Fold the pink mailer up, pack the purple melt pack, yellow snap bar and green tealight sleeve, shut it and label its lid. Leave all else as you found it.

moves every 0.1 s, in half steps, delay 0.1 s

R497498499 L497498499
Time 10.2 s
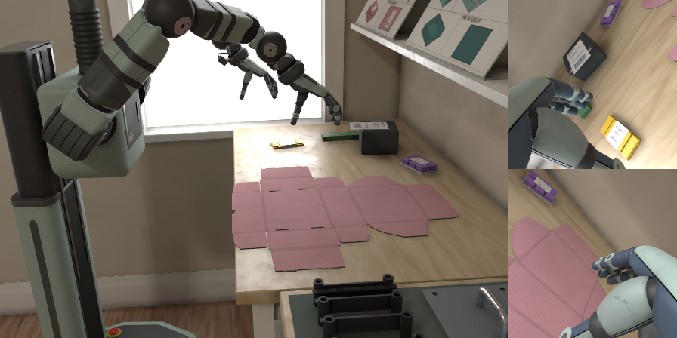C521 R531585553500600500600500497080t513490603i518589604m503590605r489590602e458516507 L499590646501600499400501504080t513510603i518411604m503410605r489410602e448506603

B496498501
B486493505
B472486510
B460480514
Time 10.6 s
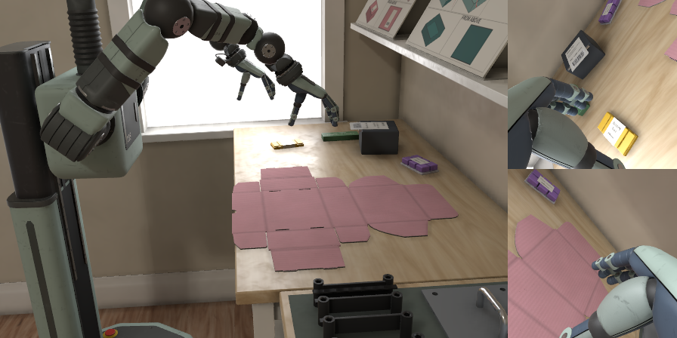C521 R528586553499600500600501498080t513490603i518589604m503590605r489590602e456516507 L496591646500600499400500503080t513510603i518411604m503410605r489410602e445505602

R486492491 B453476517
L493494495 B450474518
B452475517
B457478516
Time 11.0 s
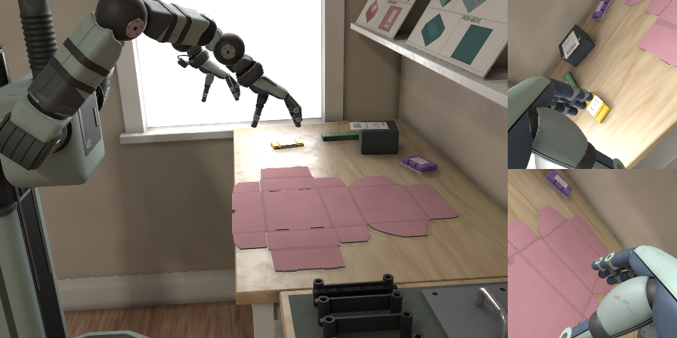C521 R503585548500600500600500504080t513490603i518589604m503590605r489590602e434516498 L465589639501600499400501497080t513510603i518411604m503411605r489410602e417505593

B467483512
B479489508
hold
hold
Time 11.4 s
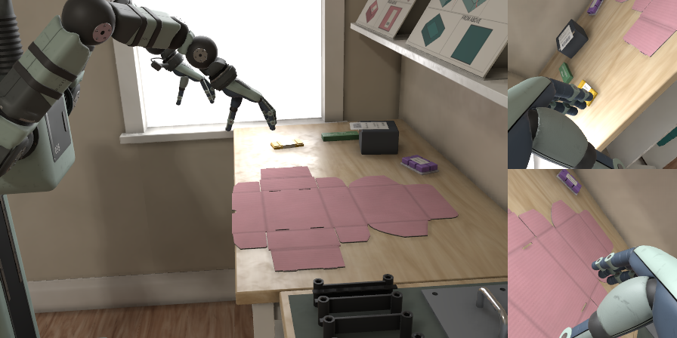C521 R492584546500600500600500507080t513490603i518589604m503590605r489590602e426517495 L452589636501600500400501494080t513510603i518411604m503411605r489410602e406506589

hold
hold
hold
hold
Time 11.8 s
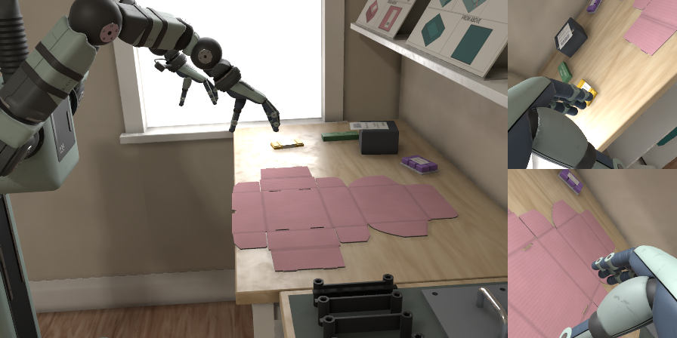C521 R495586547499600500600501507080t513490603i518589604m503590605r489590602e426517495 L454590637500600499400500494080t513510603i518411604m503410605r489410602e406506589

hold
hold
hold
hold
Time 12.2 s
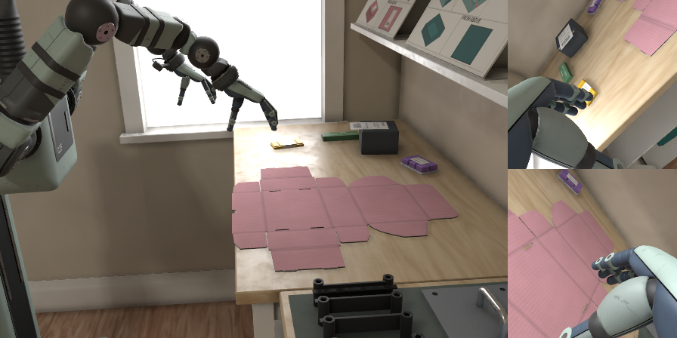C521 R494585547499600500600501507080t513490603i518589604m503590605r489590602e426516495 L453590636500600499400500494080t513510603i518411604m503410605r489410602e406506589

R512506480500500496500 L517502489500500496500
R530516462502500490500 L540508477502500490500
R549528446502502486500 L564516467502500486500
R561534435500502482500 L581520461502498483500
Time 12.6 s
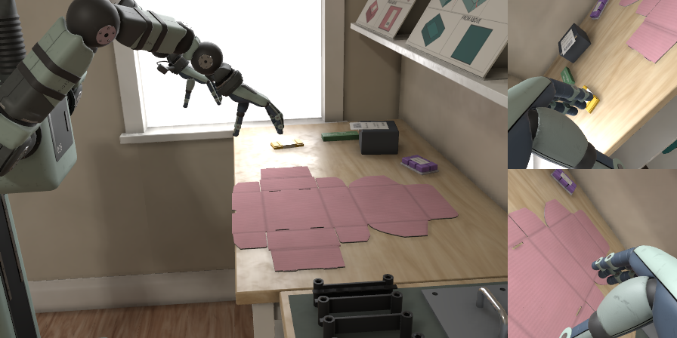C521 R500588540506600501600494506080t513490603i518589604m503590605r489590602e428518490 L462592632507600500400507494080t513510603i518411604m503410605r489410602e409508587

R565536430501500479500 L587522460503498480500
R565534429501500479500 L586522458503500480500e536530482
R565534429502502481500 L585524459502500481500e522518500
R565536430502502481500 L586522458501498479500e520516508
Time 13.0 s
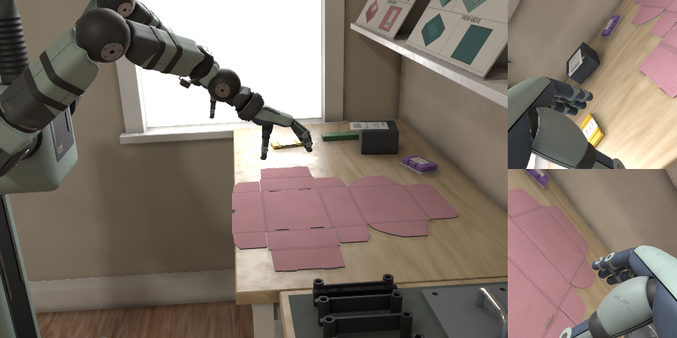C521 R514596527519598501598481506080t513490603i518589604m503590605r489590602e432522484 L480596625519598501402519494080t513510603i518411604m503410605r489410602e415512584

R565536430501502479500 L587522460502498479500e524520508
R565536430501502479500 L587522460503498480500e532530501
R566536428501500479500 L586524458502498481500e535534507
R566536428501500479500 L588524457502500479500e539542502
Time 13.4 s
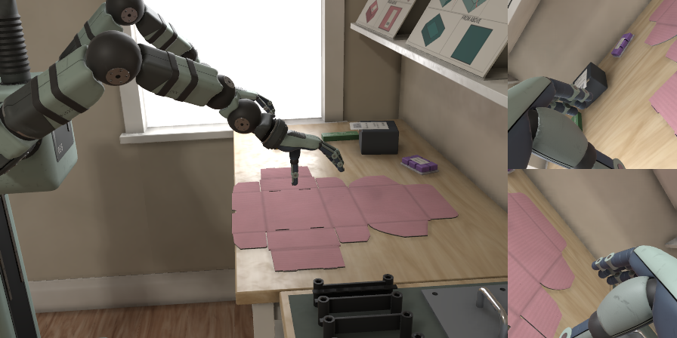C521 R530604512533594501594467504080t513490603i518589604m503590605r489590602e438531476 L500601616533594503406533493080t513510603i518411604m503410605r489410602e420517585

R565536429501502479500 L587522460502500479500
R565536433501502479500 L585522461503498480500
R563540434501502479500 L589524459503498480500e542562499
R555544440502500481500 L587524460502500481500e540564513
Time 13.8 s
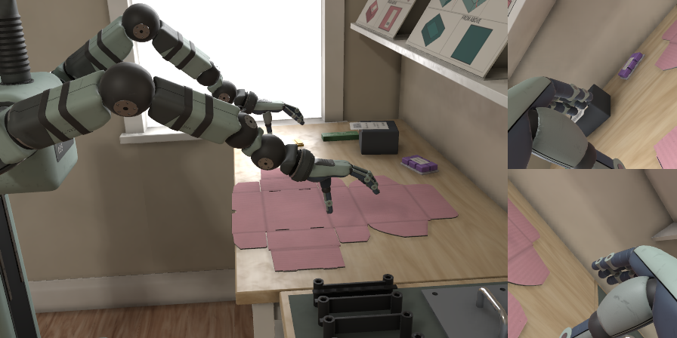C521 R545612496547588501588453503080t513490603i518589604m503590605r489590602e443544471 L520607606546588504412547493080t513510603i518411604m503410605r489410602e428527583

R534552462501500488500 L586524462501500479500e541576506
R511556487 L584526462502498479500e541588501
R500546500 L581530461502498481500e538600499
R496530502 L571536468502498483500e530606502
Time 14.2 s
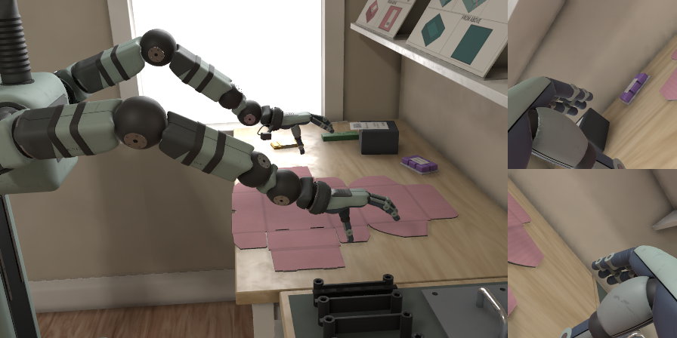C521 R552624489552585501585448502080t513490603i518589604m503590605r489590602e447558470 L540612597559581506420559492080t513510603i518411604m503410605r489410602e437542585

R496522502 L543546478e522594504
R496520500 L515554494e514576506
R496510502 L500544500
L496530500
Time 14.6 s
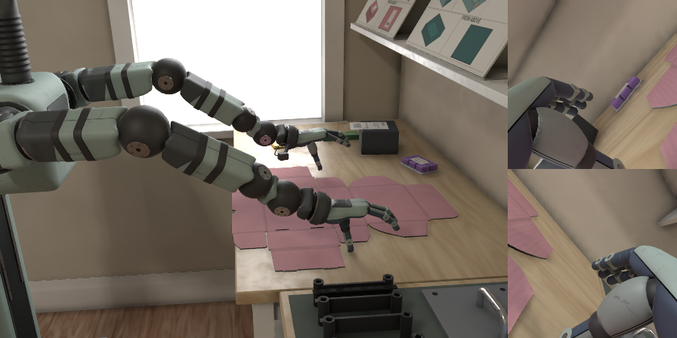C521 R552628490553585502585447502080t512490603i518589604m503590605r489590602e447562471 L549623594563577507423564492080t513510603i518411604m503410605r489410602e442562585

L497526499
L498520501
L496520502500500500500
Rt501498499 L498520501
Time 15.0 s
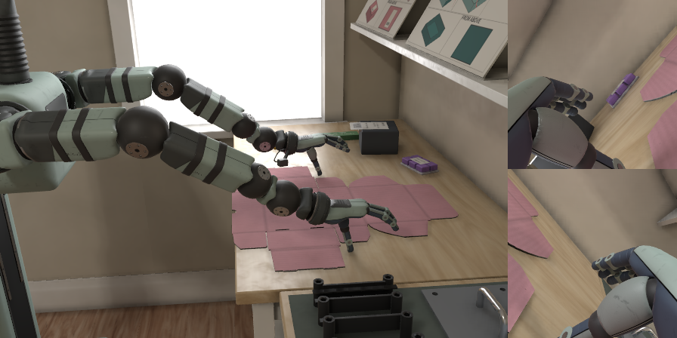C521 R552628489553585502585447502080t513491604i518589604m503590605r489590602e447563472 L549625593564577507424564492080t512510603i518411604m503410605r489410602e442564585

Rt500497499
hold
hold
Rt500497499 Lt501502499e501516515
L498520501e502514530
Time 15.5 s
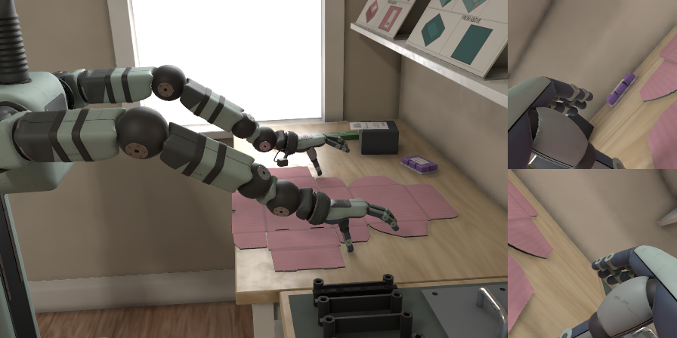C521 R552628489553585502585447502080t513491604i518589604m503590605r489590602e447563472 L549625593563577507423564492080t512509604i518411604m503410605r489410602e442565587

Le501514542
Rt501496499 L499522503t502503500e501520542
Lt503503500e498522539
Le499526537
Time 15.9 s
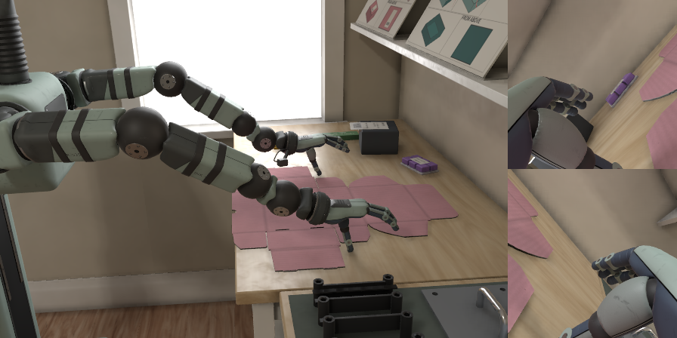C521 R552628489553585502585447502080t513491604i518589604m503590605r489590602e447563472 L549625593564577507423564492080t512510603i518411604m503410605r489410602e442564595

Le498528535
Rt501496498 L497524499500502500500e498530535
Lt503503499e498532530
R489506501 L491516491t503504499e499518521
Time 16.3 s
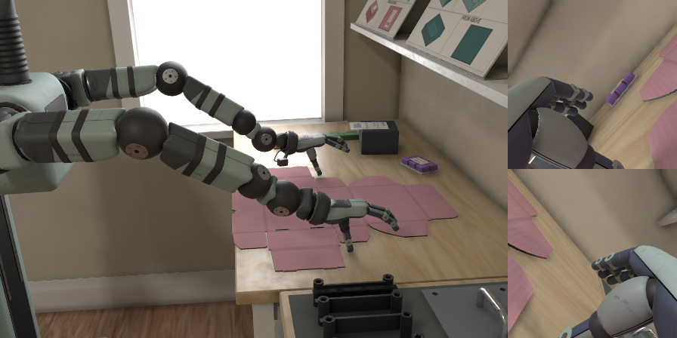C521 R552628489553585502585447502080t513490603i518589604m503590605r489590602e447563472 L549625593563577506423563492080t512509603i518411604m503410605r489410602e441566603

R476506497t500496499 L482508478e499500512
R466506495501496502500 L470506473500506500500e497484511
R456508498500490504500 L459506476499512507500t505508497
R446510501497486508500t499493497 L453506484499516512500t504510497
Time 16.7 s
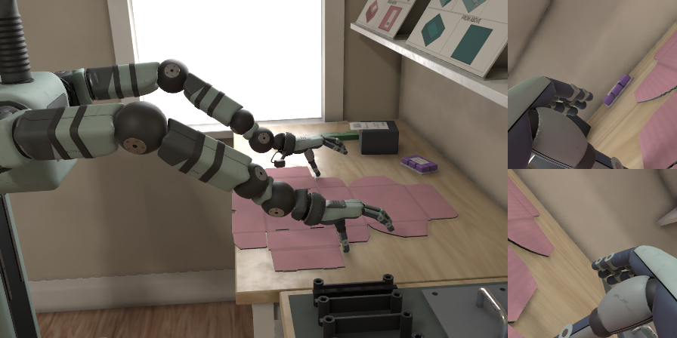C521 R548628489552585503585448504080t514493604i518589604m503590605r489590602e446558467 L545625590562578505422563494080t512506605i518411604m503410605r489410602e440561607

R439510504498482510500t499491497 L447508489499520516500t503510496
R434512507499478512500t500491497 L440510493501522520500
R429512507497476513500t500492497 L435512491502524521500t500508497
R429512507497476513500t501491497 L435512491502524521500t500506497
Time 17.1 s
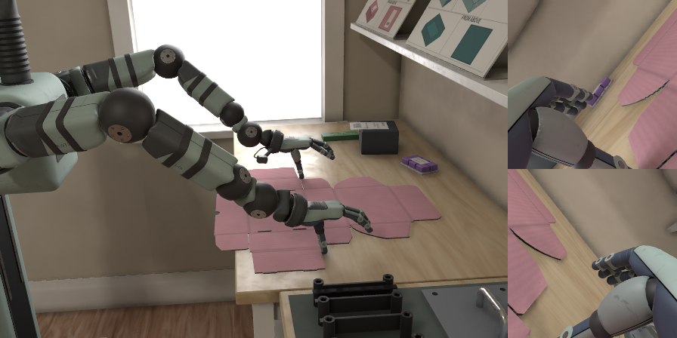C521 R537629490547588508587453514080t512491604i518589604m503590605r489590602e443552462 L535626588554584498416554504080t516511603i518411604m503410605r489410602e438554611

R432512508497478513500 L437510492502522521500t500505498
R441512508497480511500e486486478 L444510493502520517500t499504498
R449512506497484508500e489494479 L454508494501516515500t498502499
R464510505498490505500t502495498 L469506496501510511500t499501500
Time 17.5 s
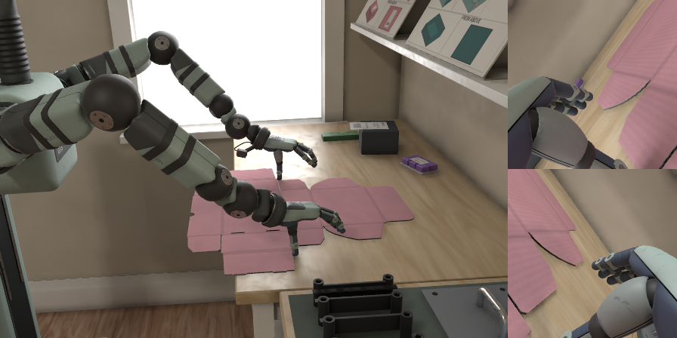C521 R524630492538592513587460529080t511488602i518589604m503590605r489590602e439546457 L522628586541591492411542519080t515515602i518411604m503410605r489410602e434546616

L485502497t499500500
R496492500t503497499 L499486503500502500500t499500500
R501470497500498500500t503498499 L506468508499504498500t499499500
R486460521501494497500t501502501 L508458507497512495500t499498501
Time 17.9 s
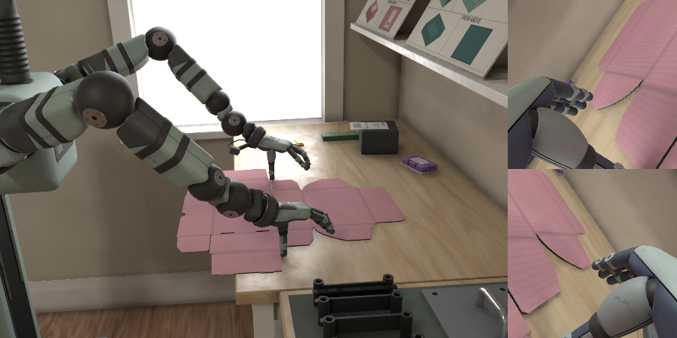C521 R520630492534593513587463534080t513485601i518589604m503590605r489590602e438544455 L519628586536593491410537523080t513514602i518411604m503410605r489410602e433544617

R458472553500490500500t499505502 L502468504495522494500t500497501
R440482576500488500500 L498478501494528492500
R436490580500488500500t499503501 L497486499493532490500
R434492581500488500500 L496488497491534491500
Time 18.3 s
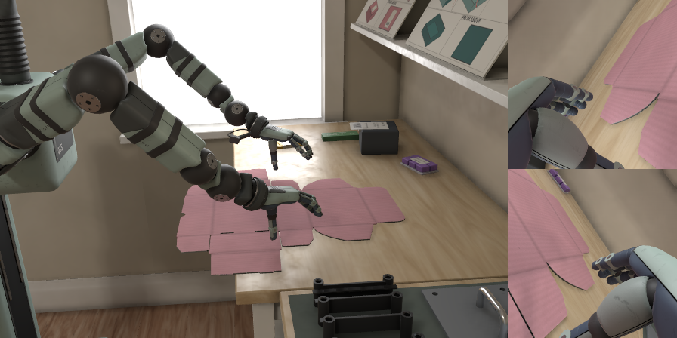C521 R511623504534593516584463540080t513488603i518589604m503590605r489590602e435536458 L520621586538590481417543537080t513511603i518411604m503410605r489410602e431544622

R436492580500488500500 L496488497491532491500
R436492578500488500500 L496488497493532490500
R437492575500488500500 L496488497493532490500
R448494560500490500500 L497488495491532491500
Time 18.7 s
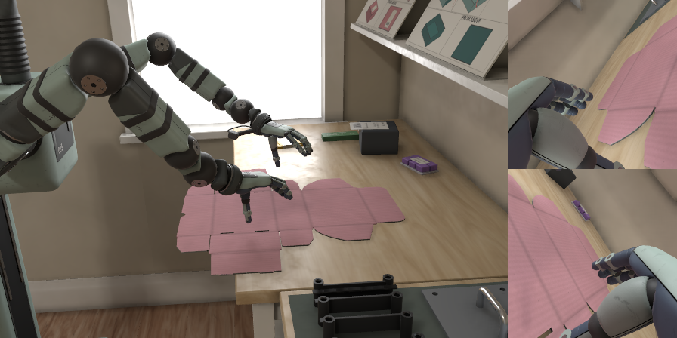C521 R497622522532593519580463548080t513489603i518589604m503590605r489590602e435531465 L520618585538586466432550554080t513511603i518411604m503410605r489410602e431552626

R460496545500492500500 L497488495490534489500
R476496528 L497488495493532490500
L497488495494530492500
L497488495494526492500
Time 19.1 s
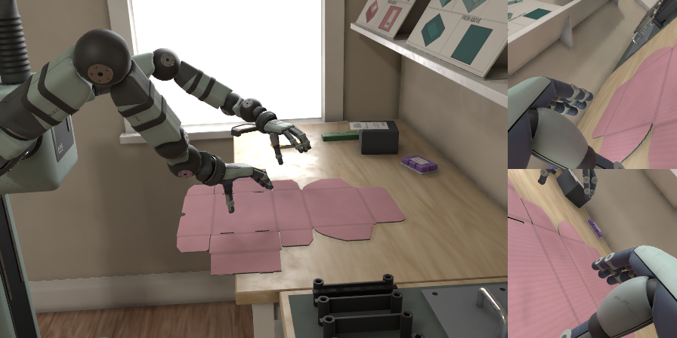C521 R490621530531593520577463551080t513489603i518589604m503590605r489590602e435529469 L520616584534582454448557564080t513511603i518411604m503410605r489410602e433561627

L496492497495518494500
L495494498496510497500
L495498498
hold
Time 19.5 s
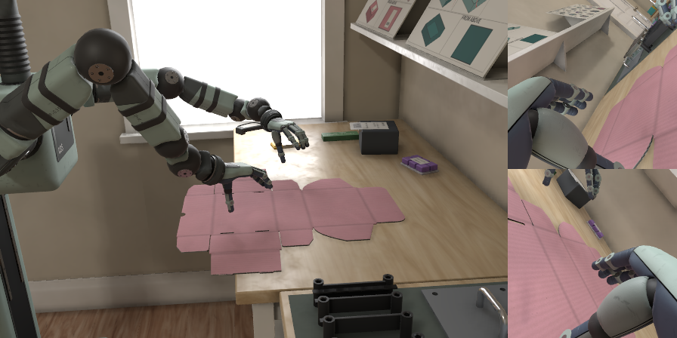C521 R490621530531593520577463551080t513489603i518589604m503590605r489590602e435529469 L519614584530579446461562568080t513511603i518411604m503410605r489410602e434574626

hold
hold
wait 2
R497498499e503508492 L494496496
Re503506492 L493494495
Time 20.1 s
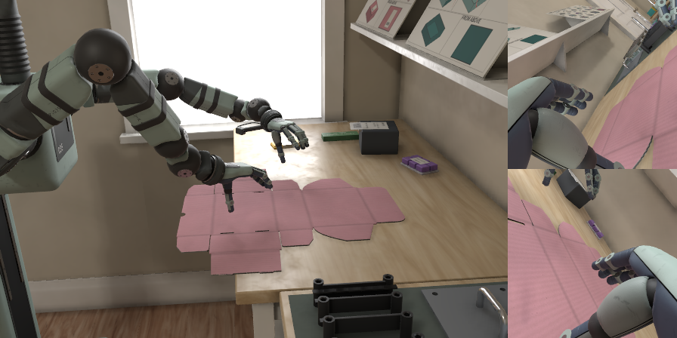C521 R490621530531593520577463551080t513489603i518589604m503590605r489590602e435529469 L519614584530579446461562568080t513511603i518411604m503410605r489410602e434574626

R496498497
hold
hold
R482508509 L493516504t500493502i500501501m500501500r500501500
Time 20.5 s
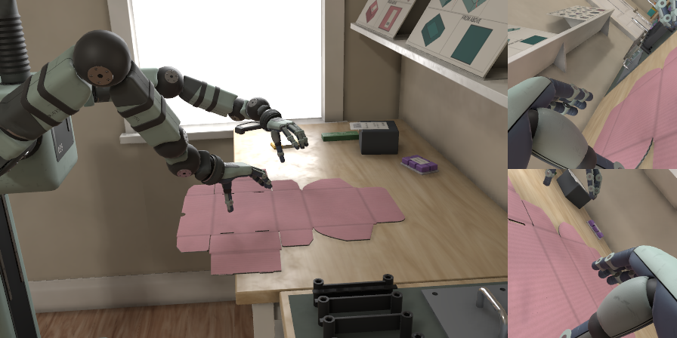C521 R490621530531593520577463551080t513489603i518589604m503590605r489590602e435530468 L519614584530579446461562568080t513511603i518411604m503410605r489410602e434572626

R465518520 L486532507t500490502i500504501m500505500r500505500
R462530522500498500500 L483542511t500487501i500508501m500508500r500508500
R471536517 L485542510t500487500i500509500m500511500r500510500
R484532508 L487540509t500490500i500507499m500511500r500511500
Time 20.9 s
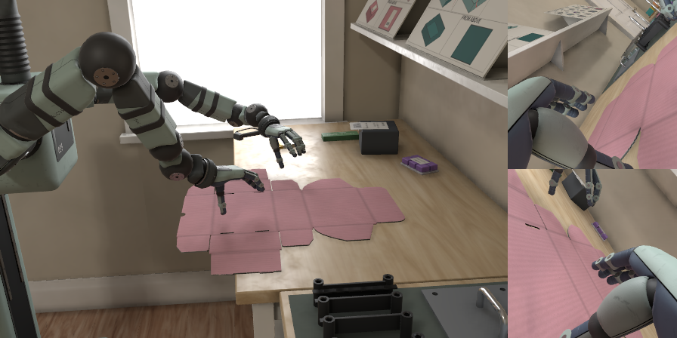C521 R484625534531593521577463552080t513489603i518589604m503590605r489590602e437532470 L517620585530579446461562568073t513502605i518417606m503415605r490415602e433577626

R494524501 L488532506502500499500t499490500m500511500r500511500
R497518499 L490516503t499494500i500504499m500511500r500511500
R497516499 Lt500495500i500507500m500505500r500505500
Li500505500m500505500r500505500
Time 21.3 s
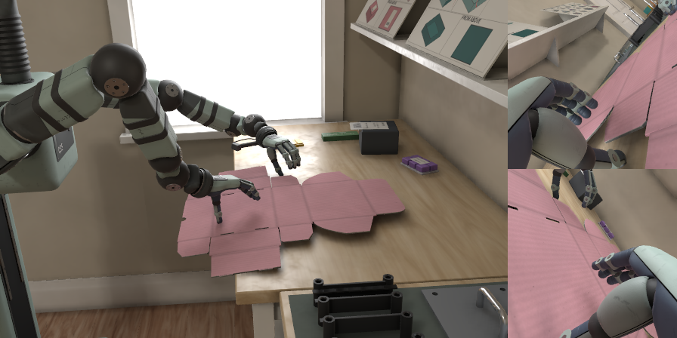C521 R482631535531593521577463552080t512489603i518589604m503590605r489590602e440537472 L515627587530579447461562568048t512489605i517426605m503430605r490429602e432582626

R499504498 L496498497i500505500m500501500r500504500
Rt501500500 Lt500499500i500505500
Lt500493499m500502500
Lt501481496i500510499m500506499
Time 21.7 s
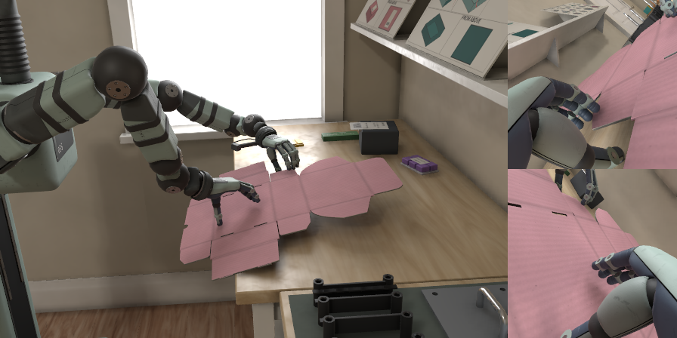C521 R482632535531593520577463552080t512490603i518589604m503590605r489590602e440537472 L515627587531579447461562568042t513487605i517433605m503431605r490434602e432582626

L497498495t502473493i500514497m500510498
L498498479t500506501i500499500m500502500
Rt501500500 L498498461
L497500450t499521503m500496501
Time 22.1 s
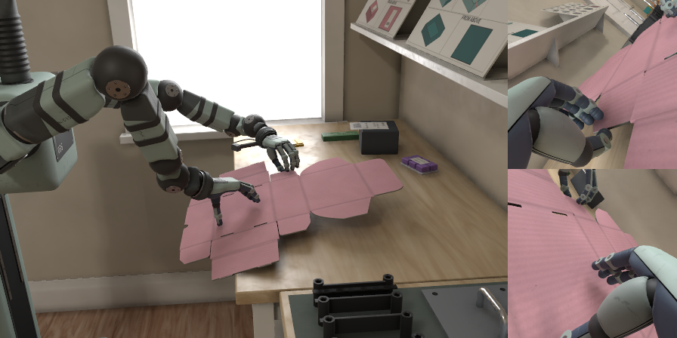C521 R482632535531593520577463552080t512489603i518589604m503590605r489590602e440537472 L516627586531579447461562568016t513469601i517443604m503438604r490434602e433581626

R499502498500500500500 L498500452t500510501
R503504501494500510500 L499500471
R506504504488500520500t502502501 Lm500499501
R507504505483500524500t502504501 L497498495t502498500
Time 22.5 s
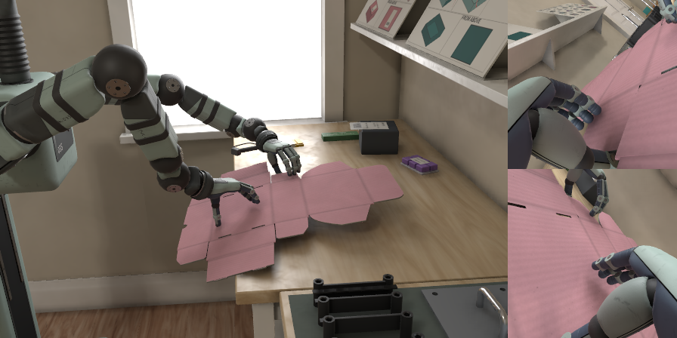C521 R482632535527594518578467553080t512487602i518589604m503590605r489590602e440536474 L516627577530579447461561569043t511490605i517435605m503434605r490434602e435577623

R506502504481500525500 Lt501498500
R505504502483502524500t501504501 L496494497t501497500m500501500
R504504500485502523500t500504501 L495492496m500501499
R502508499488500520500 L497486495504500500500
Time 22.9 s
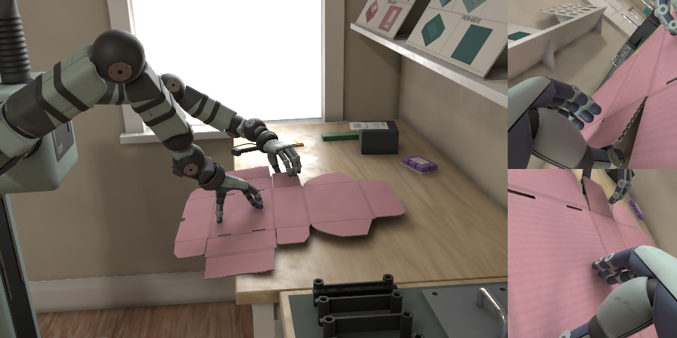C521 R483634536509599506583490555080t514490603i518589604m503590605r489590602e438531481 L516627577530579446461562568042t512489605i517435605m503434606r490434602e435577623

R500510500489500514500 L498480496509500500500t502497500
R497510499494500510500t499503501 L496474493512500501500
R496512497t499498500 L499472489513500500500t501497499
L501474479513500500500
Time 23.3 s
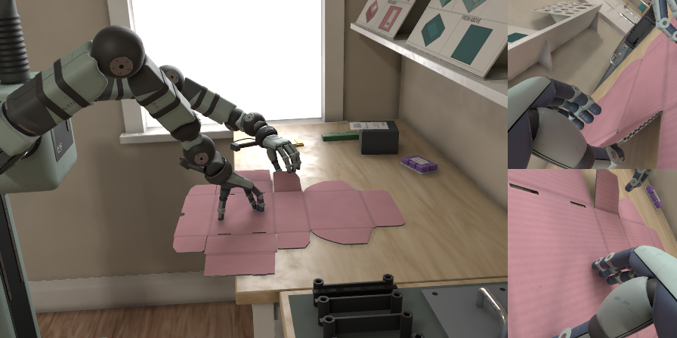C521 R484634536499600499583502555080t514493604i518589604m503590604r489590602e438530485 L515624576530582451461558572040t513487605i517435605m503435605r490434602e435569623

Rt499497499 L501474470512500501500
Rm500500502 L500476464512500501500
L500484462512500501500
L501490459512500501500
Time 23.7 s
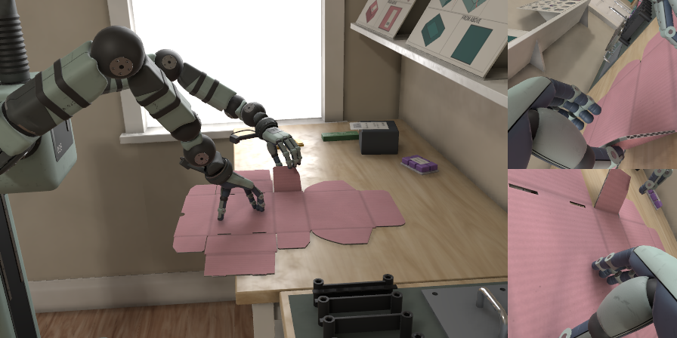C521 R484634536499600499583502555080t513490603i518589604m503590604r489590602e438530485 L515619571530586459461551577039t513487604i517435605m503435605r490434602e436558619

L500498457512500501500t500499500
L502506456512500501500
L501512459512500501500t500499501
L501518463509500500500
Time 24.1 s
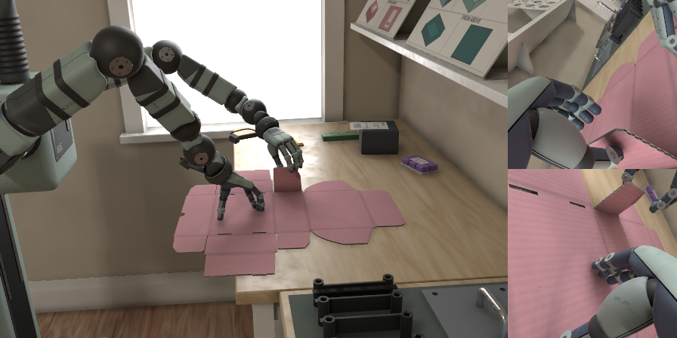C521 R484633536499600499583501555080t513490603i518589604m503590605r489590602e438530485 L516619561530590467461543581039t513487604i517435605m503435605r490434602e438552610

Rm500500502 L501522466509500500500t500499501
L501528470512500501500
L499532476512500501500
L500532482509500500500
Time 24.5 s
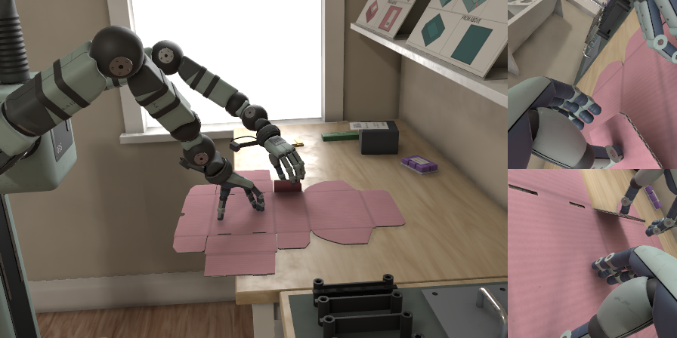C521 R484633536499600499583501555080t513490603i518589604m503590606r489590602e438530485 L516623555529592474461537584038t513486605i517435605m503435605r490434602e439552605

Rm500500501 L501526488506500499500t500501500
L500516496504500500500
hold
Lt500502499
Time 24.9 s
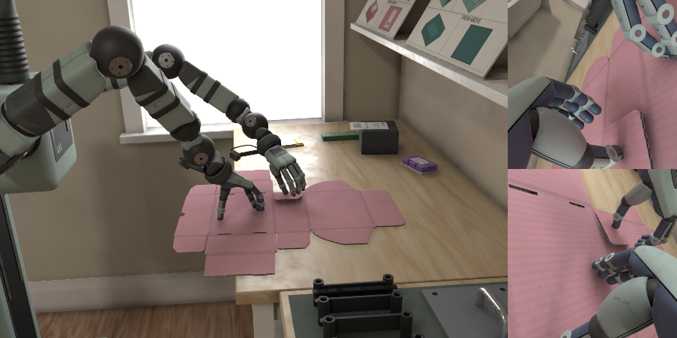C521 R484633536499600499583501555080t513490603i518589604m503590606r489590602e438530485 L516628552530593479461532586038t513486605i517435605m503435605r490434602e440554601

L500502500
L500498500t500501499i500501500m500501500r500501500
Rm500500501 L497482504t500501500
Rm500500501 L496468506
Rm500501500 L496476506
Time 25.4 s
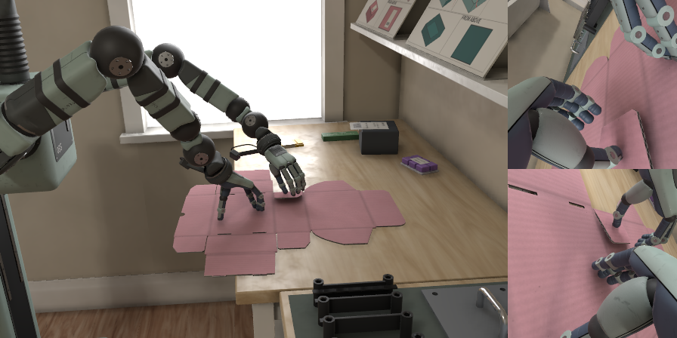C521 R484633536499600499583501555080t513490603i518589604m504589606r489590602e438530485 L516627552529593479461532586038t512486604i517435605m503435605r490434602e440552601

hold
L500500500
R496512497498498505500 L500496500e499502507
R496502497497486504500m500500501 L493472504t500499501
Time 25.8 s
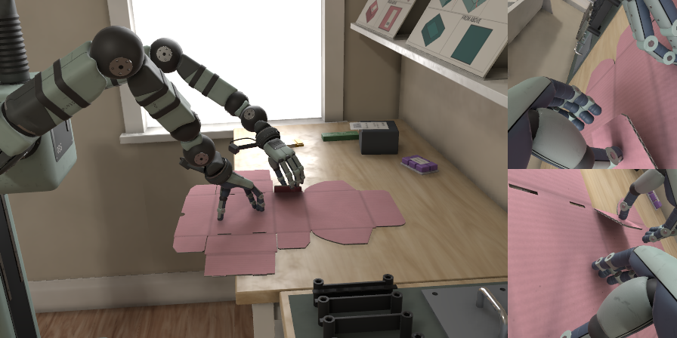C521 R484634536499600499583501555080t513490603i518589604m503590605r489590602e438530484 L515624553529593479461532586039t512487604i517436605m503436605r490435602e439550602

R496490497497474504500 L481448512496500500500t501499501
R502488499501468502500 L454444519487500497500
R508492498502466499500 L423452521479500495500t500499500
R510496497502466499500 L404468518478500496500
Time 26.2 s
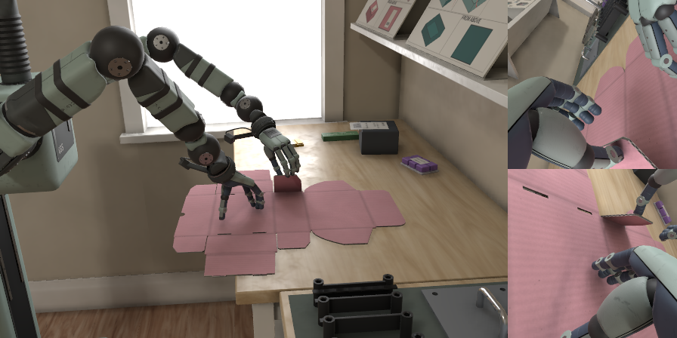C521 R484632535498600499573502568080t513490603i518589604m503590606r489590602e438530481 L511616556530592475461536585038t513486605i517436605m503436605r490435602e435541607

R512498496502466499500m500500499 L396486515479500498500
R513498495502466499500 L392504508481500498500
R513498495502466499500 L392514504483502498500
R513498495502466499500 L391518502486502498500
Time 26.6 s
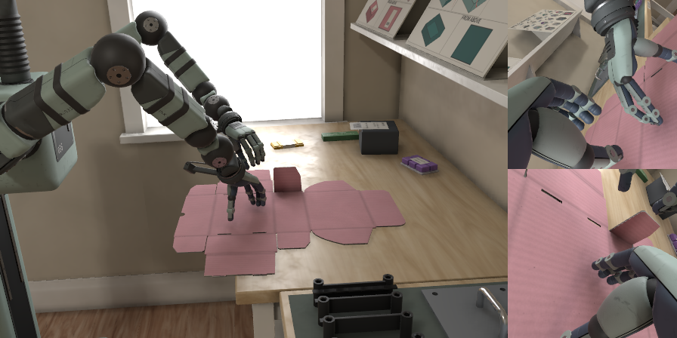C521 R487632535500600500551501586080t513490603i518589604m503590605r489590602e440534478 L486612559533585460462551577037t512486605i517436605m503436605r490435602e426533621

R512498496502466499500 L391518502486502498500
R512498496504468498500 L393522501486502498500e487538554
R512500496502470499500 L397526501483502498500e493554556
R507508496502480499500 L404534497480502497500e501578551
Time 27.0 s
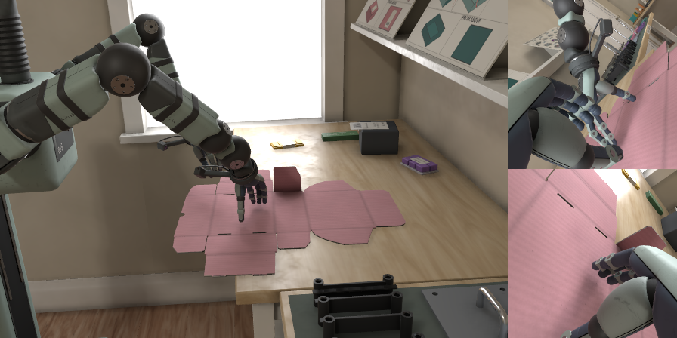C521 R490632534500600501527498596080t513490603i518589604m503590605r489590602e442538477 L463617559534579450464561571037t512486605i517436605m503436605r490435602e423541632

R502516499 L417542496479500498500
R500520500 L434550494480500497500
R497518499 L455554492485502497500
R496514497 L487552493
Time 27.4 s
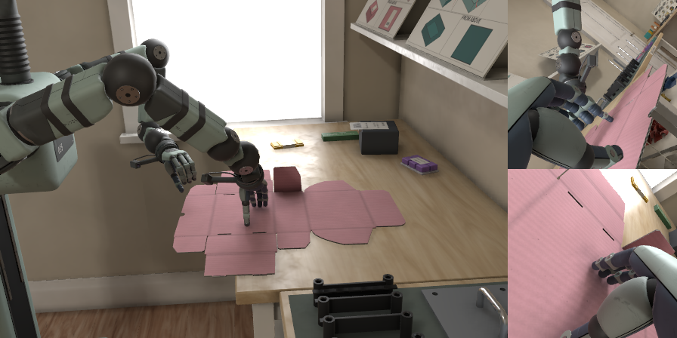C521 R492634534501600502521498598080t513489603i518589604m504589605r489590602e443541477 L448625558536571439465570562037t512486605i517436605m503436605r490435602e424557639

Rm500501501 L514544493
L532522492
R496514497 L538502492503498501500
R496514497 L524480494506492504500
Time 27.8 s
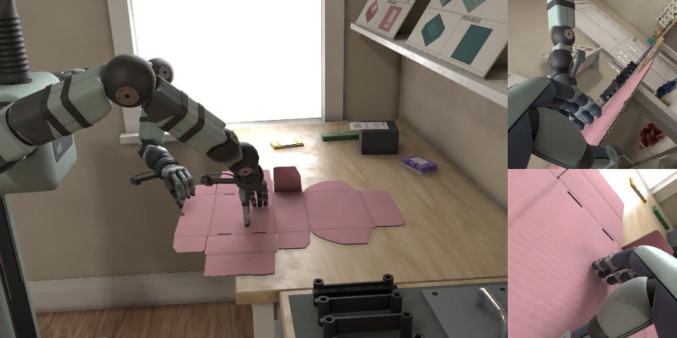C521 R492634534501600503521497598080t513489603i518589604m504589604r489590602e443541477 L449633557536569437466573560037t512486605i517436605m503436605r490435602e426568637

Rm499501501 L510466497510488506500
Rt500502501 L506460499510488506500
Rm499502502 L511460499510488506500
Rt500502500 L515460499510488506500
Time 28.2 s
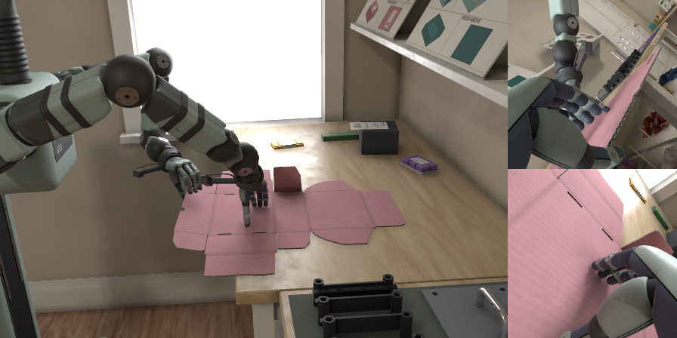C521 R492634534502600503521496598080t513489603i518589604m504589605r489590602e443541477 L453627556538574445458567561040t513489605i517436605m503436605r490435602e426556636

Rm499502501 L519460497510488506500t499496499
Rt500502500 L526464498511488508500t499495499
Rt500503501m499502500 L530470498509488509500t499494499
Rt500504501 L533474499509488509500t498493499
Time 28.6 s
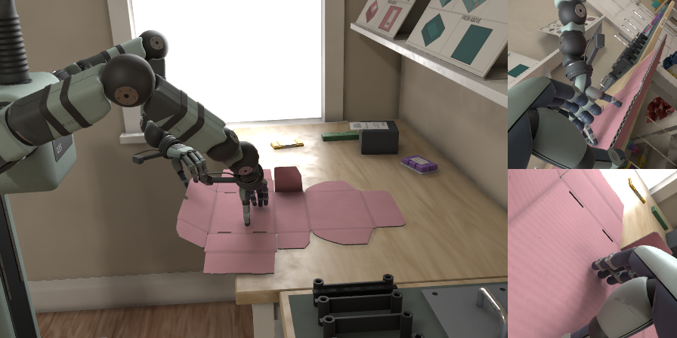C521 R492633534502600503521496598080t513489602i518589604m503589606r489590602e443541477 L457620556538579453450561562041t513490605i517436605m503436605r490435602e425546633

Rt500505501 L536476500511488508500t498492499
Rt500506501 L539480498511488508500
Rm501501500 L539486498508488507500t499491499
Rt500505501 L542494499508488507500
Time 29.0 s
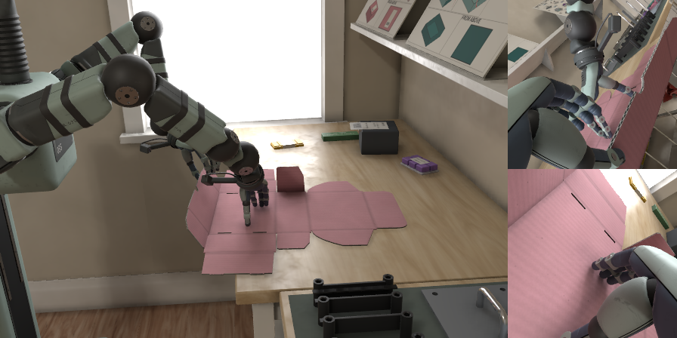C521 R492634534502600503522497598080t513491603i518589604m501592605r489590602e443541477 L465615556537585463439552560040t512489604i517436605m503436605r490435602e423531623

Rt500503500m502499500 L543500500509488509500t499491499
Rm503498501 L543504500509488509500
L543510500509488509500t499493500
R493514499499500503500t500503501m503497501 L543516500507488510500
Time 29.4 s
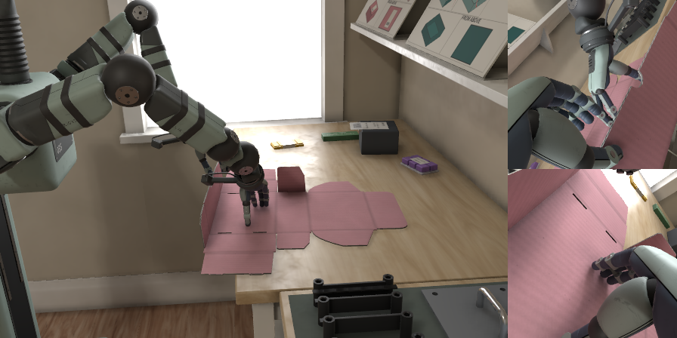C521 R492634534501600502522498598080t513491603i518589604m501592605r489590602e443541478 L473615557535589471432545558037t513485604i517436605m503436605r490435602e423525615

Rm503496501 L538520500507488510500
Rt500503501m504495501 L532524501507490510500t498497500
Rm504495501 L525524501506492508500t498499500
Rm503495501 L514518502t498501500
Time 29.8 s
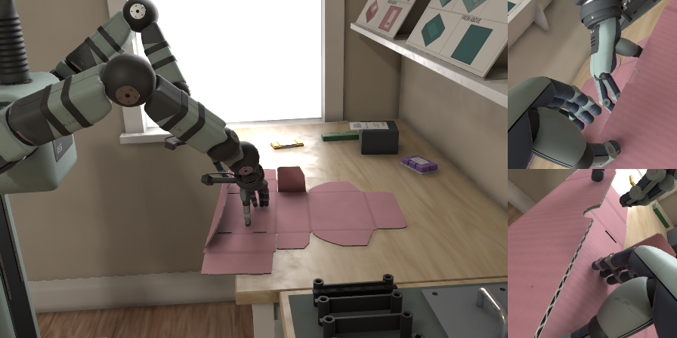C521 R492634534501600502522497597080t513491603i518589604m503592605r489590602e443541478 L482619557529593479423536553032t513480604i517436605m503436605r490435602e425524605

Rm503494501 L504510503503498501500t498503500
Rt500503500m502494501 Lt498504500
Lt498505500
Lt498505501
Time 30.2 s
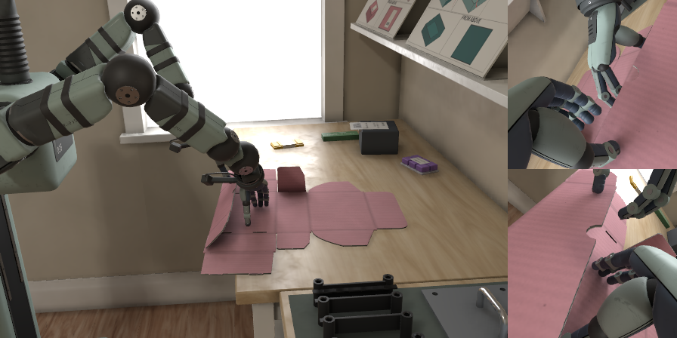C521 R492634534501600502522497598080t513491603i518589604m505591605r489590602e443541478 L483620557529594481422535552033t513482604i517436605m503436605r490435602e426524604

Rm501495502
Rm500495502 Lt498503500
Lt499502500
Rt501502501
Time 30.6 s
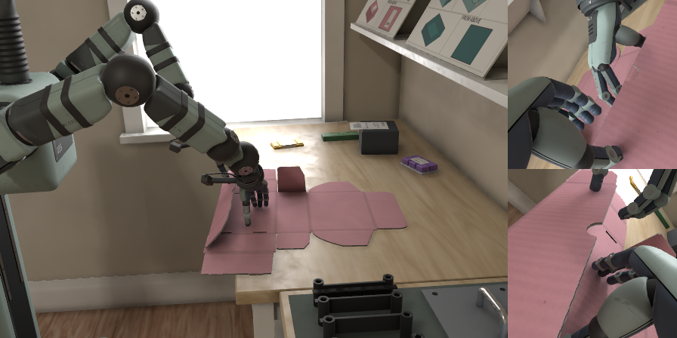C521 R492634534501600503522497598080t512492602i518589604m505590605r489590602e443541477 L483620557529594481422535552038t512486605i517436605m503436605r490435602e426524604

Rm499495502
hold
Lt499500500
Rm499496501
Rt502503501
Lt499499500
hold
Rm499497501
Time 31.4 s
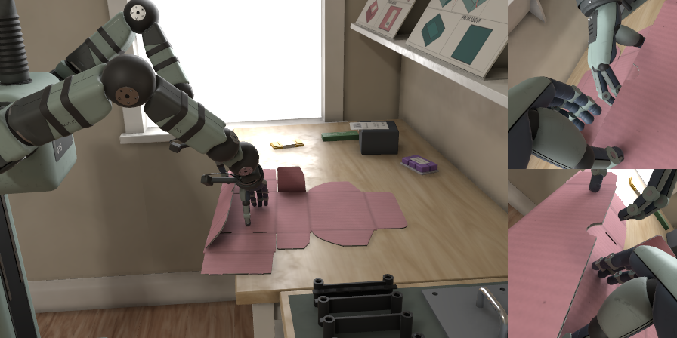C521 R492634534501600503521497598080t512491603i518589604m504589605r489590602e443541477 L483620557529594481422535552039t512487605i517436605m503436605r490435602e426524604

Rt503503500
hold
Lt500499500
Lt500498500
Rt503502501
hold
Rt503502501m498497501
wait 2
Lt499498499
R496516497
Rt504502501
Lt500498500
Rm499498501
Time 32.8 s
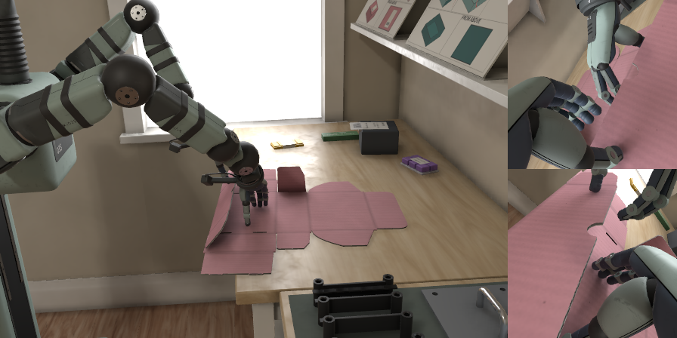C521 R492634534501600503521497598080t512491603i518589604m503589605r489590602e443542477 L483620557529594481422535552038t512486604i517436605m503436605r490435602e426524604

Rt504502500
Rm498499501
hold
Rt504503501 Lt500498500
hold
Rm498499501
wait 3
Rt503502500
hold
Rm498500500
Rt503502501
Lt500498501
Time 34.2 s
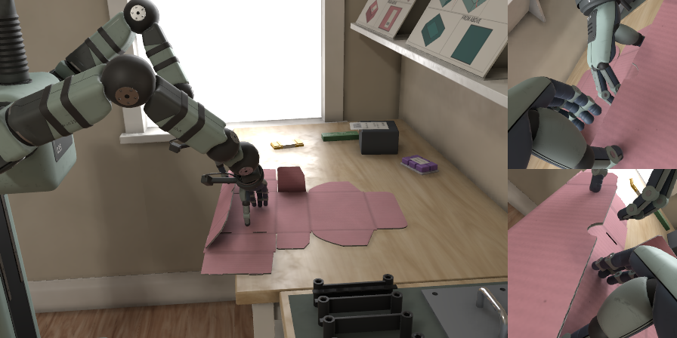C521 R492634534501600503521497598080t513492603i518589604m503589605r489590602e443542477 L483620557529594481422535552038t513486604i517436605m503436605r490435602e426524604

hold
Rm498500501
hold
Rt503502500
hold
Rm498501501 Lt500499499
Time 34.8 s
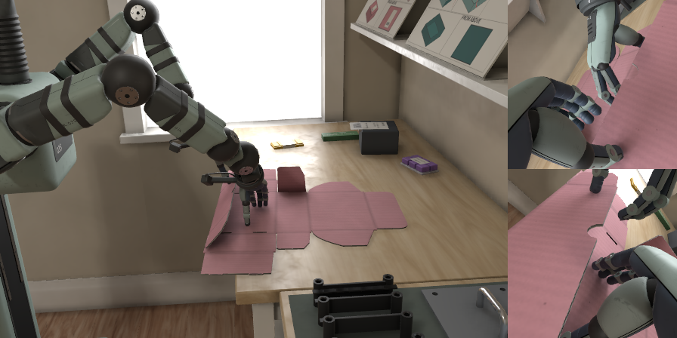C521 R492634534501600503521497598080t513492603i518589604m503589605r489590602e443542478 L483620557529594481422535552037t512485605i517436605m503436605r490435602e426524604

Rt503502501
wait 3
Rt503502500
Lt500499500
hold
hold
Rm498501500
hold
hold
Rt503502501
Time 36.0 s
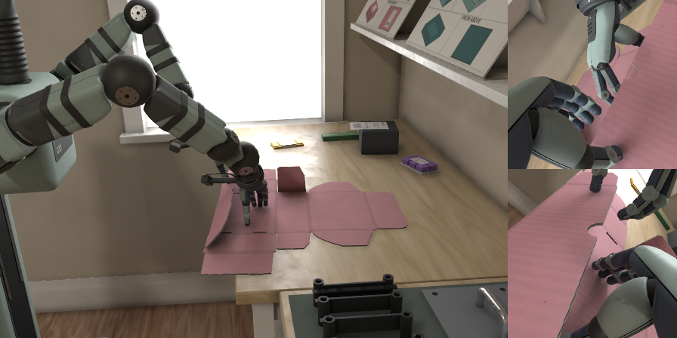C521 R492634534501600503521497598080t513492603i518589604m503590605r489590602e443542477 L483620557529594481422535552037t512486604i517436605m503436605r490435602e426524604

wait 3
Rm499500501
Rt503502500
Rm500500501 Lt501499500
Rt502502500
Rm500499501
hold
L495496503497506499500
L487488509496512497500
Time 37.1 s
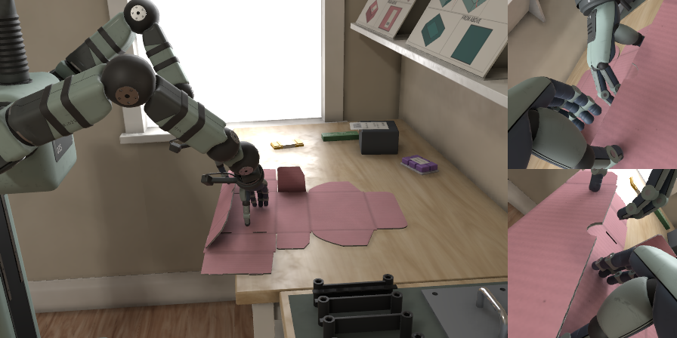C521 R492634534501600503521497598080t514492603i518589604m503591605r489590602e443541477 L483620557529594481422534552037t513486604i517436605m503436605r490435602e426524604

L480484517495518496500
Rm500498501 L473484523495522496500t498499500
L464488525495524494500
Rt501502501 L455494526493524495500t497500500
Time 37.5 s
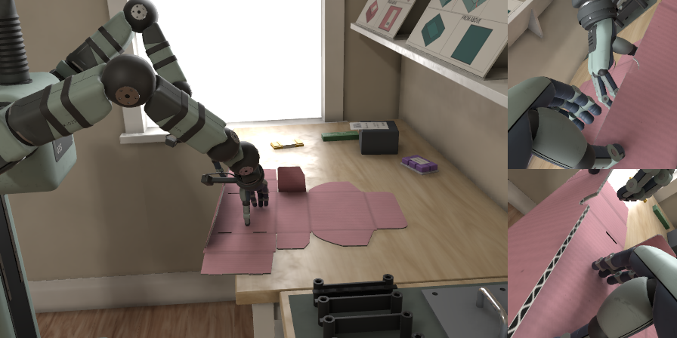C521 R492634534501600503521497598080t514492603i518589604m503591605r489590602e443541477 L478617561528592474432539562037t514486604i517436605m503436605r490435602e422525616

Rm500497501 L456504529493524495500
Rm500497500 L462514535495524496500
Rt500503500 L469522541495524496500t500501500
Rt500503500 L473524543494522496500t501500500
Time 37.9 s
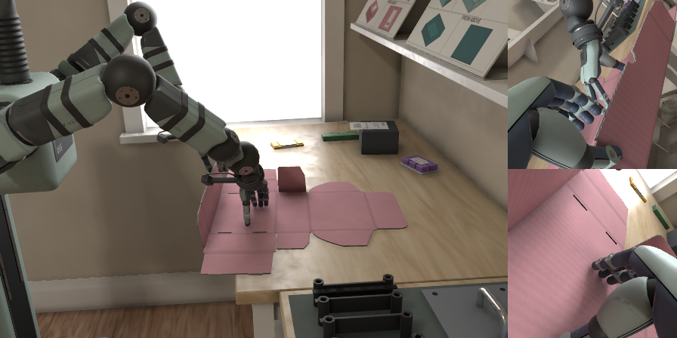C521 R492634534501600503521497598080t514491603i518589604m503590605r489590602e443541478 L469618568526590465446544572037t512486604i517436605m503436605r490435602e420530627

L476524541496518497500
Rm500497501 L482524534497510499500
L505512522500504500500
L532492510503498501500
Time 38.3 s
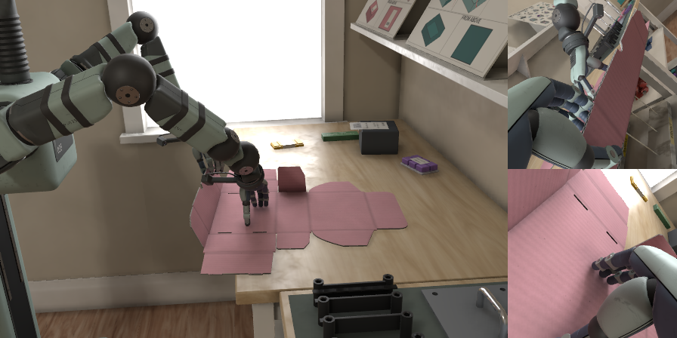C521 R492634534501600502521498598080t514492602i518589604m503591604r489590602e443541478 L465623576524588460454547576038t513486604i517435605m503436605r490435602e419535633

Rm500496502 L549484499506494504500
Rm501496502 L555488494508492507500
Rt500503501 L555494490511488508500
L552498487513486507500t499500500
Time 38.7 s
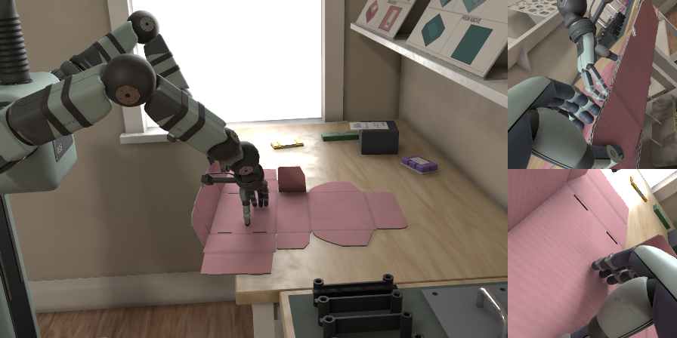C521 R492634534501600502522497598080t514492602i518589604m503591605r489590602e443541478 L475621577522591465449541576038t514486605i517436605m503436605r490435602e422533627

L543502483513486507500
L536502477513486507500t498499500
L528502472512486510500
L522500468512484510500t498498500
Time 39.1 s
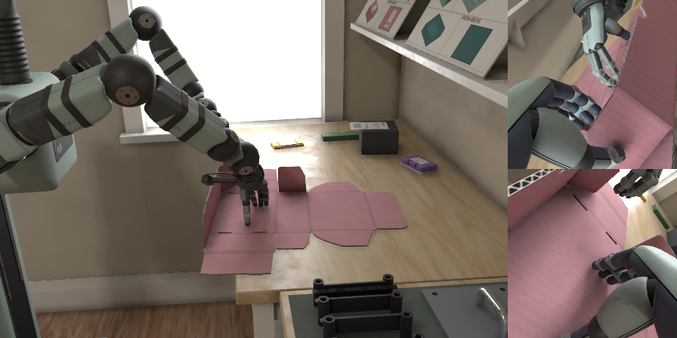C521 R492634534501600503522497598080t514491603i518589604m503590605r489590602e443541477 L484622573520595476439531573039t514488605i517436605m503436605r490435602e425529617

Rt499503500 L517498467512484510500t498497500
Rm501496502 L513496464512486510500
L506496463512486510500
L497494463510486511500t500496499
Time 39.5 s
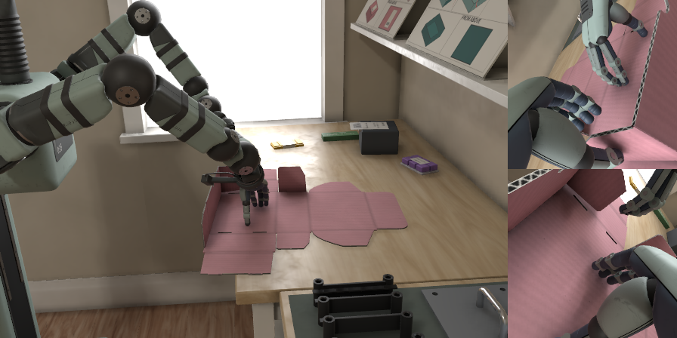C521 R492634534501600503522497598080t514492602i518589604m503591605r489590602e443541477 L487622566514598486429520568039t511487605i517436605m503436605r490435602e426525605

Rm501495501 L489494465510486511500t501496499
L485496467511486512500
Rt498503500 L479498468509486513500t502498500
Rm501494501 L474500471508486512500t503499500
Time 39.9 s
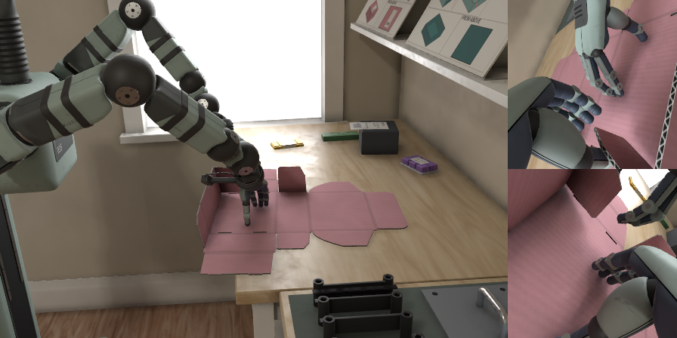C521 R492634534501600503522497598080t514492602i518589604m503591605r489590602e443541477 L485621559507600494422509562036t511485604i517436605m503436605r490435602e424521597

L470504477508486512500
L468506481509486513500
L469510482508486512500t502500500
L470510486505488511500t502501500
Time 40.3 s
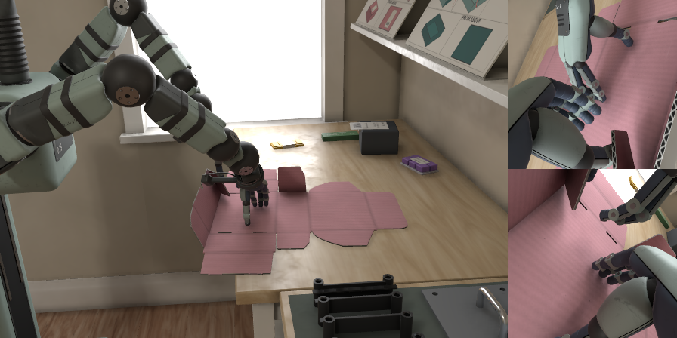C521 R492634534501600503522497598080t513492602i518589604m503591605r489590602e443541478 L479622554498600501415498553035t512484604i517436605m503436605r490435602e421518587

L478508493504492507500t502502501
Rm501493502
Lt501503501
hold
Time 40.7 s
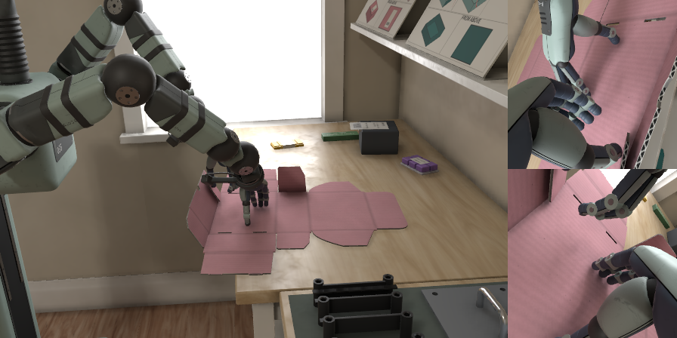C521 R492634534501600503522497598080t513492602i518589604m503591605r489590602e443541478 L474623552493600504412492547036t513484605i517436605m503436605r490435602e420517583

hold
hold
Rm501492501 Lt500502500
L502502504
Lt500503500
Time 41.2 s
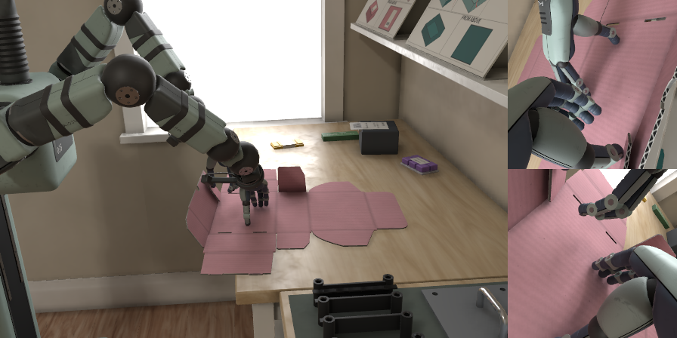C521 R492634534501600503522497598080t513492602i518589604m503590605r489590602e443541478 L474623552493600504412492547037t514485605i517436605m503436605r490435602e420517583

hold
Lt499502500
hold
Rm501492502
hold
Rm501491502 Lt500501500
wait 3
Lt500500499
hold
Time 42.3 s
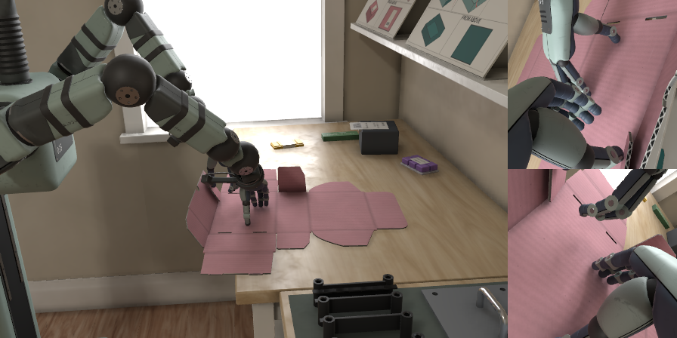C521 R492634534501600503522497598080t513492602i518589604m503590605r489590602e443541478 L474624553493600504412492547038t513487605i517436605m503436605r490435602e420517583

hold
hold
Lt500500501
Rm501490502
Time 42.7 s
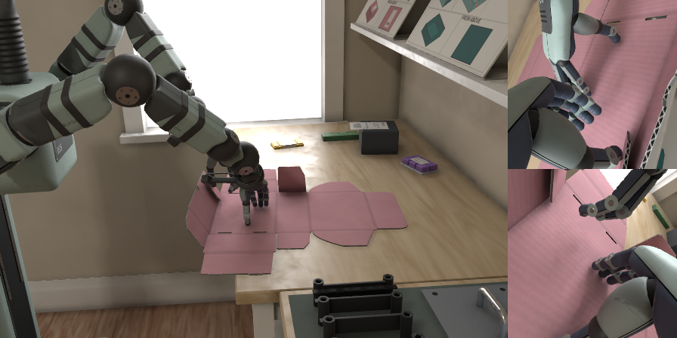C521 R492634534501600503522497598080t513492602i518589604m503590605r489590602e443541478 L474624553493600504412492547038t512486604i517436605m503436605r490435602e420517583

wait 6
Lt501501500
hold
hold
hold
hold
Rm501490501
hold
hold
hold
hold
hold
Rm501492502
hold
hold
Rm501493502
hold
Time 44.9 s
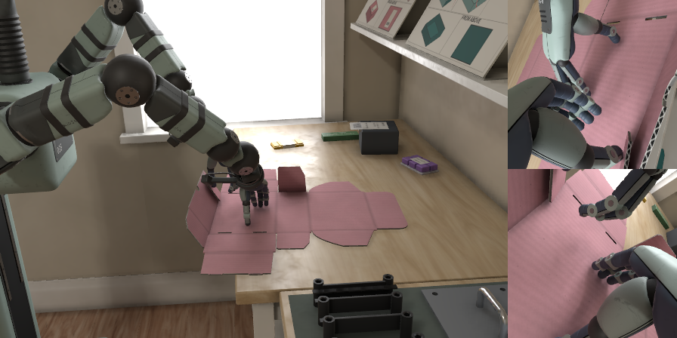C521 R492634534502600503522497598080t513492602i518589604m504589606r489590602e443541477 L474624553493600504412492547038t513486605i517436605m503436605r490435602e420517583

hold
Rm500493502
hold
Rm500494502
Rm500494501
hold
hold
Rm500495501
hold
hold
hold
Rm501496501
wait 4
Rm500496501
hold
hold
Rt499502501m500497502
hold
hold
hold
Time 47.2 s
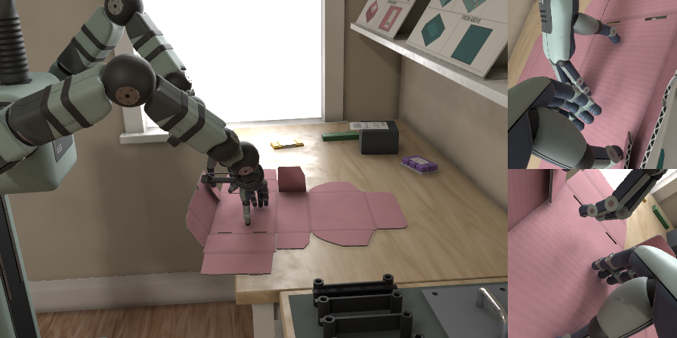C521 R492634534502600503522497598080t513493603i518589604m503588606r489590602e443541477 L474624553493600504412492547038t513486605i517436605m503436605r490435602e420517583

Rm501498501
hold
Rm501499500 Lt501500499
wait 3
Rm500500501
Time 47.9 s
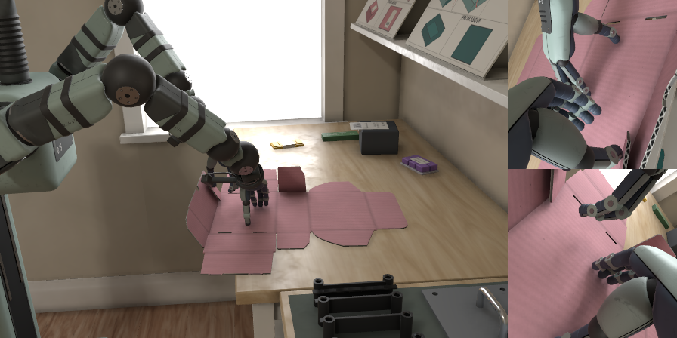C521 R492634534501600503522497598080t513493603i518589604m504589605r489590602e443541478 L474624553493600504412492547037t513486604i517436605m503436605r490435602e420517583

Lt500501501
Rt500502500
hold
hold
hold
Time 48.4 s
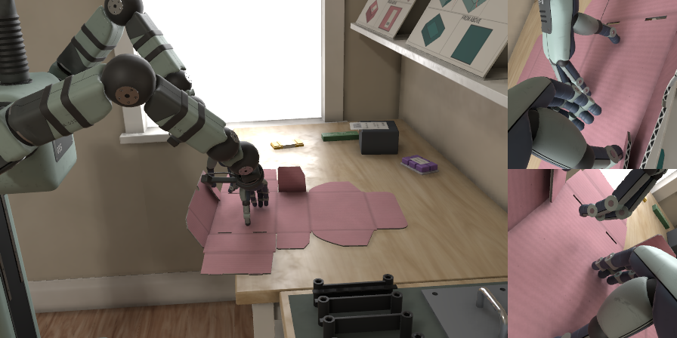C521 R492634534501600503522497598080t513493603i518589604m503589605r489590602e443541477 L474624553493600504412492547037t513486604i517436605m503436605r490435602e420517583

R495516498
hold
hold
Rm500500501
hold
Rm500500501
Rm500501500
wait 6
Lt500501500
hold
hold
hold
hold
Lt500502501
Rt501501500
hold
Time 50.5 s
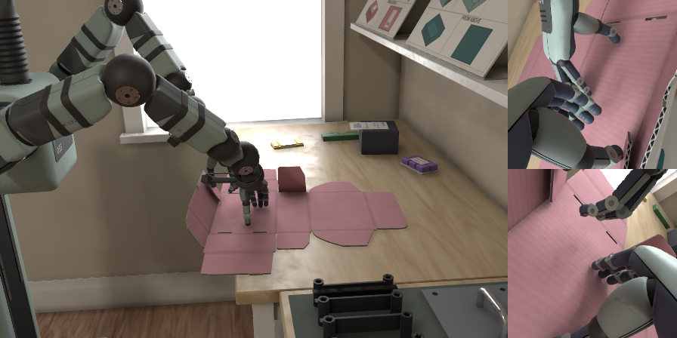C521 R492634534501600502522497598080t513493603i518589604m503590605r489590602e443541478 L474624553493600504412492547038t513486605i517436605m503436605r490435602e420517583

hold
Lt500501500
hold
Lt500500499
hold
Rm500500501
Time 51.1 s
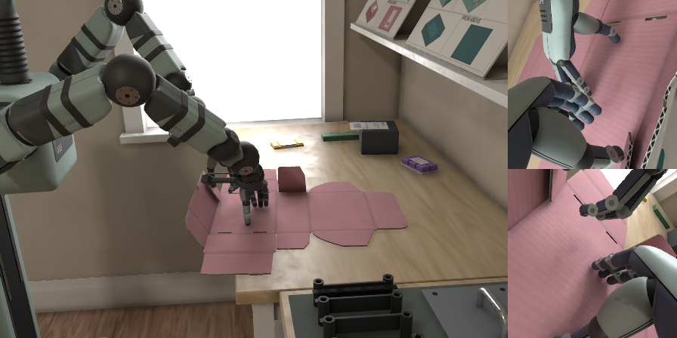C521 R492634534501600502521497598080t513493602i518589604m503590605r489590602e443541478 L474624553493600504412492547038t513486605i517436605m503436605r490435602e420517583

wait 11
Rm499500500
hold
hold
hold
hold
Rm500500501 Lt501500501
Rt502501501
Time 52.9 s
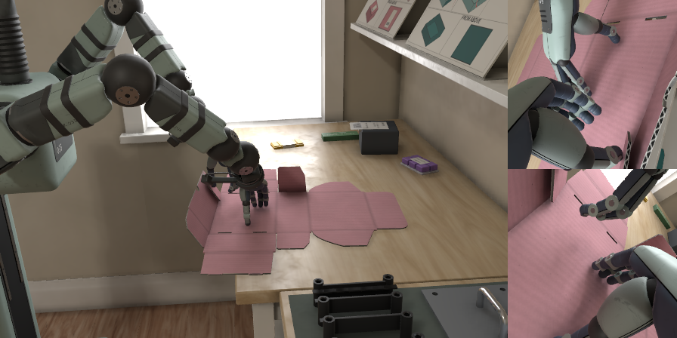C521 R492634534501600502521498598080t513493602i518589604m503590605r489590602e443541478 L474624553493600504412492547038t512486604i517436605m503436605r490435602e420517583

hold
hold
hold
hold
Rt500510503i500497501m500497500r500497500 L494482501t500503499i500498500m500497500r500498500
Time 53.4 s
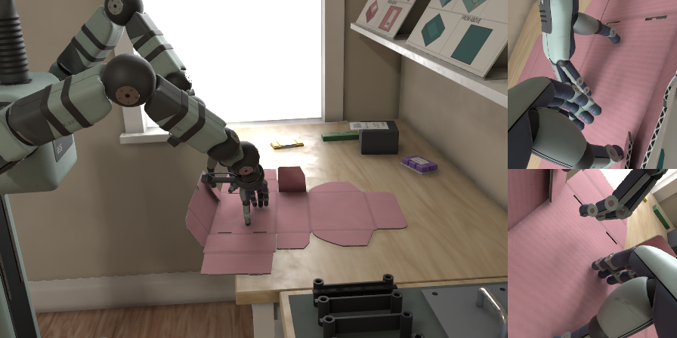C521 R492634534501600502521497598080t513493603i518589604m503589605r489590602e443541478 L474624553493600504412492547037t513486605i517436605m503436605r490435602e420517583

Rt499513502i500494501m500493500r500493500 L489462501t500507499i500494500m500494500r500494500
Rt499516501i500491501m500490500r500491500 L489452501500502500500t500512499i500491500m500491500r500491500
Ri500490500m500487500r500490500 L492456497497502499500t501516499i500489500m500489500r500489500
Ri500489500m500486501r500489500 L498472496495504494500t501517499i500489500m500489500r500489500
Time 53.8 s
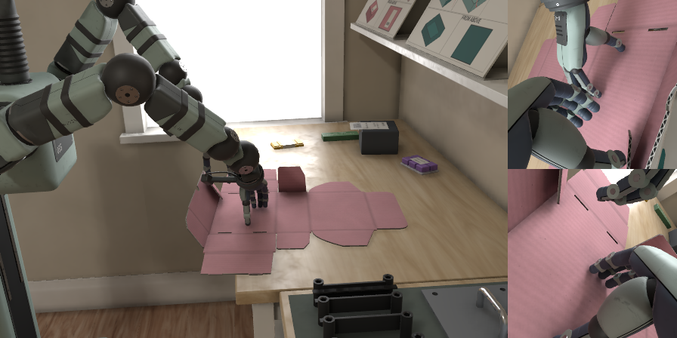C521 R492634534501600502521498598076t513495604i518582605m503586604r490582602e443541478 L472616553493600504413492548052t513493604i517429605m503429605r490428602e415513584

R496514497t500515501i500489500m500487501r500489500 L504488495494508492500t500512500i500489500m500489500r500489500
R500496491t500514501i500488500m500487501r500489500 L508496494493508490500t500508499i500489499m500489500r500489500
R504476478503502501500i500495500m500488500r500495500 L508500494493508490500t500505499i500491498m500490500r500491500
R515460459512506496500t500504500i500496500m500496500r500496500 L505500493493508490500i500495499
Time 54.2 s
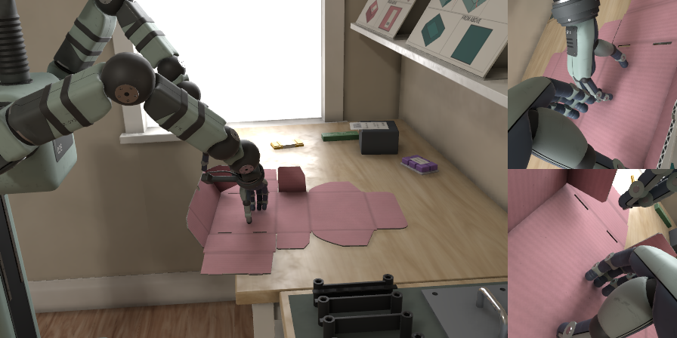C521 R492632532500600502522498598045t512510605i518568605m503569606r490568602e442540476 L474613551500600498415501553080t513509603i518413605m503413605r489413603e414511588

R524458441520510492500t500503500i500498500m500497500r500498500 L503496492493508490500
R531468433526514489500t501513498i500491499m500496499 L503496492493508490500
R532480432528514488500t500499500i500499500m500498500 L504500494493510490500
R537488432529516487500t500503500i500498500m500498500 L506502495493510490500
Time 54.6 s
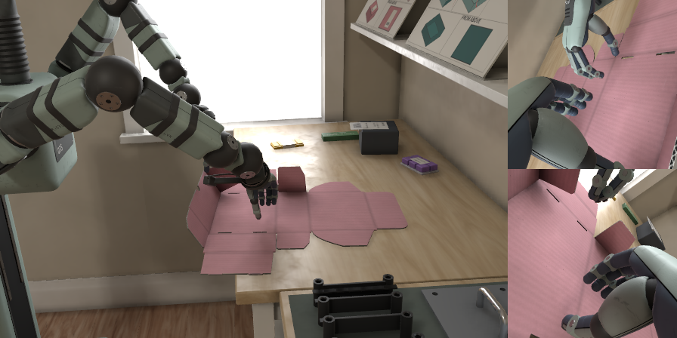C521 R499625518509598519530479593033t513518604i518562605m503565605r490567602e439541460 L476613549507599493420510559080t513511603i518411604m503410605r489410602e416513591

R536488434529516487500t500495500i500503500m500501500 L506500495491508491500
R533486433530516489500t500498500 L504500495491508491500
R535486433530516489500 L504498495493508490500
R535486433528516488500 L505498493493508490500
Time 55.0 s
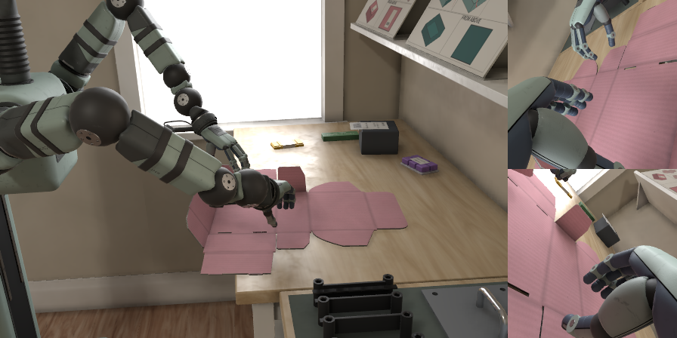C521 R508622504521590539538456581039t512514604i518565605m503566605r490566602e436552446 L478613548514598486425520563080t513511603i518411604m503410605r489410602e418515595

R532490436528514488500 L505500493493508490500
R527510448524512490500 L506500495493508490500
R519530468516510492500 L504500495493510490500
R510542488509506495500 L505500497491510491500
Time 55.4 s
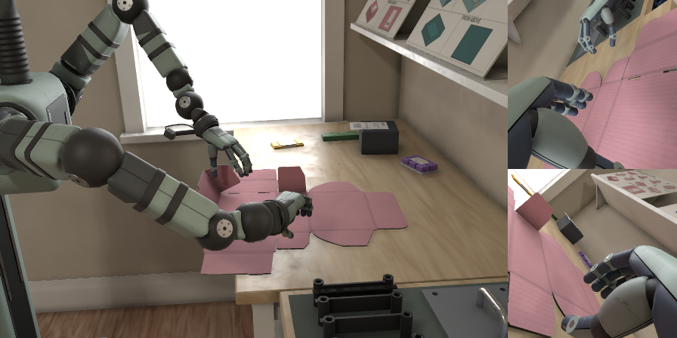C521 R515622493530581551541441569040t512513604i518565605m503566605r490566602e434563441 L479613546519596481430527566080t513511603i518411604m503410605r489410602e421517598

R500540504 L505500497491508491500
R497524508 L504510495493506490500
L503524496494506492500
L501536497497504495500
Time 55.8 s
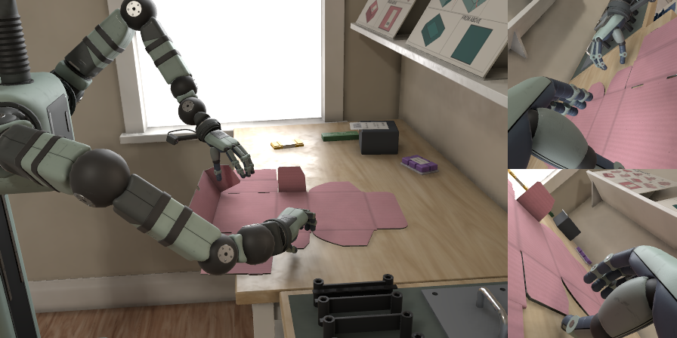C521 R516629493532579553541438567040t512513604i518565605m503566605r490566602e435572442 L481614544524593474436536568080t513511603i518411604m503410605r489410602e424522602

R496498502 L498546501
L498546501
L496544502
L496536502
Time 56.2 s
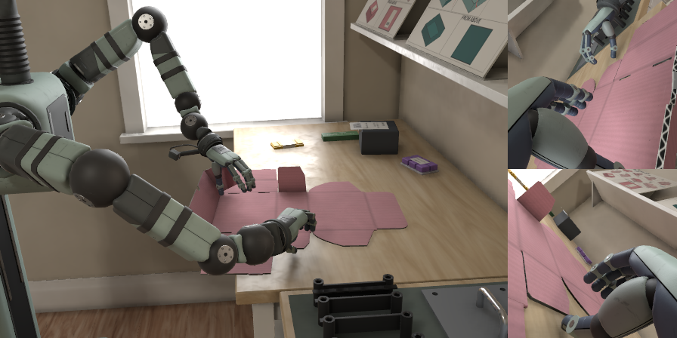C521 R516629493532579552541438567040t512513604i518565605m503566605r490566602e435572442 L481624544525593473437537569080t513511603i518411604m503410605r489410602e430530602

L498526501
L498520501
R498498505 L496516502
R499500521 L497512504
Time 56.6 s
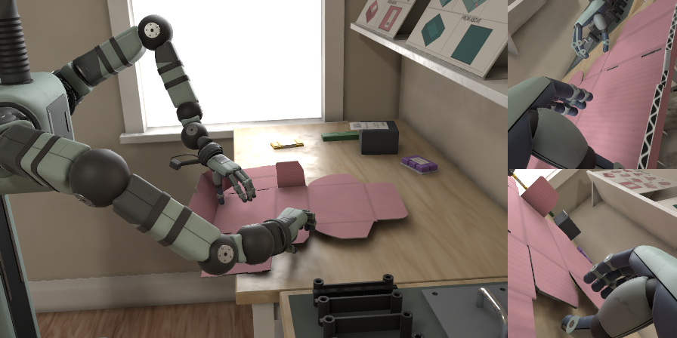C521 R516629493532579552541438567040t512513604i518565605m503566605r490566602e435572442 L481629544525593473437537568080t513511603i518411604m503410605r489410602e433535602

R500500540 Lt500499500
R501498549e512498514
R500498547 L498502501501500502500t500498501
R499500528m501499500 L502504499509502509500
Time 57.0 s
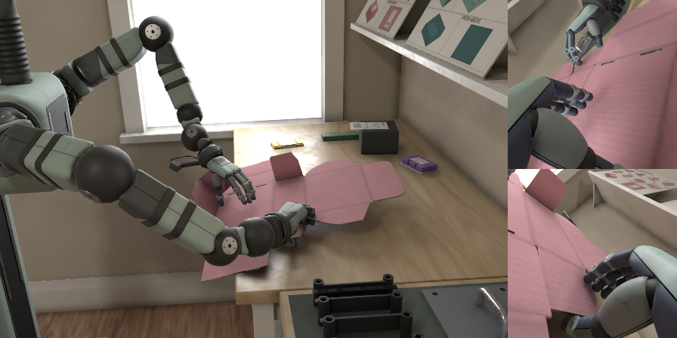C521 R516629500532579552542438567040t512513604i518565605m503566605r490566602e437571444 L481630544525593473437536569080t513512602i518411604m503410605r489410602e434536602

L506504495517502516500t500497501
R498498505t501501500m501499500 L505504493522500520500t499496501
R496494505m500499501 L504502494522500520500t499496501
R497492504t501501500 L503504496522500520500
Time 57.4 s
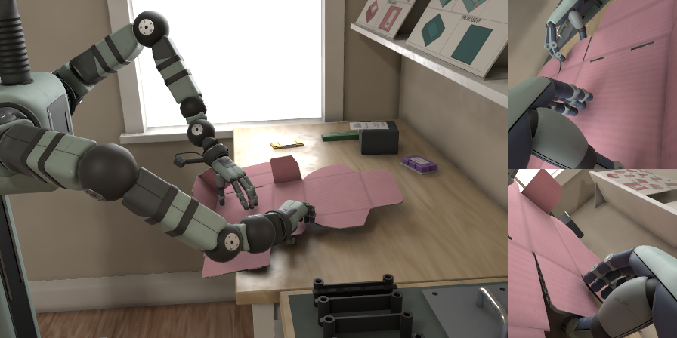C521 R516630503532579552542438567040t512512604i518565605m504566605r490566602e437571445 L482632543512598486434518573080t513511603i518411604m503410605r489410602e432532595

R497492504 L502506499521498519500
R498486505496500500500 L500506500516498514500t500498500
R497480504491500500500t501501500m500500499 L500510500513500511500
R496476506487500500500 L497512504508500507500t500499500
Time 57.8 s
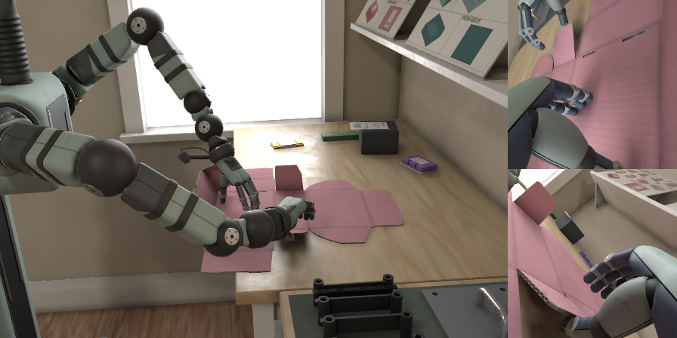C521 R516627503532580551541440568040t513512604i518565605m503565606r490566602e437569445 L482632543500600500432500574080t513508603i518411604m504410605r489410602e430529587

R499474512485500501500 Lt500502500
R501474520487500502500t501502500 Lm500501502
R501474529489500501500 Lt500502500
R503478537489500501500 Lm499501502
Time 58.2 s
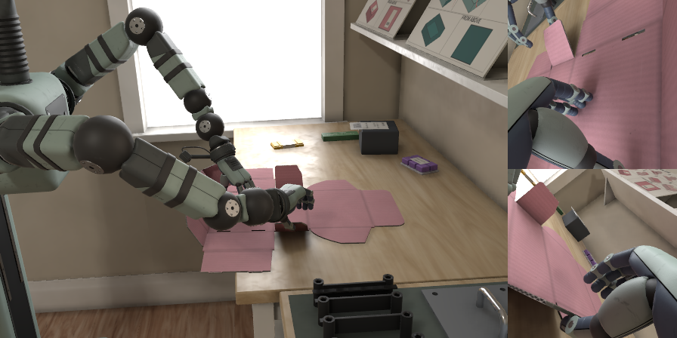C521 R516622506532585543542447574040t513512604i518565605m503565605r490566602e437560447 L482632543500600501432499573080t513510603i518411604m504410604r489410602e430529585

R502484539487500502500
R501492542489500501500 Lm499501502
R502498544488500499500
R502504544489500501500t500502500
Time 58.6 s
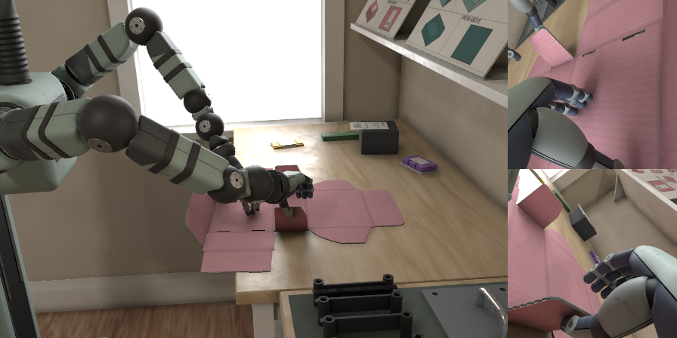C521 R517620514531588536542453578040t513513604i518565605m503565605r490566602e439553452 L482632543500600501432499574080t513511603i518411604m504410605r489410602e430529585

R503510541489500501500
R503518537489500501500
R502524535489500501500
R502528530489500501500 Lm498501502
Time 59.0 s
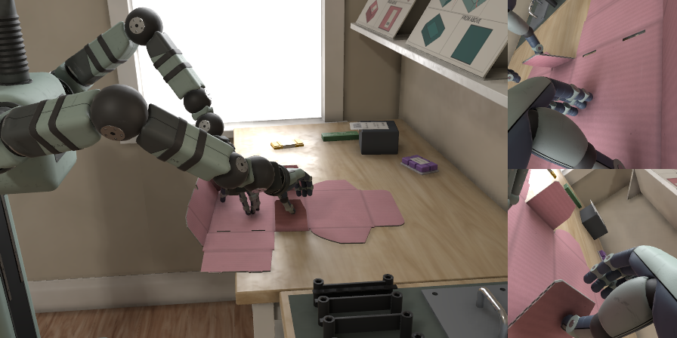C521 R517623523530591528542460582039t513514604i518565605m503565605r490566602e442551460 L482632543500600501432499574080t513510603i518411604m504410605r489410602e430529585

R501532524488500499500
R500532518491500500500
R501528511494500501500
R501516506496500500500t501499500 Lm499501501
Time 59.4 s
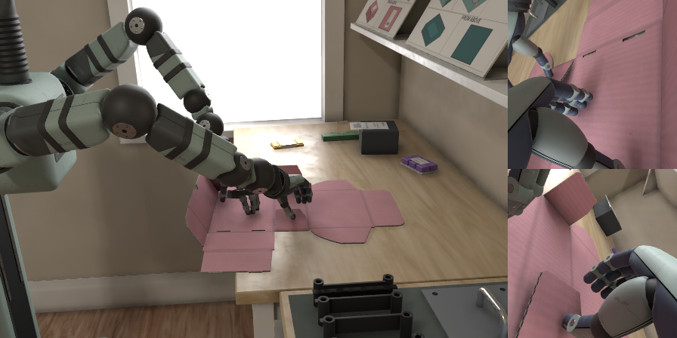C521 R517629527530593522542467584038t512515604i518565605m503565605r490566602e444552466 L482632543500600501432500574080t513510603i518411604m503410606r489410602e430529585

hold
Rt501498500
Lm499501500
R500500500t501497500i500502500m500502500r500501500
R497482495t501492500i500505500m500505500r500505500 L497514504
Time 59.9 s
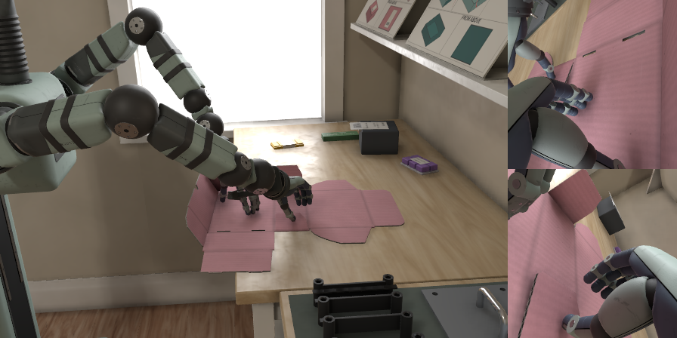C521 R517630528530593520542468585038t512514604i518565605m503565605r490566602e445553468 L482632543500600501432500574080t513510603i518411604m503410605r489410602e430529585

R493460490t501487500i500508500m500509500r500508500e488474481
R487442489502502499500t501483500i500510500m500511500r500510500e482462473
R477438485504502500500t501484499i500511500m500511500r500511500
R453440479511500499500t500493500i500509500m500508500 Lm498500502
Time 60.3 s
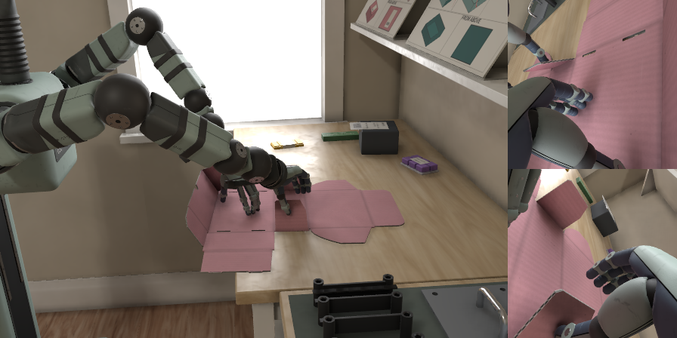C521 R515619525531593521543467584066t513497604i518576605m503577605r490577602e441544462 L482632543500600501432499574080t513510603i518411604m504410605r489410602e430529585

R429448471517498498500t499499500r500505500 L496512505505502504500
R415456470519498497500 L496502505503510505500
R407466471521500498500 L497492504502520504500
R402474476521500498500t500501500 L507492505501526502500
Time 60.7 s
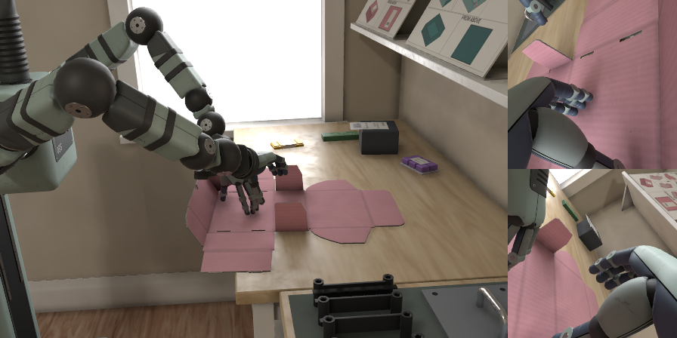C521 R500610520532589532541456580073t513496604i518582605m503581605r489582602e432538450 L482632543499600502436498577080t513510603i518411604m502410606r489410602e430529586

R397478479520498499500 L514492509498530501500m501501500
R397480479517498498500 L517494511497532499500m501500499
R395484480519500497500e428526425 L519496511497532499500
R396490481520500499500e424542427 L521498510497532499500
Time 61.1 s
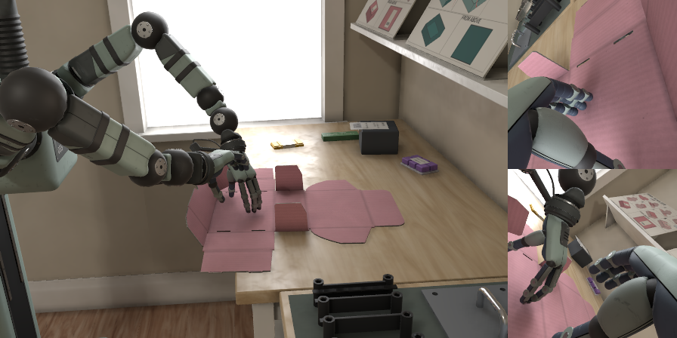C521 R475605514534582546541443571072t513497604i518582605m503581605r489582602e414540429 L486630545499600501458499591080t513510603i518411604m503411606r489410602e433534590

R401500481518500500500 L521498510496532500500m501500499
R408522487513500500500 L519496511495532498500
R422544493509502500500 L517500511496530497500
R453554495503508501500 L511508508499518498500
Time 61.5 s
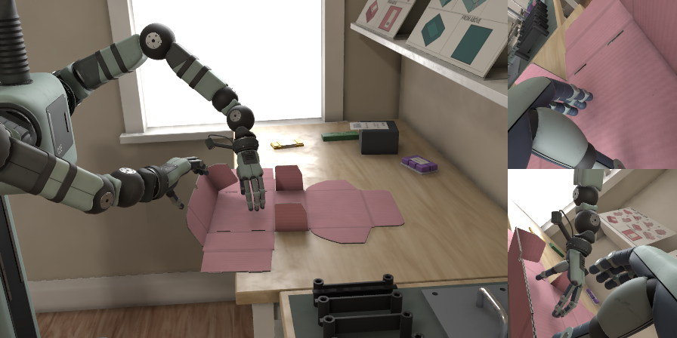C521 R456609510535576554541435564072t513497604i518582605m503581605r489582602e400552417 L491630547500600498481502598080t513510603i518411604m503411605r489410602e437542593

R482556496497516504500 L502516504
R505550497494518505500 L498518501
R518542500492520506500 L499518503
R519536502494518505500 L497516504
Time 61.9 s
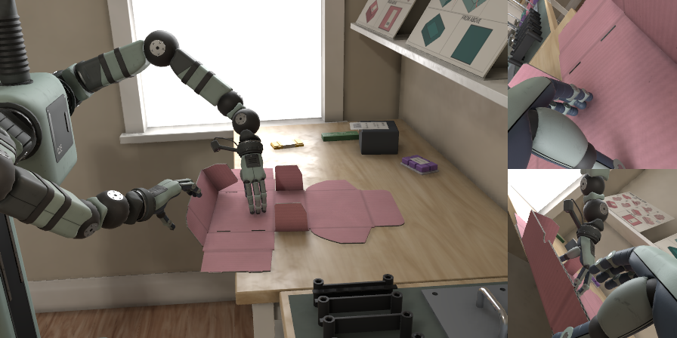C521 R456620509540579547551439560072t513497604i518582605m503581605r489582602e405559418 L492633547501600498484502599080t513511603i518411604m504411604r489410602e438544593

R516530501496516505500 Lm499499501
R511518499
R504506500498502501500 Lm499499502
hold
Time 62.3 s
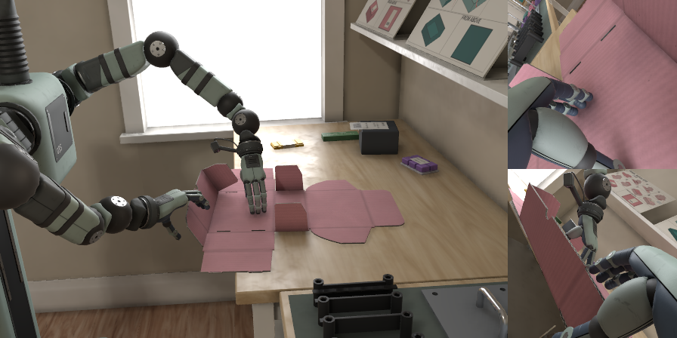C521 R458625509541581542557441557072t513497604i518582605m503581605r489582602e410561420 L492633547501600497484503599080t513511603i518411604m504411604r489410602e438545594

Lm498499502
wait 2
R501498502 Lm498498501
hold
R501500502
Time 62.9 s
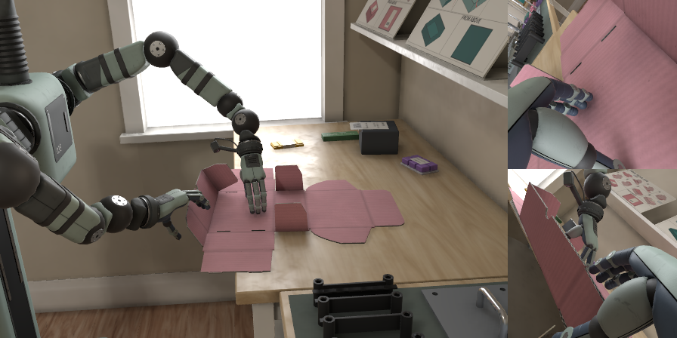C521 R458624509541581542557441558072t513497604i518582605m503581605r489582602e410561420 L492632547502600496484504599080t513511603i518411604m504411605r489410602e438545594

hold
Lm497498501
hold
R506494499t500505500i500495500m500496500r500498500 Lm497498500
R519484497t500506500i500494500m500495500r500494500 Lm497497500
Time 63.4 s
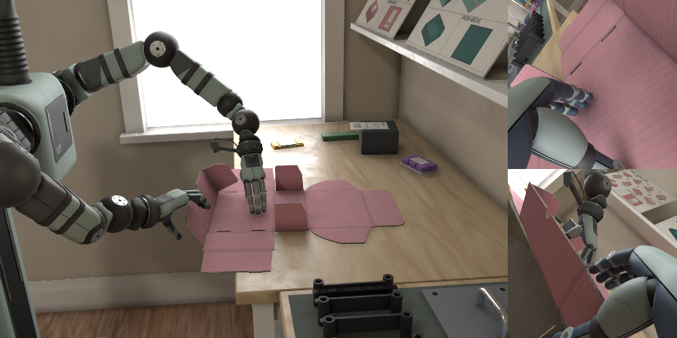C521 R458625509541581542557441558072t513497604i518582605m503581605r489582602e410561421 L492632547502600496484504599080t513511603i518411604m504411606r489410602e438545594

R525482496496498502500t500506500i500494500m500495500r500491500
R524488499492494506500t500506500i500494500m500495500r500496500
R525494501489490510500t500505500m500495500r500496500
R527496500488488511500t500511500i500494500m500497500
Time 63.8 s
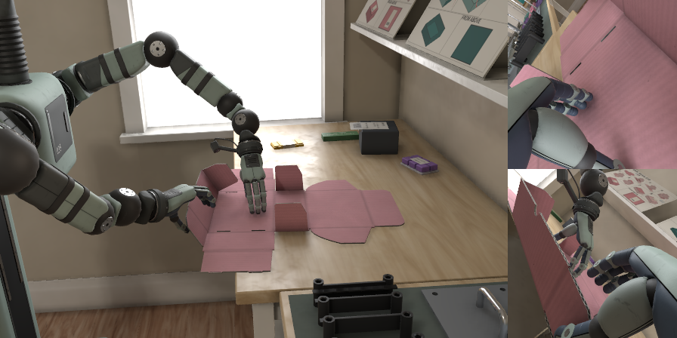C521 R463622509537584540557445561057t513504604i518574605m503575605r490575602e412552423 L492632547502600496484504599080t513511603i518411604m504411605r489410602e438545594

R532496497486490512500t501522498i500488500m500494500r500494500
R537498497486496512500t499500500i500500501m500499500r500499500 Lm497497500
R543500500488502511500i500503500
R547504503488510511500t498489500
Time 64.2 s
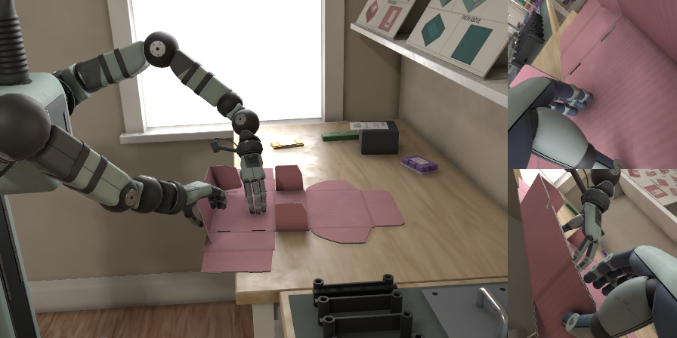C521 R469621508528590534557456569039t514516604i518566605m503570605r490571602e415545428 L492632547502600497484504599080t512510603i518411604m503410605r489410602e438545594

R547506508488514511500t498492500
R542506517489514510500
R534504523489514510500 L496514502m499498501
R527500527489514510500t499501500 Lt501501500
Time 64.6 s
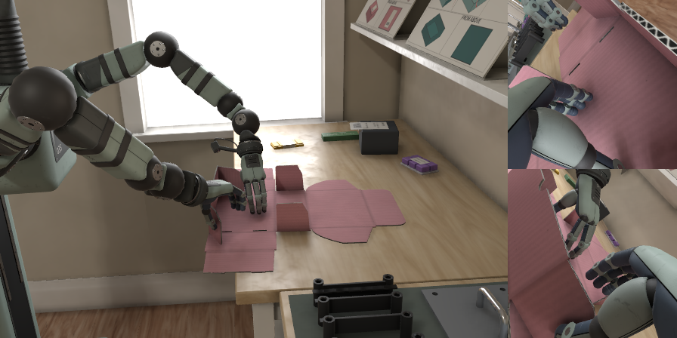C521 R480623510522595523567468567056t513502604i518571605m503572605r490572602e424536441 L492633547502600497484503599080t512510603i518411604m502410605r489410602e438545594

R523498531489516510500t499503500 Lm500498501
R519498533489516510500t500505500
R511498535490514512500t500505500
R504496534490514512500t501506500 Lm500499500
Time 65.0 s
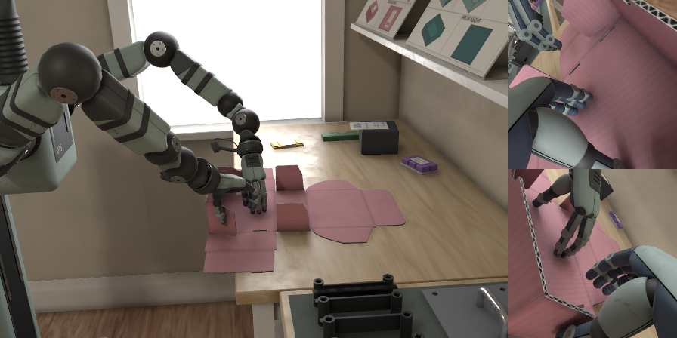C521 R484623516516598513577479561056t511503604i518572605m503572605r490572602e430530455 L492632547502600497484504599080t513510603i518411604m503409605r489410602e438545594

R496494536490514512500e512478559
R491494536491516514500t502506500
R486498534491516514500 Lt501502499
R480502531491514514500 Lm500500501
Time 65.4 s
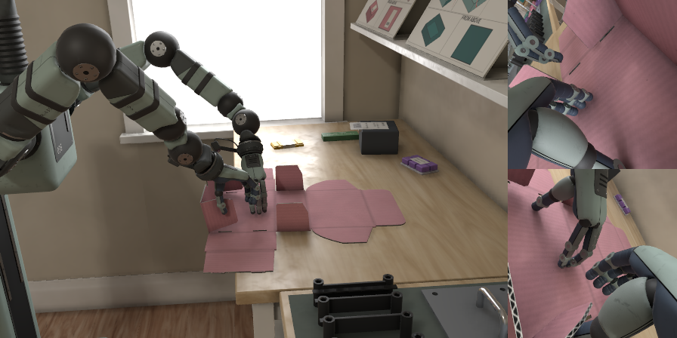C521 R483622523509599506584489554052t511506604i518572605m503572605r490572602e431526464 L492633547502600497484503599080t513510603i518411604m503410605r489410602e438545594

R473504527493514513500t503502501
R470508524493516513500
R468510521494514514500 Lt500501500
R470512516495512512500t502500500 Lt500499500
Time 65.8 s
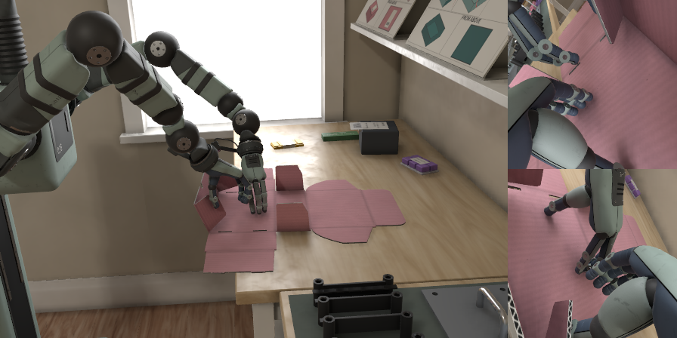C521 R478623529499600499590501544049t512509605i518572605m503572605r490572602e432523476 L492633547502600497484503599080t513511603i518411604m503409605r489410602e438545594

R478508509496510509500t502499500 Lm500501501
R488504504t502498500
Rt502497500 Lt500498500m500502501
Rt501496500 Lt500497501
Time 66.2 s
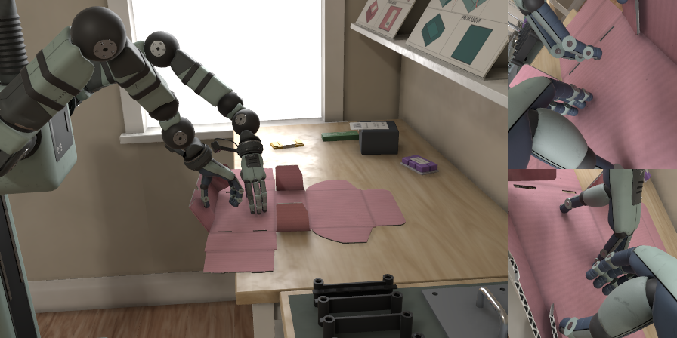C521 R473625531492600497592509538049t513510605i518572605m503572605r490572602e431522482 L492633547502600497484503599080t513511603i518411604m503409605r489410602e438545594

Rt501496500
Rt501496500 Lt501496502
Rt500496500 Lt501495502m500503502
R499502498 Lt501494502
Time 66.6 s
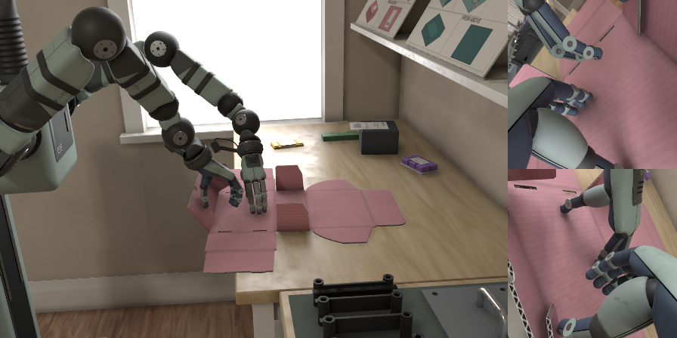C521 R473625531492600497592509538050t514508605i518572605m503572605r490572602e432522482 L492633547502600497484503599080t513510603i518411604m503409605r489410602e438545594

hold
R497500499 Lm500504502
Rt500497499 Lt500495501m500504501
R499500498 Lm500505501
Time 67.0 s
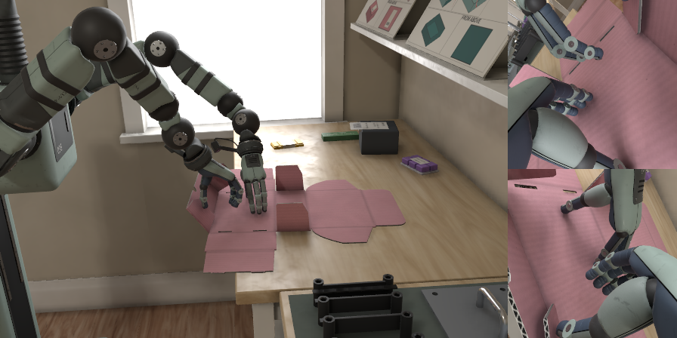C521 R473625531492600497592509538052t513507605i518572605m503572605r490572602e432522482 L492632547502600497484503599080t513509604i518411604m503409605r489410602e438545594

R499496498t499499500i500498500m500498500r500499500
R495480498t499505500i500495500m500495500r500495500
R491460500t499509500i500491500m500492500r500492500 Lt500495501
R490450498500496500500t500511500i500489500m500490500r500489500 Lm500505502
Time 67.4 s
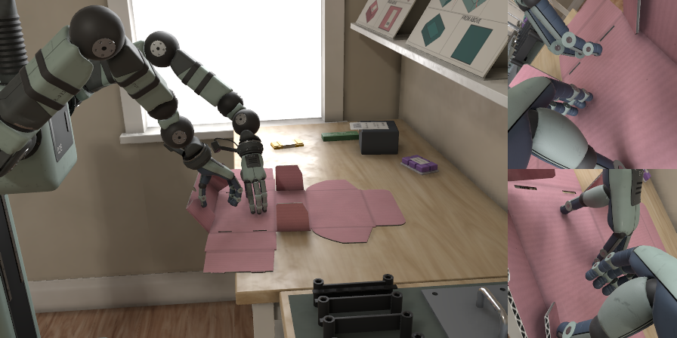C521 R472623531492600497592509538050t512507604i518570605m503570605r490571602e430521481 L492633547502600497484503599080t513509603i518411604m503409605r489410602e438545594

R495452494500490500500t501510500i500495500m500495500r500495500 Lt500496500m500506502
R506462486499480498500t501503500i500495500m500495500r500495500 Lt500497500
R518476477497470499500t500503500m500497500r500497500
R525482474497468499500t500502500m500499500 Lm501507501
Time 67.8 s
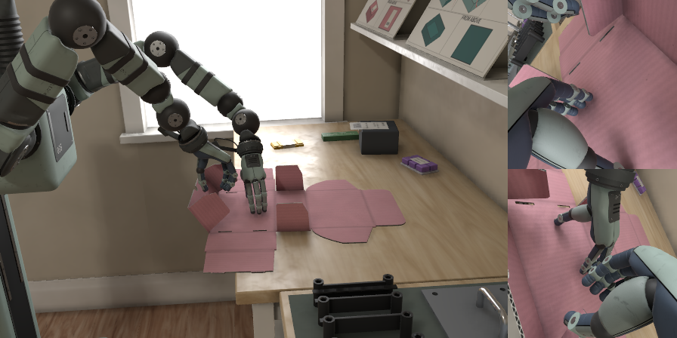C521 R472613529494600495587508548030t513518604i518560605m503561605r490562603e424516474 L492632547502600497484503599080t513509603i518411604m503409605r489410602e438545593

R525482474496466497500t501514497i500492498m500496499
R525482474496466497500t500501500i500499500m500499500
R526484476497466499500t500506499i500496500m500497500
R532490479499464498500t499494502i500504501m500501501 Lm501507502
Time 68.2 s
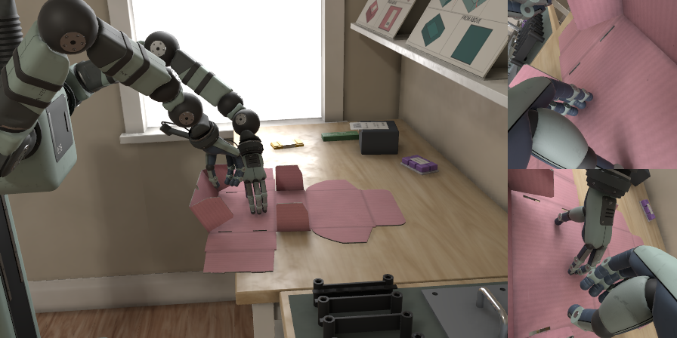C521 R478609523497600491572508568019t513525603i518555605m503558605r490560603e424517466 L492633547502600497484503599080t513509603i518411604m503410605r489410602e438545593

R541498483496464497500t500496501
R550504488496464497500
R555506490496462497500
R556508491496462497500
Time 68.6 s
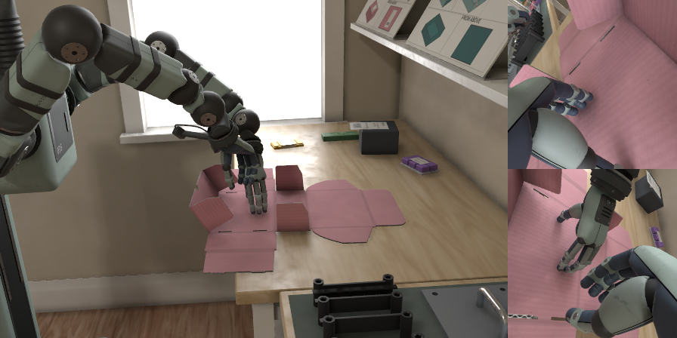C521 R486608520500599489554509584025t513521605i518558605m503559605r490560603e427520465 L492632547502600497484503599080t513509603i518411604m503410605r489410602e438545593

R555508490496464497500
R555508490496464497500
R555508490496464497500
R556512491496464497500
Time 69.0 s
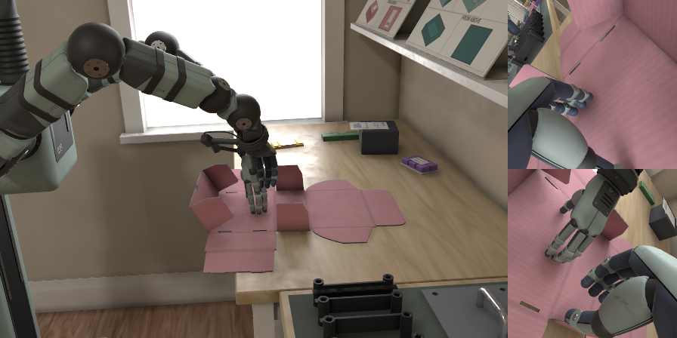C521 R499610517505599488528510595026t513520605i518559605m503559605r490560603e434528469 L492632547502600497484503599080t513509603i518411604m504410605r489410602e438544593

R552518491499466498500 Lm500507502
R537536490499476498500
R521552489499490498500
R512554492
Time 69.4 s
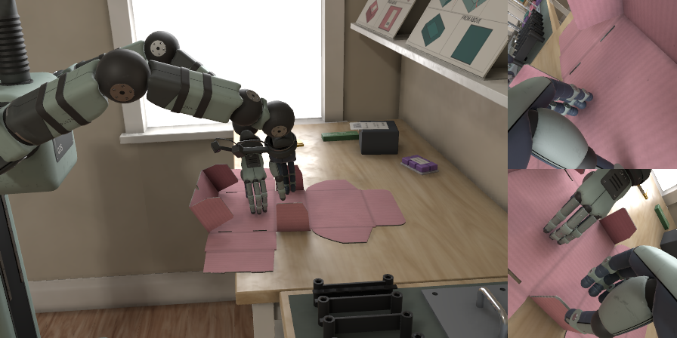C521 R510615515510599488505512599026t513520605i518559605m503559605r490560603e442540475 L492632547502600497484503599080t513509603i518411604m503410605r489410602e438544593

R506546495500500500500
R501526497 Lt499497501
hold
R498500501499500498500
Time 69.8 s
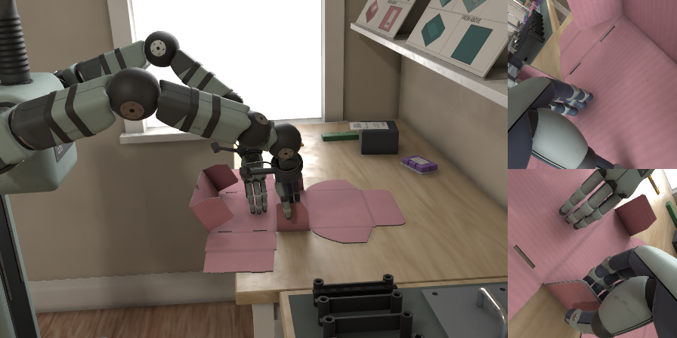C521 R512625514510599488504512599026t513520605i518559605m503559605r490560603e445547475 L492632547502600497484503599080t513509603i518411604m503410605r489410602e438544594

Lt499497500
hold
hold
Lt500497501
hold
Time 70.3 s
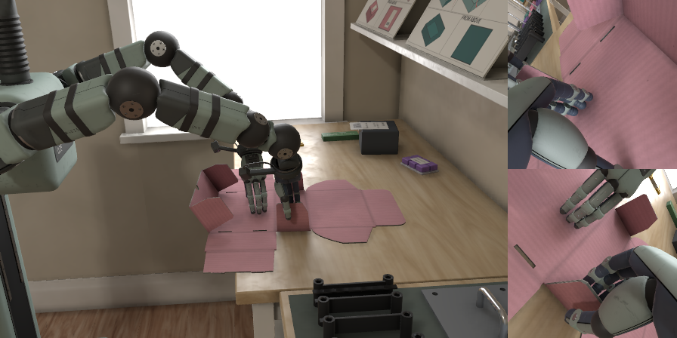C521 R512625514510599488504512599026t513520605i518559605m503559605r490560603e445547476 L492632547502600497484503599080t513509603i518411604m503410605r489410602e438544594

hold
hold
Lt500497500m501507501
hold
hold
Lt500497501
hold
hold
hold
Lm501507502
Lt500497500
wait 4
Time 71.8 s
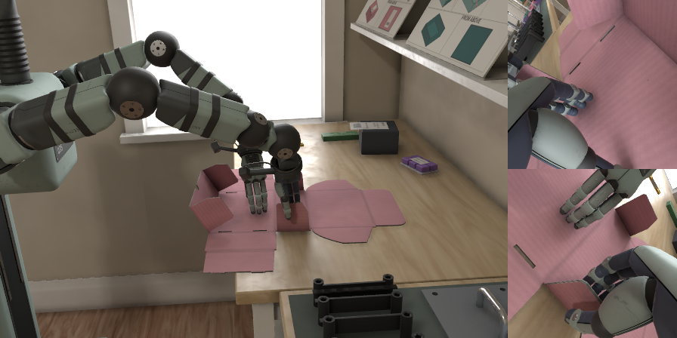C521 R512625514510599488504512599026t513520605i518559605m503559605r490560603e445546476 L492632547502600497484503599080t513508603i518411604m503410605r489410602e438544593

hold
hold
hold
hold
hold
hold
Lm500508502
hold
hold
hold
Lm501508502
hold
hold
hold
hold
hold
hold
Lm500509502
hold
hold
hold
hold
hold
hold
hold
hold
hold
hold
hold
hold
Lm501508501
hold
hold
hold
hold
hold
hold
hold
hold
Lm501508502
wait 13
Lt501498500
hold
hold
Lm501508502
hold
hold
Lm500508502
hold
hold
hold
hold
hold
hold
hold
Lt500499501
hold
hold
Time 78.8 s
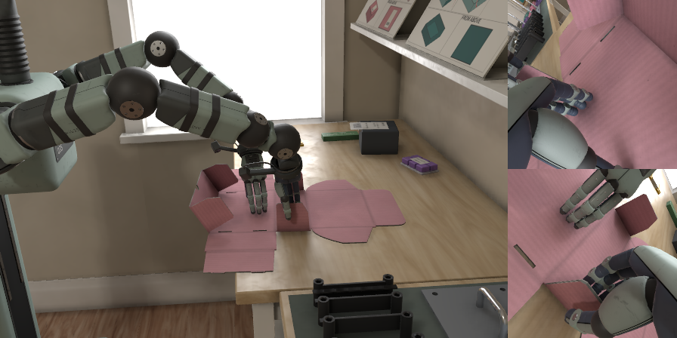C521 R512625514510599488504512599026t513520605i518559605m503559605r490560603e445546476 L492632546502600497484503599080t513508603i518411604m503411605r489410602e438544593

Lt500498500
hold
Lm501507502
hold
hold
Lm501507501
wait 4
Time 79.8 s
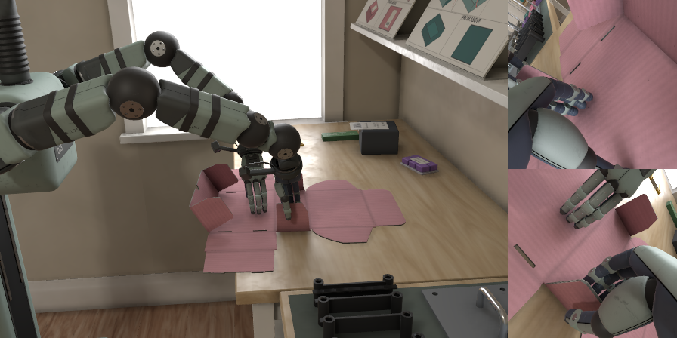C521 R512625514510599488504512599026t513520605i518559605m503559605r490560603e445546476 L492632547502600497484503599080t513508602i518411604m503410605r489410602e438544593

hold
hold
hold
hold
hold
hold
Lm500507502
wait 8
Rt500504500i500497500m500496500r500496500
Rt500506500i500495500m500495500r500494500 Lm501507501
Ri500495500m500494500r500494500
Rt500505500i500495500m500494500r500494500
Rt500505500i500495500m500494500r500494500
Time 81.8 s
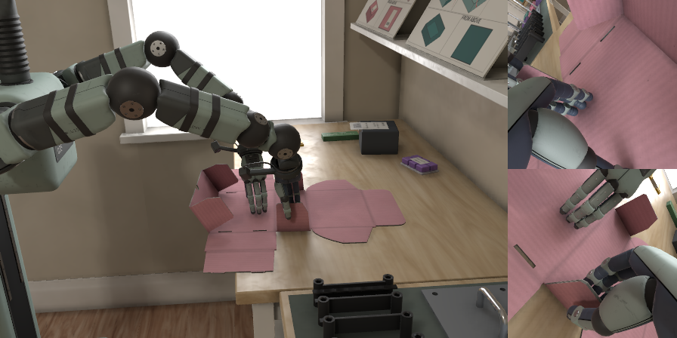C521 R512625514510599488504512599016t513525605i518554605m503554606r490554603e445546476 L492632547502600497484503599080t513508602i518411604m503410605r489410602e438544593

Rt500505500i500495500m500494500r500494500
Rt500505500i500494500m500494500r500494499
Rt500505500i500494500m500494500r500494499
Rt500505500i500494500m500494500r500495500
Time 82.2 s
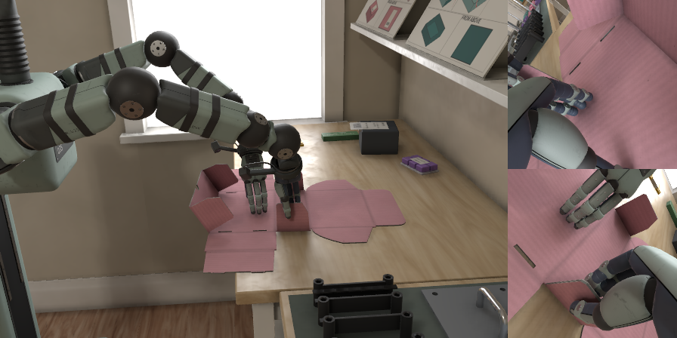C521 R512625514510599488504512599004t513531605i518548606m503546606r490547602e445546476 L492632547502600497484503599080t513508602i518411604m503410605r489410602e438544593

Ri500494500m500498500
Rt500508497i500496498m500498498r500495500
Rt501515494i499494497m500496497
Rt502521490i499491495m500494496r501496498
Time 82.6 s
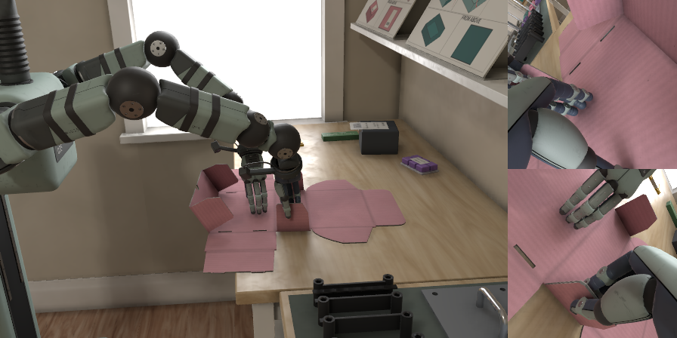C521 R512625514510599488504512599000t513531605i518543606m503544606r489542603e445546476 L492632547502600497484503599080t513508602i518411604m503410605r489410602e438544593

Ri499493495m500495497r501496498
Rt502523490i499490495m501493498 L496516505m501506502
Rt502522491 L496520505
L493524504
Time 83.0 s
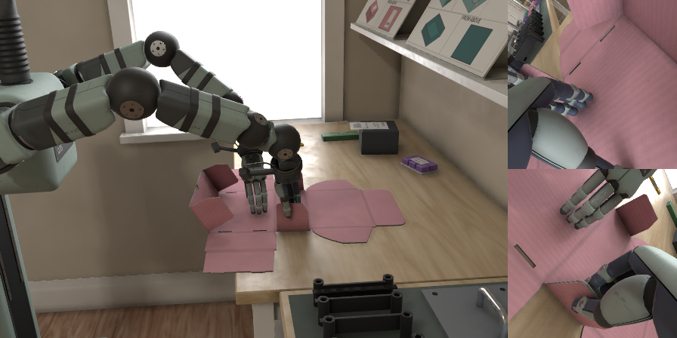C521 R512625514510599488503512599000t513533604i517543605m503543605r489542603e445547476 L492632547502600497484503599080t513508602i518411604m504410605r489410602e438544593

L493528504
R500500500 L493532504m500506502
hold
hold
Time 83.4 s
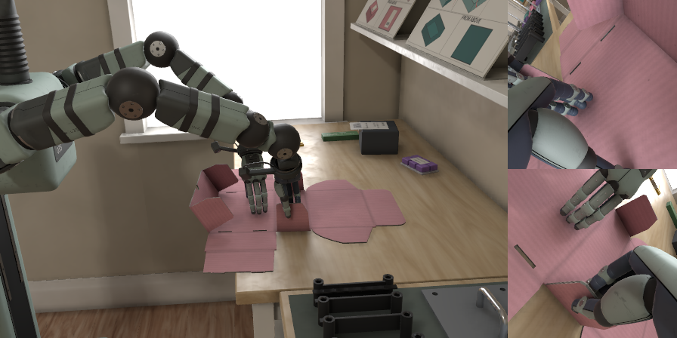C521 R512625514511599488503512599000t513532605i516543605m504543606r489542603e445547476 L492632546502600497484503599080t514508602i518411604m504411605r489410602e438545593

hold
R502498499
R502494499 Lm499505502
R500490500500498500500
R491486500501498497500
R480486501499496489500
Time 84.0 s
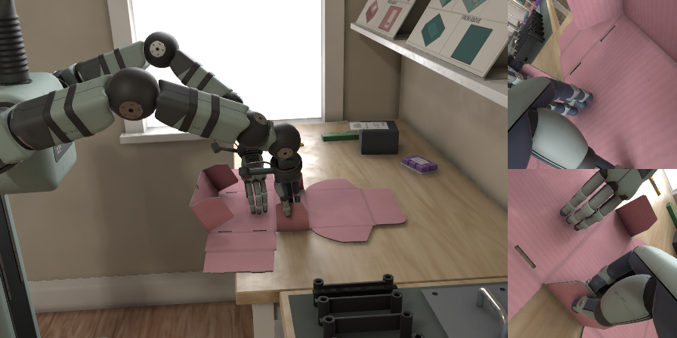C521 R511624514510599488502512599000t513533605i516543605m504543606r489542603e445547476 L492632546502600497484503599080t514508602i518411604m504411605r489410602e438545593

R471488501497494477500 Lt499498500
R465492502497494468500e470444473
R462496501498492465500e469450471
R462500501498492470500 Lt498498501
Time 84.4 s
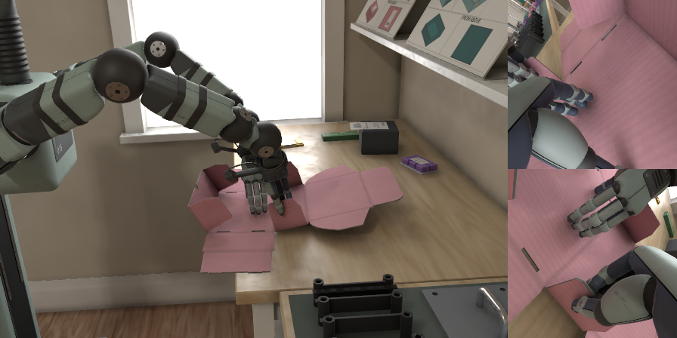C521 R507623514527596487501513599000t513533605i516543605m504543606r489541602e440537471 L492632546502600497485503599080t514509602i518411604m505411605r489410602e438545593

R461506502498494474500 Lm497504503
R462512504498496483500 Lm496504503
R465516502496496493500
R468520503 Lt499497500m496503502
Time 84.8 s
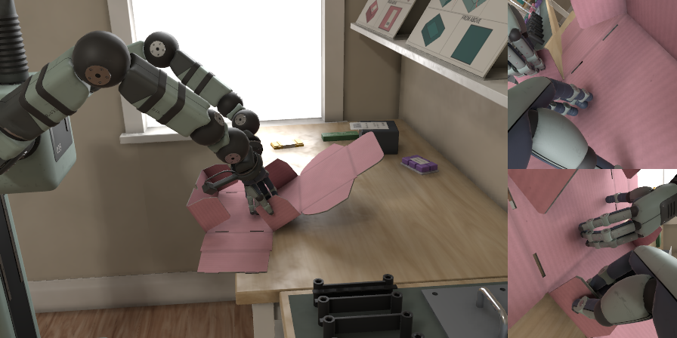C521 R500623514547587488499514599000t512533605i516543605m504542606r490540602e435529468 L492632546502600496485504599080t513509603i518411604m505411606r489410602e438545593

R470524502496498500500 Lm495503502
R473526500 Lm495503501
R477528498496498502500
R481528498
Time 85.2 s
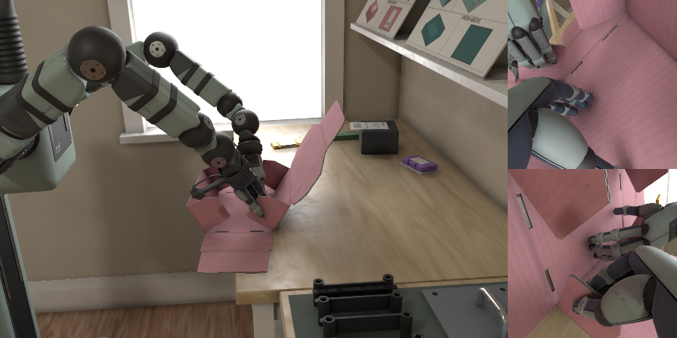C521 R495625515550586487498516599000t511533605i516544605m504542606r490540602e434529468 L491632546502600496485504599080t512508602i518411604m504410606r489410602e438545593

R484528499497500504500 Lm495504501
R490524498
R495520498497500504500
Rt504522491r500499500
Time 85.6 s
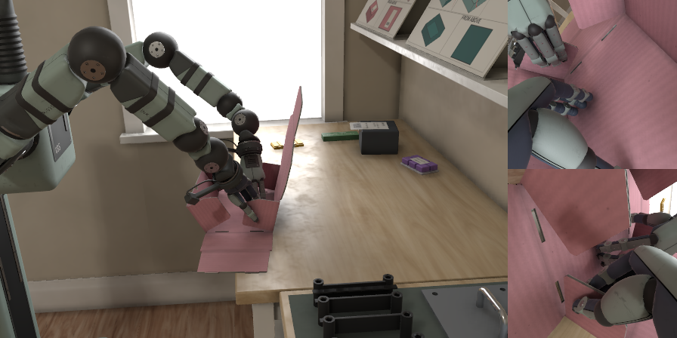C521 R493627515550585486498517599000t511533605i516544605m504542606r490540602e435529468 L491632546502600497485503599080t512508602i518411604m504410605r489410602e438545593

Lt501498501m495504502
hold
hold
hold
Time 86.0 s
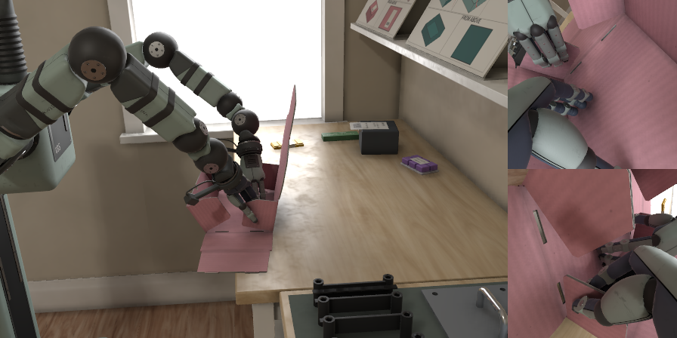C521 R493628515550585486498517598000t512533605i516544605m504542606r490540602e435529469 L491632546502600497486503599080t512508602i518411604m504411605r489410602e438545593

Lm494503502
hold
Lt501498500
Lt501498500
Lm498504501
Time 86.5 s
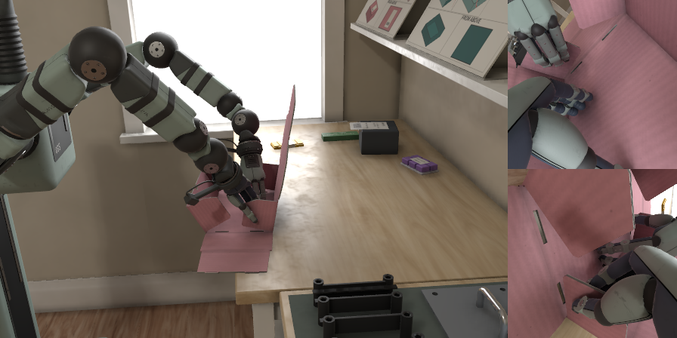C521 R493628515550585486498517598000t512533605i516544605m504542606r490540602e435529469 L492632546502600497485503599080t513508603i518411604m501410605r489410602e438545593

Lm498504501
hold
Lm499505502
hold
Lm500505502
hold
Lm501506502
Rt504522490m500495497 Lt499498500
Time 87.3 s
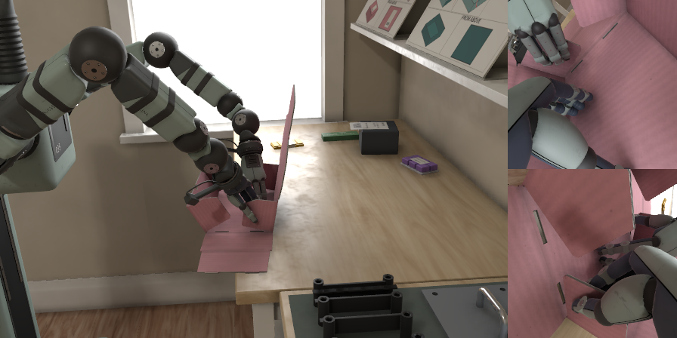C521 R493628515550585486498517598000t512533605i516544605m504542605r490540602e435529469 L492632546502600497484503599080t514508602i518411604m501409605r489410602e438545593

Lm502506502
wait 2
Lm502507502
Lt498498501
Lt497498501m502507502
hold
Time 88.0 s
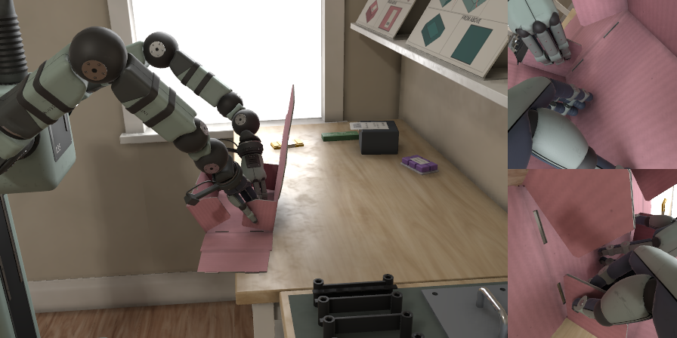C521 R493628515550585486498517598000t512533605i516544605m503542605r490540602e435529469 L492632546502600497484503599080t514508602i518411604m502409605r489410602e438545593

Lt497497500m503507502
hold
Lt496497500
hold
Lm503508502
hold
Lt495497500
Rt504522490i501488495m500496498
Lm503509502
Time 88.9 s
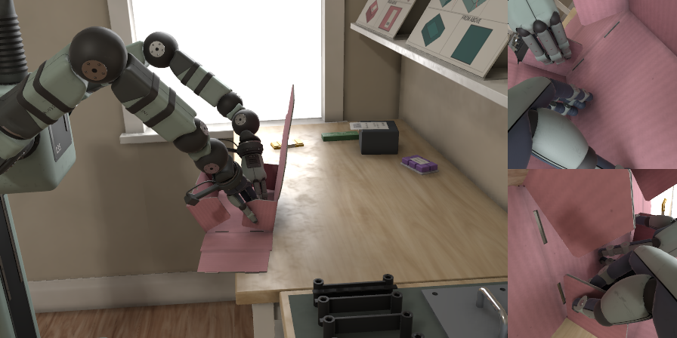C521 R493628515550585486498517598000t512533605i516544605m503542605r490540602e435529469 L492633546502600497483503599080t514508602i518411604m503409605r489410602e438545593

hold
Lt494497500
Ri499489496m501496499
Lm504510502
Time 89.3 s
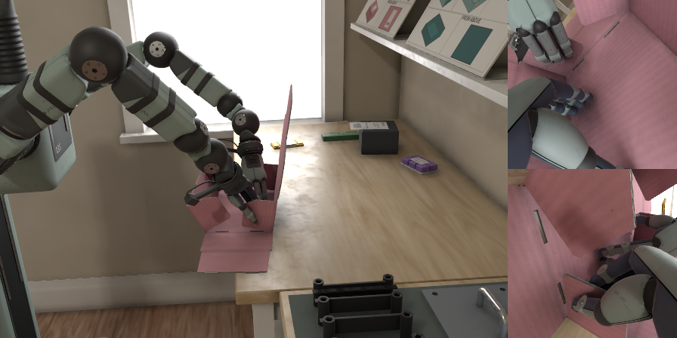C521 R493628515550585486498517598000t513533605i517544606m503542605r490540602e435529469 L492633546502600497483503599080t514508602i518411604m503409605r489410602e438545593

hold
Rt503522490i500488494m500495497
hold
Lt493497500
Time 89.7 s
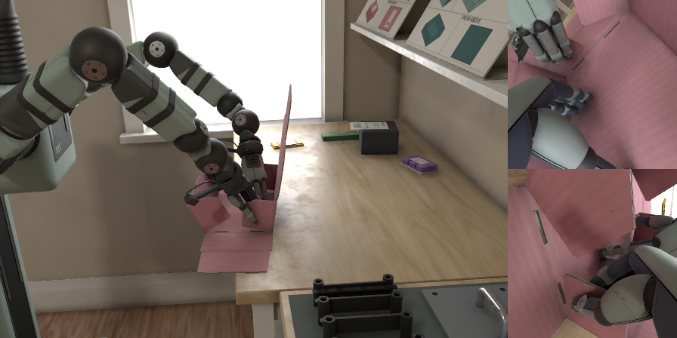C521 R493628515550586486498517598000t513534604i517544606m503542605r489540602e435529469 L492633546502600497483503598080t514509602i518411604m503409605r489410602e438545593

Lm504511502
Ri500488496m501496499
hold
hold
Rt502522490i498489495
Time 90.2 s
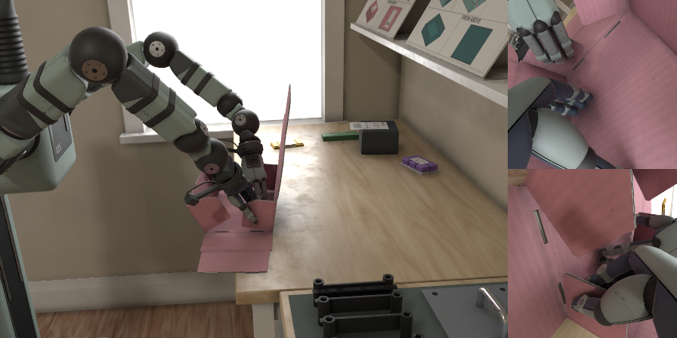C521 R493628515550586486498517598000t514533605i519545606m503543606r489540602e435529469 L492633546502600497483503598080t514509602i518411604m503410605r489410602e438545593

Lm504511503
Lt492496500
Rm500495497
hold
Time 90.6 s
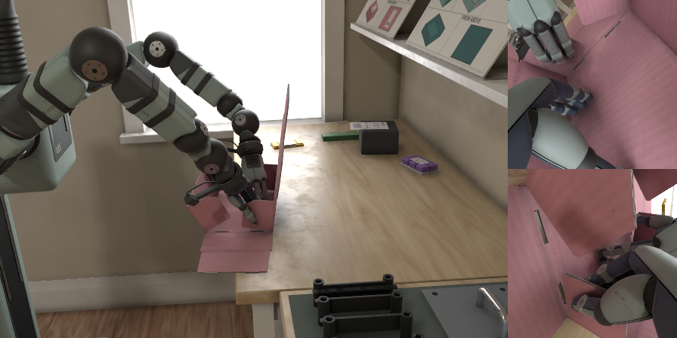C521 R493628515550586486498517598000t513534604i518545606m503543606r489540602e435529469 L492632546503600497483504598080t514509602i518411604m503410605r489410602e438545593

Lt493497500m504512502
hold
hold
hold
Lt497498500m503511502
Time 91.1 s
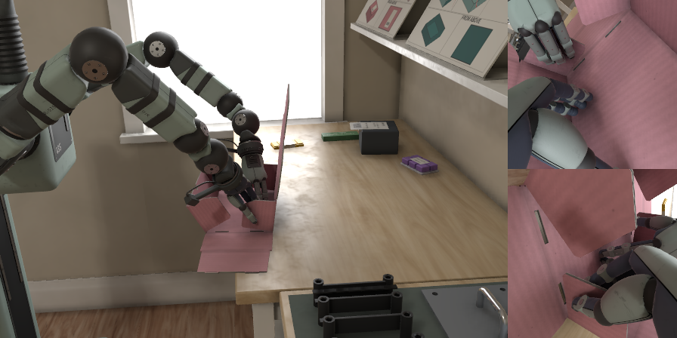C521 R493628515550586486498517598000t513534604i518545606m503543605r489540602e435529469 L493632546503600497483503598080t510507602i518411604m504410605r489410602e438545593

hold
Lt500499500
Lt501499500
Lt502499501
Lt503499501
hold
Rt501521490i499488495m501496498 Lt504499501m502510502
Lt505499501
hold
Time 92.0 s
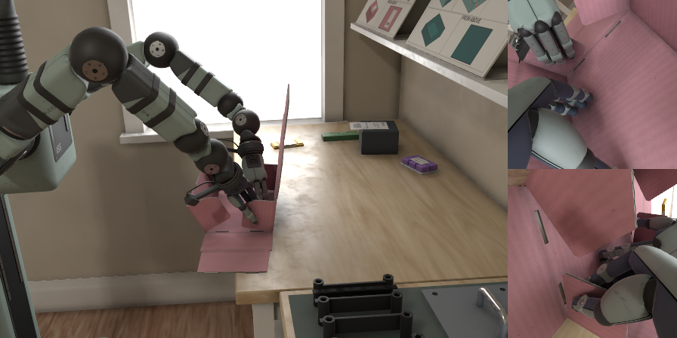C521 R493628515550586486498517598000t513534604i519545606m503543605r489540602e435529469 L493632546503600497484503599080t509507602i518411604m504411605r489410602e438545593

Lt506499500
Ri498489496m500495498 Lt507499500
hold
Lt508500501
Lt506497503i500501500m501508502
L488516508t504489503i500504501m500506500r500504500
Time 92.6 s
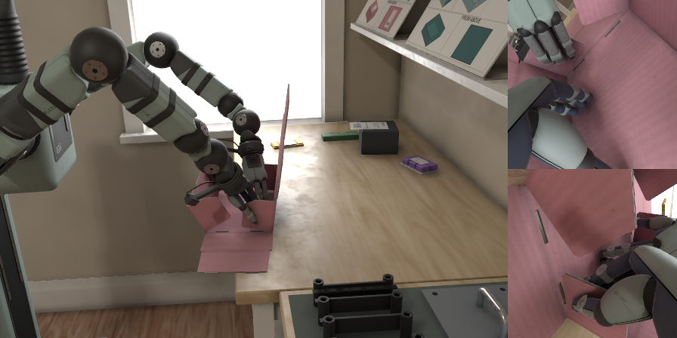C521 R493628515550586486498517598000t513533604i519545606m503542606r489540602e435529469 L493632546503600497484503599080t510507602i518411604m504411605r489410602e438545593

L487494509t503486502i500507501m499508500r500507500
L487462509t503486501i500509501m500511500r500510500
L488426504500500500500t501490500i500510500m500510500r500511500
L476420510503506489500t500492500i500511500m500510500r500511500
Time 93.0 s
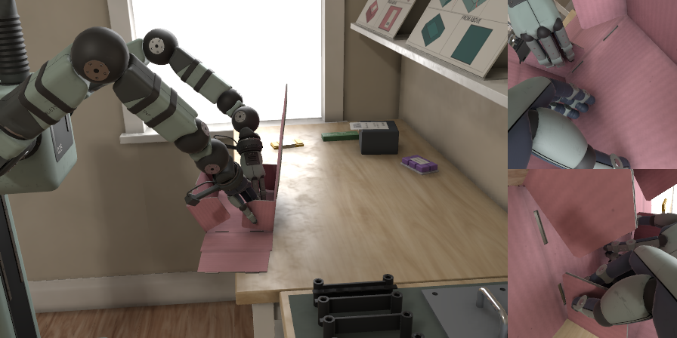C521 R493628515549586486497517598000t514534604i519545606m503542605r490540602e434529469 L491627548501600499484502599061t513494605i517420606m504420605r490419602e435538594

R497510495498500501500 L458438519508512480500t500490500i500511500m500511500r500511500
Rt501521491i498488495m501496498 L448454527511514474500t500496500i500511500m500512500r500511500
L446466530510514472500t500497500i500511500m500512500r500511500
L444470531512516471500t500497500i500504500m500505500r500505500
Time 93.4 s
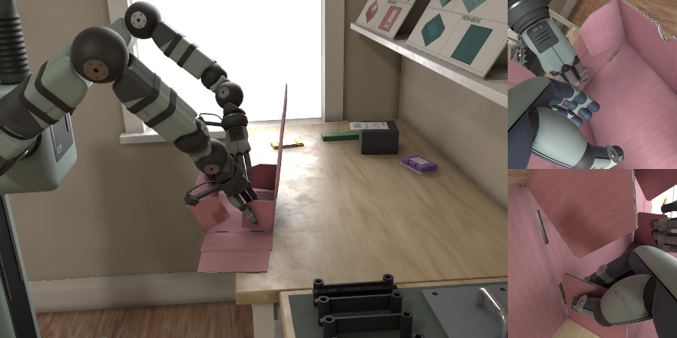C521 R493628515550586486498518598000t514533604i519545606m503542606r489540602e435529469 L482614552517598504492497600040t513486605i517433606m504433605r490432603e423520591

L444472531513516473500i500504500m500505500r500505500
L445474533513516473500t500499500i500501500m500501500
L449482535511516474500t500493498i500507499m500504499
L454496542510516472500t500499500i500501500m499500500
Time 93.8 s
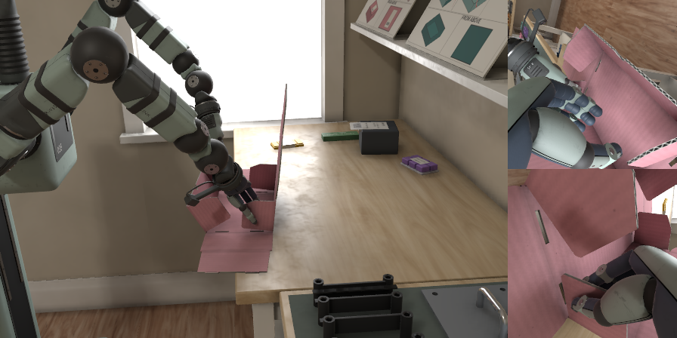C521 R493628515550586486498518598000t513533605i520544606m503542605r489540602e435529468 L471608560538592510503488599032t513483605i517438606m504439605r490438603e411509588

L461510547511516474500m500501500
L484526540509512482500i500498500
L510542524504506491500t500501500
R499510498 L523548513503502496500
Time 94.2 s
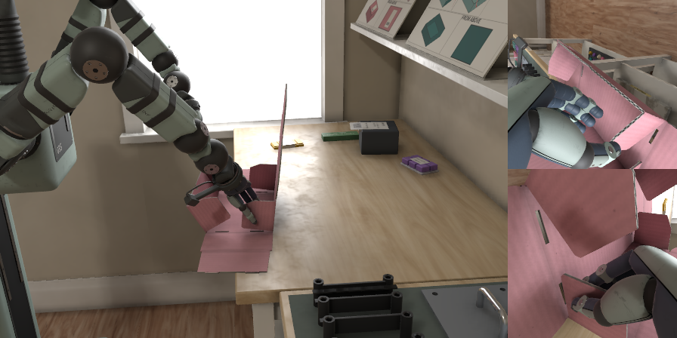C521 R493628515550585486498518598000t513533605i520544606m503542605r489540602e435529469 L466610568554584511510481598030t513482605i517439605m503440605r490439603e409507590

L524540508
L515524503
L505510502
hold
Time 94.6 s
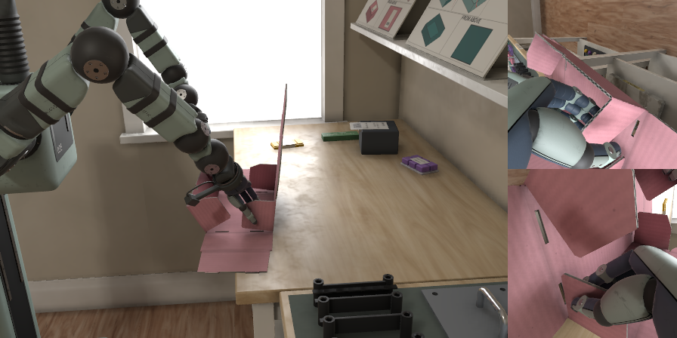C521 R493628515550586486498518598000t514533605i520544606m503542605r490540602e435529469 L470619570555583511510480597030t513482605i517439605m504440605r490439603e417513592

hold
L502500499499500503500t500499500r500502500
Rt502528486i497485492m500495497r500497499 L504502498501498506500t500495500i500503500m500504500r500505500
Rt502529485i497484492m500494497 Li500504500m500505500r500506500
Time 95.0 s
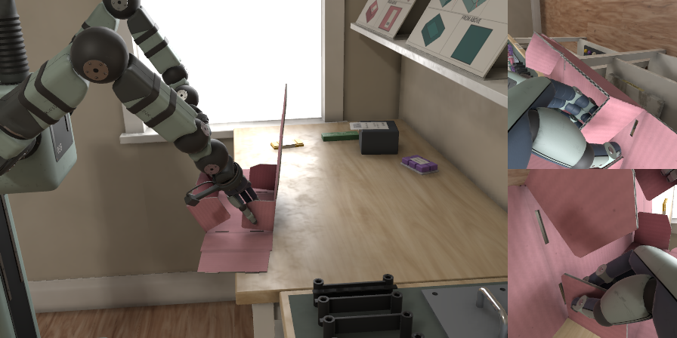C521 R493628515550586486498518598000t514533605i520544606m503542605r490540602e435529469 L471619570554583511510480598030t513482605i517439605m504440605r490439603e417514592

Rt502529485 Lt500495500i500504500m500505500r500506500
Ri499483491r501497498 Lt500495500i500504500m500505500r500506500
Lt500496500i500504500m500505500r500506500
Lt500496500i500504500m500505500r500506500
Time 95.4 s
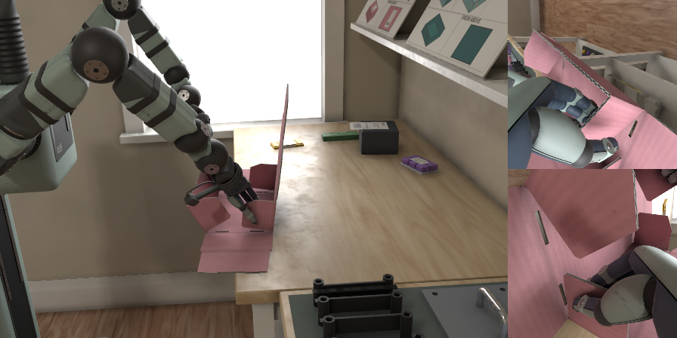C521 R493628515550586486497518598000t513534604i517544605m502542605r489540602e435529469 L471619570553584512510480597018t513476605i517444605m504446605r490447603e417514591

Lt500495500i500504500m500505500r500506499
Lt500495500i500504500m500505500r500506499
L500500500499500503500t500495500i500505500m500505500r500506500
L509500500499500516500t500495500i500505500m500505500
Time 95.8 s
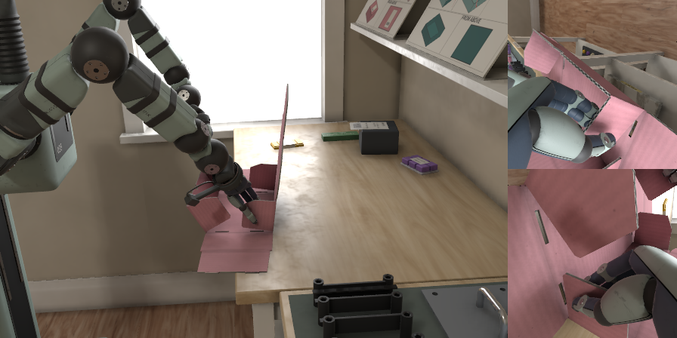C521 R493628515550586486498518598000t513534604i518544605m502542605r489540602e435529469 L471619570552584512510480597007t513471605i517449605m504452605r490454602e417514591

L520502499502500530500t500495500i500505500m500505500r500503500
L521506498503498537500t500495500i500505500
R498508496500498500500 L516508496501496538500t500500499i500505500m500500499
R498510496501498493500 L511508495500494536500t500492497i500503499m500502499r500503500
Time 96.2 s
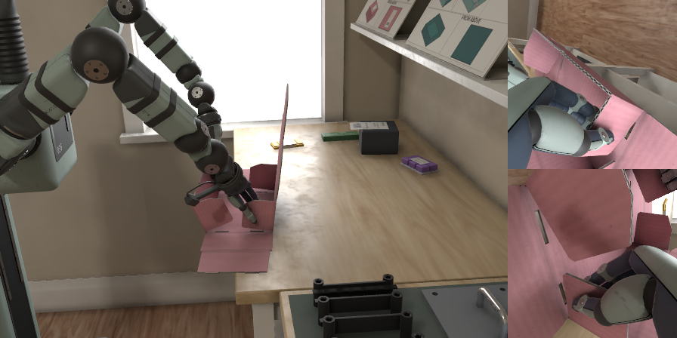C521 R493628515550586486497518598000t513534604i518544605m502542605r489540602e435529468 L474620569532594513513482597000t513468606i517454606m504456606r489458602e422519592

R496512497501498484500 L508510494500492536500t502481492i500507496m500505497
R495512498502500477500 L504512494500490536500t504471487i499511494m500508497r501504498
R496514500504502473500 L499514494500490536500t505470485i499512494m500507496r501506497
R496514500505504470500 L490510494500490522500
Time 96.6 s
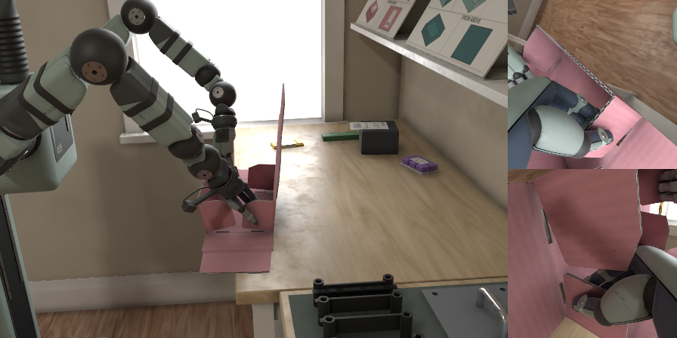C521 R493629515560579488498516599000t513534604i518544605m502542605r489540602e435529467 L475621568509599515512484598000t512467605i518456604m503457605r489458603e427524595

R496512497503504471500 L483506493499490507500m501507496r501505498
R495508496503504476500 L483504493500492500500
R495508496504506482500t502528485i498484493m502492496 L488502495500496500500
R497512495502504490500 L494500496500498500500
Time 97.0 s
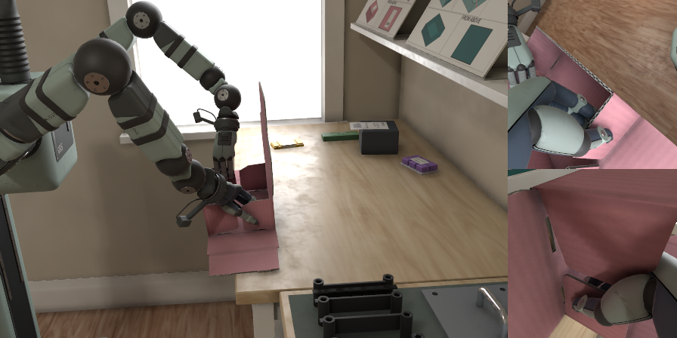C521 R493629516575565489505511599000t513534604i518544605m502543606r489542603e436534463 L472623567497599515507485599000t513467605i517456605m503458605r489460602e428526595

hold
R499512494
Rr502494497
L499500498t502478490i499510495m501505498r501503498
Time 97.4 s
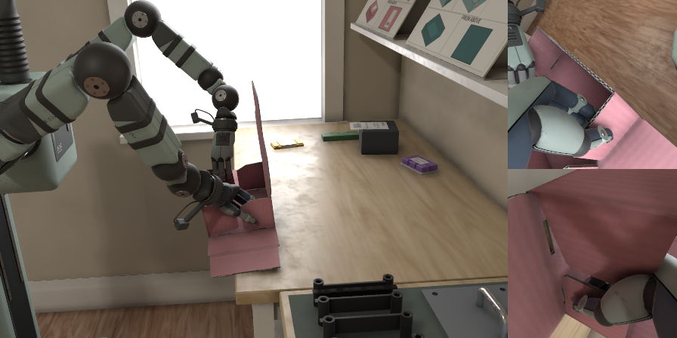C521 R492629516576564488506511599000t512534604i517544606m503543606r489542603e436534463 L472623567498599515506485599000t513466605i517456605m503458605r490460602e428526595

Lt501492498i500503499m500502500r500501500
L498500501t500501500i500499500m500499500r500499500
hold
Li500499500r500499500
Lt500500499i500499500m500499500r500498500
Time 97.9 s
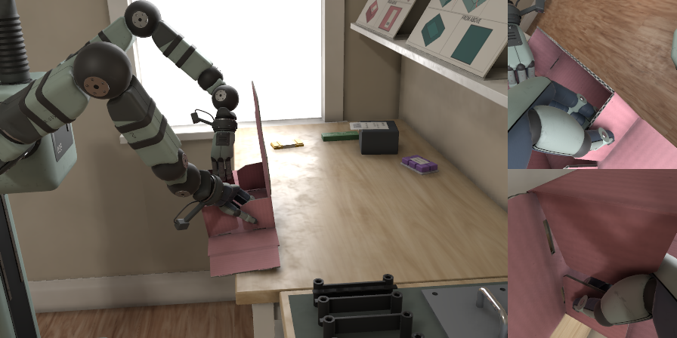C521 R492629516576564488506511599000t512534604i517544606m503543606r489542603e436534463 L472623567498599515506485599001t513469605i517454605m503456605r490459602e428525595

Lt500502500i500497500m500496500r500496500
Lt500506499i500493500m500491500r500492500
L500496500t500509499i500490500m500489500r500489500
L500476500t500511499i500488500m500488500r500486500
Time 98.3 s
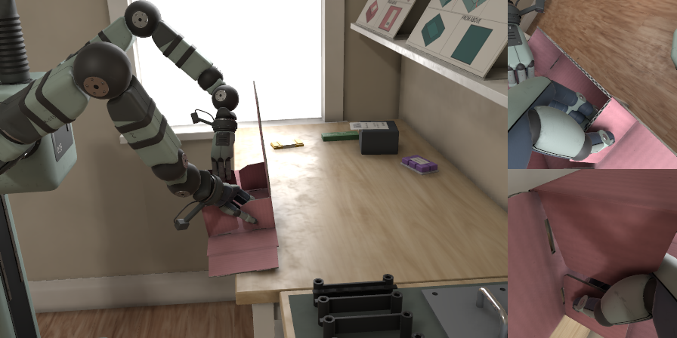C521 R492629515576564488506511599000t512534604i517544606m503543606r489542603e436534463 L472623567497599515506485599009t513472604i517450605m503451605r490454602e428525596

L500454500t500511500i500488500m500488500r500485500
L501436497499500498500t500511500i500488500m500488500
L504428495499500494500t500511500i500488500m500488500r500488500
L512438492502500481500t500512500i500488500m500488500r500487500
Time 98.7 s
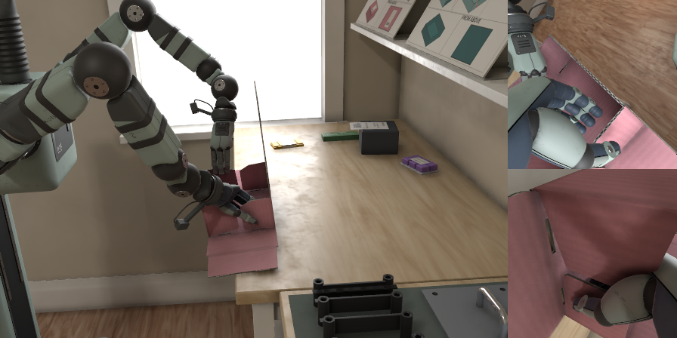C521 R492629515576564488506511599000t512534604i517544606m503543606r489542603e436534463 L472612567499599515506485599036t513485604i517435605m503436605r490438602e422519597

L520452487503500471500t500512500i500489500m500489500r500486500
L525464483501500468500i500494500r500491500
L527468482501500466500
L526470485501500463500
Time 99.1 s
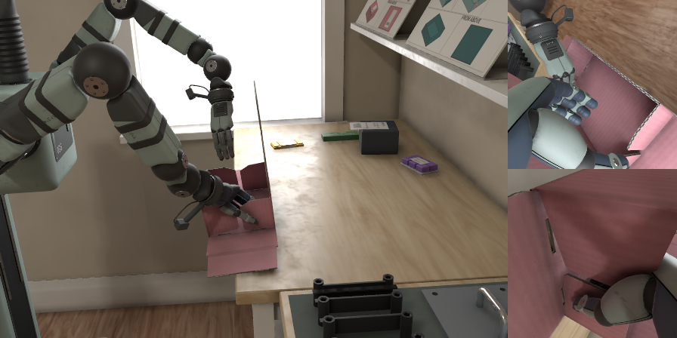C521 R492629515576564488506511599000t512534604i517544606m503543606r489541603e436534463 L477603565516597516503484599059t513496604i517424605m503425605r489424602e417513593

L526472485501500463500
L525472483502500465500
L525472483502500465500
L530472484501500466500
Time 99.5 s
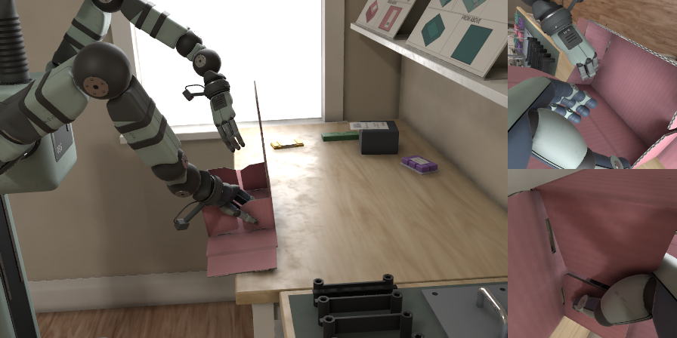C521 R492629515576564488506511599000t512534604i517544606m503543606r489541603e436534463 L484595561545588517498482598062t513498604i517424605m503423605r489423602e409508586

L537476488501500470500
L548488493502500481500
L560502498
L565506505
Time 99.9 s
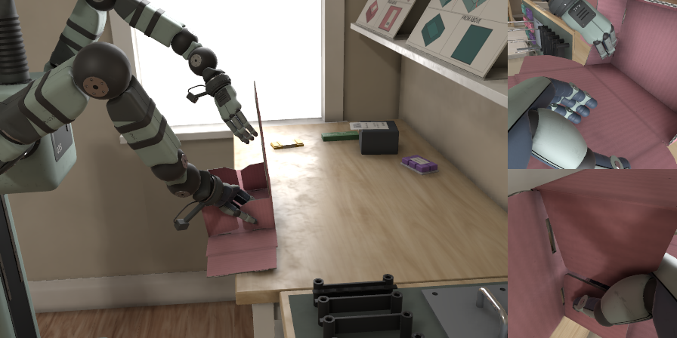C521 R492629515576563488506511599000t512534604i517544606m503543606r489541603e436534463 L492591558559578517495482598062t513498604i517424605m503423605r489423602e410508584

L562506506
Rt503527486m501491495r501494497 L552506505
L543504505
L526500502
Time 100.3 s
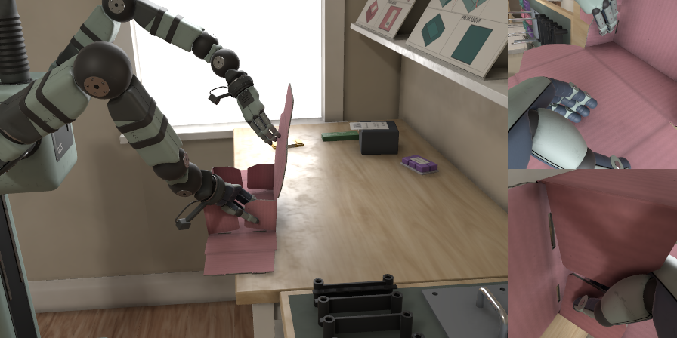C521 R494629515576564488507511599000t512534604i517544606m504543606r489541602e436534463 L507593559560578517495482598062t513498604i517424605m503423605r490422602e420517586

L504498500
L475496499r499501500
L450494499
L426494495e455462496
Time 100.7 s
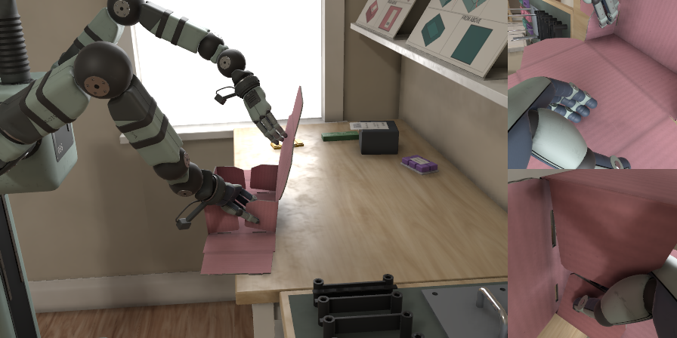C521 R493629515576564488507511599000t512534604i517544606m504543606r489540602e436534463 L505592559560578517495482598062t513498604i517424605m503423605r490423602e417514585

L410494495
L407500507494500501500
L411512523487500505500
L426528549477498507500
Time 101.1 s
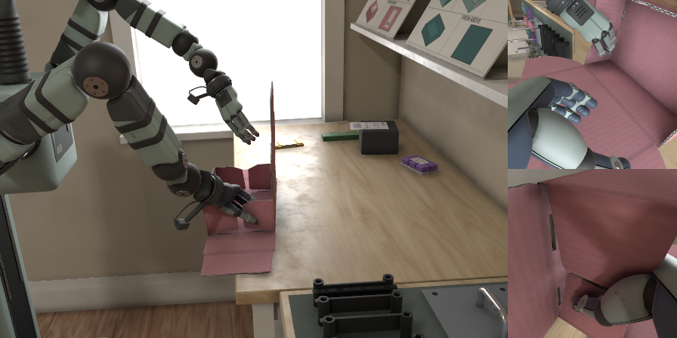C521 R493629515576563488507511599000t512534604i517544606m504543606r489540602e436534463 L489592559560578516495484599062t513498604i517424605m503423605r489423602e408507586

L442540570470498511500
L451546579466498513500
L451548579465496511500
L450546577467496510500
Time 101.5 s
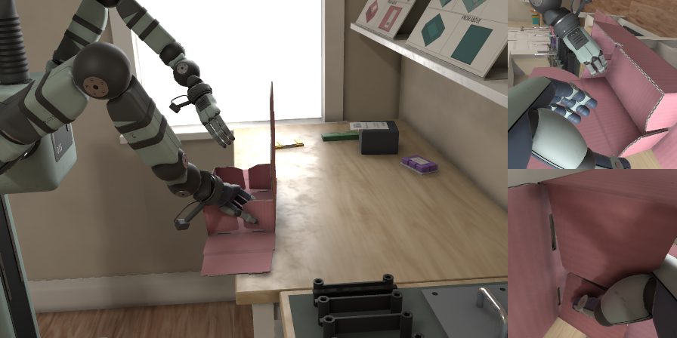C521 R493629515576563488507511599000t513534604i517544606m504542606r489540602e436534463 L474601575553585497493508599062t513498604i517424605m503423605r489423602e408510612

L449546576468498512500
L453546571468498512500
L458546567465498511500
L462546558465498511500
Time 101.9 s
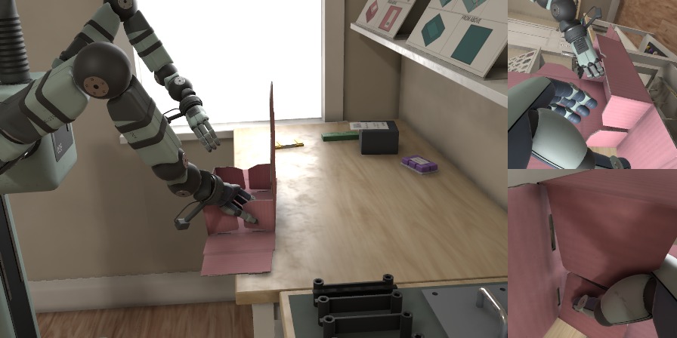C521 R493629515576563488507511599000t513534604i517545606m504542606r489539602e436534463 L463611591547585476489532594062t513498604i517424605m503423605r489423602e407524636

L471544549467498510500
L478542540467496510500
L480542535465496511500
L481542532465498511500
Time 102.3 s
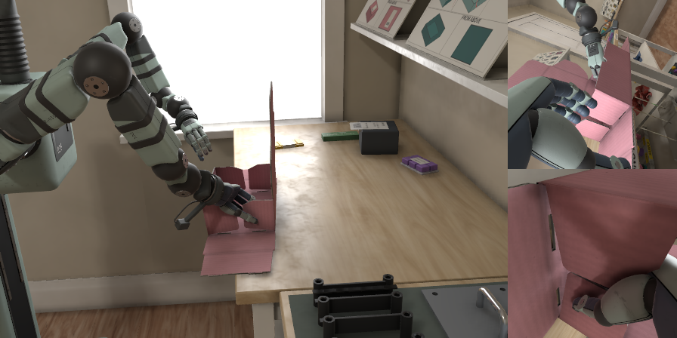C521 R493629515576563488507511599000t513534604i517545606m504542606r489539602e436534463 L457621601541580455484555582062t513498604i517424605m503423605r489423602e404543651

L482542531467498510500
L485546528471498510500
L487552523473498509500
L490558516479496506500
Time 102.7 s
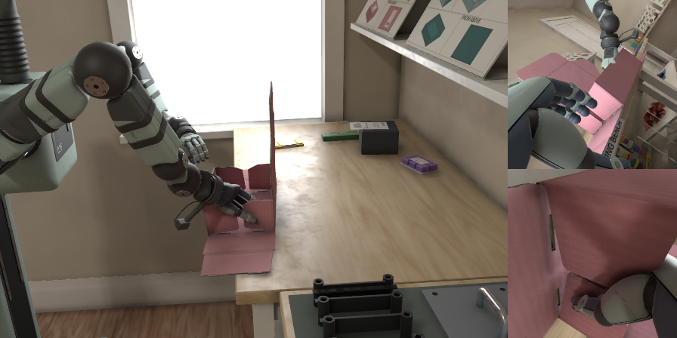C521 R493629515576563488507511599000t513534604i517545606m504542606r489539602e436534463 L454631607535569437478571567062t513498604i517424605m503423605r489423602e399565659

L496566509485498506500
L504568503487498505500
L524556499490500503500e509590478
Rt504527486i499482491r501497499 L544542498495500503500e506582477
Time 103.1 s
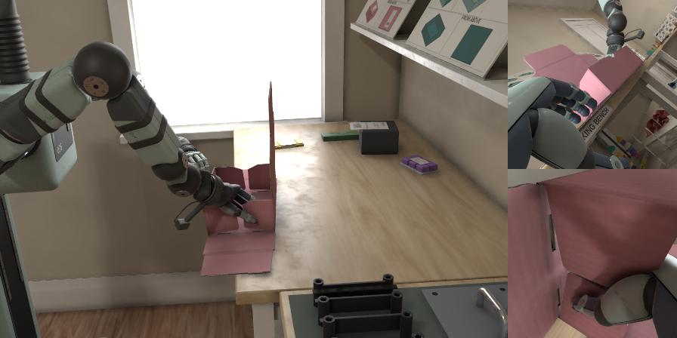C521 R493629515576563488507511599000t513534604i517545606m504542606r489539602e436534463 L453643609534563430475578558062t513498604i517424605m503423605r489423602e400581657

L553530498e507566474
L552522496500498500500e507558474
L543522496e504554473
L528524497e502550474
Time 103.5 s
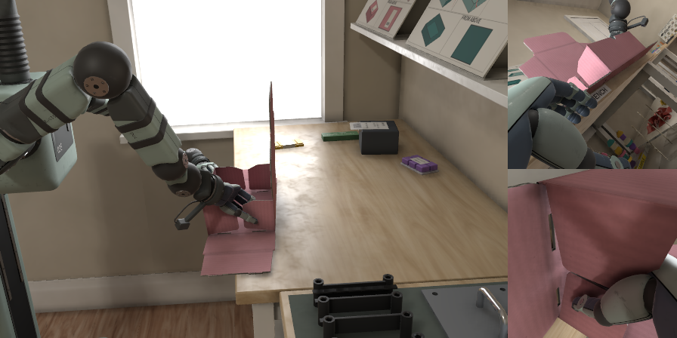C521 R493629515576563488507511599000t513534604i518544606m504542606r490539602e436534463 L464650609533562428474579556062t513498604i517424605m503423605r489423602e401596652

L514516497e501530484
hold
hold
hold
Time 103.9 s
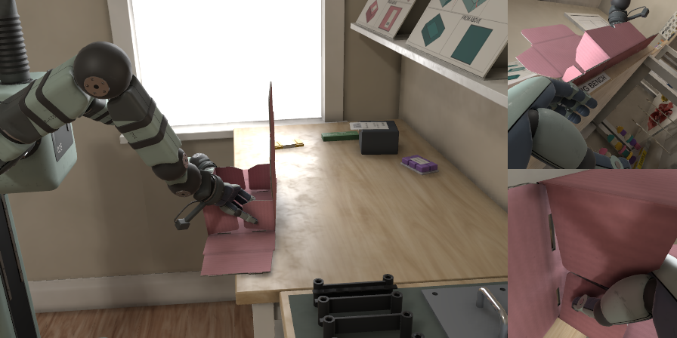C521 R493629515576563488507511599000t513534604i518544606m505542606r490539602e436534463 L468654609533562429474579556062t513498604i517424605m503423605r489423602e401603648

hold
hold
L498496496
hold
L498496496
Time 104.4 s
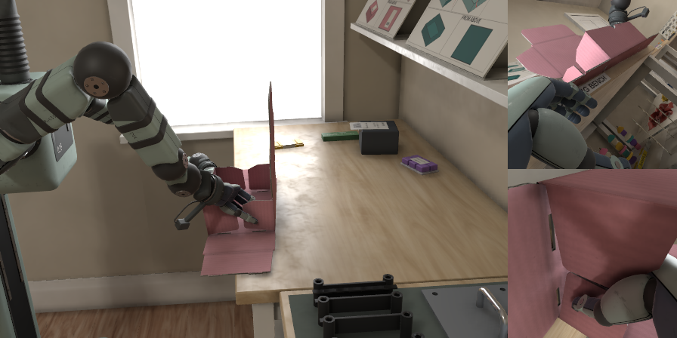C521 R493629515576563488507511599000t513534604i518544606m505542606r490539602e436534463 L468654609534562429474579556062t513498604i517424605m503423605r489423602e401602649

hold
hold
hold
R494512496499498498500
R489510497
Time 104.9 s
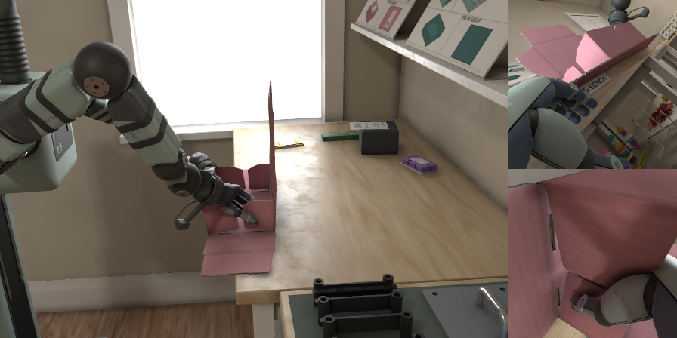C521 R493629515576563488507511599000t513534604i518544606m505542606r490539602e436534463 L468653609534562429474579556062t513498604i517424605m503423605r489423602e401602649

R485508497499496498500
R480508497499494498500
R478508496500494500500
R478508496500494500500
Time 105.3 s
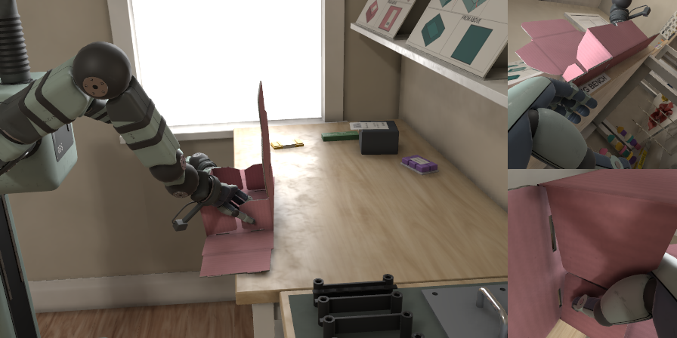C521 R491629515577563490504511599000t513534604i518544606m505542606r490539602e436534462 L468654609533562429474579556062t513498604i517424605m503423605r489423602e401602649

R480510497
R485510497500496500500
R489510497
R491510496
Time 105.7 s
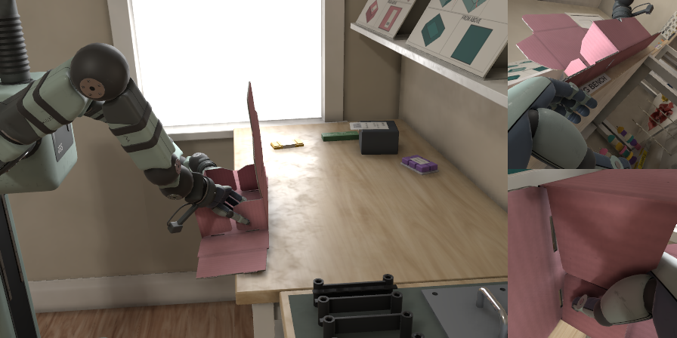C521 R488629515578562492502511599000t513534604i518544606m504542606r490539602e436534461 L468653609533562429474579556062t513498604i517424605m503423605r489423602e401602649

hold
hold
hold
R495510496498500505500 L505490502500508500500
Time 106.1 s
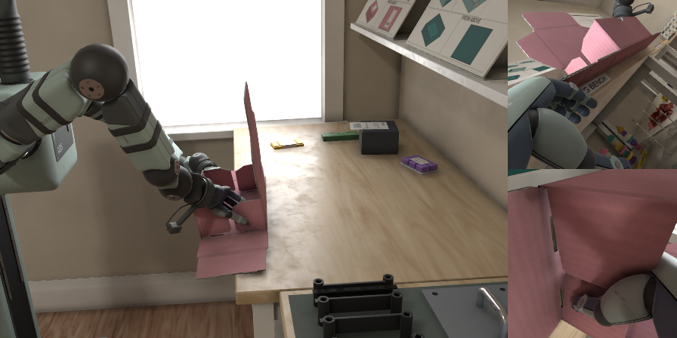C521 R488629515578562492501511599000t513534604i518544606m504542606r490539602e436535461 L468653609533562429474579556062t513498604i517424605m503423605r489423602e401602649

R498510496498500510500 L509476509500516500500e503514489
R498510496499500512500 L509452513503516501500
R498510496499500512500 L507426510505512502500
L504416500508510503500
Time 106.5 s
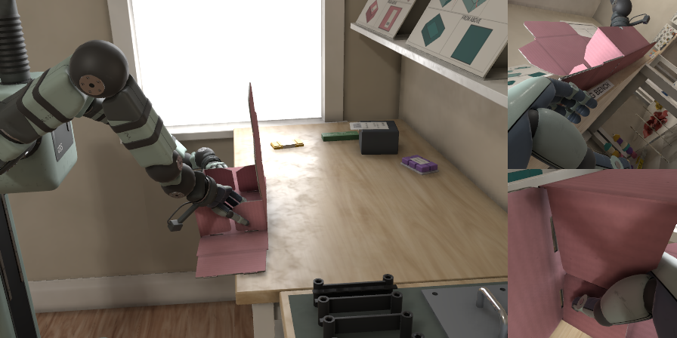C521 R488630515574566492501511599000t513534604i518544606m504542606r490539602e435533462 L469648611527562426479578558062t513498604i517424605m503423605r489423602e402601649

L503414489508510503500
R498508496500498500500 L505416479508510503500
L509416473508510503500
R501508497 L509422461510510502500
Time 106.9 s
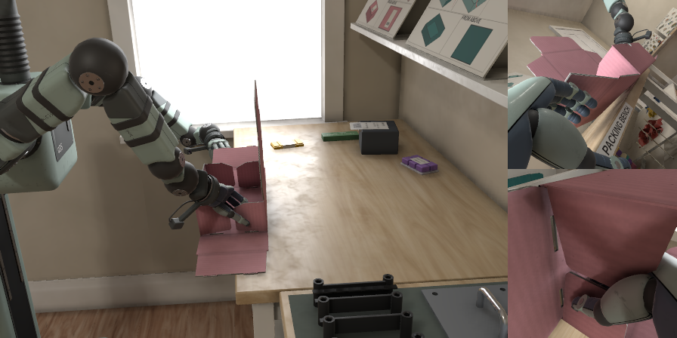C521 R488630515573568492500511599000t514534604i518545606m504542605r490538601e435533462 L470630609520567429482574565062t513498604i517424605m503424605r489423602e405581654

R504508498 L512426449513512503500m500499501
R505508497 L515436441513512503500
R507508496 L516444435514512502500
R509510495 L514452427516514501500
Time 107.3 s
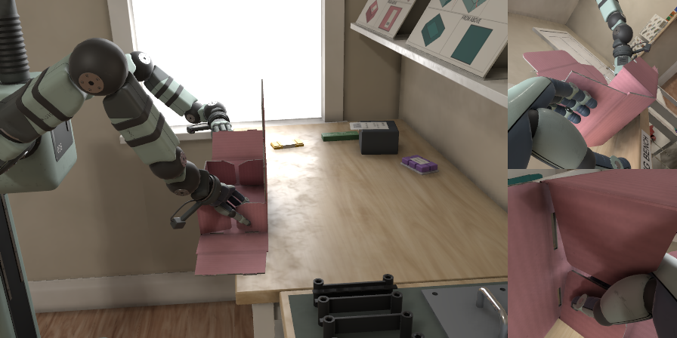C521 R489630515572569493500511599000t514534604i518545606m504541605r490538601e435533462 L472615600513573433486568572062t513498604i517424605m503423606r489423602e409563653

R509510495 L515460420514516502500
R509510495e505514497 L513474417514514502500e538464460
R507510496 L513486417514514502500
R504510495 L509498426512514501500
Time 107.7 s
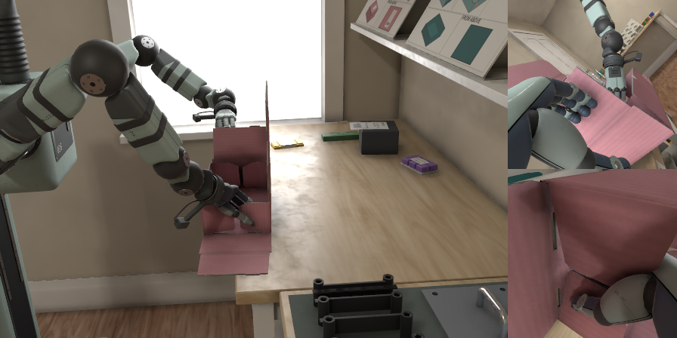C521 R491630516572569493500511599000t514534604i518545606m504541605r490538601e436534462 L476607581504581442494558581061t513498604i517425605m503423606r489423602e418550642

L506510434511512499500m500500499
L504524446509510500500i500498500
L502532456509506500500
L501538468509502500500i500497500
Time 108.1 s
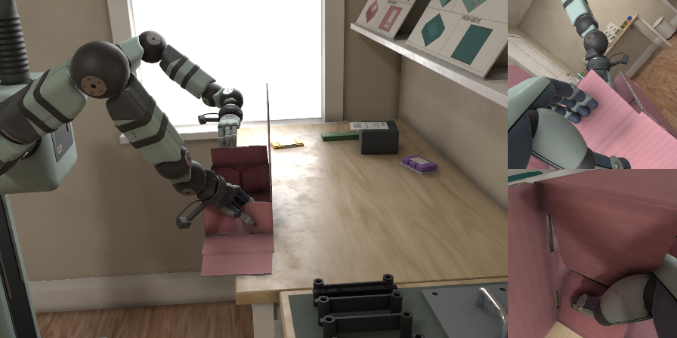C521 R492630515573568492500511599000t514534604i518545606m504542605r490538602e436534462 L477610568499585448502552585061t513498604i517425605m503424605r489423602e426549634

Rt501527486 L500538478511500499500
L499524489i501500500m500498501
L498510496i500501500m500498501
hold
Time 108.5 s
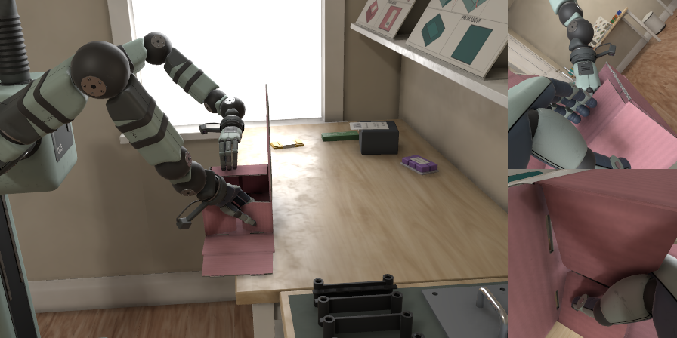C521 R492630515572568492500511599000t514534604i518545606m505542605r490538602e436534462 L477616565499588452502548588062t513498604i518423605m503423605r489423602e428549630

hold
L499506485516500501500t500496500i500502500m500501500r500502500
L498512474530500501500t500493500i500505500m500505500r500505500
L498514479534500501500t500493500i500505500
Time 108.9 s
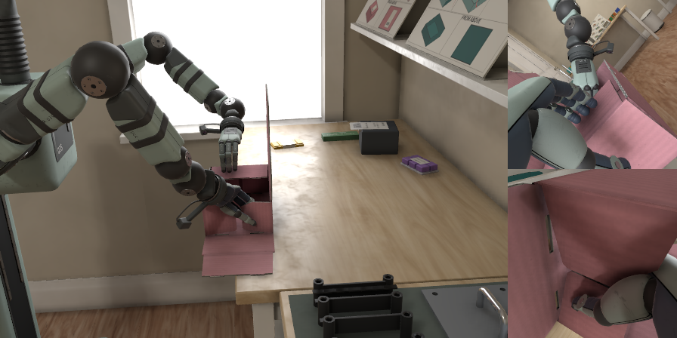C521 R492630515572568492500511599000t514534604i518545606m505542605r490538602e436534462 L477618563499591459502541591061t513497604i518424605m503422605r489424602e429544625

L498516492533500499500t500494500i500499500m500499500r500505500
L499520498533500499500t500499500i500501500m500501500r500505500
L500524500536500500500t500492500i500505500m500502500
L502526499534500501500r500501500
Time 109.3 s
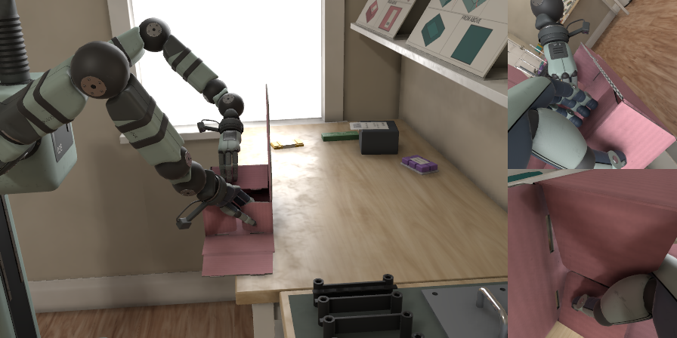C521 R492630515572569492500511599000t514534604i518545606m505542605r490539602e436534462 L477622562500599483502517599053t513491604i518426605m503425605r489430602e430536614

L503526501531500500500i500505500m500503500r500501500
L504520503520500499500t500495500i500505500m500504500r500501500
L505516506t500495500i500505500
L506510508497500499500i500505500m500503500
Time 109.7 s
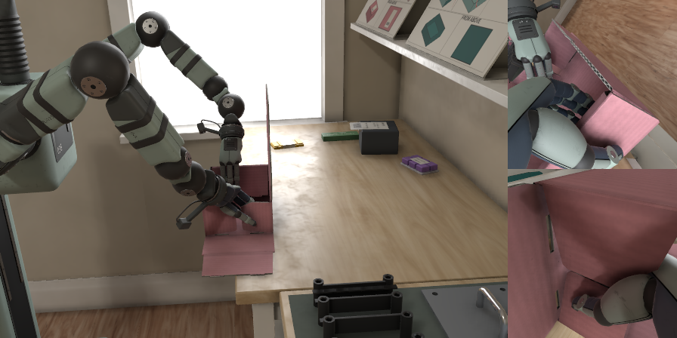C521 R492630515572569493500511599000t514534604i518545606m505542605r490539602e436534462 L478626563500600501502499600043t513485604i518431605m503428605r489431602e431533607

L506504508496500500500t500495500i500505500m500503500r500501500
L505500506493500499500i500505500m500503500
L504498507493500499500t500496500i500506500m500503500
L505500509494500501500t500496499i499506499m500504499r500501500
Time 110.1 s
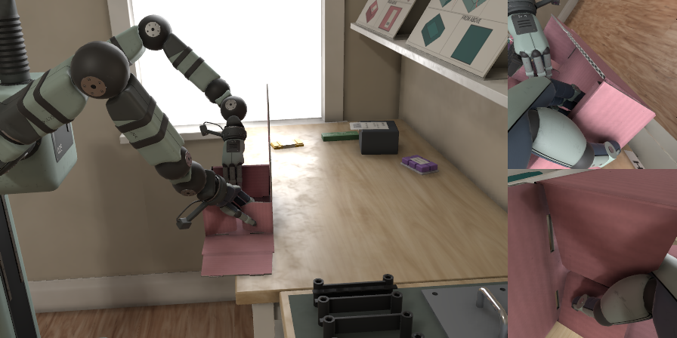C521 R492630515572569492500511599000t514534604i518545606m505542605r490539602e436534462 L479628564500600497502503600035t513480604i518434605m503432605r489432602e432536609

L505500509494500501500t500495498i499507499m500504499
L504500507493500499500t500495499i499507499m500504500r500501500
L504500507493500499500t500495499i500507499m500503500r500501500
L505500509493500499500t500495499i500507499m500503500r500502500
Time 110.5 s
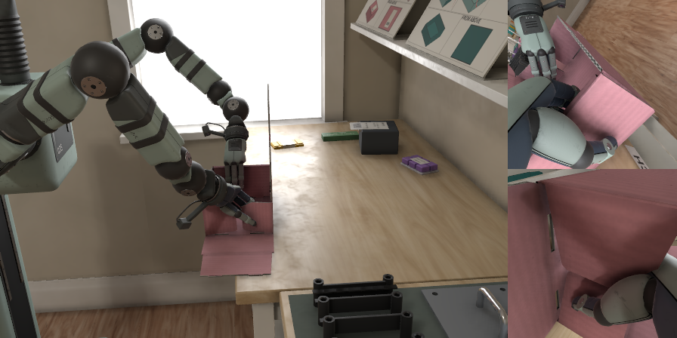C521 R492630515572569492500511599000t514534604i518545606m505542605r490539602e436534462 L480628565500600492502508600026t513475603i517437605m503436605r489433602e432539613

L506500508493500499500t500494499i500507499m500504499
L506502508494498501500t500494499i500508499m500504499r500502500
L505502509494498501500t500493498i500509498m500505499r500502500
Lt501493498i500511498m500506499r500502500
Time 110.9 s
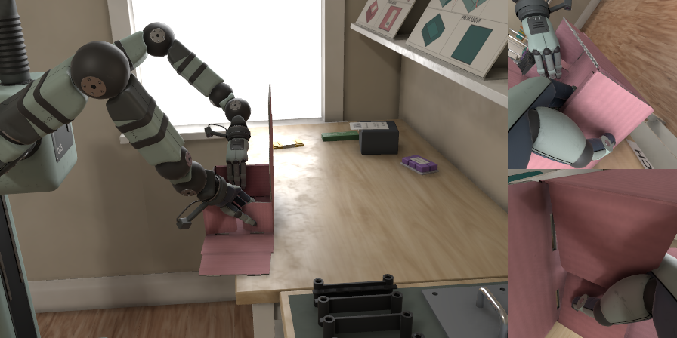C521 R492630515572569492500511599000t514534604i518545606m505542605r490538602e436534462 L482628566500599488502512599022t513473603i518438605m504437605r489435602e433541615

L501502506t501492498r500502500
Rt501527487r500499499 L498502505500500500500t501491498i499512498m500507499r500503500
Lt501490497i499513497m500507498
Lt501489496
Lt502488496i499514497m500508498r500503499
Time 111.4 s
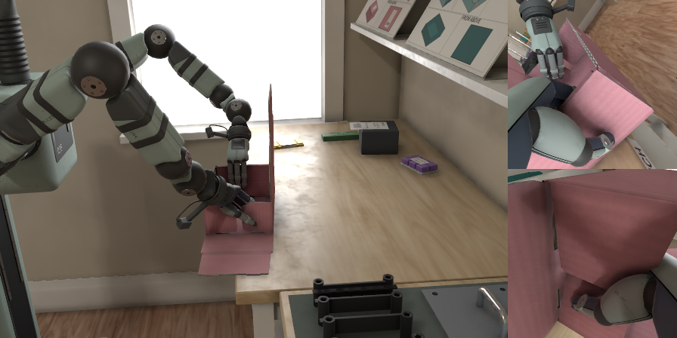C521 R492630515572569492500511599000t514534604i518545606m505542605r490539601e436534462 L482628567500599486502514599021t513472603i518439605m503437605r489437602e433542616

Lt502487495
Li500506500m500506500r500506500
L500502504i501509501m500510501r500510501
Lt502487495i503509501
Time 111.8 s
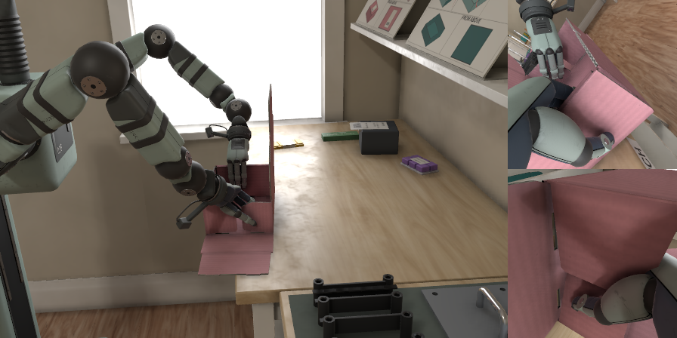C521 R492630515572569492500511599000t514534605i518545606m505542605r489539601e436534463 L482628567500599486502514599020t513471603i517439606m503438605r489437602e433542616

Li503509500
Li502513499
Lt501485494i499516496
hold
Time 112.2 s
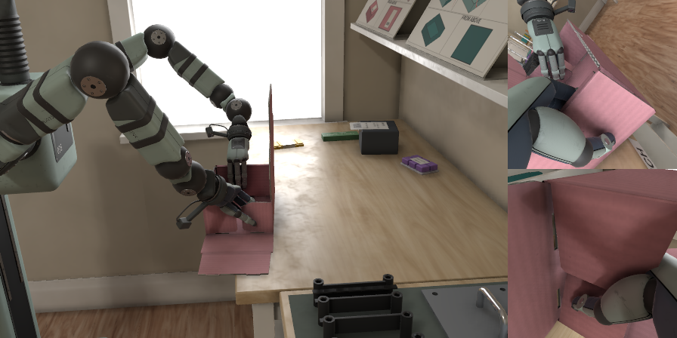C521 R492630515572569492500511599000t514534605i518545606m505542605r489539601e436534463 L482628567500599485502515599020t514473603i522441608m503440608r489440604e433542616

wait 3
L497504504t501489497i496517495m500511496r501509497
L497502499t503474488i495526490m500516493r501511496
L499500498t505462478i495532485m501519491r501512496
L500498500t506461477i498530487m501516493r501508497
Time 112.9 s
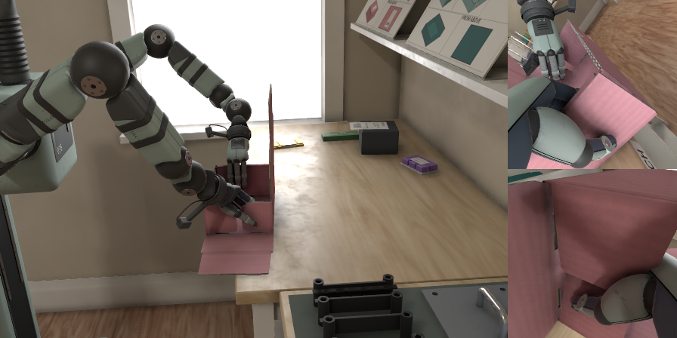C521 R492630515572569492500511599000t514534605i518545606m505542605r489539601e436534463 L482628566500599485502515599019t513475604i519444607m503443607r489443603e433542616

Lt507462477i500525489m501511496
Lt506468480i499519491r500504499
L499498494i499520490r500504499
L499500494
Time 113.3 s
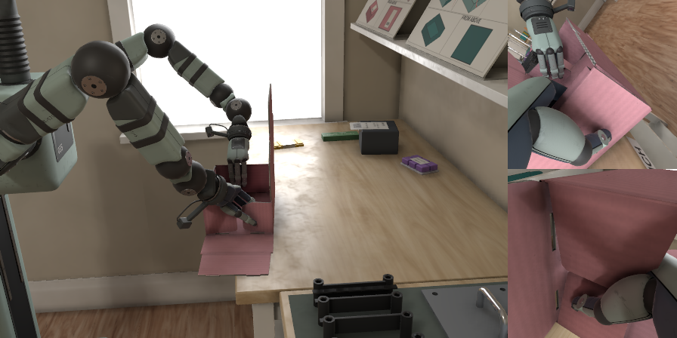C521 R492630515572569492500511599000t514534605i518545606m504542605r490538601e436534462 L482628567500599486501514599003t513467602i517452605m504451604r490449601e433542616

L499502494
Rt500527486r501498499 L497502495
hold
hold
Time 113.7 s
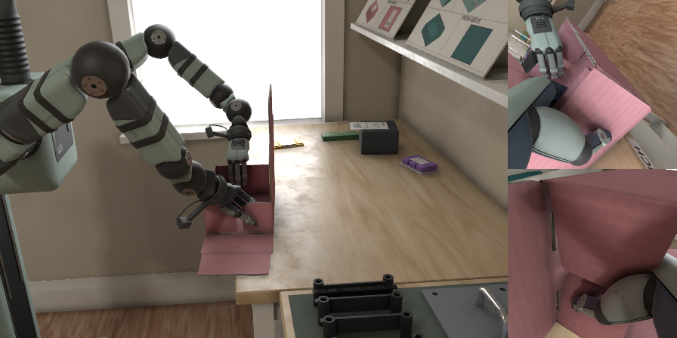C521 R492630515572569492500511599000t514534605i518545606m504542605r490538601e436534462 L482628567500599486501514599003t513468602i518453605m504451604r489450601e433542616

Lt505468479i498519490m500506498r501505498
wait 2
L498500496487506500500t504474486i498515494m500503499r500504499
L500502500476510501500t503478490i498511496m500501500r500503499
L501510502482508500500t502482492i497509497m500500501
L497518499t500485493i496508497
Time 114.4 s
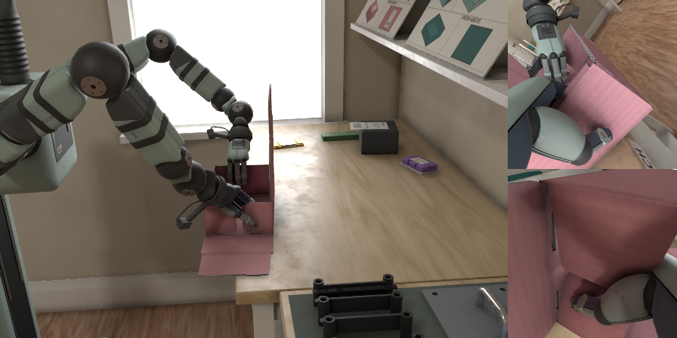C521 R492630515572569492500511599000t514534604i518545606m504542605r490538601e436534462 L482628567499597477505523597003t514467602i521452605m504450605r490450601e433547619

L497518499500500500500t500487494
R497510499 Lt499488496m500500499r500502499
Lt499489496
Lt499490497i500508497m500499500
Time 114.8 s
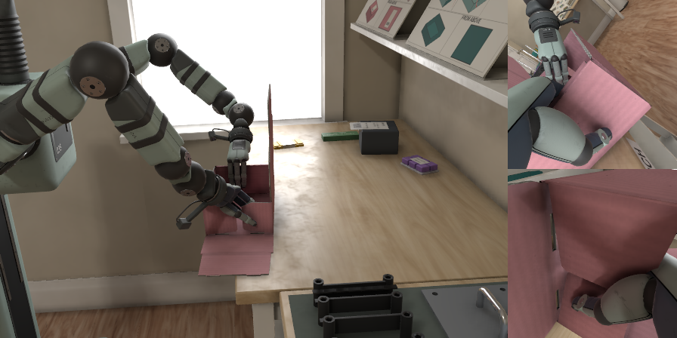C521 R492630515572568492500511599000t514534604i518545606m505542605r490538601e436534462 L482629567499597476506524597004t514467602i518451605m503449605r490450601e434549620

hold
Lt499491497i499507497m500504498
Lt499486494i499509497m500505497
Lt502474486i498516493m500509495r500504498
Lt503469481i498520491m501509496r500505498
Lt504468480i497521491m501510496
L497514499
L497518499m500510495
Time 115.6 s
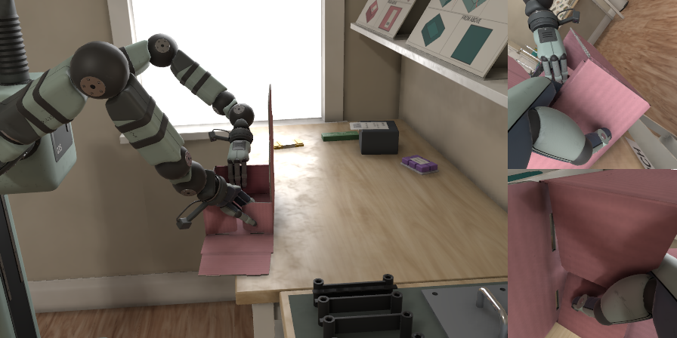C521 R492630515572569492500511599000t514534604i518545606m505542605r490538601e436534463 L482629567499597476506524597003t514467602i520452605m504451604r489450601e434549620

L497522499t503469480i497519491
L497526499t505469480i496524487m500510495r501503499
L497528499
L498530501
L498532501
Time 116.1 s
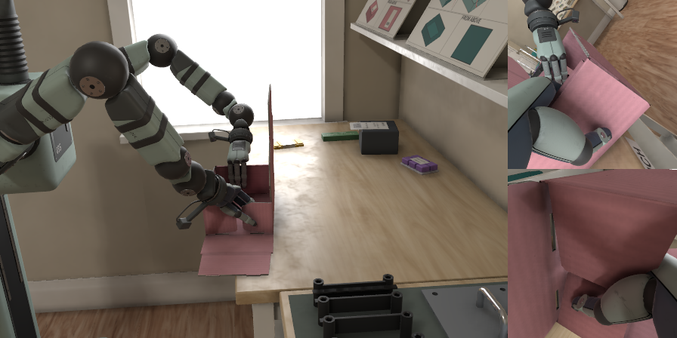C521 R492630515572569492500511599000t514534604i518545606m505542605r490538601e436534463 L482629567500597476507524597002t514467601i518452605m504451604r490450601e434549620

hold
hold
hold
L499514498499500503500t502483493i499513495m500505498r500502500
L499498498500500500500t499500500i500501500m500501500r500501500
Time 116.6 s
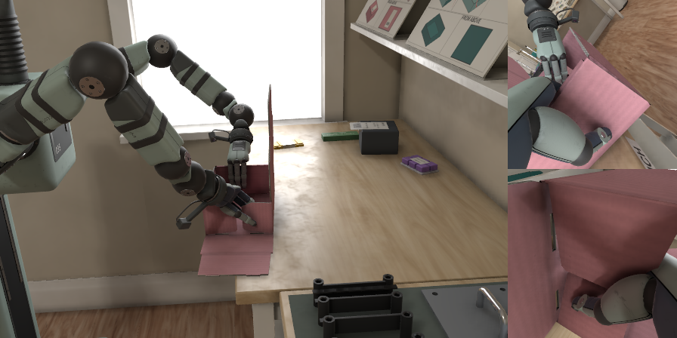C521 R492630515572569492500511599000t514534604i518545606m505542605r490538601e436534463 L482629567500597476507524597002t514467601i518452605m504451604r490450601e434549619

L499496498t500501500i500499500m500499500r500499500
hold
Lt500499499i500499499m500499499r500498500
L499498498t500500499m500499500r500498500
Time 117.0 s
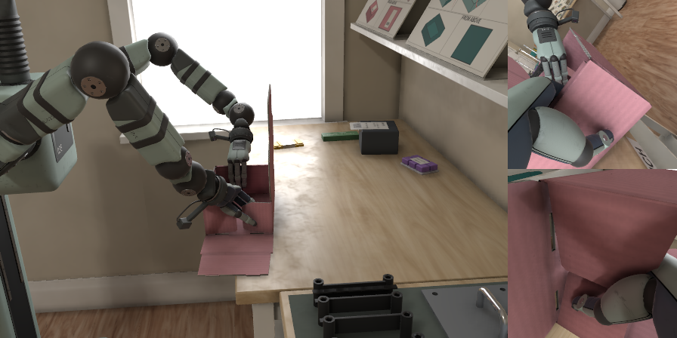C521 R492630515572569492500511599000t514534604i518545606m504542605r490538601e436534462 L482629567500597476507524597007t514470602i518450606m504450605r490449601e433548619

Lt500504500i500495500m500495500r500495500
L499494498t499511502i499488500m500491501r500491501
L499474498t499517502i499486500m500488501r500488501
L497452499t499516502i499487500m500487501r500487501
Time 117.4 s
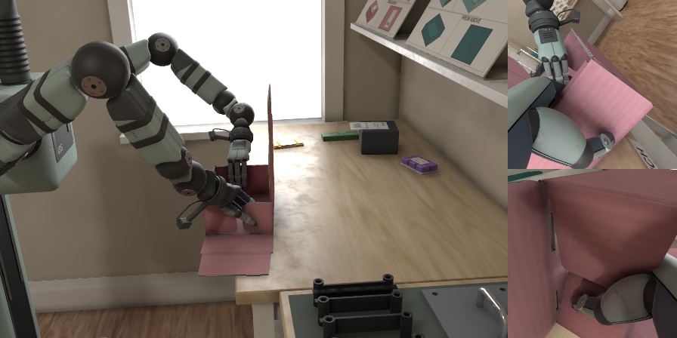C521 R492630515572569492500511599000t514534604i518545606m505542605r490538601e436534462 L482628567500597476507524597020t514476603i518443605m504443605r490442602e433547620

L497432499t499514501i500489500m500488500r500487500
L500422500t500511501i500490500m500488500r500487500
L500430500t500511500i500489500m500488500r500488500
L497448499t500512500i500489500m500488500r500488500
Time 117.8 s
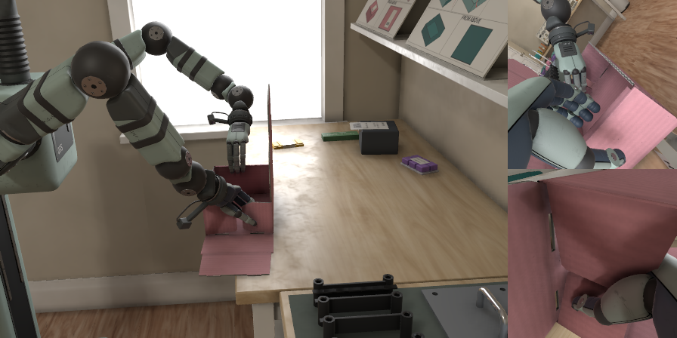C521 R492630515572569492500511599000t514534604i518545606m505542605r490538601e436534462 L482613567500597476507524597052t513493605i518428605m504428605r490426602e428538621

L499472498t500512500i500489500m500488500r500490500
Lt500512499i500490500m500489500r500489500
L500500500t500508499i500492499m500491500
Li500495499
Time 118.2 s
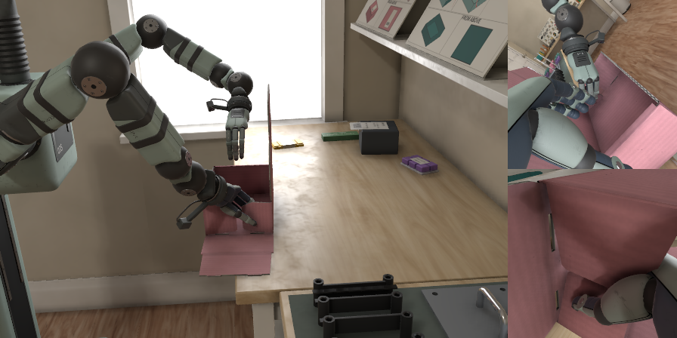C521 R492630515572569492500511599000t514534604i518545606m505542605r490538601e436534462 L482608567500597476507524597080t513508604i518414605m503414606r490412603e428536621

hold
hold
Lt500501500
L498502501
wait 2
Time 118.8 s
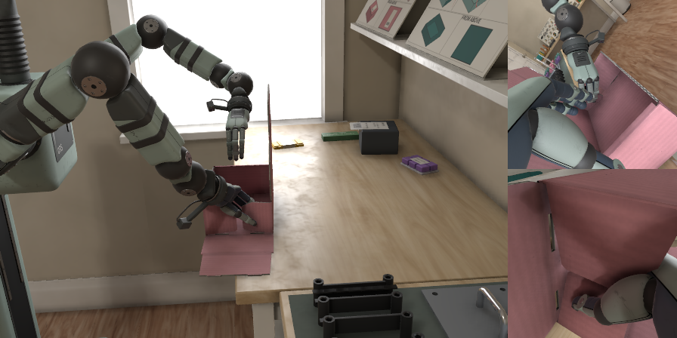C521 R492630515572569492500511599000t514534604i518545606m505542605r490538601e436534462 L482608567500597476507524597080t513511603i518411604m503410606r490410602e428537621

hold
Rt502536477i497474485m500490494e503516485
Rt503538475i497473484m500489494r500497498e502532461
R496510497t503538474m500490494e499544445
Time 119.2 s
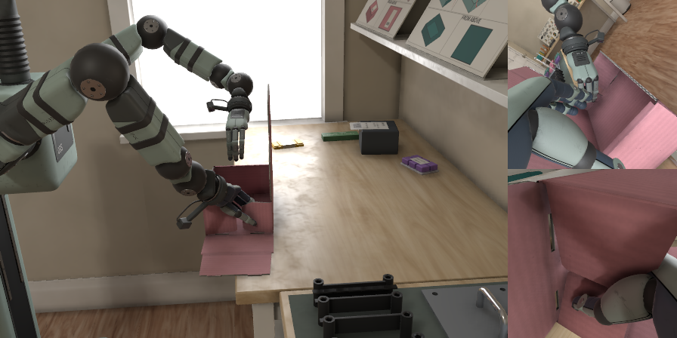C521 R492630515572569492500511599000t514535604i518545606m502541605r490538601e435536458 L482608567500597476507524597080t513511603i518411604m503410606r490410602e428536621

R496510497m502494497e498550443
Rm501491495e496552448
Rm499487492e496558453
Re495562455
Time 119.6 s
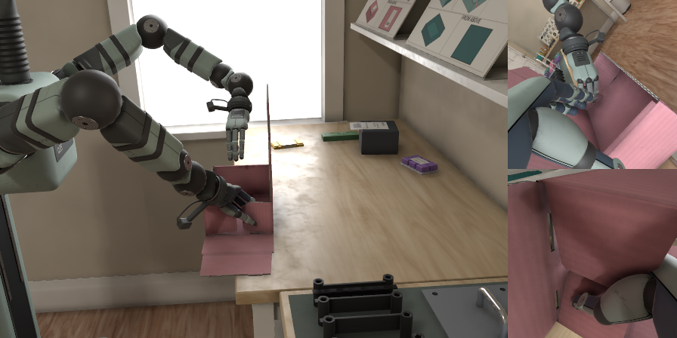C521 R492630515573568492500511599000t514535604i518545606m504542606r489538601e434545447 L482608567500597476507524597080t513511603i518411604m503410606r490410602e428536621

Rm500488493e494558462
Rm500490494e493556470
Re493558472
Re491556473
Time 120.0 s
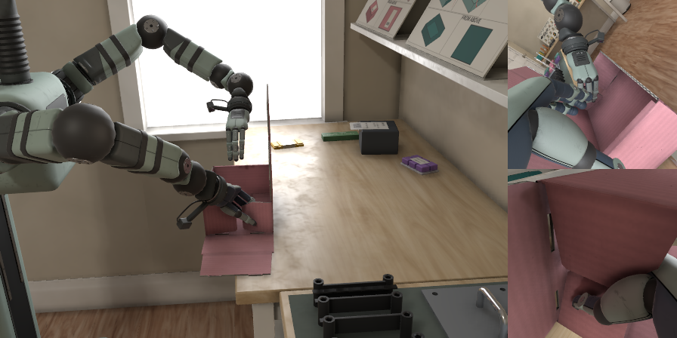C521 R492630515573568492500511599000t514535604i518545606m505542605r489538601e432553441 L482608567500597476507524597080t513511603i518411604m503410606r490410602e428536621

R495512498m499485491e495558482
Rm498484490e494554485
Rm499485491e495554487
R495510498t501532482i497477488m500491495r501497499e493552490 L499500498e502504499
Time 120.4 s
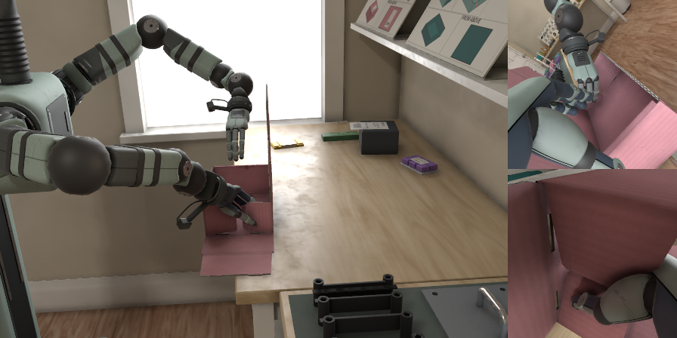C521 R492630515573568492500511599000t514535604i518545606m503541605r489538601e430566435 L482608567500597476507524597080t513511603i518411604m503410606r490410602e428537621

R497506499t500513495i499491496m501497498r500499500e495532496 L503500485504496500500e504498491
R498500501t501500500i500501500m501500500r500501500e503506501 L507502470512494501500
Rt500499500m501501500 L513502451518490500500
Rm500501500r500501500 L519504436522486500500
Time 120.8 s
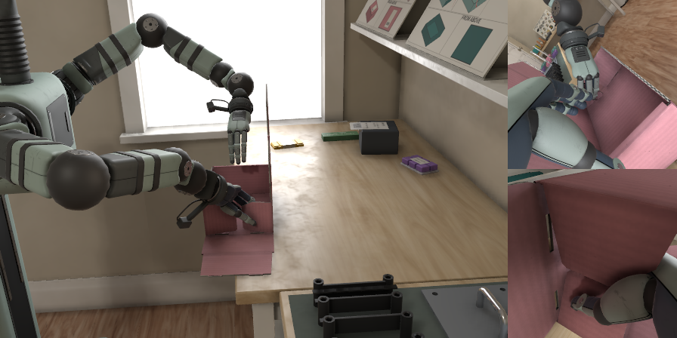C521 R492629515572569492500511599000t515533605i518547606m504542606r489539601e429569435 L484608563500598482503518598080t513511603i518411604m503410606r490410602e428535619

Rt500500499i500500499r500502500 L518518435523488502500
Rt500499499i500502499m501503499r500503500 L517536442521488501500
Rt499495499i500506499m501507499r500508500 L509556466513492500500
R496498502t498490500i500510499m501511500r500509500 L501566488
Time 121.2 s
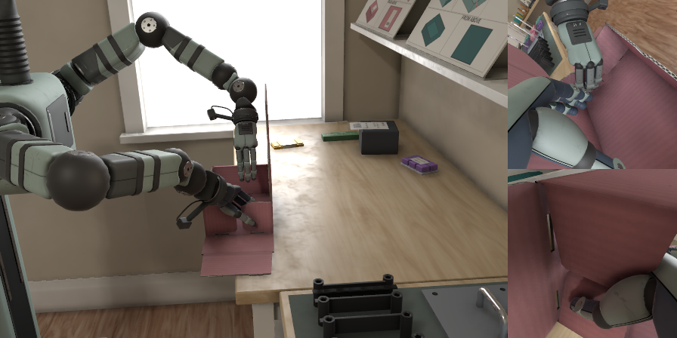C521 R492630515572569492500511599002t515532604i518548605m504544605r489541601e429569435 L488614550500600497494503600080t513511603i518411604m503410606r490410602e432533603

R491478505t498485500i500510500m500512500r500511501 L496568502
R484452504t498483499i500510500m499512500r500513501 L496564505
R477430503500500500500t499486500i500509501m499512500r500516501 L496548502
R472422499503500501500t500490500i499510500m499512500r500512501 L496534500
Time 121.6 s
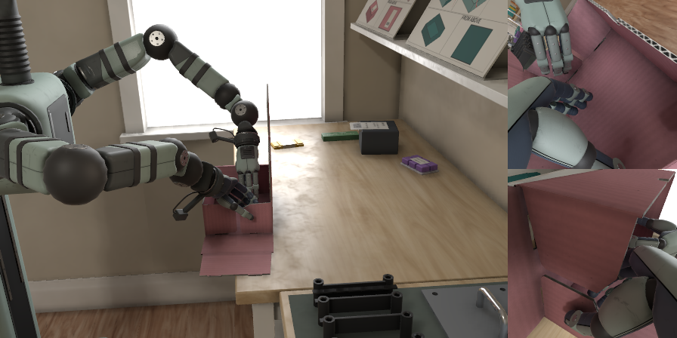C521 R490623515572568492500511599030t512516604i518560605m504558605r489555602e428567434 L488629549500600498494502600080t513511603i518411604m503410606r490410602e436541600

R462440479513500507500t500492501i499511500m500512500r500515500 L496526502
R452468455524500512500t500492501i500511500m500511500r500513500 L498520501
R451490440531502516500t500493500i500509500m500509500r500512500 L498516501
R453504434533502517500
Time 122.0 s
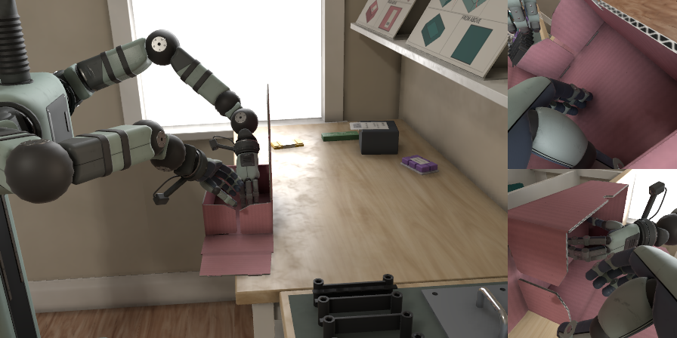C521 R481612509568573501500499600055t512505605i518573606m504573605r489572602e419562426 L488632549501600497494503600080t513511603i518411604m504410605r490410602e437544600

R455508435533500517500
R454508436533500517500 Lm499500501
R454510436533502517500 Lt500498501
R456512437533502517500 Lm498500501
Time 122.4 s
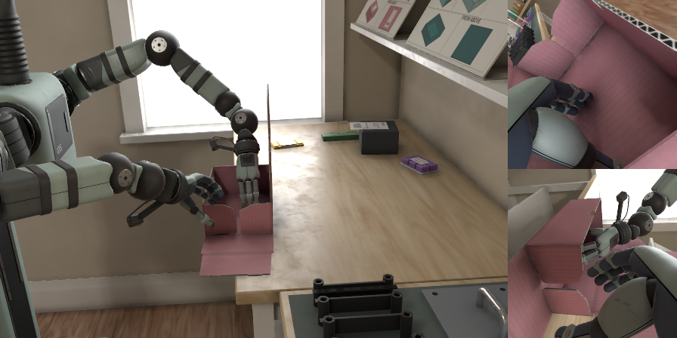C521 R471614495559579520503474596061t512502604i518576605m503576605r489577602e397569414 L488633549501600496494504600080t513512603i518411604m504411605r490410602e438545600

R463518440533500517500
R466526448531500518500
R475532456531502518500 Lt500497501
R481538463534502518500
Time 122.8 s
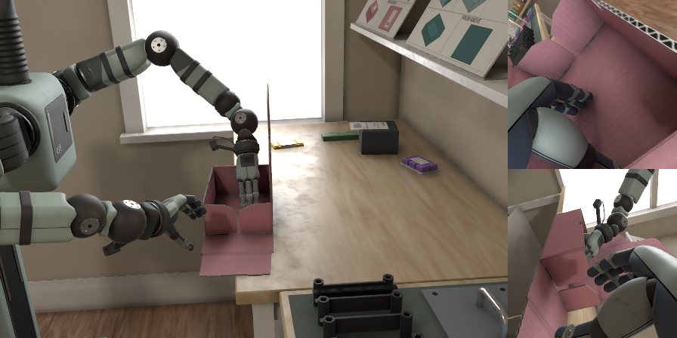C521 R462619483549578539508452587061t512502604i518576605m503576605r489577602e380572411 L488633549501600496494504600080t513512603i518411604m504411605r490410602e438545600

R484542465534500518500
R484544465533500517500 Lm498500501
R484546465532502515500
R485554467531502516500 Lt500496501m497499501
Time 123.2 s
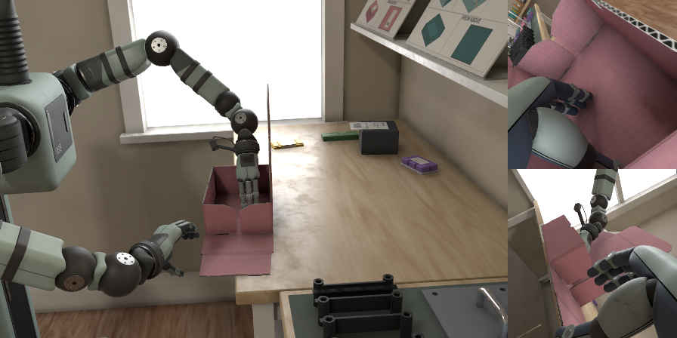C521 R458628475539571558517432572061t512502604i518576605m503576605r489577602e379573411 L488633549501600496494504600080t513512603i518411604m504411605r490410602e438545600

R492570475525502514500
R500584487519502511500e592550525
R519576497514500506500e585572535
R538556500510500502500 Lm497500502
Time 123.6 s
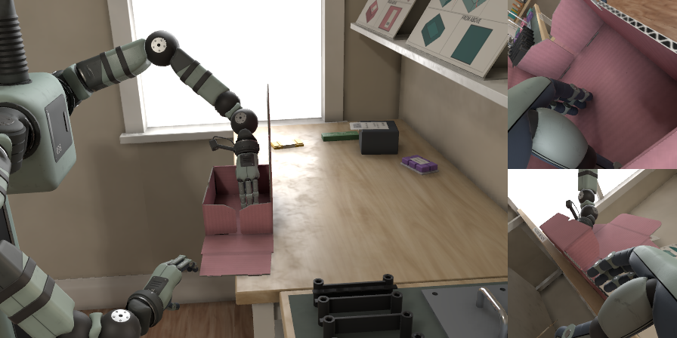C521 R457644471532564570525423559061t512502604i518576605m503576605r489577602e394579414 L488633549501600496494504600080t512511603i518411604m504410605r490410602e438545600

R553534502
R555522503 L495514503t500496501
R548522502 Lt500497501m500501501
R535526502
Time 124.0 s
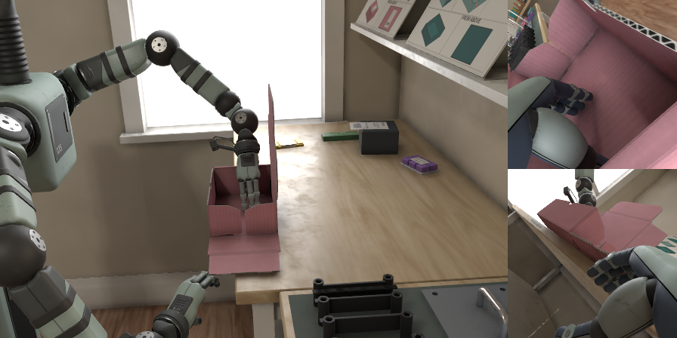C521 R469652471533561572525421556061t512502604i518576605m503576605r489577602e407596424 L489632549502600496494504600080t513510603i518411604m500409606r490410602e438545600

R517518502 Lm501502501
R504506500 Lm502502501
R500500500500500500500 Lm502503501
Lt500498500m503503501
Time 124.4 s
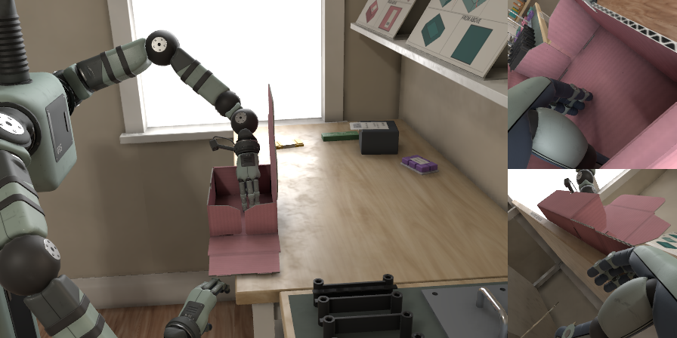C521 R471655471533562572525421556061t512502604i518576605m503576605r489577602e408600426 L489632549502600497493504600080t513509603i518411604m501409605r490410602e438545600

hold
Lt500498500m504504501
hold
R499498503 Lm504504501
R499496503 Lt499497501m504505501
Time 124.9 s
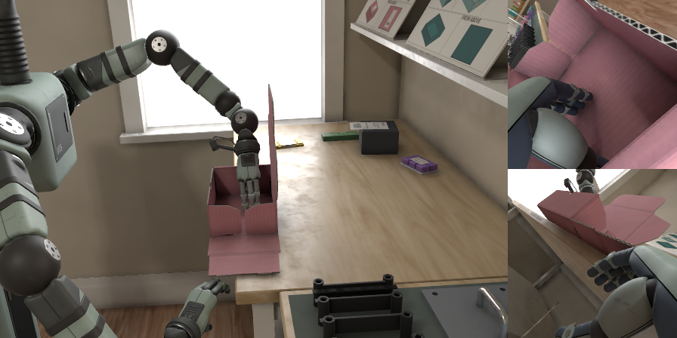C521 R471655472532561572525421556061t512502604i518576605m503576605r489577602e408600426 L489633549502600497493503600080t513510603i518411604m502408605r490410602e438545600

Lm504505501
Lt499496500m505506501
Lt499495501
hold
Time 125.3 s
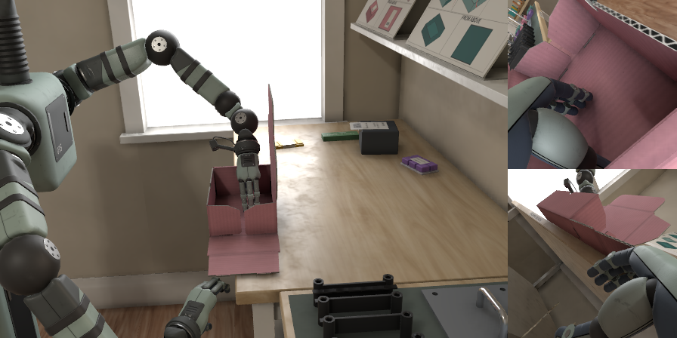C521 R471655472532561572525421556061t512502604i518576605m503576605r489577602e408600426 L489633549502600497493503600080t513510603i518411604m505410604r490410602e438545600

Lt499495501m502505502
Lt500496500m501505502
hold
Lm500505502
Lt500497501
hold
Lm499505502
hold
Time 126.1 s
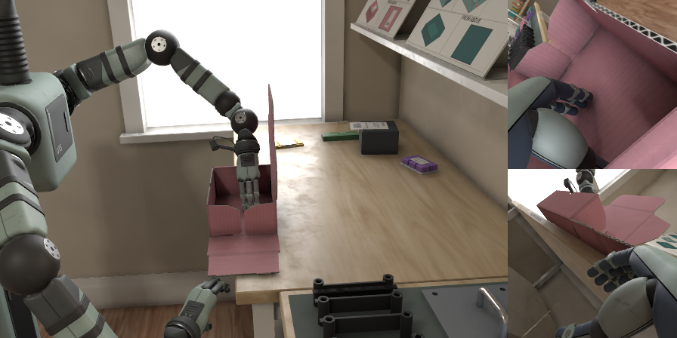C521 R471655472533561572525421556061t512502604i518576605m503576605r489577602e408600426 L488632549501600497494503600080t512509603i518411604m504411605r490410602e438545600

hold
hold
Lm499504502
hold
hold
hold
Lt501498500m499504501
hold
Lt502497501
Lt502498501
hold
Lm498503501
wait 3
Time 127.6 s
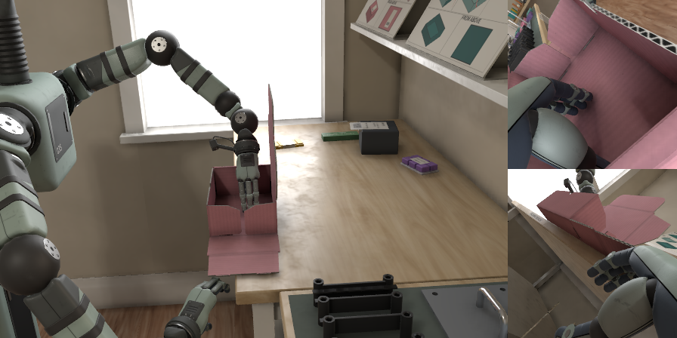C521 R471655472533561572525421556061t512502604i518576605m503576605r489577602e408600426 L488632549501600497494503600080t512509603i518411604m504411605r490410602e438545600

Lt503498500
hold
Lm499502501
hold
hold
Lm498503501
hold
hold
Lt503498501
Lt504498501
hold
Lm498502502
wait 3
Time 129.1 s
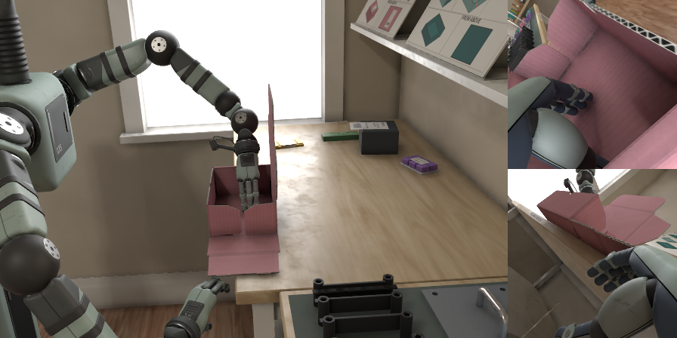C521 R471655472533561572525421556061t512502604i518576605m503576605r489577602e408600426 L488632549501600497494504600080t513508603i518411604m503410605r490410602e438545600

Lm498502501
hold
hold
Lt503498500
hold
Lm498501501
Lt503497501
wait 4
Lt503498500m498501500
hold
hold
Lt503497501
hold
hold
hold
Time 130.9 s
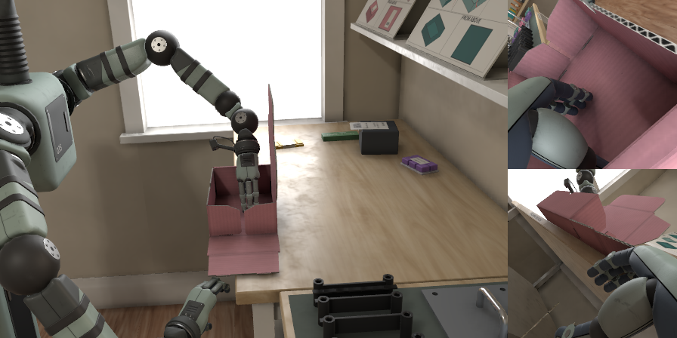C521 R471655472533561572525421556061t512502604i518576605m503576605r489577602e408600426 L488632549501600497494503600080t513508603i518411604m503410605r490410602e438545600

Lt503497501
Lm498502502
hold
hold
Lt503498500
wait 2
Lt502498501
hold
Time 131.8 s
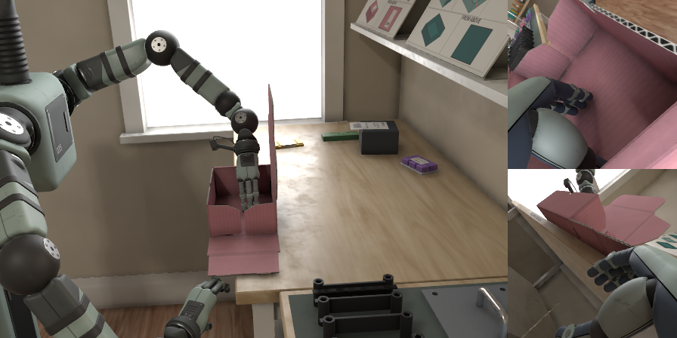C521 R471655472533561572525421556061t512502604i518576605m503576605r489577602e408600426 L488632549501600497494503600080t513508603i518411604m503411606r490410602e438545600

hold
hold
Lt502498500
Lm498501501
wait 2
Lt502498501
hold
Lm498501500
hold
Lt502498500
hold
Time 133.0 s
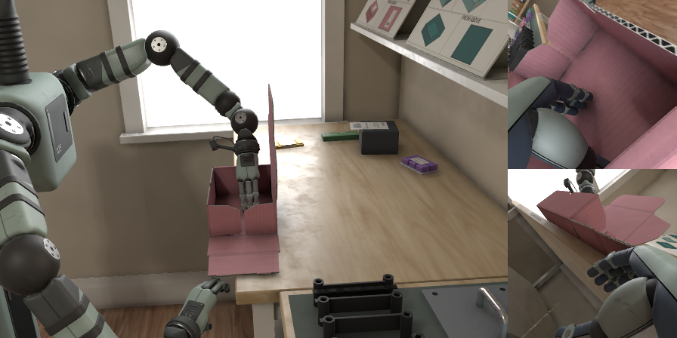C521 R471655472533561572525421556061t512502604i518576605m503576605r489577602e408600426 L488632549501600497494503600080t513508603i518411604m503411605r490410602e438545600

hold
Lt502497501
hold
Lm498501502
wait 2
Lt501498500
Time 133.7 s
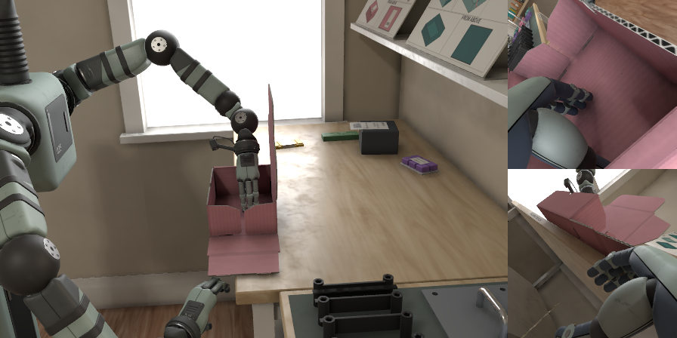C521 R471655472533561572525421556061t512502604i518576605m503576605r489577602e408600426 L488632549501600497494503600080t513508603i518411604m503410605r490410602e438545600

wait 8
Lm498502500
hold
hold
hold
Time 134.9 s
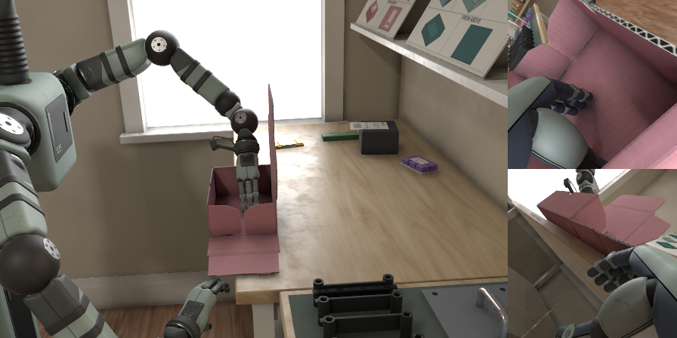C521 R471655472533561572525421556061t512502604i518576605m503576605r489577602e408600426 L488632549501600497494503600080t513508603i518411604m503410605r490410602e438545600

hold
hold
hold
hold
Lm499502502
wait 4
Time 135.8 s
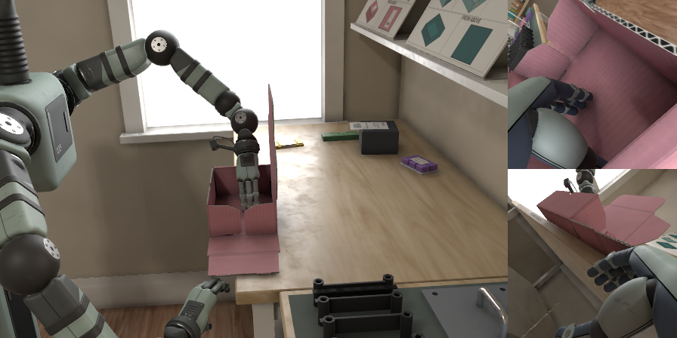C521 R471655472533561572525421556061t512502604i518576605m503576605r489577602e408600426 L488632549501600497494503600080t513508603i518411604m503410605r490410602e438545600

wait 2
R503496501
R509480491498494501500
R518460482498488501500
R516438483496486502500
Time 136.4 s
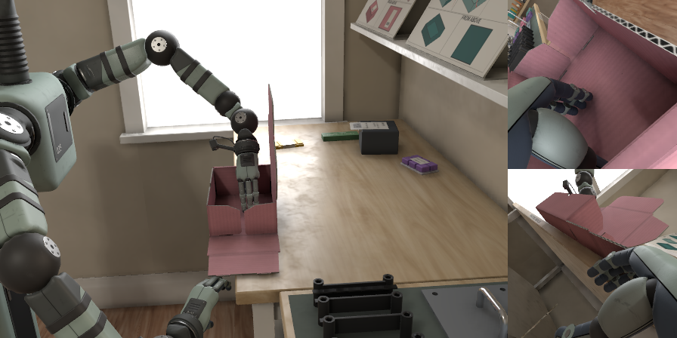C521 R473650469529562573523422558061t512502604i518576605m503576605r489577602e409598426 L488632549501600497494503600080t513508603i518411604m503410605r490410602e438545600

R510420493493490504500e497422468
R504412507493492504500e484404461
R501412520492490502500
R503418532490488503500m500501500
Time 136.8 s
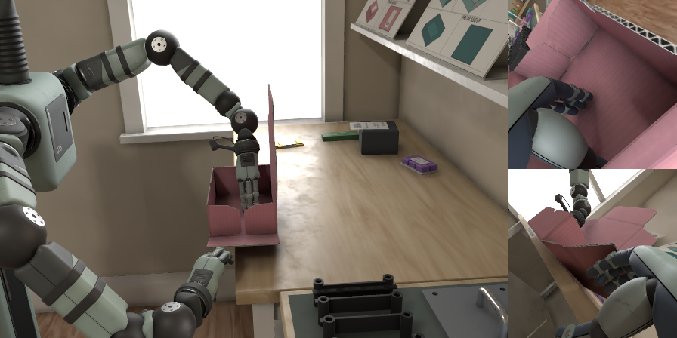C521 R474635469523566572520425563061t512502604i518576605m503576605r489577602e408585420 L488632549501600497494503600080t513508603i518411604m503410605r490410602e438545600

R506420542488488504500
R508424550487488502500
R508428559486486503500
R509436570486486503500
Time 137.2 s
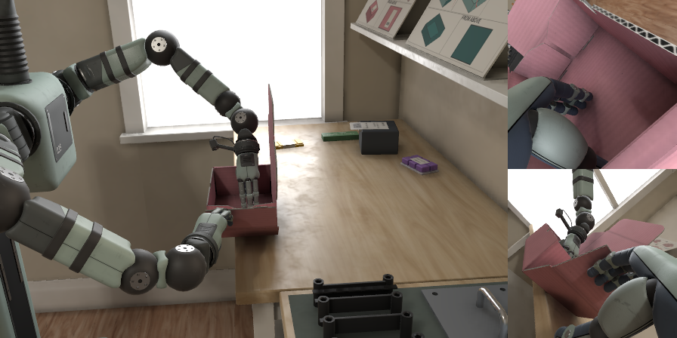C521 R475619479515572567516431571061t512502604i518576605m503576605r489577602e406569418 L488632549501600497494503600080t513508603i518411604m503410605r490410602e438545600

R508446577483486502500
R509462583483486502500m500502500
R509474588485484501500
R508490586487484502500m500501500
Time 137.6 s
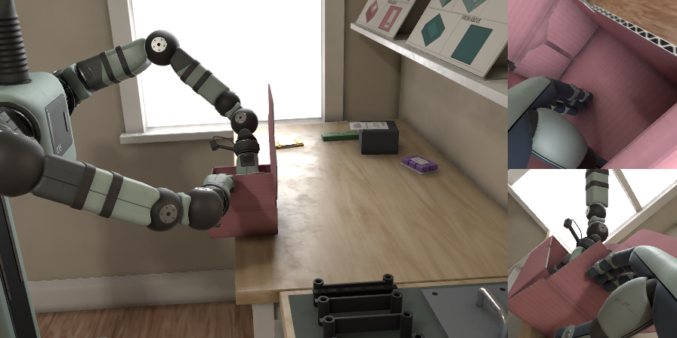C521 R477609498505581558507442581062t512502604i518576605m503577605r489577602e415555424 L488632549501600497494503600080t513508603i518411604m503410605r490410602e438545600

R507504580489486501500m500499500
R506520564489488501500m500499500
R505530554488492499500i500503500
R504540538490496498500 Lm498502501
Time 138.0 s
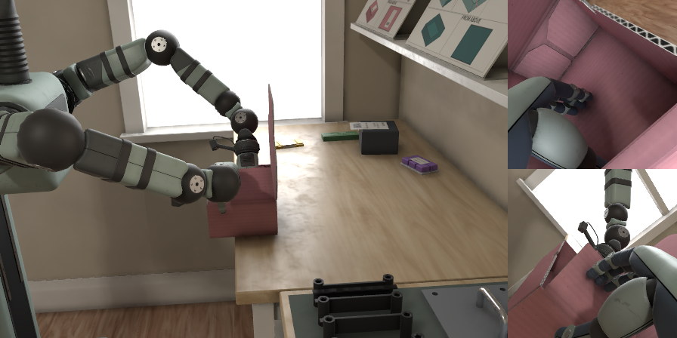C521 R478611511500585552500448585060t512502604i518575606m503576605r489577602e424552432 L488632549501600497494503600080t513508603i518411604m503410605r490410602e438545600

R502542526489498501500 Lt500498501
R502530513491500500500
R500512504
Ri500499500m500501501 Lt500497500
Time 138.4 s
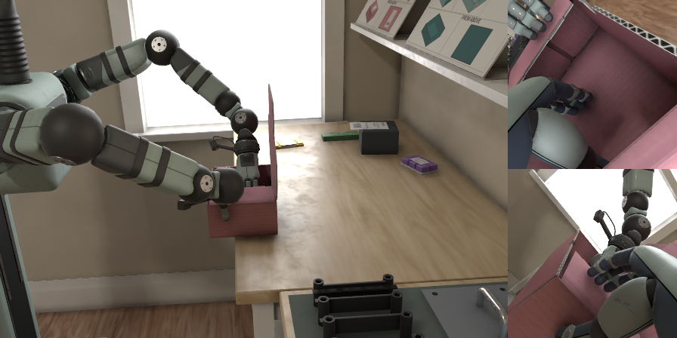C521 R478618515500588547499453588062t512502604i518577606m504577605r489577602e429552438 L488632549501600497494503600080t513508603i518411604m503411605r490410602e438545600

Lt501498500
hold
Rm500499500
Lm499502501
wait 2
Rm500498500
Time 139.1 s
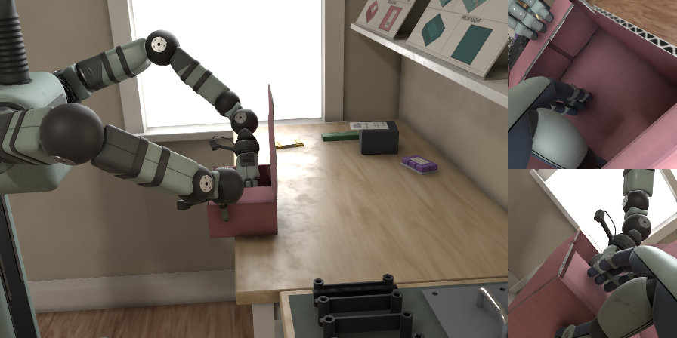C521 R478618515500588547499453588062t512502604i518577605m503577605r489577602e429552438 L488632549501600497494503600080t513508603i518411604m503410605r490410602e438545600

hold
Rm499498499
hold
Rm500498499
R501502502m500498500
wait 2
Ri500500499
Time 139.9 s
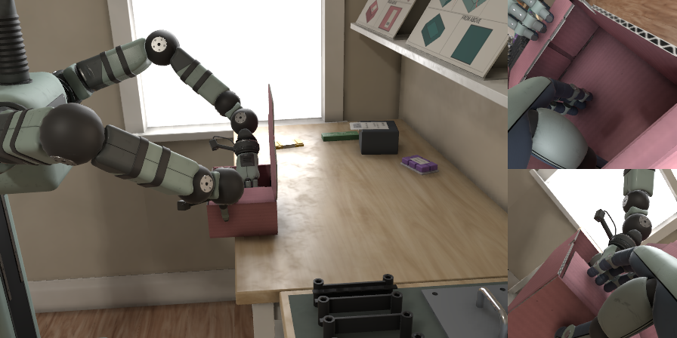C521 R478618515500588547499453588062t512502604i518576605m503577605r489577602e429552438 L488632549501600497494503600080t513508603i518411604m503410605r490410602e438545600

Lm500502500
Lt501498500
hold
Ri500500501m500498501 Lm499503501
Lm499503502
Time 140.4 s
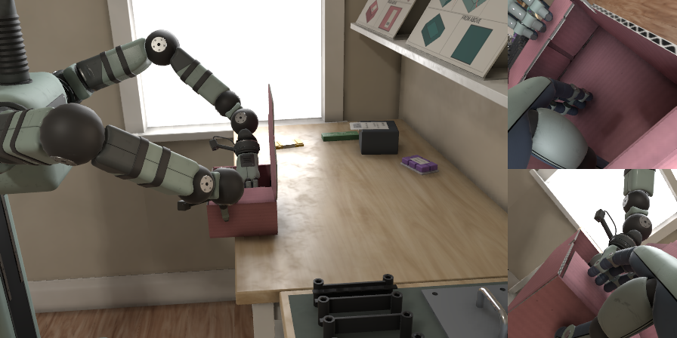C521 R478618515500588547499453588062t512502604i518577605m503577605r489577602e429552438 L488633549501600498494503600080t513508602i518411604m504410604r490410602e438544599

hold
hold
Rm501499500
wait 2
Rm500499500
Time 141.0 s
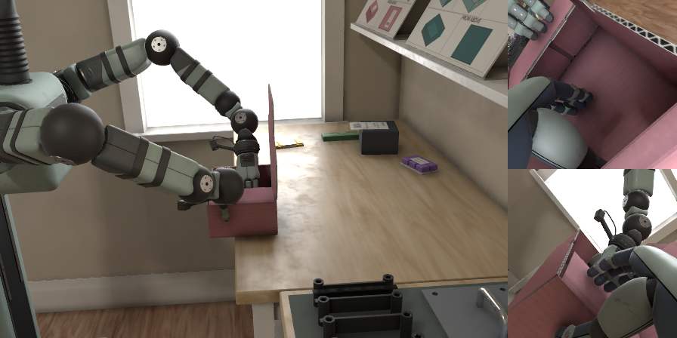C521 R478618515500588547499453588062t512502604i518577606m503576606r489577602e429552438 L488632549501600497494503600080t513508602i518411604m504410605r490410602e438545600

Lm499504502
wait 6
Rm500500499
hold
hold
hold
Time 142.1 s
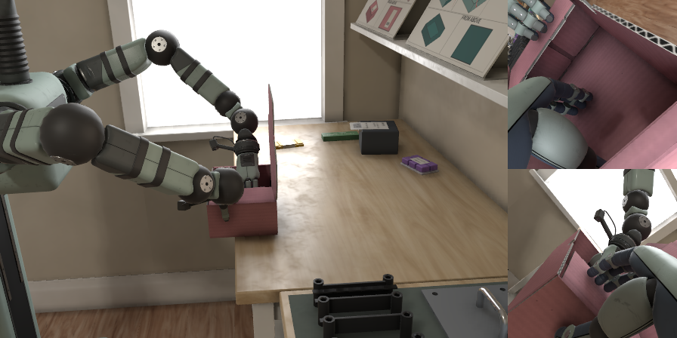C521 R478618515500588547499453588062t512502604i518577606m503577605r489577602e429552438 L488632549501600497494503600080t513508602i518411604m504410605r490410602e438545600

Lm499505501
Rm500499501
hold
hold
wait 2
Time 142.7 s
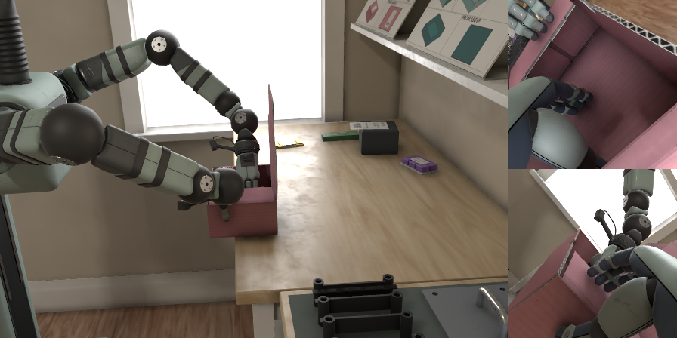C521 R478618515500588547499453588062t512502604i518577606m503577605r489577602e429552438 L488632549501600497494503600080t513508602i518411604m503410605r490410602e438545600

hold
hold
hold
Lm499505502
hold
hold
Rm500499500
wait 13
Lt501498501
hold
hold
hold
Lm499504501
hold
hold
hold
hold
hold
Lm499503501
hold
Rm500499500
hold
hold
Rm500499499
hold
hold
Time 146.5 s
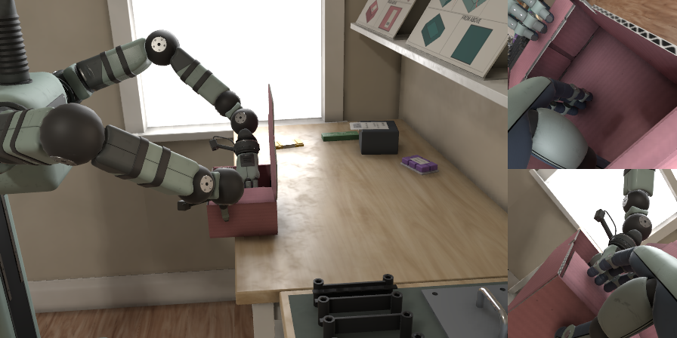C521 R478618515500588547499453588062t512502604i518577606m503577605r489577602e429552438 L488632549501600497494503600080t513508603i518411604m503411605r490410602e438545600

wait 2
Rm500499501
Lm499503501
Lt502498500
hold
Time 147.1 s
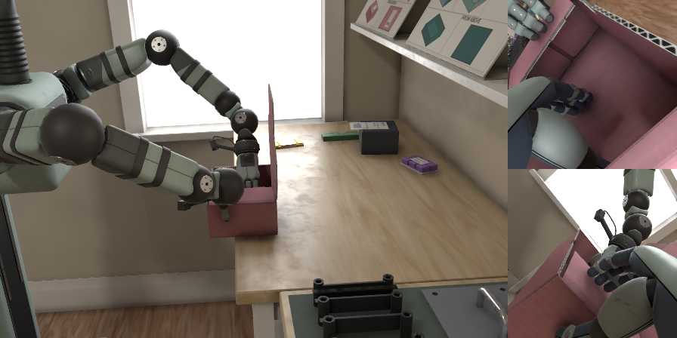C521 R478618515500588547499453588062t512502604i518577606m503577605r489577602e429552438 L488632549501600497494503600080t513508603i518411604m503411605r490410602e438545600

Lm499502501
hold
hold
hold
Lm498503502
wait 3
Rm499500500
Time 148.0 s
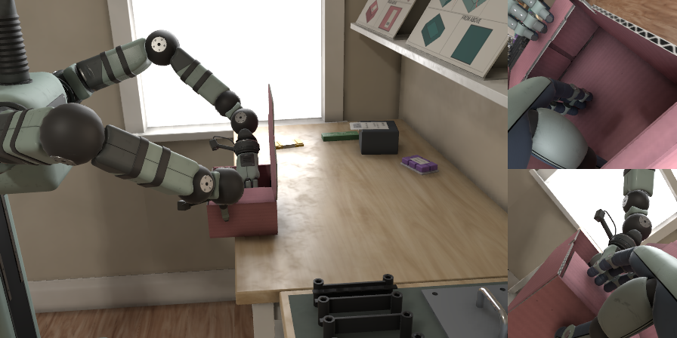C521 R478618515500588547499453588062t512502604i518577606m503576605r489577602e429552438 L488632549501600497494503600080t513508603i518411604m503410605r490410602e438545600

Rm500501500 Lm499503501
Rm500501500
Rm501500500
hold
Rm500499500
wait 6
Ri500499499 Lm499504501
hold
hold
hold
Ri500501501
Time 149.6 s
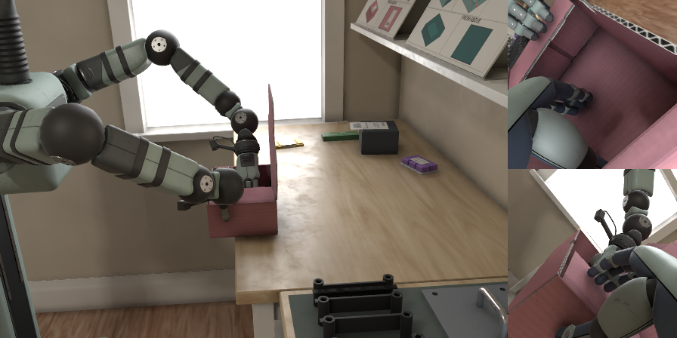C521 R478618515500588547499453588062t512502604i518577605m503577605r489577602e429552438 L488632549501600497494503600080t513508602i518411604m503410605r490410602e438545600

hold
Rm500498501
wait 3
Rm500499500
hold
R499502503496500500500t500505501i500498500m500497500r500498500
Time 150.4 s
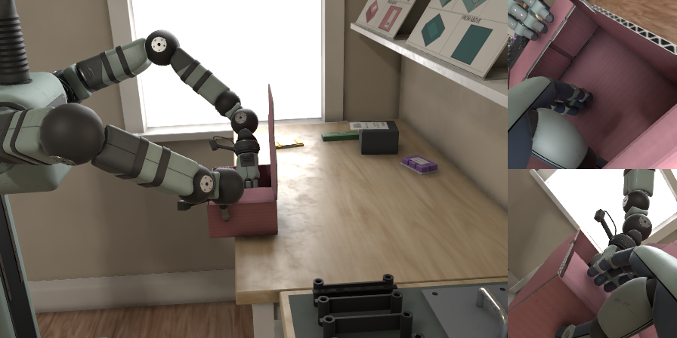C521 R478618515500588547499453588062t512502604i518577606m503577606r489577602e429552438 L488632549501600497494503600080t513508602i518411604m503410605r490410602e438545600

R500506509482500500500t500507501i500496500m500495500r500496500
R499510512470498499500t500506500m500500499r500496500e514466531
R500514509466498499500t500499500i500496500r500495500
R500518504466500499500i500496500r500495500
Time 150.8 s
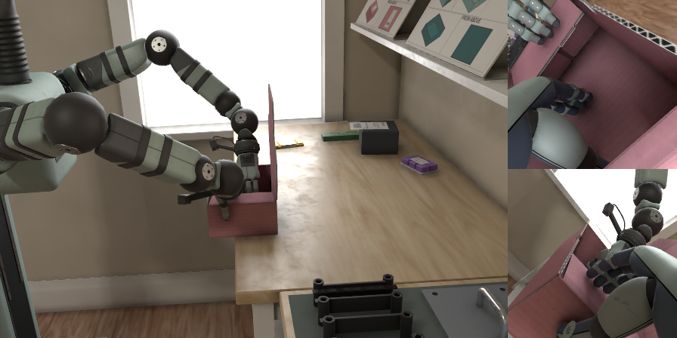C521 R478620516500594533498467594055t512506605i518574606m503575605r489574602e431546443 L488632549501600497494503600080t514508602i518411604m503410605r490410602e438545600

R499524503464500500500t501507500m500496500
R501526502464500500500m500496500 Lm499503502
R504526500466500499500m500496500
R506526499472500499500t500506500i500496500m500496500r500497500
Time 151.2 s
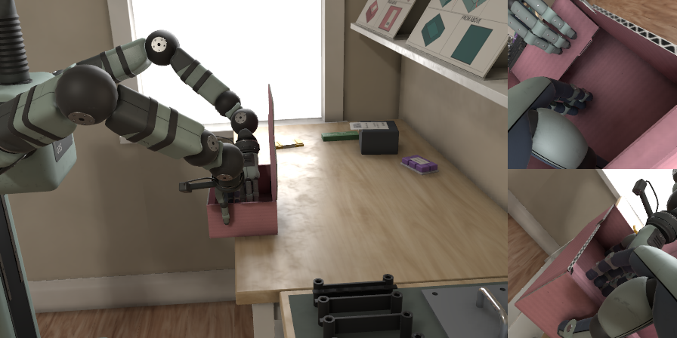C521 R478624516500599511498489599050t513509605i518571605m503573605r489570602e434540451 L488632549501600497494503600080t514508603i518411604m503410605r490410602e438545600

R507520496486500498500i500495500m500496500r500495500
R508514494t499504500i500494500m500496500r500495500
R507508492503502501500t499505499i500494500m500496500r500498500
R507502492505500502500t500505499m500496500r500499500 Lm499504501
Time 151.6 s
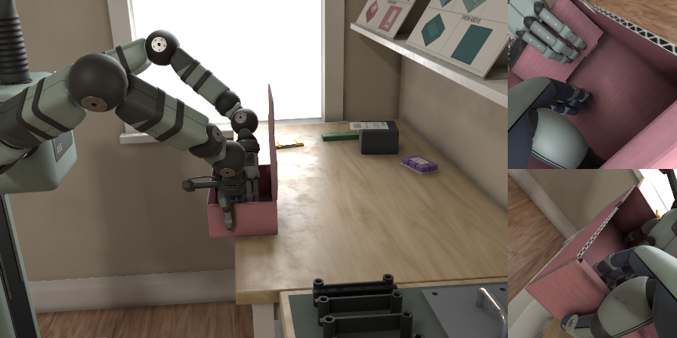C521 R480629515500600498498502600042t513514605i518568605m503569605r490566602e436538457 L488632549501600497494503600080t514507603i518411604m503410606r490410602e438545600

R507500492507500501500t500505499i500495499m500496500r500499500
R508500494506500499500t500504500m500496500
R507500492506500499500t500504500i499495500m500496500r500499500
R507502492507500501500i499495500r500499500
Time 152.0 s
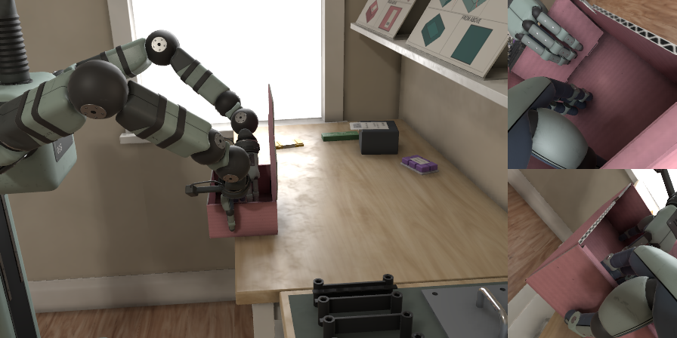C521 R482629513500600504498496600032t513520604i518565605m504565605r490565602e436541454 L488632549501600497494503600080t514507603i518411604m503410605r490410602e438545600

R507502492507500501500t500503500m500496500r500499500
R508502494507500501500t500505499i500494499m500495499r500498499
R506500495506500499500t500506499i500493499m500495499 Lm498504501
R503500496t500507498i500492499m500495499r500498500
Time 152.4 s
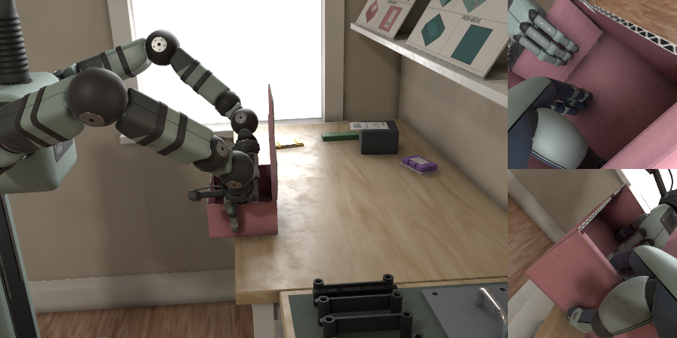C521 R483629512499600508498492600027t513523604i517562605m504563605r490564602e436543453 L488632549501600497494503600080t514507603i518411604m503410605r490410602e438545600

Rt501506499i500492499m500494499 Lm499505501
R501500497500502500500t501507498i500491498m500494499r500499500
Rt501508498i499490498m500494499r500498500
Rt501510497i499490498m500493498
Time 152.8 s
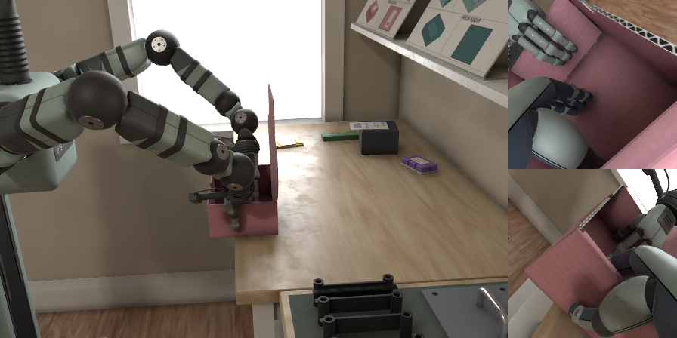C521 R483629512500599510498490599022t513526603i518560605m504561605r490562602e436544452 L488632549501600497494503600080t514507603i518411604m503410605r490410602e438545600

R500500500500500500500t501510497i499490498r500498500 L500500500500500500500
Rt501511496i500489497r500498500
Rt501513495i500489497m500493498r500498500
Rt501515495i500489497r500498500 Lt499501501
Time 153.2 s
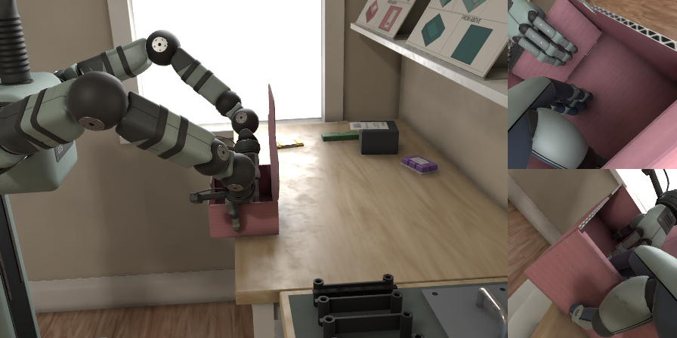C521 R484629512500599510498490599021t513526603i518559605m504560605r490560602e436544452 L489632548501600497495503600080t515507603i518411604m503412606r490410602e438544600

Ri499488497m500493498r500497499 Lt498502501m500502501
Rt502517494 Lt498501501
Rt502518494i499487497m500492498 Lt499500500
Rt503519493i500486497 Lt499499499m501501500
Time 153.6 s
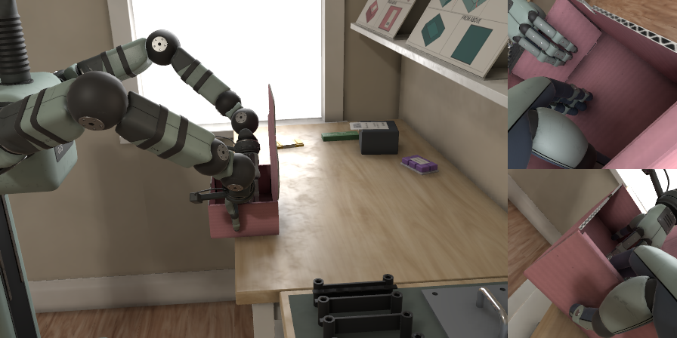C521 R484629512500599510498490599020t512526603i517559605m503560605r489559602e436543452 L489632548501600497494503600080t514508604i518411604m502412606r490410602e438544600

Rt503521492i500486496m500491497
R499500498t503522491i499485495 Lm501500500
R501502497502500499500t503523490i499484495m500490497 Lt499499500
R503502496504500500500 Lt500498501m501500500
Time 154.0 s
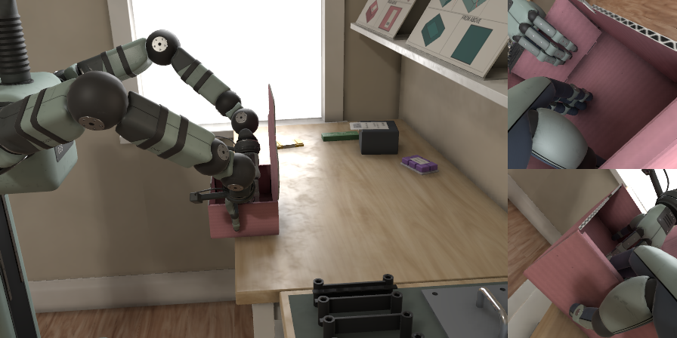C521 R484629512500599511498489599019t513526603i517558605m503559605r489559602e436543452 L489632549501600497494503600080t513507603i518411604m503411606r490410602e438544600

R505502493504500500500t503525489i500483495r500497500
R505504493504502500500
Rt503524489i499482494m501489496r500497499
R501502497t504524489r500496499 Lt501500500m501500500
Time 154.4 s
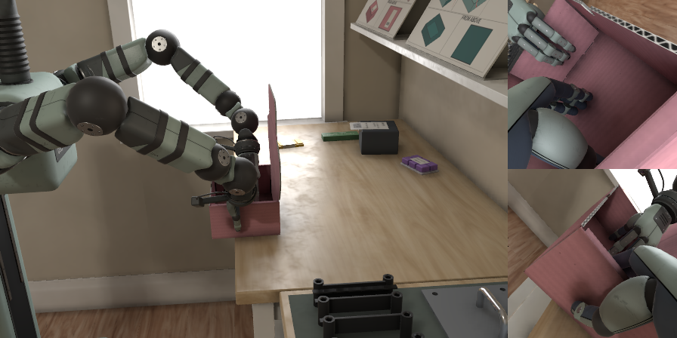C521 R484629511500599514498486599015t513529602i518557605m503558605r489559602e436545450 L489632549501600497494503600080t513506604i518411604m504411606r490410602e438544599

Rt504525488i499481494m501489497r500496499 Lt501500499
Rt504526487i499482494
Rt504526487i499482494m500490497r501497500 Lm500499500
Rt504527486i499483494m500491497r501497500 Lt500499501
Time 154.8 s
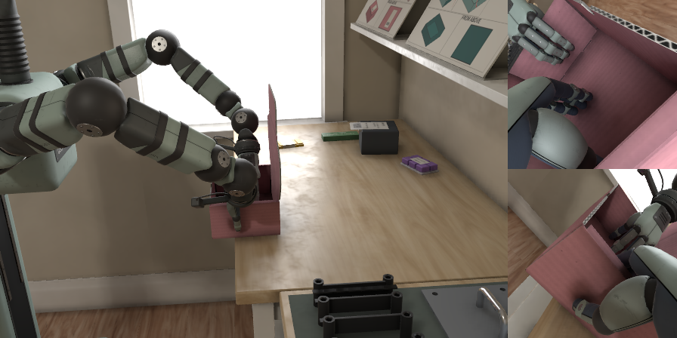C521 R484630510500599514499486599007t513532602i517552604m504553604r489555601e436545450 L489632549501600497494503600080t513506603i518411604m504411605r490410602e438544599

Rt504527485i500484493m500491497r500497500 Lt500499501
Rt504527485i500482493m500491497r500497499
Rt505528484i499481492m500490497r500497499
Rt505529482m500489496r500496499
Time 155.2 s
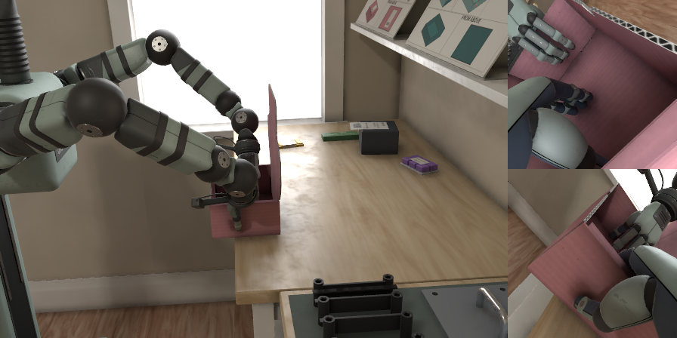C521 R485630510500599514499486599003t514534602i522550604m504551604r490553601e436545450 L489632549501600497494503600080t513506603i518411604m504411605r490410602e438544599

Rt504531481i495481491r500497500
Rt506531480i500480490 Lt501500500m500499499
Rm500489495r500496499
hold
Lt501499500
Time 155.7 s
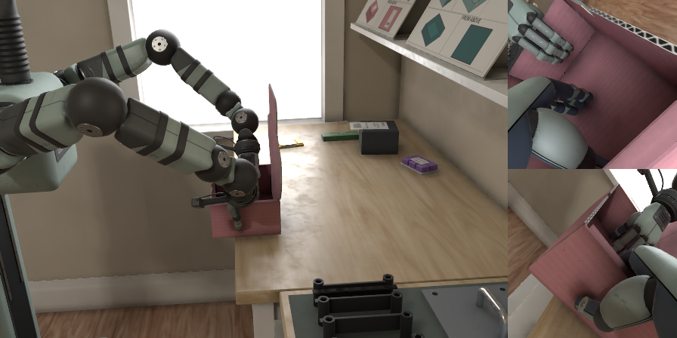C521 R485630510500599514499486599003t512535602i517550604m504551605r490552602e436545450 L489632549501600497494503600080t513507603i518411604m504410605r490410602e438544599

Lm500501501
hold
hold
Rr501495498
hold
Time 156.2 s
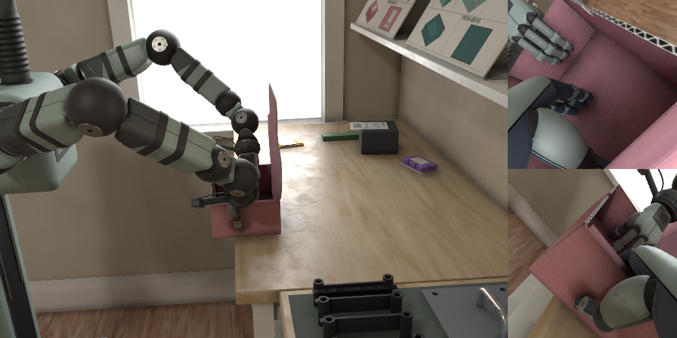C521 R485630510500599514498486599003t512535602i517550604m504551605r489552601e436545450 L489632549501600497494503600080t513507603i518411604m504410605r490410602e438544599

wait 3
Lm499500500
Ri500491499m500495501r500494501
Ri501491499m500488496r500489498
Rm500487496
Rt506529481i500489497r501488495
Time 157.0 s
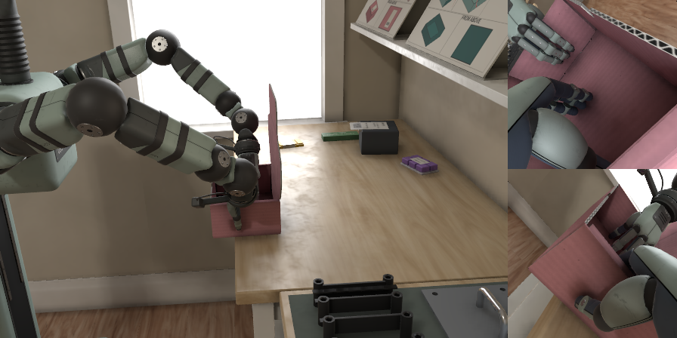C521 R485630510500599514498486599003t513536602i518551606m503552607r489552603e436545450 L489632549501600497494503600080t513507603i518411604m503411605r490410602e438544600

hold
Ri499490498r502489496
hold
hold
Lm501500500
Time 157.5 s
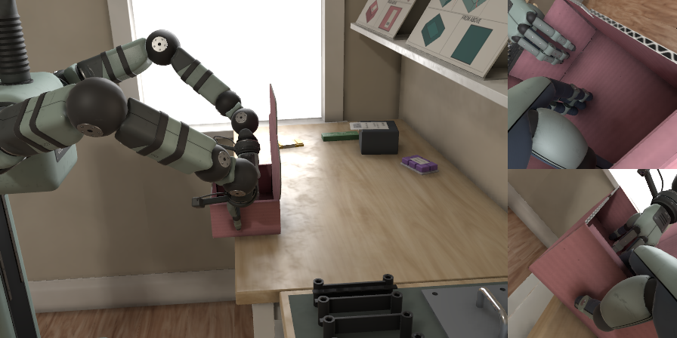C521 R485630510500599514498486599003t513535602i519551607m502551607r489551603e436545450 L489632549501600497494503600080t513507603i518411604m503411605r490410602e438544600

hold
hold
hold
Lt502499500
hold
hold
hold
hold
hold
Lm501500500
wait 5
Lt501499501m500500501
hold
hold
hold
Lt500499500
Lt500500499
Lm499500499
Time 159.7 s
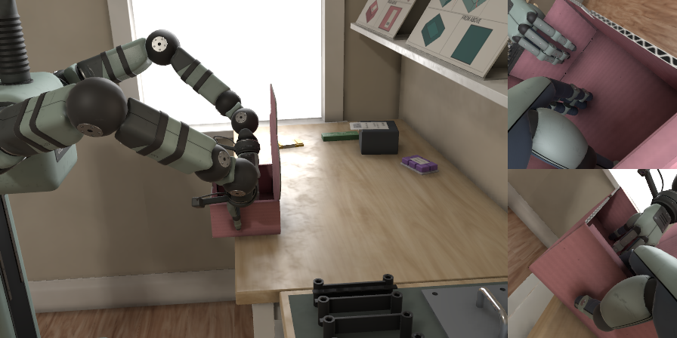C521 R485630510500599514498486599003t513535602i519551607m502551607r489551603e436545450 L489632549501600497494503600080t513506603i518411604m504410606r490410602e438544600

hold
hold
hold
hold
hold
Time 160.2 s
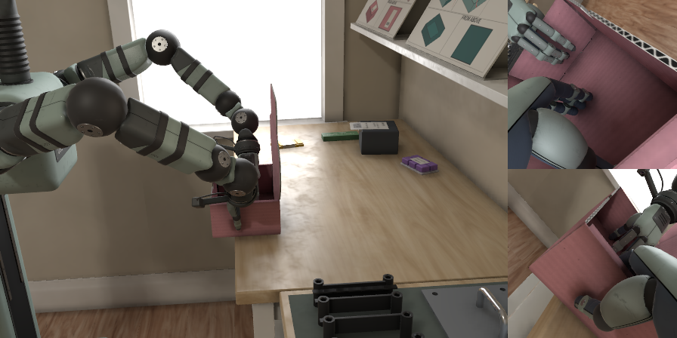C521 R485630510500599514498486599003t513535602i519551607m502551607r489551603e436545450 L489632549501600497494503600080t513507602i518411604m503410605r490410602e438544599

Lm501500500
Lm501500501
Lt502500500
hold
Lt500502501
Lt499503501
Lt499503500
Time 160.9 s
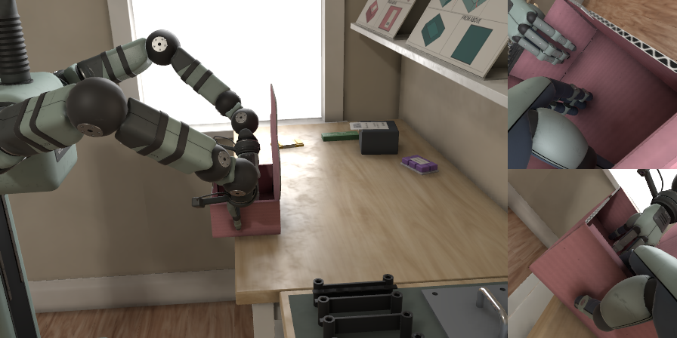C521 R485630510500599514498486599003t513535602i519551607m502551607r489551603e436545450 L489632549501600497494503600080t514508603i518411604m503410606r490410602e438544600

Lt499502500
Rt503517492i499491497m501496498r500497499 Lt499502499
R499500498507500501500t500504500i498487496m501494497
R499502498513500500500t501510497i498484494m501492496r501495498
R499510498509502500500t502514495i498484494
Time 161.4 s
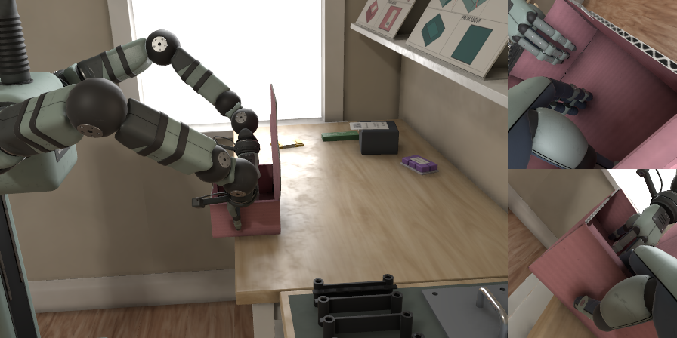C521 R485630511500599516498484599004t513534603i519550607m503551606r489551603e436546449 L489632549501600497494503600080t513510603i518411604m503410606r490410602e438544600

R498518496t502516494i499486495m501494498r501497499 Lt500499500
R498518496r500498499 Lm501500500
R498518496 Lt500500501
hold
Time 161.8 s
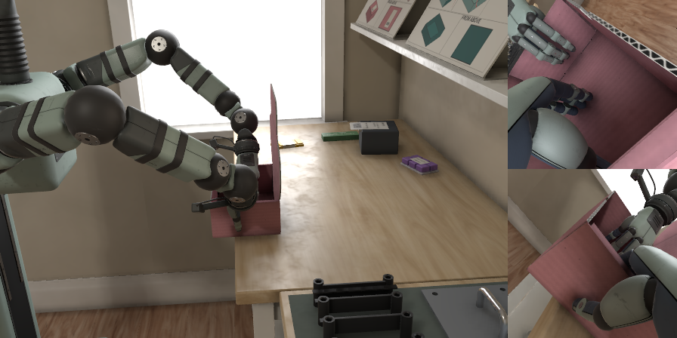C521 R485630511500598521498479598004t513533603i519549607m503549606r490550603e436548448 L488632549501600497494503600080t512510603i518411604m504409605r490410602e438544600

Lm500501500
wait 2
Rt504527486i497481492m500491496r500497499 Lm500501500
Rt506537475i496473487m500487494r501495498
Rt507538474i497472486r501494498 Lm500502500
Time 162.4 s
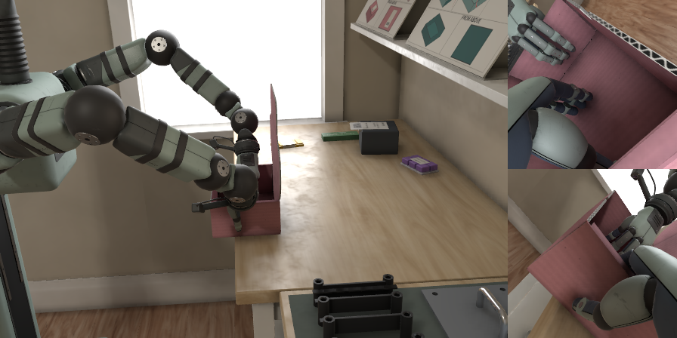C521 R485630511500598520498480598003t513533603i518549607m503549606r489551602e436548448 L488632549501600497494503600080t512510603i518411604m504410605r490410602e438545600

Rt507538474 Lt501500500
R498520496t507537474i497472485m502487494
R499524498 Lm500501500
R499528498t506536476i497471484m503485493r500493497
R498532496
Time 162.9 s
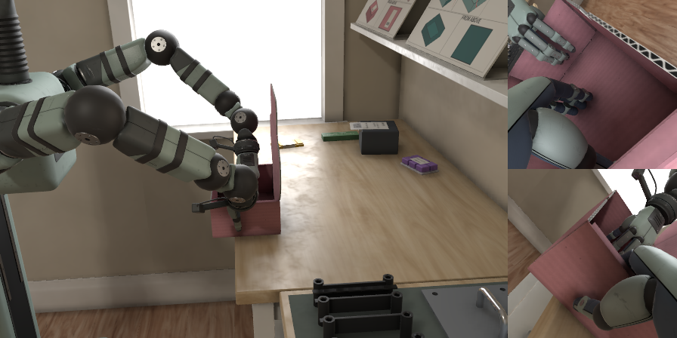C521 R485630511501598520498480598002t513534603i519548607m502549606r490550602e436549448 L488632549501600497494503600080t513511603i518411604m504411605r490410602e438545599

R498534496 Lm500499500
hold
R495534496 Lt501499500
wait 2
R498518496509500504500t504532481i497475487m495488494r501495498 Lt500498500
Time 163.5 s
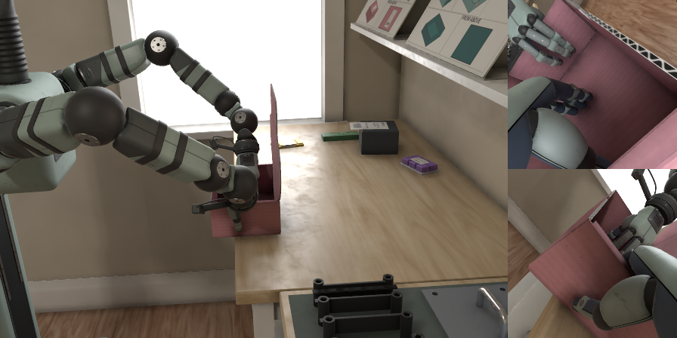C521 R485630511501598521498479598002t513533603i519548607m509548606r489550602e436549448 L488632549501600497494503600080t513510603i518411604m504410605r490410602e438545599

R499504498515500503500t503527486i497478490m495490495r501496499
R499508498513500503500t503524488i498480491m497491495r501497499 Lt500498500
R499514498t503523490i498483492m500493496 Lt500497500
R499516498t503522491i499484493m501494497
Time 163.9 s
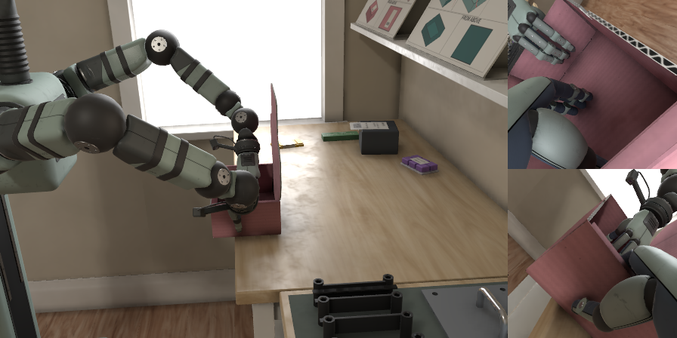C521 R485630511500596526498474596003t513531604i518546606m504547605r490549602e436551447 L488632549501600498494502600080t514510603i518411604m504410605r490410602e437544599

Rt502521492i499486494r500499500 Lt500496500
Rt501520493i495487495m500495498 Lt500497501
Rm500496498 Lt499497501
Rt502519493
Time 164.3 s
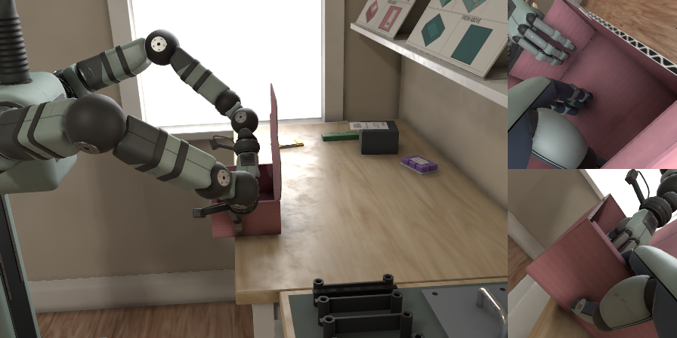C521 R485630511500596527498473596004t513530604i520546606m504547605r490549602e436551446 L488632549501600498494503600080t514508603i518411604m504410605r490410602e438544599

Ri497487495
Rt502519493
hold
Ri498488495 Lt499498500
hold
Rm500496498
Rt502518493
hold
hold
hold
hold
hold
hold
hold
hold
Lt500499500
Rm500497499
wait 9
Rt501519493i500489496
hold
hold
hold
hold
hold
hold
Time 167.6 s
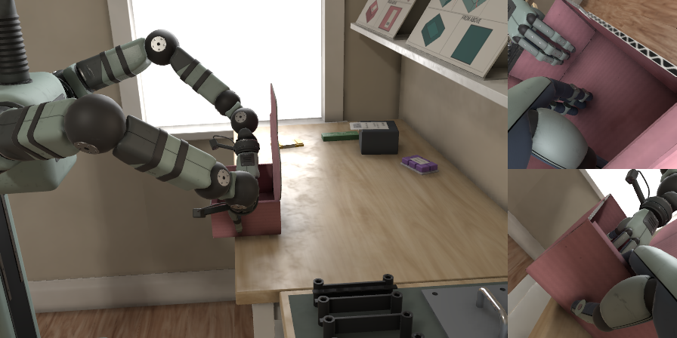C521 R485630511500596526498474596003t513531604i520546606m504547605r490549602e436552446 L488632549501600498494502600080t513508602i518411604m504410605r490410602e438544599

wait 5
Lt500498500
Rt503529485i497482492m500493497r500497499
Rt506540474i497475487m500489495r500495498
Rt506541472i496474486
Rt506540473i496474486m501489494 Lt500499501
R499516498m501488494
R499520498
R499526498
R499530498t507539475i497473485m501487493r501494498
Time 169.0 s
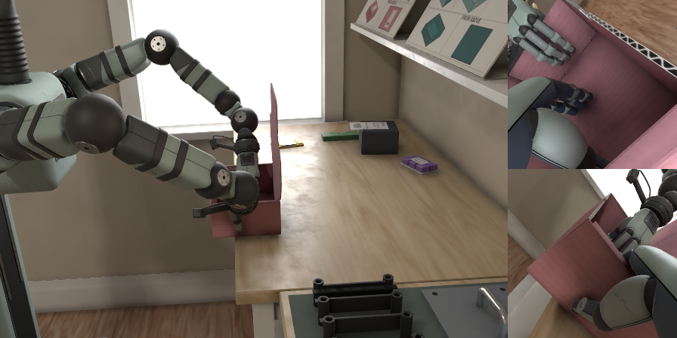C521 R485630511500596526498474596003t512531604i518546606m503547605r489549602e436552447 L488632549501600498494502600080t513508603i518411604m504410605r490410602e438544599

R499532498 Lt501498500
R499536498
hold
hold
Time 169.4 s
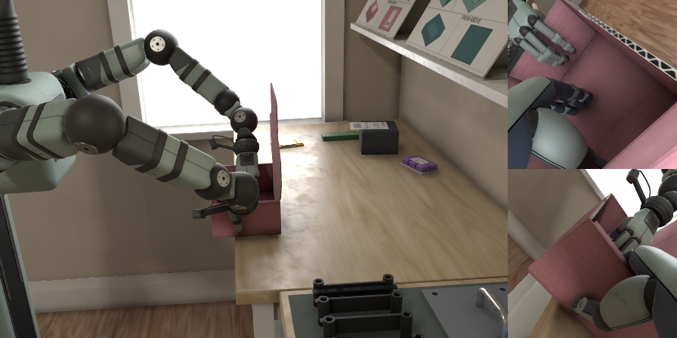C521 R485631511500596527497473596002t512531604i518546606m500547605r489548602e436552447 L488632549502600498494502600080t513508603i518411604m504410605r490410602e438544599

hold
hold
hold
hold
hold
Lt502499500
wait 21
Lt502499501
hold
hold
hold
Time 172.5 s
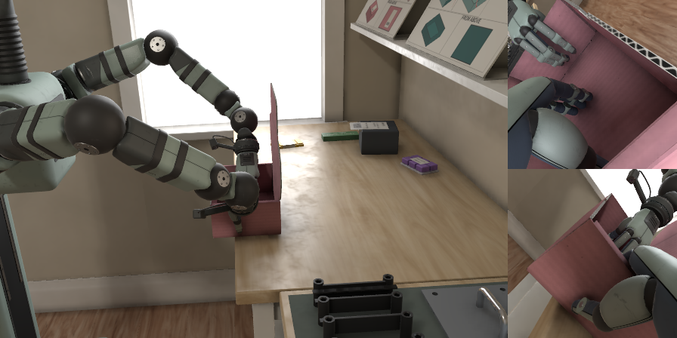C521 R485631511500596527497473596002t513531604i518546606m501547605r489548602e436552447 L488632549502600498494503600080t513508603i518411604m504410605r490410602e438545599

hold
Lt502498500
hold
hold
Lt502498501
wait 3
Lt502499500
hold
Lt501499500
hold
Lt501498500
hold
hold
Lt501499500
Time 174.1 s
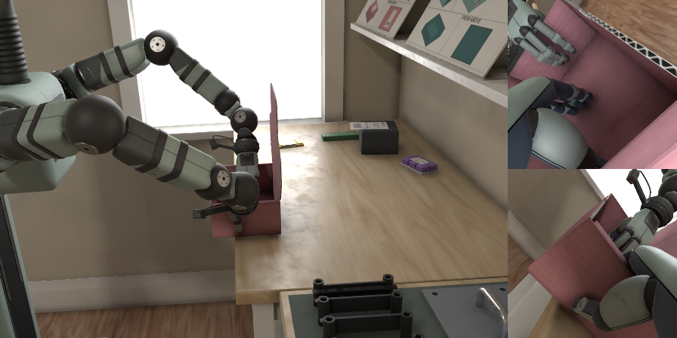C521 R485631511500596527497473596002t513531604i518546606m501547605r489548602e436552447 L488632549502600498494502600080t513508602i518411604m504410605r490410602e438545599

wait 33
Lt501499500
hold
hold
hold
hold
hold
hold
hold
hold
hold
hold
hold
hold
hold
hold
hold
hold
hold
hold
hold
hold
Lt500499500
hold
hold
hold
hold
hold
hold
Lt501498500
hold
R499528498
R499512498501500502500 L500506500
R500500504500500500500 L497506504500500500500
R502498517504498498500 L497504515500496500500
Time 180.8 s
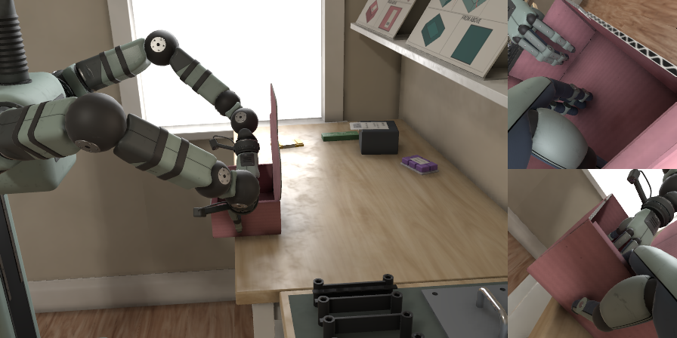C521 R485630511499597524497476597003t512531604i518546606m501547605r489548602e436550448 L488632549501600498494503600080t513507602i518411604m503409605r490410602e437544599

R503500528505494497500 L493502526500494500500t500502501
R503500532504494500500 L491502531500494500500t500503501
R501500529504496500500 L494502528500496500500m500501501
R500500518 L498504517t500501500m500501501
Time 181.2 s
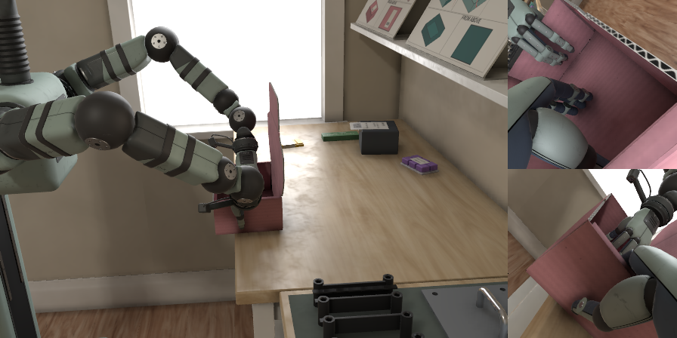C521 R486630516499597525494475597003t512531604i518546606m501547605r489548602e438551450 L488632554502600497491503600080t513508603i518411604m503410605r490410602e437543602

Lt500499500
L496504502
Lt500498500m500502500
hold
hold
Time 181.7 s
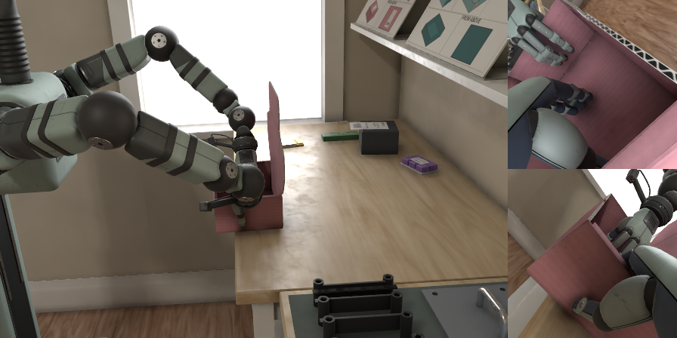C521 R486630517499597525494475597003t512531604i518546606m501546605r489548602e438551452 L488632555502600497490503599080t513508603i518411604m503410605r490410602e436542603

Lt500497501
Lm501502501
hold
Lt500498500
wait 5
Lm501503500
hold
hold
hold
hold
Lm500502501
hold
hold
hold
Lm500501501 B504501500
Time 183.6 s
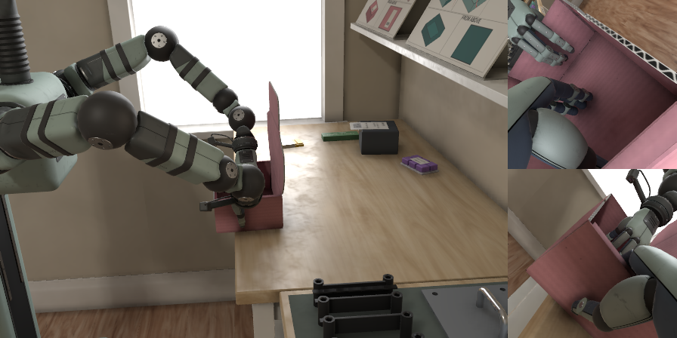C521 R486630517499597525494475597003t512531604i518546606m501546605r489548602e438551452 L488632555502600497490503599080t513507603i518411604m504411605r490410602e436542603

B512503499
B521506498
B531508498
Lm500501500 B538509497
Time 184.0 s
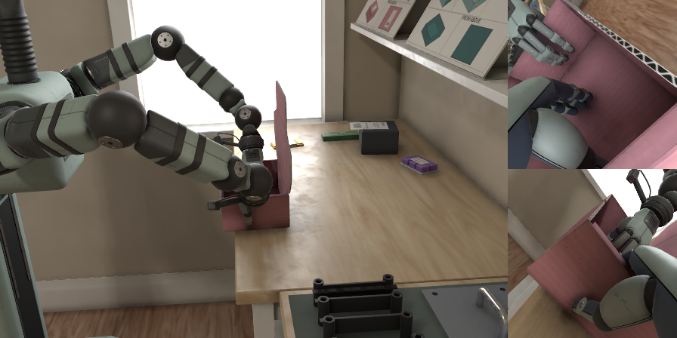C521 R492630519499597525494475597003t512531604i518546606m501546605r489548602e443552453 L494632557502600497491503600080t513507603i518411604m504411606r490410602e441543605

Lt500500501 B543511497
Lt500501501 B547512496
Lt500501500m499500500 B549512496
B549512496
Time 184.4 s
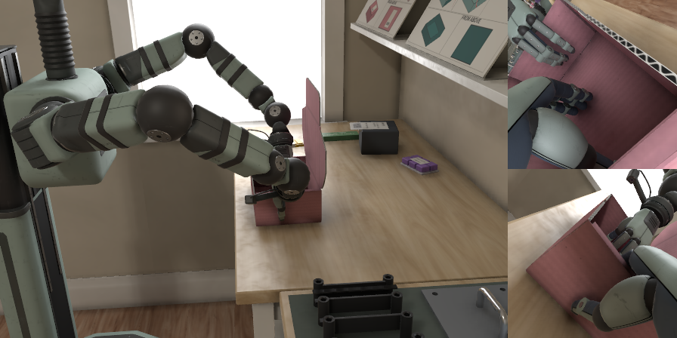C521 R511630524499597525495475597003t512531604i518546606m501546605r489548602e460551458 L513632561502600497492503600080t513507604i518411604m504412606r490410602e460543610

L498504501m499499500 B546512497
B542511497
Lm499498500 B535509497
Lt500499500 B527506498
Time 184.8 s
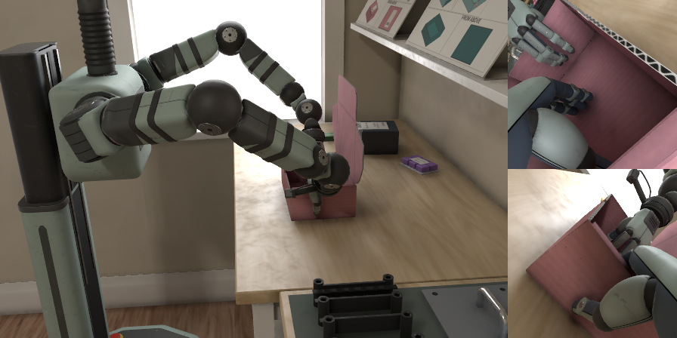C521 R531630528499597525496475597003t512531604i518546606m501546605r489548602e480551463 L533632566502600497493503600080t513508603i518411604m503412605r490410602e481542615

Lt500498500 B518504499
Lm500498500 B509502499
hold
hold
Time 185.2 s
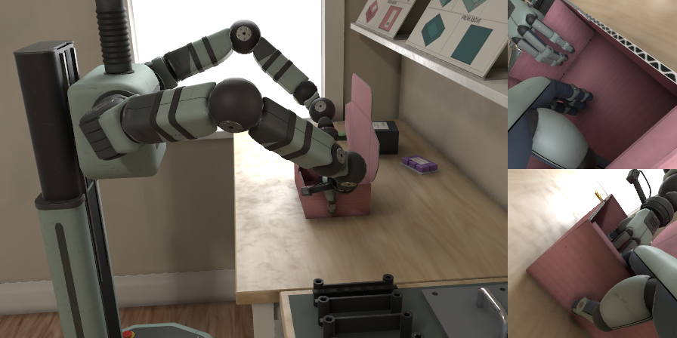C521 R537630530499597525496475597003t512531604i518546606m501546605r489548602e488551465 L540632567501600497493503600080t513507603i518411604m503410605r490410602e490542617

Lm500499500
hold
hold
R498500501500500500500 L498500501
hold
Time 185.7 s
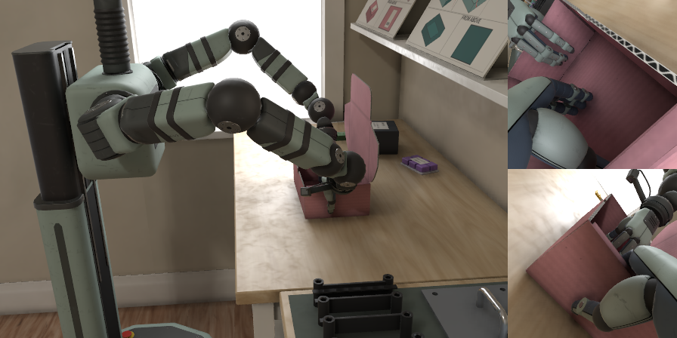C521 R537630529499597525496475597003t512531604i518546606m501546605r489548602e488551465 L540632567502600497493503600080t513507603i518411604m503410605r490410602e490542617

hold
hold
hold
hold
Lm501500500
Lm501501500
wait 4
Lm500501500
hold
hold
hold
Lm499501501
hold
hold
Lt500502501
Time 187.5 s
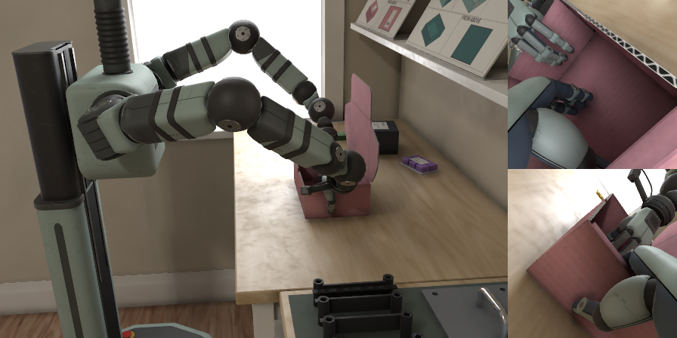C521 R537630529499597524496476597003t512531604i518546606m501546605r489548602e488551465 L540632567501600497493503600080t513506603i518411604m503410605r490410602e490542617

Lt500503500m500501500
Lt500504500
Rt506535479i498477488m503490494 Lt500503499m500501500
R498498501t502516494i499490496m502496498r500498499 Lt500503499
Rt500499500i501500500m499500500r500501500
R498496501i500501500m499500500
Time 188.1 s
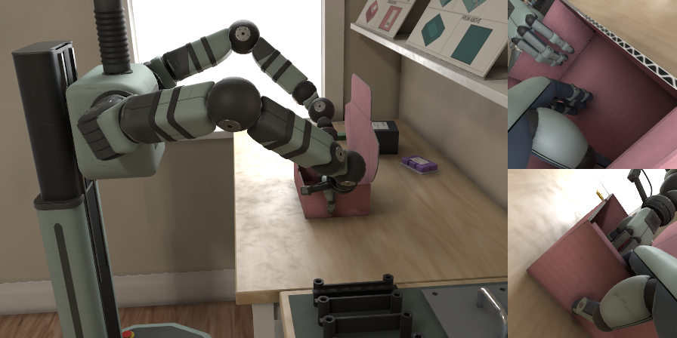C521 R537630529499597524496476597003t512530604i518546606m501547605r489548602e488551465 L540632567501600497493503600080t513510603i518411604m503410605r490410602e490542617

Rm499501500r500501500
Rt500500499i499501500r500501500 Lt500499500
Rt500499499i500502499m500502499r500503500
Rt500496500i500507499m500507499r500506500 Lm500502500
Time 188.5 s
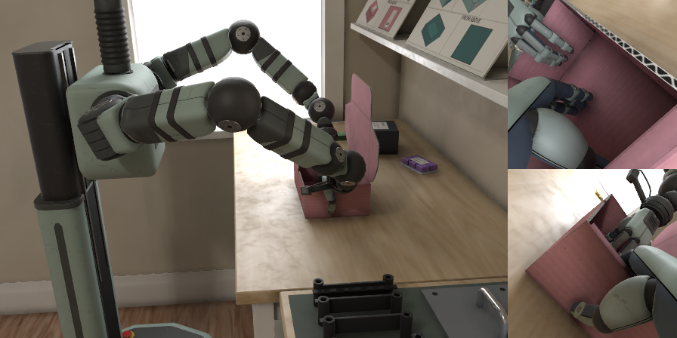C521 R537630529499597525496475597008t512527604i518548606m500548606r489549602e488551465 L540632567501600497493503600080t513511603i518411604m503410605r490410602e490542617

Rt501492500i500511498m501510499
Rt501490501i500512499m501511500r500509500
Rt500489500i500511500m502510500r500511500
Rt500489501i500510501m502510501r501513500
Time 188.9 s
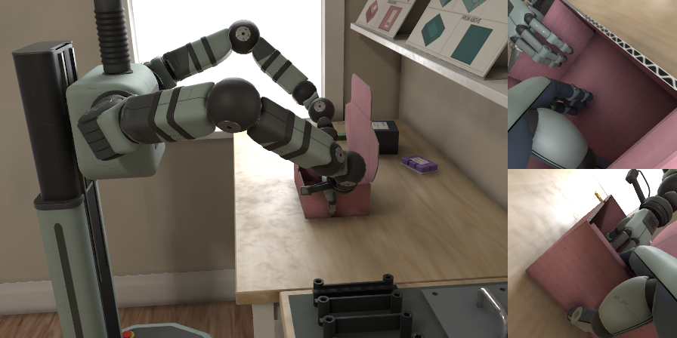C521 R537630529499597525496475597027t513519604i518559605m501559605r489557602e487551465 L540632567501600497493503600080t513511603i518411604m503411605r490410602e490542617

Rt500489500i500510500m502510500r501513500 Lm500501501
Rt500489500i500510500m501511500r501512500
Rt500489500i500511500m500511500r500512500
Rt500488500i500511500m500512500r500512500 L498500501
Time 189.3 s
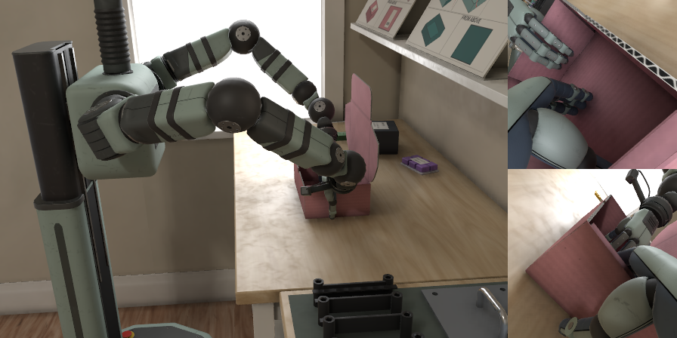C521 R537630529499597525496475597052t513507605i518572605m503571605r490573602e487551465 L540632567501600497493503600080t513510603i518411604m503411605r490410602e490542617

Rt500488500i500511500m500512500r500511500
Rt500489499i500511500m500512500r500511500
Rt500492499i500509499m500509500
hold
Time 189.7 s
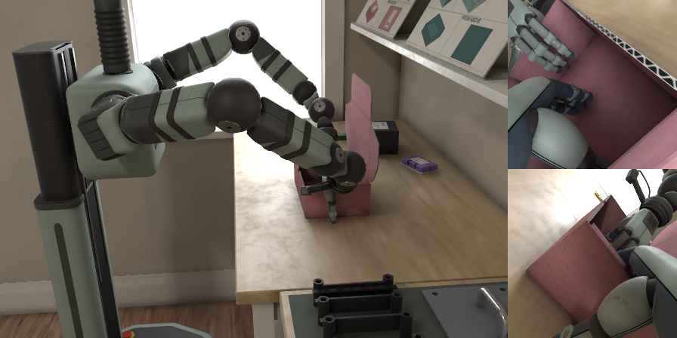C521 R537630529499597525496475597080t512492604i518586605m503586605r490587603e487551465 L540632567501600497493503600080t513510603i518411604m503411606r490410602e490542617

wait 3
Lm500501500
Lm500501500
Lm500500499
hold
hold
Lm500500501
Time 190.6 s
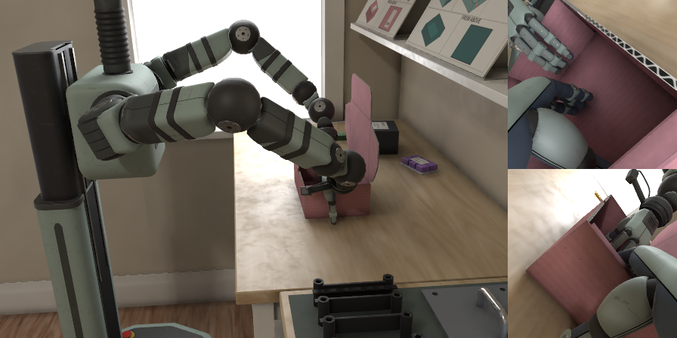C521 R537630529499597525496475597080t512489603i518589604m503589605r489590603e487551465 L540632567501600497493503600080t513510603i518411604m503411604r490410602e490542617

Lm500500501
hold
hold
hold
hold
hold
hold
hold
hold
hold
hold
Lm500501500
hold
hold
hold
hold
hold
hold
hold
hold
hold
hold
hold
hold
Lm500501501
hold
hold
hold
Lm500501500
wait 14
Lm500501500
hold
hold
hold
hold
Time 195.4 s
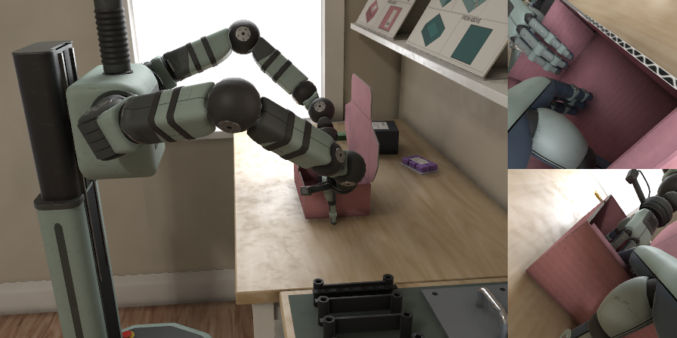C521 R537630529499597525496475597080t512489603i518589604m503589605r489590603e487551465 L540632567501600497493503600080t513510603i518411604m504410605r490410602e490542617

hold
hold
hold
Lm501500500
Lm501500500
Lm500500499
Lm499500500
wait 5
Lm500500501
hold
Lm501501501
hold
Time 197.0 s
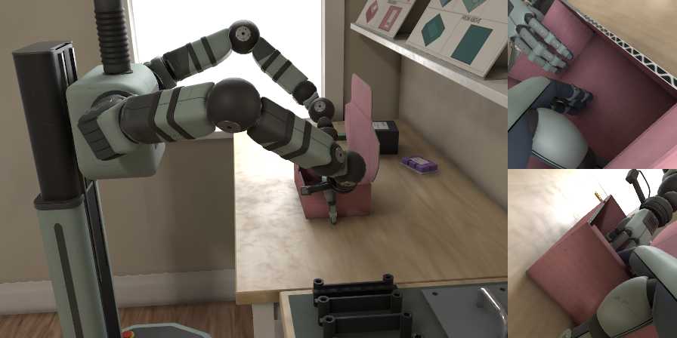C521 R537630529499597525496475597080t512489603i518589604m503589605r489590603e487551465 L540632567501600497493503600080t513510603i518411604m504410606r490410602e490542617

hold
Lm500501500
hold
hold
Lm500501500
hold
hold
hold
hold
hold
Lm500502500
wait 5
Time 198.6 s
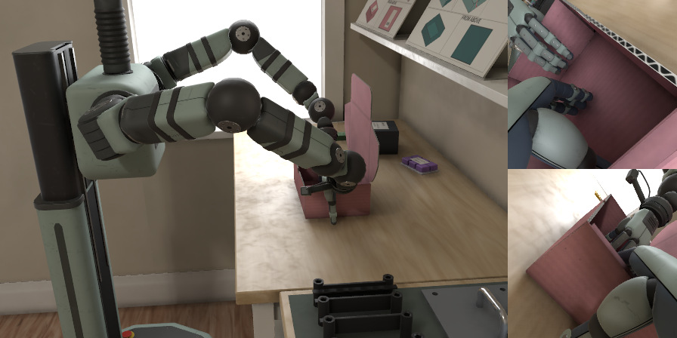C521 R537630529499597525496475597080t512489603i518589604m503589605r489590603e487551465 L540632567501600497493503600080t513510603i518411604m503411605r490410602e490542617

Lm499500500
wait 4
Lm500500501
hold
Lm501500501
hold
hold
hold
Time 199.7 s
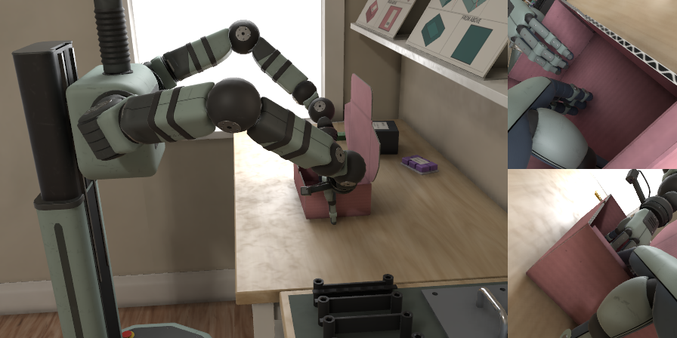C521 R537630529499597525496475597080t512489603i518589604m503589605r489590603e487551465 L540632567501600497493503600080t513510603i518411604m503410606r490410602e490542617

hold
hold
Lm500501500
hold
hold
Lm500501500
hold
hold
hold
hold
hold
Lm499501500
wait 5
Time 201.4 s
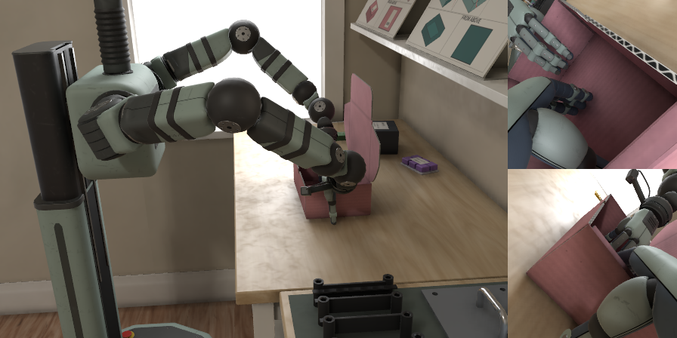C521 R537630529499597525496475597080t512489603i518589604m503589605r489590603e487551465 L540632567501600497493503600080t513510603i518411604m503411605r490410602e490542617

hold
hold
Lm501501500
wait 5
Lm500500501
hold
hold
hold
hold
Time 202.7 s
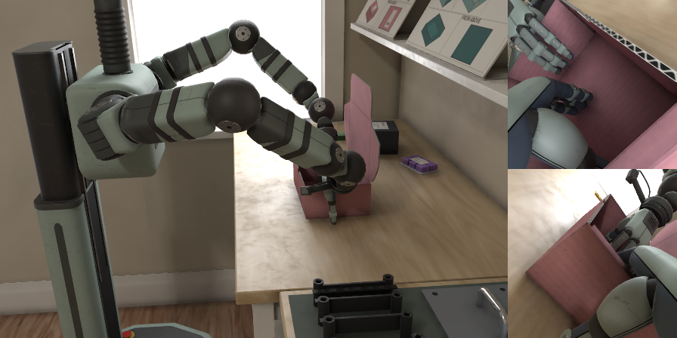C521 R537630529499597525496475597080t512489603i518589604m503589605r489590603e487551465 L540632567501600497493503600080t513510603i518411604m504410606r490410602e490542617

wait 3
Lm499500500
hold
hold
Lm500501499
hold
hold
Lm500501500
hold
Lm500501501
hold
hold
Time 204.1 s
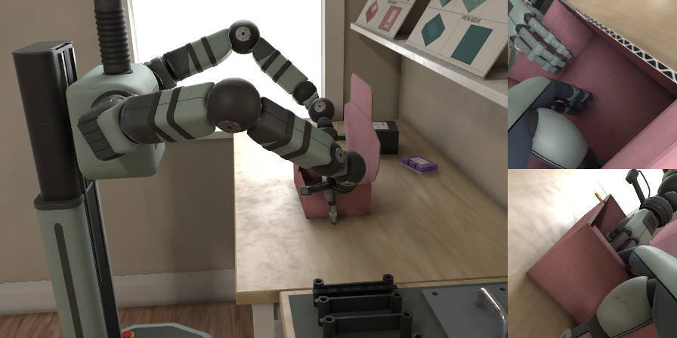C521 R537630529499597525496475597080t512489603i518589604m503589605r489590603e487551465 L540632567501600497493503600080t513510603i518411604m503410605r490410602e490542617

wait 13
Lm501501501
hold
hold
hold
Lm500501500
hold
hold
hold
Lm499501500
hold
hold
hold
hold
hold
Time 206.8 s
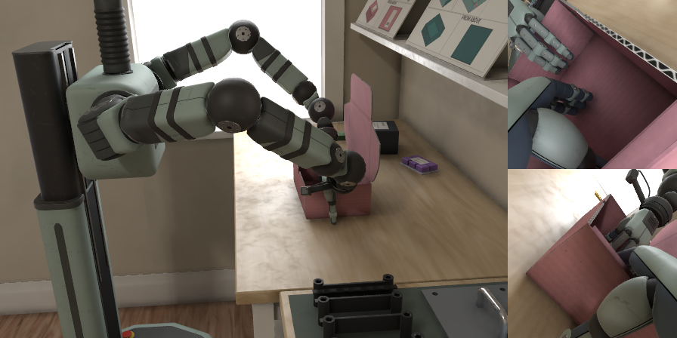C521 R537630529499597525496475597080t512489603i518589604m503589605r489590603e487551465 L540632567501600497493503600080t513510603i518411604m503411605r490410602e490542617

hold
hold
Lm500500501
Lm500500501
Lm501500500
Lm500500499
hold
hold
hold
Lm500501501
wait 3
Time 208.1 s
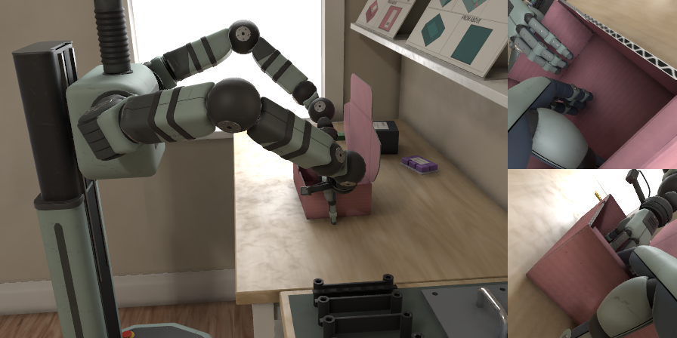C521 R537630529499597525496475597080t512489603i518589604m503589605r489590603e487551465 L540632567501600497493503600080t513510603i518411604m503410605r490410602e490542617

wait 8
Lm501501500
hold
R497486499 L498486501
R495464496 L496464500
R496436493 L493436499
R493414490 L491412500m499500500
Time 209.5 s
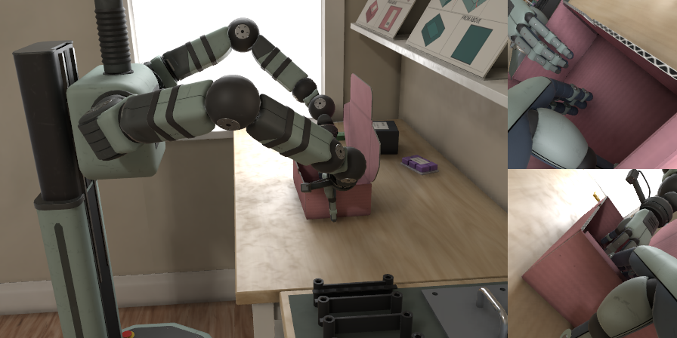C521 R537625529499597525496475597080t512489603i518589604m503589605r489590603e485547464 L540627567501600498493503600080t513510603i518411604m504411605r490410602e487537617

R491406487500504500500 L492398502
R490412480500512500500 L492394502500498500500
R489438474498522501500 L491416509498488501500
R489468470498530501500 L490454523496476502500
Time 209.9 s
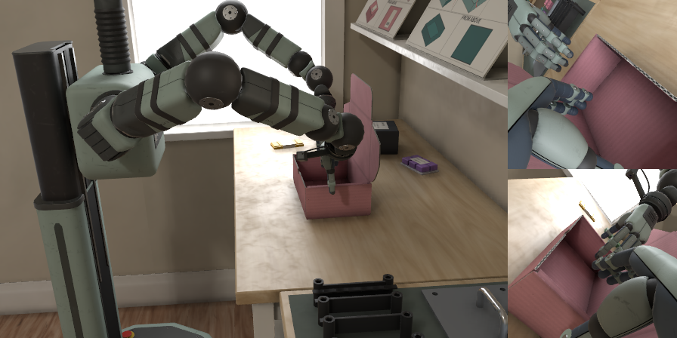C521 R536606525501597525502475597080t512489603i518589604m503589605r489590603e476536458 L538606567502600498491503600080t513510603i518411604m503411605r490410602e479525620

R489486470498534501500 L492482533496466502500
R488492468498536501500 L493496535496464502500
R488490468498536501500e458498463 L491500536496464502500
R486490469498536501500 L491500536498464501500
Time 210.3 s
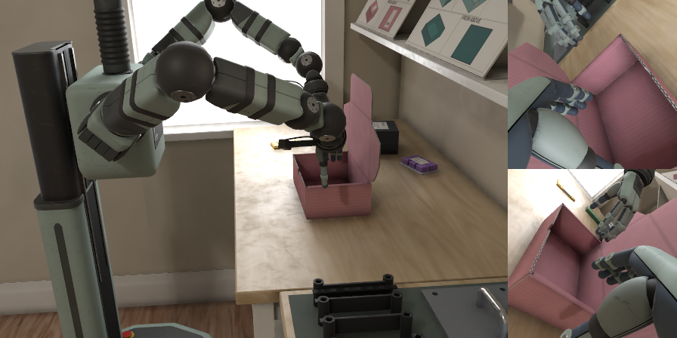C521 R534603517507597522528477593080t512489603i518589604m503589605r490590603e466534450 L537602574501600495467505594080t513510603i518411604m503411605r490410602e473520626

R487490471500536500500 L491500534498464501500
R489492470498536501500 L491500536496464502500
R488492468498536501500 L491500536496464502500
R489490470498536501500 L491500536498464501500
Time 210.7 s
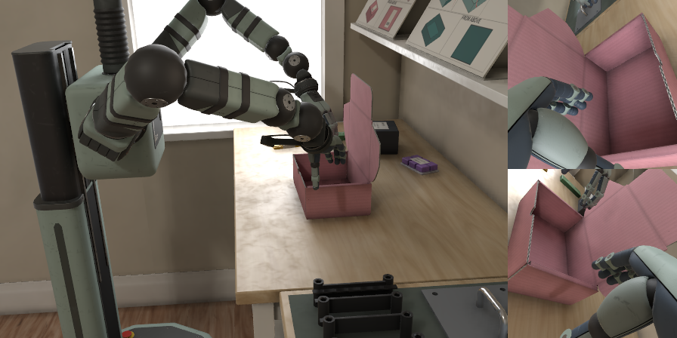C521 R532601511511597520550477584080t512489603i518589604m503589605r490590603e459534445 L535602580501600493445506583080t513510603i518411604m503411605r490410602e469517629

R487490471498534501500 L491500534498464501500
R487492471498532501500 L492500533496464502500
R490492476498530501500 L494500537496464502500
R493494481498522501500 L496500540496464502500e483496515
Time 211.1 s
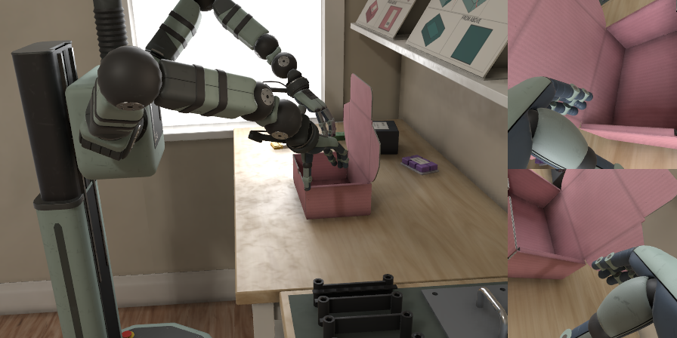C521 R530599504515598515570478568080t512489603i518589604m503589605r490590603e451533441 L534603588502600491424507564080t513510603i518411604m503411605r490410602e464514632

R495494489498514501500 L498500544496464502500e484498517
L501500549498464501500
R498498501 L505500554498464501500
L510502558496464502500
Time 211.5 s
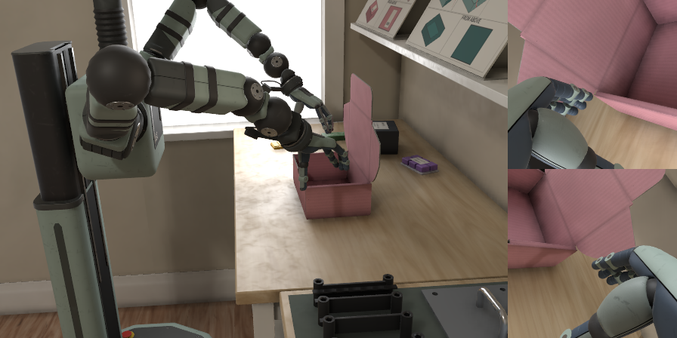C521 R529598501516598513578479559080t512489603i518589604m503589605r490590603e448533440 L534603599504599489408508538080t513510603i518411604m503411605r490410602e459512636

L512502563496464502500
L514500567498464501500
L514500567498464501500
L515500564498464501500
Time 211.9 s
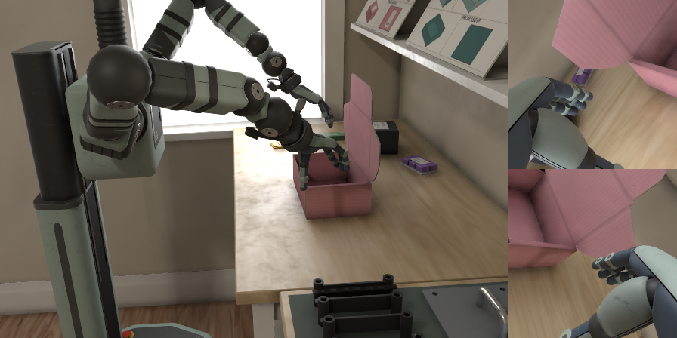C521 R529599501516598512578479559080t512489603i518589604m503589605r490590603e448533440 L537603611505599488401507514080t513510603i518411604m503411605r490410602e458513637

L514502567496464502500
L513502565496464502500
L516502566498464501500
L516502566499464503500
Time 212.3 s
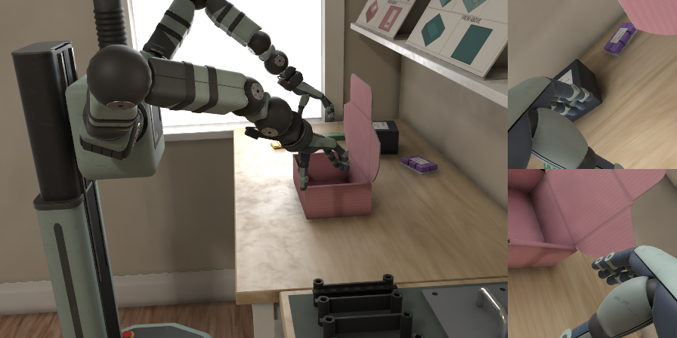C521 R529599501516598512578479559080t512489603i518589604m503589605r490590603e448533440 L541604625507599487401506486080t513510603i518411604m503411605r490410602e458514639

L513502565497464504500
L513500565498464501500
L514500567498464501500
L515500564496464502500
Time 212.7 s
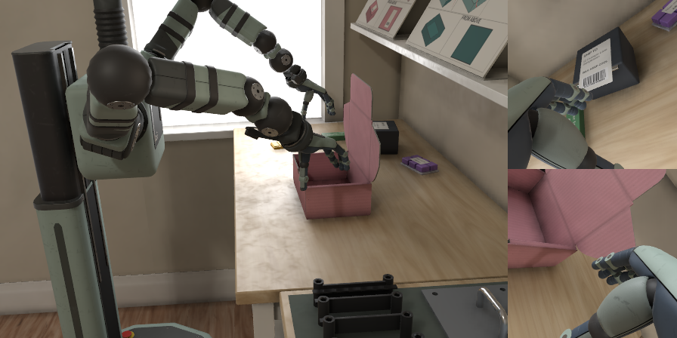C521 R529599501516598512578479559080t512489603i518589604m503589605r490590603e448533440 L545604640509599487409503460080t513510603i518411604m503411605r490410602e460515639

L515500564498464501500
L513502561498466501500
L511500553498470501500
L508500541498476501500
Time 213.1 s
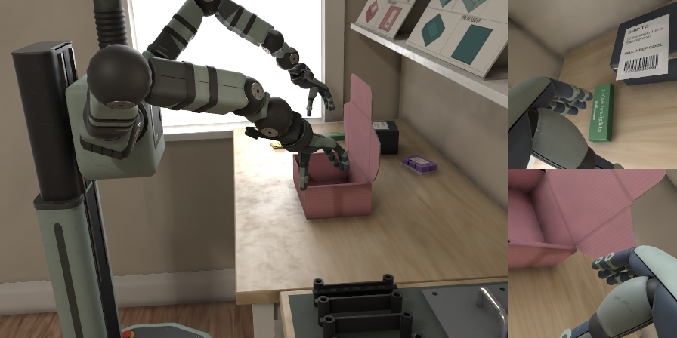C521 R529599501516598512578479559080t512489603i518589604m503589605r490590603e448533440 L549605654511599488423501437080t513510603i518411604m503411605r490410602e465519639

L504500525500486500500
L501498511
hold
hold
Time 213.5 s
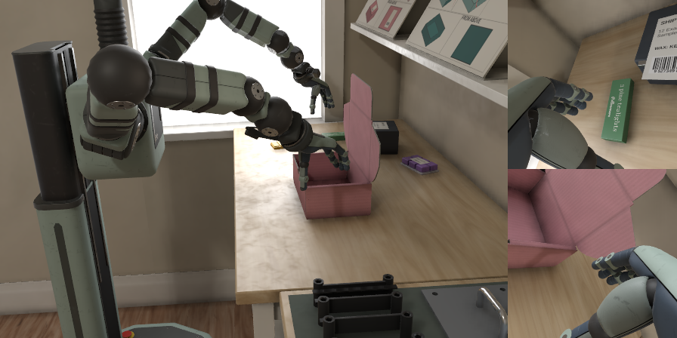C521 R529599501516598512578479559080t512489603i518589604m503589605r490590603e448533440 L550605660512599488431500428080t513510603i518411604m503411605r490410602e467520639

hold
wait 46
B500501499
B499504492
B498510479
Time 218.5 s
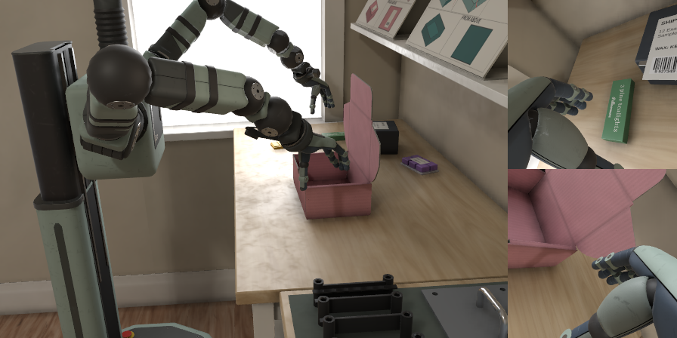C521 R529599501516598512578479559080t512489603i518589604m503589605r490590603e447533441 L551605660512599488430500428080t513510603i518411604m503411605r490410602e467520639

B497517465
B496523452
B496528442
B496532434
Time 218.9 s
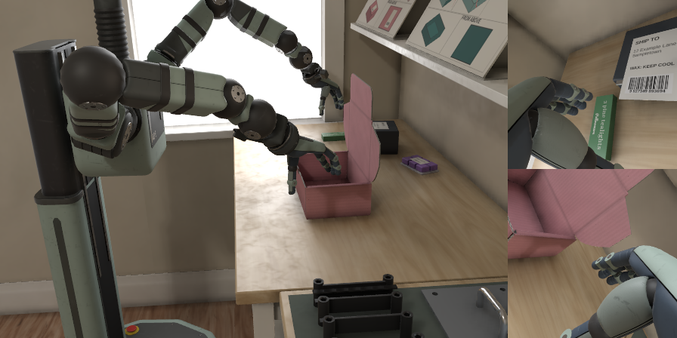C521 R520599495518598510585479549080t512489603i518589604m503589605r490590603e430533445 L561605650511599487422500437080t513510603i518411604m503411605r490410602e477520639

L498500501 B495534429
B495534428
B496535428
B496533433
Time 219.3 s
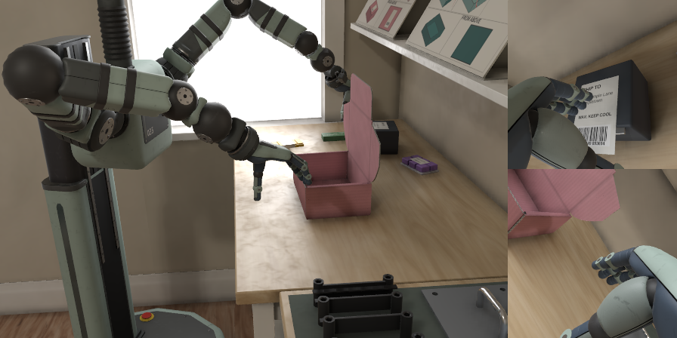C521 R503599486520598506593479530080t512489603i518589604m503589605r490590603e404533458 L576605629508599485410500456080t513510603i518411604m503411605r490410602e492520637

B496529439
B496524448
B497519459
B498513473
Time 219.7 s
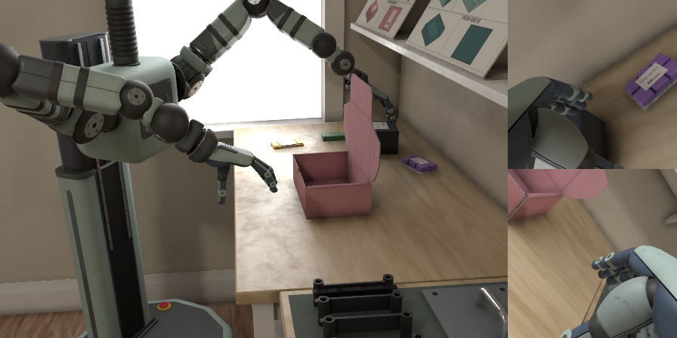C521 R490598483520598503597479514080t512489603i518589604m503589605r490590603e390533468 L585605612505599484404500471080t513510603i518411604m503411605r490410602e501520633

B499506487
R497500499
hold
hold
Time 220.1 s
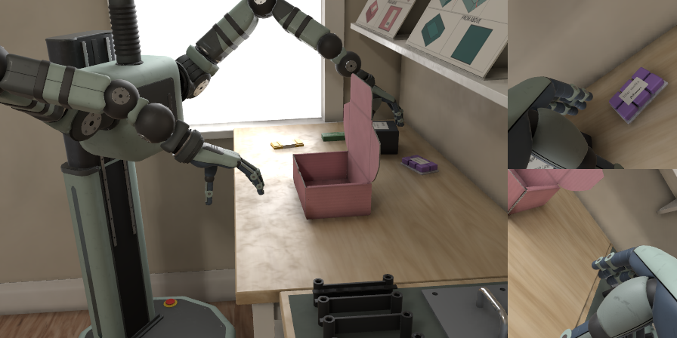C521 R485599482520598502597479509080t512489603i518589604m503589605r490590603e385533472 L587605606504599484403500475080t513510603i518411604m503411605r490410602e505520632

hold
hold
hold
hold
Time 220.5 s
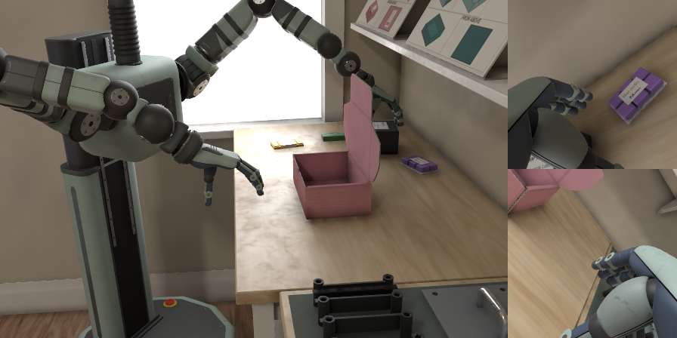C521 R485599482520598502597479509080t512489603i518589604m503589605r490590603e384533472 L586605606504599483403500475080t513510603i518411604m503411605r490410602e504520632

hold
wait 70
L500502500t500497502i500503501m500503500r500502500
L510514493t500498501i500502501m500501500
L520528483t500499501m500501500
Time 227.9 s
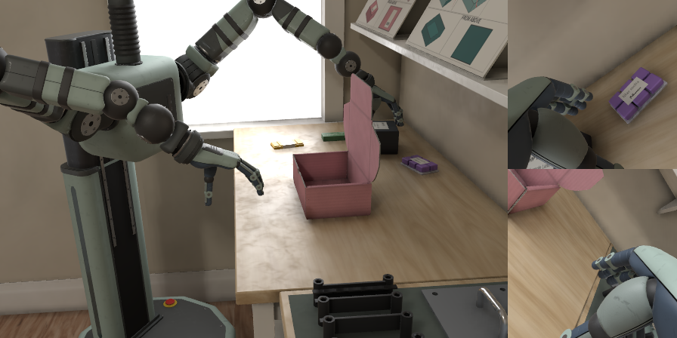C521 R485599482520598502597479509080t512489603i518589604m503589605r490590603e384533472 L587605606504599483403500475080t513509603i518412605m503412605r490411602e506522631

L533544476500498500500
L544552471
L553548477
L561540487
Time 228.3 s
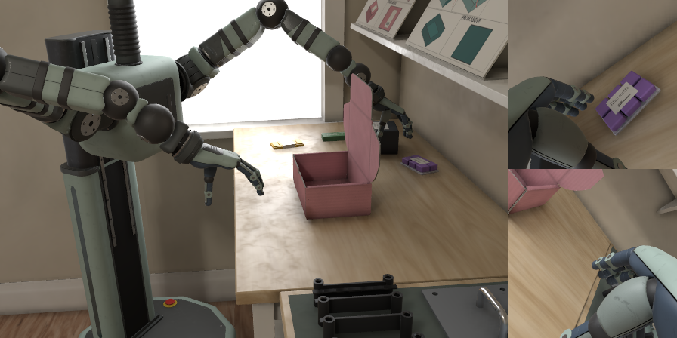C521 R485599482520598502597479509080t512489603i518589604m503589605r490590603e384533472 L595615600504599484403500475080t513509604i518413605m503412605r490412602e513533623

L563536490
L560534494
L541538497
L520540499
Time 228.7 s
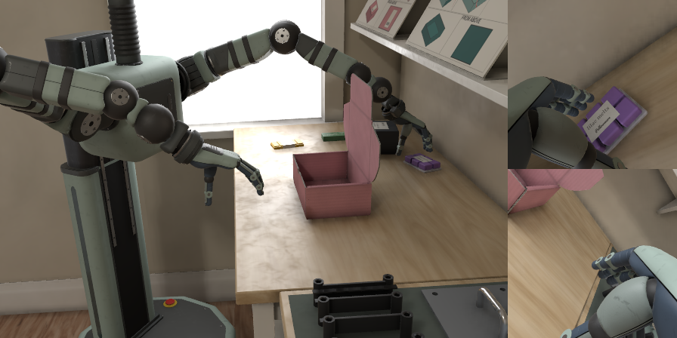C521 R485599482520598502597479509080t512489603i518589604m503589605r490590603e384533472 L609624598504599483403499475080t513509604i518413605m503412605r490412602e520550617

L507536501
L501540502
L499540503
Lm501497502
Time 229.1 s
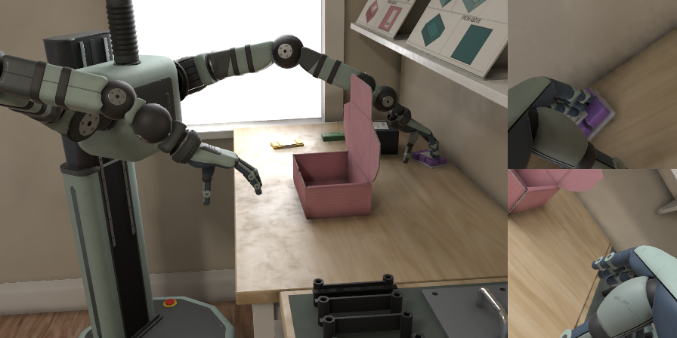C521 R484598482521598502597479509080t512489603i518589604m503589605r490590603e384533472 L611627598508598484403503474080t513509604i518413605m503415604r490412602e521554616

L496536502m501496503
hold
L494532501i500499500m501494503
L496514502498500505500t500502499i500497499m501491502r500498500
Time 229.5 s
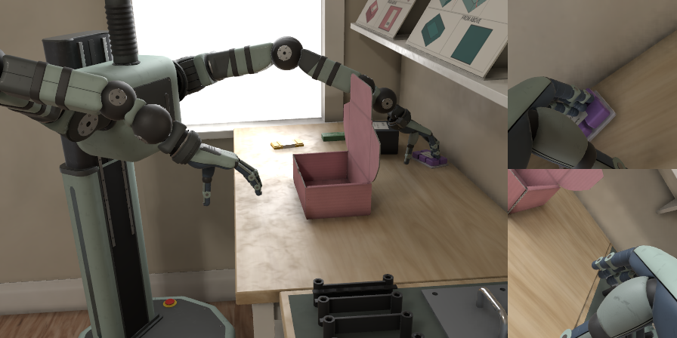C521 R484598482521598502597479509080t512489603i518589604m503589605r490590603e385533472 L612628598510598485404505474080t513509604i518413605m503415604r490412602e521555616

L499496503499500503500m500491502
L507482514501500502500
L510472529502498504500t500501500
L512474545505494502500m500503500
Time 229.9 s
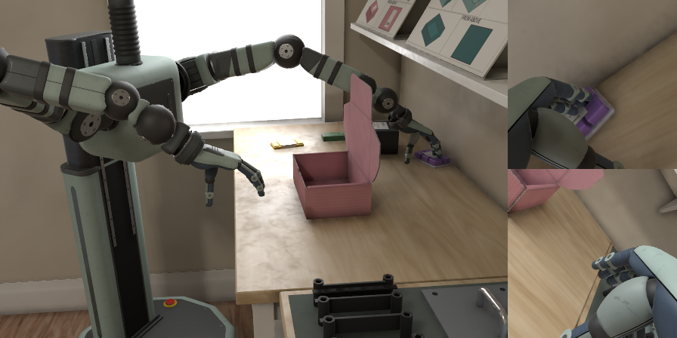C521 R486599482520598502597480509080t512489603i518589604m503589605r490590603e385533472 L613627598510599486404506474080t513510603i518411604m504406606r490410602e520553616

L517488554509492500500m500504499
L518498549509492500500m500504499
L517500541507494501500
L507498523
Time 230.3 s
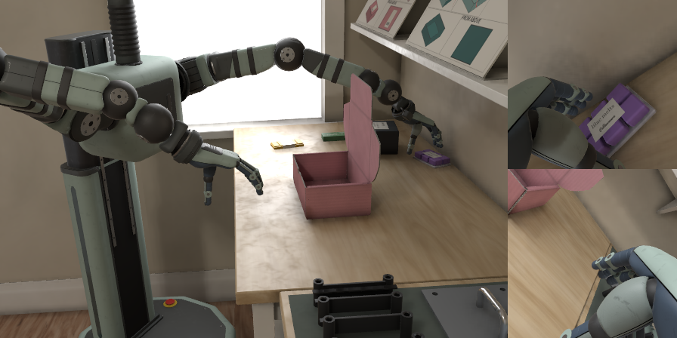C521 R485598482521598502597479509080t512489603i518589604m503589605r490590603e384533472 L617624609510599492405507469080t513511603i518411604m504409605r490410602e521556617

hold
L496496502
hold
hold
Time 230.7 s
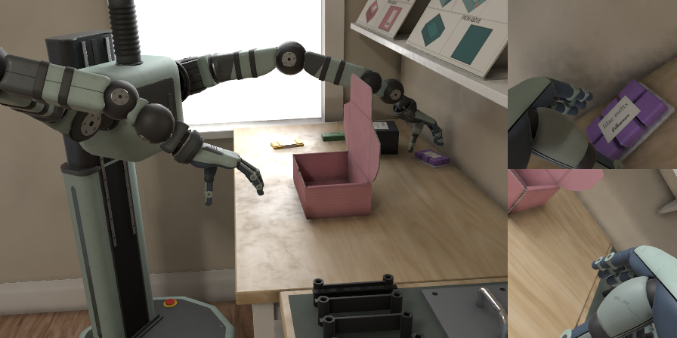C521 R485599482520598502597479509080t512489603i518589604m503589605r490590603e384533472 L618624612509599494406507468080t513511603i518411604m504410605r490410602e521558618

hold
L502508499502494499500
L504518495502490499500
L502526495500492500500
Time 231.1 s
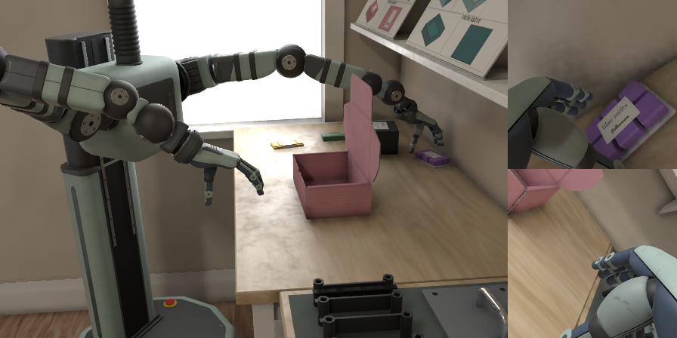C521 R485599482520598502597479509080t512489603i518589604m503589605r490590603e384533472 L619626611510599495407507464080t513511603i518411604m504410605r490410602e522563616

L499526498
L496526502
L495522503
L496512502
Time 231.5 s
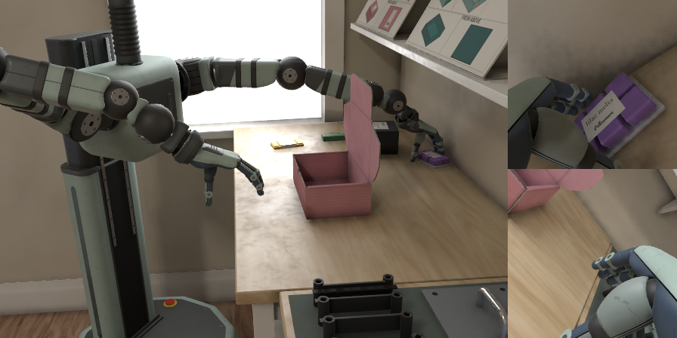C521 R485599482520598502597479509080t512489603i518589604m503589605r490590603e384533472 L620632611510599495407507463080t513511603i518411604m504410605r490410602e522569615

hold
L496500500
hold
Lt500498501i500502501m500502500r500502500
Lt500495501i500505501m500505500r500505500
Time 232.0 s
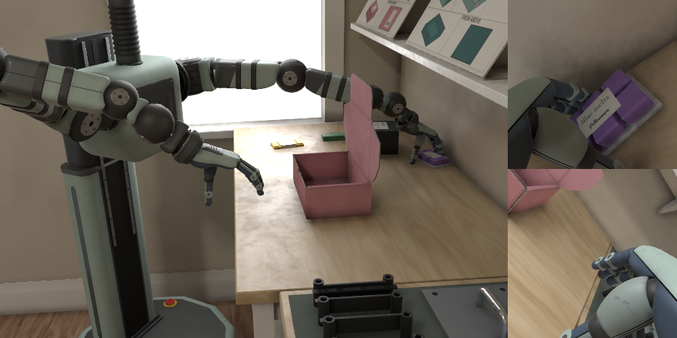C521 R485599482520598502597479509080t512489603i518589604m503589605r490590603e384533472 L620633611510599495407507463080t513511603i518410604m504410605r490410602e522570615

Lm500505500
Lt500494501i500505501m500505500r500504500
Li500506500m500505500r500504500
Lm500505500r500504500
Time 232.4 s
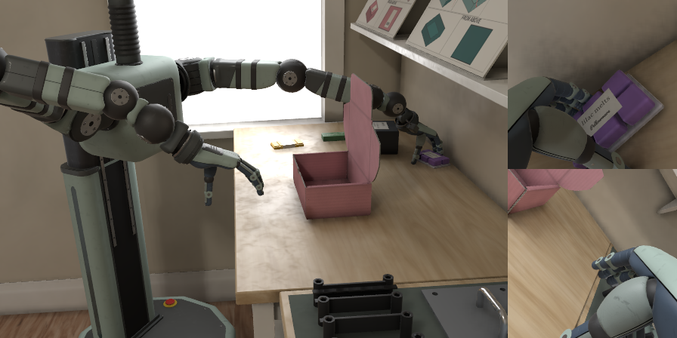C521 R485599482520598502597479509080t512489603i518589604m503589605r490590603e384533472 L620633611510599495407507463078t513507604i518416605m504416605r490415602e522570615

Li500505500m500505500r500504500
Li500505500m500505500r499504500
Li500505500m500505500r499504500
Lt500497499i500505500m500505500r500504500
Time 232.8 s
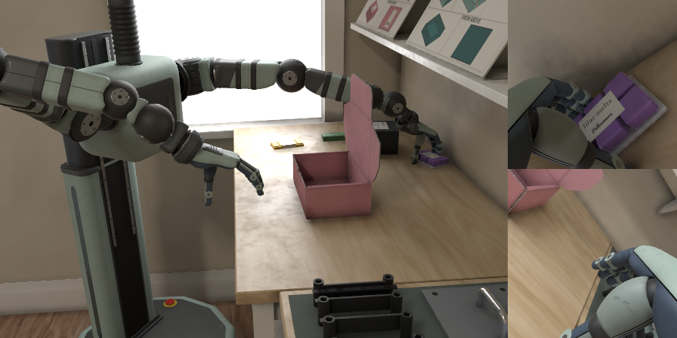C521 R485599482520598502597479509080t512489603i518589604m503589605r490590603e384533472 L620632611510599495407507463068t513505605i518424605m504423605r489421602e522570615

Lt500495500i500505500m500505500r500504500
Lt500494500i500505500m500505500r500504500
Lt500493500i500505500m500505500r500504500
Lt500493500i500505500m500505500r500505500
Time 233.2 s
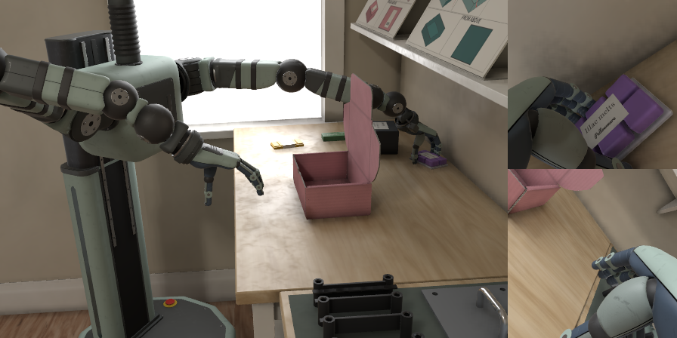C521 R485599482520598502597479509080t512489603i518589604m503589605r490590603e384533472 L620632611510599495407507463060t513502604i517429605m504428605r489425602e522570615

Lt500493500i500505500m500505500r500505500
Lt500498500i500501500m500505500r500505500
Lt500495501i500501500m499500500r500506500
Lt500489501i500504500m500501500r500506500
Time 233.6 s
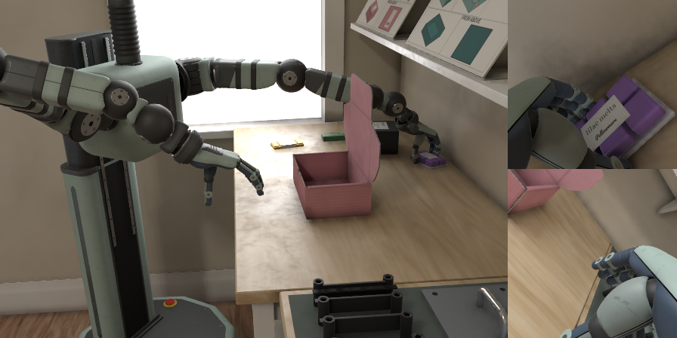C521 R485599482520598502597479509080t512489603i518589604m503589605r490590603e384533472 L620632611510599495407507463055t513499604i517431605m504432605r489431602e522570615

Lt500483500i500508499m500503499r500503500
Lt500481499
Li500508499m500504499
hold
Lt500483500
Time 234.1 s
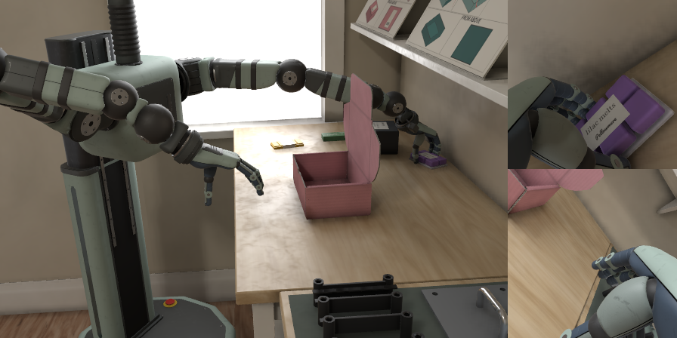C521 R485599482520598502597479509080t512489603i518589604m503589605r490590603e384533472 L620632611509599495407507463053t513498604i518432605m503431605r489432603e522570615

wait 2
L490484503
L479466502
L462452497
L444448491
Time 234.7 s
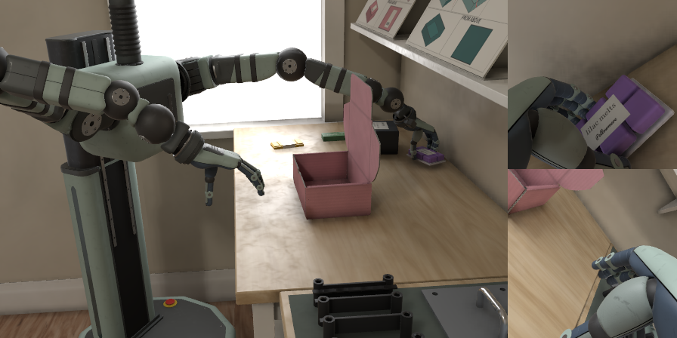C521 R485599482520598502597480510080t512489603i518589604m503589605r490590603e384533472 L616627611510599495407507463053t513497605i518432605m503431605r489432603e521556616

L428442492500506500500
L419440496501514502500
L416442503499520503500
L414446508499526503500
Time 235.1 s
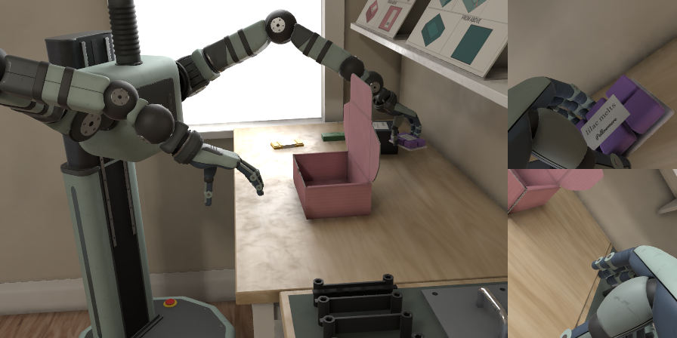C521 R485599482520598502597479509080t512489603i518589604m503589605r490590603e384533472 L601616609510599494405508470053t513497605i518432605m503431605r489432603e515537621

L416458525499532503500
L418472542499534503500
L421482552499534503500
L422488554498536501500
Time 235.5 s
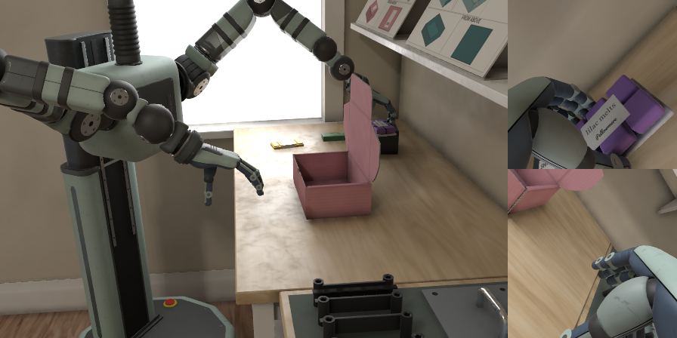C521 R485599482520598502597479509080t512489603i518589604m503589605r490590603e384533472 L581607617507599492400507496053t513497605i518432605m503431605r489432603e501518642

L414492547498536501500t499484499
L406494535501534502500
L401494522501532502500e439472534
L397496510500530500500e447454476
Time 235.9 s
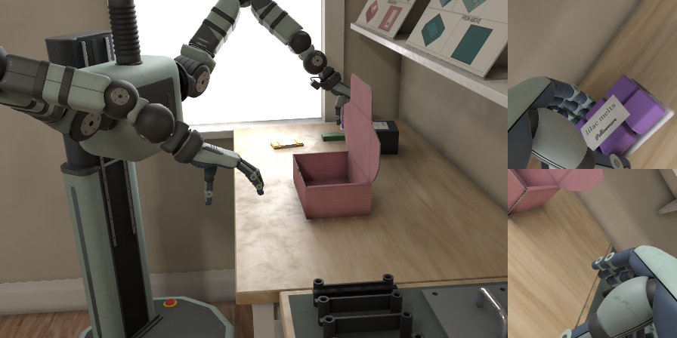C521 R485598482520598502597479510080t512489603i518589604m503589605r490590603e385533472 L564606625505599490402507520053t513497604i518432605m503431605r489432603e490514656

L401496495500528500500e459450438
L410496474498524501500e471460434
L428498443498514501500e481472436
L449498418501506502500
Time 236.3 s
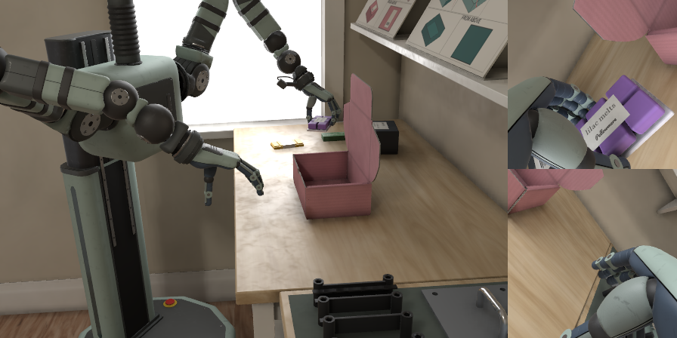C521 R485599482520598502597479509080t512489603i518589604m503589605r490590603e385533472 L542606619504599489408508538053t513497604i518432605m503431605r489432603e479503643

L466498407501500502500
L476498405498494501500
L483498405498488501500
L491498408500484500500
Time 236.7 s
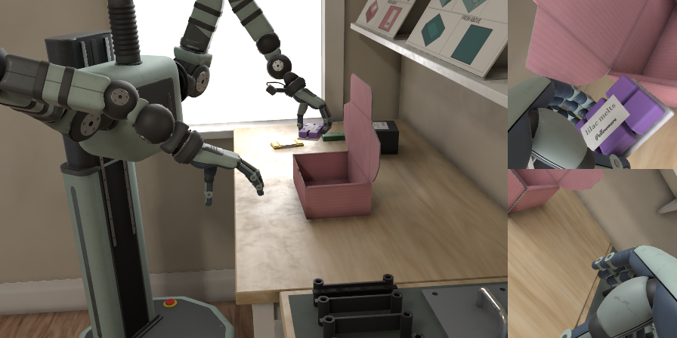C521 R485599482520598502597480509080t512489603i518589604m503589605r490590603e385533472 L536606599503599490406506535053t513497604i518432605m503431605r489432603e477501624

L498498413499480498500
L503496413499474498500
L504498415499472498500e471518418
L504498417499474498500e491518453
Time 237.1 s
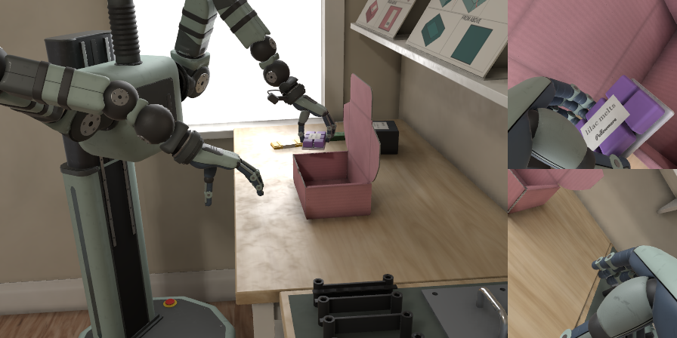C521 R485599482520598502597479509080t512489603i518589604m503589605r490590603e385533472 L536606579505599491402507518053t513497604i518432605m503431605r489432603e469504601

L506498420498474501500e505518466
L507498422498474501500e512520467
L505498435499478498500e517520471
L501498450499484498500e517518480
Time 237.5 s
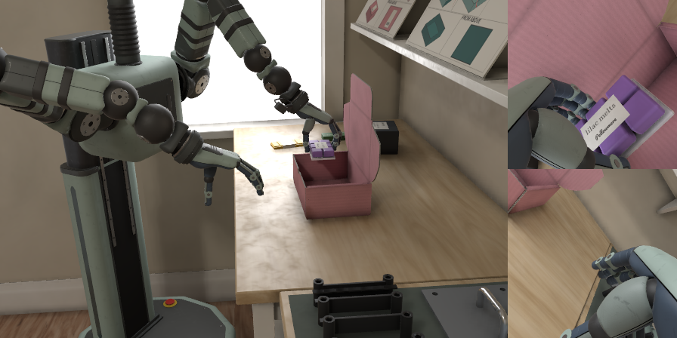C521 R485599482520598502597479509080t512489603i518589604m503589605r490590603e385533472 L537606564507599492400507501053t513497604i518432605m503431605r489432603e470507595

L501498475e512510489
L500498496e505504497
L500498504500498500500
hold
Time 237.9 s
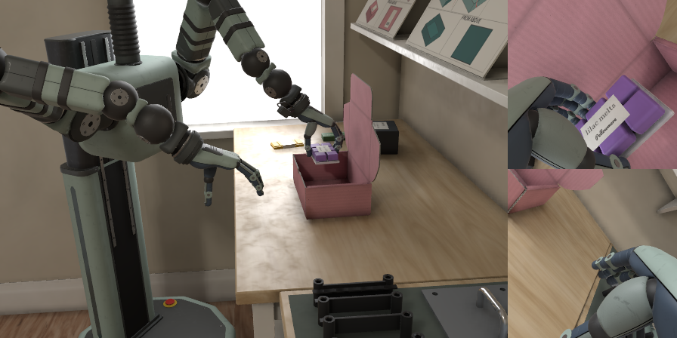C521 R485599482520598502597479509080t512489603i518589604m503589605r490590603e385533472 L538606558507599492400507496053t513497604i518432605m503431605r489432603e472509593

hold
L504516503e525510501
L509536504e549520499
L509554504e562532498
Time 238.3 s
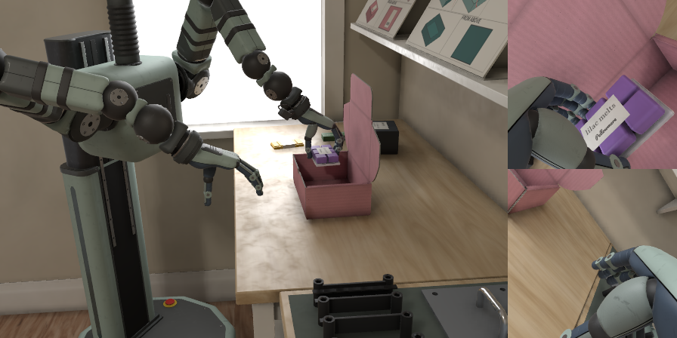C521 R485599482521598502597479509080t512489603i518589604m503589605r490590603e385533472 L538609558507599492400507495053t513497604i518432605m503431605r489432603e477511593

L506566504e557542489
L500570504
L497564504
L497552504
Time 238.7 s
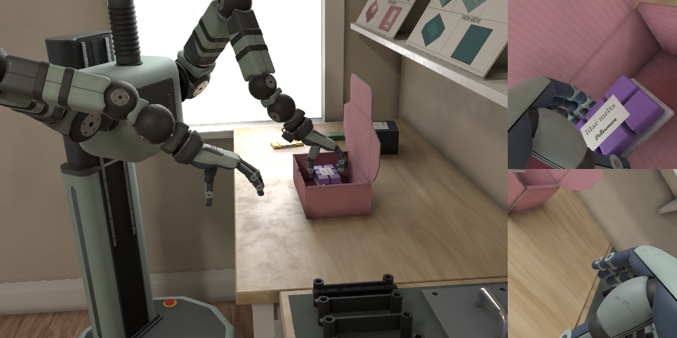C521 R485599482520598502597479509080t512489603i518589604m503589605r490590603e385533472 L539623559507599492400507495053t513497604i518432605m503431605r489432603e486518590

L499540503
L499530503
L499522503e521520496
hold
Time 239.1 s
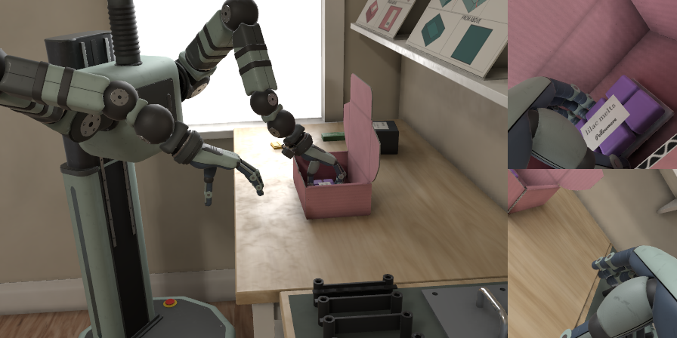C521 R485599482521598502597479509080t512489603i518589604m503589605r490590603e384533472 L539632559507599492400507495053t513497604i518432605m503431605r489432603e491525586

L499502503
hold
hold
Lt500492500i500504500m500502500r500501500
Lt500501500i500501500m500501500r500501500
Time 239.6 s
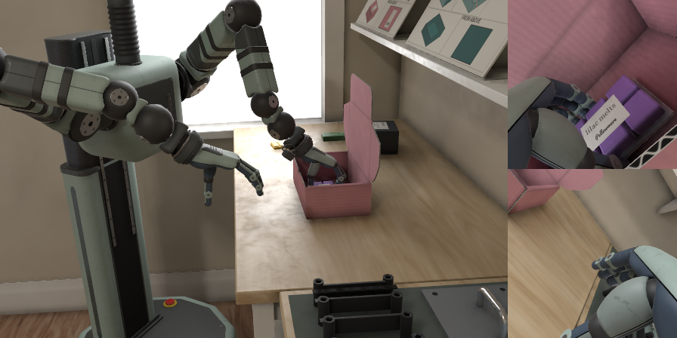C521 R485599482520598502597479509080t512489603i518589604m503589605r490590603e385533472 L539632559507599492400507495053t513498604i518432605m503431605r489432603e491526586

Li500499500m500499500r500499500
hold
Lt500500501i500499500m500498500r500498500
Lt500501500i500498500m500498500r500498500
Lt500505500i500494500m500495500r500495500
Lt500508499i500489500m500489500r500488500
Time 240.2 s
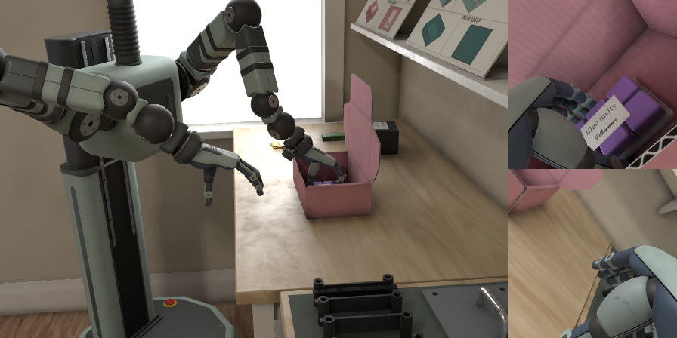C521 R485599482520598502597479509080t512489603i518589604m503589605r490590603e385533472 L539632559507599492400507495060t513501604i518428605m503428605r489429603e491526586

Lt500510499i500487500m500487500r500487500
Li500492500m500489500r500488499
Li500494500
Lt501500500m500497500
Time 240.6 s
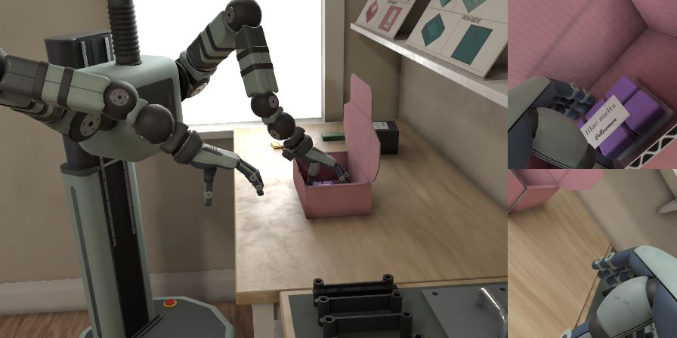C521 R485599482520598502597479509080t512489603i518589604m503589605r490590603e385533472 L539632559507599492400507495080t513510603i518415605m503415605r489415602e491526586

Lt500499501
Lt500498501
Lt500497501
hold
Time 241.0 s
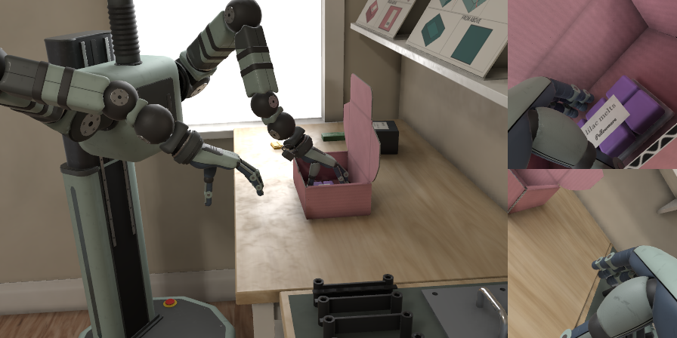C521 R485599482520598502597479509080t512489603i518589604m503589605r490590603e385533472 L539632559507599492400507495080t513509604i518414605m503414605r489414602e491526586

L498486501
L496464502
L495438503
L495416503
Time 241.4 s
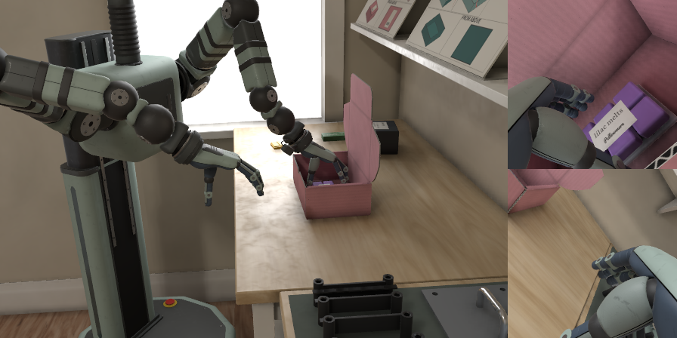C521 R485599482520598502597479509080t512489603i518589604m503589605r490590603e385533472 L539625559507599492400507495080t513507604i518414605m503414605r489414602e488520589

L492404506500498500500
L489404514501494502500
L489428531502486504500
L487470554500474504500
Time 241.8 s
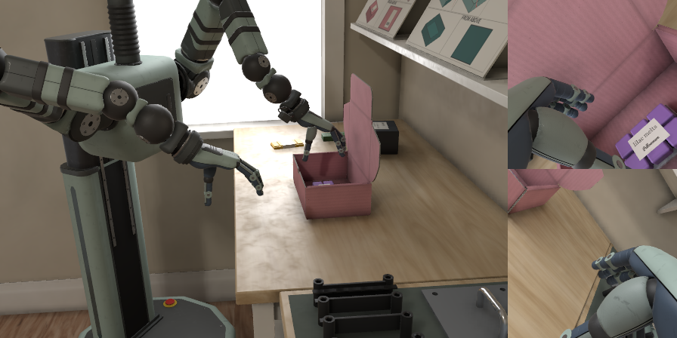C521 R485599482521598502597479509080t512489603i518589604m503589605r490590603e385533472 L537607561507599492401507492080t513507604i518414605m503414605r489414602e481510597

L488498569501466506500
L488508573503464505500
L486508573503464505500
L484506574503466505500
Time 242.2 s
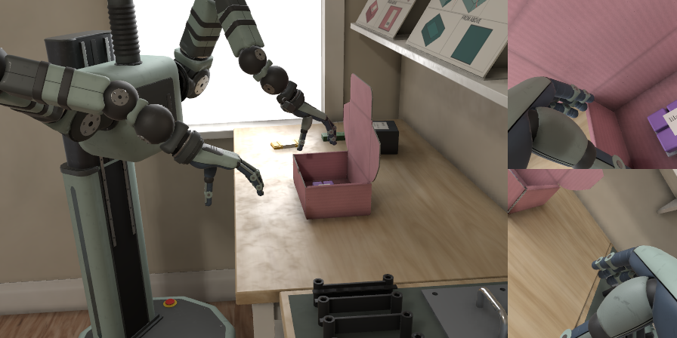C521 R485599482520598502597479509080t512489603i518589604m503589605r490590603e385533472 L534606577504600495407502464080t513507604i518414605m503414605r489414602e478506602

L485506575503466505500
L486508574504464507500
L486508574504464507500
L486508574503466505500
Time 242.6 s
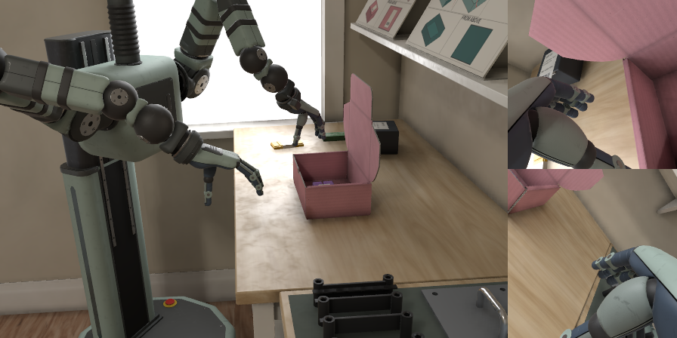C521 R485599482521598502597479509080t512489603i518589604m503589605r490590603e385533472 L531608591501600498418499443080t513507604i518414605m503414605r489414602e479506605

L485508575503464505500
L484506574503464505500
L486506573503466505500
L486508574504466507500
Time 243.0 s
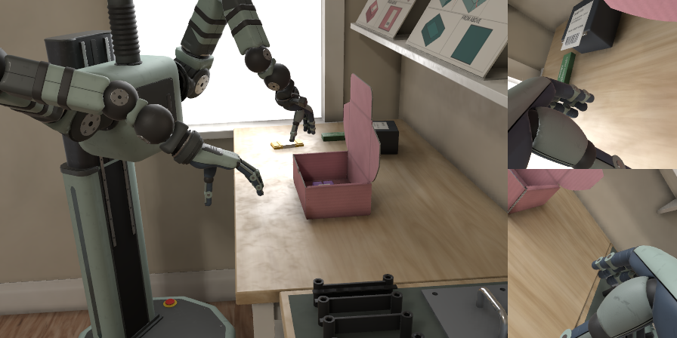C521 R485599482520598502597479509080t512489603i518589604m503589605r490590603e385533472 L528610609497600499438497421080t513507604i518414605m503414605r489414602e482505611

L486508574504464507500
L486508574503464505500
L486508574503464505500
L485508575503466505500
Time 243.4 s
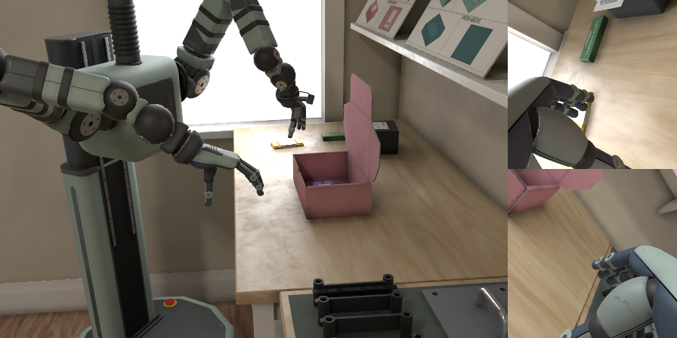C521 R485599482520598502597479509080t512489603i518589604m503589605r490590603e385533472 L525612625492600500462497407080t513507604i518414605m503414605r489414602e486506618

L486508573503466505500
L486506573503464505500
L486506574503464505500
L485508575504466507500e523514540
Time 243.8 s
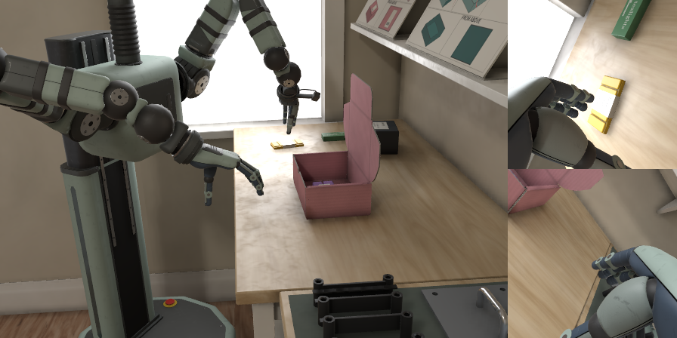C521 R485599482520598502597479509080t512489603i518589604m503589605r490590603e385533472 L522613641488599499488497401080t513507604i518414605m503414605r489414602e490508626

L486508573504466507500
L486506568503468505500
L487506558504472503500
L490504546504478503500
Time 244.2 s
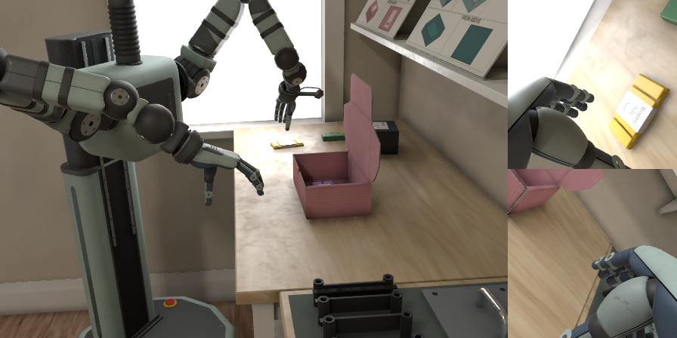C521 R485599482520598502597479509080t512489603i518589604m503589605r490590603e385533472 L520615654484599497510499401080t513507604i518414605m503414605r489414602e494510632

L494502528501486502500
L497500513
hold
hold
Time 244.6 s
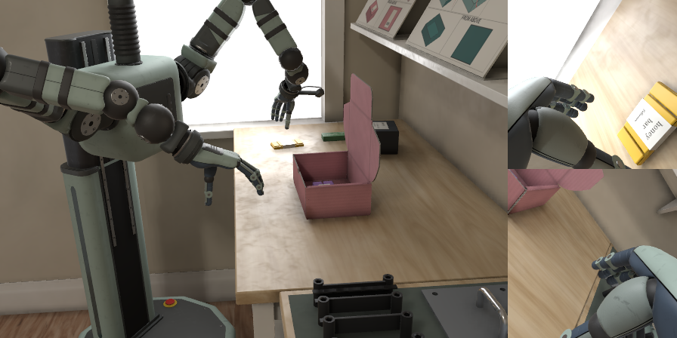C521 R485599482520598502597479509080t512489603i518589604m503589605r490590603e385533472 L519615659483598496519500402080t513507604i518414605m503414605r489414602e495512636

hold
L505524506500498500500t500497500i500503500m500503500r500504500
L514548511500496500500t500495500i500504500m500505500r500505500
L514560511500494500500i500504500
L511564508t500491501i500505501
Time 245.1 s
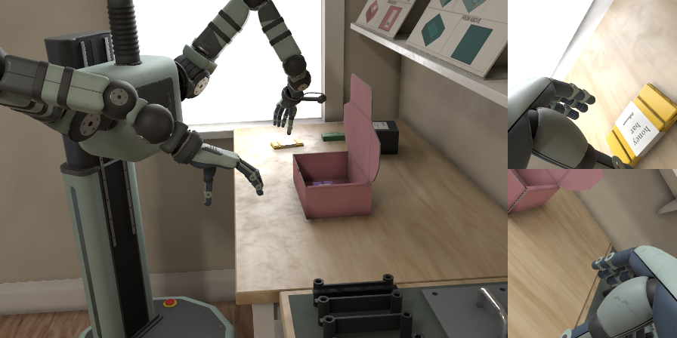C521 R485599482520598502597479509080t512489603i518589604m503589605r490590603e385533472 L521624661483598496522500402072t513503605i518418605m503418605r489418602e502518636

L505556504t499500500i500501500
L499542503
L498524501
hold
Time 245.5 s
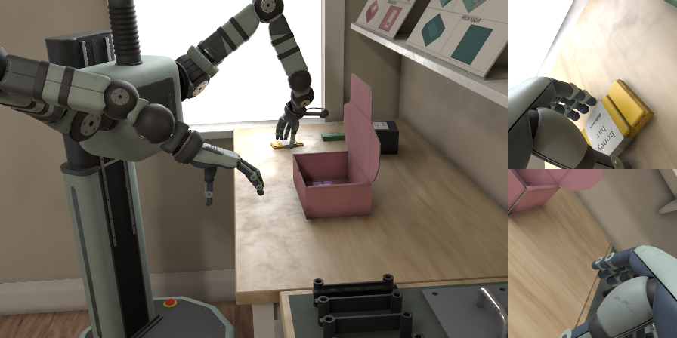C521 R485599482520598502597479509080t512489603i518589604m503589605r490590603e385533472 L522634661483598496522500403070t512502605i517419605m503419605r489418602e508525636

L498502501500500500500t500501500
hold
Lt500499500i500502500m500502500r500503500
Lt500496500i500505500m500505500r500506500
hold
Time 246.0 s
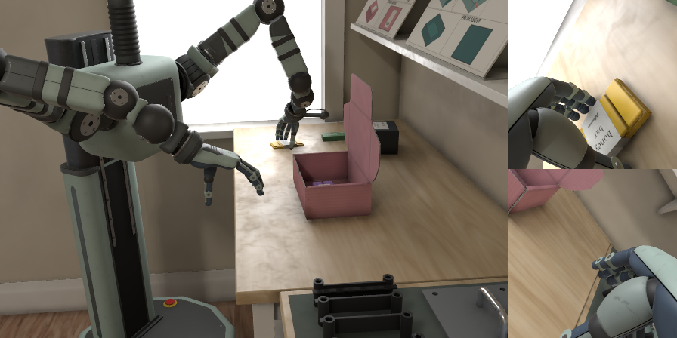C521 R485599482520598502597479509080t512489603i518589604m503589605r490590603e385533472 L522634661483598496522500403070t512502605i517419605m503421605r489421602e508525636

Lt501495500i500506500m500505500r500506500
Lt501495500i501506500m500505500r500506500
Lt501495500i501506500m500505500r500506500
Lt501495500i501507500m500505500r500505500
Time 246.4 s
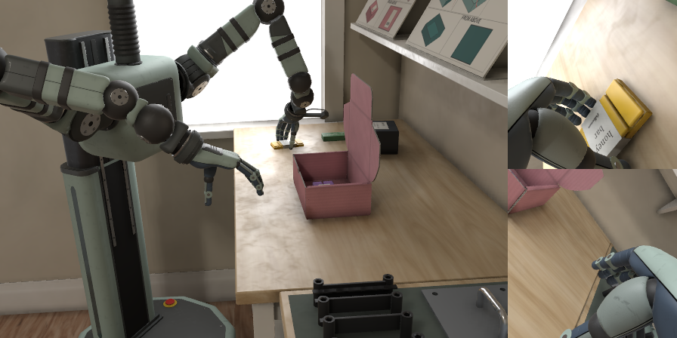C521 R485599482520598502597479509080t512489603i518589604m503589605r490590603e385533472 L522634661483598496523500403061t512499604i517423605m503427605r489428602e508525636

Lt501494500i500507500m500505500r500505500
Li500507501m500505500r500505500
Lt500494500i500507501m500505500r500505500
Lt500494501m500505500r500505500
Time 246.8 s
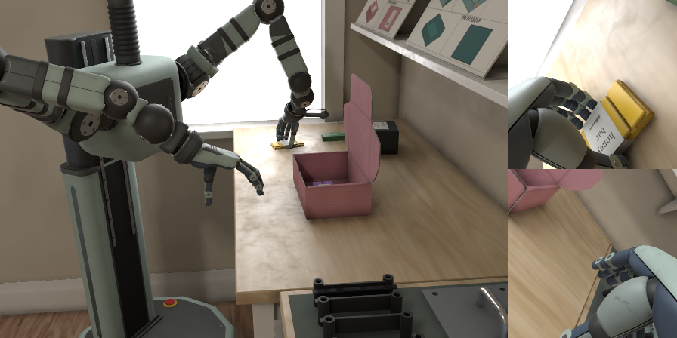C521 R485599482520598502597479509080t512489603i518589604m503589605r490590603e385533472 L522633662483598497523500403052t512494604i517427605m503433605r489434602e508525636

Lt500499500i500505500m500505500r500505500
Lm500500499r500499500
Li500504500m500499500
Lt500499500i500505500
hold
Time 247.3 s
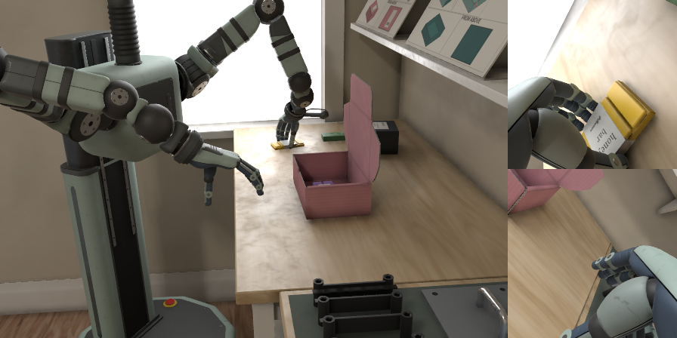C521 R485599482520598502597479509080t512489603i518589604m503589605r490590603e385533472 L522633662483598497523501403051t512495604i517429605m503433605r489434602e508525636

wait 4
Lt500496500i500501500m500501499
Lt500490500i500504500m500503499r500501500
Lt501485499i500508500m500505499r501502500
Lt501484499i500509499
Li500510499m500507499
Lt500485498m500508498r500503500
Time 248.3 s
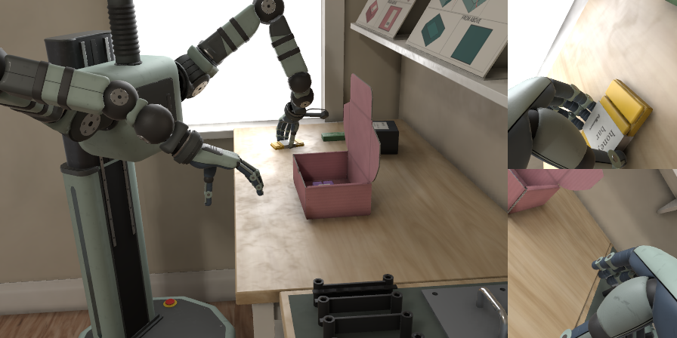C521 R485599482520598502597479509080t512489603i518589604m503589605r490590603e385533472 L522633662483598496523500403046t513491604i517432605m503433605r490434602e508525636

hold
hold
L499484498
L499460498
L497434499
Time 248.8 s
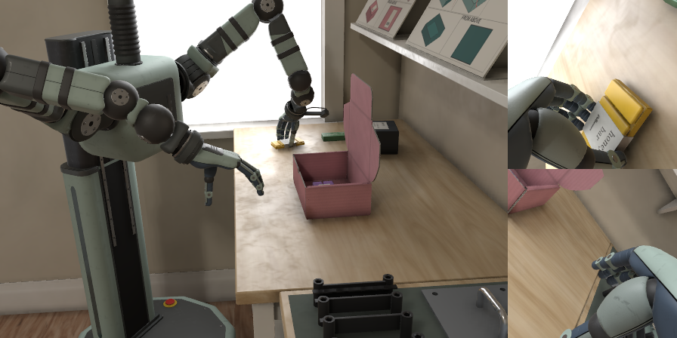C521 R485599482520598502597480509080t512489603i518589604m503589605r490590603e385533472 L522631661483598496522500403046t513491604i517433605m503433605r489434602e507524636

L497420495500504500500
L502426477500516500500
L506442459500528500500
L508462451500534500500
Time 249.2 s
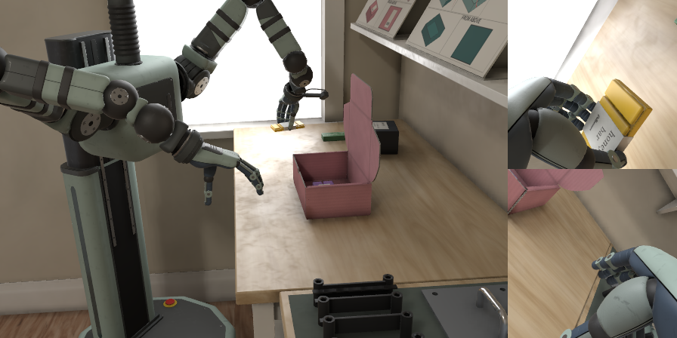C521 R485598482520598502597479509080t512489603i518589604m503589605r490590603e385533472 L523614656483599498511500401046t513491604i517433605m503433605r489434602e495512631

L507474449500536500500
L507478449498538501500
L507480449498538501500e476484476
L507480449500536500500
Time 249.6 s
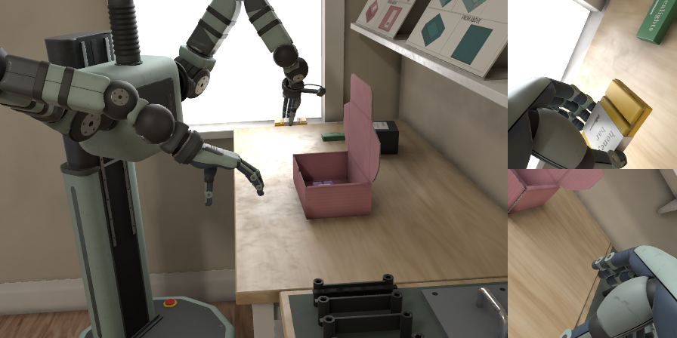C521 R485599482520598502597480509080t512489603i518589604m503589605r490590603e385533472 L524610646483598503486500401046t513491604i517433605m503433605r489434602e491508626

L507480449500536500500
L508480446498536501500
L507482444498536501500
L508486437500536500500
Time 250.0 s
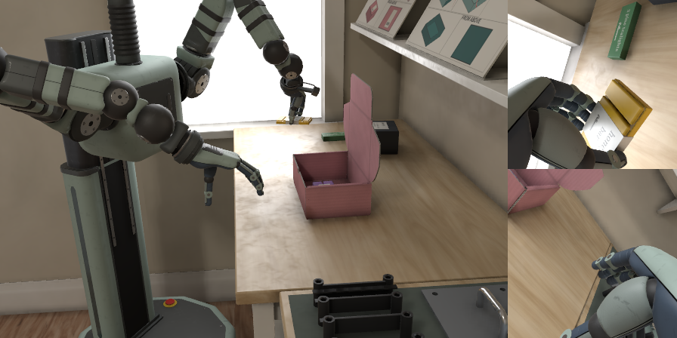C521 R485599482520598502597479509080t512489603i518589604m503589605r490590603e385533472 L526605633484598508456500410046t513491604i517433605m503433605r489434602e483504619

L511490429499538498500
L513494419497538499500
L512498415498536501500
L514502410498536501500
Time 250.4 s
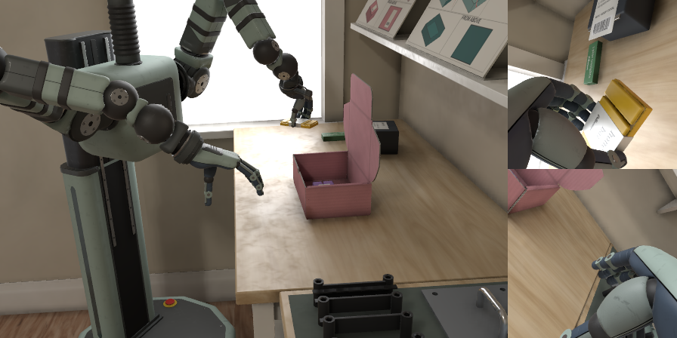C521 R485599482520598502597479509080t512489603i518589604m503589605r490590603e385533472 L529604615487598512432500426046t513491604i517433605m503433605r489434602e479504611

L516504404500536500500
L515506402500538500500
L515506402497538499500
L514504405497536499500t499485498m501507499r500503499
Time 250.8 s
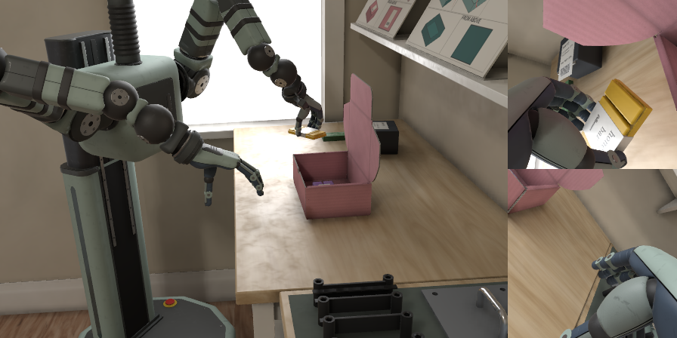C521 R485599482520598502597479509080t512489603i518589604m503589605r490590603e385533472 L532605596490598515416500446045t513491604i517433605m503433605r489434602e478506603

L515502407500536500500
L514504405500536500500
L514504405498536501500e512524471
L513504408498536501500e522526477
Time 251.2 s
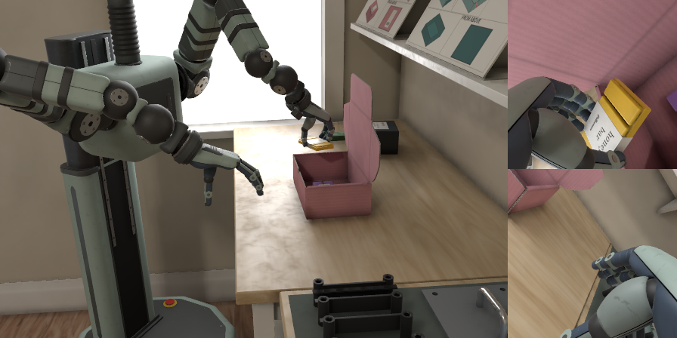C521 R485599482521598502597479509080t512489603i518589604m503589605r490590603e385533472 L536606572495598517403500474046t512491604i517433605m504433606r489436601e478511593

L515504416497534499500e517524476
L510504432499528498500e514522479
L505502453500520500500e519518488
L503500476e513512495
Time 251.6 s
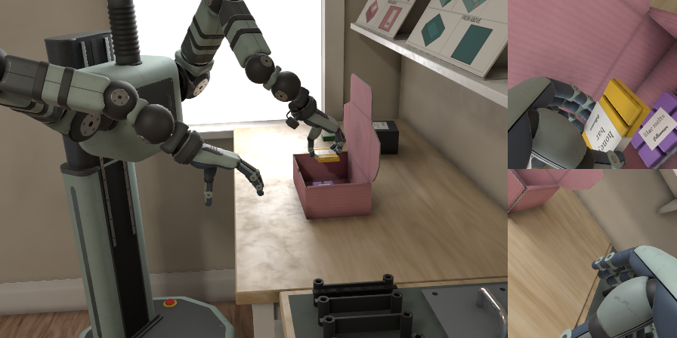C521 R485599482520598502597479509080t512489603i518589604m503589605r490590603e385533472 L538607557499598518400500494046t512491604i517433605m504433606r489437601e480515589

L503498496497502499500e506506499
L499498503e503502501
hold
L499502503
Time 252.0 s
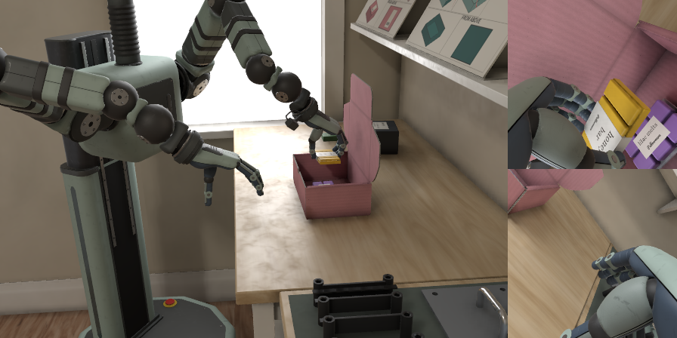C521 R485599482520598502597479509080t512489603i518589604m503589605r490590603e384533472 L539607555499599517400500496046t512491604i517433605m504433606r489437601e482516589

L502520504
L503540505
L502558504
L499564503
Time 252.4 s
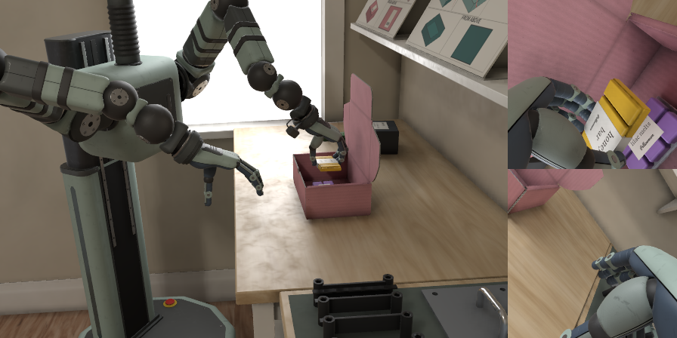C521 R485599482521598502597479509080t512489603i518589604m503589605r490590603e385533472 L539613555499599517400500496046t512491604i517433605m504433606r489437601e484518588

L499558503
L499546503
L499534503
L497522504e517522494
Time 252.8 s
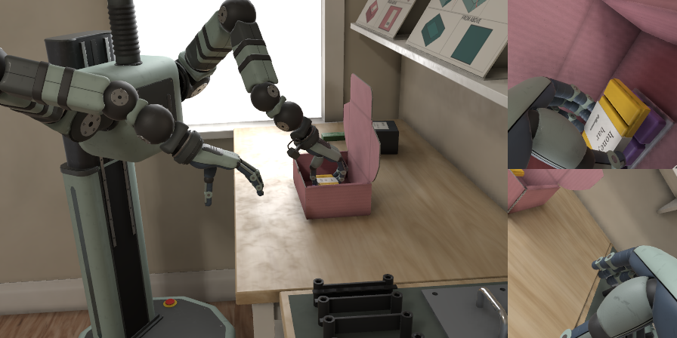C521 R485599482520598502597479509080t512489603i518589604m503589605r490590603e384533472 L539626555499599517400500496046t512491604i517433605m504433606r489437601e488526583

L499512503e514514497
Le508510498
L497506504501500502500t501484499i500506500r500499502
hold
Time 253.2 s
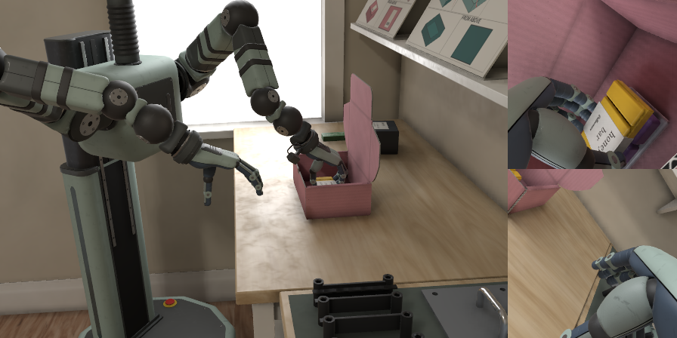C521 R485599482521598502597479509080t512489603i518589604m503589605r490590603e385533472 L539627555500598518400501496046t512492604i517433605m504433606r489437600e490528582

hold
Lt501488499i500505500m500506499r500500501
Lt500496500i500502500m500502500
Lt500501500i500500499m500499500r500499500
Li500499500
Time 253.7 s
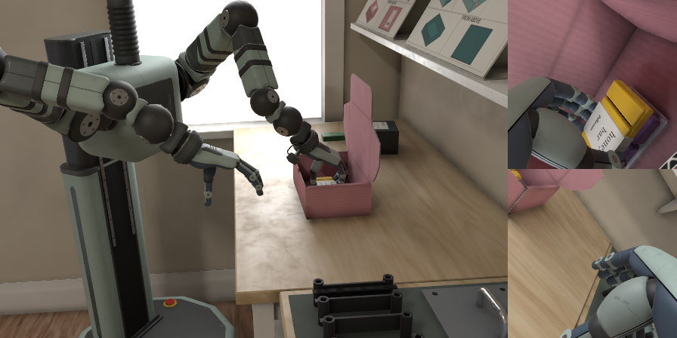C521 R485599482521598502597479509080t512489603i518589604m503589605r490590603e385533472 L539627555500598518400501496047t512492605i517432606m504433606r489437601e489528582

Lt500501500i500499500m500499500r500498500
Li500498500m500499500r500497501
Lt500503500i500497500m500497500r500495501
Lt500506500i500494500m500492500r500488501
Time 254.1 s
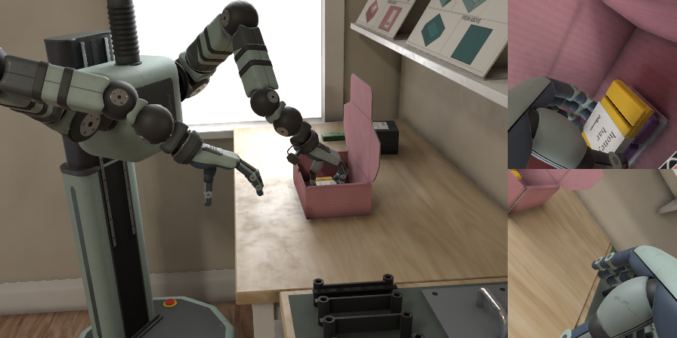C521 R485599482521598502597479509080t512489603i518589604m503589605r490590603e385533472 L539627555500598518400501496050t512494605i518431605m504431606r489437600e489528582

Lt500508500i500491500m500490500r501485501
Lt500508500i500490500m500489500r501482500
Lt500504500m500493499r500490501
Lr500496501
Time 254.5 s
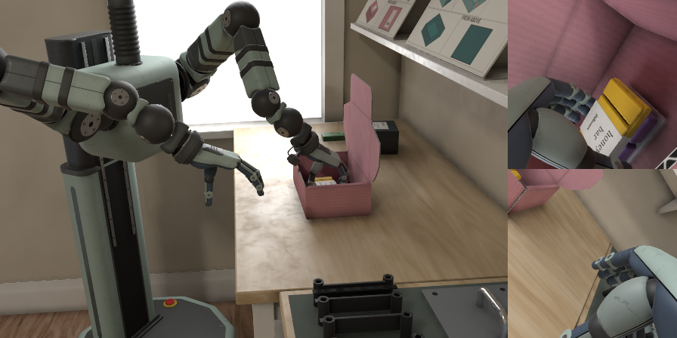C521 R485599482520598502597479509080t512489603i518589604m503589605r490590603e385533472 L539628555499598518400500496071t512503605i518419605m504419606r490417601e490528582

hold
hold
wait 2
L499494503
L499474503
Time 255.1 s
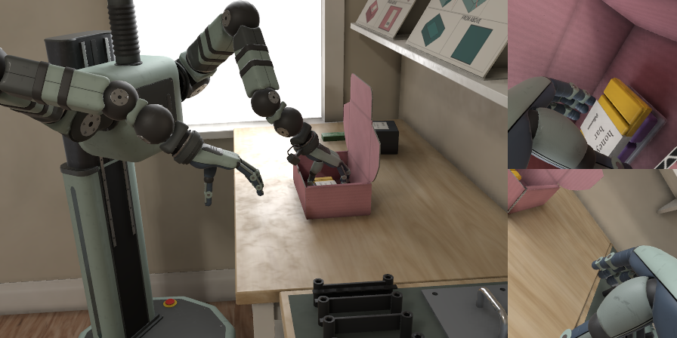C521 R485599482520598502597479509080t512489603i518589604m503589605r490590603e384533472 L539628555499598518400500496072t512503605i518419605m504418605r490418602e490528583

L496450502
L495424503
L493408508500498500500
L492422538497488499500
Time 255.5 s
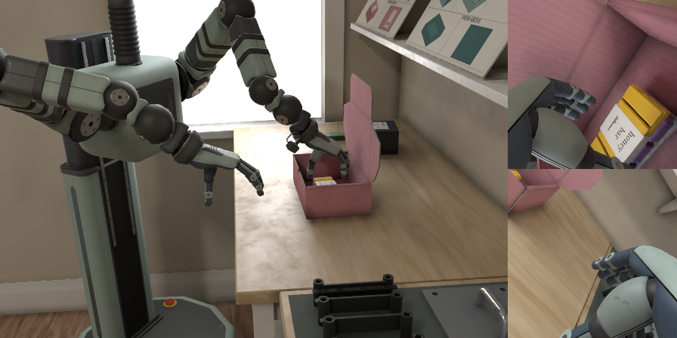C521 R485599482520598502597479509080t512489603i518589604m503589605r490590603e384533472 L539615555499598518400500496072t512503605i518419605m504418605r490418602e484518588

L494446568496476497500
L497472591495468496500
L497488603495464496500
L496496606495464496500
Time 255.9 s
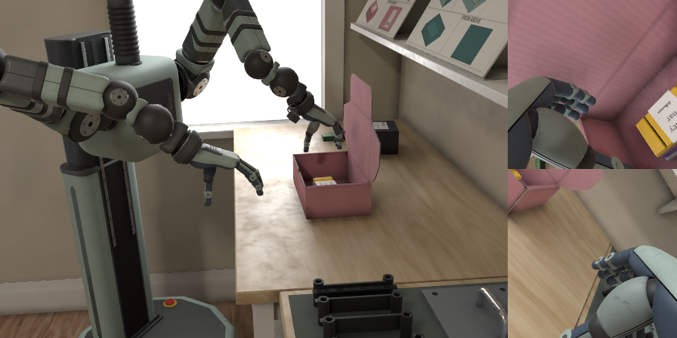C521 R485599482521598502597479509080t512489603i518589604m503589605r490590603e385533472 L538605568499599515402502480072t512503605i518419605m504418605r490418602e483512596

L496496606496464493500
L496494606496464493500
L496496606495464496500
L499498604495464496500
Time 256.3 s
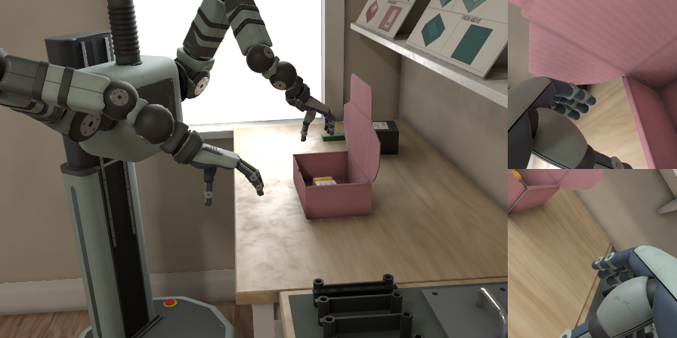C521 R485599482520598502597479509080t512489603i518589604m503589605r490590603e384533472 L537604593500599510413505451072t512503605i518419605m504418605r490418602e485507610

L505500601495464496500
L511504600497462495500e524504551
L516508597497464495500e527510549
L524512595495464494500
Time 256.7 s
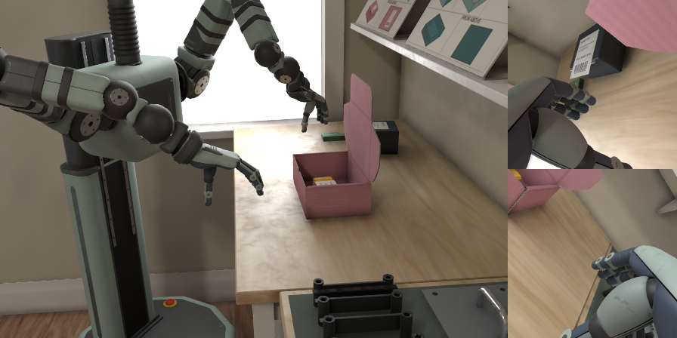C521 R485599482521598502597479509080t512489603i518589604m503589605r490590603e385533472 L539604615501600507430506429072t512503605i518419605m504418605r490418602e489507622

L529514591495464494500
L531516592497464495500
L534516588497464495500
L534516588496464493500
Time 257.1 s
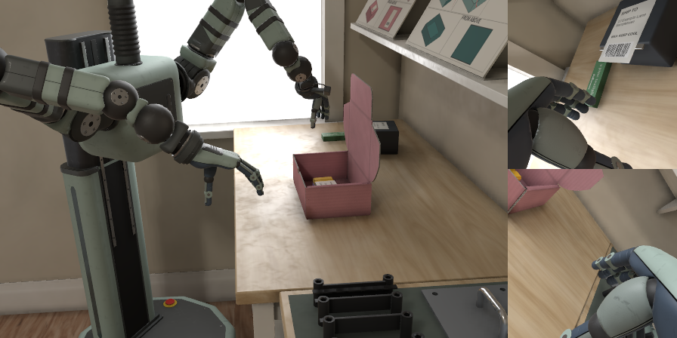C521 R485599482521598502597479509080t512489603i518589604m503589605r490590603e384533472 L546608635503600504453505412072t512503605i518419605m504418605r490418602e495512631

L534516588496464493500
L532516589495464496500
L533516586495464496500
L533516586496466493500
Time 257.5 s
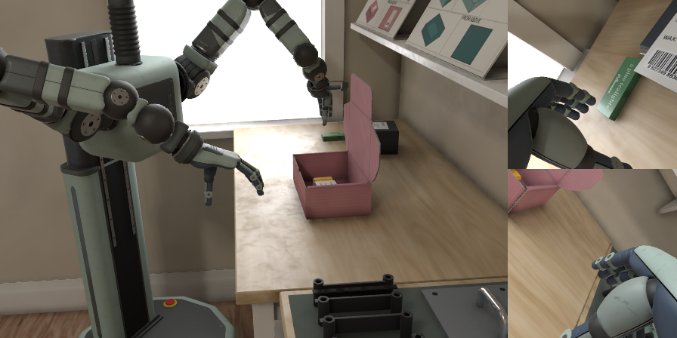C521 R485599482520598502597479509080t512489603i518589604m503589605r490590603e384533472 L554611654506600501479503402072t512503605i518419605m504418605r490418602e501518638

L529514579496468493500
L522512565497474495500
L517508545498482496500
L507502523499490498500
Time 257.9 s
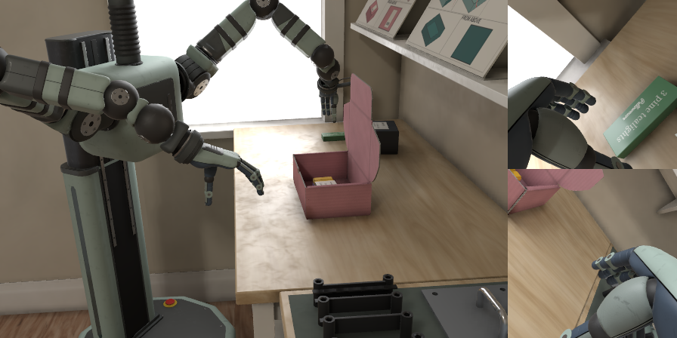C521 R485599482520598502597479509080t512489603i518589604m503589605r490590603e384533472 L561615670510599500501500400072t512503605i518419605m504418605r490418602e506524643

hold
L498498501
hold
L500500500t500499500i500501500m500502500r500501500
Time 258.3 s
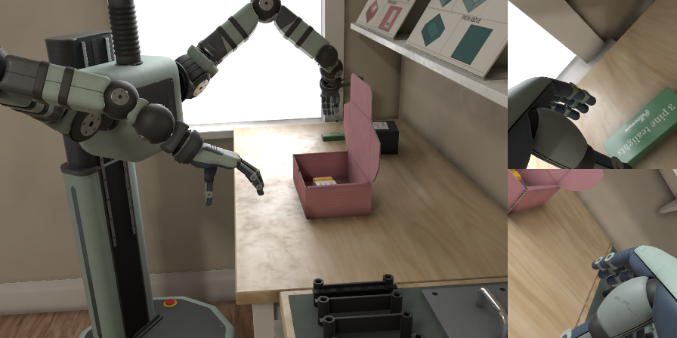C521 R485599482520598502597479509080t512489603i518589604m503589605r490590603e384533472 L562615672510599500504500400072t512503605i518419605m504418605r490418602e506525643

L505514502t500496500i500504500m500505500r500505500
L515530503500498500500i500504500
L523544506t500499500i501500500m500501500
L526554507500498500500t500490500i500505500m500503500
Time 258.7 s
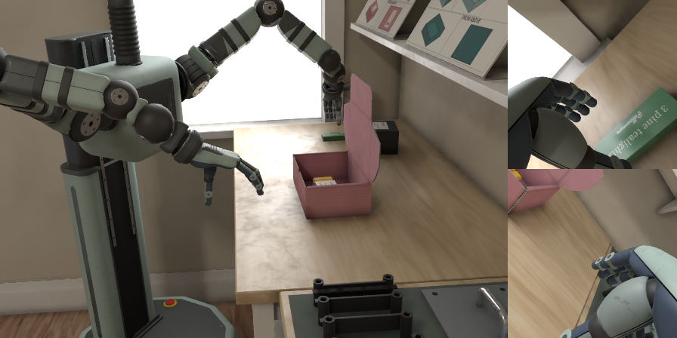C521 R485599482520598502597479509080t512489603i518589604m503589605r490590603e384533472 L564619672510599500505500400064t513499605i518422605m504422605r490422602e509528643

L516552505t500500499i500501500m500501500
L505544502t500496500i500503500m500502500
L498536501t500503500i500499500m499500500
L496530502
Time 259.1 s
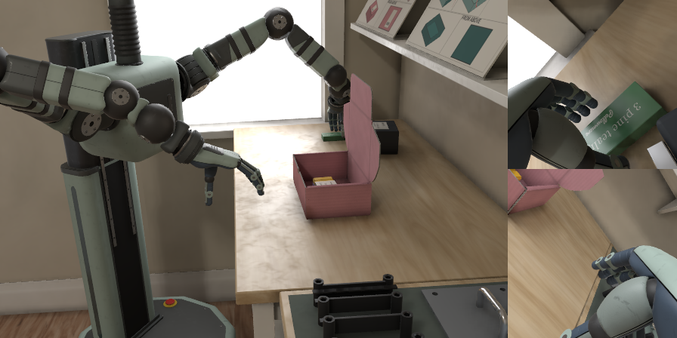C521 R485599482520598502597480509080t512489603i518589604m503589605r490590603e384533472 L568631673510600501506500400059t513496604i518424606m504424605r490423602e514537641

L498516501
hold
Lm501499501
hold
Li500501500m501502501r500501500
Lt500497500i500504500m500505501r500505500
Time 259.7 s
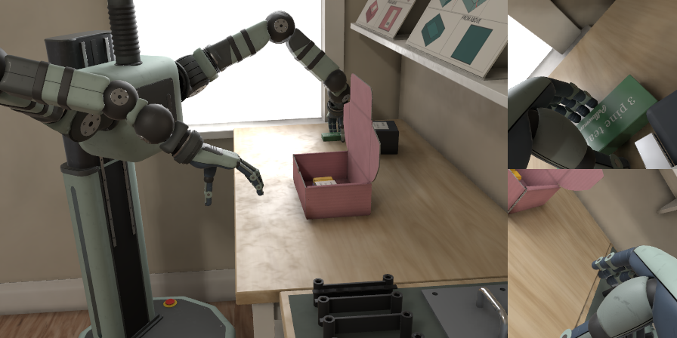C521 R485599482521598502597479509080t512489603i518589604m503589605r490590603e384533472 L567633673510599501506500400061t512498605i518424606m503424605r490423602e516540641

L500504500m500505500
Lt500496500i500504500m500505500r500505500
Lt500496500i500504500m500505500r500505500
Li500504500m500505500r500505500
Lt500496500i500504500r500505500
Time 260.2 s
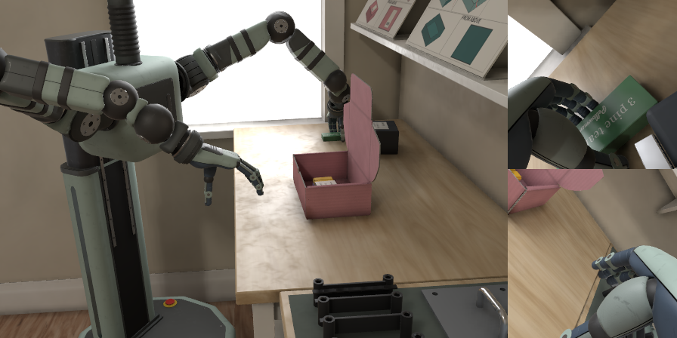C521 R485599482520598502597479509080t512489603i518589604m503589605r490590603e385533472 L567633673510599501506501400054t512495605i518429606m503427605r490430602e516540641

Lt500496500i500505500m500505500r500505500
Li500505500m500505501r500505500
Lt500496500i500505500r500505500
Lt500496500i500505500m500505500r500505500
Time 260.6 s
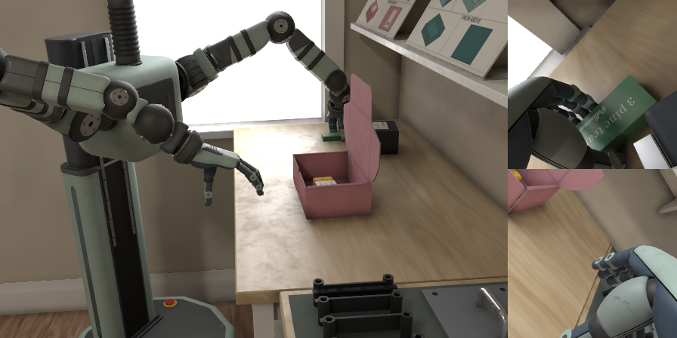C521 R485599482520598502597479509080t512489603i518589604m503589605r490590603e385533472 L568633673510599501506500400049t512493605i518434606m503429605r490435602e516540641

Lt500496500i500506500m500505500r500505500
Lt500496500i500506500m500505500r500505500
Lt501500500i500501500m500505500r499500500
Lm500505500r500499500
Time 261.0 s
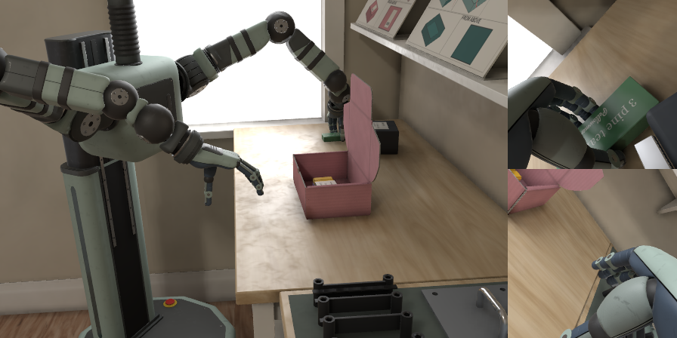C521 R485599482520598502597479509080t512489603i518589604m503589605r490590603e385533472 L567633673510599501506501400042t512491605i518439606m503432605r490440603e516540641

hold
Lm500505500
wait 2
Lm500505501
hold
Lm500505500
Lm500506500
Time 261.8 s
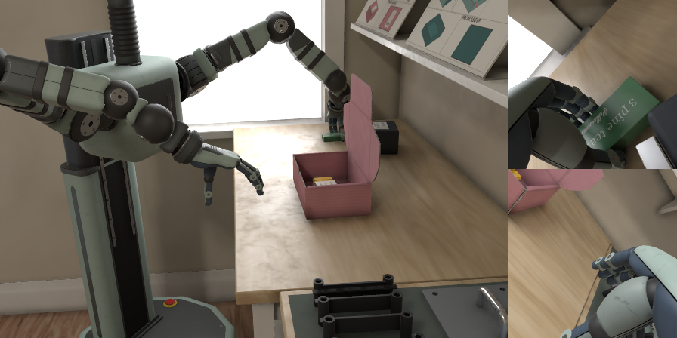C521 R485599482521598502597479509080t512489603i518589604m503589605r490590603e385533472 L567633673510599501506501400040t513491605i518438606m503438606r490438603e516540641

hold
Lt500498500i500502500m500501500r500501500
Lt500492499i500505499
Lt500486498i500507498m500503499r500502499
Lt500483498i500509498m500505499r500503499
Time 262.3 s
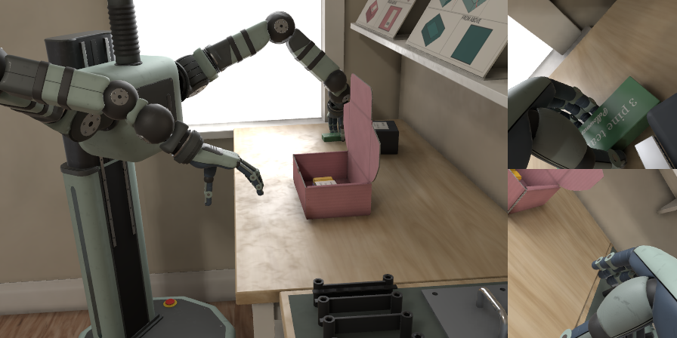C521 R485599482520598502597479509080t512489603i518589604m503589605r490590603e385533472 L567633673510599501506501400037t513489604i518439605m503439605r490439602e516540641

hold
Li499510498m500506499r500502500
Lt501485498
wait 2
L496484497
L495462496
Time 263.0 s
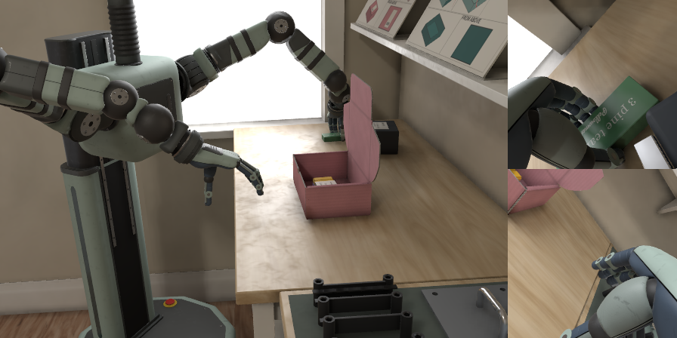C521 R485599482520598502597479509080t512489603i518589604m503589605r490590603e385533472 L568633673510599501506500400036t513489604i517440605m503439605r490440602e516540641

L489434497
L478418496
L464414478500506500500
L454418458500512500500
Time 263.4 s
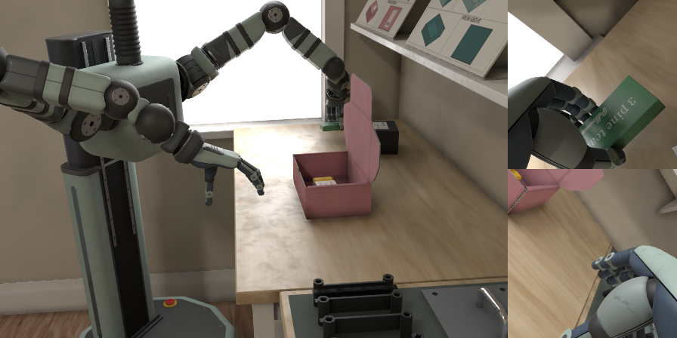C521 R485599482520598502597480509080t512489603i518589604m503589605r490590603e384533472 L564619672510599500505500400036t513489604i517440605m503440605r490440602e508526642

L447432442500516500500
L445442432500520500500
L443446428500522500500e445446494
L445448427498522501500e444452493
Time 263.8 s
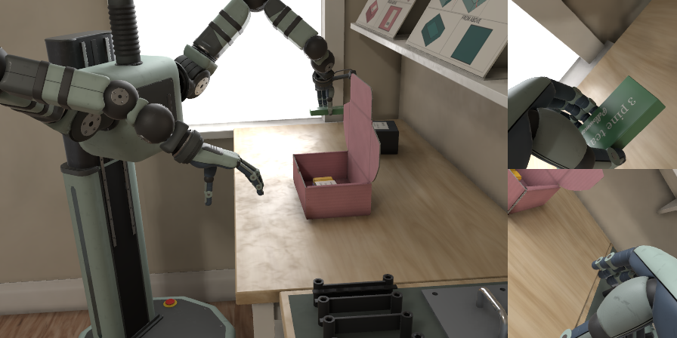C521 R485599482520598502597480509080t512489603i518589604m503589605r490590603e384533472 L554606660511599499493500400036t513489604i517440605m503440605r490440602e498515641

L446452422498526501500e443458486
L450458420500530500500
L457466416500532500500
L465474415499534503500
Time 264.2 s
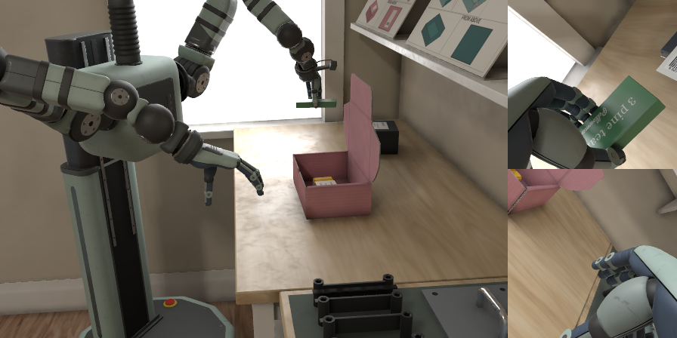C521 R485599482520598502597480509080t512489603i518589604m503589605r490590603e385533472 L542594641511599497470501404036t513489604i517440605m503440605r490440602e482504638

L474484419499536503500t499485498r500502499
L480492422498536501500
L483494423498538501500
L483494423498538501500
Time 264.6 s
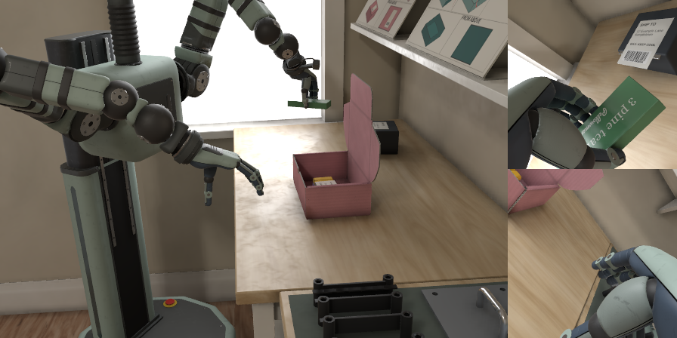C521 R485599482520598502597479509080t512489603i518589604m503589605r490590603e385533472 L536591623509599495446500416036t513489604i517440605m503440605r489440602e476501633

L483494423498536501500
L486494424500536500500
L485494422500538500500
L483494423498536501500e497498486
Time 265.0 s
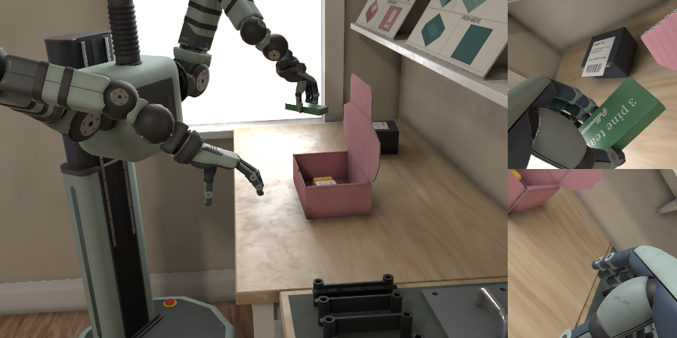C521 R485599482520598502597479509080t512489603i518589604m503589605r490590603e385533472 L533590608507600493427500432036t513489604i517440605m503440605r489440602e474500629

L485496422497536499500
L491502421497536499500
L501514414498538501500
L511524411500536500500
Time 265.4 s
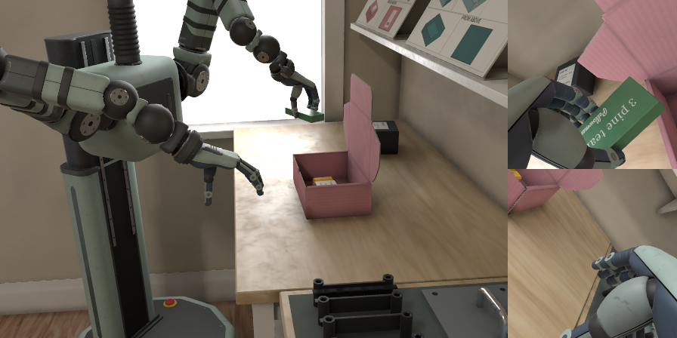C521 R485599482520598502597479509080t512489603i518589604m503589605r490590603e385533472 L530590590505599491411500455036t513489604i517440605m503440605r489440602e473499624

L518538412500534500500
L524544416498530501500
L529548420498528501500
L529546429499524498500
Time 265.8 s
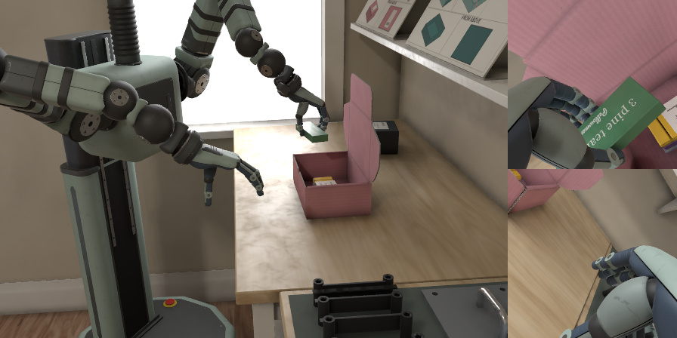C521 R485599482520598502597479509080t512489603i518589604m503589605r490590603e385533472 L534599567501600490402499482036t513489604i517440605m503440605r489440602e483506609

L525536444499518498500
L517526460500514500500
L508514480498508501500
hold
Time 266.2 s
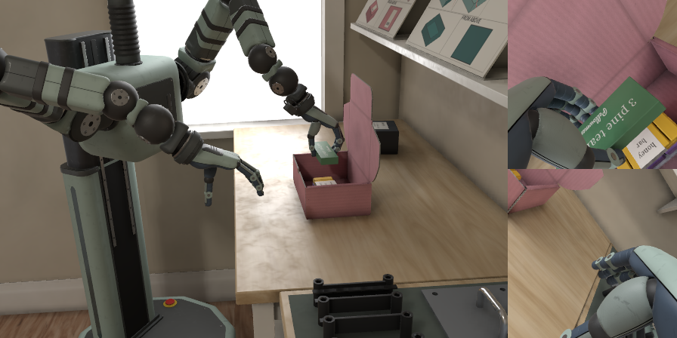C521 R485599482520598502597479509080t512489603i518589604m503589605r490590603e384533472 L539607555500600490400500495036t513489604i517440605m503440605r489440602e488512602

hold
L499498503499500498500
L499498503
hold
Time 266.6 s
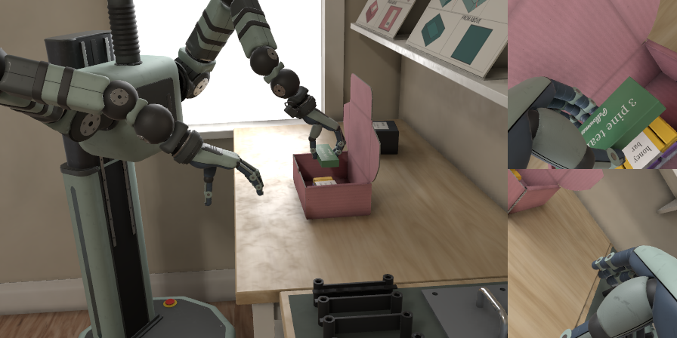C521 R485599482521598502597479509080t512489603i518589604m503589605r490590603e384533472 L539607555501599490400500496036t513489604i517440605m503440605r489440602e488512602

L499498503
hold
hold
L500496504
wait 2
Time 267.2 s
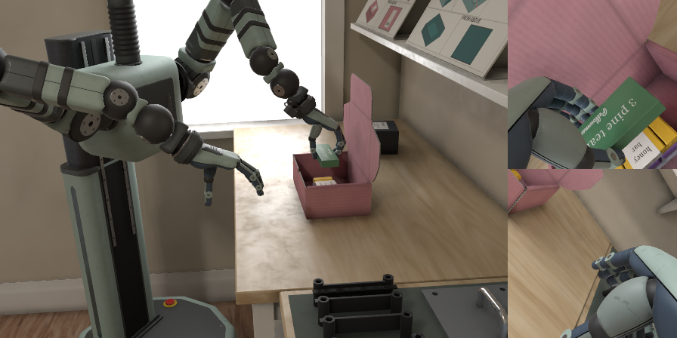C521 R485599482520598502597479509080t512489603i518589604m503589605r490590603e385533472 L539607555501599490400500496036t513489604i517440605m503440605r489440602e488512603

hold
L499518503
L499536503500498500500
L499550503
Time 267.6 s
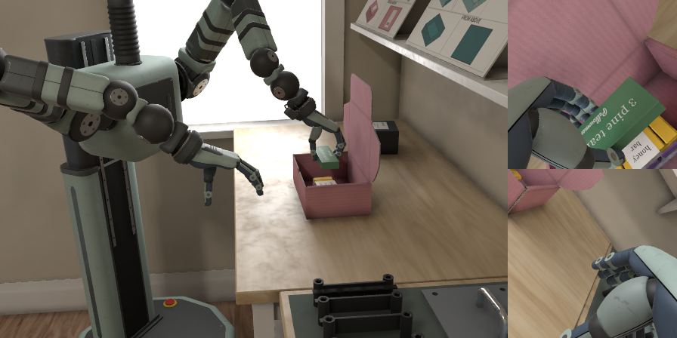C521 R485599482521598502597479509080t512489603i518589604m503589605r490590603e385533472 L539610555501599490400500495036t513489604i517440605m503440605r489440602e489514601

L499554503
L497548504
L498536505
L497528504i500509498r500501500
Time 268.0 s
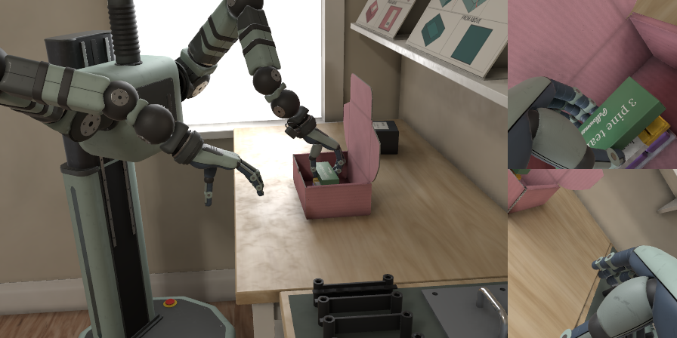C521 R485599482520598502597479509080t512489603i518589604m503589605r490590603e385533472 L539621556501599490400500495036t513489604i517440605m503440605r489440602e493519596

L499520503
L499510503
hold
hold
R518486513t500508501i500497501m500497500r500497500 Lt500492499i500504499m500502499r500501500
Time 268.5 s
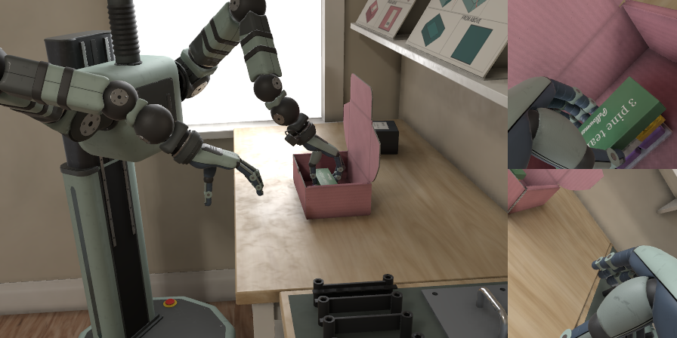C521 R485599482521598502597479509080t512489603i518589604m503589605r490590603e385533472 L539624556501599490400500495036t512489604i517440605m503440605r489440602e494521595

R538470526499500498500t500511501i500493501m500493500r500493500 Lt500501500i500501500m500501500r500501500
R556458539t500513501i500490501m500490500r500490500 Li500499500m500499500r500499500
R566448545500500496500t500512500i500489500m500489500r500490499
R572444548t500512500i500490500m500489500r500489500 Lt500499500i500498500m500498500r500498500
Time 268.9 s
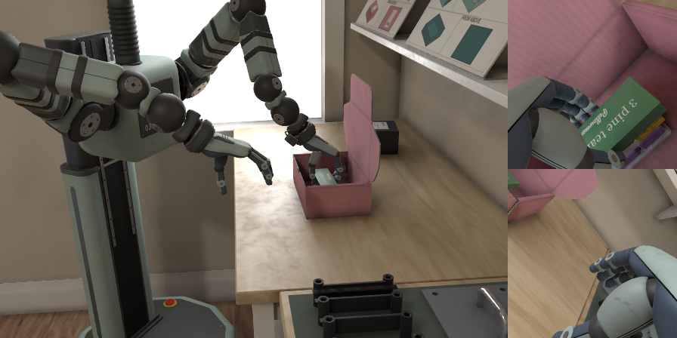C521 R494592488521598502597479510067t513501604i518581605m503581605r490581603e395525477 L539624556501599490400500495039t512492604i517439605m503440604r489440602e494521595

R575442549500500496500t500506500i500490500m500489500r500489500 L499496503t500501500r500498500
R576442551500500496500t500506500m500489500r500489500 L498474501t500504500i500495500m500493501r500494500
R576442551500500496500t500504500i500495500m500495500r500495500 L496448502t500507500i500489500m500488501r500489500
R575442549500500496500t500501500i500499500m500499500r500496500 L493420504500502500500t500508500i500487500m500487501r500487500
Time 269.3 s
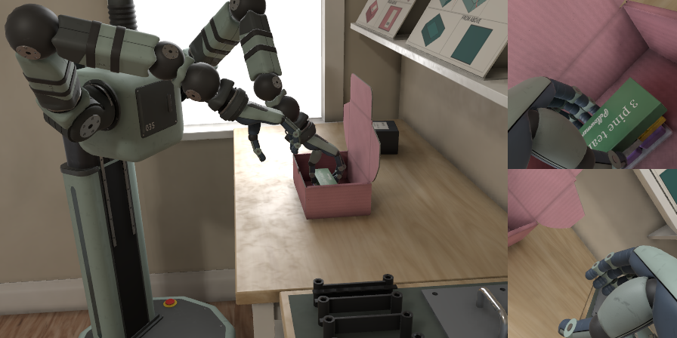C521 R511580498524597502597476510046t513510604i518570605m503568605r490568602e410517485 L539620555501599490400500495045t512494604i517436605m503436605r489435602e492518597

R575442549500500496500t500509499i500495499m500498499 L492408511501506497500t500504500
R573442550500500496500t500501500i500499500m500498500 L495428530503516492500t500501500
R576442551502500495500t500503500i500498500m500498500 L496456549504528487500t500498500i500499500
R575444549500500496500t500497500 L499474559503532485500
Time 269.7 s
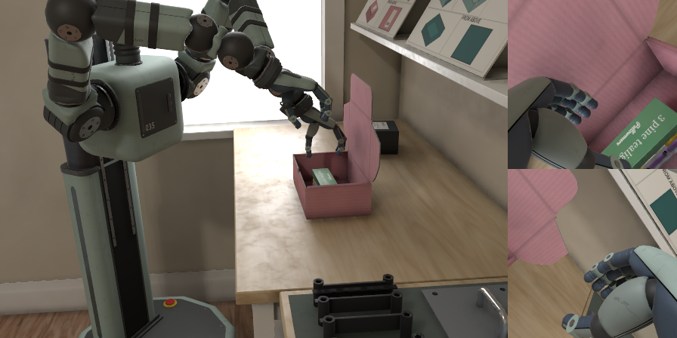C521 R526569508526596503596473510038t513516604i518566605m503566605r490566602e420514493 L538605558503600491400503501062t512499604i518425605m503425606r489424602e486509605

R577444548499500494500t500498500i500499500 L499480559503532485500
R575442549 L499484559505532484500e505490580
R574442547500500496500 L497484555505530484500
R571444547500500496500 L498488544503524489500
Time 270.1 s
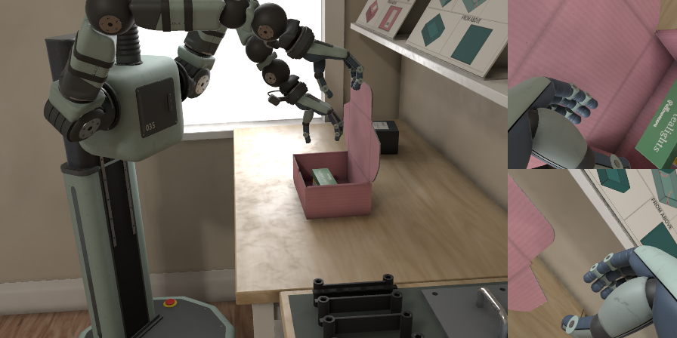C521 R546555520529596503595470510040t512513604i518566605m503566605r490566602e438514509 L538600573515599492406517528060t512498604i518425605m503425606r489424602e485505626

R567448542500500496500 L497490529503518492500
R552458532500500496500 L497494515502510495500
R536468522500500496500
R516480510
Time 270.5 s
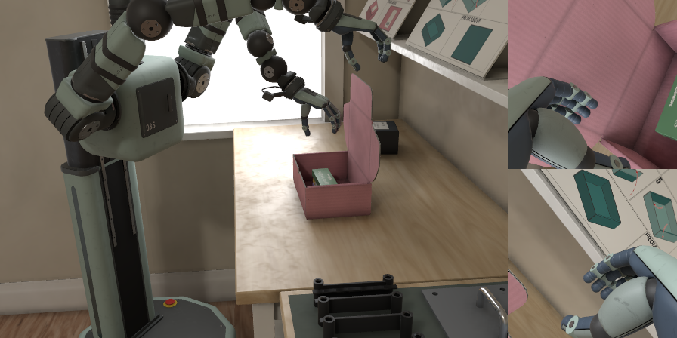C521 R558546528531595503594469510040t512513604i518566605m503566605r490566602e448519520 L539598579519598492410521539060t512498604i518425605m503425606r489424602e485505634

hold
hold
hold
R497498499
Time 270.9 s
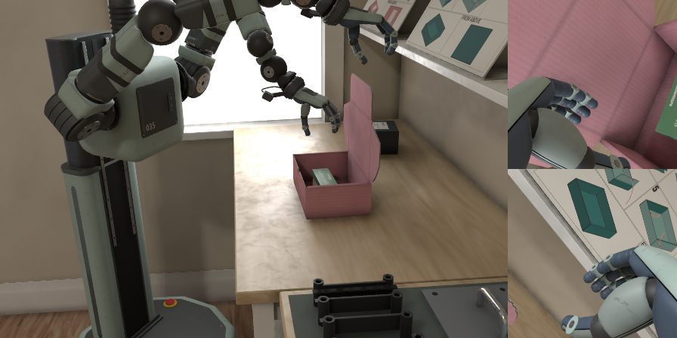C521 R561544530532595503594468510040t512513604i518566605m503566605r490566602e451521523 L538598578519598492410521539060t512498604i518425605m503425606r489424602e485505634

hold
hold
L496498497
hold
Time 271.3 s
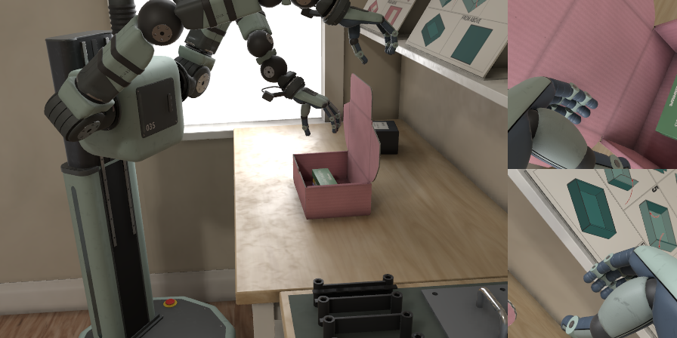C521 R561544530532595503594468510040t512513604i518566605m503566605r490566602e451522523 L538598578519598492410521539060t512498604i518425605m503425606r489424602e485505634

hold
hold
B500498503
B501494513
B503487526
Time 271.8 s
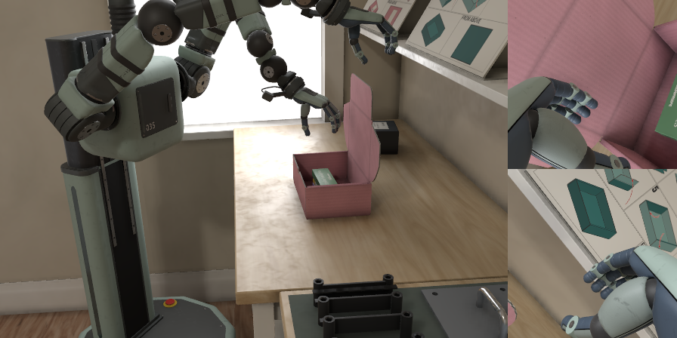C521 R561544530532595503594468510040t512513604i518566605m503566605r490566602e451521523 L538598579519598492410521539060t512498604i518425605m503425606r489424602e485505634

B505480540
L497498495 B507474551
B508470561
B509468567
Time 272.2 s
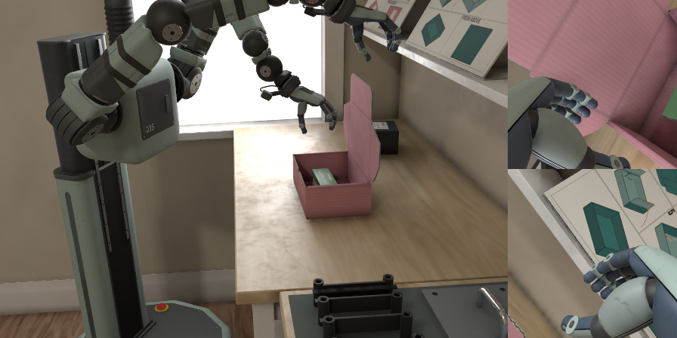C521 R565544542532595508592468523040t512513604i518566605m503566605r490566602e459521519 L536598587520598495406521526060t512498604i518425605m503425606r489424602e474505634

B509465572
B510464573
B510465571
B509468567
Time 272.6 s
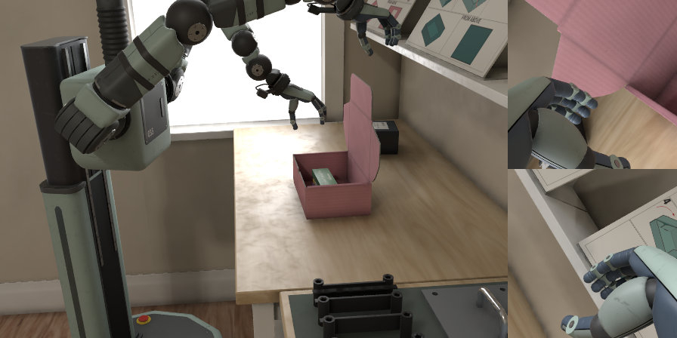C521 R569544560529595514586468540040t512513604i518566605m503566605r490566602e467522517 L532598598521598498402521507060t512498604i518425605m503425606r489424602e463505633

B507471560
B506475551
B505480541
B504486529
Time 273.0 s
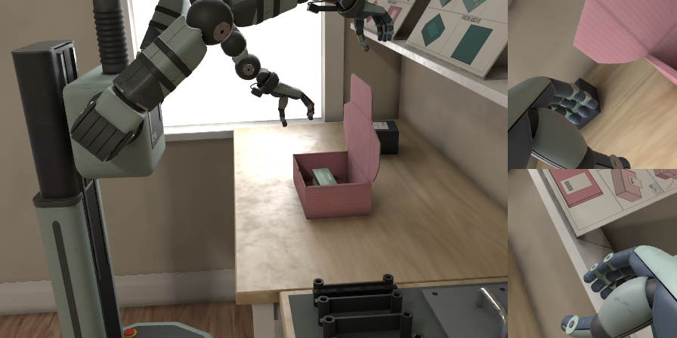C521 R569544578526595519576468557040t512513604i518566605m503566605r490566602e478522516 L524598608521598503403521488060t512498604i518425605m503425606r489424602e450505629

B502493515
hold
hold
hold
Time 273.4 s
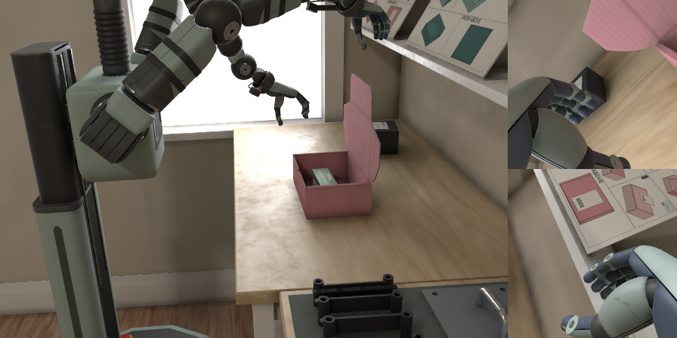C521 R569544582525595520573468560040t512513604i518566605m503566605r490566602e480521516 L523598610521598504404521484060t512498604i518425605m503425606r489424602e448505628

hold
hold
hold
hold
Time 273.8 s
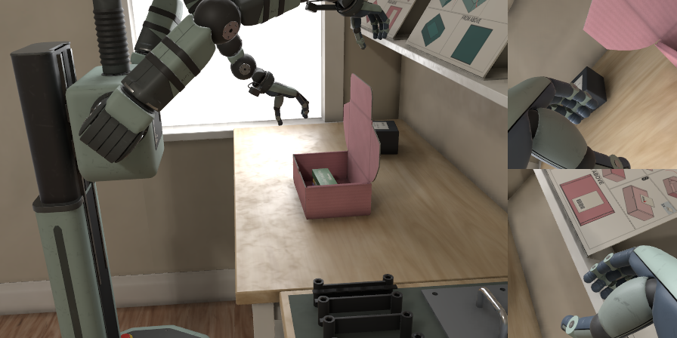C521 R568544582525595520573468560040t512513604i518566605m503566605r490566602e480521517 L523598610521598504404521484060t512498604i518425605m503425606r489424602e448505628

hold
L507490496491502500500
L517482494481502498500
L528476493474504498500
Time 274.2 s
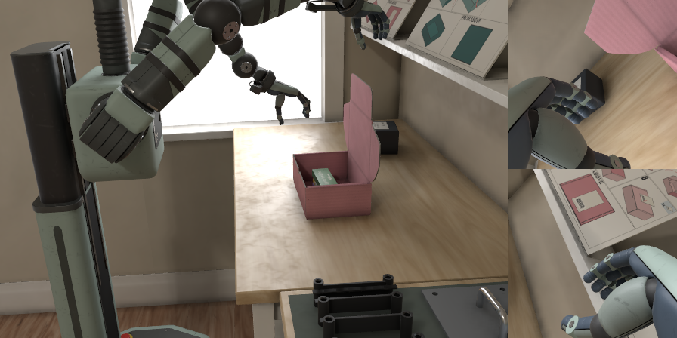C521 R568544582525595520573468560040t512513604i518566605m503566605r490566602e480521516 L525596610521598496404520483060t512498604i518425605m503425606r489424602e447506632

L533474490468504499500
L535470489463504499500
L537468488463506499500
L538468487462506497500
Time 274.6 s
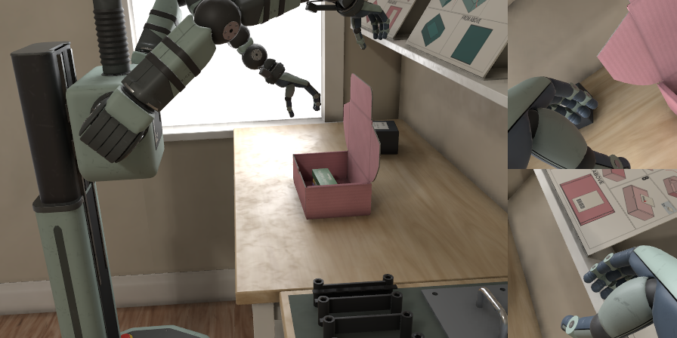C521 R568544582525595520573468560040t512513604i518566605m503566605r490566602e480521516 L533590607521593470403516482060t512498604i518425605m503425606r489424602e445512644

L538470487464504496500
L539470489462504497500
L538468487462506497500
L537470488463506499500
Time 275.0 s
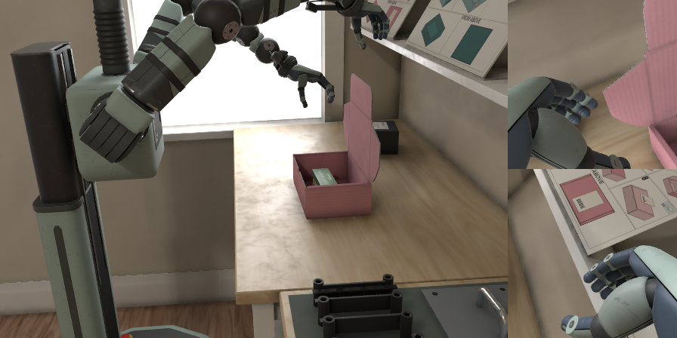C521 R568544582525595520573468560040t512513604i518566605m503566605r490566602e480521516 L541584604521583448403513482060t512498604i518425605m503425606r489424602e447518651

L537470488463504499500
L536472486464504496500
L534474487467504497500
L529478490472504499500
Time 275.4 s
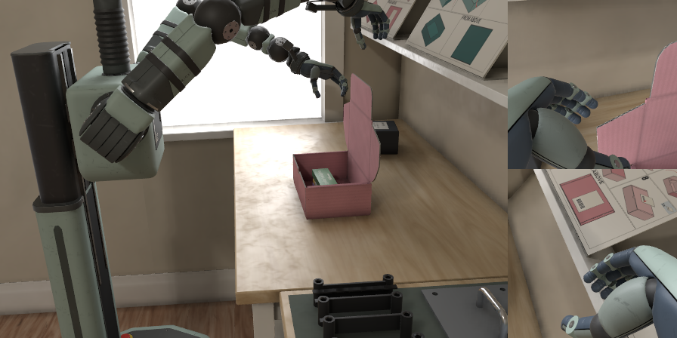C521 R568544582525595520573468560040t512513604i518566605m503566605r490566602e480521516 L550576601519563425402510483060t512498604i518425605m503425606r489424602e452528656

L520482490481502498500
L508490494490500498500
hold
hold
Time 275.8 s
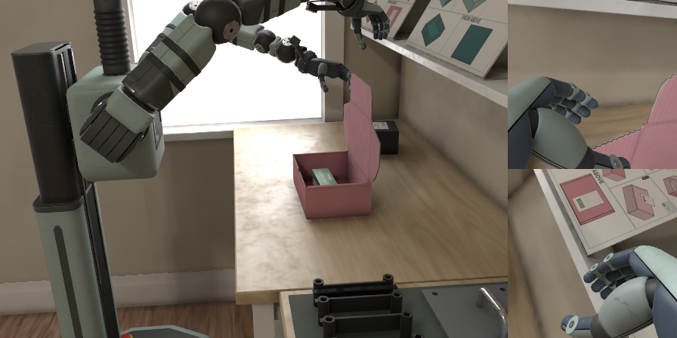C521 R568544582525595520573468560040t512513604i518566605m503566605r490566602e480521516 L553574599519555419402509483060t512498604i518425605m503425606r489424602e455531657

hold
L503512476t500498500i500501500m500502500r500502500
L508528451t500495500i500504500m500505500r500505500
L512538435500502500500
L514540430t500495500i500504500m500505500r500505500
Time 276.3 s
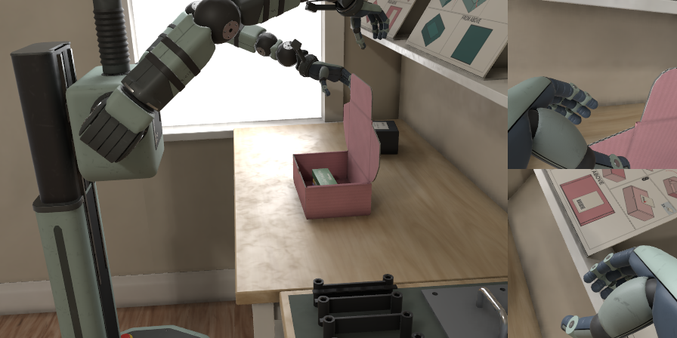C521 R568544582525595520573468560040t512513604i518566605m503566605r490566602e480521516 L555578593519555419402509483055t512495605i517427605m503427606r489427602e461531653

L511536438t500495500i500505500m500505500r500505500
L507528449m500505500r500505500
L503514471t500496500i500505500m500506500r500505500
Lt500496500i500505500m500506500r500505500
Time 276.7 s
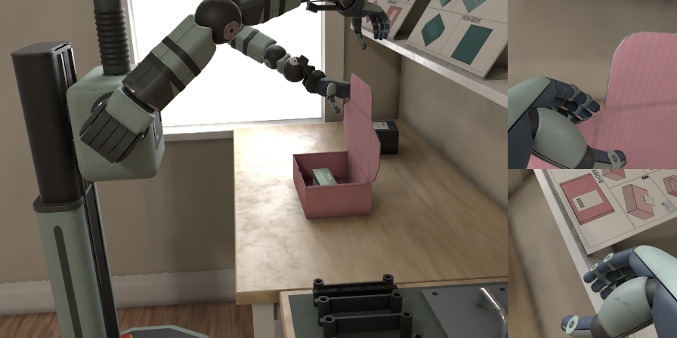C521 R569544582525595520573468560040t512513604i518566605m503566605r490566602e480521516 L557585581518555419402508484045t513490605i517431605m503432606r489432602e467533648

Lt500496500i500505500m500506500r500505500
Lt500496500i500505500m500506500r500505500
Lt500496500i500505500m500506500r500505500
Lt500496500i500506500m500506500r500505500
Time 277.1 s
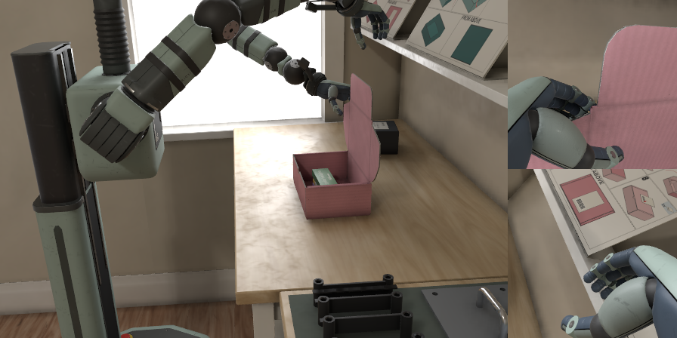C521 R568544582525595520573468560040t512513604i518566605m503566605r490566602e480521516 L557586581518555418402509484035t513486605i517437605m503440606r489438602e468533648

Lt500496500i500506500m500506500r500505500
Lt500495500i500506500m500506500r500505500
Lt500495500i500506500m500506500r500505500
Lt500495500i500506500m500506500r500505500
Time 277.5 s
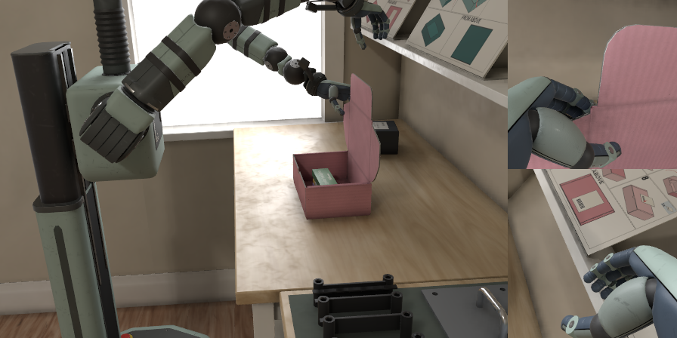C521 R568544582525595520573468560040t512513604i518566605m503566605r490566602e480521516 L557586581518555418402509484022t513481605i517445606m503448606r489445602e468533648

Lt500495500i500506500m500506500r500505500
R496502497 Lt500495500i500506500m500506500r500505500
R495518496 Lt500495500i500506500m500506499r500505500
R494534496 Lt500495500i500506500m500503499r500505500
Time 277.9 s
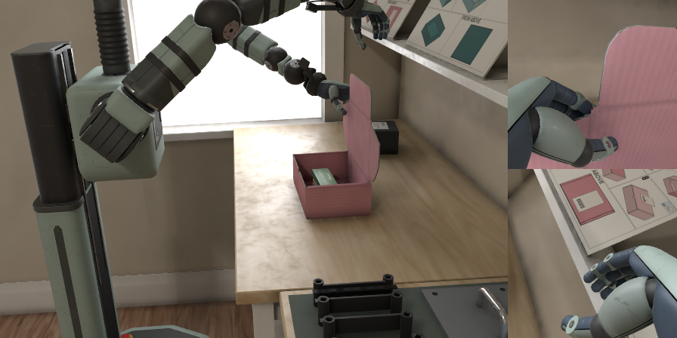C521 R568545582525595520573468560040t512513604i518566605m503566605r490566602e480521515 L557586581518555418402509484009t513475605i517452606m503454606r489451602e468533648

R494544496 Lt500495500i500506499m500501499r500505500
R495548498 Lt500494500r500505500
R495548498 L496502497t500494500
R492546497 L497506499t500494498i500503499m501502499r500504500
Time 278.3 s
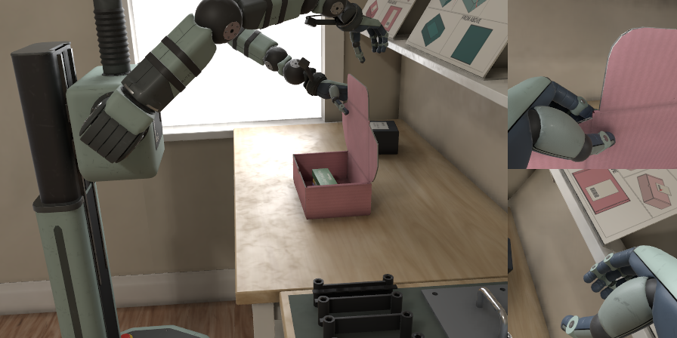C521 R568553582525595520573468560040t512513604i518566605m503566605r490566602e481521512 L557586581518555419402509484001t513471605i517457605m503456605r489456602e468533648

R487538497 L497508499t502482493i499510496m501505498r501504498
R482530496 L499512498t503472485i498517491m501509495r501506497
R469518496503502496500 L499512498t503469483i498519490m501509495r502507497
R454508494505500493500 L502512499502500504500i498520490m500510495r501506497
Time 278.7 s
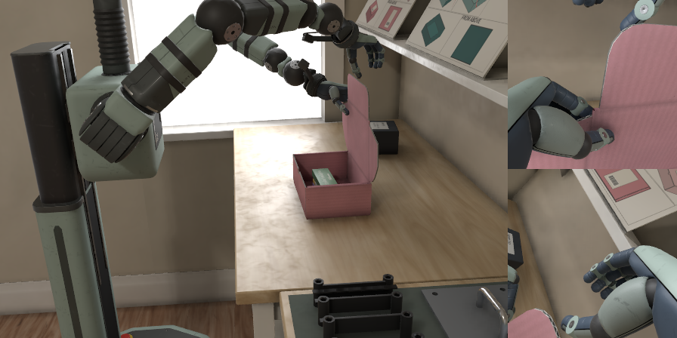C521 R565562582525595520573467560040t512513604i518566605m503566605r490566602e481521509 L557586581519555418402509484000t514468604i518458605m504457605r489457603e468534648

R445510494507500492500 L502512499i498519490
R444516495507500492500 L504514500502498504500t503469483
R450526494507500492500 L507514501501498506500t503468482i498516491m502507496
R459530494509500491500t503496501 L509516500
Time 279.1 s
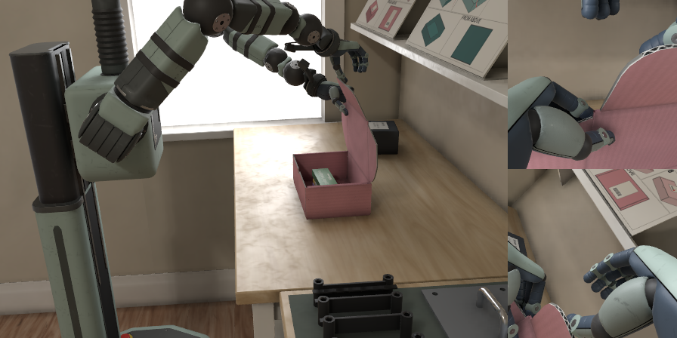C521 R555564581532592524571460557037t511516604i518566605m503566605r490566602e477515502 L557586581518555418402509484000t514470605i517460604m502459604r489458602e469534647

R469532496507500492500t503495501
R477534498507500492500t504493501e510510484
R485536497507500492500t504491501e515514486
R492536497508498494500t505491501
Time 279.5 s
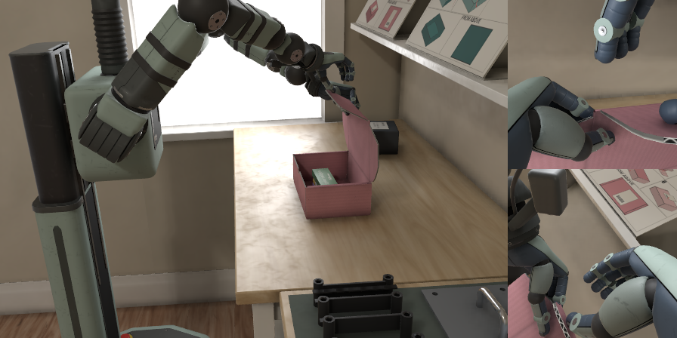C521 R548571580539587531568450554035t511518604i518566605m503566605r490566602e477515496 L558586581517555418401507484000t514469604i518460604m502459604r489458602e469534647

R496538497506498495500t505490501
R501538497505500493500t505490500
R505534497507500492500t503490500
R508532498507500492500
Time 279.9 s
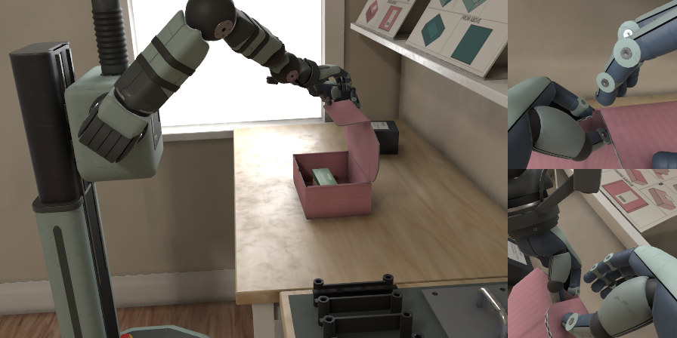C521 R547578580544583535564444552040t515513605i518566605m503566605r490566602e481519495 L558586581517555418402507484000t514469604i518460605m502459604r489458602e470534647

R510528497505500493500t501493500
R510524497504500494500t500495500
R507516496t499496500 Lt501468483
Rt498497500
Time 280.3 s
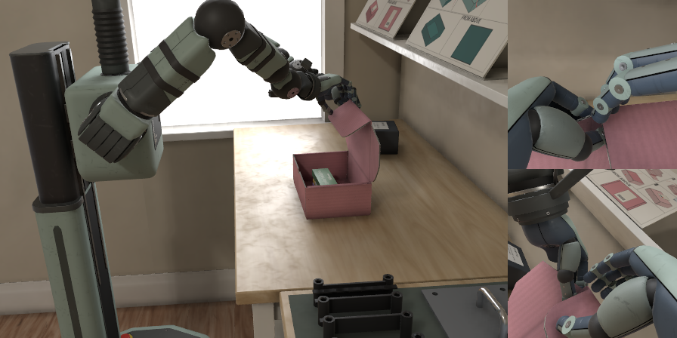C521 R549582580548579539561438549044t516510604i518566605m503566605r490566602e483522495 L559586581517555418402507484000t514469604i518459605m502459604r489458602e470534647

Rt497498500
Rt496499500
R504500498t497500500i500498500m500498500r500498500 Lt501476489i498513494m502507497r501504498
R500482500494502505500t497505500i500495500m500495500r500495500 Lt500491497i499505498m501502499r500501499
R496458500490502512500 Lt500501500i500500499m500500499r500499500
R497432499488500515500t498505500i500496500 Li500500499m500499500
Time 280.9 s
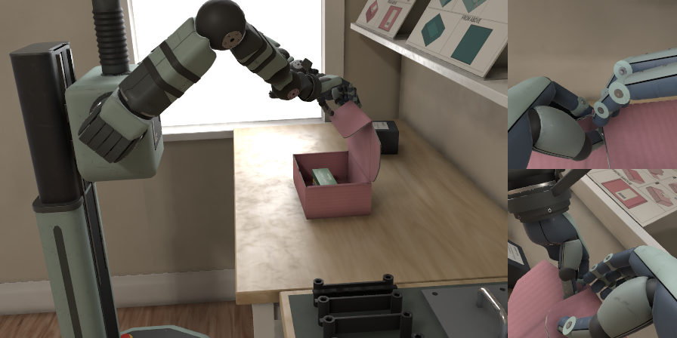C521 R549581580546580537563441550041t514510604i518564605m503564605r490564602e482521495 L559587581517555418402507484000t514468604i518458605m501458605r489457602e470534647

R500420491487500518500t499505500 Lt499501500i500500499
R490428463491500514500t500503500m500499500 Lt499500500i500499500m500499500r500499500
R478446430497502508500t501511498i500494499m500496499 Lt499502499i500497500m499497499r500497500
R481460415509504509500t500501500i499500500m501500500 Lt499506499i500490500m499491499r499491500
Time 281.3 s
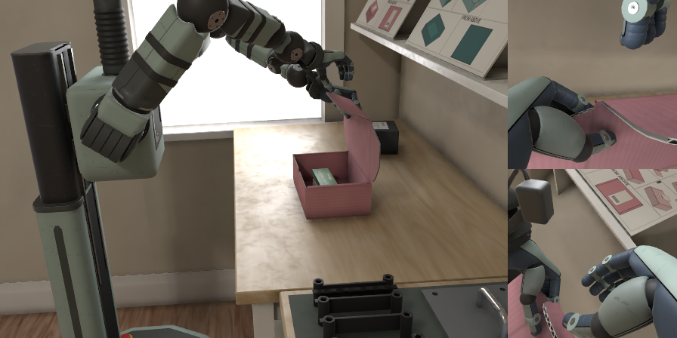C521 R548566577537588530569453555032t513516605i518561605m503561605r490561602e474513493 L559589581517555418401506484001t514471605i518457605m501457605r489456602e470534647

R493468416518508513500t499500500i500501500m500501500 L497496499t499510499i500488500m500489500r500488501
R505478426523512515500t499497501 L494496514497494499500t499510500i500487500m501488501r500492500
R511482434526514516500e498526431 L492498533494490496500t499505501i500492501r501494500
R513482437529512517500e499530433 L488496542493488495500m502495501r501495499
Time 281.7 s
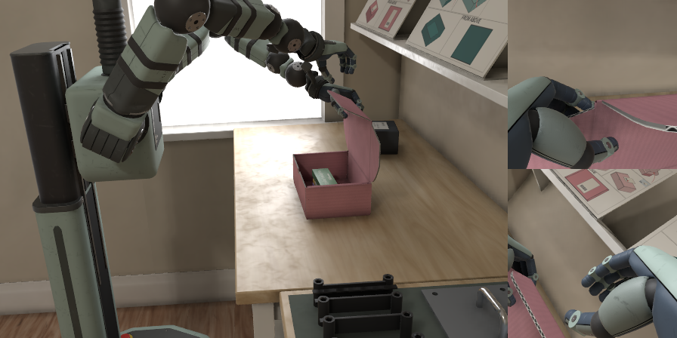C521 R546559560531587538576453545029t513519604i518560605m503560605r490561602e468512476 L558588582518555418402506482020t513479604i518446605m501446604r489445603e469534648

R512482435529512517500e496528439 L485494541493488495500t500499501
R511488434529514517500 L486494539493488495500t500499500i499500500r500498500
R512496435529514517500 L488496538493488495500
R514508435529514517500 L493500526495490496500
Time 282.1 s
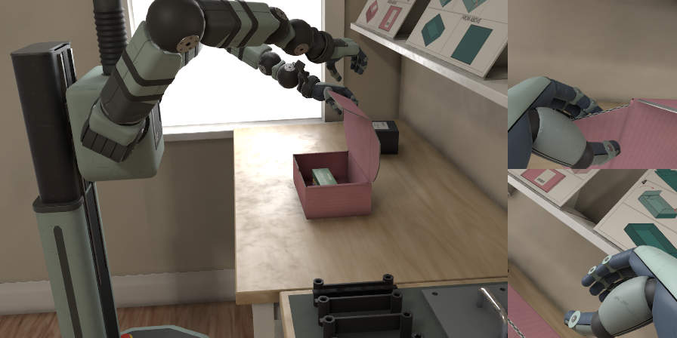C521 R549555544524580555587457525030t512518605i518560605m503561605r490561602e466520459 L556587592529549418405509471026t513480605i518442605m503441605r489441602e462537656

R512520435527514518500 L498504510496492497500
R512534435526514516500 L498504501
R512546435528512515500
R511556438529512517500
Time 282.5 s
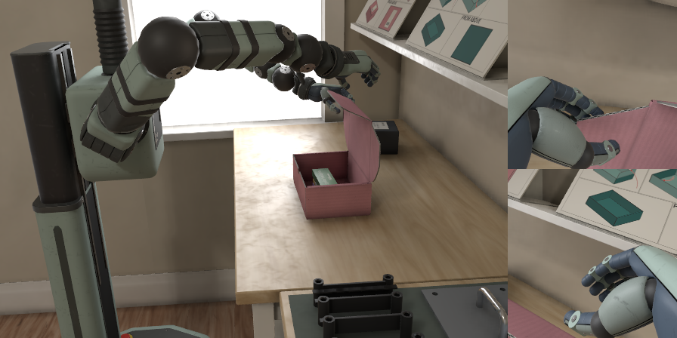C521 R552561531521570568593465507030t512518605i518560605m503561605r490561602e465529448 L556588595534546418406509467026t513480604i517442605m503441605r489441602e462538657

R511562438529514517500
R510566436529514517500
R511564438528514515500
R512566449526512516500
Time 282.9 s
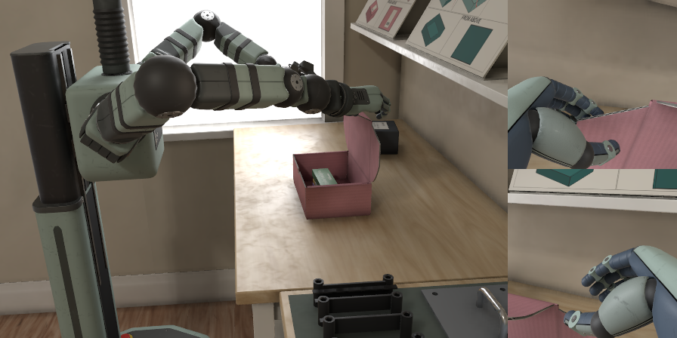C521 R555572519520558579597476493030t512518605i518560605m503561605r490561602e464539441 L556588595534546418406509467026t513480604i517442605m503441605r489441602e462538657

R514564466523510515500
R514552502515508508500
R513538534
R510528546
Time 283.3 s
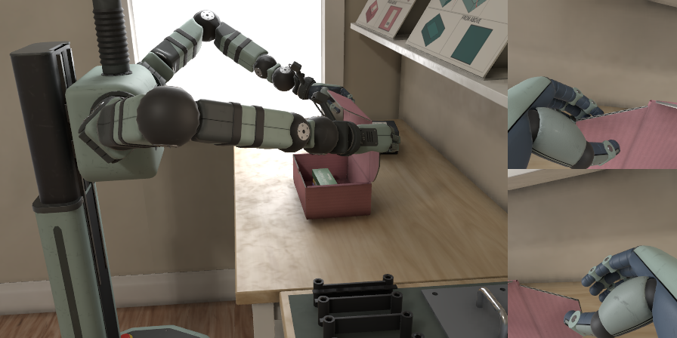C521 R559586513522545586597488481030t512518605i518560605m503561605r490561602e468548440 L556588594534546418406509467026t513480604i517442605m503441605r489441602e462538657

R508520541500500500500
R503508523
R499500507
hold
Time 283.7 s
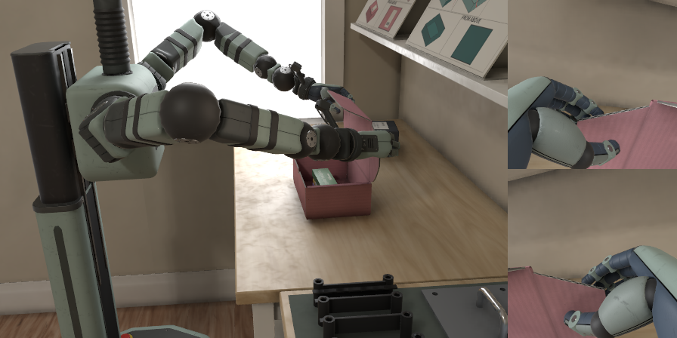C521 R561590520522545586597488481030t512518605i518560605m503561605r490561602e472548443 L556588595534546418406509467026t513480604i517442605m503441605r489441602e462538657

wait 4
L498498501
hold
hold
R500498500500498500500t500505500i500497500m500497500r500496500 L497500504499502498500t500497500i500504500m500503500r500504500
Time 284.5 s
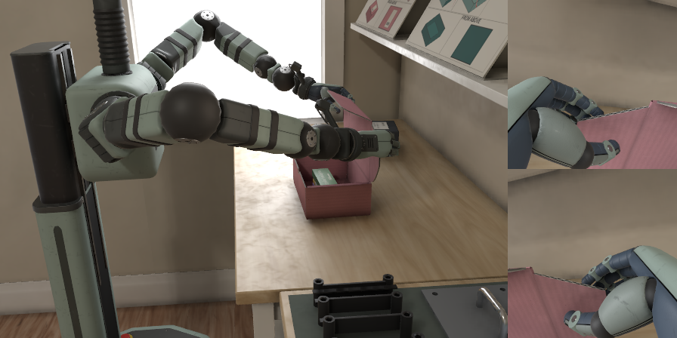C521 R561590520522545586597488481030t512518605i518560605m503561605r490561602e472548443 L556588595533546418406509467026t513480604i517442605m503441605r489441602e462538657

R499496498499496498500t500506500i500496500m500495500r500494500 L496500506501504497500t500495500i500505500m500505500r500505500
Rt500506500i500496500 Li500505500r500505500
Rt500505500i500496500m500495500r500494500 Lt500496500i500505500m500505500r500505500
Rt500504500i500496500m500495500r500494500 Lt500496500i500505500m500505500r500505500
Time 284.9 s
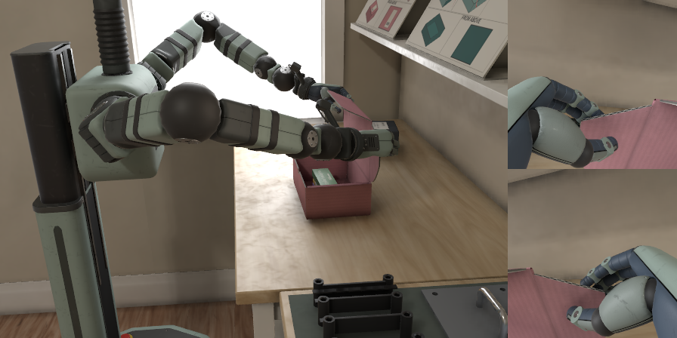C521 R561590520521546587598487483020t513524605i518557605m503556605r490556602e472548443 L556588596533546417406510469017t513476604i517447605m503446605r489446602e461538658

Rt500505500i500496500m500495500r500494500 Lt500496500i500506500m500505500r500505500
Rt500505500i500496500m500495500r500494500 Lt500496500i500506500m500505500r500506500
Rt500505500i500495500m500495500r500494500 Lt500496500i500506500m500505500r500501500
Rt500505500i500495500m500495500r500494500 Lt500496500i500506500m500505500
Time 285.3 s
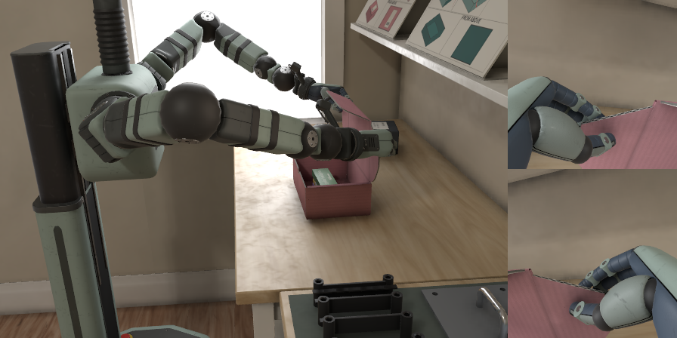C521 R561590520521546587598487483009t513529605i518552605m503550605r490549603e472548443 L556588596533546417406511469006t513472604i517453606m503452605r489452603e461538658

Rt500505500i500495500m500495500r500494499 Lt500496500m500505500
Rt500501500i500495500m500495500r500499499 Lt500495500i500501499m500505500
Ri500495500m500495500 Lt500498499i500504499m500501499r500501500
Ri500495500 Lt501491496i500507497m501502498r500502499
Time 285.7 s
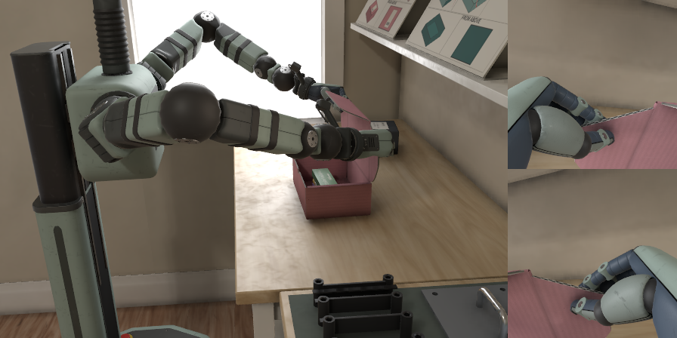C521 R561590520521546587598487483002t513531605i518546605m503545606r489545603e472548443 L556588596533546417406511469000t513469605i517456606m503456606r489450602e461538658

Rt501510497i500498499m500499499r500499499 L497498499t501485494i499511496m501504497r501503499
R491500500500506504500t501517494i499495497m500498498 L490498498499494503500t502483493i499511495m501505497
R485500501502516508500t502522492i499493496m501497497r500498499 L485498497497486508500
R477498503502524513500t502519493m501495497e492492497 L479498495497478511500t502485494
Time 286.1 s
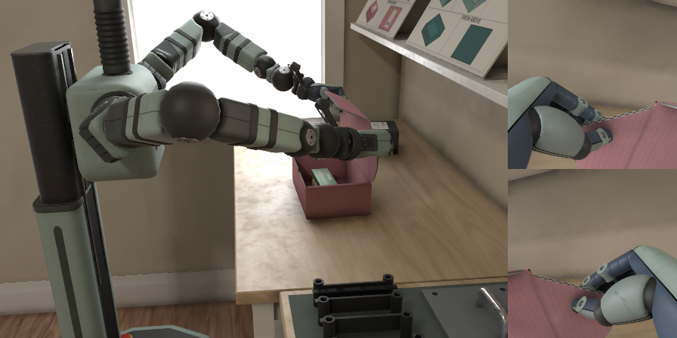C521 R560590520524546586597490478000t513534605i517545605m503545606r489546602e471547443 L555588595535546419407507464000t513467604i518457605m504455605r490453602e460537658

R471500504503528514500m501494497 L475498490496472513500
R468500508504532516500t502516493m500493497r501496498 L470498486494470514500r500502499
R468502512506532517500 L471500483491470514500
R474502515506526512500 L477500482491474509500e510478477
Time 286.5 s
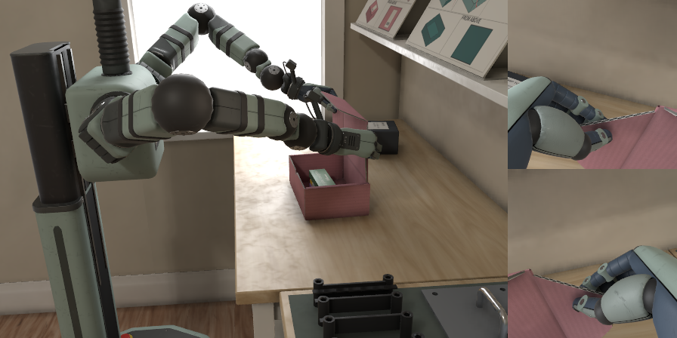C521 R554590521538547580590502456000t512534604i518544605m503545605r489547602e470543444 L549588594548547426417496444000t512467604i518458605m504455605r490452602e459531654

R480502515506520508500 L484500481492480506500
R482502514506518508500r500498499 L485502480492484506500
R483504515507518510500 L485500480492484506500
R483504515508518507500 L485502480492484506500
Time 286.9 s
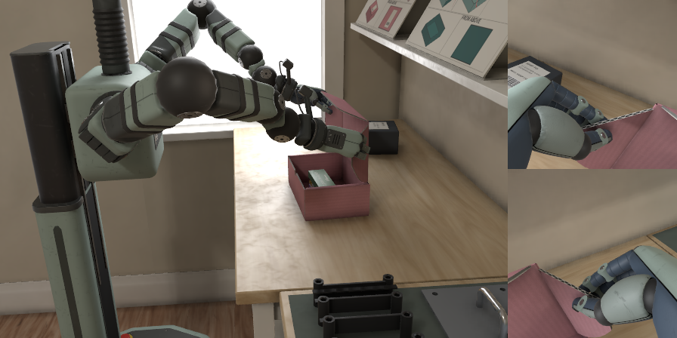C521 R550590523547546575582509443000t513534604i518544605m503545605r489545601e472538448 L546589592556545430426489434000t512467604i518457605m504455605r490453601e460527650

R484506517508518507500 L488502481493484504500
R484506517508518507500 L490502480493484504500
R484506517508516507500 L489502479491482505500
R486506521510516506500 L489504479490482503500t504485494
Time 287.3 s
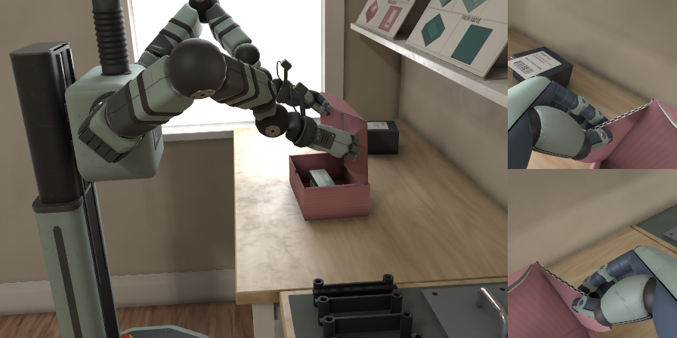C521 R548591525555544571574515434000t513533605i518544605m503545605r489545601e475534454 L544589589562544435434484426000t512467604i518458605m504455605r490453601e463523644

R486508521510516506500t501518493r501500500 L492504480490484503500
R485508523510516506500 L492504480490484503500
R486508525512516505500 L492504480489484501500
R488508524511516503500 L493504477489484501500
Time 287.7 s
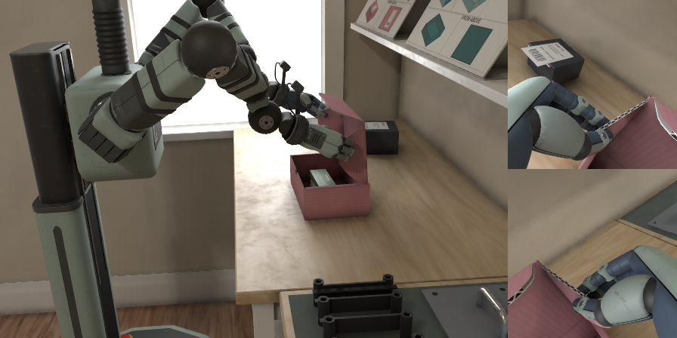C521 R546591527563541566563521426001t512533605i518545605m503547606r490546601e479528466 L542590586570541441445478420000t513468604i518457605m504455605r490454601e467519633

R489510526513516503500 L494506476489484501500
R490510528513516503500 L494506476489484501500
R489512531513516504500 L494506476488484499500
R491514534517518502500e513496581 L496508471486480498500
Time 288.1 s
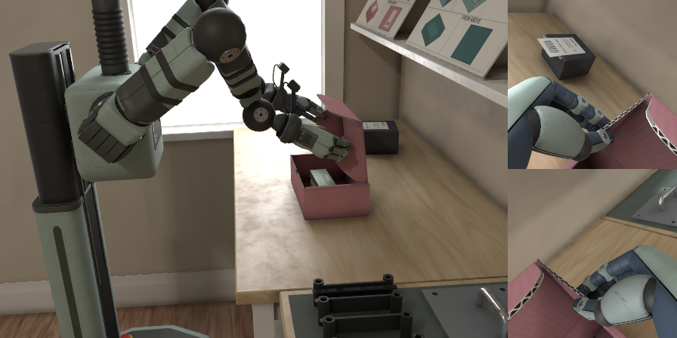C521 R544592530573537557550527418003t512533605i518546605m503550607r490548602e484524484 L541591583578537450458472414001t513469604i518457606m504453605r490454601e471517617

R491514539518522500500t502518494m501488495e506494596 L497510468485478497500
R495514530513514500500e504500565 L498508474487486497500
Lt503482493i498511496r500499500
R500508513t501521492i499490496m500487494r499499500
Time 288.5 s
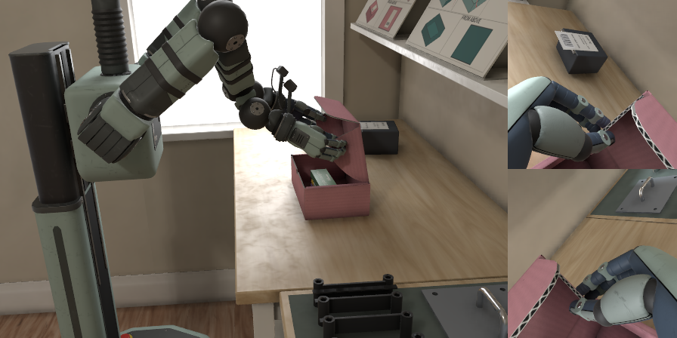C521 R543593533581532550540532414006t513530606i518547606m504551607r490547602e484523497 L540592581585532458468467411003t513470605i518456606m504452606r490454601e474518606

hold
Rm500486493
R499508512
R496514509505494502500e501502497 L500508482496506500500
R492520506507494501500e499500503 L494516476493508499500
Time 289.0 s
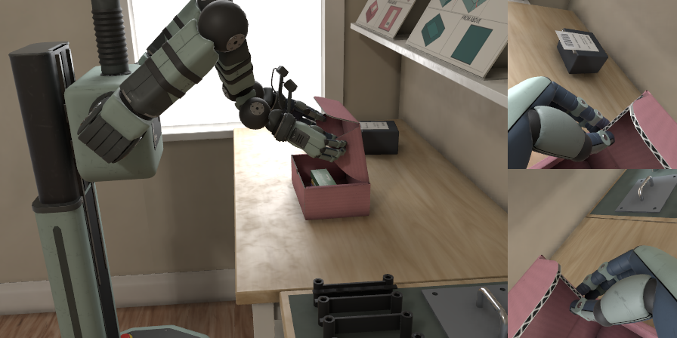C521 R543593533581532550540532414006t513530605i518547606m504551607r489548602e484523498 L540592581585532458468467411003t513470604i517455606m504452606r490453601e474518605

R483526506507494501500m500485493r501498499e497498520 L485522476
R478530509e494496537 L479528481
R475536508502494504500e494496546 L475534486499506503500
R476538506500492504500e494500546 L475536490499508503500e508510471
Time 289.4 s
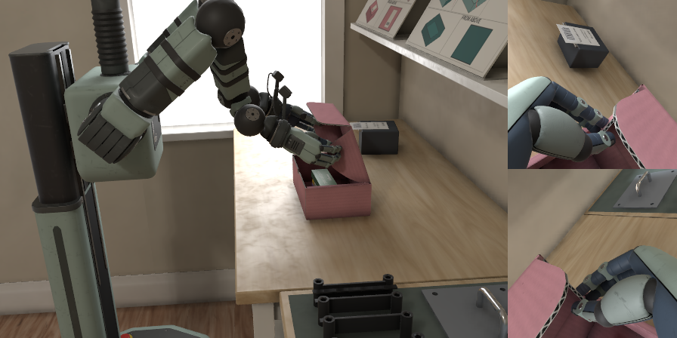C521 R539597533580531551541533415005t511531605i518547605m501550607r490547602e482521507 L536595579584531456467466412005t513471605i517454607m504452606r490453601e476520600

R480538501500486504500e498502523 L480536497499516503500e503504485
R482536496502478504500t505519493i499491497m503486493e508506485 L483536502500524504500e506506521
R485532492502470504500e517508433 L485530506500530504500
R488528490502466504500e519512384 L488528508499534503500
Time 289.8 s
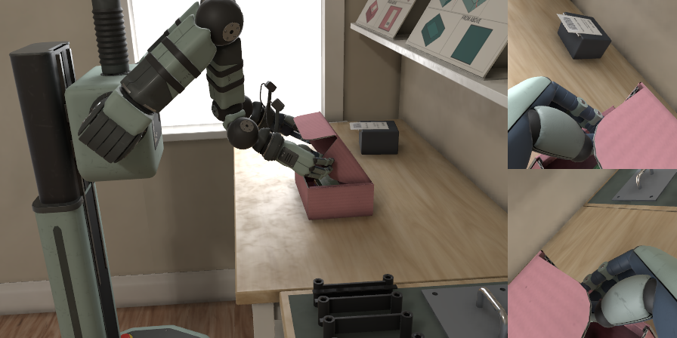C521 R535603532576532557547532418005t510531605i518547605m502550607r490546601e482522509 L532602579580533449459467415005t513471605i517454607m504453606r490453601e476520599

R492522493502470504500e513514363 L492522506498530501500
R494512496504476503500t506522492m500486493e501518371 L495514503498522501500t506479492
R494506501503486501500e496514414 L496506497498514501500
Rt508524492i499492497
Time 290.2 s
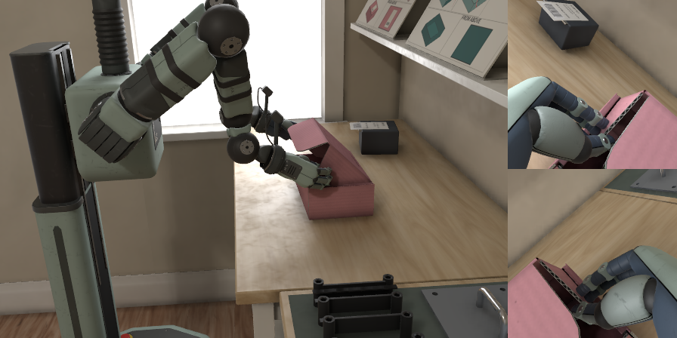C521 R534607529563533570562533429008t509528606i518546605m504550607r490546601e484524487 L531605581569533435444467424007t511474605i517455606m504453606r490453601e476523621

hold
R495502507 L496502493t507477492i500510496
Rt506519494i500495498m500489495 Lt507479493i500509497m499507498
R496502505t502507499i500498500m500496499 L497502495498502501500t506482494i500507497m499506498
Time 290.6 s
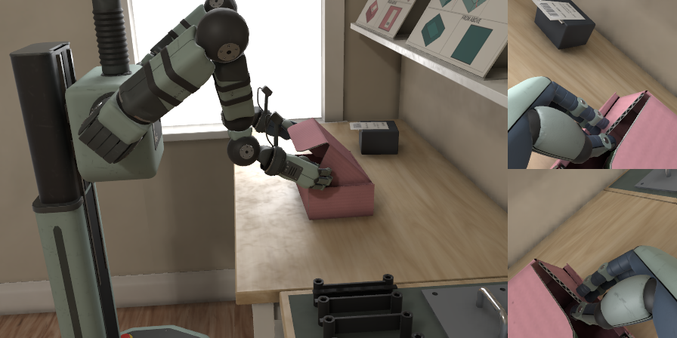C521 R534607529563533571563532430008t510527606i517546605m504550607r490546601e484525484 L531605582568533434443467425007t513474605i518455606m504453606r490453601e475524625

R497500504501498502500t499500500i500501500m500501500 L499500498500500500500t505484496i500506498m500505499r500499501
Rt499499500r500501500 Lt505486496m500504499
Ri500501500m500502500r500502500 Lt504487497i500504499
R497500504t500500499i500501500m500502500r500502500 Lt503487497
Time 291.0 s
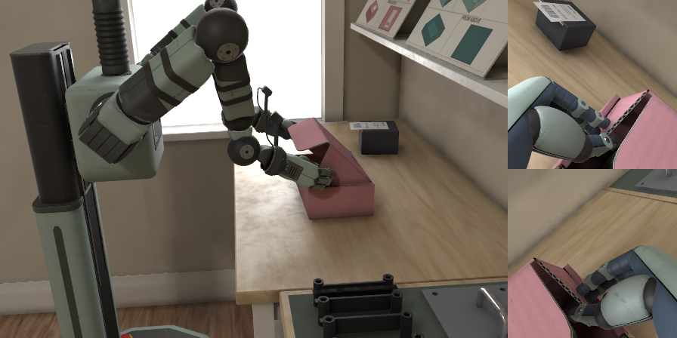C521 R534607529562533571564532430012t510525606i518548606m504551607r490546601e484525483 L531605582568533435443468424007t513475606i518456606m503454606r490452602e476524624

R497500504500500500500t500498499i500503500m500504500r500504500 Lt503488497i499503499
Rt501495499i500507500m500506500r500507501 Lt502488497m501503499
Rt502493499i500512499m500507499r500510501
R496498500t502493499i499515498m499508499r500512501 Lt502489497
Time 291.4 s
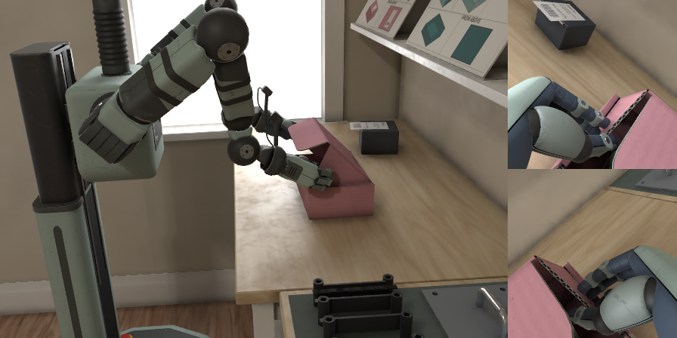C521 R534607530562533571563532430021t510521605i518554605m504557606r490554602e484525484 L531605582568533434443468425007t513475606i518456606m503453606r490452602e475524624

R493498499t502492499i500513499m499509499r500513500
R488498499t501491500i500510501m499511500r500512500
R482498496t501490500i500508501m500511500r499512500
R473494482t501489500i500509501m500511500r499512500
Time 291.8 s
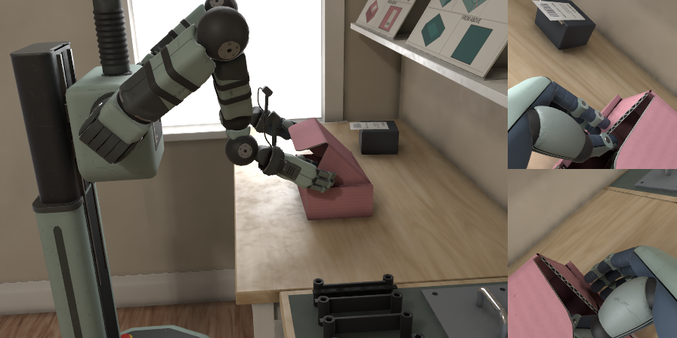C521 R532607529562533571564532430042t512513604i518568605m503567606r490567602e484524485 L531605582568533434443468425007t514475606i518456606m503454606r490452602e475524624

R468492469498498501500t500488500i500510500m500511500r500512500
R482490469491492500500t500490500i500509500m500510500r500510500 Lt501489497
R500488473482486500500t500493500m500505500r500505500 Li500502499
R511486478478482500500i500503500
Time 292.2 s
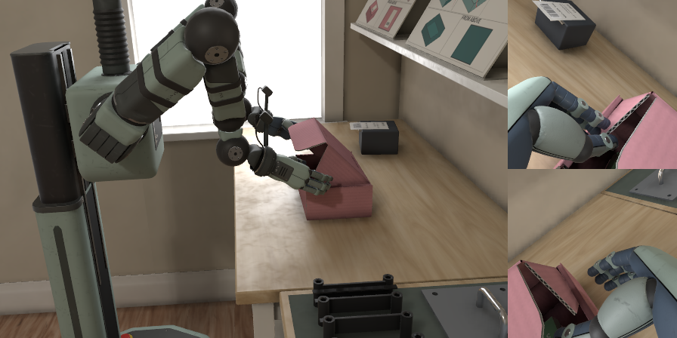C521 R528606523559537572566529431066t512500605i518579605m503580606r490581602e480524474 L531605582568533434443468425007t514475606i518456606m504453606r490452602e476524624

R517484485473478500500
R520482487470476499500
R522480486470476499500
R523480484470476499500
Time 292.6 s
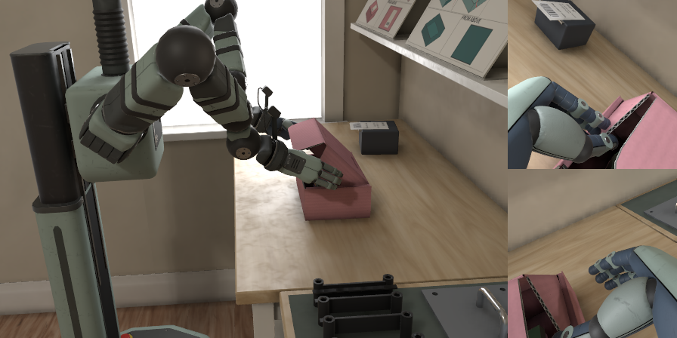C521 R532603519548551572577516438070t512498605i518581605m503581606r489581602e471528455 L531605582568533434443468425006t514475606i518457606m504454606r490452602e475524624

R521482485470478499500
R517480494470478499500
R511476508470478499500
R506468524470478499500
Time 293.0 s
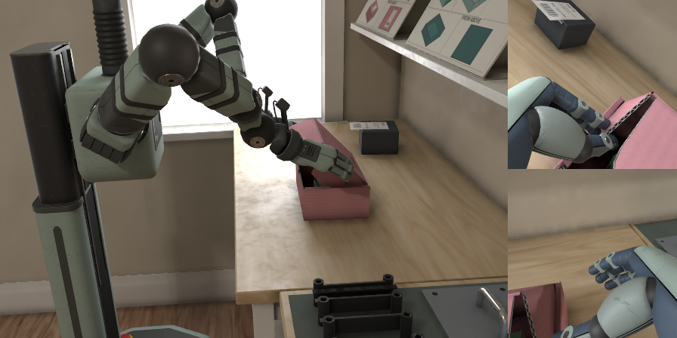C521 R537598517534568565588502452070t513498605i518581605m503581606r489581602e465526452 L531605581568533434443468425006t513474606i518457606m504454606r490452602e476524624

R503464537470478499500
R500464543471476501500
R500464543471478501500
R499464541472478499500
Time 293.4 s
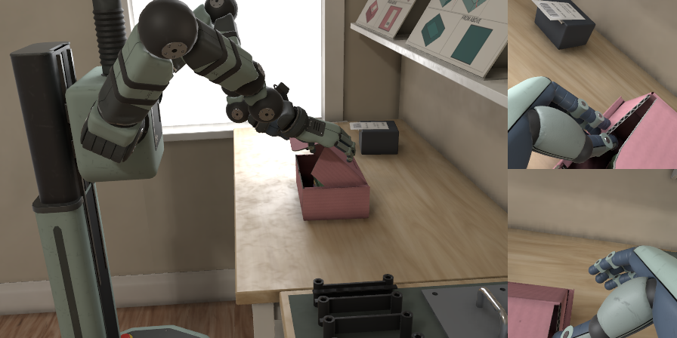C521 R537591525524581553595493468070t512498604i518581605m503581606r489581602e464516462 L531605582568533434443468425006t514474605i518457606m504454606r490452602e476524624

R498464544472478499500
R499470550472478499500t503500500
R496478563471478501500t505500500
R493488573471478501500 Lt498491498
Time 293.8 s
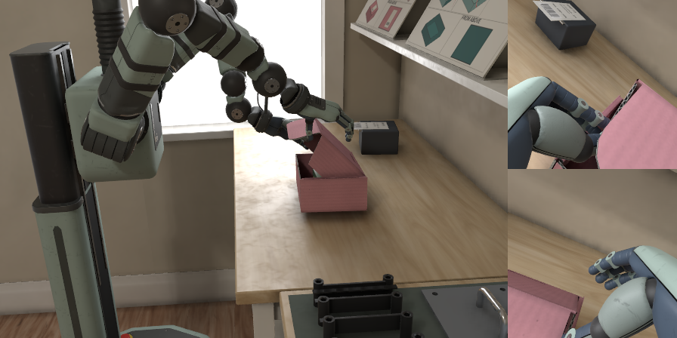C521 R536586535516591538598488487070t508497604i518581605m503581606r489581602e464510475 L531605582568533434443468425005t516473605i518455606m504456605r490452602e475524624

R488498582472478499500t507501501e516486584
R486502586472478499500t508501501
R487508592473478500500t512503502 Li499508498
R488508591472480499500t512504502
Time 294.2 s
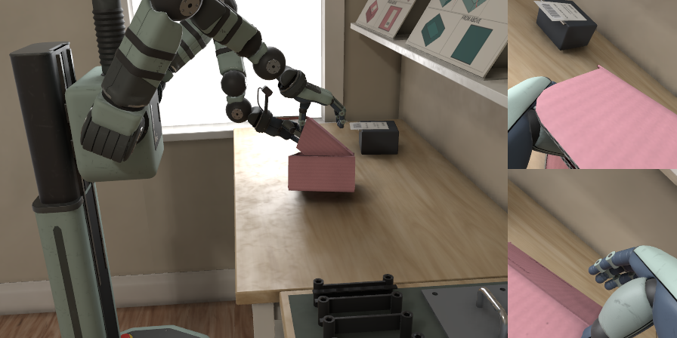C521 R534585550511597522599487505073t508495603i518581605m503581606r489581602e465507488 L531606582568533435443467424004t519471605i518451607m504456605r490452602e475524625

R487510588472480499500t510505502
R487520576477484498500t509506502
R493534557484490499500t509508502
R501544533489494497500t506508501
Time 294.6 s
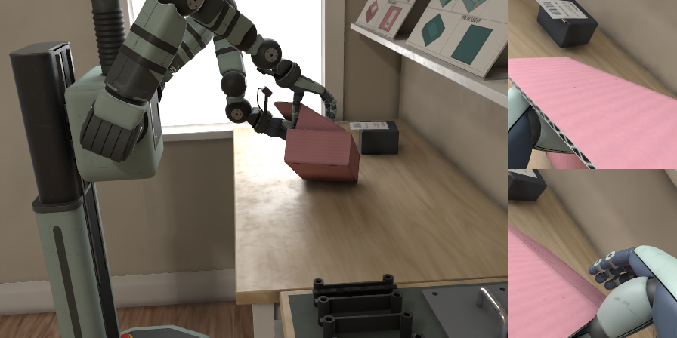C521 R531588567510599505597489523070t518498605i518581605m503581606r489581602e466508510 L531605582568532434443467425000t516465604i518456606m504456605r490451602e476524625

R501542511t502505500 Lm500501500
R501546502t496503500i500498500r500499500
R499540503t495501500r500498501 Lr499501499
R499536503
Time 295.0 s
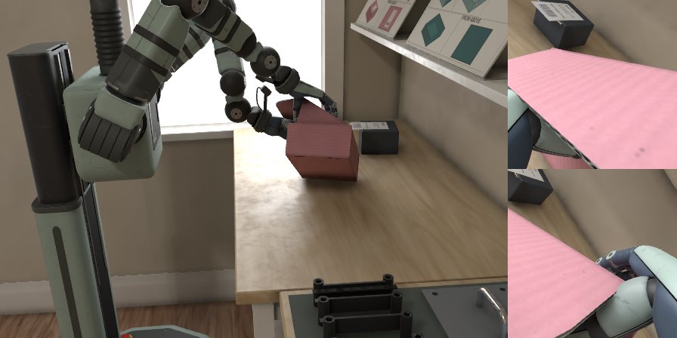C521 R532590568514599505596485525071t516501605i518583605m504585605r490586601e467509512 L530605581568533434442468425000t514466604i518457606m504457605r490450603e476524625

Rt498499501i500497501r500497501 Lt499497500
Rt499499500r500497501 Lr499500500
Ri500496501 Lt499497499m500501500
R503502501500500500500t500502500 L501502502500500500500t500496499
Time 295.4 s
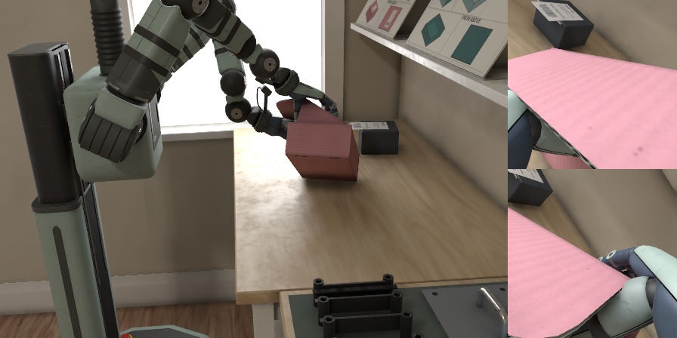C521 R532590568516599506595483525074t512499605i518584605m504586604r490587601e467509512 L531605581568533434442468425000t513466604i518457606m504457605r490449602e476524625

R501500502 Lm500502500
hold
Rm500497500
L497498499
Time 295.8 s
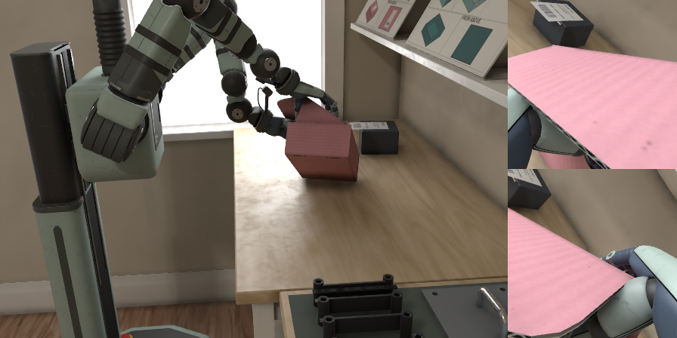C521 R533590569517598507595482526070t512500605i518582605m503584605r490585602e466509511 L531605582567533434442469425000t513466604i518457606m504459605r489450602e475524624

hold
R496516497496502506500 L497500499
R494530496494504510500 L496502500498498501500
R492532497495504512500
L500504500498500501500r500501500
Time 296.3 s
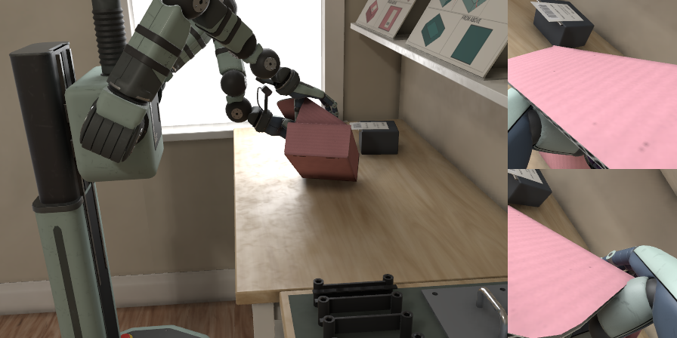C521 R532590568516599505595483525072t512500605i518583605m504586604r490586602e467509512 L531605581568533434442468425000t513466604i518457606m504459605r489449602e476524624

Lr500501500
hold
hold
R498516501496502506500 L500498500
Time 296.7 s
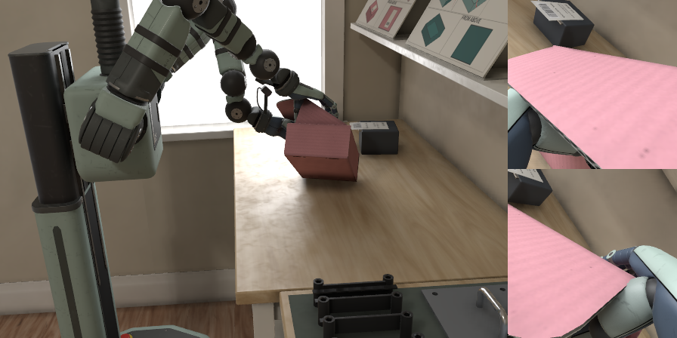C521 R532591568516599506595483525073t512500605i518584605m504587604r490587601e467509512 L531605581568533434442468425000t513466604i518457606m504459605r489449602e476524625

R498502501499500503500 L498494501500500500500
R498500496501500502500 L496492502500504500500
R495504491503502501500r500498501 L496488502500510500500
R491508487506502499500 L491486505500516500500
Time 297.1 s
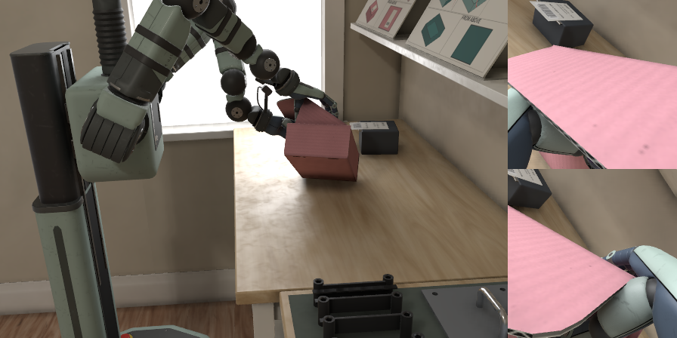C521 R533590568517598507595482525071t512500605i518583605m503585605r490586602e466508511 L531604581567533433441468426000t513466604i518457606m504459605r489449602e474524627

R491512482509502500500t499501500 L486486507498524501500r500501500
R491516478511500499500 L483490511498530501500
R490518476514500497500 L482494514500536500500
R490522471516500496500 L479500515500538500500
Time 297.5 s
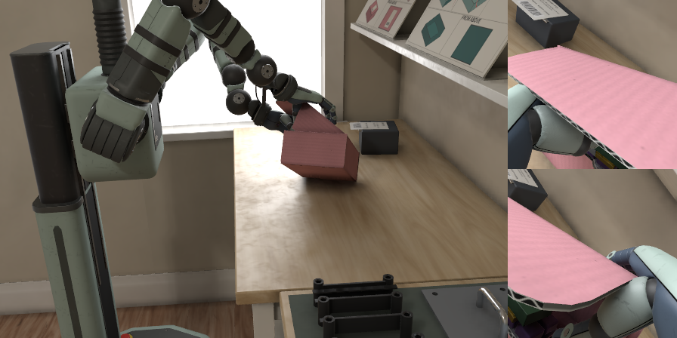C521 R531592565519597515595478523070t513500605i518582605m503583605r490584603e467508504 L528602583552533421428467439000t513466604i518457606m504459605r489450602e461535655

R491524469517500498500 L477504521499538498500r500501500
R489524470519500497500t498501500m501499500r500501500 L474508524499538498500
R489526470518500495500 L474510529500538500500
R491526473516500496500 L477510530500538500500
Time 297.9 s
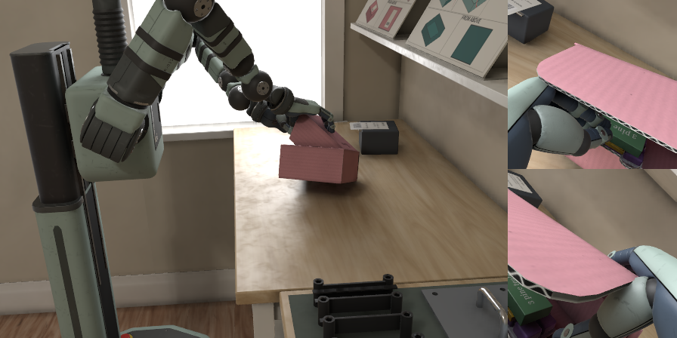C521 R529595560523594525594472520070t513500605i518583605m503583605r490585603e470509498 L523603587531533411415468458000t513466604i518457606m504459605r489451602e450544667

R492524475514500497500 L481508528500538500500r500501500
R494520480511500499500 L486504525500534500500
R494516485509500500500 L492502520500528500500
R495510491 L497500511498516501500
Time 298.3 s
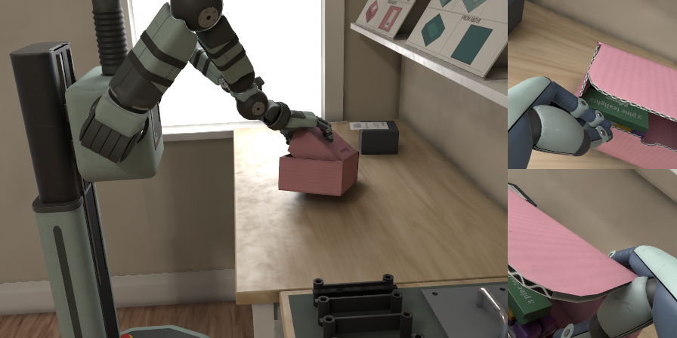C521 R528600555526590536593466517070t512500605i518583605m504583605r490585603e474513490 L518604594504533406406468485000t513466604i518457606m504459605r489452602e440550672

Lr500501500
hold
hold
hold
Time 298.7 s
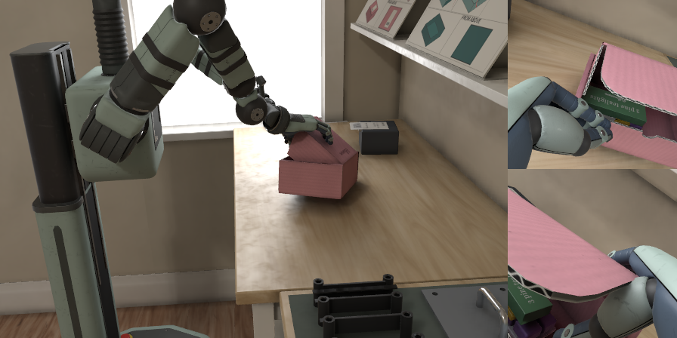C521 R528600555526589538592466516070t512500605i518583605m504584605r490585603e475514489 L518604596500532405406468489000t513466604i518457606m504459605r489453602e440550673

hold
L498500496r500501500
L497500495
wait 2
R497506495504500500500 Lr500501500
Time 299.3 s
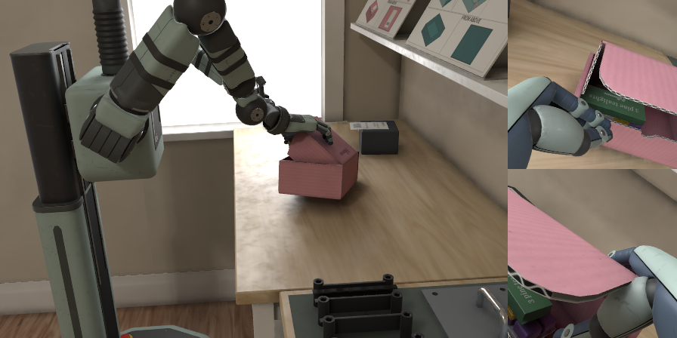C521 R528600555526589538592466516070t512500605i518583605m504584605r490585603e475514489 L517605595500532405406468489000t513466604i518457606m504459605r489454602e441550672

R495512491508500498500
R493518486510500497500
R491522482513500495500
R491524482513498495500
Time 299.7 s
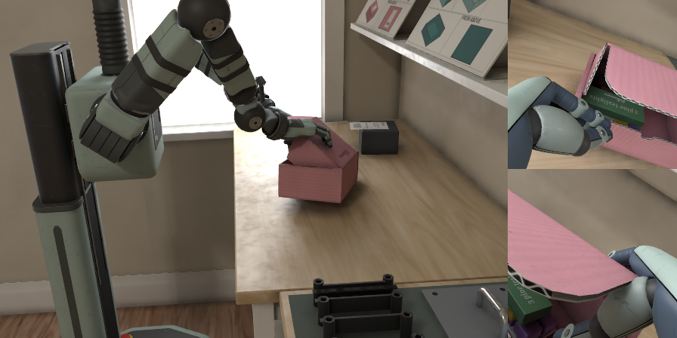C521 R527603553529585543592462514070t512500605i518583605m504584605r490585603e479519483 L518605595500532405406468489000t513466604i518457606m504459605r489455602e441550672

R494522483512498496500 L499498498r500501500
R493520486510500497500
R494516488508500498500
R495510491506500499500
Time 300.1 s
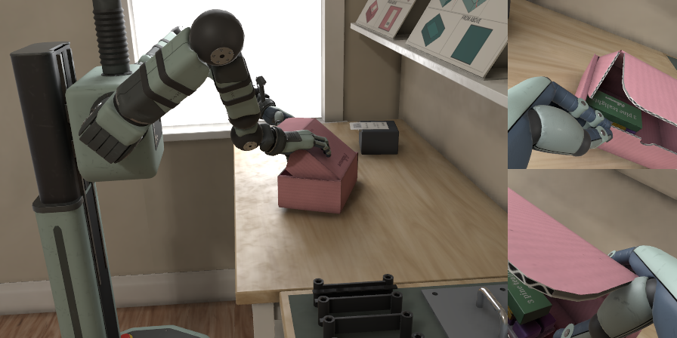C521 R526607550531580550590458510070t512500605i518583605m504584605r490585603e482526476 L518605595500532405406468489000t513466604i518457606m504459605r489455602e441550672

R497508495
R498506496500498500500 Lr500501500
hold
hold
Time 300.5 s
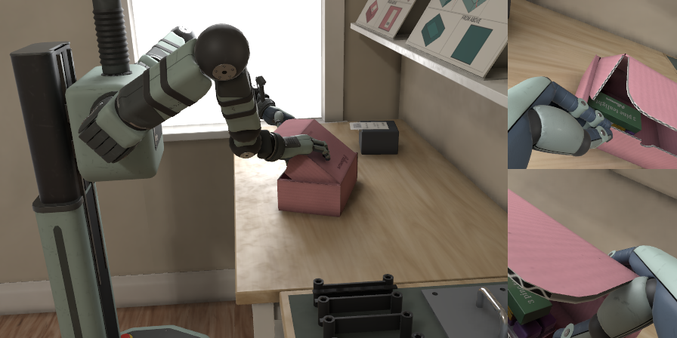C521 R526608549533578553590457509070t512500605i518583605m504584605r490585603e484531471 L517605595500532405406468489000t513466604i518457606m504459605r489456602e441550672

hold
L504502491505494497500
L511506481508486494500r500501500
L515504472509482491500
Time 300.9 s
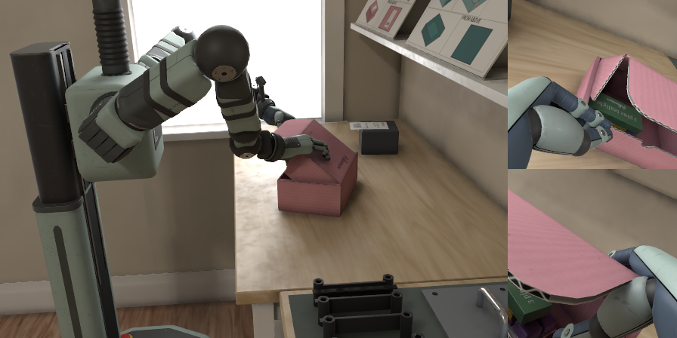C521 R526608549533578553590457509070t512500605i518583605m504584605r490585603e484531471 L518605595502533406406469487000t513466604i518457606m504459605r489457602e441549672

L516502469510480488500
L511498469508482485500
L508494467504484482500
L507492465502484481500r500501500
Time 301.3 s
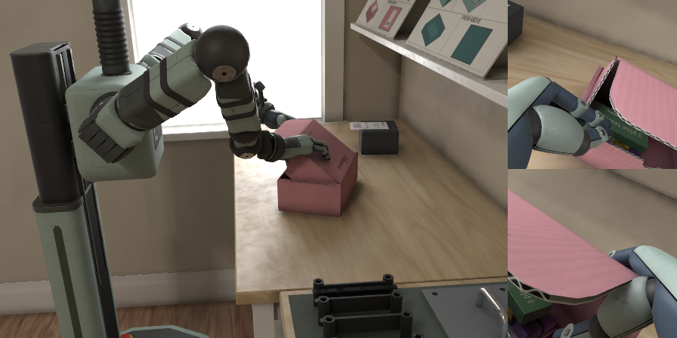C521 R526608549533578553590457509070t512500605i518583605m504584605r490585603e484531471 L522606589518538409406478473000t513466604i518457606m504459605r489458602e448547669

L506492468501484479500
L504498469500486478500
L503504471500486478500
L503508471497488477500
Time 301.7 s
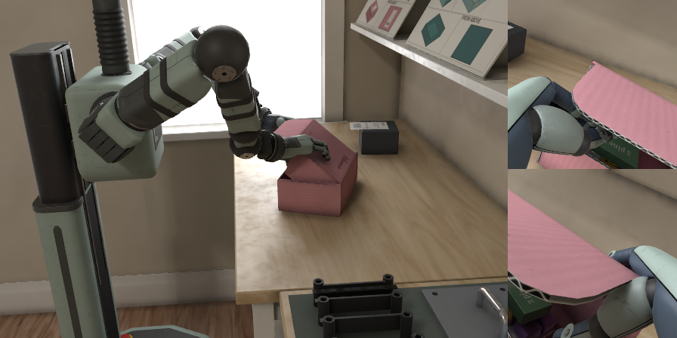C521 R526608549533578553590457509070t512500605i518583605m504584605r490585603e484531471 L524605582534535412408493462000t513466604i518457606m504459605r489458602e457551666

L506508472497488477500
L509508473499486480500
L510508475501484484500
L514506479505480493500
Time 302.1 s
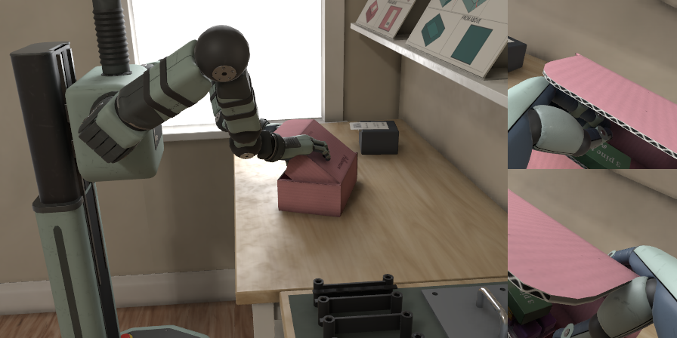C521 R526608549533578553590457509070t512500605i518583605m504584605r490585603e484531471 L526606576547527416412506453000t513466604i518457606m504459605r489458602e468566660

L520506483508478503500
L518506486509482509500
L512506489510488511500
L507504492510492511500e500480500
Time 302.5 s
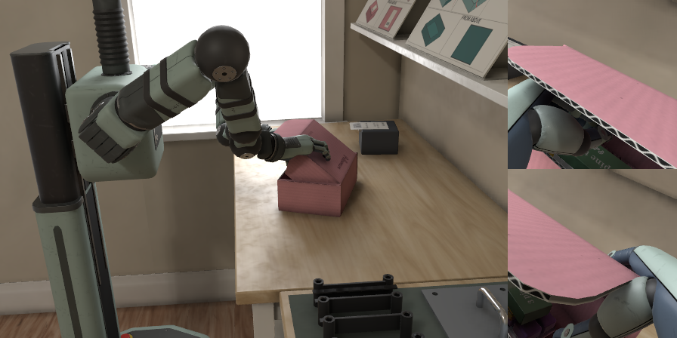C521 R526608549533578553590457509070t512500605i518583605m504584605r490585603e484531471 L530608573558531425420508441000t513466604i518457606m504459605r489458602e477574652

L505506493507494510500
L502506490507496510500e481508521
L504506494509494509500m500501499e473534525
L500506491507496510500e472562524
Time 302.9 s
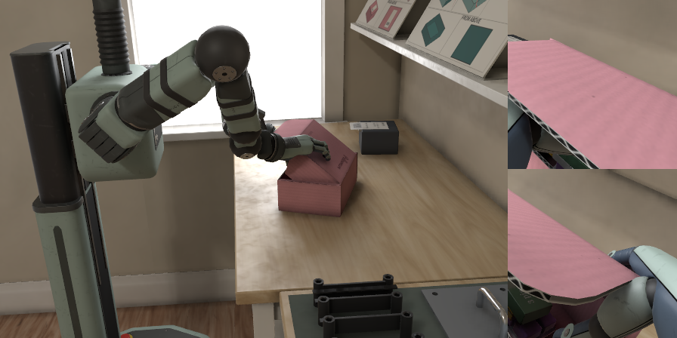C521 R526608549532578553590457509070t512500605i518583605m504584605r490585603e484531471 L533610571559541431423506437000t513466604i518457606m504459605r489458602e475574654

L498506487506498508500e476582510
L504504503508496507500e477592498
L504500495510498506500
L506498495510498506500
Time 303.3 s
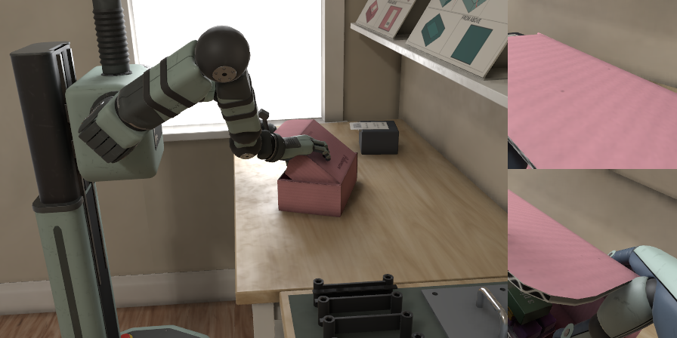C521 R526608549533578553590457509070t512500605i518583605m504584605r490585603e484531471 L533611570559548435424505435000t513466604i518457606m504459605r489458602e470594654

L508504503506494508500e474616446
L509502504506492508500
L509504504506492508500
L505514504505496506500
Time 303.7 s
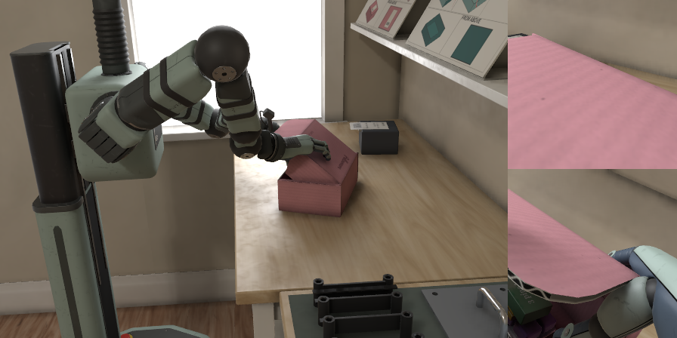C521 R526608549533578553590457509070t512501605i518584605m504584605r490585603e484531471 L535612570558554439426504432000t513466604i518457606m504459605r489459602e465613644

L503516501504498503500
hold
L502502499
Rt501500500i500494501m500496500 L501500497501500502500
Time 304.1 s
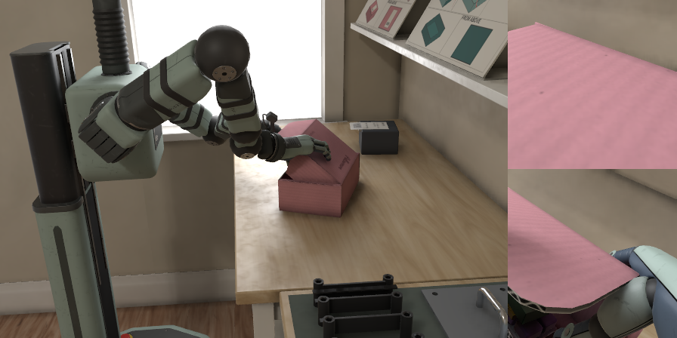C521 R526608549533578553590457508071t512501605i518584605m504585605r490585603e484531471 L535615571558557442428503431000t513466604i518457606m504459605r489459602e464615642

hold
hold
L501504497
L501508497
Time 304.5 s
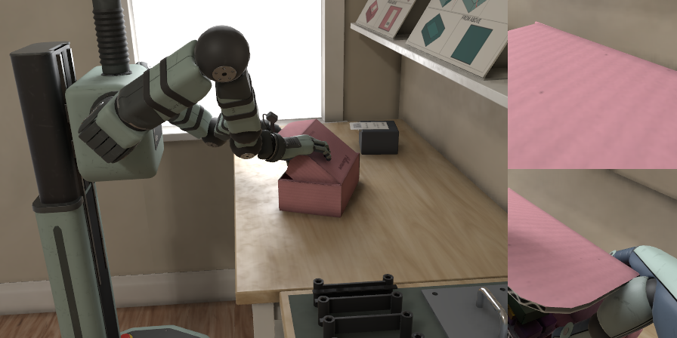C521 R526608549533578553590457508071t514501605i518584605m504584604r490585603e484531471 L535615571558557442428503431000t513466604i518457606m504459605r489459602e464616642

L502508499
hold
hold
Lt500497499r500498501
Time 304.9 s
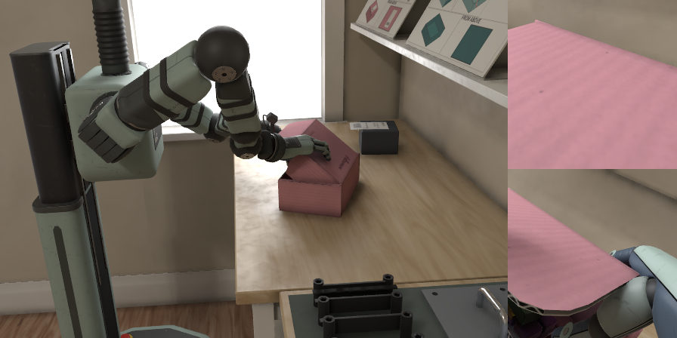C521 R526608549533578553590456508071t514501605i518584605m504584604r490585603e484531471 L535615571559557442428503430000t513466604i518457606m504459605r490460601e465613644

Le495504503
L500506496e488504508
Le488504511
hold
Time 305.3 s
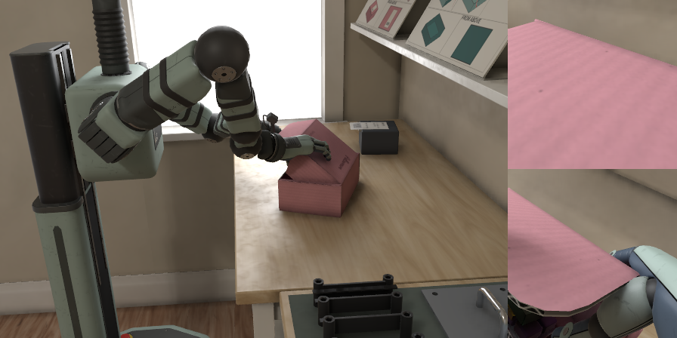C521 R526608549533578553590456508071t514501605i518584605m504584604r490585603e484531471 L535615571559557442428503430000t513466604i518457606m504459605r490460601e463614645

hold
Le494500505
hold
hold
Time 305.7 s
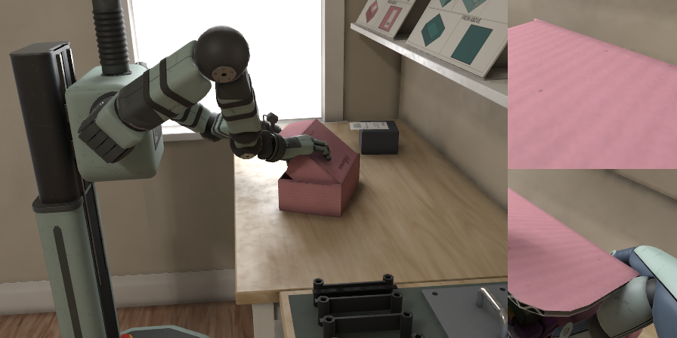C521 R526608549533578553590456508071t514501605i518584605m504584604r490585603e484531471 L535615571558557442428503431000t513466604i518457606m504459605r490460601e462613647

hold
hold
Le504504491
hold
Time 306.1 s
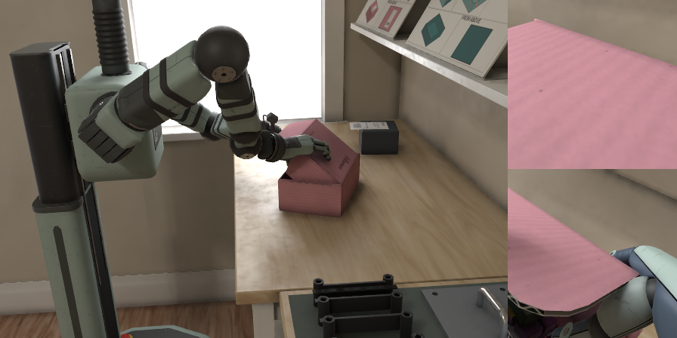C521 R526608549533578553590456508071t514501605i518584605m504584604r490585603e484531471 L535615571558557442428503431000t513466604i518457606m504459605r490461601e463613647

Le511504486
Le514506479
Le513508477
Le513508477
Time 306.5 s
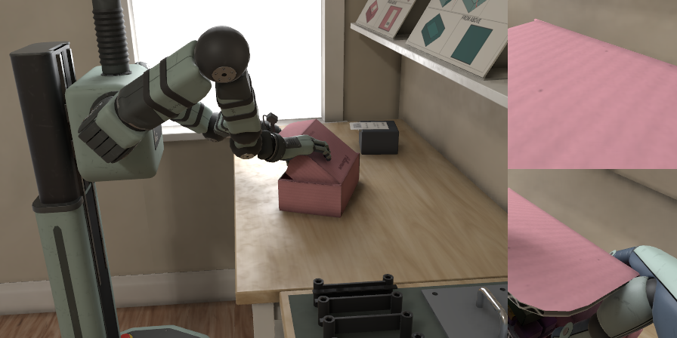C521 R526608549533578553590456508071t514501605i518584605m504584604r490585603e484531471 L535615571558557442428503431000t513466604i518457606m504459605r490461601e465613644

Le512506476
Le513506473
L501504497e512506471
L499504494e518496477
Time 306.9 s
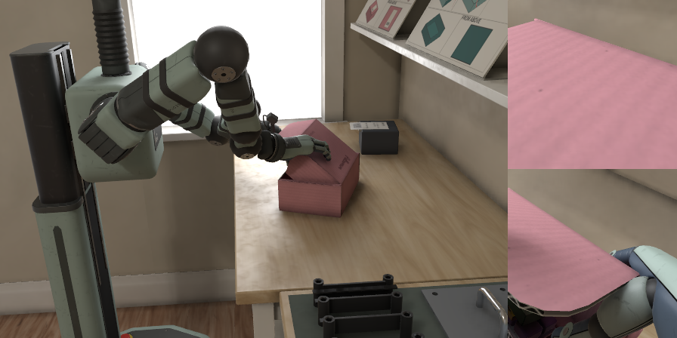C521 R526608549533578553590456508071t514501605i518584605m504584604r490585603e484531471 L535616571558557442428503431000t513466604i518457606m504459605r490461601e468615639

L497504490e525478492
L495502482e491506500
L492502475e470520516
L489504474e480498531
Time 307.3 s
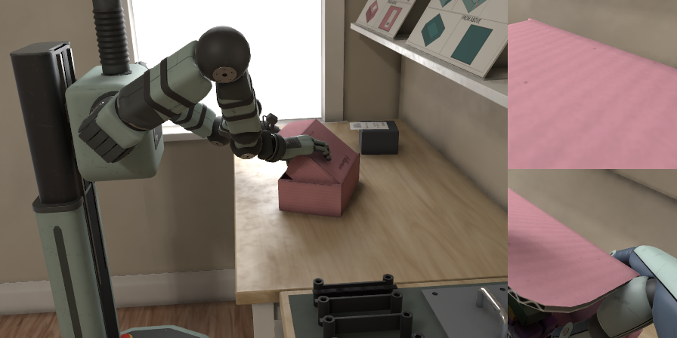C521 R526608549533578553590456508071t514501605i518584605m504584604r490585603e484531471 L535615568558557442428503430000t513466604i518457606m504459605r490460601e466616639

L489504474e560394534
Re502502499 L490504476e582374514
Re496502500 L493504481e547424512
Re487500502 L489504483e581416452
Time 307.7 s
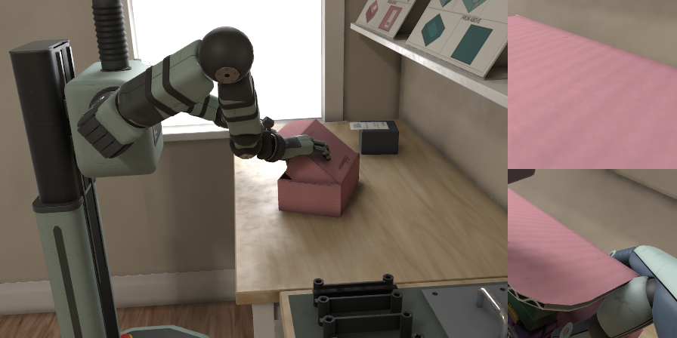C521 R526608549533578553590457508071t514500605i518584605m504584604r490585603e486531471 L533615562559555441427505432000t513466604i518457606m504459605r490460601e474600643

L488504495e577424449
L491496522e569414455
L492486545505492509500e556408469
L488490556503494505500
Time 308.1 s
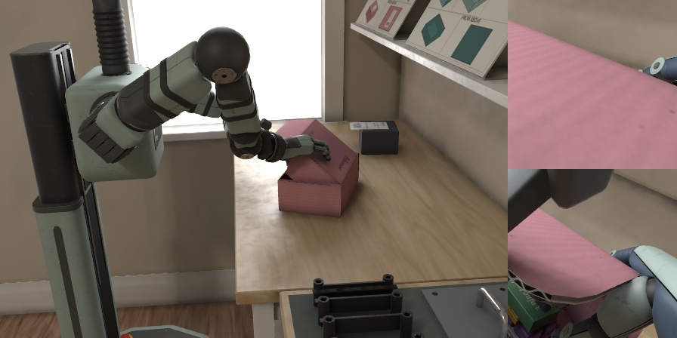C521 R526608548533578553590456509071t514500605i518584605m504584604r490585603e484531470 L532613555558553439426504433000t513466604i518457606m504459605r490459602e479597640

L485492555497498499500
L488492542491504491500
R496502502 L490492521489506488500
L490494512488508486500
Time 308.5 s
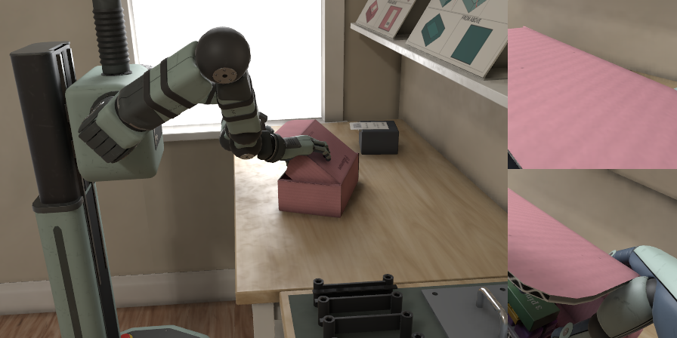C521 R526608549533578553590456509071t514500605i518584605m504584604r490585603e484531471 L530612563559550436425505434000t513466604i518457606m504459605r490458602e483584641

L490492507488508486500e526412468
L488494506488508490500e523458466
L489494510491508491500e487558518
L492496515493504490500e464588548
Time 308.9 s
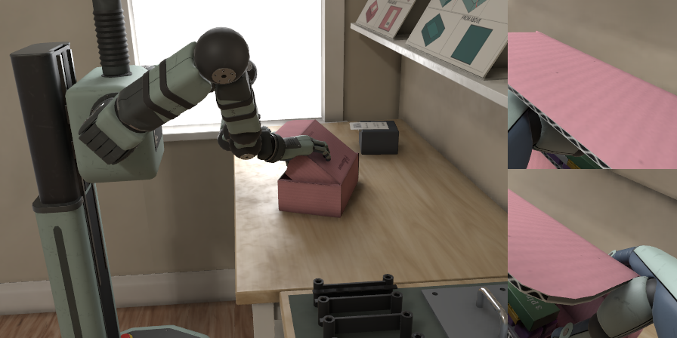C521 R526608548533578553590457509071t514500605i518584605m504584604r490585603e484531470 L529609564558538428421506439000t513466604i518457606m504459605r490458602e487570637

L492496524494506488500e459544555
L488492524491512487500e452502565
L483494529489518492500e453464567
L483494536489522497500e451436566
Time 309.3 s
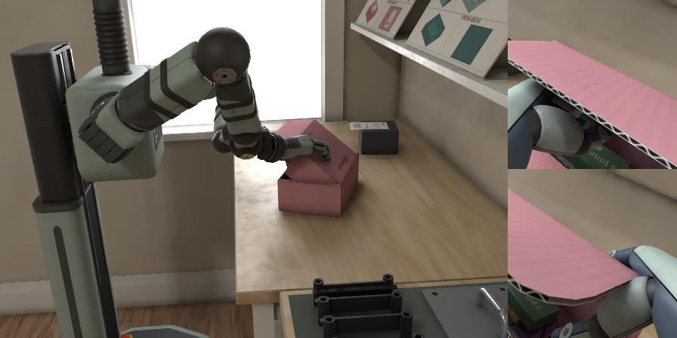C521 R526608549533578553590456509071t514500605i518584605m504584604r490585603e484531470 L527608570555528421417510445000t513466604i518457606m504459605r490458602e476578653

L483490538493520504500
Ri500496501r500501500 L490490537499518516500
L494490537503516523500
Rm499497501 L495492539503514528500
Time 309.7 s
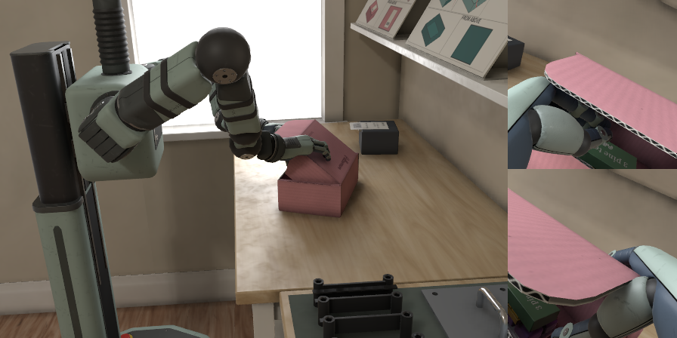C521 R526608549533578553590456509071t514500605i518584605m504584604r490586603e484532470 L524605578540530414409501458000t513466604i518457606m504459605r490458602e462560665

L492496538503514528500
Rr500501500 L492500538502514526500
L492504538499516525500
L492506538498518523500
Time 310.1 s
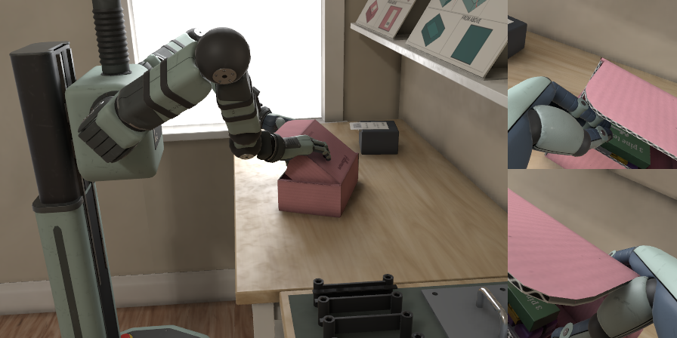C521 R526608549533578553590456509071t514500605i518584605m503584605r490587603e484532470 L523605585526537411407485467000t513466604i518457606m504459605r490458602e452552669

L488504533497520520500
L482498531492520515500
L481494525492520511500
L483494520492518506500
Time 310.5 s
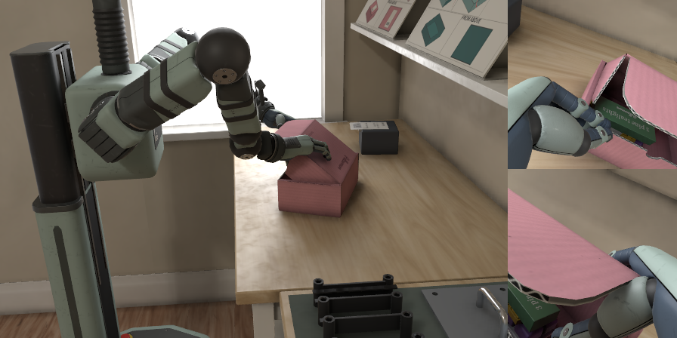C521 R526608549533578553590456509071t514500605i518584605m503584605r490587603e484532470 L519606594506535406406470483000t513466604i518457606m504459605r490458602e442551673

L489494513493512504500
L494496505
hold
hold
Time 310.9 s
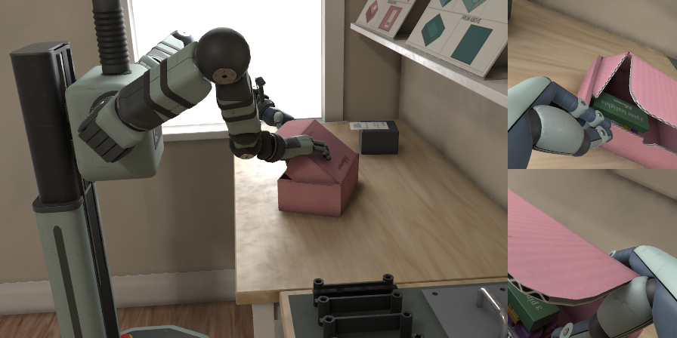C521 R526608549533578553590456509071t514500605i518584605m503584605r490587603e484532470 L517605596500532405406468489000t513466604i518457606m504459605r490458602e439553674

hold
Le497518504
Le489536510
Le492538506
Le494532505
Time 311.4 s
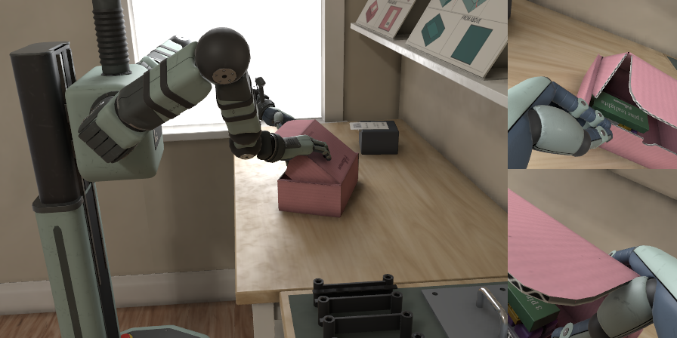C521 R526608549533578553590456509071t514500605i518584605m503584605r490587603e484532470 L517605595500532405406468489000t513466604i518457606m504459605r490458602e438557675

Le494528505
Le496524505
Le500522500
Le497520504
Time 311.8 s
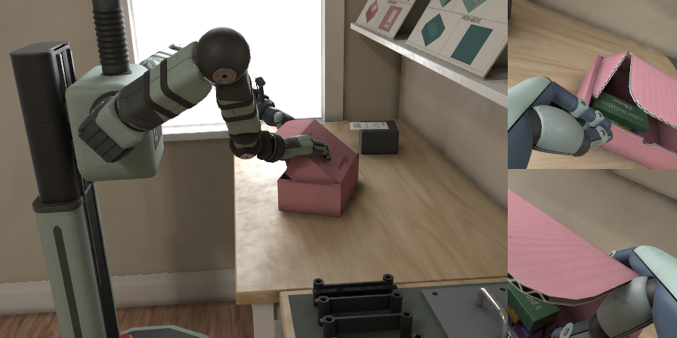C521 R526608549533578553590456509071t514500605i518584605m503584605r490587603e484532470 L517605595500532405406468489000t513466604i518457606m504459605r490458602e436564676

hold
Le501514502
Le501518502
Le501518502
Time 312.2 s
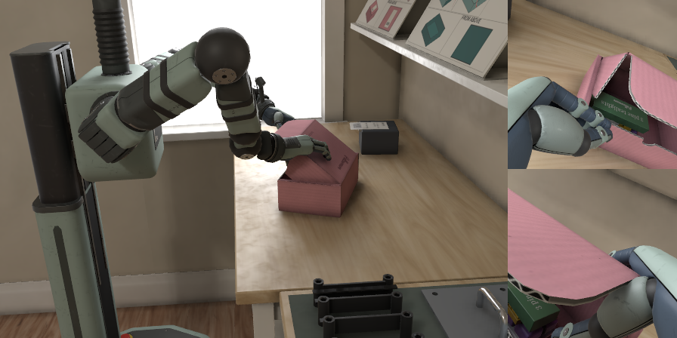C521 R526608549533578553590456509071t514500605i518584605m503584605r490587603e484532470 L517605595500532405406468489000t513466604i518457606m504459605r490458602e435568676

hold
Re501498502 Le502514499
Ri499495501m501497500r500501500
Re501498502 L497500499501500502500e502516499
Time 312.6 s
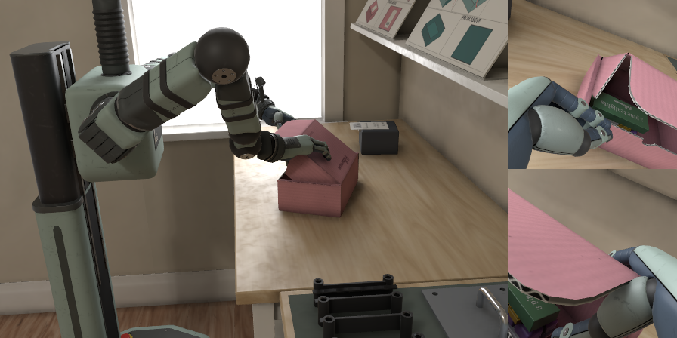C521 R526608549533578553590456509071t514500605i518584605m503584605r490587603e484532470 L517605595500532405406468489000t513466604i518457606m504459605r490458602e435570677

L502498495502498499500e504516498
L506502486505492497500e512512496
L514500475508486494500
L517502467511482490500
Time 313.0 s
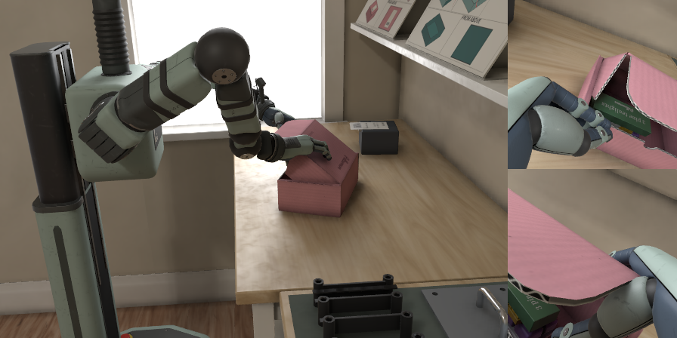C521 R526608549533578553590456509071t514500605i517584605m504584605r490588603e484532470 L519605594505534406406470484000t513466604i518457606m504459605r490458602e435573676

L517500462511480486500
L512496462506480481500
L509492464502482479500
L507492465502484477500
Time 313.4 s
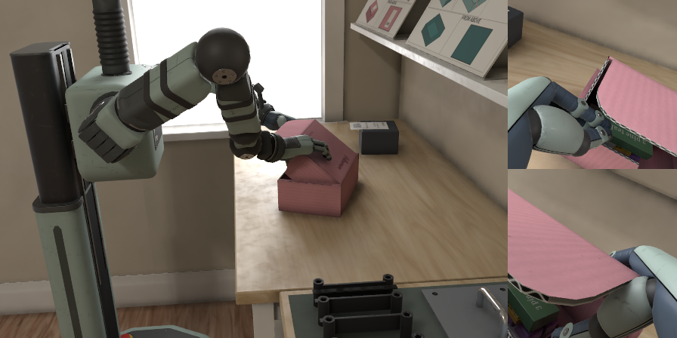C521 R526608549533578553590456509071t514500605i517584605m504584605r490588603e484532470 L523605585525537411407484468000t513466604i518457606m504459605r490458602e443576674

L505498466500484478500
L505502466499486476500
L504506469498486474500
L505508470496486475500
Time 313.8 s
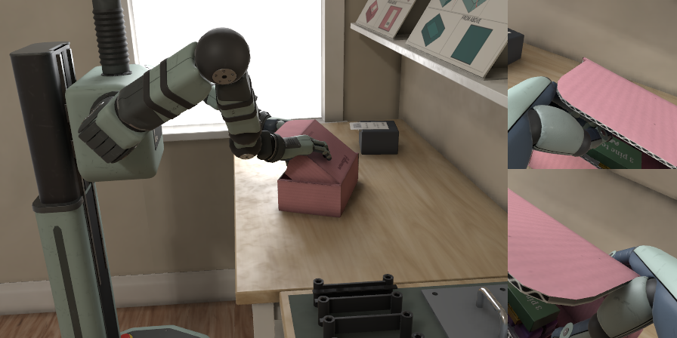C521 R526608549533578553590456509071t514500605i517584605m504584605r490588603e484532470 L525605579539532413409498459000t513466604i518457606m504459605r490458602e448581672

L507510474498484479500
L516508478503480487500
L522508482507478496500
L524506485511480503500
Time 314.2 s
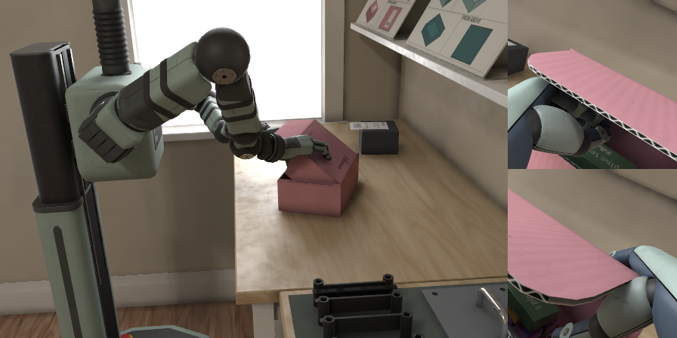C521 R526608549533578553590456509071t514500605i517584605m504584605r490588603e484532470 L529608573555528421417509445000t513466604i518457606m504459605r490458602e457598662

L520506490511484508500
L515504494510488511500
L510504497508492512500e513498491
L508506498508494512500e506502495
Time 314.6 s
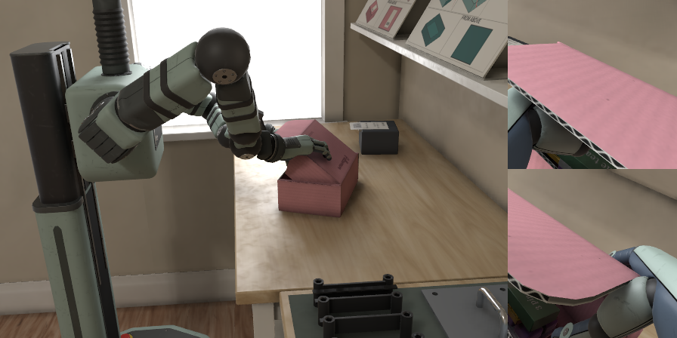C521 R526608549533578553590456509071t514500605i517584605m504584605r490588603e484532470 L533609572559538429422507438000t513466604i518457606m504459605r490458602e463600657

L507506496510494511500e503512492
L508504494510494511500e500524487
L508506494511494512500e495540478
L509506495510494511500e489562461
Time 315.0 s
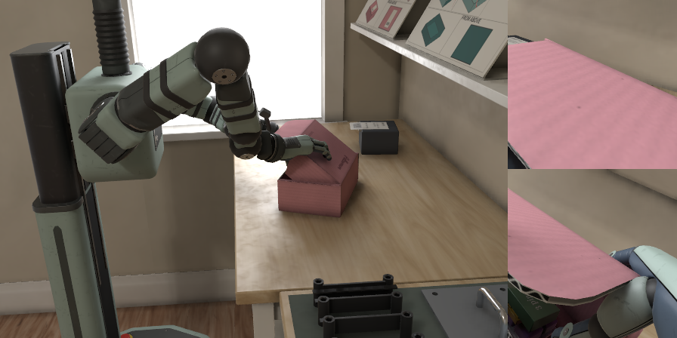C521 R526608549533578553590456509071t514500605i517584605m504584605r490588603e484532470 L535611571559548435424505435000t513466604i518457606m504459605r490458602e463604654

L509508500510494511500e484576447
L509508500510494511500e486574438
L509510500510494511500e494554445
L504518495e505514479
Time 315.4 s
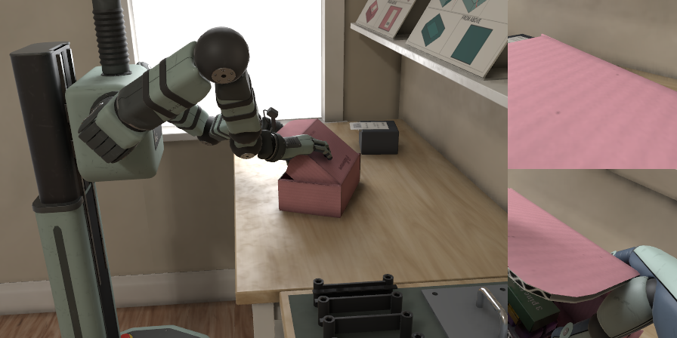C521 R526608549533578553590456508071t514501605i516585604m503585604r490588603e484531470 L537613572558555440426503432000t513466604i518457606m504459605r490458602e460616646

L502520495e514484506
L502516495504498503500e513482507
L501510493e509492500
L499508489e511496495
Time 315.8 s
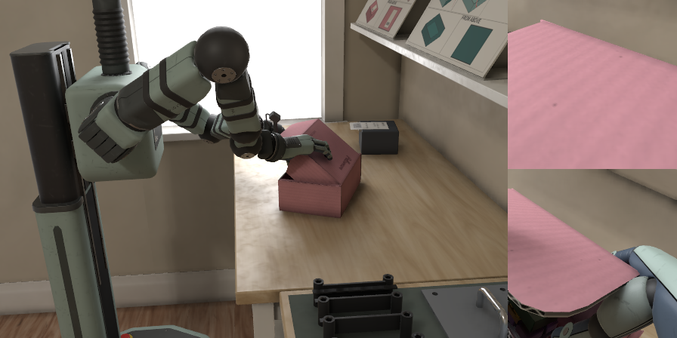C521 R526608548533578553590456508071t514501605i516585604m503585604r490588603e484531470 L537615573558556441427503431000t513466604i518457606m504459605r490459601e461614647

L496508484e514500488
L492508475e517500485
L491508469e520498483
L491508469e522496482
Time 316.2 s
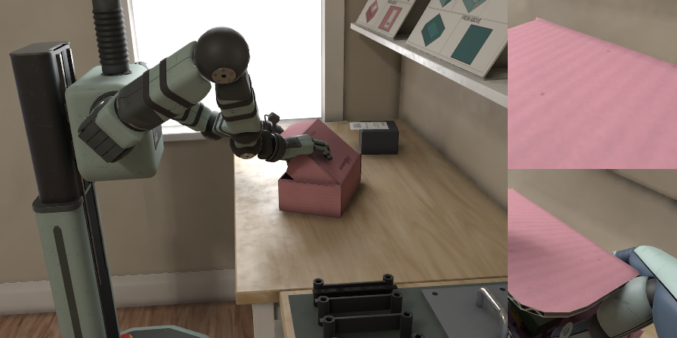C521 R526608548533578553590456508071t514501605i516585604m503585604r490588603e484531470 L536615569558556441427503431000t513466604i518457606m504459605r490459601e464612646

L491508469e523496479
L491508469e522500477
L493508472e519502479
Le510506484
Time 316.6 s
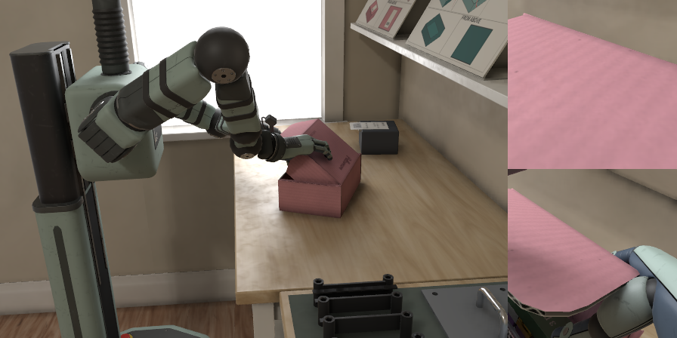C521 R526608548533578553590456508071t514501605i516585604m503585604r490588603e484531470 L535615565558556441427503432000t513466604i518457606m504459605r490459601e467610645

hold
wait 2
L500508491
Le507502492
hold
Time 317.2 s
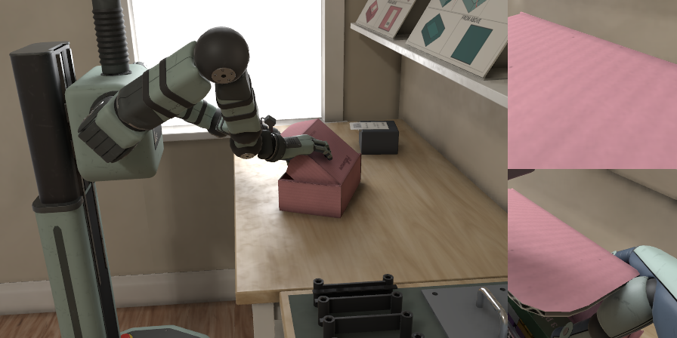C521 R526608548533578553590456508071t514501605i516585604m503585604r490588603e484531470 L534615565558556441427503432000t513466604i518457606m504459605r490459601e468609644

Le512496492
hold
L501508493504498503500e514494488
Le516490487
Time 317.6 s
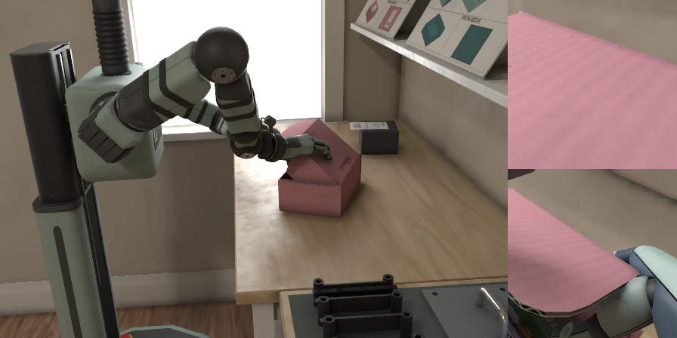C521 R526608548533578553590456508071t514501605i516585604m503585604r490588603e484531470 L534615564558556440427503432000t513466604i518457606m504459605r490459601e469607645

Le517492485
L498504496
L494490501500500500500
L489480505496504493500
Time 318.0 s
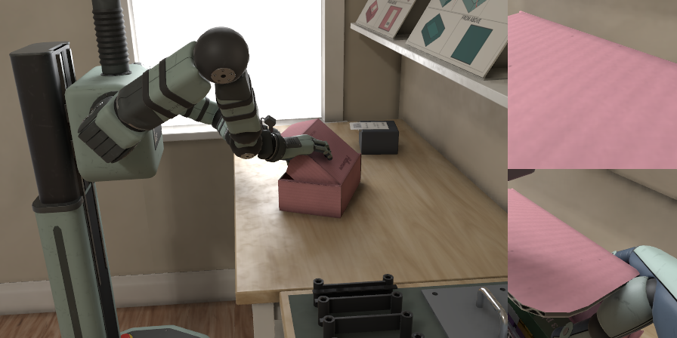C521 R526608548533578553590457508071t514501605i516585604m503585604r490588603e484531470 L534615564558556440427503432000t513466604i518457606m504459605r490459602e471605645

L488478511492506488500
L486486512488508486500e520420530
L485492510488508486500e536398513
L489492513488506486500e538410492
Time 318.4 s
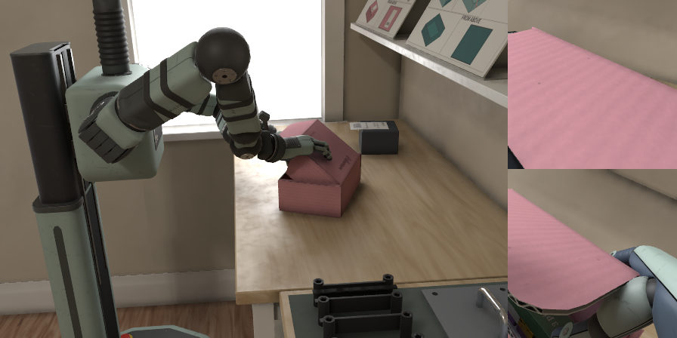C521 R526608548533578553590456508072t514500605i517585604m504585604r490588603e484532470 L532611565559547434424504435000t513466604i518457606m504459605r490458602e473594650

L489494513488508486500e525444487
L488492515490508485500e505480497
L483490520488512486500e478494527
L478490527486518487500e459482551
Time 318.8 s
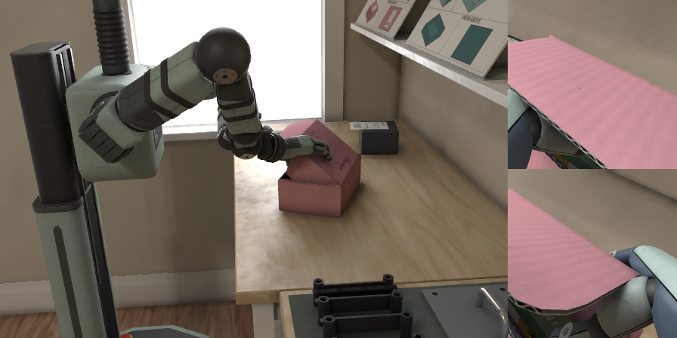C521 R526608548533578553590456508072t514500605i517585604m504585604r490588603e484532470 L530609568559535427421508440000t513466604i518457606m504459605r490458602e478581649

L476490532488522495500e444452562
L479490533494522505500e436434564
L484490535498522517500
L491490539502518526500
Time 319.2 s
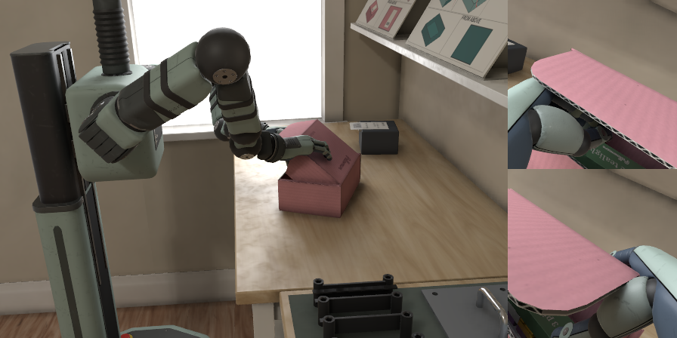C521 R526608549533578553590456508072t514500605i517585604m504585604r490588603e484532470 L526606574548526416413507452000t513466604i518457606m504459605r490458602e467573662

L491492540502516530500
L491496540502518530500
L491504543501518529500
L488508542499520528500
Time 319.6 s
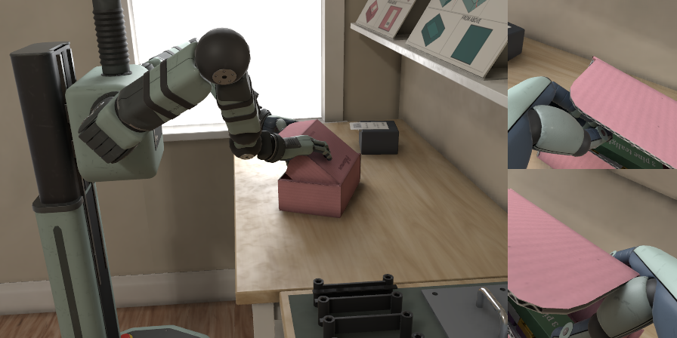C521 R526608549533578553590456508072t514500605i517585604m504585604r490588603e484532470 L523605584527536411407487466000t513466604i518457606m504459605r490458602e448557671

L485504541497522524500
L482498539493524517500
L480496531490522512500
L482494523490516507500
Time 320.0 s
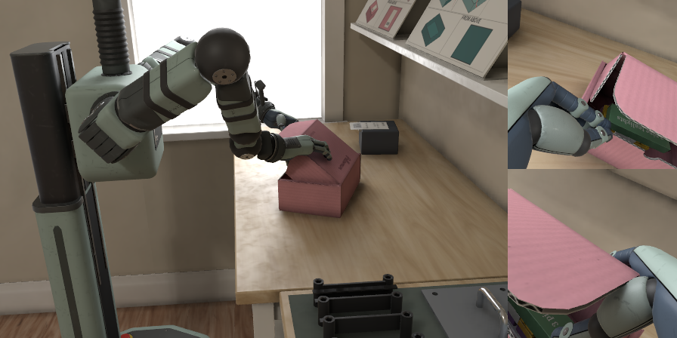C521 R526608549533578553590456508072t514500605i517585604m504585604r490588603e484532470 L520606592509536407406472480000t513466604i518457606m504459605r490458602e441558674

L488494511496510505500
hold
hold
L499500498
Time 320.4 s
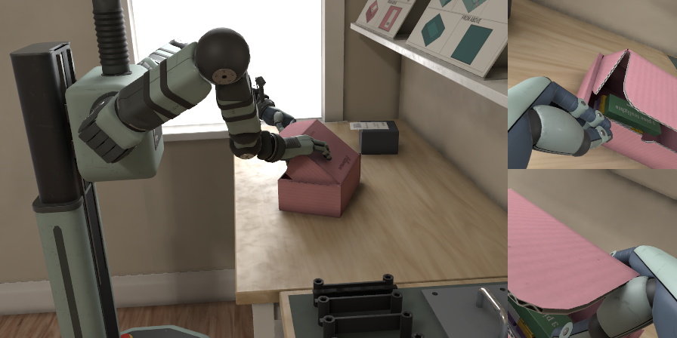C521 R526608549533578553590456508072t514500605i517585604m504585604r490588603e484532470 L517605595500532405406468489000t513466604i518457606m504459605r490458602e437560675

Lt500498499i500502499
L502494504504504495500t499505500i501494501m499492502r499492502
L505488506512508492500t499522502i502475503m499475503r499475503
L510482511520512490500t499534500i502466501m500466501r499466501
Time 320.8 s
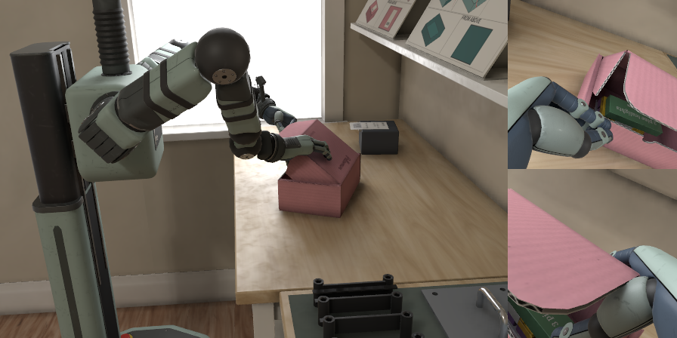C521 R526608549533578553590456508072t514500605i517585604m504585604r490588603e484532470 L518604596498536407405471491006t512471605i518453607m503451606r489450604e437559675

L514478513525516487500t500531500i499469500r501473499
L514476515527518486500t500520498i498480498m501483498
L514474513528518485500t501508499i499485497m500490499r501491498
L512472510528518484500i500489497m500494499
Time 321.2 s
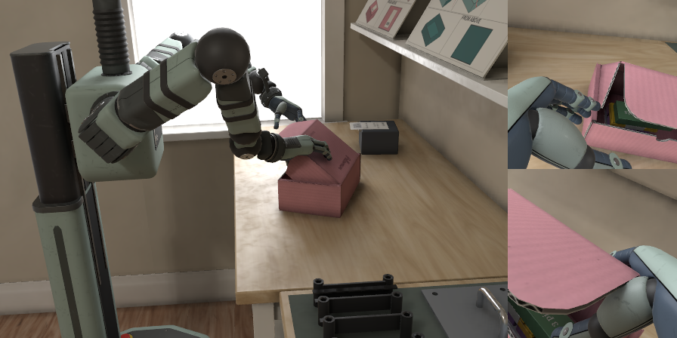C521 R526608549533578553590456508072t514500605i517585604m504585604r490588603e484532470 L521600600491554417402482498065t512501605i517425608m503423606r490423603e440552673

L512468505528518484500
L510462493528518485500
L510456479528518485500i500496498
L507452474528518485500i500496498
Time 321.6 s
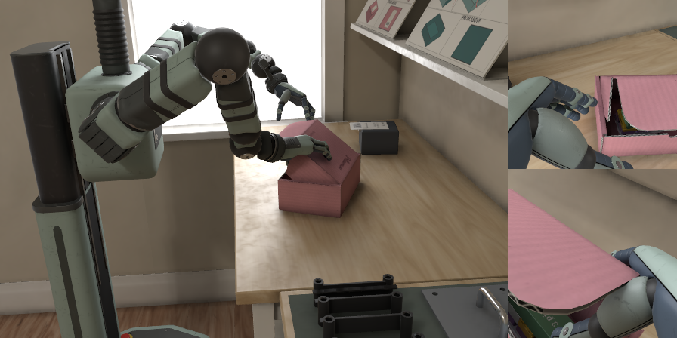C521 R526608549533578553590456508072t514500605i517585604m504585604r490588603e484532470 L524593599488572432401493509069t513502605i518420607m503419605r490419602e443542669

L507450474528518485500i500496498e520452469
L507452474528518484500i500496498e520452465
L507456470528518484500i500496498e518448461
L504470455528518485500
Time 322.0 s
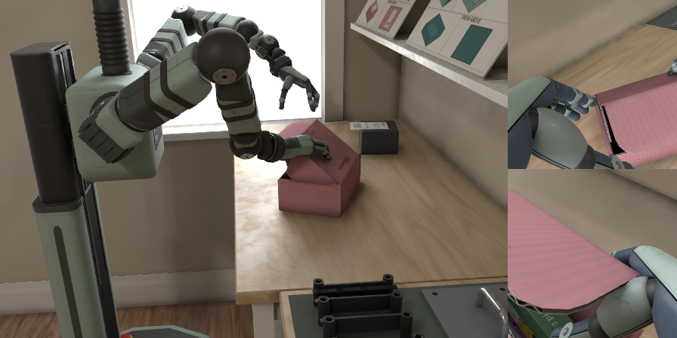C521 R526608549533578553590456508072t514500605i517585604m504585604r490588603e484532470 L525583594490586450402501522069t513502605i517420607m503419605r490419602e447531661

L499486442527518486500
L497498432528518484500
L497504429528518484500i500497498
L496504426528518485500i500497498
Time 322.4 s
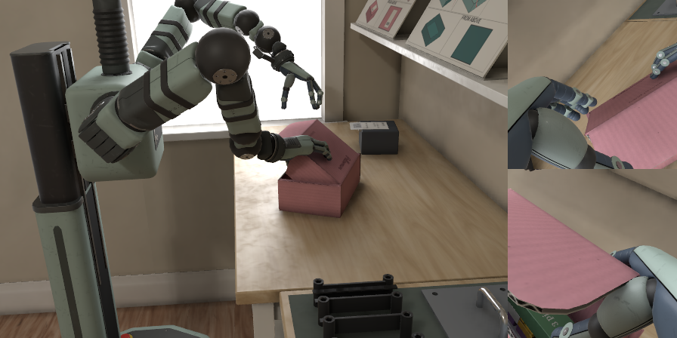C521 R526608549533578553590456508072t514500605i517585604m504585604r490588603e484532470 L525582582494595468406506534070t513502605i517420607m503419605r490419602e452523653

L496506426527518486500i500497498
L496506426526516485500i500496498
L497506432524516485500
L497516450519512488500i501496498
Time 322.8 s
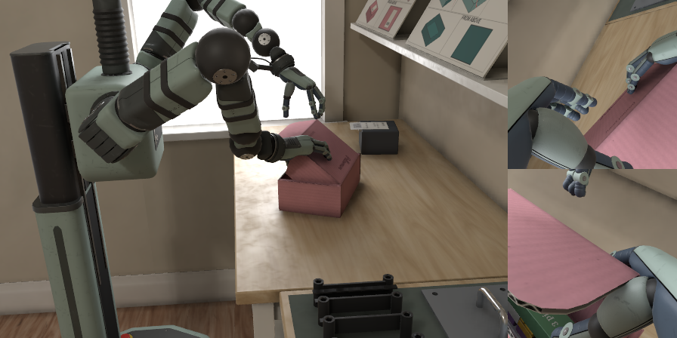C521 R526608549533578553590456508072t514500605i517585604m504585604r490588603e484532470 L525584567502599489412507547069t513502605i517420607m503419605r490419602e458514636

L498528470512508492500
L498534487
L499532498i500497498
L498520501i500497498
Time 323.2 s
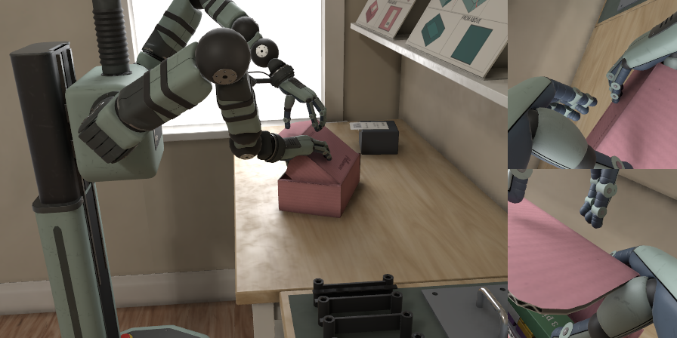C521 R526608549533578553590456508072t514500605i517585605m504585604r490588603e484532470 L525590561506600496415507552070t513502605i518420607m503419605r490419602e462512626

L498506501i500497498
Li500496498
Li500496498
Li500496498
Li500497498
Li500497498
L499498503i500497498
Li500496498
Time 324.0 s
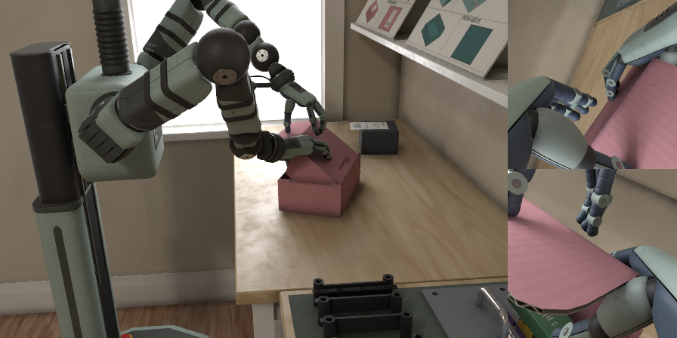C521 R526608549533578553590456508072t514500605i517585605m504585604r490588603e484532470 L525592561506600496415507552070t513502605i517420607m503419605r490419602e463513626

Li500496498
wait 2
Rt498500500i501495501m500496501r500501500 L496504502
R496500500t498497500i501498501m500499501 L496506502i501497498
R494494501501496502500t498493499i501501501m500502501r500500499 L498506501i501497498
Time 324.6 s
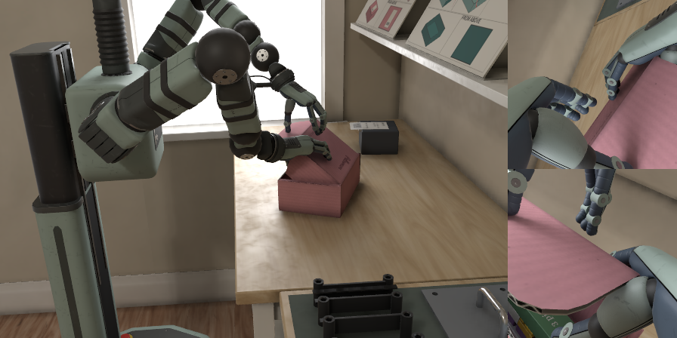C521 R526608549533578553590456508072t514500605i517585605m504585604r490588603e484532470 L525592561506600496415508552070t513502605i517420607m503419605r490419602e463513626

R489486501504492503500t499492499i500501501m500502501 L498506501i500497498
R487482500504490503500t499493499i500501500m500502500r500499500 Lt499500500
R486480498502490504500t500495499 Li500496498
R486480498499492507500 Li500496498
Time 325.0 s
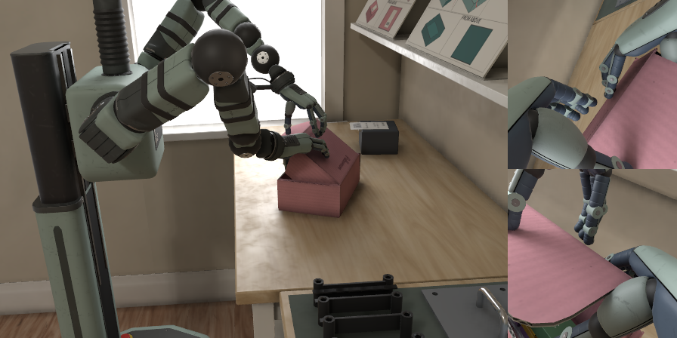C521 R524606548529577557590458512080t512491604i517586605m504587605r490588602e481531466 L525593561506600496415507552069t512502605i517420607m503419605r490419602e464514626

R486482491493494513500t500499500
R487484480489494514500t500501500
R492486466488496515500 L497498499
R499494445486494516500t500501500m500499500 L496498493t500500499
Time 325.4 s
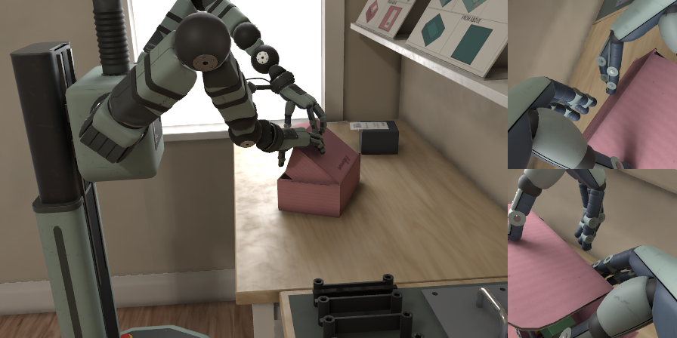C521 R521603546520582554592465518080t513490603i517585606m504588605r490588602e475524465 L525593561506600496415507552069t512502605i517420607m503419605r490419602e464514626

R510504427487488518500 L494500488
R536522430488484520500 L492500480e509504491
R561536444489484522500 L490500476t501500500
R572540474489486519500 L492500480
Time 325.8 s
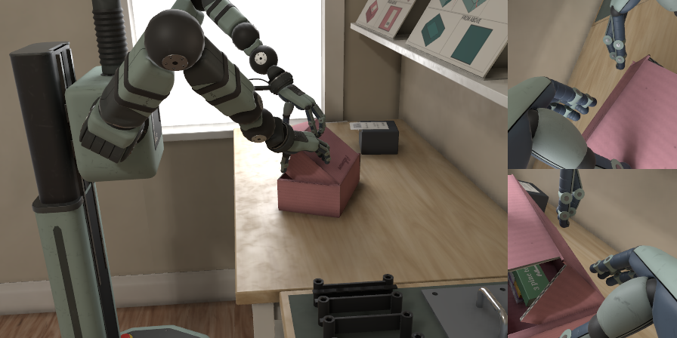C521 R526605531502589546594482530080t513491603i517585606m504587605r490588602e469525456 L524593558506600496415507552070t512502604i517420607m503419605r490419602e465514624

R572536499491488514500 L491500482
R558528513494492510500 L492498488499500498500t501499501
R540518513496496506500 L494498492
R520508508 L495498494
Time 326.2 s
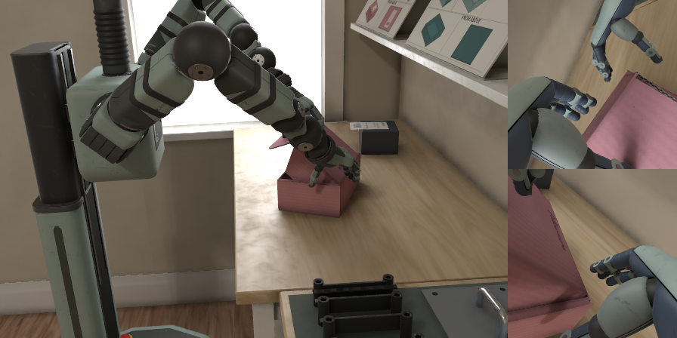C521 R539613529490591541592493538080t513491603i517585606m504587605r490588602e477528463 L523593554506600496415508552070t512503604i517420607m503419605r490419602e465513622

hold
R498498501
hold
R499502503
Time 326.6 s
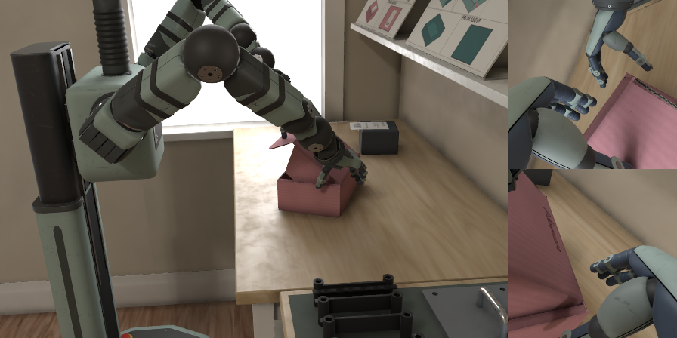C521 R542614530489591540592494538080t513491603i517585606m504587605r490588602e480530465 L522593553507600496415508552070t513502605i517420607m503419605r490419602e465513621

R494520510 L498494501499500498500
R489536517 L500492500497500495500
R488538520 L504500498495500491500
R491532518 L506512495495500489500
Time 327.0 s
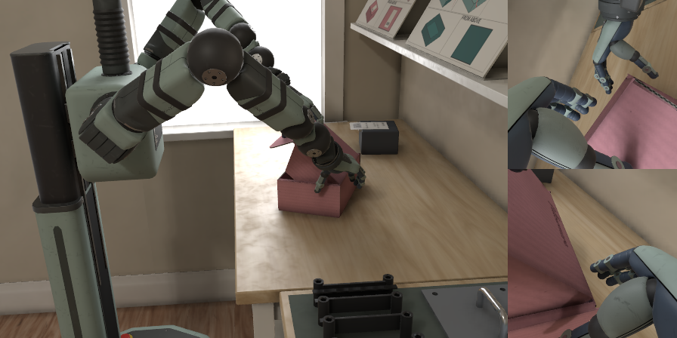C521 R541618532489591540592494538080t513491603i517585605m504587605r490588602e482532466 L523592553508600495415510552070t513502605i517420607m503419605r490419602e465513621

R495518512 L507520492492500488500
L509526491491500487500t500498500
L509528495493500486500
L507528496494500488500t501497500
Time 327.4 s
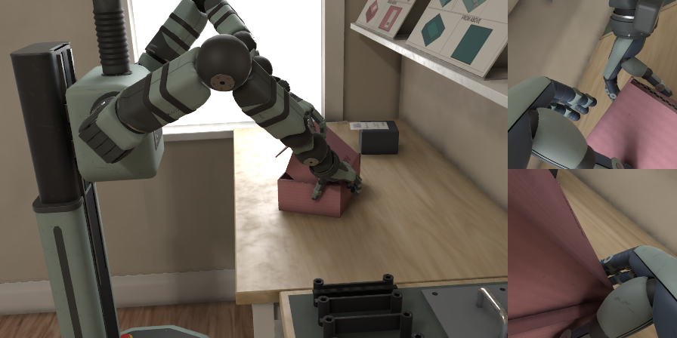C521 R540623535489591540592494538080t513491603i517586605m504587605r490588602e484534468 L525596552517598489417520551071t512503604i517420607m503419605r490419602e468515622

L507524496493500490500
Ri501502499 L508522498493500490500t501496500
L503522501495500489500t501495501
L496524502495500489500t501495501
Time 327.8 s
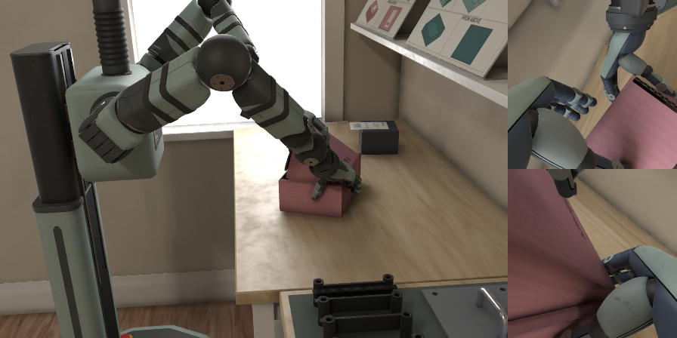C521 R540623535489591540592494538080t513491603i517586605m504587605r490588602e484534468 L527602551525595484419530550071t513503604i517420607m503419605r490419602e473520622

L490526503494500492500t500495501
Ri501502499 L489528505496500493500
L489528505497500495500
Ri501503499 L490526503t499495501i500495499m500501500r500501500
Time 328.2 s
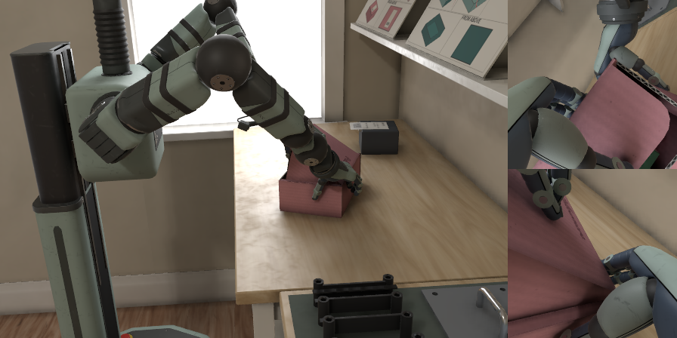C521 R540623535489591541592494538080t513491603i517586605m504587605r490588602e484534468 L526607551530593481420536549070t514502604i517419607m503419605r490419602e475524623

L492518502t499492501i500499500m500503500r500502500
Li500502501
L498504501
Li501504501
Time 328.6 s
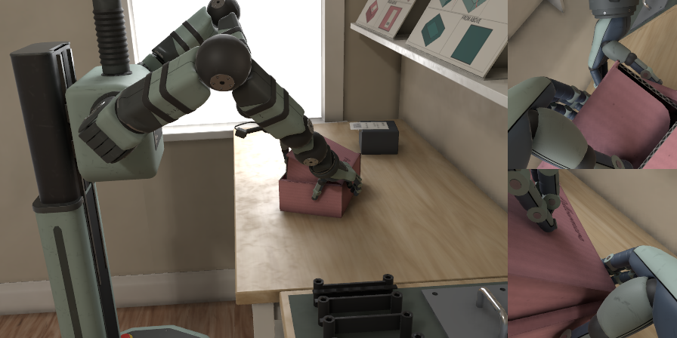C521 R540623535489591540592494538080t513491603i518588605m504587605r490588602e484534468 L525610552532593480421538549071t513500605i517415606m503418605r490420602e477526624

hold
L498502501502500504500
L496500506504500507500
Ri500501499 L495496512508498512500
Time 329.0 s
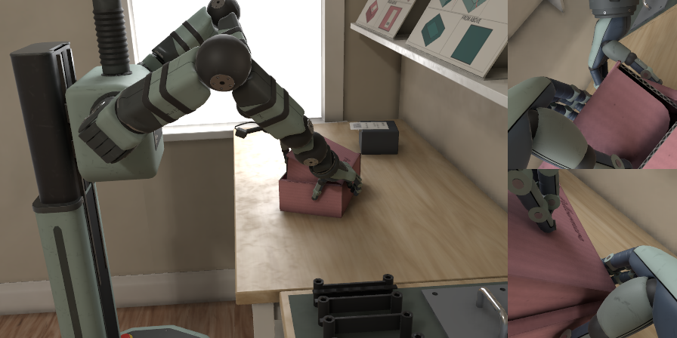C521 R540623535489591541592494538080t513491603i518588605m504587605r490588602e484534468 L525610552532593480421537548070t513500605i517416606m503418605r490421602e477526624

L496496513509498513500i500504501
Ri499500500 L495498512509498513500i499504501
L495500507508500516500t500496500
L496502505508500516500
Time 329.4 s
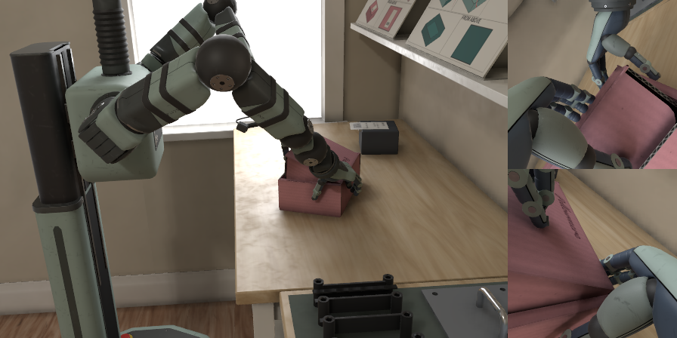C521 R540623535489591541592494538080t513491603i518586605m504587605r490588602e484534468 L524609554524596486418528549069t513499605i518415606m503418605r490421602e475522623

L496504505509500513500
L496504505510500515500
L496504505508500516500t499494500i500502500r500501500
L495506503507500514500t499493500m500506500
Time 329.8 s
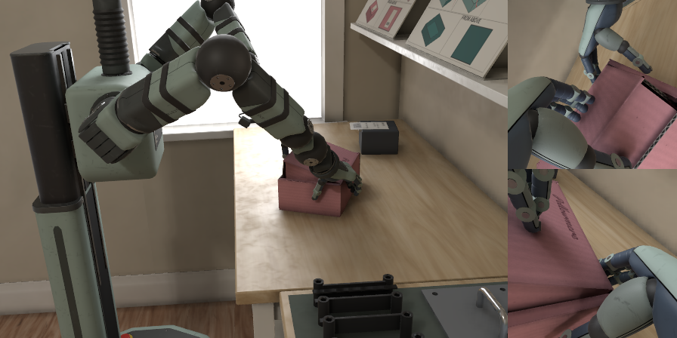C521 R540623535489591541592494538080t513491603i517587605m504587605r490588602e484534468 L523609554514599492416516551068t514498605i517416606m504417605r490421602e474520620

L495508503510500515500t499493500i500503500r500502500
L495510503510500515500t500495500
L496516502509498513500t500497500i500502501m500507501r500502500
L496522502507500514500t499499500i500500501
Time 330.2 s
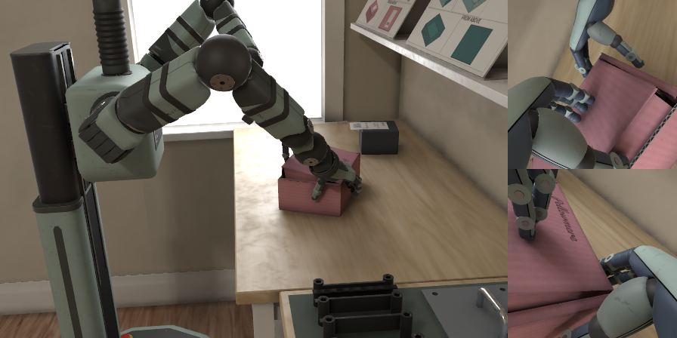C521 R540623535489591541592494538080t513491603i517587605m504587605r490588602e484534468 L523611554504600498414504551066t513496605i517417605m504416604r490423602e474520616

L497516504t499499500
L497508504503500505500t499504500m500502501r500495500
Lt500507499i500503499m500499500
Lt500507500
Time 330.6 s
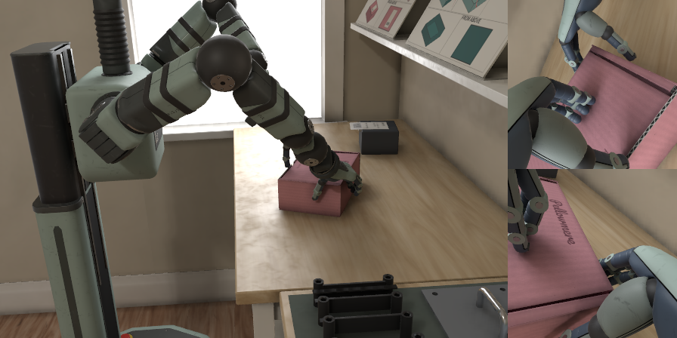C521 R540623535489591540592494538080t513491603i517587605m504587605r490588602e484534468 L523613555499600500414499552064t513495605i517417606m504421605r490423602e475520616

R499494498t500506501i500498500m500498500r500499500 L496498502t500499500i500496499m499502500r500502500
R506478490t500509501i500495500m500494500r500496500 L495476503500500500500t500493500i500498499m500506500r500507500
R510458479500498500500t500512501i500492500m500491500r500492500 L496454509499498498500t500489500i500503500m500510500r500510500e481482519
R507434465499496498500t500512500i501492499m500489500r500490500 L507452539497496490500t500489500i500509500m500511500r500511500e474488545
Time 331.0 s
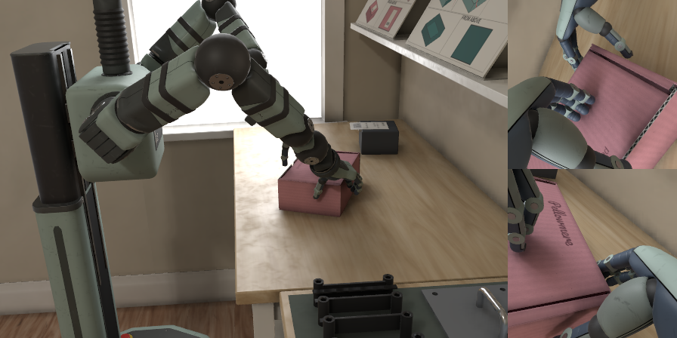C521 R541620533489591540592494538073t513497604i517582606m504584605r490585602e482532466 L522610555499600501414499551063t513496605i517417606m503423605r490423602e472518617

R501422454495496496500t500511500m500489500r500489500 L520466575494492485500t500489500i500510500m500511500r500511500e473498570
R484438447488492486500t500511500i500494499m500489500r500489500 L531478594493488481500t500490500i500511500m500511500r500511500e474510581
R467458440482488478500i500493500m500489500r500489500 L536486601492488480500t500490500i500511500m500512500r500511500
R460472435479486477500t500506500i500490500m500495500r500489500 L536490601494488479500t500496500i500511500m500505500r500505500
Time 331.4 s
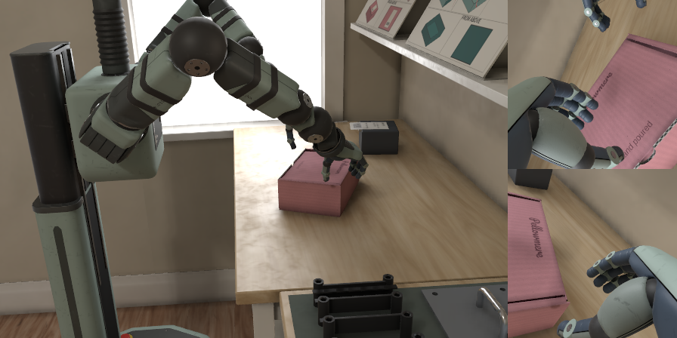C521 R541607524492593536590491542051t513509605i518575605m504572605r490574602e474525461 L527603569509600497412509546041t513485605i517428605m503435605r490435602e467518630

R458476436478486475500t500504500i500495500m500495500r500495500 L538490600494488479500t500497500i500511500m500505500r500504500
R460478440478486475500i500495500m500496500r500496500 L538490600494488479500t500500499i500501500m500501500
R463478445480486479500i500498500m500499500 L536490601494488479500t501488497i500504499m500505499
R470482455485488483500t501514497i500491499m500496499e450500469 L536490601494488479500t500499500i500503500m500501500
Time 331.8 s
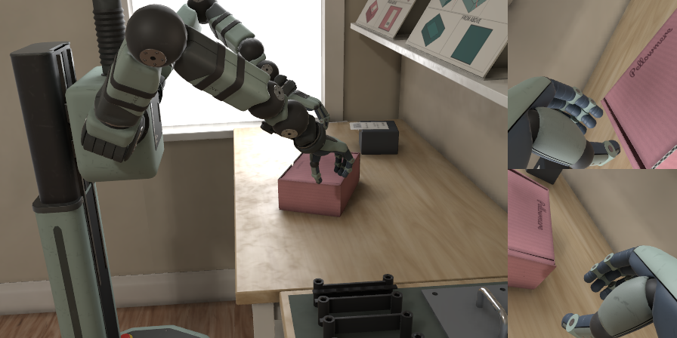C521 R533601509508598521583482554038t513515605i518567605m504564605r490565602e459520453 L536601591525597493411526537026t513480605i517439606m504442605r490442602e460525648

R478488466489492488500t500501500i500498500m500499500 L538490600494488479500t500496499i500505499m500501499
R488494481494496492500t500506499i500496500m500497500 L537490598492488480500t501487496i500511498m500504499
Rt499494501i500502501m500501501 L538490600492488480500t500502501i500501500m500499501
Ri500501500 L538490600494488479500t500497500i500502500m500501500e472554541
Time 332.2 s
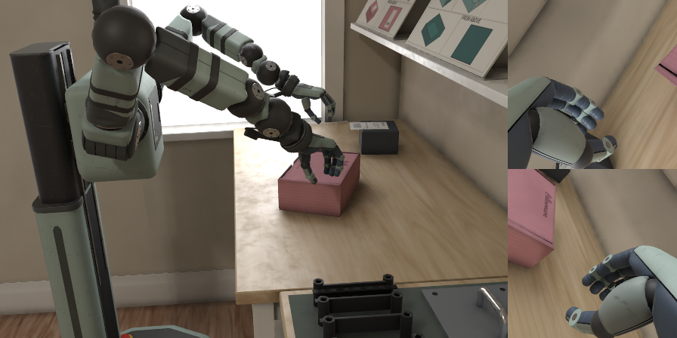C521 R529599501517598513577479561028t513521604i518561605m504562605r490563603e450520448 L547598616543590491414543526011t513470602i517446604m504446604r490442602e450538664

L538490600493488477500t499509502i500496501m500497501
L536490596493488477500
L532490589494488480500
L527492569494490485500
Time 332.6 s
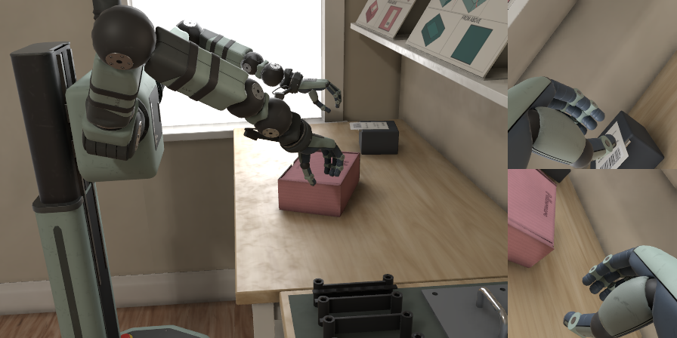C521 R529599501517598513577479560033t512517604i518562605m504563606r490563603e450520448 L555596635556582490419557516019t513475604i517444605m503444605r490442602e446546669

L518494549496494488500
L508496525
L502496508
hold
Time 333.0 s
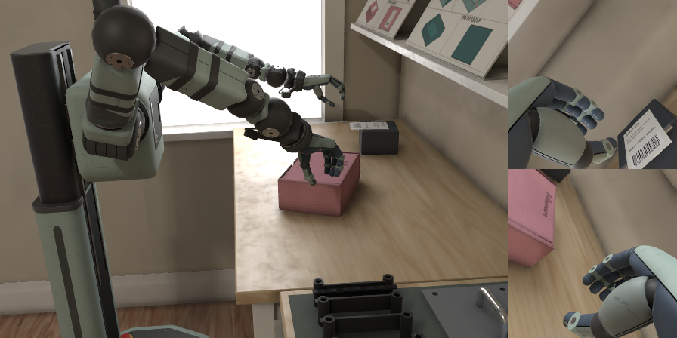C521 R529599501517598513577479560033t512517604i518562605m504563606r490563603e450520448 L560595647563577491424564511021t512478604i517443605m503443605r490442602e446550671

hold
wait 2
R496498497 L496498497
L497498495
R498500496
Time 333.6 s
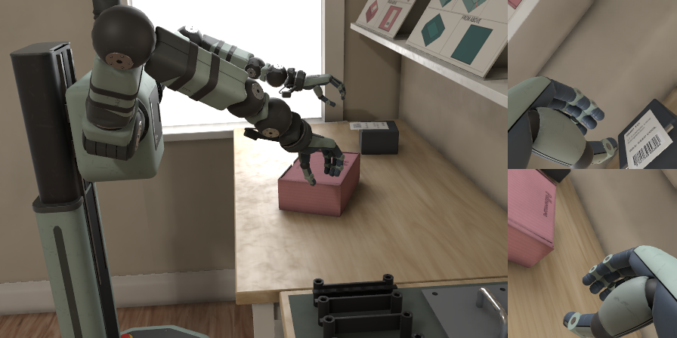C521 R529599501517598513577479560033t512517604i518562605m504563606r490563603e450520448 L560595647563577491424564511022t512478604i517443605m503443605r490442602e446549670

hold
hold
R497498499
L498508501500500496500
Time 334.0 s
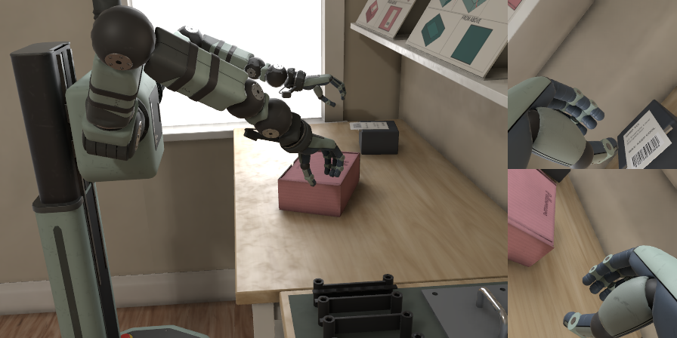C521 R529599501517598513577479560033t512517604i518562605m504563606r490563603e450520447 L560595646563577491424564511022t512478604i517443605m503443605r490442602e446549670

L500522500499500489500
L504540503497498481500
L506556504496498475500
L508564503497500472500
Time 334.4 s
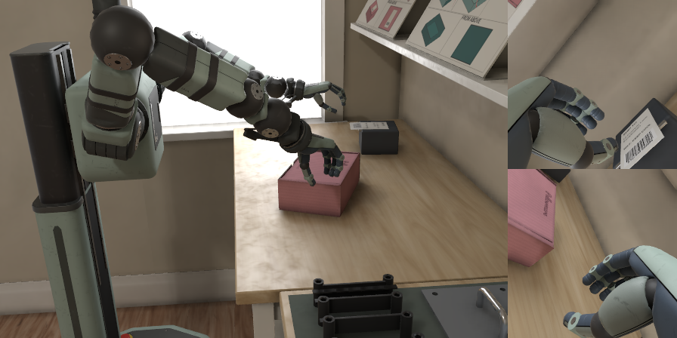C521 R529599501517598513577479560033t512517604i518562605m504563606r490563603e450520447 L561603647572568490432573509022t512478604i517443605m503443605r490442602e451557670

L509562500497500472500
L514552497497500477500
L525530496499500485500
L529514494498500492500
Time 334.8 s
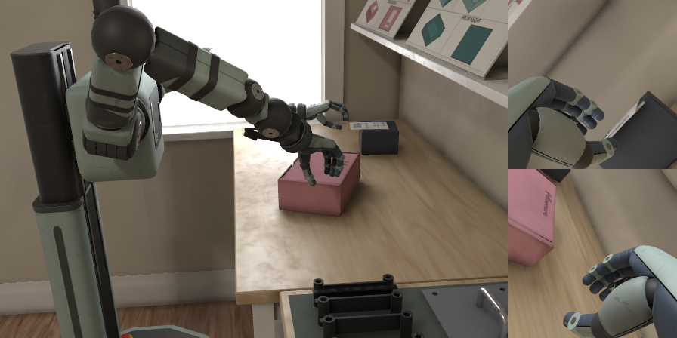C521 R529599501517598513577479560033t512517604i518562605m504563606r490563603e450520447 L565614647582556489444583508022t512478604i517443605m503443605r490442602e459566667

L529504494
L521500496
hold
hold
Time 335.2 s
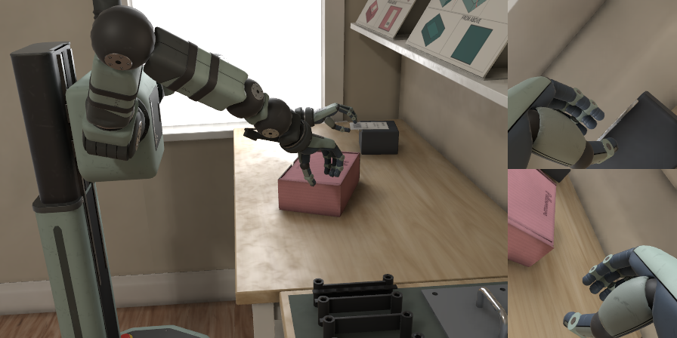C521 R529599501517598513577479560033t512517604i518562605m504563606r490563603e450520447 L570615646583554488446584507022t512478604i517443605m503443605r490442602e466571663

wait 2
Li500501500m500502500r500502500
Lt500496500i500504500m500505500r500505500
Lr500505500
Li500504500m500505500r500505500
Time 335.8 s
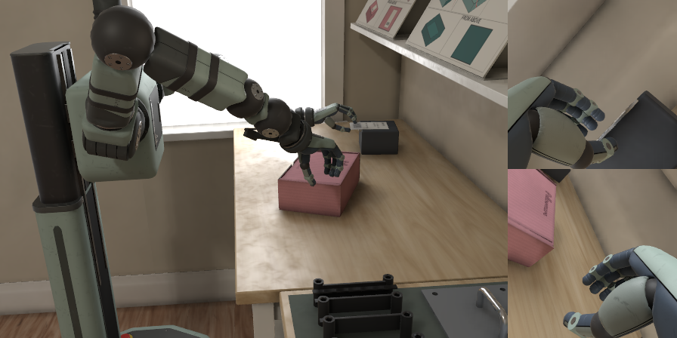C521 R529599501517598513577479560033t512517604i518562605m504563606r490563603e450520447 L570615646583555489446584507016t512475604i517446605m503447605r490446602e466570663

Lt500497500i500504500m500505500r500505500
Li500504500m500505500r500505500
L499498498t500497501i500504500m500505500r500505500
Lt500497501i500505500m500505500r500506500
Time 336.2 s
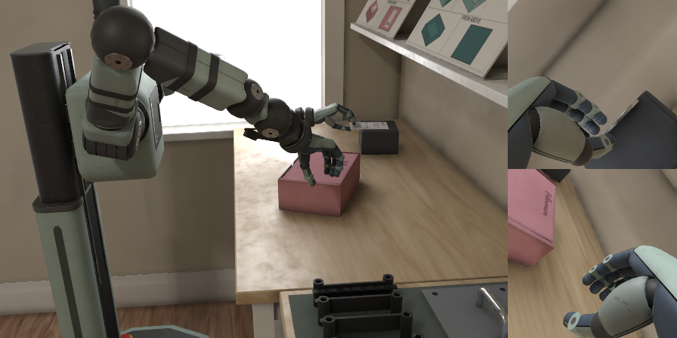C521 R529599501517598513577479560033t512517604i518562605m504563606r490563603e450520447 L570615646583555489446584507009t513473604i517450605m504452605r490451602e466570663

Lt500496500i500505500m500505500r500506500
Lt500494500i500505500m500504500
Lt500494500i500505500
Lt500498499i500502500r500502500
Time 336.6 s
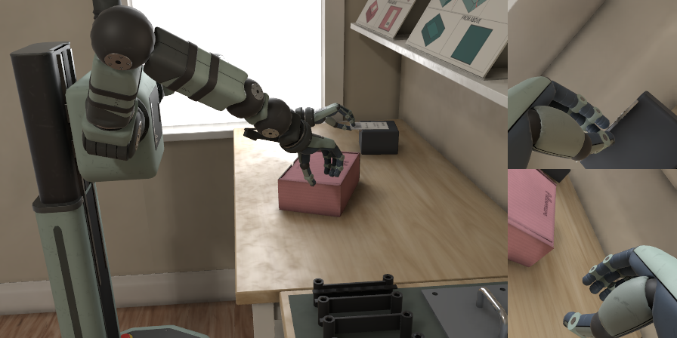C521 R529599501517598513577479560033t512517604i518562605m504563606r490563603e450520447 L570615646583554489446584507001t512470605i517456606m503456606r490458603e466570663

Lt501491497i500504498m500504498r500504500
Lt502483492i499508495m500506496
Lt503478490i499509495m501507496r500504498
R500500500498500501500 L497498499m501507496r501504498
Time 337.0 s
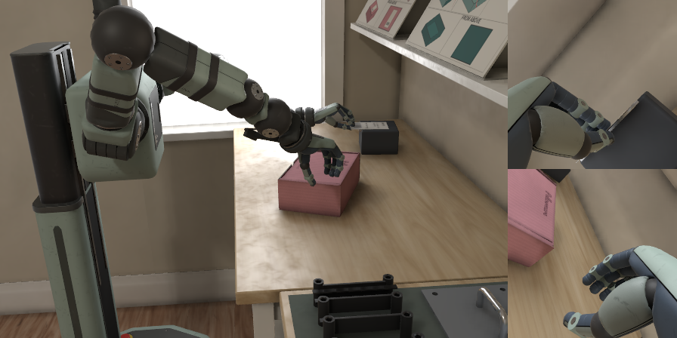C521 R529599501517598513577479560033t512517604i518562605m504563606r490563603e450520447 L570615646583554489446584507000t513469605i517458605m503457605r489459603e466570663

R513502507496498505500 L497488499t503478491i500509496m501509496r501505497
R530504514492494511500 L496474500t502479491
R542508521488492515500 L494454501i500510496
R548508523484490517500 L489436501
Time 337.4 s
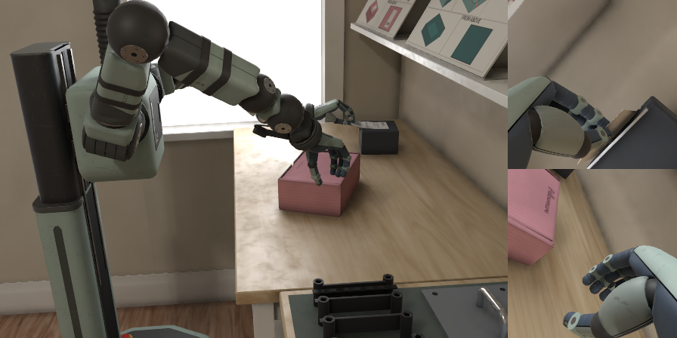C521 R535600503509599507576488564033t512517604i518562605m504563606r490563603e458518455 L570609646583554489446584507000t514466604i518457605m504459605r490461602e464566664

R540506522488492515500 L487418500t501482492i498512495m500506497r501502499e460460523
R531504516492494511500 L487410496
R514500506496496505500 L484418468500504500500
L481438438500508500500i502514493r500499500
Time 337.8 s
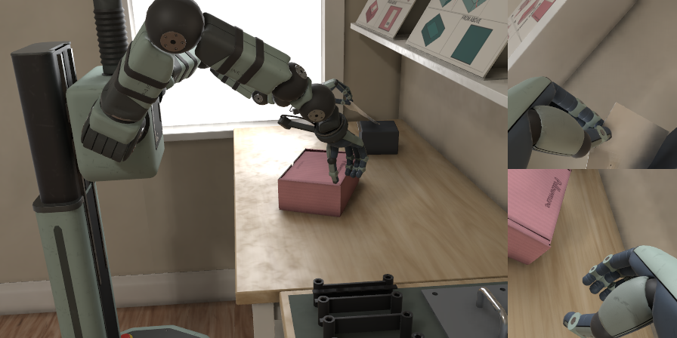C521 R541601507500600500573500568033t512517604i518563605m504563606r490563603e467517463 L568593645583554488446584507000t513465604i514457605m504459605r490463601e457560668

R498500496 L480462413500512500500
R499500498 L482482399500512500500
L482490395500514500500t499482492i498512494
L482492395500514500500
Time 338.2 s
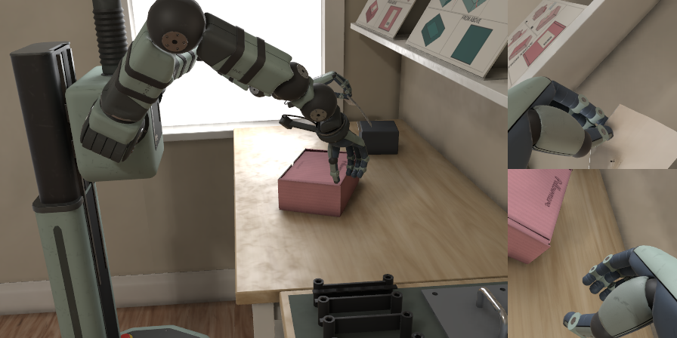C521 R542601507500600500573500569033t512517604i518562605m504563606r490563603e467517464 L563586623581555480447584513000t515465604i519457605m504459606r490461601e457553666

L482490395500514500500
L482490395500514500500
L483490396500512500500t500484492i502514493e538494469
L481492397500512500500
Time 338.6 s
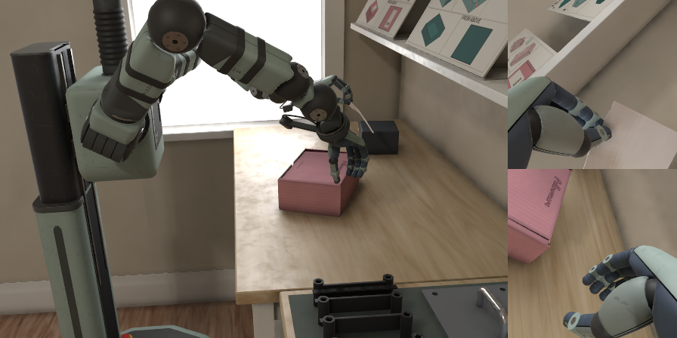C521 R542601507500600500573500569033t512517604i518562605m504563606r490563603e467517464 L560585603579555473448584517000t513464603i514456605m504459605r490462601e462550662

L481490397499514498500
L483490396499514498500
L483492396500514500500t499484493i501514494
L482490395500514500500
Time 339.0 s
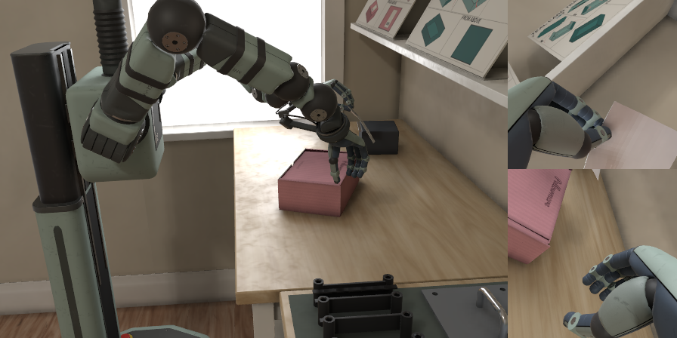C521 R542601507500600500573500569033t512517604i518562605m504563606r490563603e467518464 L556583579576554465450584522000t513465603i515457605m504459605r490461601e471548654

L481490397500514500500
L482492399500512500500t497483493i497511495m500507496e539496444
L483490396500512500500i496509496e537498441
L482490399500514500500e533496438
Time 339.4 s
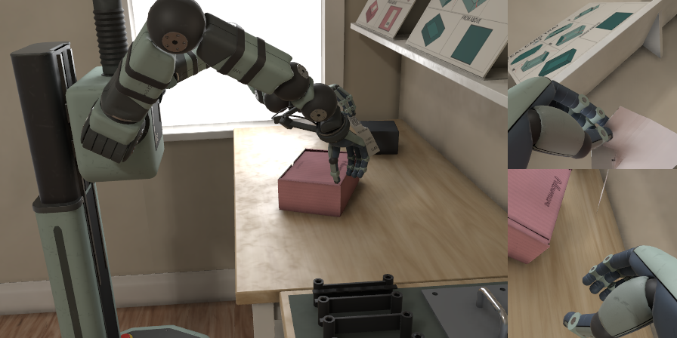C521 R542601507500600500573500569033t512517604i518562605m504563606r490563603e467517464 L552581553572555457453584528000t513465604i518457605m502459605r490461601e481545639

L483490401500514500500i499512494e530494435
L485492409499512498500e527500439
L486492424499510498500e521504449
L489494447500506500500i496508496e513502464
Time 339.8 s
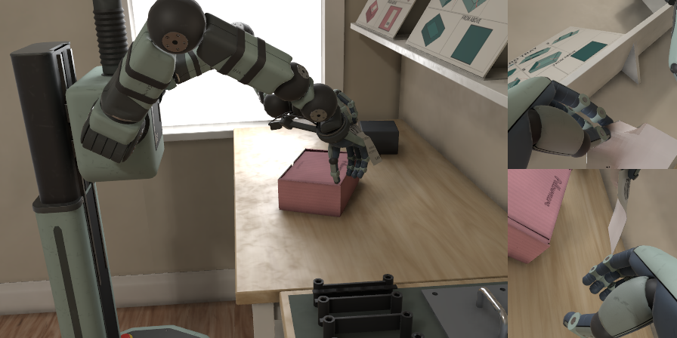C521 R542602507500600500573500569033t512517604i518562605m504563606r490563603e467517464 L549580533568554451456584532000t511462603i521461603m502460604r490462601e487545626

L492496475t501487494i496505498
L495498494502502499500t495485492i495508496
Lt492487494m502505497
Lt496492497i497509496m502503499r499499500
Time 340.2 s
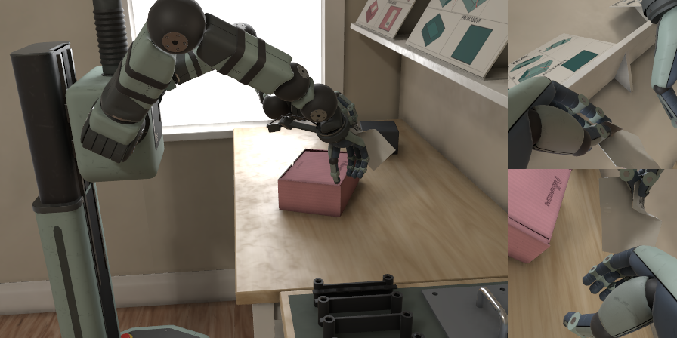C521 R541601507500600500573500569033t512517604i518562605m504563606r490563603e467517464 L548580529567555450456584533000t513463603i519457605m502461604r490462601e488545624

Li498509496m502503498
L499498503
L500498504t498491496
R497498504 L499498507
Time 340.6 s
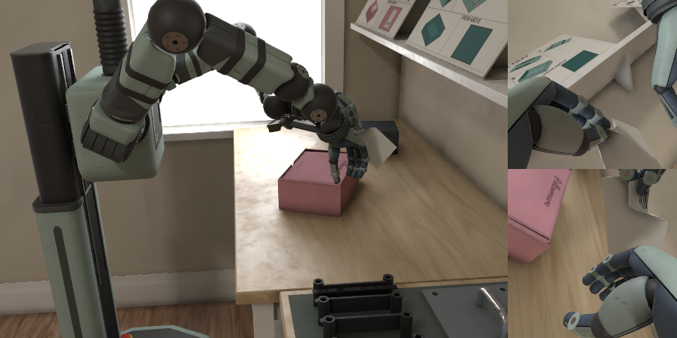C521 R542602507500600500573500569033t512517604i518562605m504563606r490563603e467517464 L548580529567555450456584533000t512463604i518458605m504459605r489461601e487544624

hold
hold
hold
hold
B496498509
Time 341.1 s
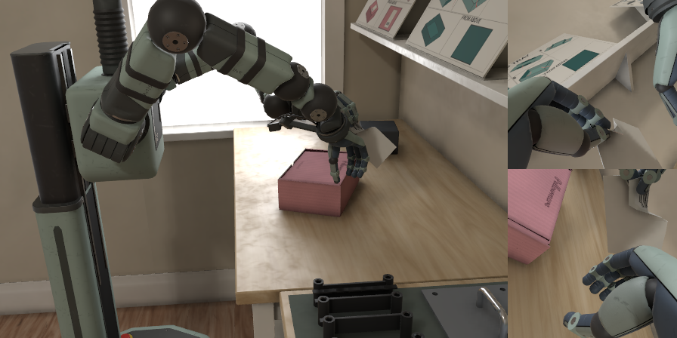C521 R542601507500600500573500569033t512517604i518562605m504563606r490563603e467517464 L548580530567555450456584533000t512464603i518458605m504459605r489461601e487544624

B488495525
B479492543
B473490554
B470488559
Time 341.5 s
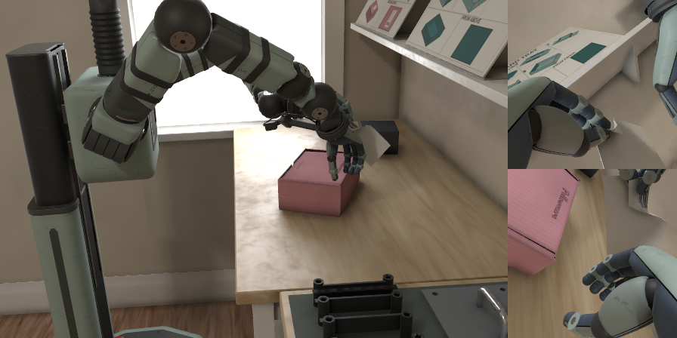C521 R540602514500600501568500574033t512517604i518562605m504563606r490563603e468517466 L546580538570555455454584530000t512464603i518458605m504459605r489461601e477544628

B472488556
B476490548
Lt499492496 B484494533
B494497515
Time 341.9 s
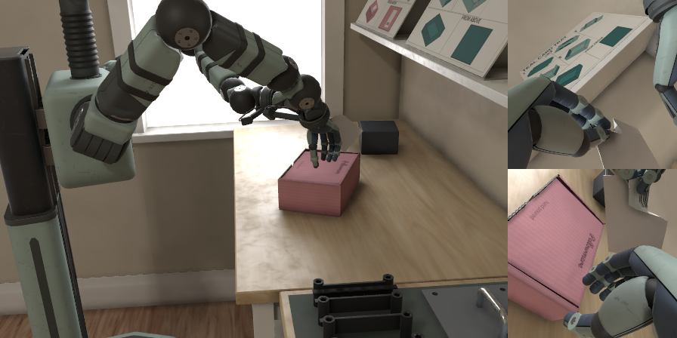C521 R531601532500600500553500585033t512517604i518563605m504563606r490563603e470517473 L532579556578554468450584521000t512464603i518458605m504459605r489461601e448545633

hold
hold
hold
hold
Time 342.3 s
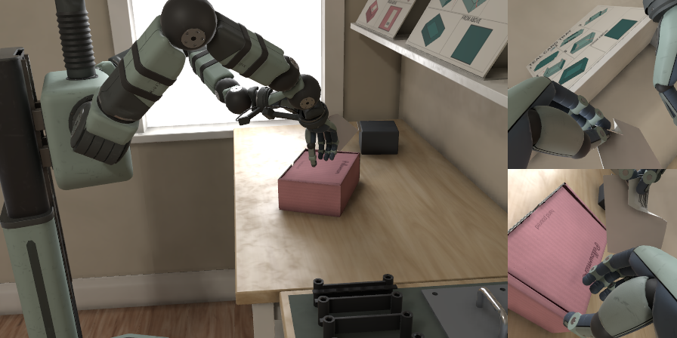C521 R532602534500600500552500585033t512517604i518563605m504563606r490563603e471517473 L532580558578555469449584520000t512464603i518459605m504460605r489461601e448545633

hold
hold
hold
L498502501507504496500
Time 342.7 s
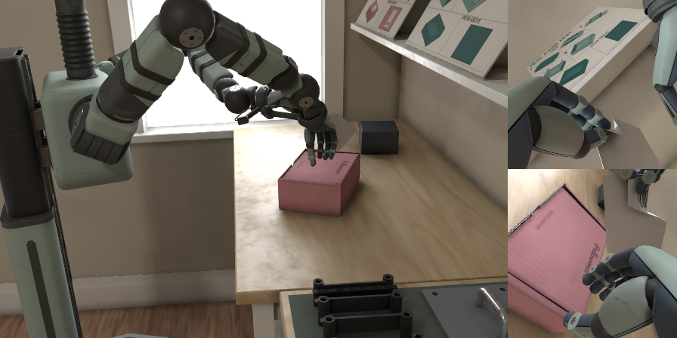C521 R531601534500600500552500585033t512517604i518562605m504563606r490563603e470517473 L531579558578555469449584520000t512464603i518459605m504460605r489461601e448544633

L494504501514510493500
L491506500520514490500
L492510502525516487500
L494512501527518486500t500491497
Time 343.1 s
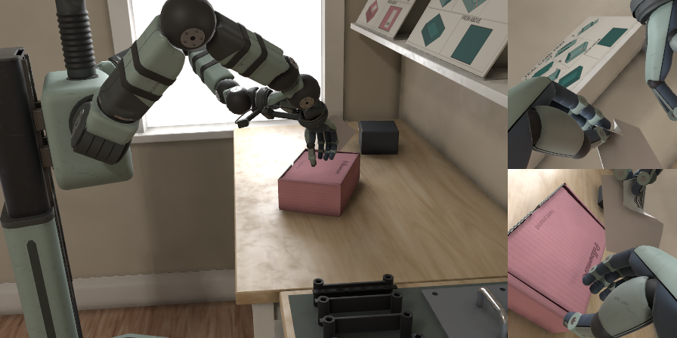C521 R531601534500600500552500585033t512517604i518562605m504563606r490563603e470517473 L531581558579554470456583534000t512464603i518459605m504460605r489461601e447543632

L494510501529520487500
L493510499529520487500
L491512500528520485500
L492512502528518485500
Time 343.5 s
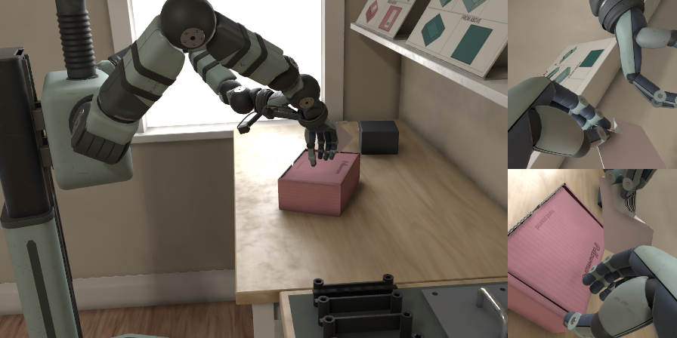C521 R531601534500600500552500585033t512517604i518562605m504563606r490563603e470517473 L530583558580552470469578555000t512464603i518458605m504459605r489461601e447542632

L494510501528518488500
L494510501528520488500
L494510501528520485500
L492512502528518485500
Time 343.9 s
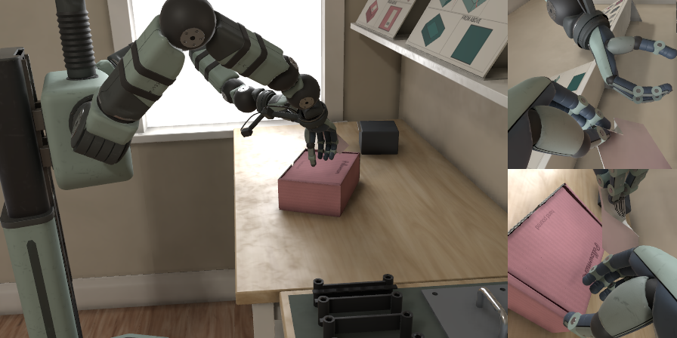C521 R531601534500600500552500585033t512517604i518562605m504563606r490563603e470517473 L529586558581550469489565576000t512464603i518458605m504459605r489461601e447539630

L492512502528518485500
L493510499528520488500
L494510501529520487500
L494512501528518485500
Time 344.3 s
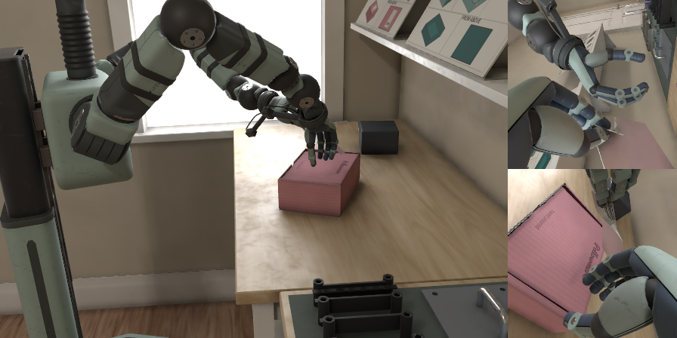C521 R531601534500600500552500585033t512517604i518563605m504563606r490563603e470517473 L528589558581549468504549587000t512464603i518458605m504459605r489461601e447537628

L494512501528518485500
L492510502528518488500
L492510502528518488500
L493510499527518486500
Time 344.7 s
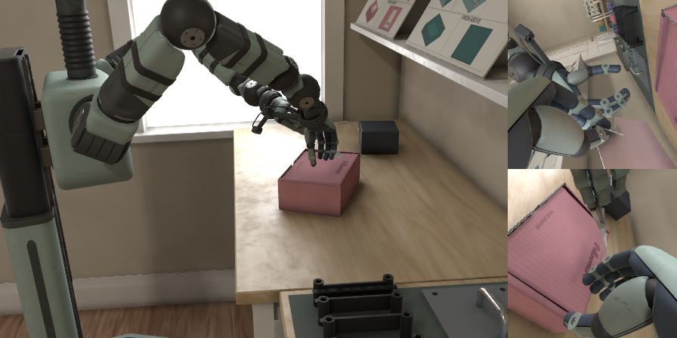C521 R531601534500600500552500585033t512517604i518562605m504563606r490563603e470517473 L527592558582547468521527594000t512464603i518458605m504459605r489461601e448534624

L494508501525518487500t501492497
L494506501521514489500
L495506503517510494500
hold
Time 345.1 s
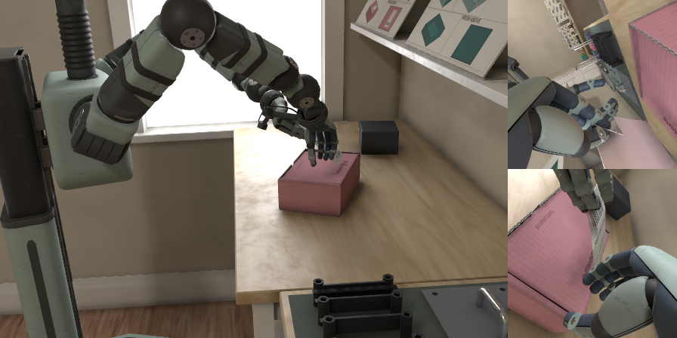C521 R531601534500600500552500585033t512517604i518562605m504563606r490563603e470517473 L526594558582545466535507593000t513464603i518458605m504460605r489461601e448532620

hold
hold
hold
L503508496494500501500
L506518495488500504500
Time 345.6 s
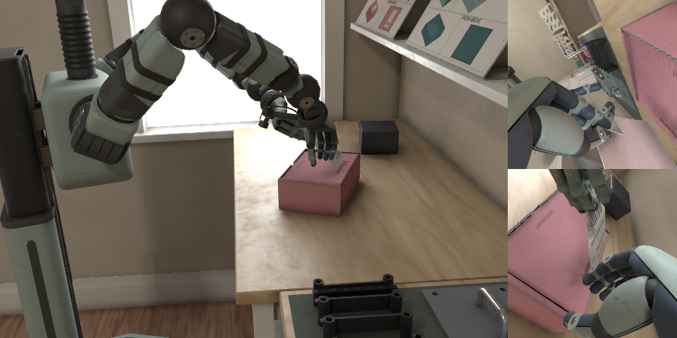C521 R531601534500600500552500585033t512517604i518562605m504563606r490563603e470517473 L526595558582546466537503593000t513464603i518458605m504460605r489461601e448531619

R498498501 L504522498487500502500e516542519
L498522501490500498500
L492520502493500495500
L490516503495500489500
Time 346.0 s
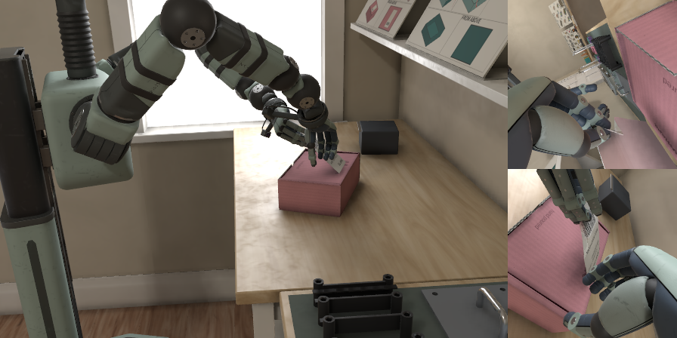C521 R531601534500600500552500585033t512517604i518562605m504563606r490563603e470517473 L527599557581544462537511592000t513464603i518458605m504460605r489461601e451539622

L488516504496500488500
L488514504496500488500
L488516504495500487500
R500500504 L490514503495500487500t502492497i499509496
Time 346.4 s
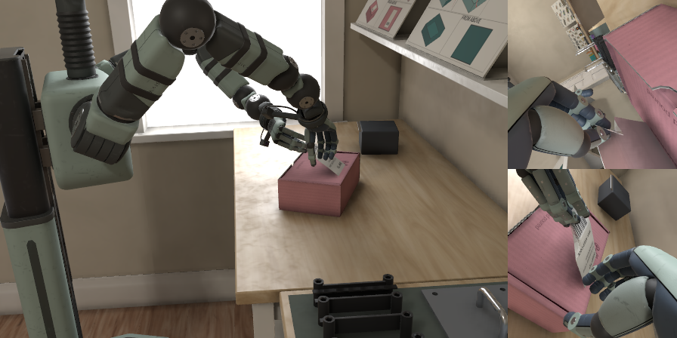C521 R531601534500600500552500585033t512517604i518562605m504563606r490563603e470517473 L525603558585536461538511592000t513464603i518458605m504460605r489461601e452543624

R506500521 L490514503495500487500
R515500542 L491514505495500487500
R524502560499498498500 L493516504495500489500
R529506570 L493514504495500489500
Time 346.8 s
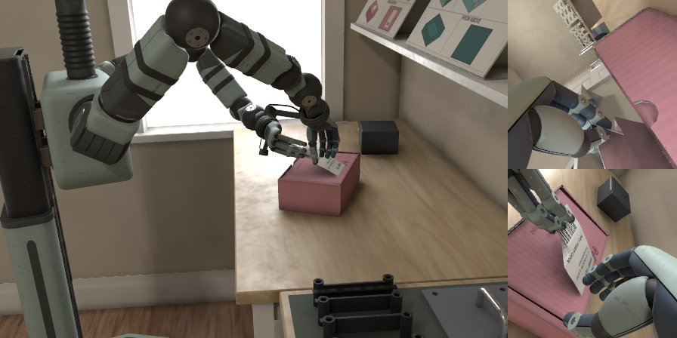C521 R533602538500600500552500585033t512517604i518562605m504563606r490563603e473518477 L524606558588526460539511591000t513464603i519459604m504460605r489461601e453548626

R527512569500498500500 L495508503
R521520559
R512526537
R506528517
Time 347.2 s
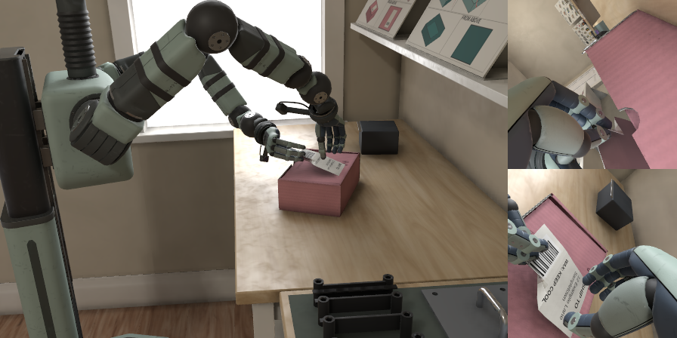C521 R539605553500600500551500586033t512517604i518563605m504563606r490563603e479522489 L523608559589521459539511591000t513464603i519459604m504460605r489461601e454552627

R501518506
hold
hold
hold
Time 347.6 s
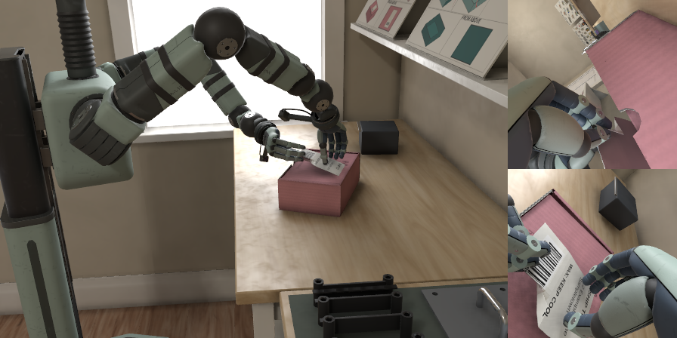C521 R540609555500600500551500586033t512517604i518563605m504563606r490563603e482525492 L523608559589521459539511591000t513464603i519459604m504460605r489461601e454552627

Lt503491497i497509496
hold
L496500497
L498500496i500509496
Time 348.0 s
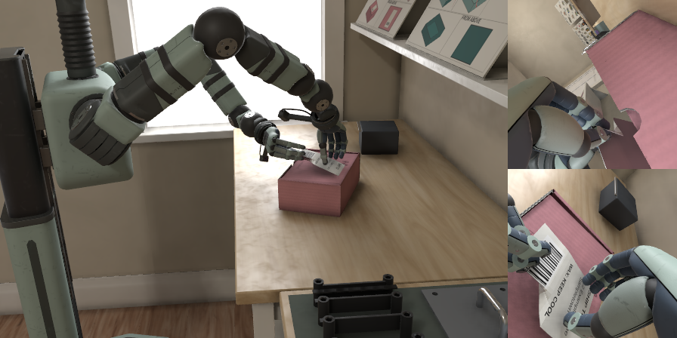C521 R540609555500600500551500586033t512517604i518563605m504563606r490563603e482525492 L523608559589521459539511591000t512465604i516458605m504460604r489461601e454552626

hold
L497498499
hold
hold
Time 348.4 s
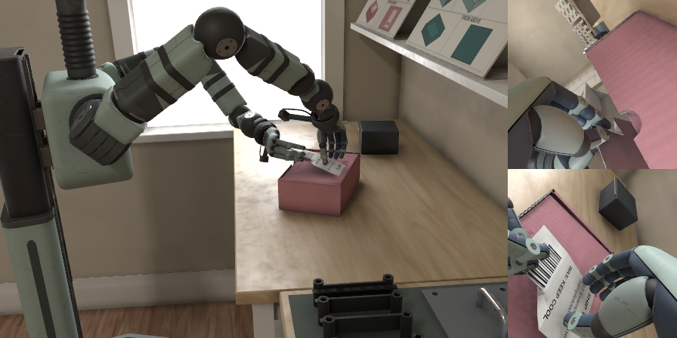C521 R540609555500600500551500586033t512517604i518563605m504563606r490563603e482525492 L523608558589521459539511591000t513465604i518458605m504460604r489461601e454552626

R499512498 L498498501
R499524498500502500500
R499526498
R497520499
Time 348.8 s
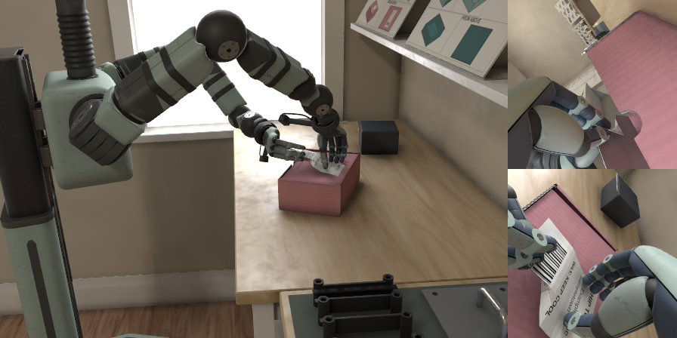C521 R540613555500600500552500586033t512517604i518563605m504563606r490563603e483527492 L523608558589521459539511591000t513465604i518458605m504460604r489461601e454552626

R496512502 Li499510495
R496510500
R497512499m499500500
Rt501500500
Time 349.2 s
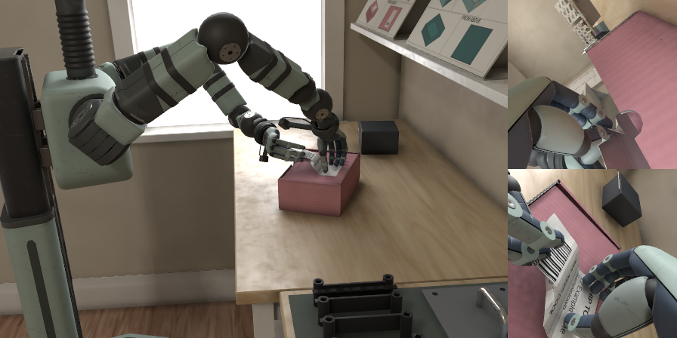C521 R540614555500600501551499586034t512516604i518563605m504562605r490563603e484527493 L523608558589521459539511591000t514465604i521460604m504460604r489461601e454552626

hold
Rm500501500
Rt502501500 Lt502493497i496507496m500502499
Lt501497499i499502499m500501500
R496508497m500502501 Lt500501500i501500500m500499500
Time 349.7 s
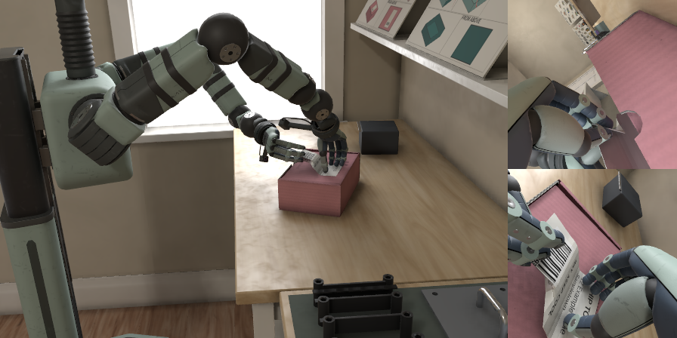C521 R540614556500600501551499586034t512515604i518563605m503562605r490563603e484528493 L523608558589521459539511591000t514465604i520459604m504461604r489461601e454552626

Li501500500r500499500
Lt500501500i501500500m500498500r500498500
Rt502501501 Lt500502500i500499499
Lt499505500i500496499m500494500r500495500
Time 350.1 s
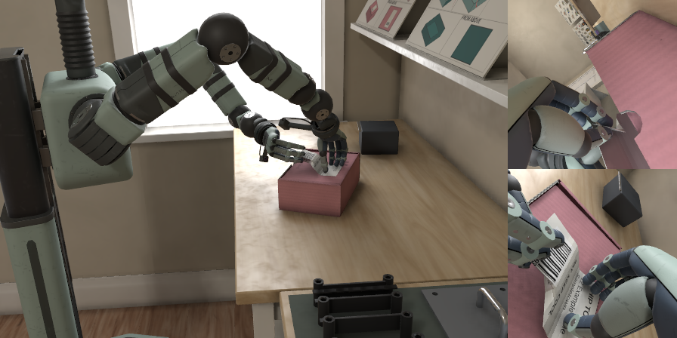C521 R540614555500600501551499586034t512516604i518563605m503562605r490563603e484528493 L523608558589521459539511591000t514465604i521458605m504460604r489460601e454552626

Lt499510501i500491500m500488501r500490501
Rt503501500m500502501 Lt498517501i498486500m500481501r500486501
Lt498521501i497486501m499482501
Lt498520501i498492501m499490501r500491501
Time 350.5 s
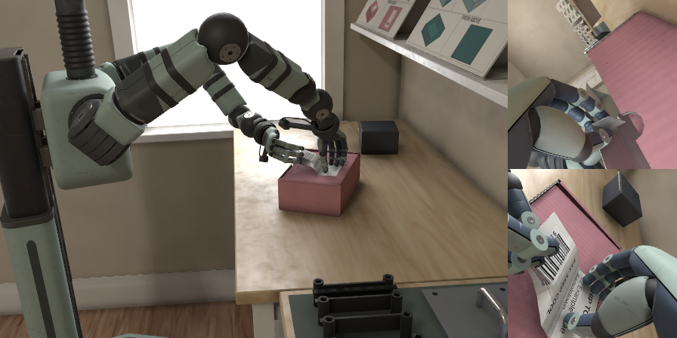C521 R540614555500600501551499586033t513517605i518563605m503563605r490563603e484528493 L523608558589521459540511591012t514472603i521447604m504446604r489449602e454552626

Lt498517500i498497501m499498501
Rt499498500 Lt499511500m500502501r500497500
L498498501t500498501
Rt498497500m500500501 L500496500t501492500i499502499m500501499
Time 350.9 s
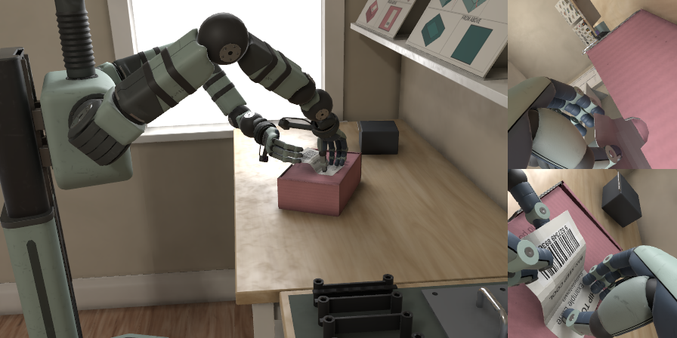C521 R540614556500600501551499586032t516518604i518563605m503564605r490563603e484528493 L523608558589521459539511591033t512487604i518442605m503441606r489442602e454552626

R496508497498500501500t497497501 L501494502t502480497i499508498m500503498
L499494498t502478495i499510497m500504498
Rt496498500 L498494496t501483496i500506498m500503499
Rt498499500 L498494496t500493499i500502500m500502500
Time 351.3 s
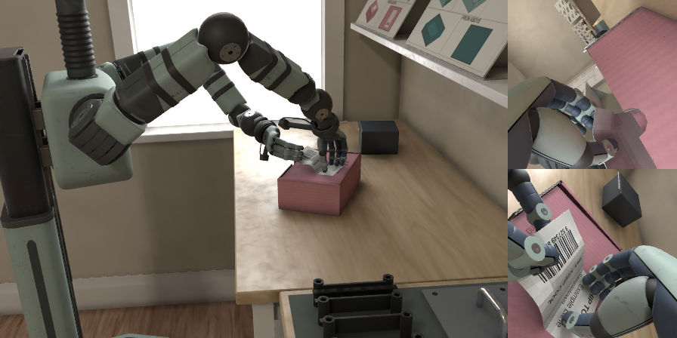C521 R540614556501600500551499586035t513515605i518563605m503562605r490563603e483527493 L523607559589521459539511591011t514470602i517449603m503444604r489442602e454551626

L499496498t500502501i500497501r500502500
L497496499t499505502i500496502m500499501r500500501
L488496504t499507502i500496501m500498501
Rt499500500m500502501 L478496509i500497501r500499500
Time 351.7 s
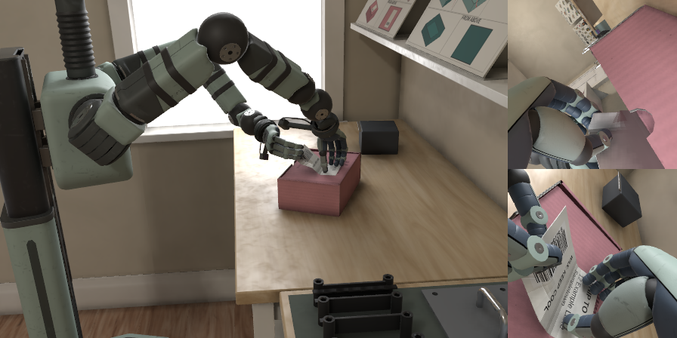C521 R540614556501600501551499586035t512515605i518563605m503562605r490563603e483527493 L523606558589521459540511591010t514469602i517447604m503445604r489443602e453550626

Rt500501500 L472496512
L474494511
L474486515t500501500
L475478522t500505501i500497500m500499500
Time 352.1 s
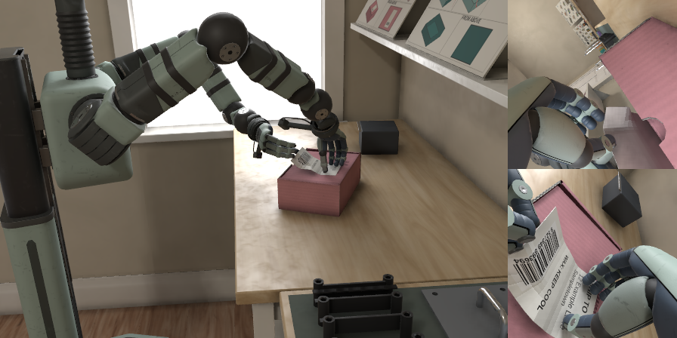C521 R540614556501600500551499586034t512515605i518563605m503562605r490563603e483527493 L518605560589521459539511591017t513474604i517445605m503444605r489442602e452548628

Rm500503501 L479472524
L482474523
Rt501501500 L489484514
hold
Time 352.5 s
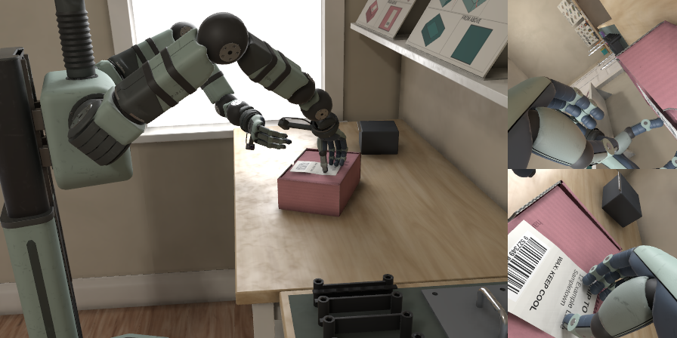C521 R540614556501600500551499586034t512515605i518563605m503562605r490563603e483527493 L514600565589521459539511591023t513478604i517442605m503443605r489442602e447542632

Rt501502499
hold
hold
Rm500503501
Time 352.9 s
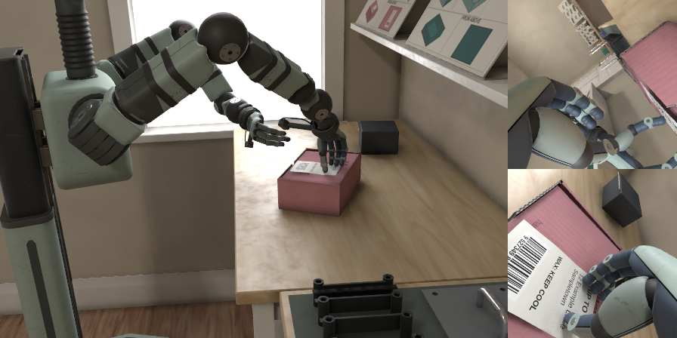C521 R540614556501600501551499586033t513517604i518563605m503562605r490563603e483527493 L513600566589521459539511591023t513479604i517442605m503443605r489442602e447542632

R496502497t500499500 L500496504496498502500t500504500i500497500m500496500r500496500
R496488497t500499501 L502492513492494506500t500507500i500493500m500492500r500493500
R486482503m500503501 L502490521486490512500t500510500i500490500m500490500r500490500
R463482512m500499500 L502484530480488515500t500510500i500490500m500490500r500490500
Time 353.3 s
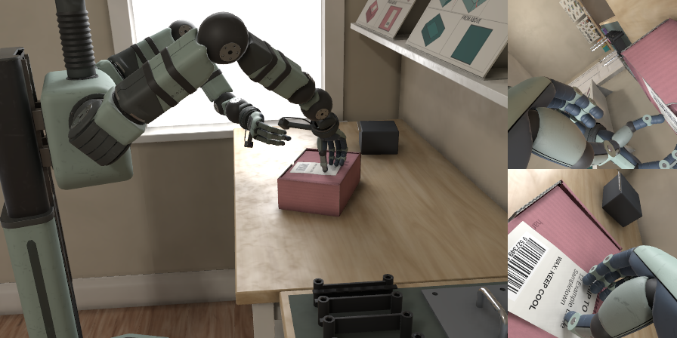C521 R540613555500600500552500586034t513516604i518563605m503565606r490563603e482526492 L514599568589522461536516592032t513483605i518438605m503438605r489437602e445542635

R451490518 L502482535478486518500
R449500519m500498499 L504482538476484519500
R463510512 L507482539476484519500t500502500
R485518506 L508482537477484521500
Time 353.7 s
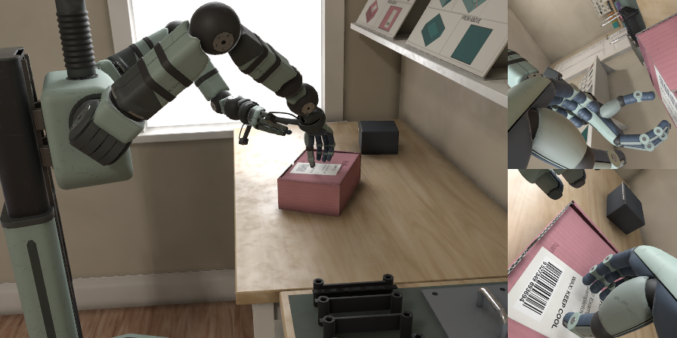C521 R531612559500600500552500586034t513516605i518563605m503563606r490563603e480523493 L515596575590528466524534591048t512491605i518430605m503430605r489429602e442543639

R496520502 L508482537477484521500
R499514498 L508480537474482520500
R498510496 L506480538474484520500
L507482539476484519500
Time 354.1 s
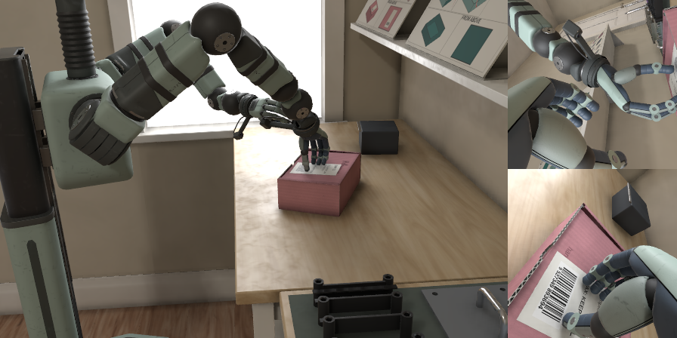C521 R529614560500600500551500586034t513516605i518563605m503563605r490563603e481523494 L517592584589536471507553585049t512492605i518430605m503430605r489429602e438542644

R498502496 L508484538476484519500
R498488496m500500501 L508484534478484518500
R489478501 L506484529481486516500
R471478508 L502486521486490512500
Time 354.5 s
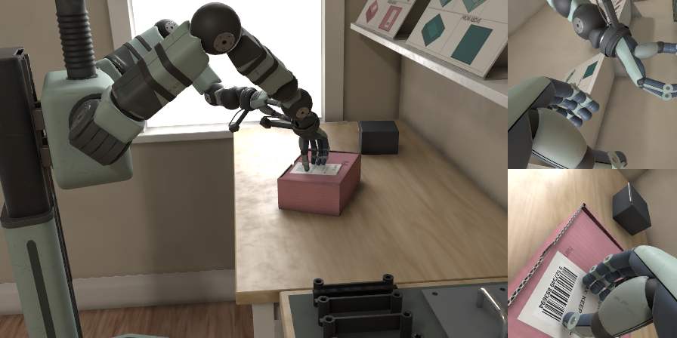C521 R529614559500600500551500586034t513516605i518563605m503563605r490563603e480523494 L519589592586544474488567573049t512492605i518430605m503430605r489429602e433542648

R460490514 L498490514490494507500
R462500513 L498496505e495506507
R473510509m500500499
R488520504
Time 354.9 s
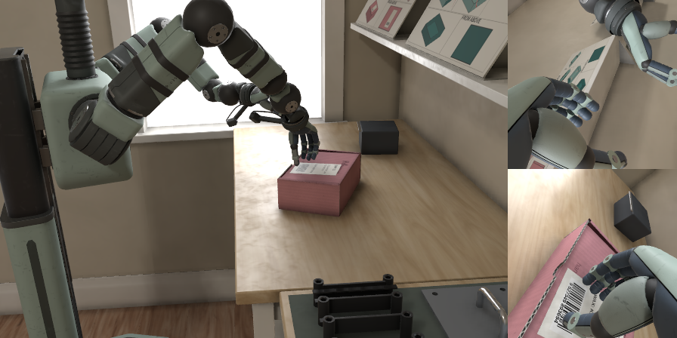C521 R522612562500600500552500586034t513516605i518563605m503563606r490563603e477519494 L519587596584547474480572567049t512492605i518430605m503430605r489429602e430541650

R497520499 L499498498
R501514497
R499506498
hold
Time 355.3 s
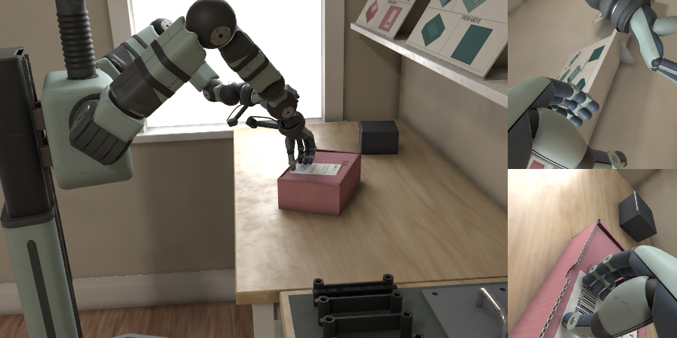C521 R521615563500600500552500586034t513516605i518563605m503563605r490563603e478521496 L520587596584547474480571567049t512492605i518430605m503430605r489429602e430541650

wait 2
Rm500500501
R498506496
Rt500501499
R498494496t500497499i500504500m500505501r500504500
R498470496t500492499i500507500m500510500r500507500e492490488
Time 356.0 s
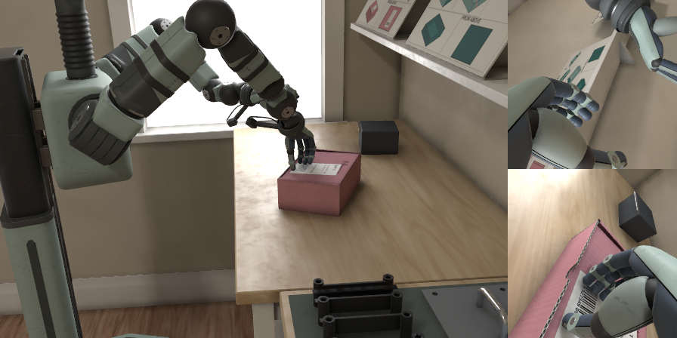C521 R521615563500600500551500586034t513516604i518563605m503562605r490563603e478520496 L520587596584547474480571567049t512492605i518430605m503430605r489429602e430541650

R494444485t500489500i500510500m500512500r500510500
R485432463t500490500i500510500m500510499r500510500
R477436438m500505500
R473448417
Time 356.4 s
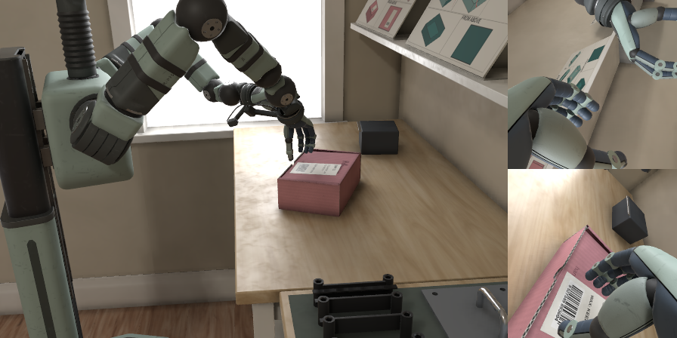C521 R520605559500600500552500586054t513506604i518572605m503574605r490573603e473515490 L520587596584547474480571567049t512492605i518430605m503430605r489429602e430541650

R471458409
R472464411
R474470423
R479478441
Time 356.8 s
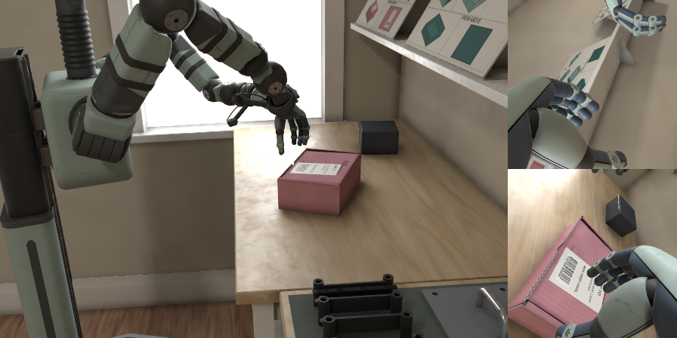C521 R514595540501600500552500586059t513504604i518575605m503576605r490576603e461510472 L520587596584547474480571567049t512492605i518430605m503430605r489429602e430541650

R487486462
R494492485
hold
hold
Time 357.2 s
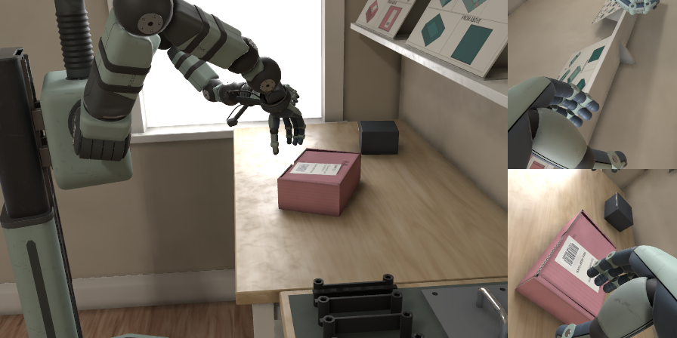C521 R512592531500600500552500586059t513503604i518575605m503576605r490576603e455510464 L520587596584547474480571567049t512492605i518430605m503430605r489429602e430541650

hold
R497500499
hold
hold
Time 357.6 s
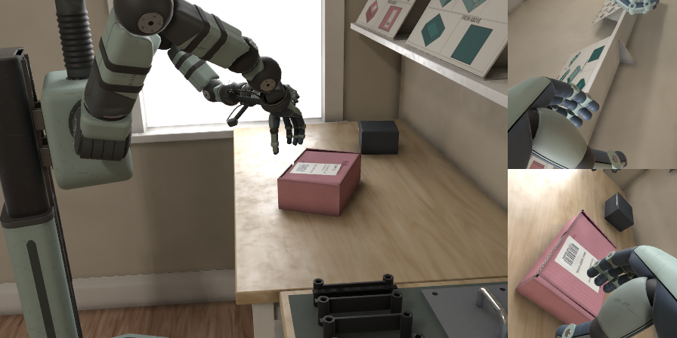C521 R512592531500600500552500586059t513503604i518575605m503576605r490576603e455510464 L520587596584547474480571567049t512492605i518430605m503430605r489429602e430541650

hold
hold
hold
hold
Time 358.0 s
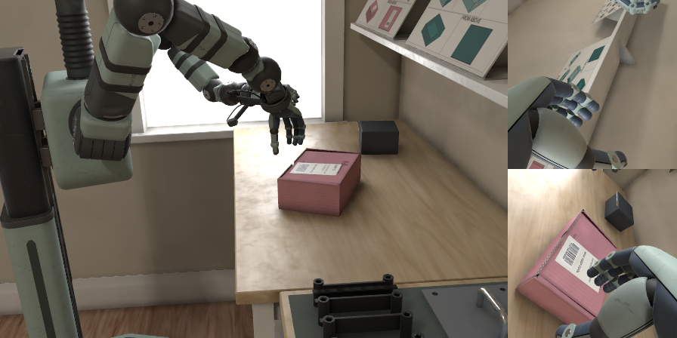C521 R512592531500600500552500586059t513503604i518575605m503576605r490576603e455510464 L520587596584547474480571567049t512492605i518430605m503430605r489429602e430541650

hold
hold
hold
hold
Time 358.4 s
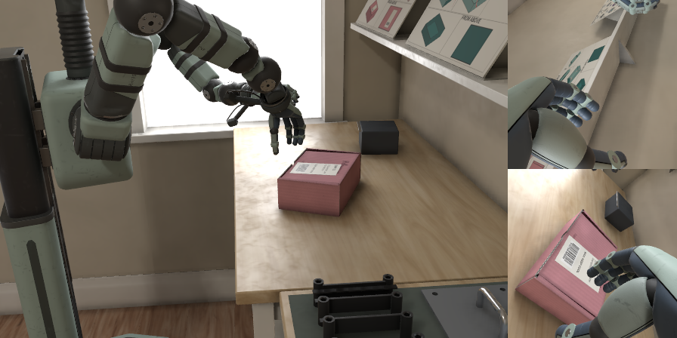C521 R512592531500600500552500586059t513503604i518575605m503576605r490576603e455510464 L520587596584547474480571567049t512492605i518430605m503430605r489429602e430541650

done
